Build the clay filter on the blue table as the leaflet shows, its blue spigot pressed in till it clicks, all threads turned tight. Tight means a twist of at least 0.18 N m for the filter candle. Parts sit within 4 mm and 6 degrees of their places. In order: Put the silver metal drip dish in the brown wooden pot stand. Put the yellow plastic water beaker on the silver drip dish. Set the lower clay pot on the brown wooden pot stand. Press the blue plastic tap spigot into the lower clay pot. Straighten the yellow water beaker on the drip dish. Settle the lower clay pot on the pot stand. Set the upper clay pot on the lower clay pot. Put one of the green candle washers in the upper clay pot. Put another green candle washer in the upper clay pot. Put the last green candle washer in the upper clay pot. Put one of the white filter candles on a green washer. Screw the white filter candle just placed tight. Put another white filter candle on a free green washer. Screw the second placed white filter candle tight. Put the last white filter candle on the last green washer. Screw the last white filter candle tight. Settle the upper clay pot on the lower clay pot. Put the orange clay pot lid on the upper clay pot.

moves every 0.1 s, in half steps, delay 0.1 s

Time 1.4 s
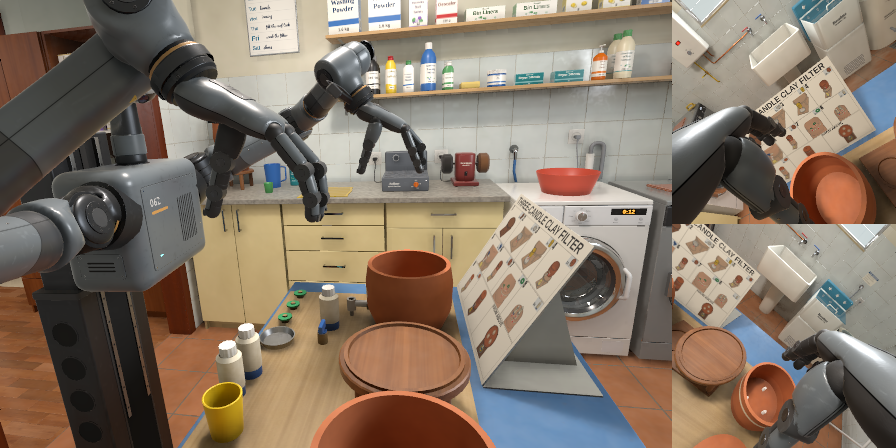C515 R479521355500600500599500488096t517487622i529606624m506607625r482607621e389531336 L526524452500600500401500513096t517513622i529394623m506393625r482393621e469502535

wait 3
R500502500e500500500 Le501492503
Re498500499 L500502500e502488505
Re498498499 Le503484508
Re498498499 Le503484508
Re496496500 Le503480508
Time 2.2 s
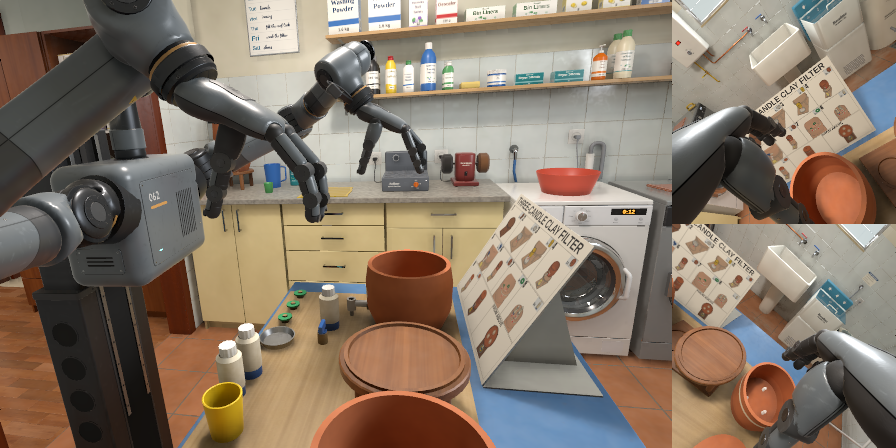C515 R479521355500600500599500488096t517487622i529606624m506607625r482607621e389530335 L526524452500600500401500513096t517513622i529394623m506393625r482393621e469500535

Re494494500 Le503478508
Re493492502 Le503476508
Re490492503 Le503476508
Re490490503 Le503474508
Re488488504 Le502474507
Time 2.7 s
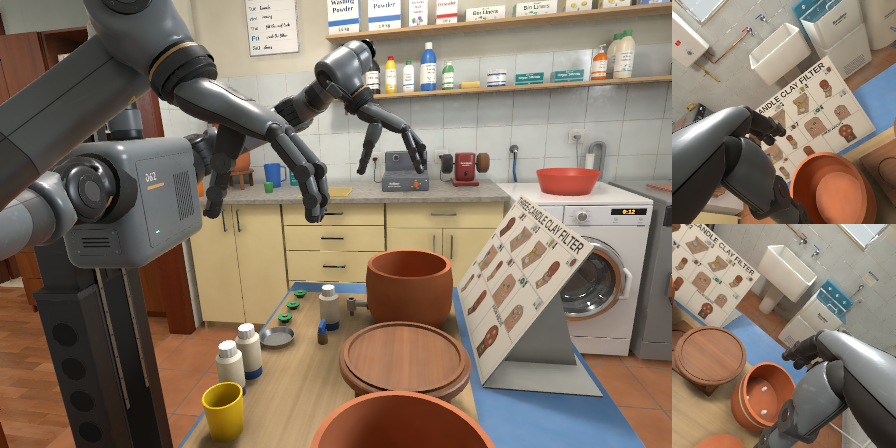C515 R479521355500600500599500488096t517487622i529606624m506607625r482607621e387529336 L526524452500600500401500513096t517513622i529394623m506393625r482393621e470493537

Re488488504 Le502474507
Re490486505 Le502474505
Re490486505 Le502476505
Re490486505 Le502478505
Re489484506 Le503478503
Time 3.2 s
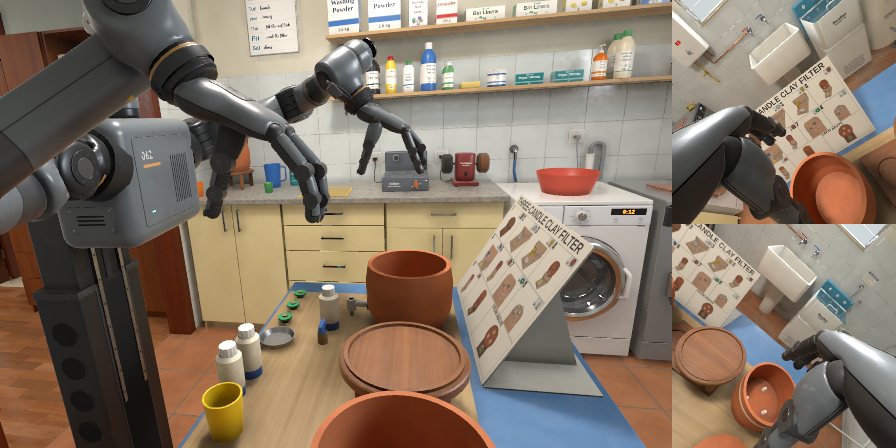C515 R479521355500600500599500488096t517487622i529606624m506607625r482607621e384525337 L526524451500600500401500513096t517513622i529394623m506393625r482393621e471486539

Re487484506 Le503478503
Re490486505 Le503480503
R500500500e492488503 L499498502e501486503
Re495490502 Le501490503
L500498500
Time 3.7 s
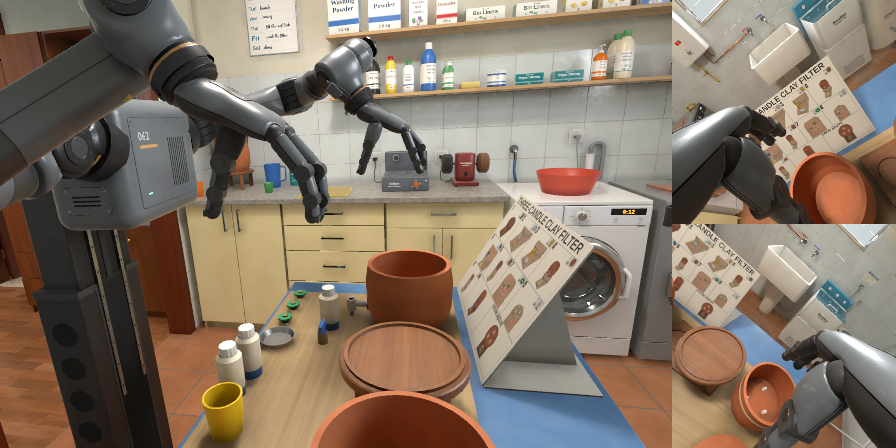C515 R479521355500600501599500487096t517487622i529606623m506607625r482607621e381521338 L526524452500600500401500513096t517513622i529394623m506393625r482393621e471481540

hold
hold
hold
B501500500
B507500500
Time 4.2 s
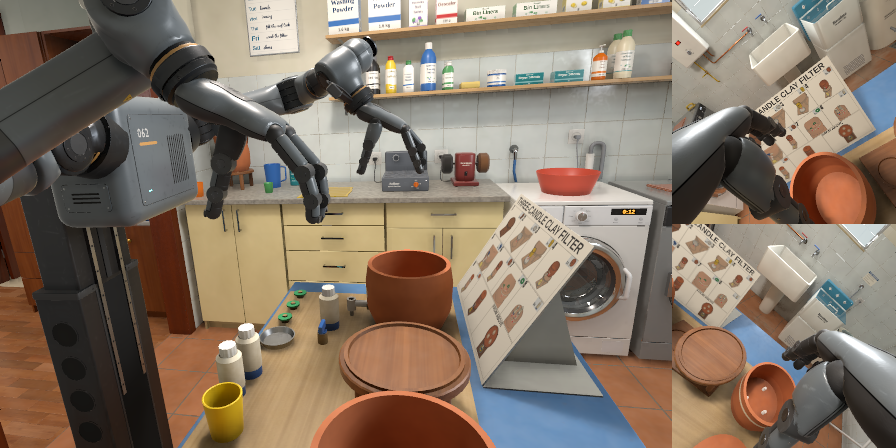C515 R479521355500600500599500488096t517487622i529606623m506607625r482607621e381521338 L526524452500600500401500513096t517513622i529394623m506393625r482393621e472481540

B515500500
B518500500
B512500500
hold
hold
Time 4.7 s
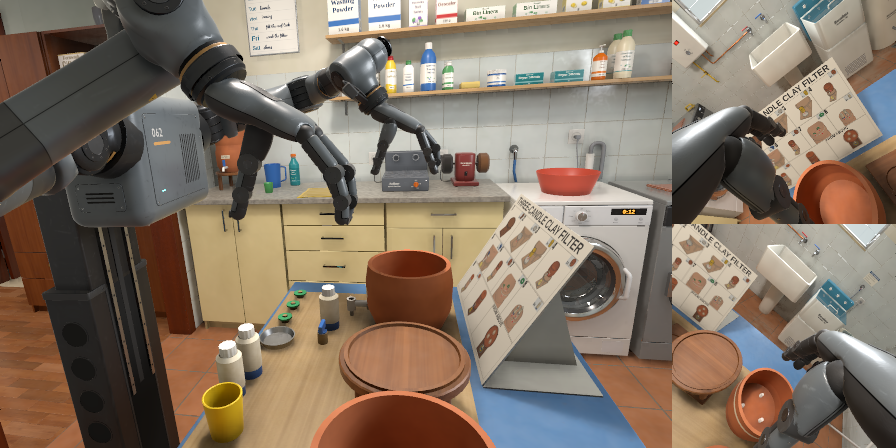C515 R487522354499600501599501488096t517487622i529606623m506607625r482607621e387521338 L534525451500600500401500513096t517513622i529394623m506393625r482393621e478481539

hold
hold
hold
hold
hold
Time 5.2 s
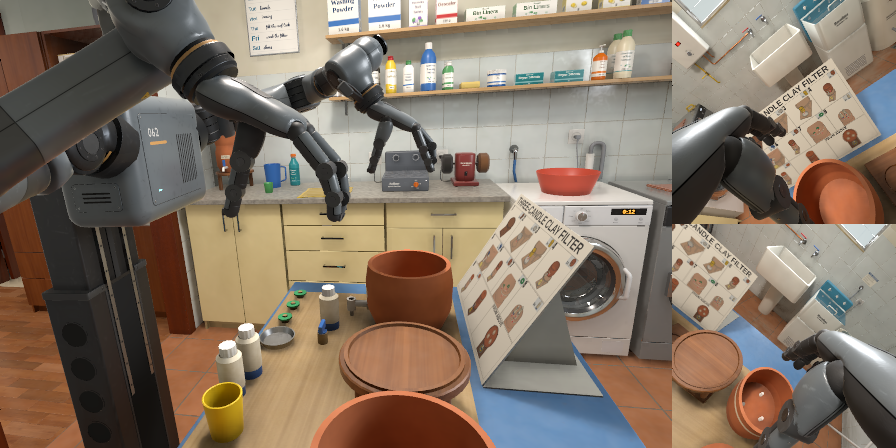C515 R484521354500600500599500487096t517487622i529606623m506607625r482607621e386521338 L532524451500600500401500513096t517513622i529394623m506393625r482393621e477481539

hold
hold
L496500499
L496508494497500503500
L489522485490500509500
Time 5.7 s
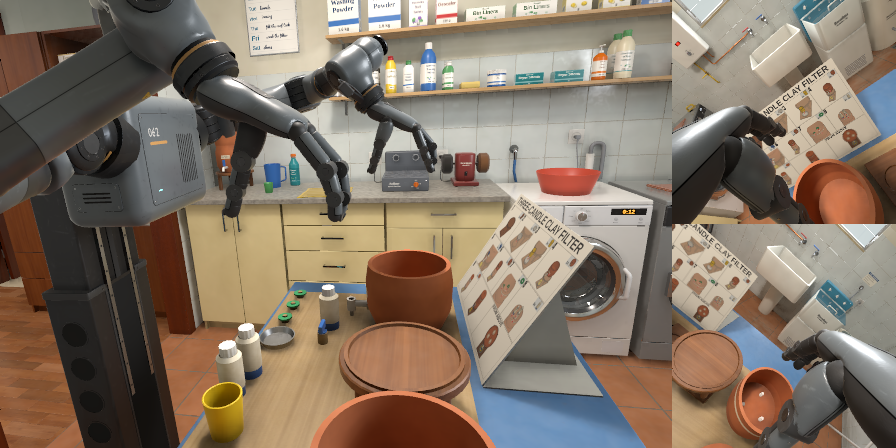C515 R484521355500600500599500488096t517487622i529606623m506607625r482607621e386521338 L531524450500600499401500513096t517513622i529394623m506393625r482393621e478481539

L476536473483500515500
L462548461479498522500
L447558449471496530500e508540497
L434564440464492537500e506546500
L420568430458488546500e506556496
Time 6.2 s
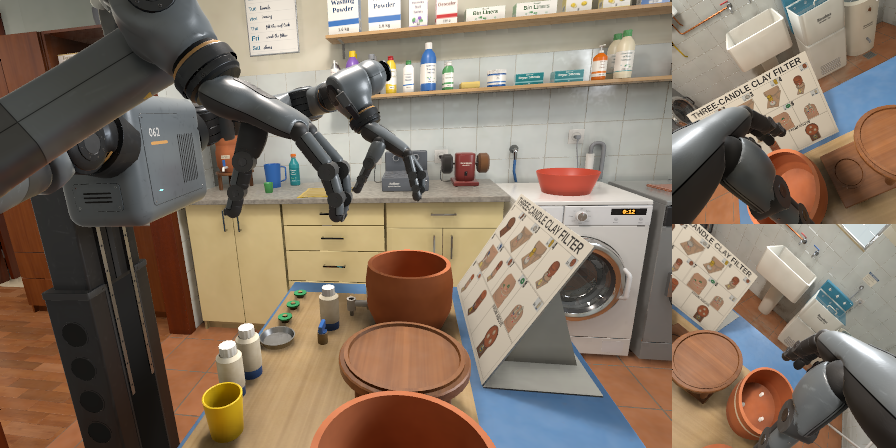C515 R485521354500600500599500487096t517487622i529606623m506607625r482607621e387521338 L521536440481596479402483512096t517513622i529394623m506393625r482393621e479488539

L409562426455484555500e503566499
L401554423451478565500e499578502
L394538420447472576500e494590500
L395524422447464585500e487596501
L403508425447456595500e478602502
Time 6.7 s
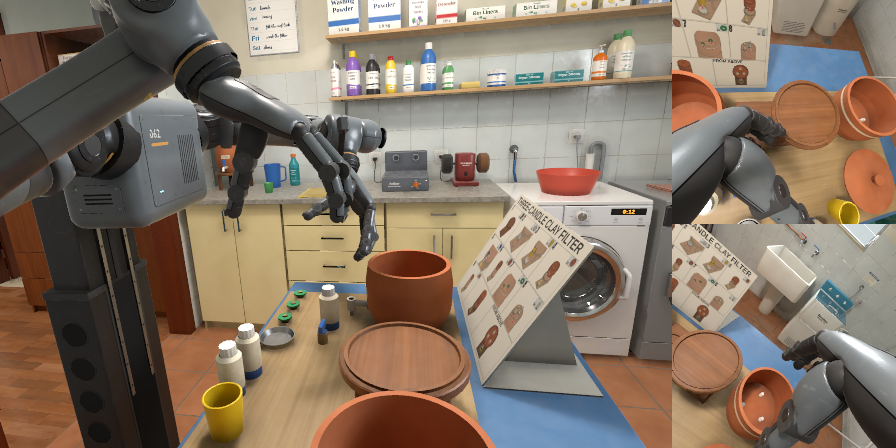C515 R485520354500600501599500487096t517487622i529606623m506607625r482607621e387521337 L494548417444553436425435513096t517513622i529394623m506393625r482393621e479507538

L417494433449450607500e467610502
L440482444454446617500e456612502
L466480456459444626500e445612502
L492484471462440635500e434610500
L521480485462436640500e428598502
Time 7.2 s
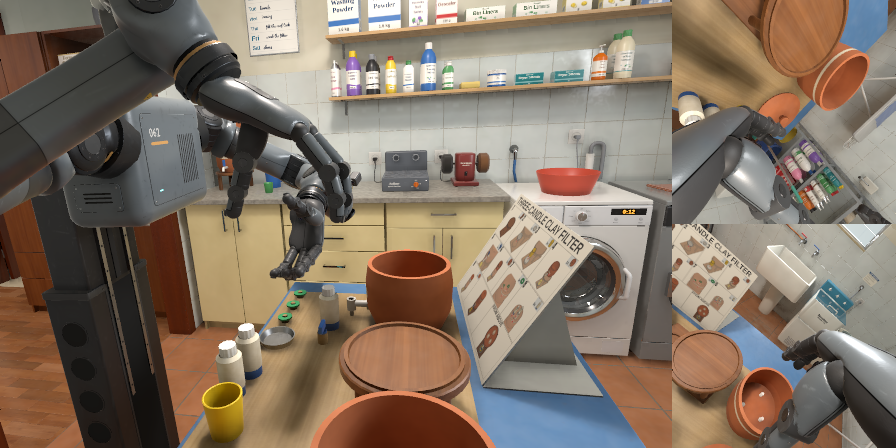C515 R485521354500600501599500488096t517487622i529606623m506607625r482607621e387521338 L479542401476468408508405531096t517513622i529394623m506393625r482393621e470535538

L546474503465436628500e436574505
L559478519470440615500e448554506
L560496532474440610500e452544507
L554520543477442607500e452538507
L539546550482448607500e453536505
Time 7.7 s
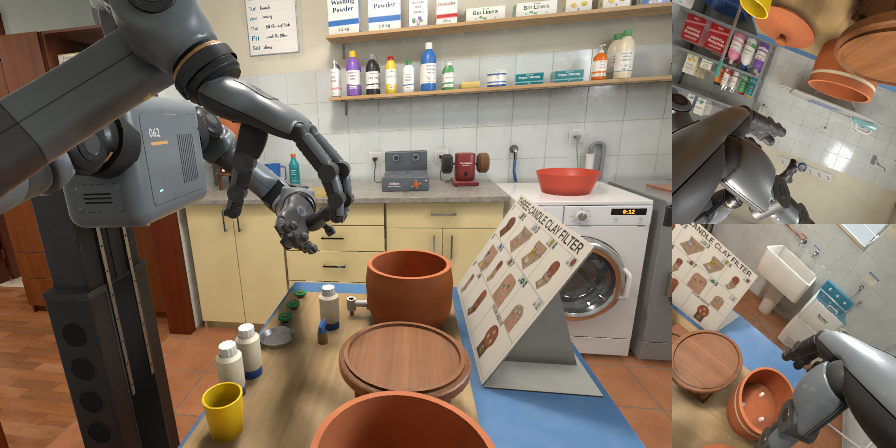C515 R485521354500600501599500488096t517487622i529606623m506607625r482607621e387521338 L495539405569471434558467575096t517513622i529394623m506393625r482393621e455553539

L521562551484450606500e453534505
L501576552490454601500e454530503
L481582553494456598500e455526504
L461586549498460594500e456524502
L445580547500464588500e459522501
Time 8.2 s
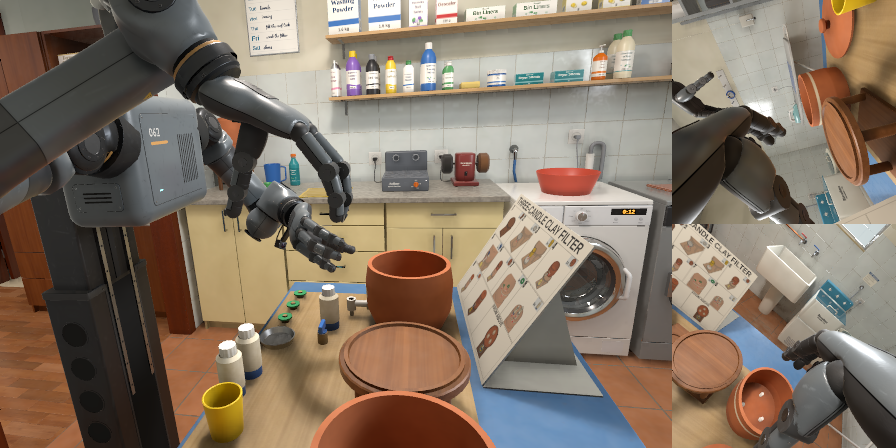C515 R485521354500600500599500488096t517487622i529606623m506607625r482607621e387521338 L497560421584546470523519595096t517513622i529394623m506393625r482393621e443561541

L435572545505468581500e463518501
L430564541508472572500e468516500
L428552536509474564500e470512499
L429542534510478558500e472510500
L432532531511482549500e474510501
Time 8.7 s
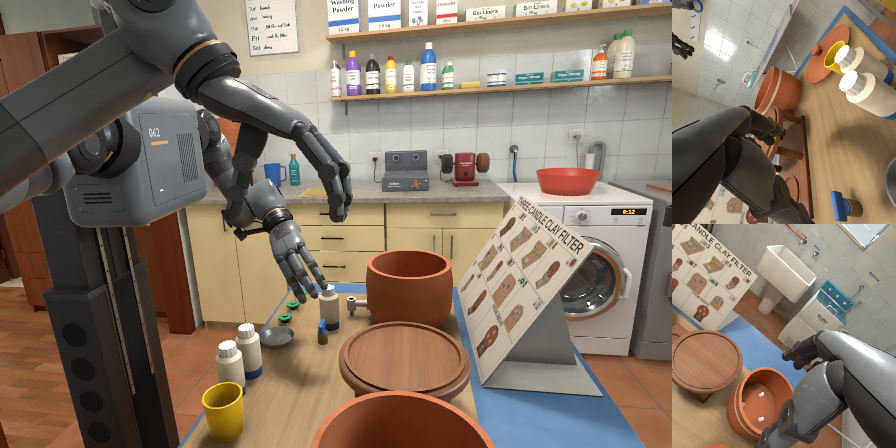C515 R485521354500600500599500487096t517487622i529606623m506607625r482607621e387521338 L477580432539592491482517597096t517513622i529394623m506393625r482393621e433566541

L440524526510486540500e479508498
L449516521508490533500e484506498
L461510517508492524500e489504500
L474506511505496515500
L487504506503498510500
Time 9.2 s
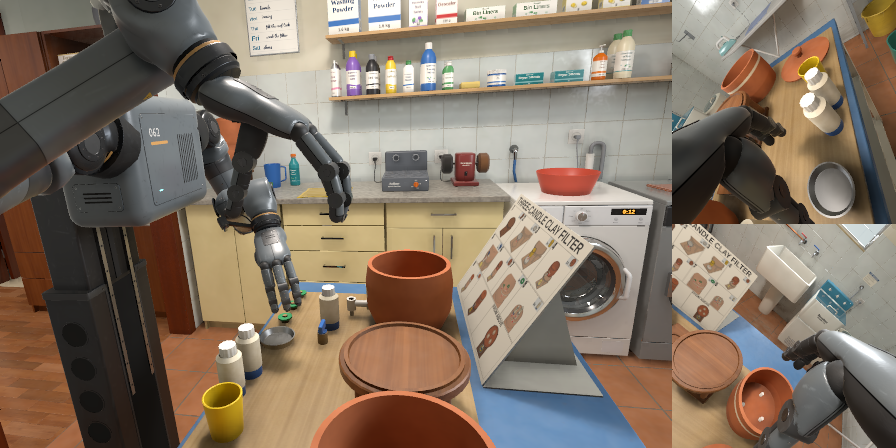C515 R485521354500600500599500488096t517487622i529606623m506607625r482607621e386521338 L462585439509600501469502595096t517513622i529394623m506393625r482393621e427568542

L495502502
hold
hold
R500504500500498500500 L502502501m500501500r500501500
R500522500500490500500t500504501i500496501m500495500r500495500 L502516501t500499500i500502501r500505500
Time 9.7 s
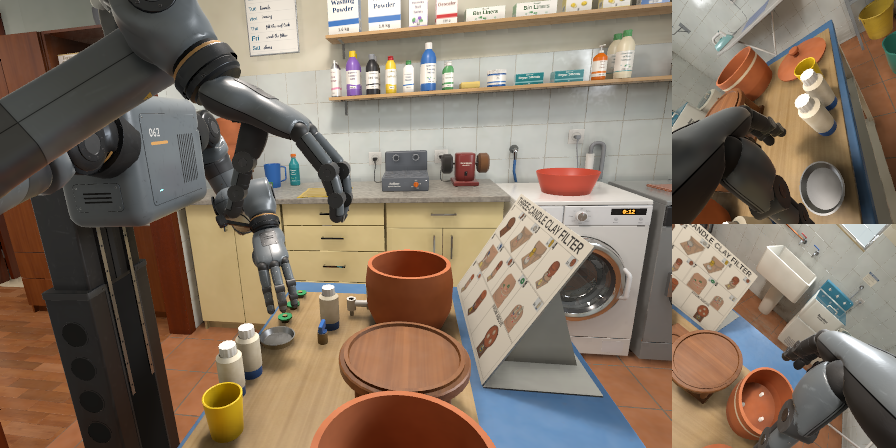C515 R485521354500600500599500488096t517487622i529606623m506607625r482607621e386521338 L461586439506600502469500595096t517513622i529394623m506393625r482393621e426568541

R499544502498482499500 L500534500t500487503i500507502m500504500
R493568506498470499500i500496501m500495500r500495500 L500550500t500498501i500502501m500502500r500501500
R487584510497460501500t500506501i499494500m500495500r500495500 L500558500t500498501i500502501m500504500r500501500
R479592515498454499500m500495500r500495500 L497552501m500502500
R470592521498452499500t500508502i500497501m500499500 L497538501
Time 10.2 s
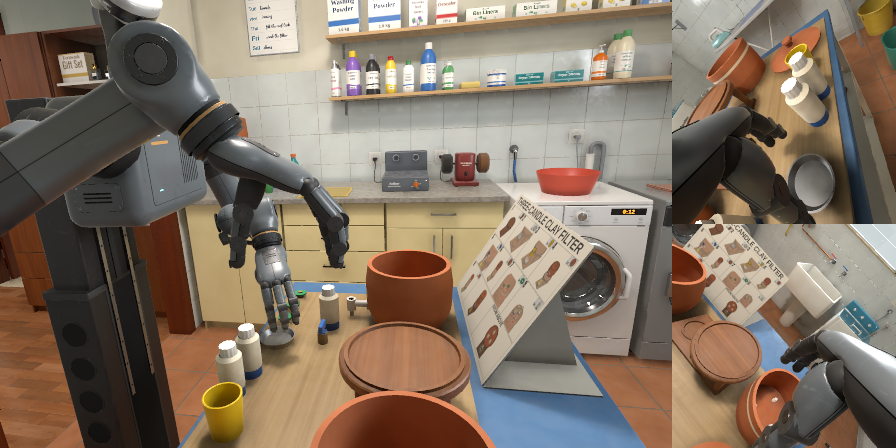C515 R483537356500600499599500514089t517493623i528599625m506600625r483600621e381529341 L461597439506600502469500595095t517508623i529397625m506397625r482397621e423568543

R461586528496454499500t500520502i499492502m500495501 L499520502
R455580532496454499500t500504500i500497500m500498500
R449576536498454499500t500511501i499491500m500495500
R446572539498454499500t501517500i499489500m500494500
R443570542498456499500t500491499i501505499m500501500
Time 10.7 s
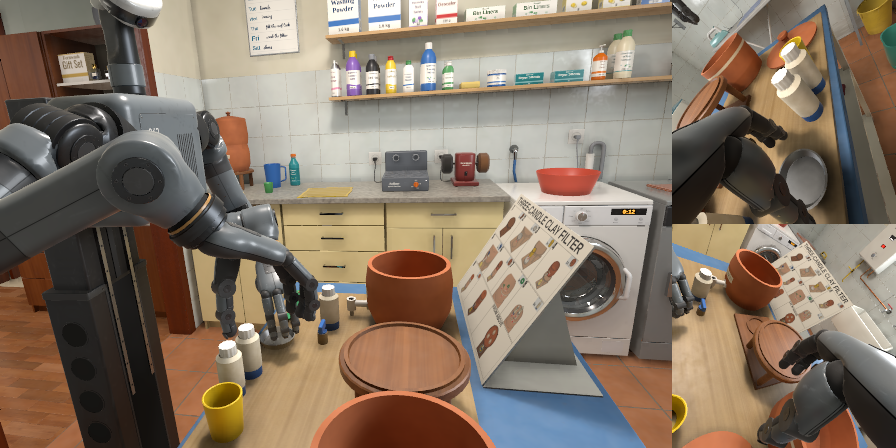C515 R471559364503600497584499554069t517507625i528590626m506595625r483597621e368539349 L461601439506600502469500595093t517508623i528400625m506398625r482398621e422568544

R440566543498456499500m500503500
R439564545498456499500
R440564543498456499500
R446568539498460499500
R455566532498468499500
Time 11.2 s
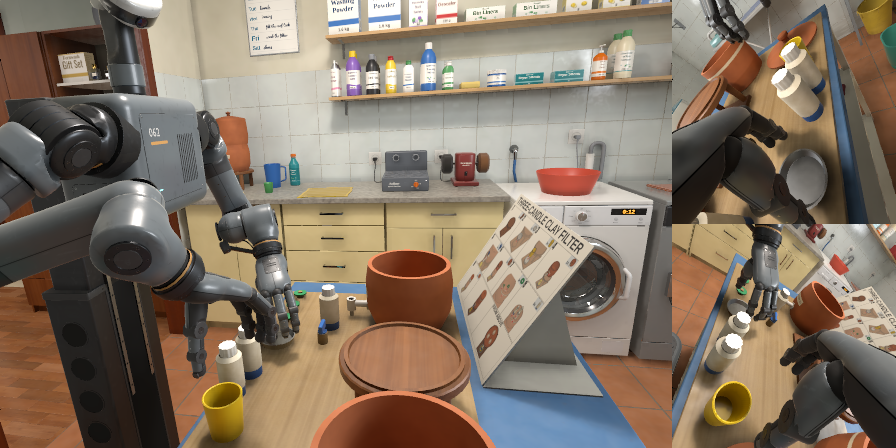C515 R454579376506600497553500585083t517497624i528596625m506597625r483597621e354540358 L461600439506600502469500595093t517508623i528400625m506398625r482398621e422568544

R473556519498480499500
R488544508
R497524501
R500508500
hold
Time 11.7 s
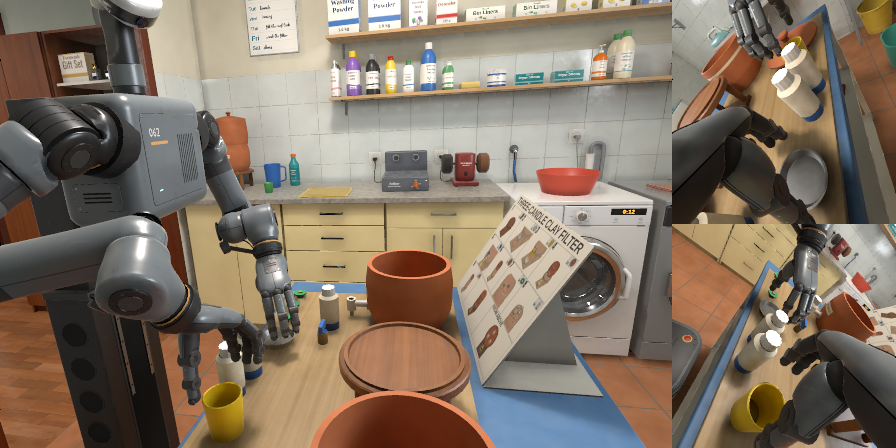C515 R450588379507600496545500589083t517497624i528596625m506597625r483597621e351540360 L461600439506600502469500595093t517508623i528400625m506398625r482398621e422568544

hold
R501512498 L501516498
R502528494 L501532496
R502536494 L501538498
R501534496 L500534500
R500530500500498500500 L500520500
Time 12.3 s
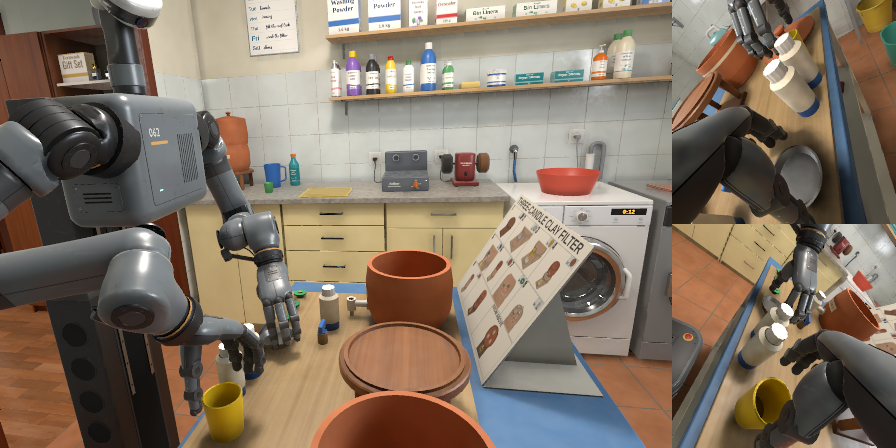C515 R451594378507600497545500589083t517497624i528596625m506597625r483597621e352541360 L462606439506600502469500595093t517508623i528400625m506398625r482398621e421568544

R500526500
R500516500
hold
hold
hold
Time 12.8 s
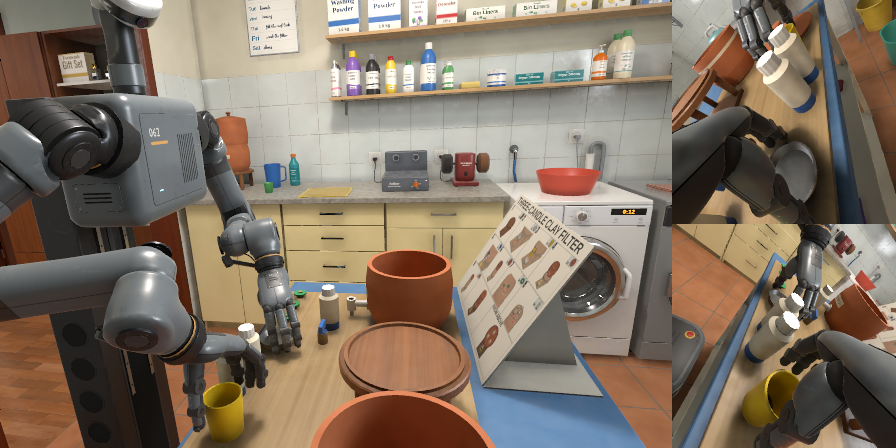C515 R451599378507600497545500590083t517497624i528596625m506597625r483597621e352542361 L462608439506600502469500595093t517508623i528400625m506398625r482398621e420568544

Rt500503500i499494500m500495500r500495500 Lt500495500i500503499m500505500r500505500
R500500500
Rr500495500 Lt500495500m500505500r500505500
Rt500503500i499494500m500495500r500495500 Lt500496500i500503500m500505500r500505500
Ri499494500m500495500r500495500 Lt500495500i499506500m500505500r500505500
Rt500503500m500495500r500495500 Lt500495500m500505500r500505500
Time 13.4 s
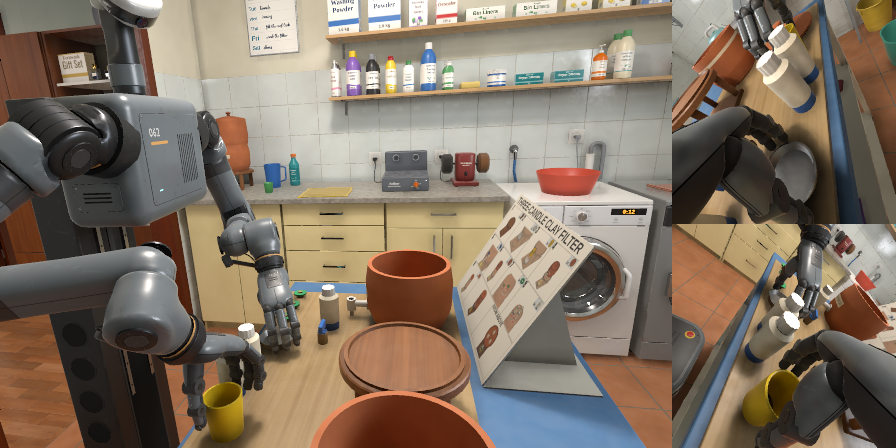C515 R451599378507600497545500589072t517501624i527589625m506590625r484590621e352542361 L462608439506600502469500595081t517501624i528404625m506404624r483405621e420568544

Ri499495500m500495500r500495500 Lt500495500i500504500m500505500r500505500
Rt500502499i499495500m500495500r500495500 Lt500495500i500505500m500505500r500505500
Rt500502499i500495500m500495500r500495500 Lt499500500i499505500m500501500r500505500
Rt500503500i500495500m500495500r500495500 Lt500497500i500501500r500504500
Rt500505500i500495500m500495500r500495500 Lt500490501i500503501m500502500
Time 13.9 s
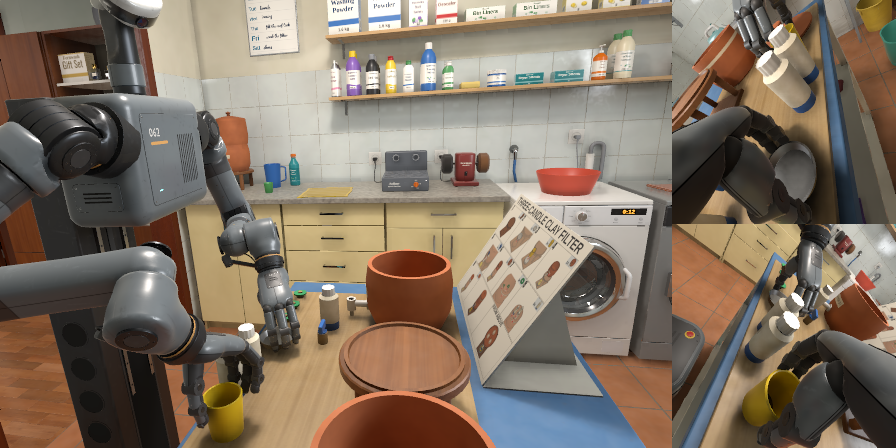C515 R451599378507600497545500589061t517504623i527581625m506583625r484583621e352542361 L462608439506600502469500595073t517499623i527411625m506409625r484412621e420568544

Rt499506500i500495500m500495500r500495500 Lt501483501i500506501m500504500
Ri500495500m500495500r500495500 Lt501482500i499509500m500505500
Rt499500500i500499500m500494500r500495500 Lt501484500m500506500
Ri500501500m500498500r500495500
Rt501508500i500497500m500499499r500495500
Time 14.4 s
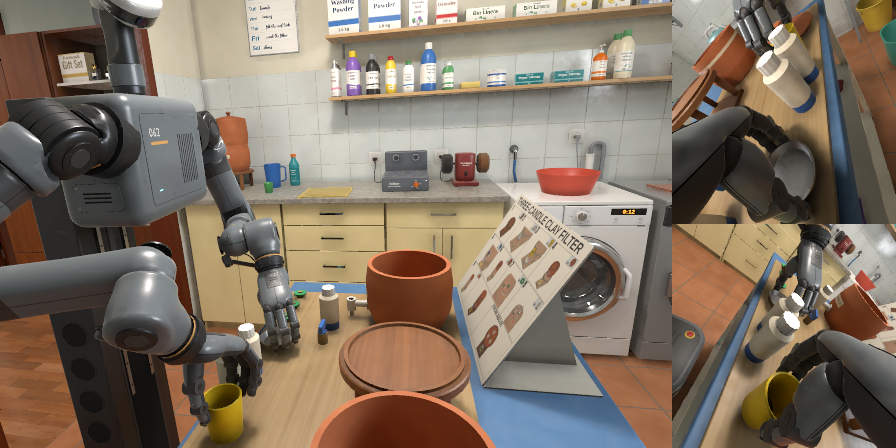C515 R451599378507600497545500589052t516507623i526576625m506576625r485575621e352542361 L462608439506600502469500595070t517496624i528410625m506408625r484414621e420568544

Rt501516499i500494499m500499499
Rt502520499i499491499m500496499
Rt501517499m500495499
Rt501517498i499489498m500492498r500498500
hold
hold
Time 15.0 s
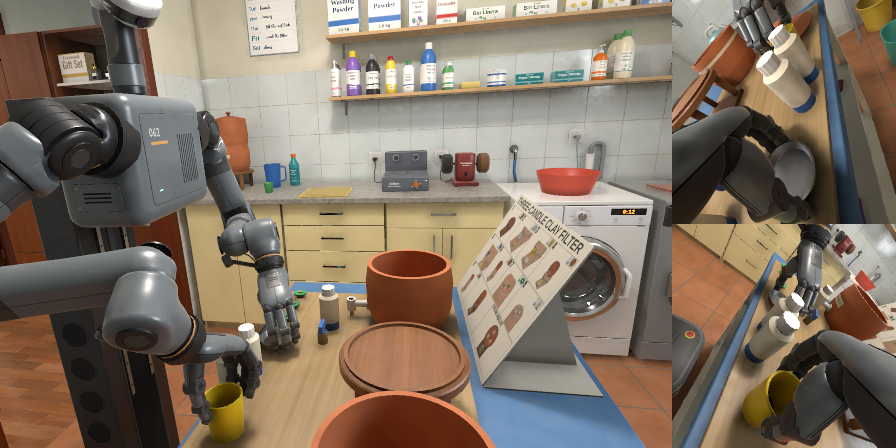C515 R451599378507600497545500589049t517511624i526577625m506578625r485571621e352542361 L462608439506600502469500595070t517496624i528410625m506408625r484414621e420568544

L503480499500498500500
L510458497500494500500
L533442492500484500500
L558438484500472500500
L575440480500464500500
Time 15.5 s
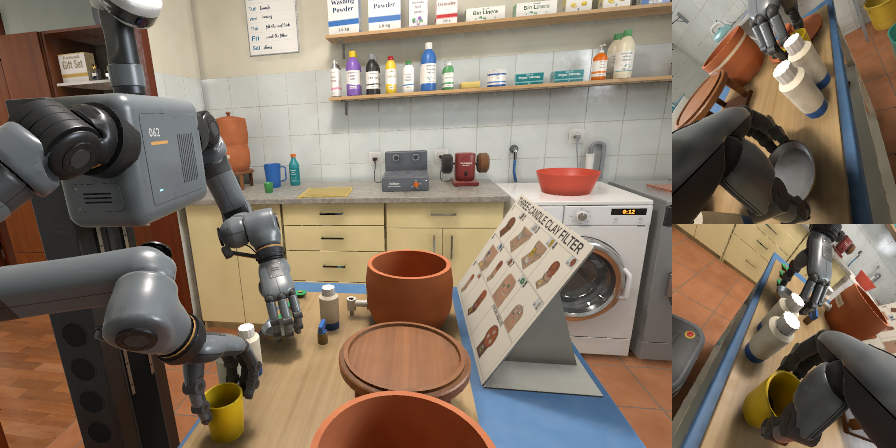C515 R451599378507600497545500589049t516511623i526576625m506577624r485570621e352542361 L465601438506600502463500593070t517496624i528410625m506408625r484414621e422569542

L584448477501460498500
L589464477501458498500
L592476474500458500500
L594488475500460500500e564480452
L596494473501460498500e591462471
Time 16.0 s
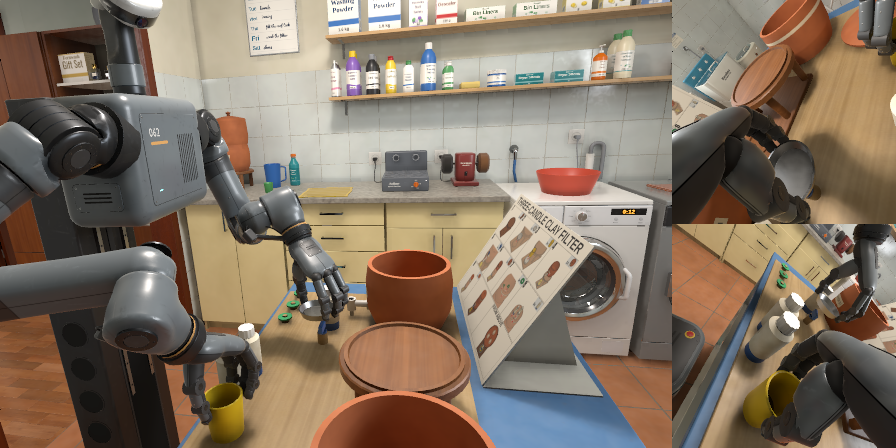C515 R451599378507600497545500589049t516511623i526576625m506577624r485570621e352542361 L487589432504600505432500573070t517496624i528410625m506408625r484414621e431570524

L599502477501460498500e593454476
L599508477499460497500e582452468
L596516475499462497500e574448465
L594524475498462499500e561448453
L585536475500462500500e537460439
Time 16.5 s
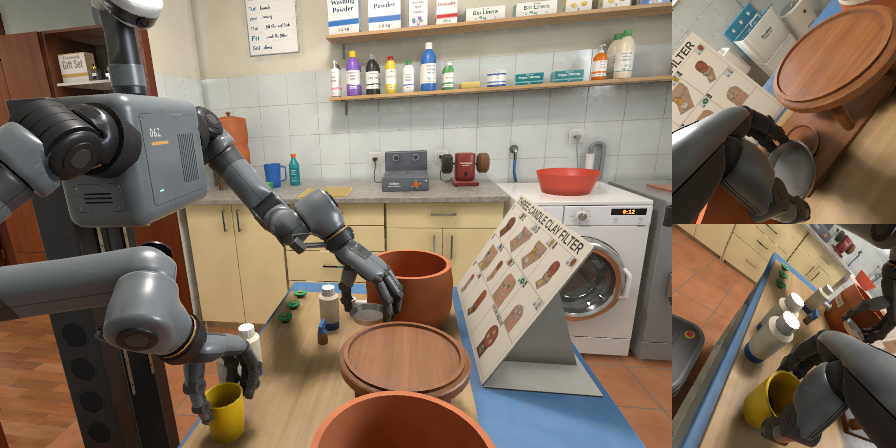C515 R451599378507600497545500589049t516511623i526576625m506577624r485570621e352542361 L513590425503600507410500544070t517496624i528410625m506408625r484414621e454558515

L572542477501466498500
L544542476499478497500
L517536479
L503522488498498499500
hold
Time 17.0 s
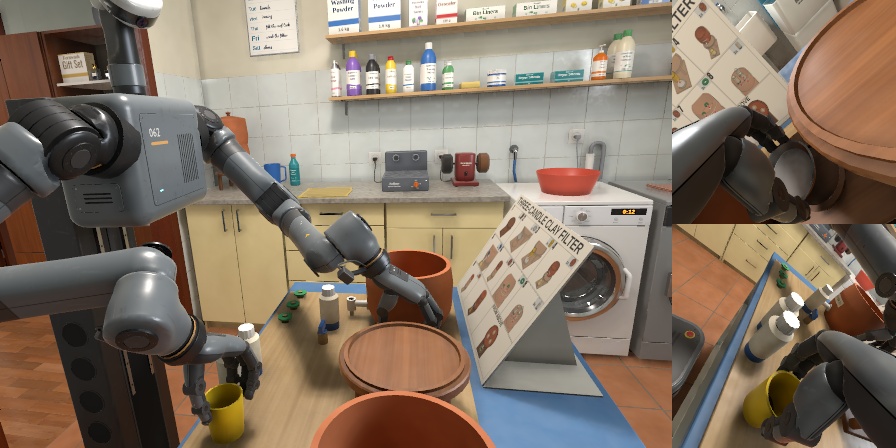C515 R451599378507600497545500589049t516511623i526576625m506577624r485570621e352542361 L529600419501600507402500521070t517496624i528410625m506408625r484414621e459551500

Lt502485500
hold
L498502499
L494504493
L492508488
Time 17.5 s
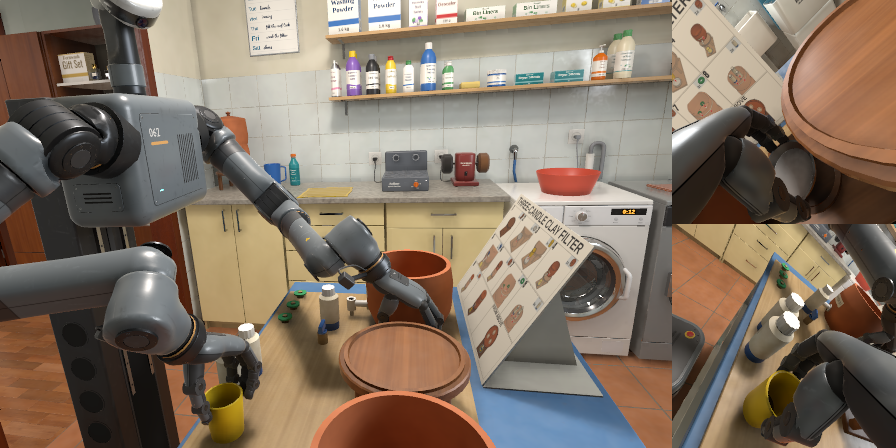C515 R451599378507600497545500589049t516511623i526576625m506577624r485570621e352542361 L529601418501600506402500520070t517496624i528410625m506408625r484414621e459551499

L492510486
L494512489
L496512494
L498510499
hold
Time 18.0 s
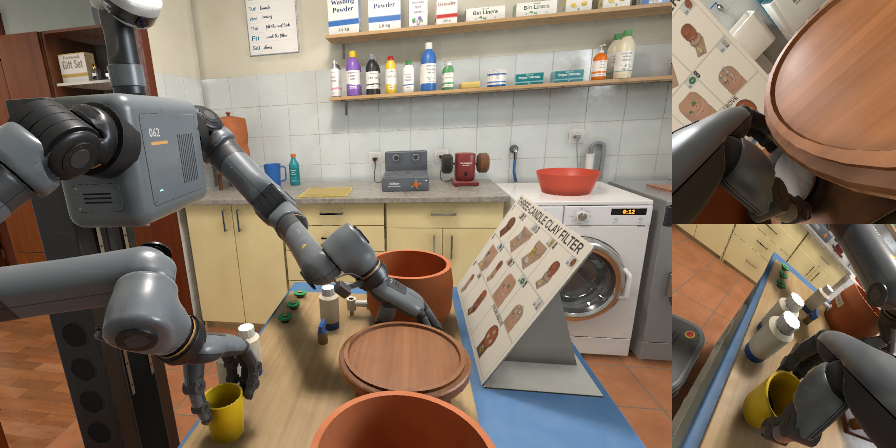C515 R451599378507600497545500589049t516511623i526576625m506577624r485570621e352542361 L527604415501600506402500520070t518496624i528410625m506408625r484414621e457551497

hold
hold
Lt500493500i500505500m500503500
Lt500499500i500501500m500501500
Lt500501500i500499500m500499500r500499500
Lt500501500i500498500m500498500r500498500
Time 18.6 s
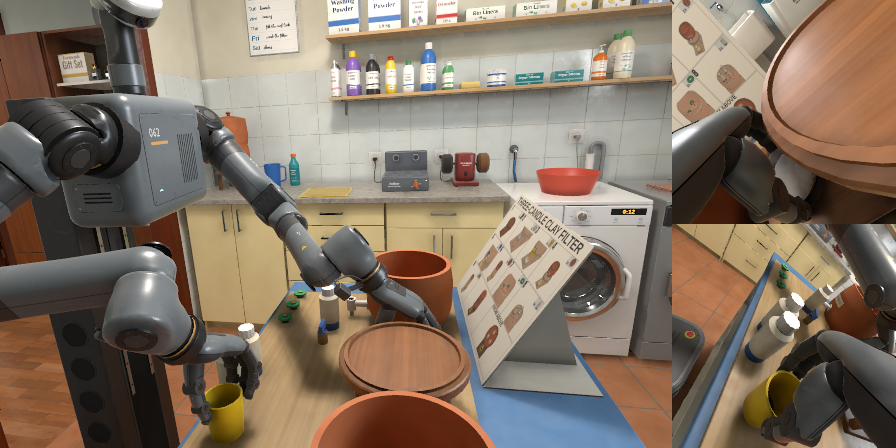C515 R451599378507600497545500589049t516511623i526576625m506577624r485570621e352542361 L527605415501600506402500520071t517497624i528410624m506408625r484414621e457551497

Lt500501500i500497500m500497500r500497500
Lt500502500i500497500m500497500r500496500
Lt500504500i500496500m500497500r500496500
Li500496500r499493500
Lt500503500r499493500
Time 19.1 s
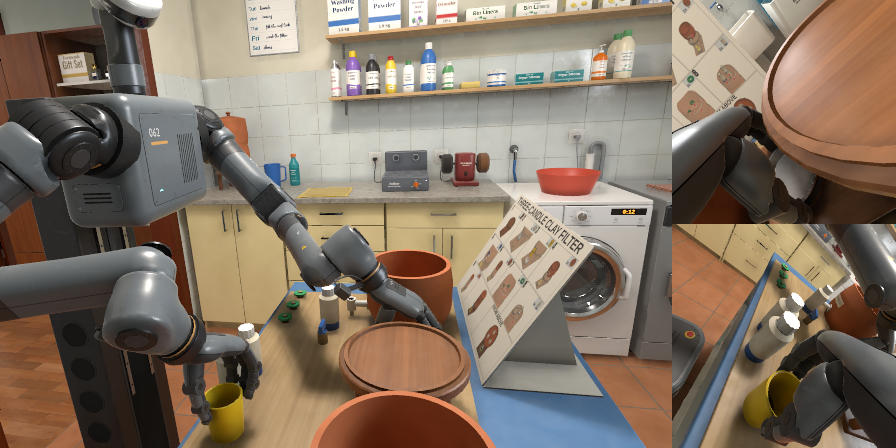C515 R451599378507600497545500589049t516511623i526576625m506577624r485570621e352542361 L527605415501600506402500520078t517500624i528406624m506404625r484410621e457551497

Li500499500
L501492503t500501500
L503474508
L502456516500506500500
L497446525500516500500
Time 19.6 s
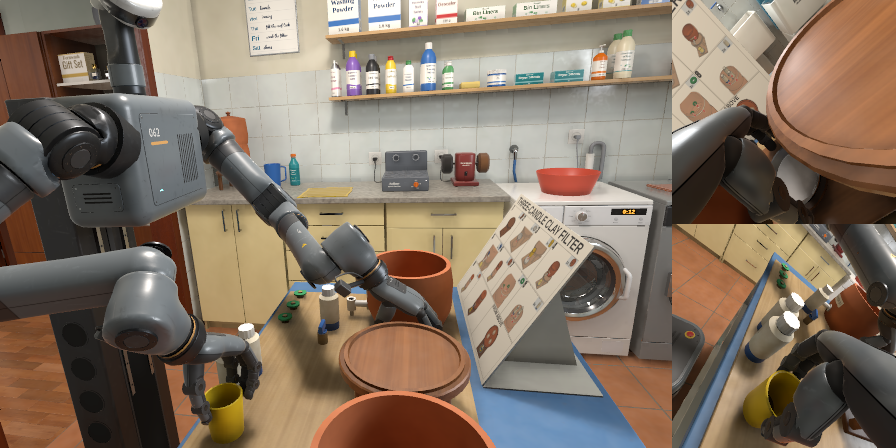C515 R451599378507600497545500589049t516511623i526576625m506577624r485570621e352542361 L527602416501600506402500520083t517503624i528403624m506403625r483403621e458551498

L491436529500532500500e527492569
L486424531499548502500e539476586
Rt502517498m500493499 L481418531499558502500e535472587
L477416532499564502500
L474418533499564504500
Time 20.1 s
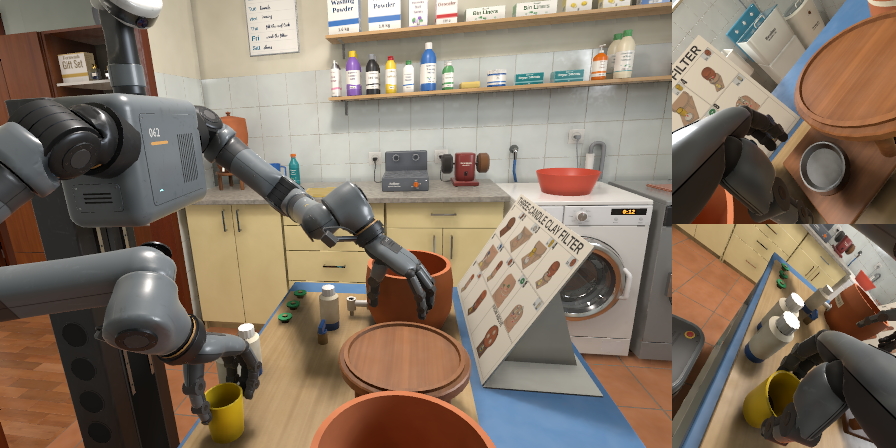C515 R451599378507600497545500590049t516511623i526576625m506577624r485570621e352543361 L524584424503600505414500552083t517503624i528403624m506403625r483403621e464548516

L473422535499564504500
L471428540499564504500
L467432547499566504500
L462438552499564504500
L461442556499564504500
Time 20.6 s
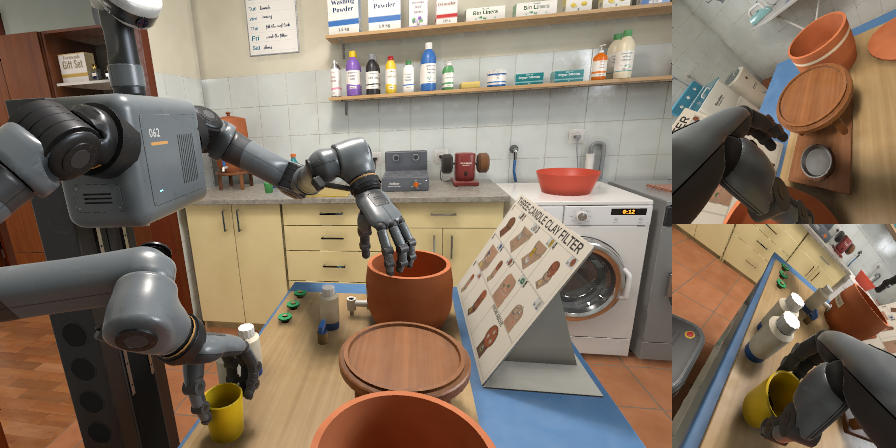C515 R451599378507600497545500589049t517511623i526576625m506577625r485570621e352543361 L516565434504600502459499591083t517503624i528403624m506403625r483403621e468539534

L458446559500564504500
L455452560500564504500
L452454563500564504500
L453456565500564504500
L453456565500564504500
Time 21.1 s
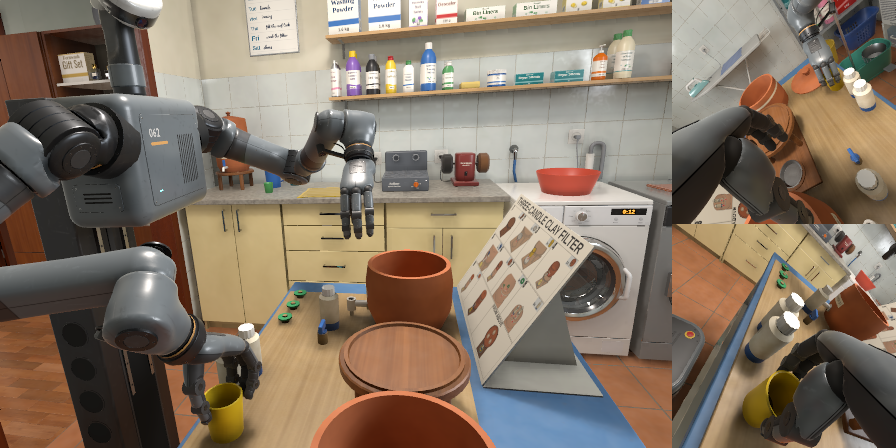C515 R451599378507600497545500589049t517511623i526576625m506577625r485570621e352543361 L505551450503600500516499599083t517503624i528403624m506403625r483403621e468532546

L454458563500562504500
L459464555500554504500
L469472540500542504500
R502488501500502500500 L482482525501526503500
R506468502 L494492510
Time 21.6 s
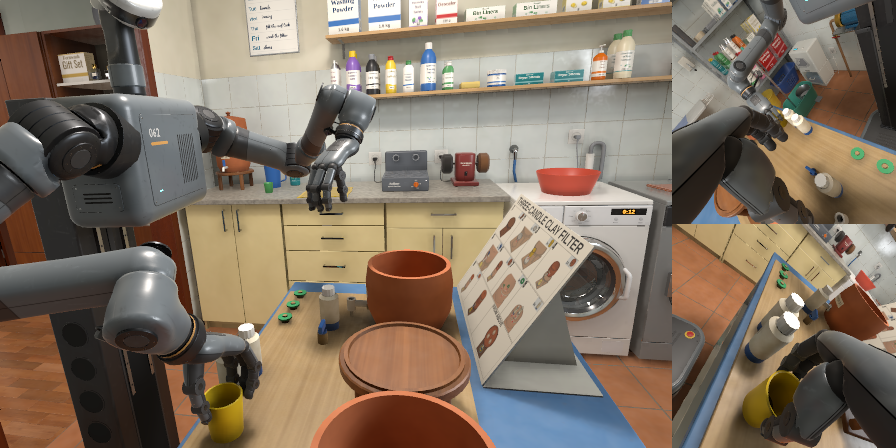C515 R451599378507600497545500589049t517511623i526576625m506577625r485570621e352543361 L493541465501600499563500578083t517503624i528403624m506403625r483403621e468527551

R521452512500508500500 L499498502501502503500
R547446527500516500500 L500500500
R567446537500522500500
R576446543500524500500
R577446545500526500500
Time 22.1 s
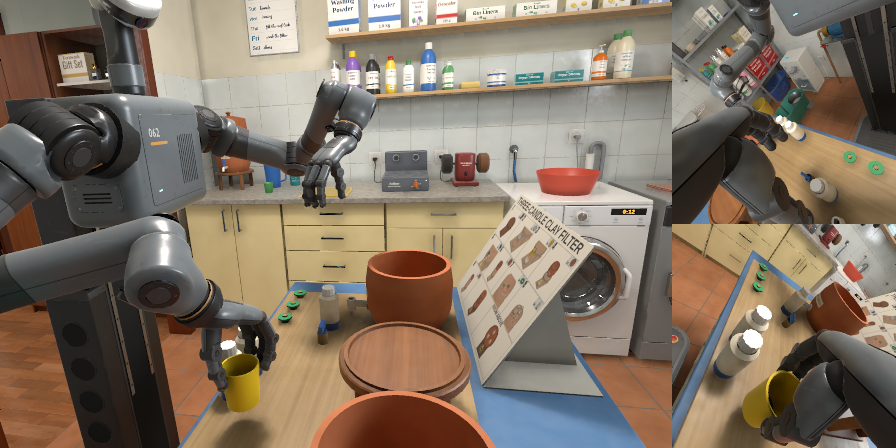C515 R459587383506600496554500584049t517511623i526576625m506577625r485570621e359544358 L492540466500600500566500575083t517503624i528403624m506403625r483403621e468527551

R577446545500526500500
R577446545501526498500
R577446545501528498500e591522497
R575448544501528498500e596520501
R577448545501526498500e604514504
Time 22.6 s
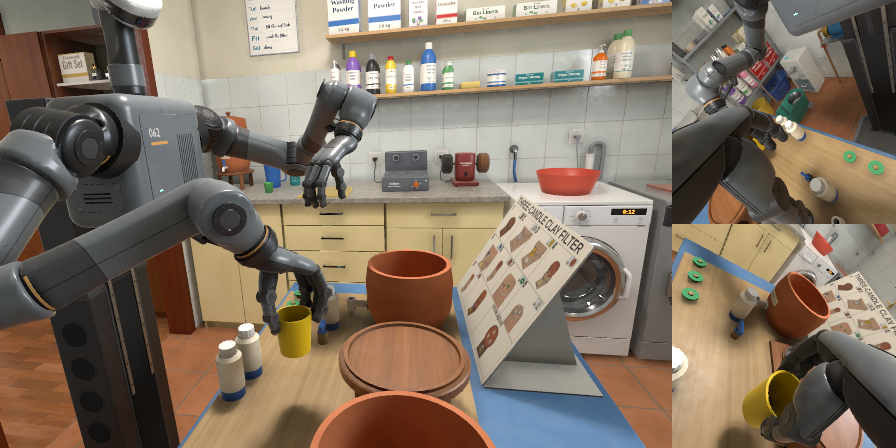C515 R480573395504600495573500569049t517511623i526576625m506577625r485570621e381550354 L492540466500600500566500575083t517503624i528403624m506403625r483403621e468526551

R579450546501526498500e608510510
R581456547501528498500
R582470549501530498500
R584486550501532498500
R584510550501534498500
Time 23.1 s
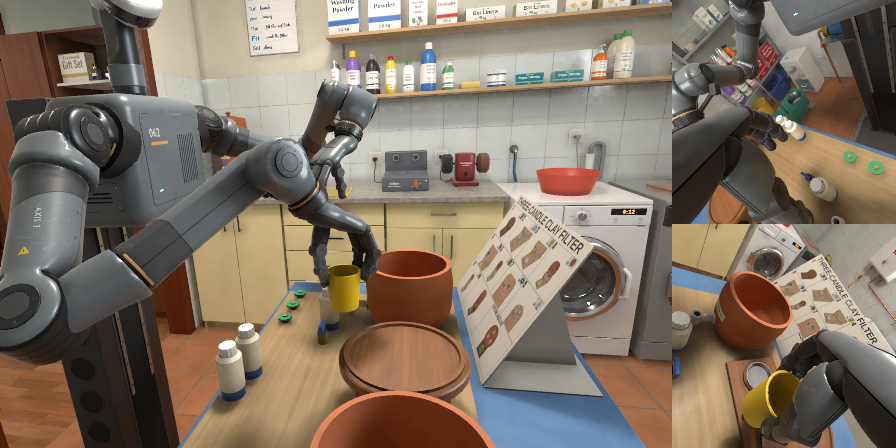C515 R501562407503600494588500548049t517511623i526576625m506577625r485570621e410552357 L492540466500600500566500575083t517503624i528403624m506403625r483403621e468527551

R577536545498534499500
R566558539498530499500
R556574533501528498500
R547582527501526498500
R544584524501524498500
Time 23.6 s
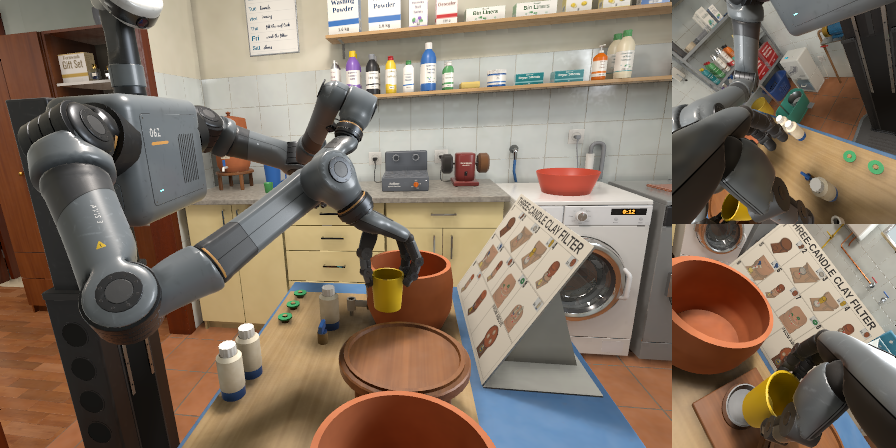C515 R521572419501600493598501519049t517511623i526576625m506577625r485570621e427555370 L493540466500600500566500575083t517503624i528403624m506403625r483403621e468527551

R532576511501518498500
R516558493501510498500
R503538486
R497516490
hold
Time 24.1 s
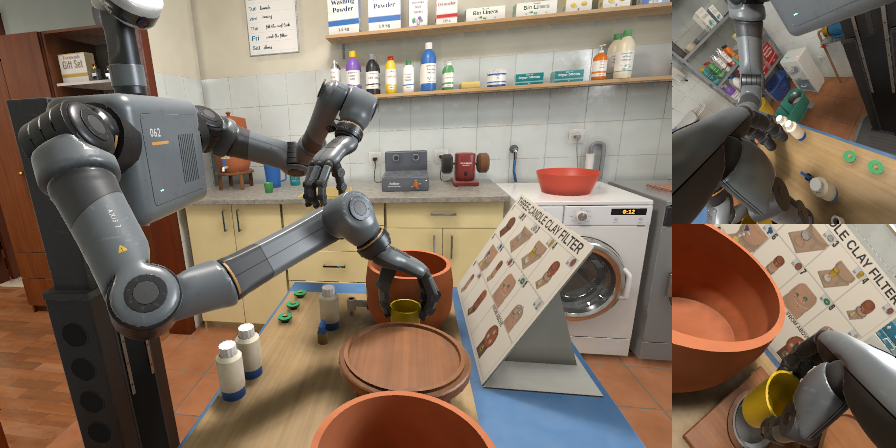C515 R529589421500600493600500506049t517511623i526576625m506577625r485570621e428558377 L493540466500600500566500575083t517503624i528403624m506403625r483403621e468527551

hold
R499500502
hold
R498502499
R497506490
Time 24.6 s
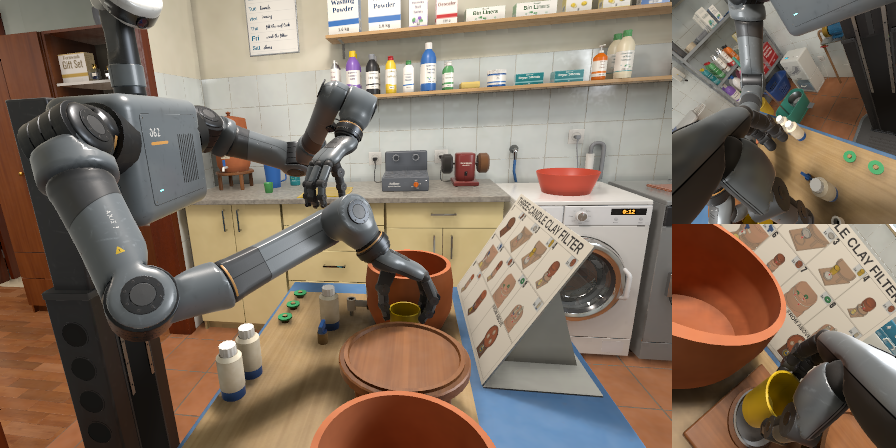C515 R528589421501600493600500506049t517511623i526576625m506577625r485570621e428558377 L493540466500600500566500575083t517503624i528403624m506403625r483403621e468527551

R498512484
R499518487
R497520490
R498518495
R499516497
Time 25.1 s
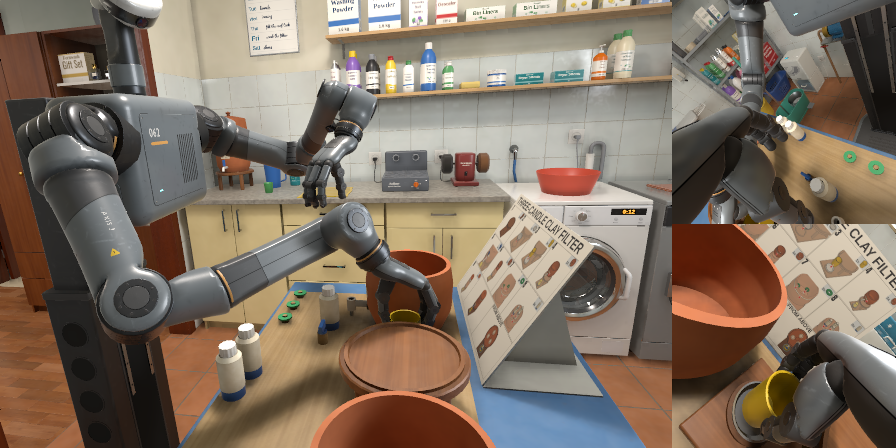C515 R528593418501600493600500506049t517511623i526576625m506577625r485570621e426559376 L492540466500600500566500575083t517503624i528403624m506403625r483403621e468527551

R500510500
hold
hold
Rt500517499
Rt500513499i500492499m500495499
Rt500504500i500497500m500498500
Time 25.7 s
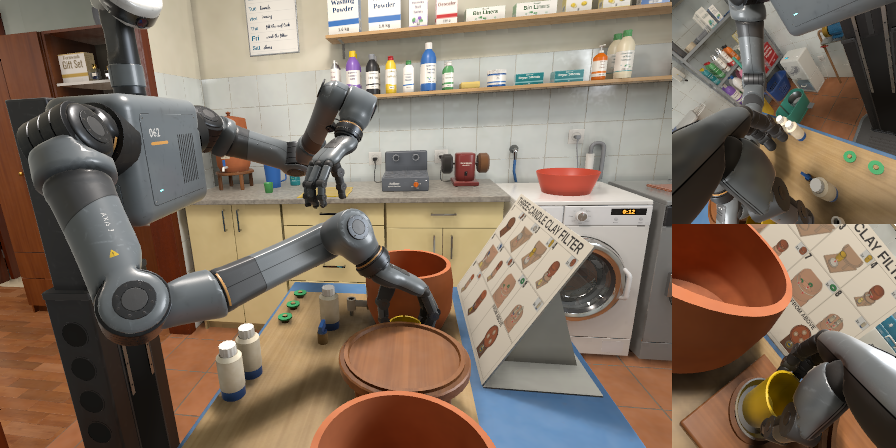C515 R528595418501600493600500506049t517511623i526576625m506577625r485570621e425559376 L492540466500600500566500575083t517503624i528403624m506403625r483403621e468527551

Rt501500500i500501500m500501500r500501500
Rt501499500i500501500m500501500r500502500
Rt501499500i500502500m500502500r500503500
Rt500498500i500502500m500502500r500503500
Rt500495500i501508500m500507500r499507500
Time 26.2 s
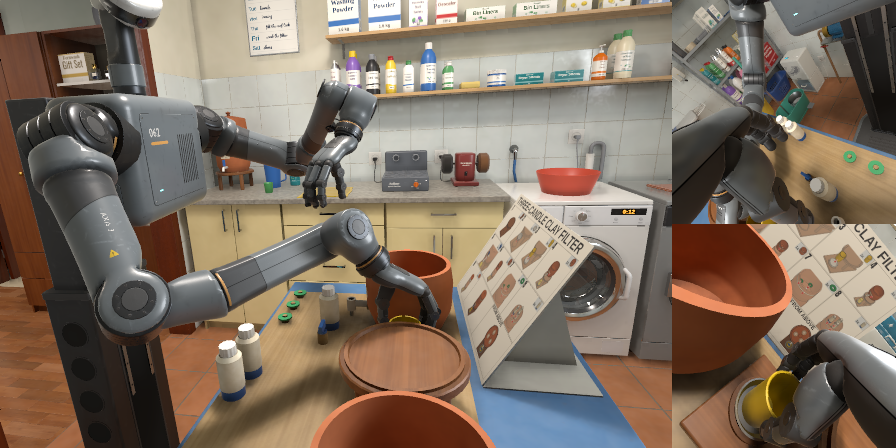C515 R528595418501600493600500506053t517509624i526578625m506579625r485571621e425559376 L492540466500600500566500575083t517503624i528403624m506403625r483403621e468527551

Rt500491500i501512500m500512500r499516500
Rt500494500i501511500r499516500
Rt500498500r499513500
R499498502m500502499
R500484504
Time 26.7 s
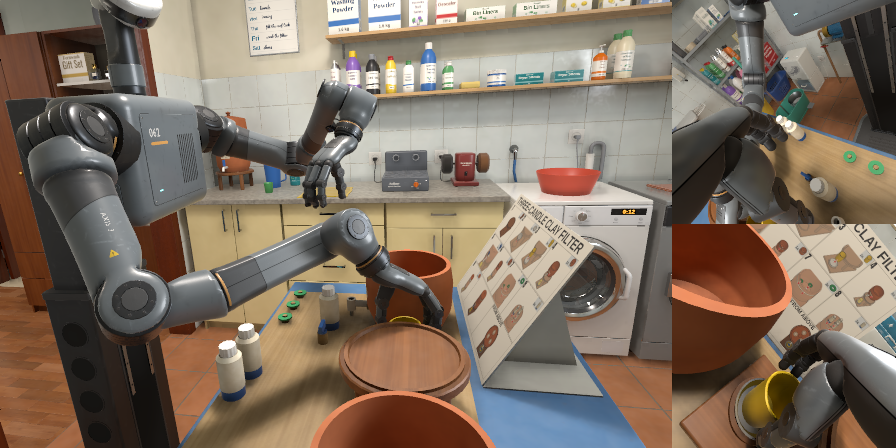C515 R528595418501600493600500506072t517501624i528590625m506591625r484589621e425559376 L492540466500600500566500575083t517503624i528403624m506403625r483403621e468527551

R503468510
R502464516
R503470519
R502482512
hold
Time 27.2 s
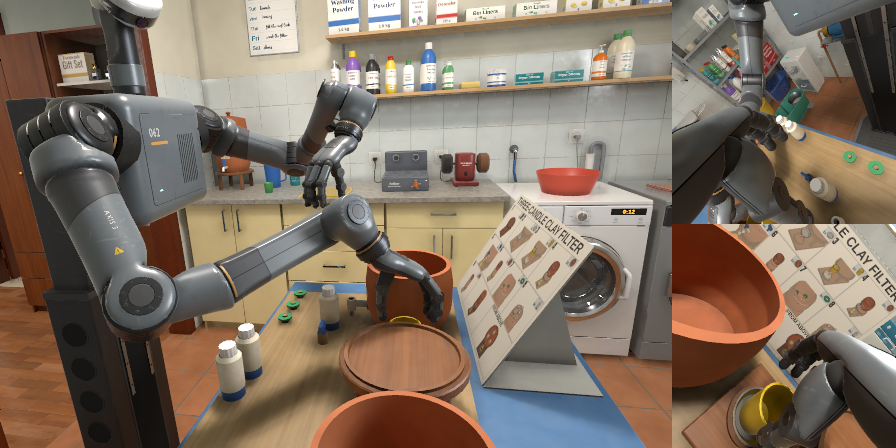C515 R528589421501600493600500506072t517502624i528591625m506591624r483591621e428558377 L492540466500600500566500575083t517503624i528403624m506403625r483403621e468527551

hold
R500486500501486496500t500503500i500498500m500497500r500498500
R497470501504470495500t500508500i499492500m500491500r501492500
R497456503506456491500t500512500i499488500m500488500r501489500
R496448509508446490500t500512500i499488500m500488500r501489500
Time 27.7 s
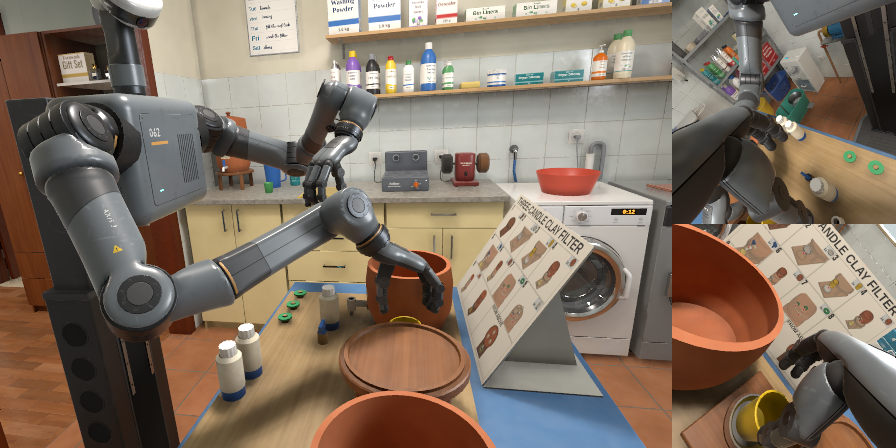C515 R528585421503600495599498517067t517505624i527588625m506588624r484589621e428557375 L493540466500600500566500575083t517503624i528403624m506403625r483403621e468527551

R496446516511440489500t500511500i499489500m500489500r501489500
R495450524513438490500t500508500i500495500m500495500r500495500
R493456534512438492500t500502500i500496500m500496500r500495500
R494462543514438492500t500502500
R494470549514440492500i500496500
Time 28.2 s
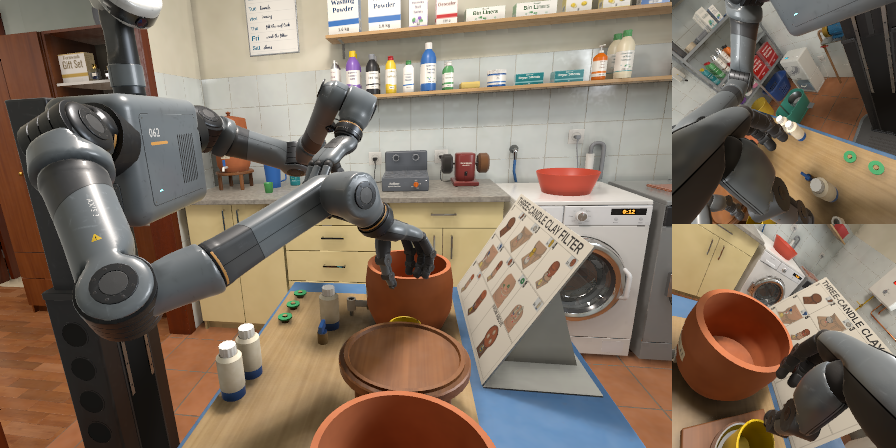C515 R527571427513599508575485564039t517519624i526575625m506574624r485575621e429550365 L492540466500600500566500575083t517503624i528403624m506403625r483403621e468527551

R494480549513444494500i500499500
R495506535510460497500t500501500
R497528518505480498500
R497526507503492499500
hold
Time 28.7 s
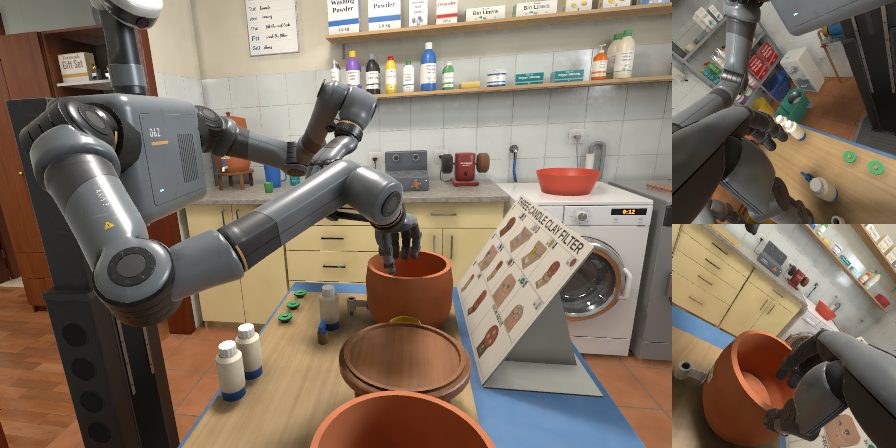C515 R526570438512597522543475587036t517520624i526573625m506573624r485573621e435546367 L493540466500600500566500575083t517503624i528403624m506403625r483403621e468527551

hold
hold
R503518503
R503538508
R502552505
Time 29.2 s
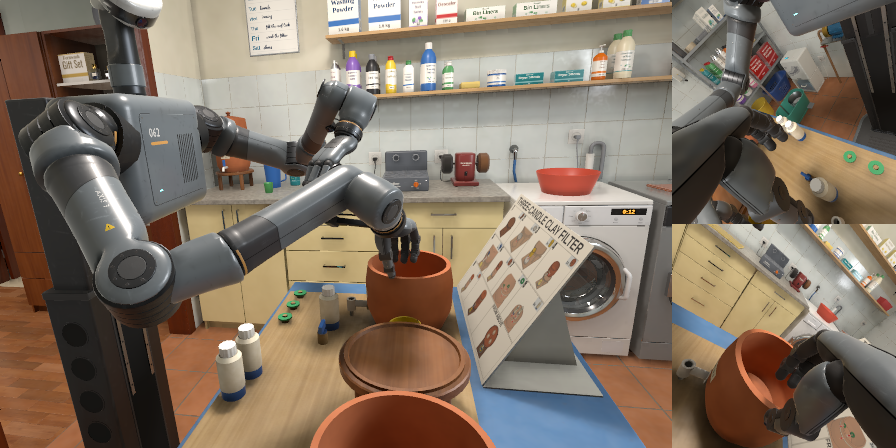C515 R526572438511597523542475587036t517520624i526573625m506573624r485573621e434547367 L492540466500600500566500575083t517503624i528403624m506403625r483403621e468527551

R498556499
R496550494500500500500
R497540492
R498522495
hold
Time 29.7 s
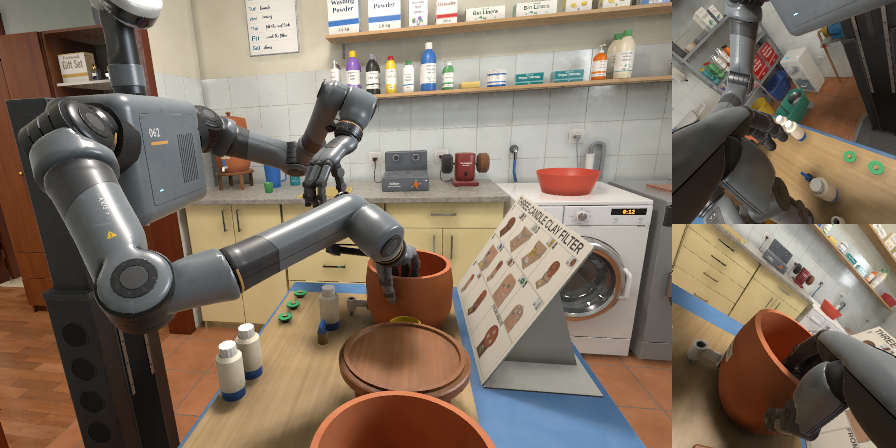C515 R526586438511597523542475587036t517520624i526573625m506573624r485573621e432551369 L492540466500600500566500575083t517503624i528403624m506403625r483403621e468527551

hold
hold
Rt500505500i499494500m500496500r501494500
hold
Rt500505500m500496500
Rt500505500i499494500m500495500r501494500
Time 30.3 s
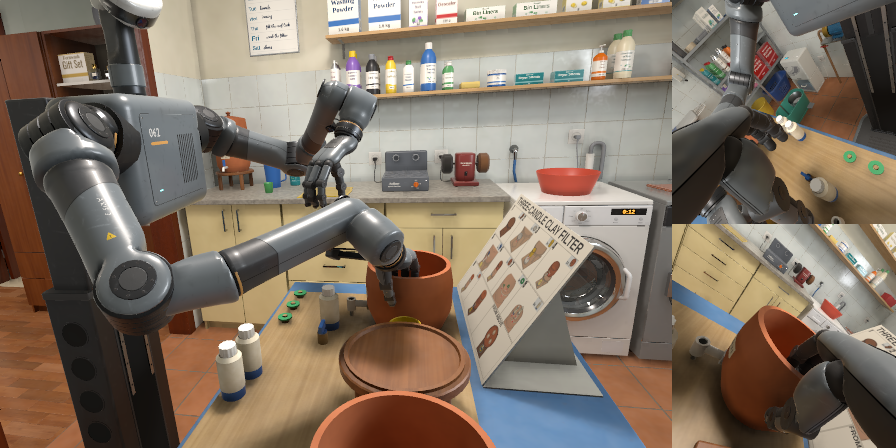C515 R526587438511597523542475587030t517523624i525569625m506570624r485569621e432551369 L492540466500600500566500575083t517503624i528403624m506403625r483403621e468527551

Rt500505500i499494500r501494500
Ri499494500m500495500r501494500
Rt500505500i499494500m500495500r501494500
Rt500505500i499494500m500495500r501494500
Rt500505500i499494500m500495500r501494500
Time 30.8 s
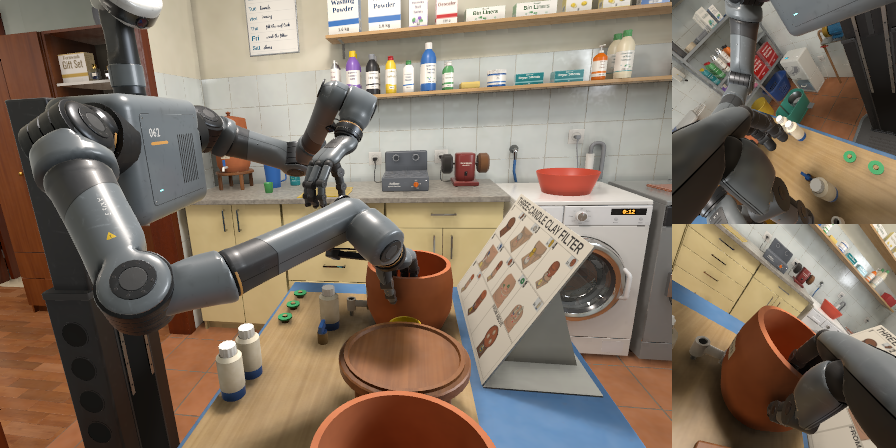C515 R526587438511597523542475587016t517529624i525561625m506564624r486561621e432551369 L492540466500600500566500575083t517503624i528403624m506403625r483403621e468527551

Rt500505499i499493499m500495500r500498499
Rt500500499m500495500
Ri500499499m500495500
R500500500m500495500
Rt500501500m500495500
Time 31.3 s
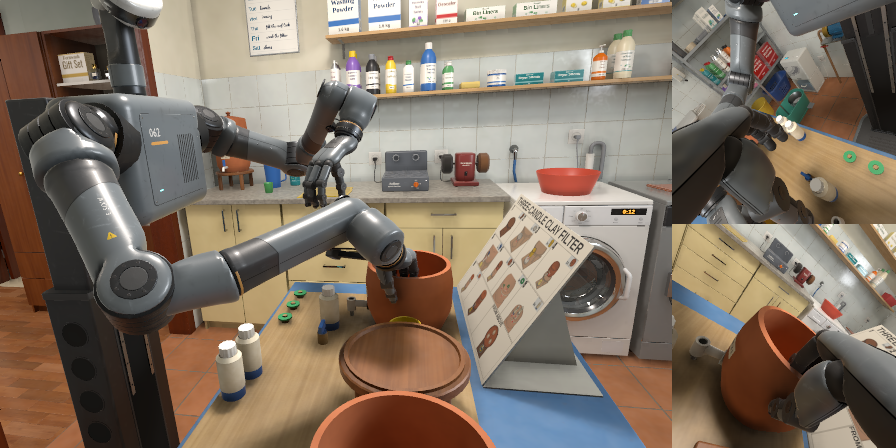C515 R526587438511597522542475587007t517531624i524554625m506556625r486558621e432551369 L493540466500600500566500575083t517503624i528403624m506403625r483403621e468527551

Rt501510498i500495499m500499499
Rt502525492i499487495m500495497r500497499
Rt504535484i498481491m500492495r500495498
Rm500492495r500494498
Rt505535482i498480490m500490494
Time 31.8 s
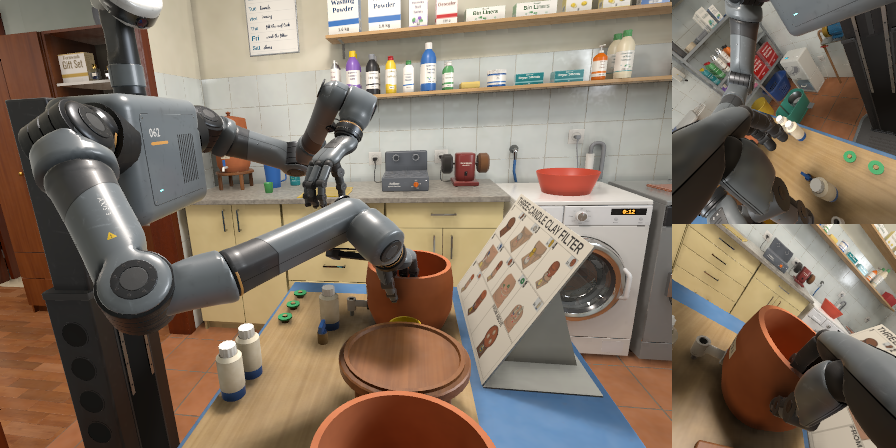C515 R526587438511597522542475587001t516535623i524552624m506553624r486558621e432551369 L493540466500600500566500575083t517503624i528403624m506403625r483403621e468527551

Rt505534483m500490495
Rt505533484i498481491m500491495
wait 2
R499480502t506535483i498480490m500490495r500494498
R500462504t507539479i498477488m500489494r501493497
R503442503503502497500t508542475i498475486m500488493r501493497
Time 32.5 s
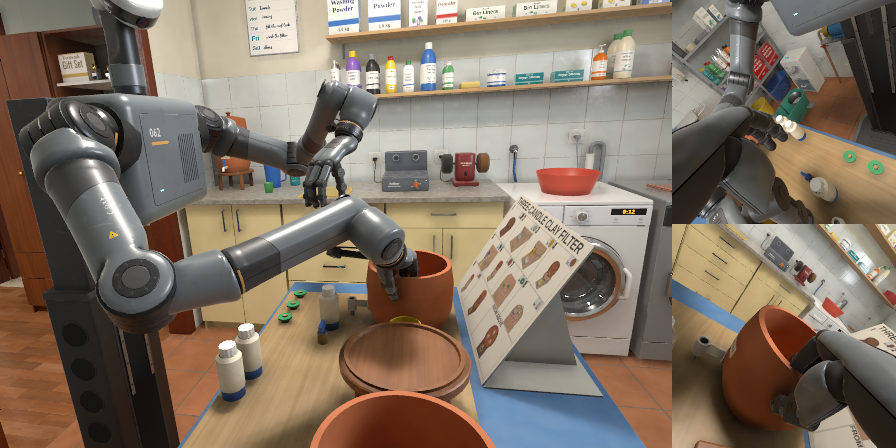C515 R526587438510597521542477588001t516535623i524552624m506553624r486558621e432550369 L493540466500600500566500575083t517503624i528403624m506403625r483403621e468527551

R503424497503506497500t508545473i498474485m500488493r501492497
R505418487506518496500t509546472i498475486
R511420478507530494500i498476487r501490496
R512428470507536494500
R514432469507536494500
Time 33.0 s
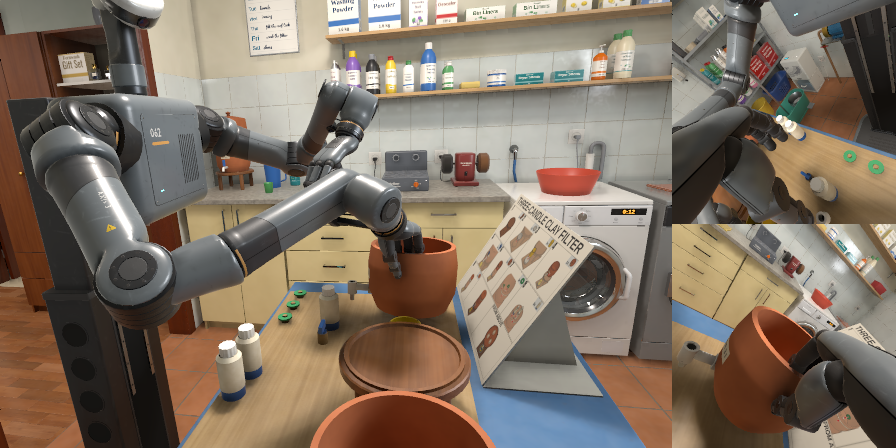C515 R528571435512598518553479582001t515534623i524550623m506553624r486559622e434547366 L493540466500600500566500575083t517503624i528403624m506403625r483403621e468527551

R514432469507536494500
R512434470507538494500
R507436471507538492500
R501440470507538492500
R493446469505538493500
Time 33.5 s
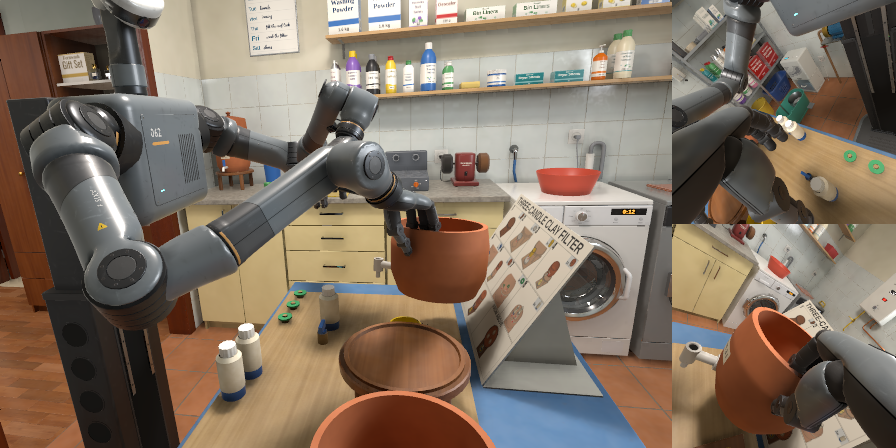C515 R532557427518598513578478559001t515533623i524550623m506553624r486559622e433546364 L493540466500600500566501575083t517503624i528403624m506403625r483403621e468527551

R487454467505536493500
R481462467505536493500t511546472r501489495
R472466467503536493500
R464472466503538493500
R458478464504538491500
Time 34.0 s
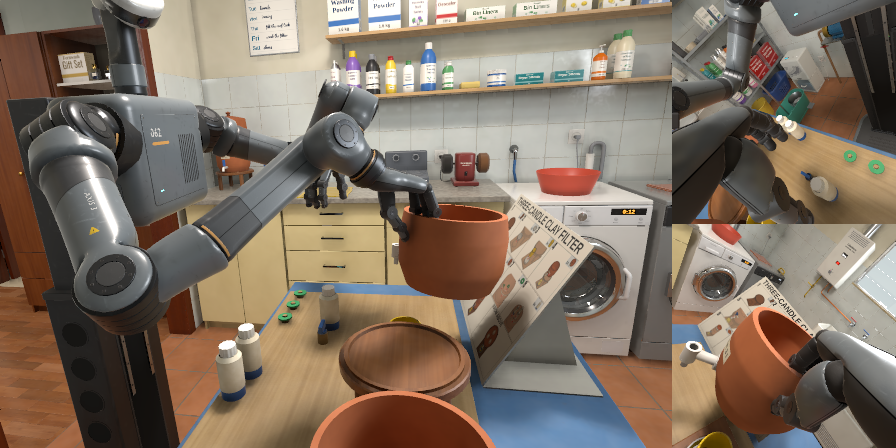C515 R529548417521598506593479529001t515533623i524550623m506552624r486559621e430547363 L493540466500600500566501575083t517503624i528403624m506403625r483403621e468527551

R450484463501536492500
R446488464501536492500
R443492465501538492500
R441494464499538491500
R441494464498536493500
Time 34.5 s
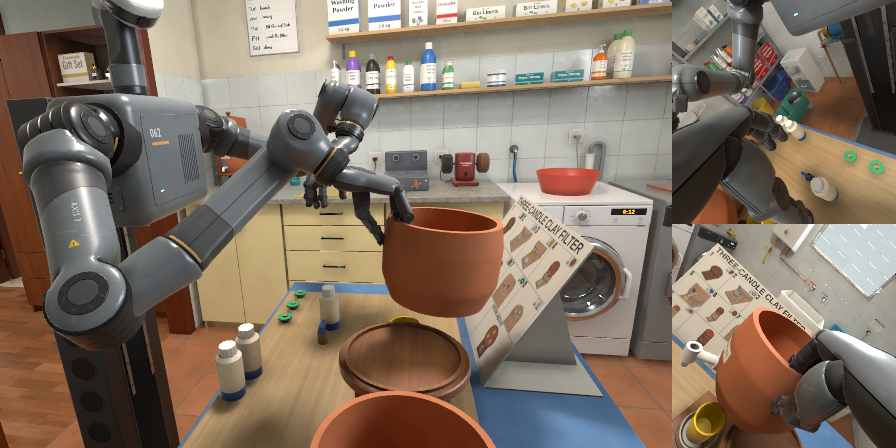C515 R516547406522598498597478492001t515533623i524550623m506552624r486558621e419552362 L493540466500600500566500575083t517503624i528403624m506403625r483403621e468527551

R443492465498536493500
R443492465498536493500t512546472
R446496468497534492500
R459504478497526492500
R473512487497516492500
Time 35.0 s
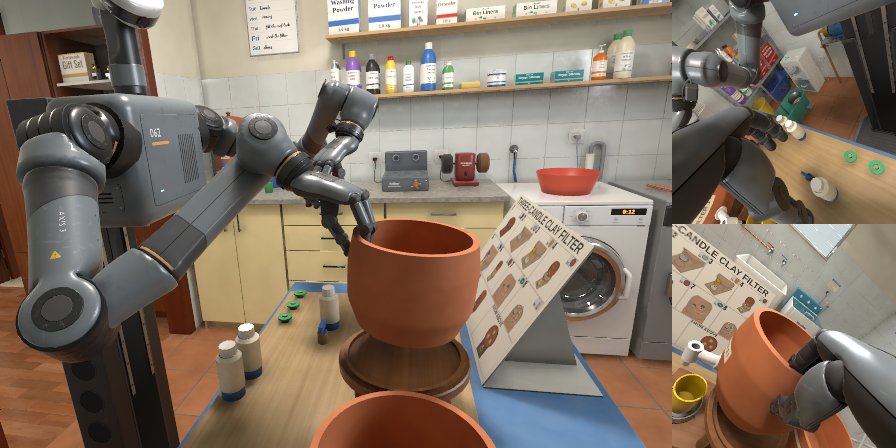C515 R503548397520598492590478463001t516533623i524551623m506552624r486557621e412555362 L493540466500600500566500575083t517503624i528403624m506403625r483403621e468527551

R485506494496508494500m500490494r500492497
hold
R497490503
R497490503494498489500
hold
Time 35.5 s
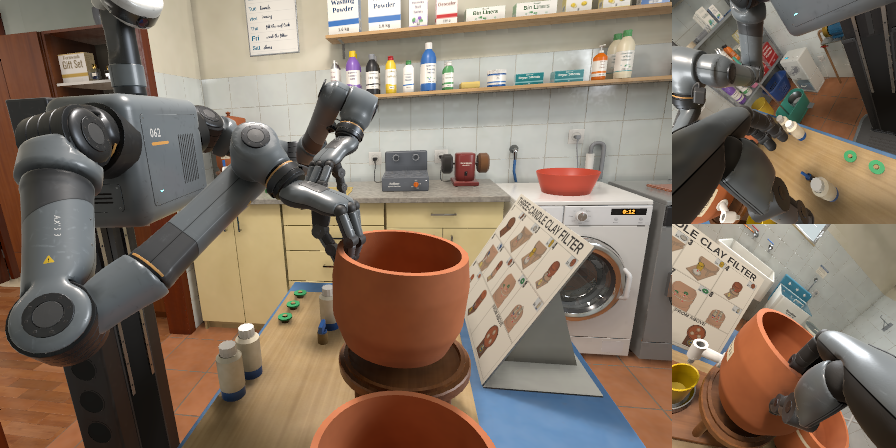C515 R500551394519598491587479456001t517533623i524551623m506551624r487556621e409557362 L493540466500600500566500575083t517503624i528403624m506403625r483403621e468527551

R496486500494500489500
hold
R497488503495500490500
hold
R495488502495500491500
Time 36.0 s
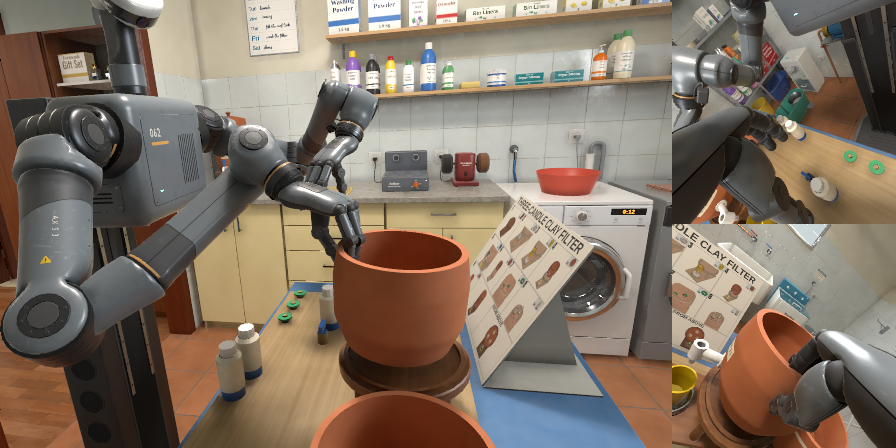C515 R500551394522597490587476457001t517533623i524551624m506551624r487556621e408557362 L493540466500600500566500575083t517503624i528403624m506403625r483403621e468527551

R495490502
R496500500494498489500
R498512499495494485500
R498518499495492485500
R498516499494494487500
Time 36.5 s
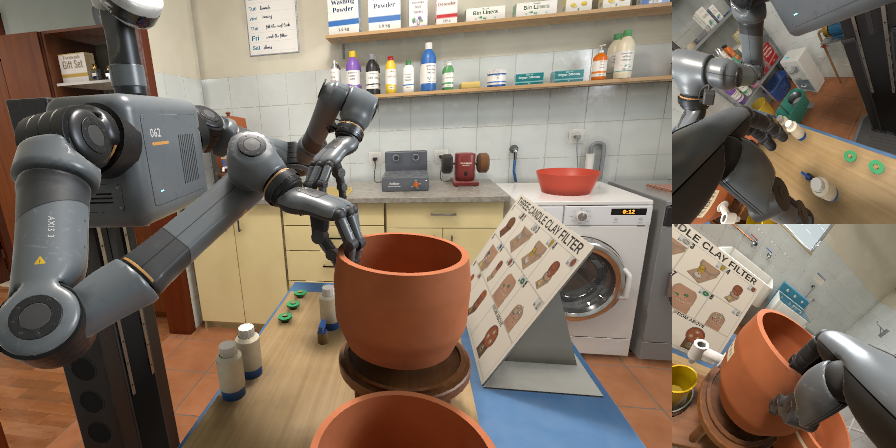C515 R501553394524596489587473459001t517533623i524551624m506551624r487556621e404557361 L493540466500600500566500575083t517503624i528403624m506403625r483403621e468527551

R497510501t510547471i498476487m500491495r501491496
R496504500495498490500
R495498502
hold
hold
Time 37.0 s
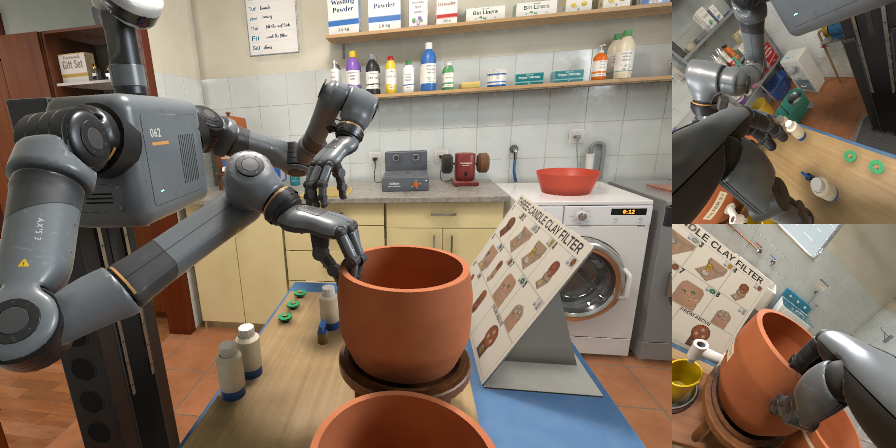C515 R501559394527596489588471462001t517533623i524551624m506551624r487556621e399557360 L493540466500600500566500575083t517503624i528403624m506403625r483403621e468527551

hold
hold
hold
R495484502
R495482502
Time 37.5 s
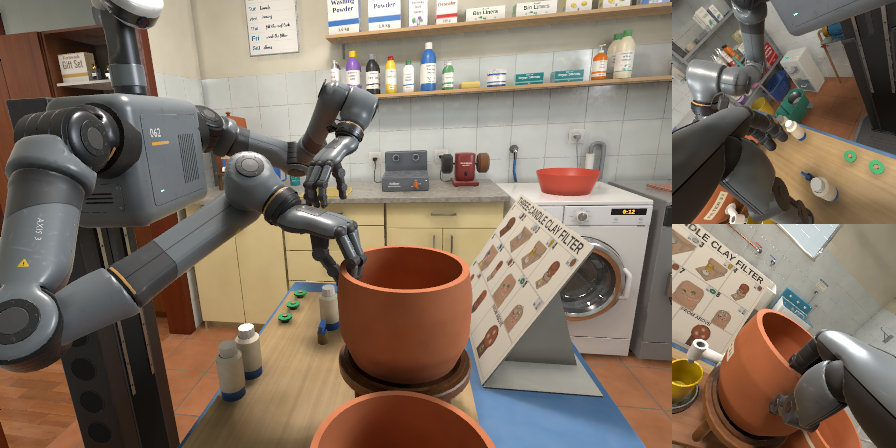C515 R501559394527596489588471462001t517533623i524551624m506551624r487556621e399557360 L493540466500600500566500575083t517503624i528403624m506403625r483403621e468527551

hold
hold
hold
R497494503
R497498501
R497500501497502492500
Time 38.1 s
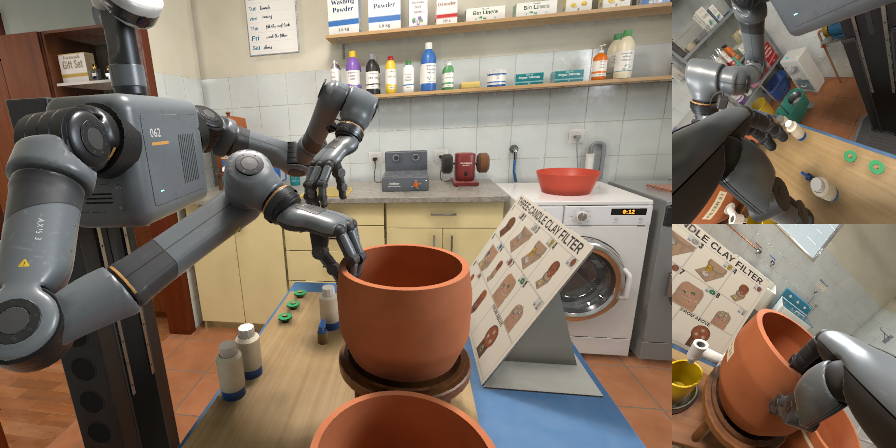C515 R501559394527596489588471462001t517533623i524551624m506551624r487556621e399557360 L493540466500600500566500575083t517503624i528403624m506403625r483403621e468527551

R497500501
R497498501499500497500
R497498501501500503500
R499500502502502505500
R499504502502502505500
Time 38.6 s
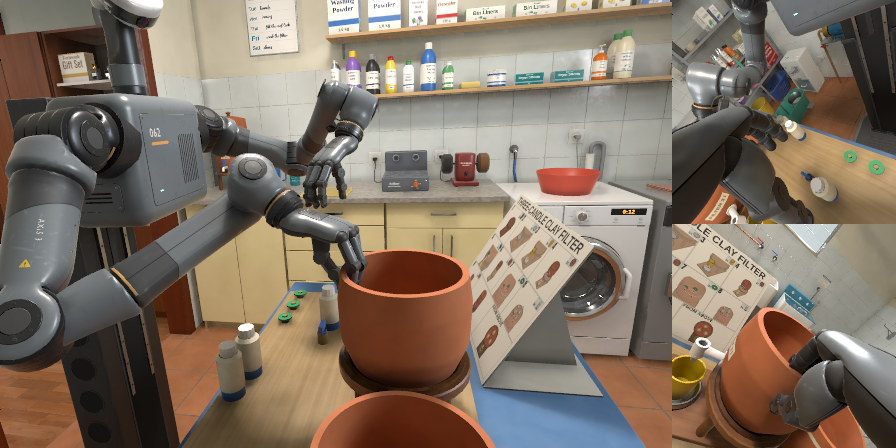C515 R501560394524597491589474461001t517534623i524551624m506552624r487556621e400557361 L493540466500600500566500575083t517503624i528403624m506403625r483403621e468527551

R497504501501500503500
R498504499
hold
hold
R500492500497500492500
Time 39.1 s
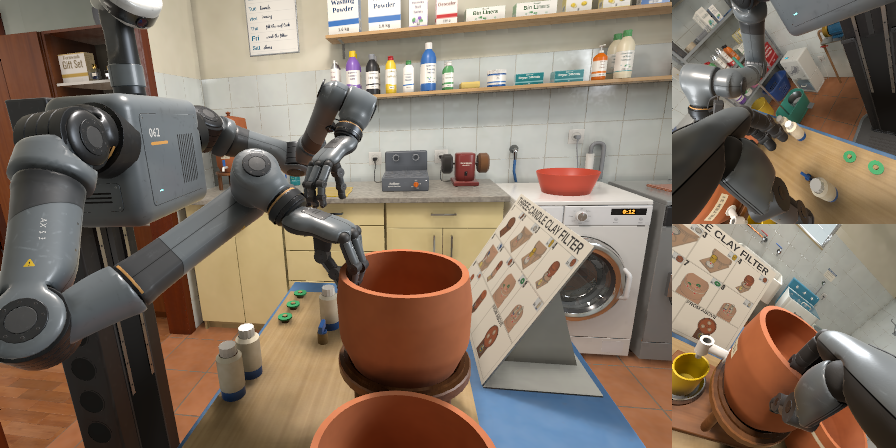C515 R501561394521598493589478461000t518534623i524551624m506552624r487555621e401558361 L492540466500600500566500575083t517503624i528403624m506403625r483403621e468527551

hold
R499492502
R497492501
hold
R497490501497500492500
hold
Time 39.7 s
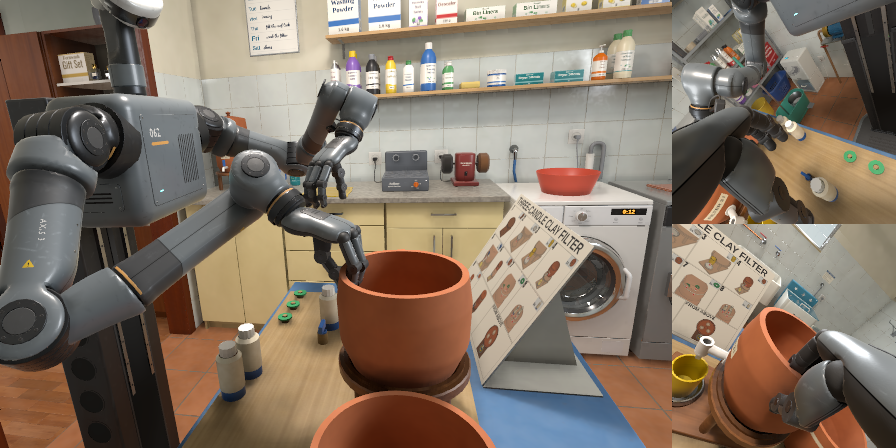C515 R501560394522597492589477461001t518534623i524551624m506552624r487555621e401558361 L493540466500600500566500575083t517503624i528403624m506403625r483403621e468527551

hold
hold
R497490503497500492500t508546472i498475486m500492495
hold
hold
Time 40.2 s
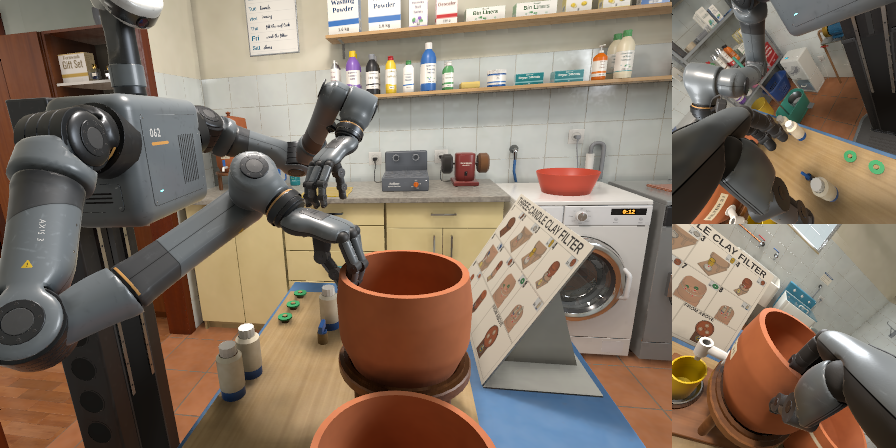C515 R501560394524597492589475461001t517534623i524551624m506552624r487555621e400558361 L493540466500600500566500575083t517503624i528403624m506403625r483403621e468527551

hold
R497498501499500502500t508544475i498478488m500492496 Li500502500m500501500r500501500
Rt503521492i499490495m500497498r500496498 Lt500494500i499508500m500507500r501507500
Rt500499500i500501500m500501500r500501500 Lt500489500i499513500m500512500r501512500
Lt500489500i499513500m500512500r501512500
Rt500498500i500501500m500501500r500502500 Lt500490500i499513500m500512500r501512500
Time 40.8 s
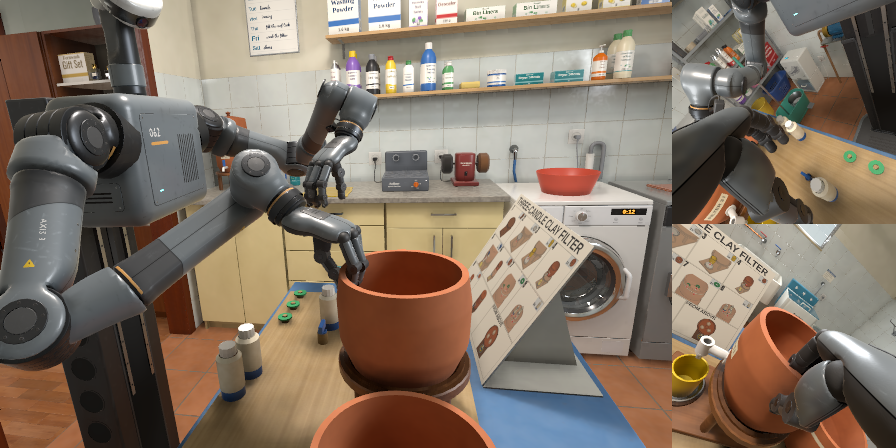C515 R501560394521597492589477461002t517533623i524552624m506553624r487556621e401558362 L493540466500600500566500575072t517498624i527410625m506409625r483409621e468527551

Rt500499500i500502500m500502500r500502500 Lt500490500i499512500m500512500r501512500
Rt500497500i500503500m500504500r500504500 Lt500490500i499512500m500512500r501512500
Rt500493500i501513500m500511500r499509500 Lt500491500i500505500m500511500r501511500
Rt500489500i502517500m500516500r499511500 Lt500491500i500505500m500505500r500505500
Rt500493500i501514500r499511500 Lt500500499i500501500m500501500r500503500
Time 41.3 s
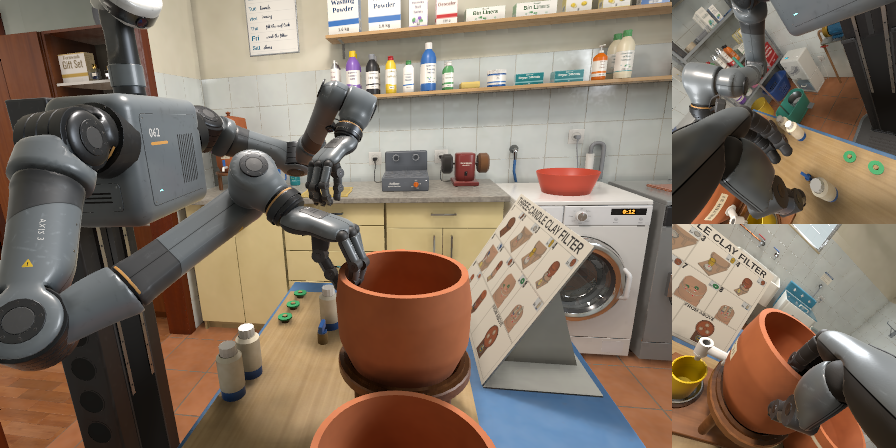C515 R501560394523597492589476461012t517528623i524557624m506557624r486561621e400558361 L492540466500600500566500575039t517483624i526428625m506427625r485427621e468527551

Rt500497500 Lt500496499i499506499m500502499r500501500
Lt500498500i500502500m500502500
Lt500497500i500501500m500501500
Rt500501500 Lt500501500
Lt500499500m500501500
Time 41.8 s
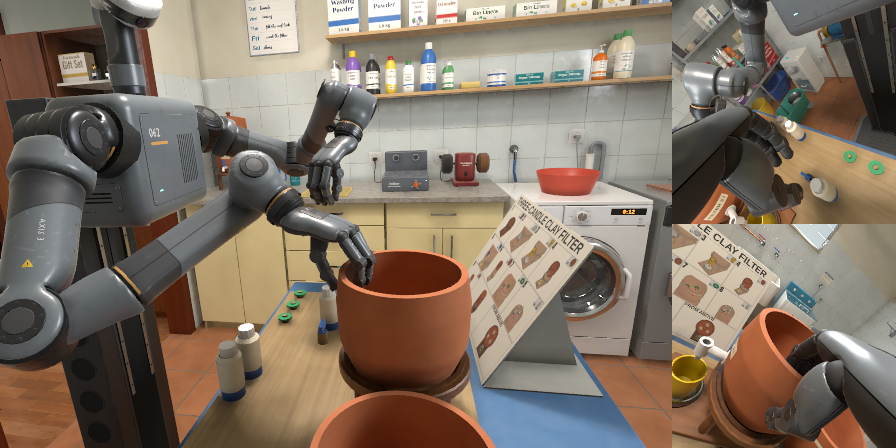C515 R501560394523597492589476461032t517522623i526571624m506571624r485572621e400558361 L492540466500600500566500575031t517478623i526431624m506431625r485430621e468527551

Lt500493499i500503499m500502499
Lt500497500i500500501m500501500
Lt500496500i500502500m500501500
Lt500501501i500498501m500499501
Li500499500m500499500
hold
R500500500
R503502499
R503504499
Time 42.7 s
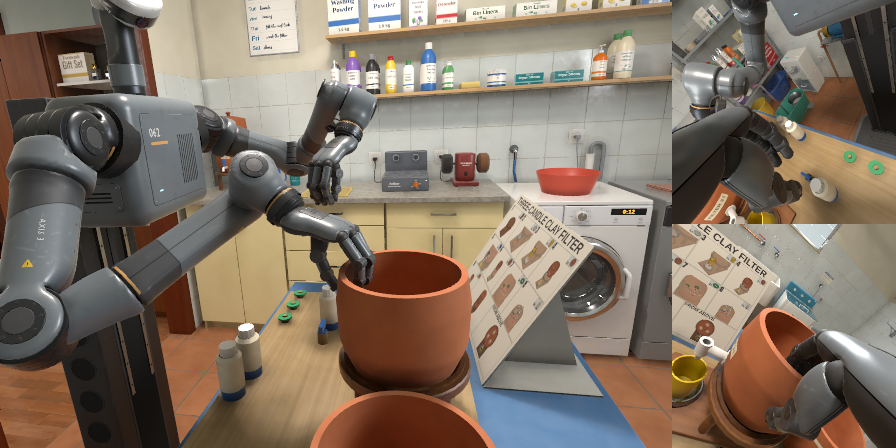C515 R501560394523597492589476461032t517523623i526571624m506571624r485572621e400558361 L492540466500600500566500575027t517475624i526431625m506431624r485430621e468527551

R500502500
hold
hold
R503490499 L497508490498488499500
R505480498 L495518479496472500500
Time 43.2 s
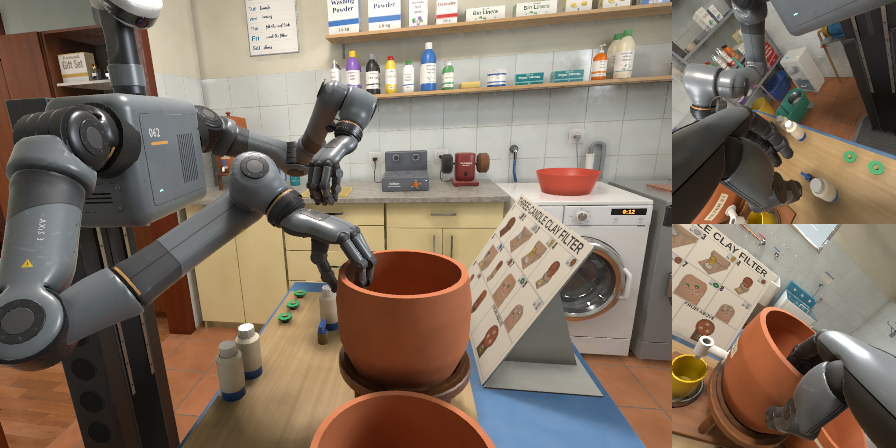C515 R501561394523597492589476461032t517523623i526571624m506571624r485572621e400558361 L492540466500600500566500575028t517475624i526431625m506431624r485430621e468527551

R503460499 L495528470493458502500
R498444499500498500500 L492532465491448501500
R492438493500490500500 L490536460490442503500
R489442483499478502500 L491538458488442502500
R491456468499462504500 L491540458489440500500
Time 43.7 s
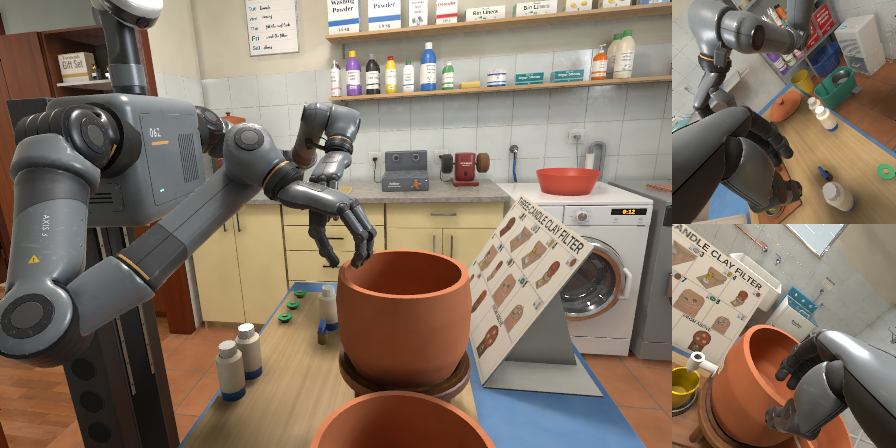C515 R501548393523597493591476466032t517523623i526571624m506571624r485572621e405556361 L491549457500600493527507596028t517475624i526431625m506431624r485430621e462533555

R492474454496448505500 L490542460490440498500
R494486448496442505500 L489542461490440498500
R496488449496442505500 L489544463490440498500
R500490457498444506500 L491548468489440496500e449568478
R500496468498450506500 L492550471490440494500e440576466
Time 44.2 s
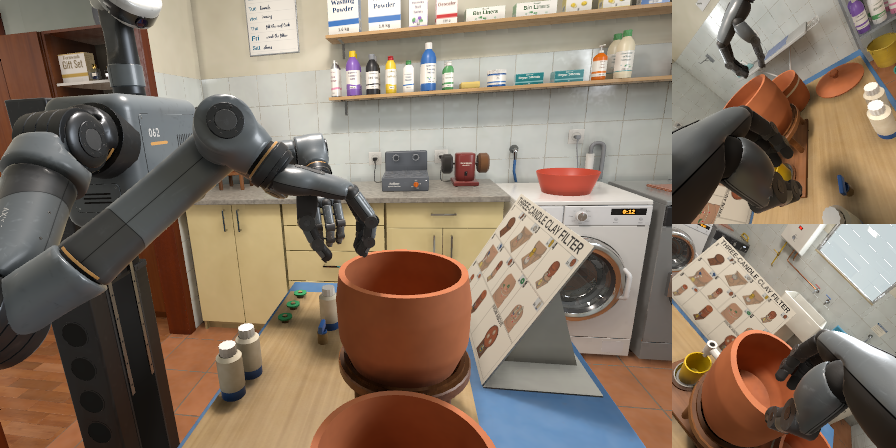C515 R499542381520598500597480513032t517523623i526571624m506571624r485572621e396551353 L489560446507599485473516595028t517475624i526431625m506431624r485430621e452544557

R500514483497468501500 L491552473491440494500e435576457
R500530494500488500500 L492552477492440493500e434572450
R500524500 L493556480493440491500e429566446
R499508502 L494558483495440491500
R499502502 L492558482495440491500
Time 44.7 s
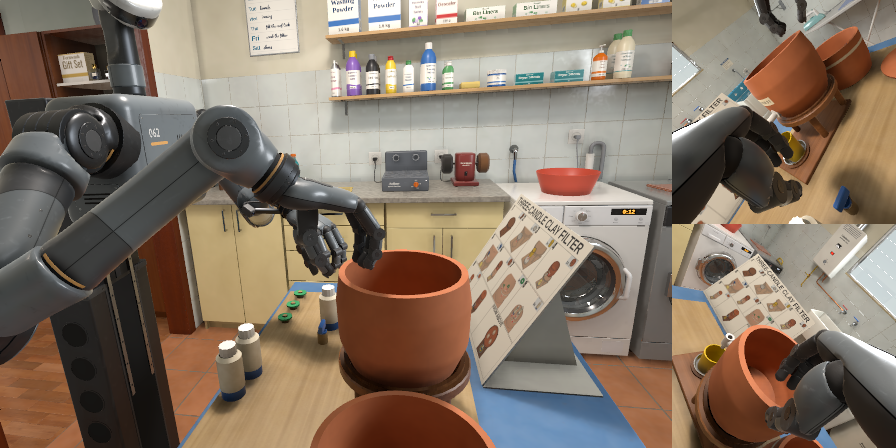C515 R499546378519598503593481532032t517523623i526571624m506571624r485572621e394549352 L488576440522596486425526560028t517475624i526431625m506431624r485430621e431566542

L493560484493442491500
L493564484493444491500
L493566484494450493500e459520445
L495558490497466497500
L499546497499486497500
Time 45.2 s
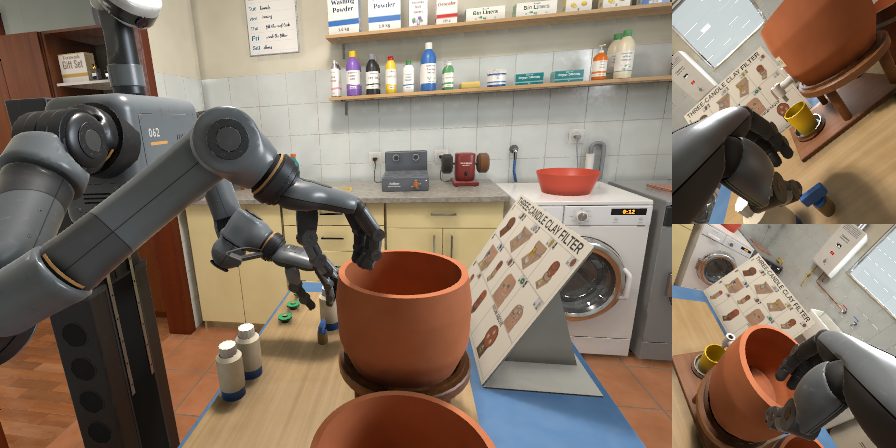C515 R499546378519598503593482532032t517523623i526571624m506571624r485572621e394549352 L486590436533594493408534521028t517475624i526431625m506431624r485430621e419573529

L500528500
L499510502500500500500
hold
hold
R504512500500500504500 L500514500500498500500
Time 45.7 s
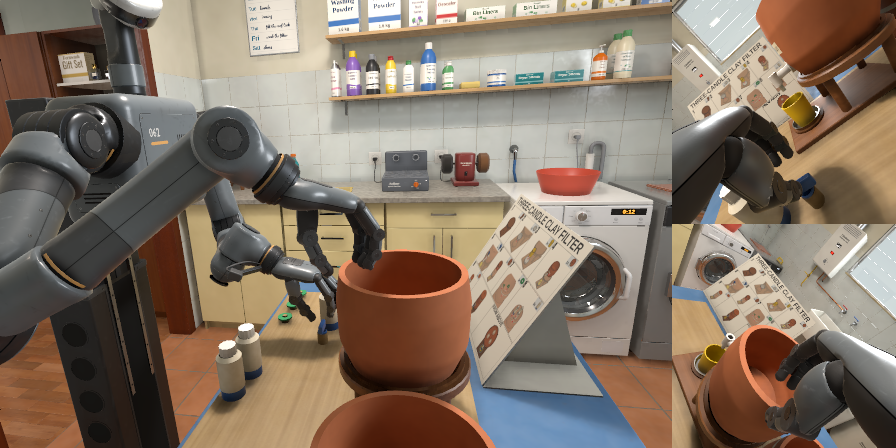C515 R499546378519598503593482532032t517523623i526571624m506571624r485572621e394549352 L486595436534594493408534517028t517475624i526431625m506431624r485430621e418573528

R507526498503500510500 L499530502
R505534498503500508500 L499534502
R501538498502500505500 L501530503
R498536499 L499516502
R496530499
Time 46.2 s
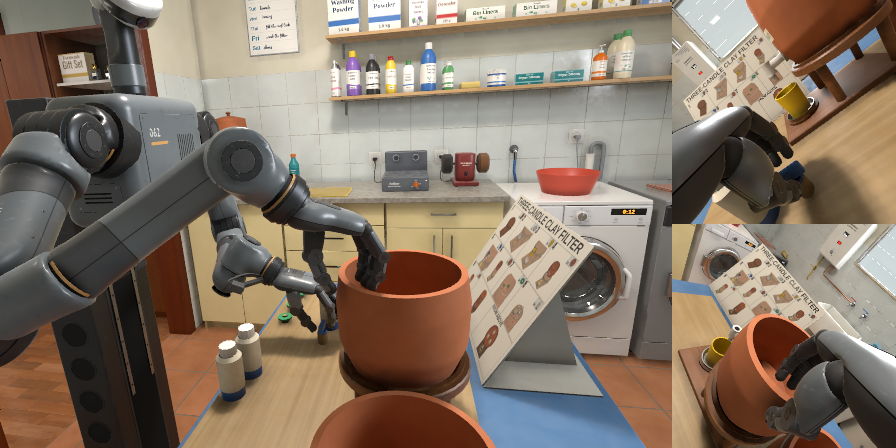C515 R500555378513599505594486532032t517523623i526571624m506571624r485572621e393550353 L486602436534594494408534517028t517475624i526431625m506431624r485430621e416573528

R497516501
R497506501
R500500500
hold
Rt500502500i500499500m500498500r500497500 Lt500496500i500504500m500503500r500503500
Rt500504500i500497500m500496500r500495500 Lt500494500i499506500m500505500r500505500
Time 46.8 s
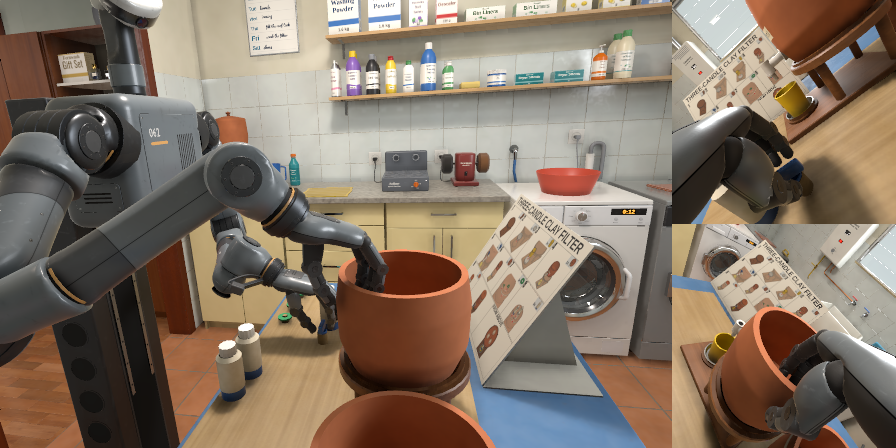C515 R499557377513599505594486532032t517523623i526571624m506571624r485572621e392551354 L486602436534594494408534517028t517475624i526431625m506431624r485430621e416573528

Rm500496500 Lr500505500
Rt500504500i500497500m500496500r500495500 Lt500494500i499506500m500505500r500505500
Rt500503500i500497500m500496500r500495500 Lt500495500i499506500m500505500r500505500
Rt500503500i500497500m500496500r500495500 Lt500495500i499506500m500505500r500505500
Rt500503500i500497500m500496500r500495500 Lt500494499i499506499m500505500r500505500
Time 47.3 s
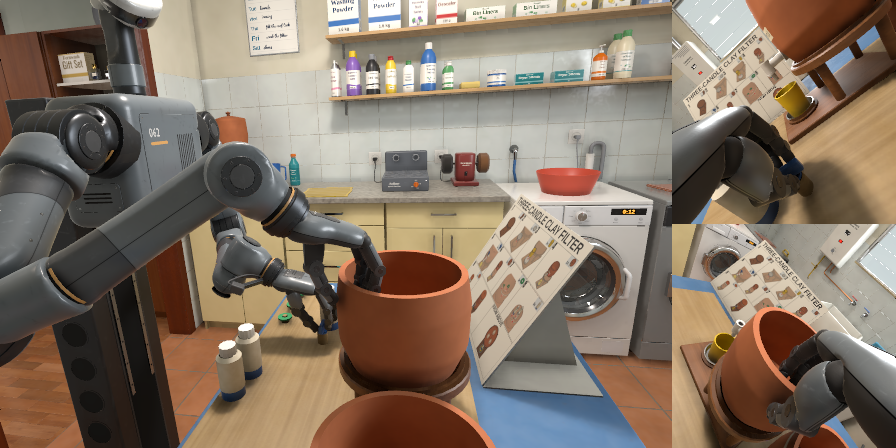C515 R499557377513599505594486532022t517527623i525567624m506566624r486565621e392551354 L486602436534594494408534517013t517468624i525439625m506438625r486437621e416573528

Rt500503500i500497500m500496500r500495500 Lt500493499i500502499m500505500r500505500
Rt500503500i500497500m500496500r500495500 Lm500499500r500505500
Rt500504500i500497500m500495500r500495500 Lt501493498i500504499m500501499r501506500
Ri500496500m500495500r500495500 Lt502485494i499511496m500504497
Rt500499500m500495500r500497500 Lt503477490i499516494m500509496
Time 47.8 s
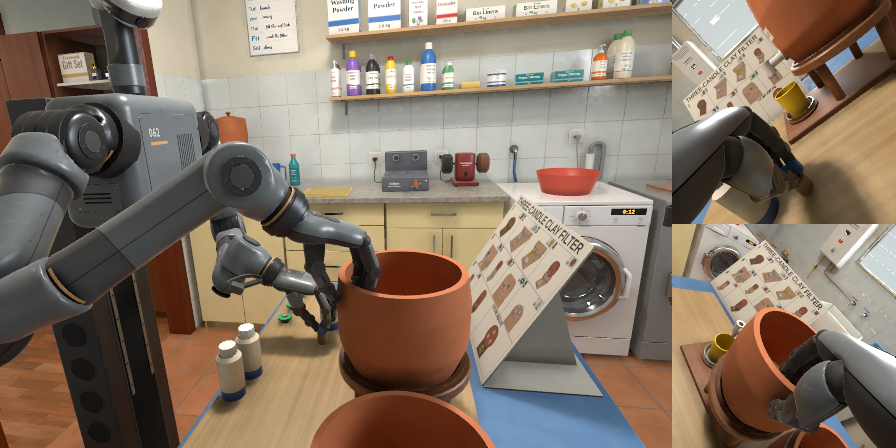C515 R499557377513599505594486532013t517531623i525563624m506559624r486558621e392551354 L486602436534594494408534517007t517464624i525441625m506440625r487445621e416573528

Ri500496500m500495500r500500499 Lt503475489i499516493m500509496
Ri500496500m500495500 Li499515494
Ri500496500
Ri500496500 Lt504476490
Ri500496500m500500499
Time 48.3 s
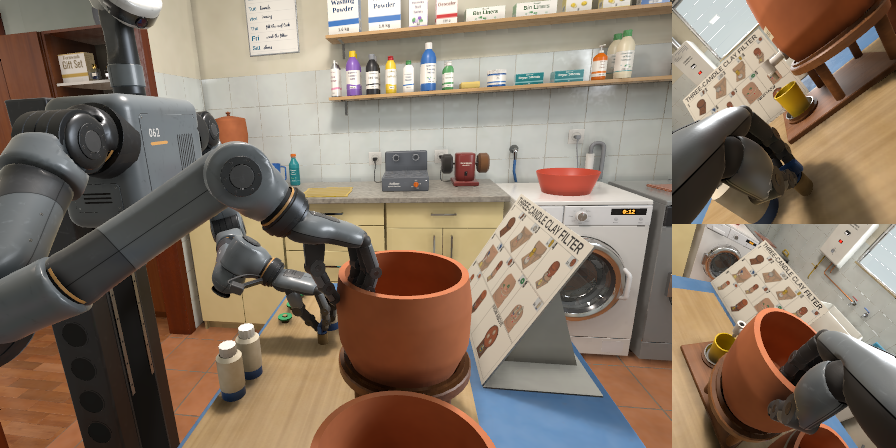C515 R499557377513599505594486532008t517530624i524557624m506553625r487557621e392551354 L486602436533594494407534517004t516463623i524443624m506441624r487448621e416573528

Ri500496500r500501500
Rt500505499i500499499m500498499
Rt501515496i500495497m500495498r500499500
Rt502524492i499491495m500493497r500498499
Rt503525490i499489495m500492496
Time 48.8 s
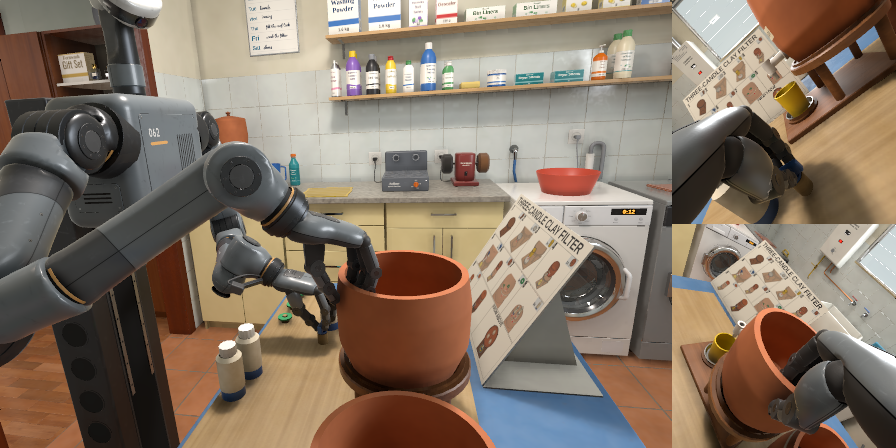C515 R499557377513599505594486532004t517532623i524553623m506552624r486558621e392551354 L486602436533594494407534517004t516463623i524443624m506441624r487448621e416573528

Rt503524491m500491496r500497499
Rr500498499
Ri499489495m500490495
hold
hold
L502486501
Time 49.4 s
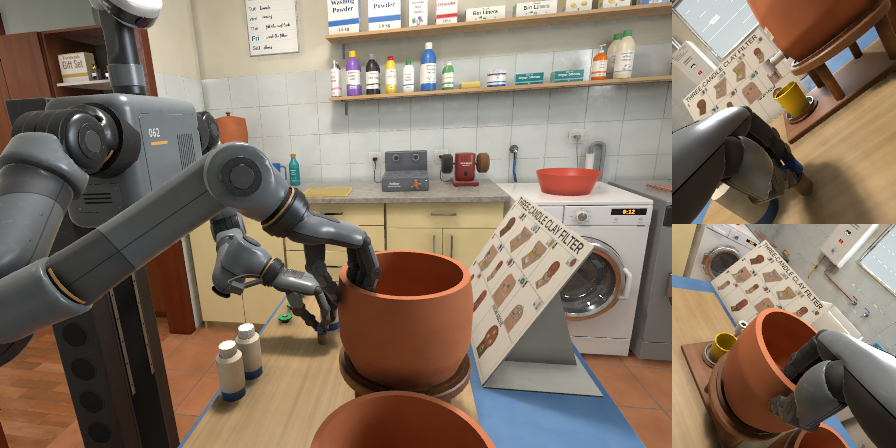C515 R499557377513599505594486532001t517534623i524552623m506552625r487557620e392551354 L486602436533594494407534517004t516463623i524443624m506441624r487448621e416573528

L503468499
L505456498500506500500
L510450497500514500500e523494511
L523444496500532500500
L533440493502548501500
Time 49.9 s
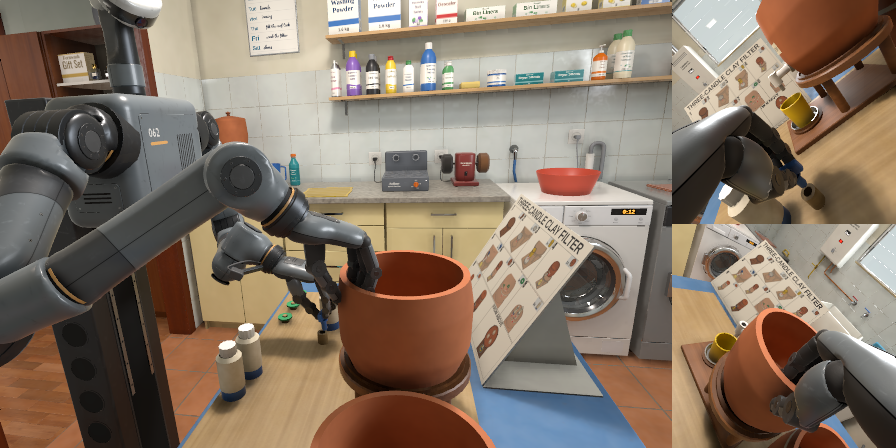C515 R499557377513599505594486532001t517534623i524552623m506552625r487557620e392551354 L487594436533594492408534521004t516463623i524444624m506441624r487448621e419573529

L540436490499556502500
L543436489499560502500
L548444487500560500500e599442550
L556448483500560500500e609426545
L560456483501560503500e609414534
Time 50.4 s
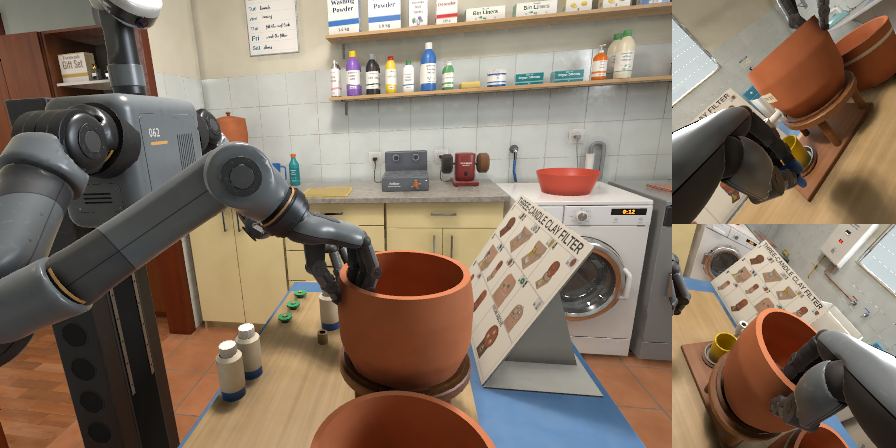C515 R499557377513599505594486532001t517534623i524552623m506552625r487557620e392551354 L497578432525594478430533564004t516463623i524444624m506441624r487448621e439563541

L563460482501560503500e606400525
L567466481499558502500t505476490
L569468482499554502500e586396489
L573470484500552500500e565430459
L573470479500554500500e551464425
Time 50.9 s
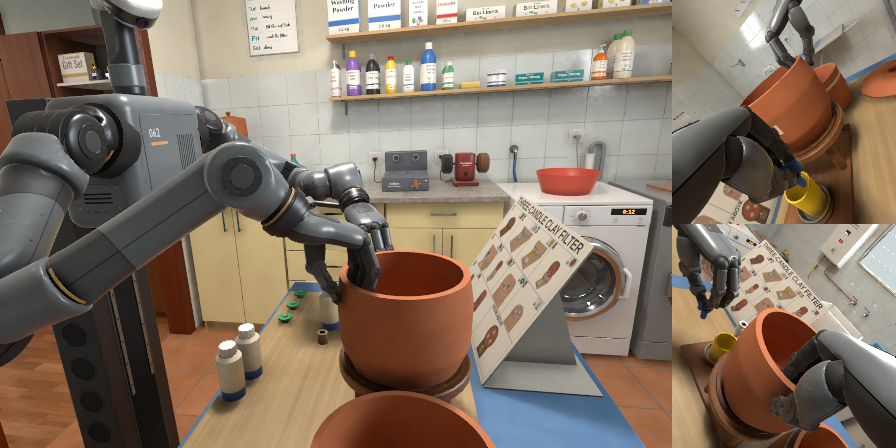C515 R499557377513599504594486532001t517534623i524552623m506552625r487557620e392551354 L513568427510595470473531591004t516463623i524444624m506441624r487448621e466537545

Rt504522491m500489494r500499500 L565474472501556503500e545470402
L559476465499556502500
L535486460499540502500
L512498459500520500500
L500504472
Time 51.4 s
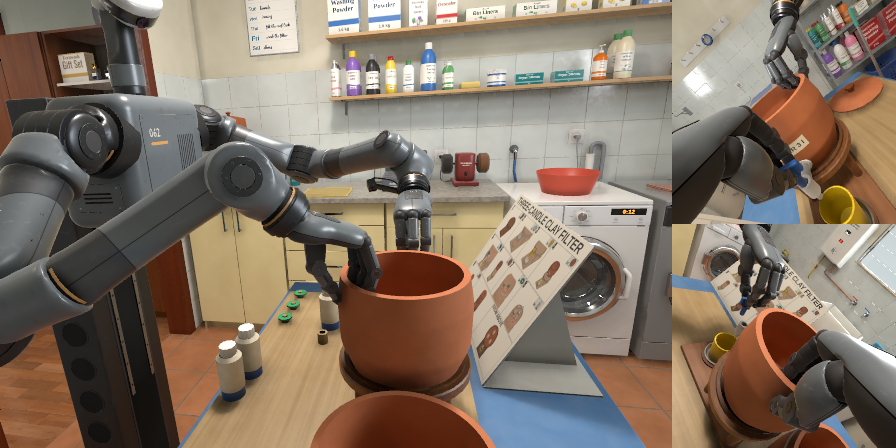C515 R500557377513599505594486532001t517534623i524552623m506552624r487557620e392551354 L529562418493595470518531593004t517463623i524444624m506441624r487448621e478526516

hold
hold
hold
hold
R499504502
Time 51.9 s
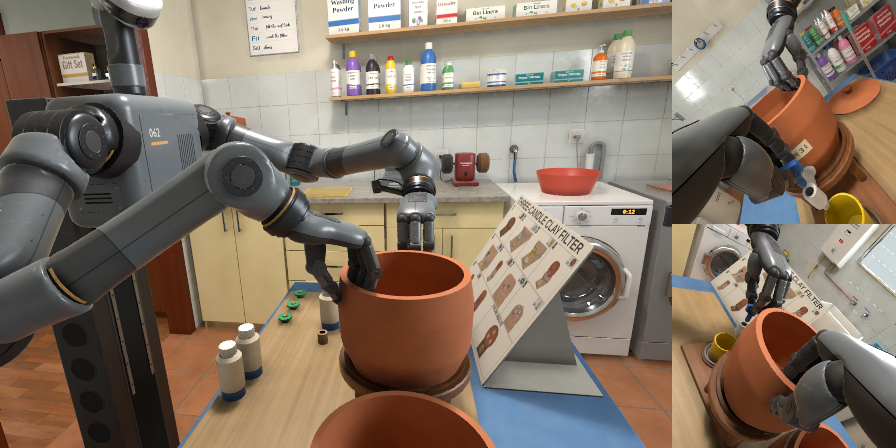C515 R500557377513599504594486532001t517534623i524552623m506552624r487557620e392551354 L529562415494595470519531593004t517463623i524444624m506441624r487448621e478526515

R499510502
R499514502
R500516500t503522492i499489496r500498499
hold
hold
R501516498
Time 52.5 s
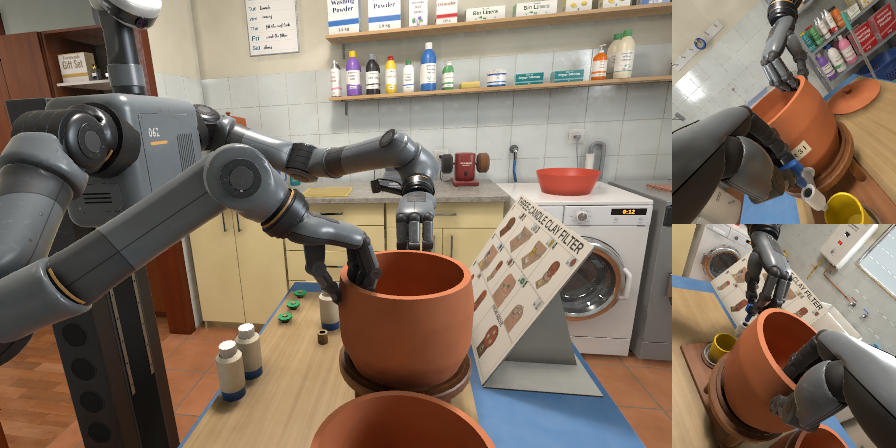C515 R499557378514599504594486532001t517534623i524552624m506552624r487556620e392551354 L529562416494595470519531593004t517463623i524444624m506441624r487448621e478526515

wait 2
R501518498 L503504497500496500500
L505508498503490499500
L504512500504488500500
L505512498503488499500t506476490
L503508497501492498500
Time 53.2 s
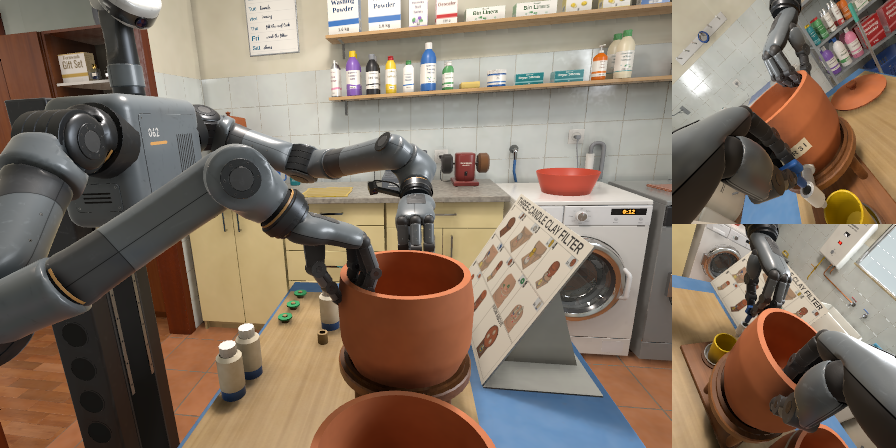C515 R499557378514599504594485532001t517534623i524552624m506552624r487556620e392551354 L529564416496596471513529595004t517463623i524444624m506441624r487448621e477527517

hold
hold
Rt503521492m500488493r500499500
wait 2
L505502498
L507504498
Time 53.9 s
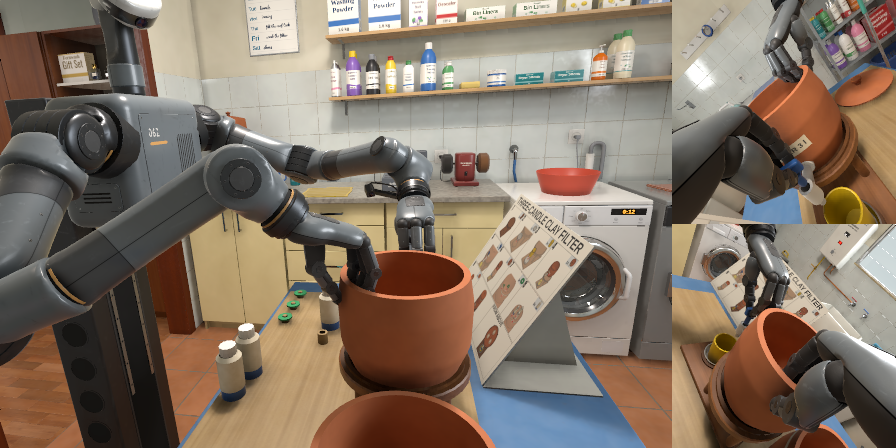C515 R499557378514599504594486532001t517534623i524552624m506552624r487557620e392551354 L529564415498596471511529595004t518463623i524444624m506442624r487448621e477528518

hold
hold
hold
R501518498 L501504496
L501508496
L501512498
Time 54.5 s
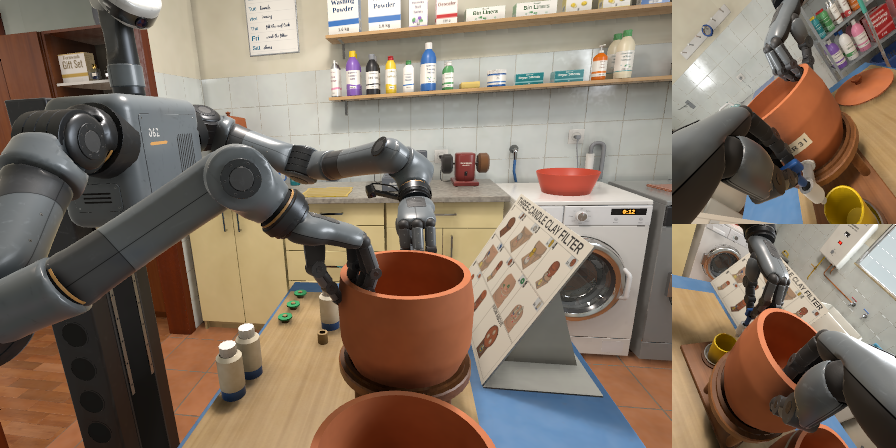C515 R499557378514599504594486532001t517534623i524552624m506552624r487557620e392551354 L530565415498596471511529595004t518463623i524444624m506442624r487448621e477528517

L501514498
L501514498t504476490i499515494
L503514499
L503514497
L501514496
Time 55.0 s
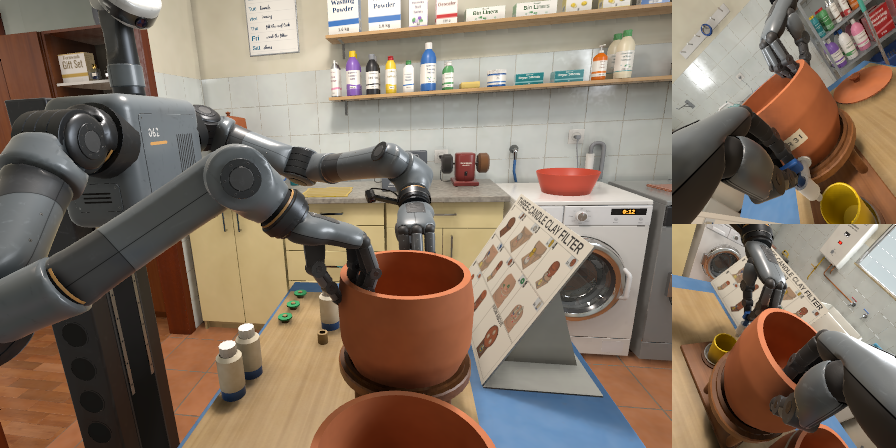C515 R499557378514599504594486532001t517534623i524552624m506552624r487557620e392551354 L530567415498596471511529595004t517463623i524444624m506442624r487448621e477529517

L503500499
hold
hold
hold
hold
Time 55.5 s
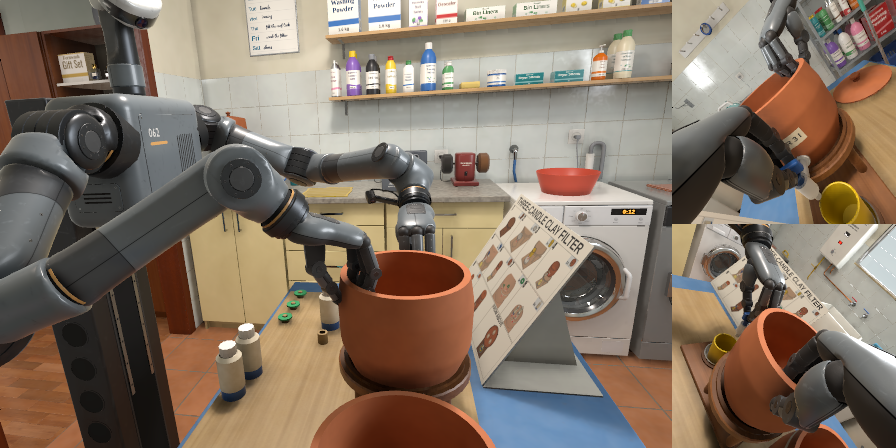C515 R500557378514599504594486532001t517534623i524552624m506552624r487556620e392551354 L530568415498596471511529595004t517463623i524444625m506442624r487448621e476529517

hold
L501500496
R499520497 L501506496
L501512498
L501518498
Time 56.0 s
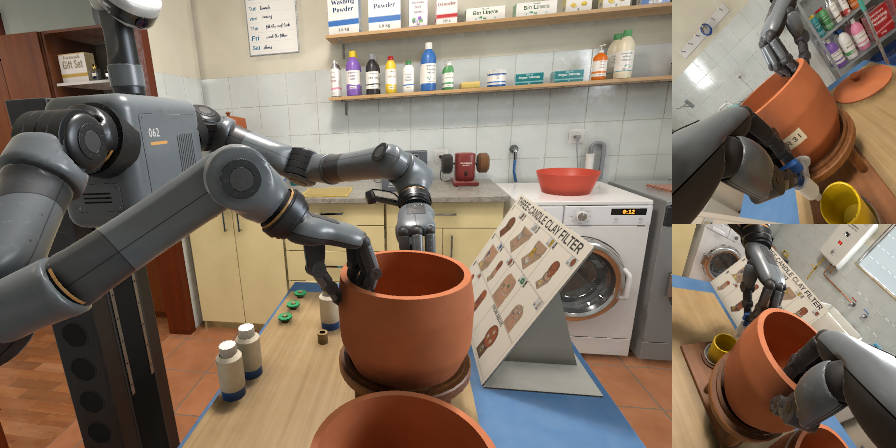C515 R499557378514599504594485532001t517535622i524552624m506552624r487556620e391551354 L530568415498596471511529595004t517463623i524444625m506442624r487448621e476529517

L501522498
R501518498 L503522499
R501520498t503520493i499488494r500498499 L503522499
L501524498
L501526498
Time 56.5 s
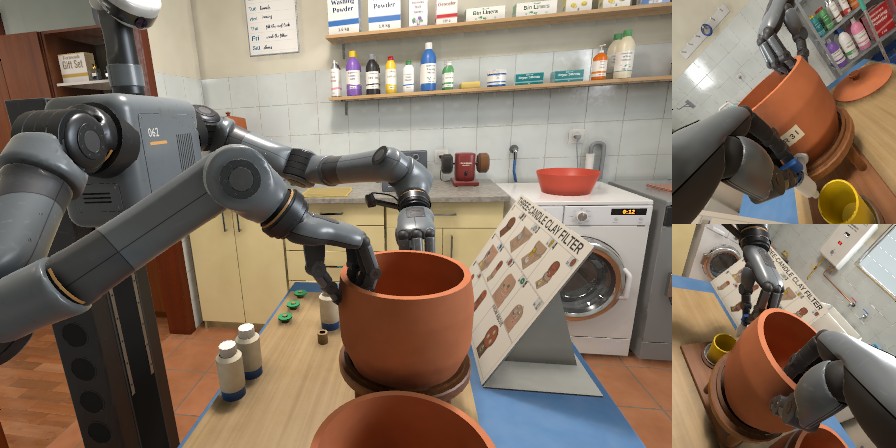C515 R499557378514599504594485532001t517535622i524552624m506552624r487556620e392551354 L530569415498596471511529595003t517463623i524443625m506442624r487448621e476530517

L501528498503500503500
L501528496
L501530498t503476490m500507498
L503528499502500501500
L501524498
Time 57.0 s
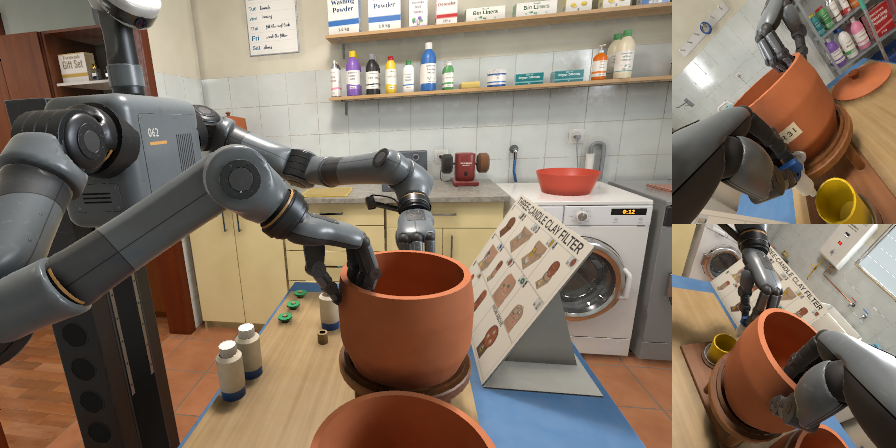C515 R499557378514599504594485532001t517535622i524552623m506552624r487556620e392551354 L530571415498596471511529595004t517462623i524443625m506441624r487448621e476530516

L501526498
hold
hold
L503518499
L503512499
L503506499
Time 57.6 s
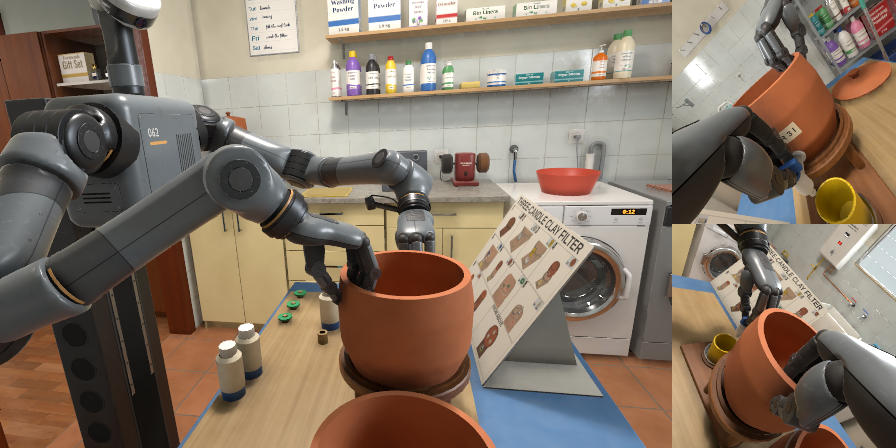C515 R499557378514599504594485532001t517535622i524552623m506552624r487556620e392551354 L530571415498596471511529595004t516462623i524443625m506441625r487448621e476530516

L501500498
L501500498
hold
hold
R501516496 L498500499
R501512496 L495500502
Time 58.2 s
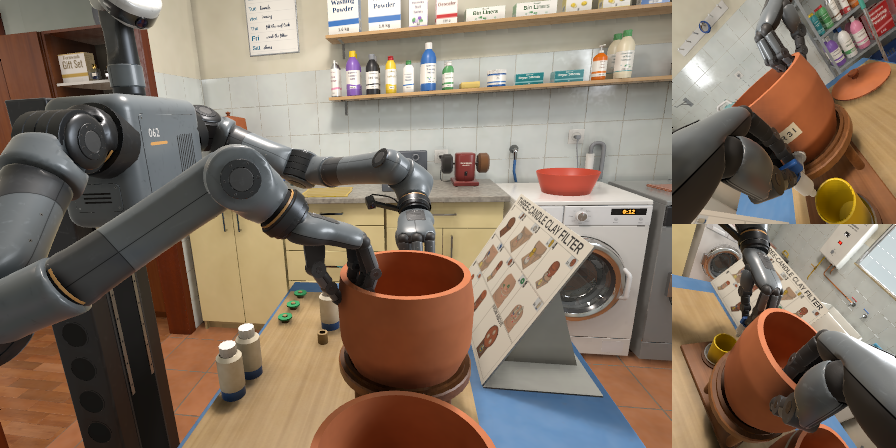C515 R499557378514599504594486532001t517534623i524552623m506552624r487556620e391551354 L529571415498596472511528595004t516462623i524443625m506441625r487448621e476530516

R500508496 L494500504
R500504496 L493500506
R501500496 L493500508
R501498496 L493500508
hold
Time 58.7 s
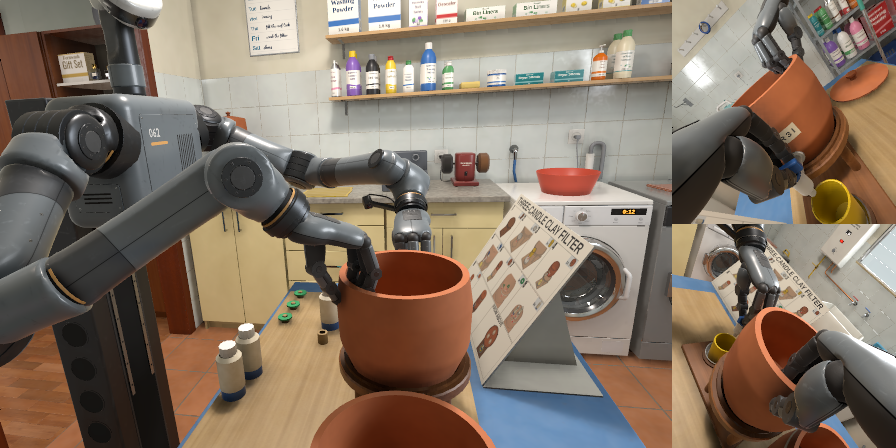C515 R499557377513599505594487532001t517534623i524552623m506552624r487557620e392551353 L528571416498596472510528595004t516462623i524442625m506441625r487448621e475531519

R501498498
L499500504
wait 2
R501496503 L502500505
R500494504 L504498506
R500494506 L504498506
R499492508
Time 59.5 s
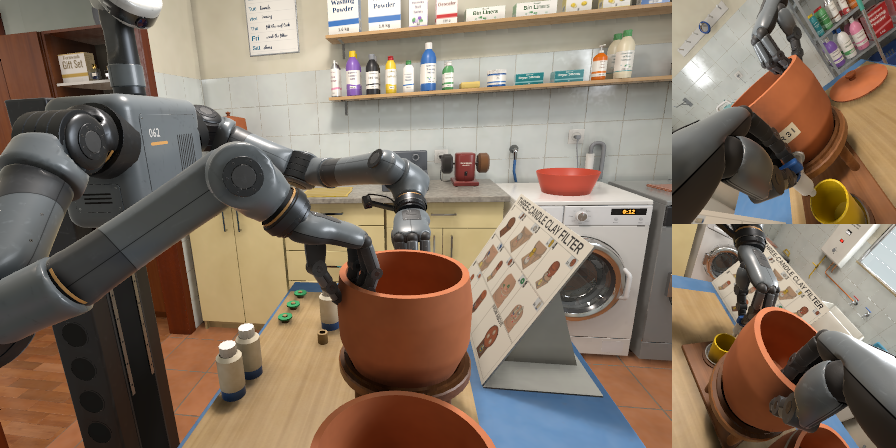C515 R500557378512599505594487532001t517534623i524551623m506552624r487557620e392551353 L528571416497596472510528595004t516462623i524443625m506441625r487448621e475531519

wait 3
Ri499490495m500487492
hold
L497498503
L494496504
L494496504
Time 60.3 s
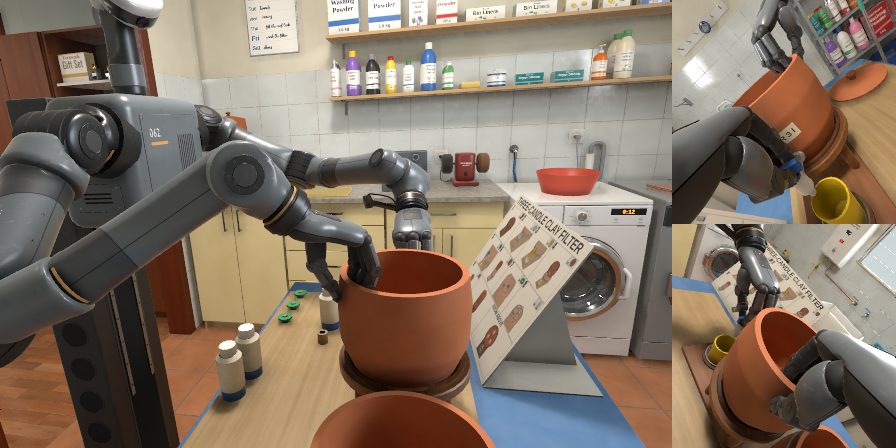C515 R500557378513599505594487532001t517534623i524552623m506552624r487557620e392551353 L528571417498596472510528595004t516462623i524443625m506441625r487448621e475531520

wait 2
Lt503480492i499514495m500506497
Lt501491497i500506498m500503499
Lt500501500i500499500m500499500
Lt500501500i500499500r500499500
Lt500501500i500498500m500498500r500497500
Lt500501500i500498500m500498500r500496500
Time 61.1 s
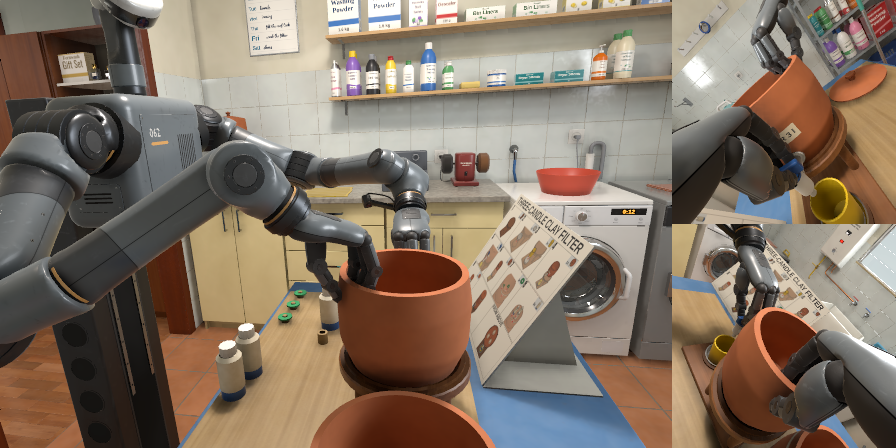C515 R500557378513599505594487532001t517534623i524551623m506552624r487557620e392551353 L528570417498596472510528595007t516464623i525441625m506440625r487448621e475531520

Lt500503500i500496500m500496500r500495500
Lt500504500
Lm500499500r500496500
Lr499494500
Li500500499
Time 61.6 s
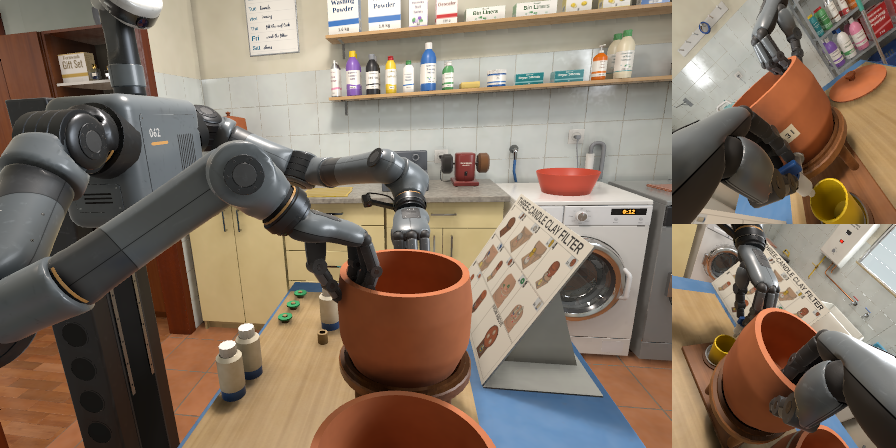C515 R500557378513599505594487532001t517534623i524552623m506552624r487557620e392551353 L528570417498596472510528595015t516468623i525437625m506436625r486442621e475531520

L499500502495504502500r500497500
L499498504488508504500m500501499
L498498506483512504500
L500498504481512503500
L500488504488510502500i500501500
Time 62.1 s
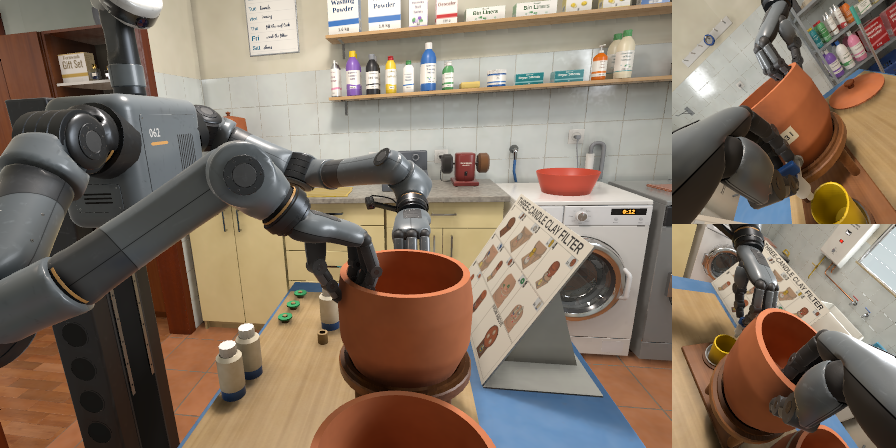C515 R500557378513599505594487532001t517534623i524552623m506552624r487556620e392551354 L527570417494593465515535592015t516468623i525437624m506436625r486437621e475533519

L500476504496504500500m500501500
L500464511
L502456522
L504456527
L504462527
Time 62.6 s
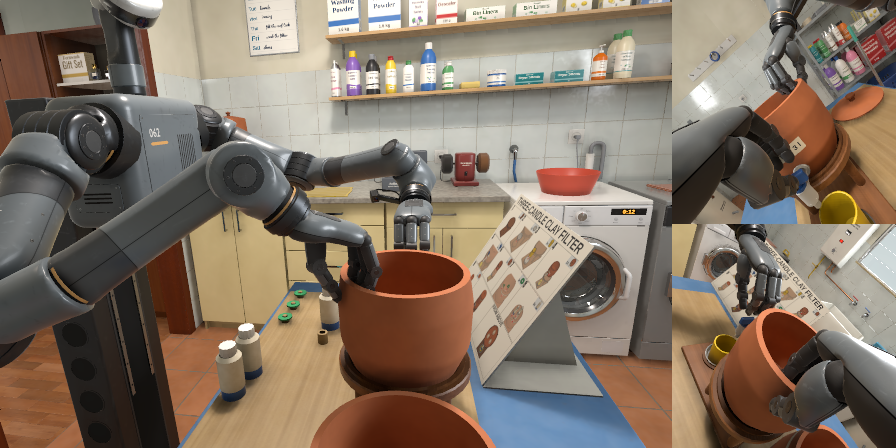C515 R500557378513599505594486532001t517534623i524552623m506552624r487556620e392551354 L528563420492591460518541590014t516468623i525437624m506438625r486437621e475532521

L502474518
hold
hold
hold
L499500502
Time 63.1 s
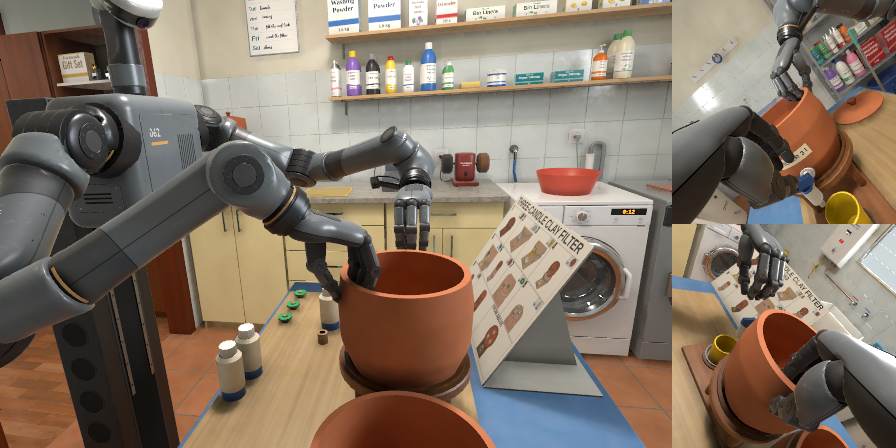C515 R500557378513599505594486532001t517534623i524552623m506551624r487556620e392551354 L529558423492591460518541590014t516468623i525438624m506438625r486437621e475530524

L499498502
L499488502
L497474501e507486505
L497470501e509482506
L500472500
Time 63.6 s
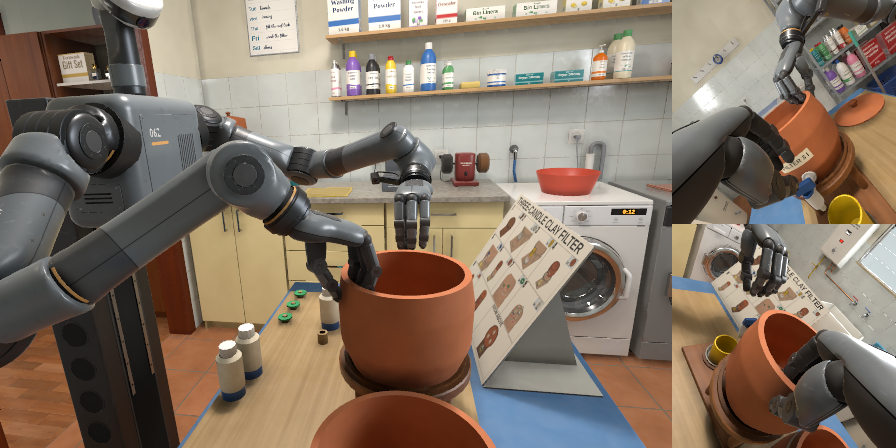C515 R500557379513599505594487532001t518534623i524552623m506551624r487556620e392551354 L529554423491591460518541590014t516468623i525438624m506438625r486437621e476529524

L500480500
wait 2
Rt501520493m500486492
hold
Lt500504501i500496501m500502499
Lt500515502i501483503m500511489r500506497
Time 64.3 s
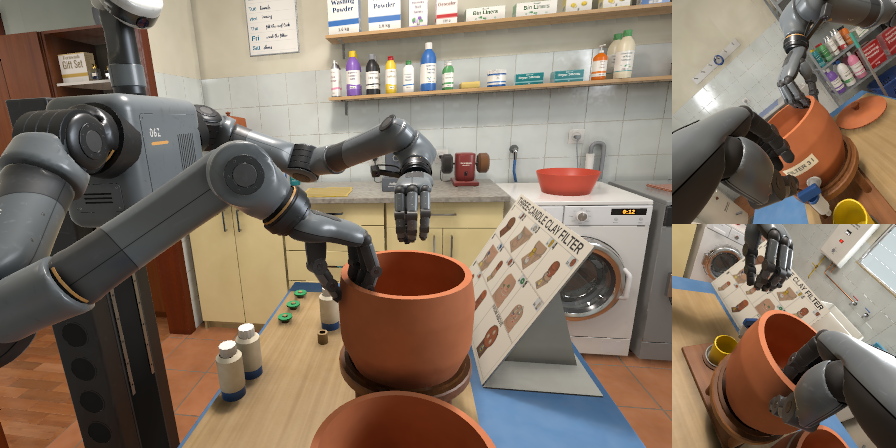C515 R500557379513599505594486532001t517534623i524552623m506551624r487555620e392551354 L529551423491591460518541590014t516469623i525437624m506438625r486437621e477527525

Lt500530502i503468502m500520471r501522478
Lt501538498i504463498m500517459r501524459
Lt501531496i503473496m500506467r500514455
Lm500501481r500503469
Lt500508498m500500493
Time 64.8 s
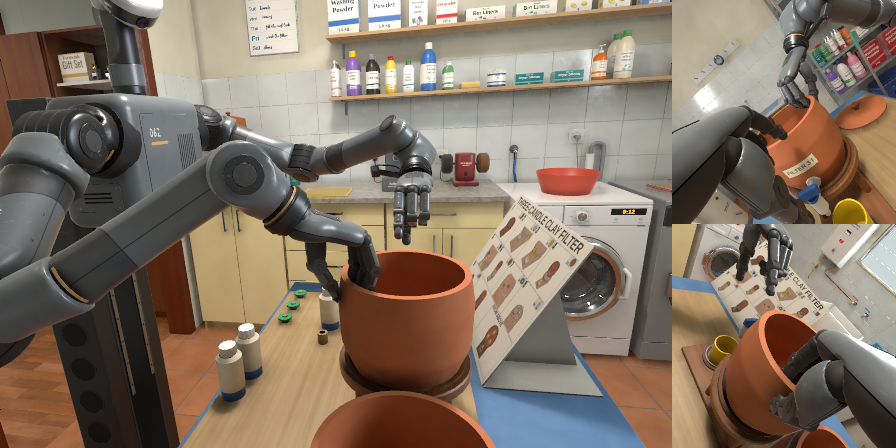C515 R500557379513599505594486532001t517534623i524552623m506551624r487555620e392551354 L529552423491591460518541590064t517508623i529397624m506457582r487461577e477527524

Lm500500495r500500494
Lm500499496r500499496
hold
R497498501r500500501
hold
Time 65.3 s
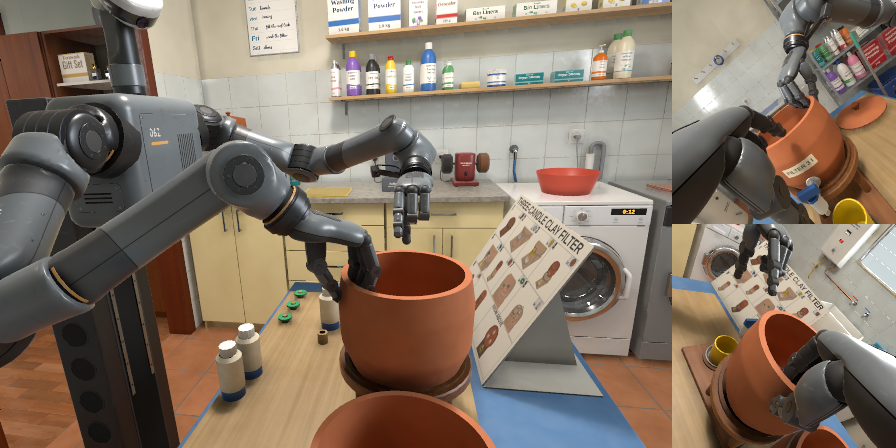C515 R500557379513599505594486532001t517534623i524552623m506551624r487555620e392551354 L529552423491591460518541590071t517513622i529395624m506456575r487459567e477527524

Rr500499500
hold
R497498501r500497499
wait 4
Rt500511497i500494498m500492496r500499500 Lt500496501i499509501
R500498500t500501500i500499500m500499500r500499500 Lt500490501
Rt500499500i500501500m500501500r500501500 Lt500489501i499508501
Rt500499500i500502500m500502500r500502500 Li500506500
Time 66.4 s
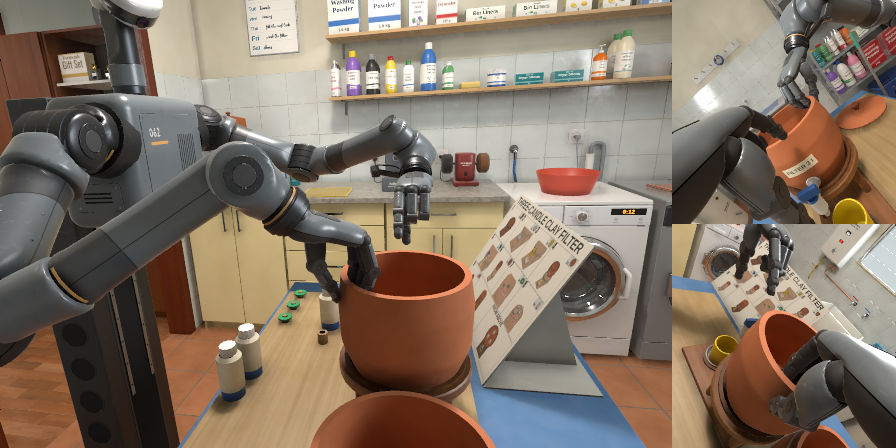C515 R500557379513599505594486532002t517533623i524553624m506551624r487554621e392551354 L529551423491591460518541590063t517509623i528402625m506456575r487459567e477527524

Rt500498499i500502499m500502499r500503500 Lt500497501i500503501
Rt500498500i500502500m500502500r500503500 Lt500490501i499512501m500500498r500500499
Rt500492500i501510500m500511500r499509500 Lt500498500i500501500m500500499r500501500
Rt500488500i501516501m500516500r499511500
Ri501515501m500517500r499511500 Lm500500501
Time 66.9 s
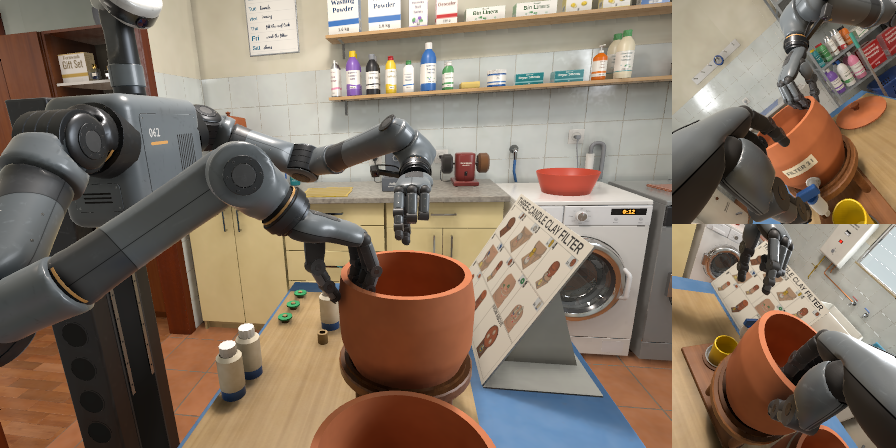C515 R500557379513599505594486532010t517529623i524557624m506556624r486559620e392551354 L529551423492591460518541590045t517496624i527412626m506456574r487459566e477527524

Rt500495500i501510501r499510500
hold
hold
R500488500 L501504503500496504500
R503464499 L509514506505490515500
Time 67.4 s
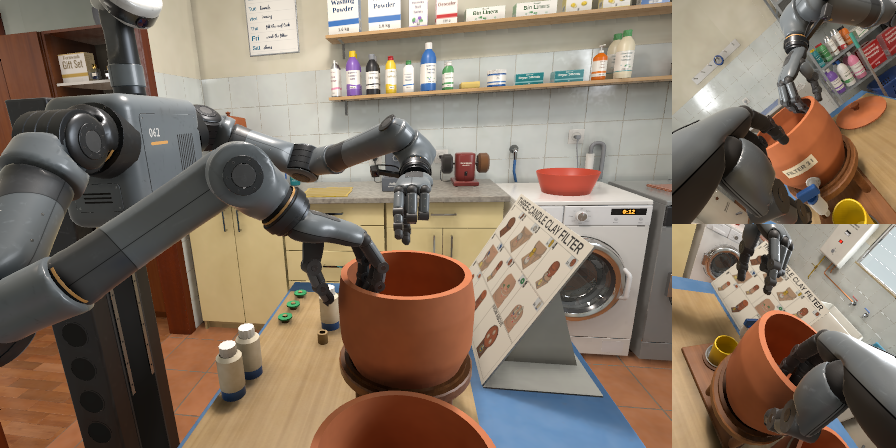C515 R500557379513599505594486532036t517520623i526573625m506573624r485573620e392551354 L529551423492591460518541590051t517499623i528408625m506456575r487460567e477527524

R498446488 L516528508509480525500
R483446467499500502500 L522538511512470535500
R465458446499500504500 L523548513514464542500
R451476427498500506500 L521550512513464544500
R443488415500500506500 L522552511512464546500
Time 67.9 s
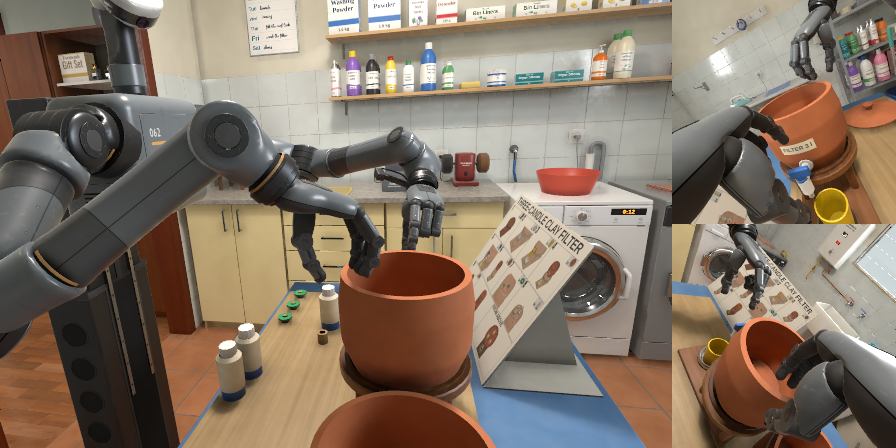C515 R496546372512599504594487532036t517520623i526573625m506573624r485573620e393547350 L533560426476590465489534594051t517499623i528408625m506456575r487460567e477528523

R443494411500500506500 L520554510508464546500
R443496409497500507500 L517558511504462549500
R443498409497500507500 L515560512501462548500
R443496409497500507500 L513558511497462546500
R443496411497500507500 L510558508494462547500e490520494
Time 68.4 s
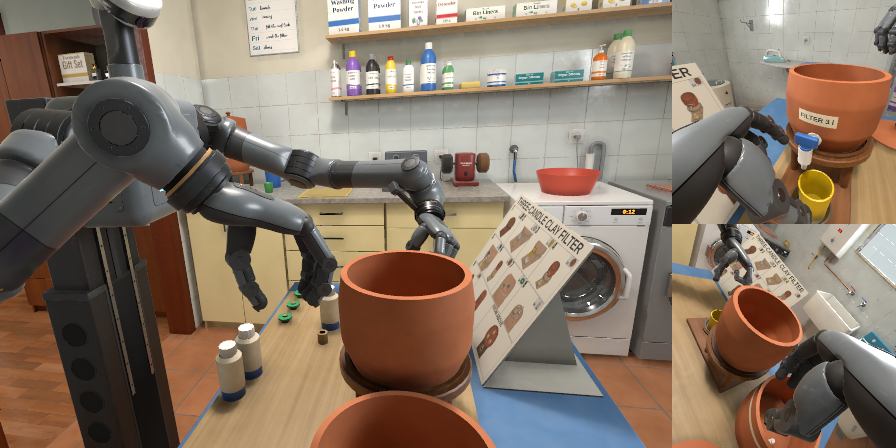C515 R481544348507600502594493532036t517520623i526573625m506573624r485573620e382545350 L537574429451576457447513584051t517499623i528408625m506456575r487460567e475531519

R441496410497500507500 L504562506492464546500e488522493
R444498413499500508500 L496560499495468541500e484526492
R451498423 L489554489496474531500e483528493
R463498440499500504500 L482540480498486516500e487522495
R476498463 L480524479e490516494
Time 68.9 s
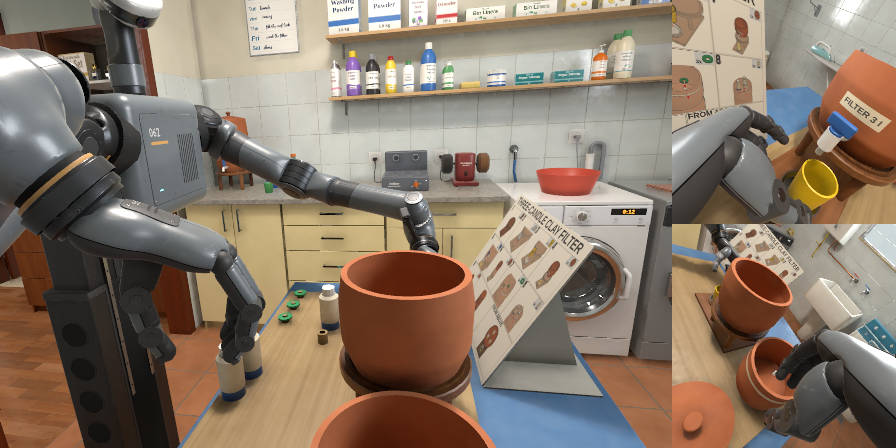C515 R466543325501600501595499532036t517520623i526573625m506573624r485573620e377541348 L537589428442551437423490563051t517499623i528408625m506456575r487460567e472538517

R489498483 L490508487500498500500e494506500
Le499500502
hold
R499500502499500502500
hold
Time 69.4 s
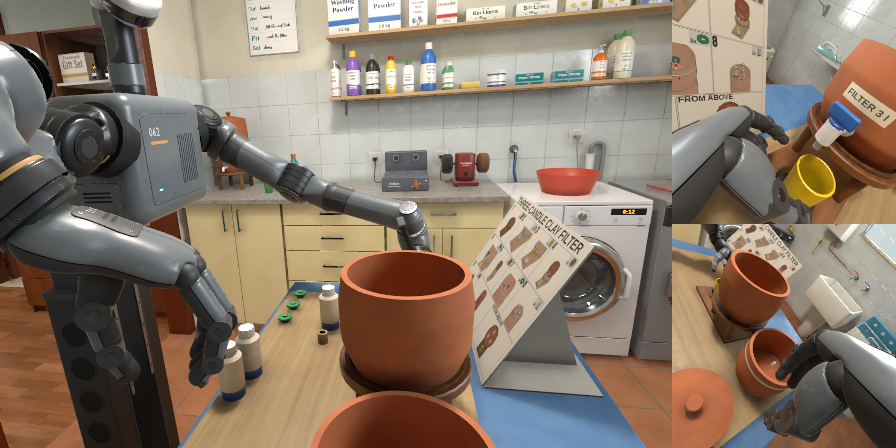C515 R463543320500600500595500532036t517520623i526573625m506573624r485573620e376540348 L534592425442550435422489561051t517499623i528408625m506456575r487460567e470540516

R500500500
hold
L500500500
hold
hold
L494506489
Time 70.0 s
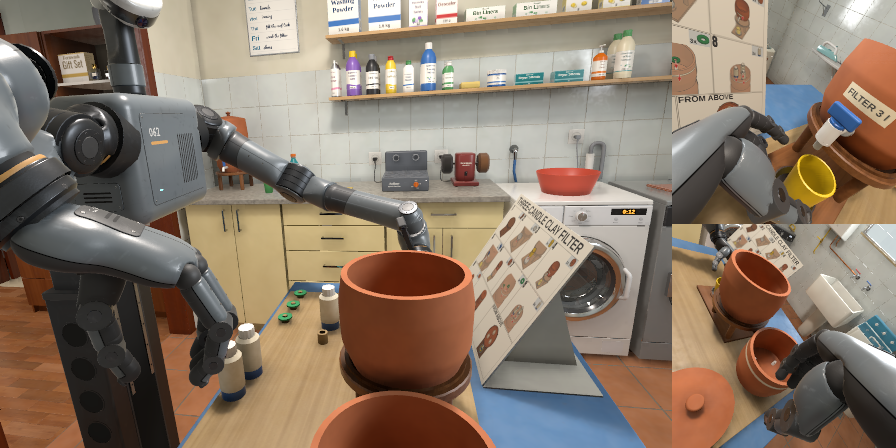C515 R463543320499600500595501532036t517520623i526573625m506573624r485573620e376540347 L534592425442550435422489561051t517499623i528408625m506456575r487460567e470540516

L487512480
L482516476
L481516477
L482514480
L484512481
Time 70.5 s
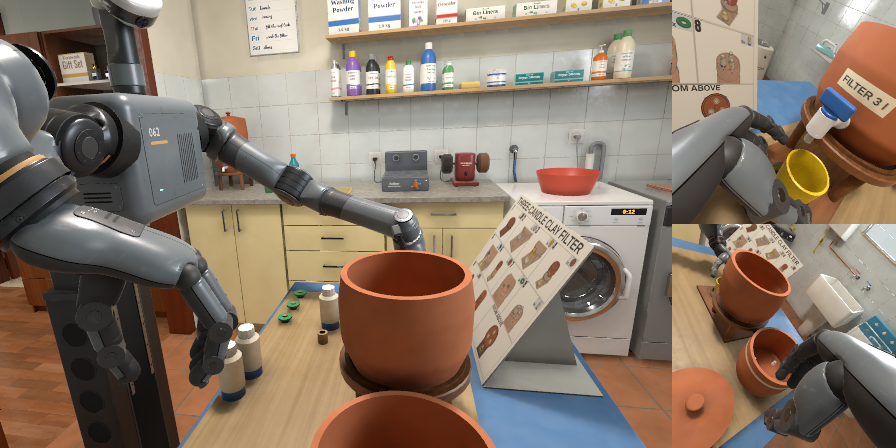C515 R463543319499600500595501532036t517520623i526573625m506573624r485573620e376540347 L530595420442550435422489561051t517499623i528408625m506456575r487460567e469541514

L486512482
L486512486
L490508492
hold
hold
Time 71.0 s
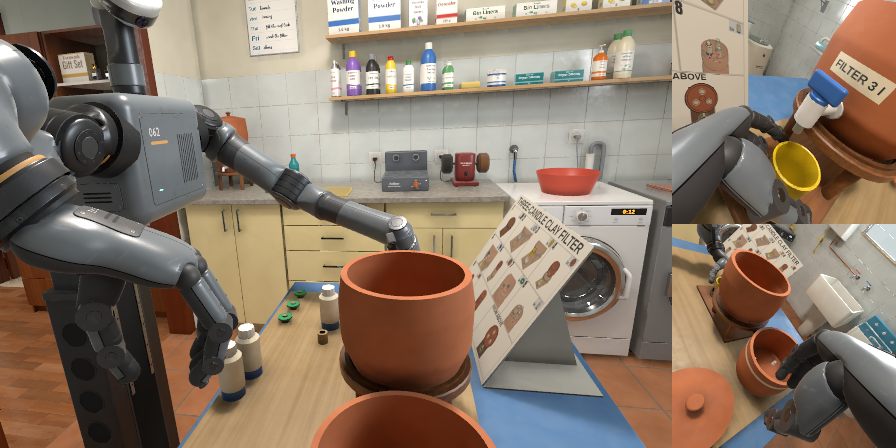C515 R463543319499600500595501532036t517520623i526573625m506573624r485573620e376540347 L527598416442550435422489561051t517499623i528408625m506456575r487460567e468543512

hold
Lt500494500i500505500
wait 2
Lt500495500i500505500
Lt500495500i500505500
Li500505500
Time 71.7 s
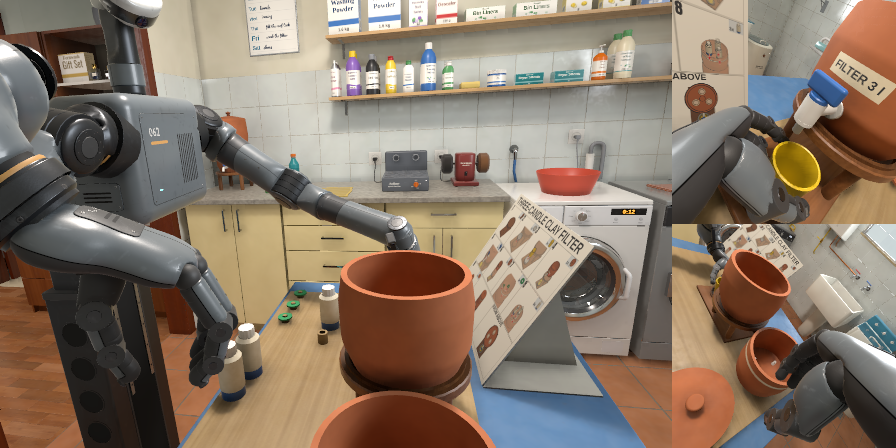C515 R463543320499600500595501532036t517520623i526573625m506573624r485573620e376540347 L527598416442550435422489561042t517493623i527413625m506456575r487460567e468543512

Lt500497500i500505500
Lt500497500i500505500
Lt500497500i500505500
Lt500502500i500505500
Lt500499500i500503500
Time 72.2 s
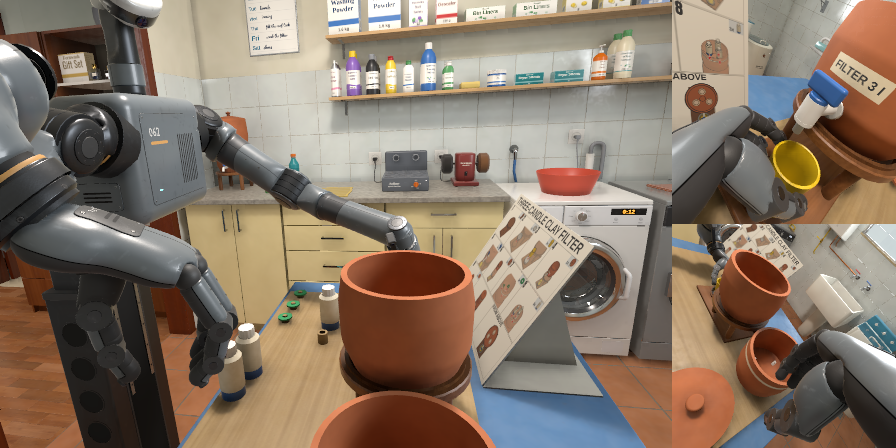C515 R463543320499600500595501532036t517520623i526573625m506573624r485573620e376540347 L527598416442550435422489561034t517489623i527420625m506456575r487460567e468543512

Lt500494500i499506499m500500497r500499498
Lt501488500i500508499r500500497
Lm500500497
Lt501488499i499510499m500500497r500500497
Lm500500497r500500497
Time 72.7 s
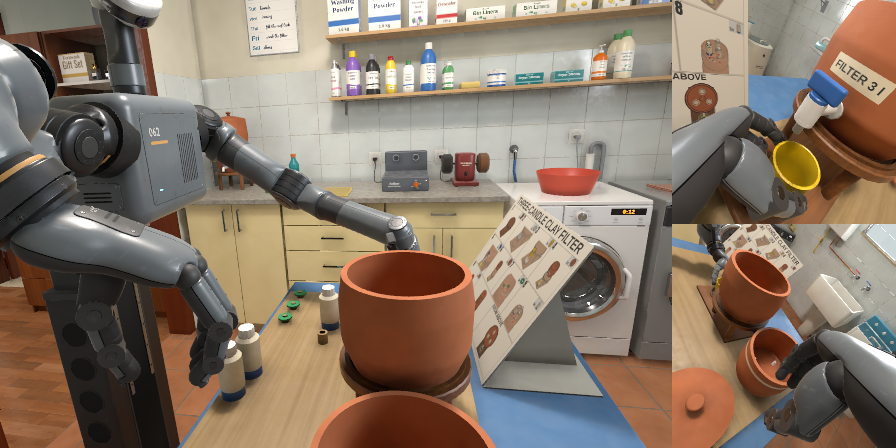C515 R463543320499600500595501532036t517520623i526573625m506573624r485573620e376540347 L527598416442550435422489561033t517488624i526422625m506456572r487460564e468543512

Lm500500497r500500497
Li499511498m500500497r500500497
hold
L502500501m500500497r500499497
L506500502
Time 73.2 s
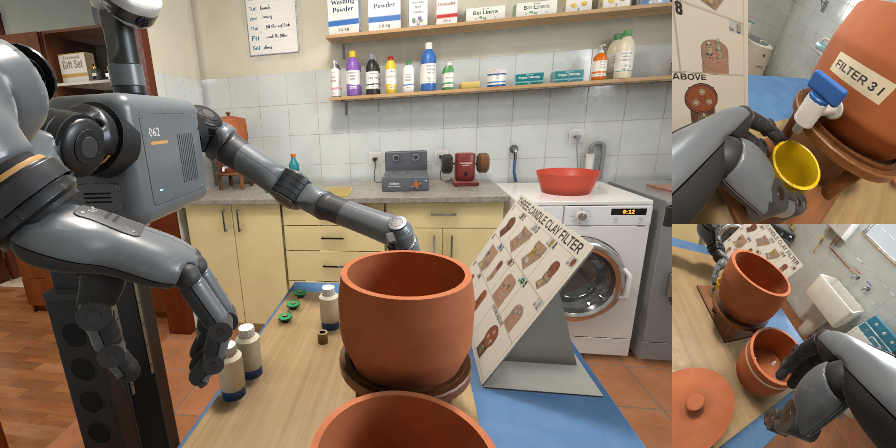C515 R463543320499600500595501532036t517520623i526573625m506573624r485573620e376540347 L527598416442550435422489561032t517488624i526422625m506456567r487460560e468543512

L506500502m500500497r500499498
L506500500
L506500502
Lm500499499r500499499
hold
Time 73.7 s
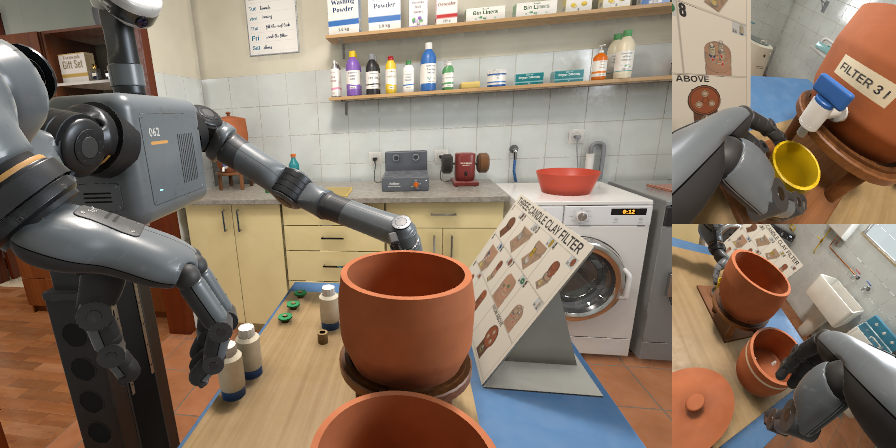C515 R463543319499600500595501532036t517520623i526573625m506573624r485573620e376540347 L529598416442550435422489561032t517488624i526422625m506456564r487459557e468542510

hold
L500500500t501494500i500505500
Lt501500500i500501500m500501500r500501501
Lt500501500i500499500
Lt500502500i500499500
Lt499502500i500498500
Lt499503500i500497500
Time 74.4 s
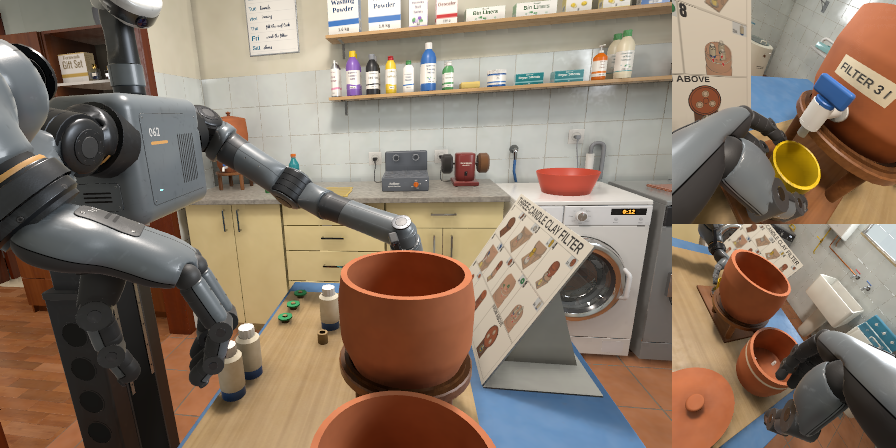C515 R463543320499600500595501532036t517520623i526573625m506573624r485573620e376540347 L529598417442550435422489561036t517490624i527420625m506456564r487459558e468542510

Lt500508500i501491500m500500504r500500503
Lt500509500i501489500m500500506r500501505
Lm500499507r500501506
Lm500500506r500501506
Lm500500505r500500504
Lm500501504
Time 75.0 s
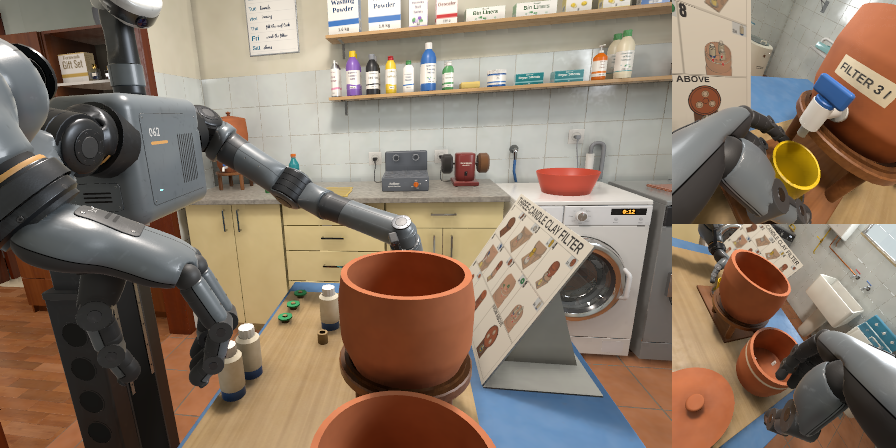C515 R463543320499600500595501532036t517520623i526573625m506573624r485573620e376540347 L529598417442550435422489561051t516500624i528409625m506455571r487460564e468542510

L506494507r500500501
L515486517r500500501
L521482523
L522480526
L522480526
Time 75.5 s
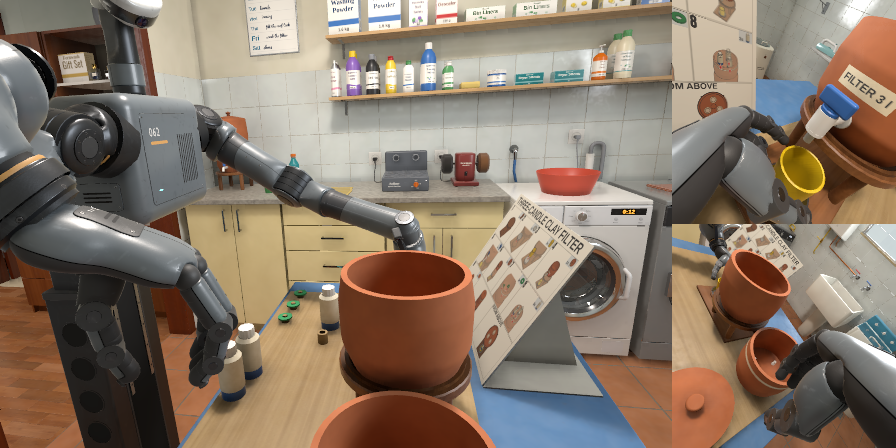C515 R463543319499600500595501532036t517520623i526573625m506573624r485573620e376540347 L532596419442550435422489561051t516500624i528408625m506456575r487460567e469541511

L522482526
L516486519
L508492507
hold
hold
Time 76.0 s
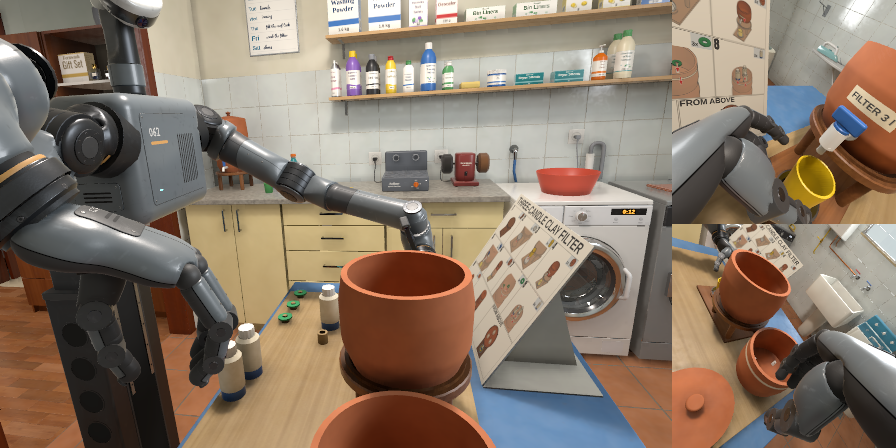C515 R463543320499600500595501532036t517520623i526573625m506573624r485573620e376540347 L536592425442550435422489561051t516500624i528408625m506456575r487460567e471539513

R518500514501490498500t500502500i500498500m500498500r500498500 L494480510t501498500i500503500
R540502531503478497500t500506499i500496499 L489458523t500492500i499508500e498504570
R561502548503468497500t499502500i500499500 L484444535t501488500i499512500
R575502560503458497500t500507499i500496499m500498499 L481436538t500489500i499512500
R584502565504454495500t500499501i500501500m500500501 L482428534501502498500t500489500i499512500
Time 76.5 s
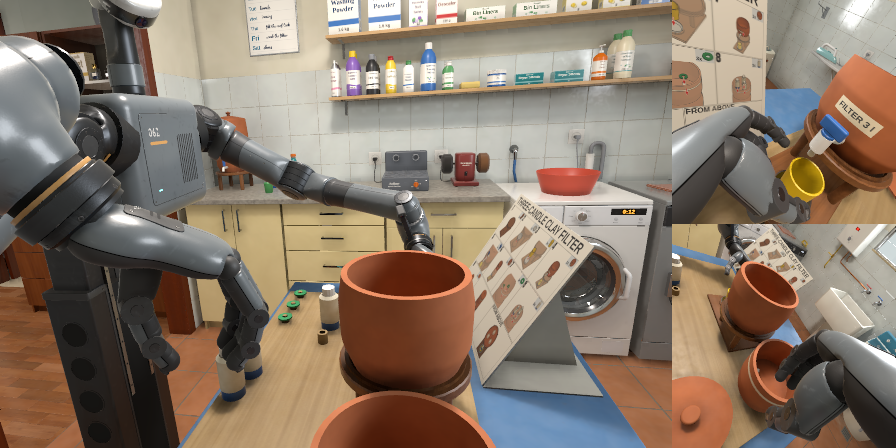C515 R470543325501600502589499545030t517524623i526570624m506571624r485571620e382539346 L534584429442550435422489561041t517494624i527415625m506456575r487460567e471539524

R584504565505454493500i500501500m500501500 L483424528505502493500t500490500i499511500
R585504563505452493500e589490498 L485408518515504482500t500492500i500505500
R585504563507452494500 L488396504524506471500t500497500
R586504566507454494500 L483394478531506460500i499506499m500500499r500500499
R584504565505454493500 L470406452536506456500i500502500m500499500r500499500
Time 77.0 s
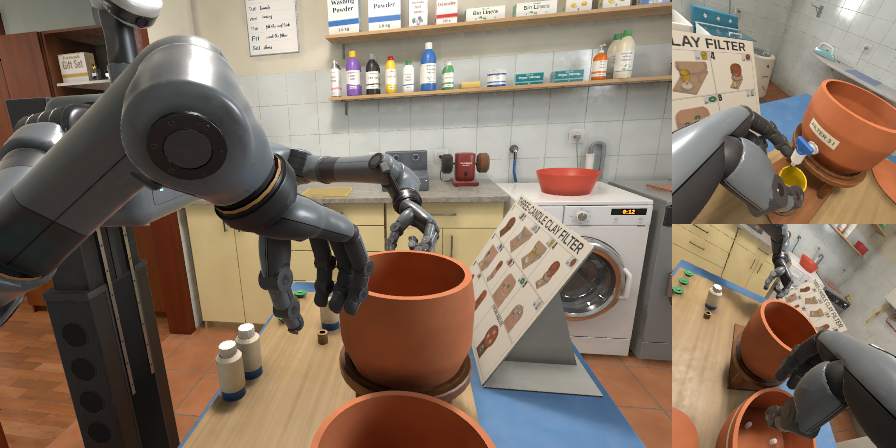C515 R493544343503600507561493579032t517523624i526571624m506572624r485571620e404535344 L530562435449564443422493562022t517481624i526428625m506456575r487460567e471529542

R581504562504454495500m500499500e594466513 L458422427537506454500t500499500r500500501
R576504558504458495500e590462518 L451438412535506454500t500494499i500503499m500500499r500500499e536436447
R562502546504468495500e574474525 L445450405535506456500t500497500i500499500m500500501r500501500
R543500534504476495500e552478520 L445458405531506459500t500498500
R519500516501488496500e525486508 L444468407531506460500m500500501r500500501
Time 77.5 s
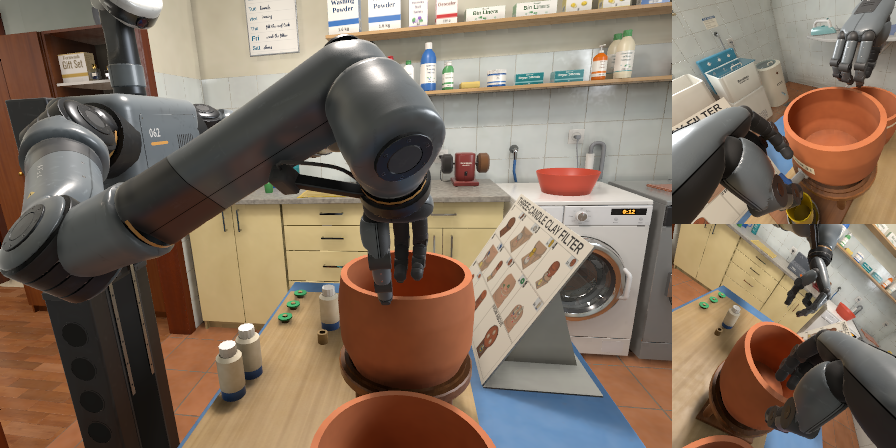C515 R514546359502599513525487596031t517523624i526571624m506571624r485571620e429528349 L520543417480594472424504565017t517477623i525433624m506456574r487460566e480511533

R505498504e506494500 L446480412528504462500
L463506440519502473500
R498500499500500500500 L481528471510502487500
L498526495
hold
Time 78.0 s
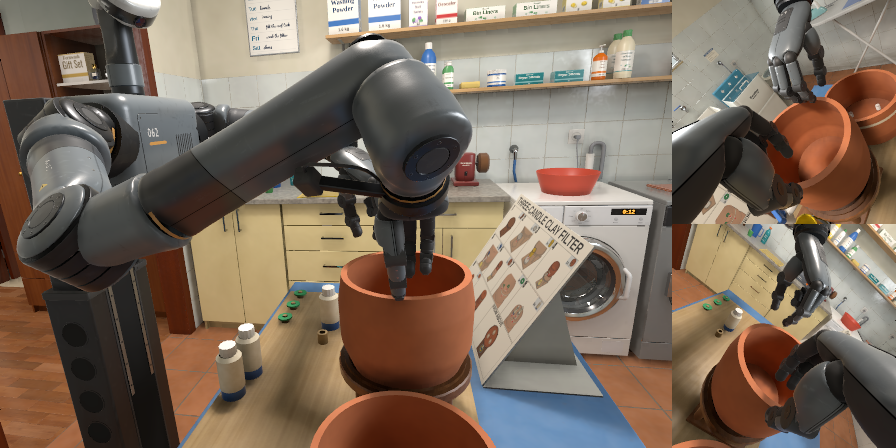C515 R516546360503599514520486597031t517523624i526571624m506571624r485571620e432525350 L510542399507599493428510569018t517478624i526430625m506456575r487460567e483504512

R501498503
hold
hold
hold
R500500500
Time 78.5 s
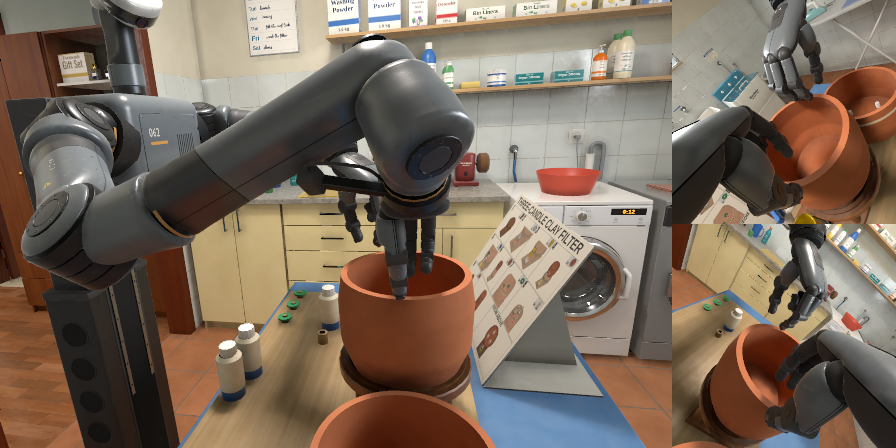C515 R516546361503599514520486597031t517523624i526571624m506571624r485571620e432525350 L510544400507599492429510569018t517478624i526430625m506456575r487460567e483505512

R500500500
hold
hold
hold
R499516502 L499514504
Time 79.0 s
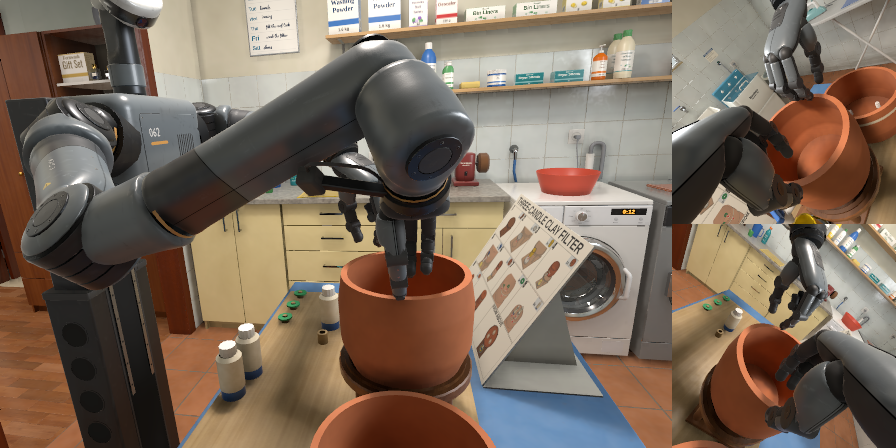C515 R516546361503599514520486597031t517523624i526571624m506571624r485571620e432525350 L510544400507599492429510569018t517478624i526430625m506456575r487460567e483505512

R500532504 L499528508
R501538503 L500534506
R500538500 L499534504
R497536497 L497532501
R497530497 L497528501
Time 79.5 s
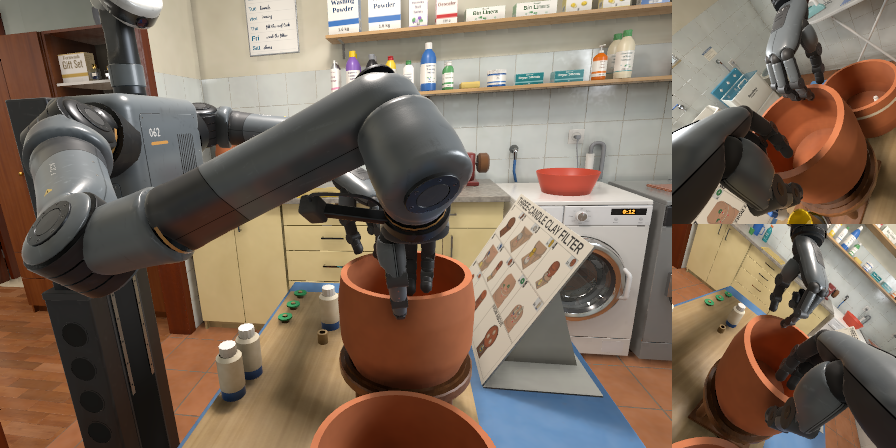C515 R516554361503599514520486597031t517523624i526571624m506571624r485571620e431529351 L510551401507599492429510569018t517478624i526430625m506456575r487460567e482509513

R499516497 L497514501
L499504502
hold
hold
hold
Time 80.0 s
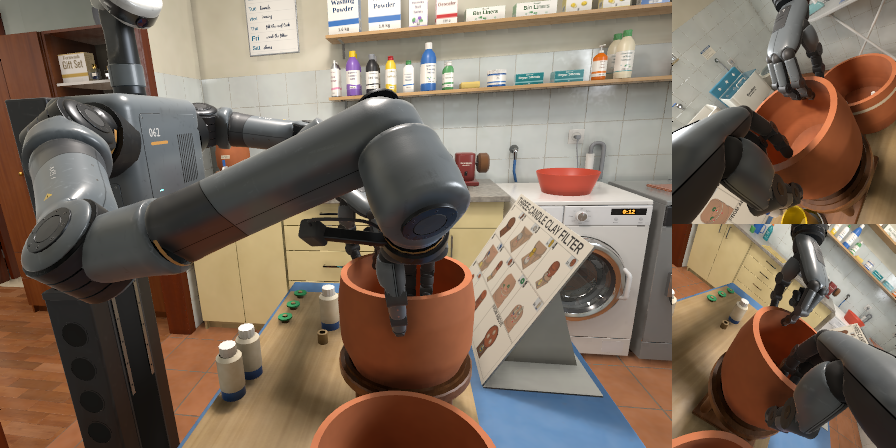C515 R516557361503599514520486597031t517523624i526571624m506571624r485571620e431530351 L510554401507599492429510569018t517478624i526430625m506456575r487460567e482511513

hold
hold
R501498503
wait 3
Rt500506500i500496500m500495500r500496501 Lt500494500i500505500
hold
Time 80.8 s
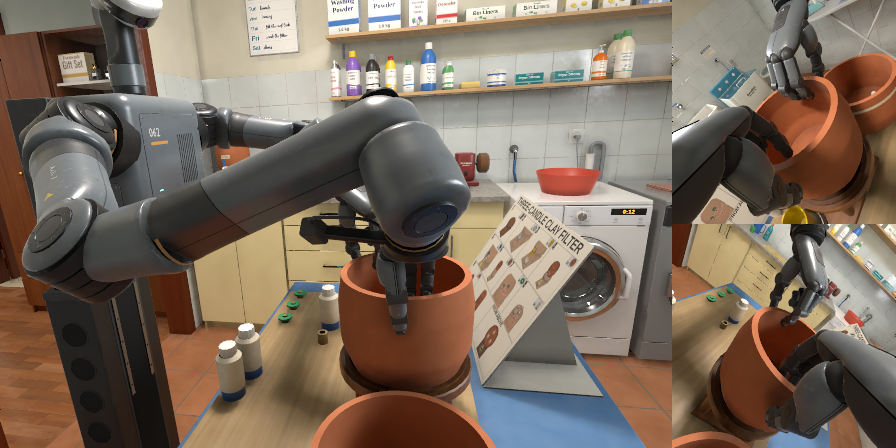C515 R516557361503599514520486597031t517523624i526571624m506571624r485571620e431530351 L510554401507599492429510569018t517478624i526430625m506456575r487460567e482511513

Ri500496500r500496500
Rt500505500i500496500m500495500r501494500 Lt500496500i500505500
Rt500505500i500496500m500495500r501494500 Lt500496500i500505500
Rt500505500i500496500 Lt500496500i500505500
Rt500505500i500496500m500495500r501494500 Lt500496500i500505500
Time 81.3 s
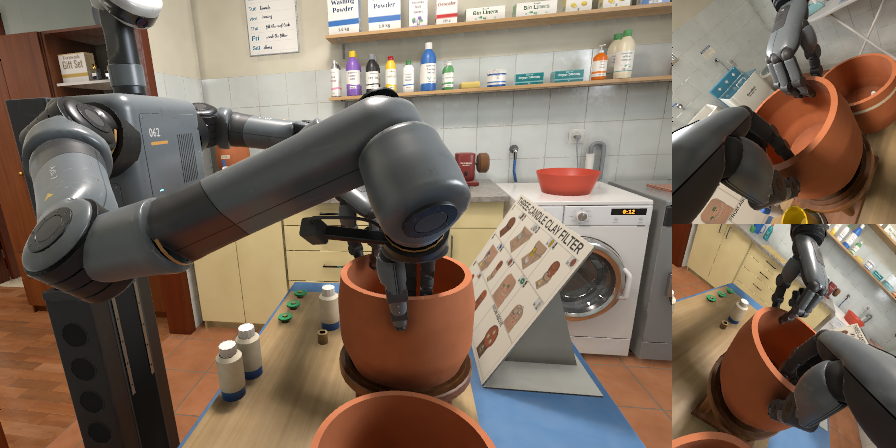C515 R516557361503599514520486597016t517531624i525564625m506563624r486563621e431530351 L510554401507599492429510569006t517470624i525438625m506456575r487460567e482511513

Rt500500499i500496500m500495500r501494500 Lt500496500i500505500
R499500502i500496500m500495500r501494500 Lt500496500i500505500
Ri500495500m500495500r500499499 Lt500495500i500506500
Ri500495500m500495500 Lt500495500i500506500
Ri500495500m500495500 Lt500499499i500502499
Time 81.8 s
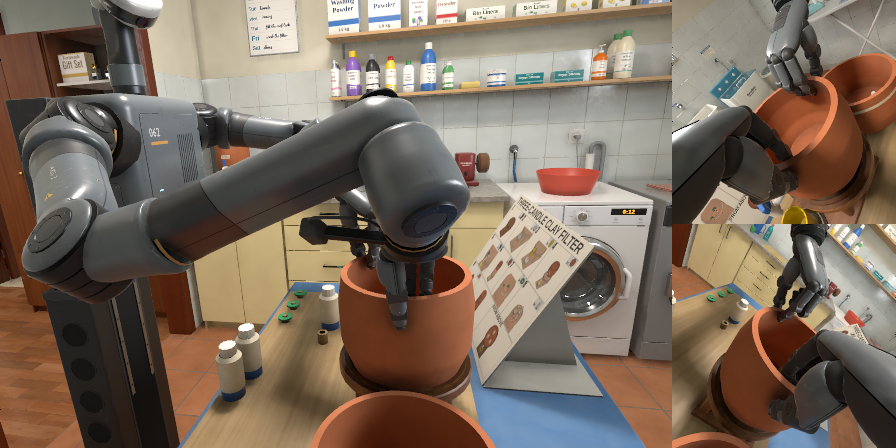C515 R516557361503599514520486597009t517530623i524558625m506555625r486558621e431530351 L510554401507599492429510569000t517465624i524445626m506456575r487460567e482511513

Rt500500501i500495500 Lt501490496i499511495m500500498r500500498
Rm500499500 Lt502481492i498519490m500500497r500500497
Rt501510498i500496498m500497498r500499500 Lt503475489i498525486
Rt502520493i499492496m500495497r500498499 Lt503476490i498524487m500500497r500500497
Rt503526490i499489494m500493496r500497499 Lm500500497r500500497
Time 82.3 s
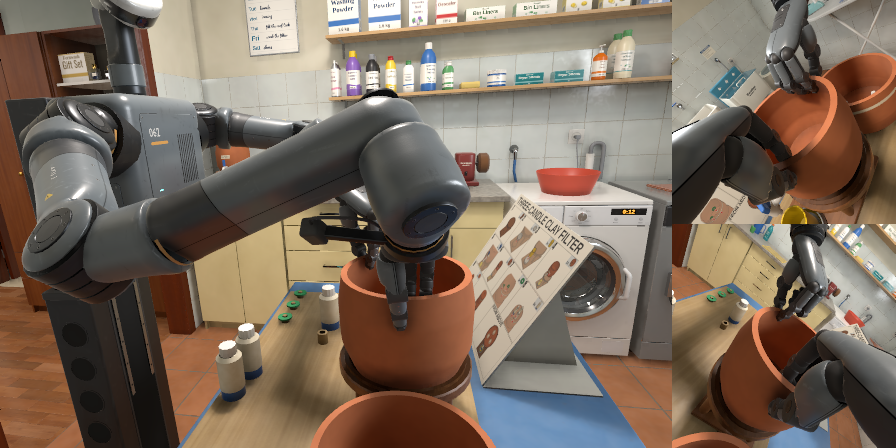C515 R516557361503599514520486597004t517532624i524552624m506553625r486559621e431530351 L510554401507599492428510569000t516463623i524446625m506456572r487460564e482511513

Rm500492496r500496499 Lm500500497r500500497
Rt503524491i499488495m500490496 Lm500500497r500500497
hold
Lm500500497r500500497
Rr500496499
Lm500500497r500499498
hold
Lt504476490m500500497r500499499
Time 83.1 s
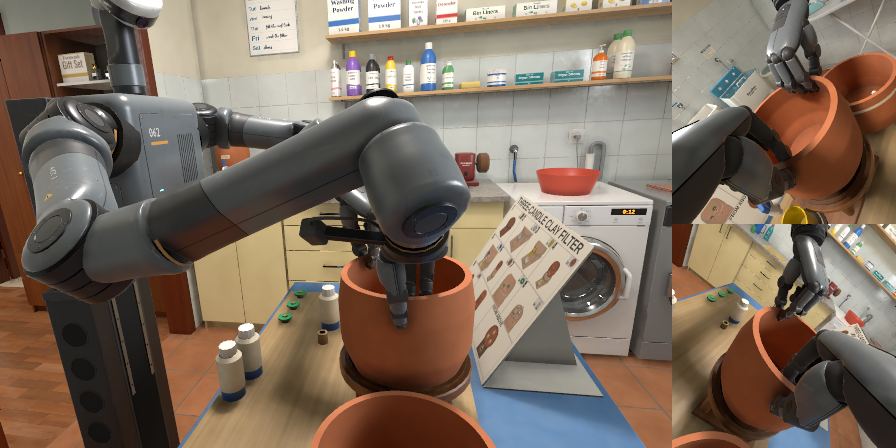C515 R516557361503599513519486597002t516534623i524551624m506552625r486557621e431530351 L510554401507599492428510569000t516463623i524447625m506456566r487459558e482511513

hold
Lm500499499r500499499
L500496500
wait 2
R502496501500500500500 L497494501
R504494501500496500500 L496492500500498500500
R506494502500492500500 L494492500500494500500
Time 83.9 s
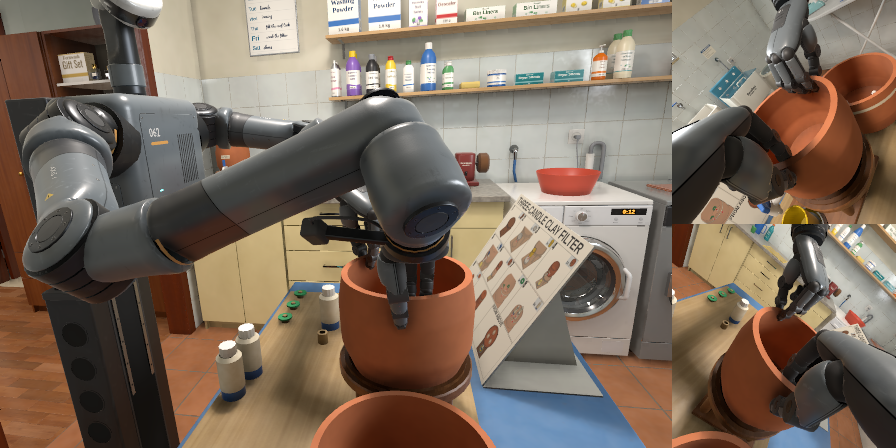C515 R516557361503599513519486597002t516534623i524551624m506552625r486557621e431530351 L510554401507600493428510569000t516462623i524446625m506455564r487458557e482511513

R507494503500490500500t504524490i499489495m500491495r500495498 L490492498500492500500
R507494503500488500500 L487494499501492498500
R505494504500490500500 L487494501498494499500t505477491i498525487r500499499
R502494505501494498500 L488494502498494499500
L488494502500494500500
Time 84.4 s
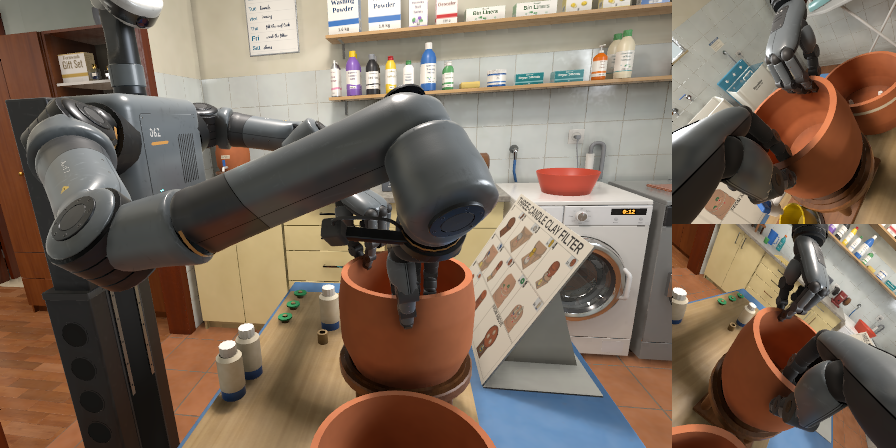C515 R518557361501599514510486599001t517534623i524551624m506552625r487557621e436527353 L508554400507599493423510563000t516462623i524445625m506455564r486457556e482511512

L489494500500496500500
R499496502500500500500
hold
L497494503
R499494504
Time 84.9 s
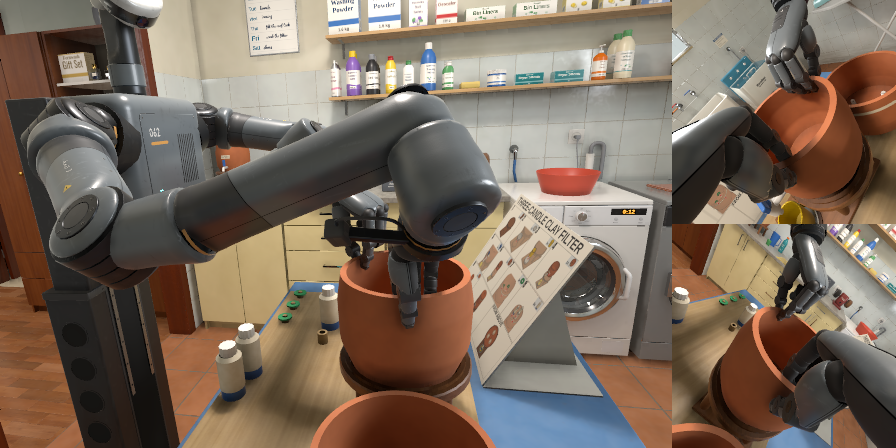C515 R518557361501599514508486599002t517533623i524551624m506552625r487557621e436527354 L507554400508599493421510561000t517462623i524445625m506455564r486457556e482511511

R499492504 L499492504
R499490504 L498490506
R496492505 L497490507
R495492507 L497492507
R495494507 L495494507
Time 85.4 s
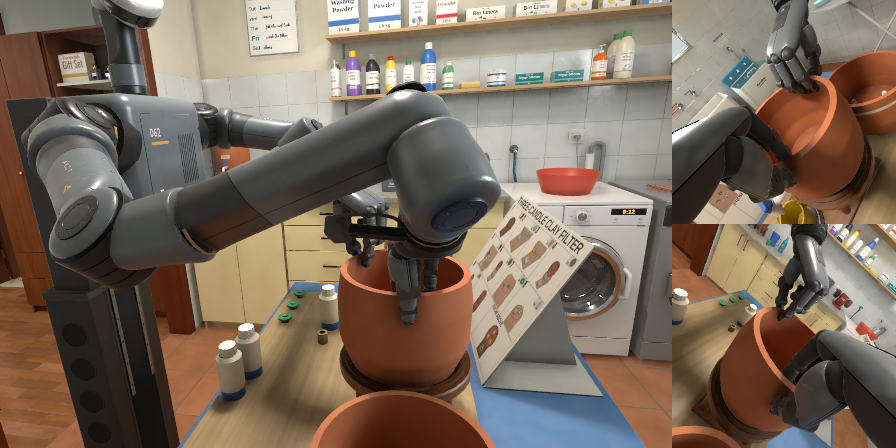C515 R518556362501599514509486599001t517534623i524551624m506552625r487557621e436527353 L508553401508599493421510561000t517462623i524445625m506455564r486457556e482511512

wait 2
Ri499490496
hold
R497496501 L497496501
R497500501 L497500501
R499502502 L497502501e501494503
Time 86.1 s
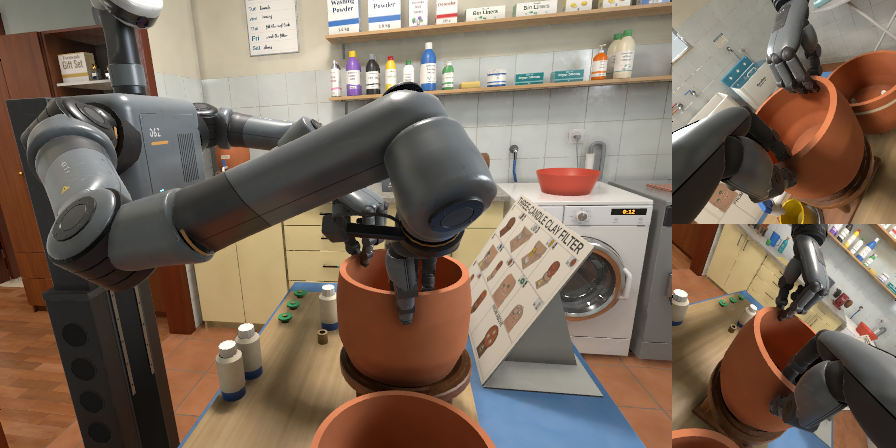C515 R518557362501599514509486599001t517534623i524551624m506552625r487557621e436527353 L507553401508599493422510561000t516462623i524446625m506455564r486457556e482511512

R499502502 L499502502
R502500501500502500500
hold
hold
hold
L497498501
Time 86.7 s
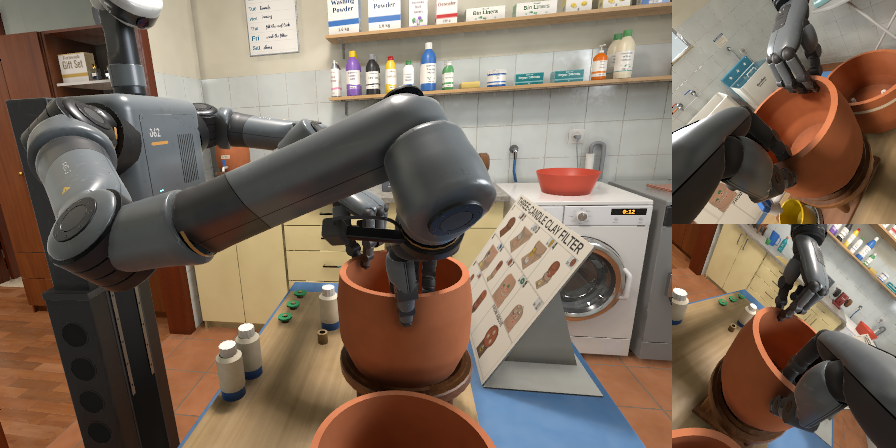C515 R518557362501599514509486599001t517534623i524551624m506552625r487557621e436528353 L507554402508599493421510561000t516462623i524446625m506455564r486457556e482511512

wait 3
Rt502521492i499492496m500492495 Lt504481492i498523488
Rt501509498i500497499m500497499r500498499 Lt502492497i499510496
Rt500499500i500501500m500501500r500501500 Lt500501500i500499500
Rt500499500i500501500m500501500r500501500 Lt500501500i500499500
Rt500499500i500502500m500502500r500502500 Lt500502500i500499500
Rt500499500i500502500m500502500r500502500 Lt500502500i500499500
Rt500496500i500505500m500505500r500505500 Lt500504500i500496499m500500501r500500501
Rt500490499i501513500m500513499r499510500 Lt500510500i501489499m500501505r500501505
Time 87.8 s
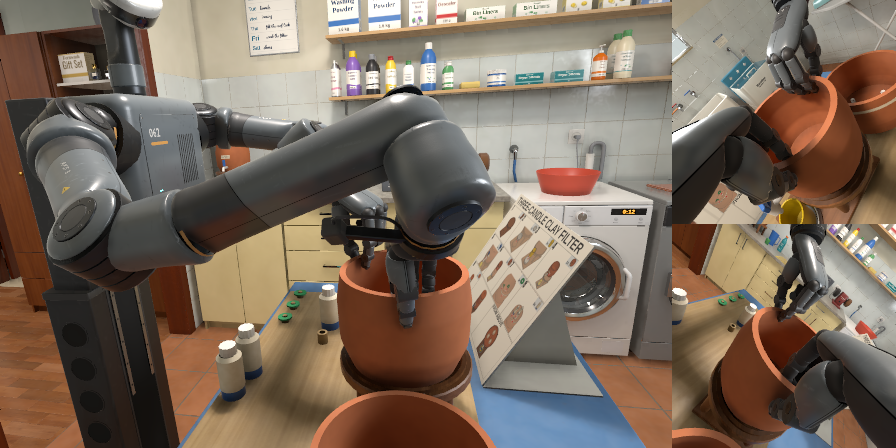C515 R518557362501599514509486599007t517531624i524554624m506555625r486559621e436528353 L507554402508599493422510561000t516464623i524443626m506455564r486457556e482511512

Rt500486500i502518501m500516500r499511500 Lt500515500i501485499m500502507
Rt500490500m500514500r499510500 Lt500516500i501484500m500501508r500501505
Rt500497500m500508500 Lm500500506r500501505
Rt500501500 Lm500500504r500501505
Li500499500r500501504
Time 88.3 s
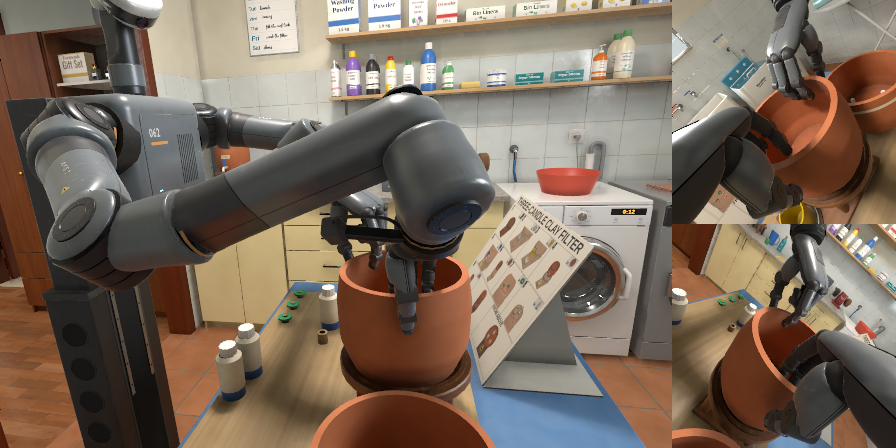C515 R518557362501599514510486599037t517518623i526572625m506572625r485572621e436528353 L507554402508599493422510561024t516481623i526425625m506456572r487458562e482511512

L500500500
Lm500500501r500501501
hold
L500498500
R499496502 L498496499
R499494502 L500494500
R499480502e498488493 L500482500
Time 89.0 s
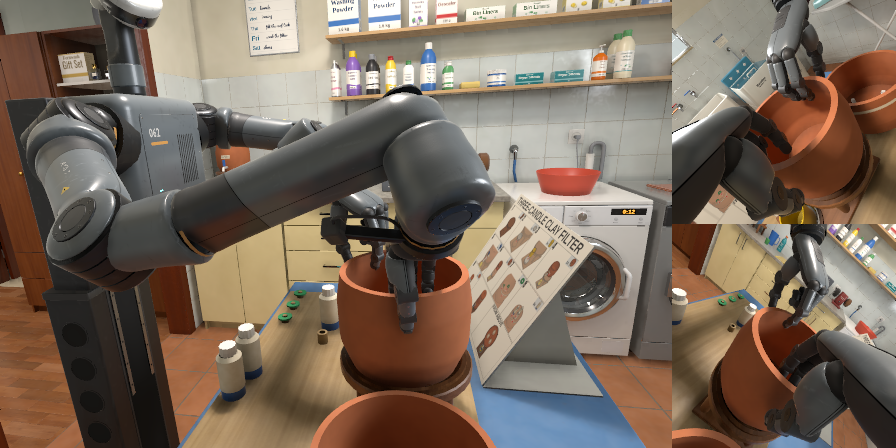C515 R518557362501599514510486599036t517520623i526573625m506573625r485573621e436528353 L507554402508599493422510561027t516484623i526424625m506457575r487460566e482510512

R500464504e496476488 L500468500
R499448502e499470487 L500450500
R496440494501502498500e498466484 L499438504
R481458467503514497500e465474469 L485438522503496499500
R462488433508530497500e433490457 L468440543505492498500
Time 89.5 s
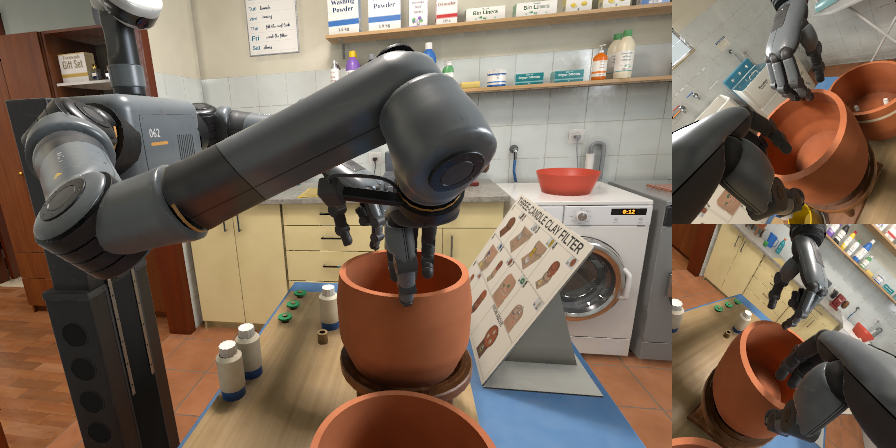C515 R518547362502599514510486599036t517520623i526573625m506573625r485573621e435522350 L507544402508599493422510561027t516484623i526424625m506457575r487460566e483506512

R446514412512540496500 L450464562508490497500
R442524406513542494500 L442490572510486497500
R445532405512544496500 L443524574510484497500
R448536409512546496500 L448552572512484498500
R448546413511546494500e415528492 L455576566512484498500e496522526
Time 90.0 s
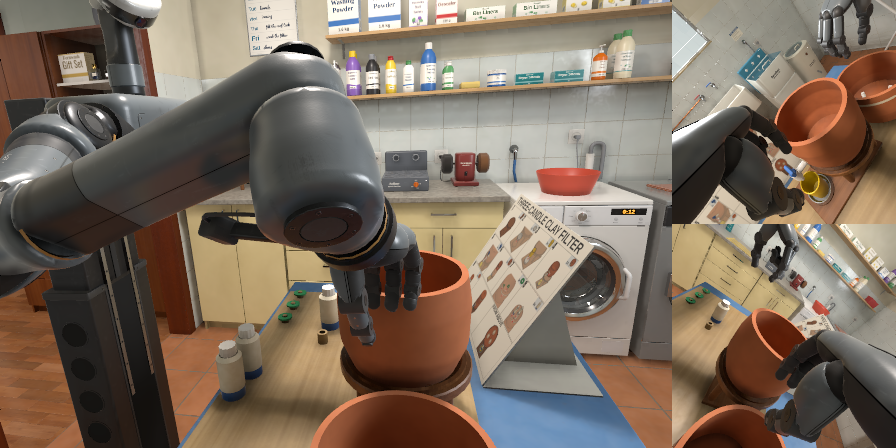C515 R505549341512597521542476588036t517520623i526573625m506573625r485573621e413523341 L495537418511599500416509553027t516484623i526424625m506457575r487460566e483503522

R450556418509544493500e420532501 L458582559512484498500
R457570429509542493500 L457586554512486498500
R464578443509538495500 L458586552510486497500
R477574465504526495500 L460588553509486499500
R491558486501512498500 L462586554509486499500e491536507
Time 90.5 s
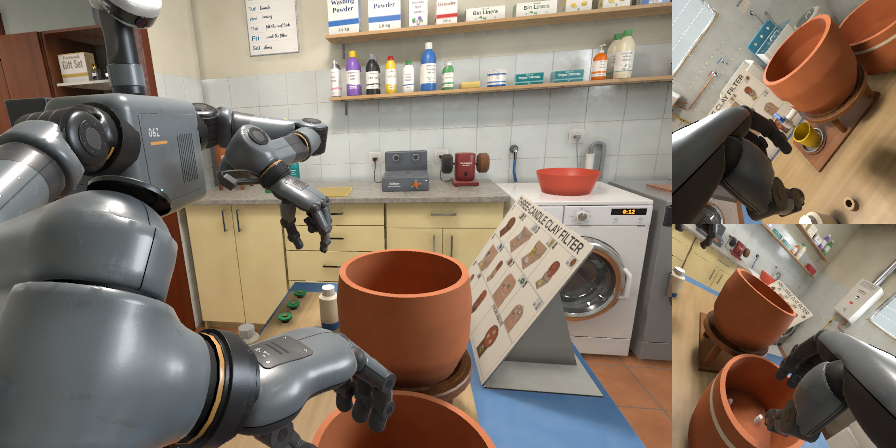C515 R494565320526594523571465561036t517520623i526573625m506573625r485573621e394531341 L483559434513599511409507542027t516484623i526424625m506457575r487460566e481511528

R499534497500504500500 L464586553510486497500e491534505
R500512500 L462586552510488497500e488540504
R500502500 L461586551509488499500e485544505
L458586552509486499500e483546504
L461584551509486499500e482544502
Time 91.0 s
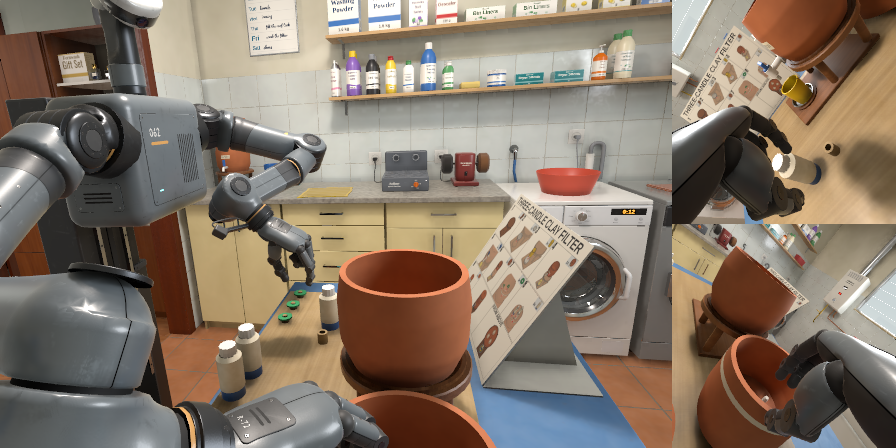C515 R493573318529593522574464557036t517520623i526573625m506573625r485573621e392535343 L473582448513597520405506531027t516484623i526424625m506457575r487460566e478522530

L464580548509488499500e482542502
L471566540507490498500e484536502
L478548530505492498500e487528501
L487526516504496500500
L495510507
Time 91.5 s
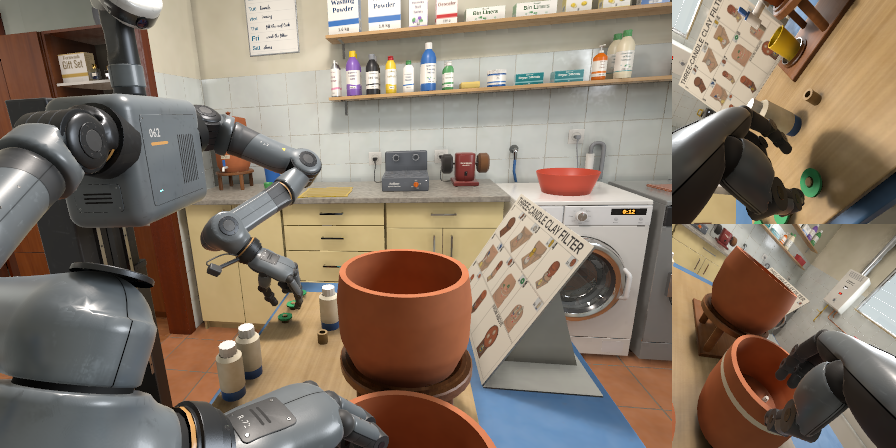C515 R493573318528593522574464557036t517520623i526573625m506573625r485573621e392535343 L465601460512595528402506521027t516484623i526424625m506457575r487460566e474532531

hold
hold
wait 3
L501500498
hold
L500502500
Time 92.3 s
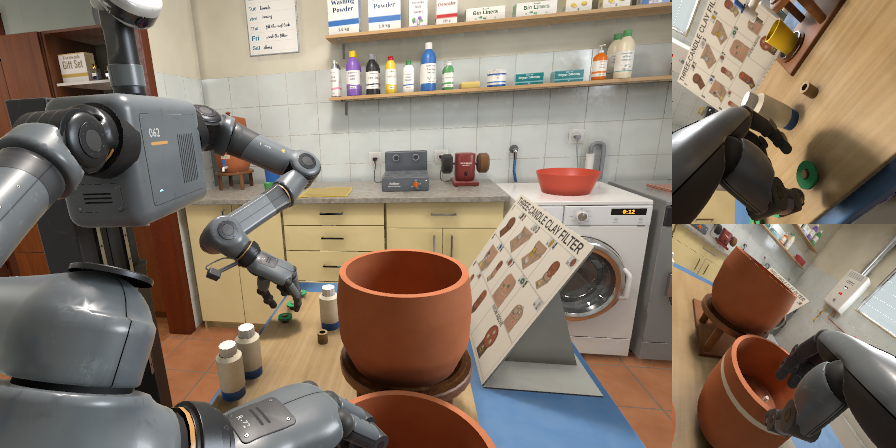C515 R493573318528593522574464557036t517520623i526573625m506573625r485573621e392535343 L464602461511595529402505521027t516484623i526424625m506457575r487460566e473533531

hold
hold
R503518503500502500500
R505538504
R505552504
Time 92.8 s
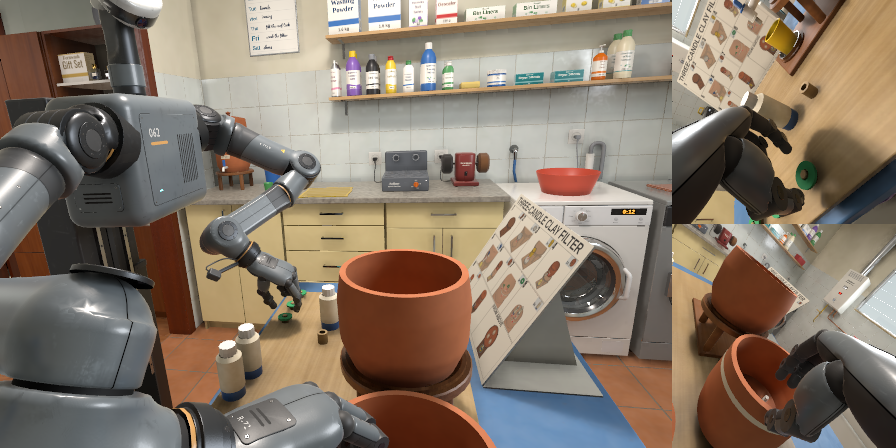C515 R493575318529593522574464557036t517520623i526573625m506573625r485573621e392535343 L464602461511595529402505521027t516484623i526424625m506457575r487460566e473533531

R502556501
R498552499
R497540497
R496524499
hold
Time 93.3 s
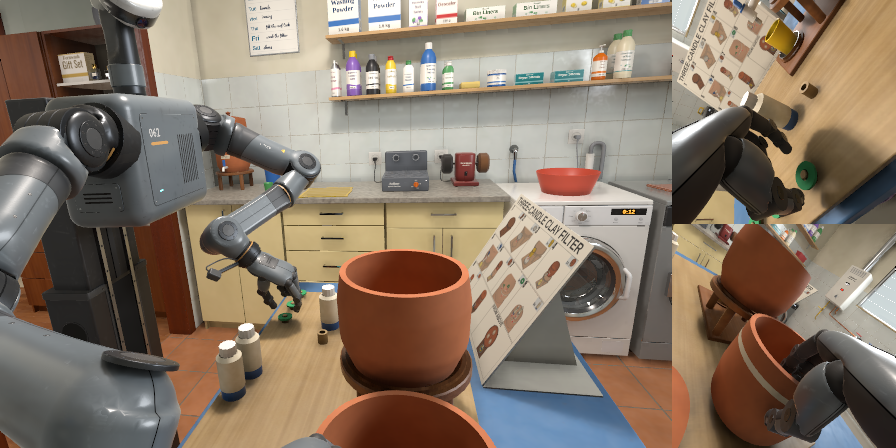C515 R493588318529593522574464556036t517520623i526573625m506573625r485573621e396540346 L464602461511595529402505521027t516484623i526424625m506457575r487460566e473533531

hold
hold
Rt500505500i499494500m500495500r500495500
hold
Rt500505500i499493499m500495500r500495500
Rt500504500i499493499m500495500r500495500
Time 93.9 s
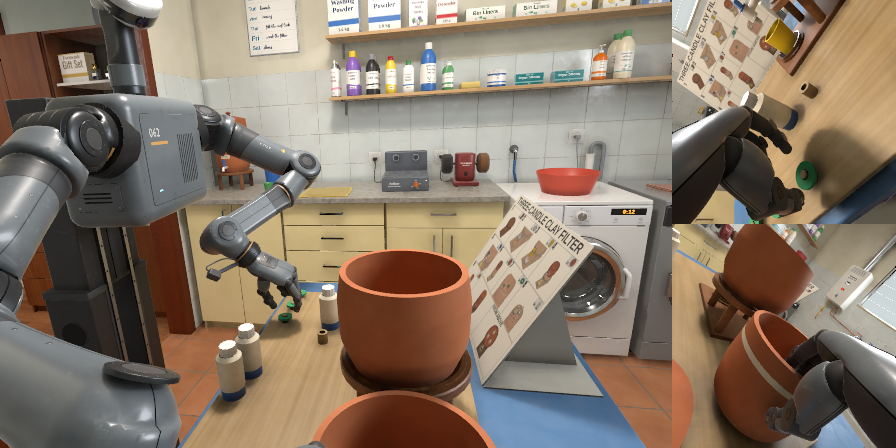C515 R493589318529593522574464556028t517524623i525568625m506569625r485569621e396540346 L464602461511595529402505521027t516484623i526424625m506457575r487460566e473533531

Rt500504500i499494500m500495500r500495500
Rm500495500r500495500
Rt500504500i500496500m500495500r500495500
Rt500504500i499494500m500495500r500495500
Rt500504500m500495500r500495500
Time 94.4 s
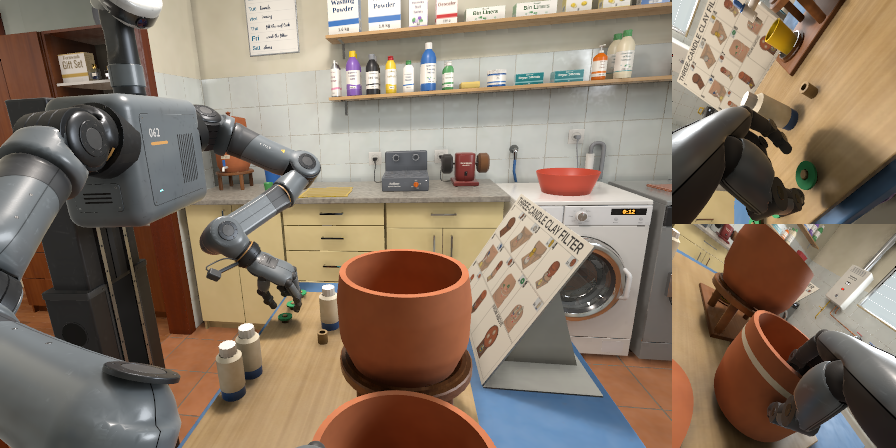C515 R493589318529593522574464556017t517528623i525561625m506563625r486563621e396540346 L464602461511595529402505521027t516484623i526424625m506457575r487460566e473533531

Rt500504500i499495500m500495500r500495500
Rt500504500i499494500m500495500r500495500
Rt500499500i500498500m500495500r500500499
Ri500499499m500495500
Rt502520494i499487495m500496498r500497499
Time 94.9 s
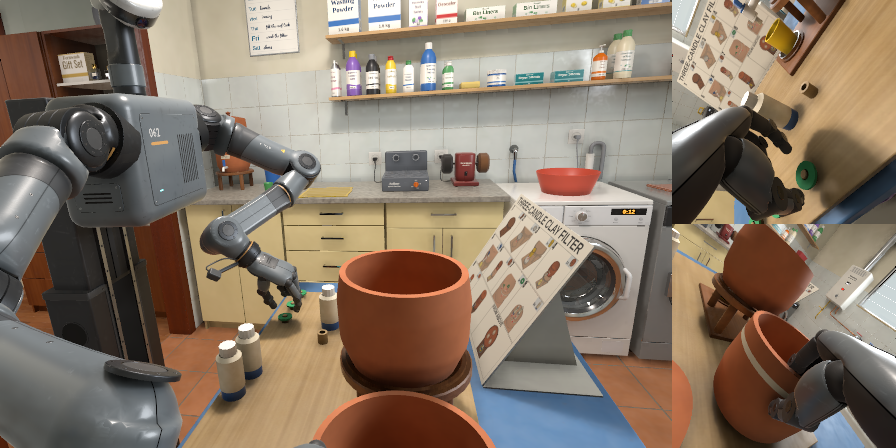C515 R493589318528593522574464556008t516530624i524556626m506554625r486558621e396540346 L464602461511595529402505521027t516484623i526424625m506457575r487460566e473533531

Rt505538483i498479490m500492495r500496499
Rt508548472i498472485m500488492r500494498
Rm500487492r501492497
Ri498472485
Rm500486492
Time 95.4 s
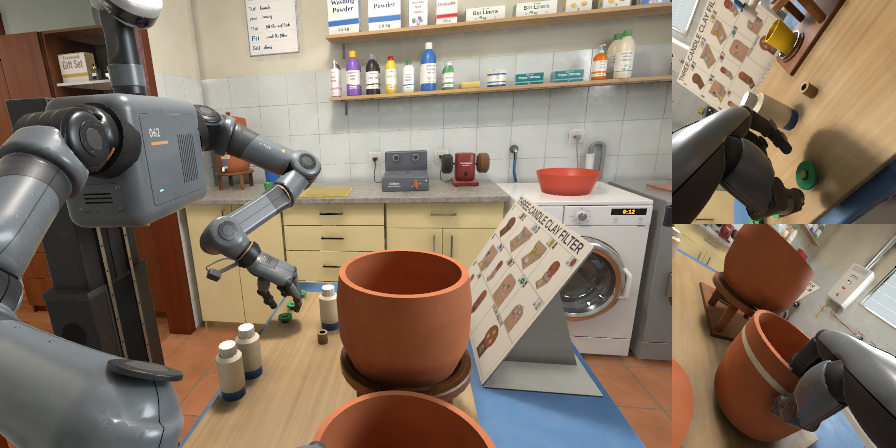C515 R493589318528594521575465556002t516535623i524553625m506553624r486558621e396540346 L464602461511595529402505521027t516484623i526424625m506457575r487460566e473533531

hold
hold
hold
R498496499e496494499
R498490499e496488499
R498484499e497486501 Le497492497
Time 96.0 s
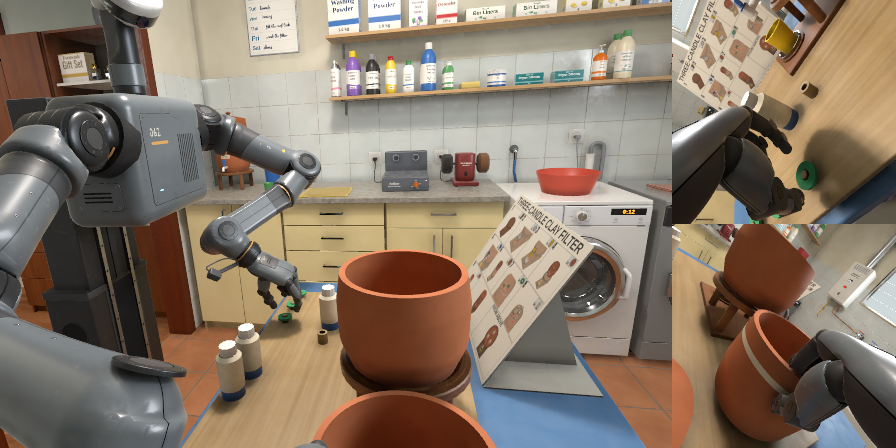C515 R493589318527594521575466557002t516534623i524553625m506553624r487557621e396539345 L464602461511595529402505521027t516484623i526424625m506457575r487460566e473533531

R500476500e497484501 Le497490497
R499466502e497478501 Le497486497
R499460502e497474501 Le495484496
R499456502e499470502 L497502503e493482495
R499444504506500491500t510547472m500488492r501491496e496466500 L497502503e493480495
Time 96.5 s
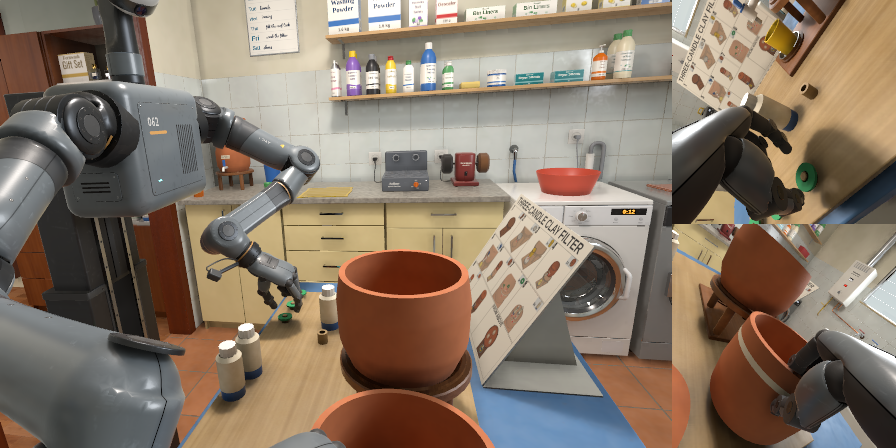C515 R493585318526594520576467557003t515533623i524552624m506553624r486558621e395534345 L464602460511595529402505521027t516484623i526424625m506457575r487460566e472529530

R497442503e496464500 Le494476493
R497444503506500490500e497464503 Le492476493
R497448503e499464504 Le492474493
R497446503506500491500e499462502 Le492474493
R497446503i498474486r501490495e499462502 Le490476494
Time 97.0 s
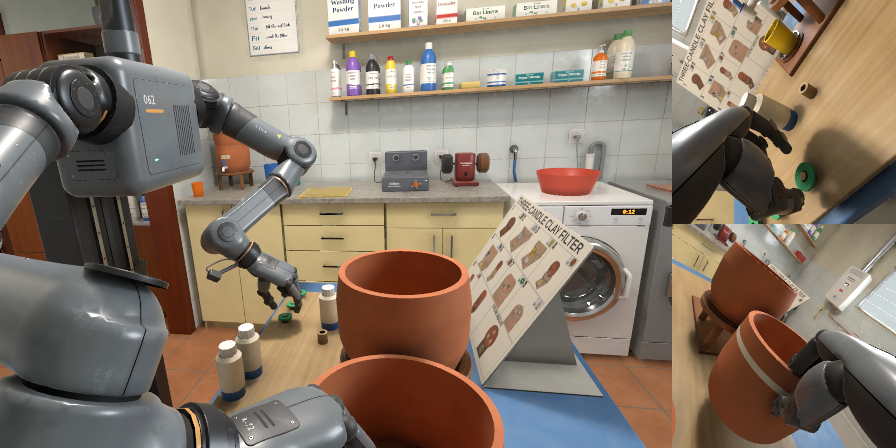C515 R493573318528594521575465556003t515533623i524552624m506553624r486558622e395524345 L464603460511595529402505521027t516484623i526424625m506457575r487460566e471523528

R497444503506500491500e499462502 Le490476494
R497442503e497460501 Le490474492
R497442503e497460501 Le490474492
R497444503e499462502 Le488476491
R497444503e499462502 Le488476491
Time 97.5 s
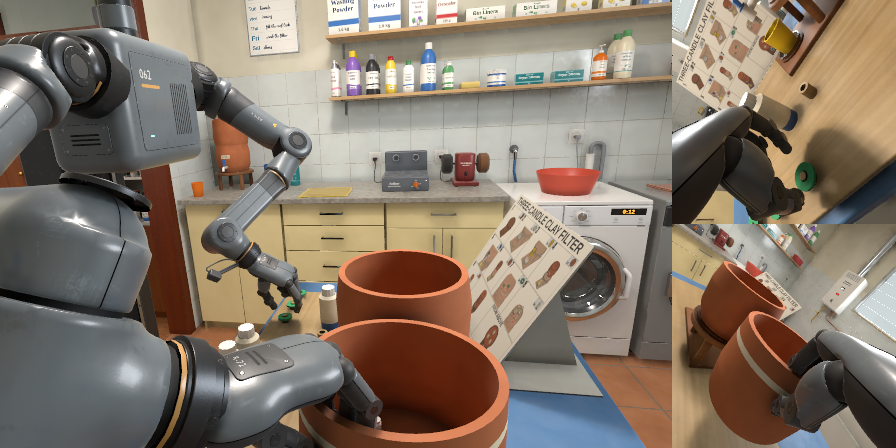C515 R493561318528594521575465556003t515533623i524552624m506553624r486558621e395512345 L464603460511595529402505521027t516484623i526424625m506457575r487460566e468516526

R497444503e499462502 Le488476491
R497446503e499462502 Le488476491
R496448505e499464502 L496498505e488476491
R496450505506500491500t512547472i498475486m500488493e499464504 Le487476490
R497454503e500464504 Le487474490
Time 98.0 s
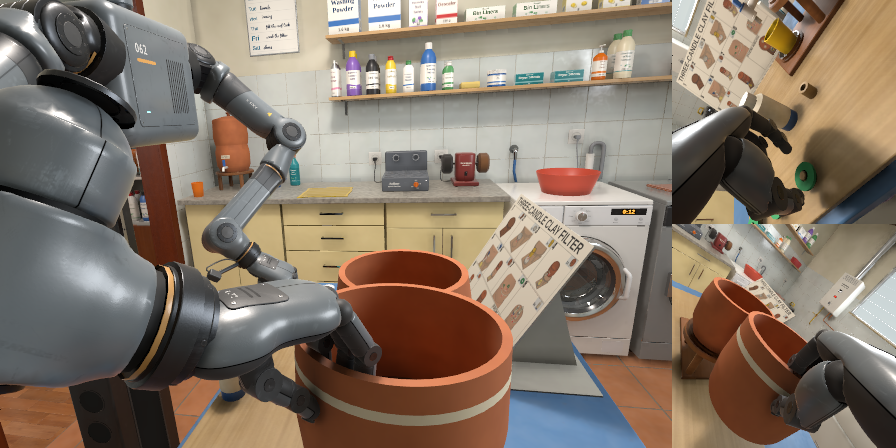C515 R493550318528594521575465556003t515533623i524552624m506553624r486558621e395501345 L464603461511595529402505521027t516484623i526424625m506457575r487460566e465510523

R497458503e503466503 Le487476489
R497462503e501474503 Le488480491
R497466503e499480504 Le490486494
R497468503e499484502 Le493488495
R496472505e497488501 L499496504e495490496
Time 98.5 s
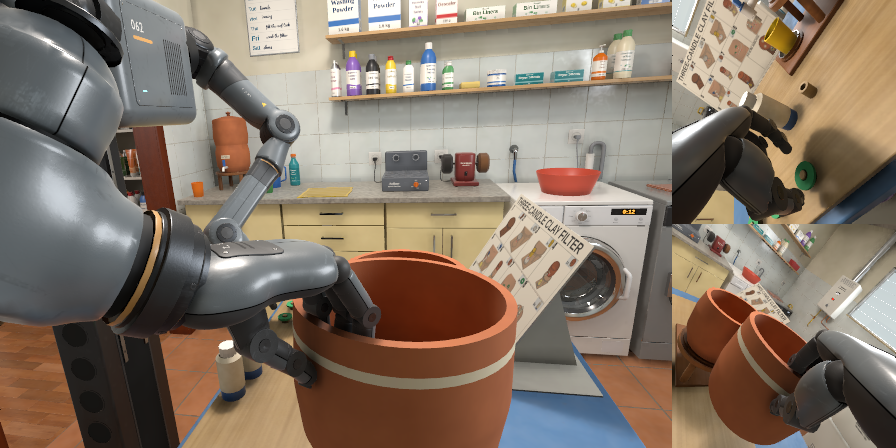C515 R493542318529593522574464556003t516533623i524552624m506553624r486558621e395491345 L464603461511595529402505521027t516484623i526424625m506457575r487460566e461504520

R496476505e500496504 L499496504e497492497
Re500500504
R497484503
R495486502
hold
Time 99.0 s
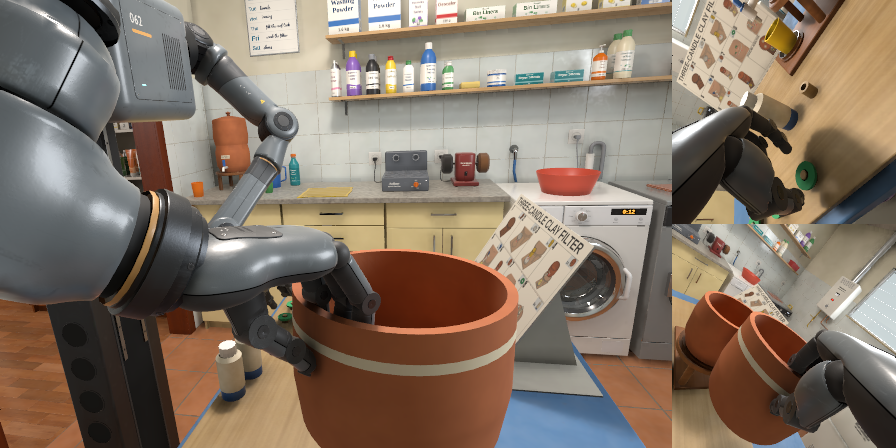C515 R493540318529593522574464556003t516533623i524552624m506553624r486558621e395490345 L464603461511595529402505521027t516484623i526424625m506457575r487460566e460503519

hold
R497470503
R497452503
R496436505505502493500i498476488r501489495
R496430505505506493500
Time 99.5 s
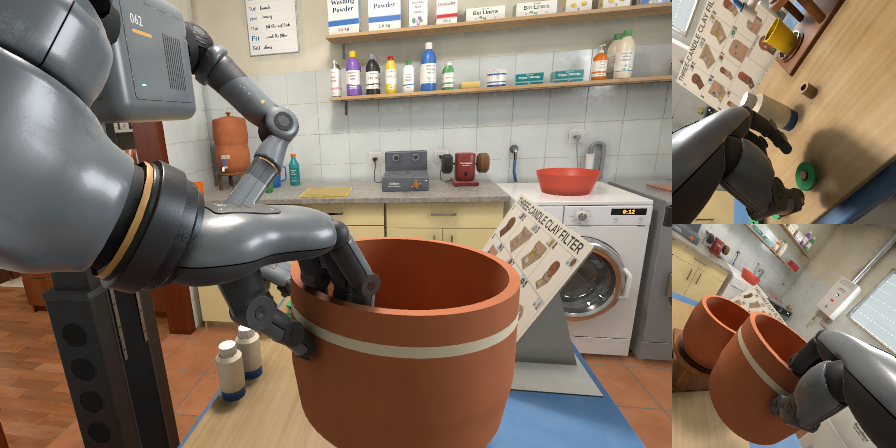C515 R493535318528593522575464556003t516533623i524552624m506553624r486558621e394489344 L464602461511595529402505521027t516484623i526424625m506457575r487460566e460503520

R494422504505518493500
R495416507506528491500
R498424523506534491500
R501440541505538493500
R504460560505538493500
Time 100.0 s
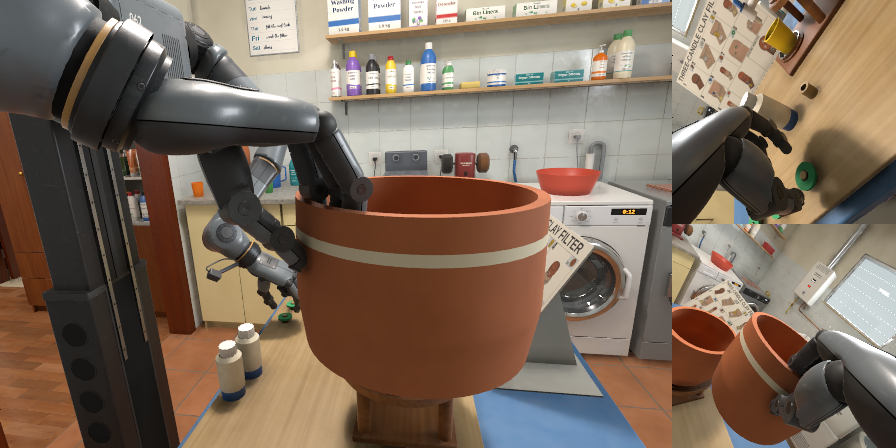C515 R494518321532594514587465535003t517533623i524553625m506552624r487556620e378482343 L464602460511595529402505521027t516484623i526424625m506457575r487460566e460503520

R507472569503536493500i498474486m500489493e442480505
R511480577504536491500e455482506
R511484582502536490500e469508514
R511486586502534490500e486552529
R510486590502534490500e501590548
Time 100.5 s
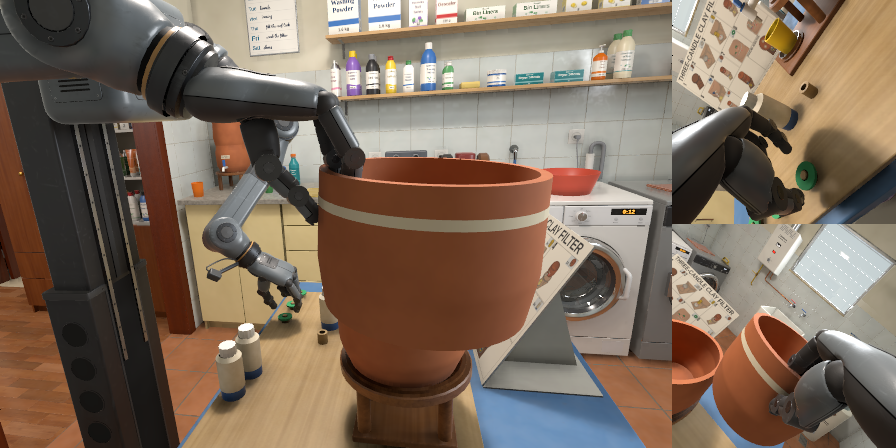C515 R496516338534594504594466508002t517533623i524552624m506552624r487555620e369478343 L464603461511595529402505521027t516484623i526424625m506457575r487460566e460503520

R512486589503536488500
R514488591500536489500
R514488589497536490500i498475487
R512488589497536490500
R512488591499536491500e556562561
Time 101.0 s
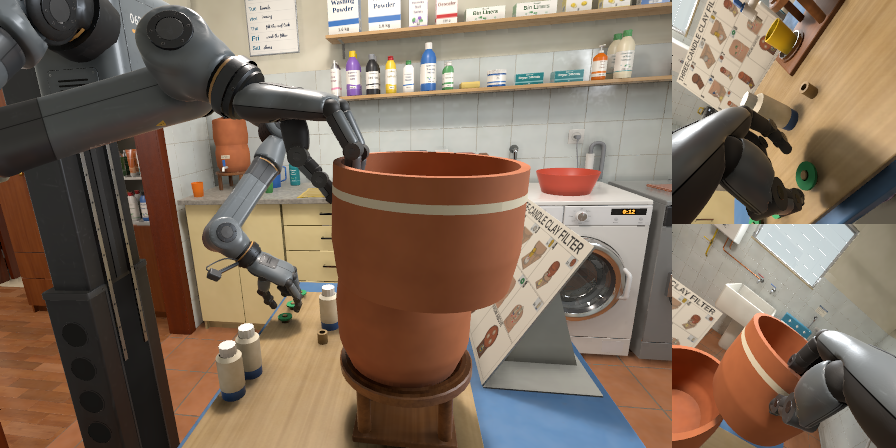C515 R500516361533594494591466476003t517533623i524552624m506552624r487555620e375503358 L464602461511595529402505521027t516484623i526424625m506457575r487460566e460503520

R512488589497536490500e564548555
R511488586497536492500e569544559
R511488586497536492500e573538565
R511488588495536491500
R511488588495536491500
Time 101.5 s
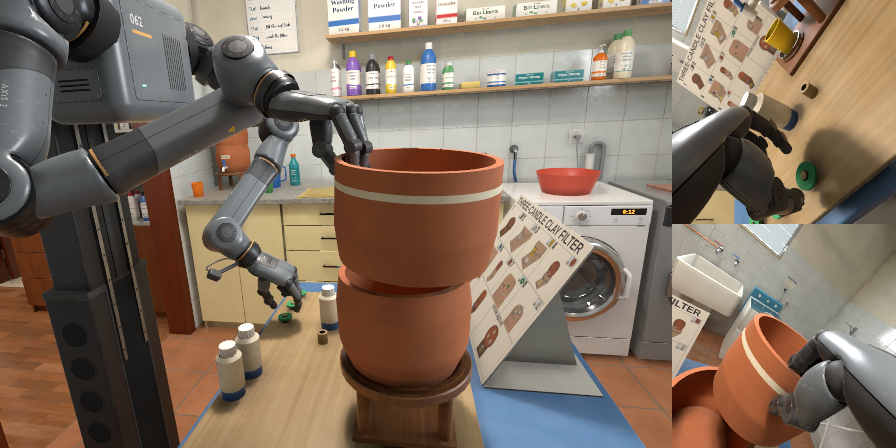C515 R504517383529594484577467446003t517533623i524552624m506552624r487555620e393517374 L464602461511595529402505521027t516484623i526424625m506457575r487460566e461503520

R510490584494534493500
R510492579493534495500
R505498564494528493500e556498548
R502506544492518493500e533496526
R499504519e515496510
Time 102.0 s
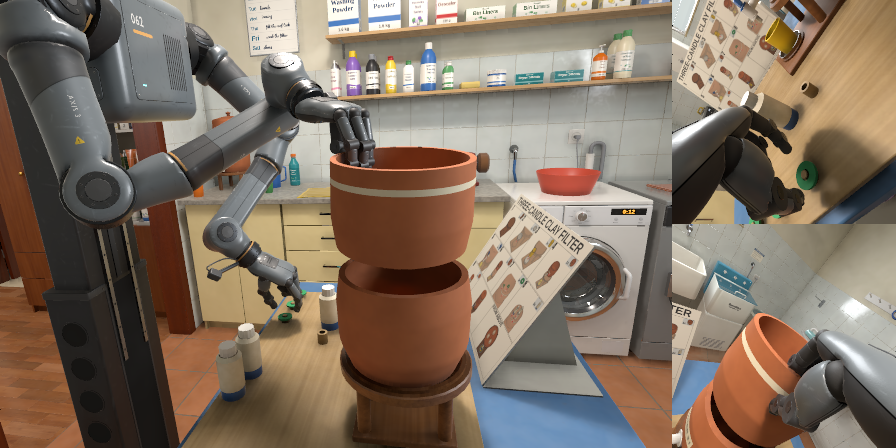C515 R508518403523595477558468425003t517533623i524552624m506552624r487555620e411521392 L465602461511595529402505521027t516484623i526424625m506457575r487460566e460503520

Re506498502
hold
R493490502493500495500
R494490504489500496500
R494496500484496496500
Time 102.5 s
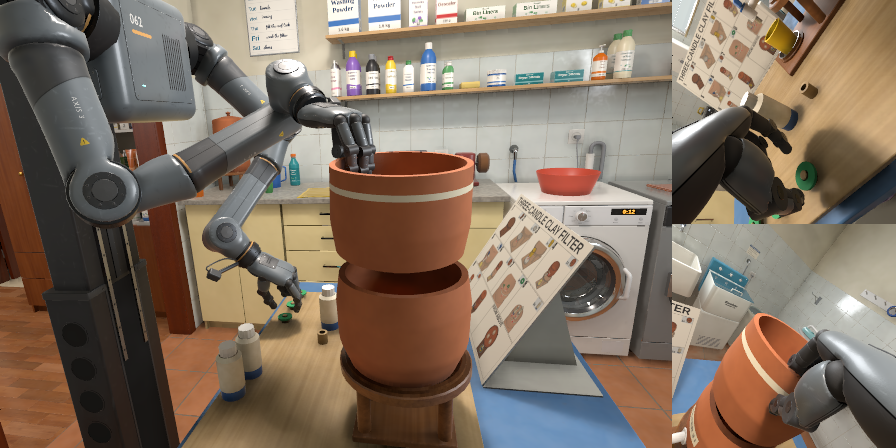C515 R508520404523594476557467424003t517533623i524552624m506552624r487555620e412522394 L464602461511595529402505521027t516484623i526424625m506457575r487460566e461503520

R494506493481492495500i498476487m500490494r501491495
R492514488481490495500
R492514488483492493500
R492510493487494495500
R494506500
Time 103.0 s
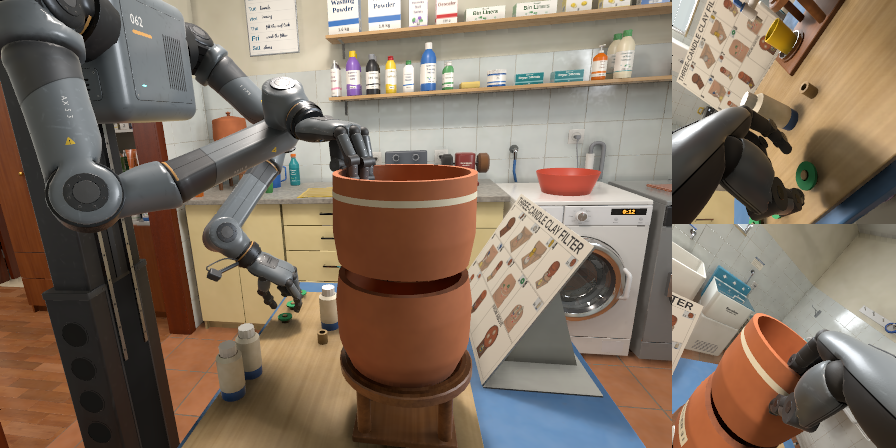C515 R507525401525592469562461432003t517533623i524552624m506552624r487556620e408522389 L464602461511595529402505521027t516484623i526424625m506457575r487460566e461503520

R495500502490500494500
hold
R497488503
hold
hold
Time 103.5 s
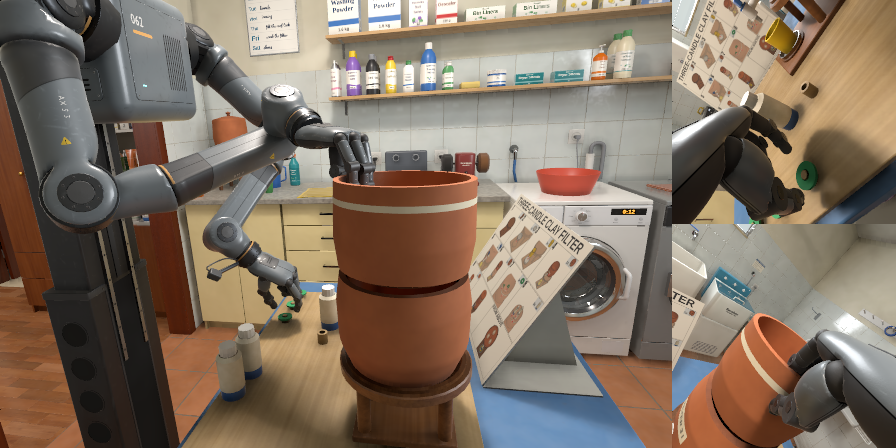C515 R507527401525591468562460433003t517533623i524552624m506552624r487556620e407522388 L464602461511595529402505521027t516484623i526424625m506457575r487460566e461503520

hold
R494488504
R493486506
hold
hold
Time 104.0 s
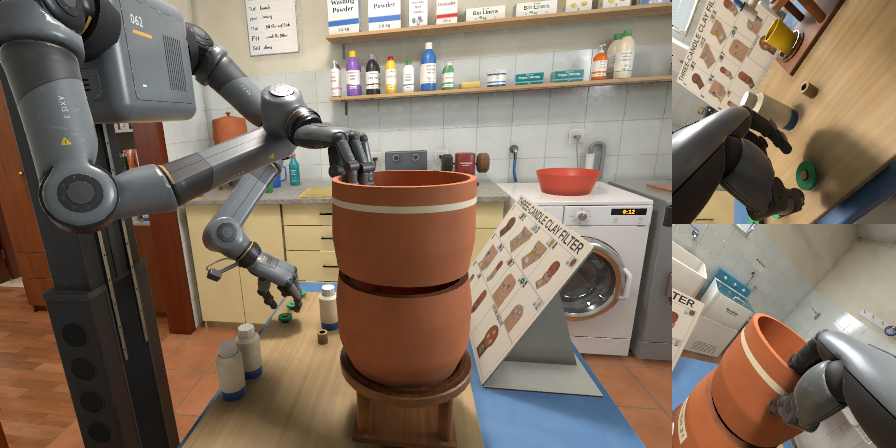C515 R507527401525591468562460433003t517533623i524552624m506552624r487556620e407522389 L464602461511595529402505521027t516484623i526424625m506457575r487460566e461503520

hold
R497492503494500493500t509547472i498477489
R500496506495500491500
R500498506495500490500
R498500506495500491500
R497500503
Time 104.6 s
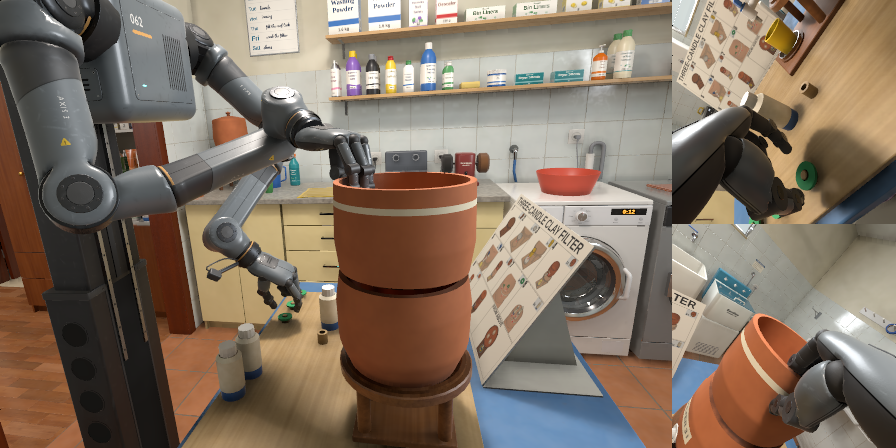C515 R507528401526591469561460432003t517533623i524553625m506552624r487556620e406522389 L464602461511595529402505521027t516484623i526424625m506457575r487460566e461503520

R495500502
R495498502499500497500
R497498503502500501500
R497500501503500503500
R497502501503500503500
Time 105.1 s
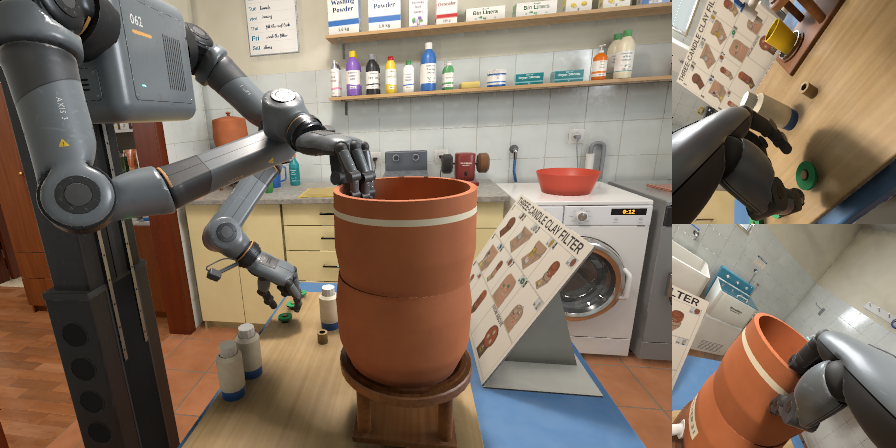C515 R507530402525593473562463431002t517533623i524553625m506552624r487555620e406522390 L464602461511595529402505521027t516484623i526424625m506457575r487460566e461503520

hold
hold
hold
hold
L500504500
L500508500
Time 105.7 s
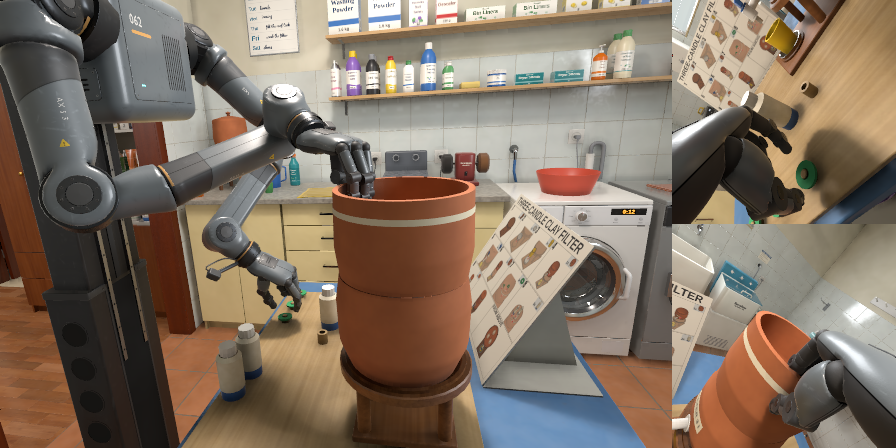C515 R507530402523594476563467430002t517534623i524553625m506552624r487555620e406522390 L464602461511595529402505521027t516484623i526424625m506457575r487460566e460503520

L499510502
L499510502500498500500
L500510500
L502510501
L502508501499500497500
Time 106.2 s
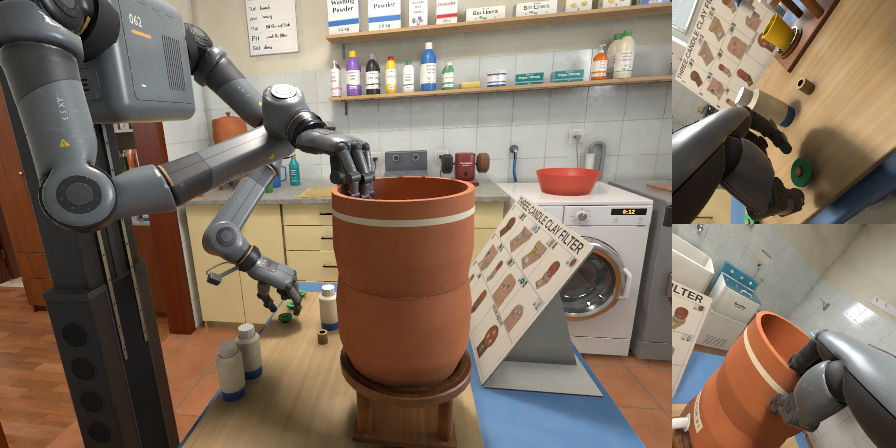C515 R507530402523594476563467430002t517534623i524553625m506552624r487555620e406522390 L464605461511595529402505520027t516484623i526424625m506457575r487460566e459504519

L500508500
L499510502500500500500
L499512502
L500510500
L501510498
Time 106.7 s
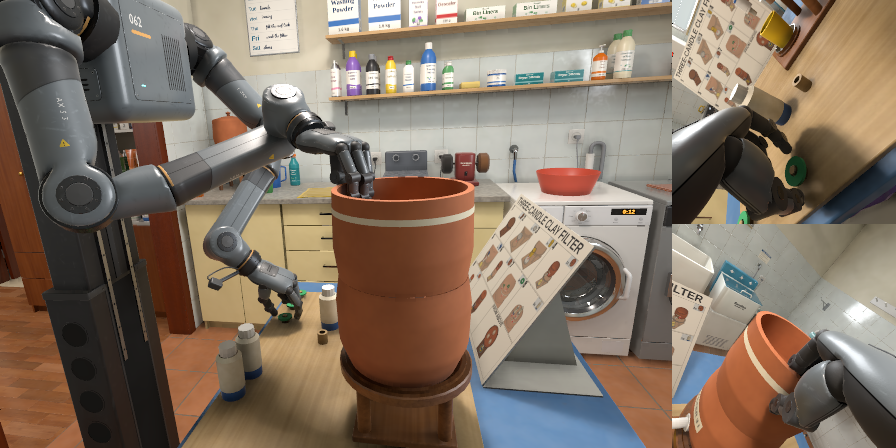C515 R507530402523594476563467430002t517534623i524553625m506552624r487555620e406522390 L464608461512595528402506520027t516484623i526424625m506457575r487460566e458506518

L500510500
L500510500
R499492502493500495500 L500500500
Lt502500501
hold
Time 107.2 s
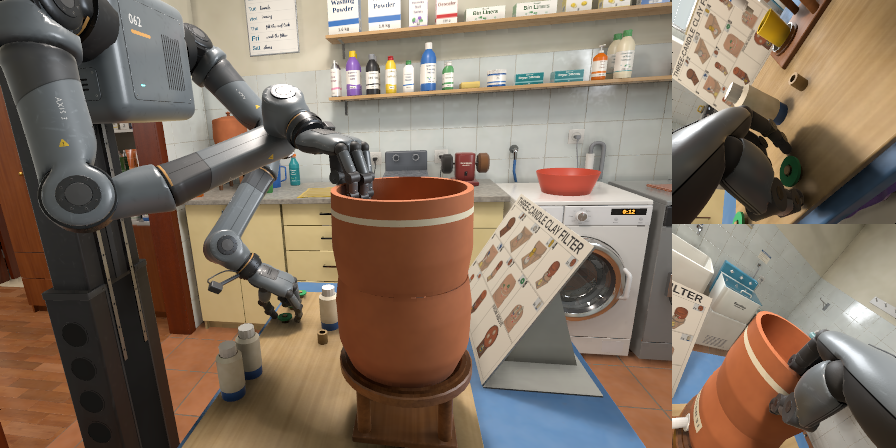C515 R507530402523594475563466430002t517533623i524553625m506552624r487555620e406522390 L464609461511595528402506520027t516484623i526424625m506457575r487460566e457507518

R500492500 L501500503
hold
hold
L499498504t501496500i500503500
L498496506t501494499i500504500
hold
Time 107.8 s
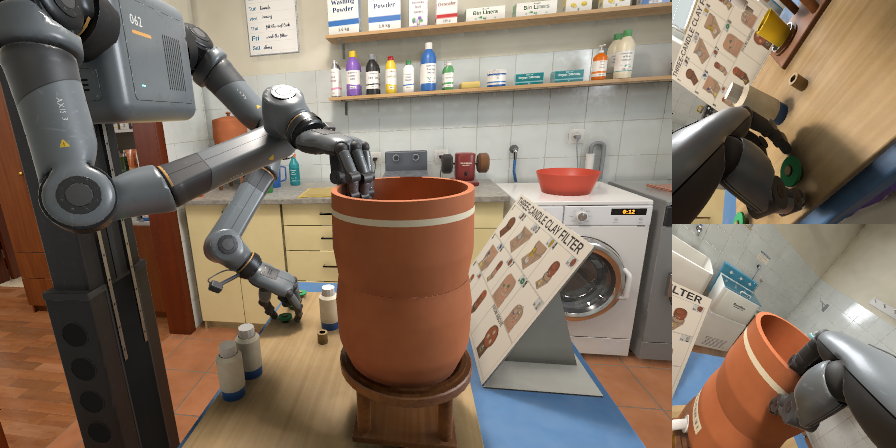C515 R507530402524594475562466430002t517533623i524553625m506552624r487555620e406522390 L464609461511595529402506520025t517483624i526425625m506457575r487460566e457506519

Lt500495500i500504500
Li500504500
Li500504500
Lt500496500i500504500
Lt500499500i500501500
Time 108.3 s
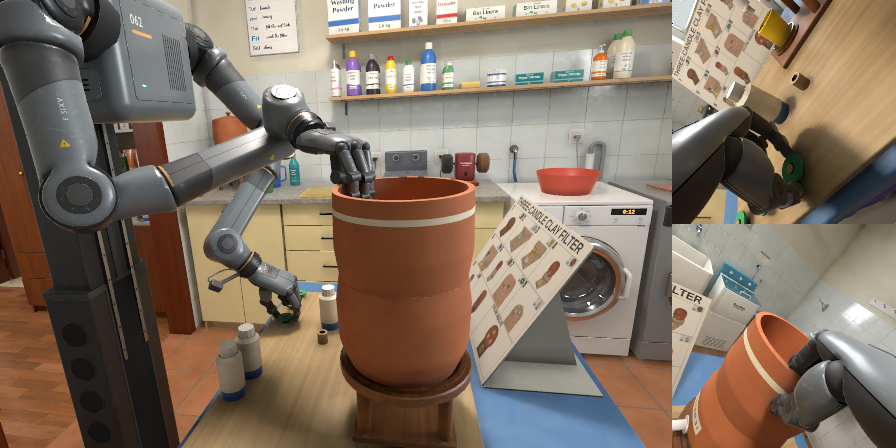C515 R507530402524594475562466430002t517533623i524553625m506552624r487555620e406522390 L464609462512595528402506520017t517477624i526431625m506457575r487460566e457506519

Lt500495499i500504499m500500499r500500499
Lt501491498i500508498m500500497r500500497
Rt508546472i498476487 Lt501490498i499509498
L495500502t501489498i499510498m500500497r500500497
Lm500500497r500500497
L497498501m500500497
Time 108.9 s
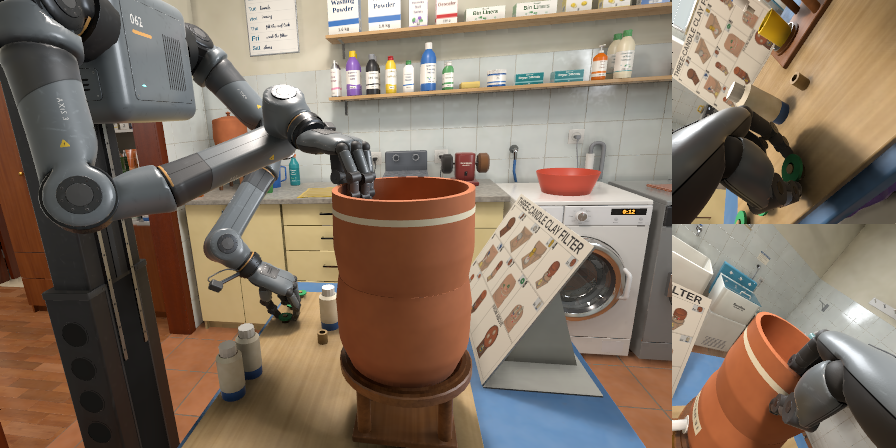C515 R507530402524594475562466430002t517533623i524552625m506552624r487555620e406522390 L464609462512595528402506520014t517475623i525432625m506457572r487460563e457506519

Li499511497m500500497r500500497
hold
R497500501501500503500t503526490i499488495m500495497r500496498 Lm500500497r500500497
Rt500499500i500499500m500499500r500499500
R497500501500500500500i500501500m500501500r500501500
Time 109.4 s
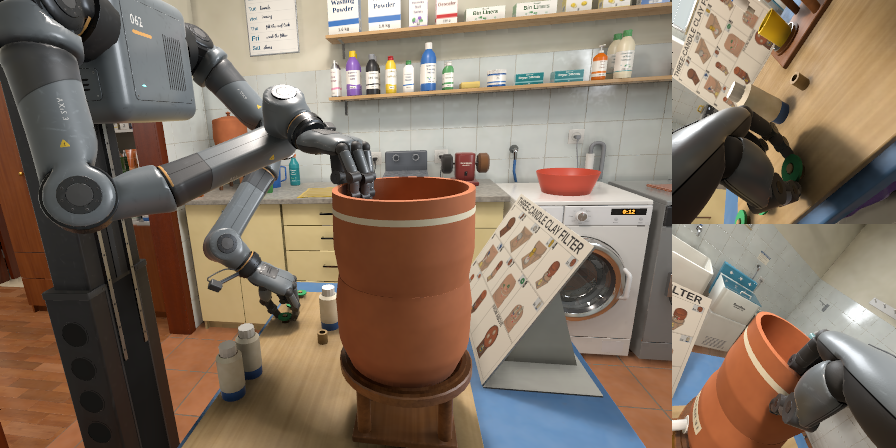C515 R507530402523594476563467430002t517534623i524553625m506552624r487555620e406522390 L464609462512595528402506520014t516475624i525432625m506456568r487460559e457506519

Rt500498500i500501500m500502500r500502500 Lt502490498m500500497r500499499
Rt500499499i500502499r500503500
Rt500499500i500503500m500503500r500503500
Rt500494500i501511500m500510500r499509500 Lt503490498m500499499r500499499
Rt500490500i501516500m500515500r499512501
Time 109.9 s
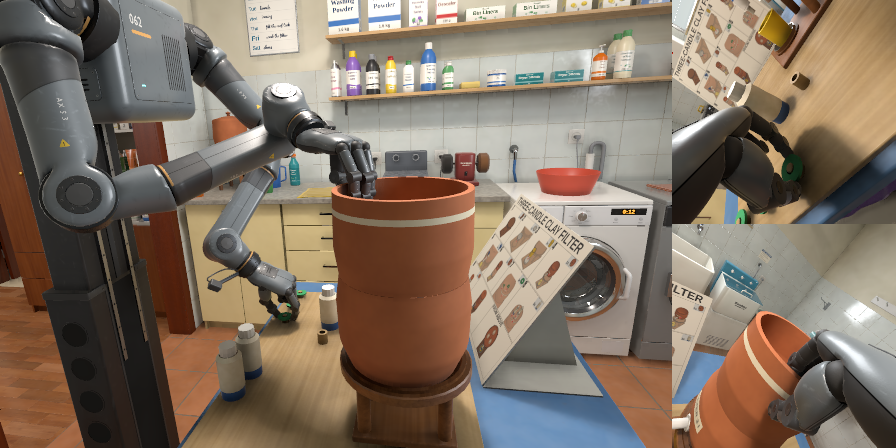C515 R507530402523594476563467429009t517530623i524556624m506555624r486558620e406522390 L464609462512595528402506520014t516475624i525432625m506456564r487459558e457506519

Rt500493500i501512500r499511501 L500500500
Rt500497500r500505501
Rt500501500r500502500
hold
L500496500
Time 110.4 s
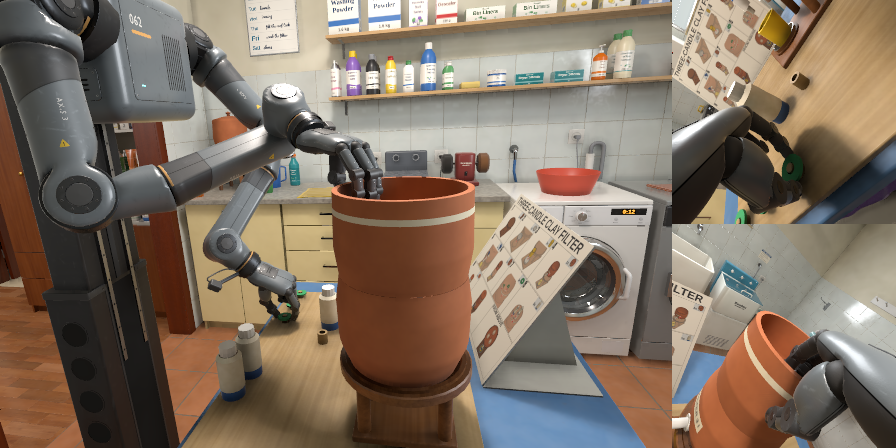C515 R507530402523594476563467430030t517523623i526570625m506570624r485570621e406522390 L464609462512595528402506520014t517475624i525432625m506455564r487458557e457506519

L500490500
R500496500 L500482500
R500492500 L500472500
R501480498 L506454496500504500500
R501462498 L514436486500510500500e535464509
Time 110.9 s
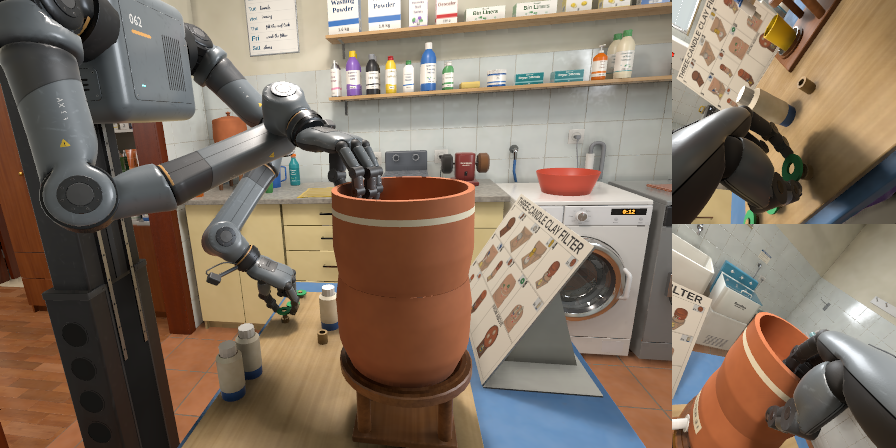C515 R507529402523594476563467430030t517523623i526570625m506570624r485570621e406522390 L464604462512595528402506520014t517475624i525432625m506455564r487458557e458505520

R500446500 L525420475500518500500e545450505
R499436504 L530410467502522501500e547442506
R499426504500496500500 L534406464502524501500e547438506
R497416503501490503500 L534406464502526501500e543434504
R491418490502482505500 L532406461499526502500e541430505
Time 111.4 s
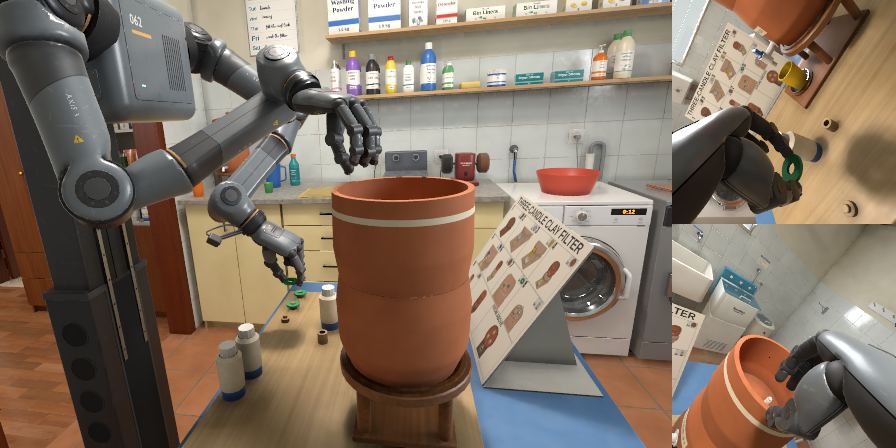C515 R507512402523594477564467431030t517523623i526570625m506570624r485570621e412521391 L471581454517595526408506538014t517475624i525432625m506455564r487458557e470492522

R479432466505472509500 L534404462499526502500e536428506
R468462440505466510500 L534404462502526501500e531428508
R458498421502466512500 L532404461502526501500e525430508
R453524411503470510500 L532406461502524501500e522426509
R453536411501472509500 L532404463500524500500e519422505
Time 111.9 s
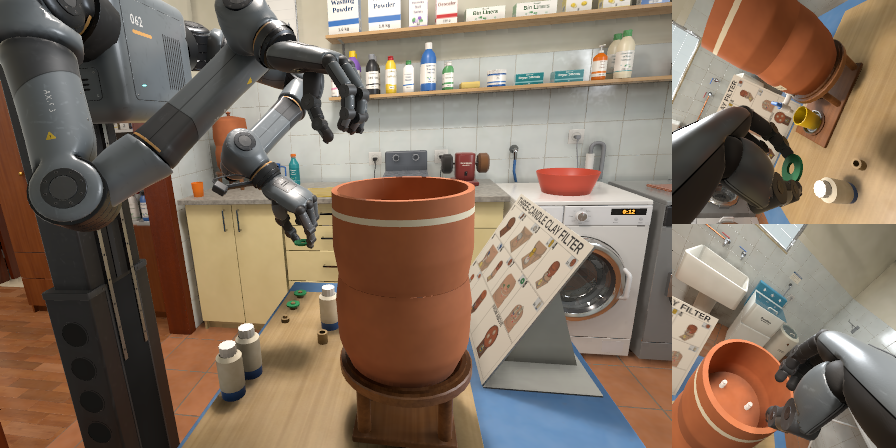C515 R499502389520597485583475450030t517523623i526570625m506570624r485570621e409520384 L480555444521595522420504559014t517475624i525432625m506455564r487458557e479472525

R455542413501474509500 L534402464500526500500
R455544418502476507500 L535406466500526500500
R456544416502474507500 L538406463500526500500
R456542416501474509500e452488490 L539408462501526503500e502428505
R456542414501476509500e438478484 L542414454501528503500e501428498
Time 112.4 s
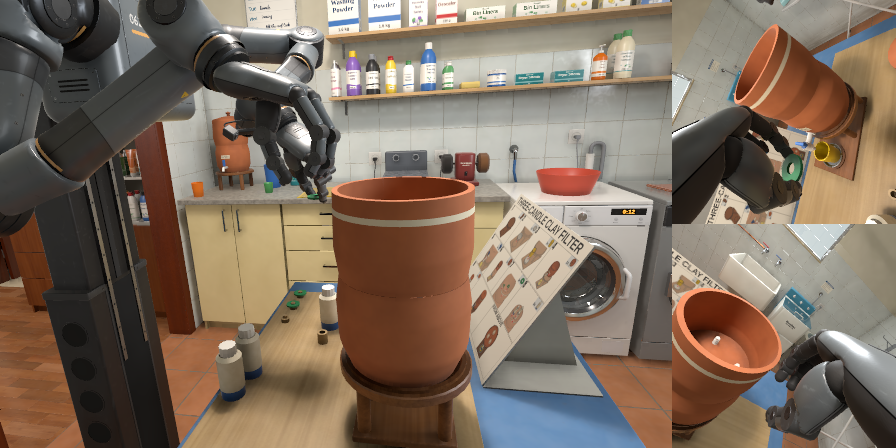C515 R487513366515598491595483473030t517523623i526570625m506570624r485570621e382518376 L490529433526595517436504577014t517475624i525432625m506455564r487458557e482453527

R458544415502476507500 L549424446500530500500e498440488
R456544414502474507500 L559436437500530500500e499450476
R455546413503474510500 L564452431500530500500
R456544414501474509500 L570468426500530500500
R458544417501474509500 L572490425500530500500
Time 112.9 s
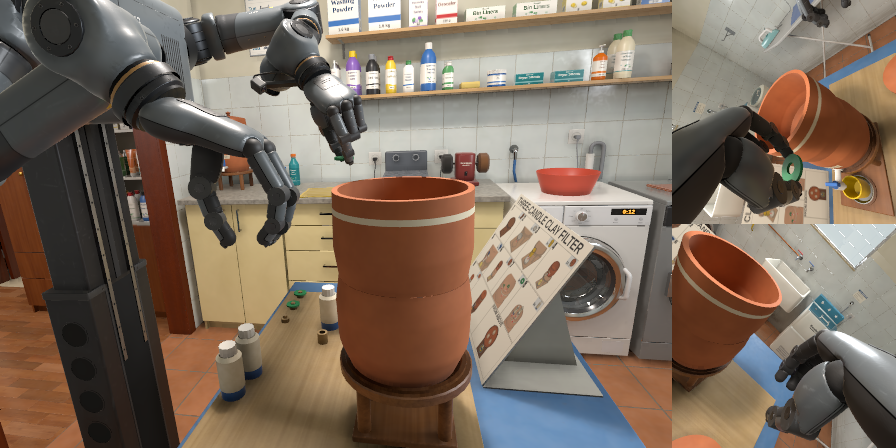C515 R475525343509599495599491496030t517523623i526570625m506570624r485570621e368511370 L505512417529595510460502592014t517475624i525432625m506455564r487458557e482438522

R459542417502476507500 L574504422500528500500
R459542419502476507500 L574514422500526500500
R464536432502478507500 L572520425500526500500
R473526449500484506500 L572524425500526500500
R484514470500490504500 L558536439501520498500
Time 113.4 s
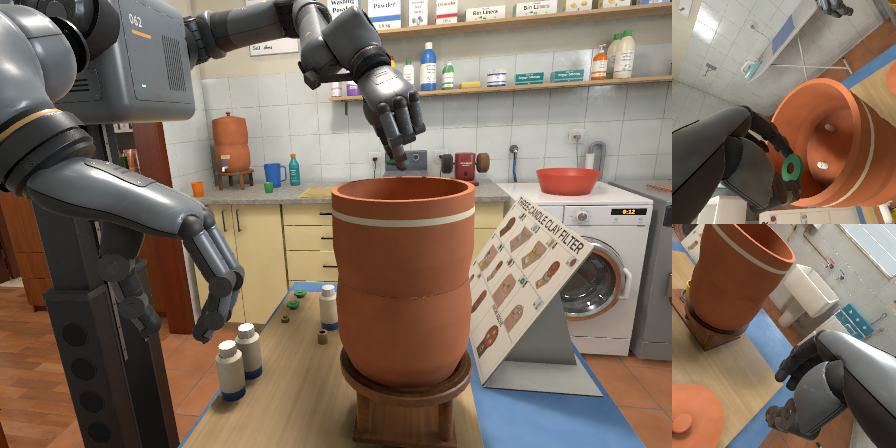C515 R464536322503600498598497517030t517523623i526570625m506570624r485570621e365504363 L525514396530595504485501599014t517475624i525432625m506455564r487458557e481438502

R494504489 L536558463501512498500
L519568484500506500500e483558457
Re502506505 L507564498
L501544503
R499500502 L499522504
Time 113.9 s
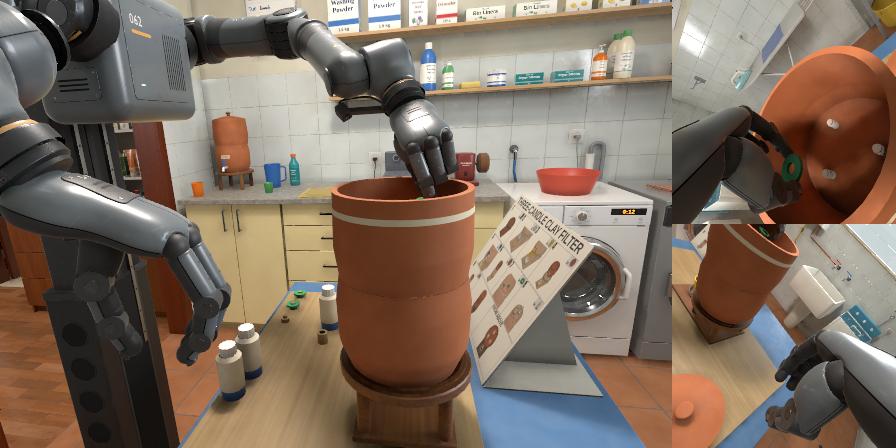C515 R463537319502600498598498520030t517523623i526570625m506570624r485570621e366503361 L532528388530595501493501600014t517475624i525432625m506455564r487458557e477452486

hold
hold
L500500500
hold
hold
R502502501
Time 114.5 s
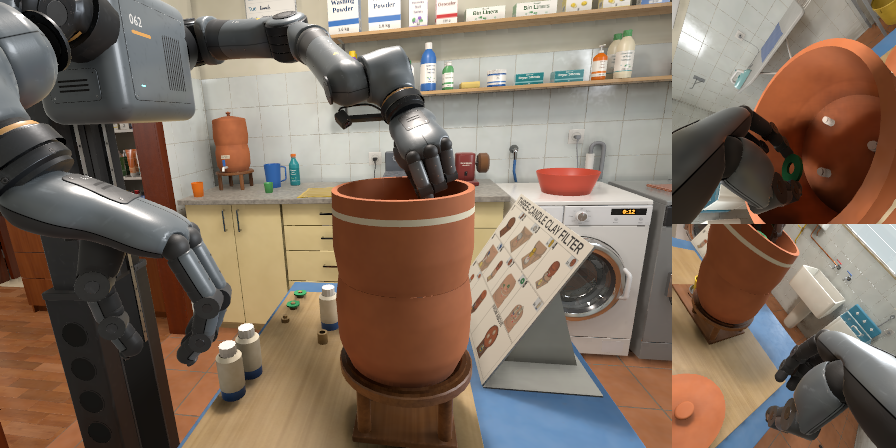C515 R463537319502600498598498520030t517523623i526570625m506570624r485570621e367503361 L532529388530595501493501600014t517475624i525432625m506455564r487458557e476454486

R503504499
hold
hold
hold
L501518498500502500500
L500534494
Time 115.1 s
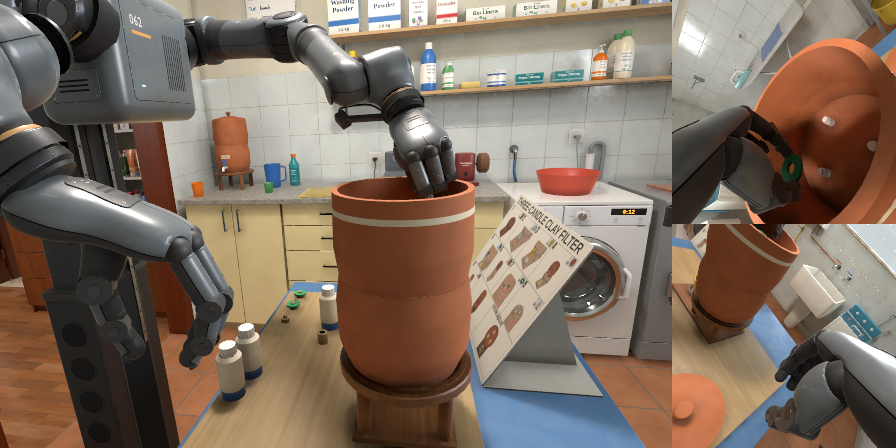C515 R463538319502600498598498520030t517523623i526570625m506570624r485570621e367503361 L532529388530595501493501600014t517475624i525432625m506455564r487458557e476454486

L500542494500502500500
R500500500 L501540496
L501536498
L500530500t500490498r500499500
L499518502
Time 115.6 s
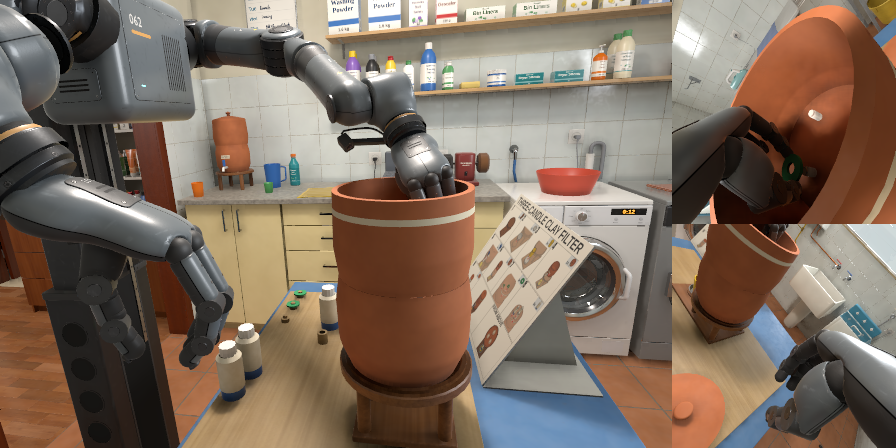C515 R463538319502600498598498520030t517523623i526570625m506570624r485570621e367503361 L532539387530595501495501600014t517475624i525432625m506455564r487458557e473462481

hold
hold
hold
Lt503490498
hold
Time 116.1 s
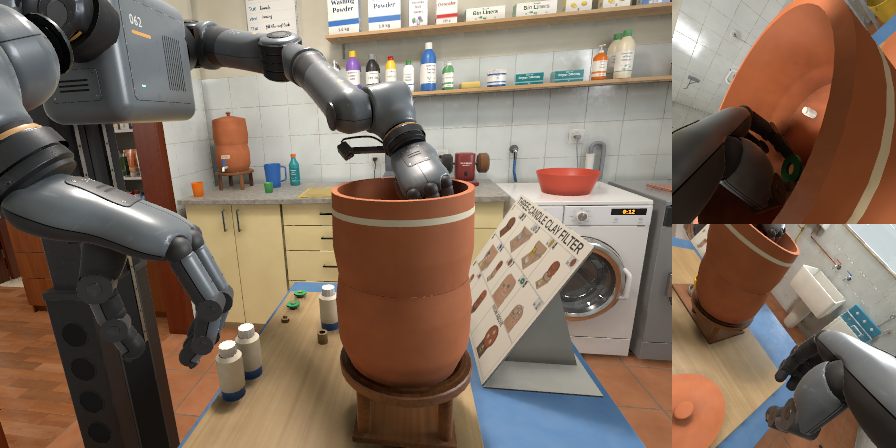C515 R463538319502600498598498520030t517523623i526570625m506570624r485570621e367503361 L532542387530595501495501600014t515475624i525432625m506455564r486457557e472464480

L502500501
hold
L502500501
hold
hold
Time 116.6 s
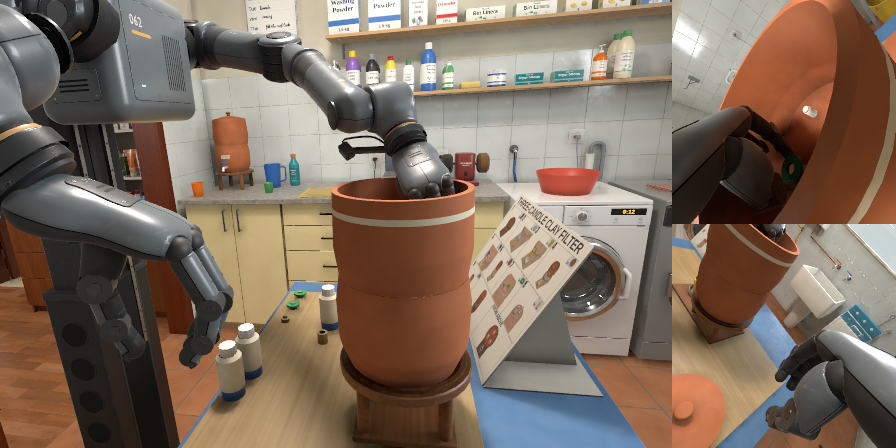C515 R463538319502600498598498520030t517523623i526570625m506570624r485570621e367503361 L533542387530595501495501600014t516475624i525432625m506455564r486457557e472465480

L498500499
L498502499
L498506499e496512500
L498510499e495516502
L498510499e494516500
L500510500
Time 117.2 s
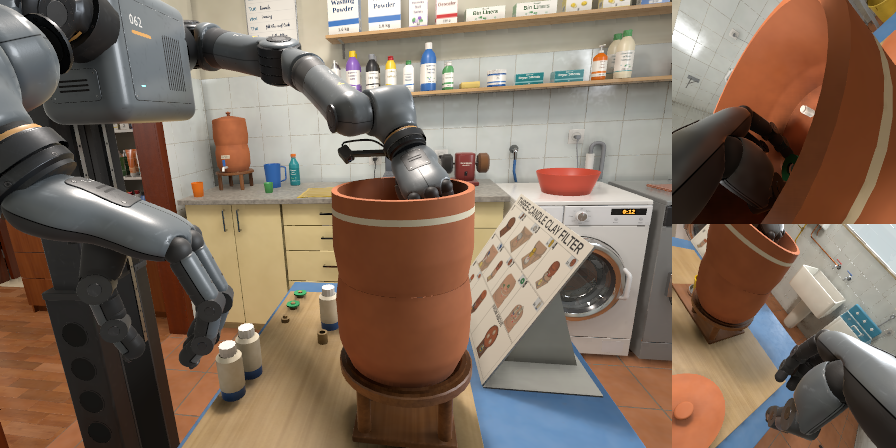C515 R463538319502600498598498520030t517523623i526570625m506570624r485570621e367503361 L532543387530595501495501600014t516475624i525432625m506455564r486457557e471467480

L499510502
L499510502
L502508501
L500506500
hold
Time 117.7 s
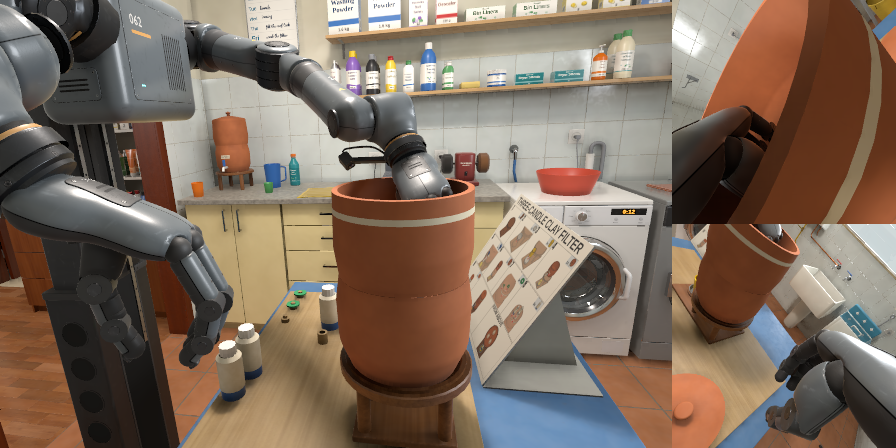C515 R463538319502600498598498520030t517523623i526570625m506570624r485570621e367503361 L532546387530595501495501600014t516475624i525432625m506455564r486457557e469469479

L500500500
hold
hold
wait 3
L499500502t502493499i499507499
Lt501498500i500502500
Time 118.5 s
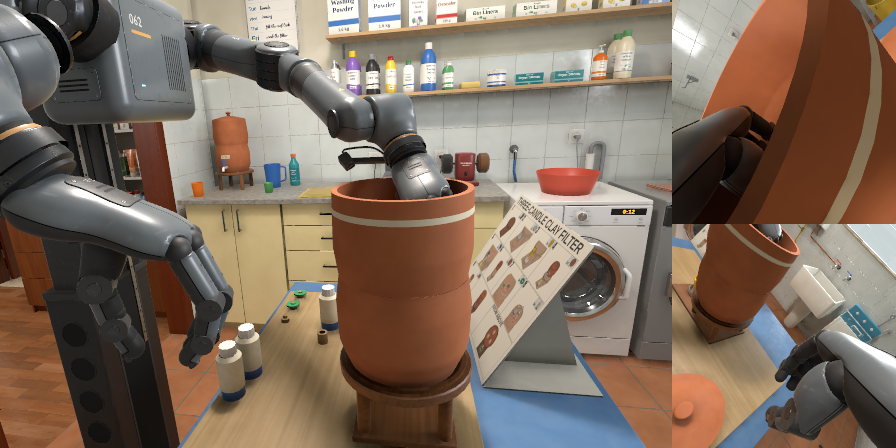C515 R463538319502600498598498520030t517523623i526570625m506570624r485570621e367503361 L532546387530595501495501600014t516475624i525432625m506455564r486457557e469469478

Lt500501500i500499500
Lt500501500i500499500
Lt500502500i500498500
Lt500502500i500497500
Lt500508500i501492500m500501503r500501502
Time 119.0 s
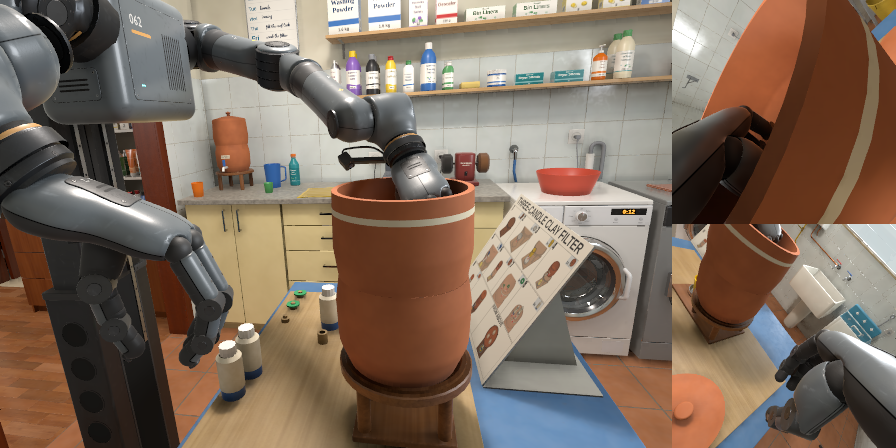C515 R463538319502600498598498520030t517523623i526570625m506570624r485570621e367503361 L532546387530595501495501600017t517477624i526431625m506455564r486457557e469469479

Lt500506500i501491500m500500506r500501505
Li501491500m500500506r500501505
Lm500500506r500501505
L500494500m500500505r500501505
L500476500m500500505r500501504e513492516
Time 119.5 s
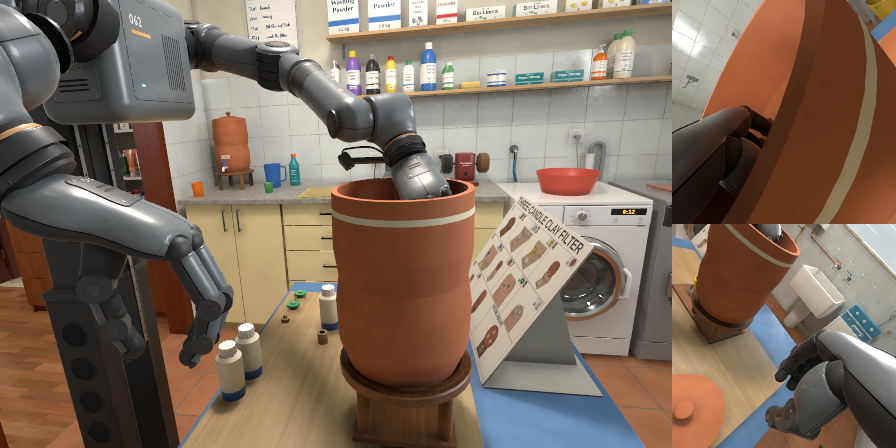C515 R463538319502600498598498520030t517523623i526570625m506570624r485570621e367503361 L532546387530595501495501600028t517483624i526421625m506456570r487459562e469469479

L502454501i500502500m500500503r500501503e519484527
L501434503i499504500
L499420502r500500501
L499414502
L499412502500498500500
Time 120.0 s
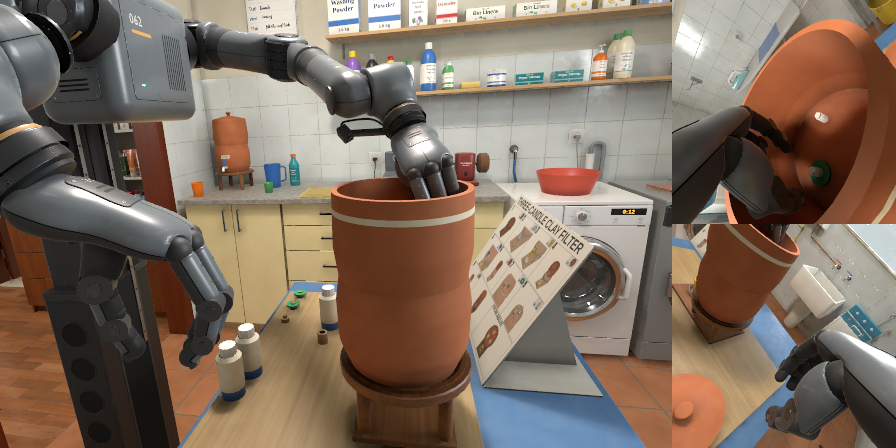C515 R463538319502600498598498520030t517523623i526570625m506570624r485570621e367503361 L532532387530595501495501600027t516484624i526423625m506456575r487460566e475463485

L495410507500494504500e518442526
L485420522499488508500
L467446551498482510500
L448474578499480513500
L441490591499480514500
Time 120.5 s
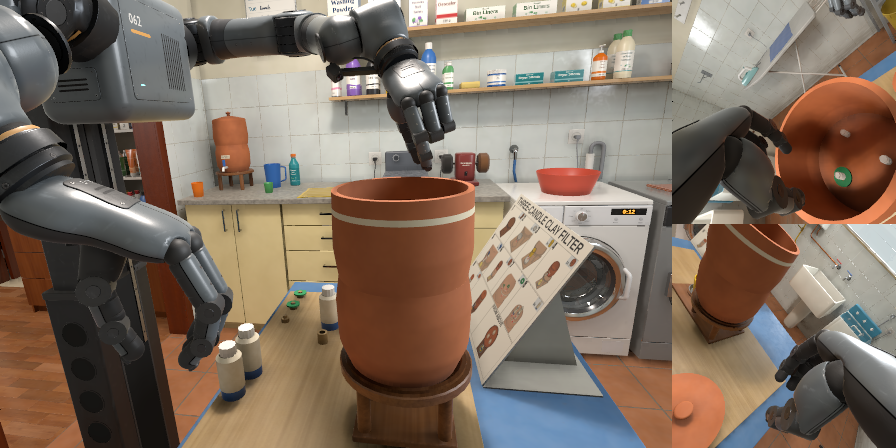C515 R463538319502600498598498520030t517523623i526570625m506570624r485570621e367503361 L528512392526596503486501599027t517484624i526424625m506456575r487460567e481449497

L441496591497480512500
L440500588497482512500
L441504584499482513500
L441508584499482513500e488494590
L440510586499482513500e483498588
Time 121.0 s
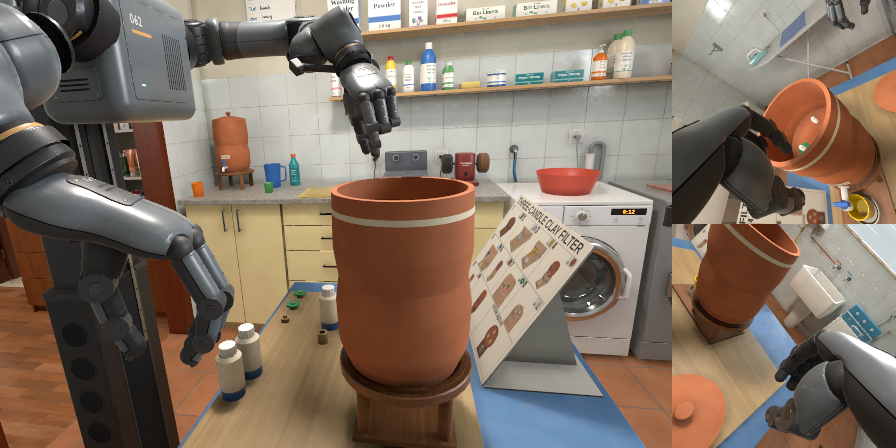C515 R463538320502600498598498520030t517523623i526570625m506570624r485570621e367503361 L512510416516599504468501595027t517484624i526424625m506456575r487460567e483447525

L442518587499480514500e479510586
L446530584497478514500e475520580
L447546580495478513500
L451558575496480511500
L457568567496480511500
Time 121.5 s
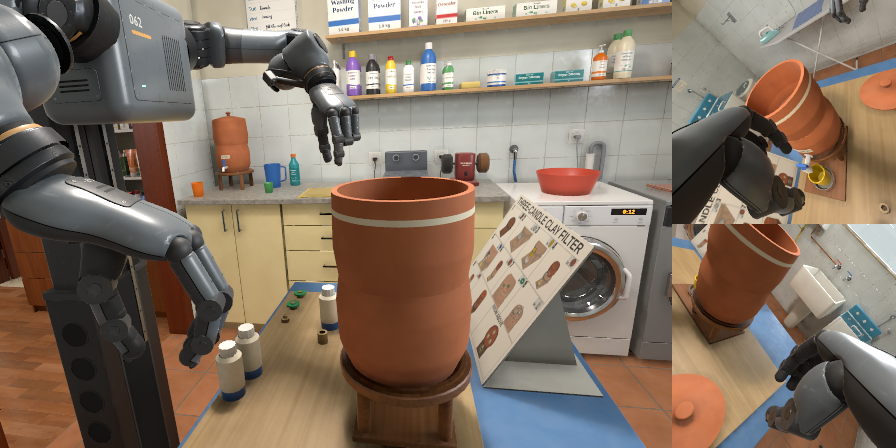C515 R463538320502600498598498520030t517523623i526570625m506570624r485570621e367503361 L496516438504600502451500587027t517484624i526424625m506456575r487460567e476450548

L460578557496480511500
L465586551494482510500
L471590547494482510500
L474594544494482510500e458558531
L473596541493482508500e455558527
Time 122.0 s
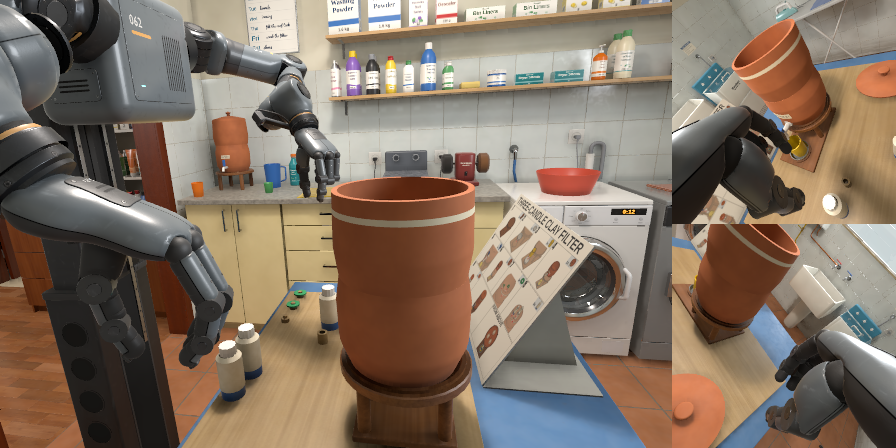C515 R463538319502600498598498520030t517523623i526570625m506570624r485570621e367503361 L486537453494600496436499577027t517484624i526424625m506456575r487460567e465466562

L471596542493482508500e451558526
L471594540493482508500e447556524
L473594541493480508500
L473594541493482508500
L472594543494482509500
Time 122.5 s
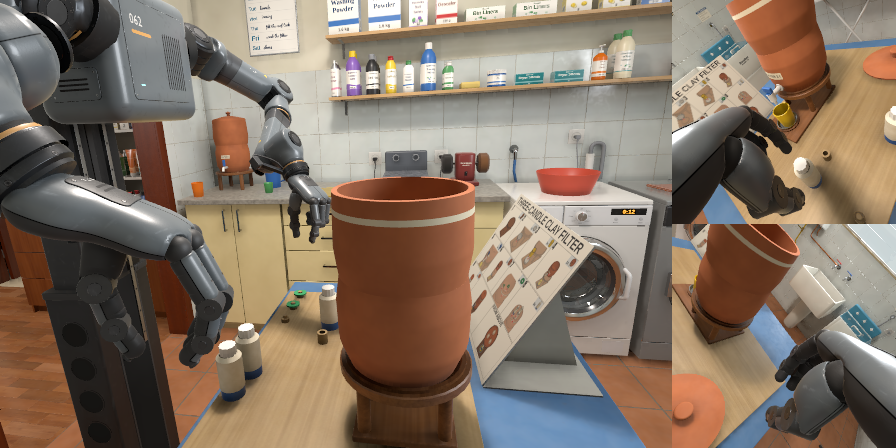C515 R463538319502600498598498520030t517523623i526570625m506570624r485570621e367503361 L479563464488598488423499564027t517484624i526424625m506456575r487460567e452481568

L472594543494482509500
L473594541493482508500e436550505
L474594539493482508500e434550500
L477590536493484506500e436550494
L480582529496486505500
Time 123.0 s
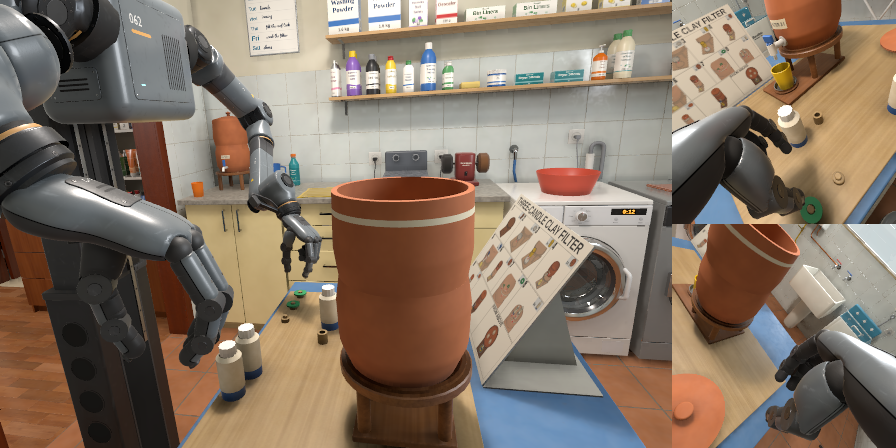C515 R463538319502600498598498520030t517523623i526570625m506570624r485570621e367503361 L471588474483596479414496551027t517484624i526424625m506456575r487460567e435495570

L489566517497492503500
L495546507
L499524502
hold
hold
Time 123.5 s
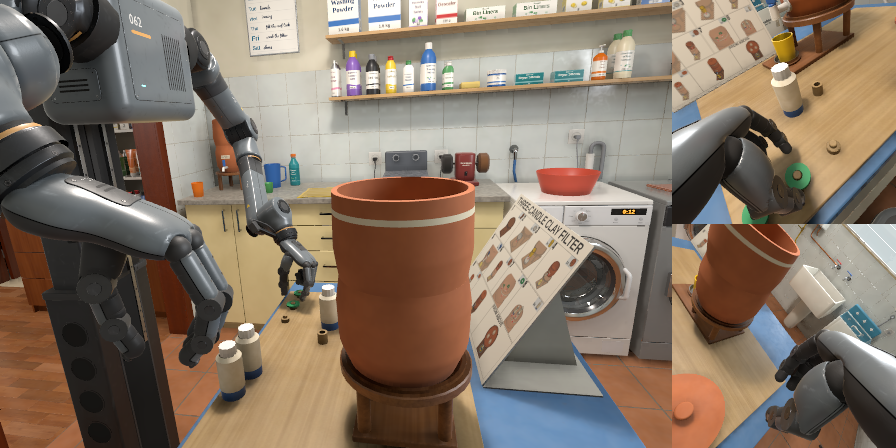C515 R463538319502600498598498520030t517523623i526570625m506570624r485570621e367503361 L468604478482595475411495546027t517484624i526424625m506456575r487460567e424504566

hold
L500500500
L500504500500498500500
L499508497
L499510497
L499510497502500501500
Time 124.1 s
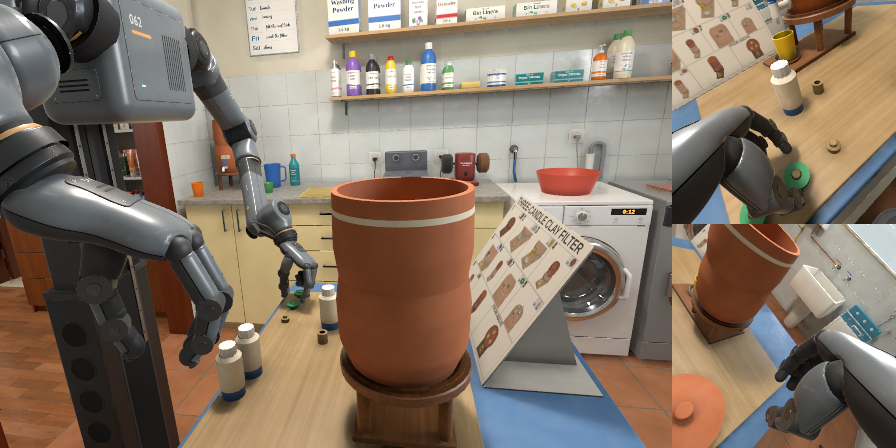C515 R463538319502600498598498520030t517523623i526570625m506570624r485570621e367503361 L468605478482595475411495545027t517484624i526424625m506456575r487460567e424505566

L499512497
L501512498
L500510500
L500510500
L498510499
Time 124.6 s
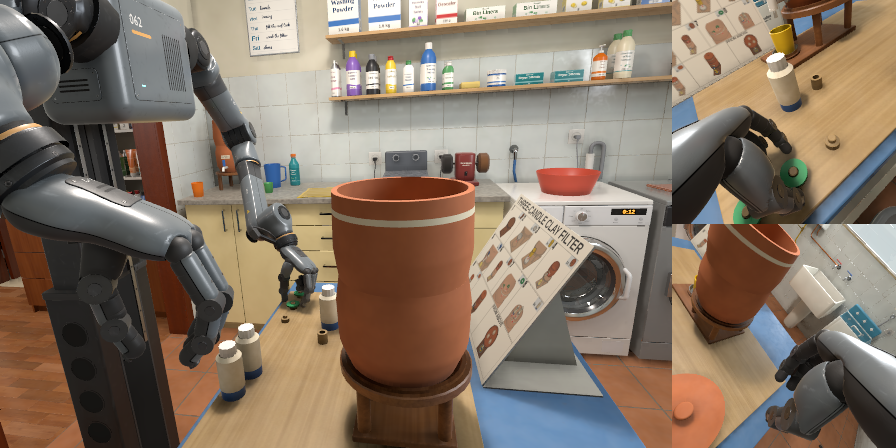C515 R463538319502600498598498520030t517523623i526570625m506570624r485570621e367503361 L468608478481595476411494545027t517484624i526424625m506456575r487460567e423507564

L498510499
L500512500
L500512500
L499500502
hold
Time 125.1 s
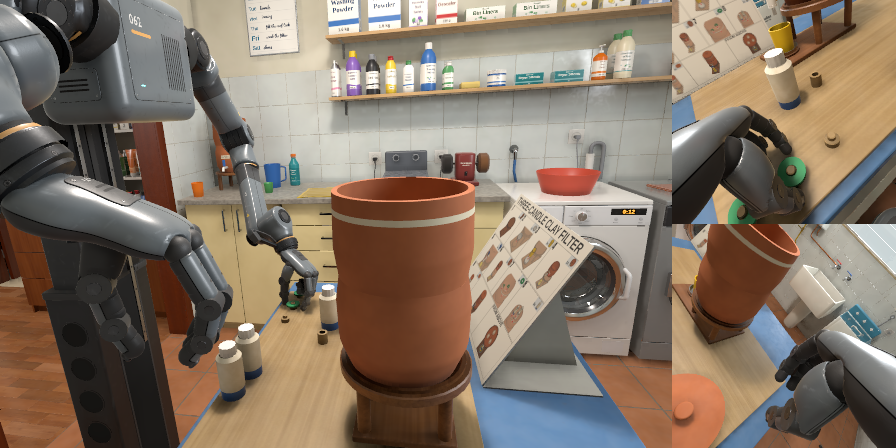C515 R463538319502600498598498520030t517523623i526570625m506570624r485570621e367503361 L468610478482595476411494545027t517484624i526424625m506456575r487460567e422508562

L500500500
hold
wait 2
L498498499t500497500i500502500
L498496499t500495500i499505500
L500496500
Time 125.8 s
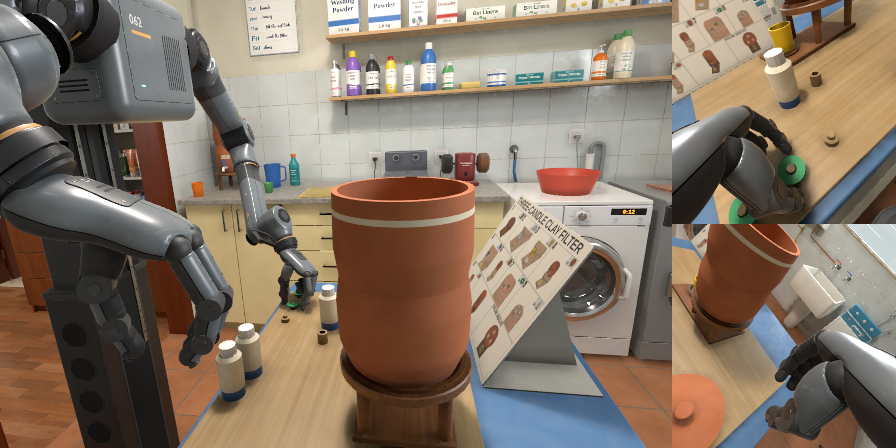C515 R463538319502600498598498520030t517523623i526570625m506570624r485570621e367503361 L468610478482595476411494545026t517483624i526424625m506456575r487460567e422508563

Lt500495500i499505500
L500500500t500495500i499505500
Lt500495500
Lt500495500i499505500
Lt501498499i500502499
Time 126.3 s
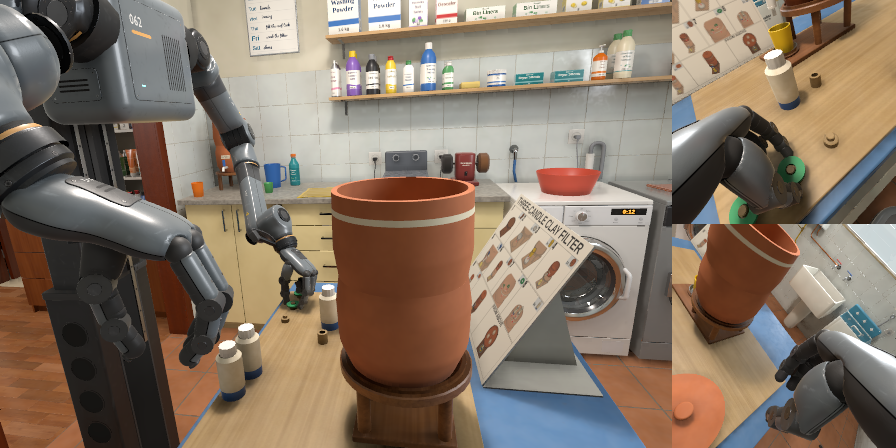C515 R463538319502600498598498520030t517523623i526570625m506570624r485570621e367503361 L468609478482595476411494545016t516477624i525432625m506456575r487460567e422508563

Lt501494498i500506498m500500499r500500499
Lt501490497i499510497m500500497r500500497
Lt501489498
Lm500500497r500500497
Lm500500497r500500497
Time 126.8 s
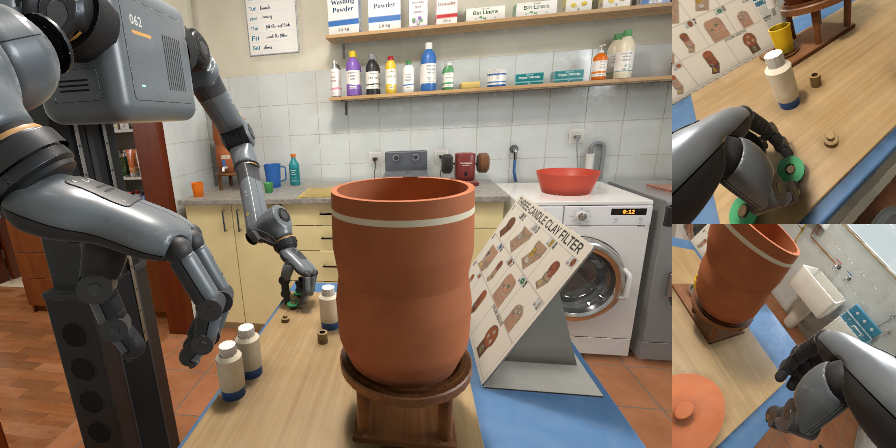C515 R463538319502600498598498520030t517523623i526570625m506570624r485570621e367503361 L468609478481595476411494545014t516475623i525433624m506456572r487460564e422508563

Lm500500497r500500497
L500494500m500500497r500500497
L500486500
L500476500m500500497r500500497
L501466496
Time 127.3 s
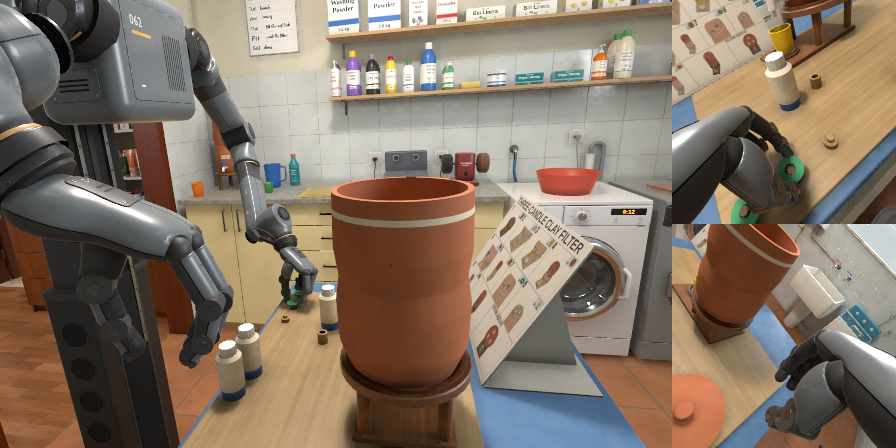C515 R463538319502600498598498520030t517523623i526570625m506570624r485570621e367503361 L468607478481595476411494545014t516475623i525433625m506456568r487460560e423506565

L511448483
L521432463t503491498m500500497r500499499
L527424448
L529418436e568474490
L532416435m500499499r500499499e569474484
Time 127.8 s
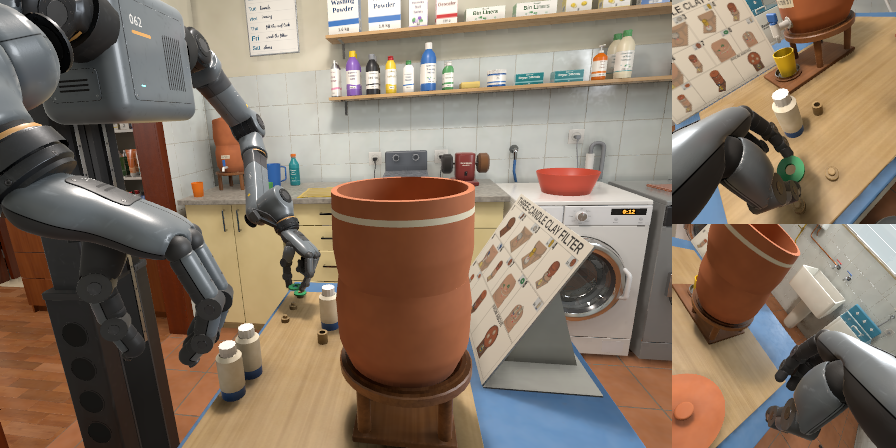C515 R463538320502600498598498520030t517523623i526570625m506570624r485570621e367503361 L472593471482595476411494545014t516475623i525433625m506456564r487459558e432501566

L532416435e562478479
L533416433499500502500e558480473
L532416435e557480469
L532416435e556480466
L532416435e556480462
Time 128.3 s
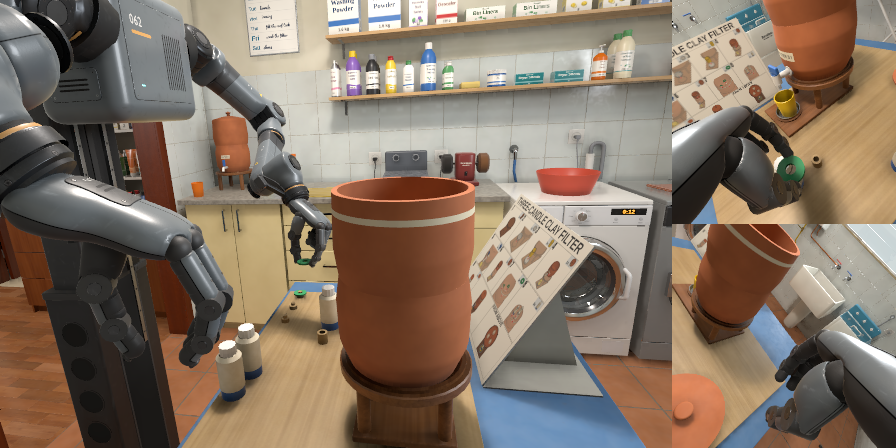C515 R463538319502600498598498520030t517523623i526570625m506570624r485570621e367503361 L481568452481595476411493545014t517475623i525433625m506455563r487458557e452494558

L533414433e555478457
L533416433e553478452
L533414433e550476449
L532416435e548474448
L534414436e546470443
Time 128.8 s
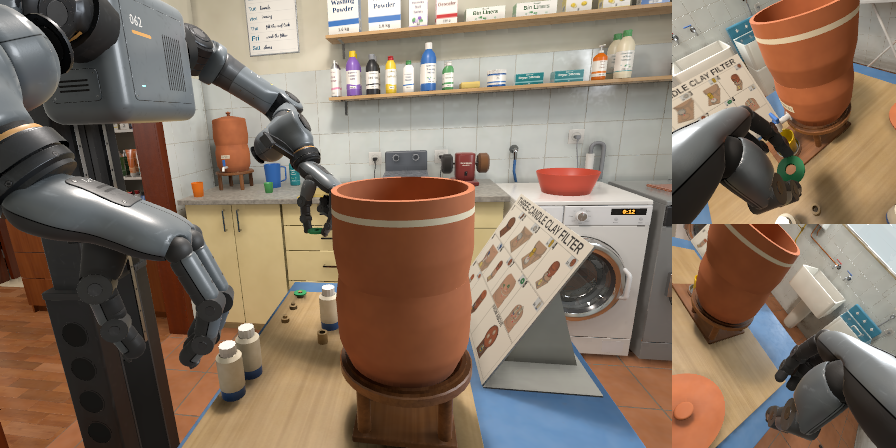C515 R463538319502600498598498520030t517523623i526570625m506570624r485570621e367503361 L489548436481595476411493545014t517475623i525433625m506455563r487458557e463489548

L534416436e544466442
L534416436e541464439
L532418435e536464437
L533416433e532462435
L533418431e529458432
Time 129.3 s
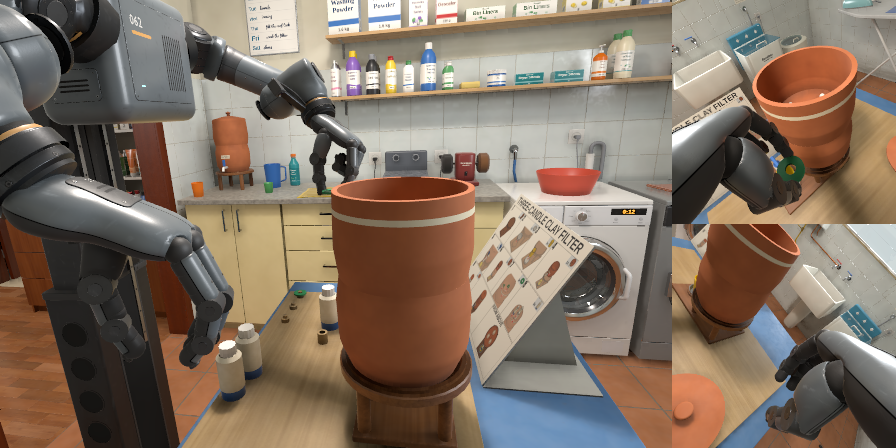C515 R463538319502600498598498520030t517523623i526570625m506570624r485570621e367503361 L498525418481595476411493545014t517475623i525433625m506455563r487458557e475480532

L535426428e523460425
L540434421499498497500e517460419
L543456414
L547480409
L547512409
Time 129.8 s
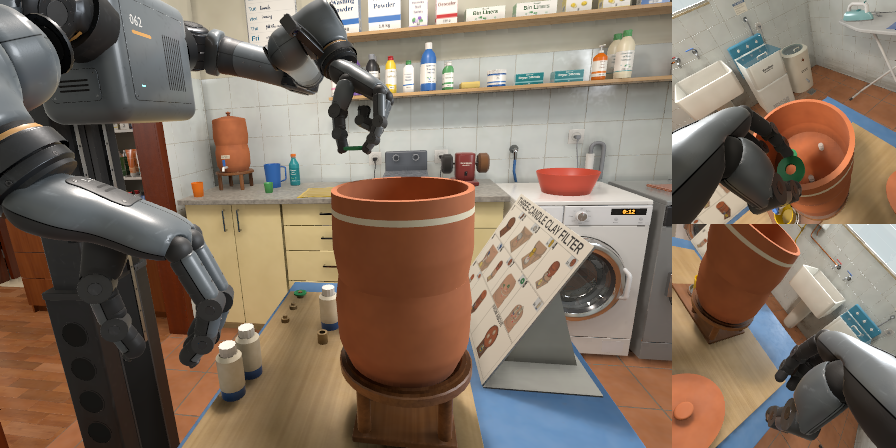C515 R463538319502600498598498520030t517523623i526570625m506570624r485570621e367503361 L508507398481595476411493544014t517475623i525433625m506455563r487458557e480469511

L543538412498500499500
L540556421
L535564432e461494403
L524562456e467490431
L512552481e482494465
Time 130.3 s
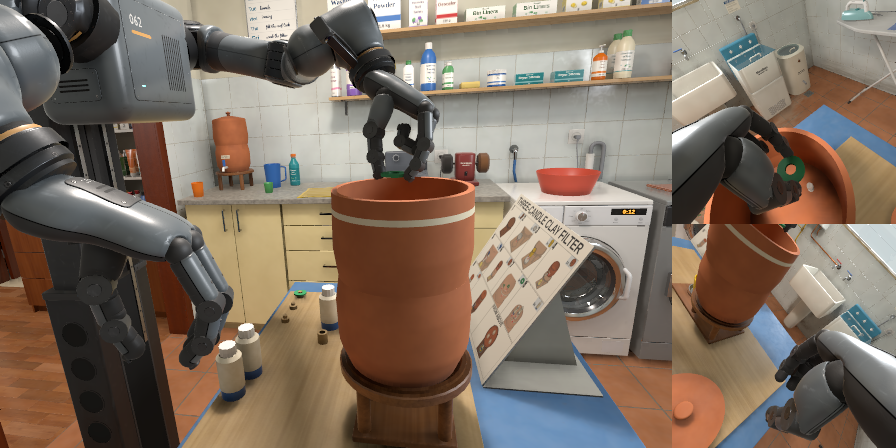C515 R463538319502600498598499520030t517523623i526570625m506570624r485570621e367503361 L518517375480595476411492545014t517475623i525433625m506455563r487458557e473467483

L505532498
hold
L500502504
hold
L500504500
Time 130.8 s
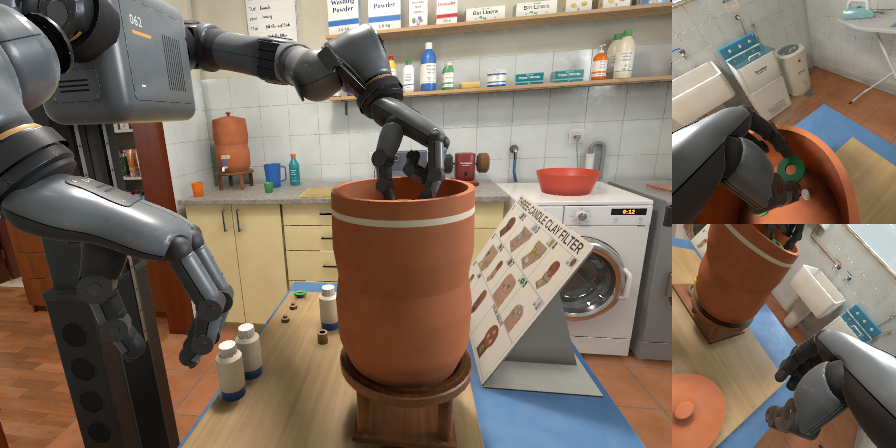C515 R463538319502600498598498520030t517523623i526570625m506570624r485570621e367503361 L520524372481595475411494544014t517475623i525433625m506455563r487458557e470466479

L498520499e497502497
L495538502e498504495
L495546502e494504493
L497546503e494502489
L497544501e489506485
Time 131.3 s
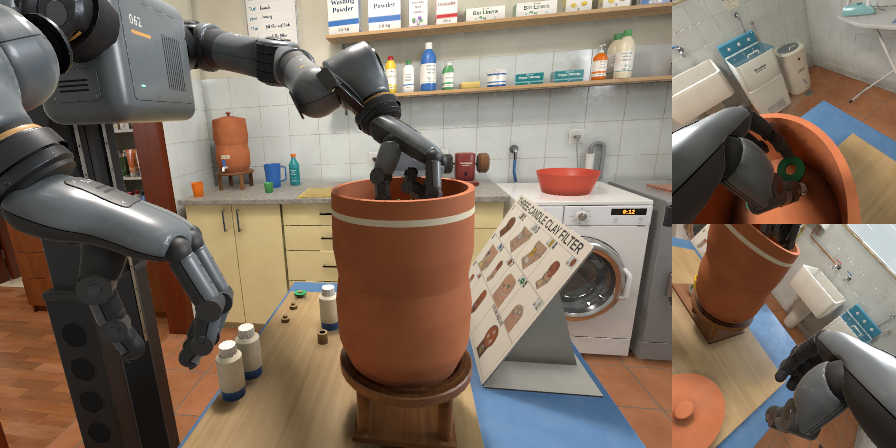C515 R463538319502600498598498520030t517523623i526570625m506570624r485570621e367503361 L519531373481595475411494544014t517475623i525433625m506455563r487458557e469467478

L499538502e489508485
L497536501e487512484
L500532500e484514485
L500522500
hold
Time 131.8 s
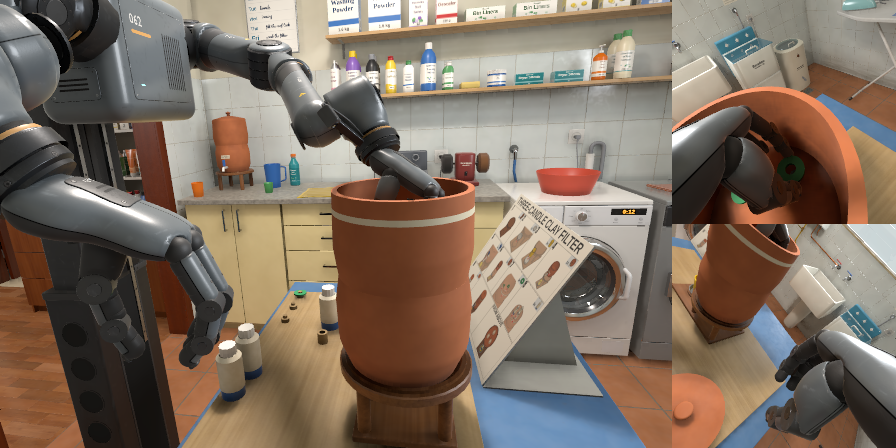C515 R463538319502600498598498520030t517523623i526570625m506570624r485570621e367503361 L519541373481595475411494544014t517475623i525433625m506455563r487458557e466470474

hold
hold
L499500502
L499504502
L499510502
L500510500
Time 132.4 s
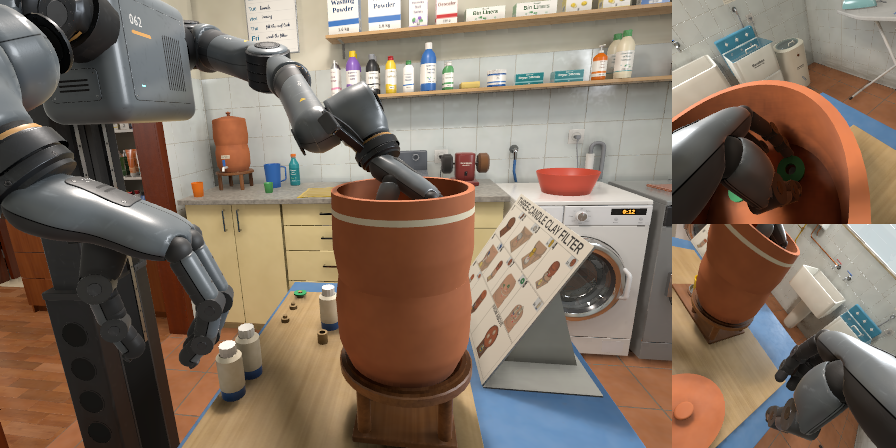C515 R463538319502600498598498520030t517523623i526570625m506570624r485570621e367503361 L519543373481595475411494544014t517475623i525433625m506455563r487458557e465470474

L500510500
L500510500
L499510502
L499510502
L500506500
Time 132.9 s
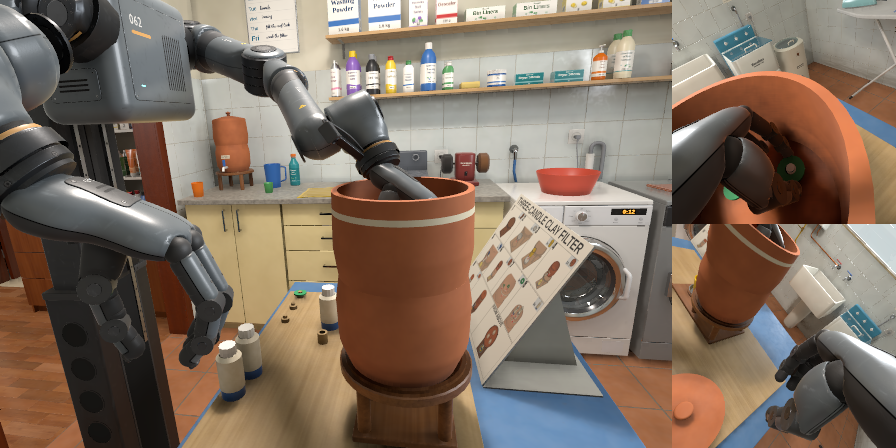C515 R463538319502600498598498520030t517523623i526570625m506570624r485570621e367503361 L519546373481595475411494544014t517475623i525433625m506455563r487458557e463473472

L500502500
hold
hold
Rt500499500i500502500 Lt500491498r500499500
Rt500493502i501510502m500492495r500496498
Rt500480502i502522502m500482481r501481487
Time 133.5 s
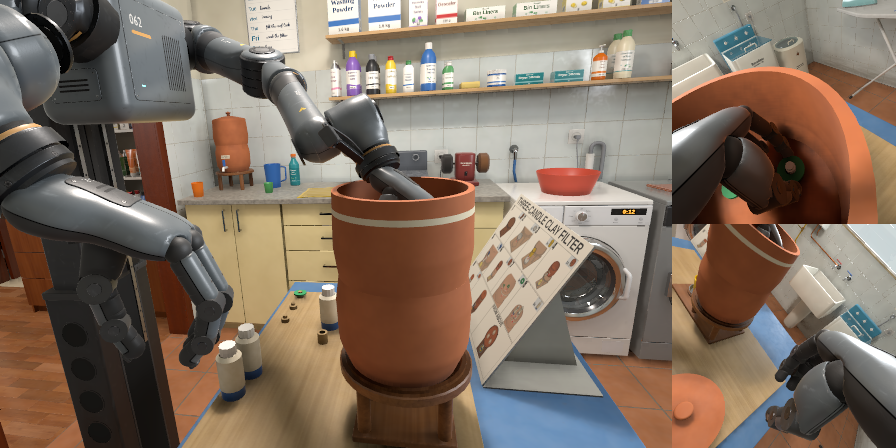C515 R463538319502600498598498520032t517522624i526572625m506568623r485570620e367503361 L519547373481595475411494544014t516475623i525433625m506455563r486457557e462473471

Rt500470500i503529500m500475463r502473470
Rt500471497i502526497m500482462r501474455
Rm500492470r500488460 Lt503491498i499510497
Rm500498487r500496478
Rm500499494r500499493
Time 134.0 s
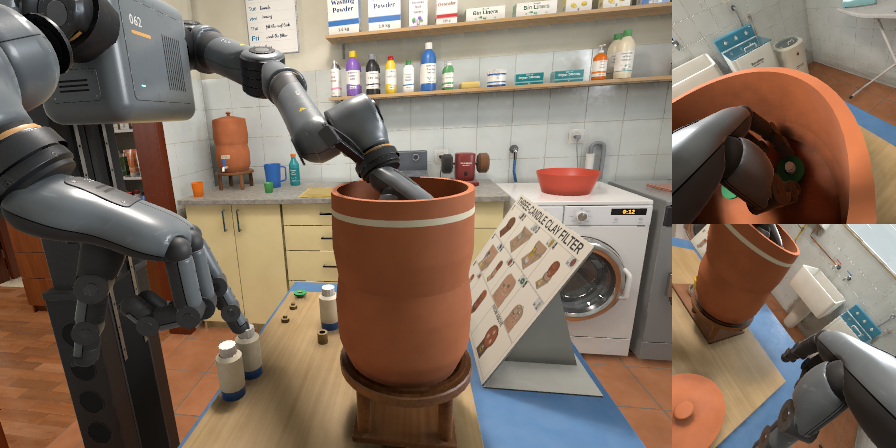C515 R463538319502600498598498520069t517488622i529605624m506543578r487540570e367503361 L519547373481595475411494544014t516475623i525433624m506455563r486457557e462473471

Rm500500497r500500496
hold
hold
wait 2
Rt500504501i499495501 Lt501495499i499505499
Rt500510501i499490501 Lt500499500i500501500
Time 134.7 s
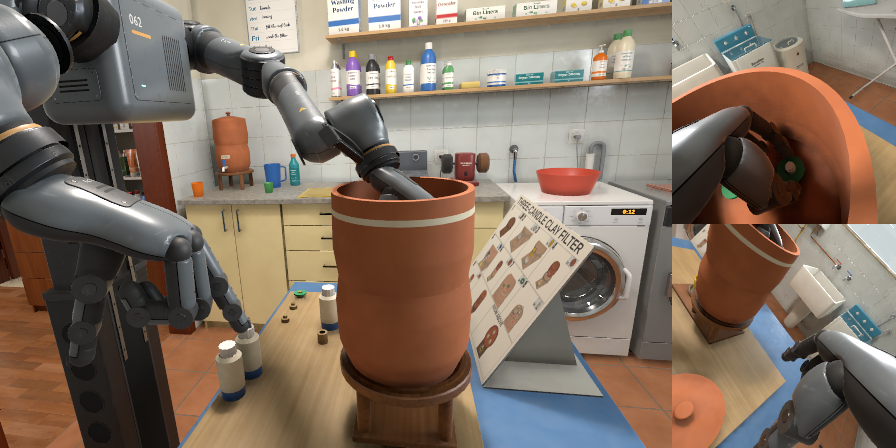C515 R463538319502600498598498520070t517488622i529605624m506544575r487540567e367503361 L519547373481595475411494544014t516475623i525433624m506455563r486457557e462473471

Rt500514502i499488501 Lt500501500i500499500
Rt500515501i499490500 Lt500502500i500498500
Rt500513500i499491499 Lt500502500i500498500
Rt500511500i499490500 Lt500503500i500498500
Rt500511500i499490500 Lt501506500i501494500m500501504r500501503
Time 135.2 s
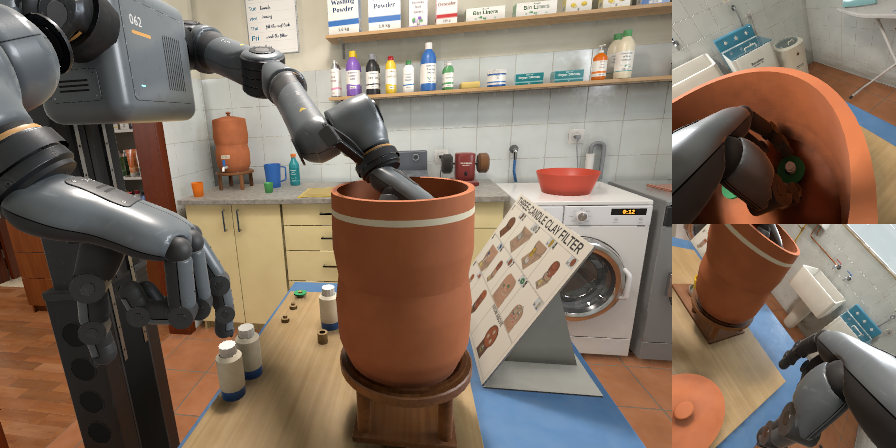C515 R463538319502600498598498520045t517505624i527590625m506544575r487540567e367503361 L519547373481595475411494544018t516477623i526431625m506455563r486457557e462473471

Rt500504500i499490500 Lm500500506r500502506
Rt500503500i500496500 Lm500500506r500503507
Ri500496500 Li500498500m500500506r500502506
Lm500500505r500501504
Rt500502500 Lm500501505r500500503
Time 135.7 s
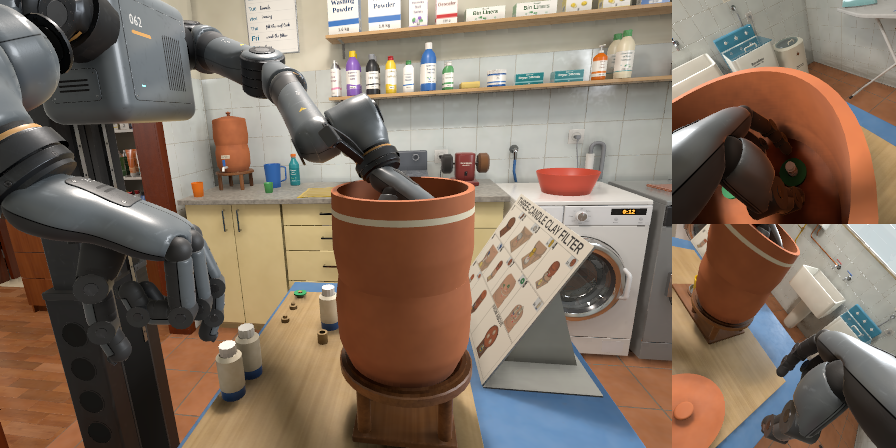C515 R463538319502600498598498520031t517513624i526578625m506544575r487540567e367503361 L519547373481595475411494544026t517483623i526425625m506455570r487460564e462473471

Ri500496499
Rt500510499i499489498m500500498r500500498
R500504511500498500500t500500499i500499500m500501500r500501500 L500492500
R502510533500494500500t500501500i500503501r500500501 L500472500
R503520559501488503500t500497500m500500501r500500501 L500448500
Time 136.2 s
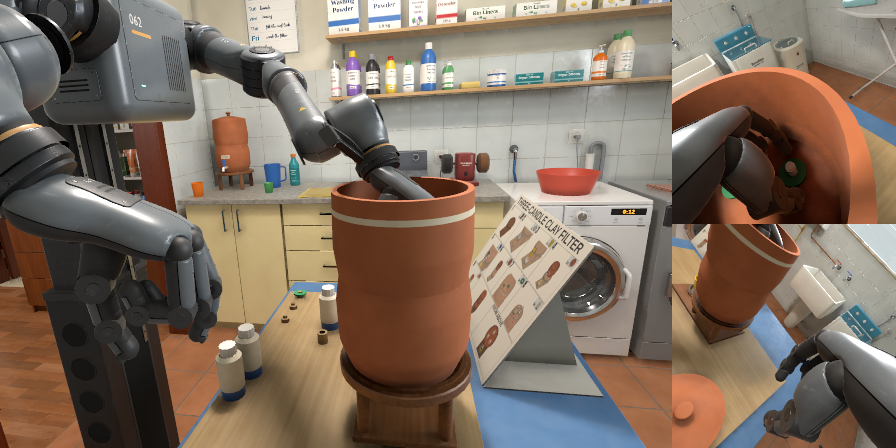C515 R463538320502600498598498521020t517519623i526570624m506544574r487540565e367503361 L519546373481595475411494544026t517483623i526424625m506456575r487460567e463473472

R503528585503484503500i500503500 L499428502
R505532601503482503500 L501416503e535446527
R506534605502480505500 L500410504
R504534605502480505500 L506418517
R505534603503480503500 L518432546503502499500
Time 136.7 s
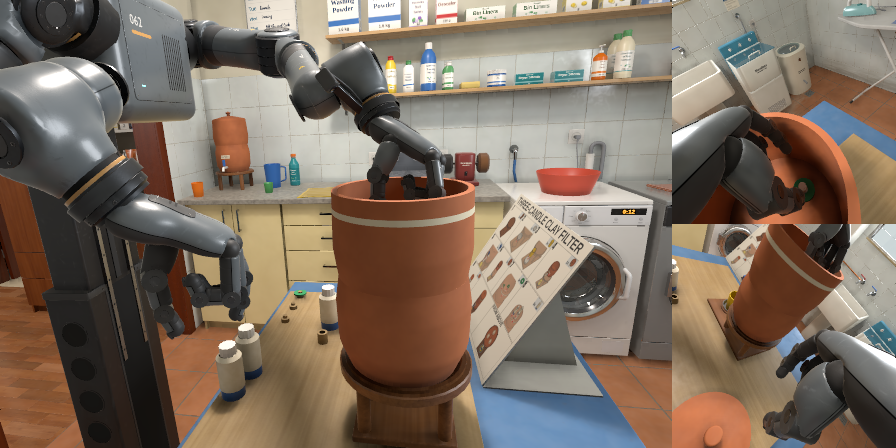C515 R464545342499600500594501535026t517517623i526576625m506544575r487540567e363506367 L519527373482595475410494544026t517483623i526424625m506456575r487460567e472461479

R506536605503480503500 L531448574505502498500
R508536606503480503500 L537466592505502498500e535466585
R506534605503480503500 L536476600503502499500e530468587
R505534607503478503500e507518520 L532482605505502498500
R504536605501480503500 L522490603505502498500
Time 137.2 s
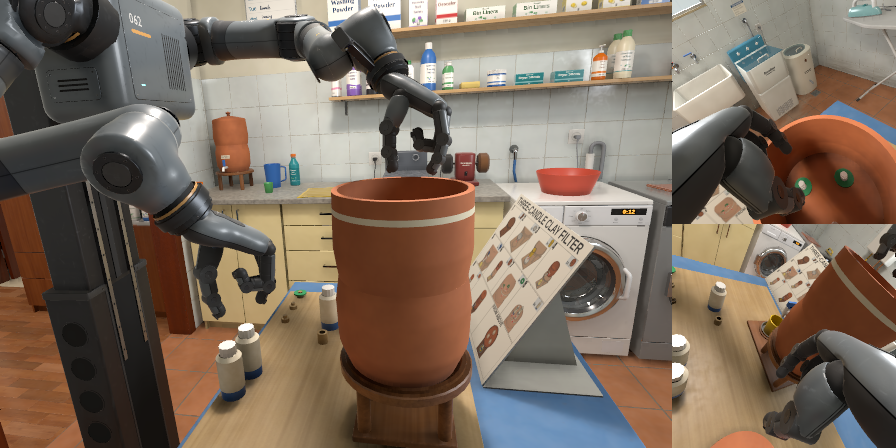C515 R466555370495600501586503552027t517517623i526576625m506544575r487540567e362508372 L527514392484596478411495545026t517483623i526424625m506456575r487460567e481451499

R505536603503480503500 L511496603505502498500e512484595
R507532602503480503500 L504498605505504498500e501478595
R505534603503480503500 L494506607505504498500e494484597
R504534605503480503500 L488512607505502498500e487492598
R506536605503480503500 L484516607505502498500e481490593
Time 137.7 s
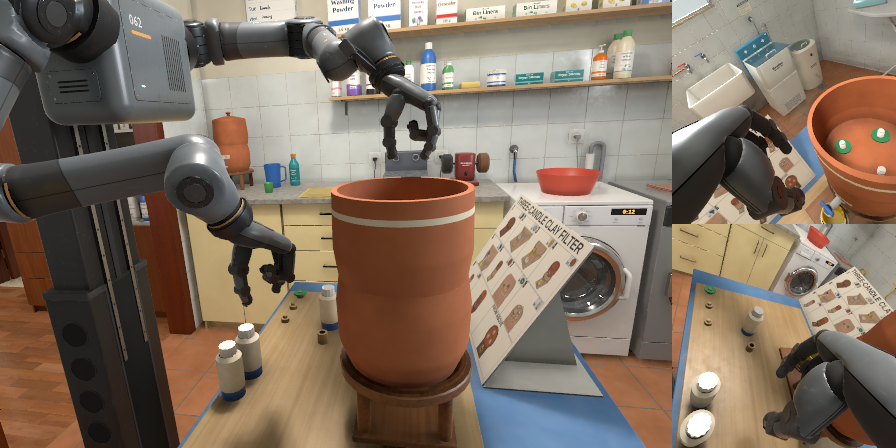C515 R467565398492600502574505567027t517517623i526576625m506544575r487540567e367514376 L530513421486598483412496547026t517483623i526424625m506456575r487460567e483447525

R507536604501480503500 L481518604505502498500e475492591
R505534603501480503500 L477520603505502498500e469492585
R505534603503480503500e540522531 L476520600505502498500
R505534603503480503500e543520534 L475522602505502498500
R505532603503480503500e546514537 L478518601503502497500
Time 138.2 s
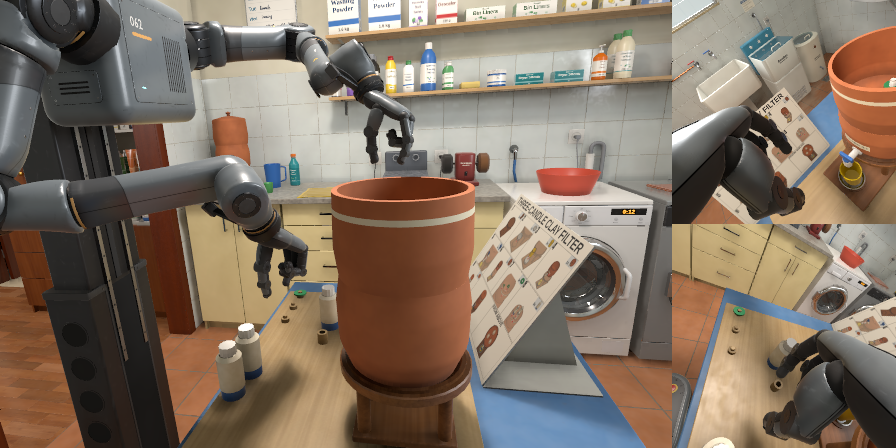C515 R469575429487599502558506581027t517517623i526576625m506544575r487540567e379521385 L524518452490599487412497548026t517483623i526424625m506456575r487460567e473444554

R504536605503480503500 L476522605505502498500
R506534605503480503500 L476518605505502498500
R506534605503480503500 L476520605505502498500
R505534603503480503500e561508537 L476520605505502498500
R505534601504480501500e575500517 L476520600505502498500
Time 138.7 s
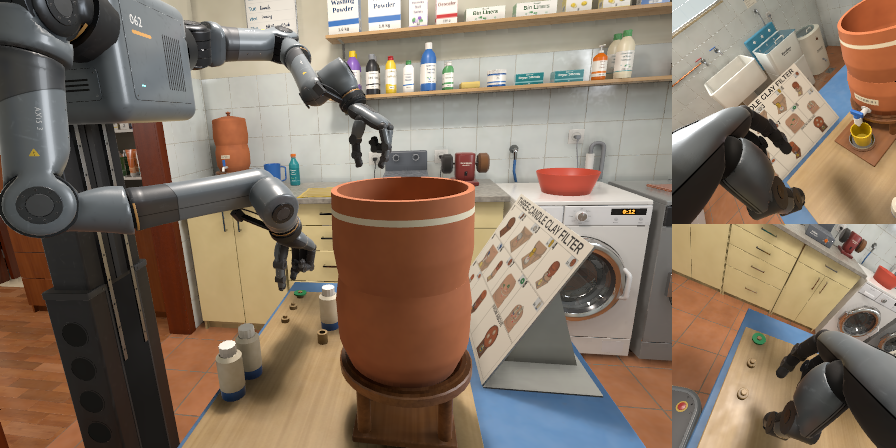C515 R470584455484599502544506590027t517517623i526576625m506544575r487540567e391524394 L518523478492599491413498549026t517483623i526424625m506456575r487460567e460443569

R505534601504480501500e592492506 L476520600503502497500
R505534601503482503500e602484514 L476520600503502497500
R507536597503482503500e594480535 L478520601505502498500
R507542593503482503500e577482562 L477520603505502498500
R505544575501486503500e549484571 L477520603505502498500
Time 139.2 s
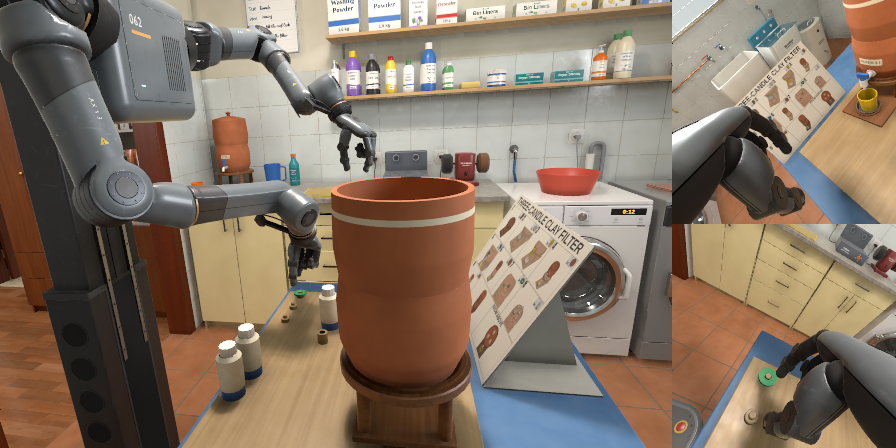C515 R471594483480598500526505597027t517517623i526576625m506544575r487540567e415522401 L511529505495600495414499551026t517483623i526424625m506456575r487460567e441438581

R501544546502494501500e527488556 L474520604505502498500
R499536519503498499500 L475518602503502497500
R499518502 L475518596504502495500
L480516584
L485512565504502500500
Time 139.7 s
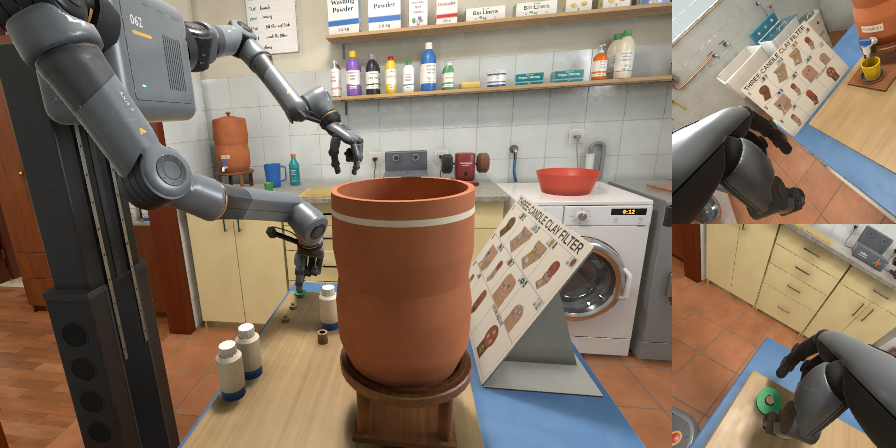C515 R471603495479598500519504598027t517517623i526576625m506544575r487540567e423519413 L505534533499600498415500553026t517483623i526424625m506456575r487460567e424433586

L492508542
L497504518
hold
L501500498501500498500
hold
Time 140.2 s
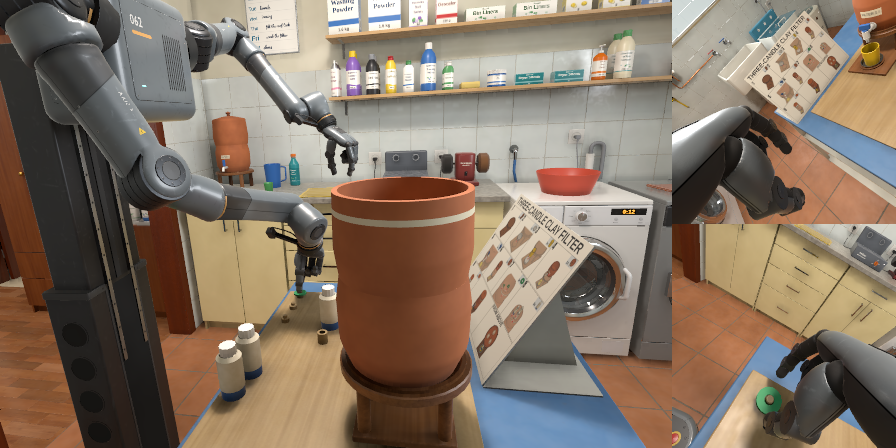C515 R471603494479598500519504598027t517517623i526576625m506544575r487540567e423519413 L503536543499600500415499553026t517483623i526424625m506456575r487460567e420432586

L498500499
hold
hold
hold
R500504500
R499508502
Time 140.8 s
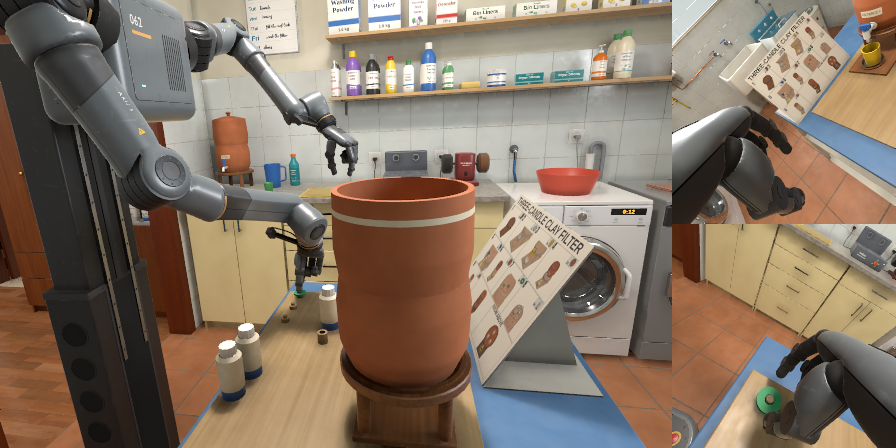C515 R471604494479598500519504598027t517517623i526576625m506544575r487540567e423519413 L503536543500600500415500553026t517483623i526424625m506456575r487460567e420432586

R499510502
R499510502e510496502
R499512502e513494499
R500510500e513494499
R500510500e513494501
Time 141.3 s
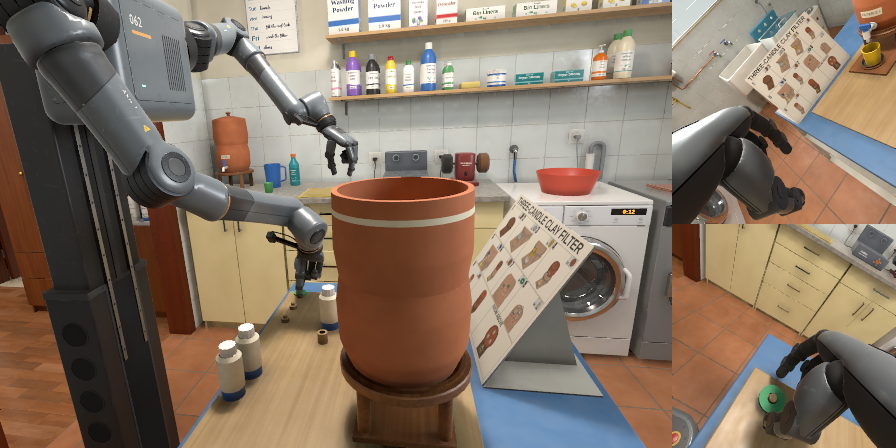C515 R471607495479598500519504598027t517517623i526576625m506544575r487540567e425518414 L503536543500600500415500553026t517483623i526424625m506456575r487460567e420432586

R498512499e513494501
R500512500e512494503
R501512498e510494502
R500508500e509494504
R498510499e509494504
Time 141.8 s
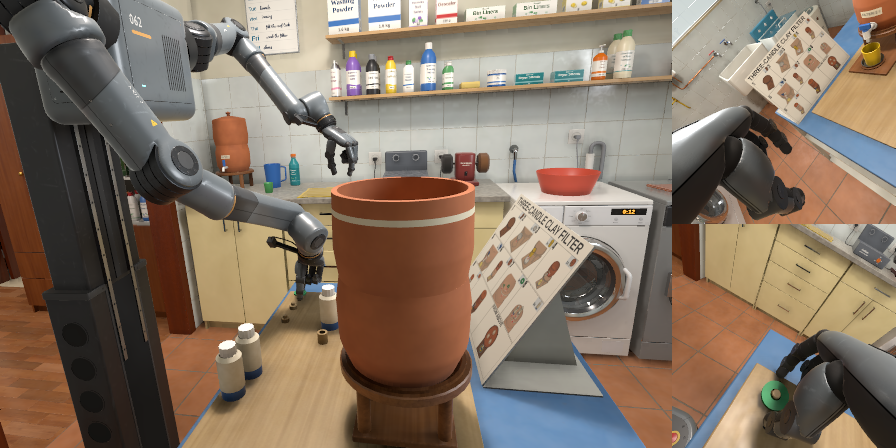C515 R471610495479598500519504598027t517517623i526576625m506544575r487540567e428516414 L503536543500600500415500553026t517483623i526424625m506456575r487460567e420432586

R500500500e500502500
Re494504498
Ri500501500
hold
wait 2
R499498497t500502500i500498500
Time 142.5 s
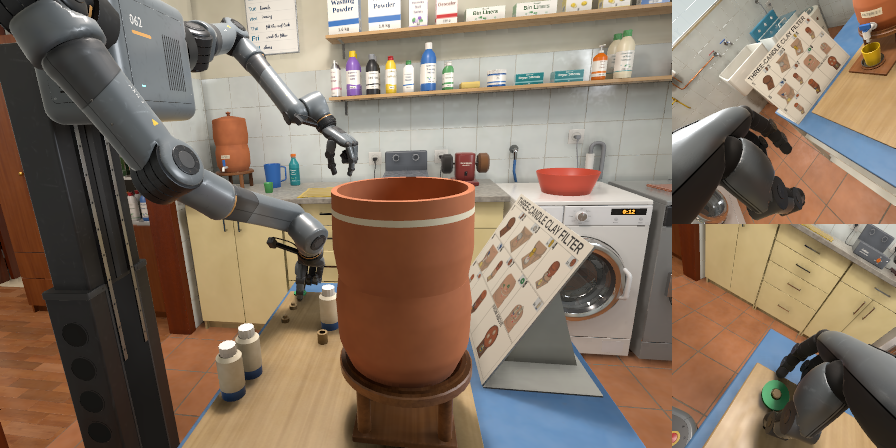C515 R471610495479598500519504598026t517517623i526576625m506544575r487540567e428516414 L503536543500600500415500553026t517483623i526424625m506456575r487460567e420432586

R497496497t500505500i500496500
Ri500495500
R498498499t500504500i500496500
Rt500503500i500496500
Rt500503500i500496500
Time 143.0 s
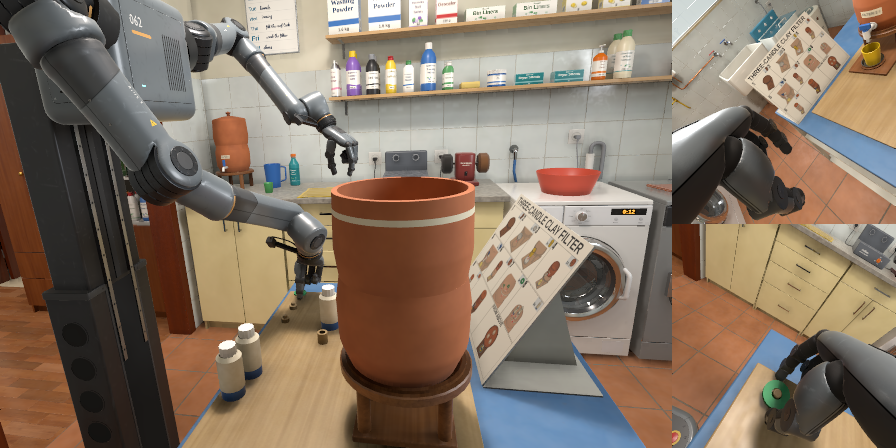C515 R471609494479598500519504598019t517521623i526571625m506544575r487540567e428517413 L503536543500600500415500553026t517483623i526424625m506456575r487460567e420432586

Rt500503500i500496500
Rt500504500i500496500
Rt500502500i500498500
Rt501506499i500494498m500500498r500500498
Rt501509498i499490497m500500497r500500497
Ri499491497
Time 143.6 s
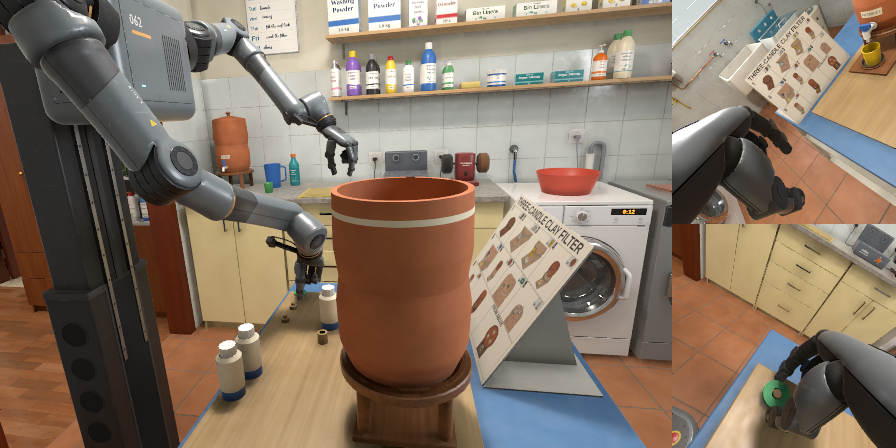C515 R471609494479598500519504598016t517523624i525567625m506544574r487540566e428517413 L503536543500600500415500553026t517483623i526424625m506456575r487460567e420432586

Rt501511498i499490498m500500497r500500497
Rm500500497r500500497
R500494500m500500497
R500488500t502510498m500500497r500500497
R500478500
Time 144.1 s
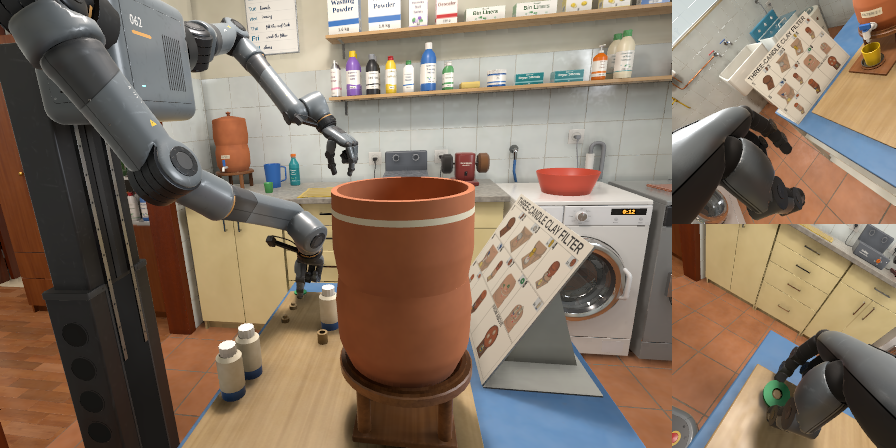C515 R471608495479598500519504598014t516524623i525567625m506544569r487540561e428517413 L503536543500600500415500553026t517483623i526424625m506456575r487460567e420432586

R501466498m500500497r500500497
R504446489
R509428478500502500500m500500497r500501498
R514412465500504500500
R514406458499504502500
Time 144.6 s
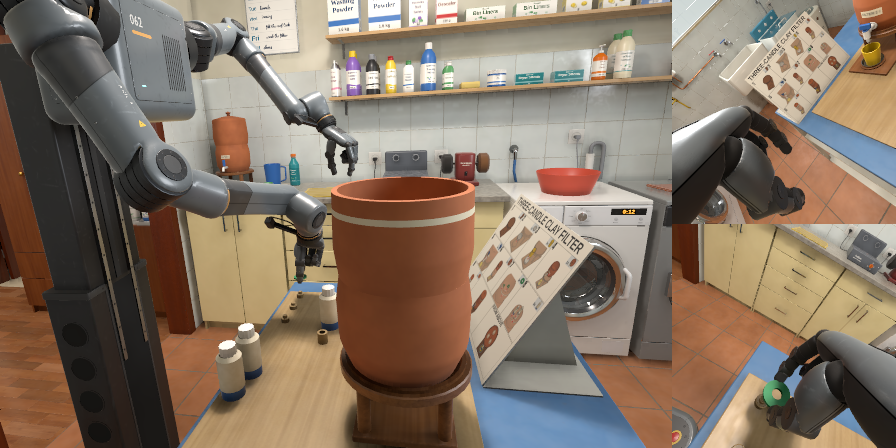C515 R472594491480598500520504598014t516524623i525567625m506544565r487541558e427517404 L503536543500600500415500553026t517483623i526424625m506456575r487460567e420432586

R518402455499504502500m500501498r500501499
R518402455499504502500
R517402457499504502500
R517402457499506502500
R519402456
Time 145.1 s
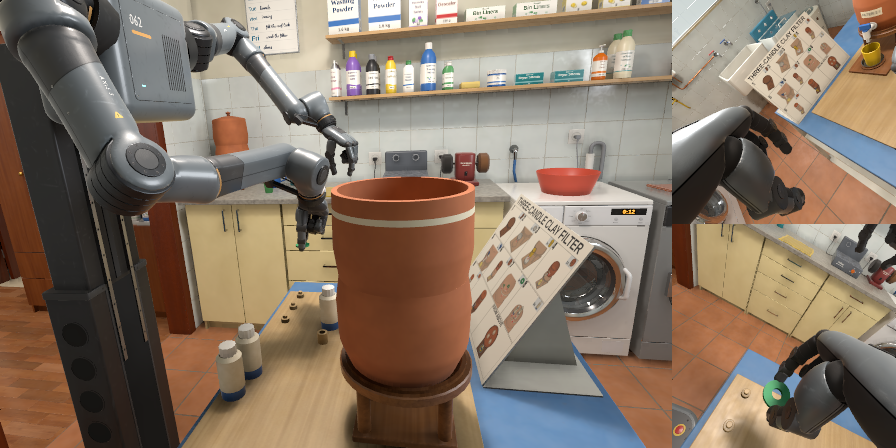C515 R477568479480598501524504597015t516524623i525567625m506545563r487542557e427514388 L503536543500600500415500553026t517483623i526424625m506456575r487460567e420432586

R519404456502504501500
R519402456500504500500
R518402455499504502500
R517402457499504502500
R518402455499504502500
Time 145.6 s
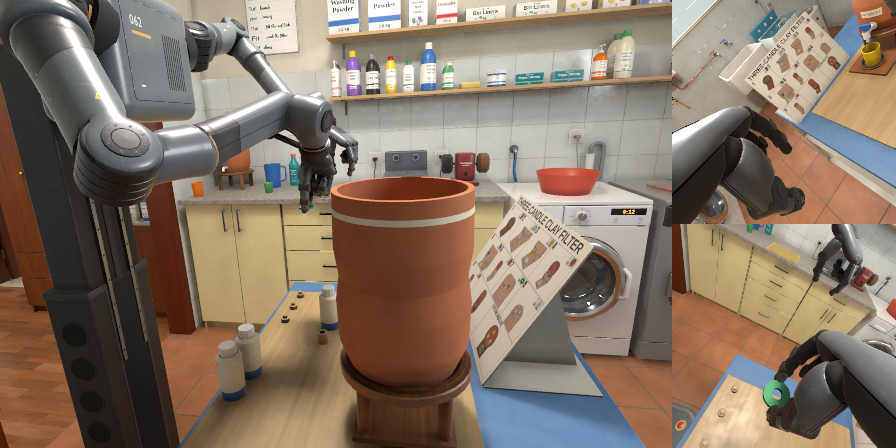C515 R482542467480598502528504596015t516524623i525567625m506545563r487542557e429509377 L503536543500600500415500553026t517483623i526424625m506456575r487460567e420432586

R519406452499504502500
R523408447500506500500
R525418437500506500500
R529428427501504503500
R532440418501504503500
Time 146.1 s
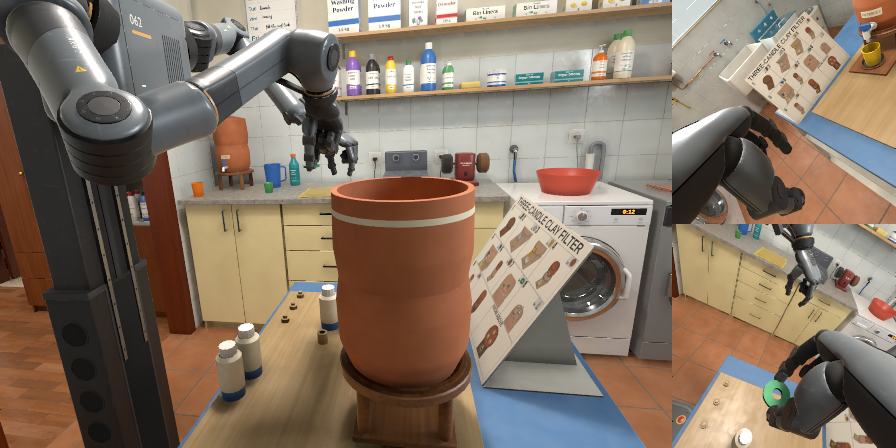C515 R487518453480598503533504594015t516524623i525567625m506545563r487542557e433501369 L503536543500600500415500553026t517483623i526424625m506456575r487460567e420432586

R535452411500506500500
R537468405
R539480399499504502500e489482474
R539492399499504502500
R539498399500506500500
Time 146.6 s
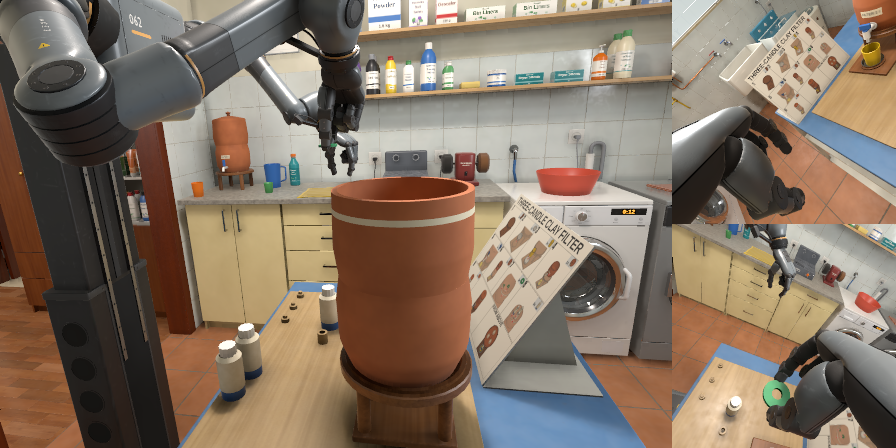C515 R497508428480598504537504593015t516524623i525567625m506545563r487542557e431494360 L503536543500600500415500553026t517483623i526424625m506456575r487460567e420432586

R539500399
R539502399500504500500
R539504399497504501500
R539510401497506501500
R532530418498506499500
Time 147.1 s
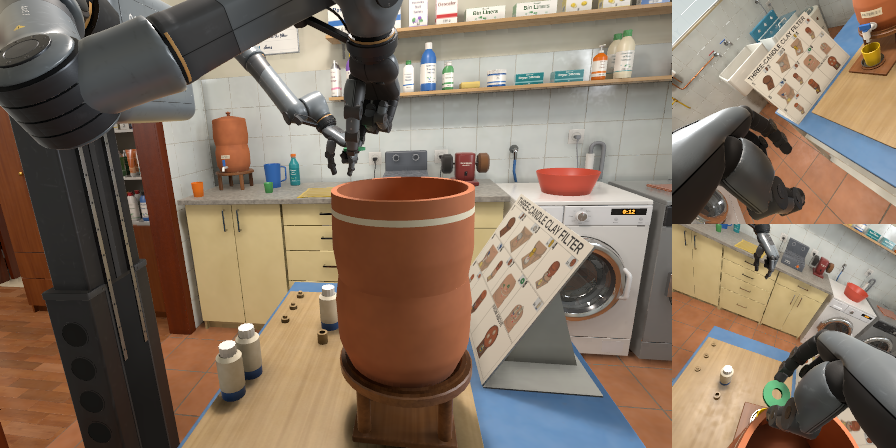C515 R508509400480598505541504591015t516524623i525567625m506545563r487542557e429489355 L503536543500600500415500553026t517483623i526424625m506456575r487460567e420432586

R523554440500504500500
R513572466500502500500
R504578489
R500570500
R499554502
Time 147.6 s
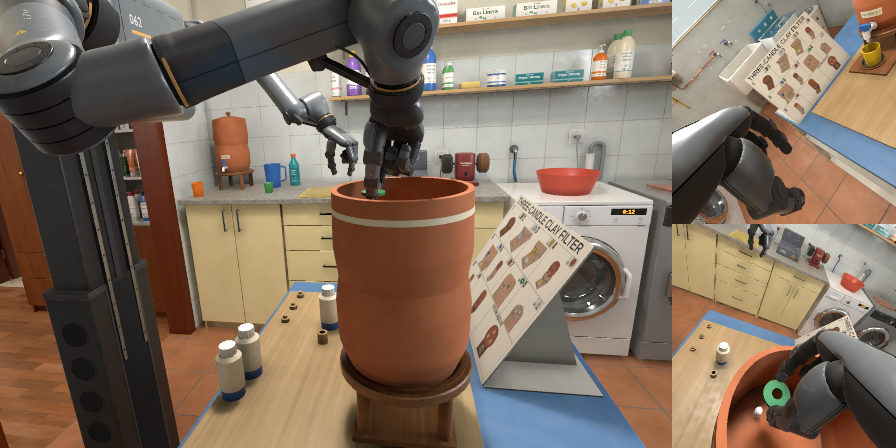C515 R513525389479598506543504590015t516524623i525567625m506545563r487542557e429490356 L503536543500600500415500553026t517483623i526424625m506456575r487460567e420432586

R499532502
hold
hold
Rt503510498i499490497r500501500
R499500502
R499514504
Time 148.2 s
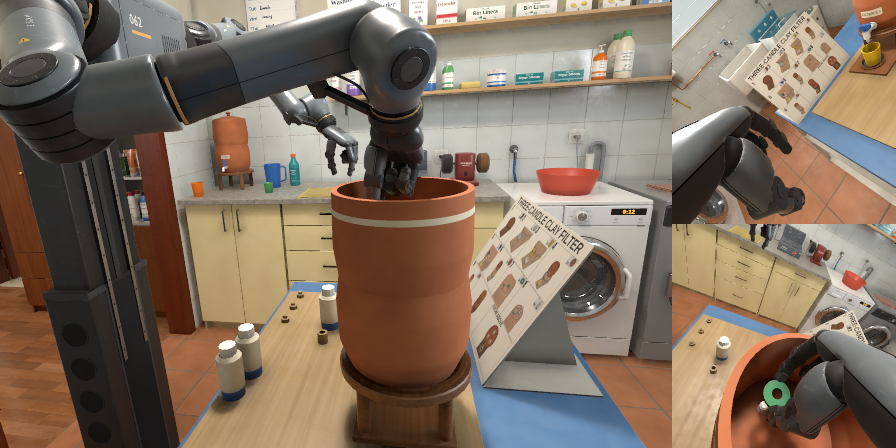C515 R513531389480598505543504590015t516524623i525567625m506545563r487542557e428492357 L503536543500600500415500553026t517483623i526424625m506456575r487460567e420432586

R500530504
R500538504
R499536504
R499532502
R500528500
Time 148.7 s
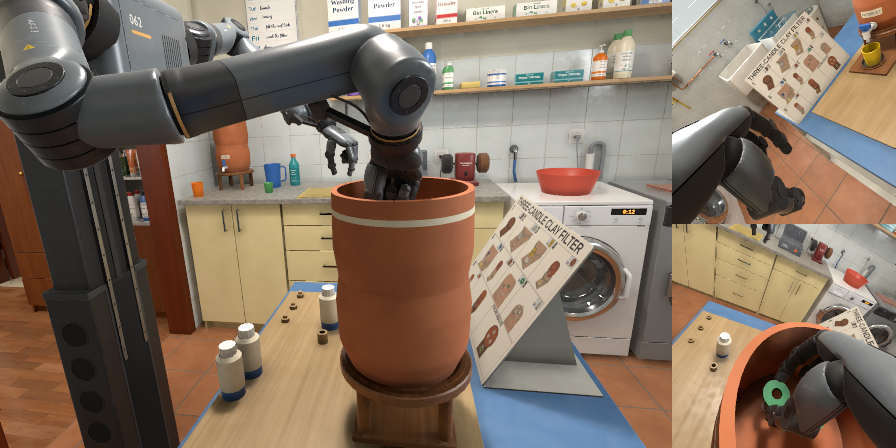C515 R513538390480598506543504590015t517524623i525567625m506545563r486543557e427495358 L503536543500600500415500553026t517483623i526424625m506456575r487460567e420432586

R500518500
hold
hold
hold
R500502500
R500506500
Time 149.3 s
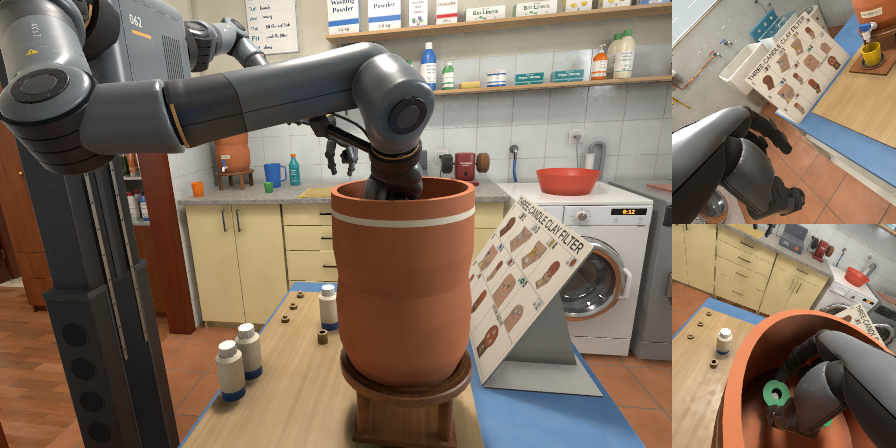C515 R513542390480598505543504590015t517524623i525567625m506545563r486543557e427496359 L503536543500600500415500553026t517483623i526424625m506456575r487460567e420432586

R500508500
R500510500
R500510500
R498508499
R498508499
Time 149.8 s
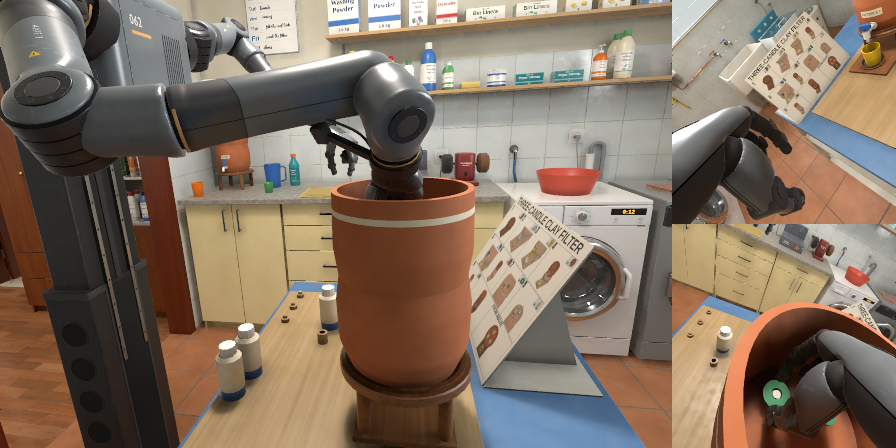C515 R513544390480598506543504590015t517524623i525567625m506545563r486543557e427496360 L503536543500600500415500553026t517483623i526424625m506456575r487460567e420432586

R500510500
R500508500
R500504500
hold
hold
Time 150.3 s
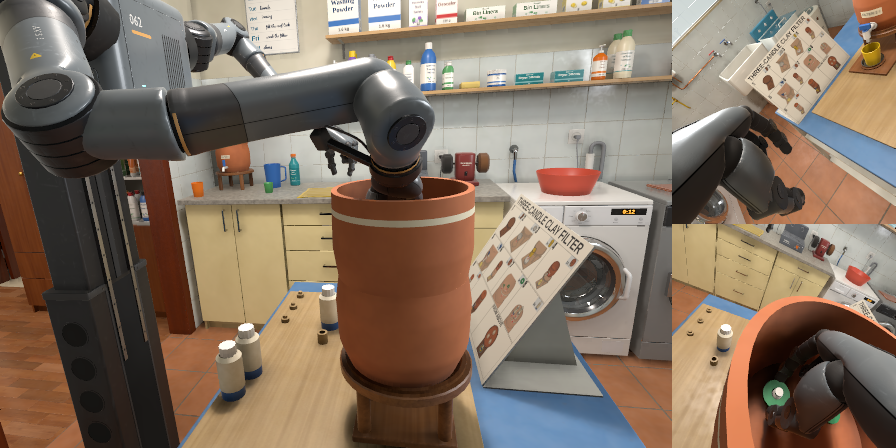C515 R513546390480598505543504590015t517524623i525567625m506545563r486543557e427497360 L503536543500600500415500553026t517483623i526424625m506456575r487460567e420432586

hold
Rt500506499i499495499
Rt500501500i500499500
Rt500499500i500501500
Rt500498500i500501500
Rt500498500i500502500
Rt500497500i500502500
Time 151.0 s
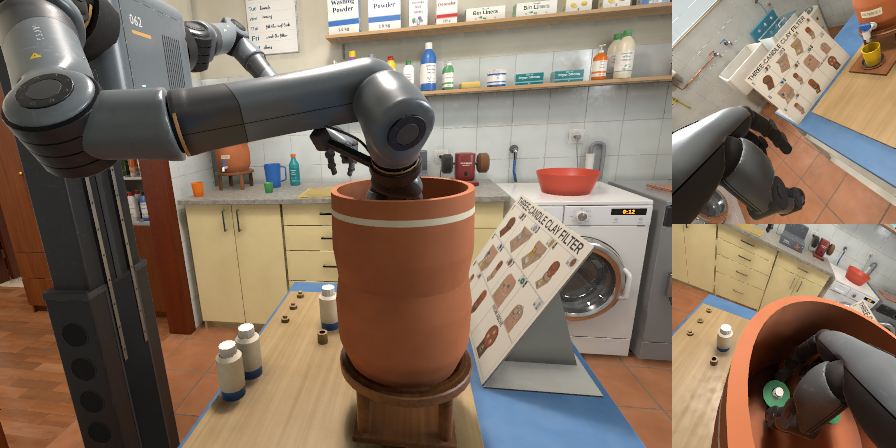C515 R513546390480598505543504590018t517522624i525569625m506545563r486543557e427497360 L503536543500600500415500553026t517483623i526424625m506456575r487460567e420432586

Rt501494500i501507500m500499504r500499503
Rt500495500m500500506r500498506
Rm500500506r500497507
Rm500500506r500499506
Rm500500505r500500504
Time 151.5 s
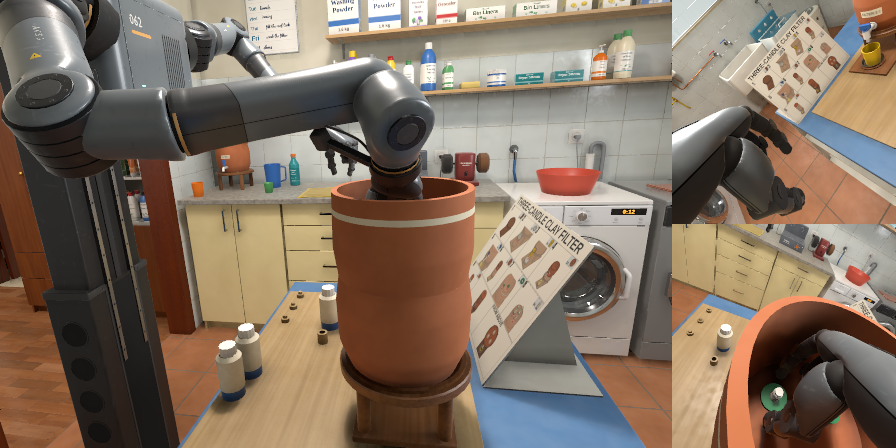C515 R513546390480598505543504590026t517517624i526575625m506545568r487541562e427497360 L503536543500600500415500553026t517483623i526424625m506456575r487460567e420432586

Rm500499505r500500503
R500492500
R500474500
R500452500m500500501
R500434500
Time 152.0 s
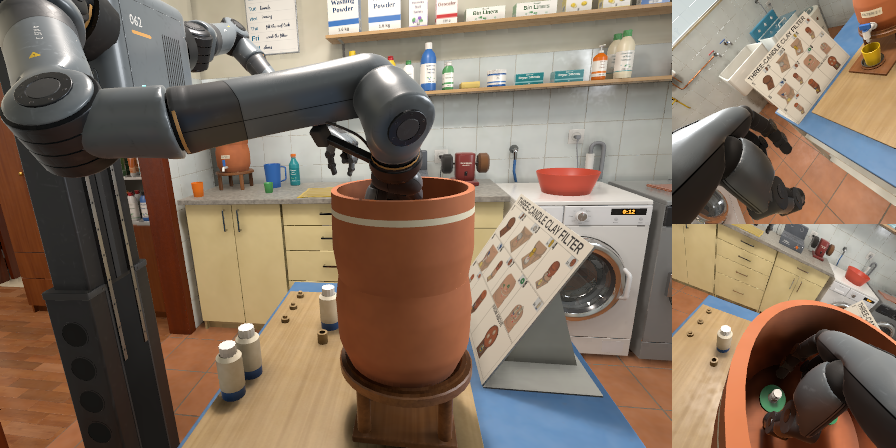C515 R513543390480598505543504590027t517516624i526576625m506543574r487540566e427495359 L503536543500600500415500553026t517483623i526424625m506456575r487460567e420432586

R500422500
R500418500
R500426500
R500440500
R500460500
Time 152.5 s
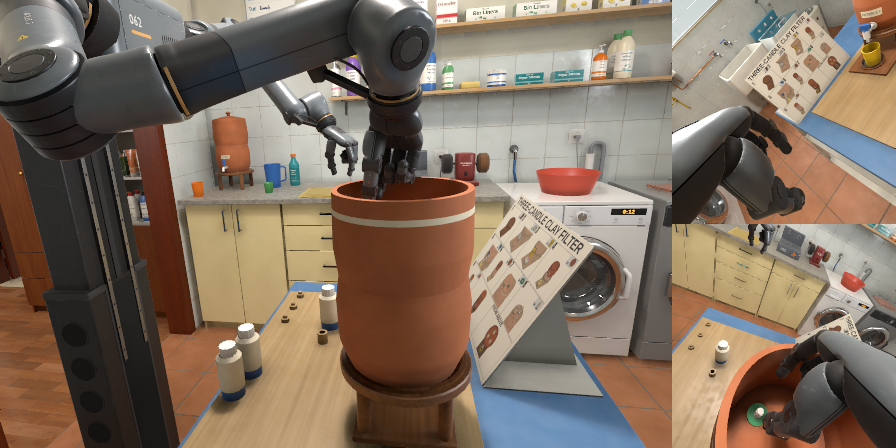C515 R513524390480598505543504590027t517516624i526576625m506544575r487540566e429491356 L503536543500600500415500553026t517483623i526424625m506456575r487460567e420432586

R500482500
hold
hold
hold
R484486492501496498500t500502500i500498500
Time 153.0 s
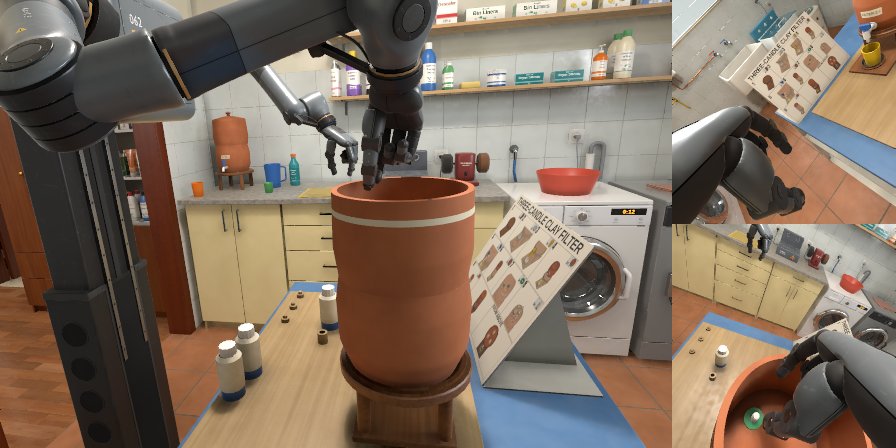C515 R513519390480598505543504590027t517516624i526576625m506544575r487540566e429489355 L503536543500600500415500553026t517483623i526424625m506456575r487460567e420432586

R466472482499490497500t500504499i500495499m500500499
R441462475500482496500t500502500i500498500m500501500
R422464474500474494500m500501500
R410486484500470494500m500500501
R408516498500466494500i500501500
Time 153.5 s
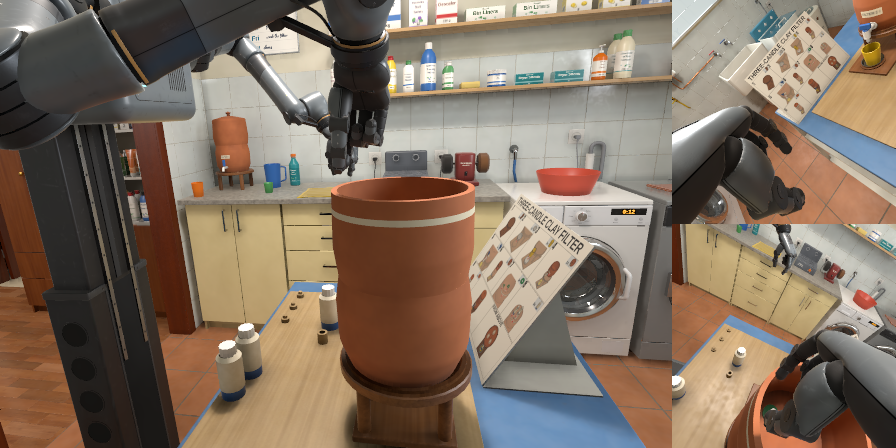C515 R500512385484599502529503596024t517519623i526574625m506544575r487540566e421488350 L503536543500600500415500553026t517483623i526424625m506456575r487460567e420432586

R418546517500468494500
R432566531502472494500
R444578538501474496500
R450582540501476496500
R452584541501478496500
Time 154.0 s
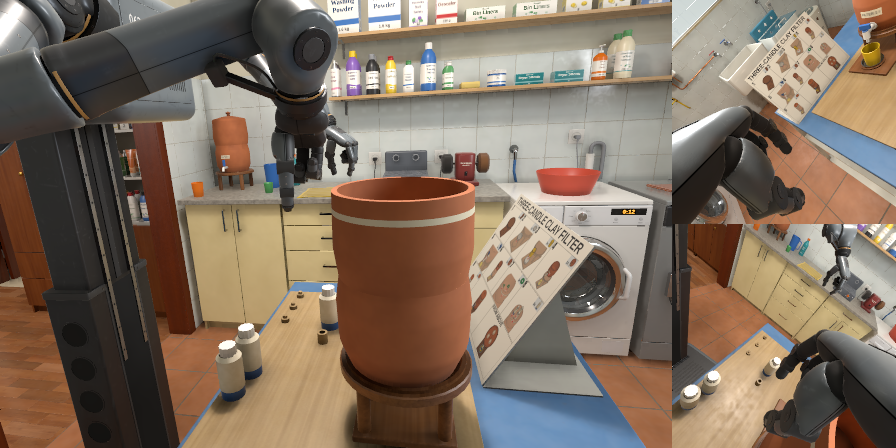C515 R479529393490600499500501600024t517518624i526574625m506544575r487540566e403495349 L503536543500600500415500553026t517483623i526424625m506456575r487460567e420432586

R452582539502478494500
R452582539502478494500
R453582542502480494500
R453584542501480496500
R452582539501478496500
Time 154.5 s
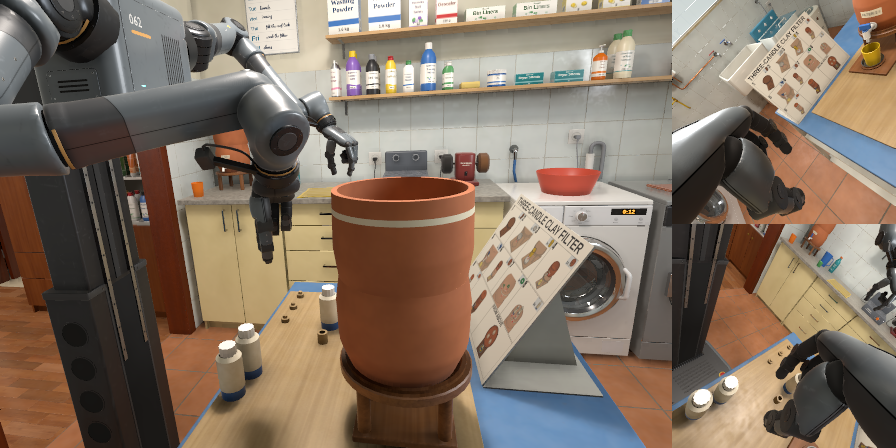C515 R468550402495600499483500599024t517518624i526574625m506544575r487540566e396500352 L503536543500600500415500553026t517483623i526424625m506456575r487460567e420432586

R452582539502478494500
R454582540500478494500
R458580535500482496500
R465576529501484496500
R477564519501490496500
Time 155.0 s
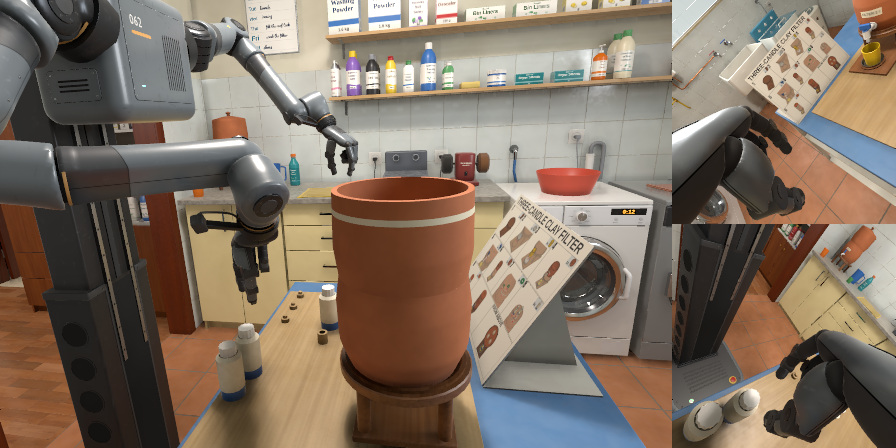C515 R455574413499600500463500593024t517518624i526574625m506544575r487540566e390506358 L503536543500600500415500553026t517483623i526424625m506456575r487460567e420432586

R490548509501496498500
R497526501
hold
R500500500
hold
R498502499
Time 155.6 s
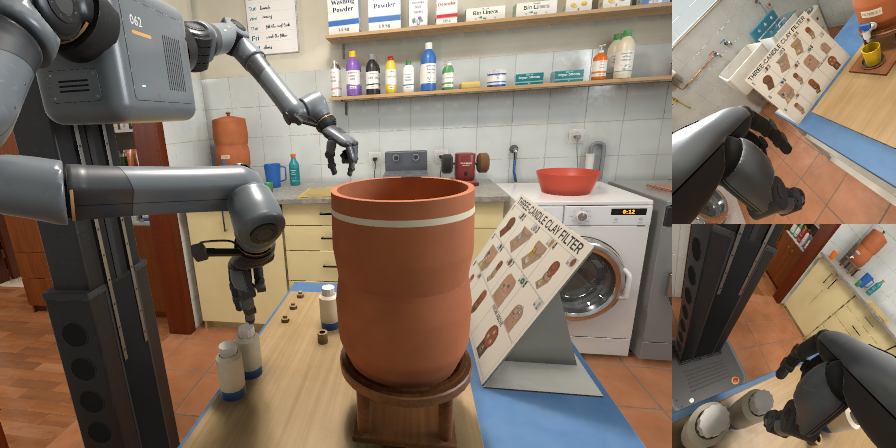C515 R454580414500600500461500592024t517518624i526574625m506544575r487540566e390507359 L503536543500600500415500553026t517483623i526424625m506456575r487460567e420432586

R498518499
R498536499
R500542500
R500538500
R499522502
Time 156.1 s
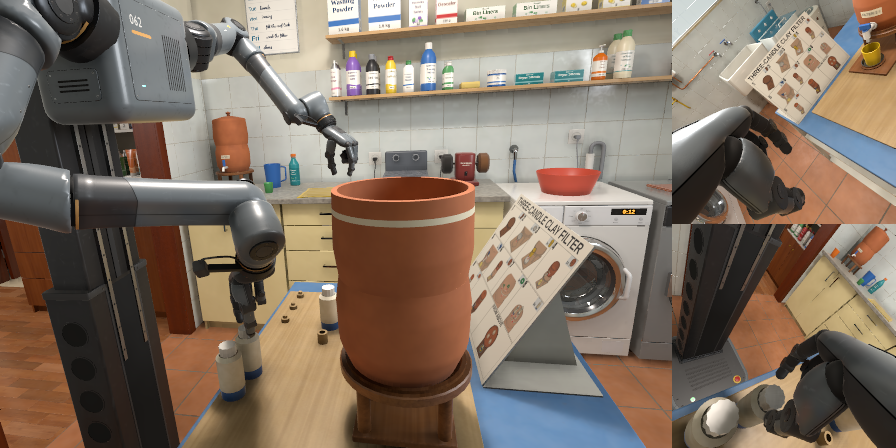C515 R453588414500600500462500592024t517518624i526574625m506544575r487540566e391509361 L503536543500600500415500553026t517483623i526424625m506456575r487460567e420432586

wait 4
R501500498
hold
R501500498
hold
hold
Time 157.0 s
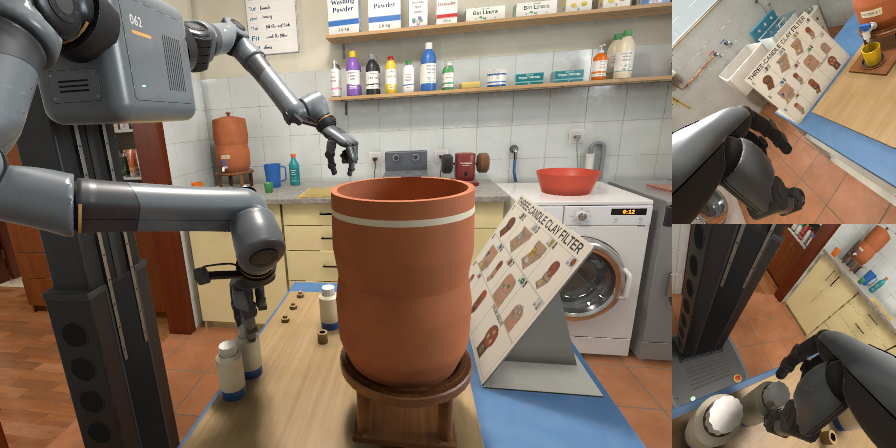C515 R453590414500600500462500592024t517518624i526574625m506544575r487540566e391510362 L503536543500600500415500553026t517483623i526424625m506456575r487460567e420432586

hold
Rt500505500i500495500
hold
Rt500505500i500495500
Rt500504500i500495500
Rt500504500i500495500
Rt500504500i500495500
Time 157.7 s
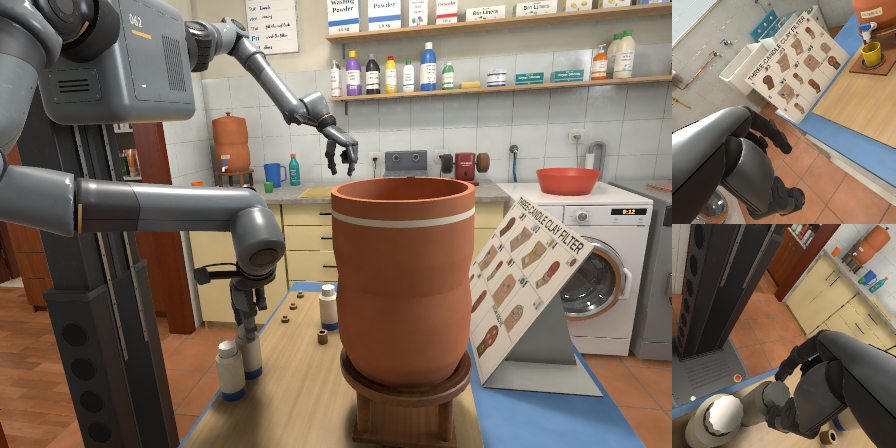C515 R453590414500600500462500592016t517523624i525569625m506544575r487540566e391510362 L503536543500600500415500553026t517483623i526424625m506456575r487460567e420432586

Rt500499500i500495500
Rt501503499i500496499m500500499
Rt501510498i499491497m500500497r500500498
Rt502517496i499487495r500500497
Rt502517495i499487495m500500497
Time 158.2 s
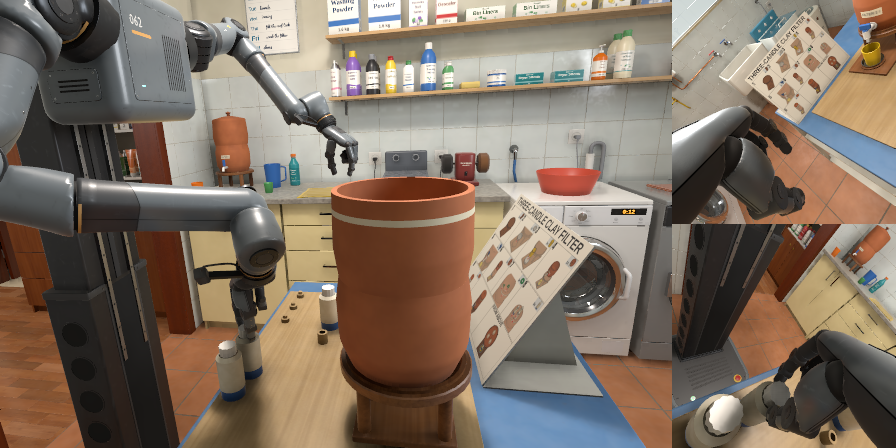C515 R453590414500600500462500592013t517524624i525564625m506544574r487540566e391510362 L503536543500600500415500553026t517483623i526424625m506456575r487460567e420432586

Rt503517495i499486495m500500497r500500497
Rt503516496m500500497r500500497
Ri499485495m500500497
Rm500500497r500500497
R500486500
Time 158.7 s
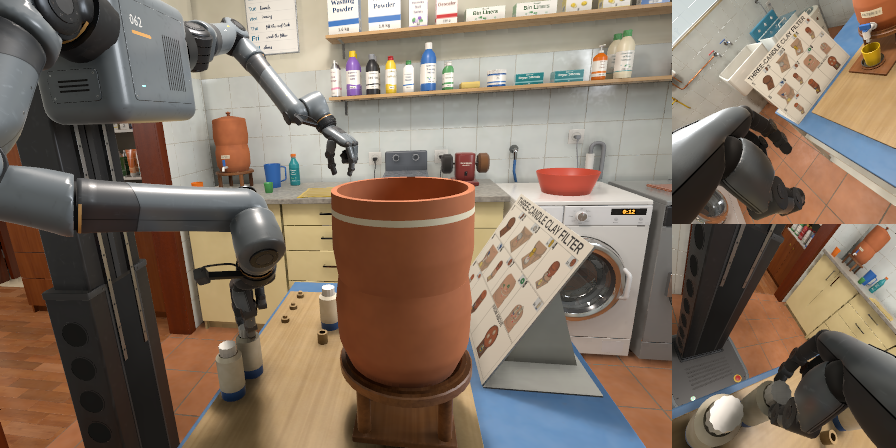C515 R453590414500600500462500592011t515527623i525564625m506544569r487540561e391510362 L503536543500600500415500553026t517483623i526424625m506456575r487460567e420432586

R503462499500498500500m500500497r500501497
R509438493500496500500
R520416487500494500500m500500497r500501498
R529404481500492500500e517480479
R531402480500490500500
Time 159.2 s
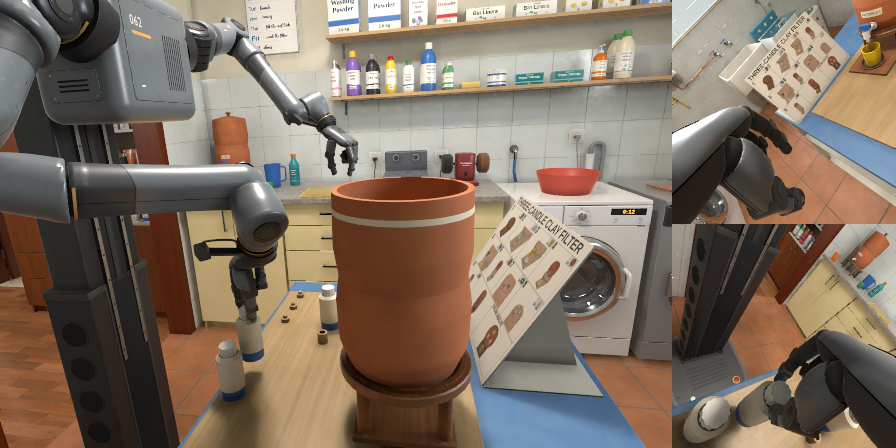C515 R456577413500600500459500591011t515527623i525564625m506544566r487541558e392506358 L503536543500600500415500553026t517483623i526424625m506456575r487460567e420432586

R534400479499488502500t505515496m500501498r500501499
R534400479499488502500
R536398480500490500500
R534398479500490500500
R534398479502488501500e549460479
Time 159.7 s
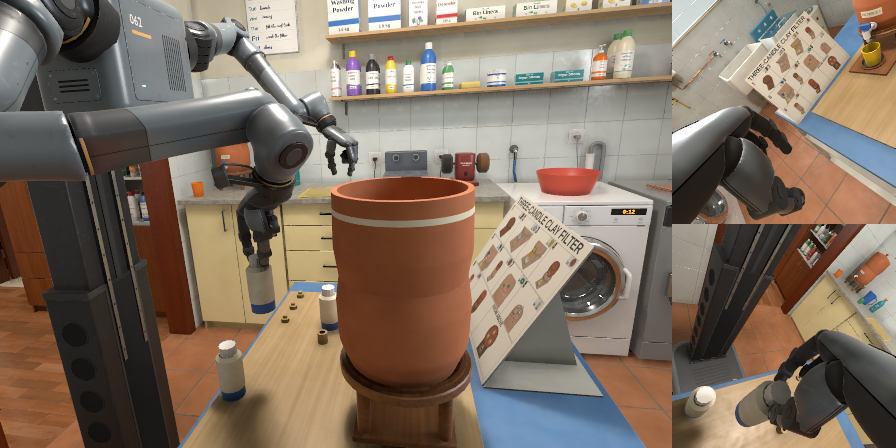C515 R465550407501600500450501587011t516527623i525564625m506545563r486542557e400500352 L503536543500600500415500553026t517483623i526424625m506456575r487460567e420432586

R535400477501488503500e553444469
R535400477499490502500e554430467
R534400479500490500500e550422470
R534398479500488500500e550412472
R532400478500488500500e549414480
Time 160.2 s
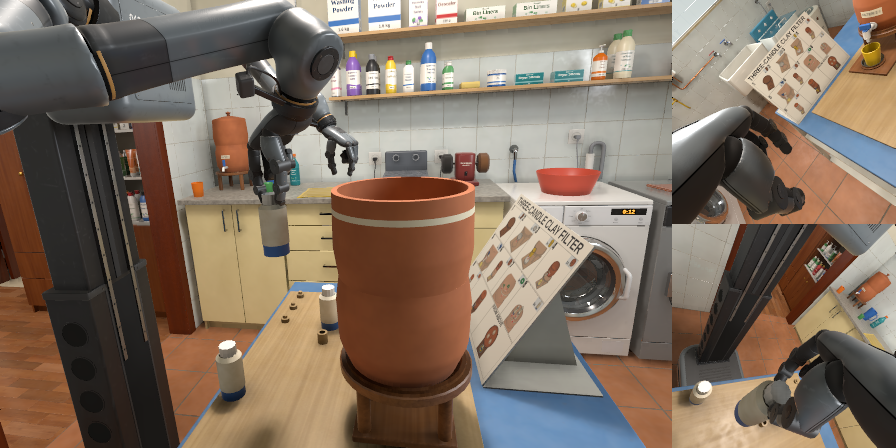C515 R475520401500600500440500580011t516527623i525564625m506545563r486542557e416479344 L503536543500600500415500553026t517483623i526424625m506456575r487460567e420432586

R537402476500488500500e544416487
R543404472500488500500e548418497
R552414467499488502500e550418505
R563428460501488503500e554428515
R577446453500486500500e558436523
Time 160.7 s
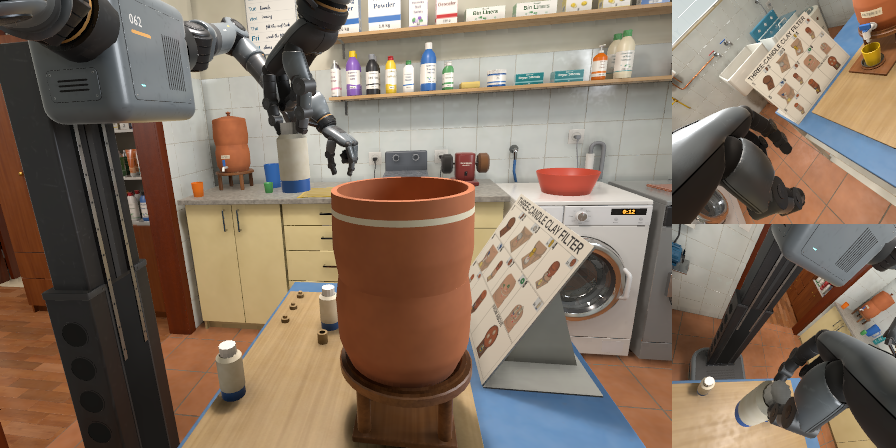C515 R485498394500600500432500573011t516527623i525564625m506545563r486542557e426461342 L503536543500600500415500553026t517483623i526424625m506456575r487460567e420432586

R585472447500486500500e561448530
R587496444500488500500e567458542
R589512443498488499500e569468553
R583528447499488497500e569480559
R574544454499490497500e569486566
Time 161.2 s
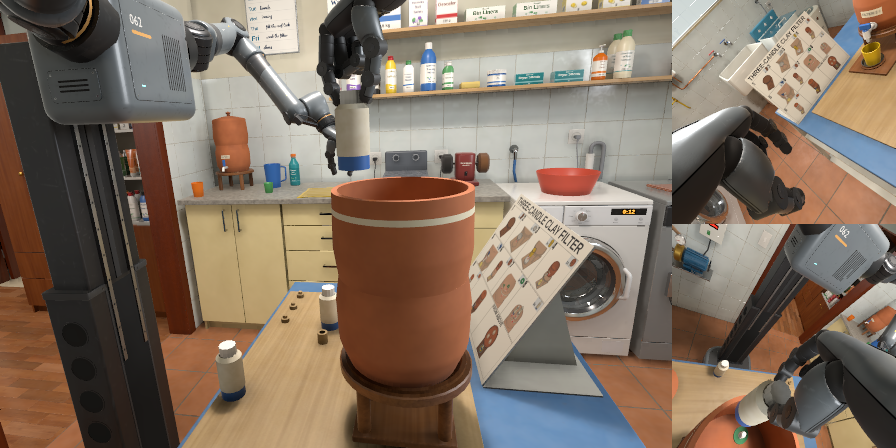C515 R510492379499600501423499564011t516527623i525564625m506545563r486542557e447447356 L503536543500600500415500553026t517483623i526424625m506456575r487460567e420432586

R554562467496492499500e554500560
R526576484e531522536
R506580496e510530513
R498568499
R498544499
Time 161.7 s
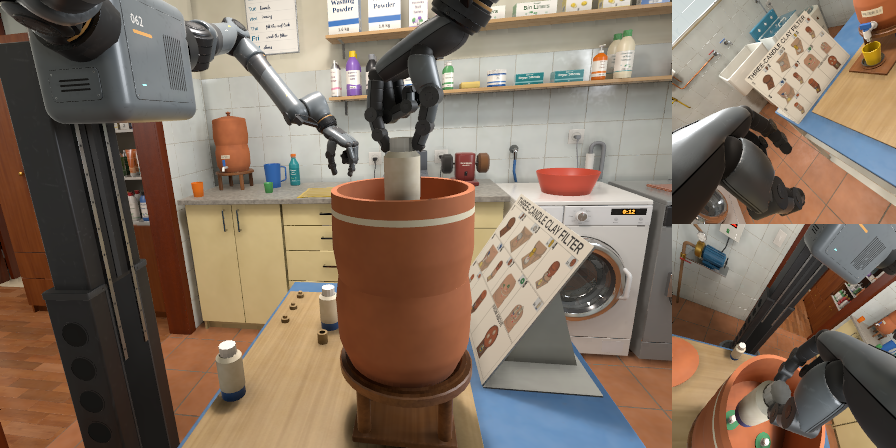C515 R519508373499600500420499560011t516527623i525564625m506545563r486542557e455450365 L503536543500600500415500553026t517483623i526424625m506456575r487460567e420432586

R497518501
hold
hold
hold
hold
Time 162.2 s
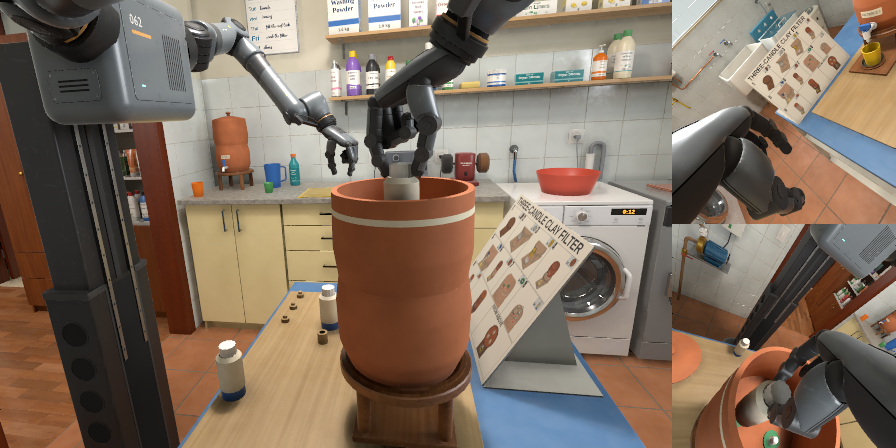C515 R519514373500600500420500560011t516527623i525564625m506545563r486542557e455453365 L503536543500600500415500553026t517483623i526424625m506456575r487460567e420432586

R498514499
R497530501
R499534502
R501528503
R499516502
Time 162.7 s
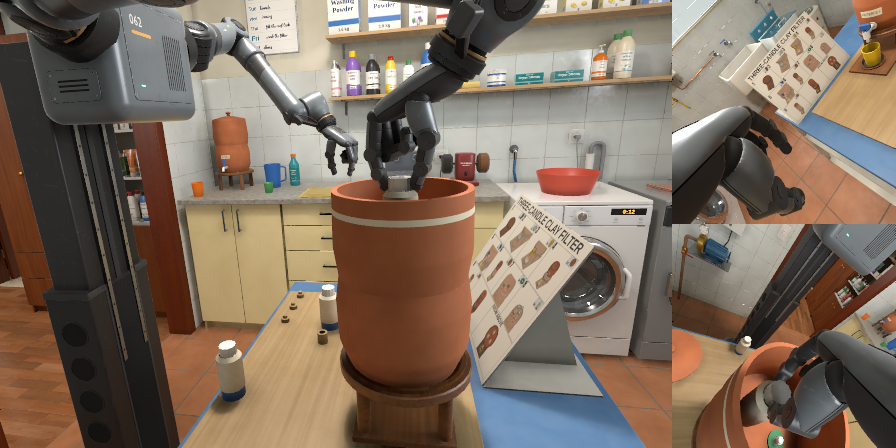C515 R519519373500600500420500560011t516527623i525564625m506545563r486542557e456455366 L503536543500600500415500553026t517483623i526424625m506456575r487460567e420432586

hold
hold
hold
hold
hold
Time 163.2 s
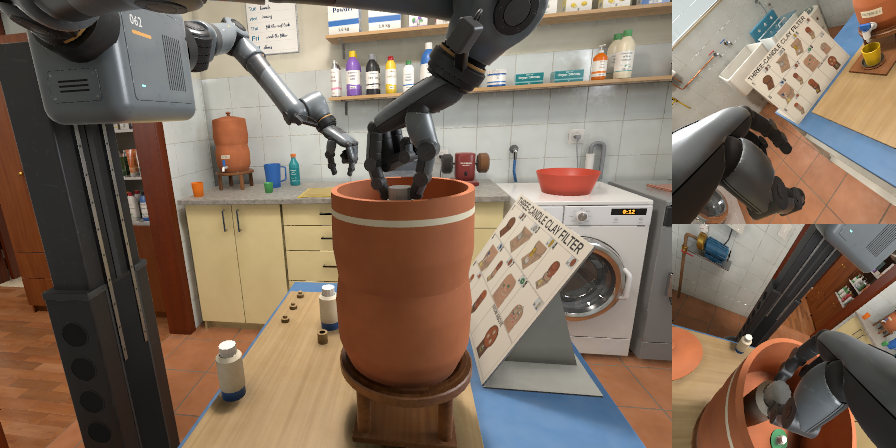C515 R518521373500600500420500560011t516527623i525564625m506545563r486542557e456456366 L503536543500600500415500553026t517483623i526424625m506456575r487460567e420432586

R500502500
R499508502
R499510502
R500510500
R500510500
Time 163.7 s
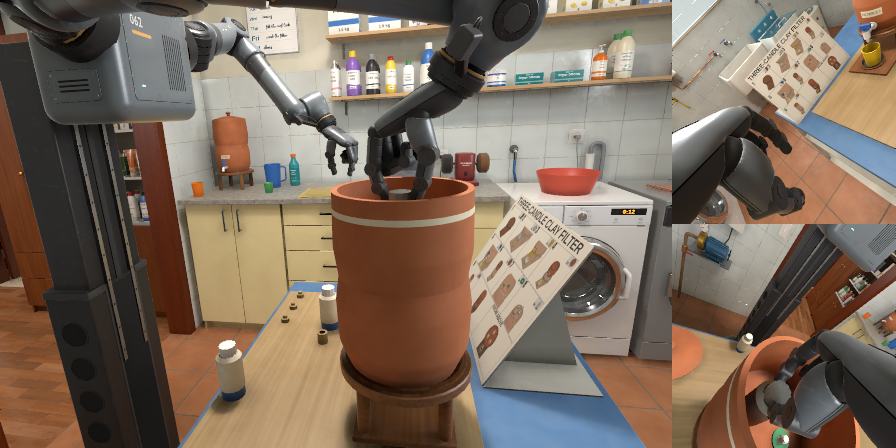C515 R519523373500600500420500560011t516527623i525564625m506545563r486542557e456457366 L503536543500600500415500553026t517483623i526424625m506456575r487460567e420432586

R499510502
R499510502
R498508499
R498504499
R500498500
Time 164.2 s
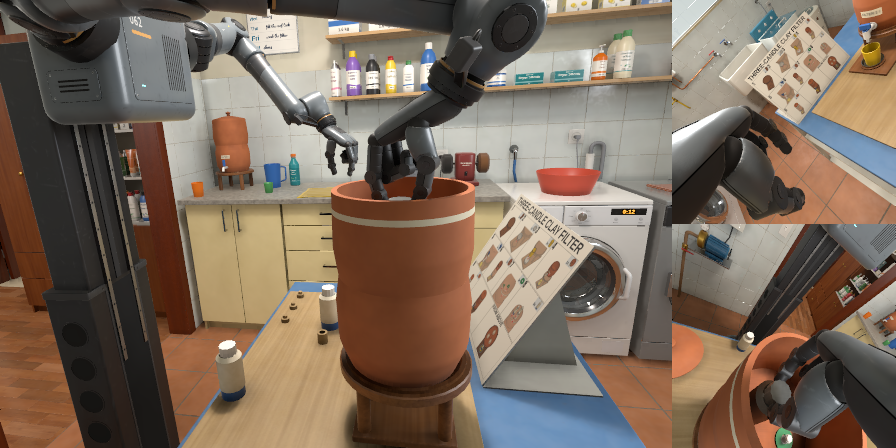C515 R519525373500600500420500560011t516527623i525564624m506545563r486542557e456458367 L503536543500600500415500553026t517483623i526424625m506456575r487460567e420432586

hold
R500500500
hold
hold
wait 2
Rt505514497r500501500e502486501
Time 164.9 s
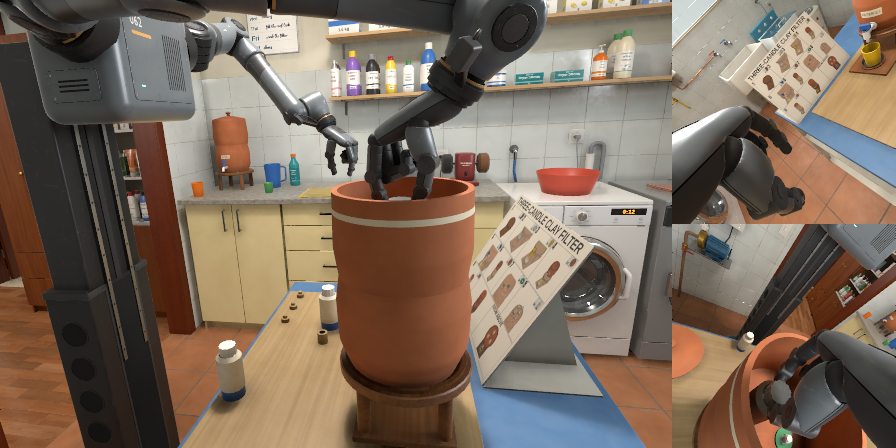C515 R519525373500600500420500560011t516527623i525564625m506545563r486542557e456458367 L503536543500600500415500553026t517483623i526424625m506456575r487460567e420432586

Ri499486496e507474505
Re506470507
R500498500t504514497i499487496e507468509
Re510470513
Re511476515
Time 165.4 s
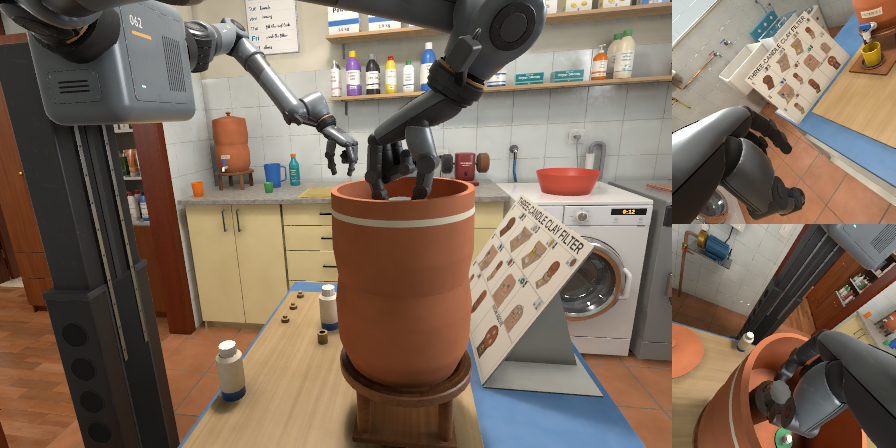C515 R518525373500600500420500560012t517526623i525564625m506545563r486543557e458452368 L503536543500600500415500553026t517483623i526424625m506456575r487460567e420432586

Re509478516
R500498500501506498500
R501498498501516498500
R501498498500530500500e494490489
R503500499500544500500
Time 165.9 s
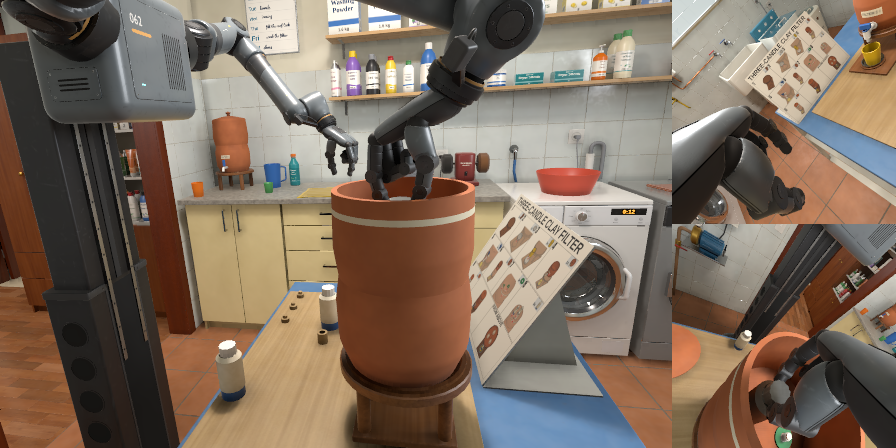C515 R518525373500600500424500565012t517526624i525564625m506545563r486543557e459448370 L503536543500600500415500553026t517483623i526424625m506456575r487460567e420432586

R503500499500560500500
R501502498501576498500e448496430
R501502496501588498500
R502500494501596498500
R502502494501602498500e419478432
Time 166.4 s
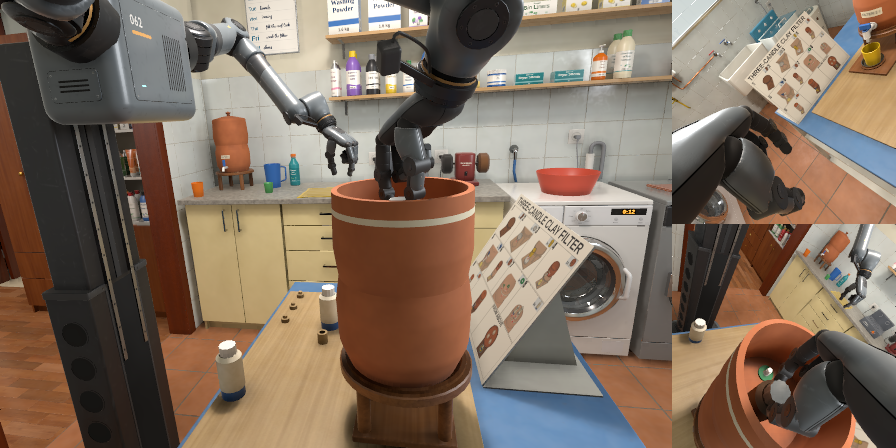C515 R519525373500600499474501597012t517526624i525564625m506545563r486543557e449445357 L503536543500600500415500553026t517483623i526424625m506456575r487460567e420432586

R501502496501602498500
R500502496501598498500
R500502494501594498500e446448479
R500502496501578498500
R501502498501554498500t502513497
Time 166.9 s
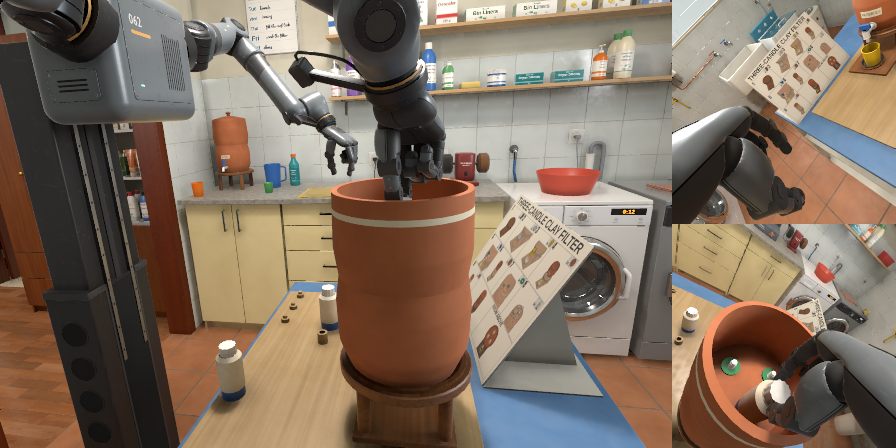C515 R519525372499600500561501579012t518526624i525564625m506545563r486543557e430435345 L503536543500600500415500553026t517483623i526424625m506456575r487460567e420432586

R501502498500538500500
R501502498500532500500
R503502499498532499500
R503502497498534499500
R505500493499530497500e525446534
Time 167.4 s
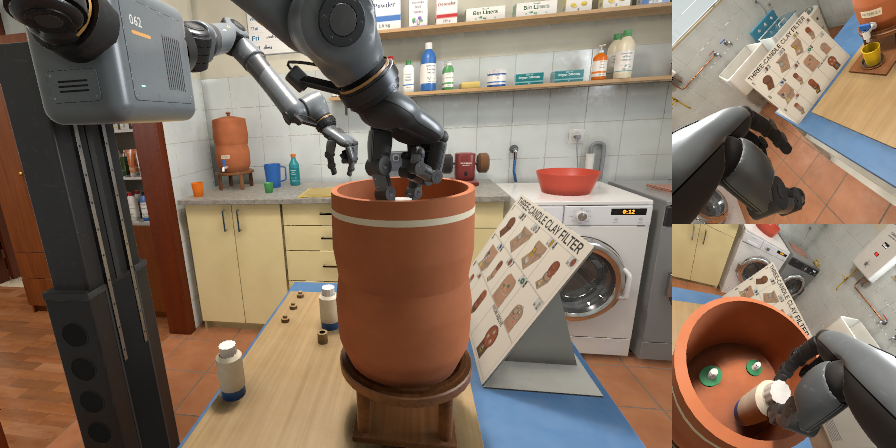C515 R519525372500600500587500550012t517526624i525564625m506545563r486543557e428425347 L503536543500600500415500553026t517483623i526424625m506456575r487460567e420432586

R505498493500522500500e509476514
R501500496500516500500e491502494
R500502500501516498500
R498502499501514498500e479528477
R500500496500514500500
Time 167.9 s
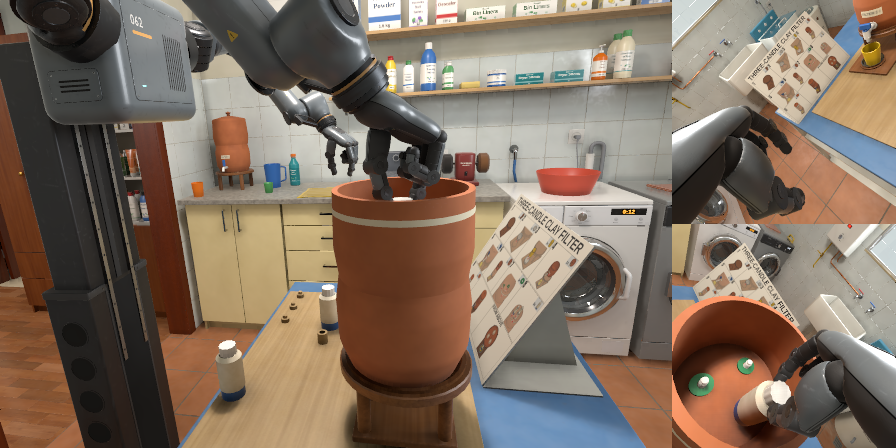C515 R519525372500600500595500530012t516526624i525564625m506545563r486543557e427422347 L503536543500600500415500553026t517483623i526424625m506456575r487460567e420432586

R501502498500516500500
R501502498500516500500
R501500498500514500500
R501500496500514500500
R501502496500516500500
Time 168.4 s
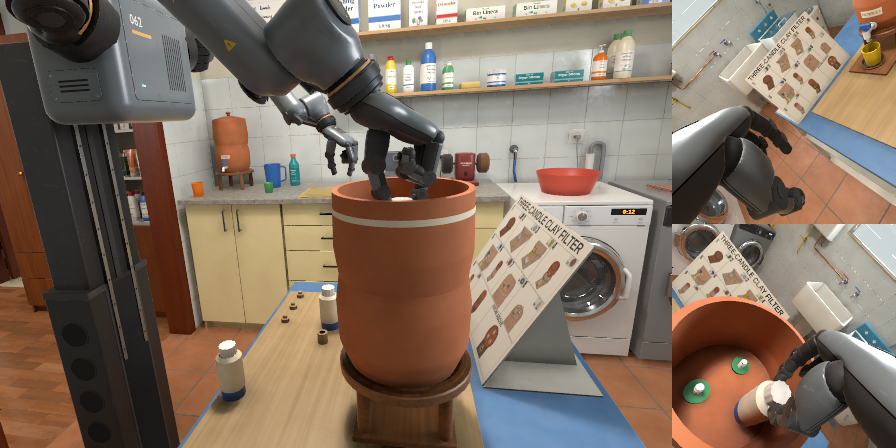C515 R519525372500600500598500519012t516526624i525564625m506545563r486543557e424426345 L503536543500600500415500553026t517483623i526424625m506456575r487460567e420432586

R501500498500516500500
R501500498500514500500
R501502498500514500500e494516493
R501502498500520500500
R499500497501550498500
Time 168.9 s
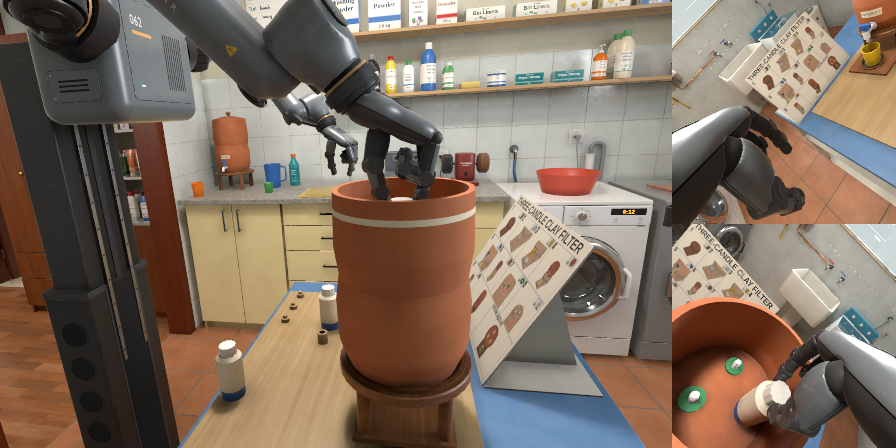C515 R519525372499600500600501505012t516526624i525564625m506545563r486543557e423429343 L503536543500600500415500553026t517483623i526424625m506456575r487460567e420432586

R499500497501584498500
R498500499501598498500
R498500499498602499500e557506525
R497500501498604499500
R499500502500602500500e575504544
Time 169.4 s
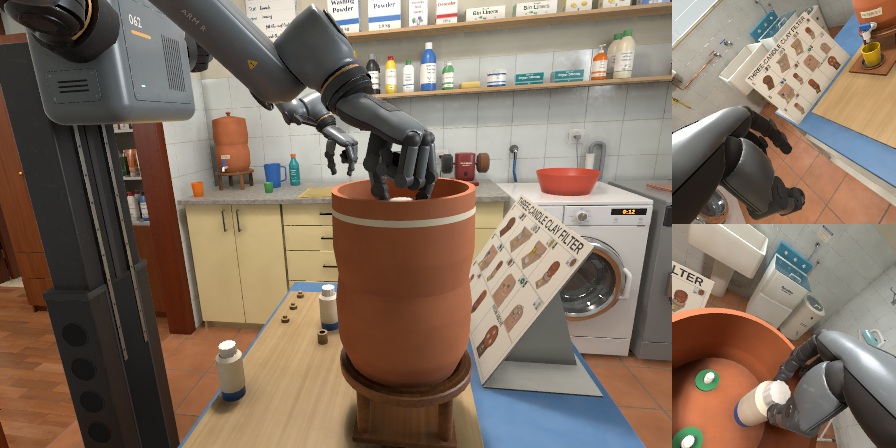C515 R518525371500600501579500438012t516526624i525564625m506545563r486543557e429433345 L503536543500600500415500553026t517483623i526424625m506456575r487460567e420432586

R499500502500602500500
R499498502500604500500
R499498504500604500500t505514496i499488496e565518553
R499500504500602500500
R500498504500602500500e553516555
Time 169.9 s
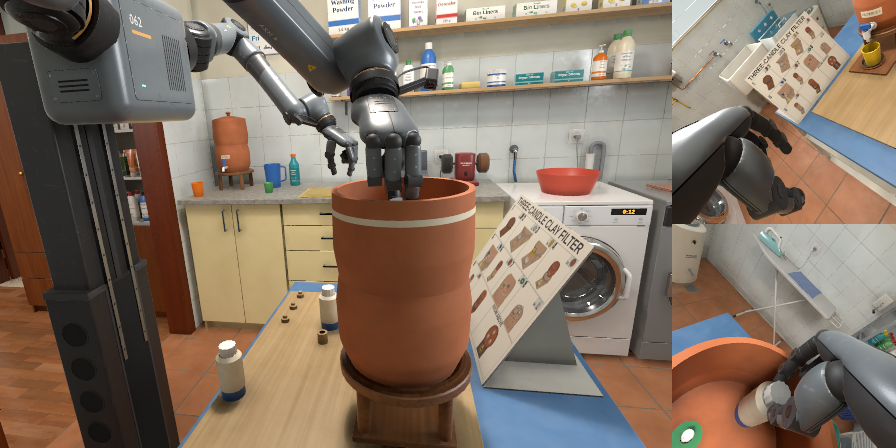C515 R517525372501600500495500400012t516526624i525564625m506545563r486543557e447436357 L503536543500600500415500553026t517483623i526424625m506456575r487460567e420432586

R500498504500598500500
R500498504502572501500
R501498503502544501500e518506524
R500502506502528501500e525476540
R500500504500526500500e531442568
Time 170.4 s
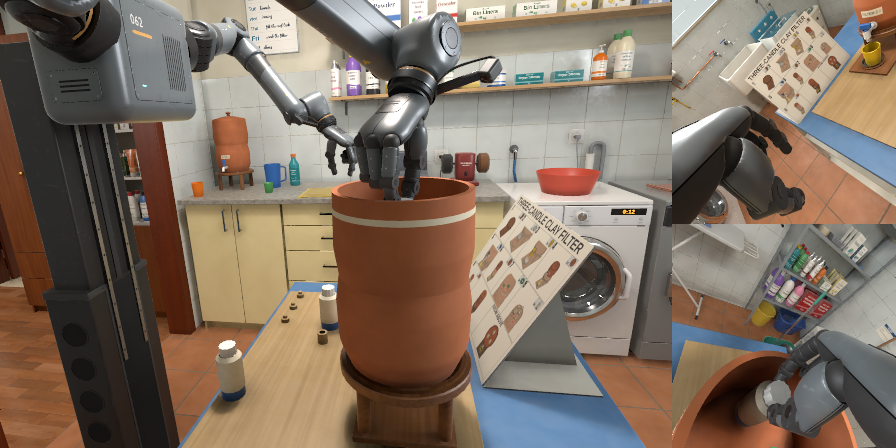C515 R517526373500600500430500428012t517526623i525564625m506545563r486543557e456441367 L503536543500600500415500553026t517483623i526424625m506456575r487460567e420432586

R502496501500526500500e527448569
R502496501500528500500e520470557
R502498501501532498500e522482558
R502496501501536498500e523492561
R502496501501528498500e515500543
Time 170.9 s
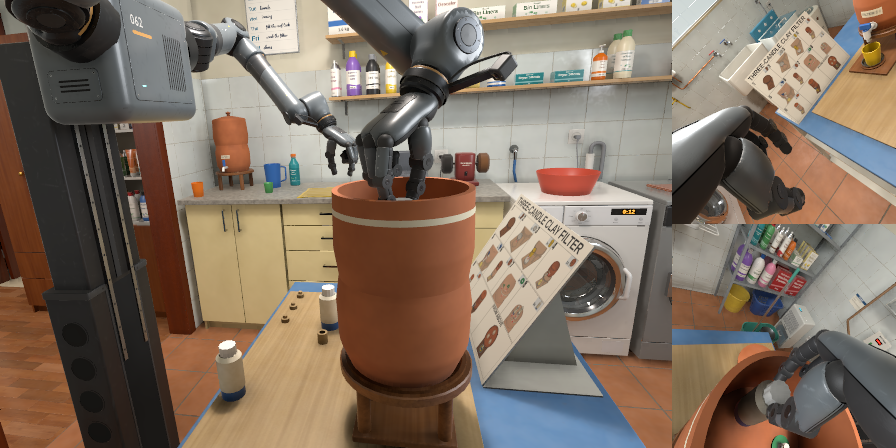C515 R517526373500600500414500449012t517526623i525564625m506545563r486543557e463431383 L503536543500600500415500553026t517483623i526424625m506456575r487460567e420432586

hold
hold
R500496500t503512497i499488496
R500496500500498500500t501505499i499495499
R499492502500492500500t500499500i500501500
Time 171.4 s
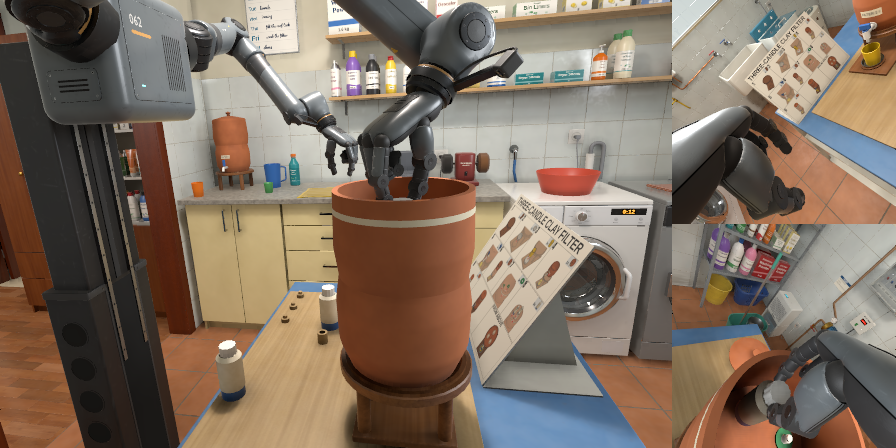C515 R517526373500600500408500460012t517526623i525564625m506545563r486543557e465431389 L503536543500600500415500553026t517483623i526424625m506456575r487460567e420432586

R497490501500482500500i500501500
R496488499500468500500t500498500i500501500e487478478
R496486499500454500500t500498500i500501500e482474465
R494486498500436500500t500496500i500503500e474468457
R495490496499420502500t500495500i501506499m500499505r500498504e465468447
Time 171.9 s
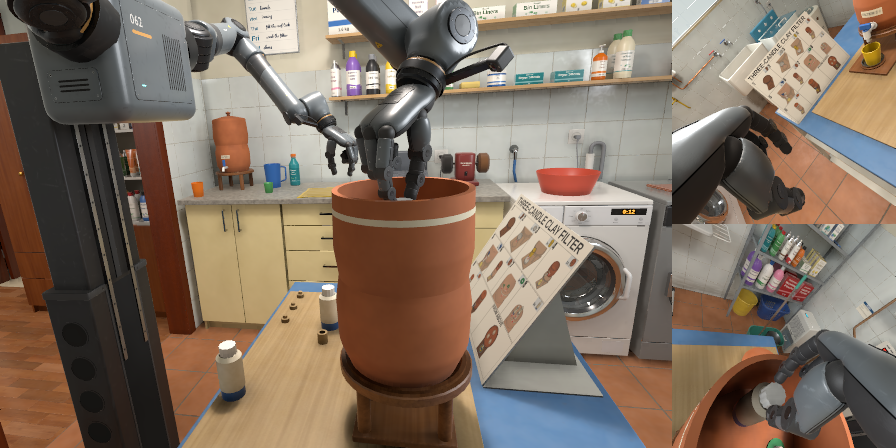C515 R517523373500600500423500436015t517524623i525567625m506545563r486543557e462426385 L503536543500600500415500553026t517483623i526424625m506456575r487460567e420432586

R498494495499408502500m500498507r500497506e455484424
R500496496500398500500i500504500m500498508r500497507e444504403
R500500496500392500500m500500506r500499506e433516398
R500500494501392498500m500501505r500500504e428516409
R502500494501392498500e423516418
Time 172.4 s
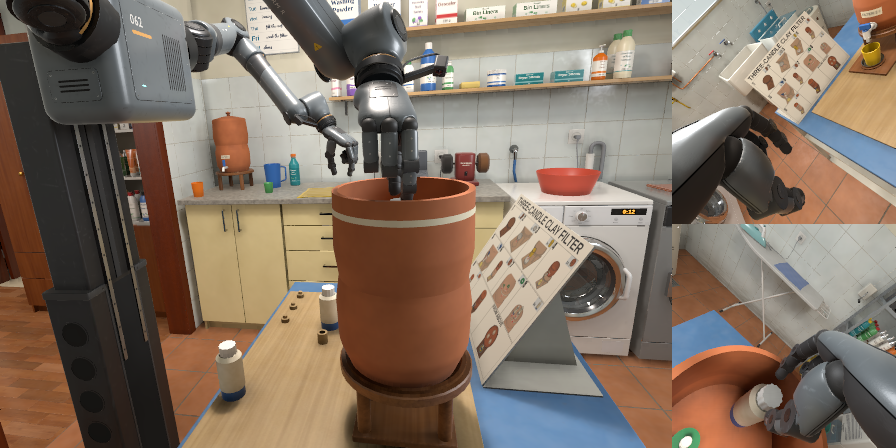C515 R517521372499600500505500400022t517520623i526574625m506543572r487540565e450423364 L503536543500600500415500553026t517483623i526424625m506456575r487460567e420432586

R501502496500394500500e418522425
R501504496498392499500m500500501r500500501
R504502495500392500500
R501504496500392500500e422518457
R502504494500394500500
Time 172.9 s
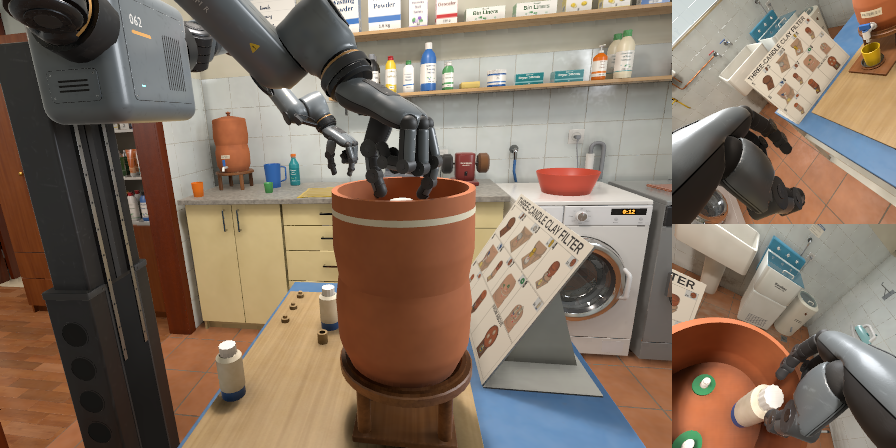C515 R518521372499600500587500450023t517519623i526574625m506544575r487540566e429427346 L503536543500600500415500553026t517483623i526424625m506456575r487460567e420432586

R502506494500408500500
R503508497502422501500
R503510499501432503500
R504506500502448501500
R504504500500462500500
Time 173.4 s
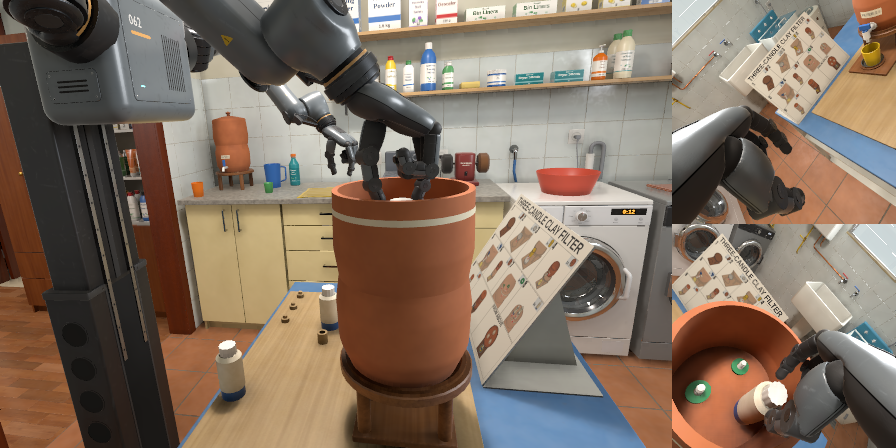C515 R518523372499600500597500524023t517519623i526574625m506544575r487540567e422426344 L503536543500600500415500553026t517483623i526424625m506456575r487460567e420432586

R501504496498470499500
R501504498497470501500
R499504502499470502500
R496508499501468503500
R498510499500464500500
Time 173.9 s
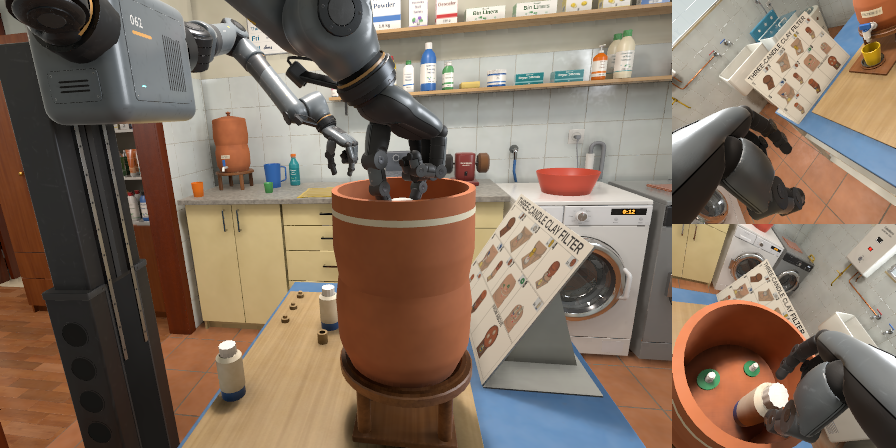C515 R519524372500600500584500554023t517519623i526573625m506544575r487540567e426427345 L503536543500600500415500553026t517483623i526424625m506456575r487460567e420432586

R499510502500464500500
R501506503500478500500
hold
R499498502
hold
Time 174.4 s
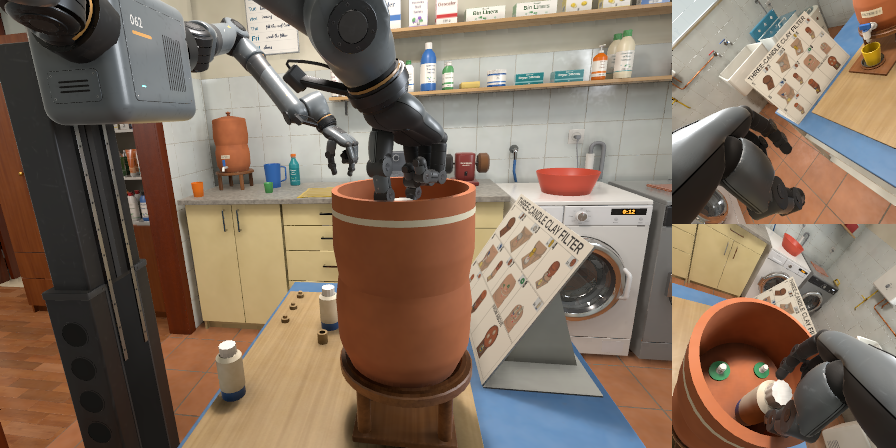C515 R519525372500600500574500567023t517519623i526573625m506544575r487540567e427432344 L503536543500600500415500553026t517483623i526424625m506456575r487460567e420432586

hold
R503500499
R506500500
hold
hold
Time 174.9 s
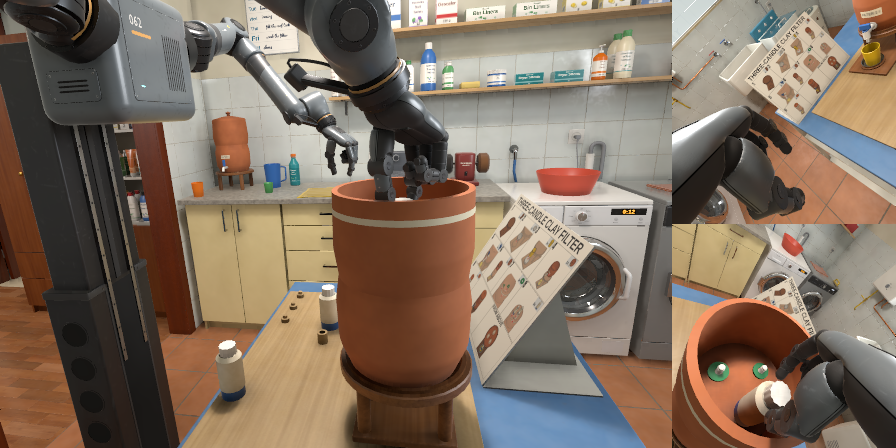C515 R520525372500600500574500567023t517519623i526574625m506544575r487540567e427432344 L503536543500600500415500553026t517483623i526424625m506456575r487460567e420432586

hold
hold
Rt500503500i500496500
R501500498500502500500t500504500i500495500
Ri500495500
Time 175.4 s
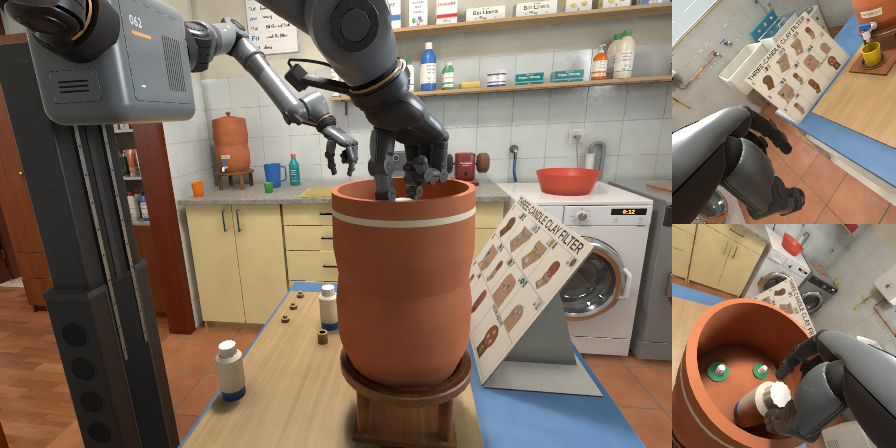C515 R519525372500600500575500567021t517520623i526572625m506544575r487540567e427432344 L503536543500600500415500553026t517483623i526424625m506456575r487460567e420432586

R500500500500504500500t500504500i500495500
R499500502500504500500i500495500
R497498501500506500500t500498500i500495500
R498500499500512500500i499495500
R501500498500518500500i499494500e502482505
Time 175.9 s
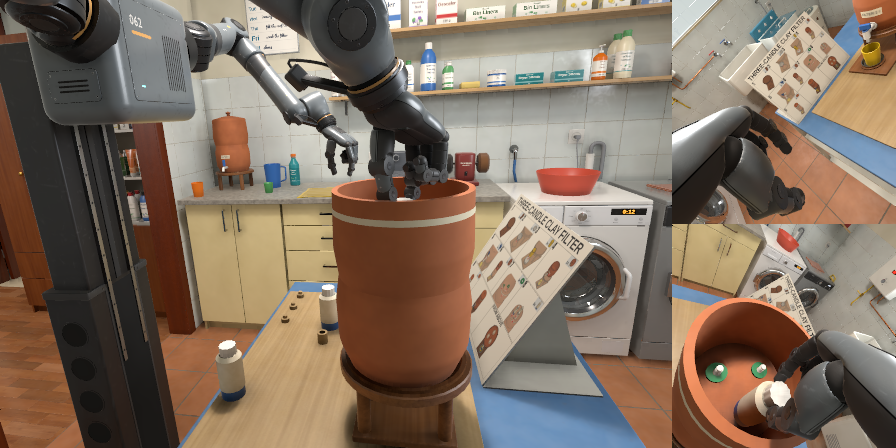C515 R519525372500600500578500563015t517523623i525565625m506544575r487540567e427432344 L503536543500600500415500553026t517483623i526424625m506456575r487460567e420432586

R499500497500526500500t501505500i500495499
R499502497498536499500t501511499i500491497m500500497r500500497e513450522
R501500492498536499500t501513498i499489496
R500498494501528498500t501513497i499488495m500500497r500500497e519454529
R497502501503520499500t501511498i499489496m500500497r500500497
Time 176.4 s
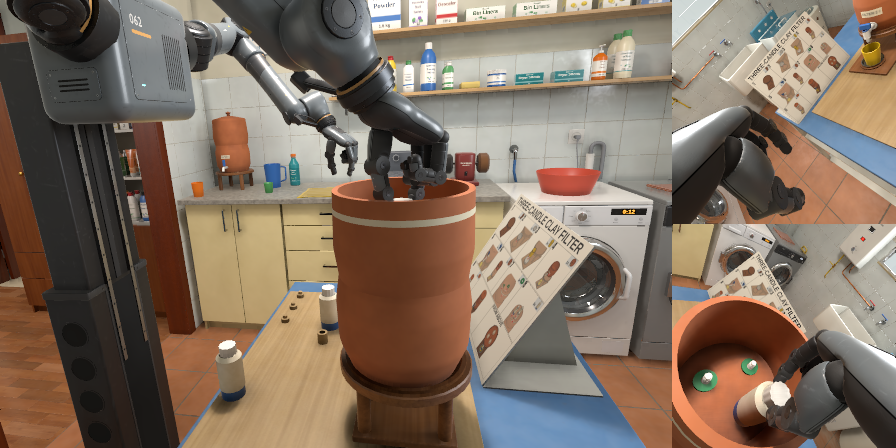C515 R519525372500600499592501540013t517524624i525563625m506544572r487540564e429422349 L503536543500600500415500553026t517483623i526424625m506456575r487460567e420432586

R497502501502520501500t501512497i499488495m500500497r500500497
R499500497500520500500t503511498i499490497m500500497
R497498497501520498500t504512498i499489496m500500497r500500497
R499498497501520498500m500500497
R499500497500520500500i499487496m500500497r500501497
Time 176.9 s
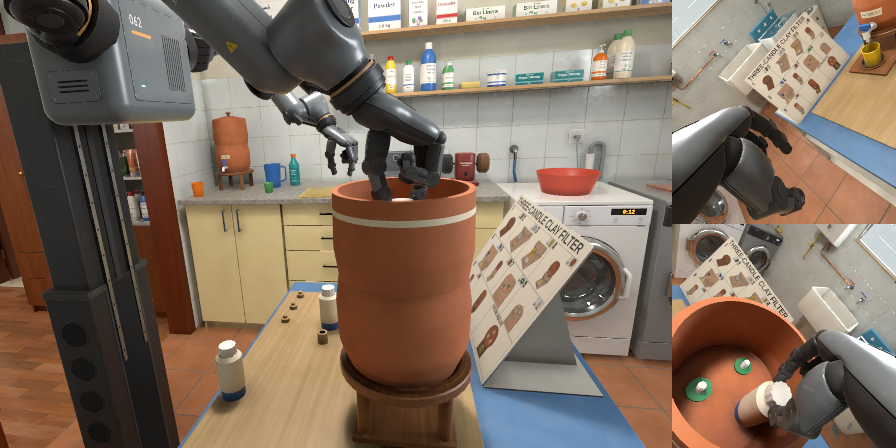C515 R519525372500600500597500523012t515525623i525563625m506544568r487540560e425426345 L503536543500600500415500553026t517483623i526424625m506456575r487460567e420432586

R499500497500522500500t503508498i499489496m500500497
R496500499500544500500t503504499i499494498r500501498
R496500499501574498500t503503499m500501499r500501499
R494498498499594497500t503504499r500501500e520518504
R494498500499602497500t502506499i499492497
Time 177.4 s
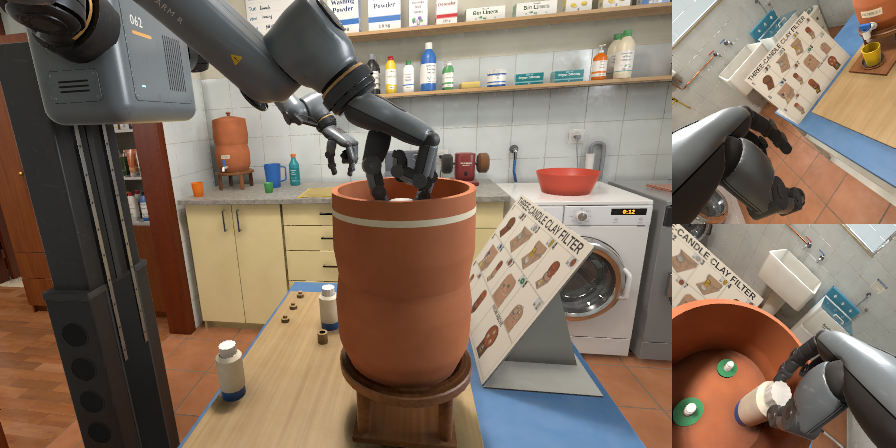C515 R518525371500600500598500479013t516525623i525564625m506544564r487542557e422432342 L503536543500600500415500553026t517483623i526424625m506456575r487460567e420432586

R495498502501608498500t501507499i499490497r500501500e564506529
R495498502501610498500t501508499i499489497m500500499
R494498504500610500500t502509498i499488496
R494498504500608500500t503511498i499487496r500500499e576510552
R493498506500608500500
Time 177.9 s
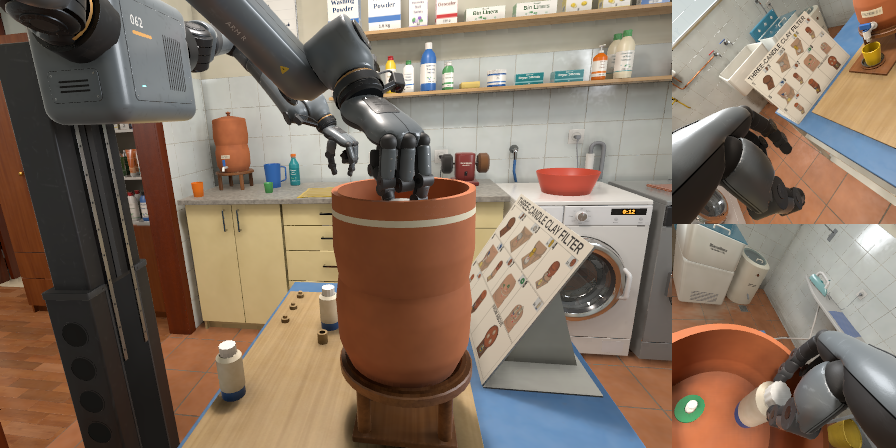C515 R517526371501600501536500407013t517525623i525563625m506545564r486543557e437435349 L503536543500600500415500553026t517483623i526424625m506456575r487460567e420432586

R493496506500608500500
R495498507501608503500e557526552
R495498507502608501500e552522553
R495498507500588500500e538522541
R495498507499552502500e522514526
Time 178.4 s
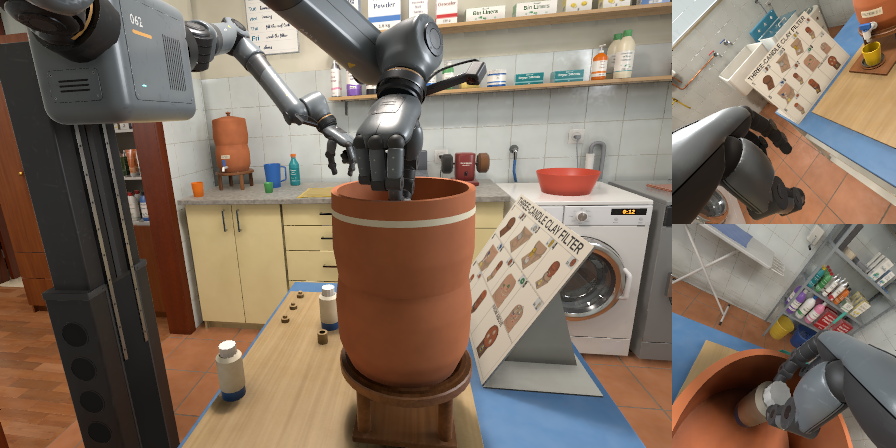C515 R517526372500600500441500419013t517525623i525563625m506545564r486543556e453440363 L503536543500600501415500553026t517483623i526424625m506456575r487460567e420432586

R496502511501526503500e524464544
R496498505500520500500e527430562
R500494500499520497500e523446556
R503496499500520500500e517470545
R503496499500520500500e514478542
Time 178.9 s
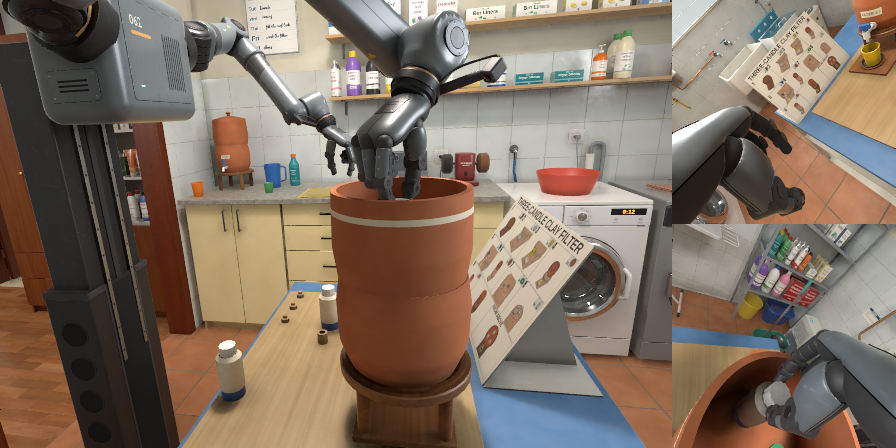C515 R516526373500600500422500438013t517524623i525563625m506545564r486543556e460433375 L503536543500600500415500553026t517483623i526424625m506456575r487460567e420432586

R501496498501520498500e514482540
R500496500501526498500e515488544
R500496500500534500500e519496557
R502496501498530499500e516502547
hold
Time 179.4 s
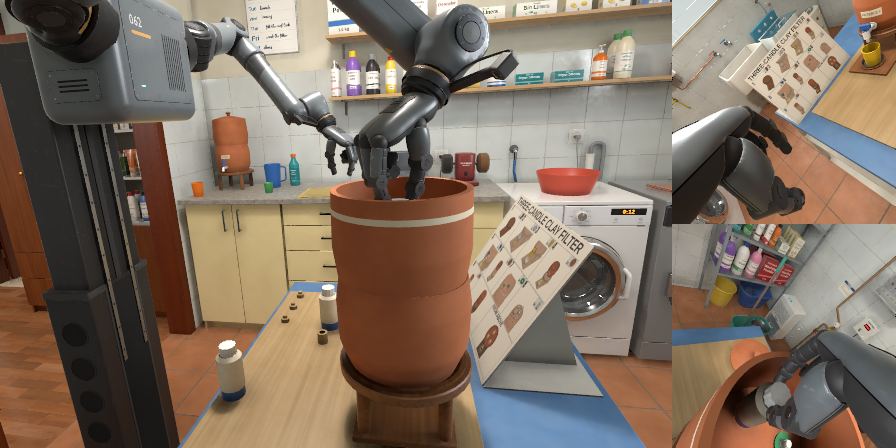C515 R516526373500600500409500459013t516524623i525563625m506545564r486543556e464430388 L503536543500600500415500553026t517483623i526424625m506456575r487460567e420432586

R502496501
R500496500
hold
R500500500500500500500
hold
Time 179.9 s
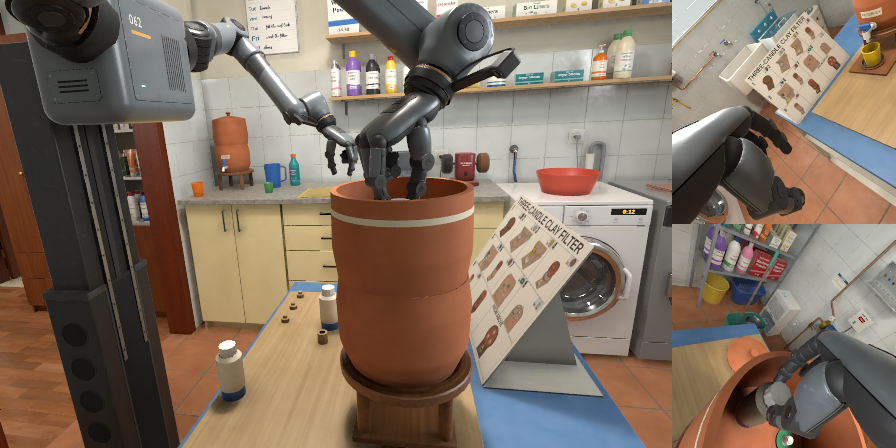C515 R516526373500600500407500463013t517525623i525563625m506545564r486543556e465430390 L503536543500600500415500553026t517483623i526424625m506456575r487460567e420432586

hold
hold
R500496500t501507499i499493498
R500494500500498500500t500501500i500499500
R499492502500492500500t500499500i500501500
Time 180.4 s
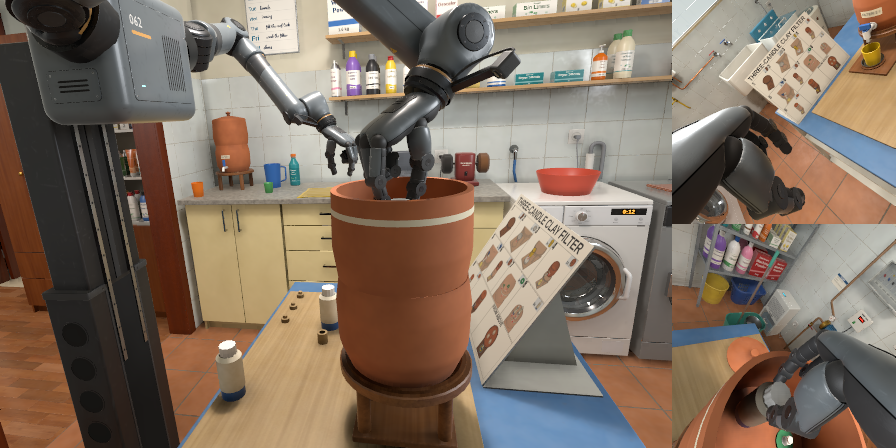C515 R516526373500600500407500463013t516524624i525563625m506545564r486543556e465430390 L503536543500600500415500553026t517483623i526424625m506456575r487460567e420432586

R499490502500482500500t500499500i500501500
R497486501500468500500t500498500i500501500e487476480
R494488500500454500500t500497500i500502500e480474462
R496488499500436500500t501494500i501508500m500499503r500499503e473470453
R497488497499422502500t501496500i501508499m500500506r500499505e466472444
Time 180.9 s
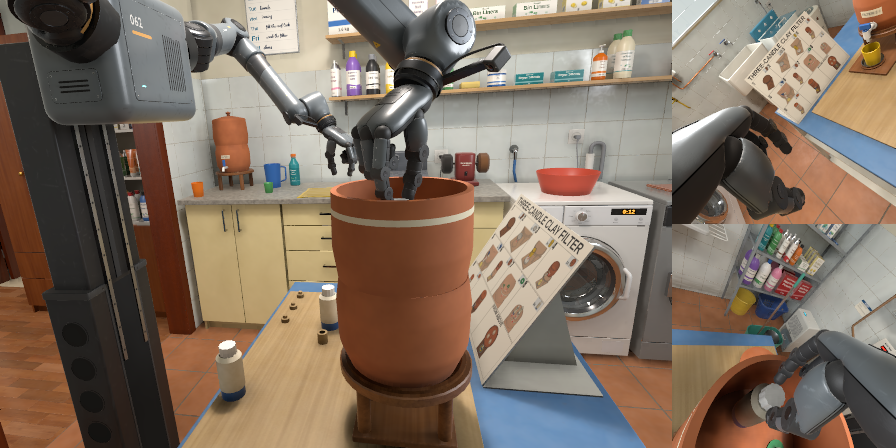C515 R516523373500600500427500432019t516521624i525568625m506545564r486542557e461423383 L503536543500600500415500553026t517483623i526424625m506456575r487460567e420432586

R498492495499410502500t500498500i500506500m500500506r500500506e455486422
R500496496500400500500i500502500m500500506r500499506e444504403
R500500496501398498500t500501500m500500505r500499505e436518400
R500500494501398498500m500499505e434520412
R500502494500398500500r500499502
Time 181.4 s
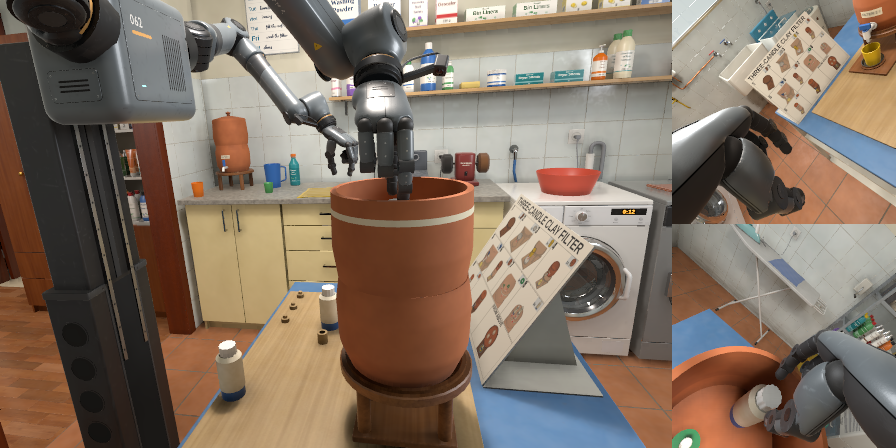C515 R516521372499600500500500400023t517519624i526574625m506544572r487541565e450423365 L503536543500600500415500553026t517483623i526424625m506456575r487460567e420432586

R502502494498398499500e425516430
R503502497500396500500e416526430
R501504496500396500500r500500501
R502502494500398500500
R502504494500398500500
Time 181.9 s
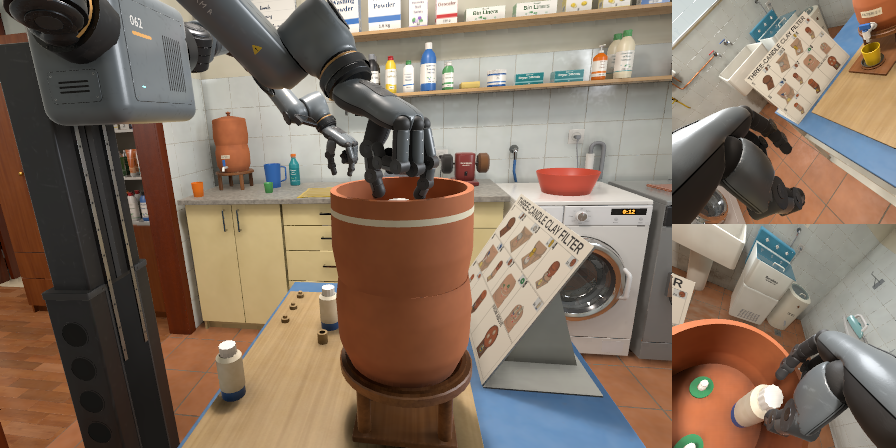C515 R517521372500600500582500443022t517520624i526574625m506543575r487540567e430428347 L503536543500600500415500553026t517483623i526424625m506456575r487460567e420432586

R502504494500404500500e451512477
R501504496499414502500
R504502495502432501500e490496498
R505502498502454501500e500500500
R501502498500476500500
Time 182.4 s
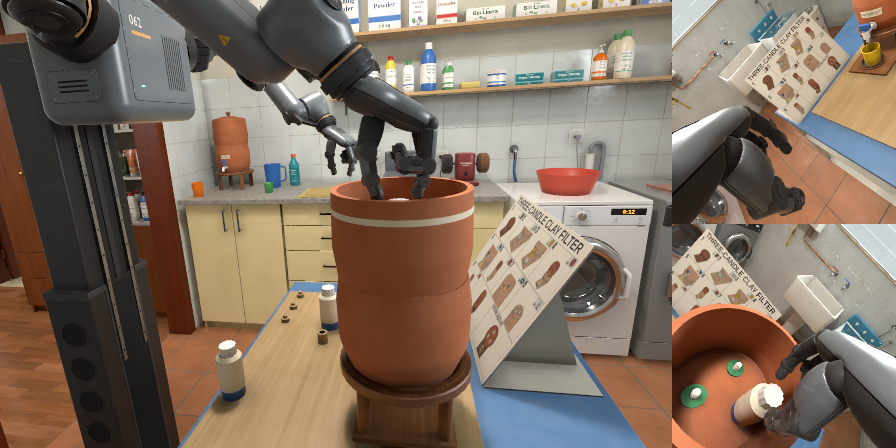C515 R518521372500600500599500516022t517520624i526573625m506543575r487540567e419429342 L503536543500600500415500553026t517483623i526424625m506456575r487460567e420432586

R499500497500492500500
R499500497
hold
R500500500500498500500
R500502500500492500500
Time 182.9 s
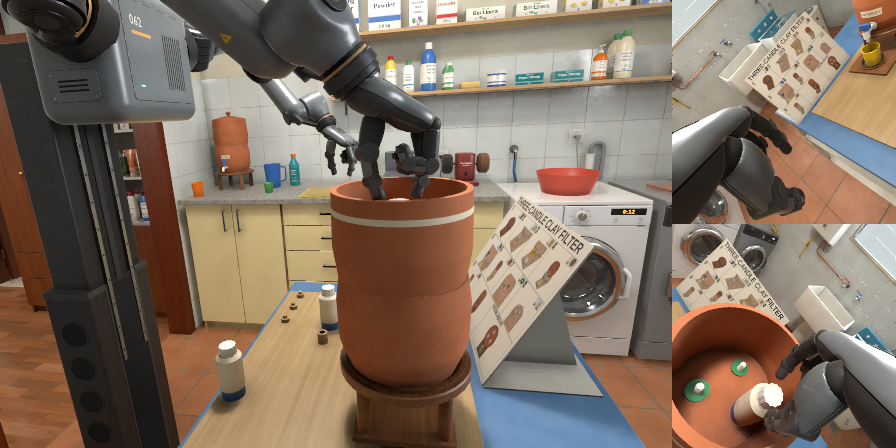C515 R518521372500600500597500523022t517520624i526573625m506543575r487540567e420429342 L503536543500600500415500553026t517483623i526424625m506456575r487460567e420432586

R502502501500484500500
R504502501499472502500e511498504
R504502501499462502500e510508502
R501502503499452502500e510524497
R501500503500446500500e507540492
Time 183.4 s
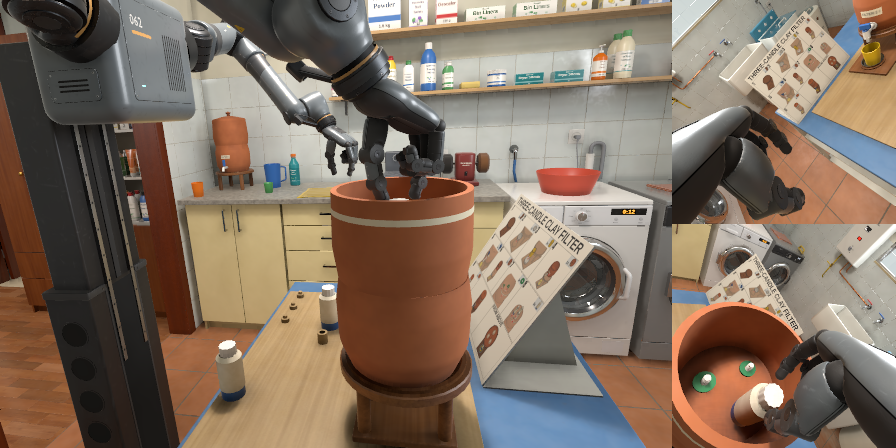C515 R518522372500600500589500545022t517520624i526573625m506543575r487540567e422429343 L503536543500600500415500553026t517483623i526424625m506456575r487460567e420432586

R500500504500444500500
R501500503499436502500
R502498505499418502500
R502498507502406501500
R502500507502400501500
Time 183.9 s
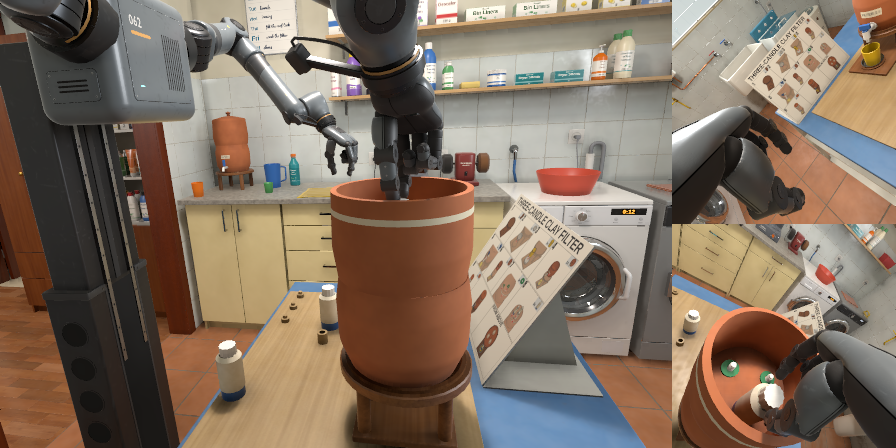C515 R519522373500600499545501589022t517520624i526573625m506543575r487540567e428439343 L503536543500600500415500553026t517483623i526424625m506456575r487460567e420432586

R500500504499396502500
R499500504499396502500e585532561
R497502503497394501500
R497500503497394501500e576516575
R495498502497396501500
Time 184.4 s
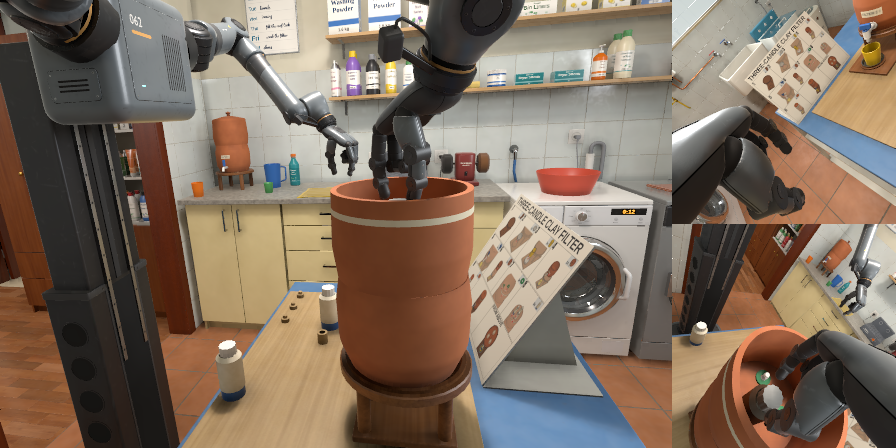C515 R518522374501600501453499588022t517520624i526573625m506543575r487540567e448450356 L503536543500600501415500553026t517483623i526424625m506456575r487460567e420432586

R497496501496396500500e547502561
R496498499496398500500
R497498497496406500500
R497500497496420500500e509490514
R499498497496438500500
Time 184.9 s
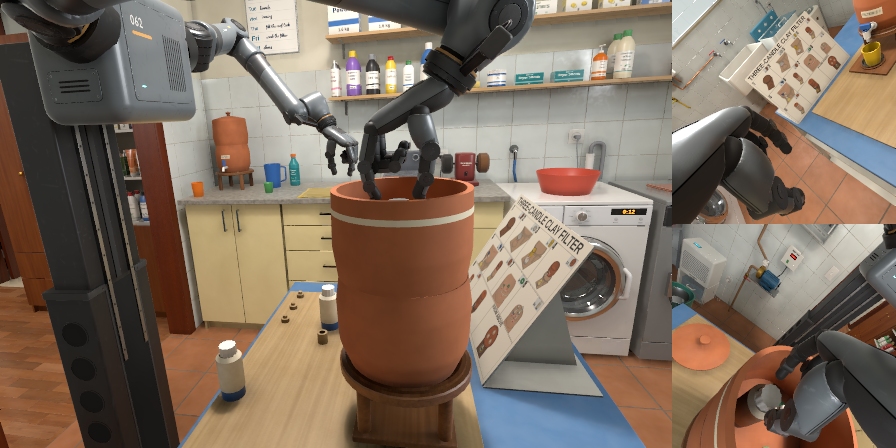C515 R517522374500600501401500517022t517520624i526573625m506543575r487540567e458451369 L503536543500600500415500553026t517483623i526424625m506456575r487460567e420432586

R499498497498460499500
R499500497498482499500
R501500498
hold
hold
R498506499
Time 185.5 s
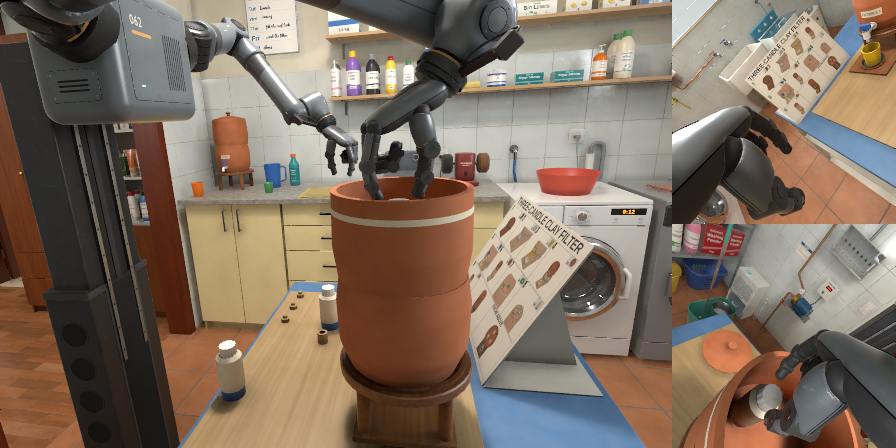C515 R517522374500600500400500492022t517520624i526573625m506543575r487540567e459449370 L503536543500600500415500553026t517483623i526424625m506456575r487460567e420432586

R496514499
R496520499
R498520499
hold
R500502500
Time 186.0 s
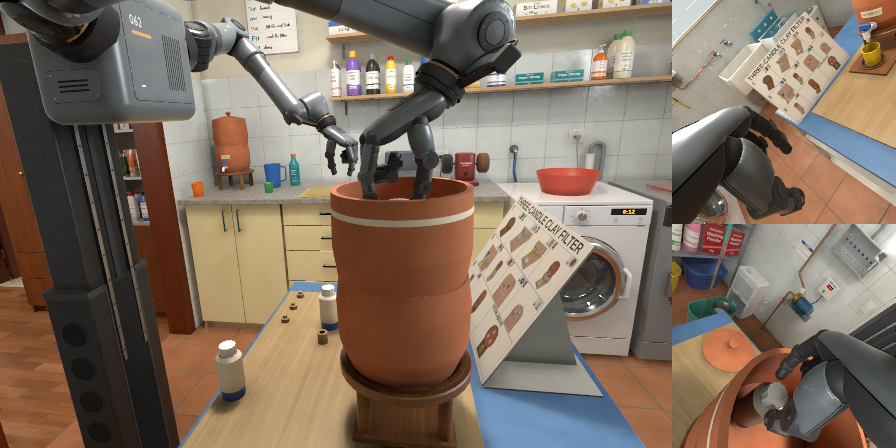C515 R517525374500600500400500492022t517520624i526573625m506543575r487540567e459451370 L503536543500600500415500553026t517483623i526424625m506456575r487460567e420432586

hold
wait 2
Rt500503500i500496500
R500500500500502500500t500505500i499494500
R500500500500504500500t500505500i499494500
Rt500505500i499494500
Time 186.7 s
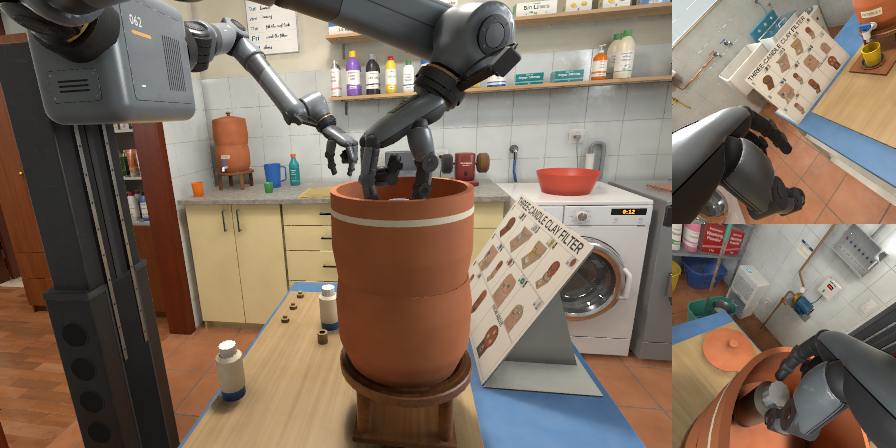C515 R517526374500600500400500493019t517522624i526571625m506543575r487540567e459451370 L503536543500600500415500553026t517483623i526424625m506456575r487460567e420432586

R500500500500504500500t500499500i499494500
R500500500500506500500t500499500i499494500
R498500499500512500500t500501499i500498499
R500500500500518500500t501507499i500494498m500500499r500500499
R502500501500532500500t501513497i499490496m500500497r500500497
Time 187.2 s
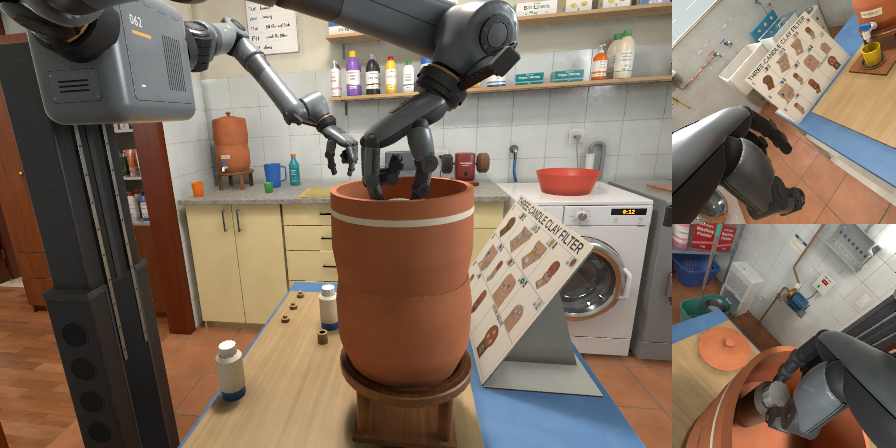C515 R517526374500600500400500499014t516523624i525564626m506543575r487540567e459452370 L503536543500600500415500553026t517483623i526424625m506456575r487460567e420432586

R502500501500546500500t502515497i499487496
R503500499501564498500m500500497r500500497e498504493
R503500499501578498500i499487496m500500497r500500497
R503500499501592498500m500500497r500500497e481496467
R505502498503600499500m500500497r500500497
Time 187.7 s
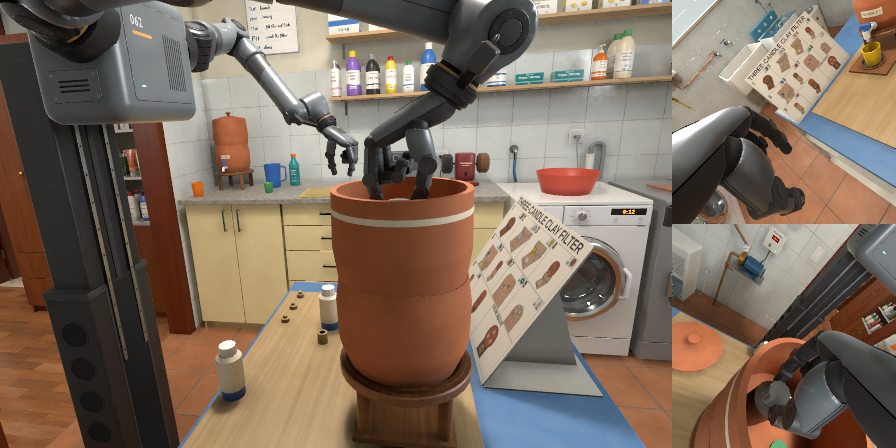C515 R518526374500600499411500546011t515525623i525563625m506543571r487540563e458453369 L503536543500600500415500553026t517483623i526424625m506456575r487460567e420432586

R503502497503604499500t504513497m500500497r500500497
R503502497501606498500e434476427
R502502494501606498500m500500497r500501497
R502502494501606498500
R500502494501604498500e420458447
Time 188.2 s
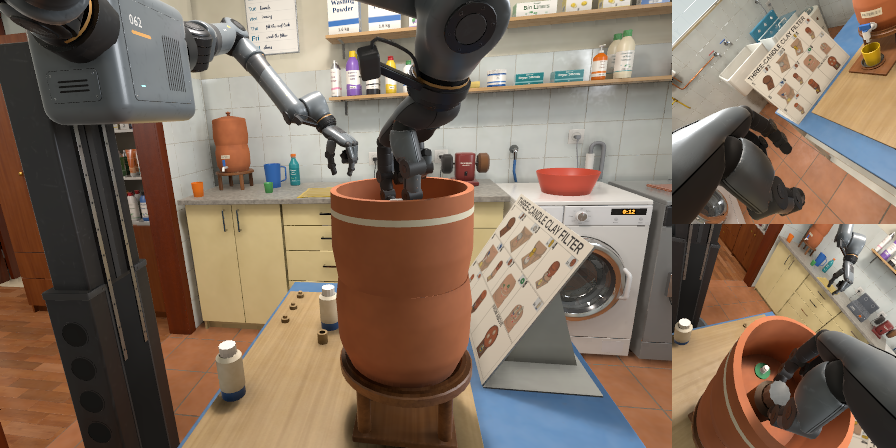C515 R519526373500600499497501600011t515526623i525563625m506544566r487541558e439447349 L503536543500600500415500553026t517483623i526424625m506456575r487460567e420432586

R500502494501604498500t504513497m500501498r500501499
R498502495501592498500
R498502495499578497500
R498504495499570497500e470454495
R499502497499556497500
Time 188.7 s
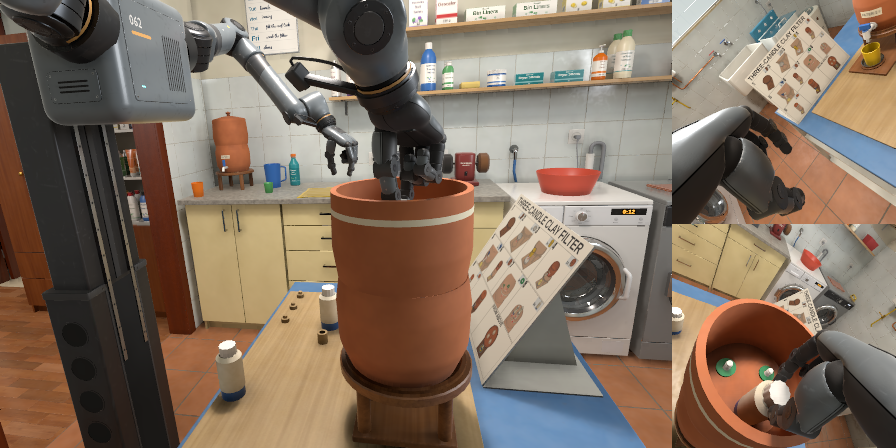C515 R519526372499600500569501573012t516526623i525563625m506545564r487542557e426438343 L503536543500600500415500553026t517483623i526424625m506456575r487460567e420432586

R499502497501542498500e495462507
R499502497500538500500
R499502497500538500500e498478506
R498502499500538500500
R498502499500542500500
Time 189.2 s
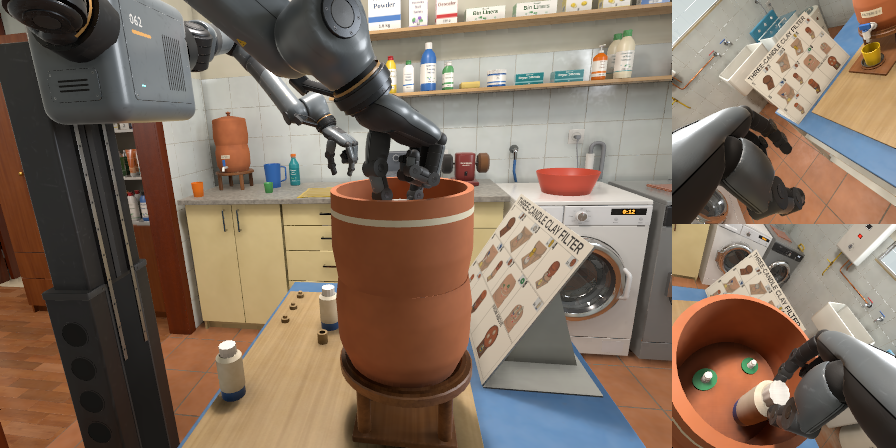C515 R519526372500600500593500537012t516525623i525563625m506545564r487542557e424428344 L503536543500600500415500553026t517483623i526424625m506456575r487460567e420432586

R496504499500556500500
R496502499501568498500
R496502499501580498500e507518498
R497502501499594497500
R497500501499604497500
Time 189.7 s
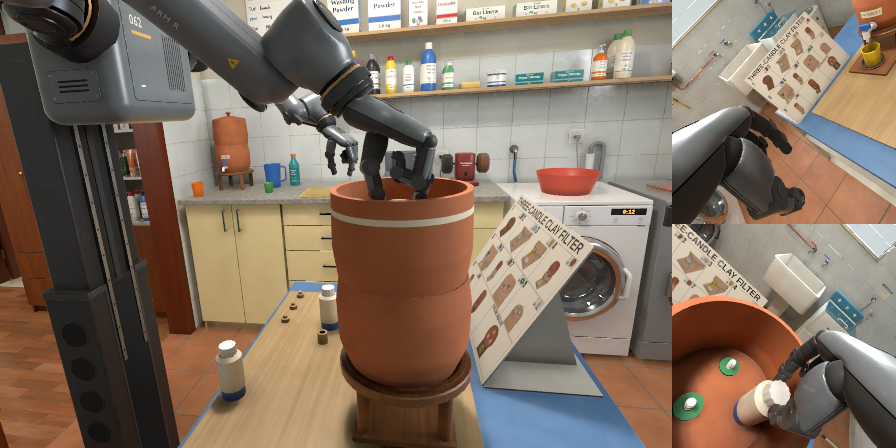C515 R518526372499600501599501484011t515526623i525563625m506545564r487542557e421434341 L503536543500600500415500553026t517483623i526424625m506456575r487460567e420432586

R497500501500606500500
R497500503500608500500e575508538
R497500503500606500500t505513497r500501499
R499500504499606502500
R498500506499606502500e570522551
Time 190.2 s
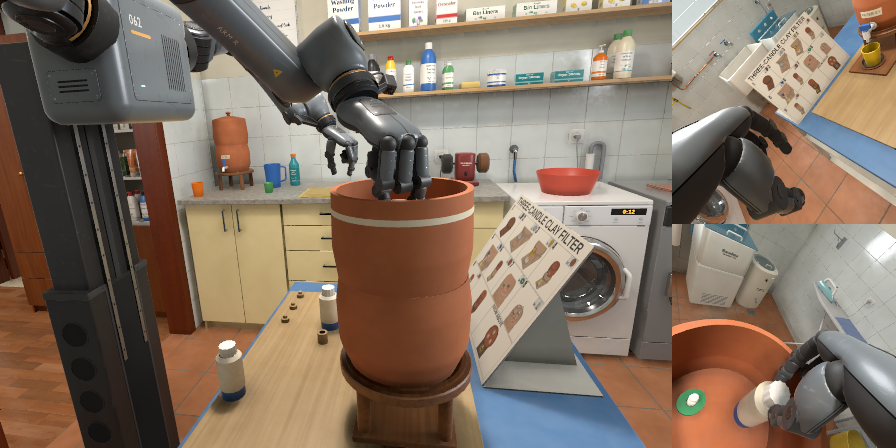C515 R517526372501600501542500409012t515525623i525563625m506545564r487542557e437438349 L503536543500600500415500553026t517483623i526424625m506456575r487460567e420432586

R498500506499608502500
R500500506499606502500
R500500506501594503500e544522545
R500500504502564501500
R499500502500540500500
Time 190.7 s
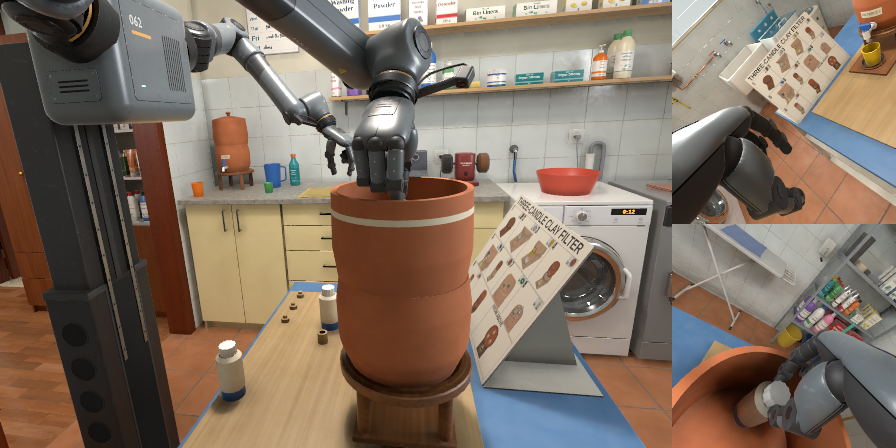C515 R516526372500600500452500412012t515525623i525563625m506545564r486543556e452444361 L503536543500600500415500553026t517483623i526424625m506456575r487460567e420432586

R499500504501532503500e515496521
R500502506503530503500e529450548
R500502504502530501500e540412580
R499498502500536500500e538424590
R502498501500538500500e530456583
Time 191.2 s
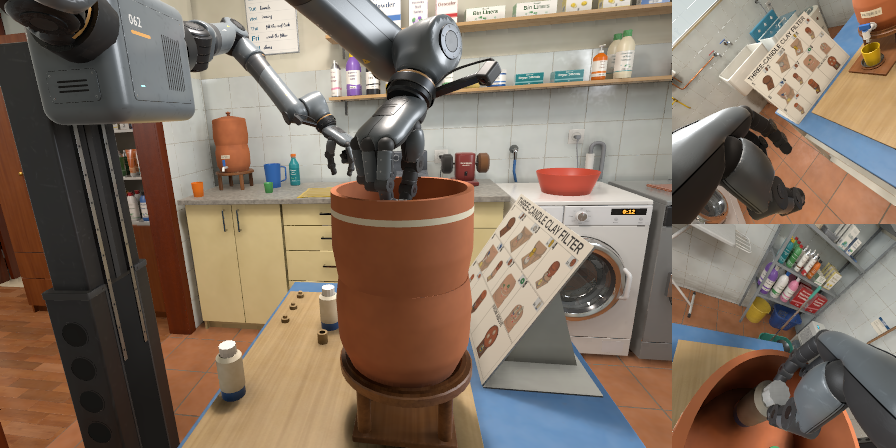C515 R516527373500600500426500432012t516525623i525563625m506545564r486543556e459435372 L503536543500600501415500553026t517483623i526424625m506456575r487460567e420432586

R502498501500526500500e518482552
hold
R499498497
hold
Rt504510498i499489497
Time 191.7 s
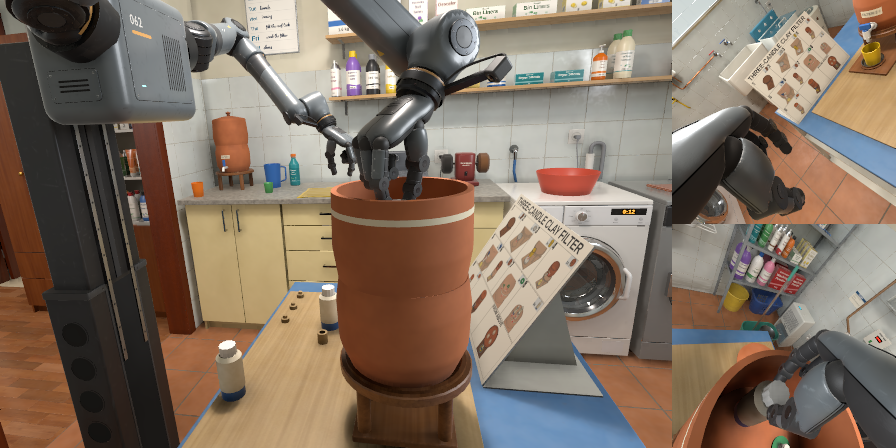C515 R516526373500600500415500448012t517525623i525563625m506545564r486543556e463429384 L503536543500600500415500553026t517483623i526424625m506456575r487460567e420432586

Rt502504499i500496499
R501496498500498500500t500499500i500501500
R499494497500492500500t500499500i500501500
R499490497500484500500t500498500i500502500
R498490499500470500500t500498500i500502500
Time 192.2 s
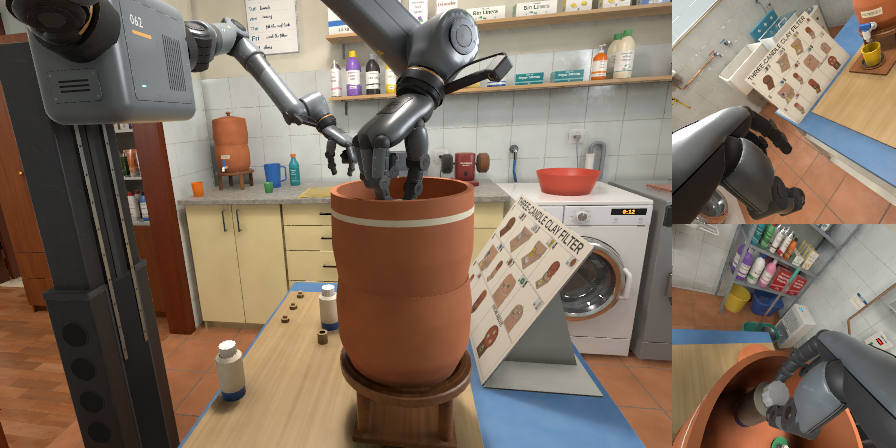C515 R516526373500600500416500445015t516524623i525565625m506545564r486543556e463429383 L503536543500600500415500553026t517483623i526424625m506456575r487460567e420432586

R498488499500456500500t500495500i500506500m500500501r500500501
R496488499500438500500t501494500i501507500m500499505r500499505e474468468
R497488497499424502500t500497500m500500506r500497506e462484438
R498492495499410502500m500500506r500497507e450502414
R498496493500402500500t500501500m500500506r500499506e441510408
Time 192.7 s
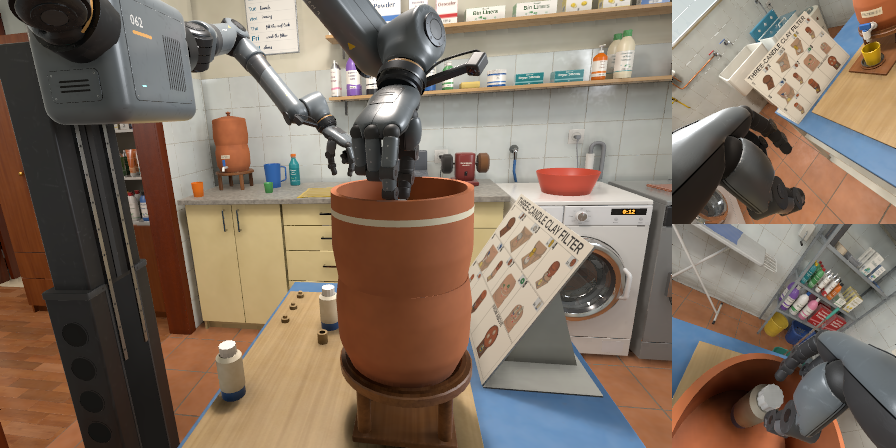C515 R516522373499600500458499409024t517518623i526572625m506544569r487541561e454423371 L503536543500600500415500553026t517483623i526424625m506456575r487460567e420432586

R500500494500398500500t500501500m500500505e434516410
R502500494500400500500r500500503
R503502497500398500500e424518425
R503500499500398500500m500500501
R501502496500398500500e416522439
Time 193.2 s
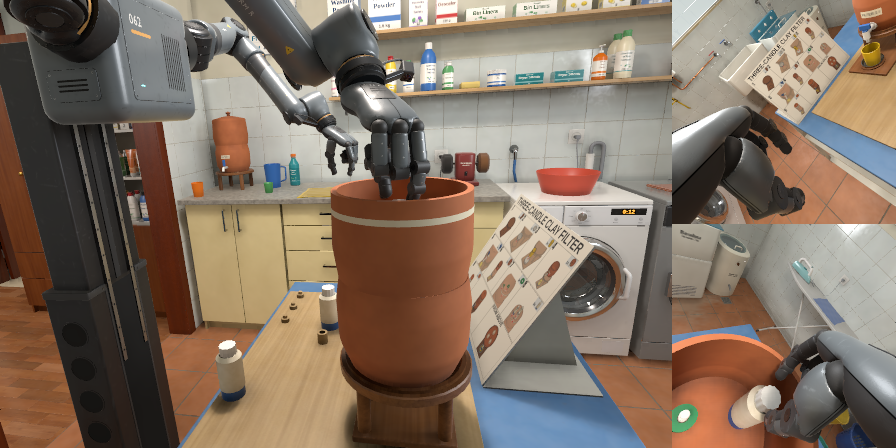C515 R516522372499600500549500413023t517519623i526573625m506544574r487540567e436427351 L503536543500600500415500553026t517483623i526424625m506456575r487460567e420432586

R501502496502398501500
R502504494502398501500
R503502497502400501500e446512474
R503504497500408500500
R505502498502418501500
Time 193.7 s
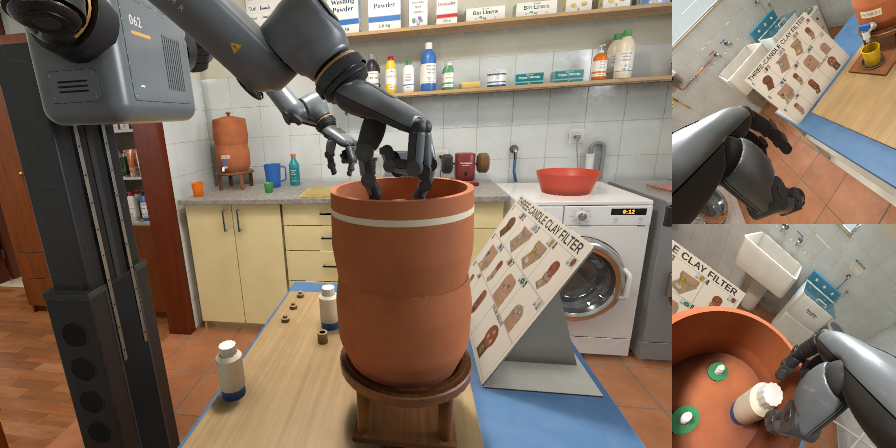C515 R517522372499600500598501480023t517519623i526573625m506544575r487540567e421429343 L503536543500600500415500553026t517483623i526424625m506456575r487460567e420432586

R504500500502434501500
R504498500500448500500e516476513
R502500501500468500500
R500500500500484500500
R498500499500496500500
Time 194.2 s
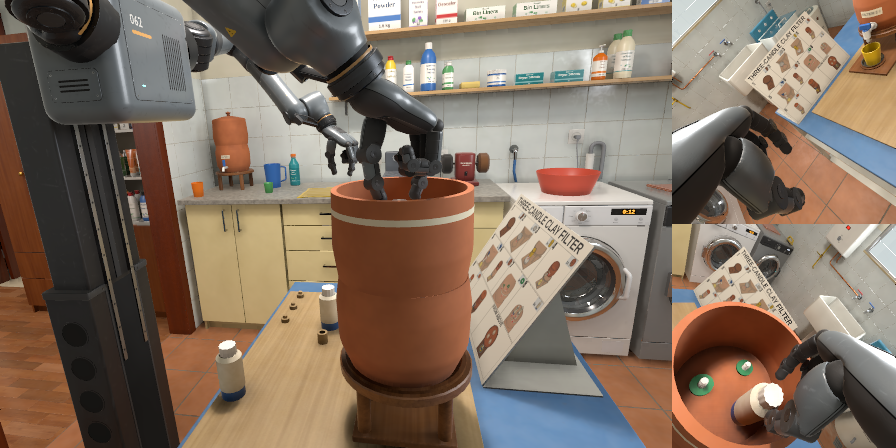C515 R518522372500600500593500536023t517519623i526573625m506544575r487540567e423425344 L503536543500600500415500553026t517483623i526424625m506456575r487460567e420432586

hold
hold
R501502498499496502500
R502502501499488502500
R504500501500476500500
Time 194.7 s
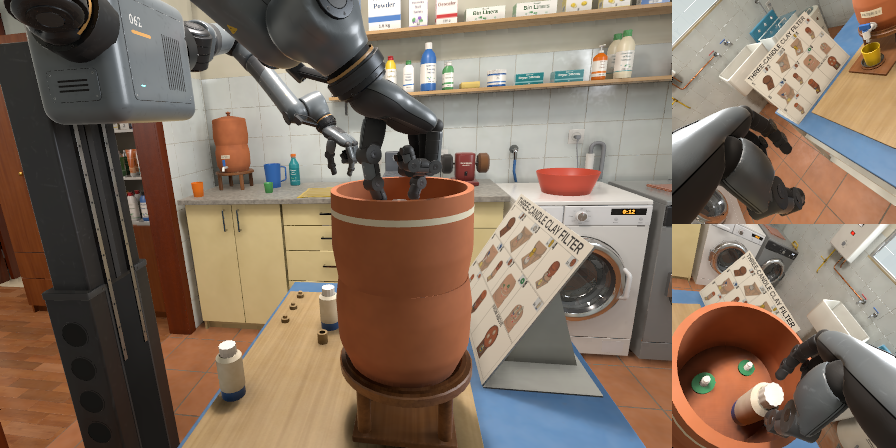C515 R518522372500600500593500537023t517519623i526573625m506544575r487540567e423425345 L503536543500600500415500553026t517483623i526424625m506456575r487460567e420432586

R502500501500464500500
R502500501500454500500
R501500503499440502500
R500500504499426502500
R502500505502412501500
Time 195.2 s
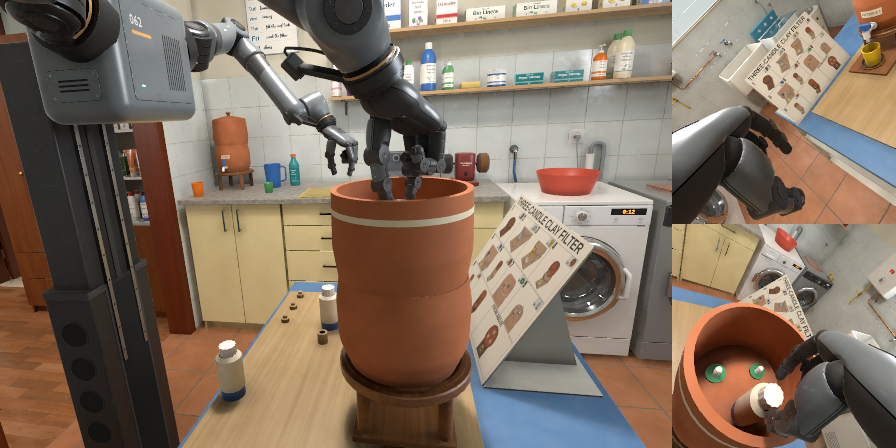C515 R518522372500600499573501568023t517519623i526573625m506544575r487540567e425432343 L503536543500600500415500553026t517483623i526424625m506456575r487460567e420432586

R504500506502402501500e564548527
R502500507500398500500
R502498507500396500500e582538554
R499500504499396502500
R499498504497398501500
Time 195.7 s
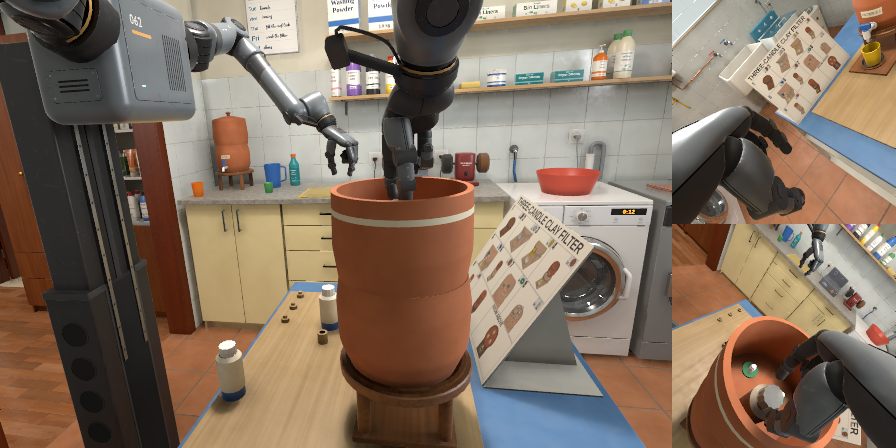C515 R519522373501600501493499600023t517519623i526573625m506544575r487540567e442444351 L503536543500600500415500553026t517483623i526424625m506456575r487460567e420432586

R495500502496396500500e567518571
R495498502496396500500
R497498501496396500500e546502563
R498498499496398500500
R499496497496404500500
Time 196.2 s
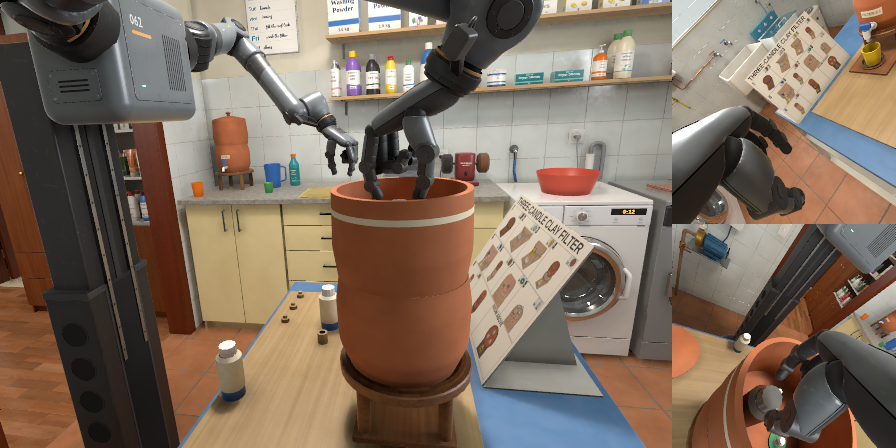C515 R518522374500600502415499553023t517519623i526573625m506544575r487540567e458449368 L503536543500600500415500553026t517483623i526424625m506456575r487460567e420432586

R499498497496414500500e506490511
R498498495496432500500
R497498497498452499500
R499500497498474499500
hold
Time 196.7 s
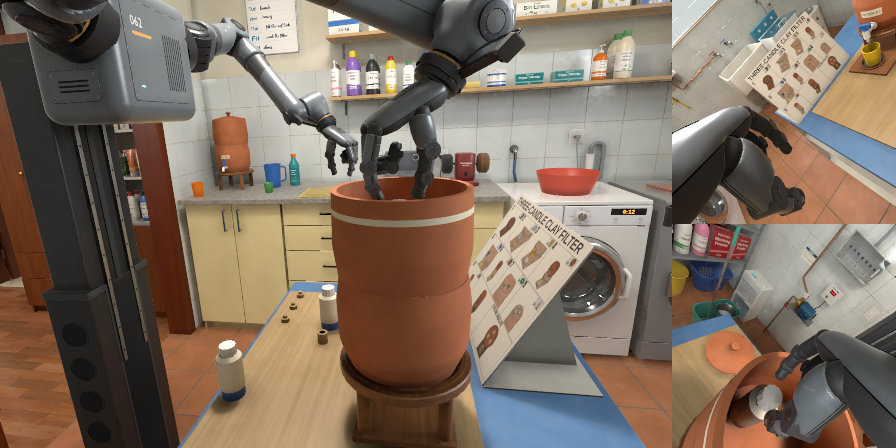C515 R517522374500600501401500485023t517519623i526573625m506544575r487540567e459447370 L503536543500600500415500553026t517483623i526424625m506456575r487460567e420432586

R502500501
hold
hold
hold
R497506501
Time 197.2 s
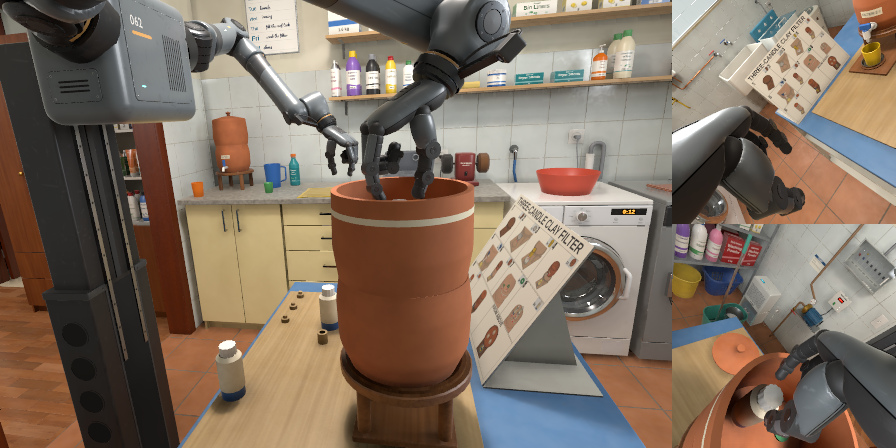C515 R517522374500600500402500481023t517519623i526573625m506544575r487540567e459447370 L503536543500600500415500553026t517483623i526424625m506456575r487460567e420432586

R496514500
R496520500
R498520499
hold
R500504500
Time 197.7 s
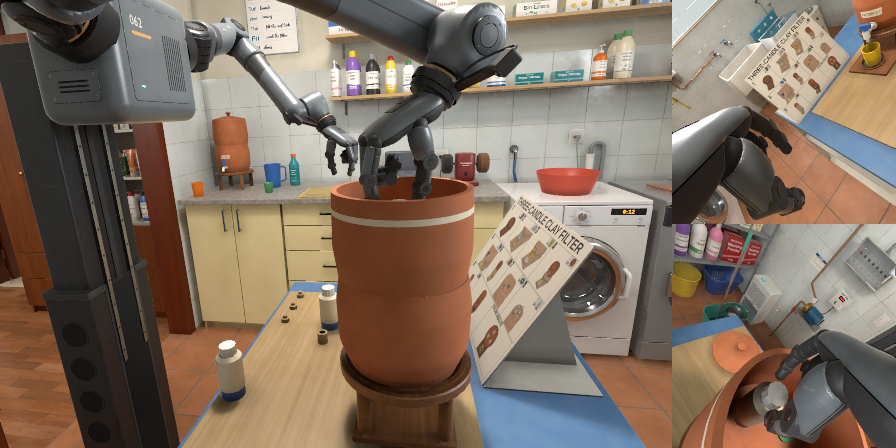C515 R517526374500600500402500481023t517519623i526573625m506544575r487540567e459449370 L503536543500600500415500553026t517483623i526424625m506456575r487460567e420432586

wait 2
Rt500503500i499495499
R500500500500502500500t500505500i499493499
hold
R500500500500504500500t500504500i500496500
R500498500500506500500t500504500i500497500e503494503
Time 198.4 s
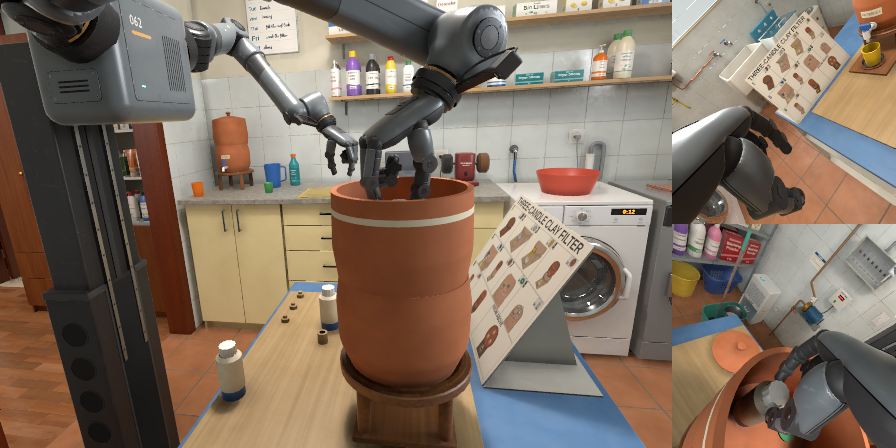C515 R517526374500600500402500482016t517523623i525567624m506544575r487540567e459449371 L503536543500600500415500553026t517483623i526424625m506456575r487460567e420432586

R500498500500506500500t500499500i500497500
R500500500500510500500i499496500
R500500500500518500500t501504499i500497499m500500499
R500500500500532500500t501509498i500494498m500500497r500500497
R502500501500546500500t501511498i499492497
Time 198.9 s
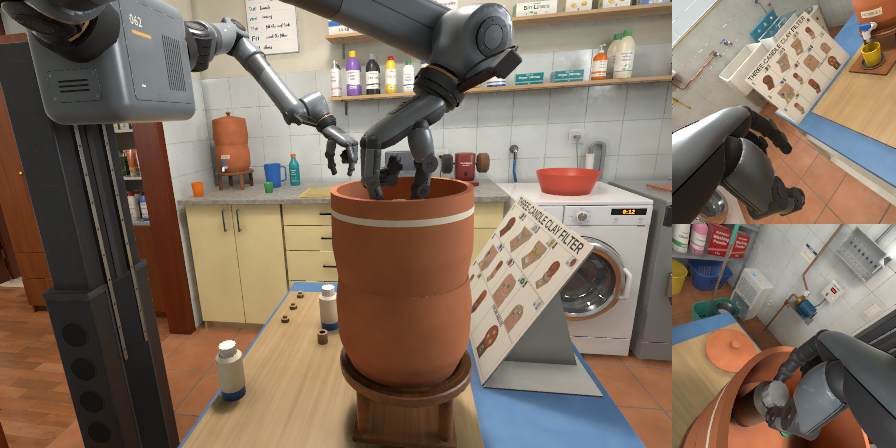C515 R517526374500600500400500491014t516523623i525564625m506544575r487540567e460449371 L503536543500600500415500553026t517483623i526424625m506456575r487460567e420432586

R504500500501564498500m500500497r500500497
R504500500501578498500i499492498m500500497r500500497e495506491
R503500499501590498500m500500497r500500497
R503500499501596498500t503510498i499490497m500500497r500500497e477494461
R503502497503598499500t503511498i499489497m500500497r500500497
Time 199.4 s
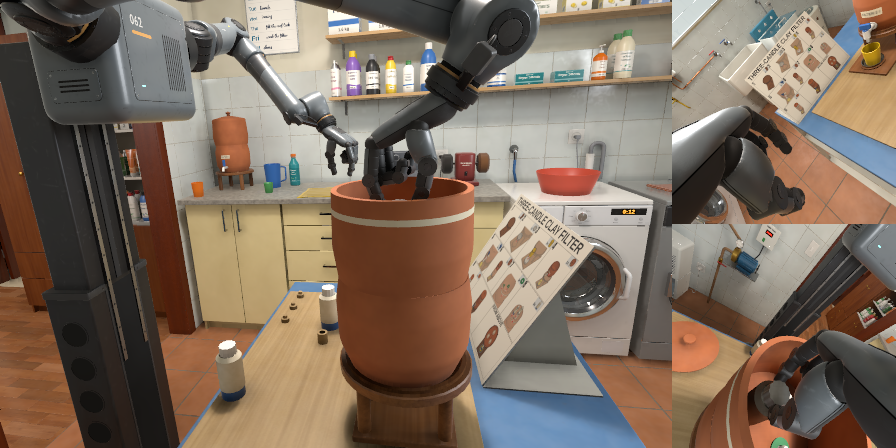C515 R518526374500600499414501552012t515526623i525564624m506544570r487540562e458451369 L503536543500600500415500553026t517483623i526424625m506456575r487460567e420432586

R503502497503600499500t503512497i499489496m500500497
R503502497501600498500m500500497r500501497e437474430
R503502497501598498500m500500497
R501502496501600498500e428460442
R501502496501600498500
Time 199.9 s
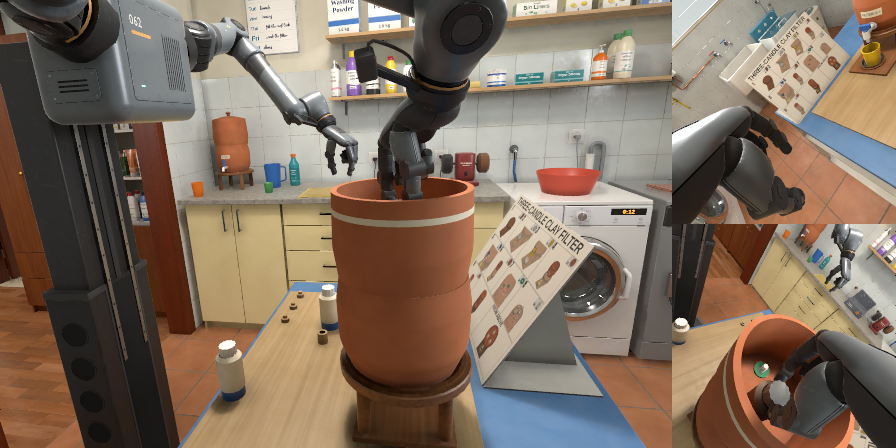C515 R519526373500600499490501600011t515526623i525563624m506544566r487541558e444446353 L503536543500600500415500553026t517483623i526424625m506456575r487460567e420432586

R500502496501598498500t504512498m500501499r500501499
R500502496501596498500e441450475
R500502496501578498500
R499502497501558498500
R501502498500548500500e494458509
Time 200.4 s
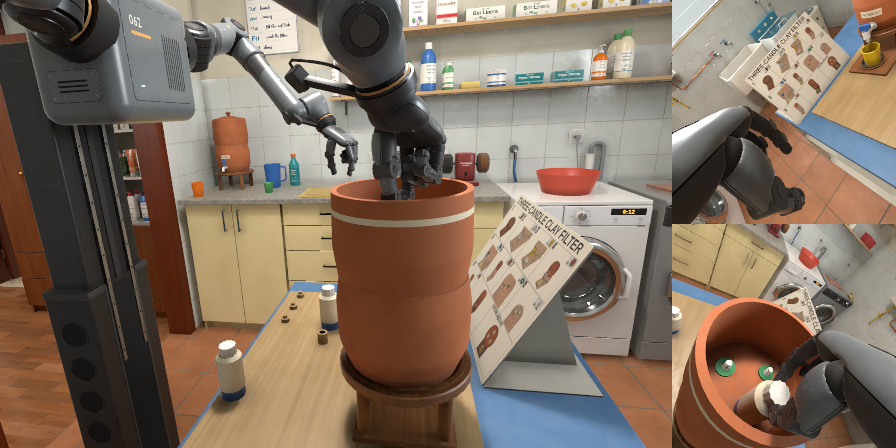C515 R519526372500600500569500572012t515526623i525563624m506545564r487542557e428434344 L503536543500600500415500553026t517483623i526424625m506456575r487460567e420432586

R500502500500544500500
R502502501498538499500
R502502501501526498500
R501500496500518500500e513470520
R504500495498516499500e499494502
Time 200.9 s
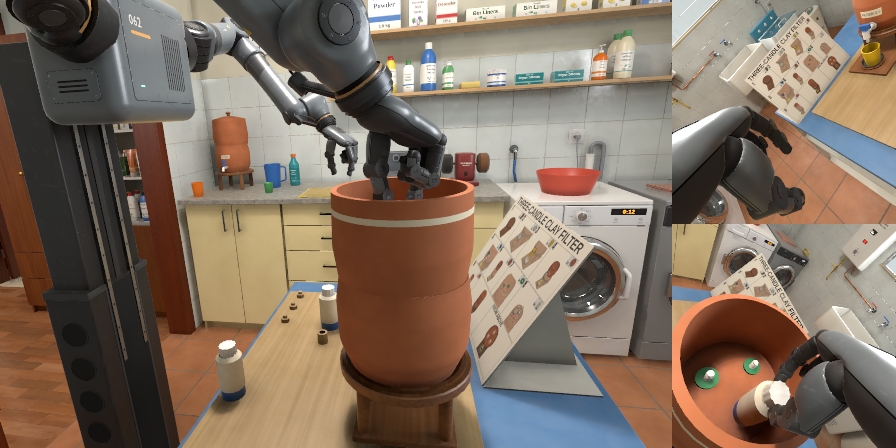C515 R519526372500600500590500543012t515526623i525563624m506545564r487542557e430421350 L503536543500600500415500553026t517483623i526424625m506456575r487460567e420432586

R502502501500514500500e486514486
R499504504502514501500
R500502500501516498500
R501502498501516498500
R501502498500516500500
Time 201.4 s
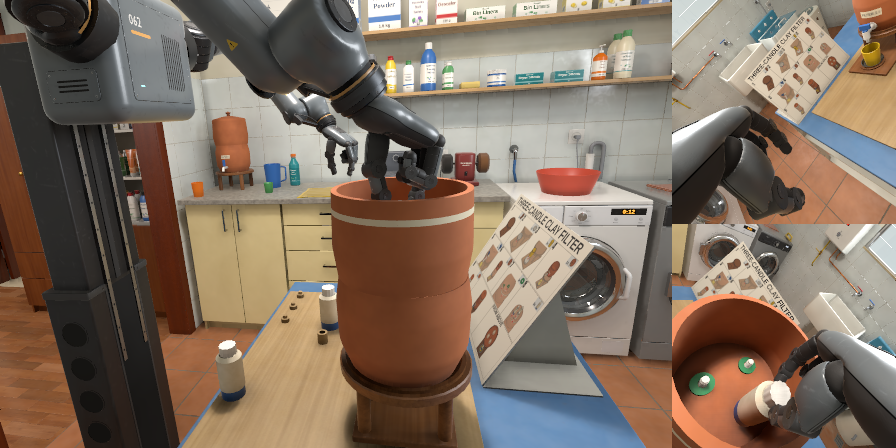C515 R518526372500600500595500530012t515526623i525563624m506545564r487542557e426425346 L503536542500600501415500553026t517483623i526424625m506456575r487460567e420432586

R500502500498516499500
R501502498498516499500
R501502498500516500500t506512497r500501500
R501502498500516500500
R500502500500532500500
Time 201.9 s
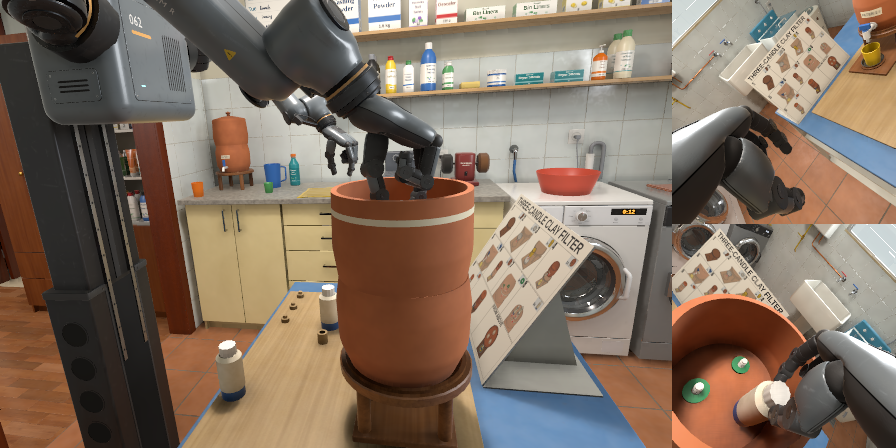C515 R518526372500600500599500517012t515526623i525563624m506545564r487542557e423429343 L503536543500600500415500553026t517483623i526424625m506456575r487460567e420432586

R500502500500566500500
R498502499501592498500
R497500501501600498500e538512513
R497500501501602498500
R499500502498602499500
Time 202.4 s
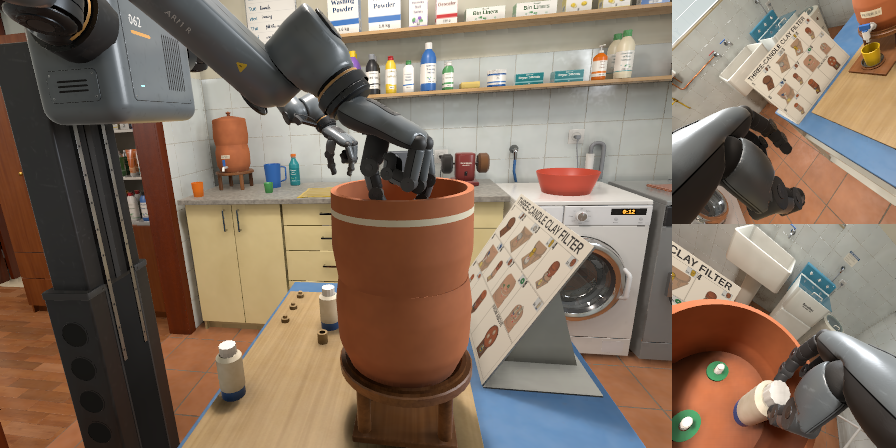C515 R517526372500600501590501457012t516526623i525564624m506545564r486543557e425434343 L503536543500600501415500553026t517483623i526424625m506456575r487460567e420432586

R499500504498598499500e572506541
R499500504498594499500
R500500504499580502500
R500500504499562502500
R501498503499540502500
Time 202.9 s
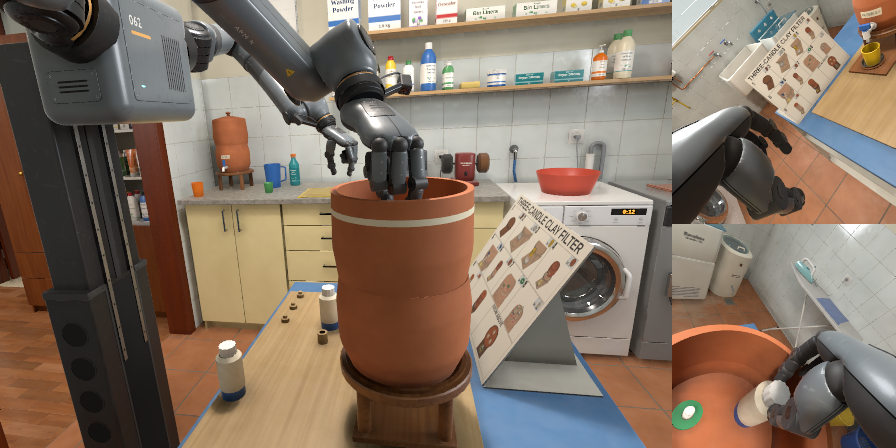C515 R516527372501600500527500404012t516526623i525564624m506545564r486543557e441436352 L503536543500600500415500553026t517483623i526424625m506456575r487460567e420432586

R501498503499518502500
hold
hold
R500502500500502500500t505518495i499483494
R500508500t505526491i498475490
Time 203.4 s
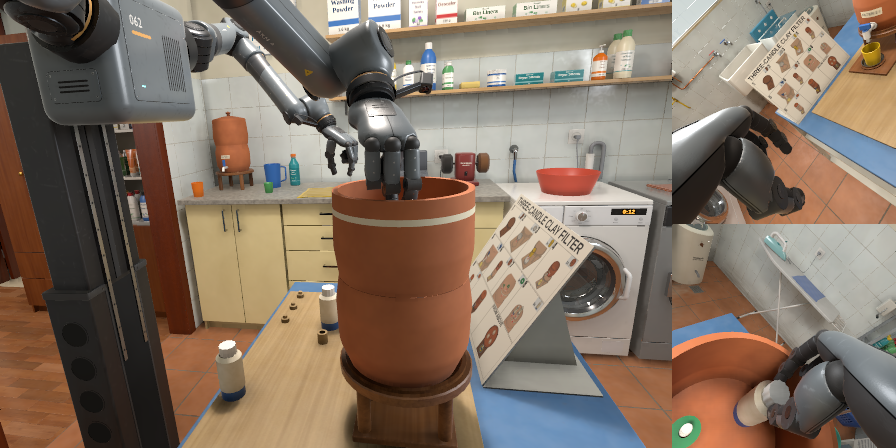C515 R517526372500600500509500400012t517526623i525564624m506545564r486543557e445438355 L503536543500600500415500553026t517483623i526424625m506456575r487460567e420432586

R500512500500502500500t505527491i498475489
R498516499499504502500i498474489
R498516499501508503500
R498516499501516503500t506526491
R498516499501522503500
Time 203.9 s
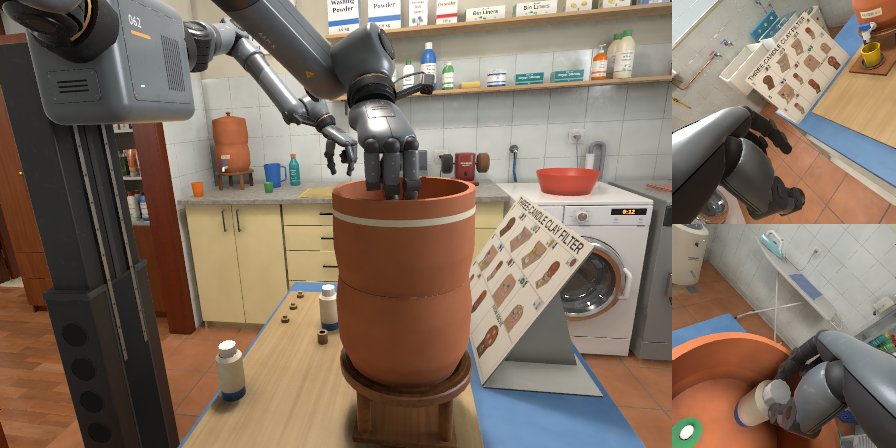C515 R517527372501600500505500400010t516527623i525563624m506545564r486543557e446439355 L503536543500600500415500553026t517483623i526424625m506456575r487460567e420432586

R498516499501528503500
R496516499501532503500
R496516500501534503500
R496516500501534503500
R496518500501534503500
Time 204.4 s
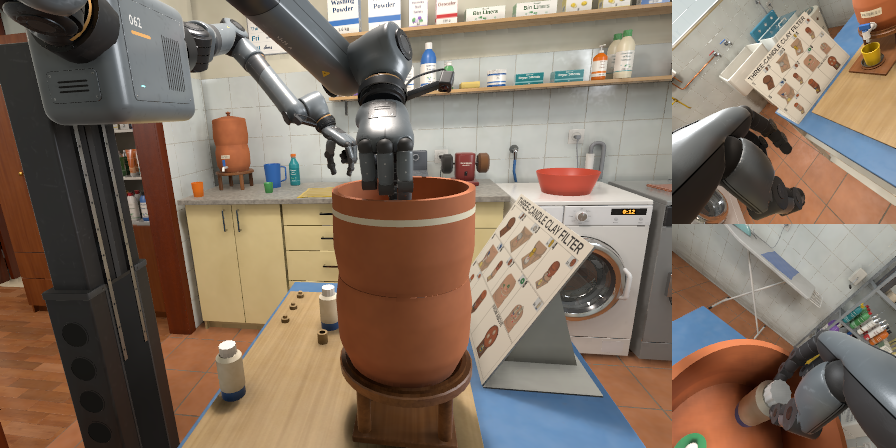C515 R517527373501600500480500402010t515528622i525563624m506545564r486543557e449441358 L503536543500600500415500553026t517483623i526424625m506456575r487460567e420432586

R496518500501532503500
R496516500501534503500t509526491i498475489
R496516500501534503500
R496516500501534503500
R496516500503534503500
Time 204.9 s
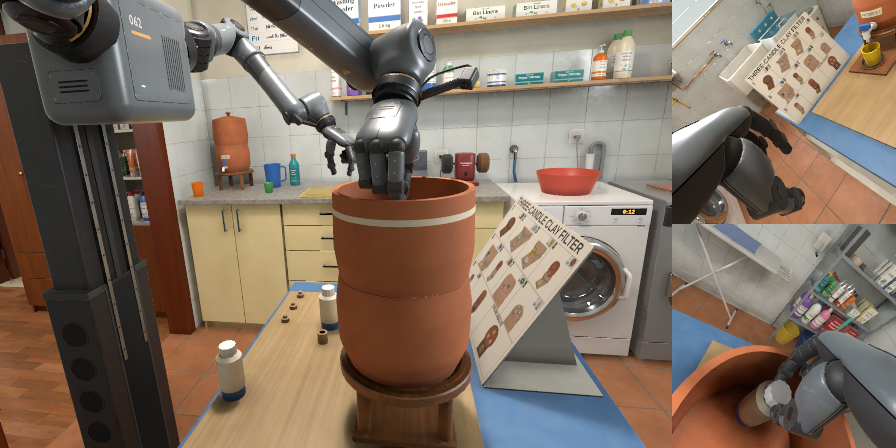C515 R517527373501600499452500412010t513528622i525563624m506545564r486543557e453444362 L503536543500600500415500553026t517483623i526424625m506456575r487460567e420432586

R496516500503534503500t512526491
R496516500501530503500
R496516500501522503500
R496516500501516503500
R496516499501514503500
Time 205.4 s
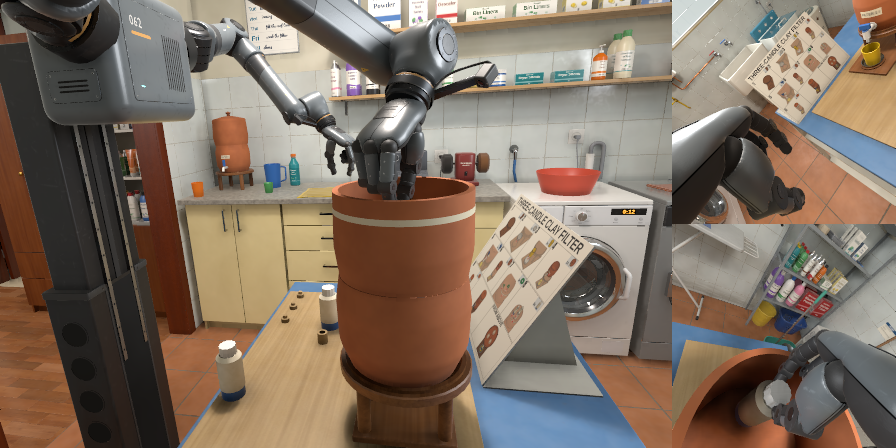C515 R517527373501600499431500428009t512528622i525563624m506545564r486543557e455446365 L503536543500600500415500553026t517483623i526424625m506456575r487460567e420432586

R501502496500498500500
hold
Rt514526491i498474489
R501502498
hold
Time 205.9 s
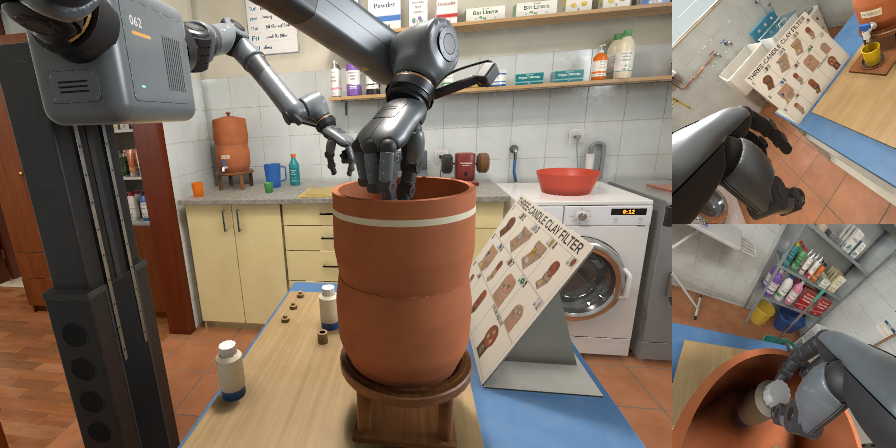C515 R517527373501600499431500428009t513528622i525563624m506545564r486543557e455446365 L503536543500600500415500553026t517483623i526424625m506456575r487460567e420432586

Rt511521493i498479491
Rt504508498i499492497
Rt500499500i500501500
Rt500499500i500501500
Rt501498500i500502500
Rt501498500i500502500
Rt501496500i500505500m500500501r500500501
Rt503496501i500505500m500499505r500499505
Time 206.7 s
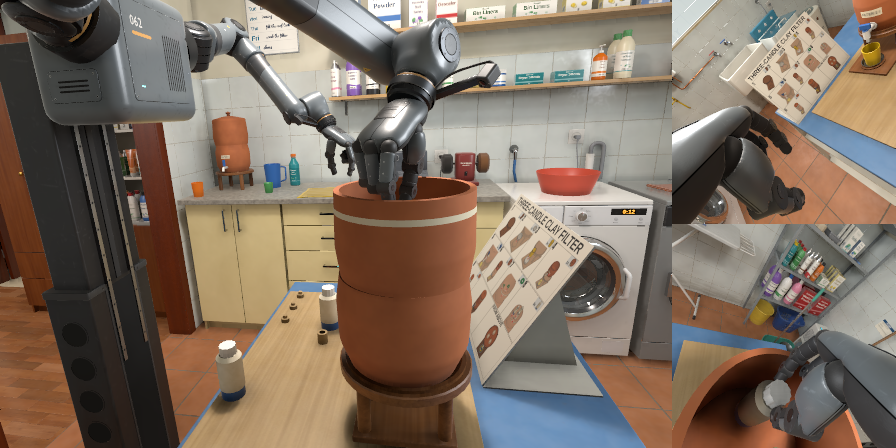C515 R517527373501600499430500428014t513525622i525566624m506545564r486543557e455446365 L503536543500600500415500553026t517483623i526424625m506456575r487460567e420432586

Rt503497501m500500506
Rt503499501i500504501m500500506r500499505
Rm500500506r500499505
Ri500504501
Rt501500500m500499504r500499504
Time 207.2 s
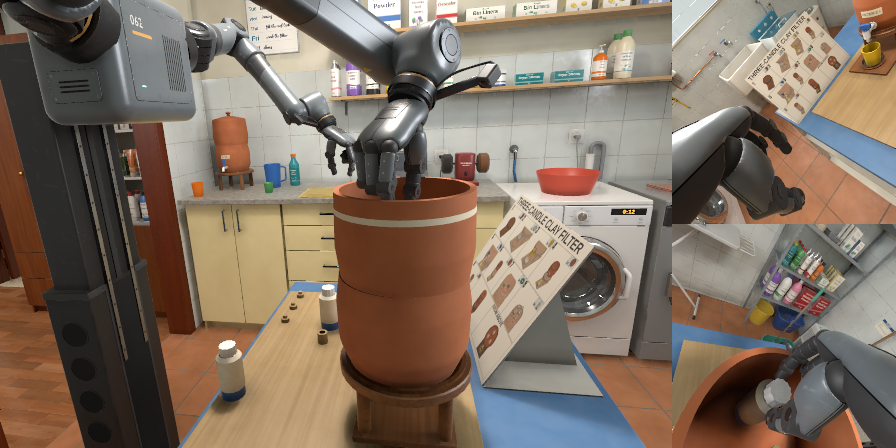C515 R517527373501600499430500429019t516522623i526570625m506544573r487541565e455446365 L503536543500600500415500553026t517483623i526424625m506456575r487460567e420432586

hold
hold
R499484497i500503500e498484499
R499470497e496474499
R498464499e498474499
R497470501e495486496
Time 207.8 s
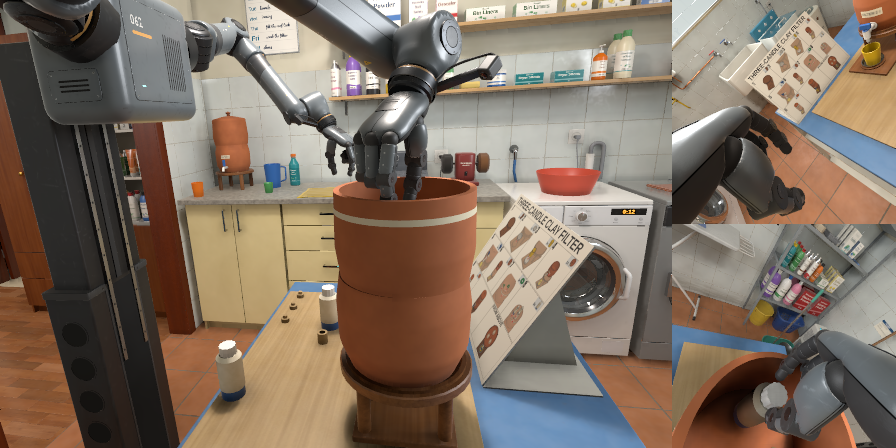C515 R517524373501600499430500429020t517522623i526572625m506544575r487540567e455444365 L503536543500600500415500553026t517483623i526424625m506456575r487460567e420432586

R500480500i500499500e497494497
Ri500498500e500496500
hold
hold
hold
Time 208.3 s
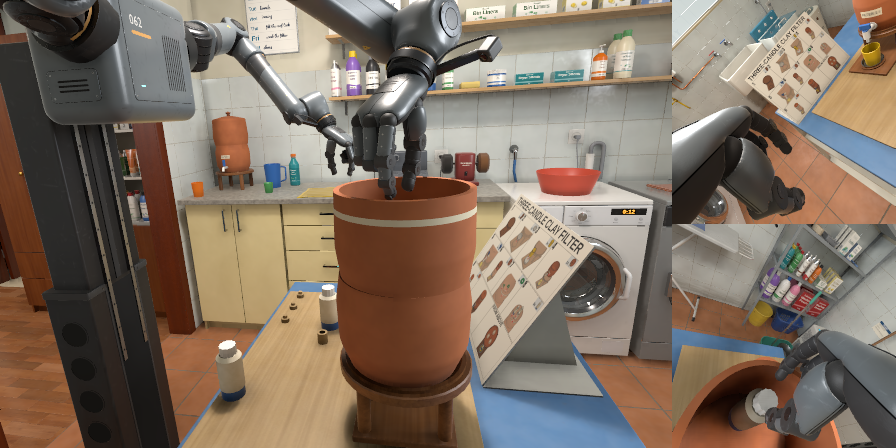C515 R517520373501600499430500429019t517522623i526572625m506544575r487540567e455441365 L503536543500600500415500553026t517483623i526424625m506456575r487460567e420432586

hold
hold
R499500502
R499500502
hold
hold
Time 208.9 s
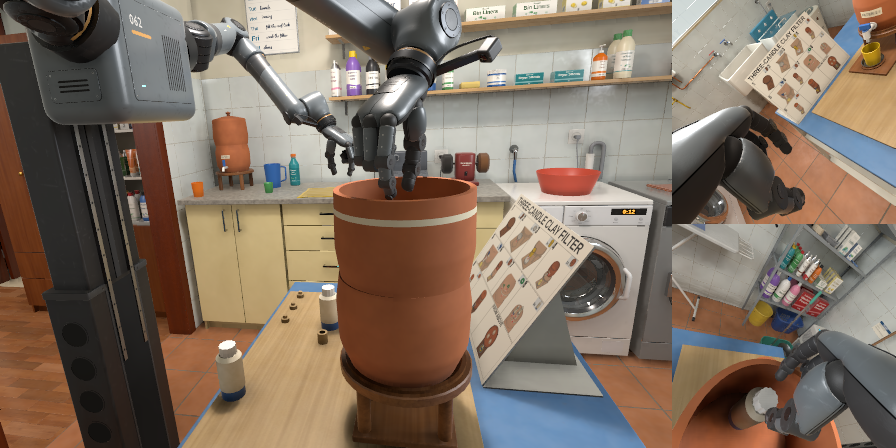C515 R517520373501600499430500429019t517522623i526571625m506544575r487540567e455441365 L503536543500600500415500553026t517483623i526424625m506456575r487460567e420432586

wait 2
R501500496500496500500
R502502494500490500500
R504502491502484501500
R506502490502480501500
R507502488500474500500
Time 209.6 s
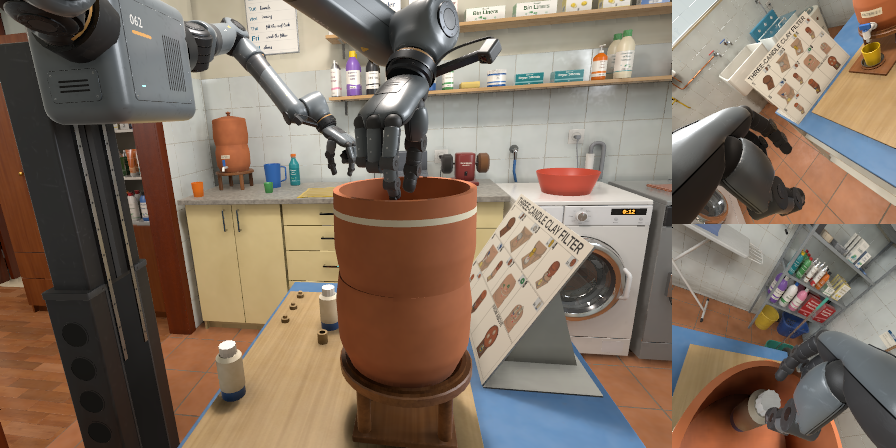C515 R518520372501600500436500423019t517522623i526571625m506544575r487540567e454441364 L503536543500600500415500553026t517483623i526424625m506456575r487460567e420432586

R508502486499468502500
R511502483499462504500
R513502484499456504500e487504484
R512502481496452505500e484504481
R512502479495446507500e479504477
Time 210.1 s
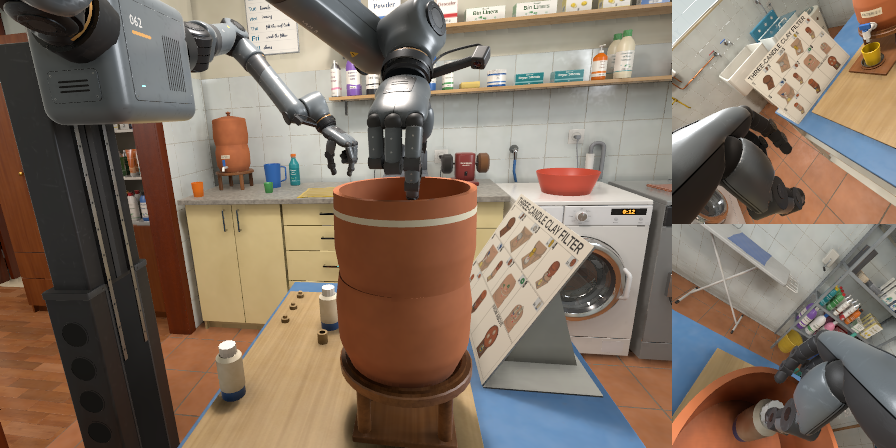C515 R520520369498600499467498406017t517522623i525567624m506544575r487540567e452441361 L503536543500600500415500553026t517483623i526424625m506456575r487460567e420432586

R512504481494442510500i501506501e480502479
R512504481490436513500i501508501e478500479
R510500485488432515500i501511502e476498478
R511498487485426518500i501512502e472502474
R510494497481422521500i500505500e473498476
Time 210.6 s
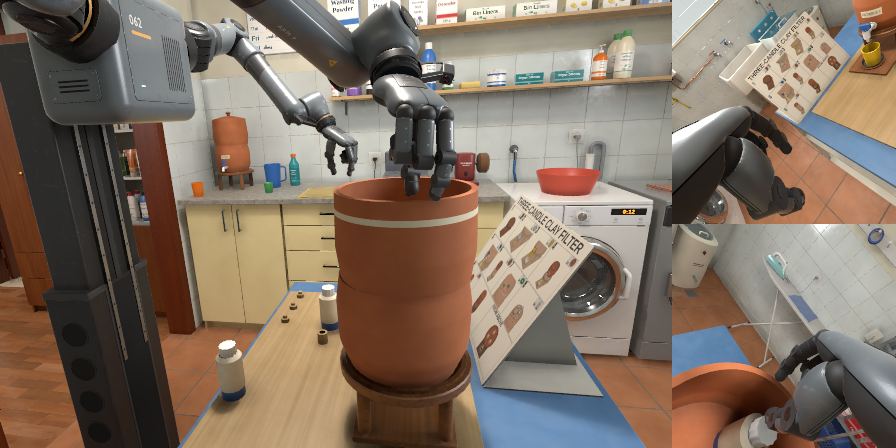C515 R523520364491599487525490404020t517522623i526573625m506544575r487540567e447441356 L503536543500600500415500553026t517483623i526424625m506456575r487460567e420432586

R509488506477418519500i500498500e474496479
R511482515471412519500i500496499e467496474
R515476523466408517500i500496500e468498477
R524468533462402515500e468492479
R536464546457394511500e466494478
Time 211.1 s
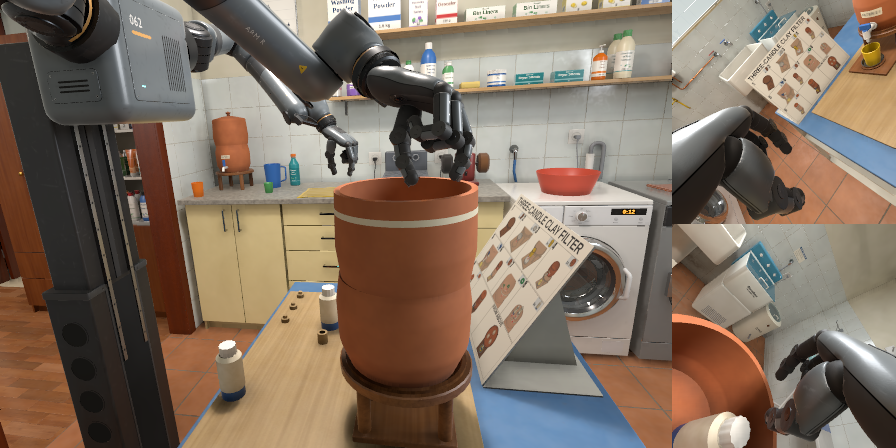C515 R527515367498589455588481457020t517521623i526572625m506544575r487540567e439440349 L503536543500600500415500553026t517483623i526424625m506456575r487460567e420432586

R546458559456392502500e469492481
R546456568459398495500
R541458572464406494500
R532464573465412495500
R521470573465414495500e487488495
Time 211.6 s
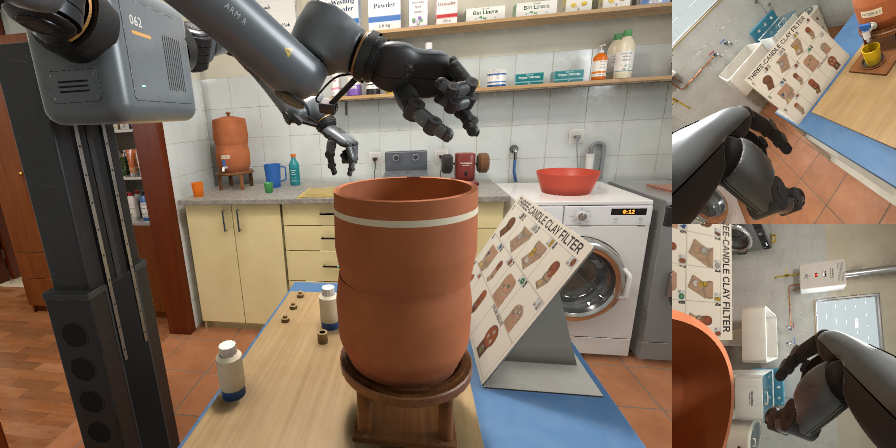C515 R539503384549568445583483553019t517521623i526571625m506544575r487540567e432438345 L503536543500600500415500553026t517483623i526424625m506456575r487460567e420432586

R506480571465416497500e487486495
R489490571463416501500e492488499
R473500569463418502500
R457506571459416505500
R445512569458416507500
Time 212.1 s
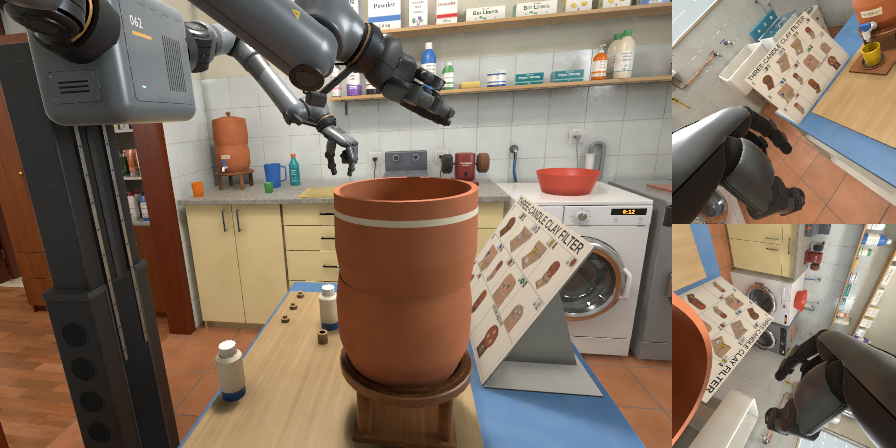C515 R538499404582552477520511597019t517521623i526571625m506544575r487540567e429435345 L503536543500600500415500553026t517483623i526424625m506456575r487460567e420432586

R431516565460416508500e503494503
R421522559460416510500e504500501
R416524544459418512500e509496506
R415522531459418512500e509492506
R414522518459422512500e512492509
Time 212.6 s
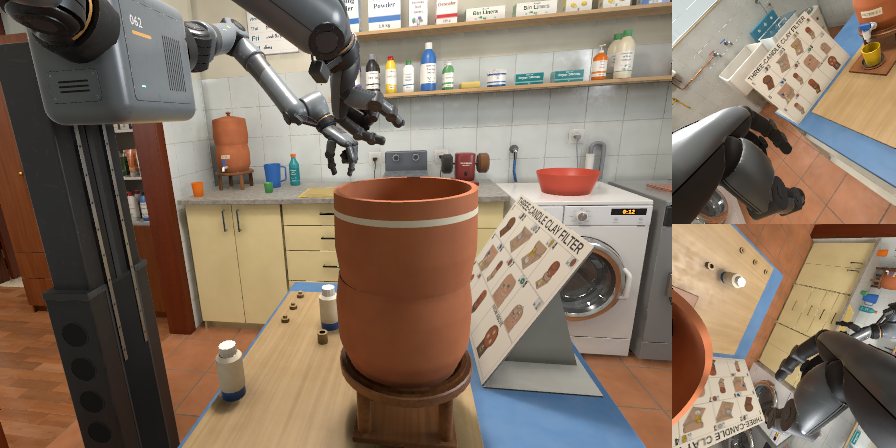C515 R517504421579558522447545572019t517521623i526571625m506544575r487540567e429433345 L503536543500600500415500553026t517483623i526424625m506456575r487460567e420432586

R415520503460426514500e513492510
R421514488459430516500e513492510
R429510474459436516500e513492510
R437506464461442517500e512494509
R446500457463446518500e512494509
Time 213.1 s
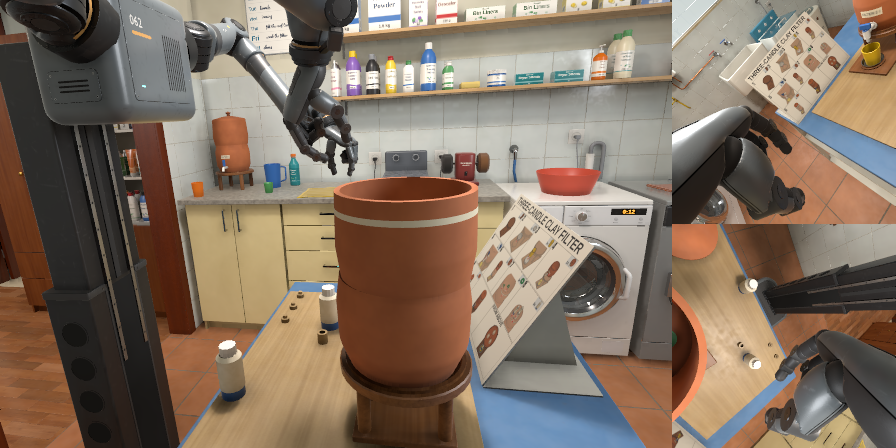C515 R495510418549577540414552505019t517521623i526571625m506544575r487540567e431431347 L503536543500600500415500553026t517483623i526424625m506456575r487460567e420432586

R453496451463450518500e512492509
R460490450464456516500e512492509
R466486450466462517500e510494508
R471482452467466517500e512496509
R477478454468470515500e510494508
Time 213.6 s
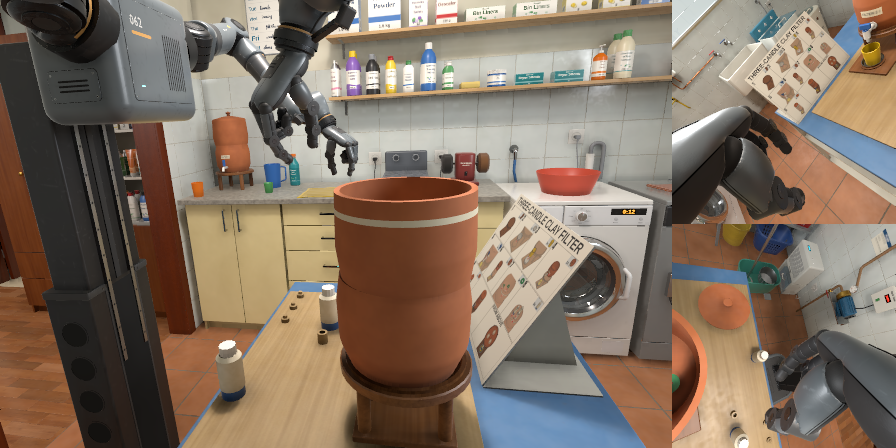C515 R481508403519595526418530451019t517521623i526571625m506544575r487540567e433429349 L503536543500600500415500553026t517483623i526424625m506456575r487460567e420432586

R482476459471476514500e507494505
R484476464475480514500e507496505
R489478468479484511500e505496504
R491480473481486510500e505496504
R492482477484490509500e505498504
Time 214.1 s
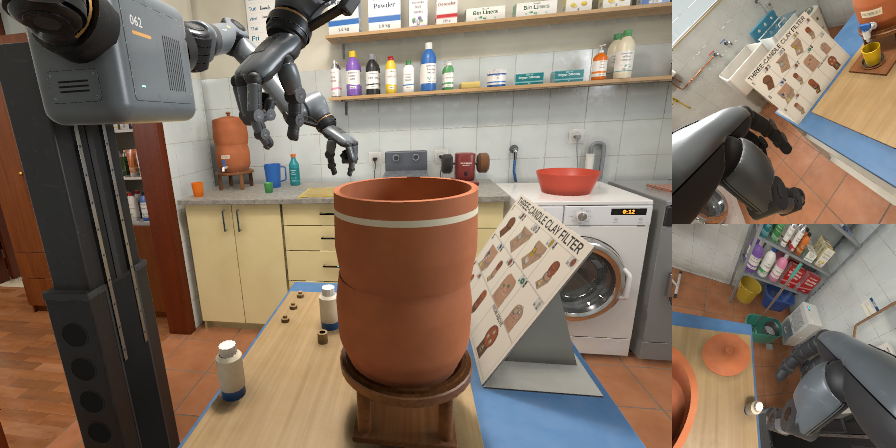C515 R477502393506599508427510433019t517521623i526571625m506544575r487540567e434427350 L503536543500600500415500553026t517483623i526424625m506456575r487460567e420432586

R494486483487492506500
R496490488490494505500
R496492494
R499496497497500501500
hold
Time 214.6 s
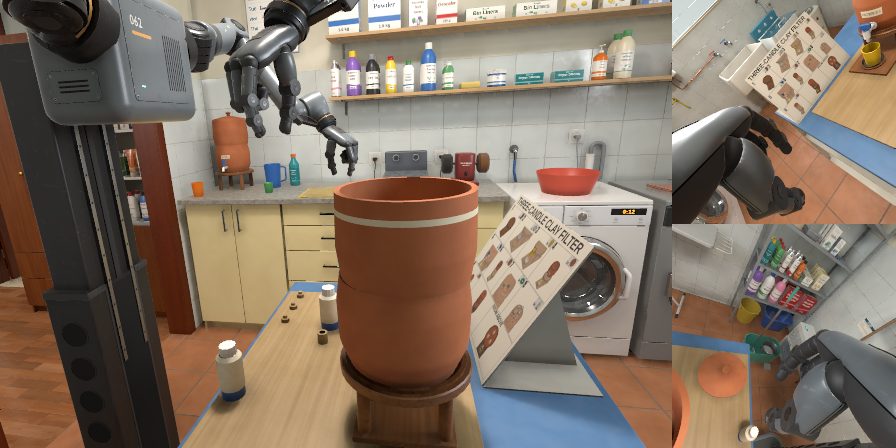C515 R476499389501600499431501428019t517521623i526571625m506544575r487540567e435427350 L503536543500600500415500553026t517483623i526424625m506456575r487460567e420432586

hold
R495512502500514500500t500499500i500501500
R488526504500530500500t500497500i500503500e507500505
R483540506502546501500e506506502
R479548509503558499500e500518494
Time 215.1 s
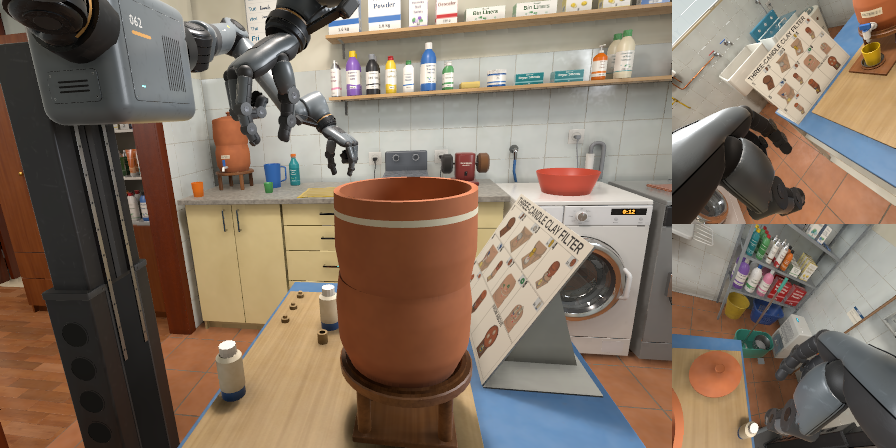C515 R474503390501600499421500439022t517520623i526573625m506544575r487540567e436427351 L503536543500600500415500553026t517483623i526424625m506456575r487460567e420432586

R477554508502562501500
R476554508502564501500
R476554508502564501500
R476552508501564498500
R476554508501564498500
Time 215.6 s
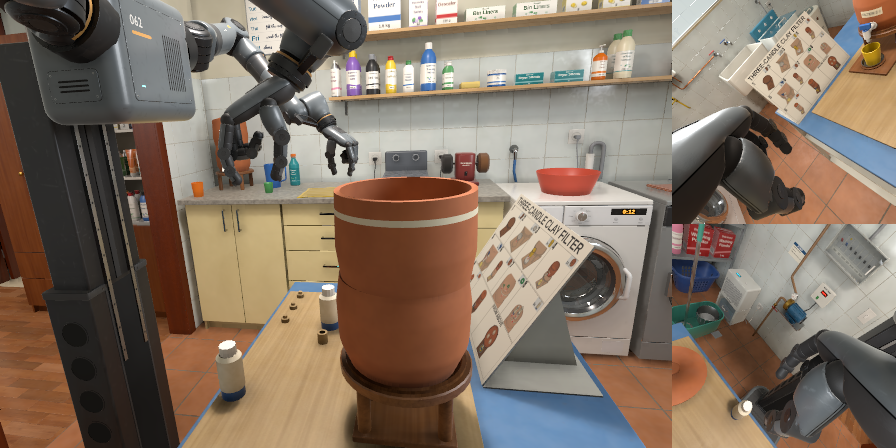C515 R468517392500600499400500494024t517519623i526574625m506544575r487540567e435434348 L503536543500600500415500553026t517483623i526424625m506456575r487460567e420432586

R476554508502564501500
R478554506502564501500
R480554507501564498500
R480554507501562498500
R478554506503562499500
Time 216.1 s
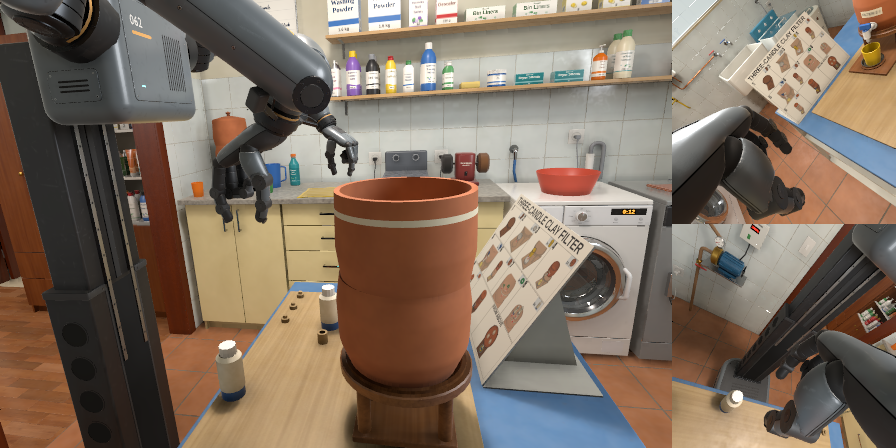C515 R462532394499600498414500552024t517519623i526574625m506544575r487540567e427440343 L503536543500600500415500553026t517483623i526424625m506456575r487460567e420432586

R481556505503564499500
R481556505501564498500
R481556505501564498500
R483556506501562496500
R483556506501562496500
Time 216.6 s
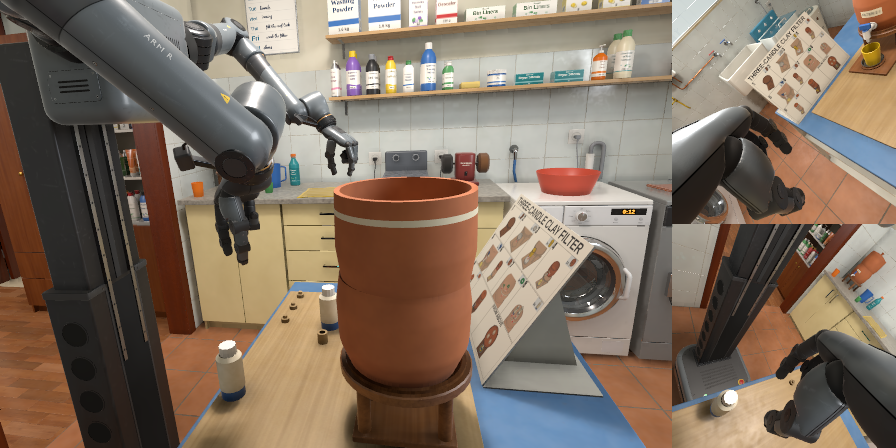C515 R457547396499600499459500591024t517519623i526574625m506544575r487540567e417445338 L503536543500600500415500553026t517483623i526424625m506456575r487460567e420432586

R483556506501564498500
R483556506501564498500
R483556506501564496500
R482556508501562496500
R480558507501562496500
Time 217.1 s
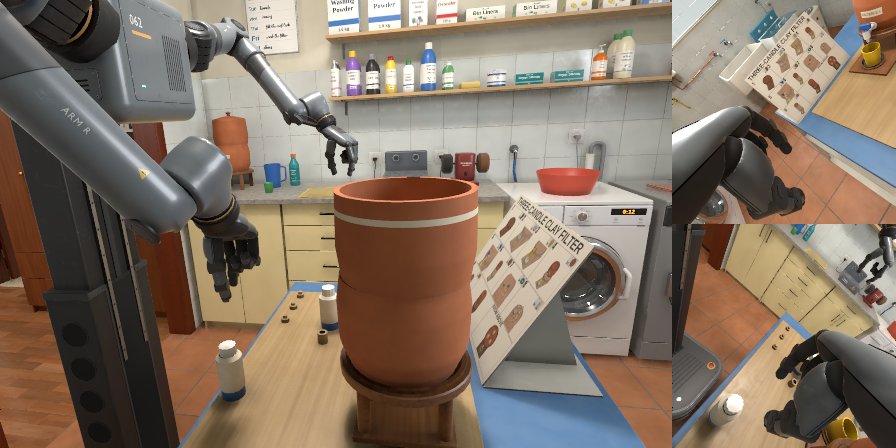C515 R453563398499600500518500598024t517519623i526574625m506544575r487540567e408449336 L503536543500600500415500553026t517483623i526424625m506456575r487460567e420432586

R484552507501554498500
R484552507499546497500
R490548505499536497500
R492550503499524497500
R499540502499512497500
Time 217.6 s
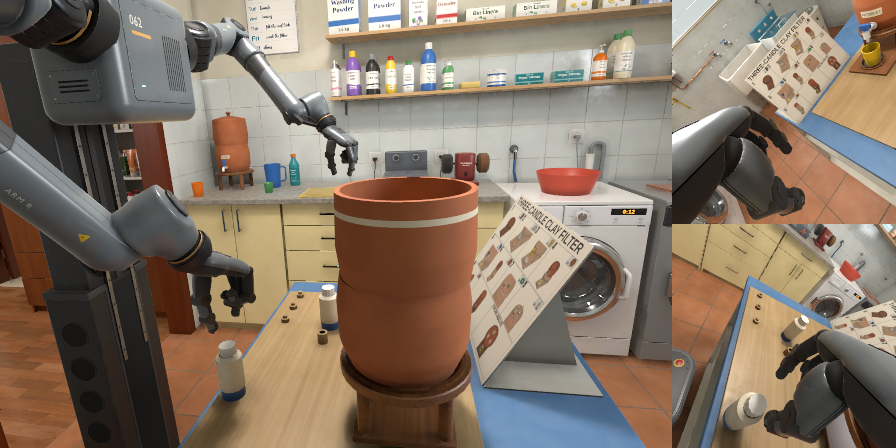C515 R449577399499600500558500581024t517519623i526574625m506544575r487540567e396463335 L503536543500600500415500553026t517483623i526424625m506456575r487460567e420432586

R499522502
hold
hold
hold
R501518503
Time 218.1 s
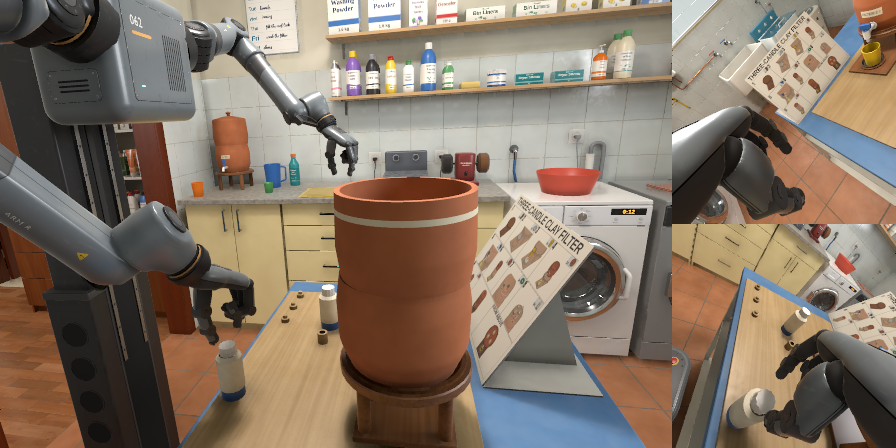C515 R449581399500600500561500580024t517519623i526574625m506544575r487540567e393469337 L503536543500600500415500553026t517483623i526424625m506456575r487460567e420432586

R503536503
R503540503
R502536501
R500520500
R500506500
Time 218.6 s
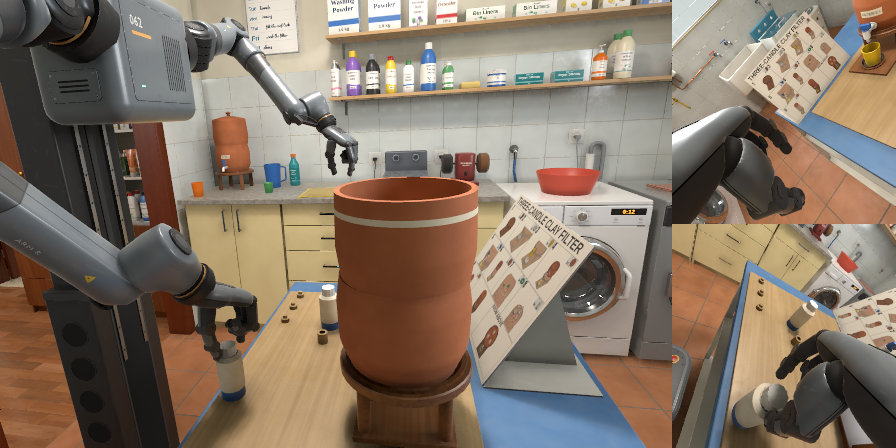C515 R449590400500600500560500580024t517519623i526574625m506544575r487540567e393477339 L503536543500600500415500553026t517483623i526424625m506456575r487460567e420432586

hold
hold
Rt500503500i500497500
Rt500505500i499495500
Ri499495500
Rt500504500i499495500
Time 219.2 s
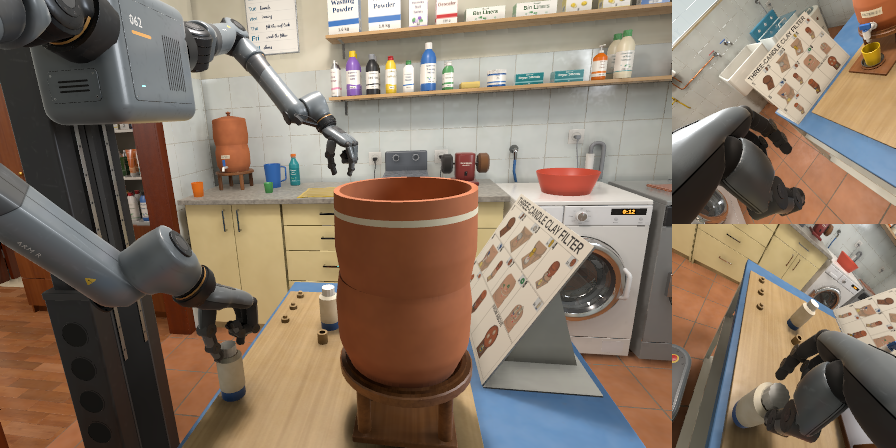C515 R449590400500600500560500580021t517520623i526572625m506544575r487540567e393477339 L503536543500600500415500553026t517483623i526424625m506456575r487460567e420432586

Rt500504500i499494500
Ri499494500
Rt500499500i499494500
Rt501500500i500498500
Rt501507499i500494498m500500499r500500499
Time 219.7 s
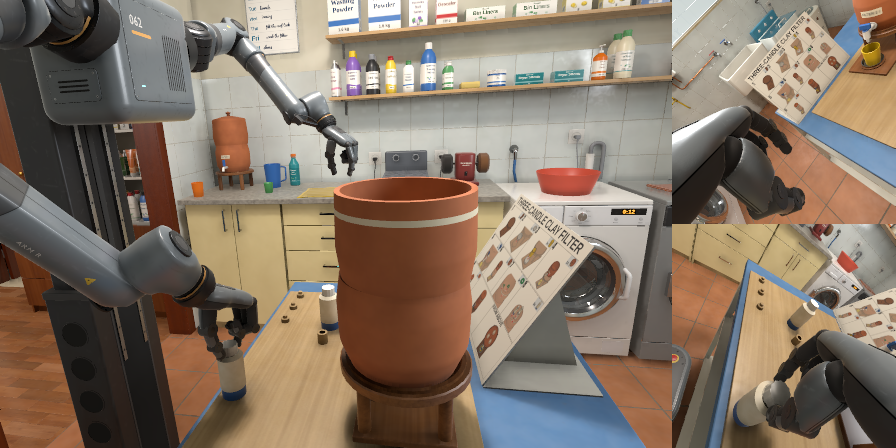C515 R449590400500600500560500580014t517524624i525564625m506544575r487540567e393477339 L503536543500600500415500553026t517483623i526424625m506456575r487460567e420432586

Rt501515497i499490496m500500497r500500497
Rt501518496i499486495
Ri499486495m500500497r500500497
Rt503516496i499485495m500500497r500500497
Rm500500497r500500497
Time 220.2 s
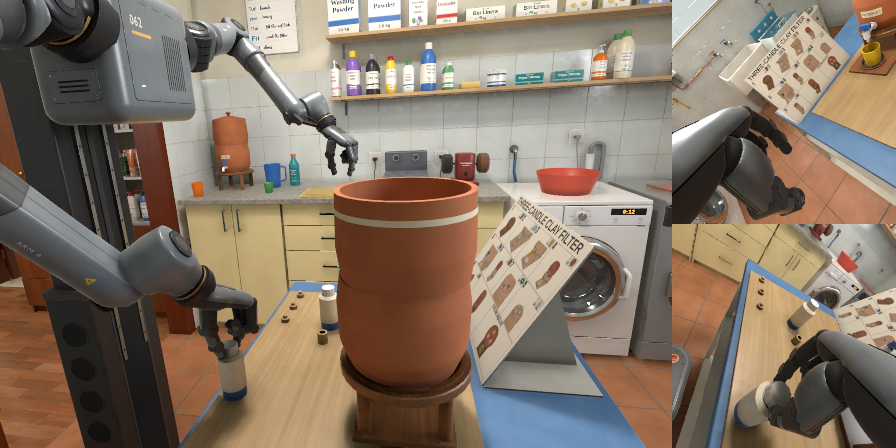C515 R449590400500600500560500580011t515526623i525563625m506544572r487540564e393477339 L503536543500600500415500553026t517483623i526424625m506456575r487460567e420432586

Rm500500497r500500497
R500496500
R502476501500498500500t505516496m500500497r500500497
R506452502500496500500
R520432504500488500500
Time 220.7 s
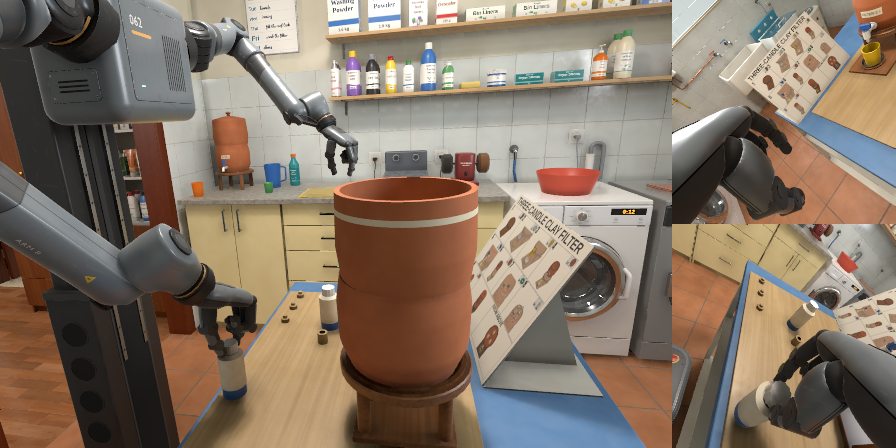C515 R449588400500600500560500580011t515526623i525563625m506544568r487541560e393476338 L503536543500600500415500553026t517483623i526424625m506456575r487460567e420432586

R532422506500480500500m500500497r500501498
R540418507500474500500
R539418509502474501500
R542418508502472501500m500501499r500502499e550428505
R544412509499470502500e538438508
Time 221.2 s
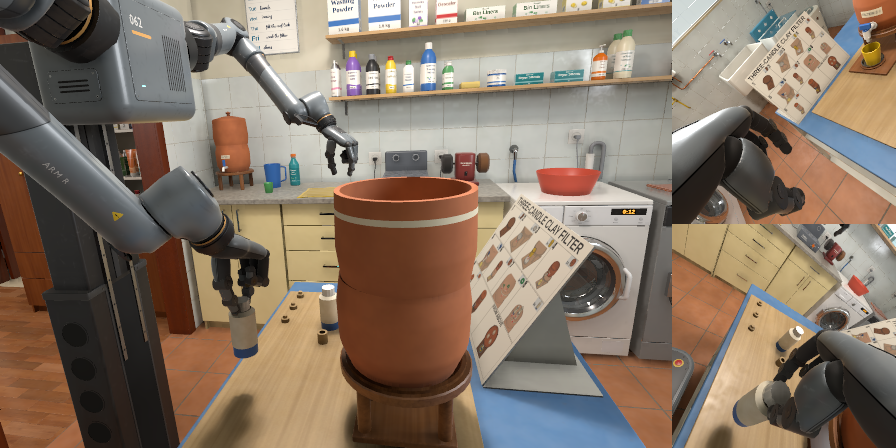C515 R457568402501600500545499589011t516526623i525563625m506544564r487541557e407455336 L503536543500600500415500553026t517483623i526424625m506456575r487460567e420432586

R543408506499468504500e531444510
R546404509499468502500e522448509
R549402511500466500500e523456511
R551402512499466502500
R549402511499466502500
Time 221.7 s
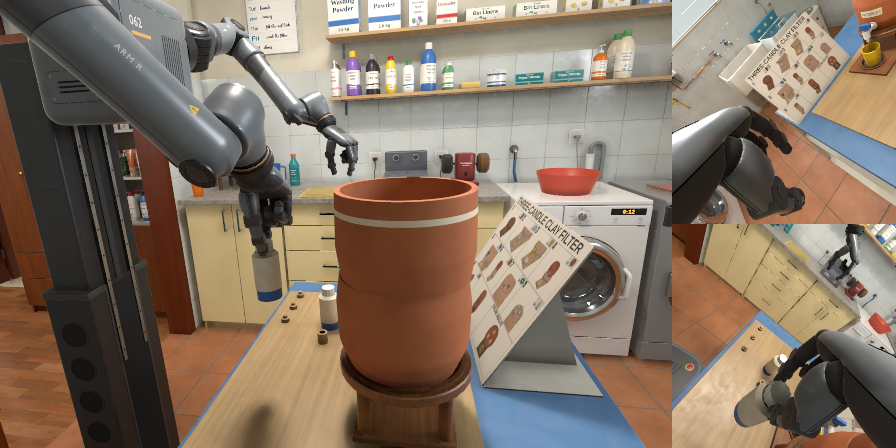C515 R469543404501600500517500599011t516526623i525563625m506545563r486543556e415440338 L503536543500600500415500553026t517483623i526424625m506456575r487460567e420432586

R549402511500466500500
R547404512500468500500
R547404512499468502500
R548402510499466502500
R548404510500466500500
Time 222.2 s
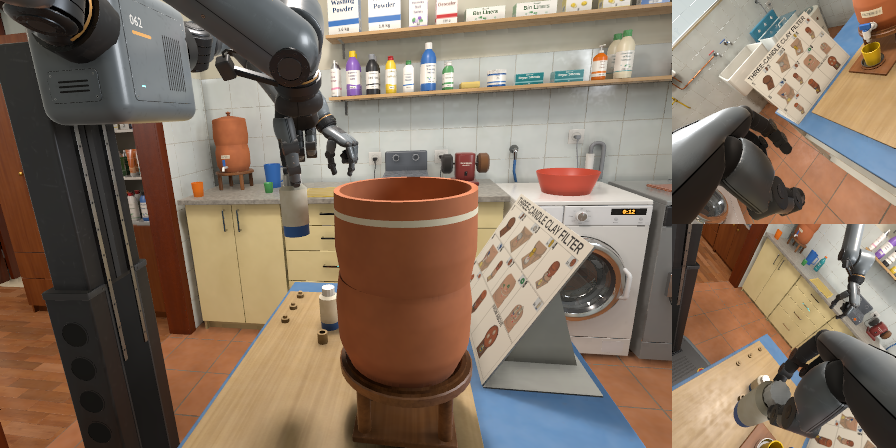C515 R482517407500600500485500599011t516526623i525563625m506545564r486543556e422433342 L503536543500600500415500553026t517483623i526424625m506456575r487460567e420432586

R549404511500466500500
R550404509499466502500e553474536
R553410502499462502500
R563422486500454500500
R566450468500450500500
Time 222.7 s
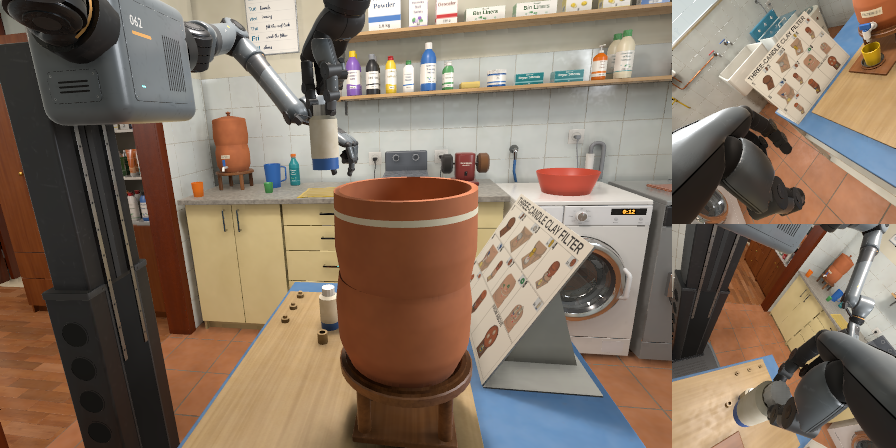C515 R497489408500600500450500586011t516526623i525563625m506545564r486543556e439427353 L503536543500600500415500553026t517483623i526424625m506456575r487460567e420432586

R562498447498454499500e562508550
R550544434497460501500e552522542
R536572437497470501500e540534531
R524586449498478499500
R511590472
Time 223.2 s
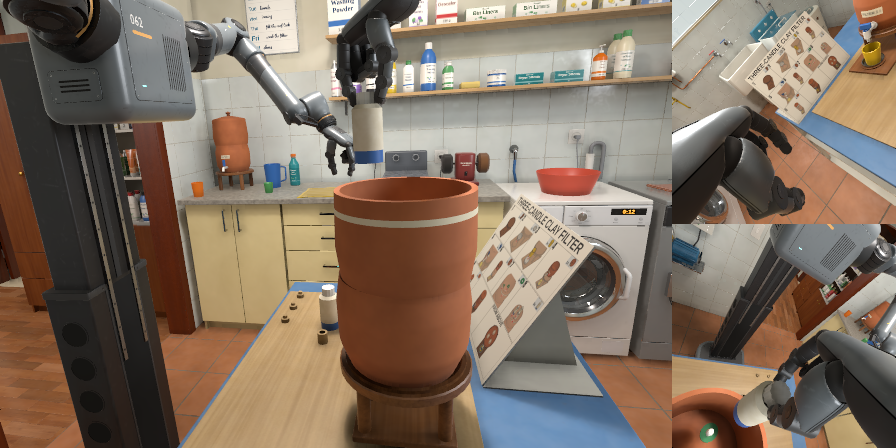C515 R511493396499600501423499564011t516526623i525563625m506545564r486543556e451432362 L503536543500600500415500553026t517483623i526424625m506456575r487460567e420432586

R502586490498496499500
R498570499
R498546499
R497522501
hold
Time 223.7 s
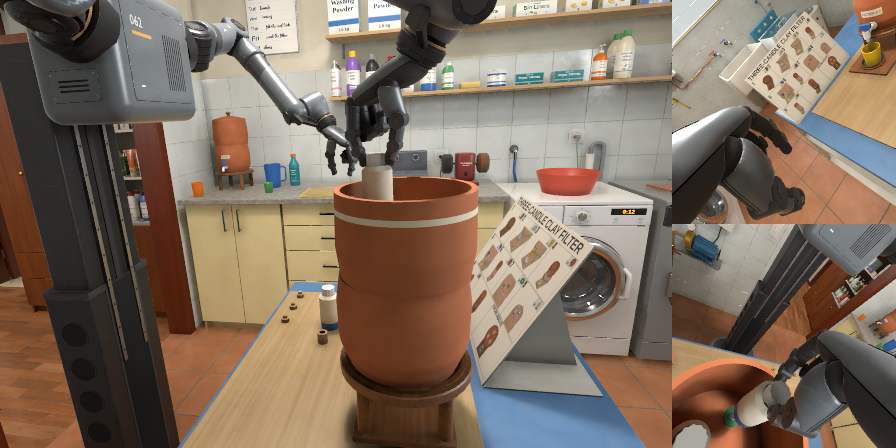C515 R512513392500600500420499560011t516526623i525563625m506545564r486543556e454441364 L503536543500600500415500553026t517483623i526424625m506456575r487460567e420432586

hold
hold
R500498500
R500504500
R496516499
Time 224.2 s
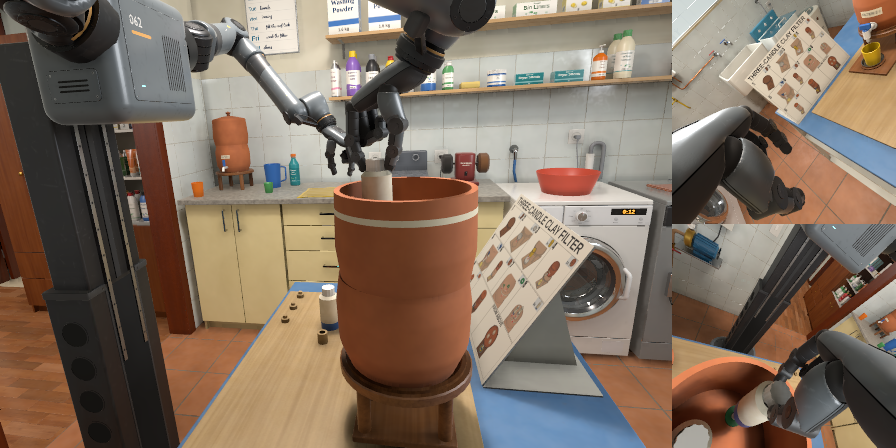C515 R512514392500600500420500560011t516526623i525563625m506545564r486543556e454442364 L503536543500600500415500553026t517483623i526424625m506456575r487460567e420432586

R495528496
R497530497
R498526499
R498514499
hold
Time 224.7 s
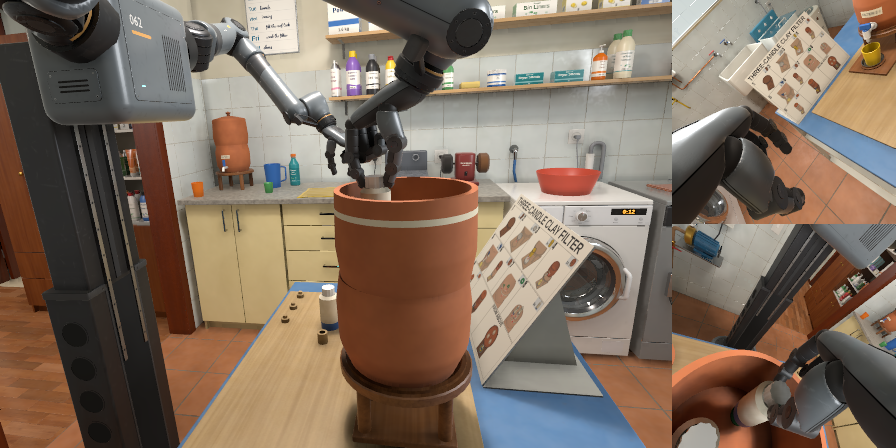C515 R512521392500600500420500560011t516526623i525563625m506545564r486543556e455445364 L503536543500600500415500553026t517483623i526424625m506456575r487460567e420432586

hold
hold
R499500502
R499506502
R500510500
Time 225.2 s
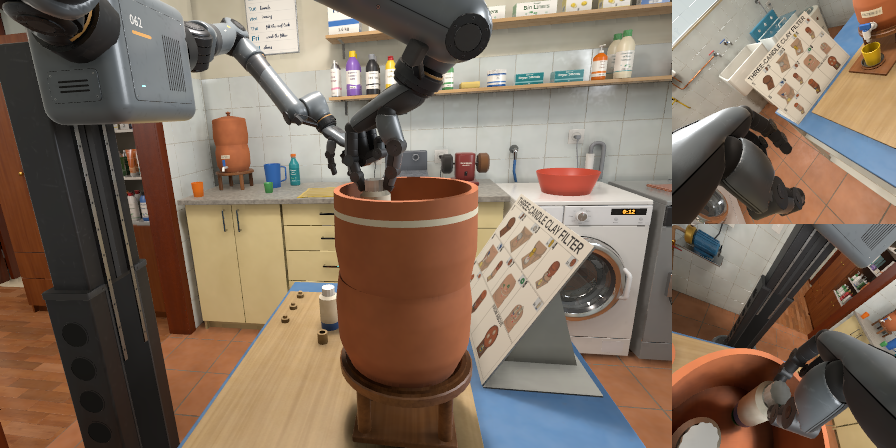C515 R512521392500600500420500560011t516526623i525563625m506545564r486543556e455445364 L503536543500600500415500553026t517483623i526424625m506456575r487460567e420432586

R500510500
R498508499
R498510499
R498510499
R499508502
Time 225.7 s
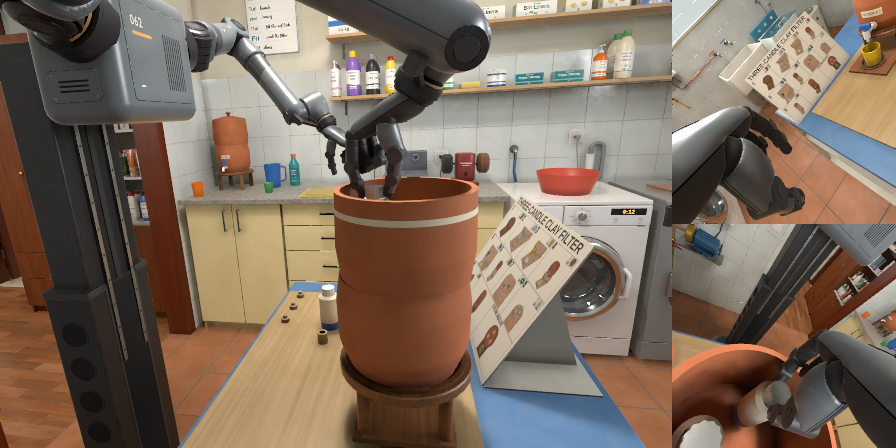C515 R511524392500600500420500560011t516526623i525563625m506545564r486543556e455447365 L503536543500600500415500553026t517483623i526424625m506456575r487460567e420432586

R499504502
R500498500
hold
hold
Rt505517496
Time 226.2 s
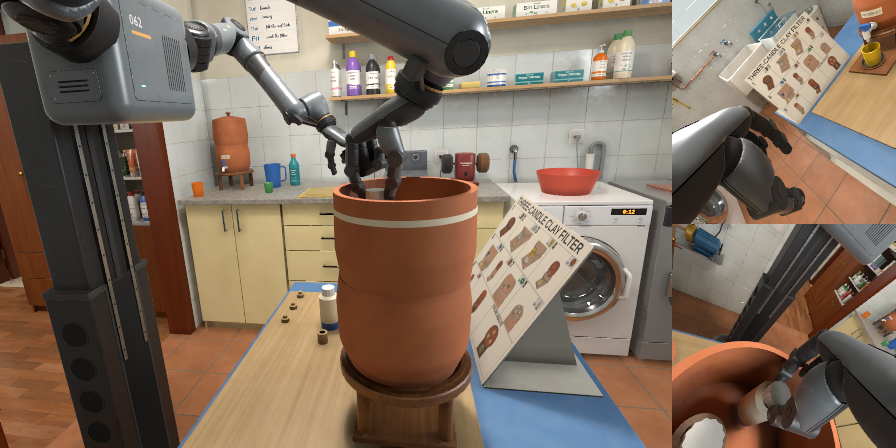C515 R512525392500600500420500560012t516526623i525563625m506545564r486543556e455447365 L503536543500600500415500553026t517483623i526424625m506456575r487460567e420432586

hold
hold
hold
R497500501t505515496i499486495e496512494
Re493526491
Rt504515496e489534489
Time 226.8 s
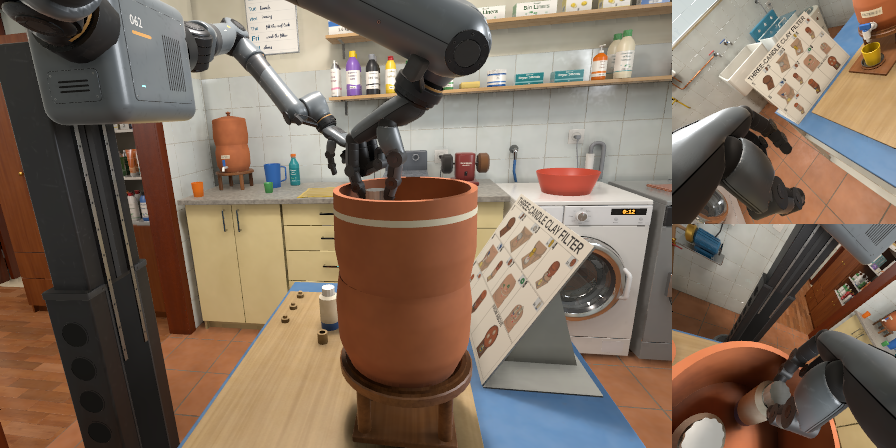C515 R512525392500600500420500560012t517525624i525563625m506545564r486543556e455448364 L503536543500600500415500553026t517483623i526424625m506456575r487460567e420432586

Ri499487496e490536492
Rt503515497e491540494
Rt503514497e491542496
R497500501e496538499
Re496536500
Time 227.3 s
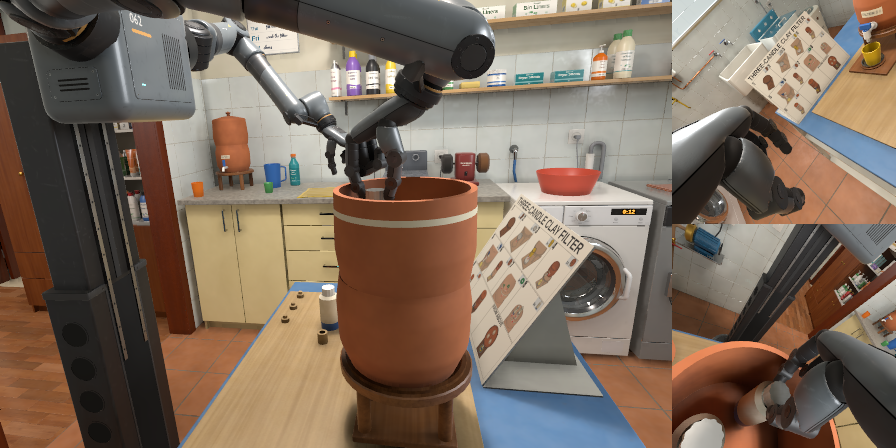C515 R512525392500600500420500560012t517525624i525563625m506545564r486543556e453458363 L503536543500600500415500553026t517483623i526424625m506456575r487460567e420432586

Re495534502
Re496536505
Re497536507
Re496536509
R499502502e497538514
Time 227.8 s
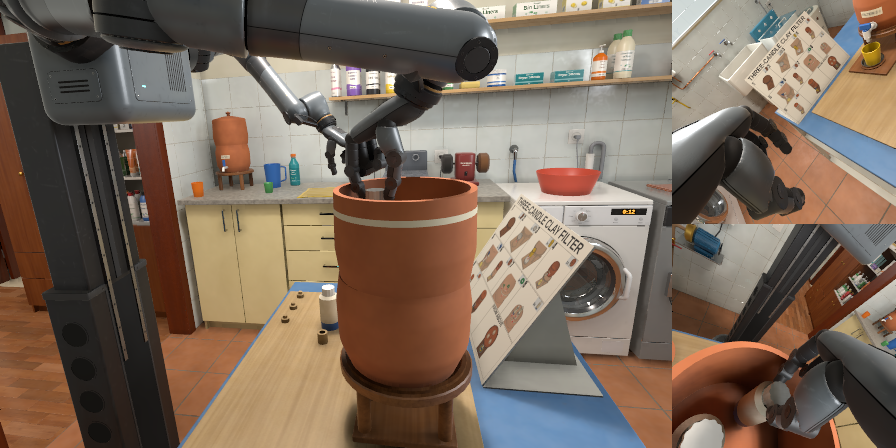C515 R512525392500600500420500560012t517525624i525562625m506545564r486543556e451468363 L503536543500600500415500553026t517483623i526424625m506456575r487460567e420432586

Re496538516
R497502501500504500500
R499502502499512502500
R499502502499524502500i499489496e487516495
R499502502500538500500
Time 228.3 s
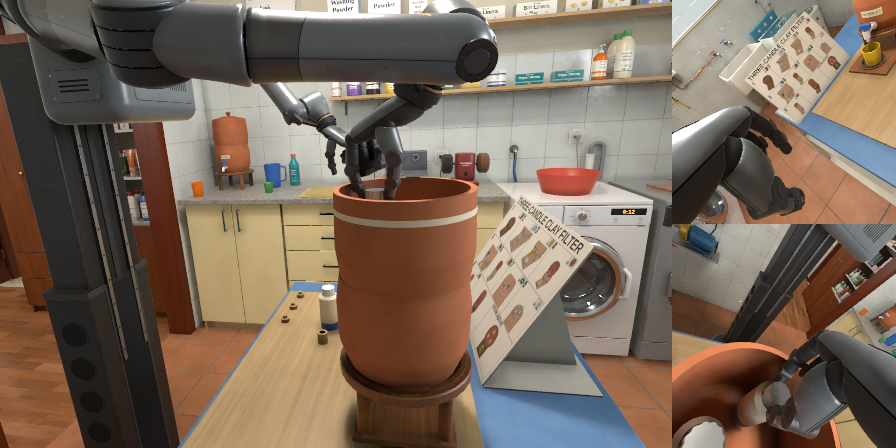C515 R512525392500600500423500563012t517524624i525562625m506545564r486543556e450475366 L503536543500600500415500553026t517483623i526424625m506456575r487460567e420432586

R500502500501556498500
R500502500501572498500
R500502500502586501500
R500502500502600501500
R500502500503608499500
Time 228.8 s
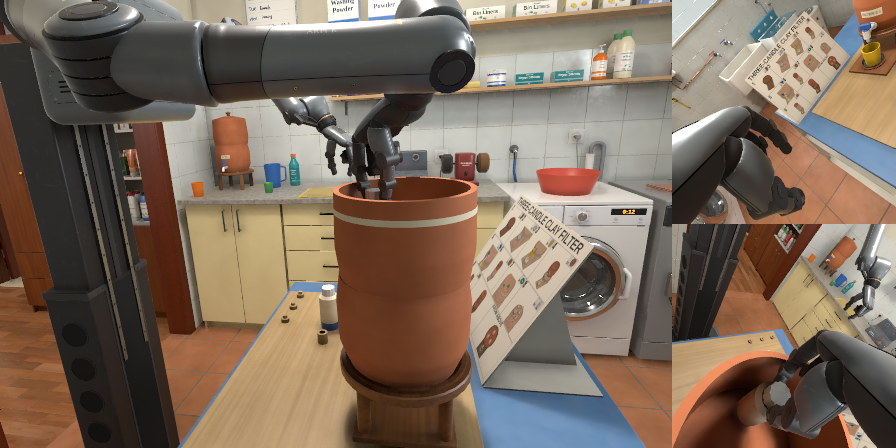C515 R512525391500600499469501595012t516524624i525562625m506545564r486543556e440481358 L503536543500600500415500553026t517483623i526424625m506456575r487460567e420432586

R498502499503612499500e405528456
R498502499503610499500
R496502499503610499500
R496502500503596499500
R497500503503574499500
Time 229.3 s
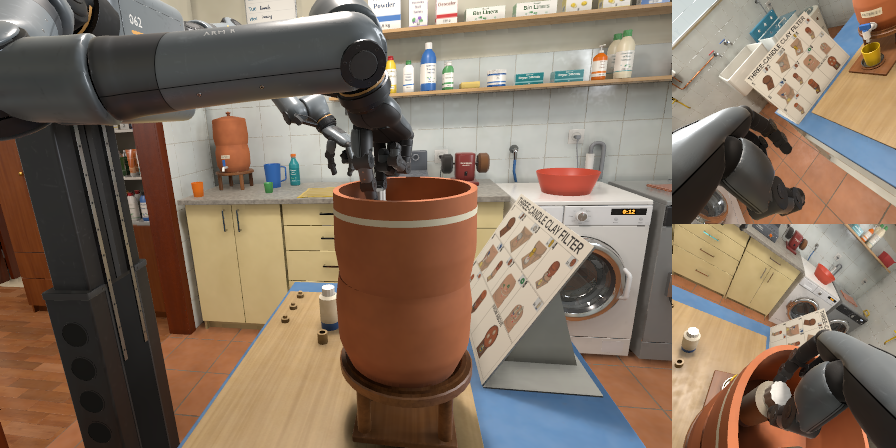C515 R513525390499600499564501577012t516525623i525563625m506545564r486543556e417486347 L503536543500600500415500553026t517483623i526424625m506456575r487460567e420432586

R498500506501558498500e476504495
R498500510501548498500e481572538
R498500510501540498500e485632587
R498502506502536501500e492636613
R497502503501524503500e498580583
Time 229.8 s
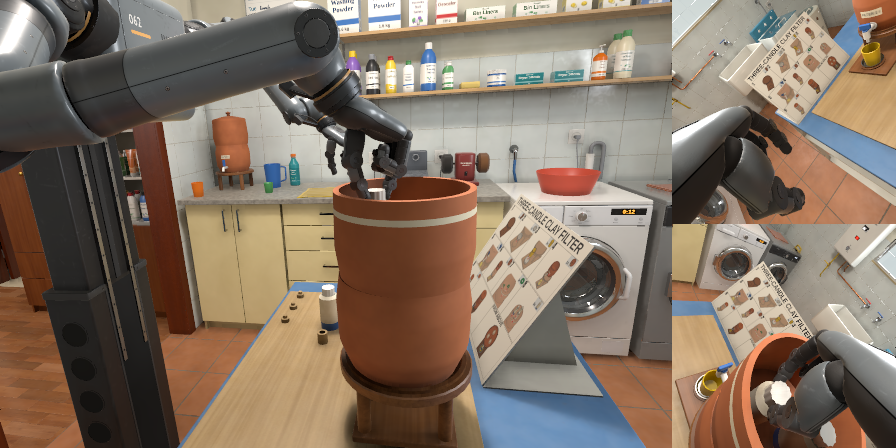C515 R513525390501600500594499533012t516526623i525563625m506545564r486543556e410498353 L503536542500600501415500553026t517483623i526424625m506456575r487460567e420432586

R498502506499510502500
hold
hold
R499498497500500500500
hold
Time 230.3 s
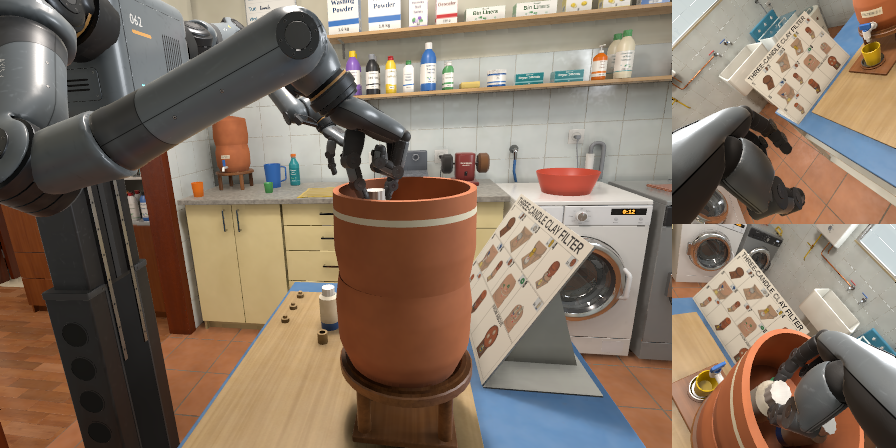C515 R512525390500600500598500522011t516526623i525564625m506545564r486543556e410508364 L503536543500600500415500553026t517483623i526424625m506456575r487460567e420432586

R499500502
hold
hold
R500502504t501506499i499494499
R500502506500498500500t500499500i500499500
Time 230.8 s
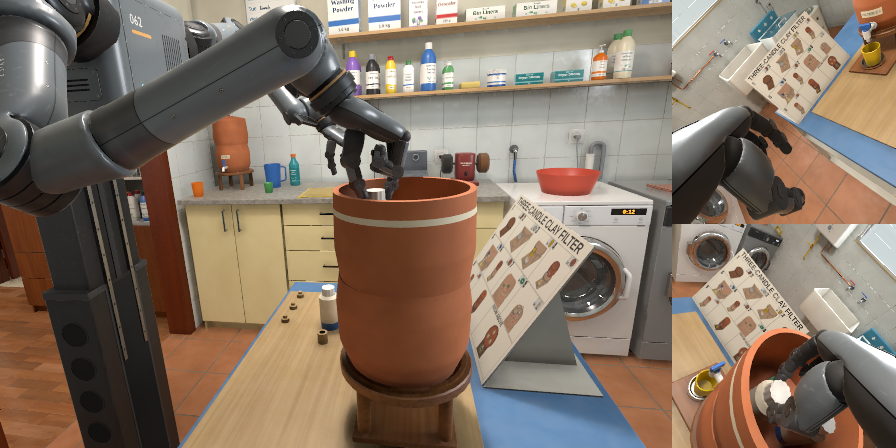C515 R512525389500600500598500521011t517526623i525564625m506545564r486543556e410508363 L503536543500600500415500553026t517483623i526424625m506456575r487460567e420432586

R501500509500492500500t500499500i500501500
R502498507500486500500t500498500i500502500
R503492503500474500500t501498500i500502500
R501488503500460500500t501497500i500504500
R501486503500442500500t501494500i501507500m500499505r500498504
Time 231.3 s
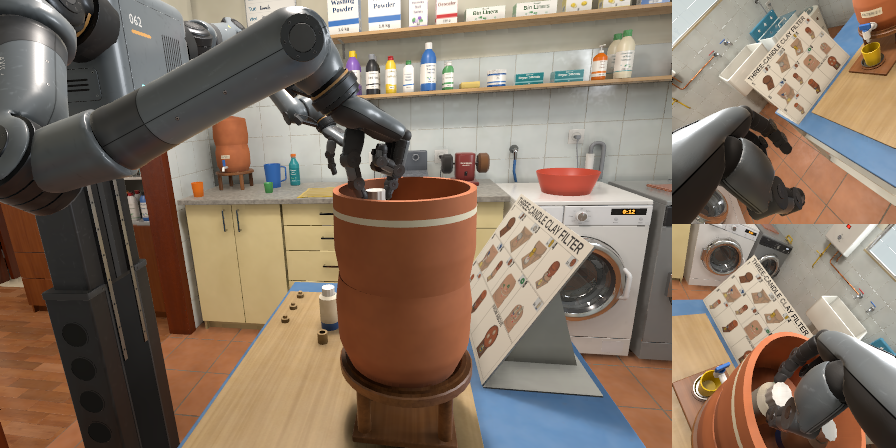C515 R513524390500600500595500532016t516523624i525566625m506545564r486543556e411507363 L503536543500600500415500553026t517483623i526424625m506456575r487460567e420432586

R502488501500426500500m500500506r500499505
R504490501500414500500t500498500m500501507r500499505
R503494503500402500500m500500506r500499506e567468505
R500496504500398500500m500499505r500499505
R499498504500394500500m500499504r500499504
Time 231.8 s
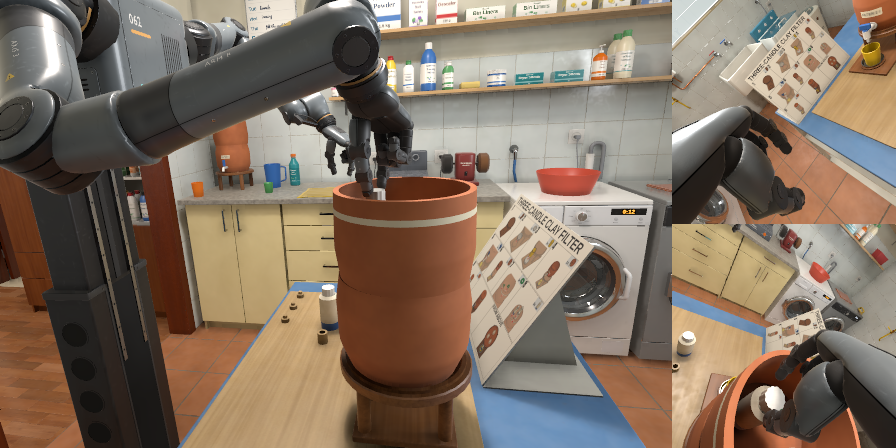C515 R513521391500600500551500586024t517518624i526573625m506545571r487542562e423500361 L503536543500600500415500553026t517483623i526424625m506456575r487460567e420432586

R499498504498394499500r500499502
R499500504498396499500e578426505
R497500503497396501500r500500501e573410501
R496498499497396501500e568408507
R496500499500398500500e560416517
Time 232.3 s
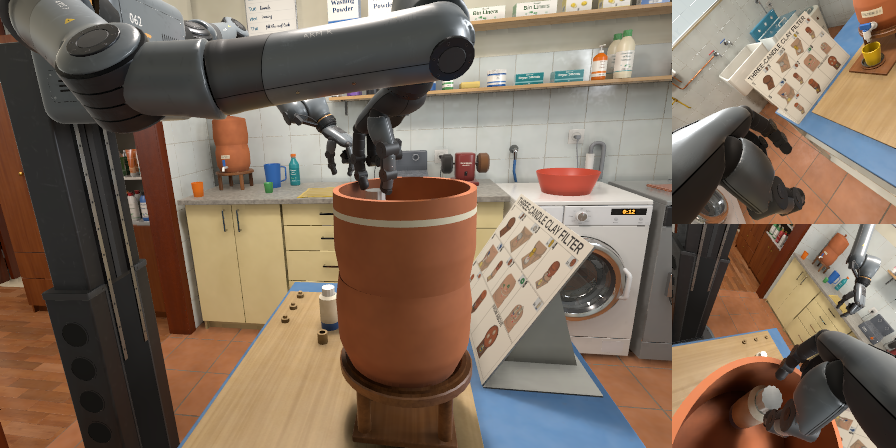C515 R513521392500600500456500590023t517519624i526573625m506544575r487540566e443483363 L503536543500600500415500553026t517483623i526424625m506456575r487460567e420432586

R497500497500398500500e551424524
R496500499498402499500e542426523
R496500499498410499500e533432519
R494500498499424502500e522446515
R496502499499442502500
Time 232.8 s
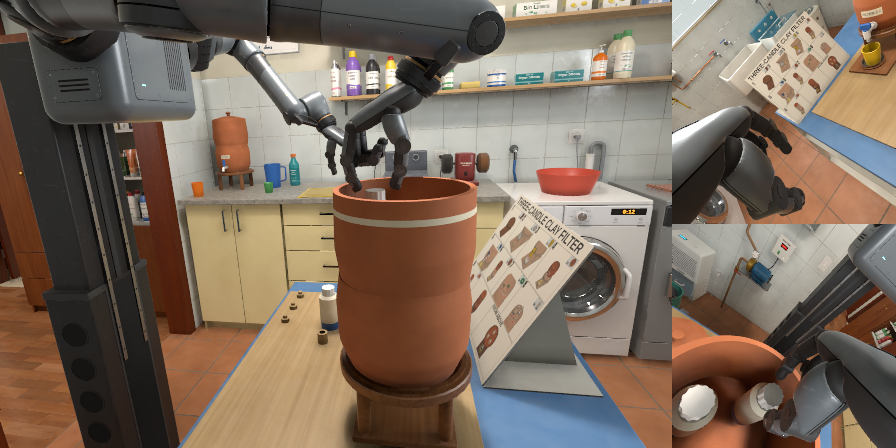C515 R512521392501600500402501520023t517519624i526573625m506544575r487540567e456462368 L503536543500600500415500553026t517483623i526424625m506456575r487460567e420432586

R498502499500462500500
hold
R499500497
hold
hold
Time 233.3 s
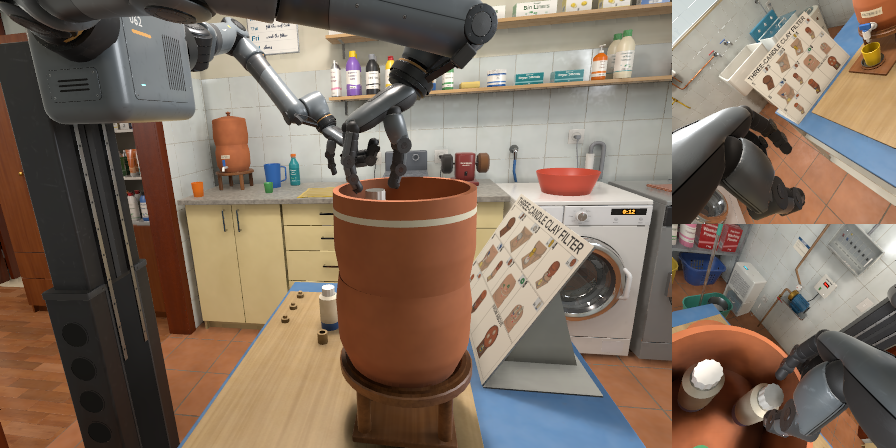C515 R511521392500600500400500490023t517519624i526573625m506544575r487540567e458458369 L503536543500600500415500553026t517483623i526424625m506456575r487460567e420432586

R497500501500492500500e504492501
R497500501500482500500e506482502
R498500499498468499500e506468502
R496500499498454499500e507458503
R496498499500436500500e504444506
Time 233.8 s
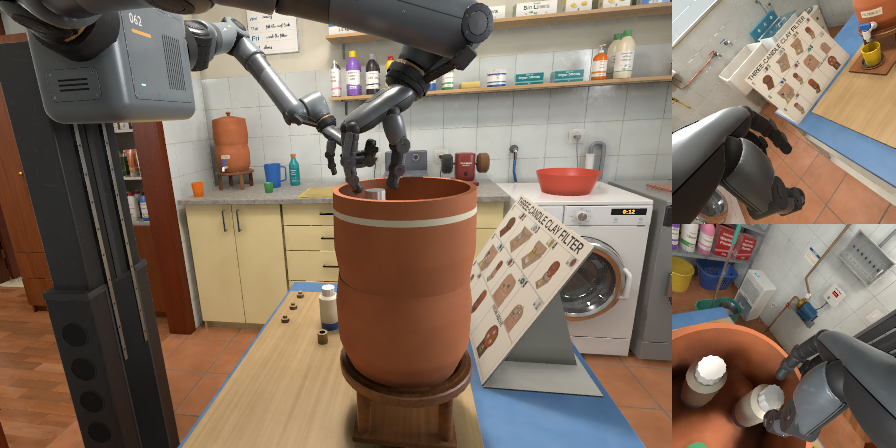C515 R511521391500600500403500477023t517519624i526573625m506544575r487540567e458454370 L503536543500600500415500553026t517483623i526424625m506456575r487460567e420432586

R497498497500420500500e501436503
R495498496499408502500
R495498496497400501500
R499498497498394499500
R500498496500394500500
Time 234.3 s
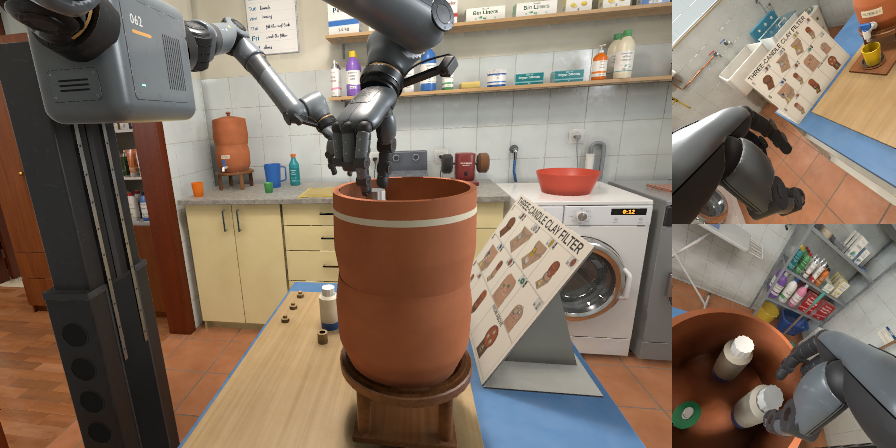C515 R510521391500600500445500416023t517519624i526573625m506544575r487540567e457440368 L503536543500600500415500553026t517483623i526424625m506456575r487460567e420432586

R501498496499396502500
R501500496499394502500
R503500499500396500500
R501500498500396500500
R503498499500396500500
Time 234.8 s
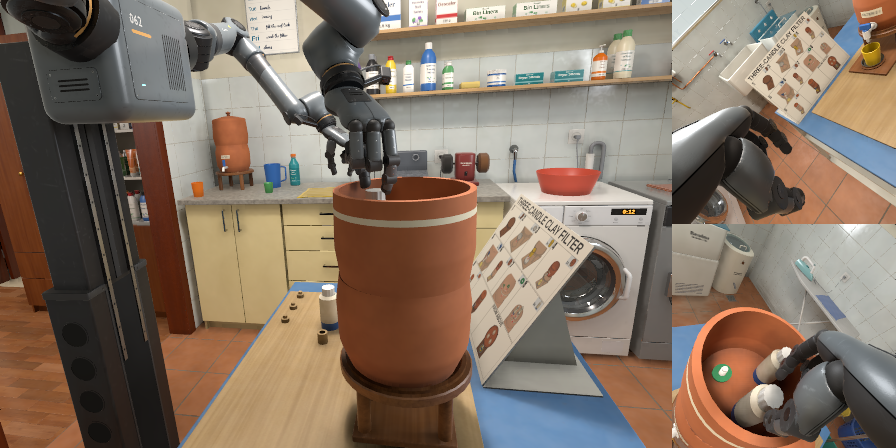C515 R511521390500600500541500409023t517519624i526573625m506544575r487540567e446431357 L503536543500600500415500553026t517483623i526424625m506456575r487460567e420432586

R503498499500398500500
R503500499500404500500
R503500499501416498500
R503500499501434498500
R503500497500452500500
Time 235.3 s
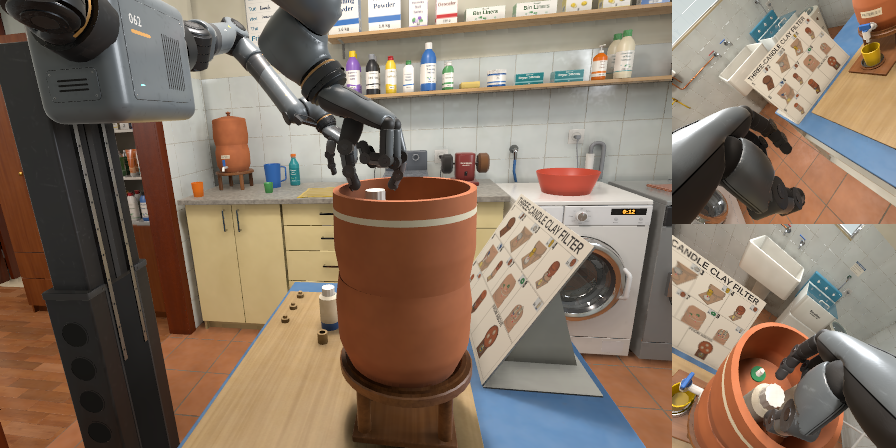C515 R511521390500600499597500476023t517519624i526573625m506544575r487540567e428429346 L503536543500600500415500553026t517483623i526424625m506456575r487460567e420432586

R503500497500474500500
hold
hold
hold
R504506501
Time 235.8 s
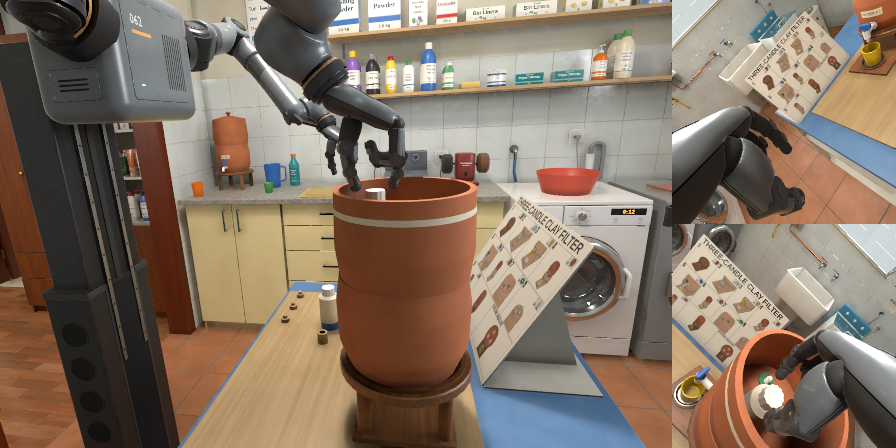C515 R512521390500600499600500498023t517519624i526573625m506544575r487540567e425429344 L503536543500600500415500553026t517483623i526424625m506456575r487460567e420432586

R506514500
R504518500
R503518499
R500512500
hold
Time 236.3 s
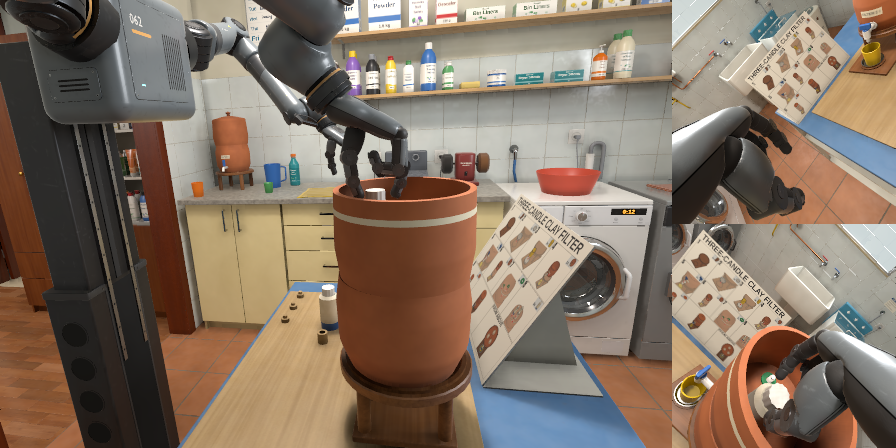C515 R513525390500600500600500498023t517519624i526573625m506544575r487540567e427430345 L503536543500600500415500553026t517483623i526424625m506456575r487460567e420432586

hold
hold
Rt500503500i500496500
R501500498502502501500t499505500i499493500
Rt499505500
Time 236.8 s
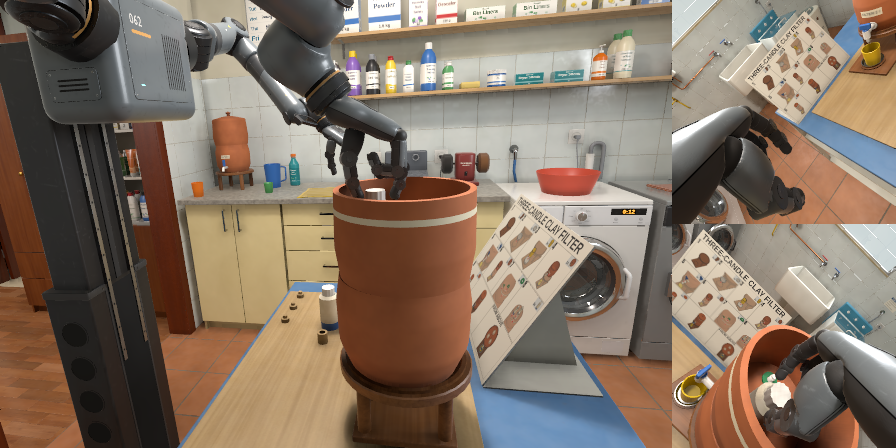C515 R512525390500600500600500498021t517520624i526571625m506544575r487540567e427431345 L503536543500600500415500553026t517483623i526424625m506456575r487460567e420432586

R500500500500504500500t500505500i500493500
R500500500500506500500t500499500i499493500
R500500500500506500500t500499500i499493500
R500500500500510500500t500502499i500497499
R497500501500518500500t501508499i500493498m500500499r500500499
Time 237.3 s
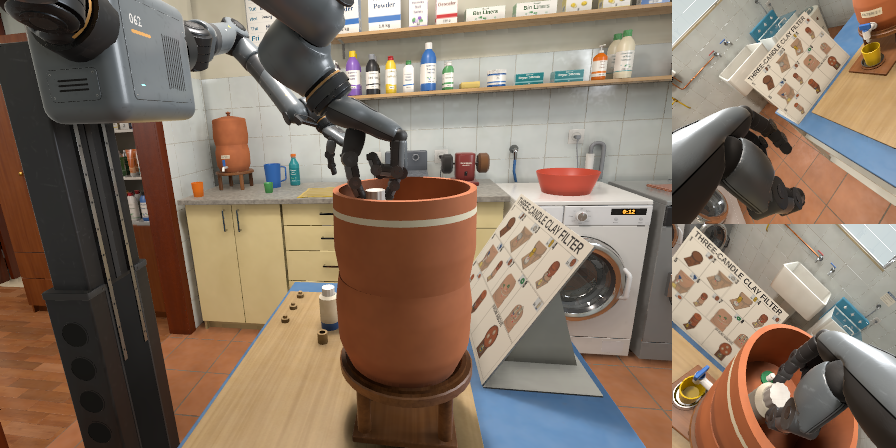C515 R512525390500600500600500493015t517521624i525563626m506544575r487540567e428431345 L503536543500600500415500553026t517483623i526424625m506456575r487460567e420432586

R497500501500532500500t501513498i499489496m500500497r500500497
R496500500500546500500t502515497i499486495e526496515
R496500500500564500500m500500497r500500497
R496500500500580500500t503514497i499485495m500500497r500500497
R496500500500594500500m500500497r500500497
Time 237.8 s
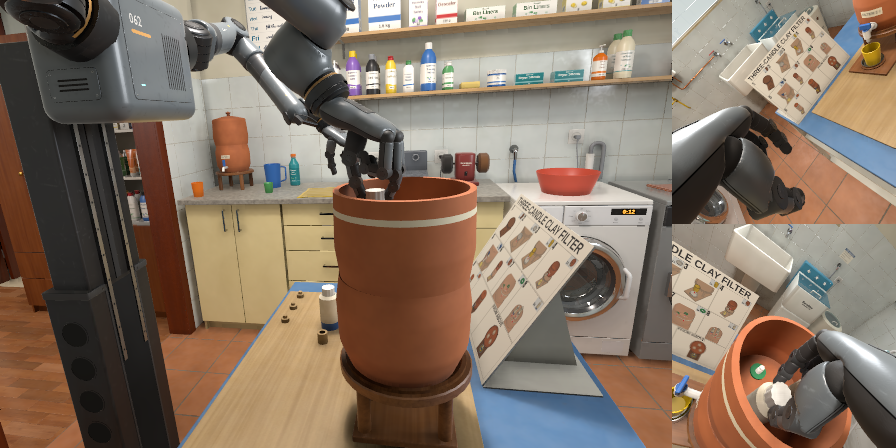C515 R512525390500600500588500452011t515525623i525562625m506544571r487540563e433431348 L503536543500600500415500553026t517483623i526424625m506456575r487460567e420432586

R495500502500602500500m500500497r500500497
R495500502499606502500e571520556
R494500504501606503500t505514497m500500497r500500497
R494500504502604501500
R493500506500606500500
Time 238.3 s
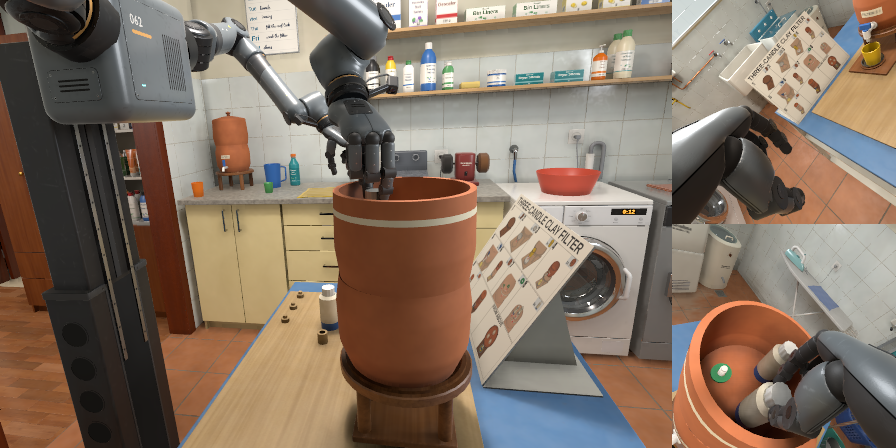C515 R511525390500600500513500401011t515525623i525562625m506544567r487541559e449436359 L503536543500600500415500553026t517483623i526424625m506456575r487460567e420432586

R495500507500606500500m500500497r500501498
R495502507502606501500
R498502506503606499500
R498500506503604499500m500501499r500502499
R498502506502602501500
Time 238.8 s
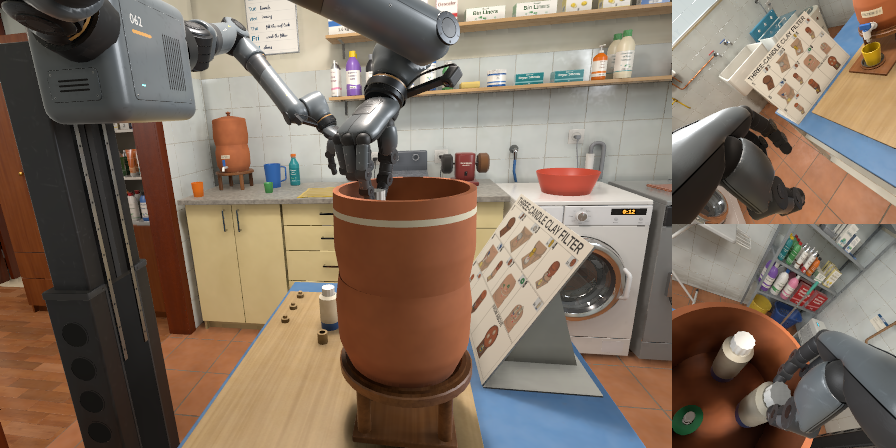C515 R510525391500600500424500435012t516525624i525562625m506544564r487542557e458447369 L503536543500600500415500553026t517483623i526424625m506456575r487460567e420432586

R500502504502604501500
R500502504501604498500
R501502503501604498500
R502502501503606499500
R502502501503606499500e461514452
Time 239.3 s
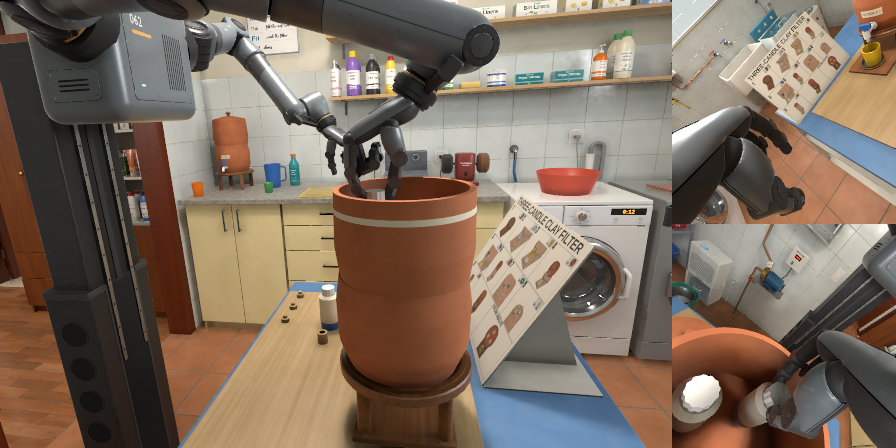C515 R511525392499600500404500526012t517524624i525562625m506545563r486543556e457457369 L503536543500600500415500553026t517483623i526424625m506456575r487460567e420432586

R503502499501606498500
R503502497501606498500
R503502497501606496500
R504502495501608496500
R504502495501606498500
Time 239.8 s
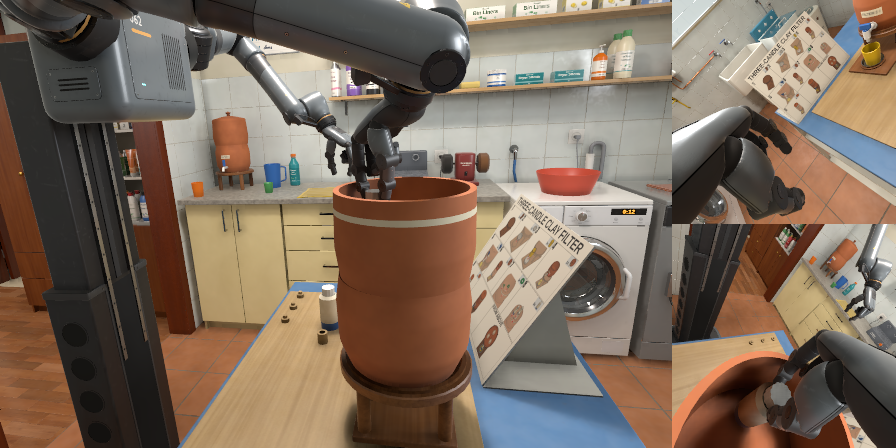C515 R512525392499600500468500595012t516524624i525562625m506545563r486543556e444459354 L503536543500600500415500553026t517483623i526424625m506456575r487460567e421431586

R503502493501606498500
R503502493501606496500
R504502491500604496500
R502502490499598497500
R503502493500586496500e475438492
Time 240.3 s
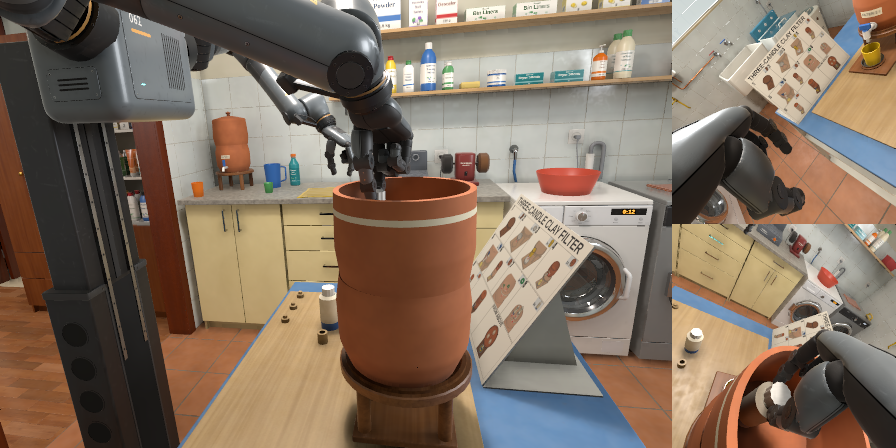C515 R513525391499600500560501580012t516525624i525562625m506545563r486543556e425453341 L503536543500600500415500553026t517483623i526424625m506456575r487460567e421431586

R503500493501568496500e488440497
R502500494501548498500e500454504
R502500494501526498500
hold
hold
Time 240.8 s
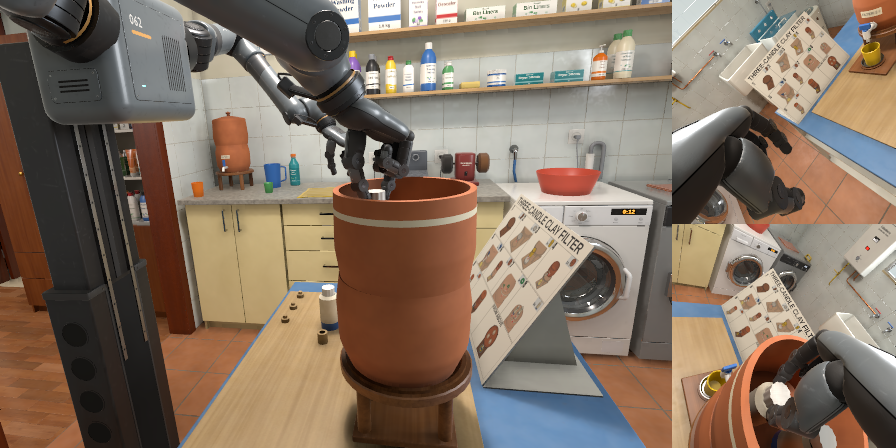C515 R513525391500600501590500543012t517524624i525562625m506545563r486543556e422441340 L503536543500600500415500553026t517483623i526424625m506456575r487460567e420432586

hold
R501500498500500500500
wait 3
R501500496498498499500t501509498i499492497
R501500496498496499500t500502500i500499500
R501498496498492499500t500499500i500501500
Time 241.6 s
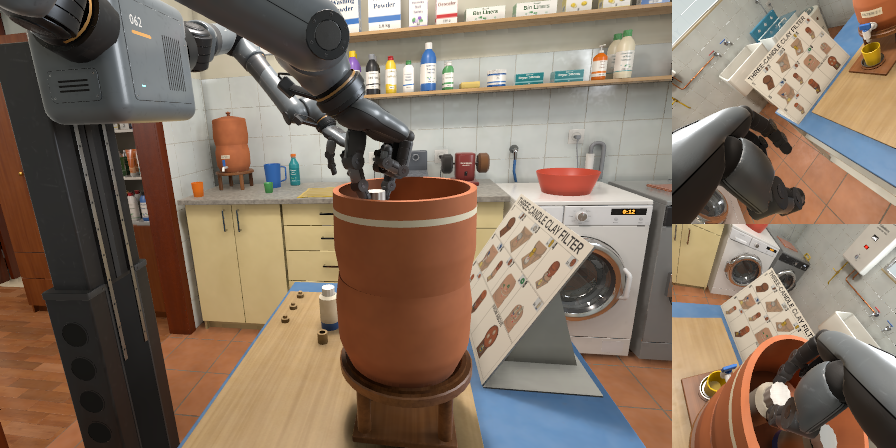C515 R513525391500600501590500543013t517524624i525562625m506545563r486543556e422441340 L503536543500600500415500553026t517483623i526424625m506456575r487460567e420432586

R501494496498488499500t500498500i500501500
R501492496498478499500t500498500i500501500
R501488498500468500500t500497500i500502500
R499486502500458500500t500494500i501510499m500499503r500499503
R499488502500450500500t500495500i501511499m500500506r500499505
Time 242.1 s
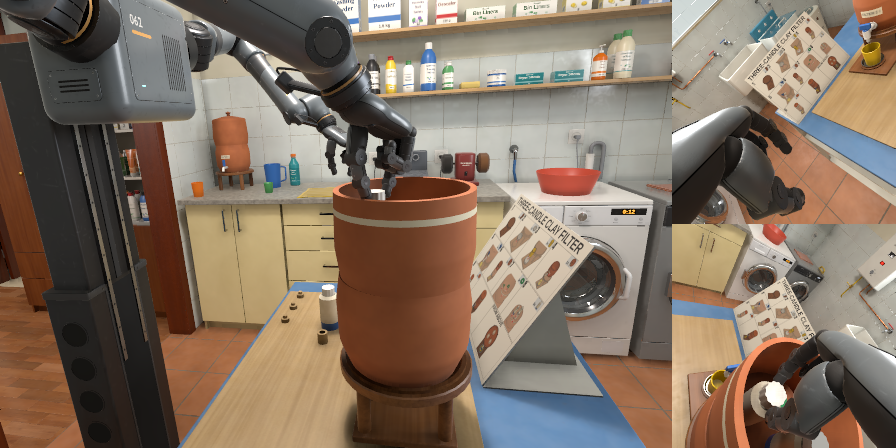C515 R513524390500600500582500557017t517521624i525565626m506545563r486543556e421443340 L503536543500600500415500553026t517483623i526424625m506456575r487460567e420432586

R500492504500442500500t500499500i501508499m500500506r500499505
R500496504500438500500i500502500m500500506r500499505
R501498503498438499500t500502500m500500505r500499505
R501500503498438499500m500499505r500499505
R499504502500442500500i500499500
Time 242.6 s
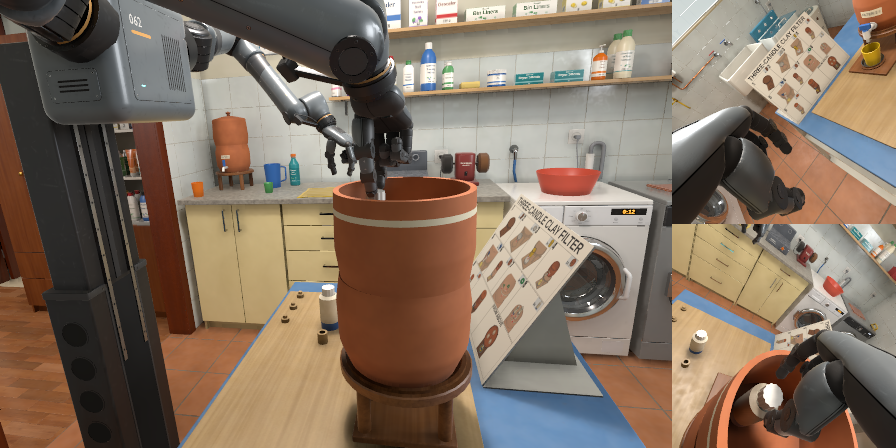C515 R513522391500600500542500591024t517519624i526574625m506544571r487541563e426451342 L503536543500600500415500553026t517483623i526424625m506456575r487460567e420432586

R499510502499448502500r500499502
R499512502499454502500
R499512502498462499500
R499512502498474499500
R498512499500484500500
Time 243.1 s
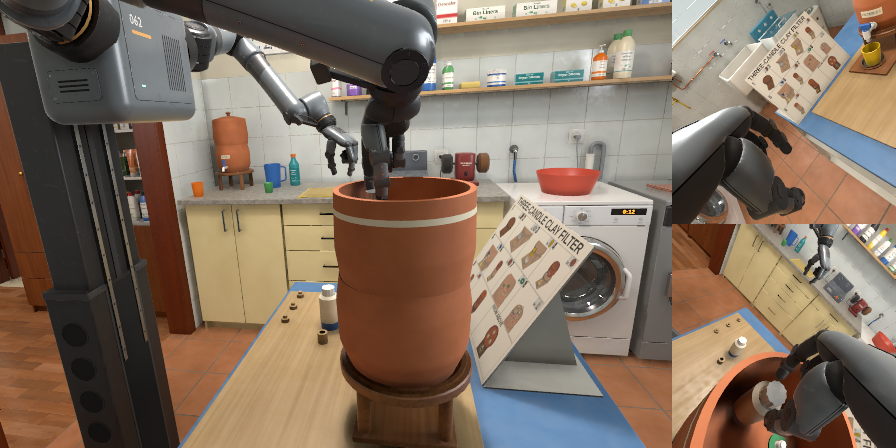C515 R513524391500600500497500600023t517519624i526573625m506543575r487540567e436456347 L503536543500600500415500553026t517483623i526424625m506456575r487460567e420432586

R498508499
hold
hold
R499498504
R497498507
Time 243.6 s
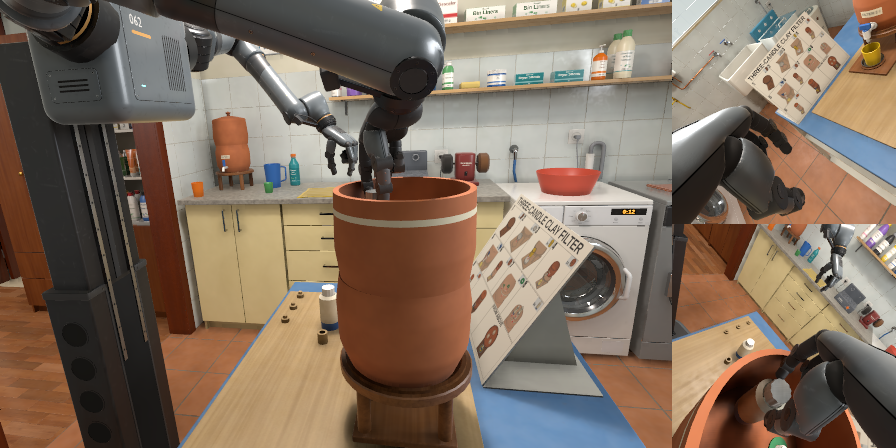C515 R513525391500600500490500599023t517519624i526573625m506543575r487540567e438457349 L503536543500600500415500553026t517483623i526424625m506456575r487460567e420432586

R498498506
hold
hold
hold
Re494524500
R499500502i500502500e493542502
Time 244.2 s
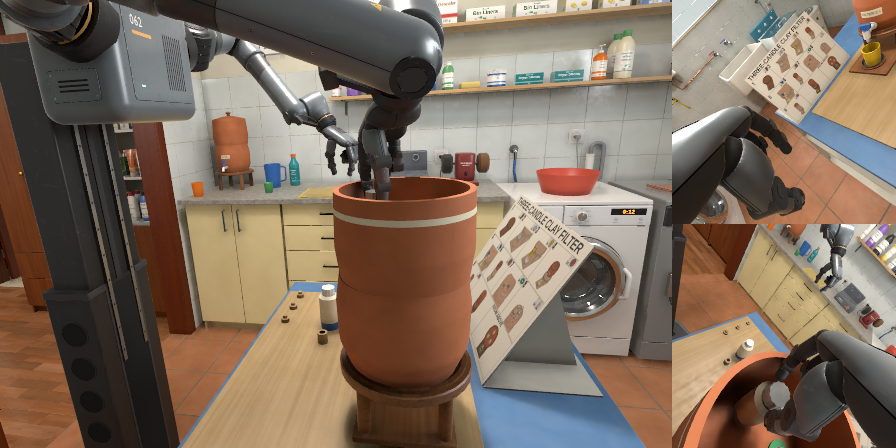C515 R513525392500600500490500599022t517519624i526572625m506543575r487540567e438457348 L503536543500600500415500553026t517483623i526424625m506456575r487460567e420432586

Re492546503
Re493544506
Re494546509
R499500504e496546511
Ri500503501e497546514
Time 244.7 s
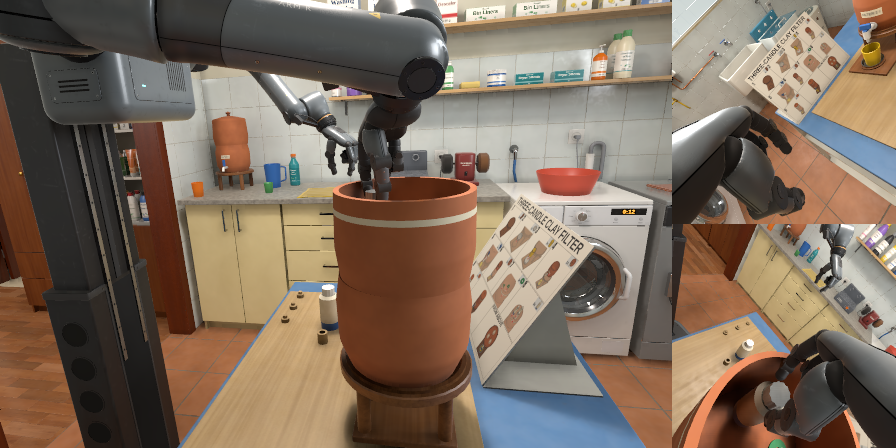C515 R513525392500600501490499599022t517519624i526572625m506543575r487540567e436469349 L503536543500600500415500553026t517483623i526424625m506456575r487460567e420432586

Re498546516
Re501546520
Re499546523
Ri500502500e501546526
R499502504e502544529
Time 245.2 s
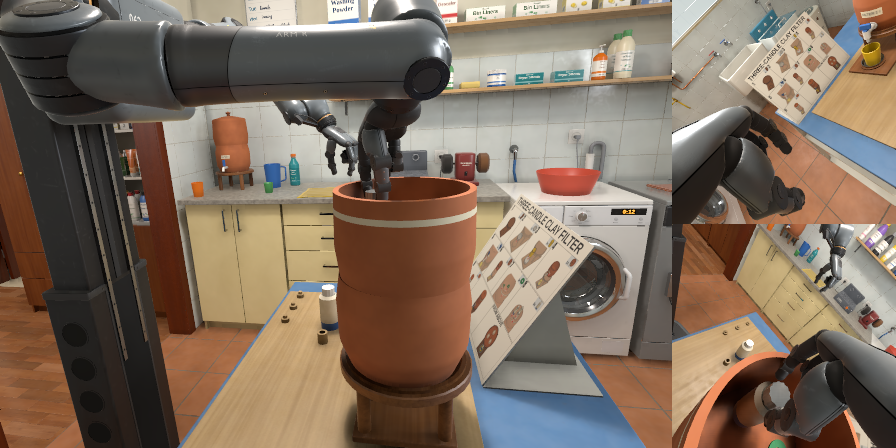C515 R513525392500600501490500599023t517519624i526573626m506543575r487540567e435481354 L503536543500600500415500553026t517483623i526424625m506456575r487460567e420432586

Ri500502499e503542531
Rt500506500i499494500e502532527
R499500504
R499500504497502501500t500506500
R499498502t500500499i499493500
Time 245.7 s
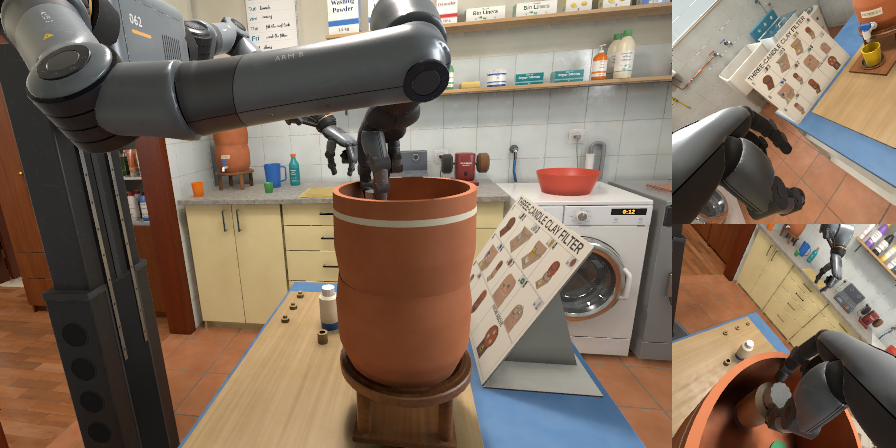C515 R512525392500600500490500600017t516522624i525568625m506543575r487540567e435490360 L503536543500600500415500553026t517483623i526424625m506456575r487460567e420432586

R501498503500504500500i499493499
Ri500493499
R499498502500508500500t501501500i500493500
R500498500500514500500t501504500i500497499
R501500498501526498500t501510499i499494498m500500498r500500498
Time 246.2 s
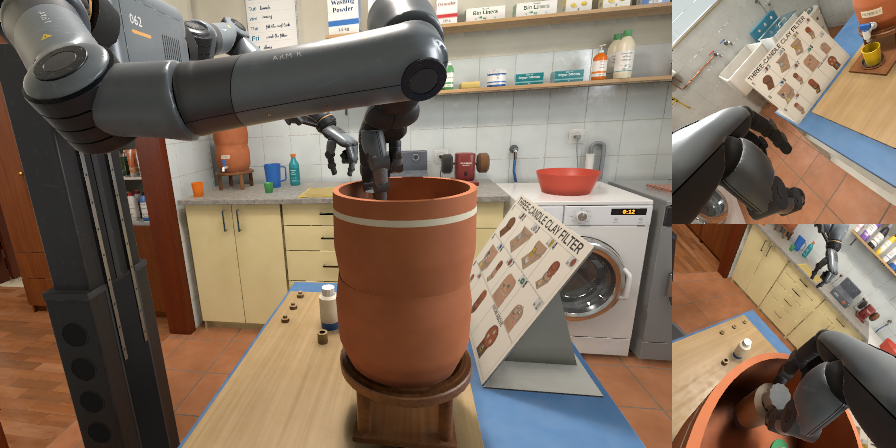C515 R513525392500600500496500600015t516520623i525560626m506543575r487540567e434490360 L503536543500600500415500553026t517483623i526424625m506456575r487460567e420432586

R501500498501540498500t501515497i499490495m500500497r500500497
R499500497500556500500t502515497i499489496
R500500496500570500500t503515497i499487496m500500497r500500497e444526484
R500498496500576500500m500500497r500500497
R499498497501572498500i499486495m500500497
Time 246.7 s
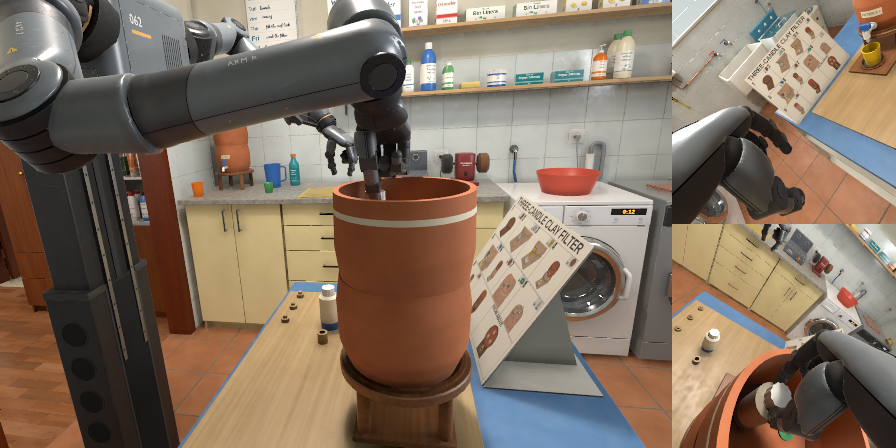C515 R513525391500600500543500590012t514523623i525561625m506544571r487540563e424495357 L503536543500600500415500553026t517483623i526424625m506456575r487460567e420432586

R499500497501564498500m500500497r500500497
R499500497500562500500
R499500497500566500500t505514497m500500497r500500497e467510496
R496500499500572500500e471522508
R497498501501568498500m500500497r500501498e480564557
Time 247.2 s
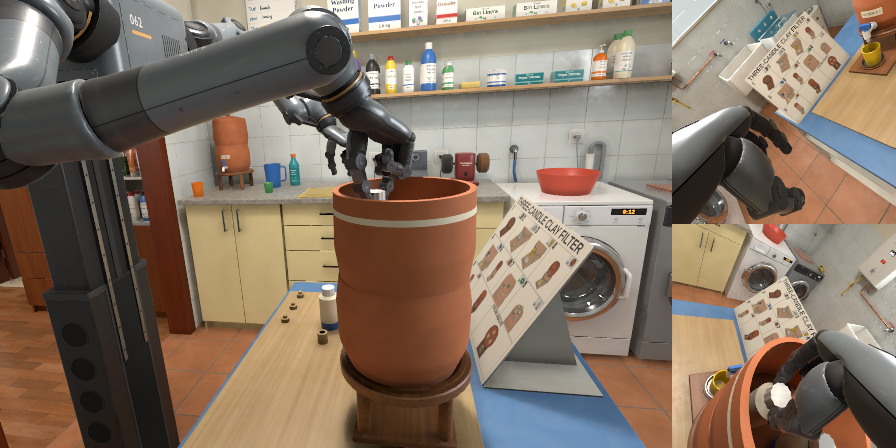C515 R513525391500600500588500548012t515523623i525560625m506544567r487540559e413498354 L503536543500600500415500553026t517483623i526424625m506456575r487460567e420432586

R499498502501556498500e495598612
R497500501502542501500e503586617
R497500503499522502500m500501499r500501499e505542571
hold
hold
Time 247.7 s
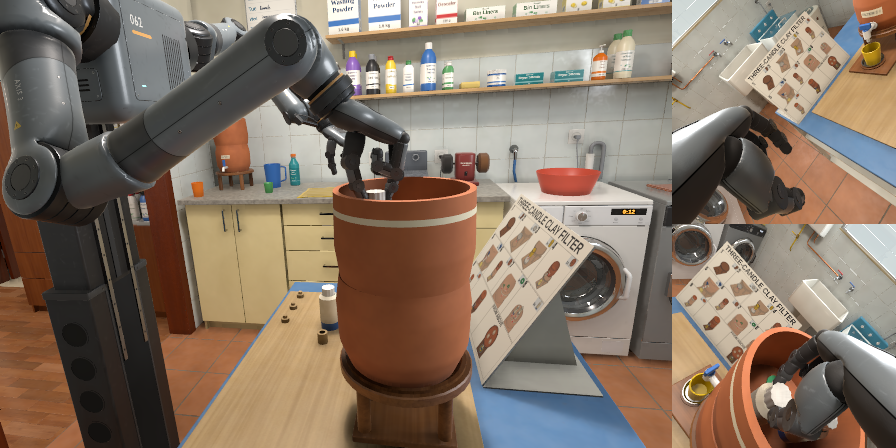C515 R513525390501600500599499511012t515523623i525560625m506544564r487542557e410515374 L503536543500600500415500553026t517483623i526424625m506456575r487460567e420432586

hold
Rt503508499i499491497r500501500
R497498503499496502500t500501500i500498500r500500501
R497494503499490502500t500499500i500501500r500499500
R499492502500482500500t500498500i500501500r500499500
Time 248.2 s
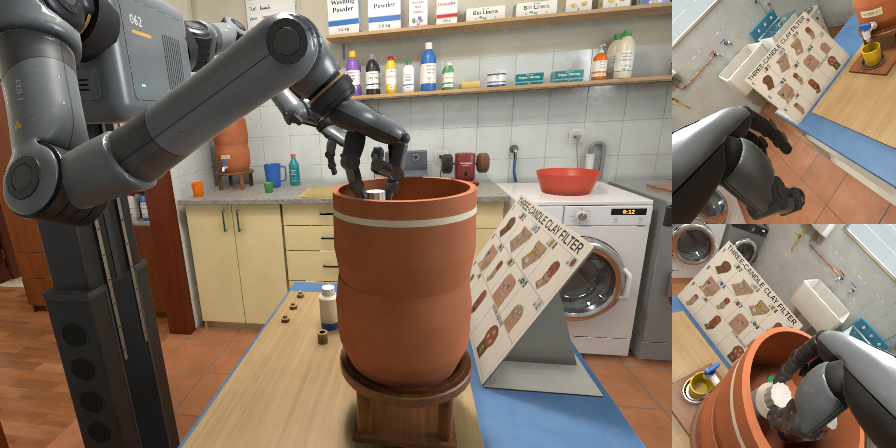C515 R513525390500600500599500513014t514523623i525562626m506545564r487542557e411515374 L503536543500600500415500553026t517483623i526424625m506456575r487460567e420432586

R500490500500468500500t500498500i500501500
R498488499500454500500t500497500i500502500
R500488500500438500500t501494500i501511499m500499503r500500503
R502488501500422500500t501496500i501512499m500499507r500499505
R502492501499412502500t502499500i501509499m500499507r500499507e553468484
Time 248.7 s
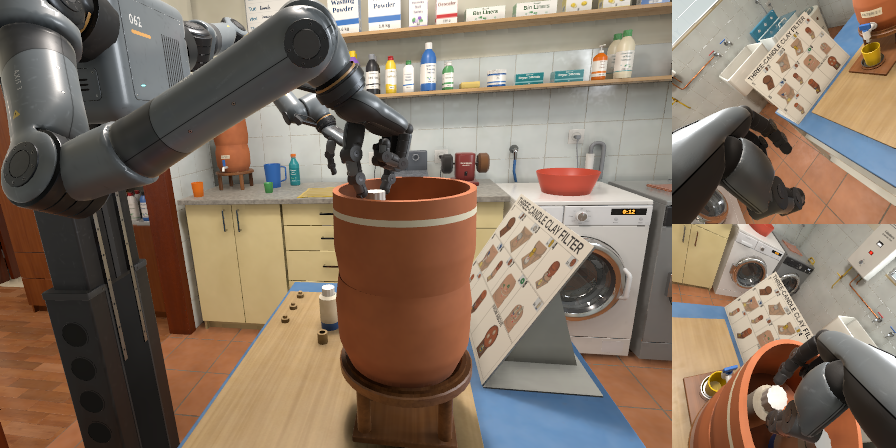C515 R513522390500600500585500552022t515518623i525568625m506544565r487541558e414511370 L503536543500600500415500553026t517483623i526424625m506456575r487460567e420432586

R501494503499404502500t501502500i500503500m500500506r500499506e564464491
R500498504500402500500i500499500m500500505r500500505
R499498504500400500500t501502500
R499498504500402500500e568430480
R499498504500400500500e567412472
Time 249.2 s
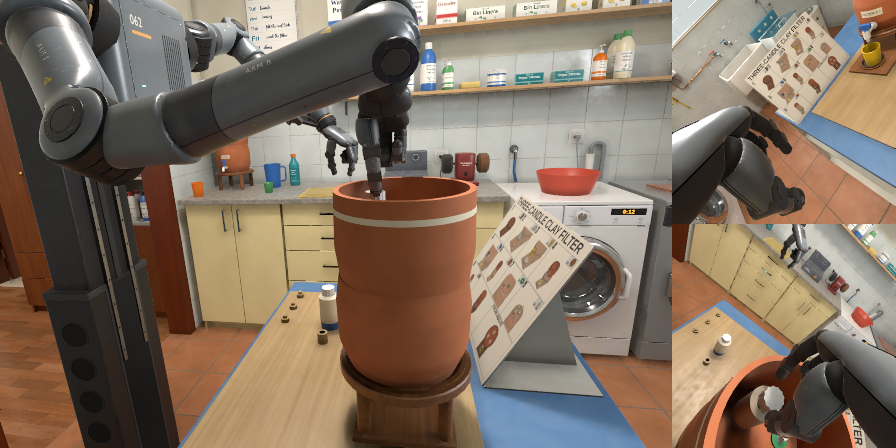C515 R513521391500600500512500599023t516519623i526573625m506543574r487540566e431501367 L503536543500600500415500553026t517483623i526424625m506456575r487460567e420432586

R496500499498402499500e564406478
R496500499498404499500e563408493
R496500499499408502500e559416508
R498500499499416502500e551430518
R497500501500432500500e537444515
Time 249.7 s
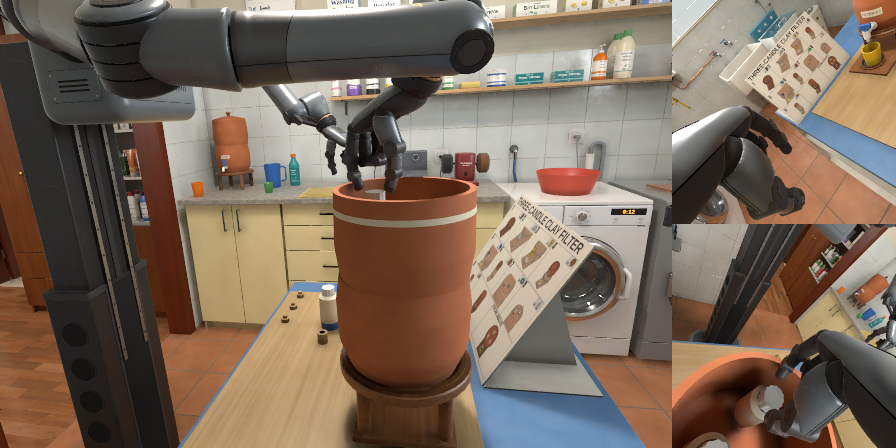C515 R512521391500600500431500572022t517519623i526573625m506543574r487540566e447477363 L503536543500600500415500553026t517483623i526424625m506456575r487460567e420432586

R497500501500452500500e524458510
R496502499500474500500
hold
hold
R500500500
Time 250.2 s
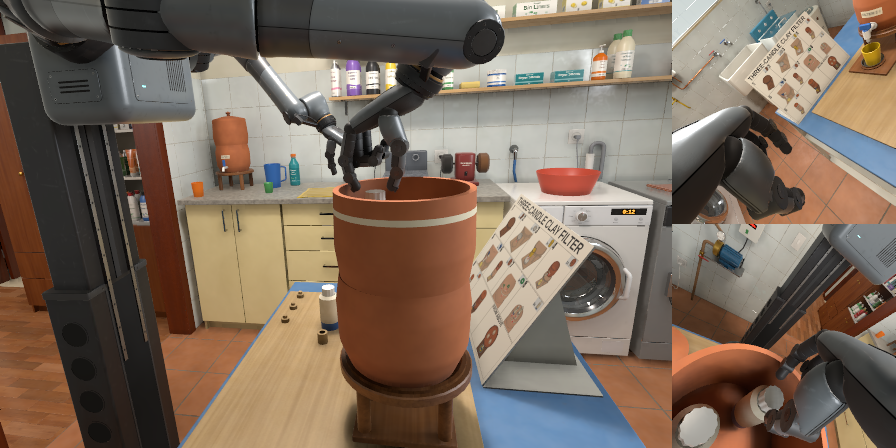C515 R512521391500600500412500548022t517519623i526573625m506543574r487540566e453468366 L503536543500600500415500553026t517483623i526424625m506456575r487460567e420432586

R502500501498498499500
R499500502498492499500
R499500504500484500500
R497502501500470500500e512476507
R496500499500454500500e516464508
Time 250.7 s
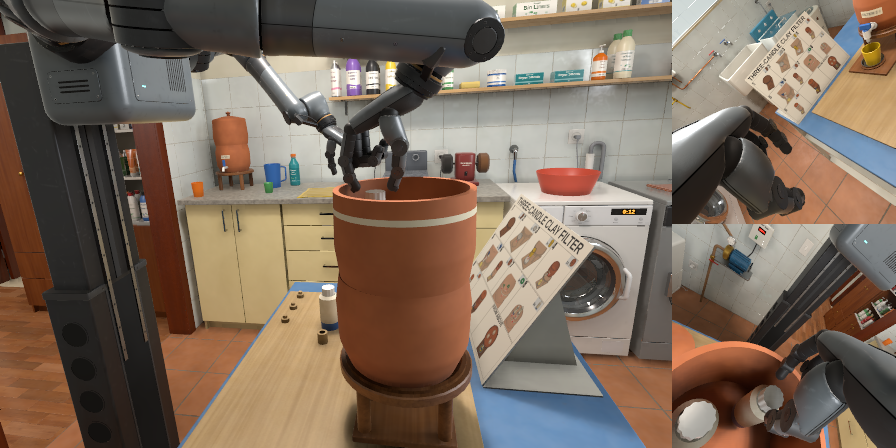C515 R512521392500600500408500540022t517519623i526573625m506543574r487540566e454468366 L503536543500600500415500553026t517483623i526424625m506456575r487460567e420432586

R498498499500436500500e518458514
R497500501500420500500e518452514
R497498501498410499500e517436511
R497498501498406499500e514424508
R498496499497402501500e505420509
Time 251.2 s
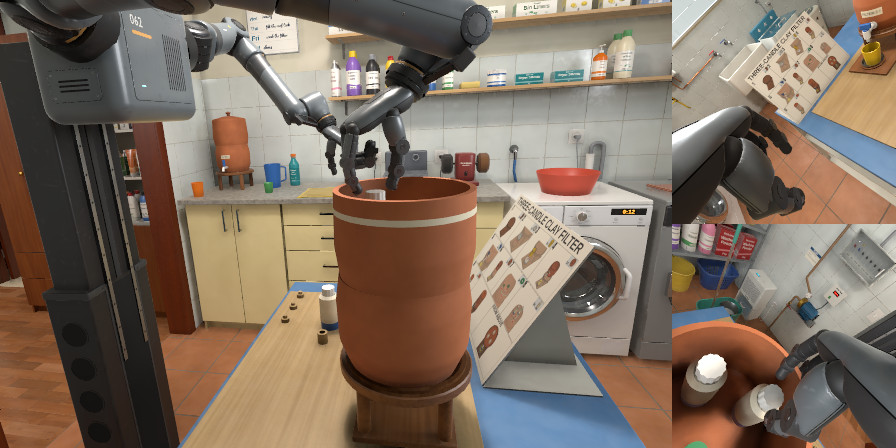C515 R511522392501600500404501472022t517519623i526573625m506543574r487540566e458455369 L503536543500600500415500553026t517483623i526424625m506456575r487460567e420432586

R496498494497400501500
R498500495499402502500
R500500496499404502500
R500500496500402500500e477456476
R501498496500402500500
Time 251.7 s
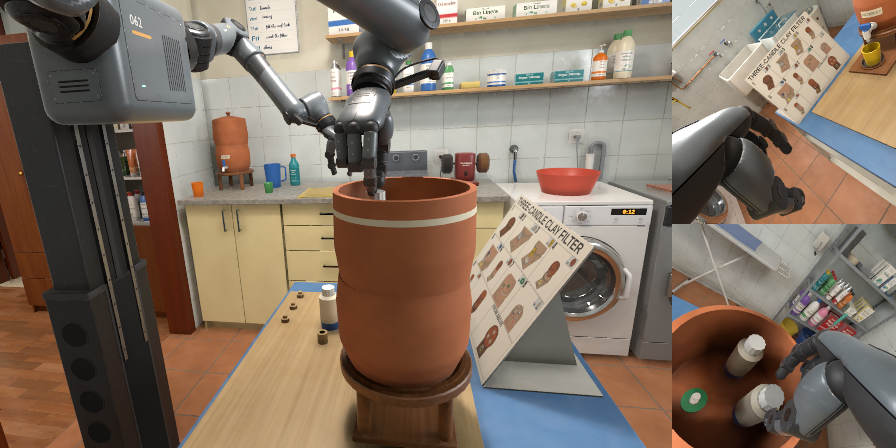C515 R511522391500600500465500406022t517519623i526573625m506543574r487540566e456440367 L503536543500600500415500553026t517483623i526424625m506456575r487460567e420432586

R501498498499408502500
R500500500499416502500e459484458
R501500498500434500500
R501500498500454500500
R501498498501476498500
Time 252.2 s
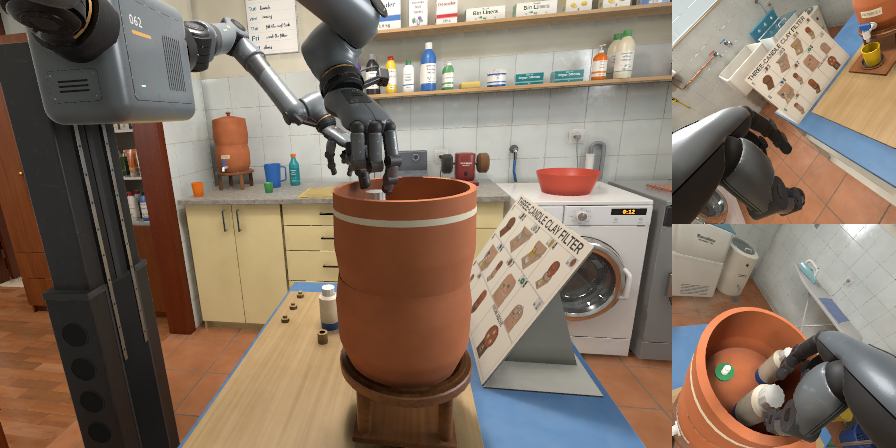C515 R511522390499600500538500408022t517519623i526573625m506543574r487540566e447433358 L503536543500600500415500553026t517483623i526424625m506456575r487460567e420432586

hold
R502500501500500500500
hold
R500502500
R499508497
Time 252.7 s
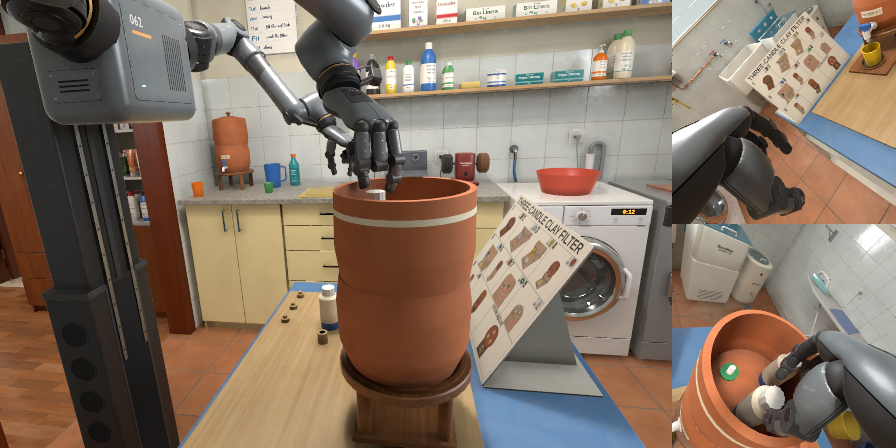C515 R511521390500600500544500410022t517519623i526573625m506543574r487540566e445432356 L503536543500600500415500553026t517483623i526424625m506456575r487460567e420432586

R500514496
R500518496
R501518498
R500512500
hold
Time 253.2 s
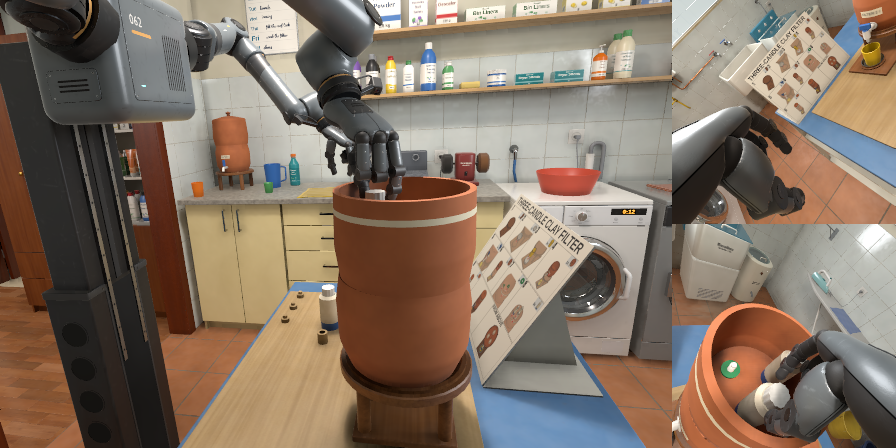C515 R511525390500600500544500410022t517519623i526573625m506543574r487540566e446433357 L503536543500600500415500553026t517483623i526424625m506456575r487460567e420432586

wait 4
R501500498
hold
hold
hold
Rt500504500i500496500
R500500500500502500500
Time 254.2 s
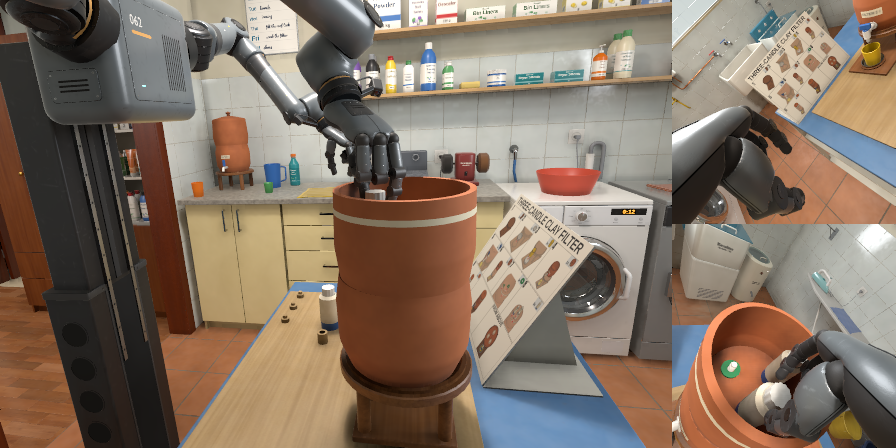C515 R511526390500600500544500410022t517520623i526573625m506543574r487540566e446434357 L503536543500600500415500553026t517483623i526424625m506456575r487460567e420432586

Rt500504500i500496500
R500500500500504500500t500499500i500496500
R500500500500504500500i500496500
R500500500500506500500i500496500
R500500500500512500500i499496500
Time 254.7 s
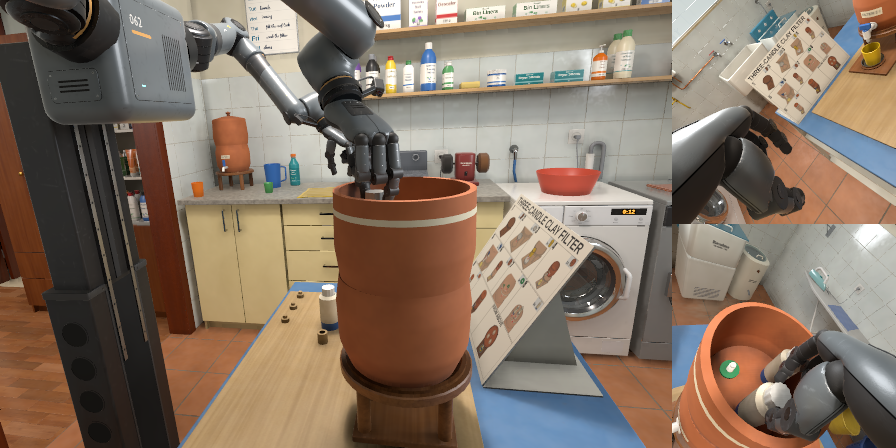C515 R511526390500600500541500409017t517521623i525567625m506543574r487540566e446434357 L503536543500600500415500553026t517483623i526424625m506456575r487460567e420432586

R497500501500518500500i500496500
R497500501500532500500i499496500
R499500502500546500500t500501500i500499500
R499500504500562500500t501505500i500497499
R498500506500578500500t501510498i500492497m500500498r500500497
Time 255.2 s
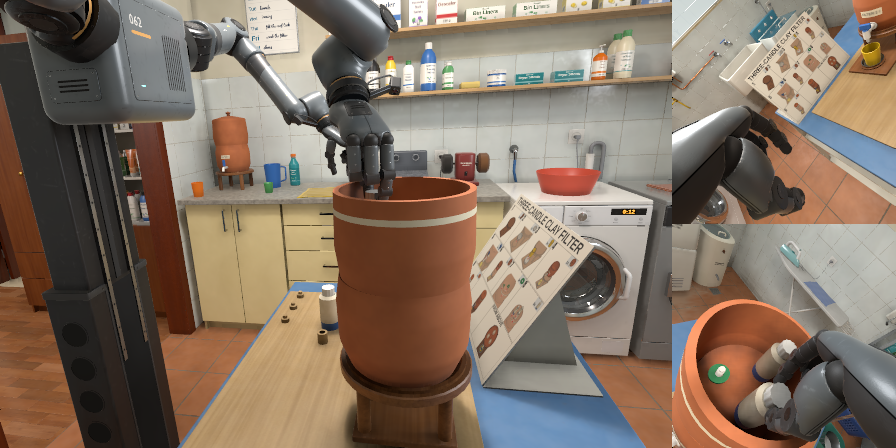C515 R511526390500600500513500401016t517521623i525563625m506543574r487540566e450436360 L503536543500600500415500553026t517483623i526424625m506456575r487460567e420432586

R498502506500592500500t501514497i499488495m500500497
R498502506502602501500t501512498i499488496
R498500506502604501500t502511498i499487496m500500497r500500497
R498500506500604500500m500500497r500500497
R497500507501604498500i499486496m500500497
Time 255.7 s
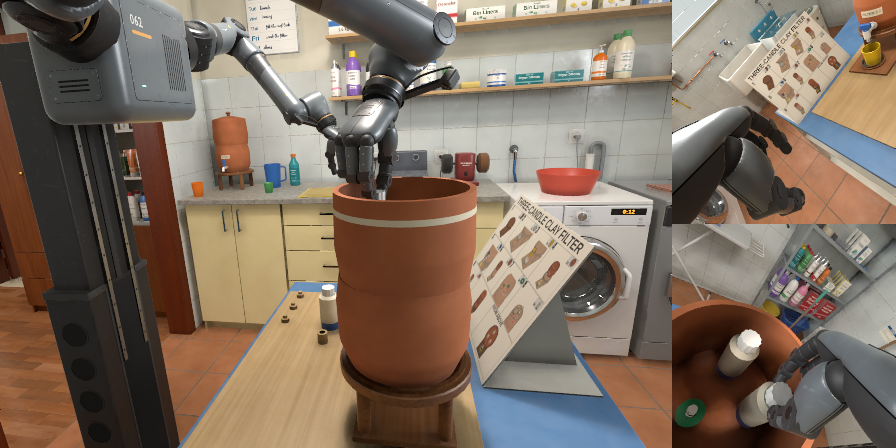C515 R511526391500600500430500429011t516525623i525563625m506543571r487541563e458446369 L503536543500600501415500553026t517483623i526424625m506456575r487460567e420432586

R499502508501604498500i499487496m500500497r500500497
R500502506503606499500
R502502505503606499500m500500497r500501497
R503502503501604498500
R505502504501606498500e471516459
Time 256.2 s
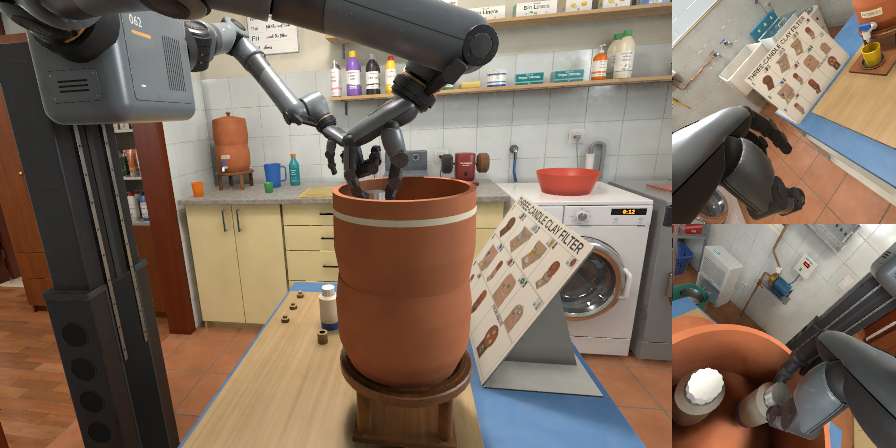C515 R511526392500600500402500519012t517524623i525562625m506543567r487541558e458456369 L503536543500600500415500553026t517483623i526424625m506456575r487460567e420432586

R506502502501606498500m500501498r500501499
R504502500501606498500
R505502498501606496500
R508502497501606496500
R506502496503606499500
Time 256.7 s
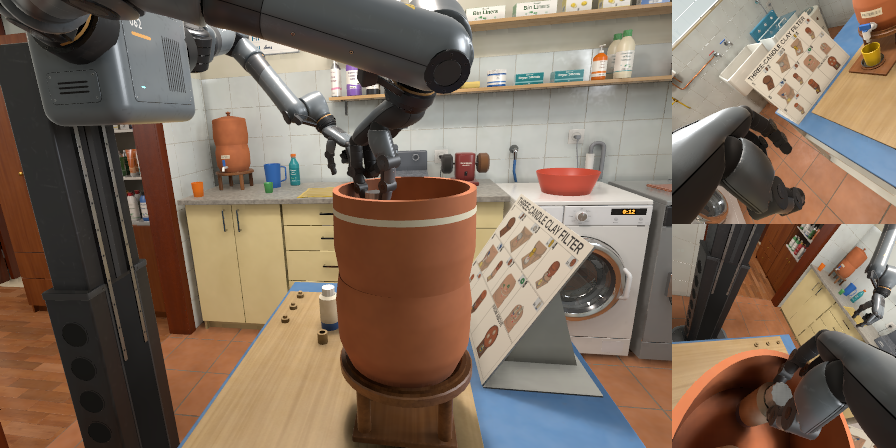C515 R512526392500600499461500592012t516524623i525562625m506544564r487542557e446459355 L503536543500600500415500553026t517483623i526424625m506456575r487460567e420432586

R507502494501606498500
R507502492501606496500
R506502491500606496500
R504502489499596497500
R504502489501588496500
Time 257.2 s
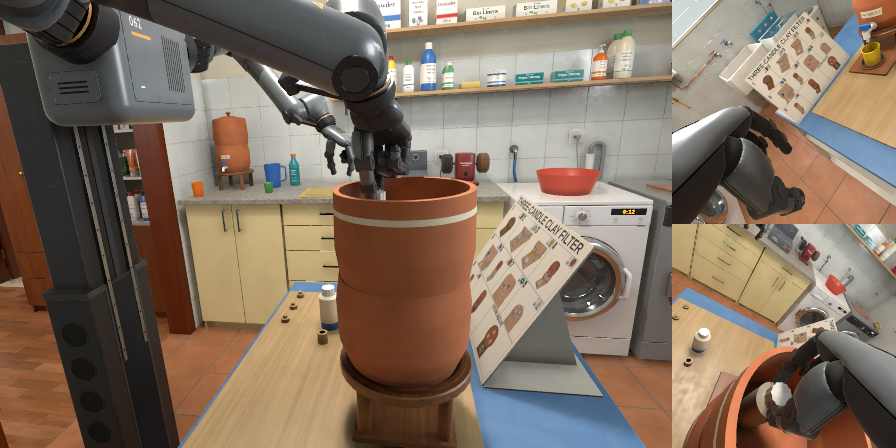C515 R512526392499600500555501584012t516524623i525562625m506544564r487542557e426454342 L503536543500600500415500553026t517483623i526424625m506456575r487460567e420432586

R504502491501568496500
R503500493499548497500
R505500493499524497500
R505500493499508497500
hold
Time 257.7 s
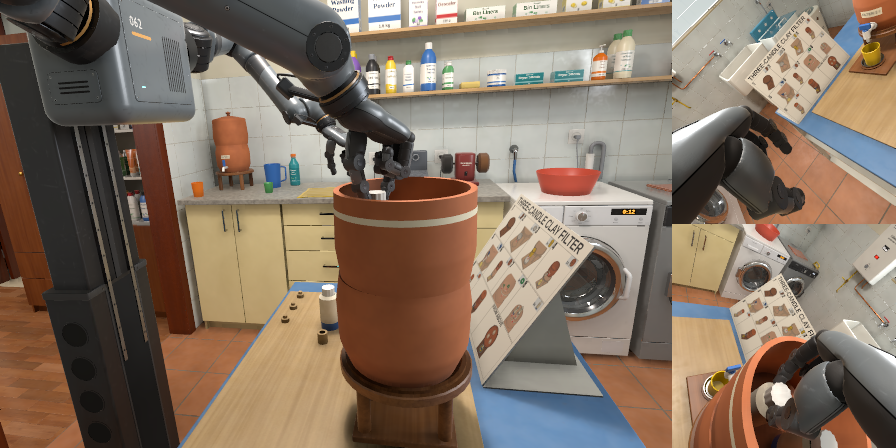C515 R513526391500600501587500550013t517524623i525562625m506544564r487542557e421445340 L503536543500600500415500553026t517483623i526424625m506456575r487460567e420432586

hold
R501500498500500500500
hold
hold
hold
R501500496496496499500t502511498i499490497r500501499
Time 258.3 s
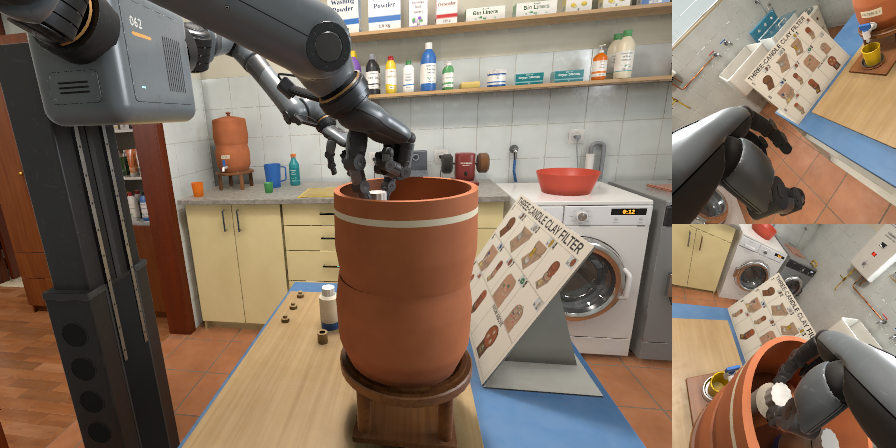C515 R513526391499600502587500548013t516524623i525562625m506544564r487542557e421445340 L503536543500600500415500553026t517483623i526424625m506456575r487460567e420432586

R500500494t501504499i500496499r500500499
R500498494496492499500t500499500i500501500r500499500
R502494494496486499500r500499501
R502490494498476499500t499498500i500501500r500500501
R501488496498466499500t499498500i500501500
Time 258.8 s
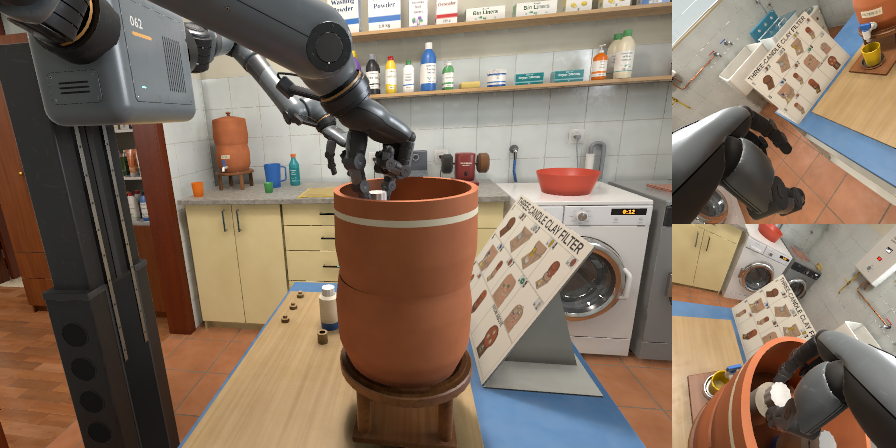C515 R513525391499600500585500553015t517523623i525564625m506544564r487542557e421445340 L503536543500600500415500553026t517483623i526424625m506456575r487460567e420432586

R498488499498458499500t500496500i501504500m500500501
R499488502500450500500t500496500i501509499m500499505r500499504
R499492502500444500500t501498500i501510499m500500506r500498506
R499496502500440500500i501506500m500500506r500498507
R501498503498438499500i500501500m500500506r500499505
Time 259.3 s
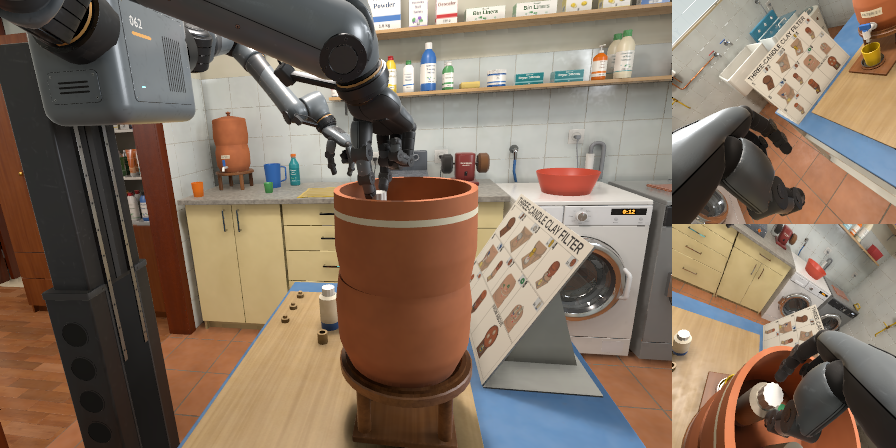C515 R513522390500600500552500586024t516519623i526574625m506544569r487541562e425453341 L503536543500600500415500553026t517483623i526424625m506456575r487460567e420432586

R501502503498438499500t500501500r500500504
R499504502499440502500m500500503
R499508502499446502500
R499510502498454499500m500500501
R499514502498462499500
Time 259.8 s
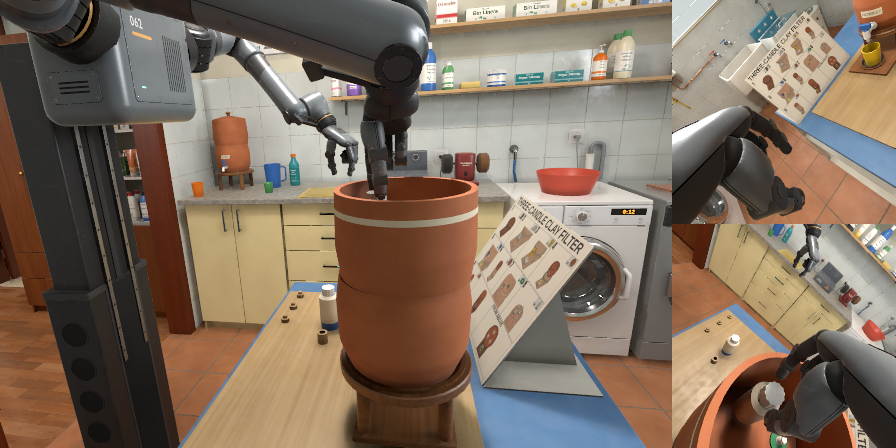C515 R513523391500600500500500600023t517519623i526573625m506544574r487540567e436458347 L503536543500600500415500553026t517483623i526424625m506456575r487460567e420432586

R497514501500474500500
R498512499500484500500
hold
R500502500
hold
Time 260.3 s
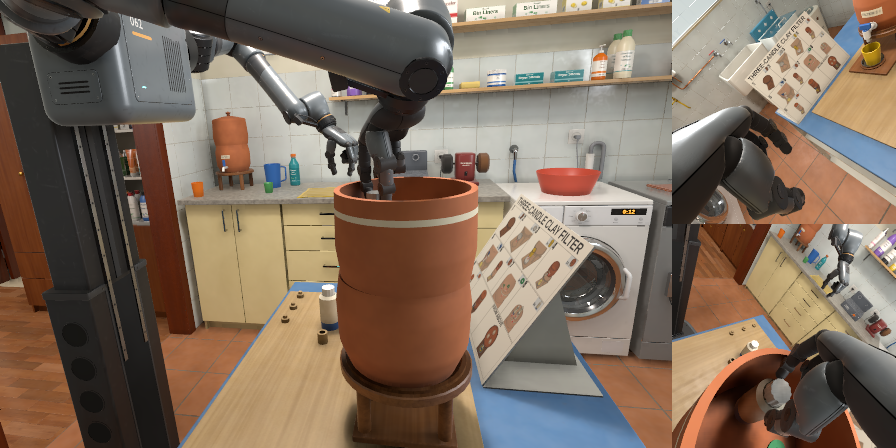C515 R513526391500600501483499598022t517520623i526573625m506544575r487540567e439460350 L503536543500600500415500553026t517483623i526424625m506456575r487460567e420432586

hold
R498498506
R497498507
R498498506
hold
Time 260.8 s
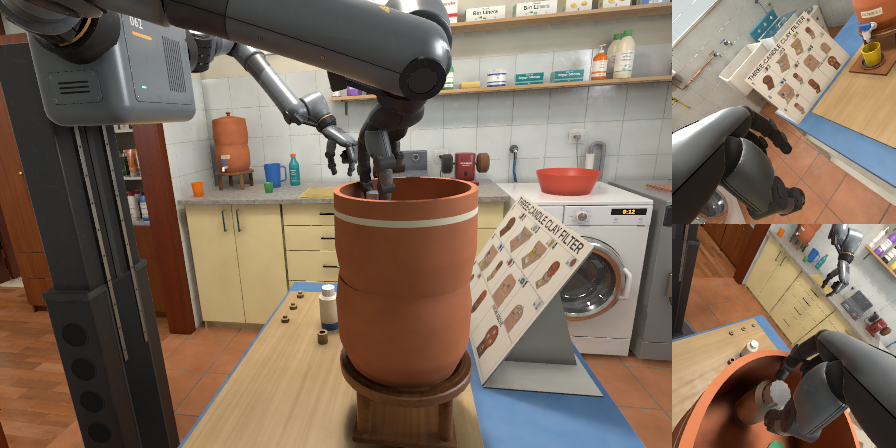C515 R513526392500600500483500599021t517520623i526571624m506544575r487540567e439460350 L503536543500600500415500553026t517483623i526424625m506456575r487460567e420432586

Ri500502501
Ri500503501
hold
R499500504e497516501
Ri500503500e495532502
Re494542504
Ri500504500e495544507
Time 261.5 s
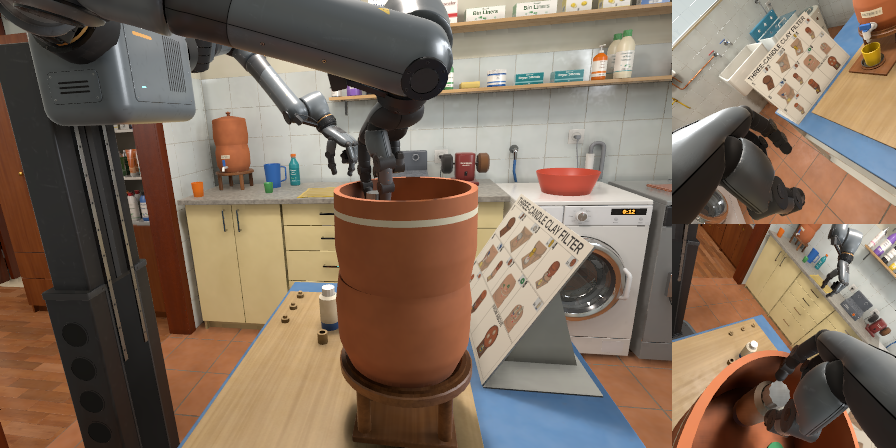C515 R513526392500600500483500599021t517519623i526572625m506544575r487540567e439463350 L503536543500600500415500553026t517483623i526424625m506456575r487460567e420432586

R497500503e494546509
Re496546511
Ri500505500e497546514
Re498544516
R496502505e497544518
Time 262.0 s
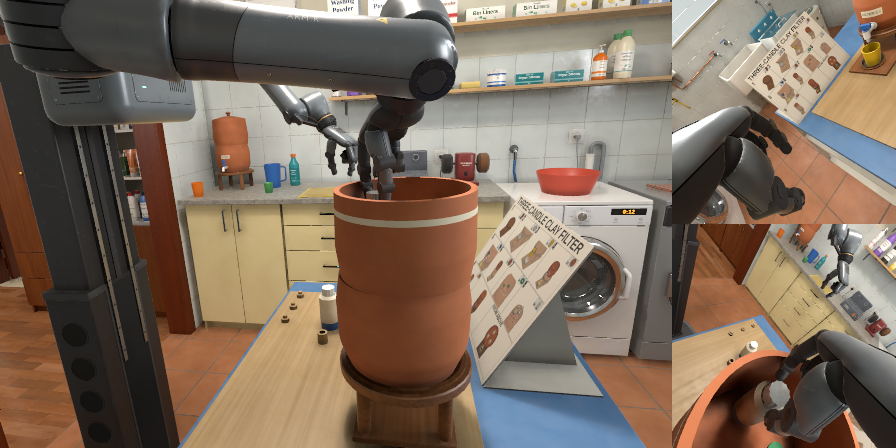C515 R513526392500600501483500599022t517519623i526572625m506544575r487540567e437475352 L503536543500600500415500553026t517483623i526424625m506456575r487460567e420432586

Re499546523
Re502544527
R497502503499500502500e502542529
Rt500504500i500498500e503546531
Rt500505500i500496500
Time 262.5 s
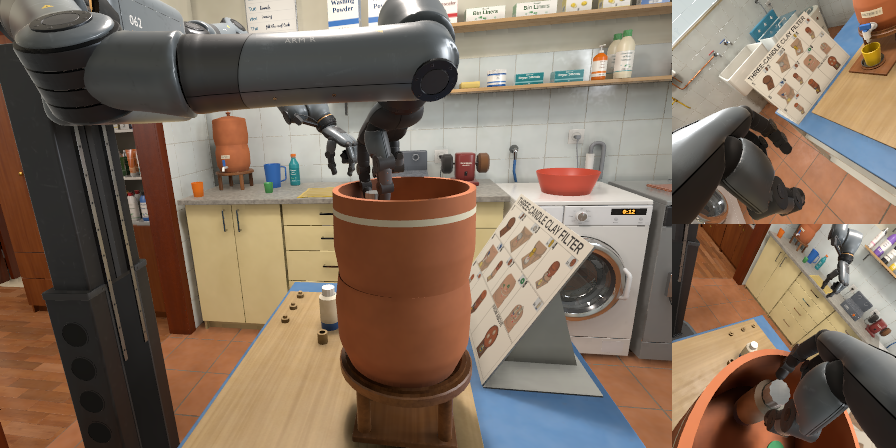C515 R513525392500600501483499599022t517519623i526574625m506544575r487540567e437485358 L503536543500600500415500553026t517483623i526424625m506456575r487460567e420432586

R499500502498502499500i500496500
Rt500504500i500496500
R498500499500504500500t500499500i500496500
R498500499500506500500i500496500
R500500500500508500500i499496500
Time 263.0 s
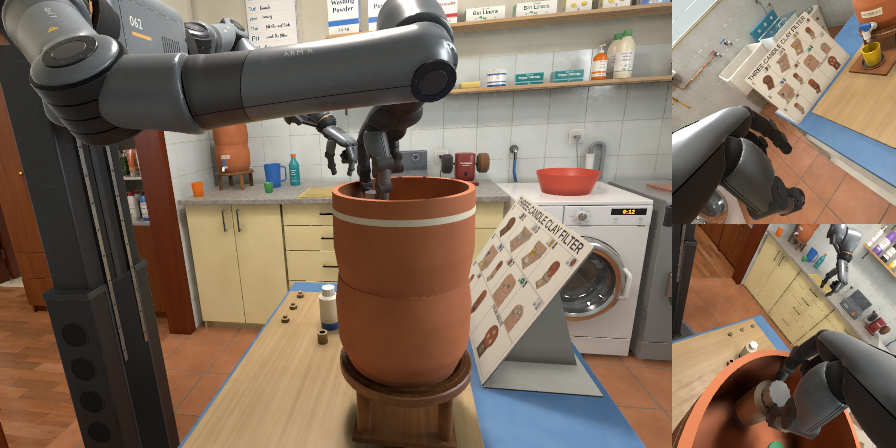C515 R513526392500600500485500599016t516523624i525568625m506544575r487540567e437488360 L503536543500600500415500553026t517483623i526424625m506456575r487460567e420432586

R500498500500512500500i499496500
R500498500500522500500i499496500
R501500498500536500500i499495500
R501502496500552500500t500501500i500499500
R500502494500568500500t501506499i500496498m500500499r500500499
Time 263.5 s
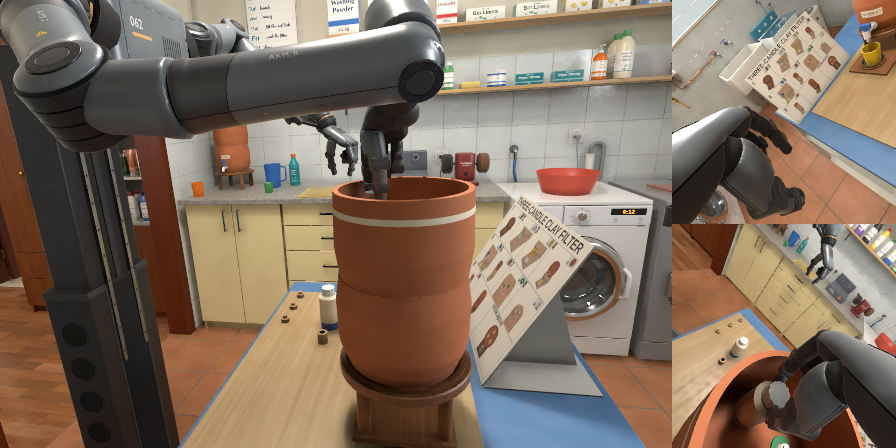C515 R513526392500600500503500600015t517522624i525563625m506544575r487540567e432490358 L503536543500600500415500553026t517483623i526424625m506456575r487460567e420432586

R500500494500576500500t501511498i499491497m500500497r500500497
R500500496501572498500t501514497i499487495
R501498496501566498500m500500497r500500497
R501498496501564498500t502512498i499486496m500500497r500500497e459516495
R501500496501566498500t503512498i499487496m500500497r500500497
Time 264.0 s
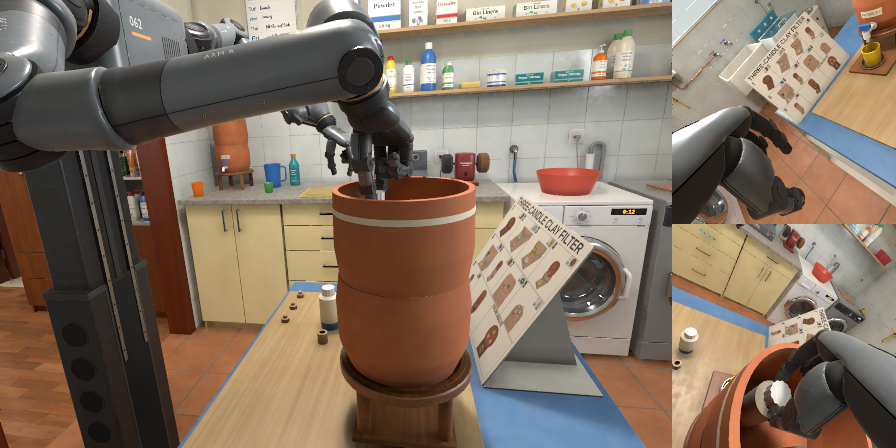C515 R513526391500600500562500578012t515525623i525562624m506544572r487540564e418494352 L503536543500600500415500553026t517483623i526424625m506456575r487460567e420432586

R500500496502574501500m500500497r500500497
R501498498502572501500m500500497r500500497e476530516
R502498501501556498500e489582571
R500500500500540500500t504513497m500500497r500501497e497600606
R500500500499524502500e503564581
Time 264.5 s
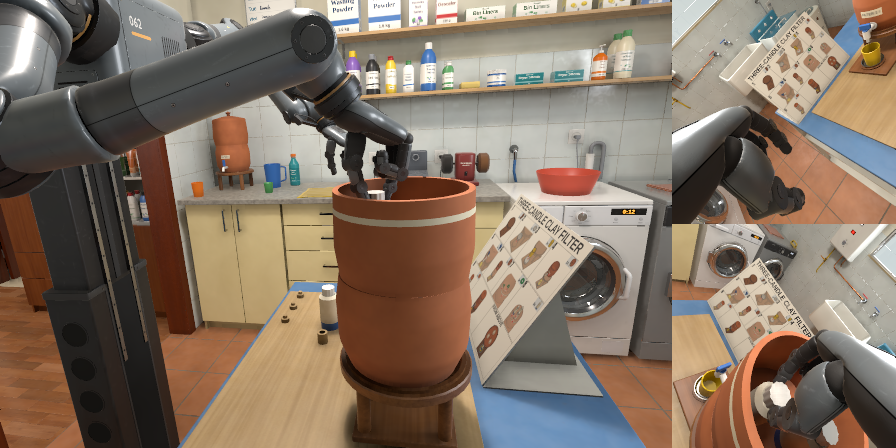C515 R513526390501600500596499529012t515524624i525561625m506544567r487540559e411503357 L503536543500600500415500553026t517483623i526424625m506456575r487460567e420432586

hold
Rm500501498r500501499
hold
Rt503511498i499491497
Rt501504499i500496499m500500501
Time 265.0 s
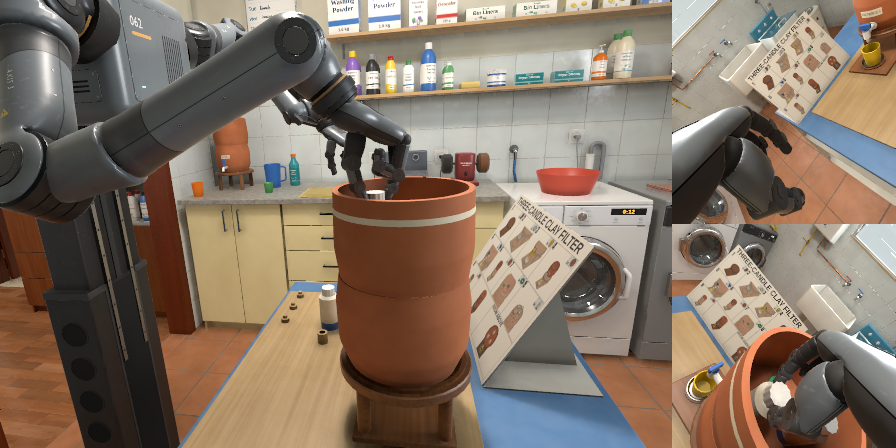C515 R513526390500600500598500518012t515524623i525561625m506545564r487542557e411511368 L503536543500600500415500553026t517483623i526424625m506456575r487460567e420432586

R499498502500498500500t500499500i500501500m500499501r500499500
R500496500500492500500t500499500i500501500
R500492500500484500500t500498500i500502500
R500488500500470500500t500498500i500502500
R499488502502456501500t500495500i500506500m500500501r500500501
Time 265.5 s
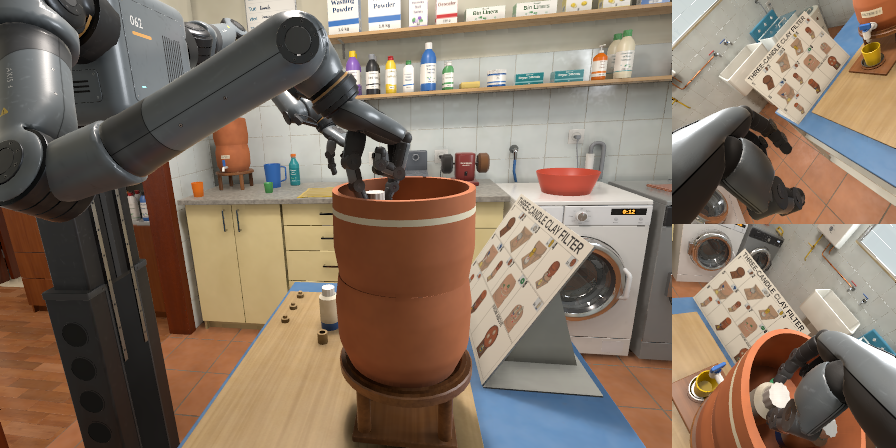C515 R513525390500600499597500524015t515521624i525563625m506544565r487541557e411511367 L503536543500600500415500553026t517483623i526424625m506456575r487460567e420432586

R501488503502438501500t501495500i501509500m500500505r500499505
R501490503500422500500t502498500m500500506r500500507
R501492503500410500500t501501500m500500507r500500507e554472493
R501494503500400500500t501502500m500500505r500500505e567464498
R500496504500396500500m500500504
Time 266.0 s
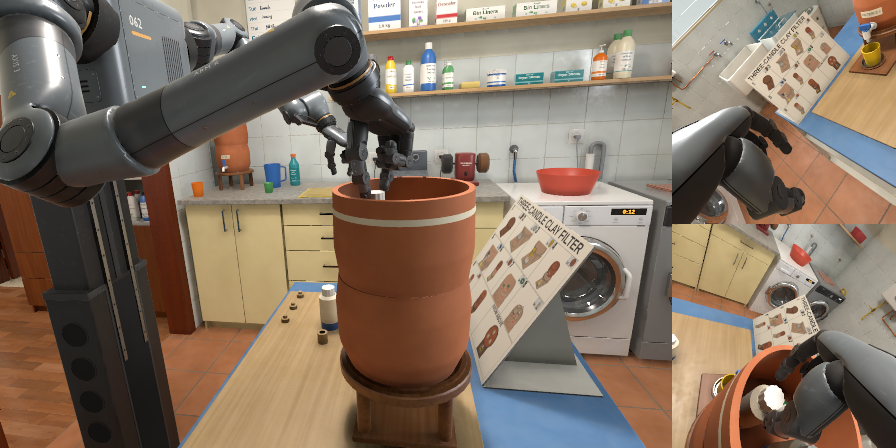C515 R513522391500600500565500576024t516518624i526572625m506544571r487541563e420505364 L503536543500600500415500553026t517483623i526424625m506456575r487460567e420432586

R499500504498396499500r500499502
R499500504498394499500t500501500e576432498
R499498504499396502500r500500501e575412491
R497498501499396502500e571404495
R496500499498398499500e564412508
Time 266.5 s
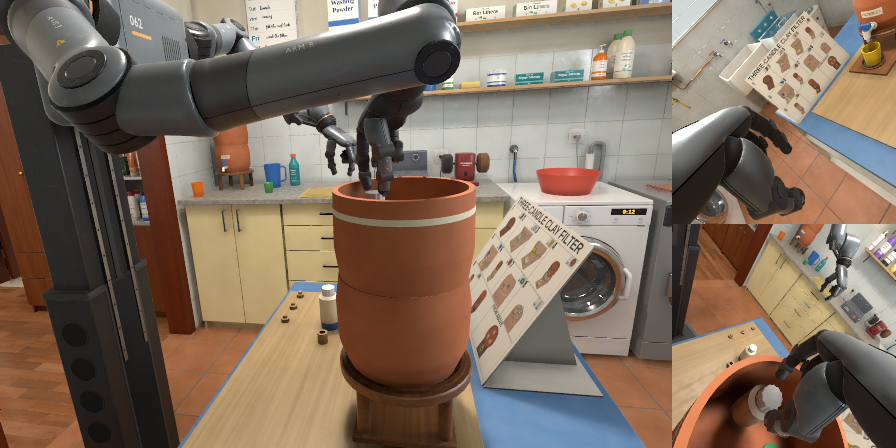C515 R513522392500600500473500596022t517519623i526573625m506544575r487540566e440488363 L503536543500600500415500553026t517483623i526424625m506456575r487460567e420432586

R496500499498404499500e556420516
R496500499500412500500e546432520
R496500499500430500500e532448517
R496500499500450500500e521464512
R497502497500472500500
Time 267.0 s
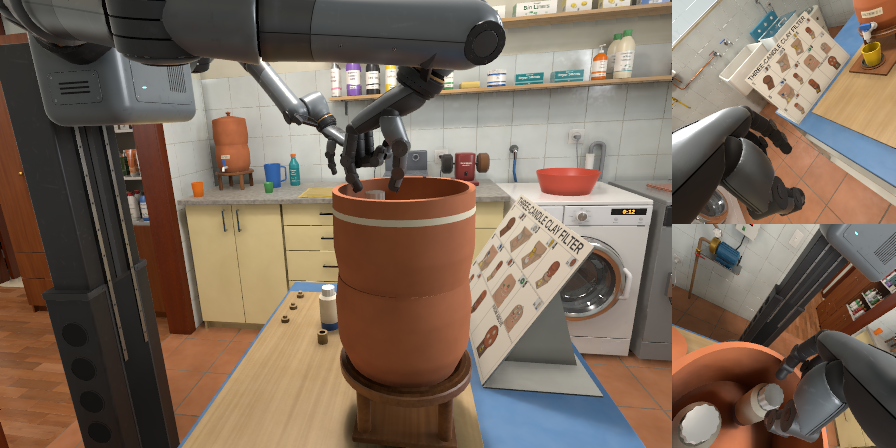C515 R512521392500600500411500545022t517520623i526573625m506544575r487540567e454468367 L503536543500600500415500553026t517483623i526424625m506456575r487460567e420432586

hold
hold
hold
hold
hold
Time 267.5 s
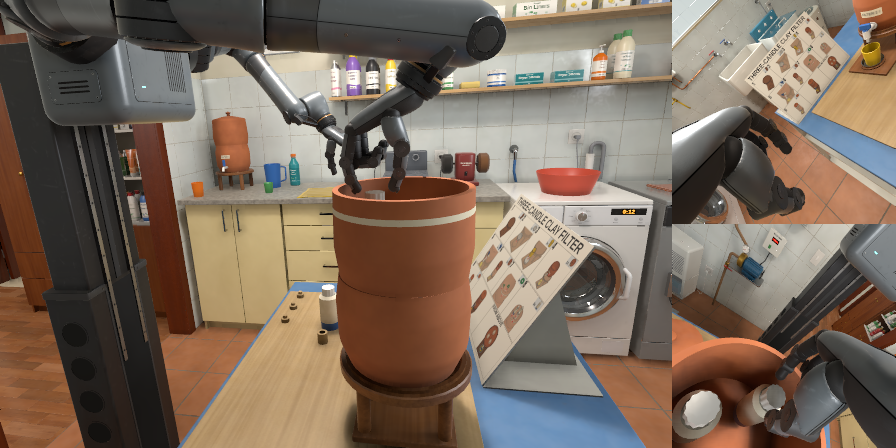C515 R512522391500600501406500534022t517520623i526573625m506544575r487540567e455466367 L503536543500600500415500553026t517483623i526424625m506456575r487460567e420432586

R500500504
hold
R499500502
hold
hold
R498500499500492500500e504488500
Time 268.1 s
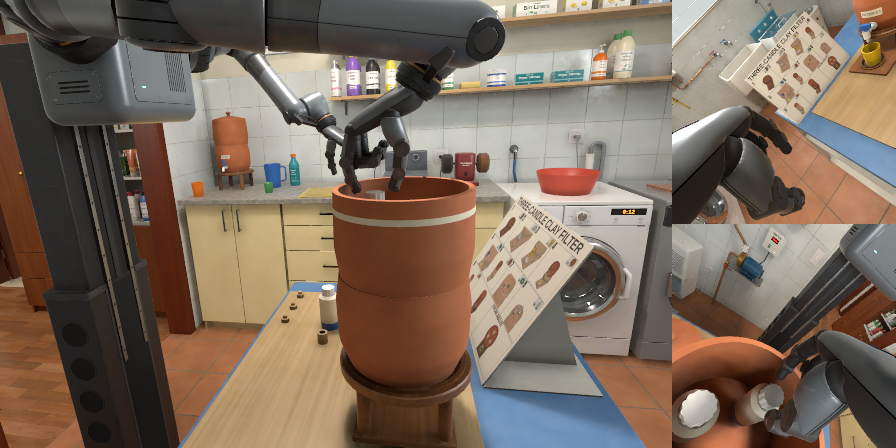C515 R512522392500600500406500534022t517520623i526573625m506544575r487540567e455466367 L503536543500600500415500553026t517483623i526424625m506456575r487460567e420432586

R498500499498482499500e508478501
R497498501498468499500
R495498502500452500500e510472506
R496498500499436502500e515462512
R496498499498422499500e512448507
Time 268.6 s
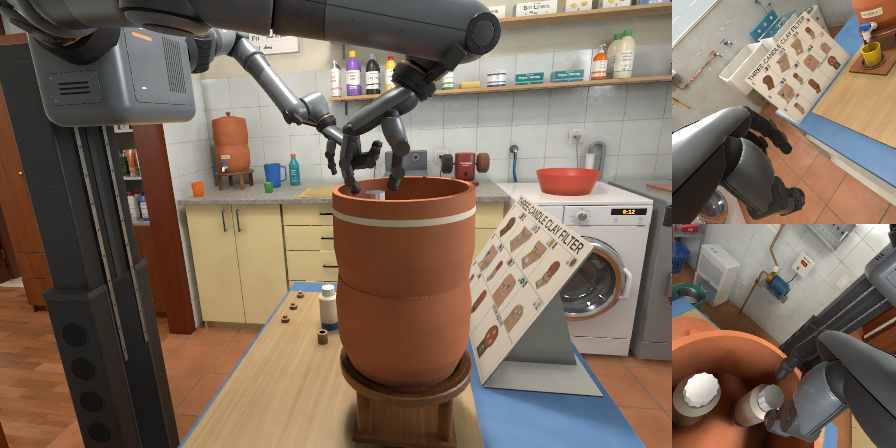C515 R511522392500600500400500505022t517520623i526573625m506544575r487540567e457462368 L503536543500600500415500553026t517483623i526424625m506456575r487460567e420432586

R497500501498408499500e512428509
R496498499497398501500e507416509
R498496495499396502500
R496500494499396502500e486448486
R498500495500396500500
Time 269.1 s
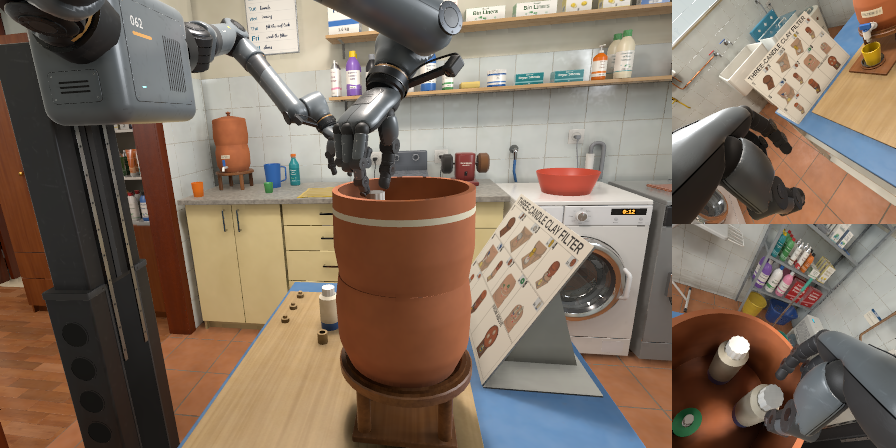C515 R510522392500600500434500425022t517520623i526573625m506544575r487540567e458444370 L503536543500600500415500553026t517483623i526424625m506456575r487460567e420432586

R500498496500396500500
R501498496499396502500
R501500498497396501500
R503500499498404499500
R503498499500416500500
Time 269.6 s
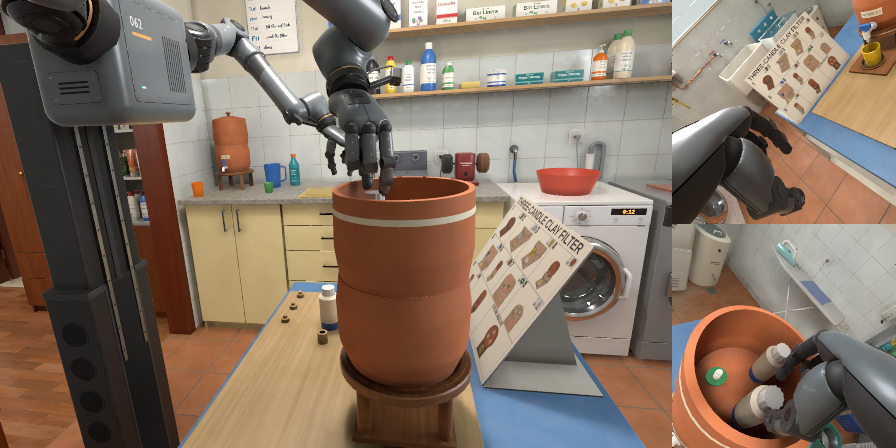C515 R511522391500600500525500403022t517520623i526573625m506544575r487540567e450433361 L503536543500600500415500553026t517483623i526424625m506456575r487460567e420432586

R501498498500434500500
R500500500500454500500
R500500500500476500500
hold
R502500501
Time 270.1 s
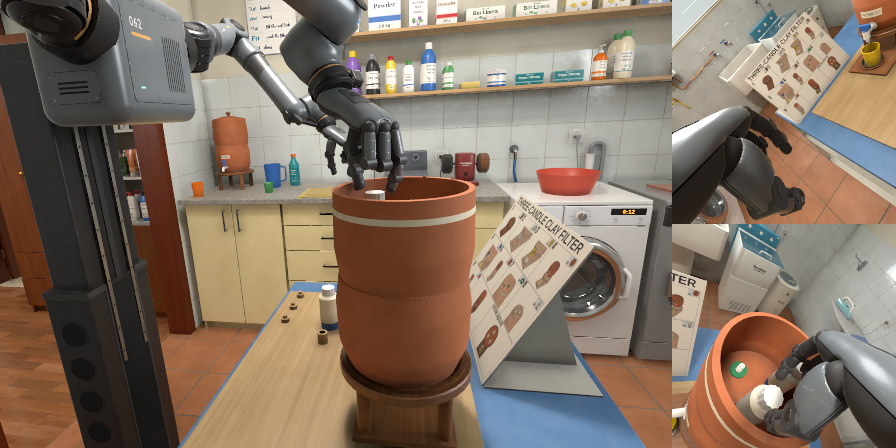C515 R511522390500600500565500424022t517520623i526573625m506544575r487540567e441430353 L503536543500600500415500553026t517483623i526424625m506456575r487460567e420432586

hold
hold
hold
R499500497
R499500497
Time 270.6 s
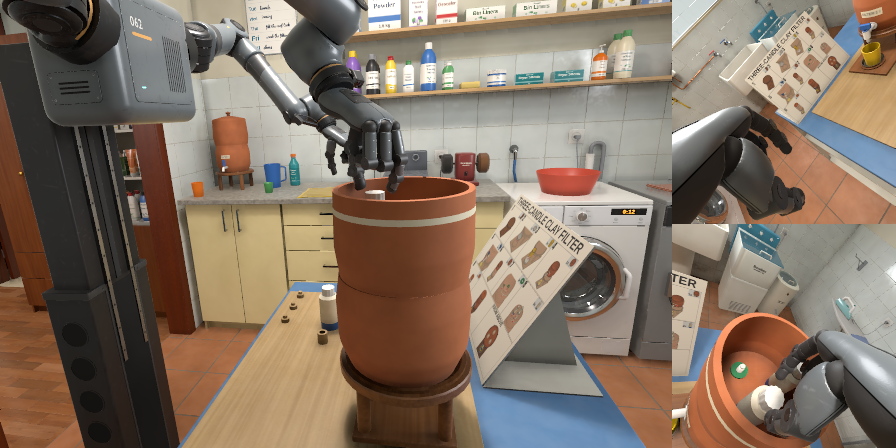C515 R511522391500600500565500424022t517520623i526573625m506544575r487540567e441430353 L503536543500600500415500553026t517483623i526424625m506456575r487460567e420432586

R499500497
hold
hold
R501508498
R501516496
R500520496
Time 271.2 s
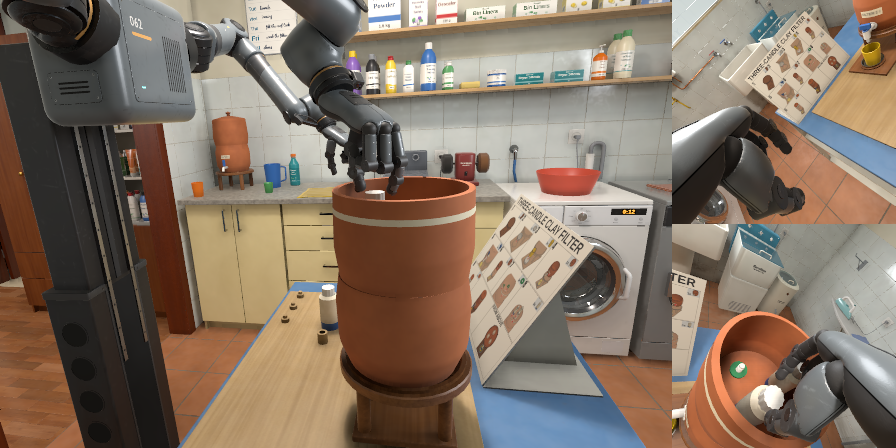C515 R511523390500600500565500424022t517520623i526573625m506544575r487540567e441430353 L503536543500600500415500553026t517483623i526424625m506456575r487460567e420432586

R501518498
R500512500
hold
hold
hold
hold
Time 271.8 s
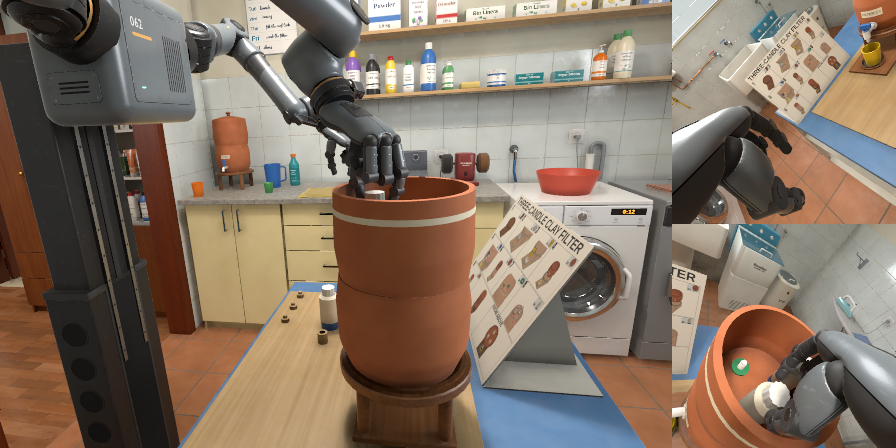C515 R511526390500600500565500424022t517520623i526573625m506544575r487540567e442432353 L503536543500600500415500553026t517483623i526424625m506456575r487460567e420432586

Rt500502500i500497500
Rt500505500i499495500
R500500500500502500500
R500500500500504500500t500504500i499495500
R500500500500506500500t500499500i499495500
R500500500500506500500i499495500
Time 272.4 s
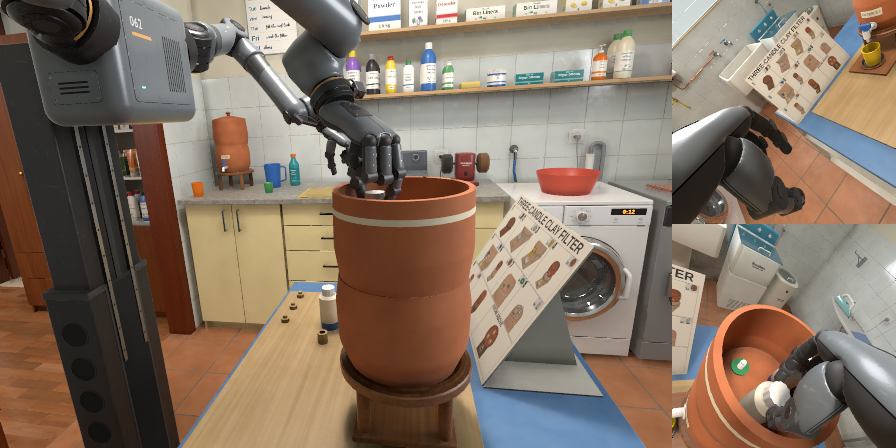C515 R511526390500600500563500422016t516523624i525567625m506544575r487540567e442432354 L503536543500600500415500553026t517483623i526424625m506456575r487460567e420432586

R500500500500512500500i499495500
R500500500500518500500i499494500
R497500501500532500500t501503499i500498499
R497500503500546500500t501508499i500494498m500500499r500500499
R496500505500564500500t501513498i499490496m500500497r500500497
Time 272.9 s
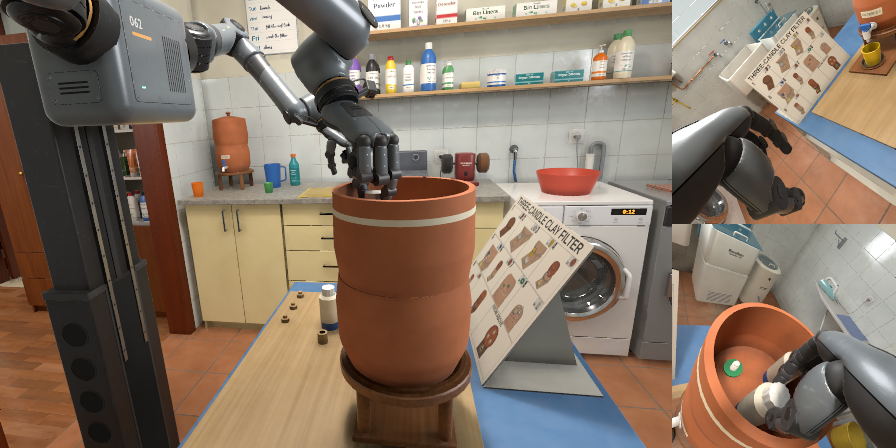C515 R511526390500600500546500411014t516522623i525563625m506544575r487540567e445433356 L503536543500600500415500553026t517483623i526424625m506456575r487460567e420432586

R499500504500580500500t501513497i499487495
R499500504502592501500t502513497i499486495m500500497r500500497
R496500505502602501500i499486495m500500497r500500497
R498500506500606500500m500500497r500500497
R498500506500606500500t504512498m500500497r500500497
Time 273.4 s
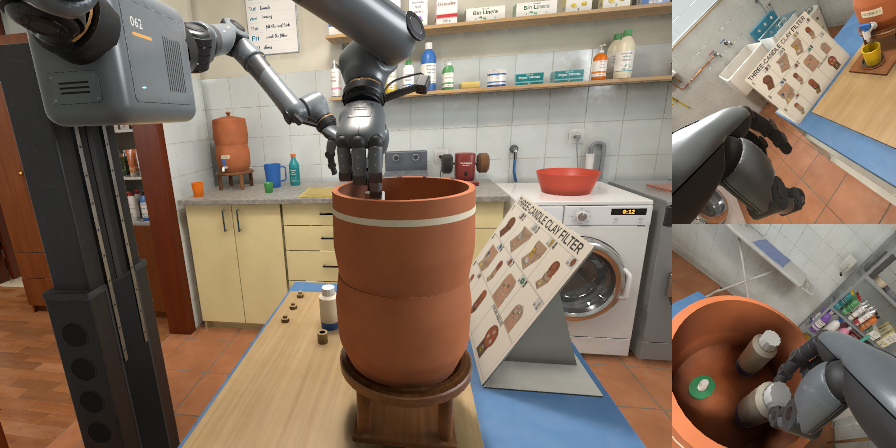C515 R510526391500600500467500406012t515525623i525562625m506544570r487540562e455441365 L503536543500600500415500553026t517483623i526424625m506456575r487460567e420432586

R498500506501606498500
R500500506501606498500i499487496m500500497r500500497
R500500504501606498500
R500500504503606499500
R503502503503608499500t503513497i499486495m500500497r500501498
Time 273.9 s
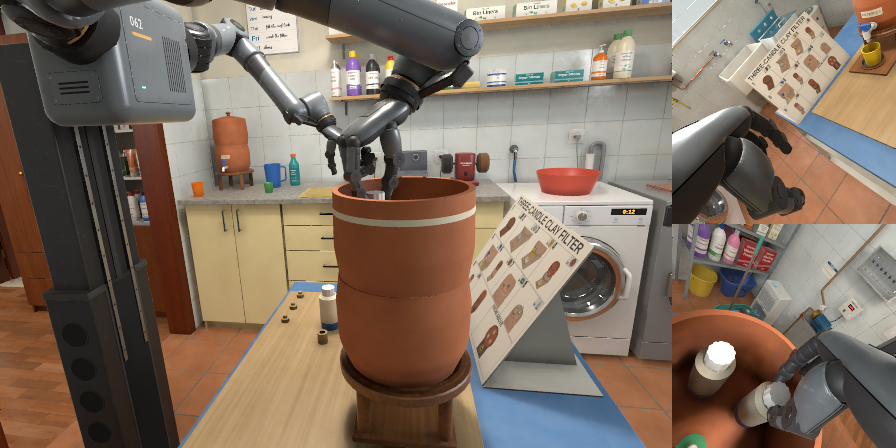C515 R510526392500600500403500477012t516524623i525562625m506544566r487540558e459452371 L503536543500600500415500553026t517483623i526424625m506456575r487460567e420432586

R504502501500606500500
R504502501500606500500
R504502500501606498500m500501499r500502499e457510446
R503502497501608498500
R503502497503606499500
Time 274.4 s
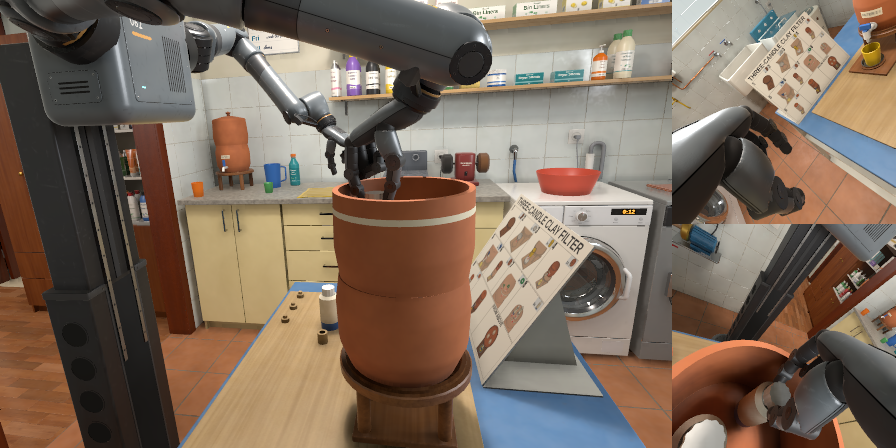C515 R511526393500600499428500569012t516524623i525562625m506544563r486542556e453459362 L503536543500600500415500553026t517483623i526424625m506456575r487460567e420432586

R504502495503598499500
R502502494501584498500
R501502496501566498500
R501502496501548498500
R500502496501526498500
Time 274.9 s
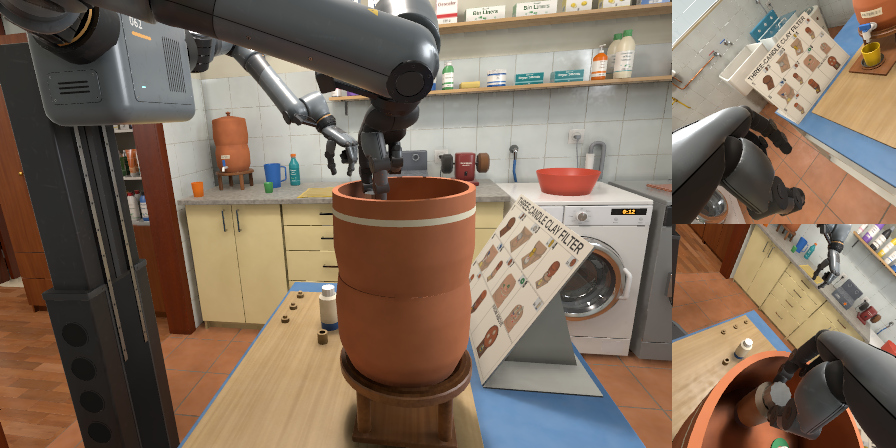C515 R512526392500600500501500600012t515524623i525562625m506545563r486543556e435458347 L503536543500600500415500553026t517483623i526424625m506456575r487460567e420432586

R499502497
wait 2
Rt505516496i499483494
R499506497t505525493i498475489m500500501r500500501
R499510497500502500500t506528491i498472487
R499512497499504502500t506528491
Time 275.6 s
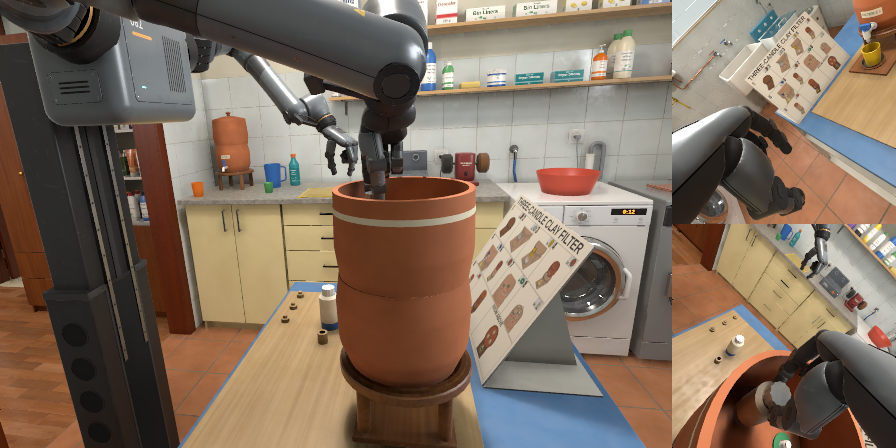C515 R512526392500600501505499600011t515525623i525562625m506545564r486543557e434458346 L503536543500600500415500553026t517483623i526424625m506456575r487460567e420432586

R499514497497506501500i498472487
R501516498498510499500t507528491m500500499r500500499
R500516496500518500500
R500516494500526500500
R502516494499530502500
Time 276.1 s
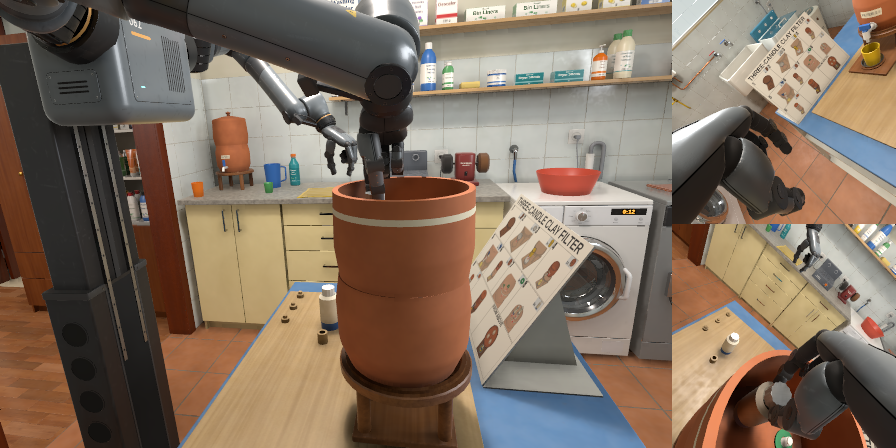C515 R512526392500600500514500599011t514525623i525561625m506545563r486543556e432458345 L503536543500600500415500553026t517483623i526424625m506456575r487460567e420432586

R500516494499532502500
R500516494500532500500
R500518494500532500500
R500518494500534500500
R500516494500534500500
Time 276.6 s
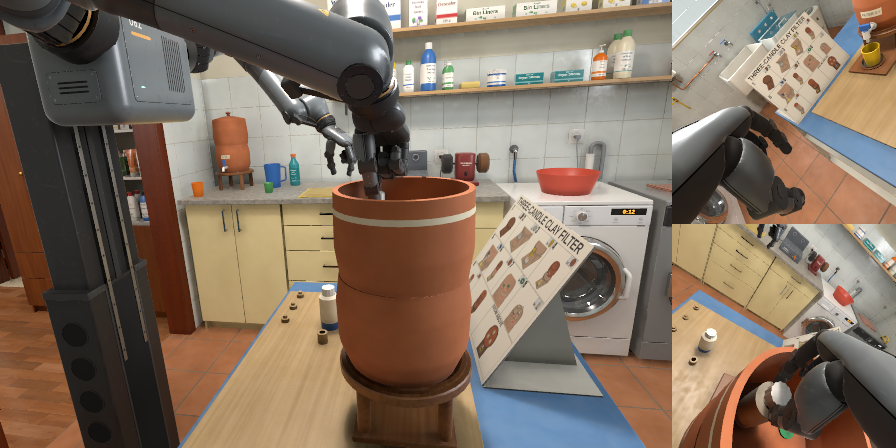C515 R512526392500600501541499591011t515525623i525561625m506545563r486543556e427455342 L503536543500600500415500553026t517483623i526424625m506456575r487460567e420432586

R500516494499532502500
R502518494499532502500
R500518494500532500500
R500516494498532499500t508529490
R500516494499530502500
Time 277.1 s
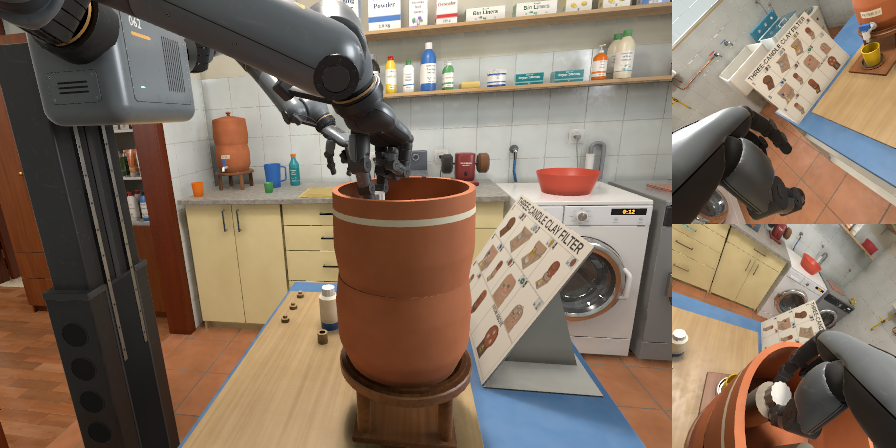C515 R513526392500600501567499574011t515525623i525561625m506545563r486543556e423451340 L503536543500600500415500553026t517483623i526424625m506456575r487460567e420432586

R502516494499520502500
hold
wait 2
Rt505515497i499486495
Rt499500500i500499500
Rt500499500i500501500
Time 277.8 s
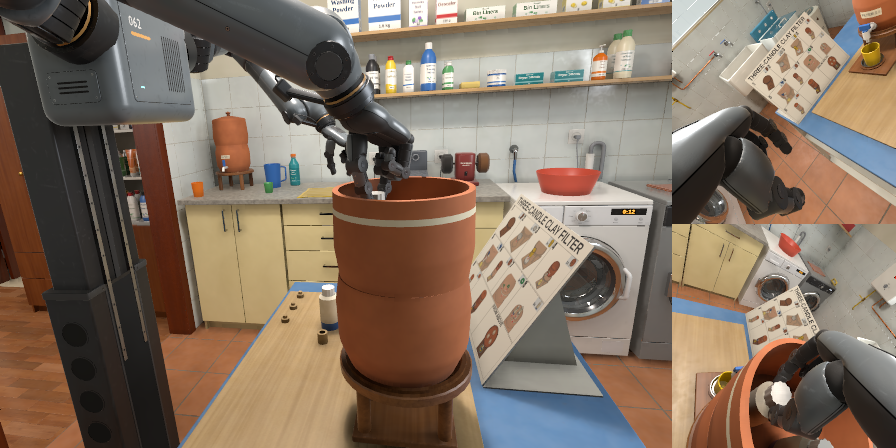C515 R513526392500600500577500563011t515525623i525561625m506545563r486543556e422448340 L503536543500600500415500553026t517483623i526424625m506456575r487460567e420432586

R500516496t500499500i500502500
Rt501499500i500502500
Rt500498500i500503500
Rt502495500i501509500m500499504r500499504
Ri501510500m500500506r500497506
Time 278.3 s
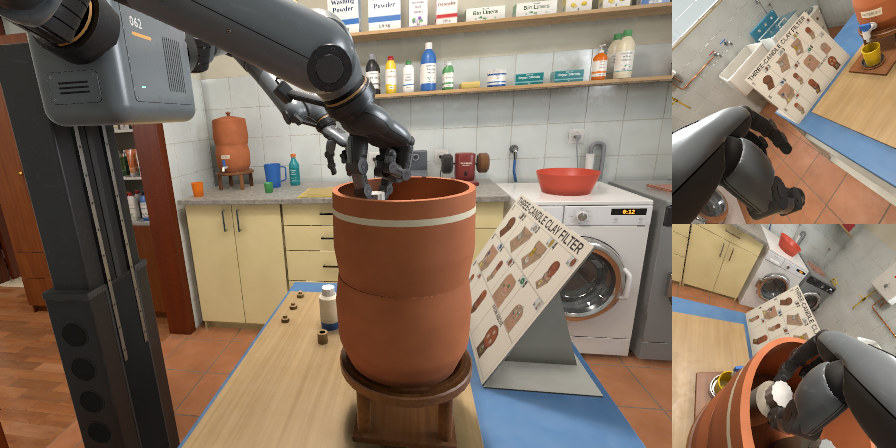C515 R513527391500600500577500563015t514522623i525564624m506545563r486543556e422448340 L503536543500600500415500553026t517483623i526424625m506456575r487460567e420432586

Rt503496500i501510500m500500506r500498507
Rt503498500m500500506r500499506
Rt502507500i500496500m500499506r500500505
Rt500510499i499491499m500499503r500500502
Rm500500501r500500499
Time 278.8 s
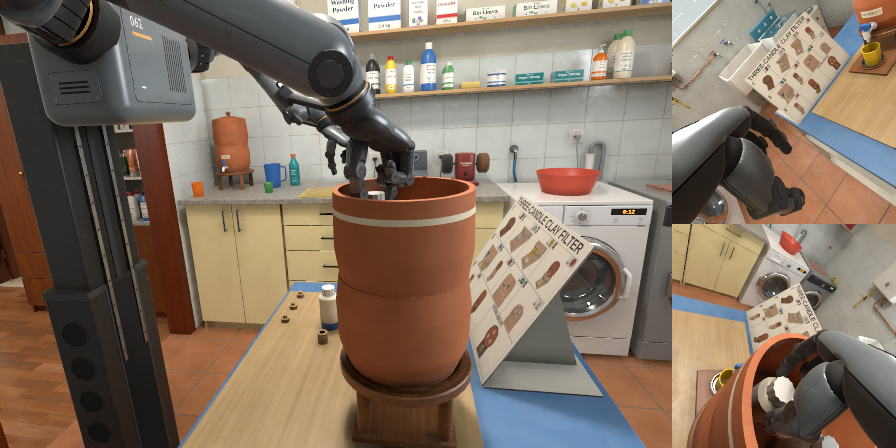C515 R513529391500600500577500563024t517518623i526574624m506544572r487541565e422449340 L503536543500600500415500553026t517483623i526424625m506456575r487460567e420432586

Rm500500498
Rt501507499
R502496501t501503500i500497500m500500499
R502488501501498498500t501500500i500501500m500500501r500500501
R501484503501494498500t500499500
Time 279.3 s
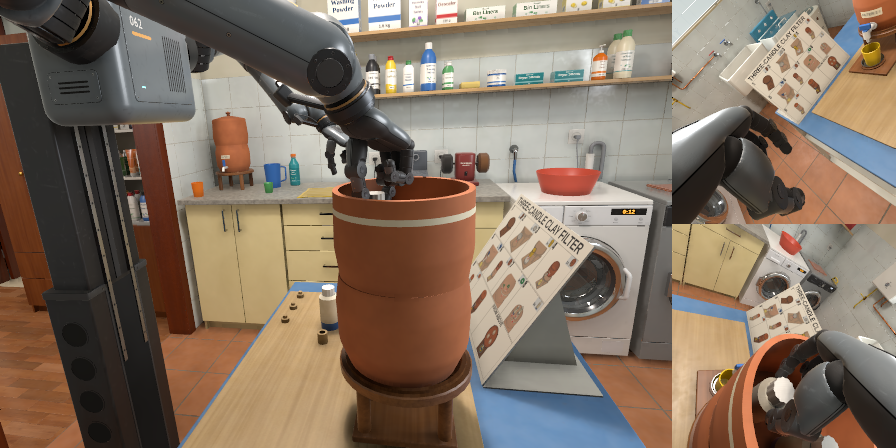C515 R513528391500600500577500563019t516521623i526570624m506543572r487541564e422449340 L503536543500600500415500553026t517483623i526424625m506456575r487460567e420432586

R499488502500488500500
R499490502500476500500m500500502r500500501
R501490503500462500500t500499500i500501500r500500502
R501490503499446502500
R502488505499430502500
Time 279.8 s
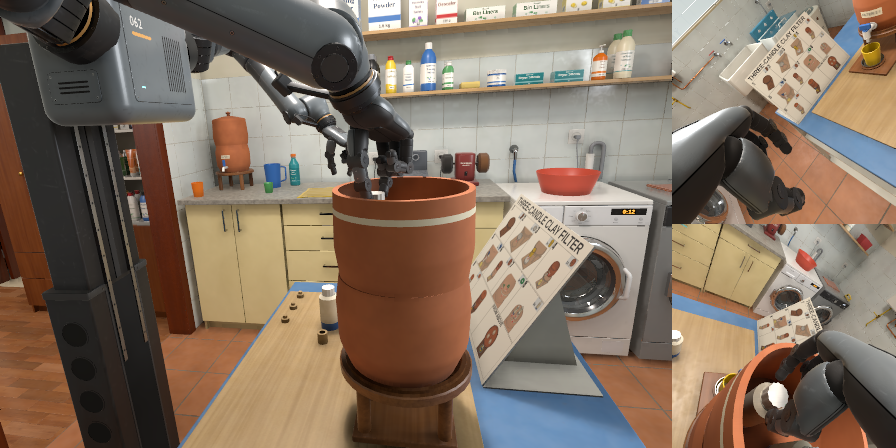C515 R513525392501600500564500576021t516520623i526572625m506543574r487540565e422450340 L503536543500600500415500553026t517483623i526424625m506456575r487460567e420432586

R500490504500424500500
R500494504500426500500
R499500504498430499500
R499504504498432499500
R497510503497430501500m500500501
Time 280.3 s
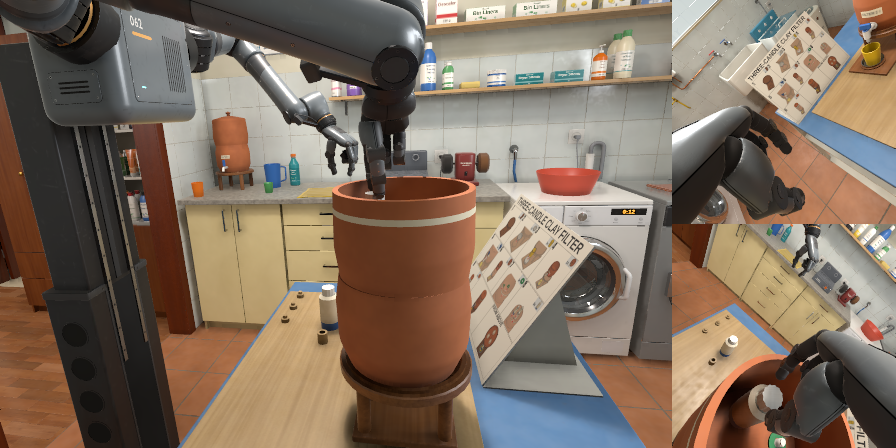C515 R513523392501600501504499600022t516520623i526573625m506543574r487541567e434457346 L503536543500600500415500553026t517483623i526424625m506456575r487460567e420432586

R497512501497424501500
R497514501497428501500
R497514503497442501500i500502501
R497510503497462501500i500503501
R495506502i500504501
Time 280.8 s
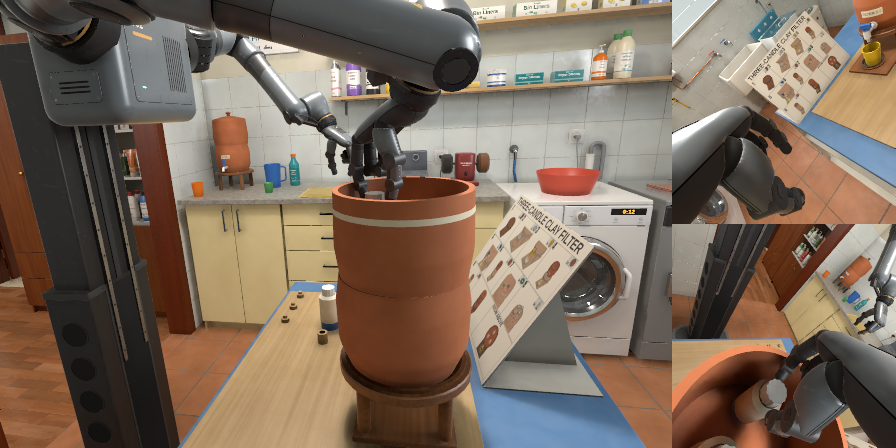C515 R513525393500600501444499583020t516520623i526570624m506543575r487541567e448460357 L504536543500600501415500553026t517483623i526424625m506456575r487460567e420432586

R493502502498496499500i500505500
R494502500
Ri501506500
hold
hold
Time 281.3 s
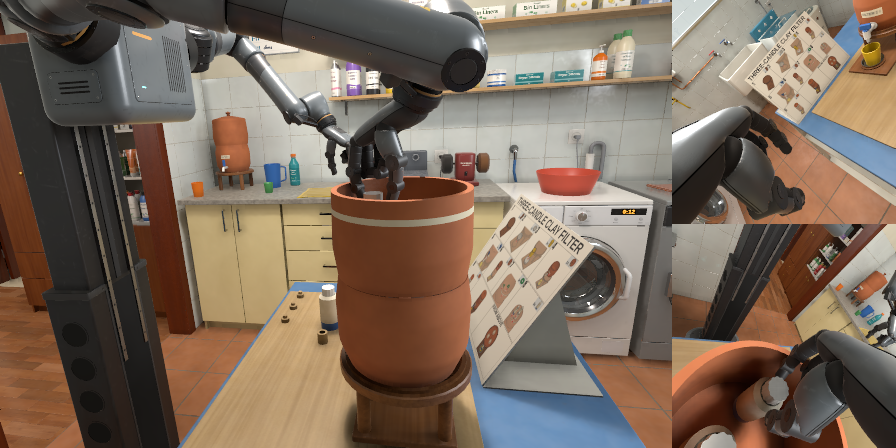C515 R513526393500600501437499578021t516520623i526572625m506543575r487541567e450461359 L503536543500600500415500553026t517483623i526424625m506456575r487460567e420432586

Ri500504501
hold
R497502501
R495502502
R488504504
R484504502i500502500
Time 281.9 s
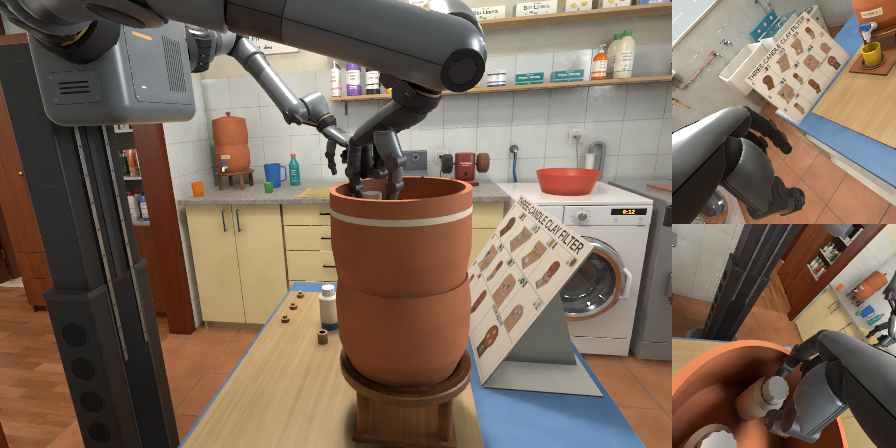C515 R512526393500600501437500578022t516520623i526574626m506543575r487541567e449460359 L503536543500600500415500553026t517483623i526424625m506456575r487460567e420432586

hold
hold
hold
Ri501506499
Rt501504500i500495500
hold
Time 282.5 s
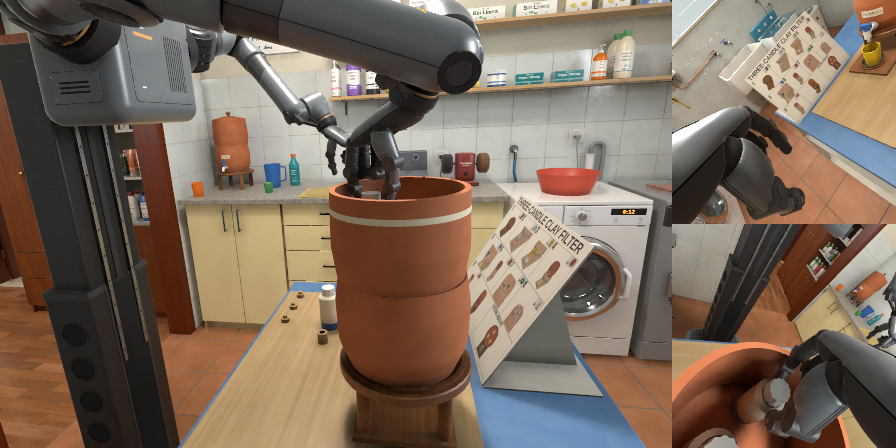C515 R511526393500600501438499578020t516520623i526570624m506543575r487541567e448460358 L503536543500600500415500553026t517483623i526424625m506456575r487460567e420432586

Rt501504500
Rt500504500i500495500
Rt500499500i500495500
Ri500494500
Rt501505499i500495498m500500499
Rt502517496i499486494m500500497r500500498
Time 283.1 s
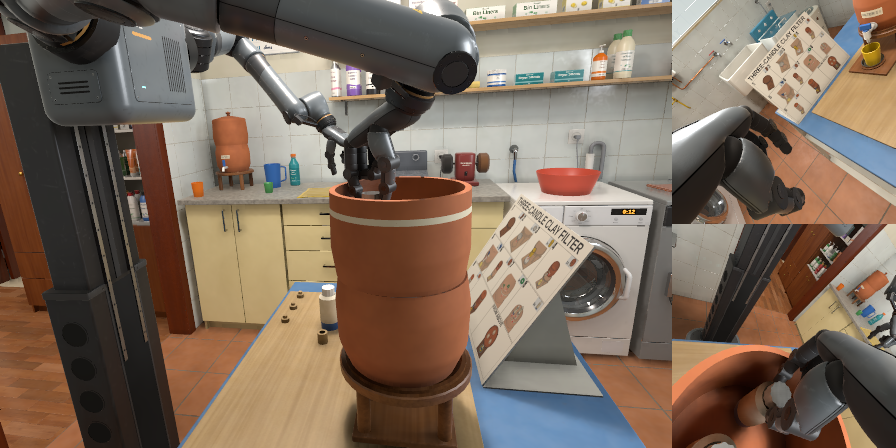C515 R510526393500600500438500578015t517521623i525563626m506543575r487541567e448460357 L503536543500600500415500553026t517483623i526424625m506456575r487460567e420432586

Rt502527493i498478490r500500497
Rm500500497
Rt503525493i498478491m500500497r500500497
Rt505527491i498475488m500500497r500500497
Rt505528491i498474488m500500497
Rm500500497r500500497
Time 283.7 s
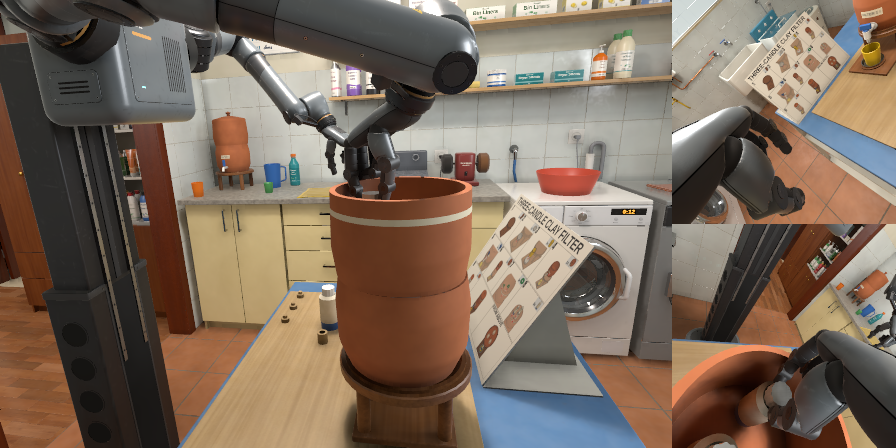C515 R510526393500600500438500578011t515525623i525562625m506544570r487541562e448460357 L503536543500600500415500553026t517483623i526424625m506456575r487460567e420432586

Rm500500497
hold
Rm500500497r500501497
hold
R501502503
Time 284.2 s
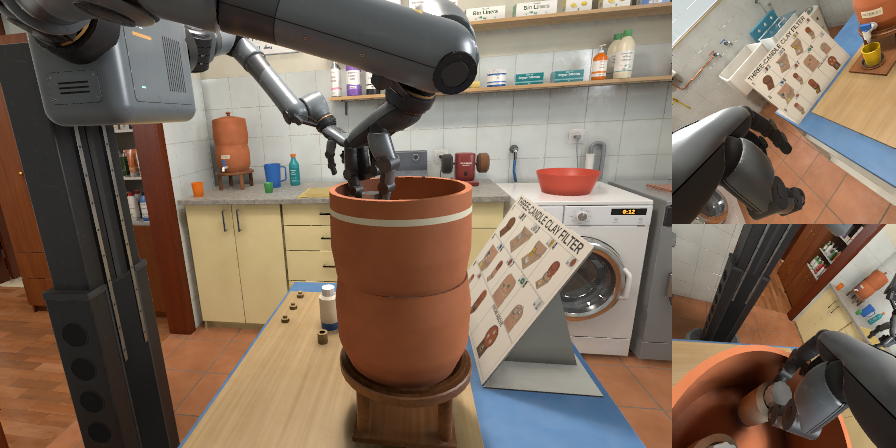C515 R510526393500600500438500578011t515525623i525562625m506544566r487541558e448460357 L503536543500600500415500553026t517483623i526424625m506456575r487460567e420432586

Rm500501498r500501499
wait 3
R499508502
R499510502500502500500
R502512501500504500500
R502512501500508500500t507528491
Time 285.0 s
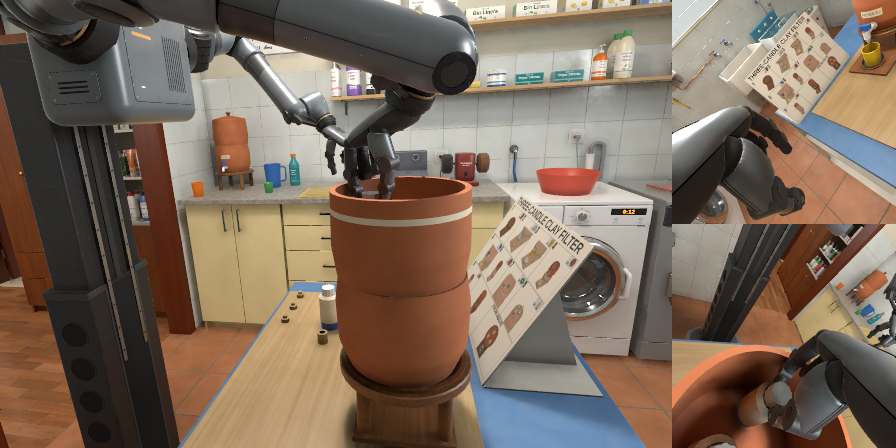C515 R510526393500600500438500579012t515525623i525562625m506545563r486542557e448460357 L503536543500600500415500553026t517483623i526424625m506456575r487460567e420432586

R502514501500514500500
R502514501500522500500
R502514501498528499500
R502514501498532499500
R502516501500534500500
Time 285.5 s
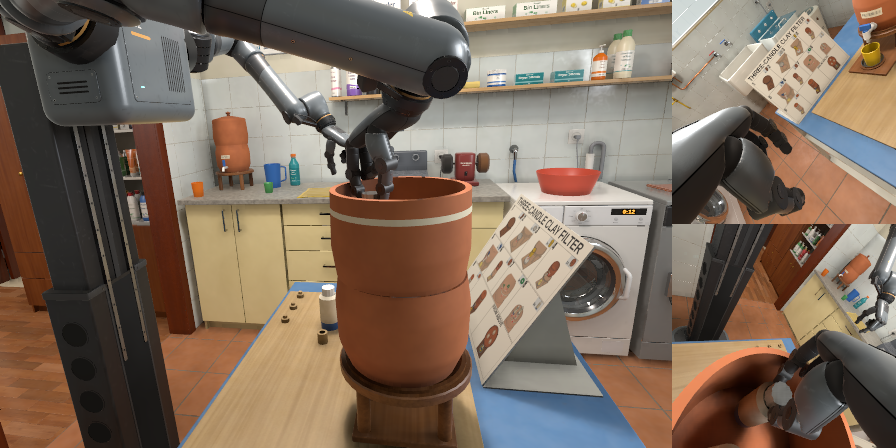C515 R510527393500600500452500587012t515525623i525562624m506545563r486542557e445461355 L503536543500600500415500553026t517483623i526424625m506456575r487460567e420432586

R503514499501534498500
R504514500501532498500
R504514501500530500500
R504516500500522500500
R504516500500516500500t511528491
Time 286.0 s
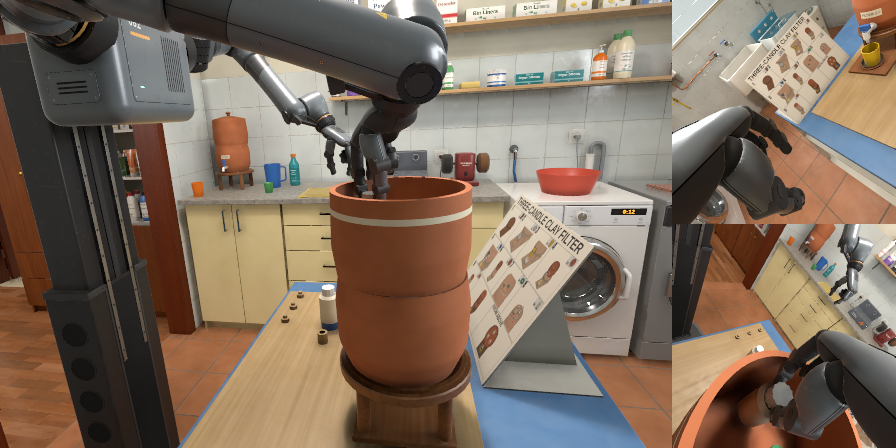C515 R511527393500600500478500598011t513525623i525561624m506545563r486542557e439460350 L503536543500600500415500553026t517483623i526424625m506456575r487460567e420432586

R504516500500512500500
R504514500498512499500
R504516500498512499500
R504516500500512500500
R504516500499514502500
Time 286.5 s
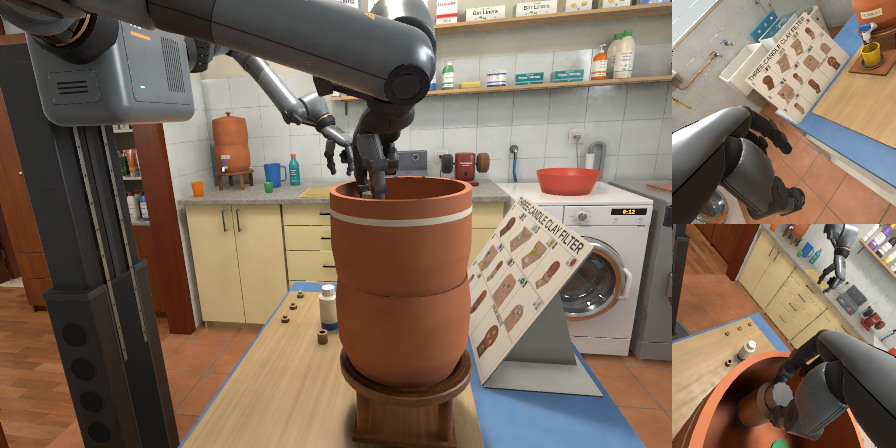C515 R511527393501600501489500599011t512525623i525561624m506545563r486542557e436460348 L503536543500600500415500553026t517483623i526424625m506456575r487460567e420432586

R504502500500498500500t513528490
hold
hold
hold
hold
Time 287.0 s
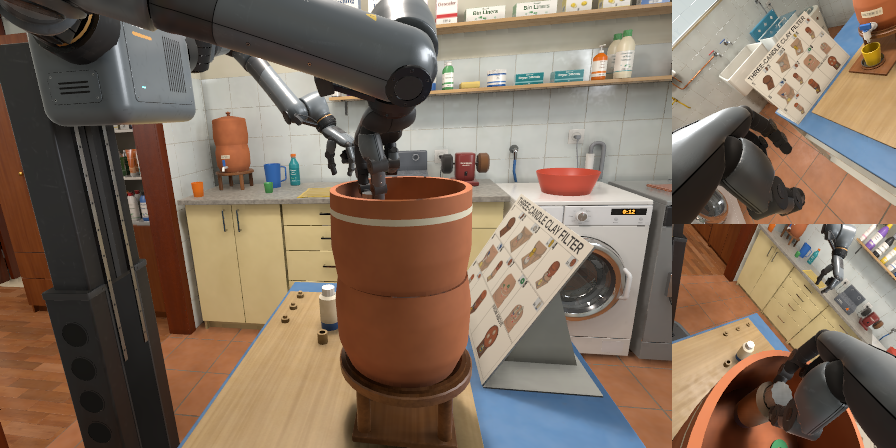C515 R511526393500600501489499599011t514525623i525561624m506545563r486542557e436460348 L503536543500600500415500553026t517483623i526424625m506456575r487460567e420432586

R500500500500500500500
hold
hold
hold
hold
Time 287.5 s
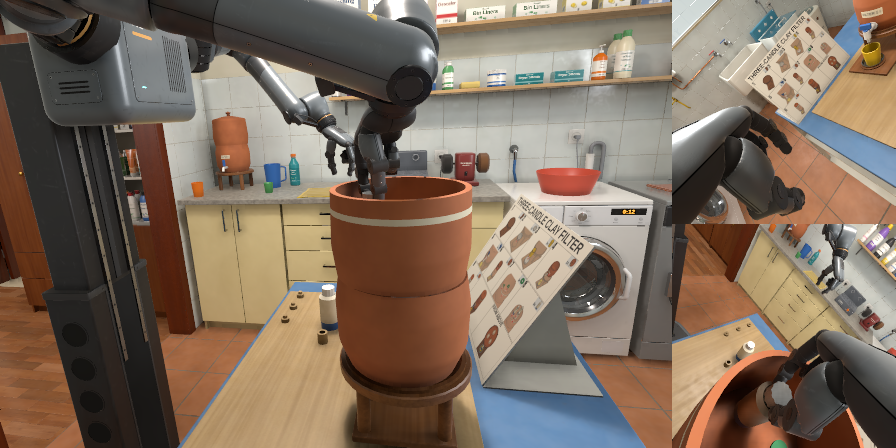C515 R511526393500600501489499599011t515525623i525561624m506545563r486542557e436460348 L503536543500600500415500553026t517483623i526424625m506456575r487460567e420432586

Rt506515497i499486495
Rt500499500i500499500
Ri500501500
Rt500499500i500502500
Rt501499500i500502500
Rt501498500i500502500
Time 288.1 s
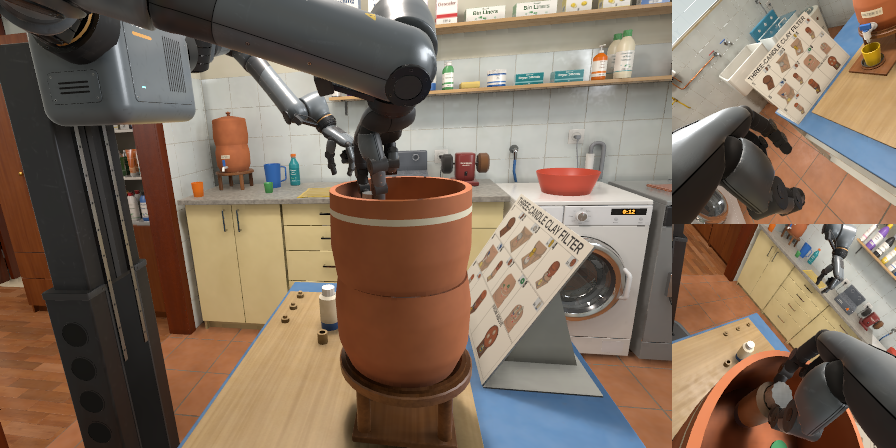C515 R511526393500600501489499599015t514523623i525564625m506545563r486542557e436460348 L503536543500600500415500553026t517483623i526424625m506456575r487460567e420432586

Rt502495500i501507500m500499504r500499504
Rt502497500m500499507r500499505
Rt502500500m500498508r500499505
Rm500500506r500499505
Rm500501505r500499505
hold
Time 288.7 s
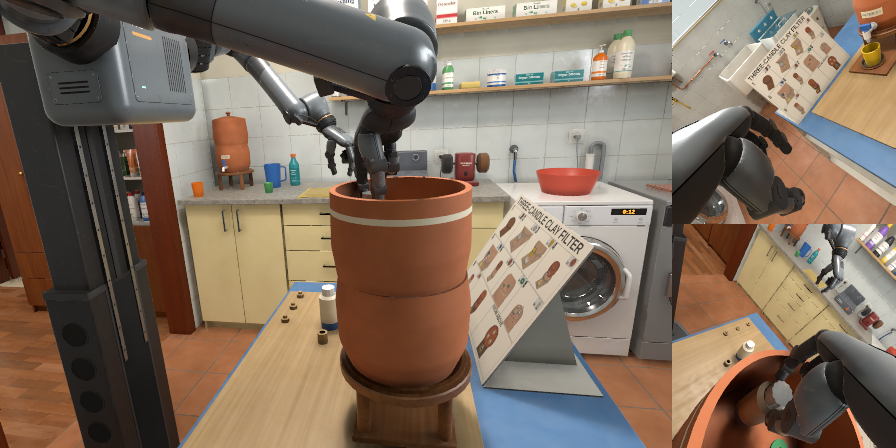C515 R511527393500600501489499599019t516520623i526570625m506543571r487541562e436460348 L503536543500600500415500553026t517483623i526424625m506456575r487460567e420432586

hold
Ri500502500m500500501r500500501
R499496502t500497500i500505500
R499482502i500506500
R499464502
R496448509i500505501
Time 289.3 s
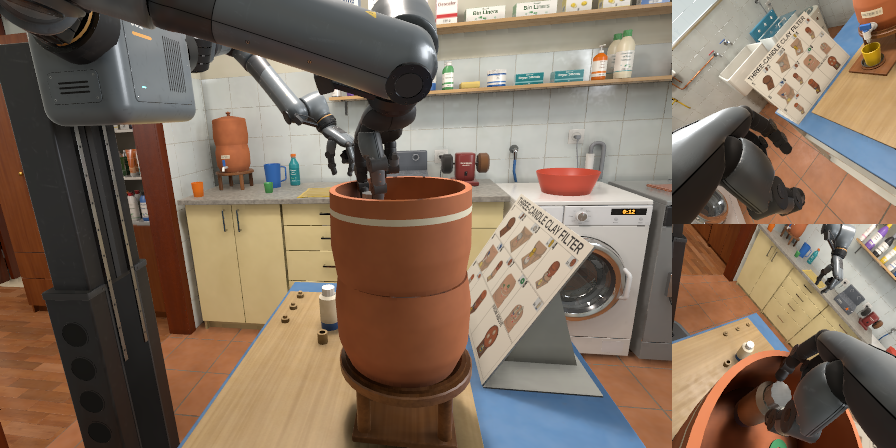C515 R511525393500600501489499599022t517519623i526573625m506544575r487540566e436459348 L503536543500600500415500553026t517483623i526424625m506456575r487460567e420432586

R490442520i500501500
R477460542i500499500
R463480567i500497500
R456496579
R454500583
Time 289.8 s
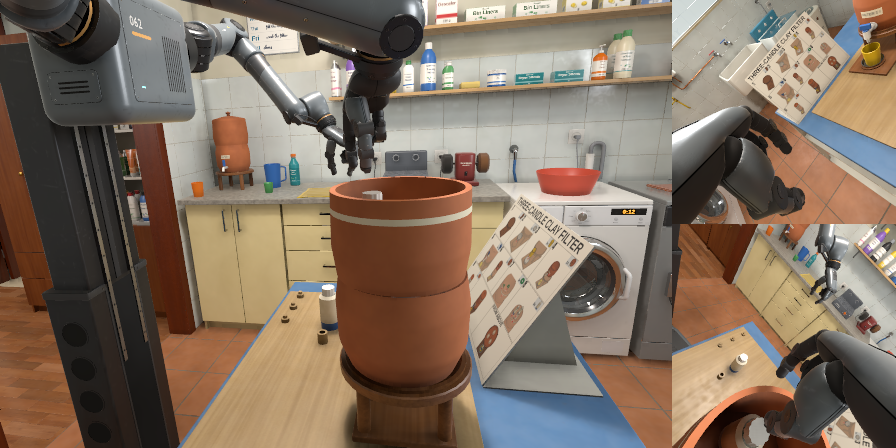C515 R506514402501600501489499599025t516518623i526575625m506544575r487540566e434454346 L503536543500600500415500553026t517483623i526424625m506456575r487460567e420432586

R454502585
R454502585
R457502582
R460502575
R468500559
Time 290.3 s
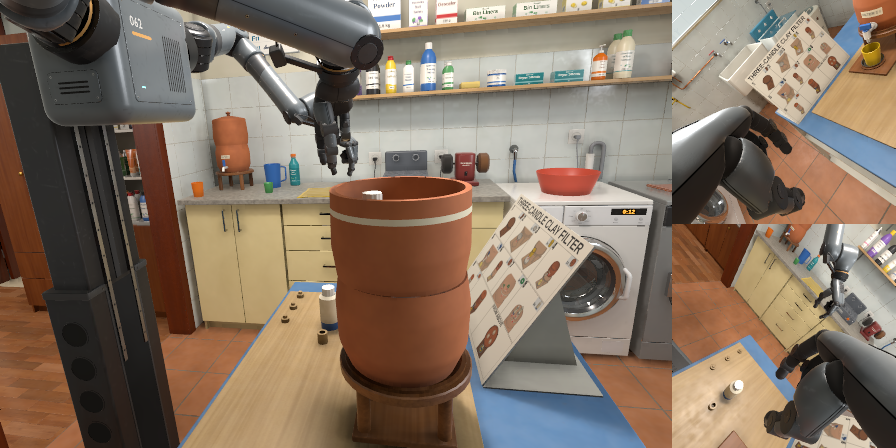C515 R494515425500600500489500599024t516518623i526574625m506544575r487540566e434454346 L503536543500600500415500553026t517483623i526424625m506456575r487460567e420432586

R477500542
R488500521
hold
hold
hold
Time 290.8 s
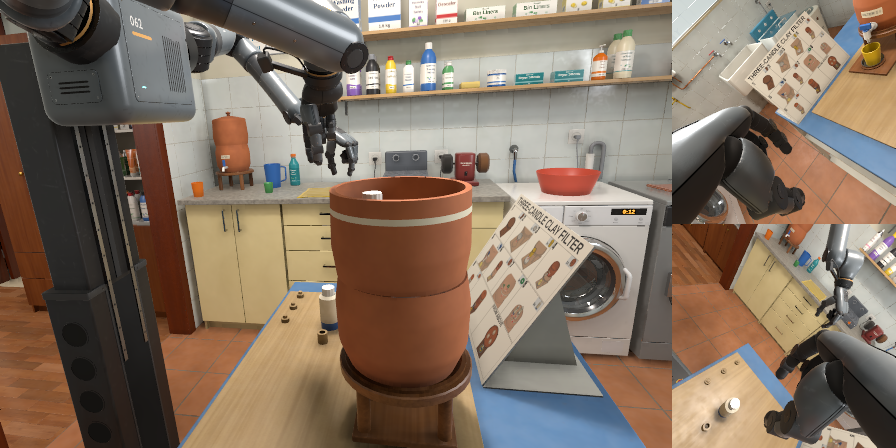C515 R489515434501600501489499599024t516518623i526574625m506544575r487540566e437454347 L503536543500600500415500553026t517483623i526424625m506456575r487460567e420432586

hold
hold
R501500503
R502500512507500498500
R504496529517500496500e500506500
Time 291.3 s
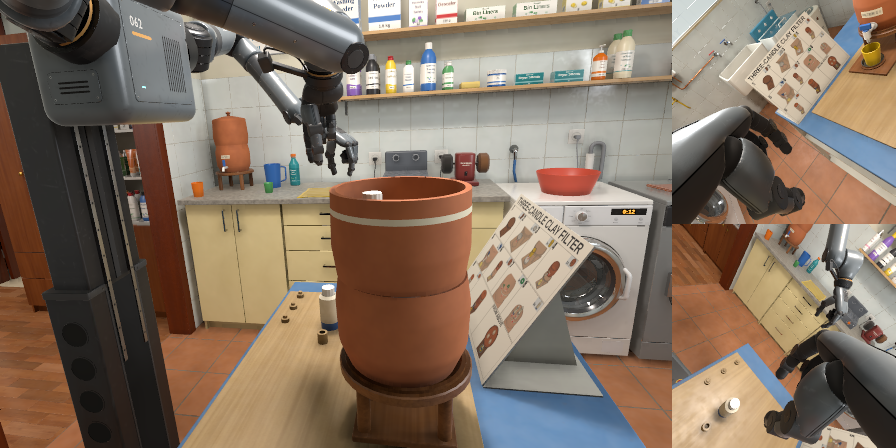C515 R489515434501600501489499599024t516518623i526574625m506544575r487540566e437454347 L503536543500600500415500553026t517483623i526424625m506456575r487460567e420432586

R509492549526500493500e505512504
R515488566537502489500e506526507
R524486576544506485500e505538509
R535482580548514482500e505544510
R548482575548522482500e502552512
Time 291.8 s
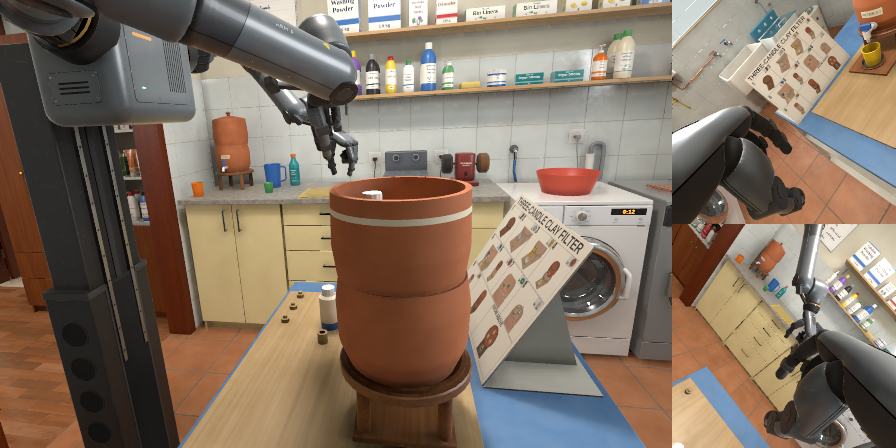C515 R494511451510594532491469595024t517518623i526574625m506544575r487540566e438460349 L503536543500600500415500553026t517483623i526424625m506456575r487460567e420432586

R559488564546532482500e499562514
R570502545538544485500e495566517
R575526523527552491500e489568517
R569556504513556499500e486572520
R555588487499556508500e480574522
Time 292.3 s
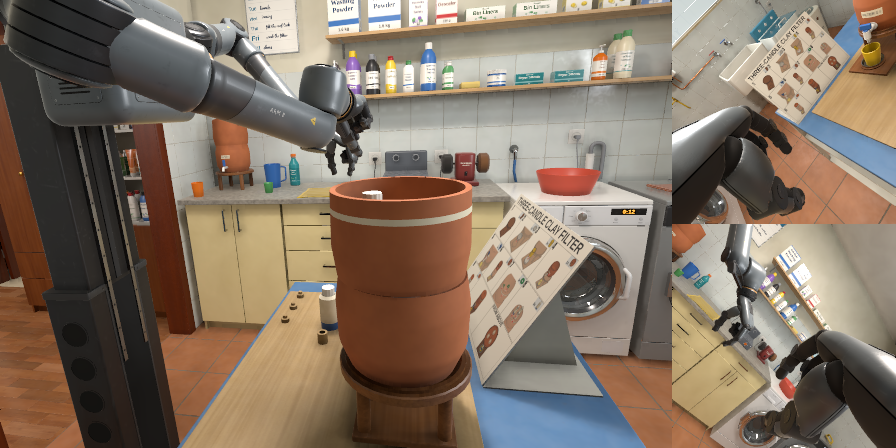C515 R512512465536578552518440578024t517518623i526574625m506544575r487540566e438475353 L503536543500600500415500553026t517483623i526424625m506456575r487460567e420432586

R529614475485550518500e478568524
R503632471475542527500e473566524
R470642473469530535500e473562526
R444638478468518539500e473556526
R427622484468508539500e473548524
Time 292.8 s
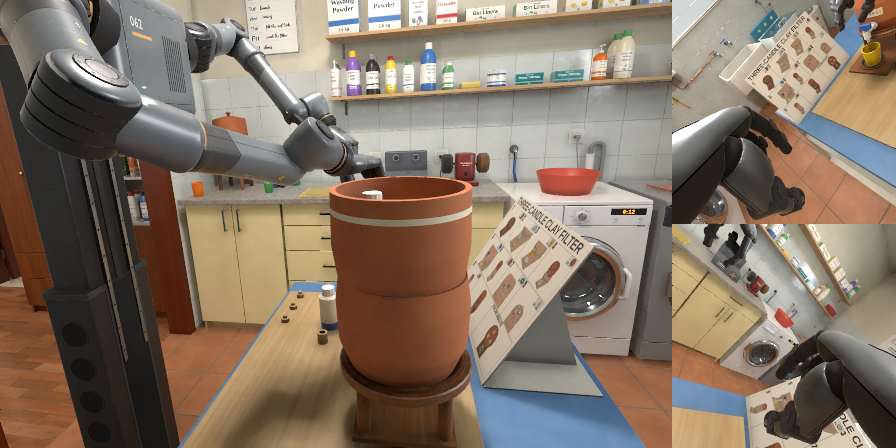C515 R514546458531593522557464573024t517518623i526574625m506544575r487540566e433492359 L503536543500600500415500553026t517483623i526424625m506456575r487460567e420432586

R420602490470500538500e477538521
R424576496479494532500e483528517
R436556499485494526500e487520512
R455536500489494517500e492514510
R477516499494496509500e498506506
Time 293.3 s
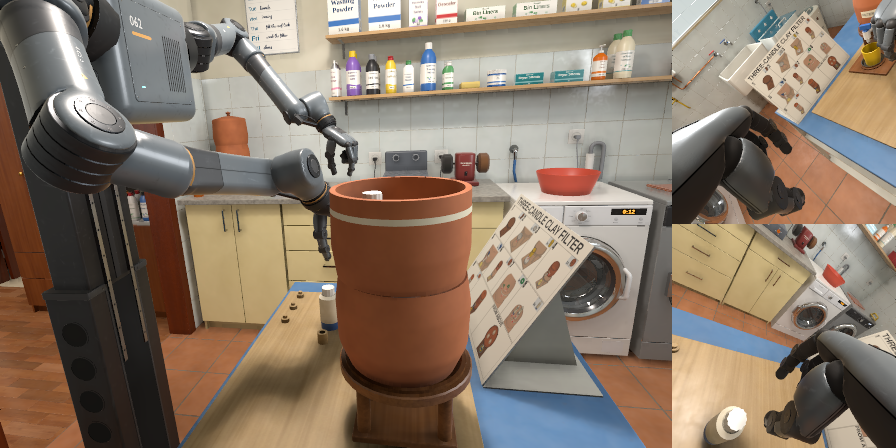C515 R494569455502600502561497579024t517518623i526574625m506544575r487540566e427502364 L503536543500600500415500553026t517483623i526424625m506456575r487460567e420432586

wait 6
R501500498
hold
hold
hold
R500522500
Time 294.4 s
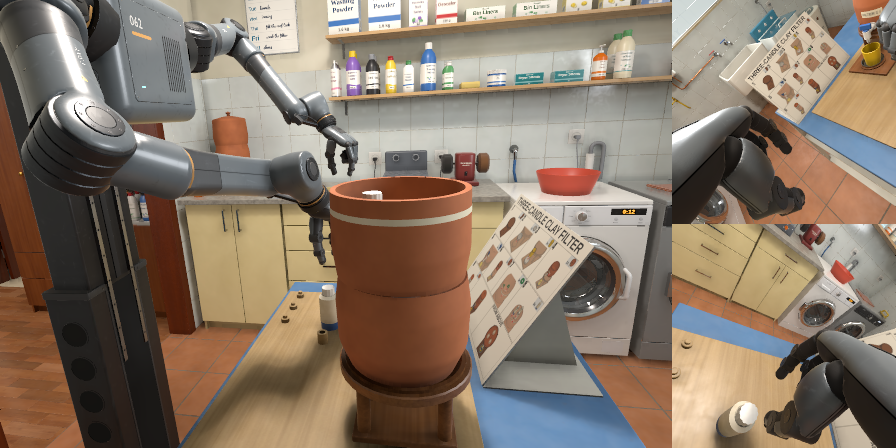C515 R492570455500600500560500580024t517518623i526574625m506544575r487540566e426502365 L503536543500600500415500553026t517483623i526424625m506456575r487460567e420432586

R500546500
R498554499
R500546500
R497530501
hold
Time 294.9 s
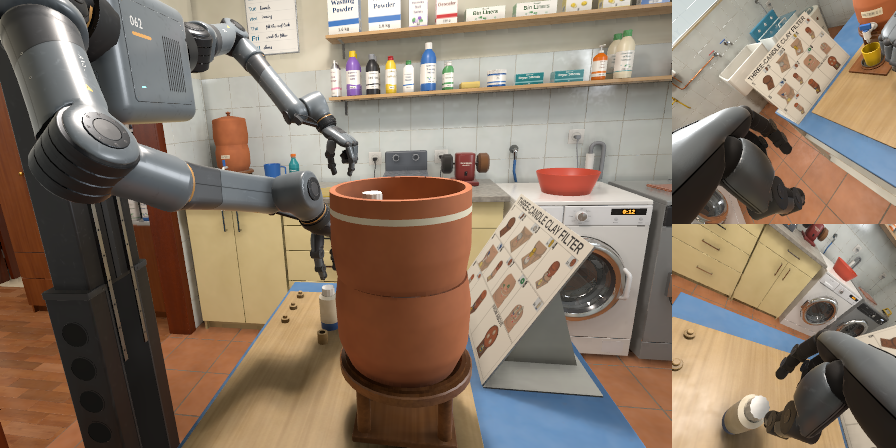C515 R492580455500600500560500580024t517518623i526574625m506544575r487540566e425506368 L503536543500600500415500553026t517483623i526424625m506456575r487460567e420432586

R500500500
hold
R501502498
R498516495
R497534492
R496540494
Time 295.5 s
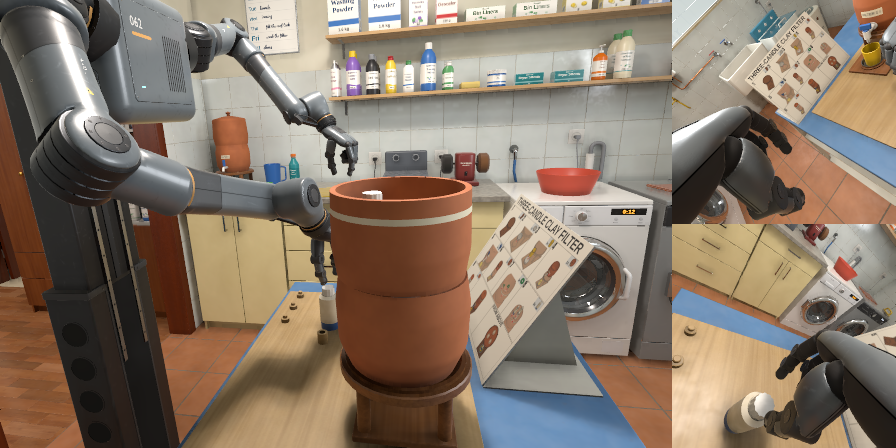C515 R492583454500600500560500580024t517518623i526574625m506544575r487540566e425507369 L503536543500600500415500553026t517483623i526424625m506456575r487460567e420432586

R499534497
R499520497
hold
hold
hold
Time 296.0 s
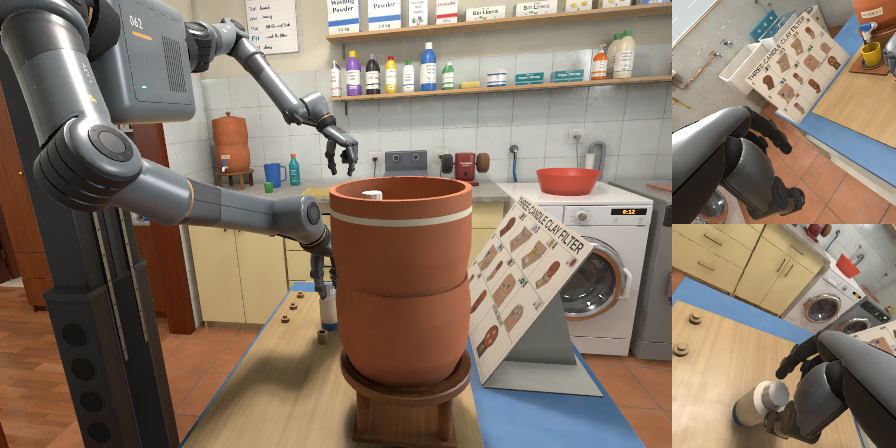C515 R492590454500600500560500580024t517518623i526574625m506544575r487540566e424509371 L503536543500600500415500553026t517483623i526424625m506456575r487460567e420432586

R500500500t500504501i499494500
hold
Ri499494500
Rt500505500i499494500
Rt500505500i499494500
Rt500506500i499493500
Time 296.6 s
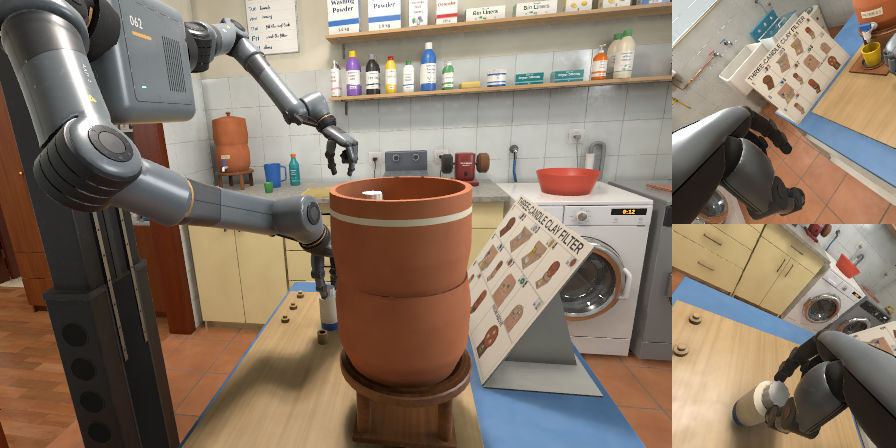C515 R492590454500600500560500580015t517523624i525566625m506544575r487540566e424509371 L503536543500600500415500553026t517483623i526424625m506456575r487460567e420432586

Rt500501500
Rt501506498i500493497
Rt502513496i499488495m500500497r500500497
Rt502519495i499485494
Rt502517496m500500497r500500497
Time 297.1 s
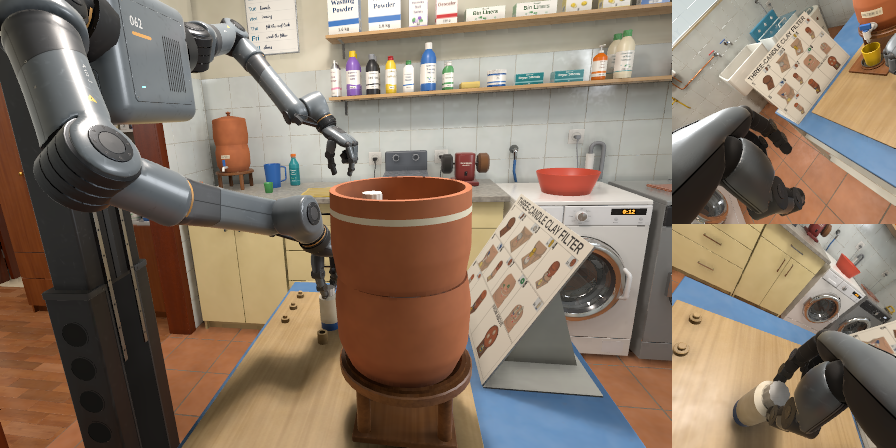C515 R492590453500600500560500580012t516525623i525563625m506544573r487540565e424509371 L503536543500600500415500553026t517483623i526424625m506456575r487460567e420432586

Ri499485495m500500497r500500497
Rm500500497r500500497
Rt504516496m500500497
Rm500500497r500500497
R500486500
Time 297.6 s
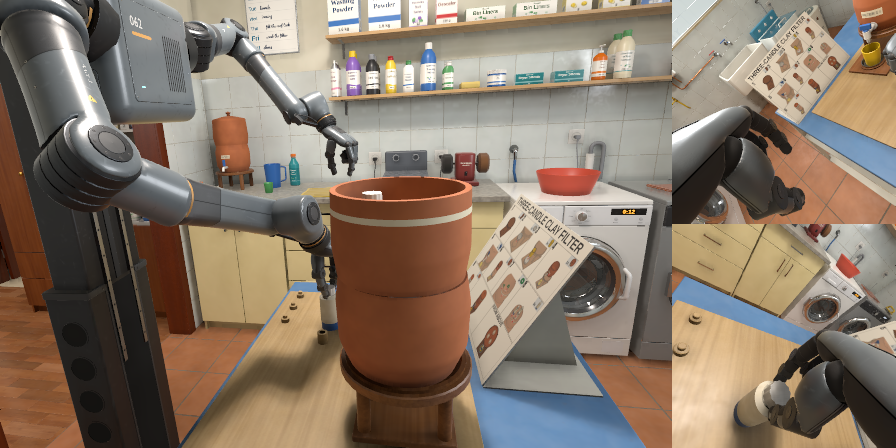C515 R492590454500600500560500580011t515526623i525563625m506544569r487540561e424509371 L503536543500600500415500553026t517483623i526424625m506456575r487460567e420432586

R501464498500498500500m500500497r500501497
R506438491500494500500
R512418481499488502500i499484494m500500497r500501498
R517402472499482502500
R519398467500478500500
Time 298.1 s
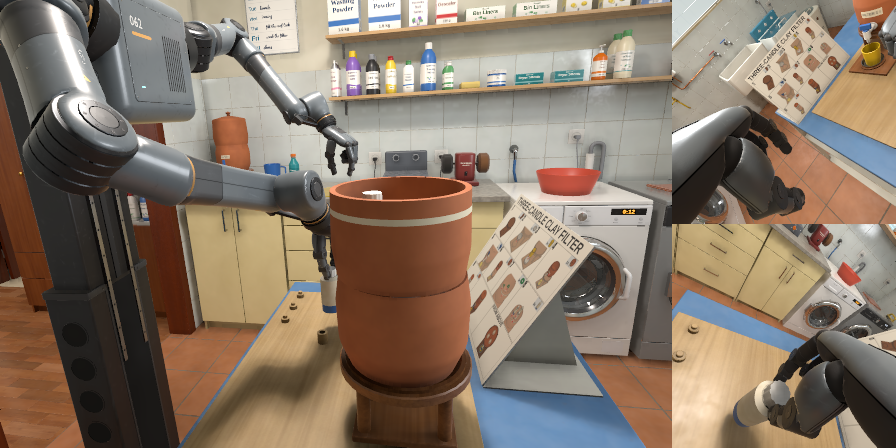C515 R493575451500600500555500583011t515526623i525563625m506544565r487541557e427502365 L503536543500600500415500553026t517483623i526424625m506456575r487460567e420432586

R521398468500478500500t504516496m500501499r500501499
R521398468499478502500
R519396467499476502500
R518398466501476503500
R519396467501476503500
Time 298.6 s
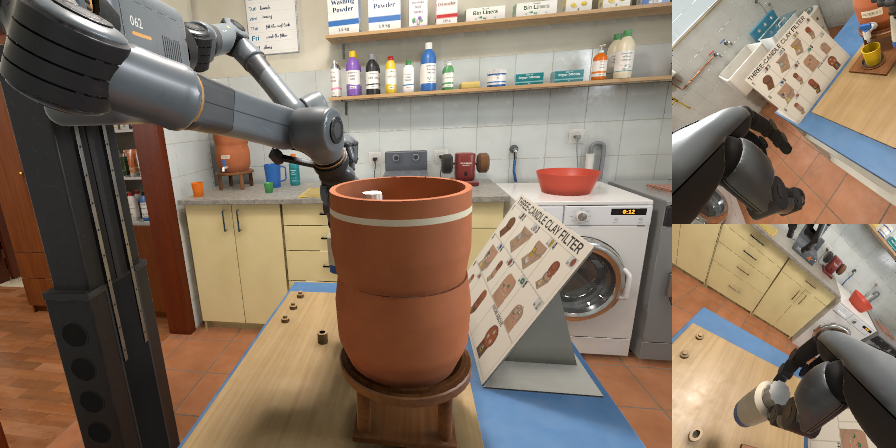C515 R499548442501600500537500593012t516526623i525563625m506545563r486542556e435481354 L503536543500600500415500553026t517483623i526424625m506456575r487460567e420432586

R519398467499476502500
R521398468499478502500
R521396468501478503500
R519396467501478503500e509450495
R520396465500476500500e510450497
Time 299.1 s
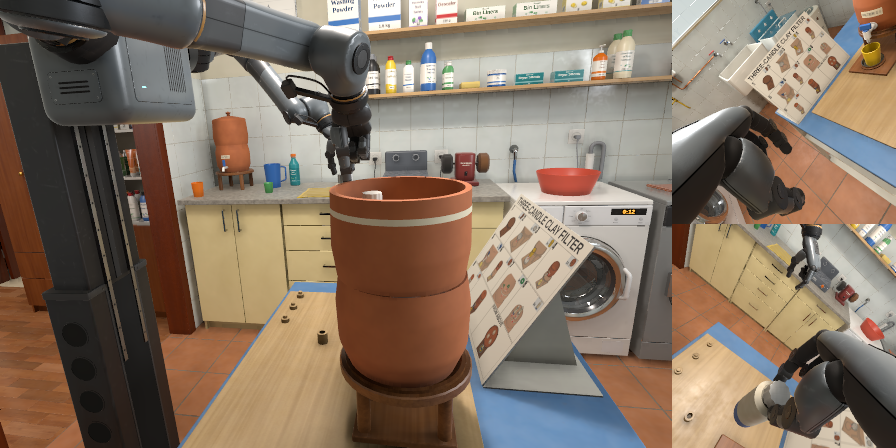C515 R504521433500600500516500599012t516526623i525563625m506545563r486542556e437465349 L503536543500600500415500553026t517483623i526424625m506456575r487460567e420432586

R523400464500476500500
R527400459499476502500
R531410448499474502500
R538422436499472502500
R546444426501470503500
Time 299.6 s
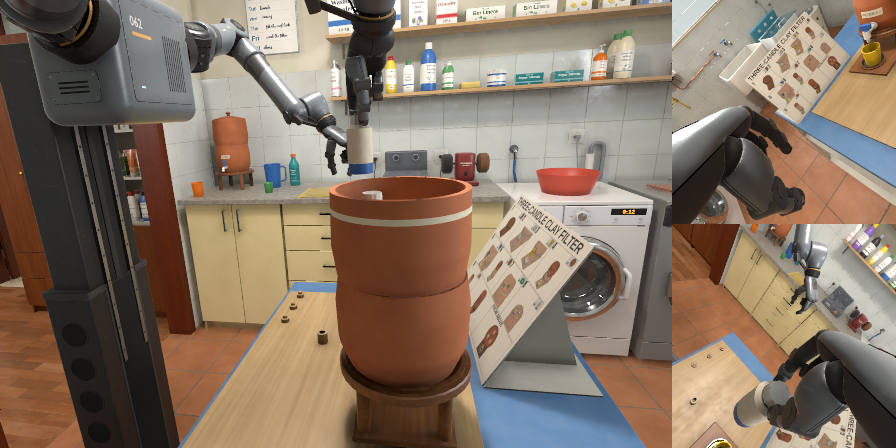C515 R511496421501600500493500600012t516526623i525563625m506545563r486542556e441455350 L503536543500600500415500553026t517483623i526424625m506456575r487460567e420432586

R552468417501472503500
R555494410500474500500
R555512408498476499500
R551530415497478501500
R542546426497482501500
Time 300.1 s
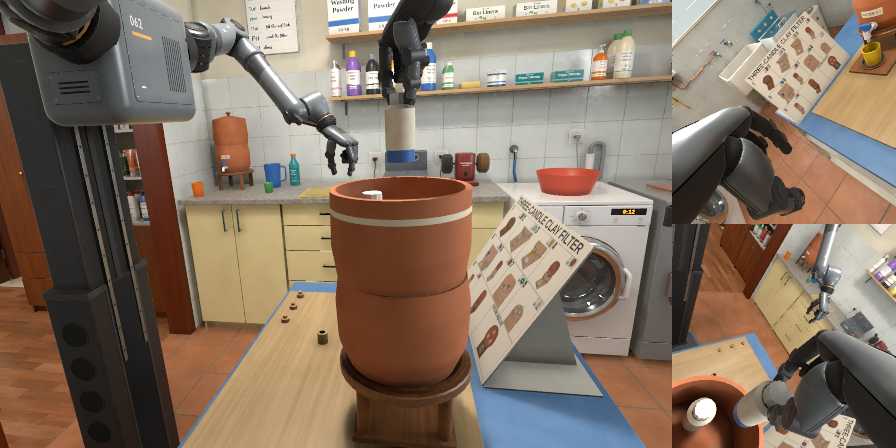C515 R525493398500600501469499595012t516526623i525563625m506545563r486542556e450453358 L503536543500600500415500553026t517483623i526424625m506456575r487460567e420432586

R529562447498486499500e531508540
R514578475e516518524
R505578493
R498564499
R498540499
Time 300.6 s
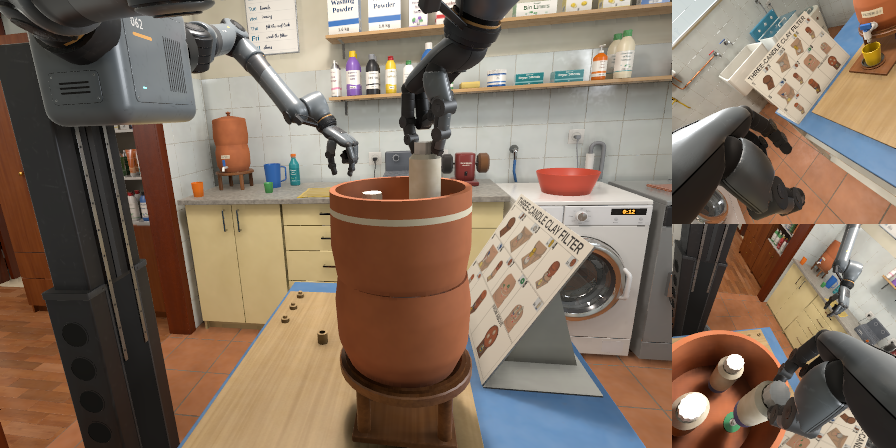C515 R530511390500600501461499592012t516526623i525563625m506545563r486542556e457457367 L503536543500600500415500553026t517483623i526424625m506456575r487460567e420432586

hold
hold
hold
hold
R502514501
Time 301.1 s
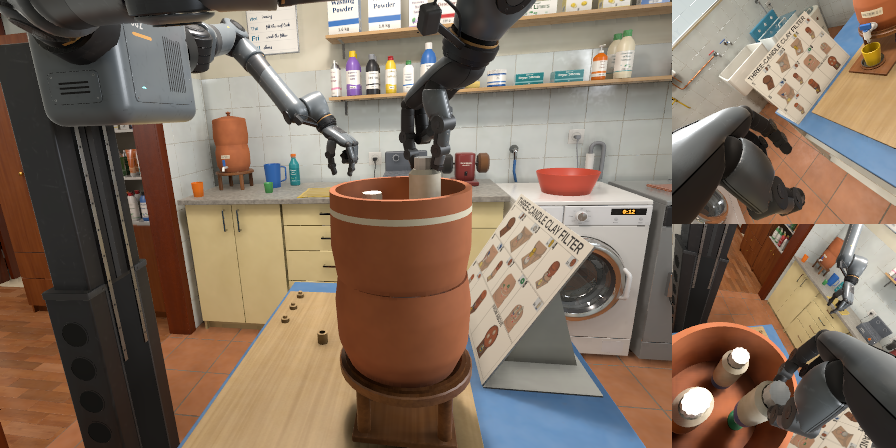C515 R530514389500600500461500592012t516526623i525563625m506545563r486542556e456460368 L503536543500600500415500553026t517483623i526424625m506456575r487460567e420432586

R506528500
R506534500
R504528500
R500516500
hold
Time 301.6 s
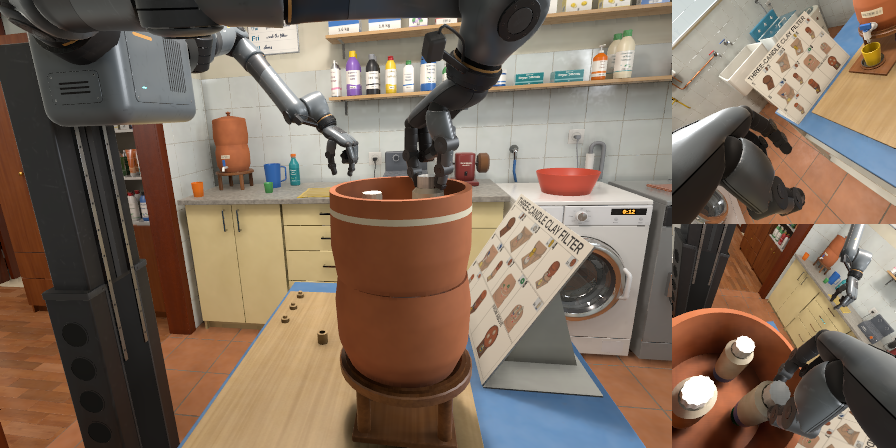C515 R532521389500600500461500592012t516526623i525563625m506545563r486542556e458462371 L503536543500600500415500553026t517483623i526424625m506456575r487460567e420432586

hold
hold
Rt505516496
R502502501
R502506501
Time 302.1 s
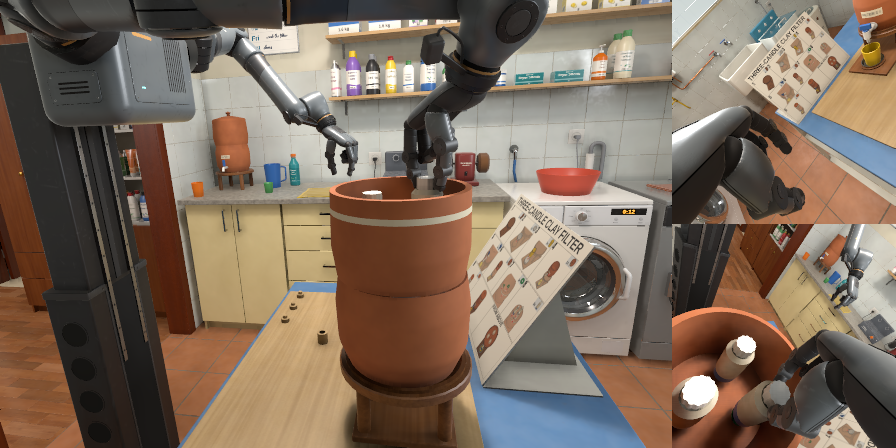C515 R531521389500600500461500592012t516525623i525563625m506545563r486542556e458463371 L503536543500600500415500553026t517483623i526424625m506456575r487460567e420432586

R499508502
R497508501
R498508499
R500510500
R500510500
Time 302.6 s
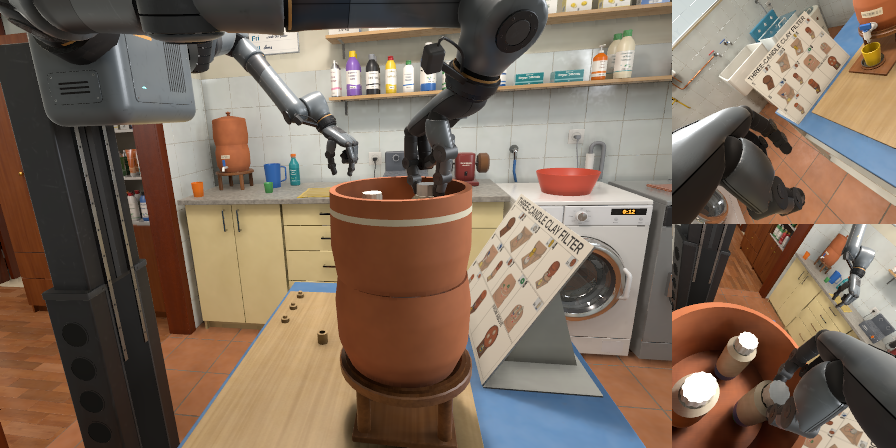C515 R531524390500600500461500592012t517525623i525563625m506545563r486542556e458464371 L503536543500600500415500553026t517483623i526424625m506456575r487460567e420432586

R500510500
R500508500
R500498500
hold
hold
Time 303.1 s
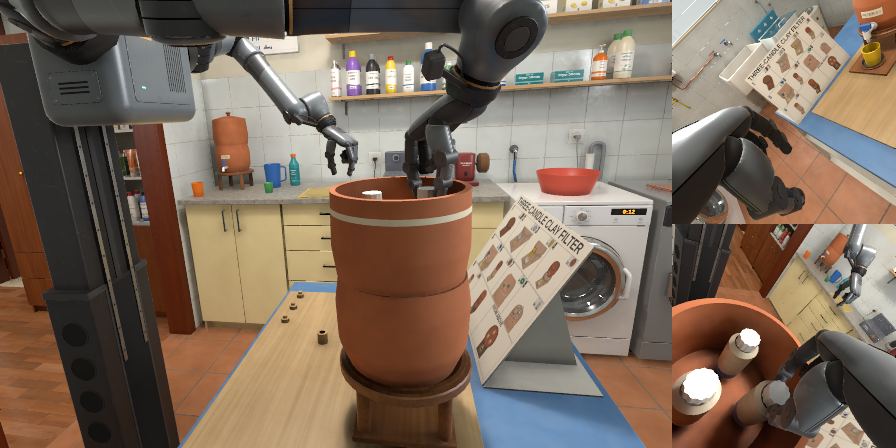C515 R532525389500600500461500592012t517525624i525563625m506545563r486542556e459464372 L503536543500600500415500553026t517483623i526424625m506456575r487460567e420432586

hold
Rt502516496
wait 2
R499500502500506500500t502515496i499486495
R499498502500514500500
R500500500500526500500
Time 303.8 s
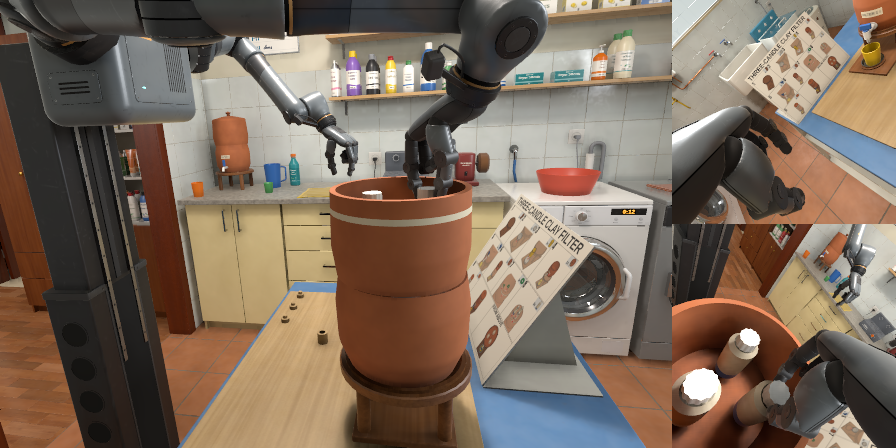C515 R532525390500600500463500593012t517525623i525562625m506545563r486542556e458464372 L503536543500600500415500553026t517483623i526424625m506456575r487460567e420432586

R502500501500540500500t503514497i499487496
R503500499500558500500
R503500497501576498500
R502500494501590498500e423496422
R502502494501602498500
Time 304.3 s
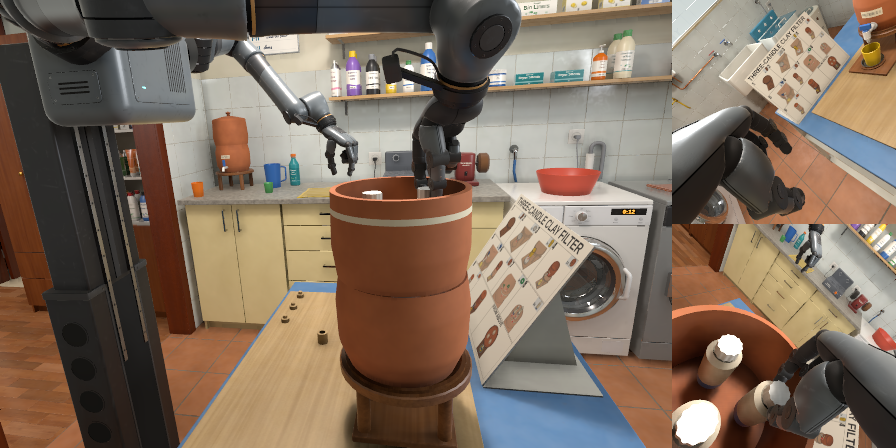C515 R532525389500600499507501600012t516525623i525562625m506545563r486542556e447467358 L503536543500600500415500553026t517483623i526424625m506456575r487460567e420432586

R502502494501600498500
R500502494501590498500
R500502496500584500500
R501502498500582500500e463514484
R500502500501584498500e469556496
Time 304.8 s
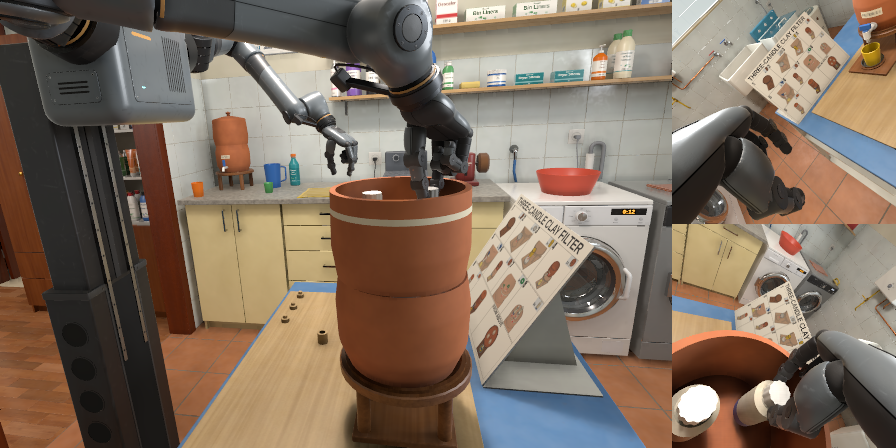C515 R532525388499600499580501560012t516525623i525563625m506545563r486542556e431462345 L503536543500600500415500553026t517483623i526424625m506456575r487460567e420432586

R499502497501586498500e480570507
R499502497501586498500
R498502499499578497500
R500502500498562499500
R500500500500542500500
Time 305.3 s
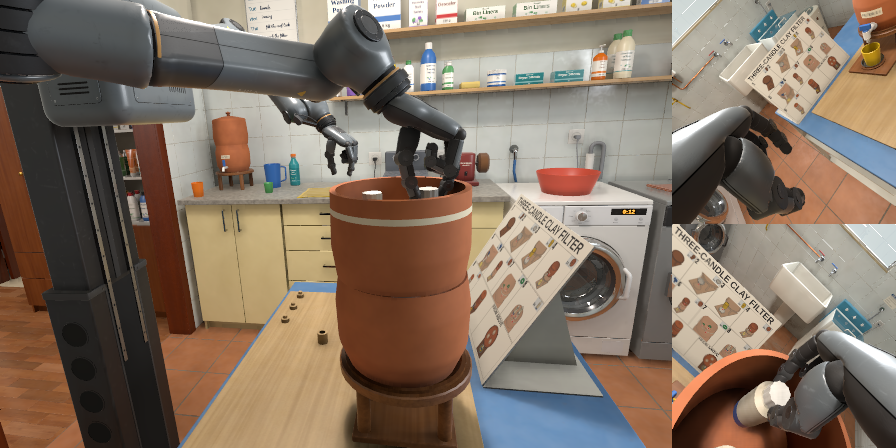C515 R531525387501600500599499483012t515525623i525562625m506545563r486542556e428476347 L503536543500600500415500553026t517483623i526424625m506456575r487460567e420432586

hold
Rt506514497i499488496
hold
hold
R502502501t502508499i499493498
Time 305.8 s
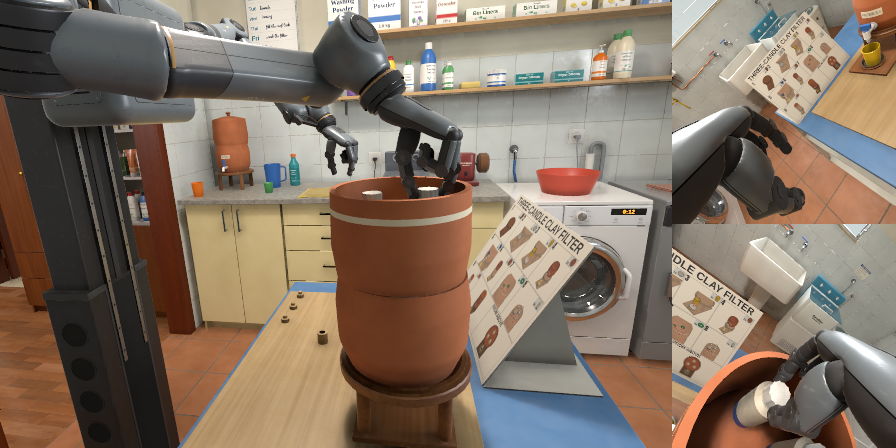C515 R531525387501600500596500471012t516525624i525562625m506545563r486542556e428477348 L503536543500600500415500553026t517483623i526424625m506456575r487460567e420432586

R502500501t499501500i500499500
R502498501499492502500t499499500i500501500
R504494500499482502500t500499500i500502500
R504490500500468500500t500498500i500502500
R503488499500454500500t500498500i500503500
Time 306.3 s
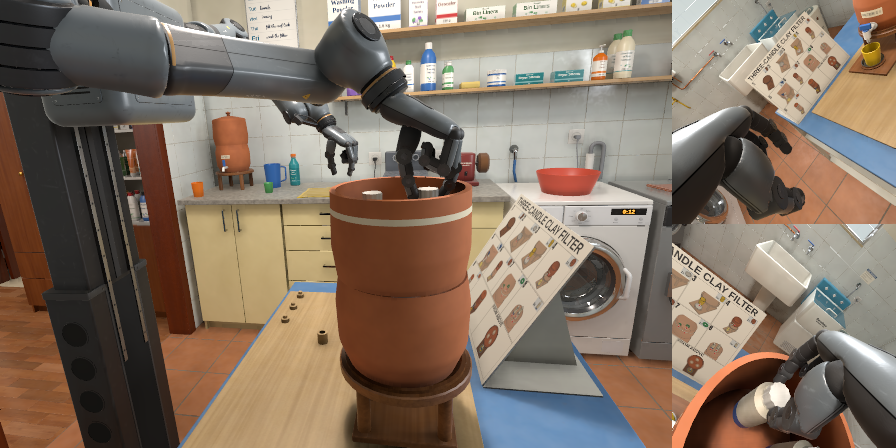C515 R532525387500600500597500477016t515522624i525563625m506545563r486542556e428477347 L503536543500600500415500553026t517483623i526424625m506456575r487460567e420432586

R503486499500436500500t501495499i501509500m500499504r500499503
R503486499502422501500m500499507r500499505
R502492501502414501500t502498500m500498507r500499505e507458492
R503494503499412502500t501502500m500500507r500499506e523464502
R503496503499410502500m500500505r500499505
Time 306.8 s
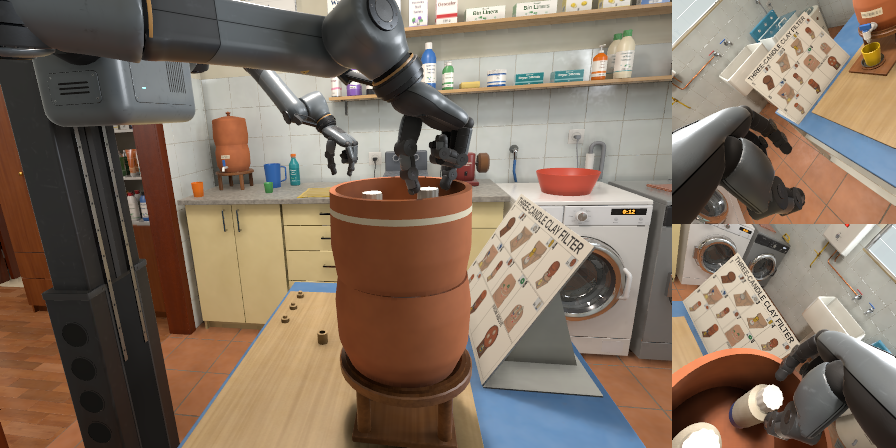C515 R532522387500600500593500537025t516517623i526572625m506544569r487541560e427468344 L503536543500600500415500553026t517483623i526424625m506456575r487460567e420432586

R502500507502408501500r500499505
R500500506502410501500
R498498506502412501500m500500501
R498498506502426501500
R498500506499442502500
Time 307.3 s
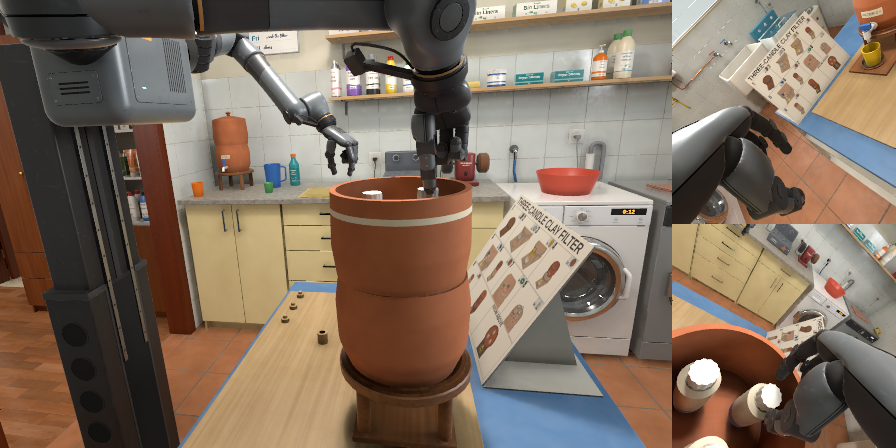C515 R533521388500600500535500593022t517519623i526573625m506544574r487540567e440468352 L503536543500600500415500553026t517483623i526424625m506456575r487460567e420432586

R499500504497464501500
hold
R497500497500498500500
hold
R499500497
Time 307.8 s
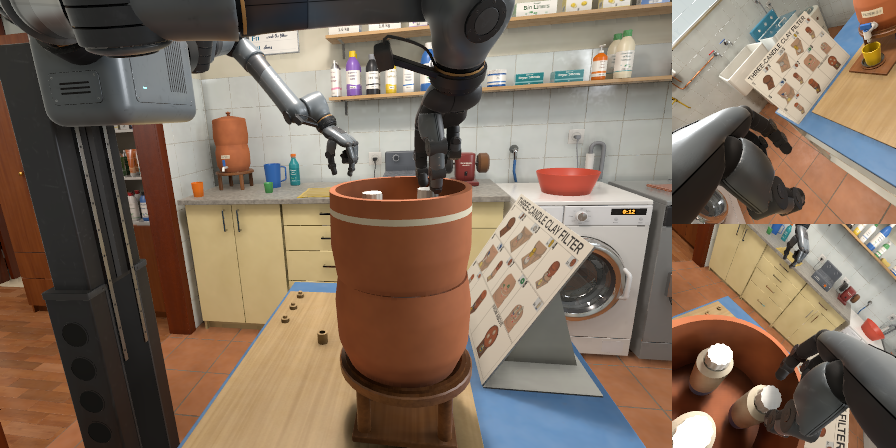C515 R532521389500600500507500600022t517519623i526573625m506544575r487540567e447468358 L503536543500600500415500553026t517483623i526424625m506456575r487460567e420432586

R500504500
R499512502
R497518501
R497518501
R500514500
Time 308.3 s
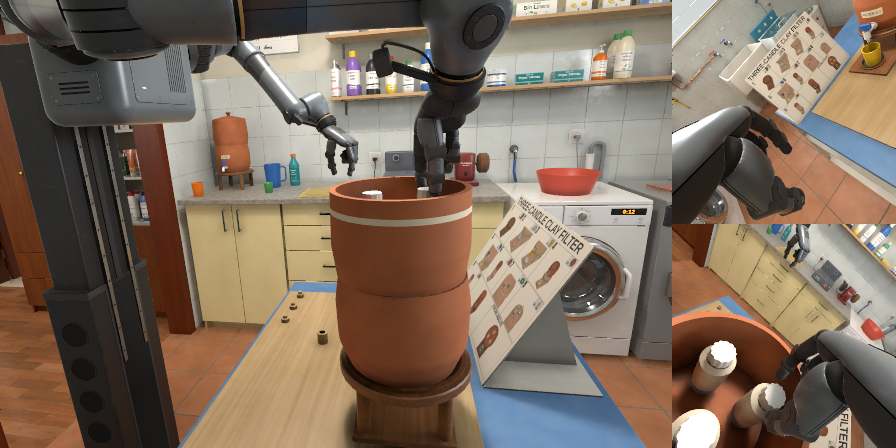C515 R532523389500600500507500600022t517519623i526573625m506544575r487540567e446469358 L503536543500600500415500553026t517483623i526424625m506456575r487460567e420432586

R500506500
hold
hold
Re501492498
Re502476494
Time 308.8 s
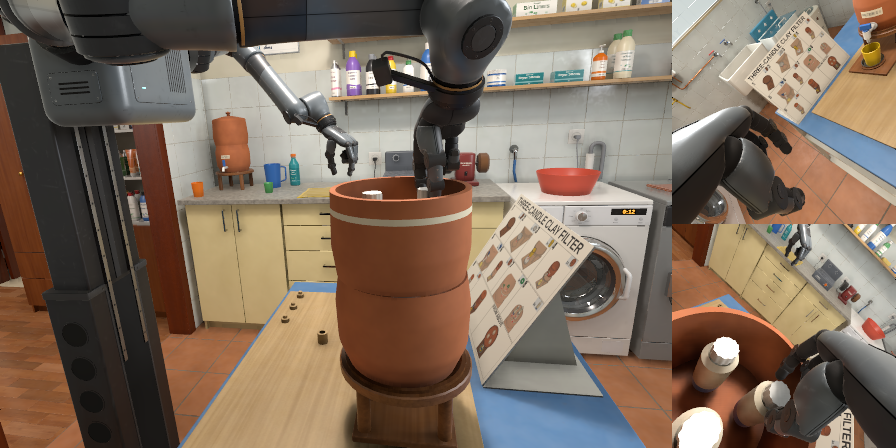C515 R532525389500600500508500600022t517519623i526573625m506544575r487540567e446470359 L503536543500600500415500553026t517483623i526424625m506456575r487460567e420432586

Re503462493
Re507454494
Re510454497
Re508458501
R500498500e509456504
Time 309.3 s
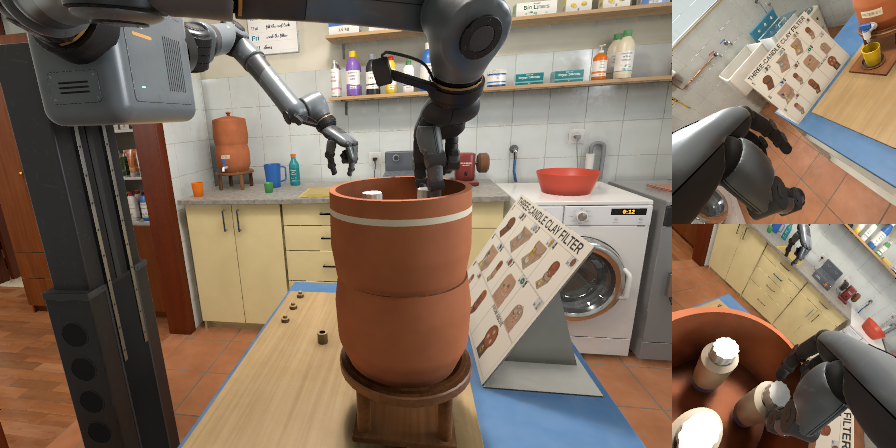C515 R532525389500600500508500600022t517519623i526573625m506544575r487540567e448460357 L503536543500600500415500553026t517483623i526424625m506456575r487460567e420432586

Re512456507
Ri500499500e512462507
R501498498t500504500i499494500
R501498498500502500500
Rt500504500i499494500
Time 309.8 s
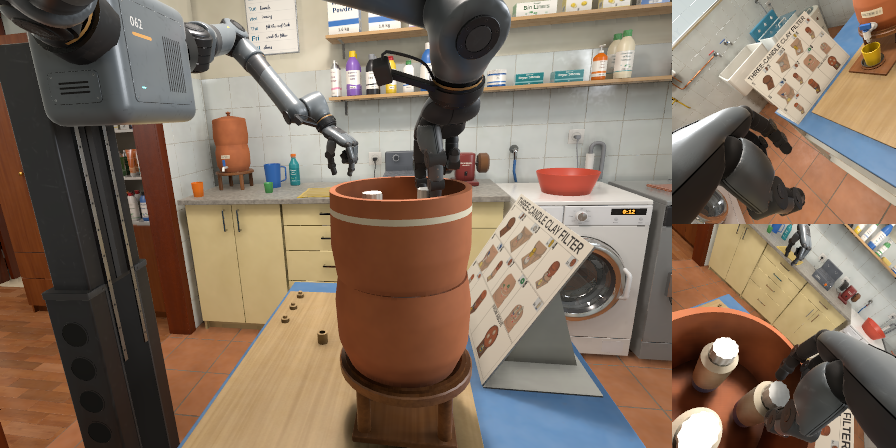C515 R532525389500600500508500600021t517520623i526572625m506544575r487540567e450451359 L503536543500600500415500553026t517483623i526424625m506456575r487460567e420432586

R498500499500502500500t500504500i499494500
R498500499500504500500t500504500i499494500
R500500500500506500500t500499500i499494500e499492497
R500500500500510500500t501502500i500496499
R500500500500514500500t501507498i499492497m500500498r500500498
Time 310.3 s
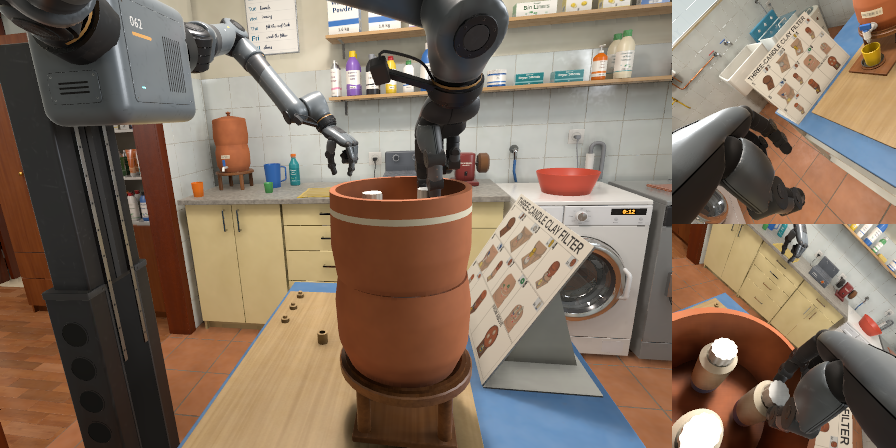C515 R532525389500600500512500599014t516523624i525564626m506544575r487540567e449449358 L503536543500600500415500553026t517483623i526424625m506456575r487460567e420432586

R499502497500526500500t502514497i499489495m500500497r500500497
R500500496500540500500t502515497i499489496
R501500496500556500500i499488496m500500497r500500497e462466472
R502500494499574497500i499487496m500500497r500500497
R500500494499572497500m500500497
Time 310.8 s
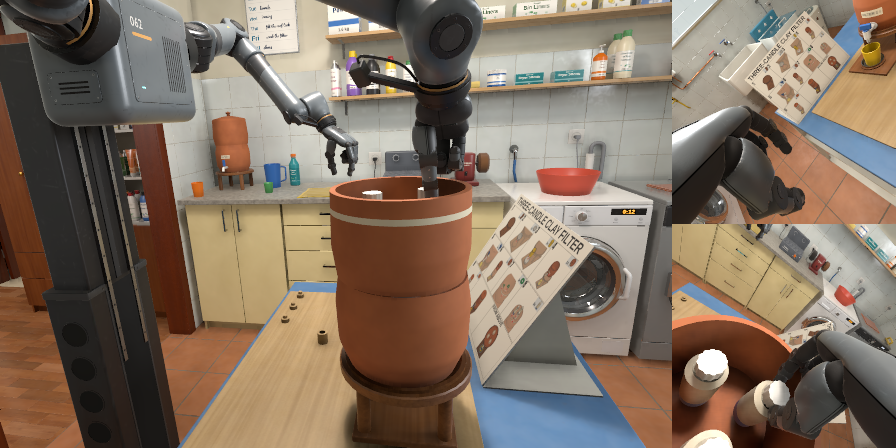C515 R532525389499600500541500591011t515525623i525563625m506544572r487540564e444445353 L503536543500600500415500553026t517483623i526424625m506456575r487460567e420432586

R501500496501558498500m500500497r500500497e480454492
R502500494500548500500
R502500494500544500500t503510498i499488497m500500497r500500497
R502500494501546498500m500500497r500501497e509440525
R502498494501542498500t503512497i499487496m500500497
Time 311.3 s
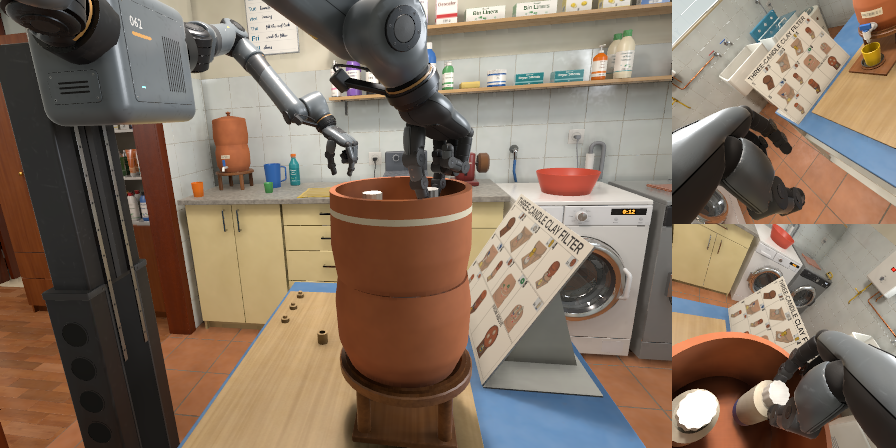C515 R532525388500600499582501558011t516525623i525563625m506544567r487540559e439433351 L503536543500600500415500553026t517483623i526424625m506456575r487460567e420432586

R501500496500536500500t502513497e501478509
R501502496500534500500i499487495m500501498r500501499
R500500496501534498500r500502499
R500500494501534498500e479540472
R500500494500534500500e484542476
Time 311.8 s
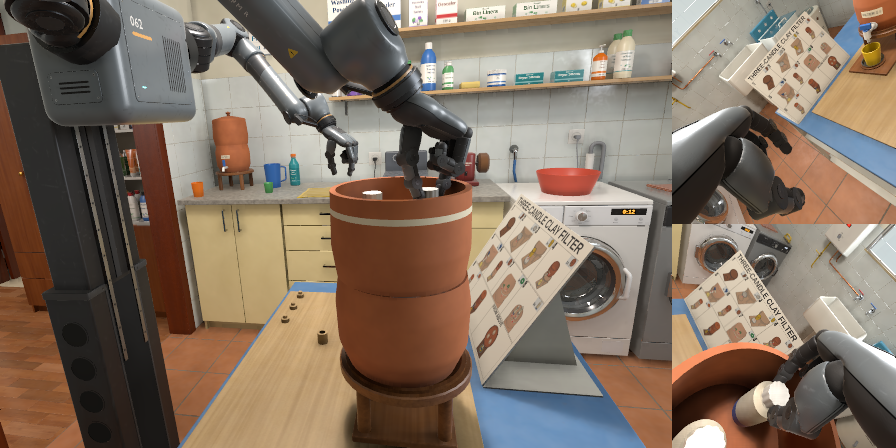C515 R531525388500600500596500527012t515525623i525562625m506544564r487542557e438429351 L503536543500600500415500553026t517483623i526424625m506456575r487460567e420432586

R500500496500544500500
R498500493501572498500
R498500493501596498500
R498500495501606498500e543516528
R496498499501608498500
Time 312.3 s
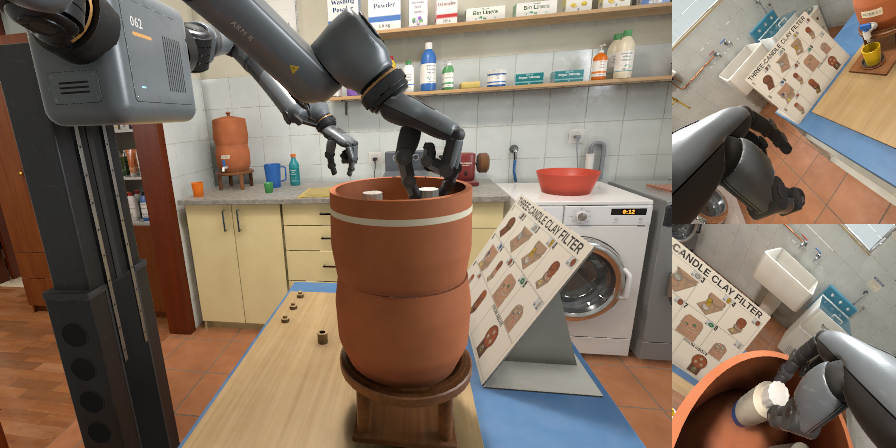C515 R531525387500600500596500472012t516525623i525562625m506545563r486543556e437438349 L503536543500600500415500553026t517483623i526424625m506456575r487460567e420432586

R496498500500606500500e563510553
R497498503500608500500
R497498503498608499500t505514497
R497498503500606500500e559524568
R496498505500608500500
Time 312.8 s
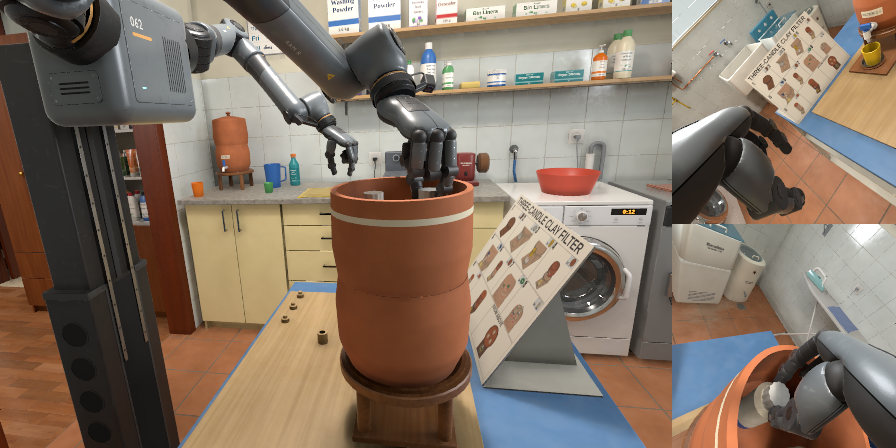C515 R530526386501600500519500402012t515525623i525562625m506545563r486543556e455444365 L503536543500600500415500553026t517483623i526424625m506456575r487460567e420432586

R498498506500606500500
R500498506502608501500
R500498506502596501500e532528566
R500498504500568500500
R498500506500544500500e520494542
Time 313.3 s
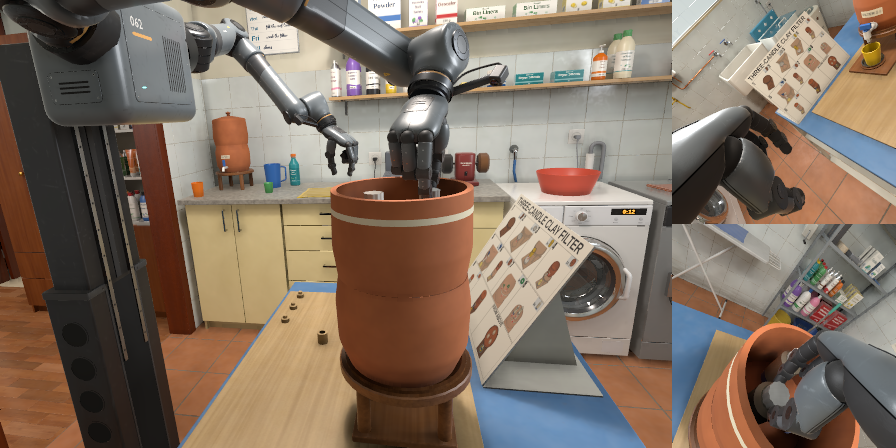C515 R529526388500600500438500422012t515524623i525562625m506545563r486543556e464451379 L503536543500600500415500553026t517483623i526424625m506456575r487460567e420432586

R499500504502536501500e520460559
R499498502502534501500t504510498i499491497e518450574
R502496501501536498500t504510498i499492498e516472573
R502496501500538500500e513506572
R502496501500532500500e508520557
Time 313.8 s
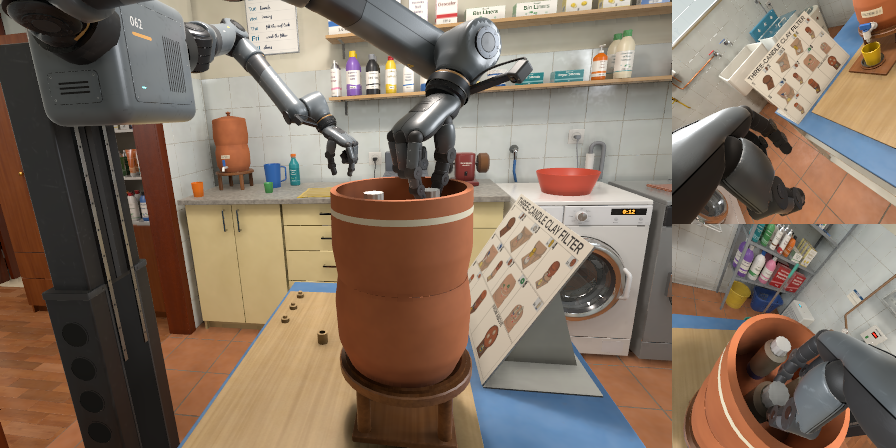C515 R529526388500600500413500450013t516524623i525562625m506545563r486543556e468445395 L503536543500600500415500553026t517483623i526424625m506456575r487460567e420432586

R502496501501518498500t503512498i499490497 Le498502499
Rt503512497i499488495
Rt503513497i499486495
hold
Rt502508499i499493498
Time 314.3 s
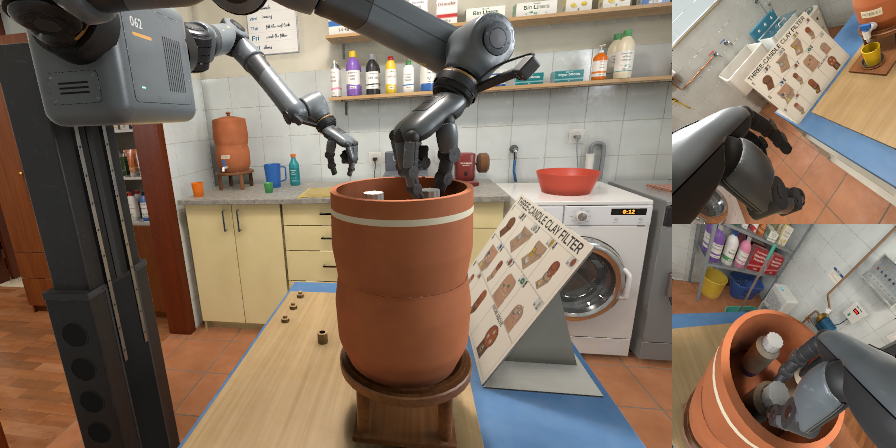C515 R529526388500600500407500464012t517525623i525563625m506545563r486543556e469448402 L503536543500600500415500553026t517483623i526424625m506456575r487460567e420432586

R500494500500498500500t500501500i500499500
R498492499500494500500t500499500i500501500
R499492497500488500500t500498500i500501500
R497490497500478500500t500498500i500502500
R496490499500462500500t500497500i500502500
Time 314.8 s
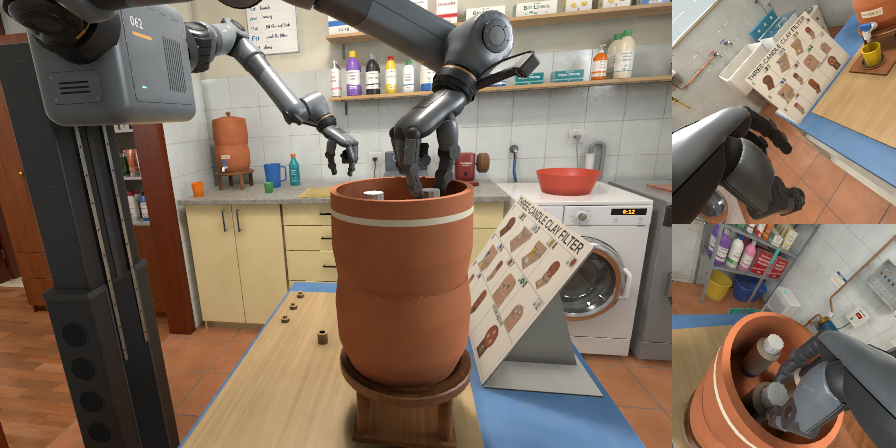C515 R530525388500600500408500460015t516523624i525565625m506545563r486543556e469445401 L503536543500600500415500553026t517483623i526424625m506456575r487460567e420432586

R496488499498446499500t501493500i501509500m500499504r500499503
R497486497498430499500t501495500i501507500m500500506r500499505
R498488495499420502500t500498500m500500506r500499505e479436462
R498492495499416502500t500502500m500500506r500499505e473452442
R498498495500416500500m500500505r500499505e469462432
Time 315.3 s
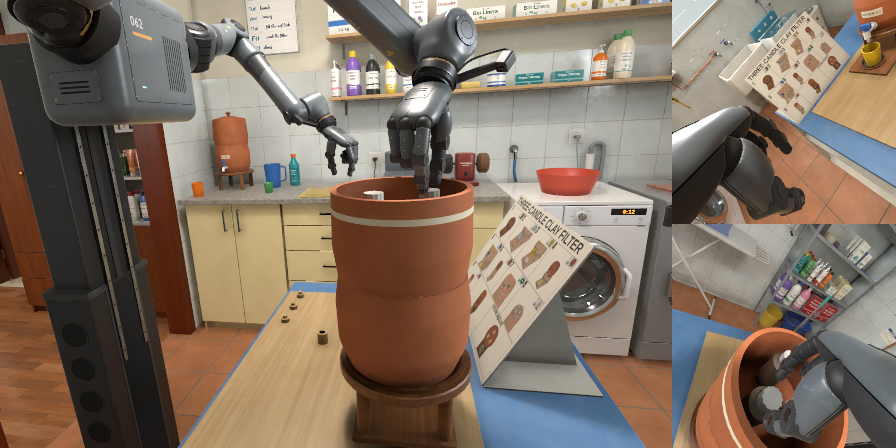C515 R529522387500600500443500418024t517517624i526573625m506544569r487542560e466429395 L503536543500600500415500553026t517483623i526424625m506456575r487460567e420432586

R500500494500414500500m500500505r500499505e467476425
R501502496500414500500m500500503e462488421
R503502497500414500500e460500420
R503500497500414500500
R503500497500414500500e452506425
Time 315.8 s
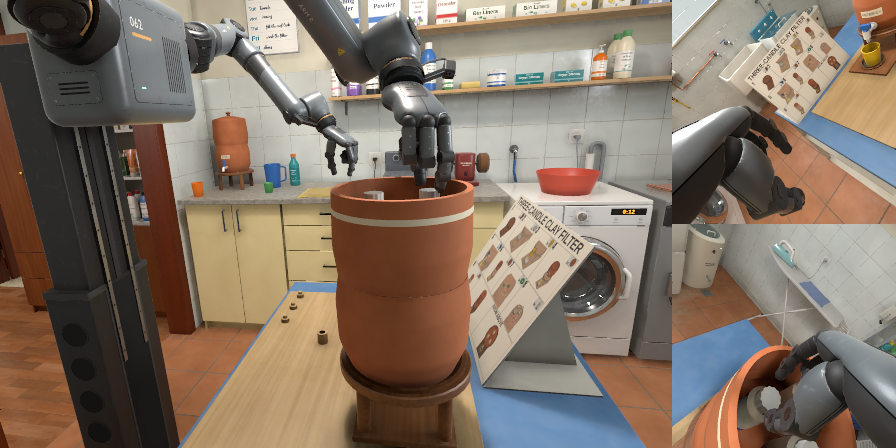C515 R529521386500600500519500402022t517520624i526573625m506544575r487541566e456424375 L503536543500600500415500553026t517483623i526424625m506456575r487460567e420432586

R503502499500414500500e447520421
R502504494500416500500
R503502493500424500500
R501502496500440500500
R503502499500462500500
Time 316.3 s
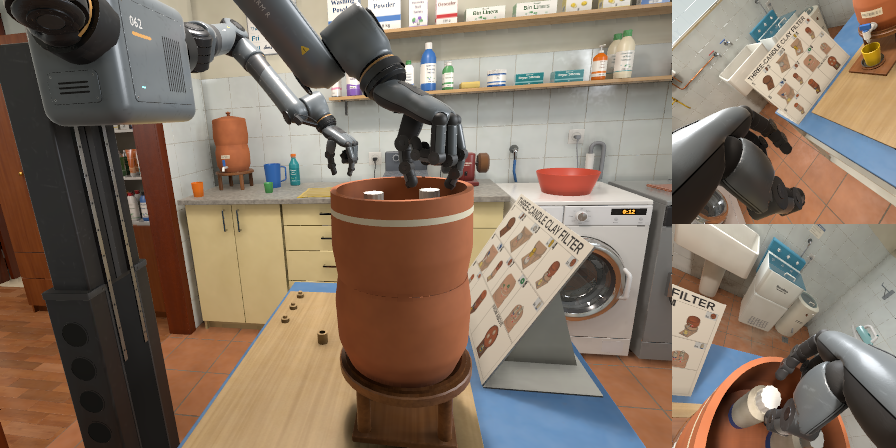C515 R530521386500600500586500448022t517520624i526573625m506544575r487541566e442426356 L503536543500600500415500553026t517483623i526424625m506456575r487460567e420432586

R503502499500484500500
hold
hold
hold
hold
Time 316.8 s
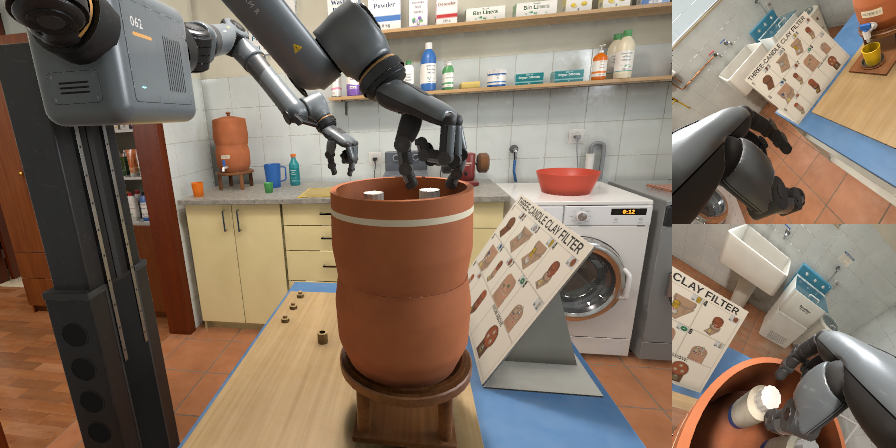C515 R531521386500600500591500459022t517520624i526573625m506544575r487541566e441426355 L503536543500600500415500553026t517483623i526424625m506456575r487460567e420432586

hold
R498500499
hold
hold
R500502500500492500500e493510491
R502502501500482500500e487514484
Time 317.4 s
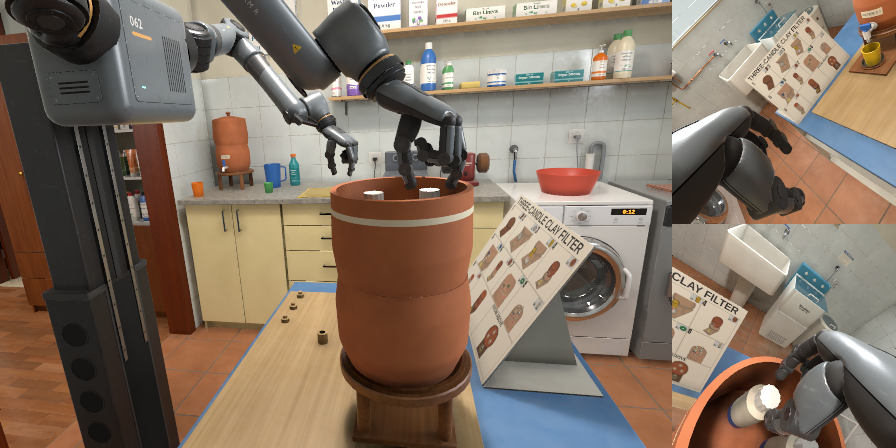C515 R530521386500600500591500459022t517520624i526573625m506544575r487541566e441426355 L503536543500600500415500553026t517483623i526424625m506456575r487460567e420432586

R503502499500468500500
R504500500500454500500
R502500501500438500500
R503500503501428503500e485500490
R503500503502438501500
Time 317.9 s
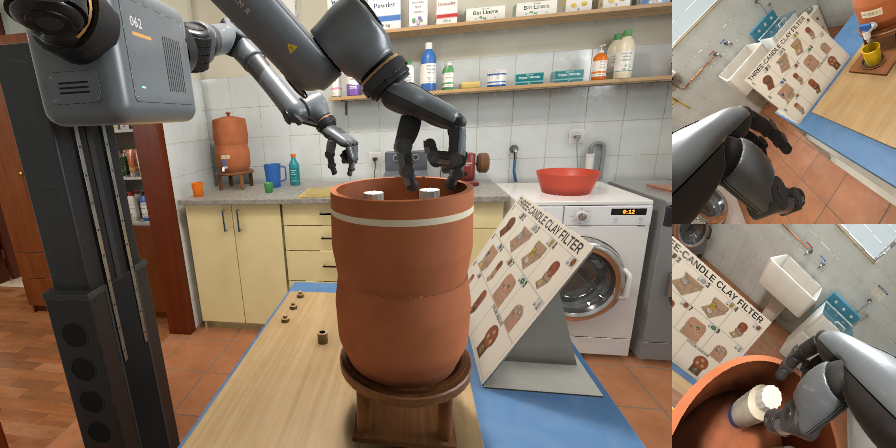C515 R531522386500600500600500493022t517520624i526573625m506544575r487541566e437428351 L503536543500600500415500553026t517483623i526424625m506456575r487460567e420432586

R503500503500454500500
R502500501500462500500
R502498501500464500500e518472524
R502498501498464499500e509502506
R500500504497458501500
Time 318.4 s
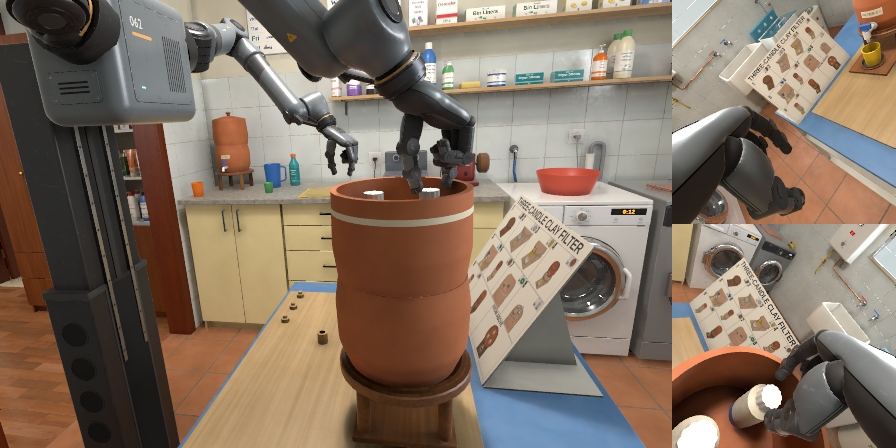C515 R532522387500600501593500538022t517520624i526573625m506544575r487541566e439423354 L503536543500600500415500553026t517483623i526424625m506456575r487460567e420432586

R497502503499452502500
R497502501501450503500
R498502499499442502500
R499500504500426500500
R500498506500416500500
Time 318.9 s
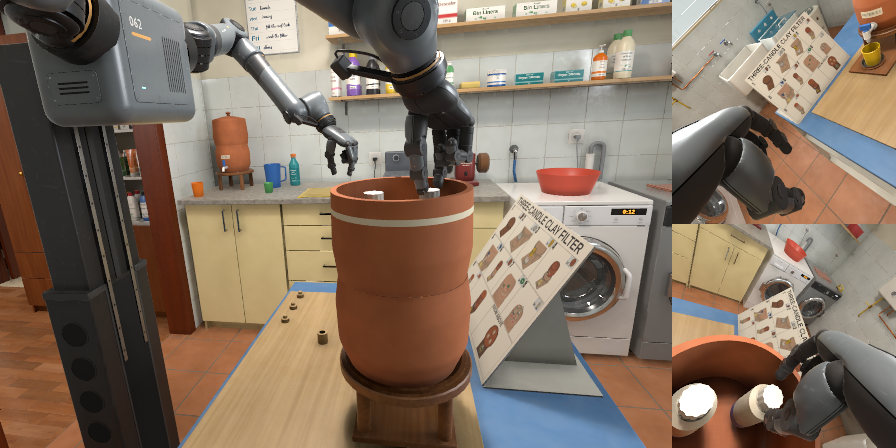C515 R532522387500600500568501574022t517520624i526573625m506544575r487541566e439437350 L503536543500600500415500553026t517483623i526424625m506456575r487460567e420432586

R499498508500412500500e556548539
R499500508499412502500e562538556
R498500506499414502500e565534569
R497500503499424502500
R497498501498440499500
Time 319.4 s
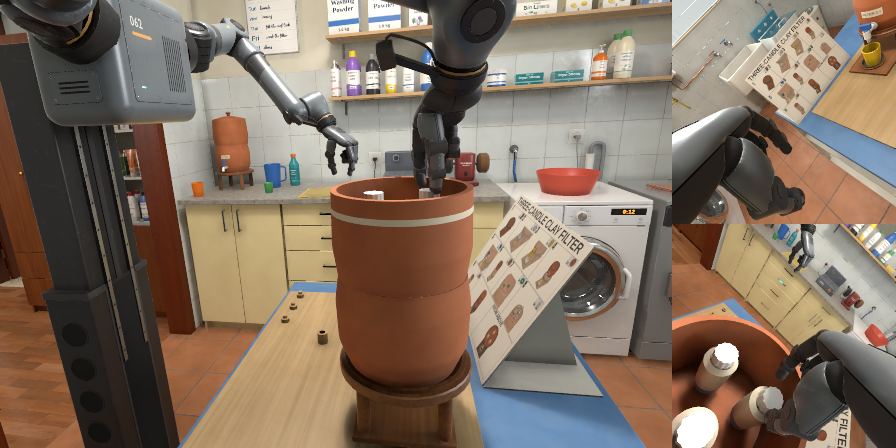C515 R532522389500600501488499599022t517520624i526573625m506544575r487541566e455451365 L503536543500600500415500553026t517483623i526424625m506456575r487460567e420432586

R499498502498462499500
R499498502497484501500
hold
R499500497
hold
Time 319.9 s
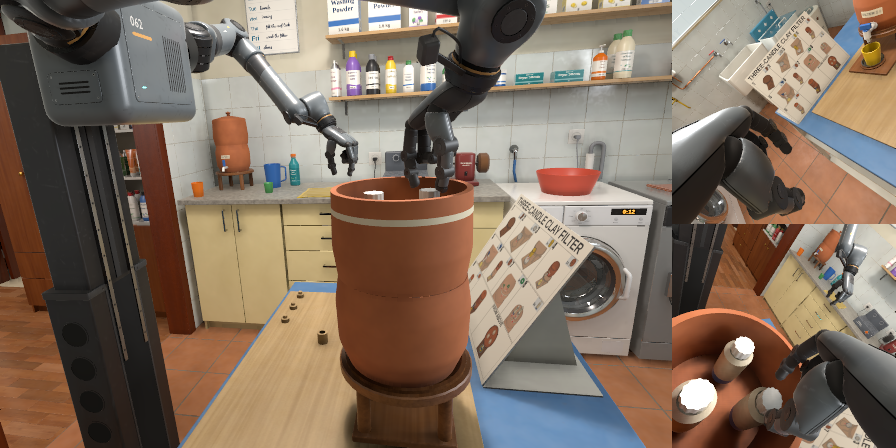C515 R531521389500600500466500594022t517520624i526573625m506544575r487541566e459453370 L503536543500600500415500553026t517483623i526424625m506456575r487460567e420432586

R501504498
R502512501
R502518501
R502518501
R501514498
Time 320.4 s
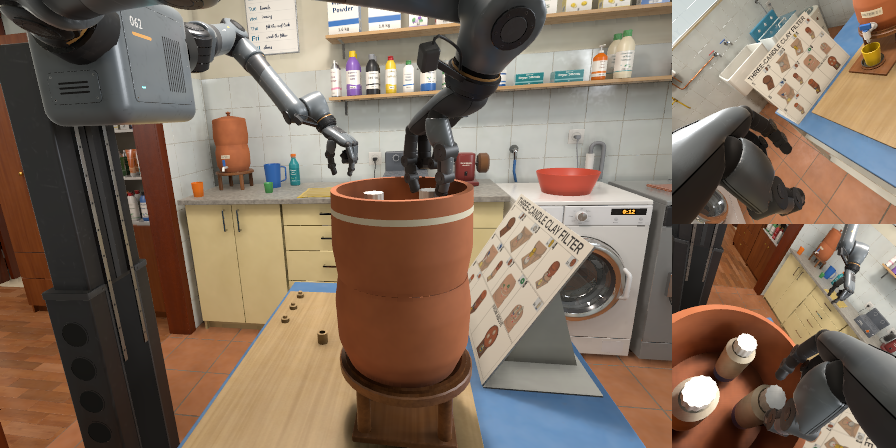C515 R532524389500600500466500594022t517520624i526573625m506544575r487541566e459454371 L503536543500600500415500553026t517483623i526424625m506456575r487460567e420432586

hold
hold
hold
hold
hold
R501500503
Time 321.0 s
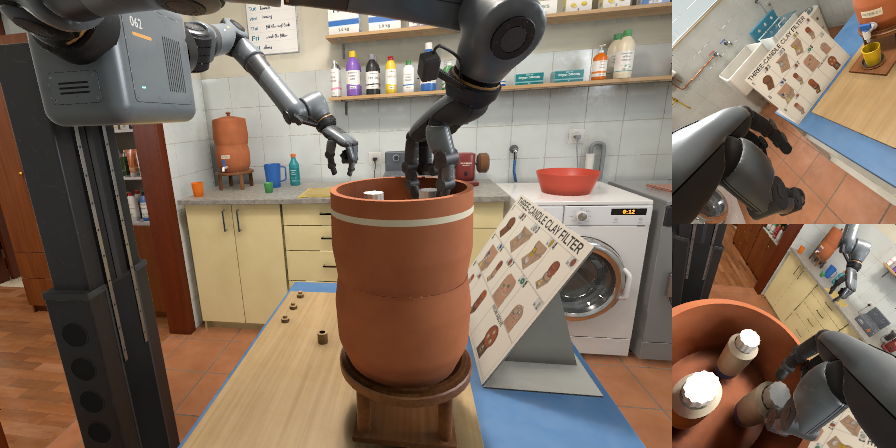C515 R532526389500600500466500594022t517520624i526573625m506544575r487541566e460455372 L503536543500600500415500553026t517483623i526424625m506456575r487460567e420432586

hold
hold
hold
Rt500505500i500493500
R500498500500502500500
Rt500505500i500493500
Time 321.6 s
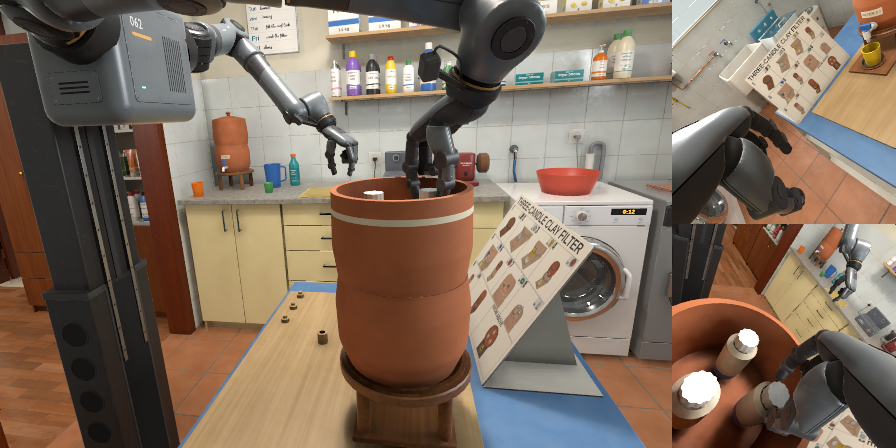C515 R532525389500600500466500594017t517522624i525568626m506544575r487541566e460455372 L503536543500600500415500553026t517483623i526424625m506456575r487460567e420432586

R500500500500504500500t500500499i499493500
R499500502500504500500t500499500i499493500
R497500501500506500500i499493500
R498500499500512500500t500504500i500496499
R499500497500518500500t501511498i500493497m500500498r500500498e485490477
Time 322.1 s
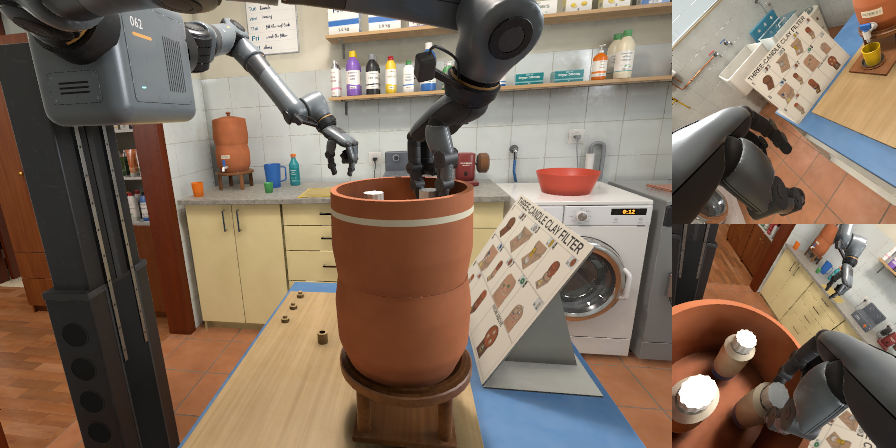C515 R532525389500600500470500596015t517521624i525562626m506544575r487541566e459455371 L503536543500600500415500553026t517483623i526424625m506456575r487460567e420432586

R501500496501532498500t501516496i499489495m500500497r500500497
R501500496501548498500t502516496i499488495
R501500496501564498500t502510498i499491497m500500497r500500497e454472441
R501498496500578500500t503505499i499494498m500500497r500500497
R502498494500590500500t504507499i499493498m500500497
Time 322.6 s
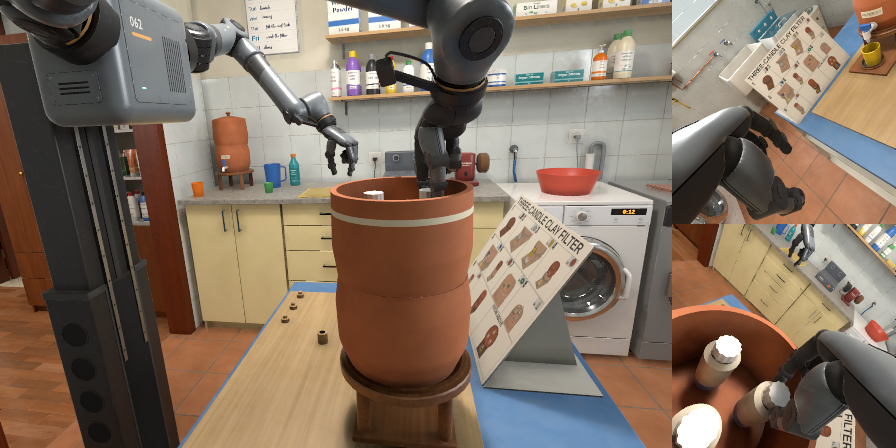C515 R532526389500600499513501599012t515524623i525562625m506544571r487541563e451450360 L503536543500600500415500553026t517483623i526424625m506456575r487460567e420432586

R500500494501594498500t504509499i499490497m500500497r500500497e444442457
R498500493501580498500t504511498i499489496m500500497
R498500495501562498500t503512498i499488496m500500497r500501497
R499500497499552497500t503513497i499486495m500500497
R499500497499550497500m500500497r500501498e503434520
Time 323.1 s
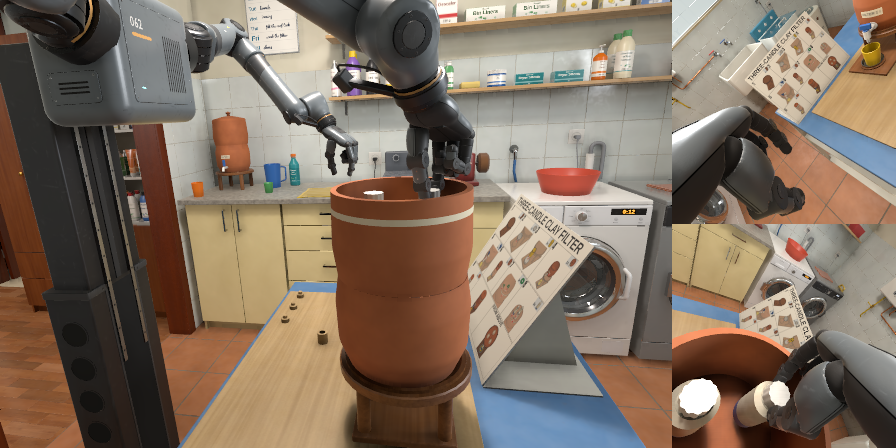C515 R532526387500600500575500566012t516524623i525562625m506544567r487541559e440437351 L503536543500600500415500553026t517483623i526424625m506456575r487460567e420432586

R500498496498544499500t504513497r500501498
R500498496498536499500m500501498e511454526
R499498497498530499500
R498498499500528500500
R499500497501530498500
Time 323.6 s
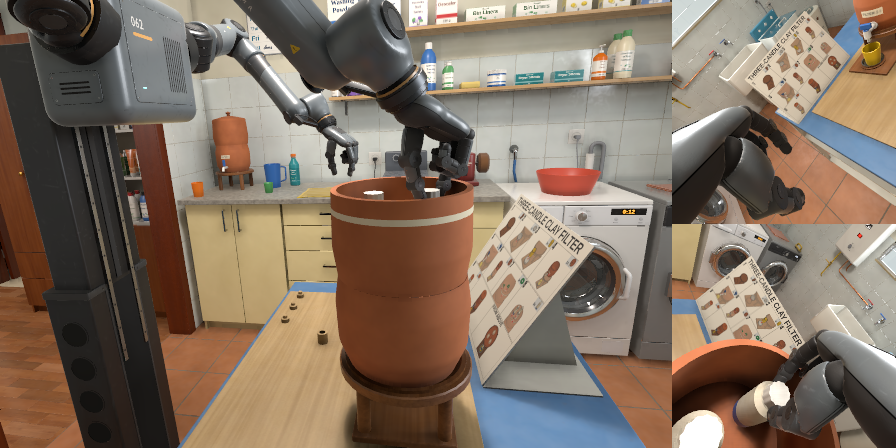C515 R532526387499600500593501536012t516524623i525562625m506545563r486542556e440425355 L503536543500600500415500553026t517483623i526424625m506456575r487460567e420432586

R499498497501530498500e478546468
R499498497498530499500
R499500497498544499500
R497500497500574500500
R495498496501598498500
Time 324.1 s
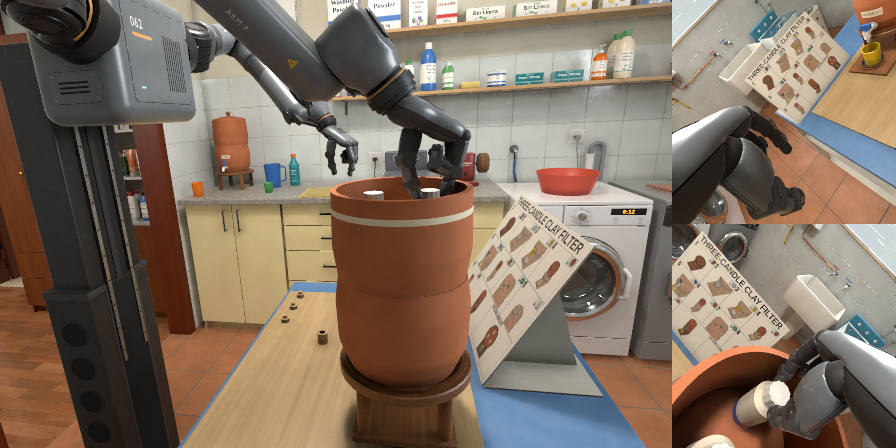C515 R532526387500600500600500501012t516525623i525562625m506545563r486542556e436434349 L503536543500600500415500553026t517483623i526424625m506456575r487460567e420432586

R494498498499608497500
R494498500498608499500e557514542
R496498500498606499500
R495496502498608499500
R495496502499610502500e564520566
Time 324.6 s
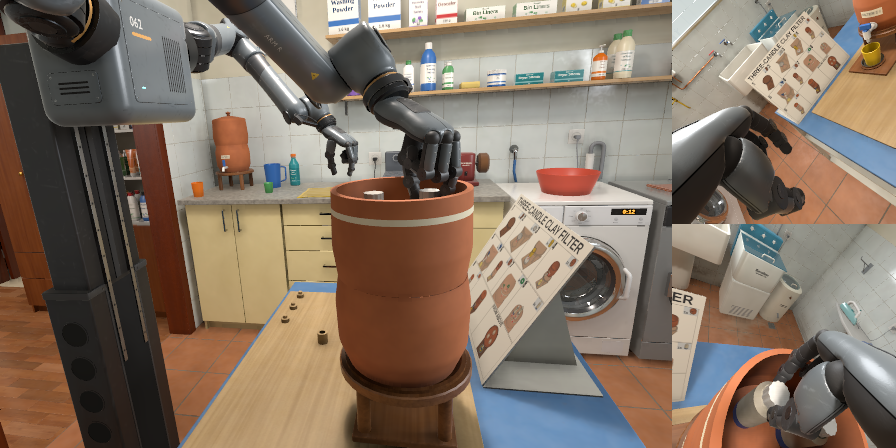C515 R530526386501600501557500418012t516524623i525562625m506545563r486542556e446439356 L503536543500600500415500553026t517483623i526424625m506456575r487460567e420432586

R497498503499608502500
R496496505499608502500e553518572
R496496505500608500500
R498496506499606502500
R498496506499594502500e531530564
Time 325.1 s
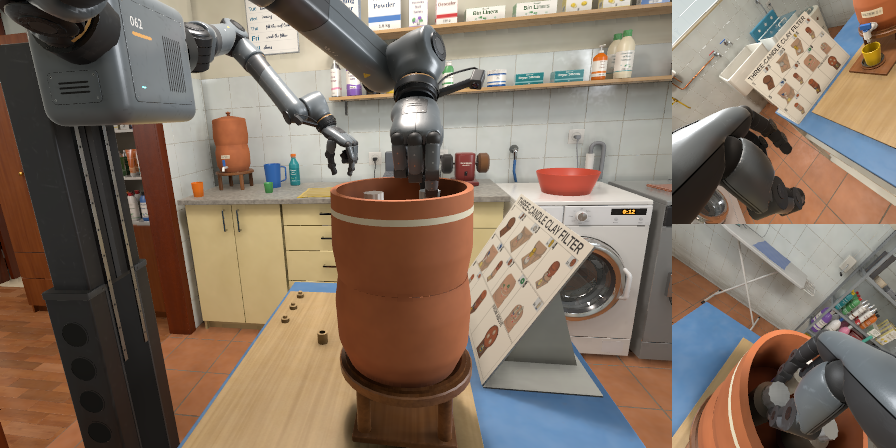C515 R529526387501600500463501407013t515524623i525562625m506545563r486542556e460445373 L503536543500600500415500553026t517483623i526424625m506456575r487460567e420432586

R499496504499566502500t506513497
R499496504500544500500e517504534
R497498503501534503500e513484544
R497498501501534503500e516464562
R500496500502536501500e519468572
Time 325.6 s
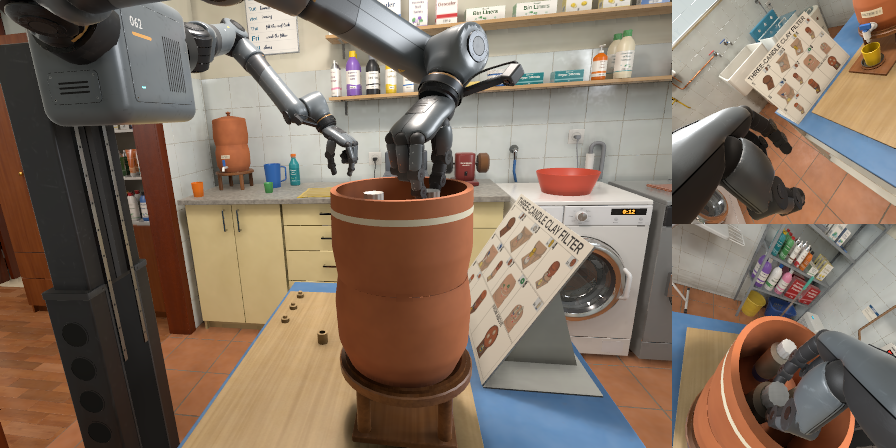C515 R529526388500600500422500438013t517523623i525561625m506545563r486542556e466448385 L503536543500600500415500553026t517483623i526424625m506456575r487460567e420432586

R502496501500540500500t503513498i499490497e514492574
R501494503500534500500t504514497i499488496e509508559
R502494501t504515497
Rt504512497i499489496
R498494499501500498500t503510498i499490497
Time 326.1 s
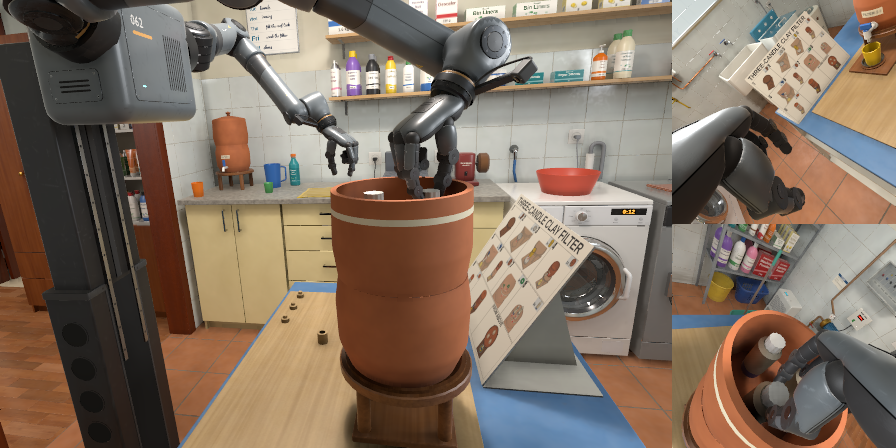C515 R529526388499600500409499460013t517524623i525562625m506545563r486542556e469446401 L503536543500600500415500553026t517483623i526424625m506456575r487460567e420432586

Rt504512497i499489496
Rt503514497i499488496
R500496500t503512497i499489496
Rt503508499i499493498
Rt503506499i499494498m500500501r500500501
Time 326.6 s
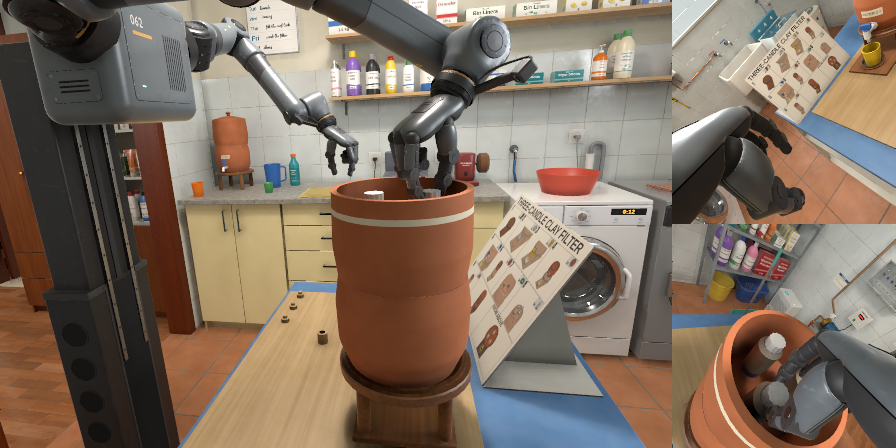C515 R529526388500600500409500459013t517524623i525562625m506545563r486542556e469446400 L503536543500600500415500553026t517483623i526424625m506456575r487460567e420432586

R498494499t502504500i500497499
Rt500501500i500499500m500500499r500500499
R500492500500496500500t499500500i500501500m500500499r500500499
R498490499500488500500t500499500i500501500
R498490499500478500500t500498499i500502499
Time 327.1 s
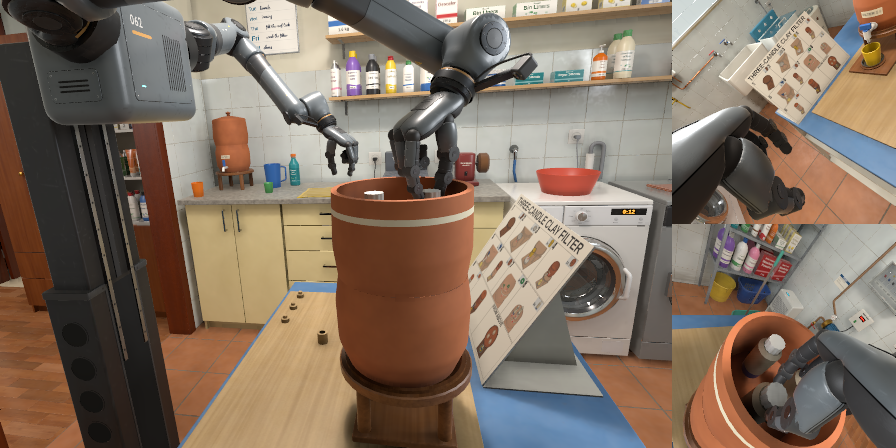C515 R529525388500600500410500457015t517522624i525564626m506545563r486542556e469445400 L503536543500600500415500553026t517483623i526424625m506456575r487460567e420432586

R498490499500464500500t500497500i500502500e494456498
R496488499500446500500t500494500i501510500m500499504r500499504
R498486495499430502500t500496500i501509500m500500506r500498506e483436472
R498488495499420502500t500499500i501506500m500500506r500497507e477440459
R498494495500414500500t500502500m500500506r500499506e474452440
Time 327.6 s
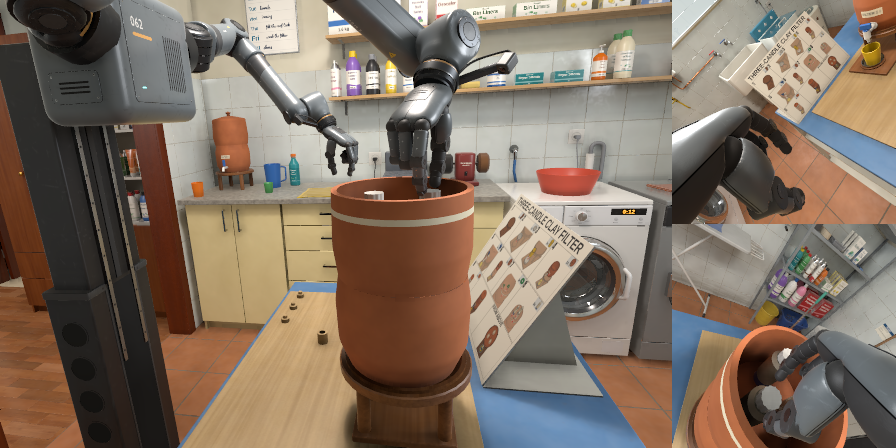C515 R529522387499600500439500420025t517517624i526572625m506544567r487541560e467432396 L503536543500600500415500553026t517483623i526424625m506456575r487460567e420432586

R500496494500410500500m500500505r500500505e467464425
R502500494500408500500m500499505e463478419
R501502496500408500500e458492415
R503502497500410500500e453506411
R503502497500410500500m500500501
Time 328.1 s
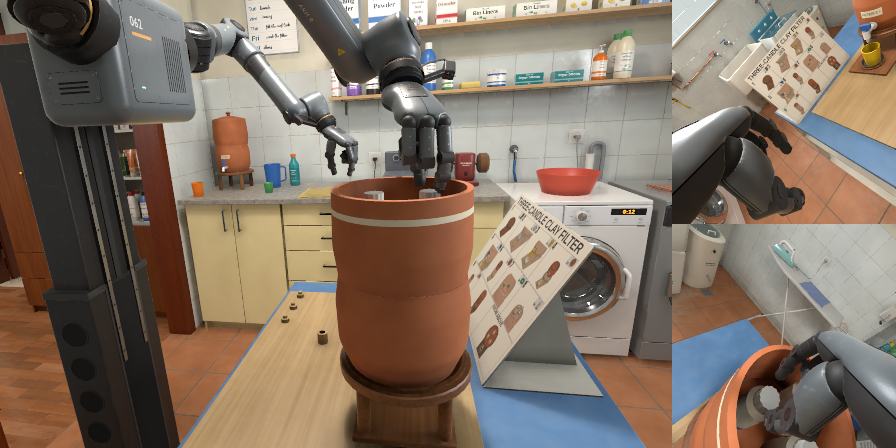C515 R529521386499600500520500402022t517519624i526573625m506544574r487540566e458423377 L503536543500600500415500553026t517483623i526424625m506456575r487460567e420432586

R503502497500410500500e445512420
R503502497500410500500
R504502495500414500500e445516438
R502502494500424500500e450522446
R501502496500442500500
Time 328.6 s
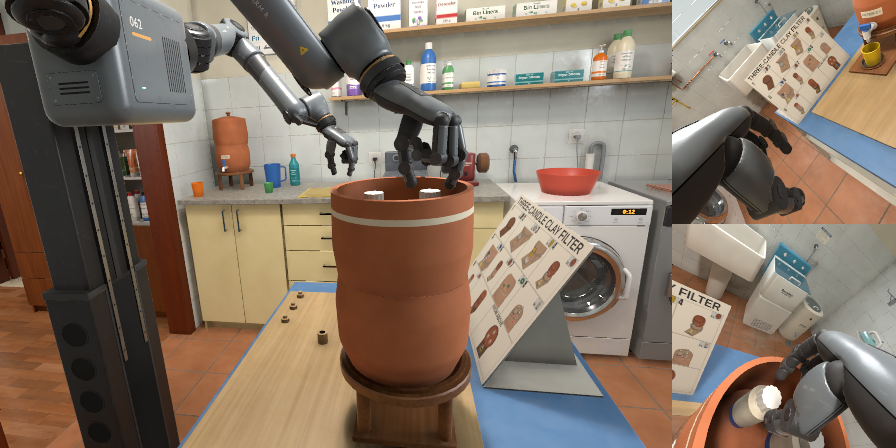C515 R530521386499600499586500448022t517519624i526573625m506544575r487540566e444426358 L503536543500600500415500553026t517483623i526424625m506456575r487460567e420432586

R503502497501462498500
R503502499503484499500
R501502498502496501500
hold
hold
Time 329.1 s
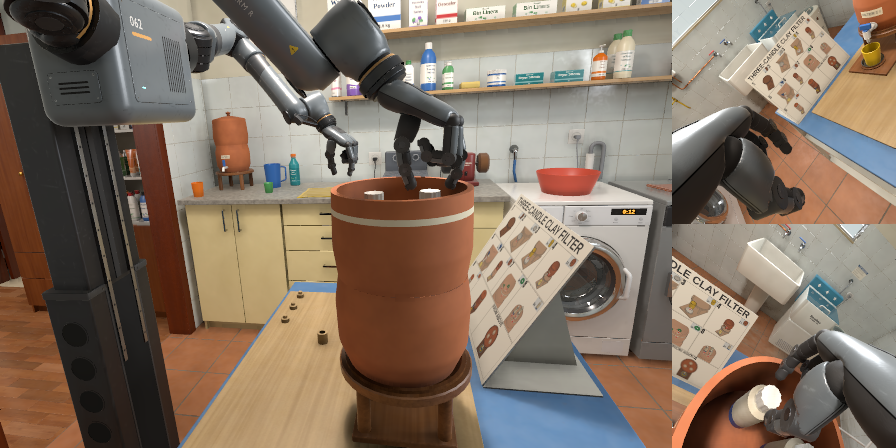C515 R531521386500600500595500470022t517519624i526573625m506544575r487540566e438428352 L503536543500600500415500553026t517483623i526424625m506456575r487460567e420432586

hold
hold
hold
hold
R500502500500492500500
R502504501498482499500
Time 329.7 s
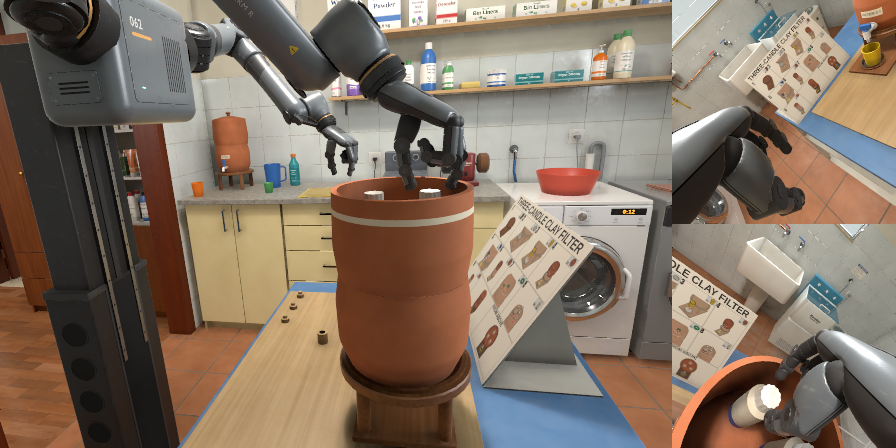C515 R531521386500600500596500470022t517519624i526573625m506544575r487540566e439428352 L503536543500600500415500553026t517483623i526424625m506456575r487460567e420432586

R503504499500468500500
R503502499500454500500
R504500500499438502500e490498494
R503500503499428502500
R503498503500440500500
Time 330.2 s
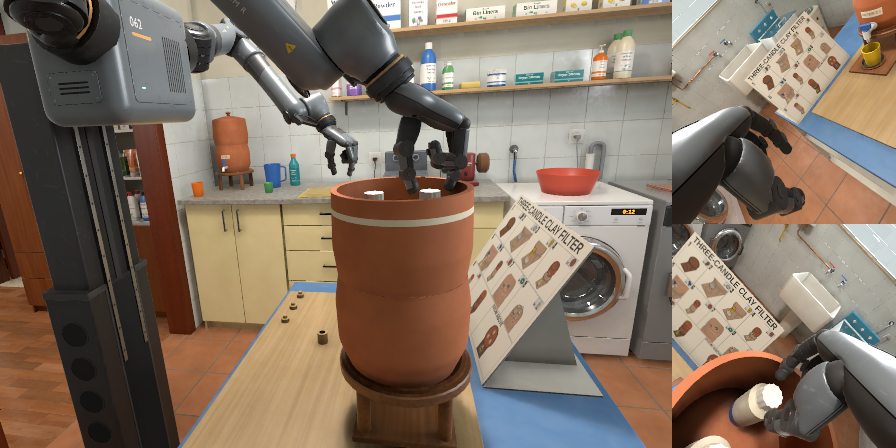C515 R531522386499600500599501512022t517519624i526573625m506544575r487540566e436429351 L503536543500600500415500553026t517483623i526424625m506456575r487460567e420432586

R505496504500456500500
R504498501500466500500e520476525
R503498503500468500500
R497502501499468502500
R496502499499462502500
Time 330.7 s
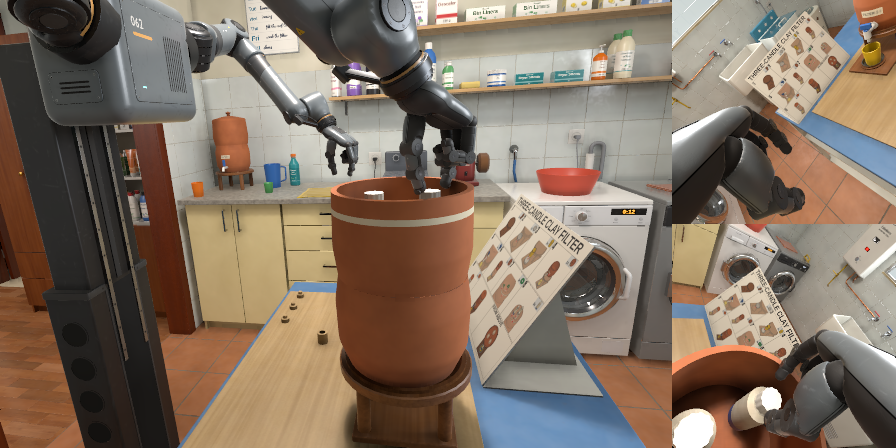C515 R533522387500600500588500548022t517519624i526573625m506544575r487540566e440424355 L503536543500600500415500553026t517483623i526424625m506456575r487460567e420432586

R497502497499448502500
R499502502499436502500
R500500506500426500500e526560506
R501498509500416500500
R499498508500408500500e557550542
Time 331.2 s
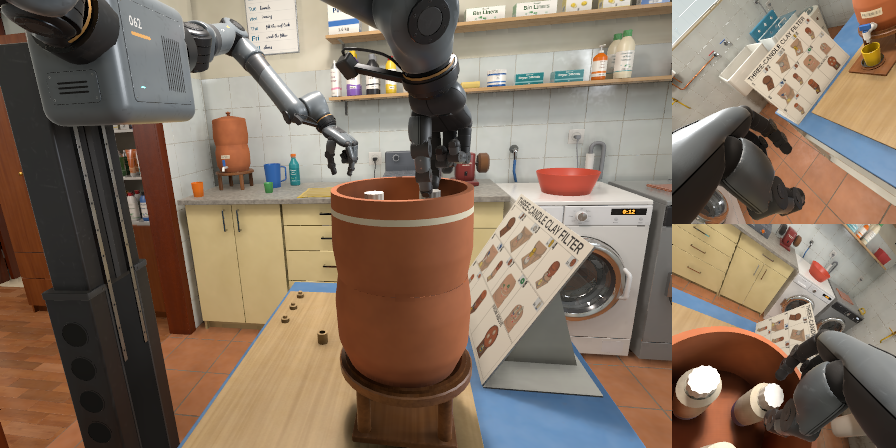C515 R532522387500600500549500587022t517519624i526573625m506544575r487540566e441440351 L503536543500600500415500553026t517483623i526424625m506456575r487460567e420432586

R498500506499406502500e568544561
R499500504499410502500
R497500503499412502500
R497498503497424501500
R497498503497440501500
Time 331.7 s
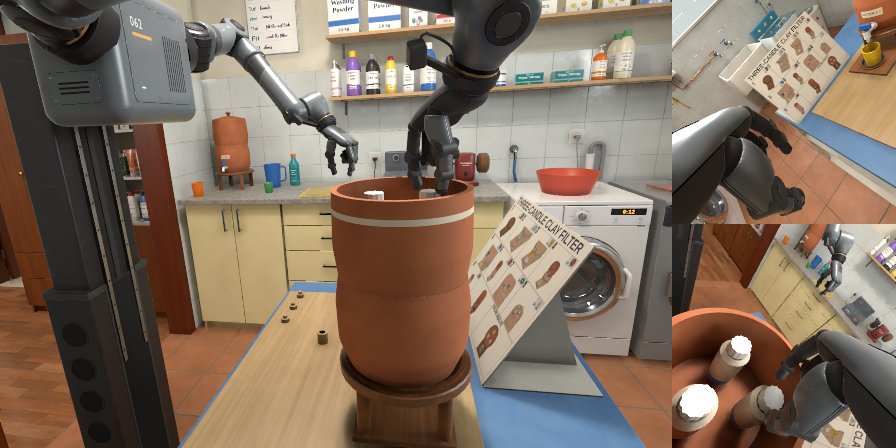C515 R532522388500600501469499595022t517519624i526573625m506544575r487540566e457452367 L503536543500600501415500553026t517483623i526424625m506456575r487460567e420432586

R497498503497462501500
hold
hold
R500500496498500499500
R501500498
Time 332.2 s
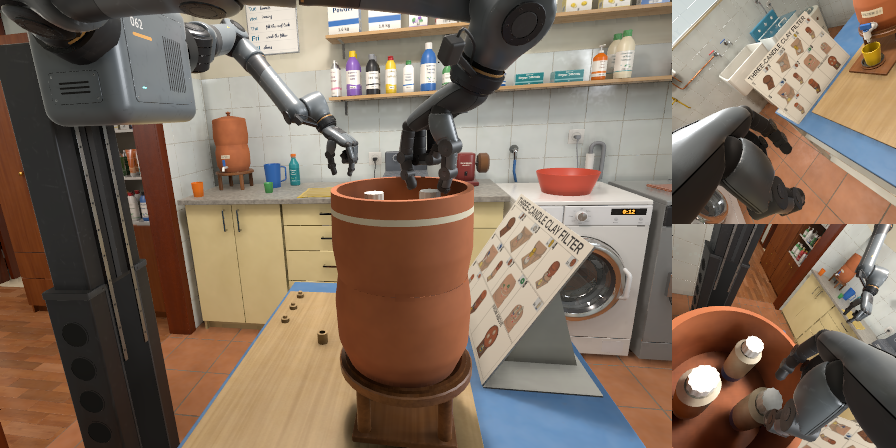C515 R531522389499600501448499586022t517519624i526573625m506544575r487540566e463455379 L503536543500600500415500553026t517483623i526424625m506456575r487460567e420432586

R502504501
R504510501
R502516501
R503518499
R501514498
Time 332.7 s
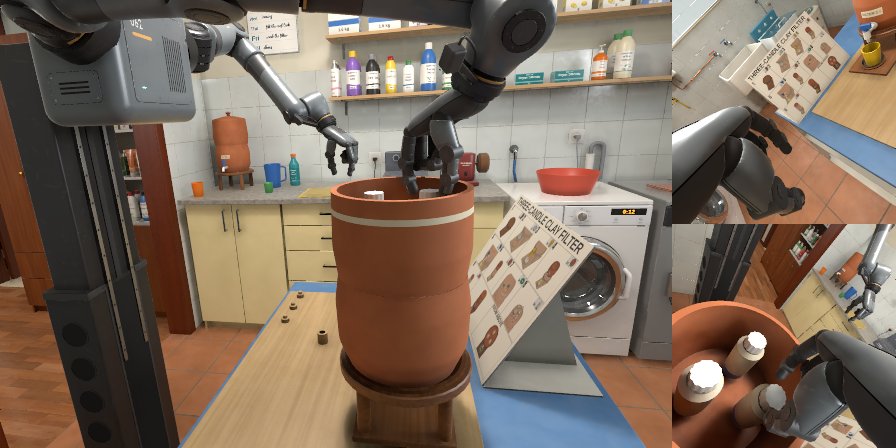C515 R532524389500600500448500586022t517519624i526573625m506544575r487540566e464456381 L503536543500600500415500553026t517483623i526424625m506456575r487460567e420432586

hold
hold
hold
R499500502
hold
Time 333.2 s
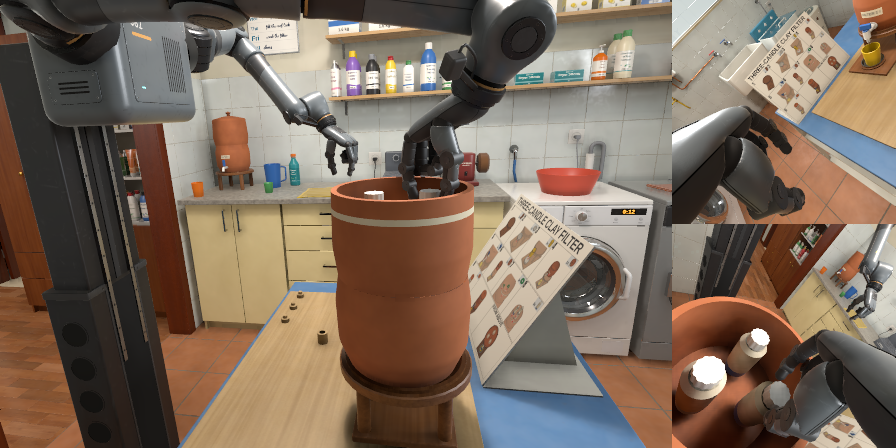C515 R532526389500600500448500586022t517519624i526573625m506544575r487540566e464457382 L503536543500600500415500553026t517483623i526424625m506456575r487460567e420432586

R500500500
Rt500505500i500494500
hold
R500500500500502500500t500505500i500494500
R500500500500504500500t500505500i500493500
R500500500500504500500t500499500i500494500e496492494
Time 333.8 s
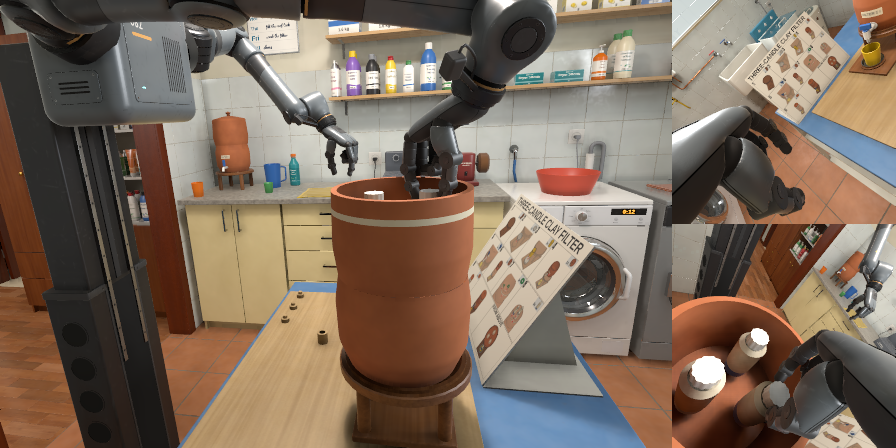C515 R532526389500600500449500586016t517523624i525567625m506544575r487540566e464457382 L503536543500600500415500553026t517483623i526424625m506456575r487460567e420432586

R500500500500504500500t500499500i500493500
R500500500500508500500t500504499i500496499
R500500500500514500500t500509498i499492497m500500498r500500499
R501500498500526500500t501510498m500500497r500500497
R501500496501540498500t501508499i499494498
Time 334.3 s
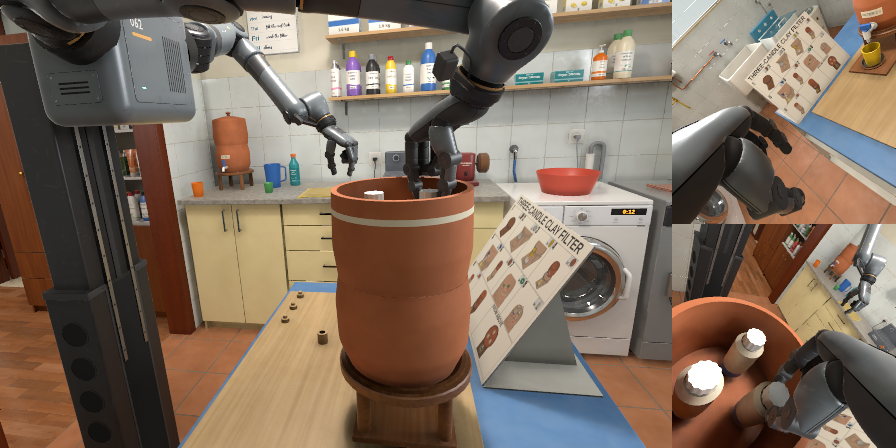C515 R532526389500600500455500589013t516523624i525562625m506544575r487540566e463456378 L503536543500600500415500553026t517483623i526424625m506456575r487460567e420432586

R503500497501556498500t502507499m500500497r500500497
R503500497501570498500i499493498m500500497r500500497e450474425
R504500495501584498500t502508498i499491497m500500497
R502500494501596498500t502507499i500492498m500500497r500500497e436452428
R502500494501596498500t502508498i499491497m500500497r500500497
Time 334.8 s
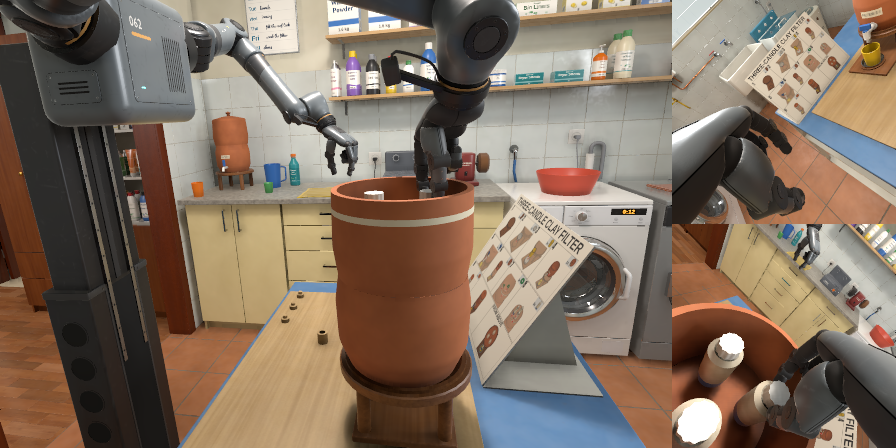C515 R532526388500600499509501600012t516524624i525563625m506544570r487540562e451450360 L503536543500600500415500553026t517483623i526424625m506456575r487460567e420432586

R500500494501592498500t502510498i499490497m500500497
R502500494501580498500t502511498i499489496m500500497r500501498e469438486
R501500496501554498500t502512498i499487496m500500497r500501498
R501500498501530498500t503513497i499486495
R501500498501520498500m500501498r500501499
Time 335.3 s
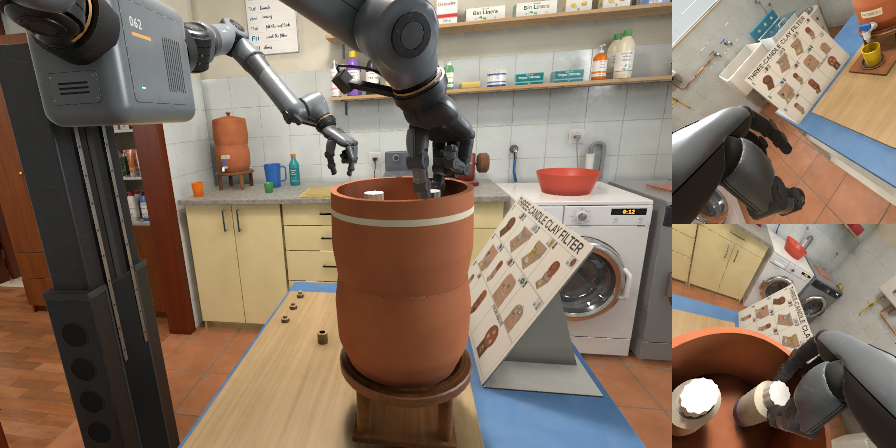C515 R532526387500600500575500567012t516525623i525563625m506544565r487541558e440435352 L503536543500600500415500553026t517483623i526424625m506456575r487460567e420432586

R503500497500518500500r500501499
R503500497500518500500
R501500498498518499500
R501500498498518499500e513458527
R503500499500518500500
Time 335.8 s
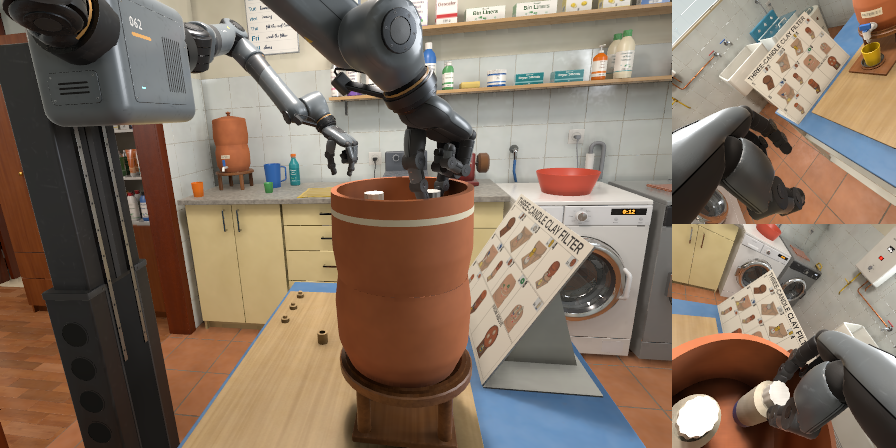C515 R532526387500600500585500552012t516525623i525562625m506545563r486542557e441428354 L503536543500600500415500553026t517483623i526424625m506456575r487460567e420432586

R503498497501518498500e517458534
R502498494500518500500e504482512
R501500498500520500500
R499502497500534500500
R498500495501548498500
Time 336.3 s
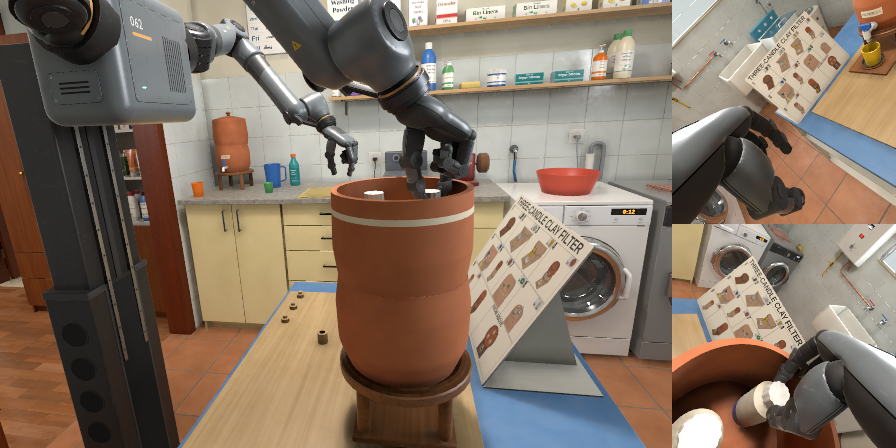C515 R532526387499600499594501535012t516524623i525562625m506545563r486542557e440426355 L503536543500600500415500553026t517483623i526424625m506456575r487460567e420432586

R498498493501556498500
R500500496501566498500
R497500497501584498500
R497498497501598498500
R497498497501600498500e545510533
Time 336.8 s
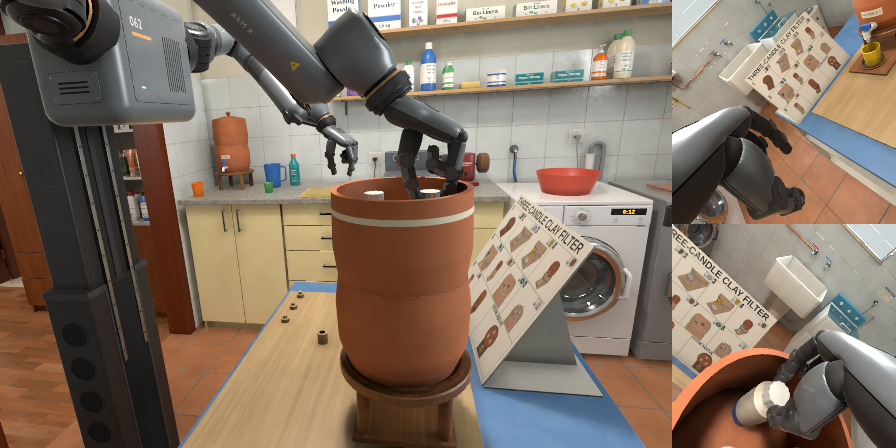C515 R531526386499600500598501481012t516524623i525562625m506545563r486542557e438435350 L503536543500600500415500553026t517483623i526424625m506456575r487460567e420432586

R496498499501602498500
R496498499498602499500
R496498500498602499500t504515497i499488496e560512560
R497498503500602500500
R497498503500602500500
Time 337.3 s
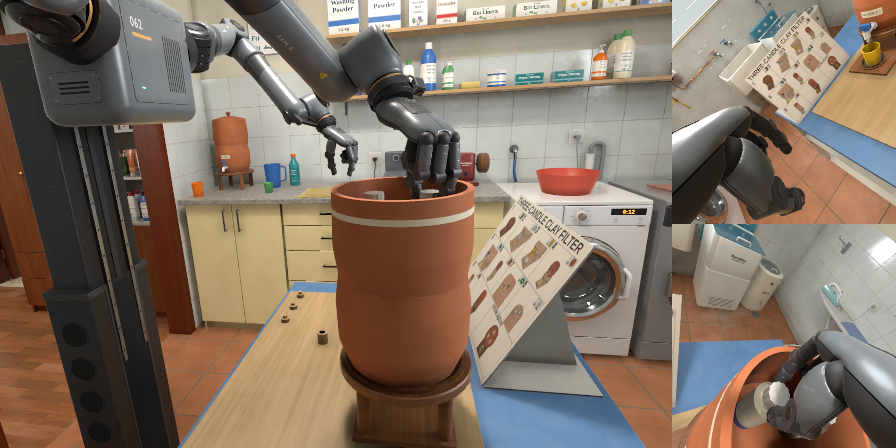C515 R530526386500600500543500410013t516524623i525561625m506545563r486542557e451438361 L503536543500600500415500553026t517483623i526424625m506456575r487460567e420432586

R497498503500602500500e548522568
R497498503500602500500
R499496504500600500500e536532566
R498496506502590501500
R499498504502568501500
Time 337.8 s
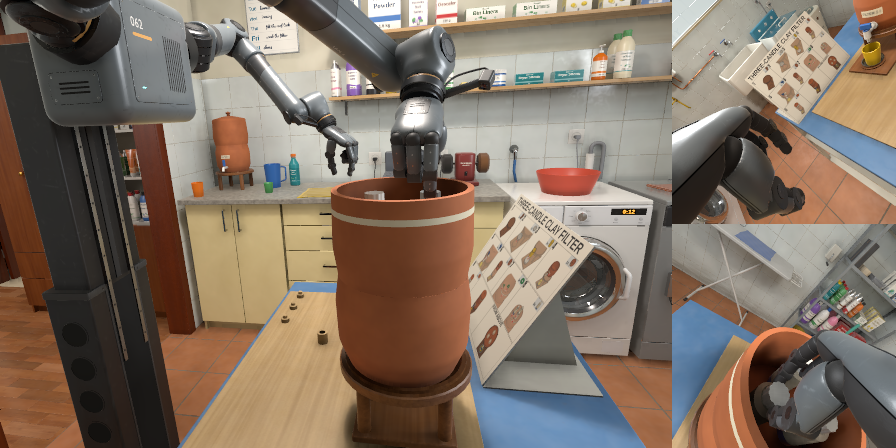C515 R529526387500600499453500412013t516524623i525562625m506545563r486542557e463446378 L503536543500600500415500553026t517483623i526424625m506456575r487460567e420432586

R497498501502552501500e514510542
R497500503500544500500e517484556
R497498501500542500500e516472573
R497496501501542498500e517482578
R501496503501532498500e509502559 Le498502499
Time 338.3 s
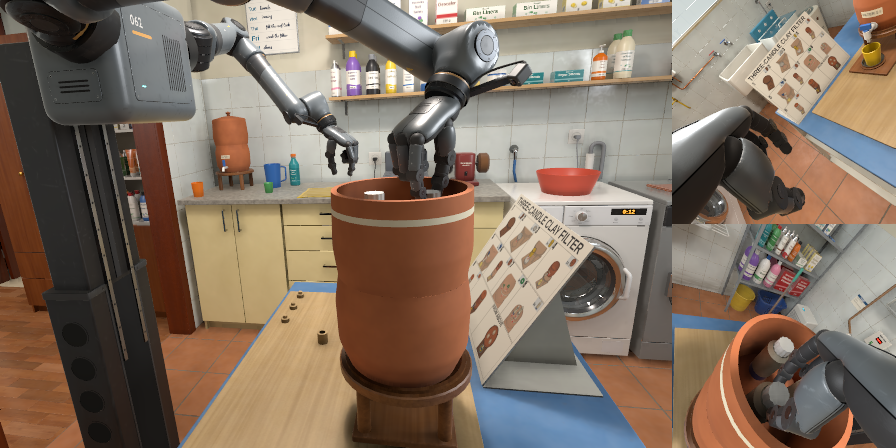C515 R529527388499600500415499447013t516524624i525561625m506545563r486542557e468446393 L503536543500600500415500553026t517483623i526424625m506456575r487460567e420432586

R500494500501516498500
hold
R498496499
hold
Rt502507499i499494498
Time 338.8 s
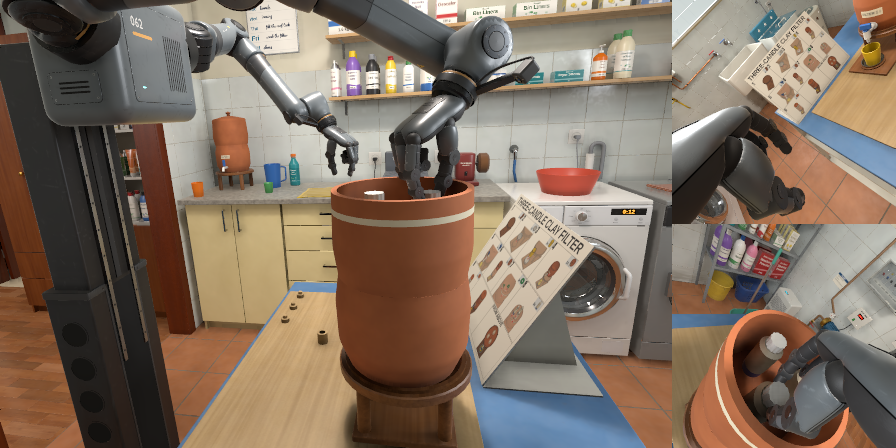C515 R529527388500600500408500460012t516524624i525562625m506545563r486542557e469447400 L503536543500600500415500553026t517483623i526424625m506456575r487460567e420432586

R498494499t499500500i500499500
R498492499500494500500t500499500i500501500
R498490499500488500500t500499500i500502500
R498488499500476500500t500498500i500502500
R496488499500460500500t500498500i500503500
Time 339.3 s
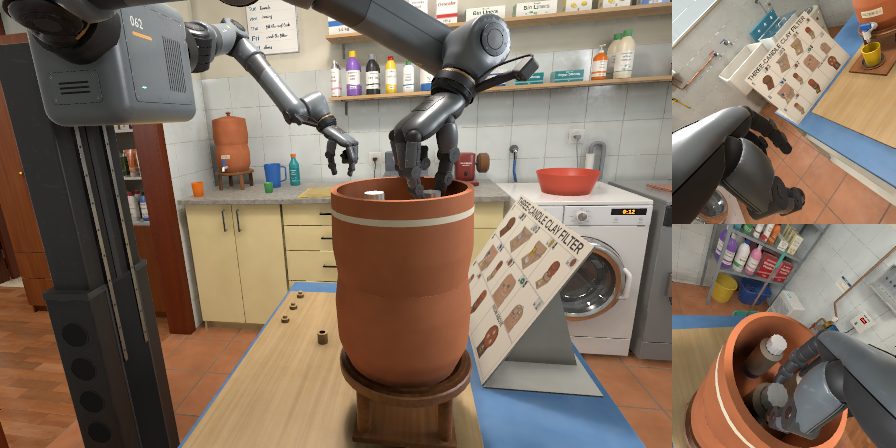C515 R529525388500600500410500456015t516522624i525564625m506545563r486542557e469445399 L503536543500600500415500553026t517483623i526424625m506456575r487460567e420432586

R497488497500444500500t501493500i501509500m500499504r500499504e489434489
R498488495500430500500t501496500m500500506r500499505e484428485
R498488495498420499500t501499500m500500506r500500506e478434463
R500492496499412502500m500500506r500499506e471452437
R500498496499410502500m500500505r500499505e467472420
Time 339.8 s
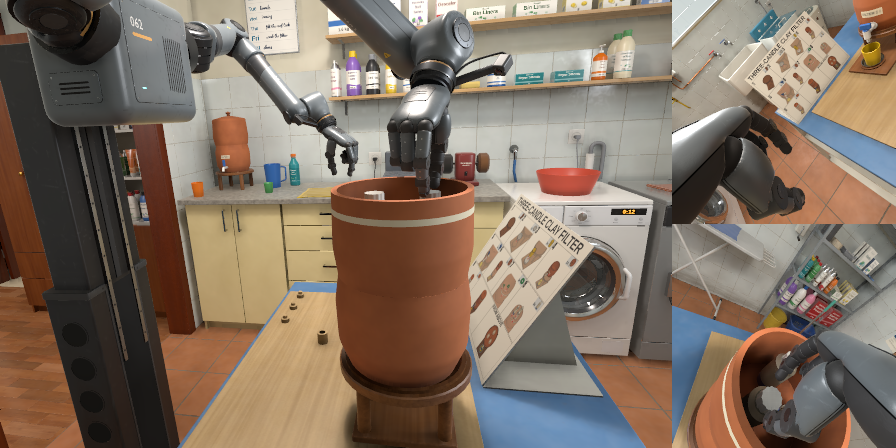C515 R529522387500600500447500415025t517517624i526573625m506545569r487541561e465428394 L503536543500600500415500553026t517483623i526424625m506456575r487460567e420432586

R500500494500408500500m500499505e461482414
R502502494500408500500e457494412
R503500497500410500500r500500501
R503502499500410500500e451502423
R503502499500410500500e445512420
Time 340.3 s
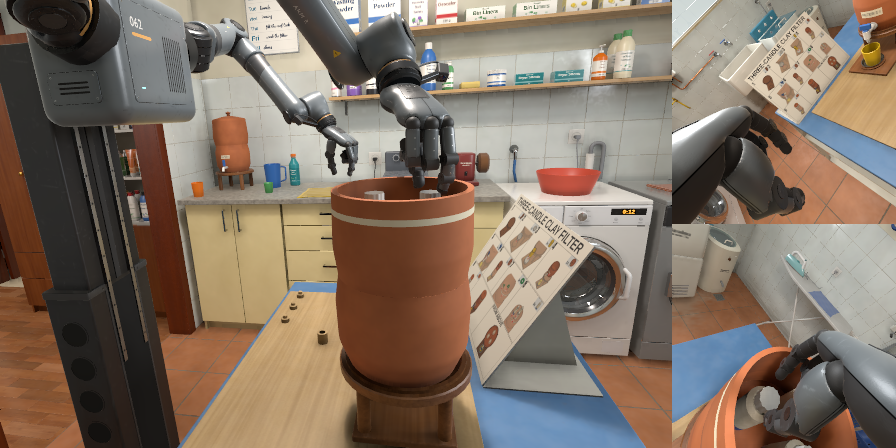C515 R530522386499600500529500404023t517519624i526573625m506543575r487540566e455424373 L503536543500600500415500553026t517483623i526424625m506456575r487460567e420432586

R503502497500412500500e444522424
R504502495500414500500
R503504493500426500500
R504502495502444501500
R503502499502464501500
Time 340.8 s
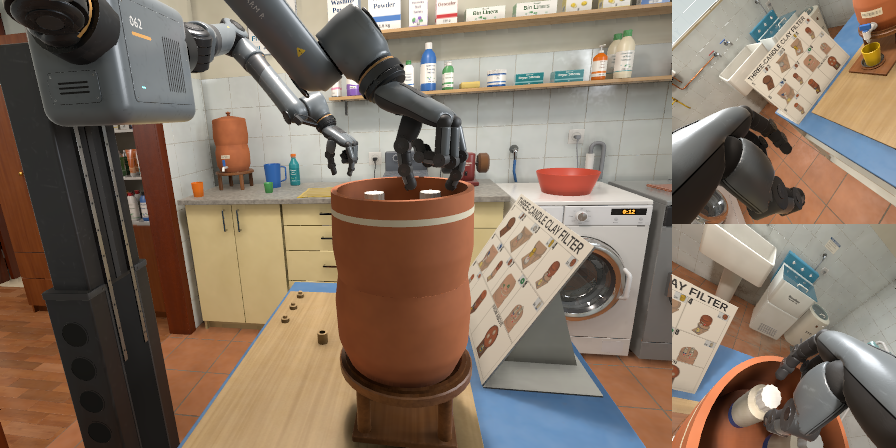C515 R530522386500600499589500454023t517519624i526573625m506543575r487540567e442427355 L503536543500600500415500553026t517483623i526424625m506456575r487460567e420432586

Re488510487
hold
R501500498500500500500
hold
hold
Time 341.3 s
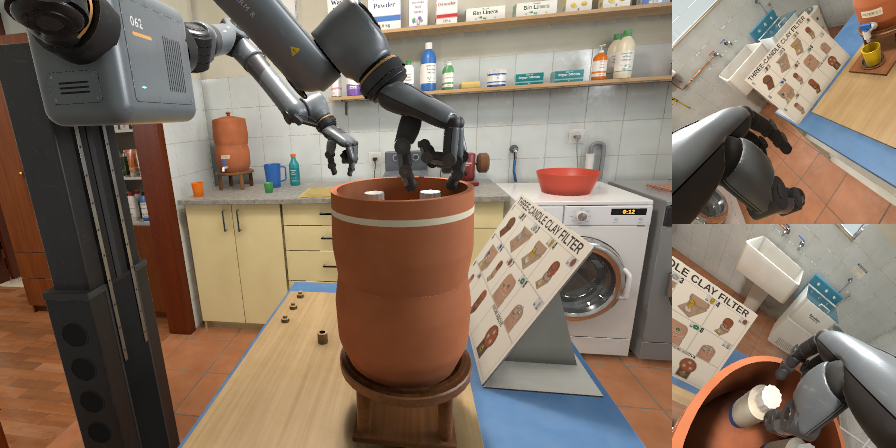C515 R531522386500600500595500470023t517519624i526573625m506543575r487540567e439428353 L503536543500600500415500553026t517483623i526424625m506456575r487460567e420432586

R501502498500494500500
R500502500500484500500
R502502501500468500500
R504502500500452500500
R503502499500438500500e488498493
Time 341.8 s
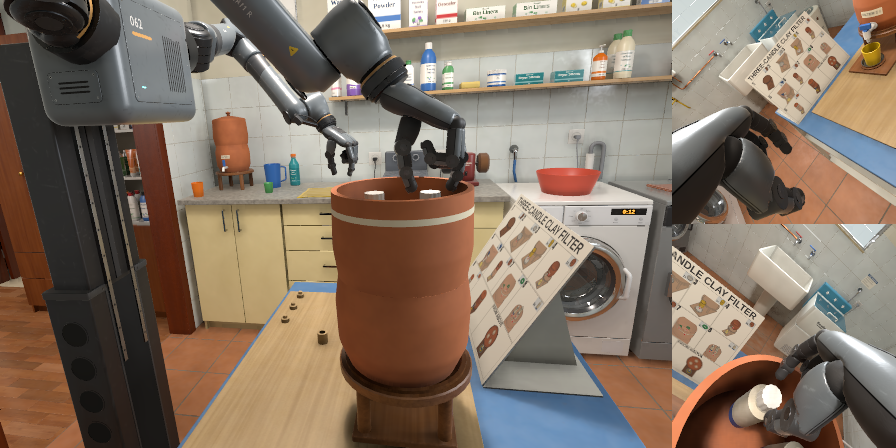C515 R531522386500600500598500482023t517519624i526573625m506543575r487540567e438429352 L503536543500600500415500553026t517483623i526424625m506456575r487460567e420432586

R501500503501428503500
R504500501502440501500
R506496502501456498500e522462532
R502498501498468499500e517480522
R501498503497470501500
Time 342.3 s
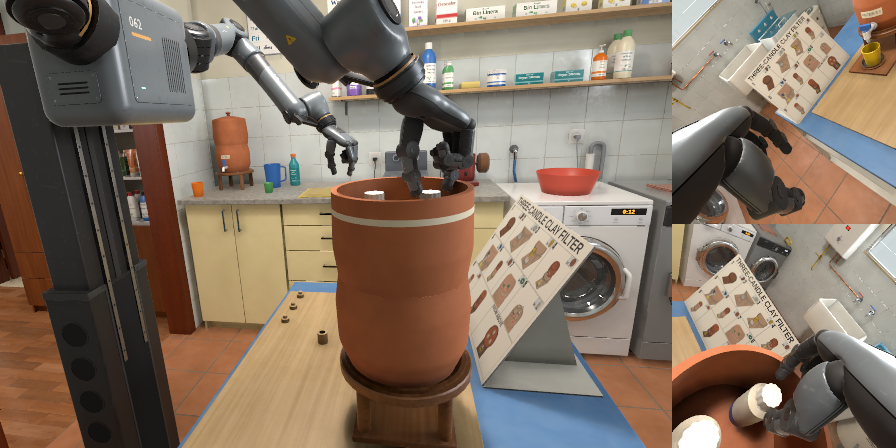C515 R532522386500600501594500534023t517519624i526573625m506543575r487540567e439423355 L503536543500600501415500553026t517483623i526424625m506456575r487460567e420432586

R499502504499470502500
R498502499499468502500
R499502497499454502500
R499500502499440502500
R499500504500430500500
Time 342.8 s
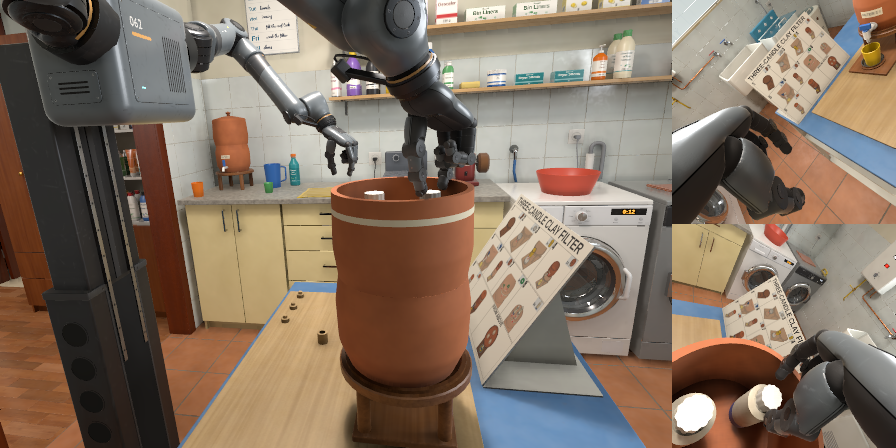C515 R532522387500600499578501562023t517519624i526573625m506543575r487540567e439432351 L503536543500600500415500553026t517483623i526424625m506456575r487460567e420432586

R499498508502418501500e534556518
R499498508502410501500e554548538
R502498507500408500500e564544555
R498500506500408500500
R496500505497410501500
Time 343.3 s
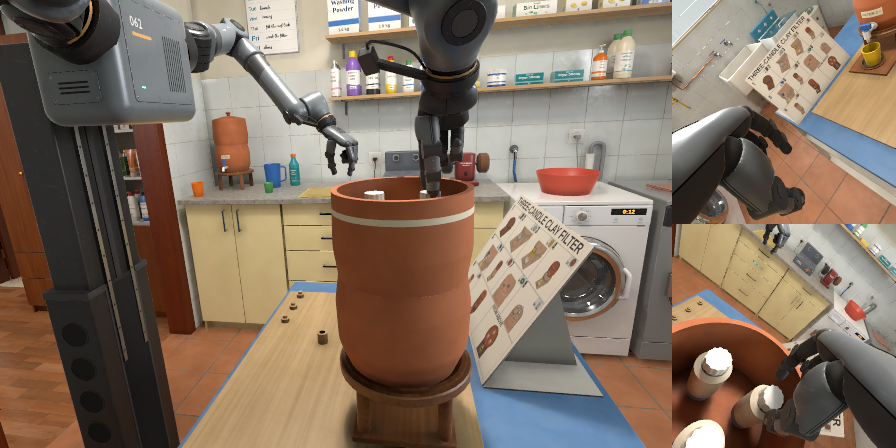C515 R532522388500600500515500599023t517519624i526573625m506543575r487540567e449447357 L503536543500600500415500553026t517483623i526424625m506456575r487460567e420432586

R497500503497418501500
R499498504497436501500
R499498502497456501500
R500496500496476500500
hold
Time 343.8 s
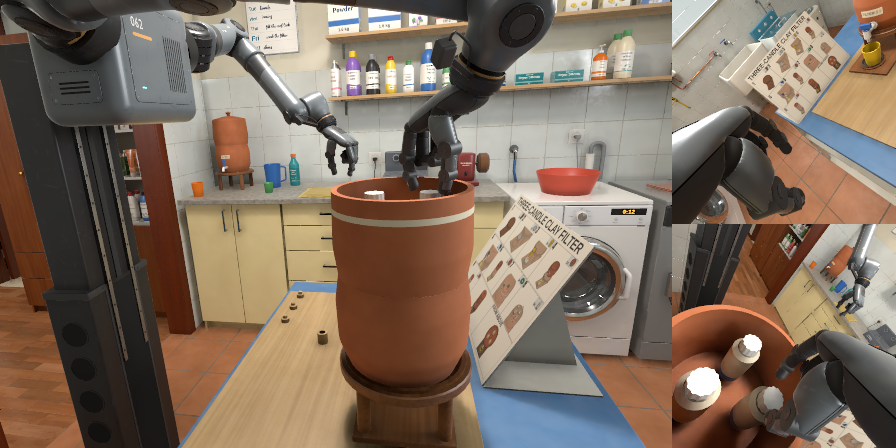C515 R532522389500600501452499588023t517519624i526573625m506543575r487540567e462455377 L503536543500600500415500553026t517483623i526424625m506456575r487460567e420432586

R499500497498500499500
R499500497
hold
hold
hold
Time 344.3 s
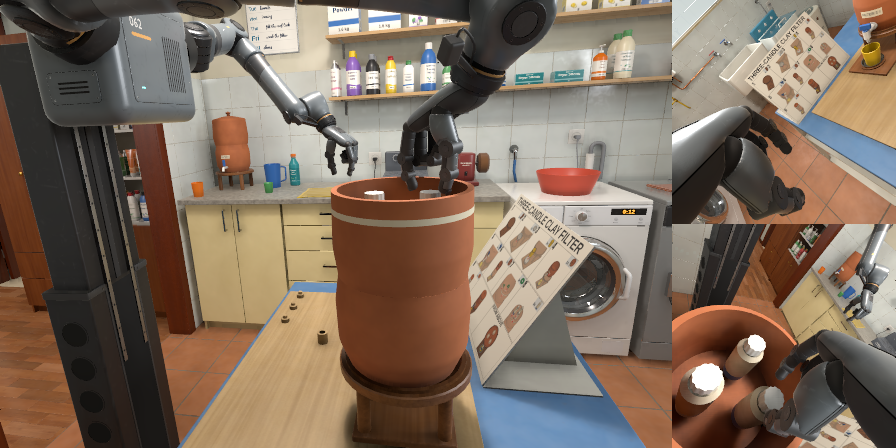C515 R531522388500600500449500586023t517519624i526573625m506543575r487540567e463455378 L503536543500600500415500553026t517483623i526424625m506456575r487460567e420432586

hold
R501500503
hold
hold
R500498500
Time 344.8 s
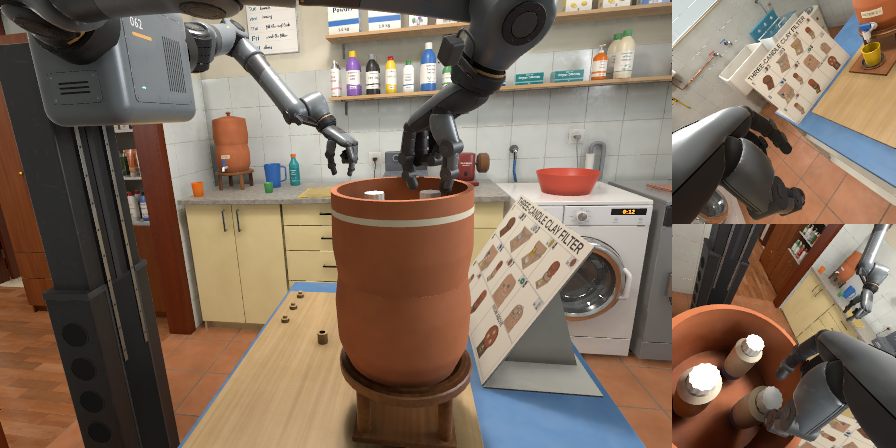C515 R532522389500600500449500586023t517519624i526573625m506543575r487540567e463455379 L503536543500600500415500553026t517483623i526424625m506456575r487460567e420432586

hold
hold
R499506502
R499512502
R499518502
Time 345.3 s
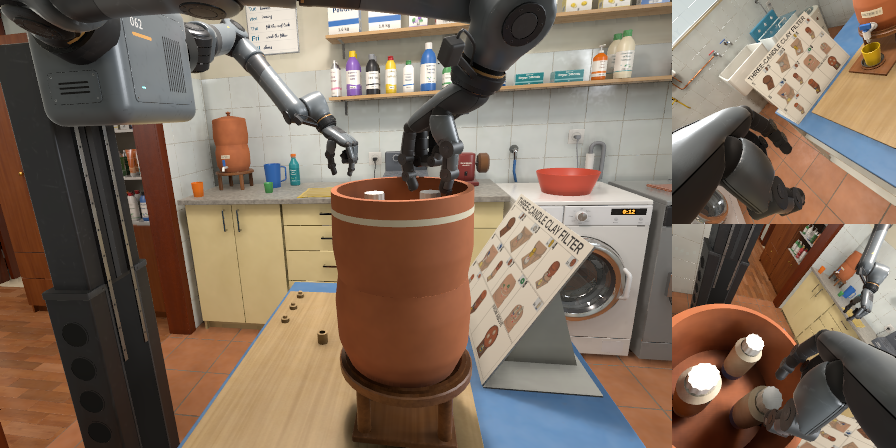C515 R532523389500600500449500586023t517519624i526573625m506543575r487540567e463455379 L503536543500600500415500553026t517483623i526424625m506456575r487460567e420432586

R500518500
R500514500
hold
R500500500
hold
Rt500502500i500498500
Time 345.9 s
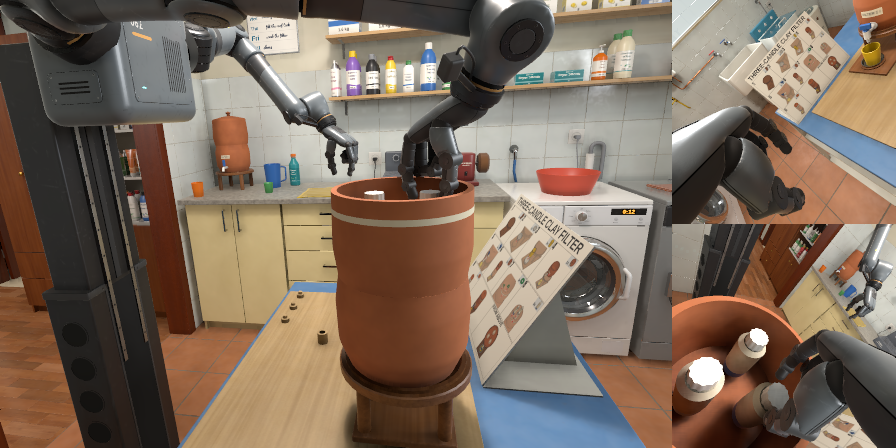C515 R532526389500600500449500586023t517519624i526573625m506543575r487540567e464457381 L503536543500600500415500553026t517483623i526424625m506456575r487460567e420432586

Rt500506500i500494500
R502500501500502500500
Rt500501500i500494500e499496502
R499500502500502500500i500494500
R500500500500504500500i500494500
R500500500500506500500i500494500
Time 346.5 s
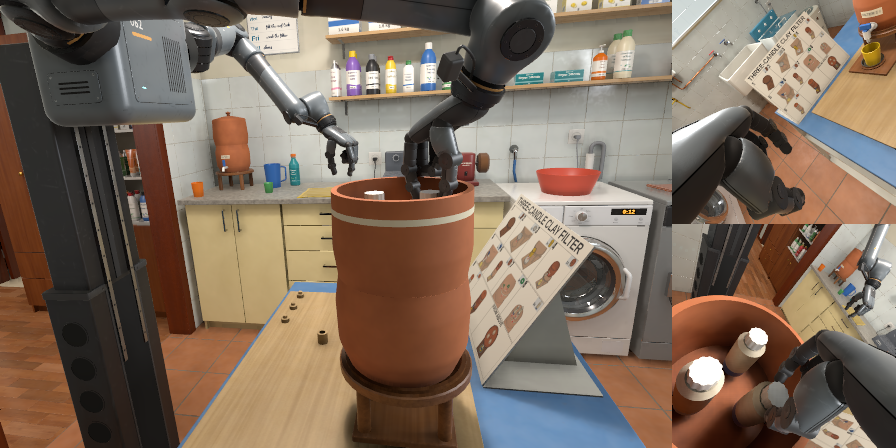C515 R532526389500600500450500587017t517521624i525566625m506543575r487540567e464456380 L503536543500600500415500553026t517483623i526424625m506456575r487460567e420432586

R500500500500510500500i500494500
R499500497500516500500t500503499i500498499
R501500496500528500500t500509499i499494498m500500499r500500499
R501500496500542500500t501514497i499490496m500500497r500500497e469482443
R501500496501558498500t502515497i499487495
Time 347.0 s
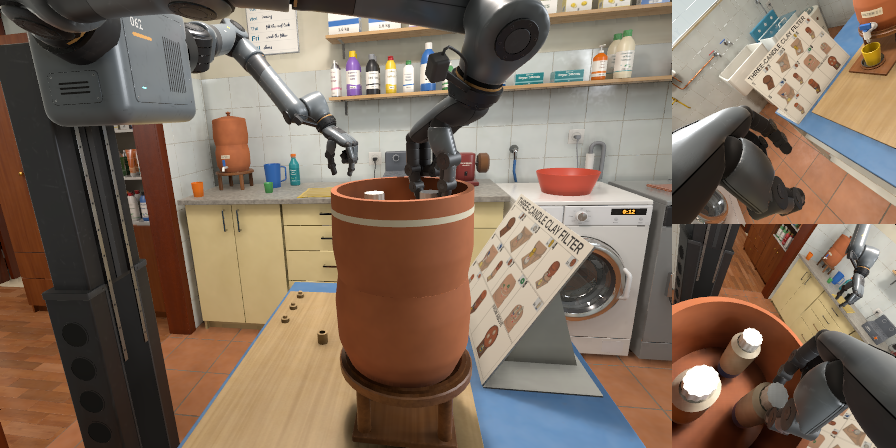C515 R532526389500600500463500593014t516522624i525562625m506543575r487540567e461455374 L503536543500600500415500553026t517483623i526424625m506456575r487460567e420432586

R501500496501574498500t503510498i499490497m500500497r500500497e444470418
R502500494501590498500t503511498i499489496m500500497r500500497
R500500494501602498500t504512498i499488496m500500497e431446430
R498500493501600498500t504513497i499487495m500500497r500500497
R498500493501586498500m500500497r500500497
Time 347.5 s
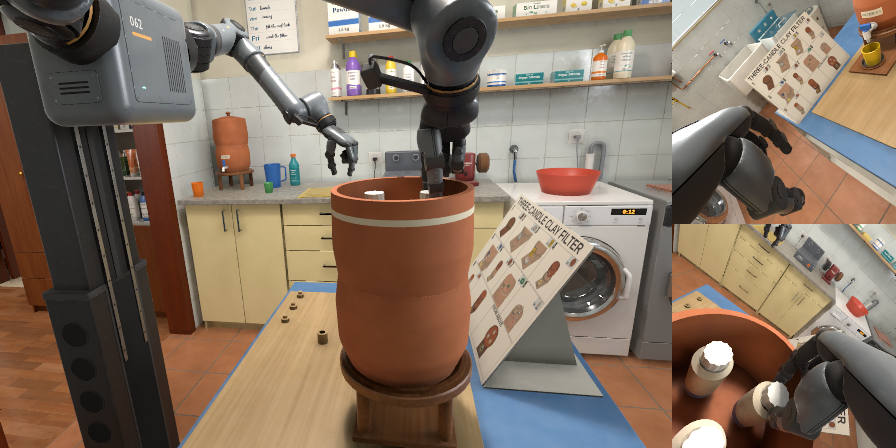C515 R533526388500600499534501594012t515524623i525561625m506544570r487541562e446446355 L503536543500600500415500553026t517483623i526424625m506456575r487460567e420432586

R498500495501576498500m500500497e477434493
R499500497501558498500m500500497r500501497
R498500499501534498500
R497500501500520500500t505513497m500501498
R498498499498518499500
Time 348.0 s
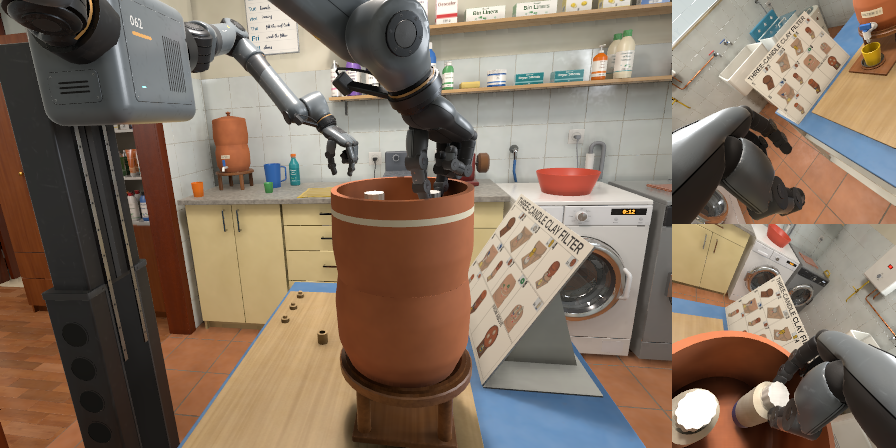C515 R533526387500600500583500556011t515524623i525561625m506544565r487541557e441430353 L503536543500600500415500553026t517483623i526424625m506456575r487460567e420432586

R498498499498518499500m500501498r500501499
R500498500498518499500e514462529
R504496495497520497500e514464529
R500498500498518499500e508476518
R495502507502516501500t504511498
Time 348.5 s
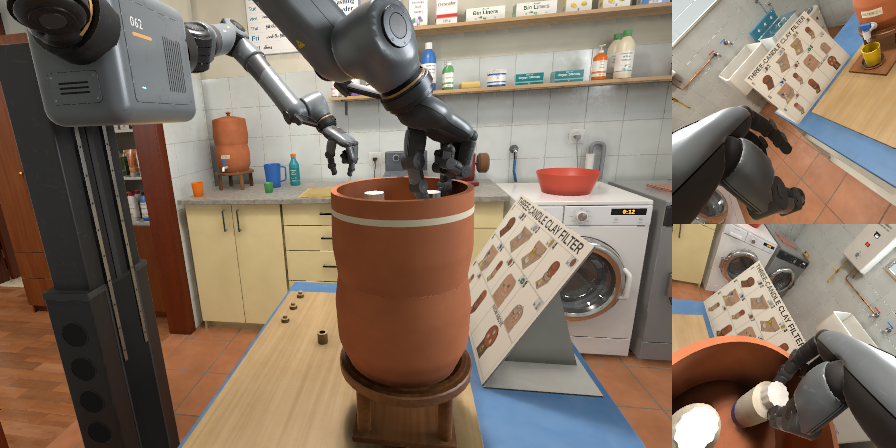C515 R533526386500600500591500542012t516524623i525561625m506545563r486542556e443422359 L503536543500600500415500553026t517483623i526424625m506456575r487460567e420432586

R497500503502518501500t504510498i499489496
R498498495500520500500t505511498i499488496e471544459
R498500495500528500500t505513497i499486495
R495500496500554500500t503511498i499488496e475556465
R496500494499578497500t503513497i499486495
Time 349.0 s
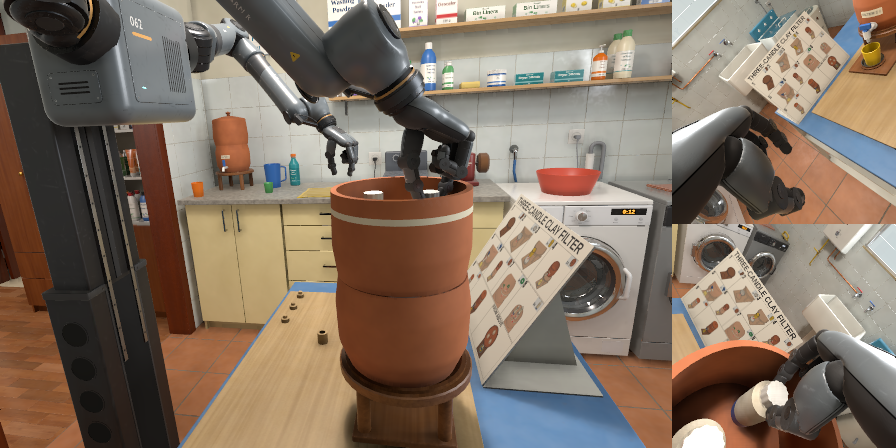C515 R532526387499600500597501525013t517524623i525561625m506545563r486542556e438430352 L503536543500600500415500553026t517483623i526424625m506456575r487460567e420432586

R496498494499596497500
R495498496501606498500e533520519
R496498499501610498500
R496498499501610498500e560510549
R497498501500602500500
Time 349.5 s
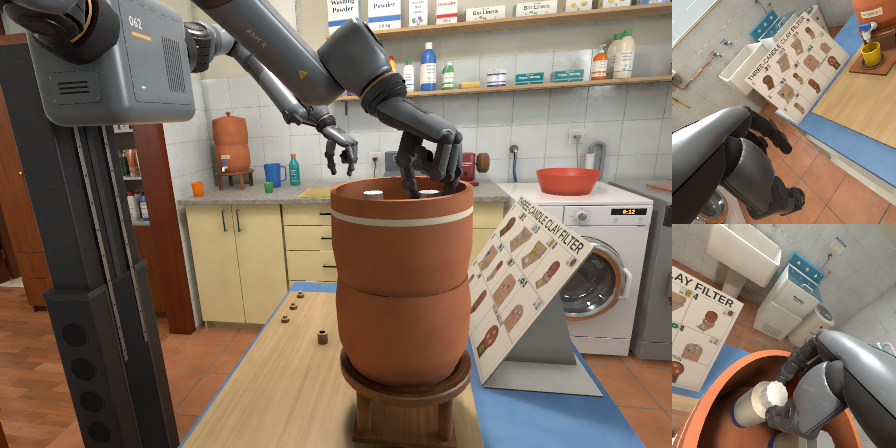C515 R530526386500600501575501434013t517523623i525561625m506545563r486542556e446439355 L503536543500600500415500553026t517483623i526424625m506456575r487460567e420432586

R497498501498592499500
R497498501498576499500
R500496500500556500500e534508539
R500496500500532500500
R500498500500514500500
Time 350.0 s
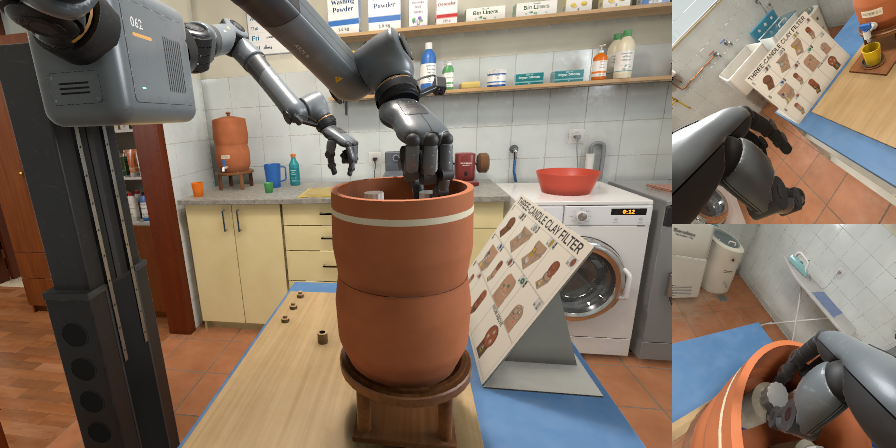C515 R530527386500600500519500402013t516523623i525560625m506545563r486542556e455442364 L503536543500600500415500553026t517483623i526424625m506456575r487460567e420432586

hold
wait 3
R500496500
hold
hold
Rt506519496i499483494m500500501
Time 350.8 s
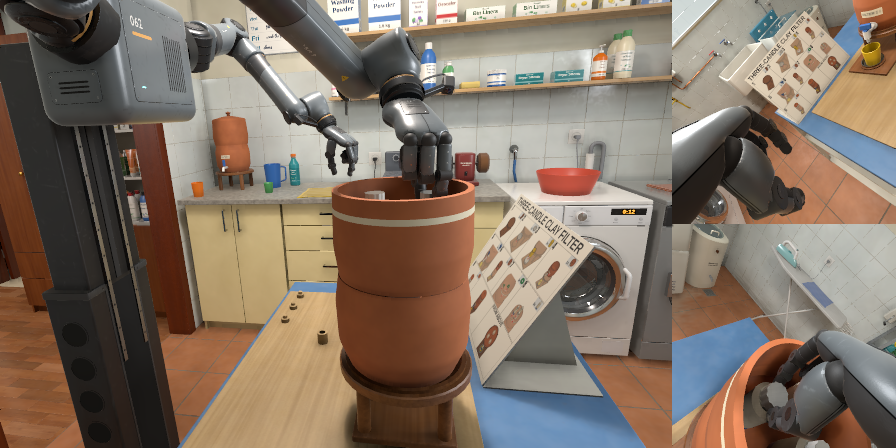C515 R530527386500600500513500401013t516523623i525560625m506545563r486542556e456443366 L503536543500600500415500553026t517483623i526424625m506456575r487460567e420432586

R500502500t506528492i498475488
R500508500t507529491i498474487
R500514500500504500500t507530490i498472486
R498518499500508500500m500500499
R498518499502514501500
R498518499501520503500
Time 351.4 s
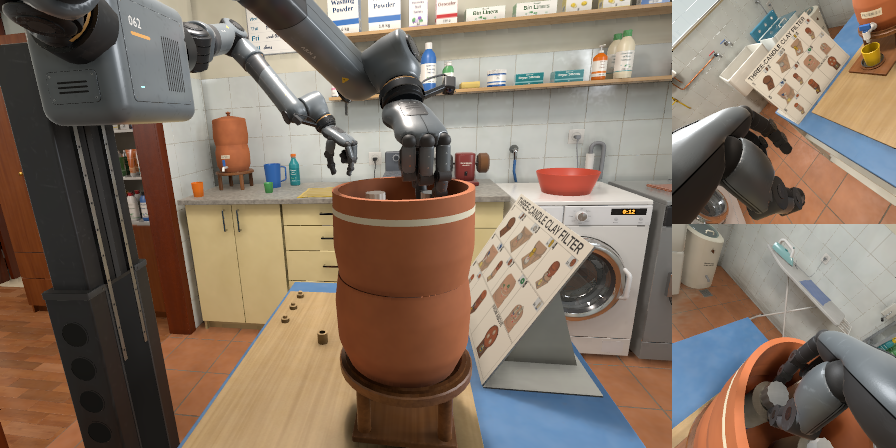C515 R530527386501600500509500400011t516525623i525560625m506545564r486542556e456443366 L503536543500600500415500553026t517483623i526424625m506456575r487460567e420432586

R497518501501526503500
R497520501499530502500
R496520500499534502500
R496520500501534503500
R496518500500534504500
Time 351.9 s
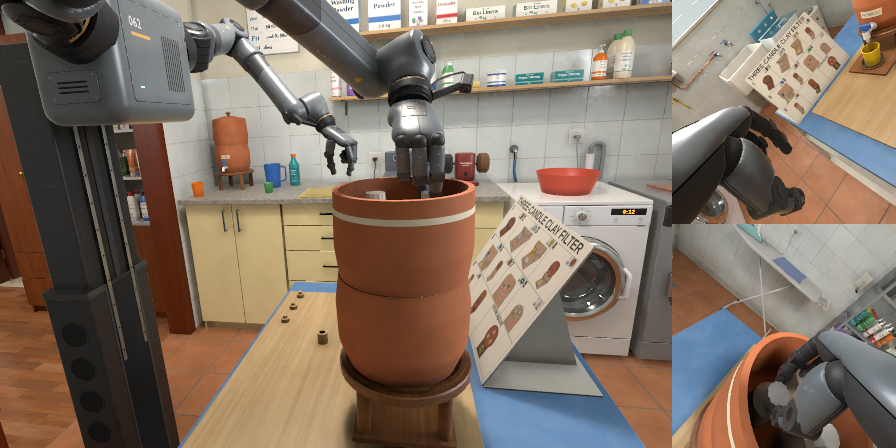C515 R530527387502600500483500401010t514525623i525560625m506545563r486542556e459446370 L503536543500600500415500553026t517483623i526424625m506456575r487460567e420432586

R496518500500534504500
R496520500501534503500t512529491
R494520500501534503500
R494518500501534503500
R496518500501532503500
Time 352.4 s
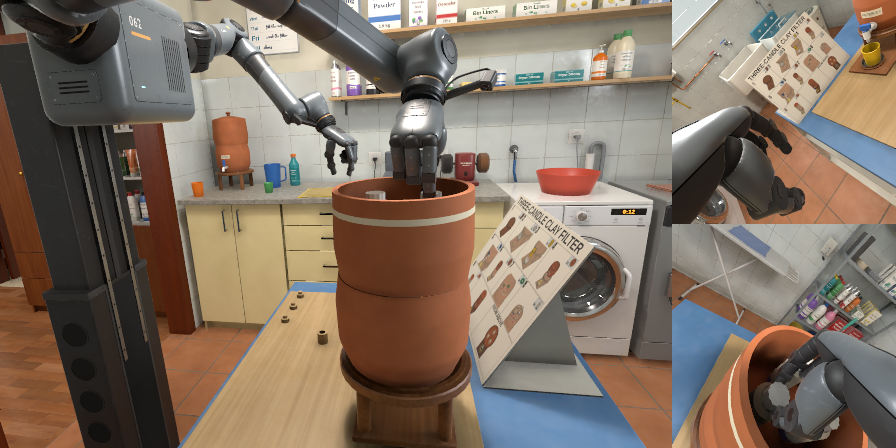C515 R529527387501600500455500411010t512525623i525559624m506545563r486542556e462450376 L503536543500600500415500553026t517483623i526424625m506456575r487460567e420432586

R496518500501524503500
R503502499500490500500t515529490
hold
hold
hold
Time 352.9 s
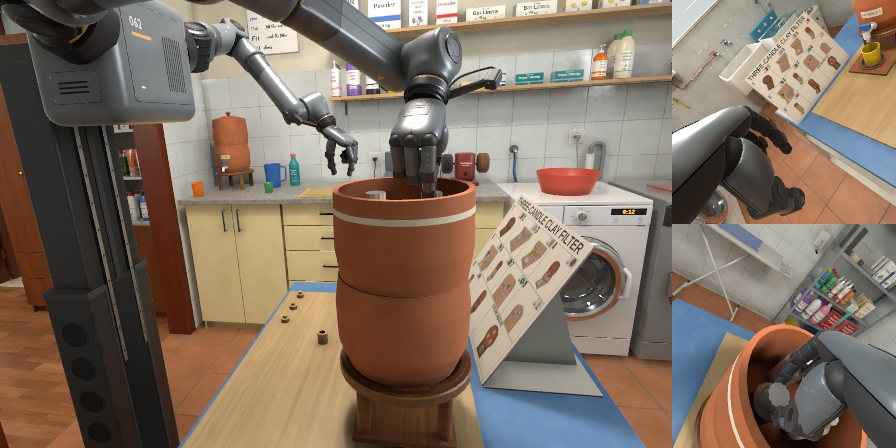C515 R530527387502600500452501412010t512525623i525559624m506545563r486542556e462450376 L503536543500600500415500553026t517483623i526424625m506456575r487460567e420432586

R501504498t515530490i498472486
Rt509517496i499484493
Rt501501500i500498500
Rt500499500i500501500
Rt500498500i500501500
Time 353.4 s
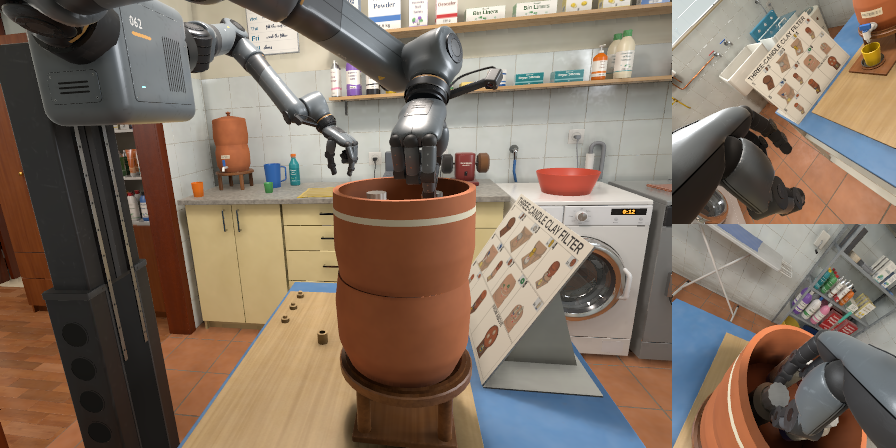C515 R530527387502600500452501412012t512524623i525560625m506545563r486542556e462450376 L503536543500600500415500553026t517483623i526424625m506456575r487460567e420432586

Rt501498500i500502500
Rt501498500i500502500
Rt503494500i501509500m500499504r500499503
Rt504496500i501511499m500499507r500499505
Rt504499501i501509500m500499509r500500506
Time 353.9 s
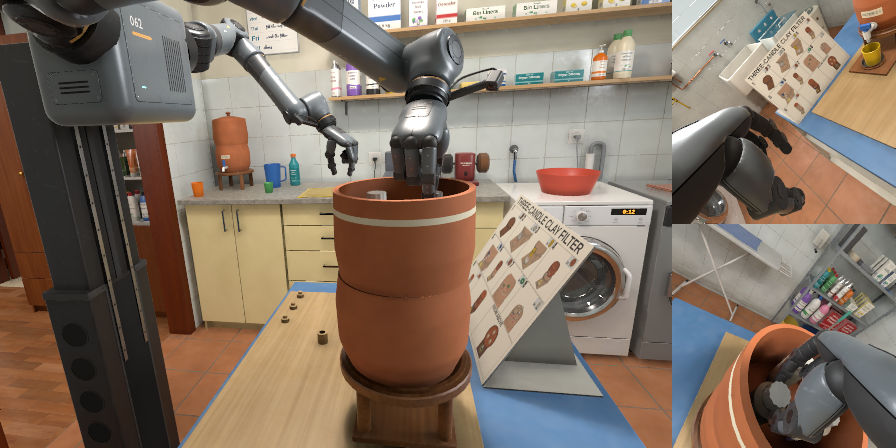C515 R530527387501600500451500413019t513519623i525566625m506544565r487542558e462451377 L503536543500600500415500553026t517483623i526424625m506456575r487460567e420432586

Rt502503500i500503500m500500506r500499506
Rm500500505r500499505
Rt501502500r500499504
Ri500499500
hold
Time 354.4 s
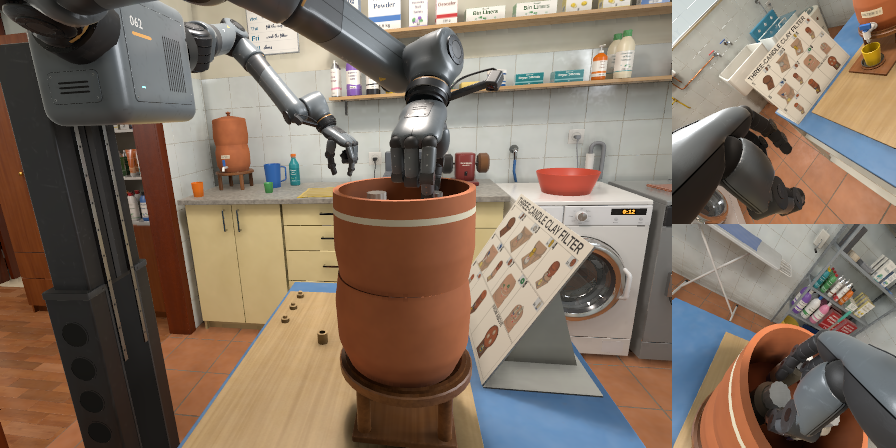C515 R530527387501600500451501413020t516521623i526572625m506543574r487541566e462451377 L503536543500600500415500553026t517483623i526424625m506456575r487460567e420432586

hold
Rt500501500
hold
Rt500502500
R499502497
Rt501502500
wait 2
R500480500 L502496477500504500500t500495500i500504500
R500458500t501508499i500493499m500500499r500500499 L506492451500508500500
R499442497500494500500t501518496i499484496m500500497r500500497 L510486426498510499500t500495500i500504500
R498444495500484500500t502527492i498475491 L510484409499512497500t500499500i500501500
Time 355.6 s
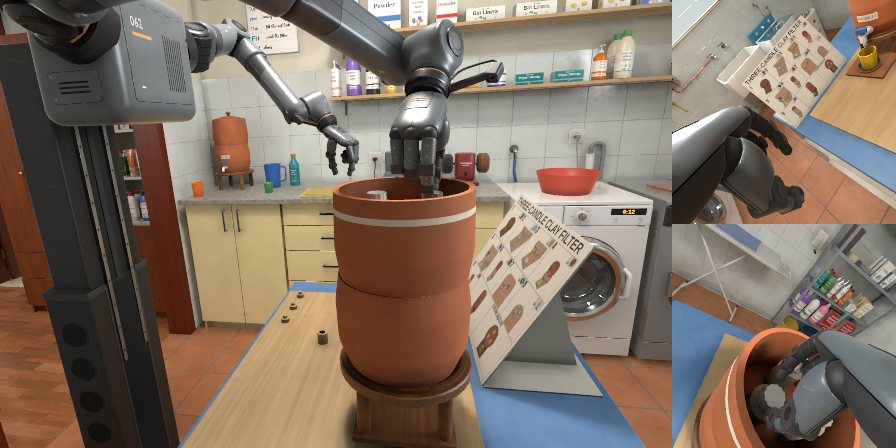C515 R530523387502600500451501413017t517523623i526570625m506543574r487541566e462449376 L504535538500600500417500556022t517480624i526427625m506456575r487460567e422433586

R497460490500466500500t499496501i500504501m500500502r500500501 L509484400499514497500t500497500i500503500m500500499r500500499
R496482488497450501500t499487503m500500503e475470465 L510484399498516499500t500499500i500501500m500500501r500500501
R498494484497442501500e470472460 L512482397498516499500t500498500i500502500m500499500r500499500
R498494484497438501500 L514482398498516499500t500494499i499506499m500500499r500500499
R497494486497438501500 L513482400497514497500t500499500i500501500m500499500r500500499
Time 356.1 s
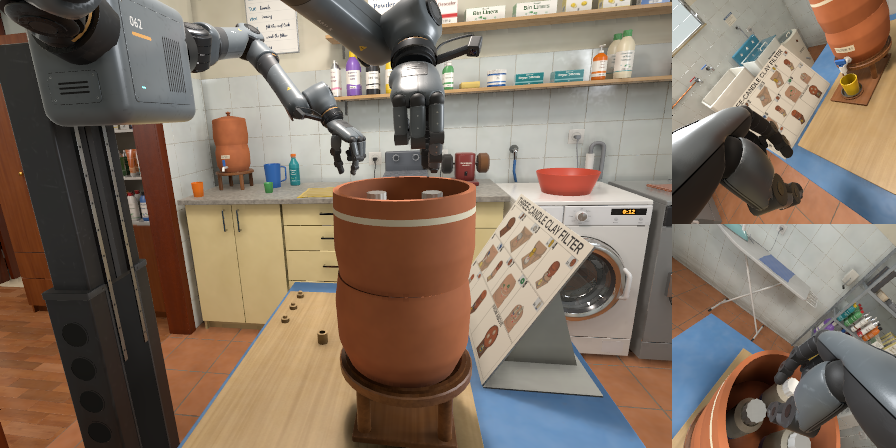C515 R529514384502600499484499401013t517526623i525567624m506543575r487541566e456441367 L507531512501600499425501566018t517477624i526430625m506456575r487460567e434437584

R495494485498440499500 L512484399497514497500t500495499i499504499m500500499e566512470
R495492485500440500500 L512484399498516499500t500502501i500498501m500500501r500500501e567512466
R496492483500438500500 L512482397498516499500e567514460
R498494484498438499500 L512484399499514497500e565512455
R496494483498438499500 L512482399497514497500t500501500i500499500
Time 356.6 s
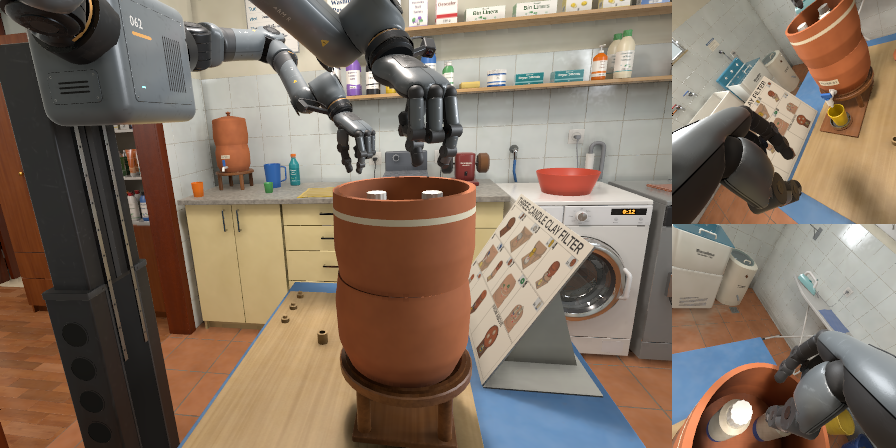C515 R528512380502600499541498409016t517523623i525569625m506544575r487541566e445436355 L510526485502600497435503576015t517475624i525432625m506456575r487460566e452441575

R495494485498438499500 L512482399496516499500
R495492485500440500500e446488468 L512482399496516499500
R496494483500440500500e446486472 L511480401499514497500
R496494483501438498500 L512480399499514497500
R496494483501438498500 L512478399497516497500
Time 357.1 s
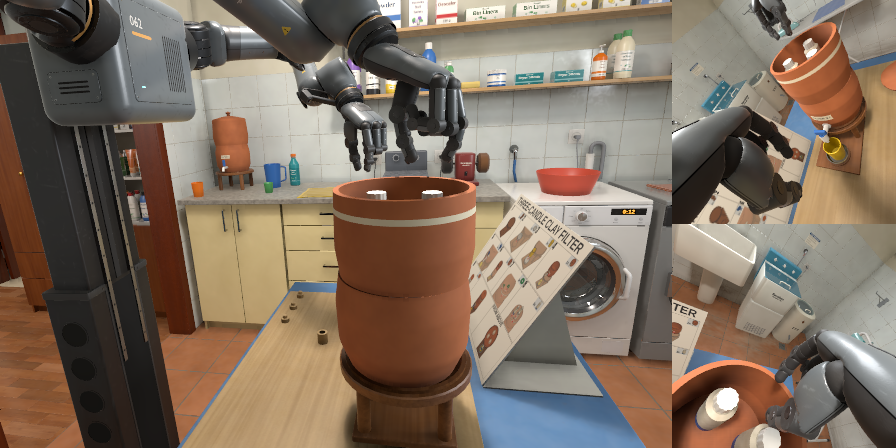C515 R528511376503600499584497446016t517523623i525569625m506544575r487541566e430433345 L514522458503600495447506584016t517476624i526431625m506456575r487460567e469443559

R496492483501438498500 L513476400496516499500
R496492483501440498500 L513474402498514499500e535480415
R496494483501438498500 L513472402498514499500
R497494486501442498500 L512472410496514499500
R496494488501446498500 L509472417496512499500
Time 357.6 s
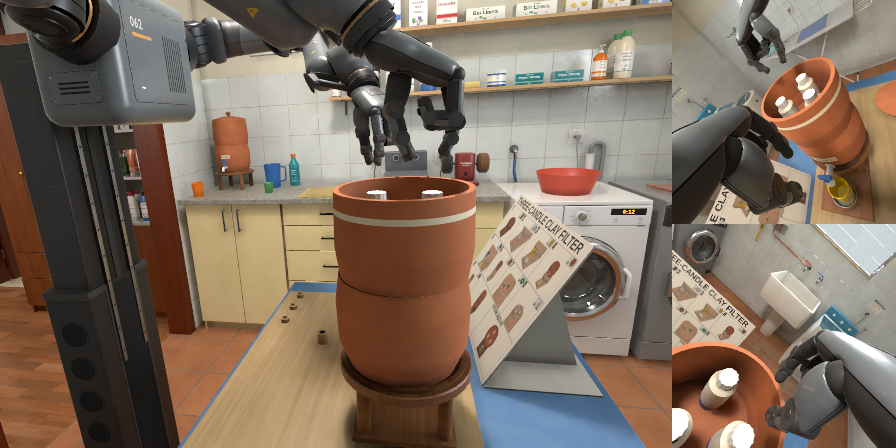C515 R526509372505600502600495501016t517523623i525569625m506544575r487541566e419432341 L517515430503600493459507591016t517476624i526431625m506456575r487460567e479439537

R498494488498448499500 L508476424499512497500
R498494488498450499500 L510480426499512497500
R497498490500448500500e510522497 L508490435496510499500e505502438
R495500490500444500500e515536495 L507510455498506499500
R494500487502438501500 L505526476
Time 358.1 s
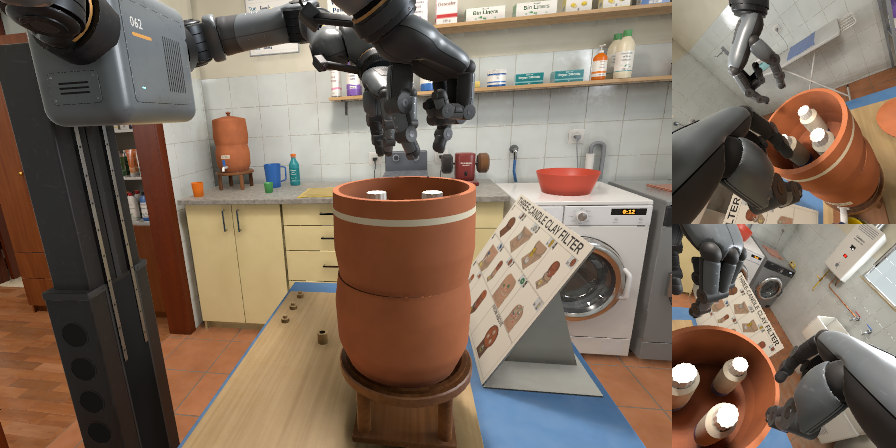C515 R526507368506600504588493547016t517523623i525569625m506544575r487541566e420432341 L519510410503600491470510595016t517476624i526431625m506456575r487460567e482438518

R494500487503436499500 L503522493498502499500
R495500490503436499500 L501508503
R497502490503436499500
R496506488501438498500
R495512485501440498500
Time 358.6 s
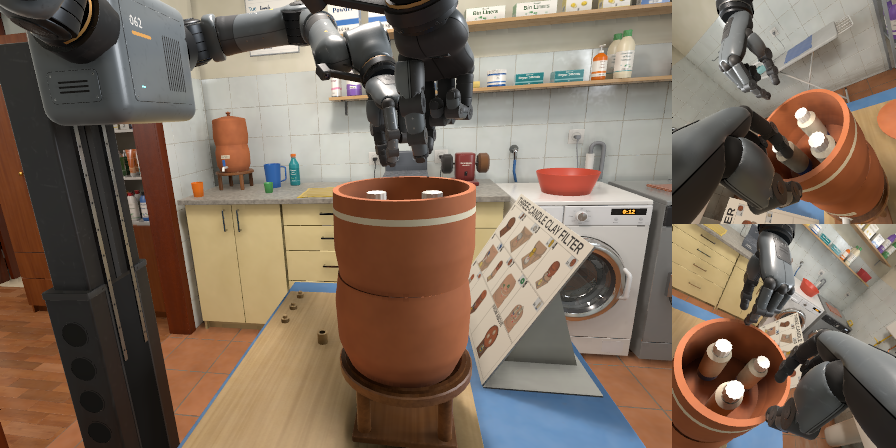C515 R525508365504600509548490587016t517523623i525569625m506544575r487541566e429442344 L520514407503599490472510595016t517476624i526431625m506456575r487460567e483441515

R497518486500446500500e562528539
R497530490500464500500e548522532
R500536496500482500500e528520522
R498524499
R498506499
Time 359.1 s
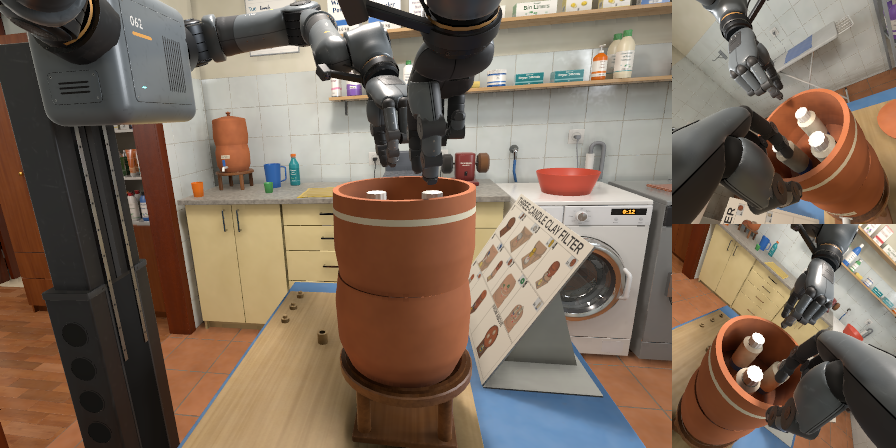C515 R524514362501599511510489599016t517523623i525569625m506544575r487541566e442449351 L520514407503599490472510595016t517476624i526431625m506456575r487460567e483441515

R498500499497500501500
R498500499 L498500499
hold
hold
hold
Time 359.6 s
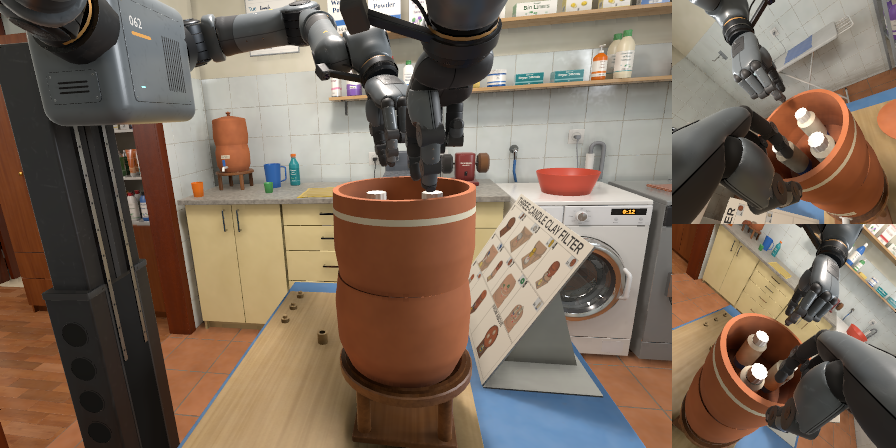C515 R524515362500599510510490599016t517523623i525569625m506544575r487541566e443450352 L520514407503599490472510595016t517476624i526431625m506456575r487460567e483441515

R502498501
hold
hold
R499500502
hold
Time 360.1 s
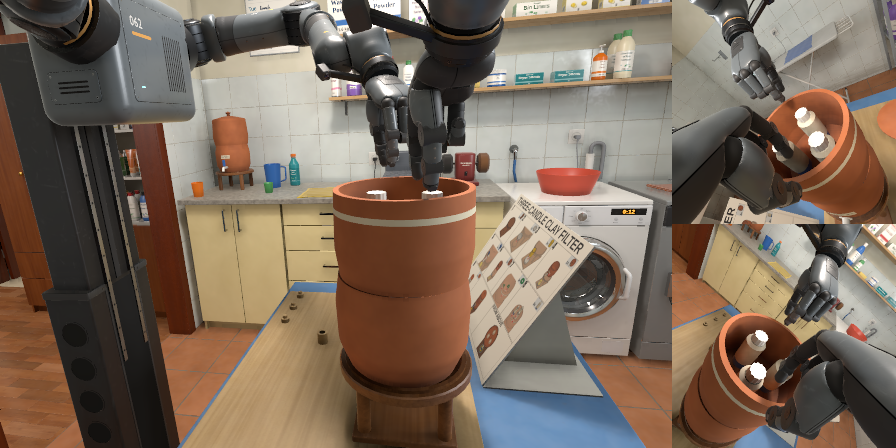C515 R524515362500599510510490599016t517523623i525569625m506544575r487541566e443450352 L520514407503599490472510595016t517476624i526431625m506456575r487460567e483441515

hold
R499512502 L500512500
R499530502 L503532499
R501542503 L503546499
R502544501 L504546501
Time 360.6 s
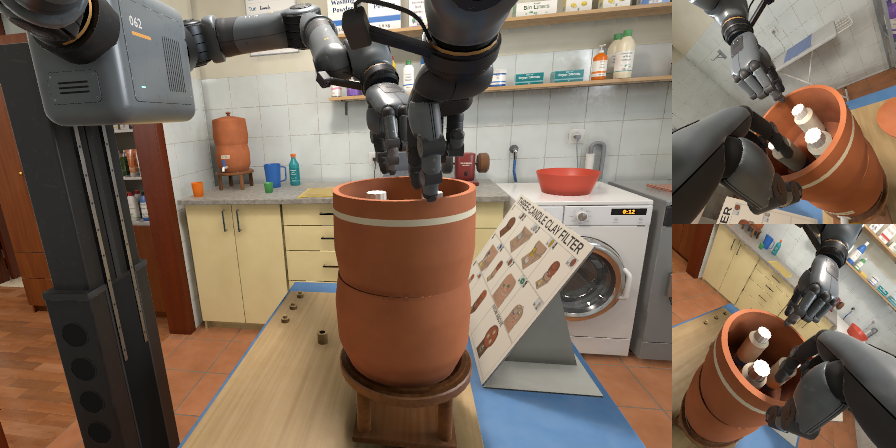C515 R524520362500599510510490599016t517523623i525569625m506544575r487541566e444452353 L520520406503599490472510595016t517476624i526431625m506456575r487460567e483444514

R500530500 L501532503
hold
hold
R497498501 L497498501
hold
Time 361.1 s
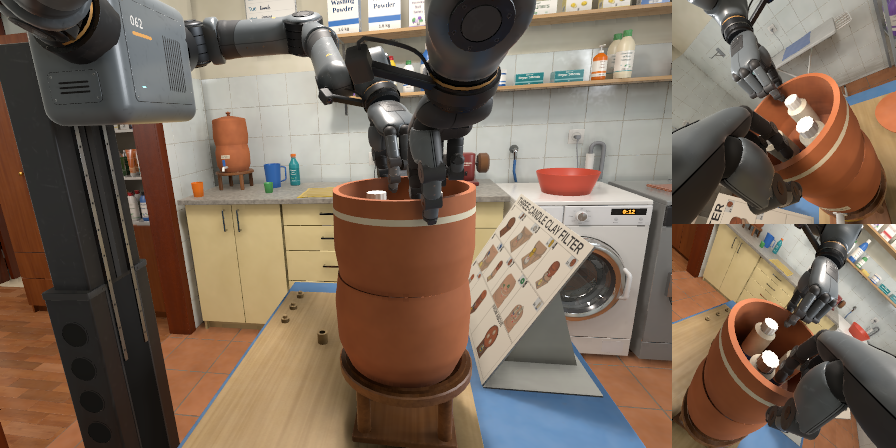C515 R524524362500599510510490599016t517523623i525569625m506544575r487541566e444454353 L520524407503599490472510595016t517476624i526431625m506456575r487460567e483447513

hold
hold
R500500500
hold
hold
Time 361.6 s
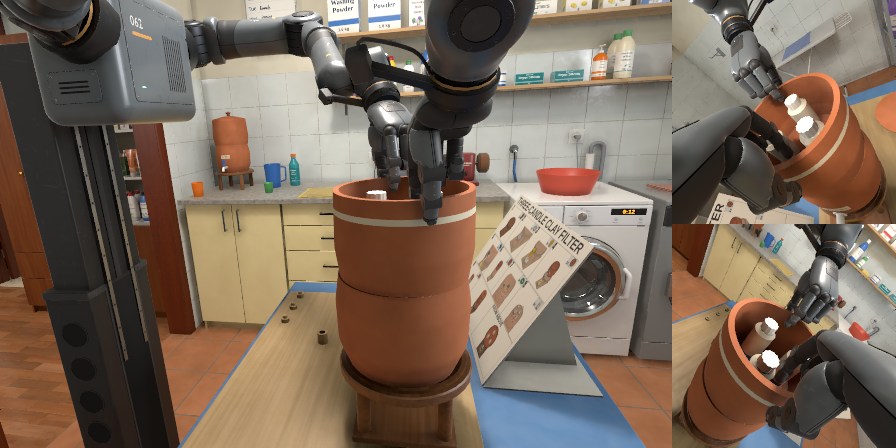C515 R525524362500599510510490599016t517523623i525569625m506544575r487541566e444454353 L520524406503599490472510595016t517476624i526431625m506456575r487460567e483447513

Rt500504500i500498500 Lt500496500i500503500
Rt500505500i500496500 Lt500494500i500505500
Rt500505500
Rt500504500i500496500 Lt500495500i500505500
Rt500504500i500496500 Lt500495500i500505500
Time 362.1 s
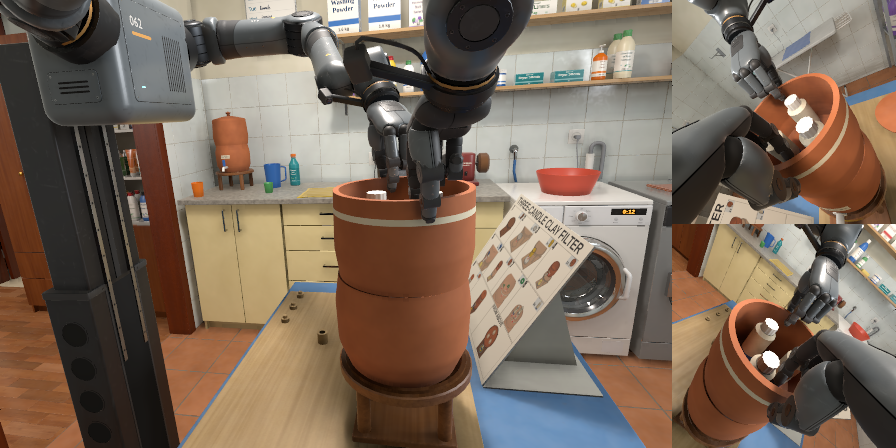C515 R524524362500599510510490599010t517528623i525565625m506544575r487541566e444454353 L520524407503599490472510595009t517471624i525435625m506456575r487460567e483447513

Rt500504500i500496500 Li500505500
Rt500504500i500496500 Lt500495500i500505500
Rt500504500i500496500 Lt500495500i500505500
Rt500499500i500496500 Lt500495500i500505500
Ri500496500 Lt500495500i500506500
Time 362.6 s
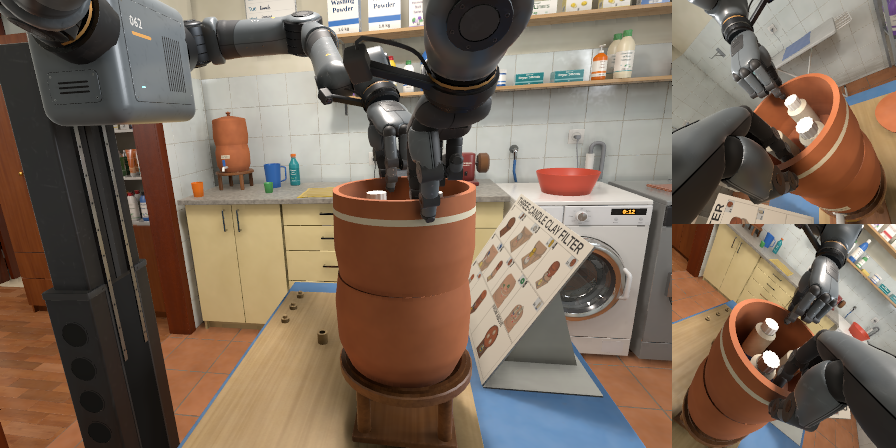C515 R524524362500599510510490599003t517532624i525559625m506544575r487541566e444454353 L520524406503599490472510595000t517465624i524442625m506456575r487460567e483447513

Ri500495500 Lt500500499i499506500
Ri499495500 Lt501495498i500505498
Ri499495500 Lt501486495i499512494m500500497r500500498
Rt500503500i500497500 Lt502483495i499514493r500500497
Rt501510498i500493497m500500499r500500499 Lt501487496i499510495m500500497
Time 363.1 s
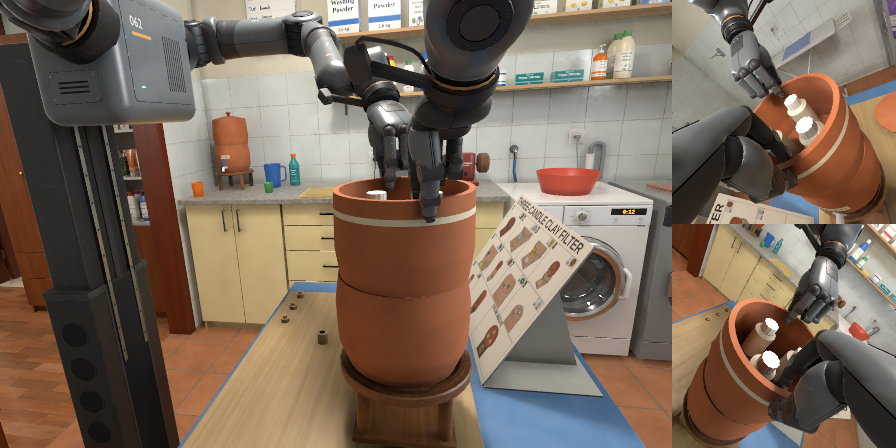C515 R524524362500599510510490599001t517530624i524553625m506544575r487541566e444454353 L520524406503599490472510595000t516462623i524446625m506456574r487460566e483447513

Rt502519494i499485492m500500497r500500497 Lt502487496i499512495m500500497r500500497
Rt503527490i498477487 Lt502489496i499511495m500500497r500500497
Rt503526490m500500497r500500497 Lm500500497
Rm500500497r500500497 Lt503486495i499514494m500500497r500500497
Rm500500497 Lt503483494i499516493m500500497
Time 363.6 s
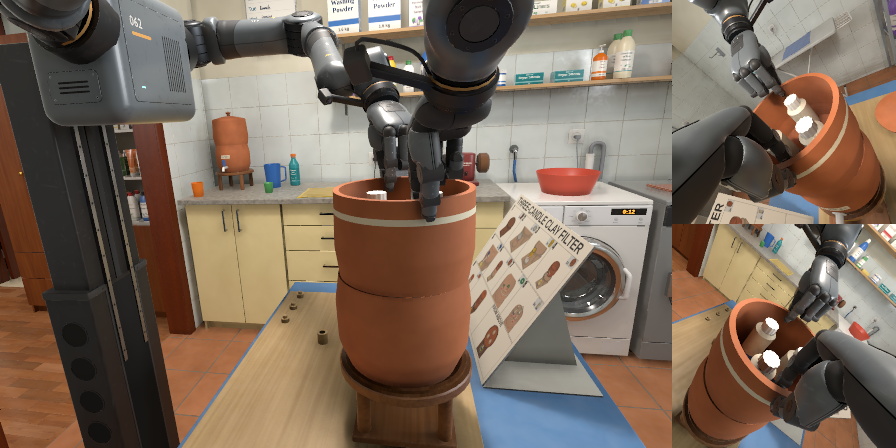C515 R524524362500599510510490599000t516534623i524550624m506544572r487541563e444454353 L520524407503599490472510595000t516462623i524446625m506456569r487460561e483447514

Rm500500497r500500497 L500498500500500500500t503481493i498518492m500500497r500500497
Rm500500497r500500497 Lt504478492i499520490m500500497
Lt504476490i498523488m500500497r500499498
Rt504525490m500500497r500501497 Lt505475489i498524487m500499498
R499496502 L500496500r500499499
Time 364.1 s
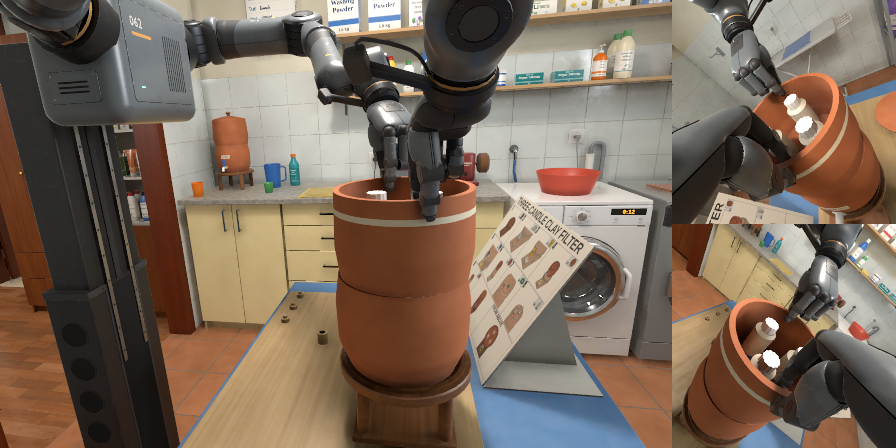C515 R524524362500599510510490599000t516534623i524550624m506544567r487541559e444454353 L520524407503599490471510595000t516461623i524447625m506456564r487459558e483447513

R501492503 L500494500m500499499r500499499
R501492503500498500500m500501498r500501499 L501492498500498500500
R504492501501496498500 L501492498500496500500
R506492502501496498500 L499492497498492499500
R505492504500496500500 L498492499498492499500
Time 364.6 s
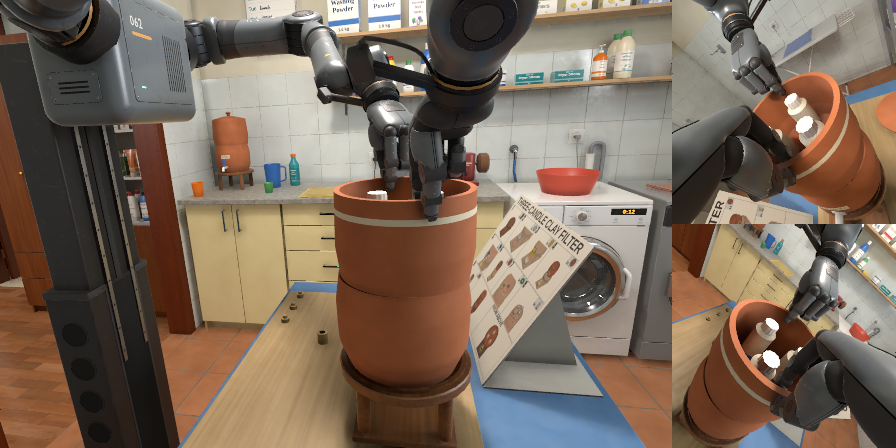C515 R525524362501599511509489599000t516534623i524550624m506545564r486542557e445455353 L520524406503600491469509595000t516461623i524447625m506455563r487458557e483447513

R507492505500494500500 L500492500498494499500e499492502
R507492505 L500492500e500488496
R507492505500496500500 Le500496500
R507492505500496500500
hold
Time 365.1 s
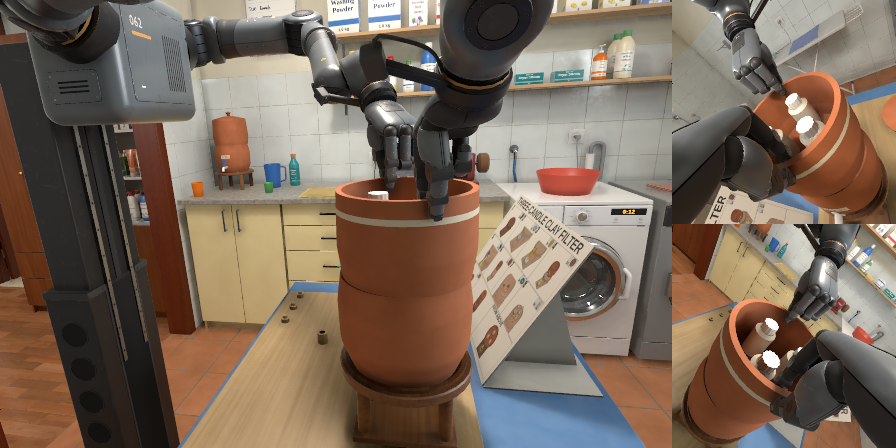C515 R526524362500599511506489599000t516534623i524550624m506545564r486543556e448456357 L520524406504600491465510593000t516461623i524447625m506455563r487458557e483447514

hold
hold
hold
R496492505500498500500 L496490500
R494492504 L493490502500500500500
R494494504 L493492502
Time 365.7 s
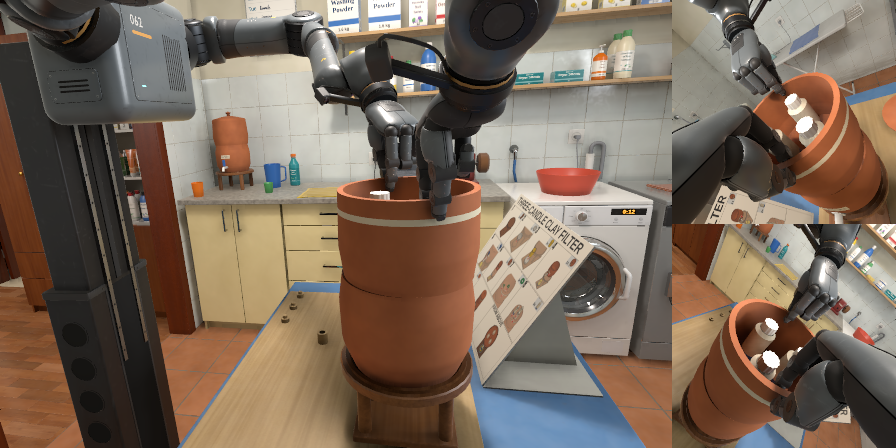C515 R527524362500599511505489599000t516534623i524550624m506545564r486543556e449456358 L520524406504600491465510593000t516461623i524447625m506455563r487458557e483447514

R494496504501498498500 L493494502
R494498504 L493498502
R494500504 L493500502
hold
hold
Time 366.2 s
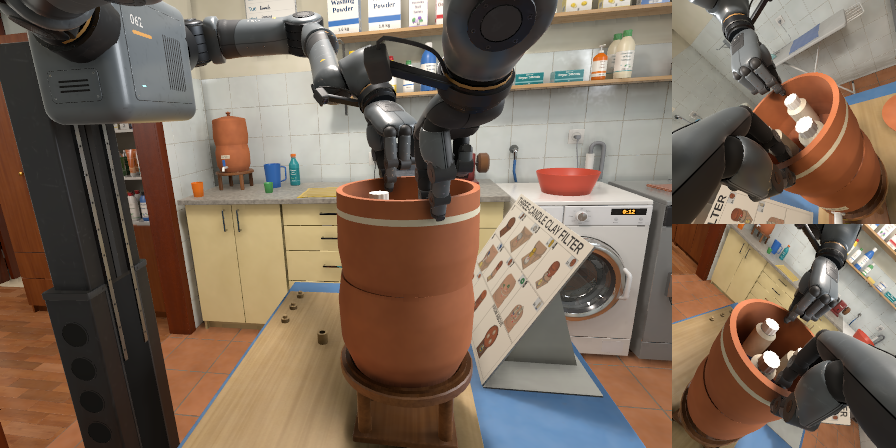C515 R527524362501599511504489599000t516534623i524550624m506545564r486543556e449456358 L520524406504600491465510593000t515461623i524447625m506455563r487458557e483447514

hold
R497496503t505525489i498479488m500500499 L496496499
R495492502 L496492499
R495492502499498502500 L494492500t507476489r500499499
R493492502 L492492499498498499500
R493496502500498500500
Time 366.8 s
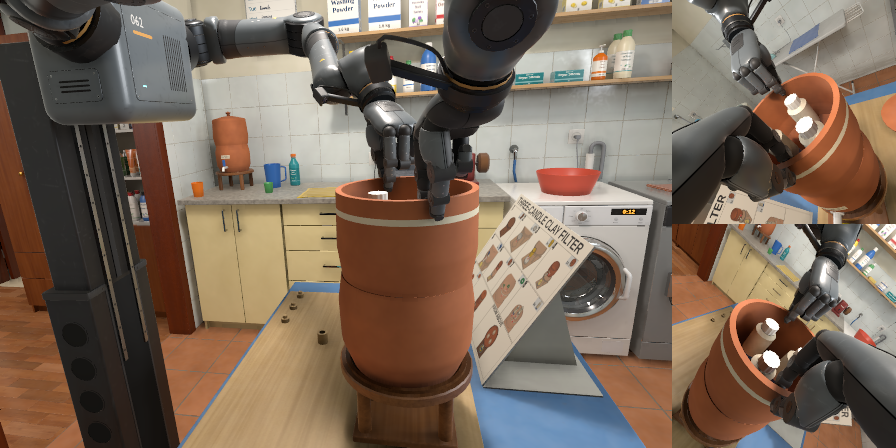C515 R526524362499599511504489599000t516534623i524550624m506545563r486543556e449456357 L520524406504600491465510593000t516461623i524447624m506455563r486457556e483447514

R493498502 L489494500
R495498502 L492496499
L494500500
hold
hold
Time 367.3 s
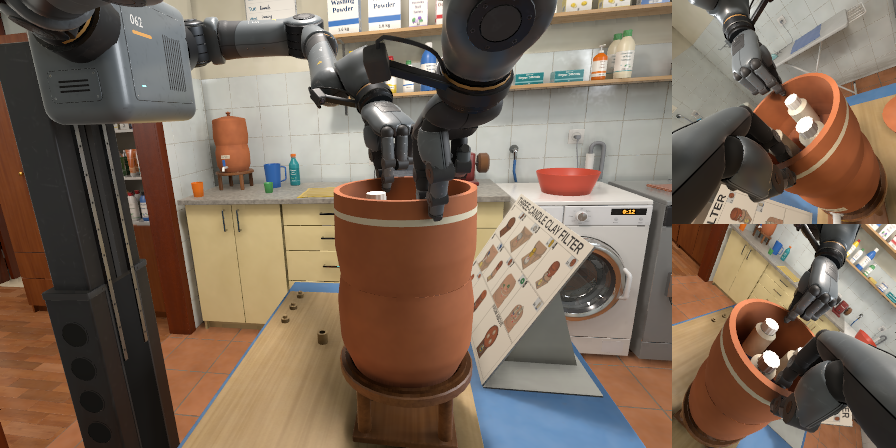C515 R526524362500599511503489599000t516534623i524550624m506545563r486543556e449456358 L519524406504599490464511593000t516461623i524447624m506455563r486457556e483448515

Rt504519494i499484492 Lt505481493i499518491
Rt501507498i499494497 Lt502493498i500506497
Rt500499500i500501500 Lt500501500i500499500
Rt500499500 Lt500501500i500499500
R497500501t500499500i500502500 Lt500502500i500498500
Rt500499500i500502500 Lt500502500i500498500
Rt501496499i501508500m500500502r500499502 Lt501505500i501494500m500501502r500501502
Rt501489500i501515501m500500506r500499505 Lt501512499i501489500m500501505r500501505
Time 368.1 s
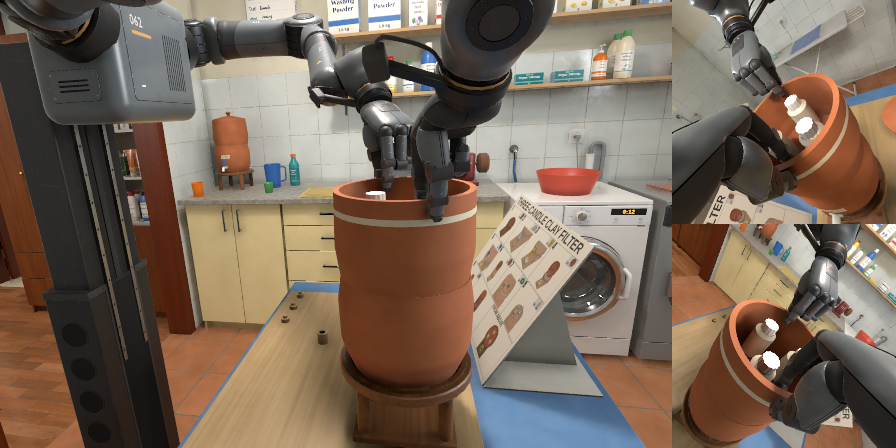C515 R526524362500599511503489599002t516530623i524553624m506545563r486542557e449456358 L518524406504599490464511593000t515465624i524444625m506455563r486457556e483448515

Rt501484500i502519501m500498507r500499505 Lt501513500i501486500m500500506
Rt500483501i502521501m500499508r500499505 Lm500500506r500501505
Rt500488500i501516500m500500506r500499505 Lm500500506r500501505
Rt500495500r500499505 Lm500501505r500501505
Rm500500502 Lm500501504r500501504
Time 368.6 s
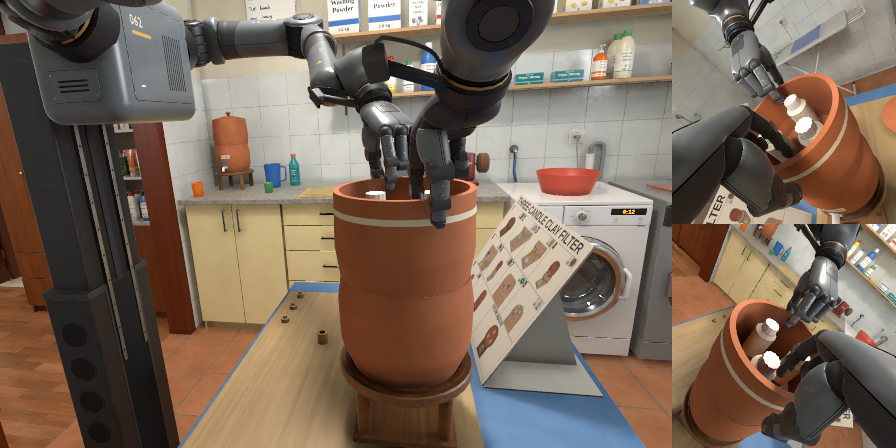C515 R526524362500599511503489599033t517512624i526578625m506544573r487540564e449456358 L518524406504599490464511593019t516478623i526429625m506456572r487459563e483448515

Ri500503500m500500501 Lm500500502
Rm500500501
Ri500503500
hold
Ri500504500
R499498502i500504501 L500498500
R499496502500498500500
R499494502500496500500 L497496501500502500500
R499488504500486500500 L497490501500512500500
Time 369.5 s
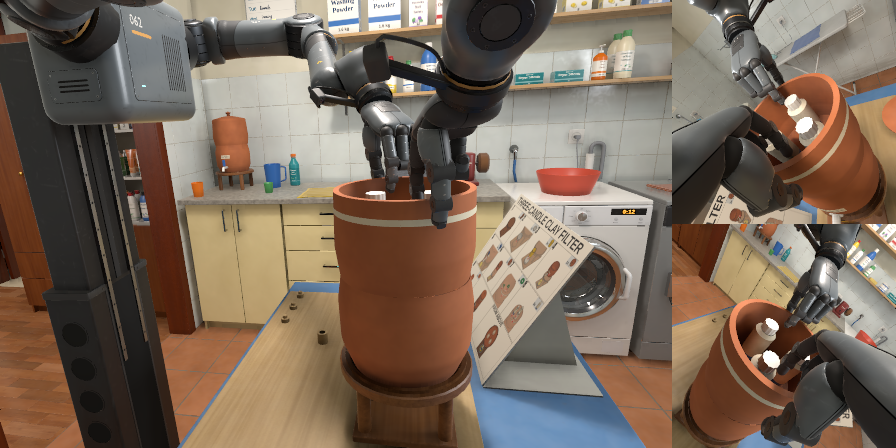C515 R526524362500599511503489599035t517511623i527581625m506544575r487540567e449456358 L519524406504599490464510593019t516479623i526429625m506456575r487460566e483448514

R497478501500474500500 L500482500502522501500
R497462501500470500500 L503468499500528500500
R496448500500474500500i500499499 L499456502500530500500
R481444495498482499500e489462483 L493446512e498476516
R461444489i500498499e451450438 L489440523502502501500
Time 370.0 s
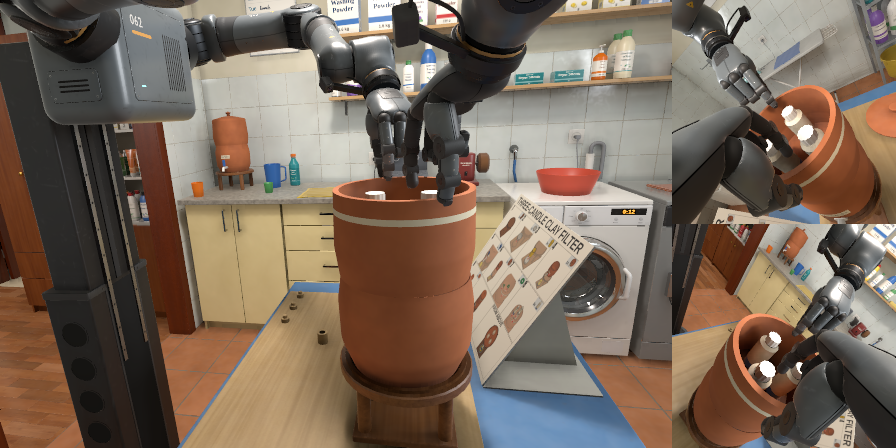C515 R526517362498599511483489598035t517511623i527583625m506544575r487540567e455454365 L519518406502599490483510598019t516479623i526429625m506456575r487460566e483443513

R431470479497496501500i500499500 L477454549503486499500
R408502472498496499500 L463478573504476500500
R405540473498496499500 L457508588504470501500
R416564478498494499500 L457532593503468503500
R431580484497494501500e455510472 L462548590502468505500
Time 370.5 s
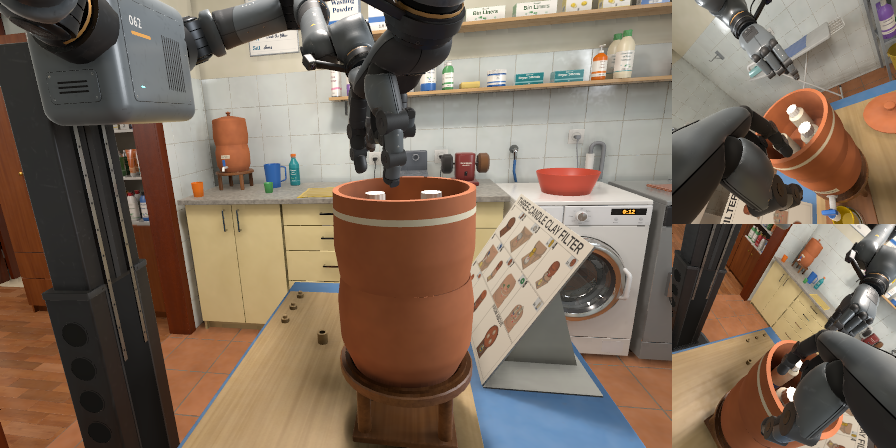C515 R508513356498600508477492597034t517511623i527581625m506544575r487540567e436446347 L512509421504600493470508595019t516479623i526429625m506456575r487460566e480429527

R441586486497494501500e464510482 L470554587502470505500
R444590484498494499500e474514485 L470558583505470504500
R441592481498494499500 L466560581506470502500
R439592480498496499500 L461558577504470501500
R437592480496496499500 L461558577504470501500
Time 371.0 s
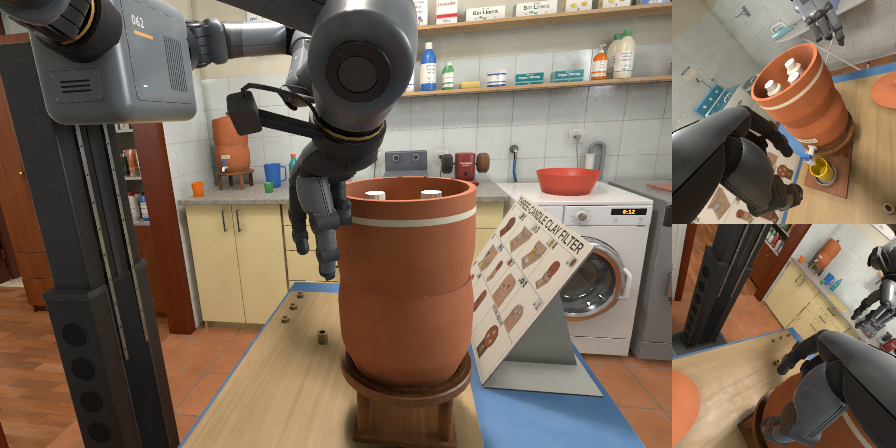C515 R491536352498600506471494596034t517511623i527581625m506544575r487540567e426450342 L503523444502600497444504583019t516479623i526429625m506456575r487460566e475443550

R440588483496494499500 L467556577506472502500
R443590486496494499500 L470556576505472504500
R446590485496494499500e492528499 L476544561503478503500
R443592482e499532502 L483532543502484501500
R443590482498496499500 L491518522502492501500
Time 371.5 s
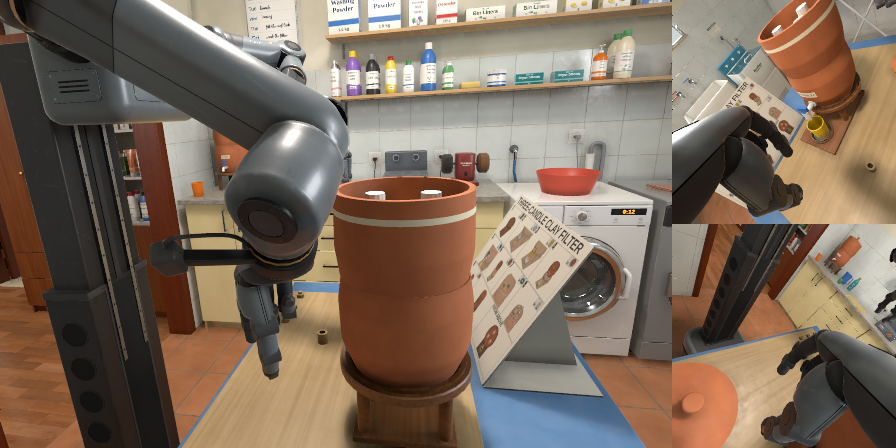C515 R474561347499600503467497594034t517511623i527581625m506544575r487540567e422458340 L494538464500600500425500566019t516479624i526429625m506456575r487460566e465455564

R441590481496494499500
R446590483496494499500
R454586486498496499500
R469574492498498499500
R486554497e514538518
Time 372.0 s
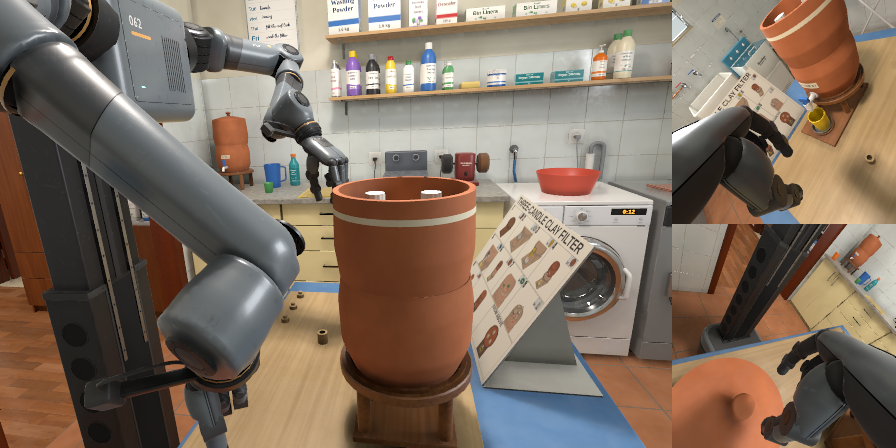C515 R460586343499600501463499593034t517511623i527581625m506544575r487540567e421471342 L492540467500600500422500563019t516479624i526429625m506456575r487460566e464456565

R496530500
hold
R500500500
hold
R500502500
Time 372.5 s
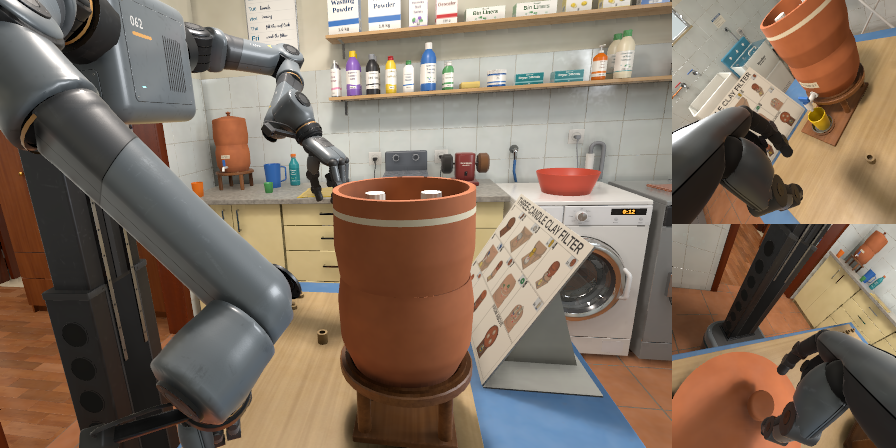C515 R458593342500600500462500593034t517511623i527581625m506544575r487540567e423476345 L493540467500600500422500563019t516479623i526429625m506456575r487460566e464456565

R499518497500498500500
R500538494498496499500
R502544494 L500500500
R501540498
R498526499
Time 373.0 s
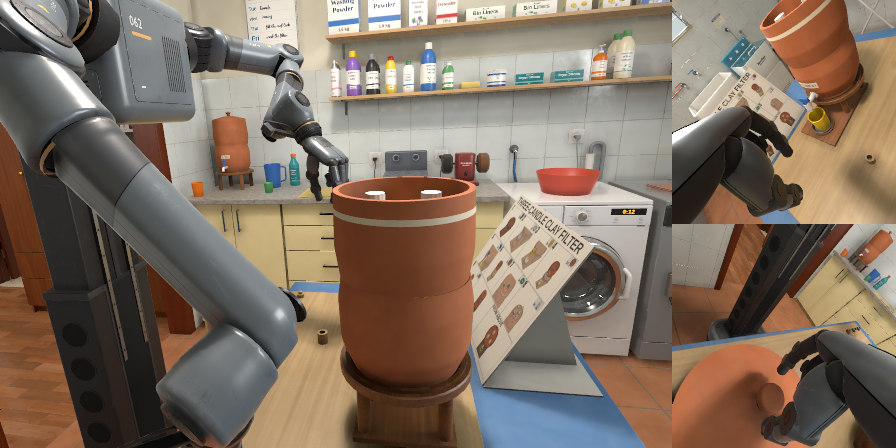C515 R458600341500600500461500592034t517511623i527581625m506544575r487540567e426483349 L493540467500600500422500563019t516479624i526429625m506456575r487460566e464456565

hold
hold
hold
R500500500
hold
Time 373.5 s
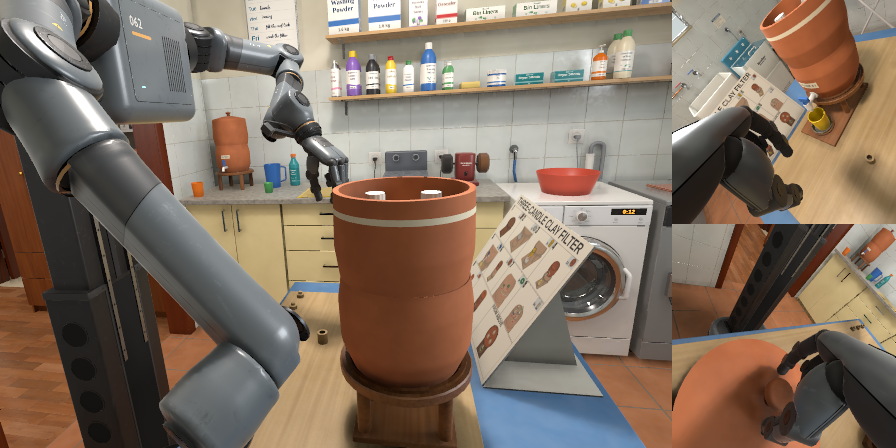C515 R458603341500600499461501592034t517511623i527581625m506544575r487540567e427487352 L492540467500600500422500563019t516479624i526429625m506456575r487460566e464456565

Rt500504500i499495500
hold
Rt500504500
Rt500504500i499495500
Rt500504500i499495500
Ri500495500
Rt500504500i500495500
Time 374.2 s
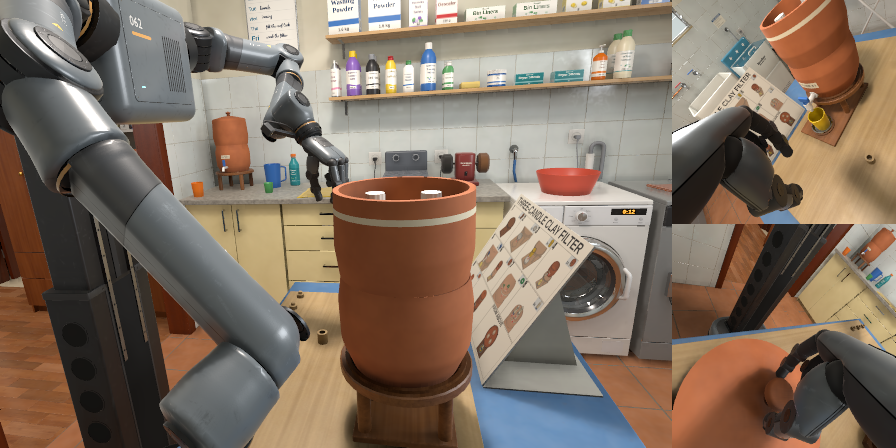C515 R458603341500600499461501592025t517517624i526574625m506544575r487540567e427487352 L492540467500600500422500563019t516479624i526429625m506456575r487460566e464456565

Rt500504500i500495500
Rt500504500i500495500
Rt500499500i500495500
Rt500499500i499495500
Rt501504499i500496499
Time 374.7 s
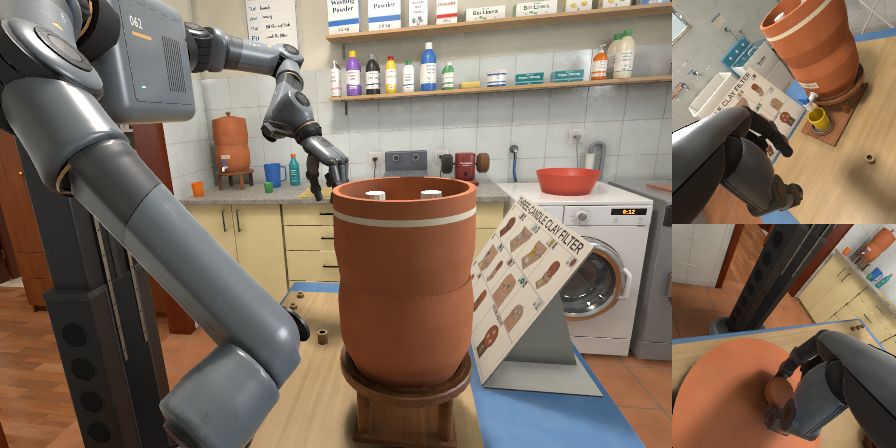C515 R458603341500600500461500592019t517519624i525566625m506544575r487540567e427487352 L493540467500600500422500563019t516479624i526429625m506456575r487460566e464456565

Rt501516497i499487496m500500498r500500498
Rt502526493i498478491m500500497r500500497
Rt503529492i498475489
Rt503528491i498474488m500500497r500500497
Rt504527492m500500497r500500497
Rm500500497
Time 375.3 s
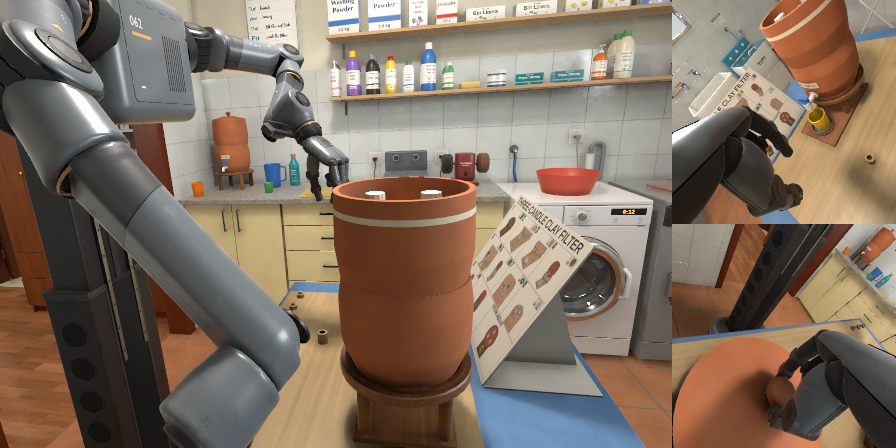C515 R458604341500600499461501592012t515525623i525563624m506544571r487540563e427487352 L493540466500600500422500563019t516479624i526429625m506456575r487460566e464456565

Rm500500497r500500497
hold
Rt506526492m500500497r500500497
R500494500
R500492500
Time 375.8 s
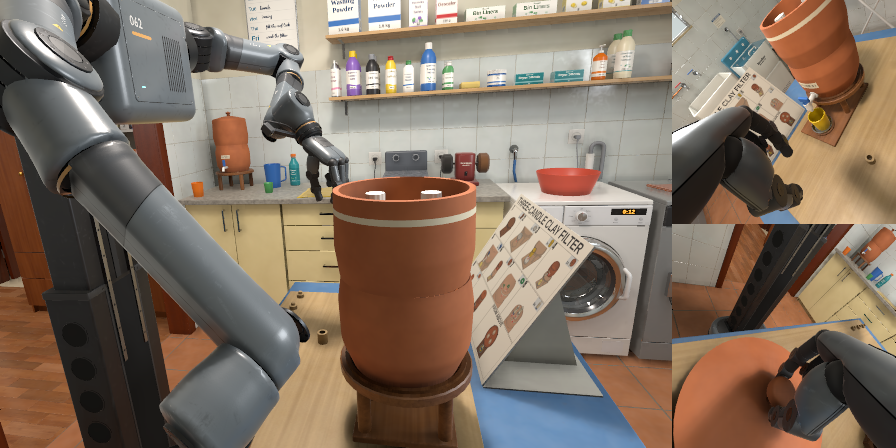C515 R458604341500600499461501592012t514525623i525563624m506544567r487540559e427487352 L493540467500600500422500563019t516479624i526429625m506456575r487460566e464456565

Rm500500497r500501499
hold
hold
R500478500t507527492i498475489m500501499r500501499
R501456503
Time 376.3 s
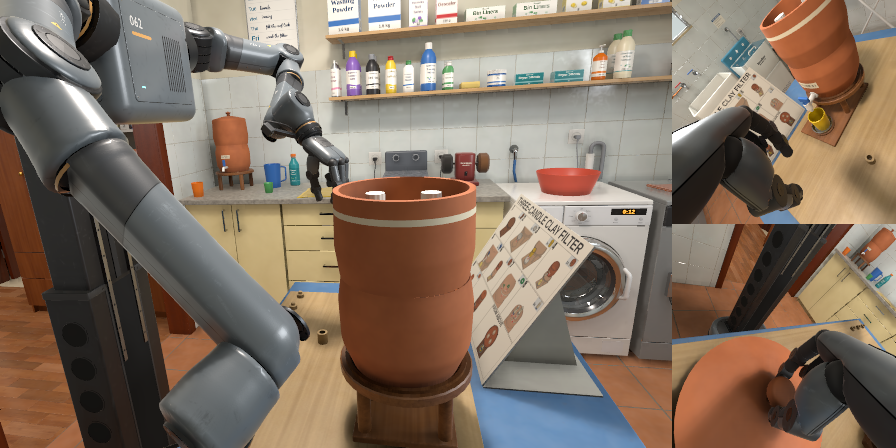C515 R458603341500600500461500592012t514524623i525563624m506544564r487541557e427486351 L493540467500600500422500563019t516479624i526429625m506456575r487460566e464456565

R506432502e484432459
R508412507e482422459
R513398511e479416462
R516392515e480418469
R516394515
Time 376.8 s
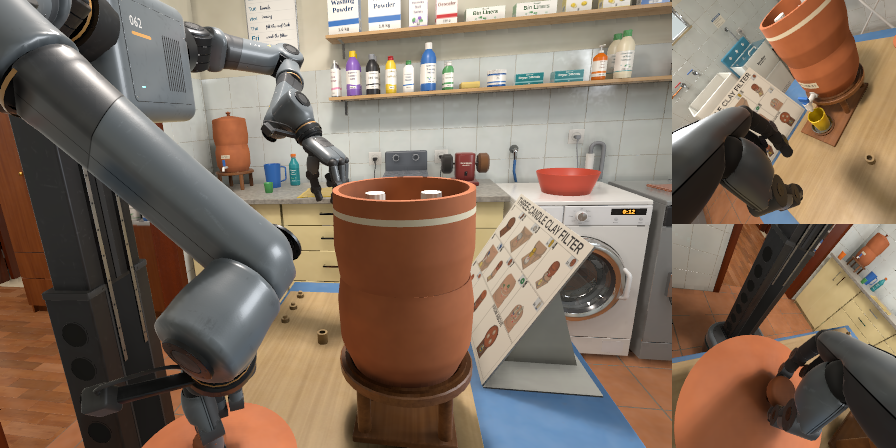C515 R460582343500600499461501592012t515525623i525563624m506545563r487542557e421469342 L493540466500600500422500563019t516479624i526429625m506456575r487460566e464456565

R518392514
R516394513
R518392514
R516392513
R516394513
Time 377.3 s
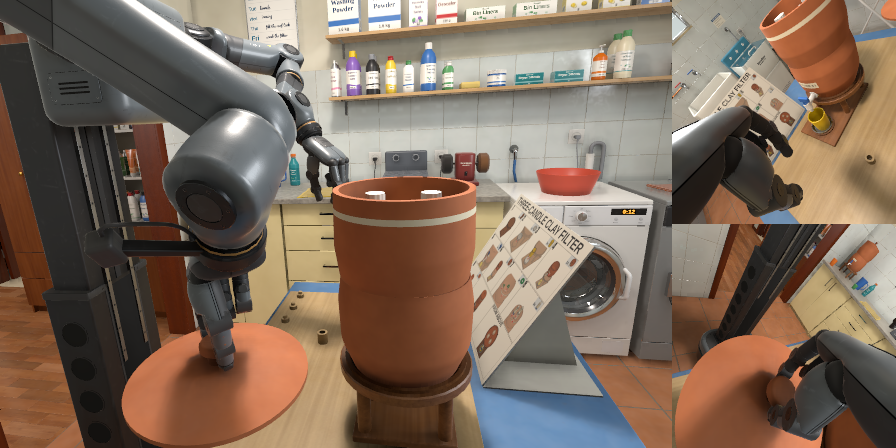C515 R465554346500600499461501592012t515525623i525563624m506545563r487542557e413450337 L493540467500600500422500563019t516479624i526429625m506456575r487460566e464456565

R518394515e477454499
R518396515e482458502
R519394516e484464502
R521398517e486470503
R530400522
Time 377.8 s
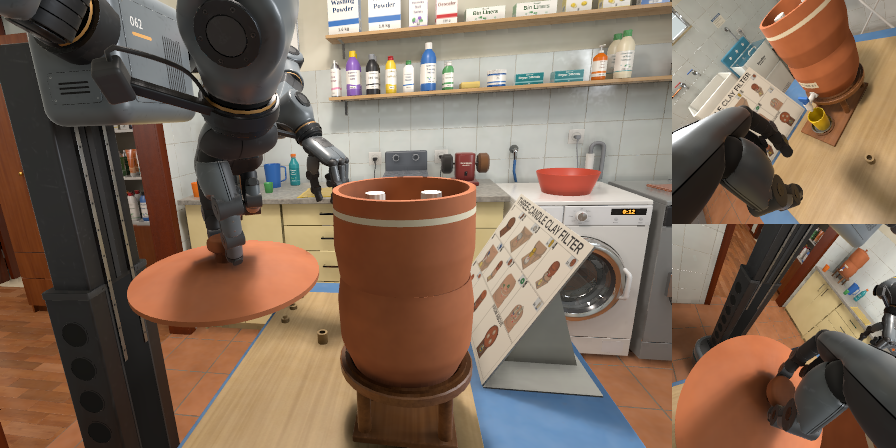C515 R470527350500600499461501592012t515525623i525563624m506545563r487542557e407439337 L493540467500600500422500563019t516479624i526429625m506456575r487460566e464456565

R540406529t507527491r500501500
R554420538
R565434547
R575450555
R581468557
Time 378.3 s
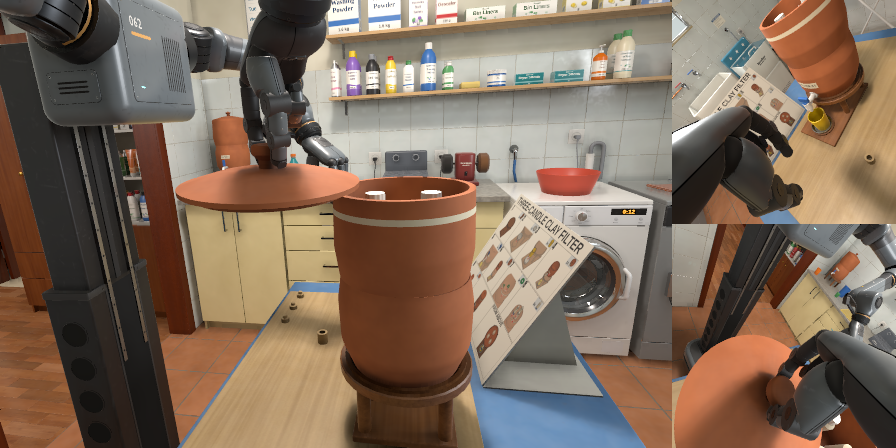C515 R484506359500600499461501592012t516525623i525563624m506545563r486543557e411435338 L492540467500600500422500563019t516479624i526429625m506456575r487460566e464456565

R586484560e579512524
R586494560e585514531
R585498561e584518537
R585498561e581518545
R582500558e581520551
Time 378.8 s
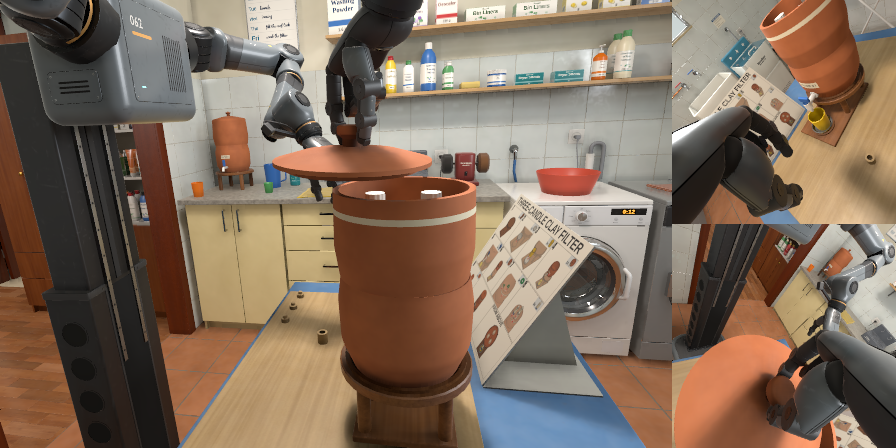C515 R509504377499600500461500592012t516525623i525563624m506545563r486543557e437441348 L493540467500600500422500563019t516479624i526429625m506456575r487460566e464456565

R575502555e571518554
R553514540e552514544
R532520523
R512514507
hold
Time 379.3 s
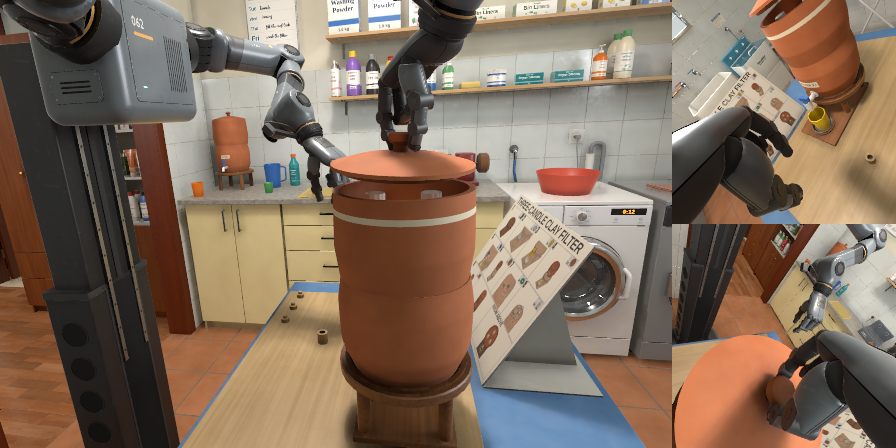C515 R522507386499600500460500592012t516525623i525563624m506545563r486543557e449444358 L493540467500600500422500563019t516479624i526429625m506456575r487460566e464456565

hold
hold
hold
hold
R499496504
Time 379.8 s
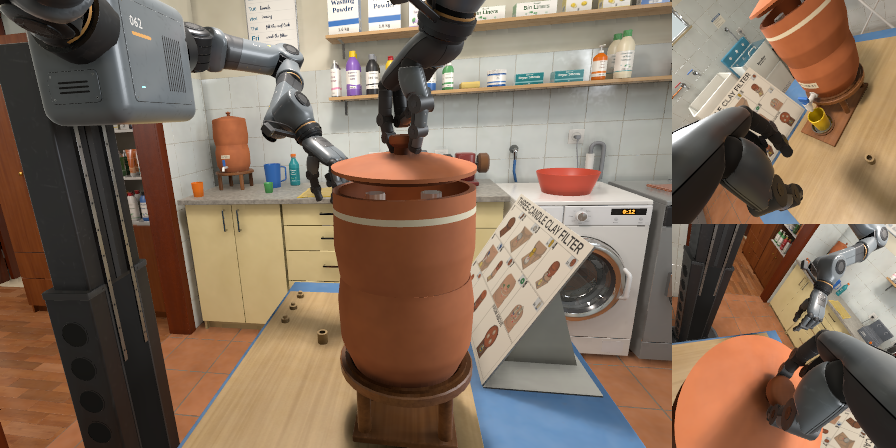C515 R522508385500600500461500592012t516525623i525563624m506545563r486543557e449445358 L493540467500600500422500563019t516479624i526429625m506456575r487460566e464456565

hold
R497496501
hold
R497496501
hold
R497498501
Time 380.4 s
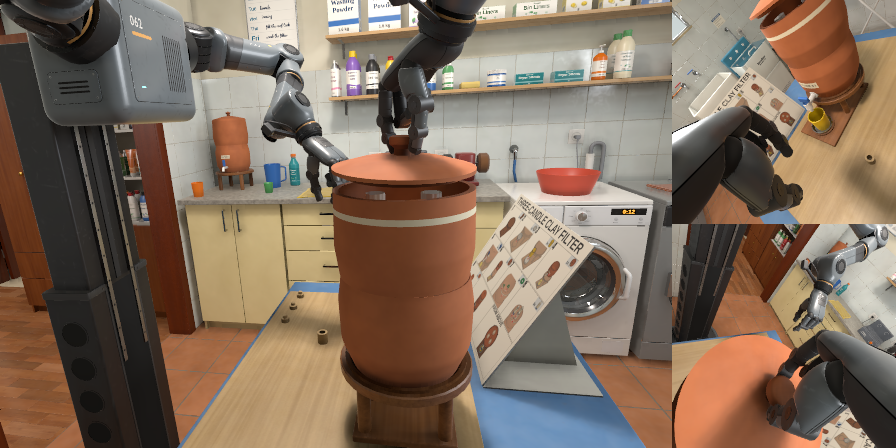C515 R522508386500600500461500592012t516525623i525563624m506545563r486543557e450445358 L493540467500600500422500563019t516479624i526429625m506456575r487460566e464456565

R498502499496500499500
R498504499
R496504499496500499500
R498504499494500498500
R498506499494500498500
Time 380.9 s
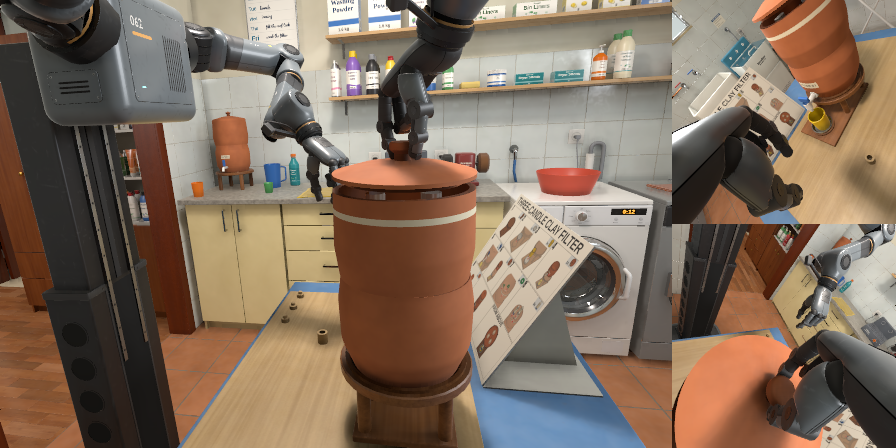C515 R522510385501600497461503592012t516525623i525563624m506545563r486543557e449445358 L493540467500600500422500563019t516479624i526429625m506456575r487460566e464456565

R498506499496500499500
R497506501
R497506501
R497506501
R498504499
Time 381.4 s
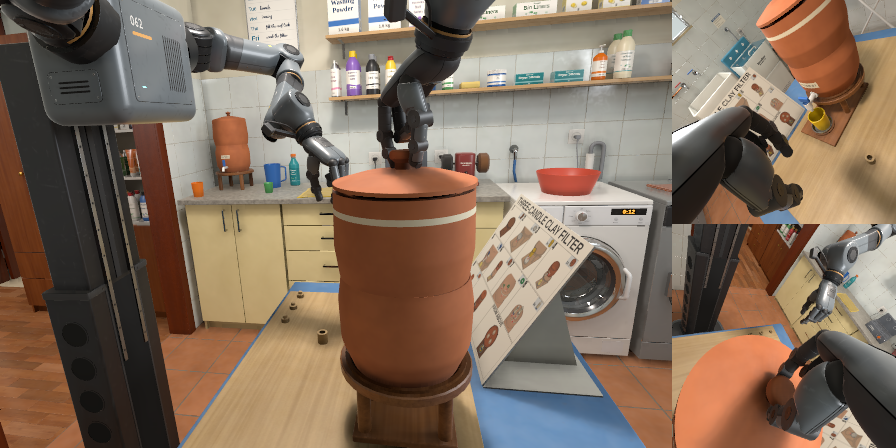C515 R522513385502600495461506592012t517525623i525563624m506545563r486543557e449446358 L493540467500600500422500563019t516479624i526429625m506456575r487460566e464456565

R497504501498500499500
R497506501
R497496501500500500500i498476490
hold
hold
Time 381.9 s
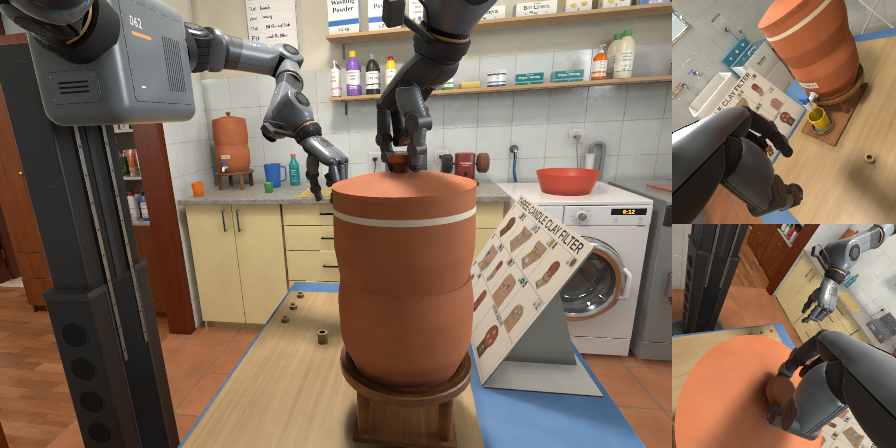C515 R522514385502600494461506592012t517525623i525563624m506545563r486543557e449447358 L492540467500600500422500563019t516479624i526429625m506456575r487460566e464456565

hold
R500496500
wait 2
R499498502t504520494i498481493
Rt501507498i499493498
Rt500499500i500501500
Rt500499500
Rt500499500i500502500
Rt500499500i500502500
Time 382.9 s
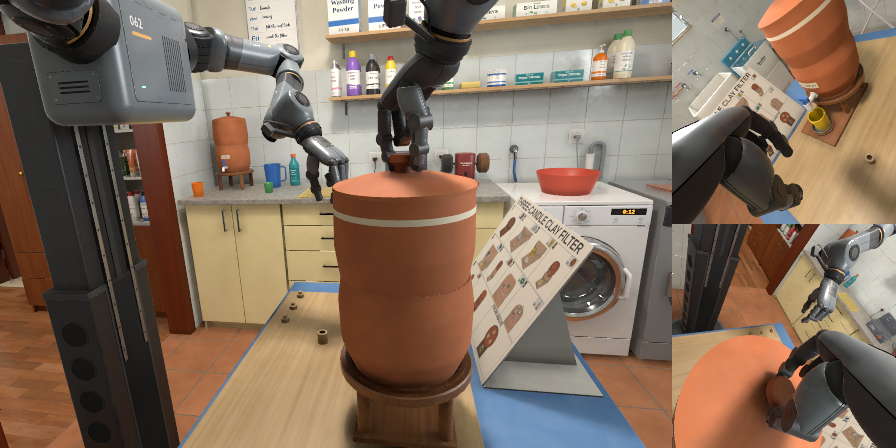C515 R522514385502600494461506592017t516522623i525566624m506545563r486543557e449447358 L493540467500600500422500563019t516479624i526429625m506456575r487460566e464456565

Rt501496500i501506500m500500502r500499501
Rt501490500i501514500m500499506r500499505
Rt501489500i501515500m500500506r500497507
Rt500493500i501510500m500500506r500498507
Rm500500506r500499505
Rr500500503
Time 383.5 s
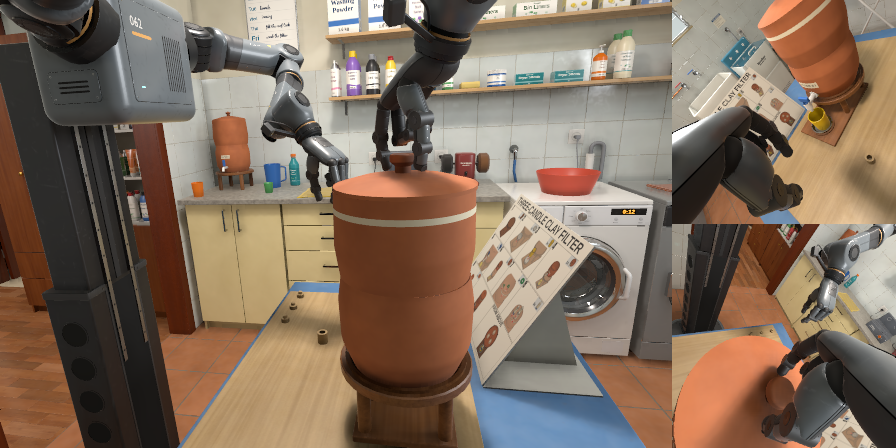C515 R522514385502600494461506592034t517512623i527580624m506545569r487540563e449447358 L493540467500600500422500563019t516479624i526429625m506456575r487460566e464456565

R500498500m500499504r500500502
R498480499
R493464495m500500501
R474470473500506500500
R452488447502512501500
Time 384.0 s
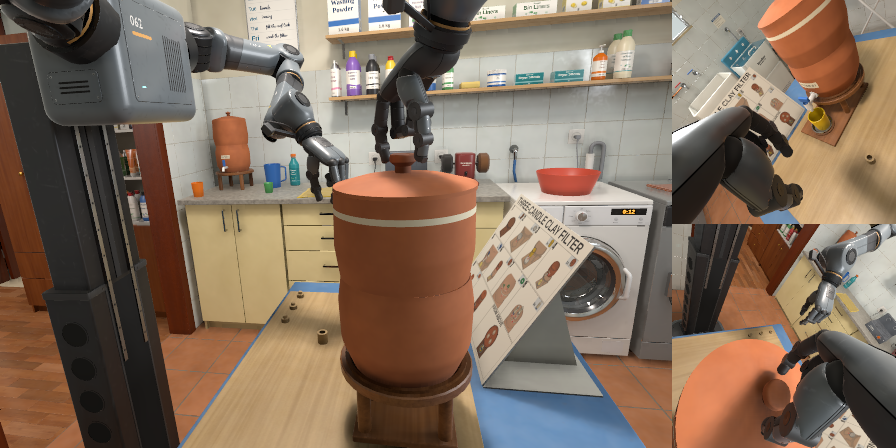C515 R522510385502600494461506592034t517511623i527581624m506543575r487540566e448445357 L493540467500600500422500563019t516479624i526429625m506456575r487460566e464456565

R435508429502516501500
R428518420502516501500e423484450
R429520418502516501500
R428522420504516501500
R430522425504516501500
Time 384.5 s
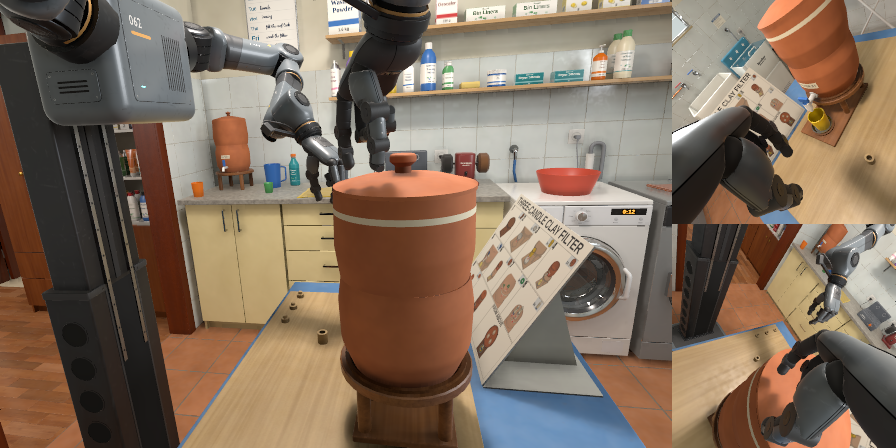C515 R503512364501600495475505597034t517511623i527581624m506544575r487540566e426441342 L492540466500600500422500563019t516479624i526429625m506456575r487460566e464456565

R430522425502516501500
R429526423502518501500
R431530424502518501500
R433536424502516501500
R435542425502516501500
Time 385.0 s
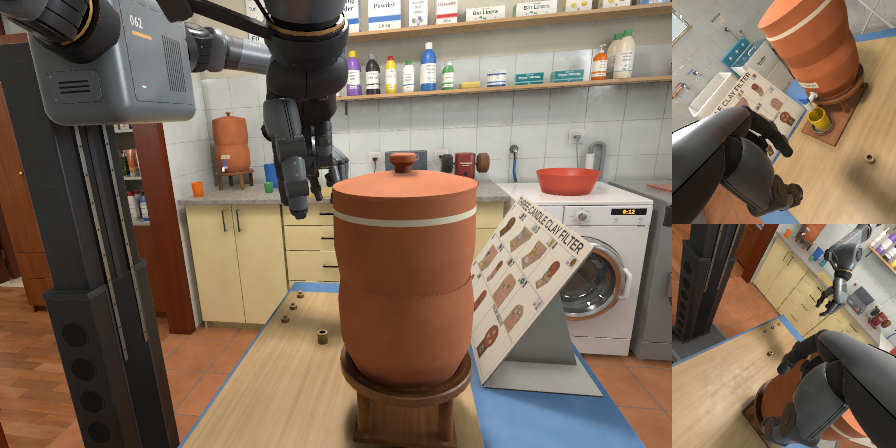C515 R487518346500600497489503599034t517511623i527581624m506544575r487540566e412440338 L492540467500600500422500563019t516479624i526429625m506456575r487460566e464456565

R438548428502518501500
R438552433502516501500
R443558437500516500500e491508496
R446560440500516500500e496510499
R460548454501512498500
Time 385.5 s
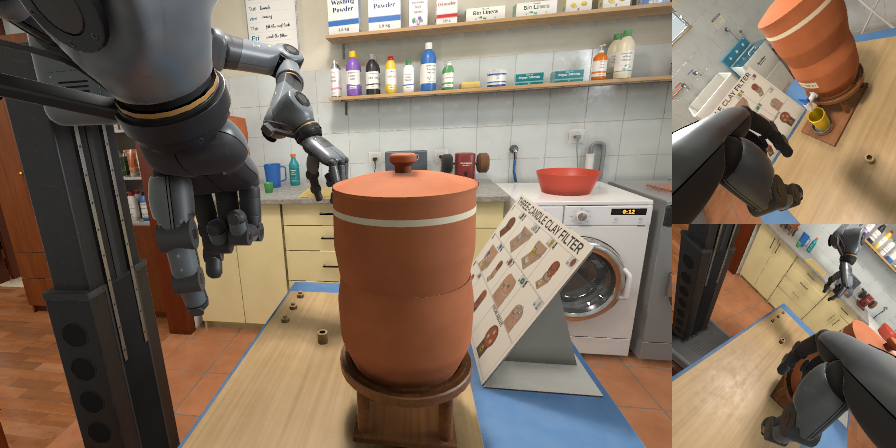C515 R470532327500600499505501600034t517511623i527581624m506544575r487540566e405441336 L493540467500600500422500563019t516479624i526429625m506456575r487460566e464456565

R471536469500508500500
R486518486500504500500
hold
hold
hold
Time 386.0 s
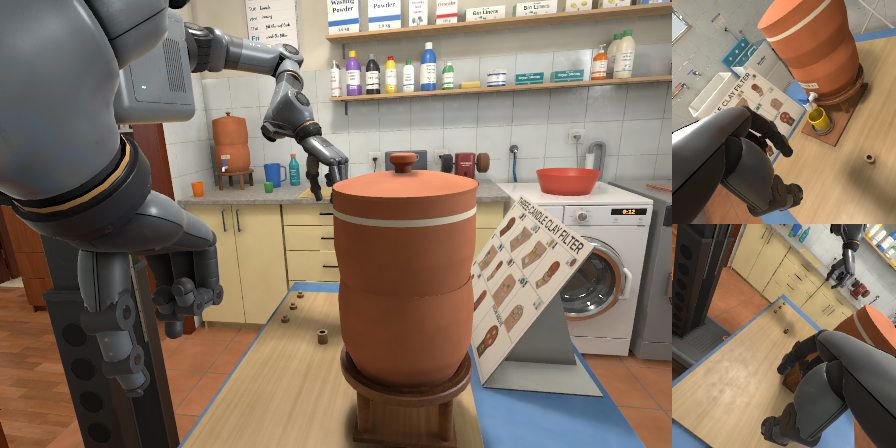C515 R463540319500600500512500599034t517511623i527581624m506544575r487540566e405443336 L493540467500600500422500563019t516479624i526429625m506456575r487460566e464456565

hold
hold
hold
hold
hold
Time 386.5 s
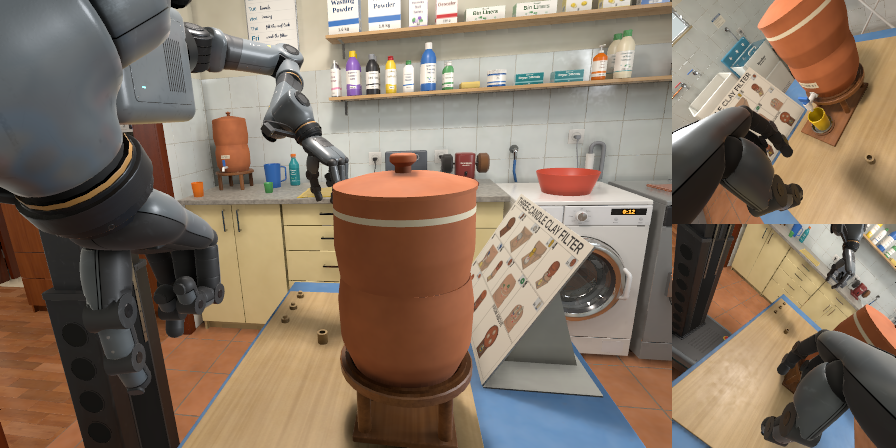C515 R463540319500600500512500599034t517511623i527581624m506544575r487540566e405443336 L493540467500600500422500563019t516479624i526429625m506456575r487460566e464456565

hold
hold
hold
hold
hold
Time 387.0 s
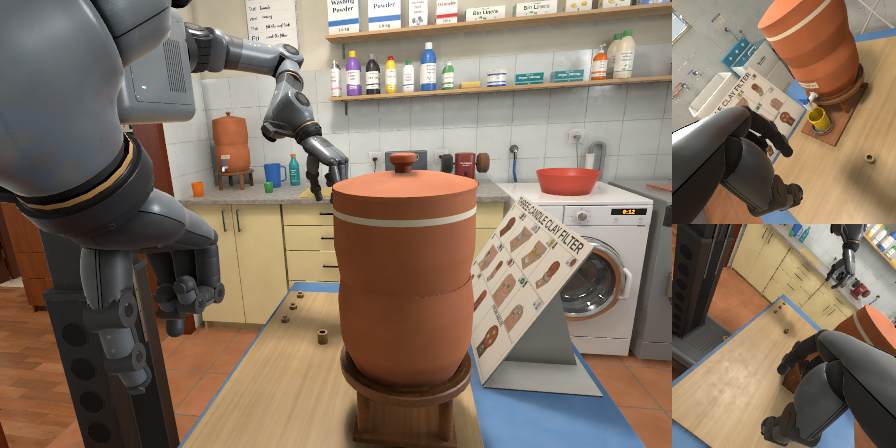C515 R463540319500600499512500599034t517511623i527581624m506544575r487540566e405443336 L493540467500600500422500563019t516479624i526429625m506456575r487460566e464456565

hold
hold
hold
hold
hold
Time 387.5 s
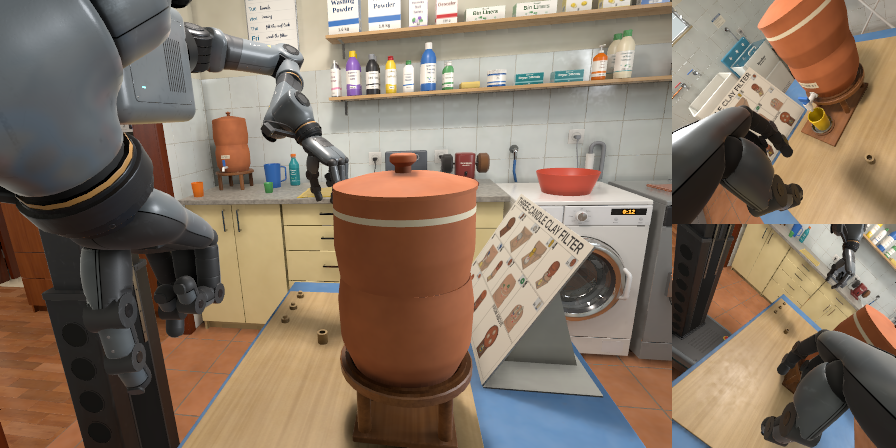C515 R463540319500600500512500599034t517511623i527581624m506544575r487540566e405443336 L493540467500600500422500563019t516479624i526429625m506456575r487460566e464456565

done
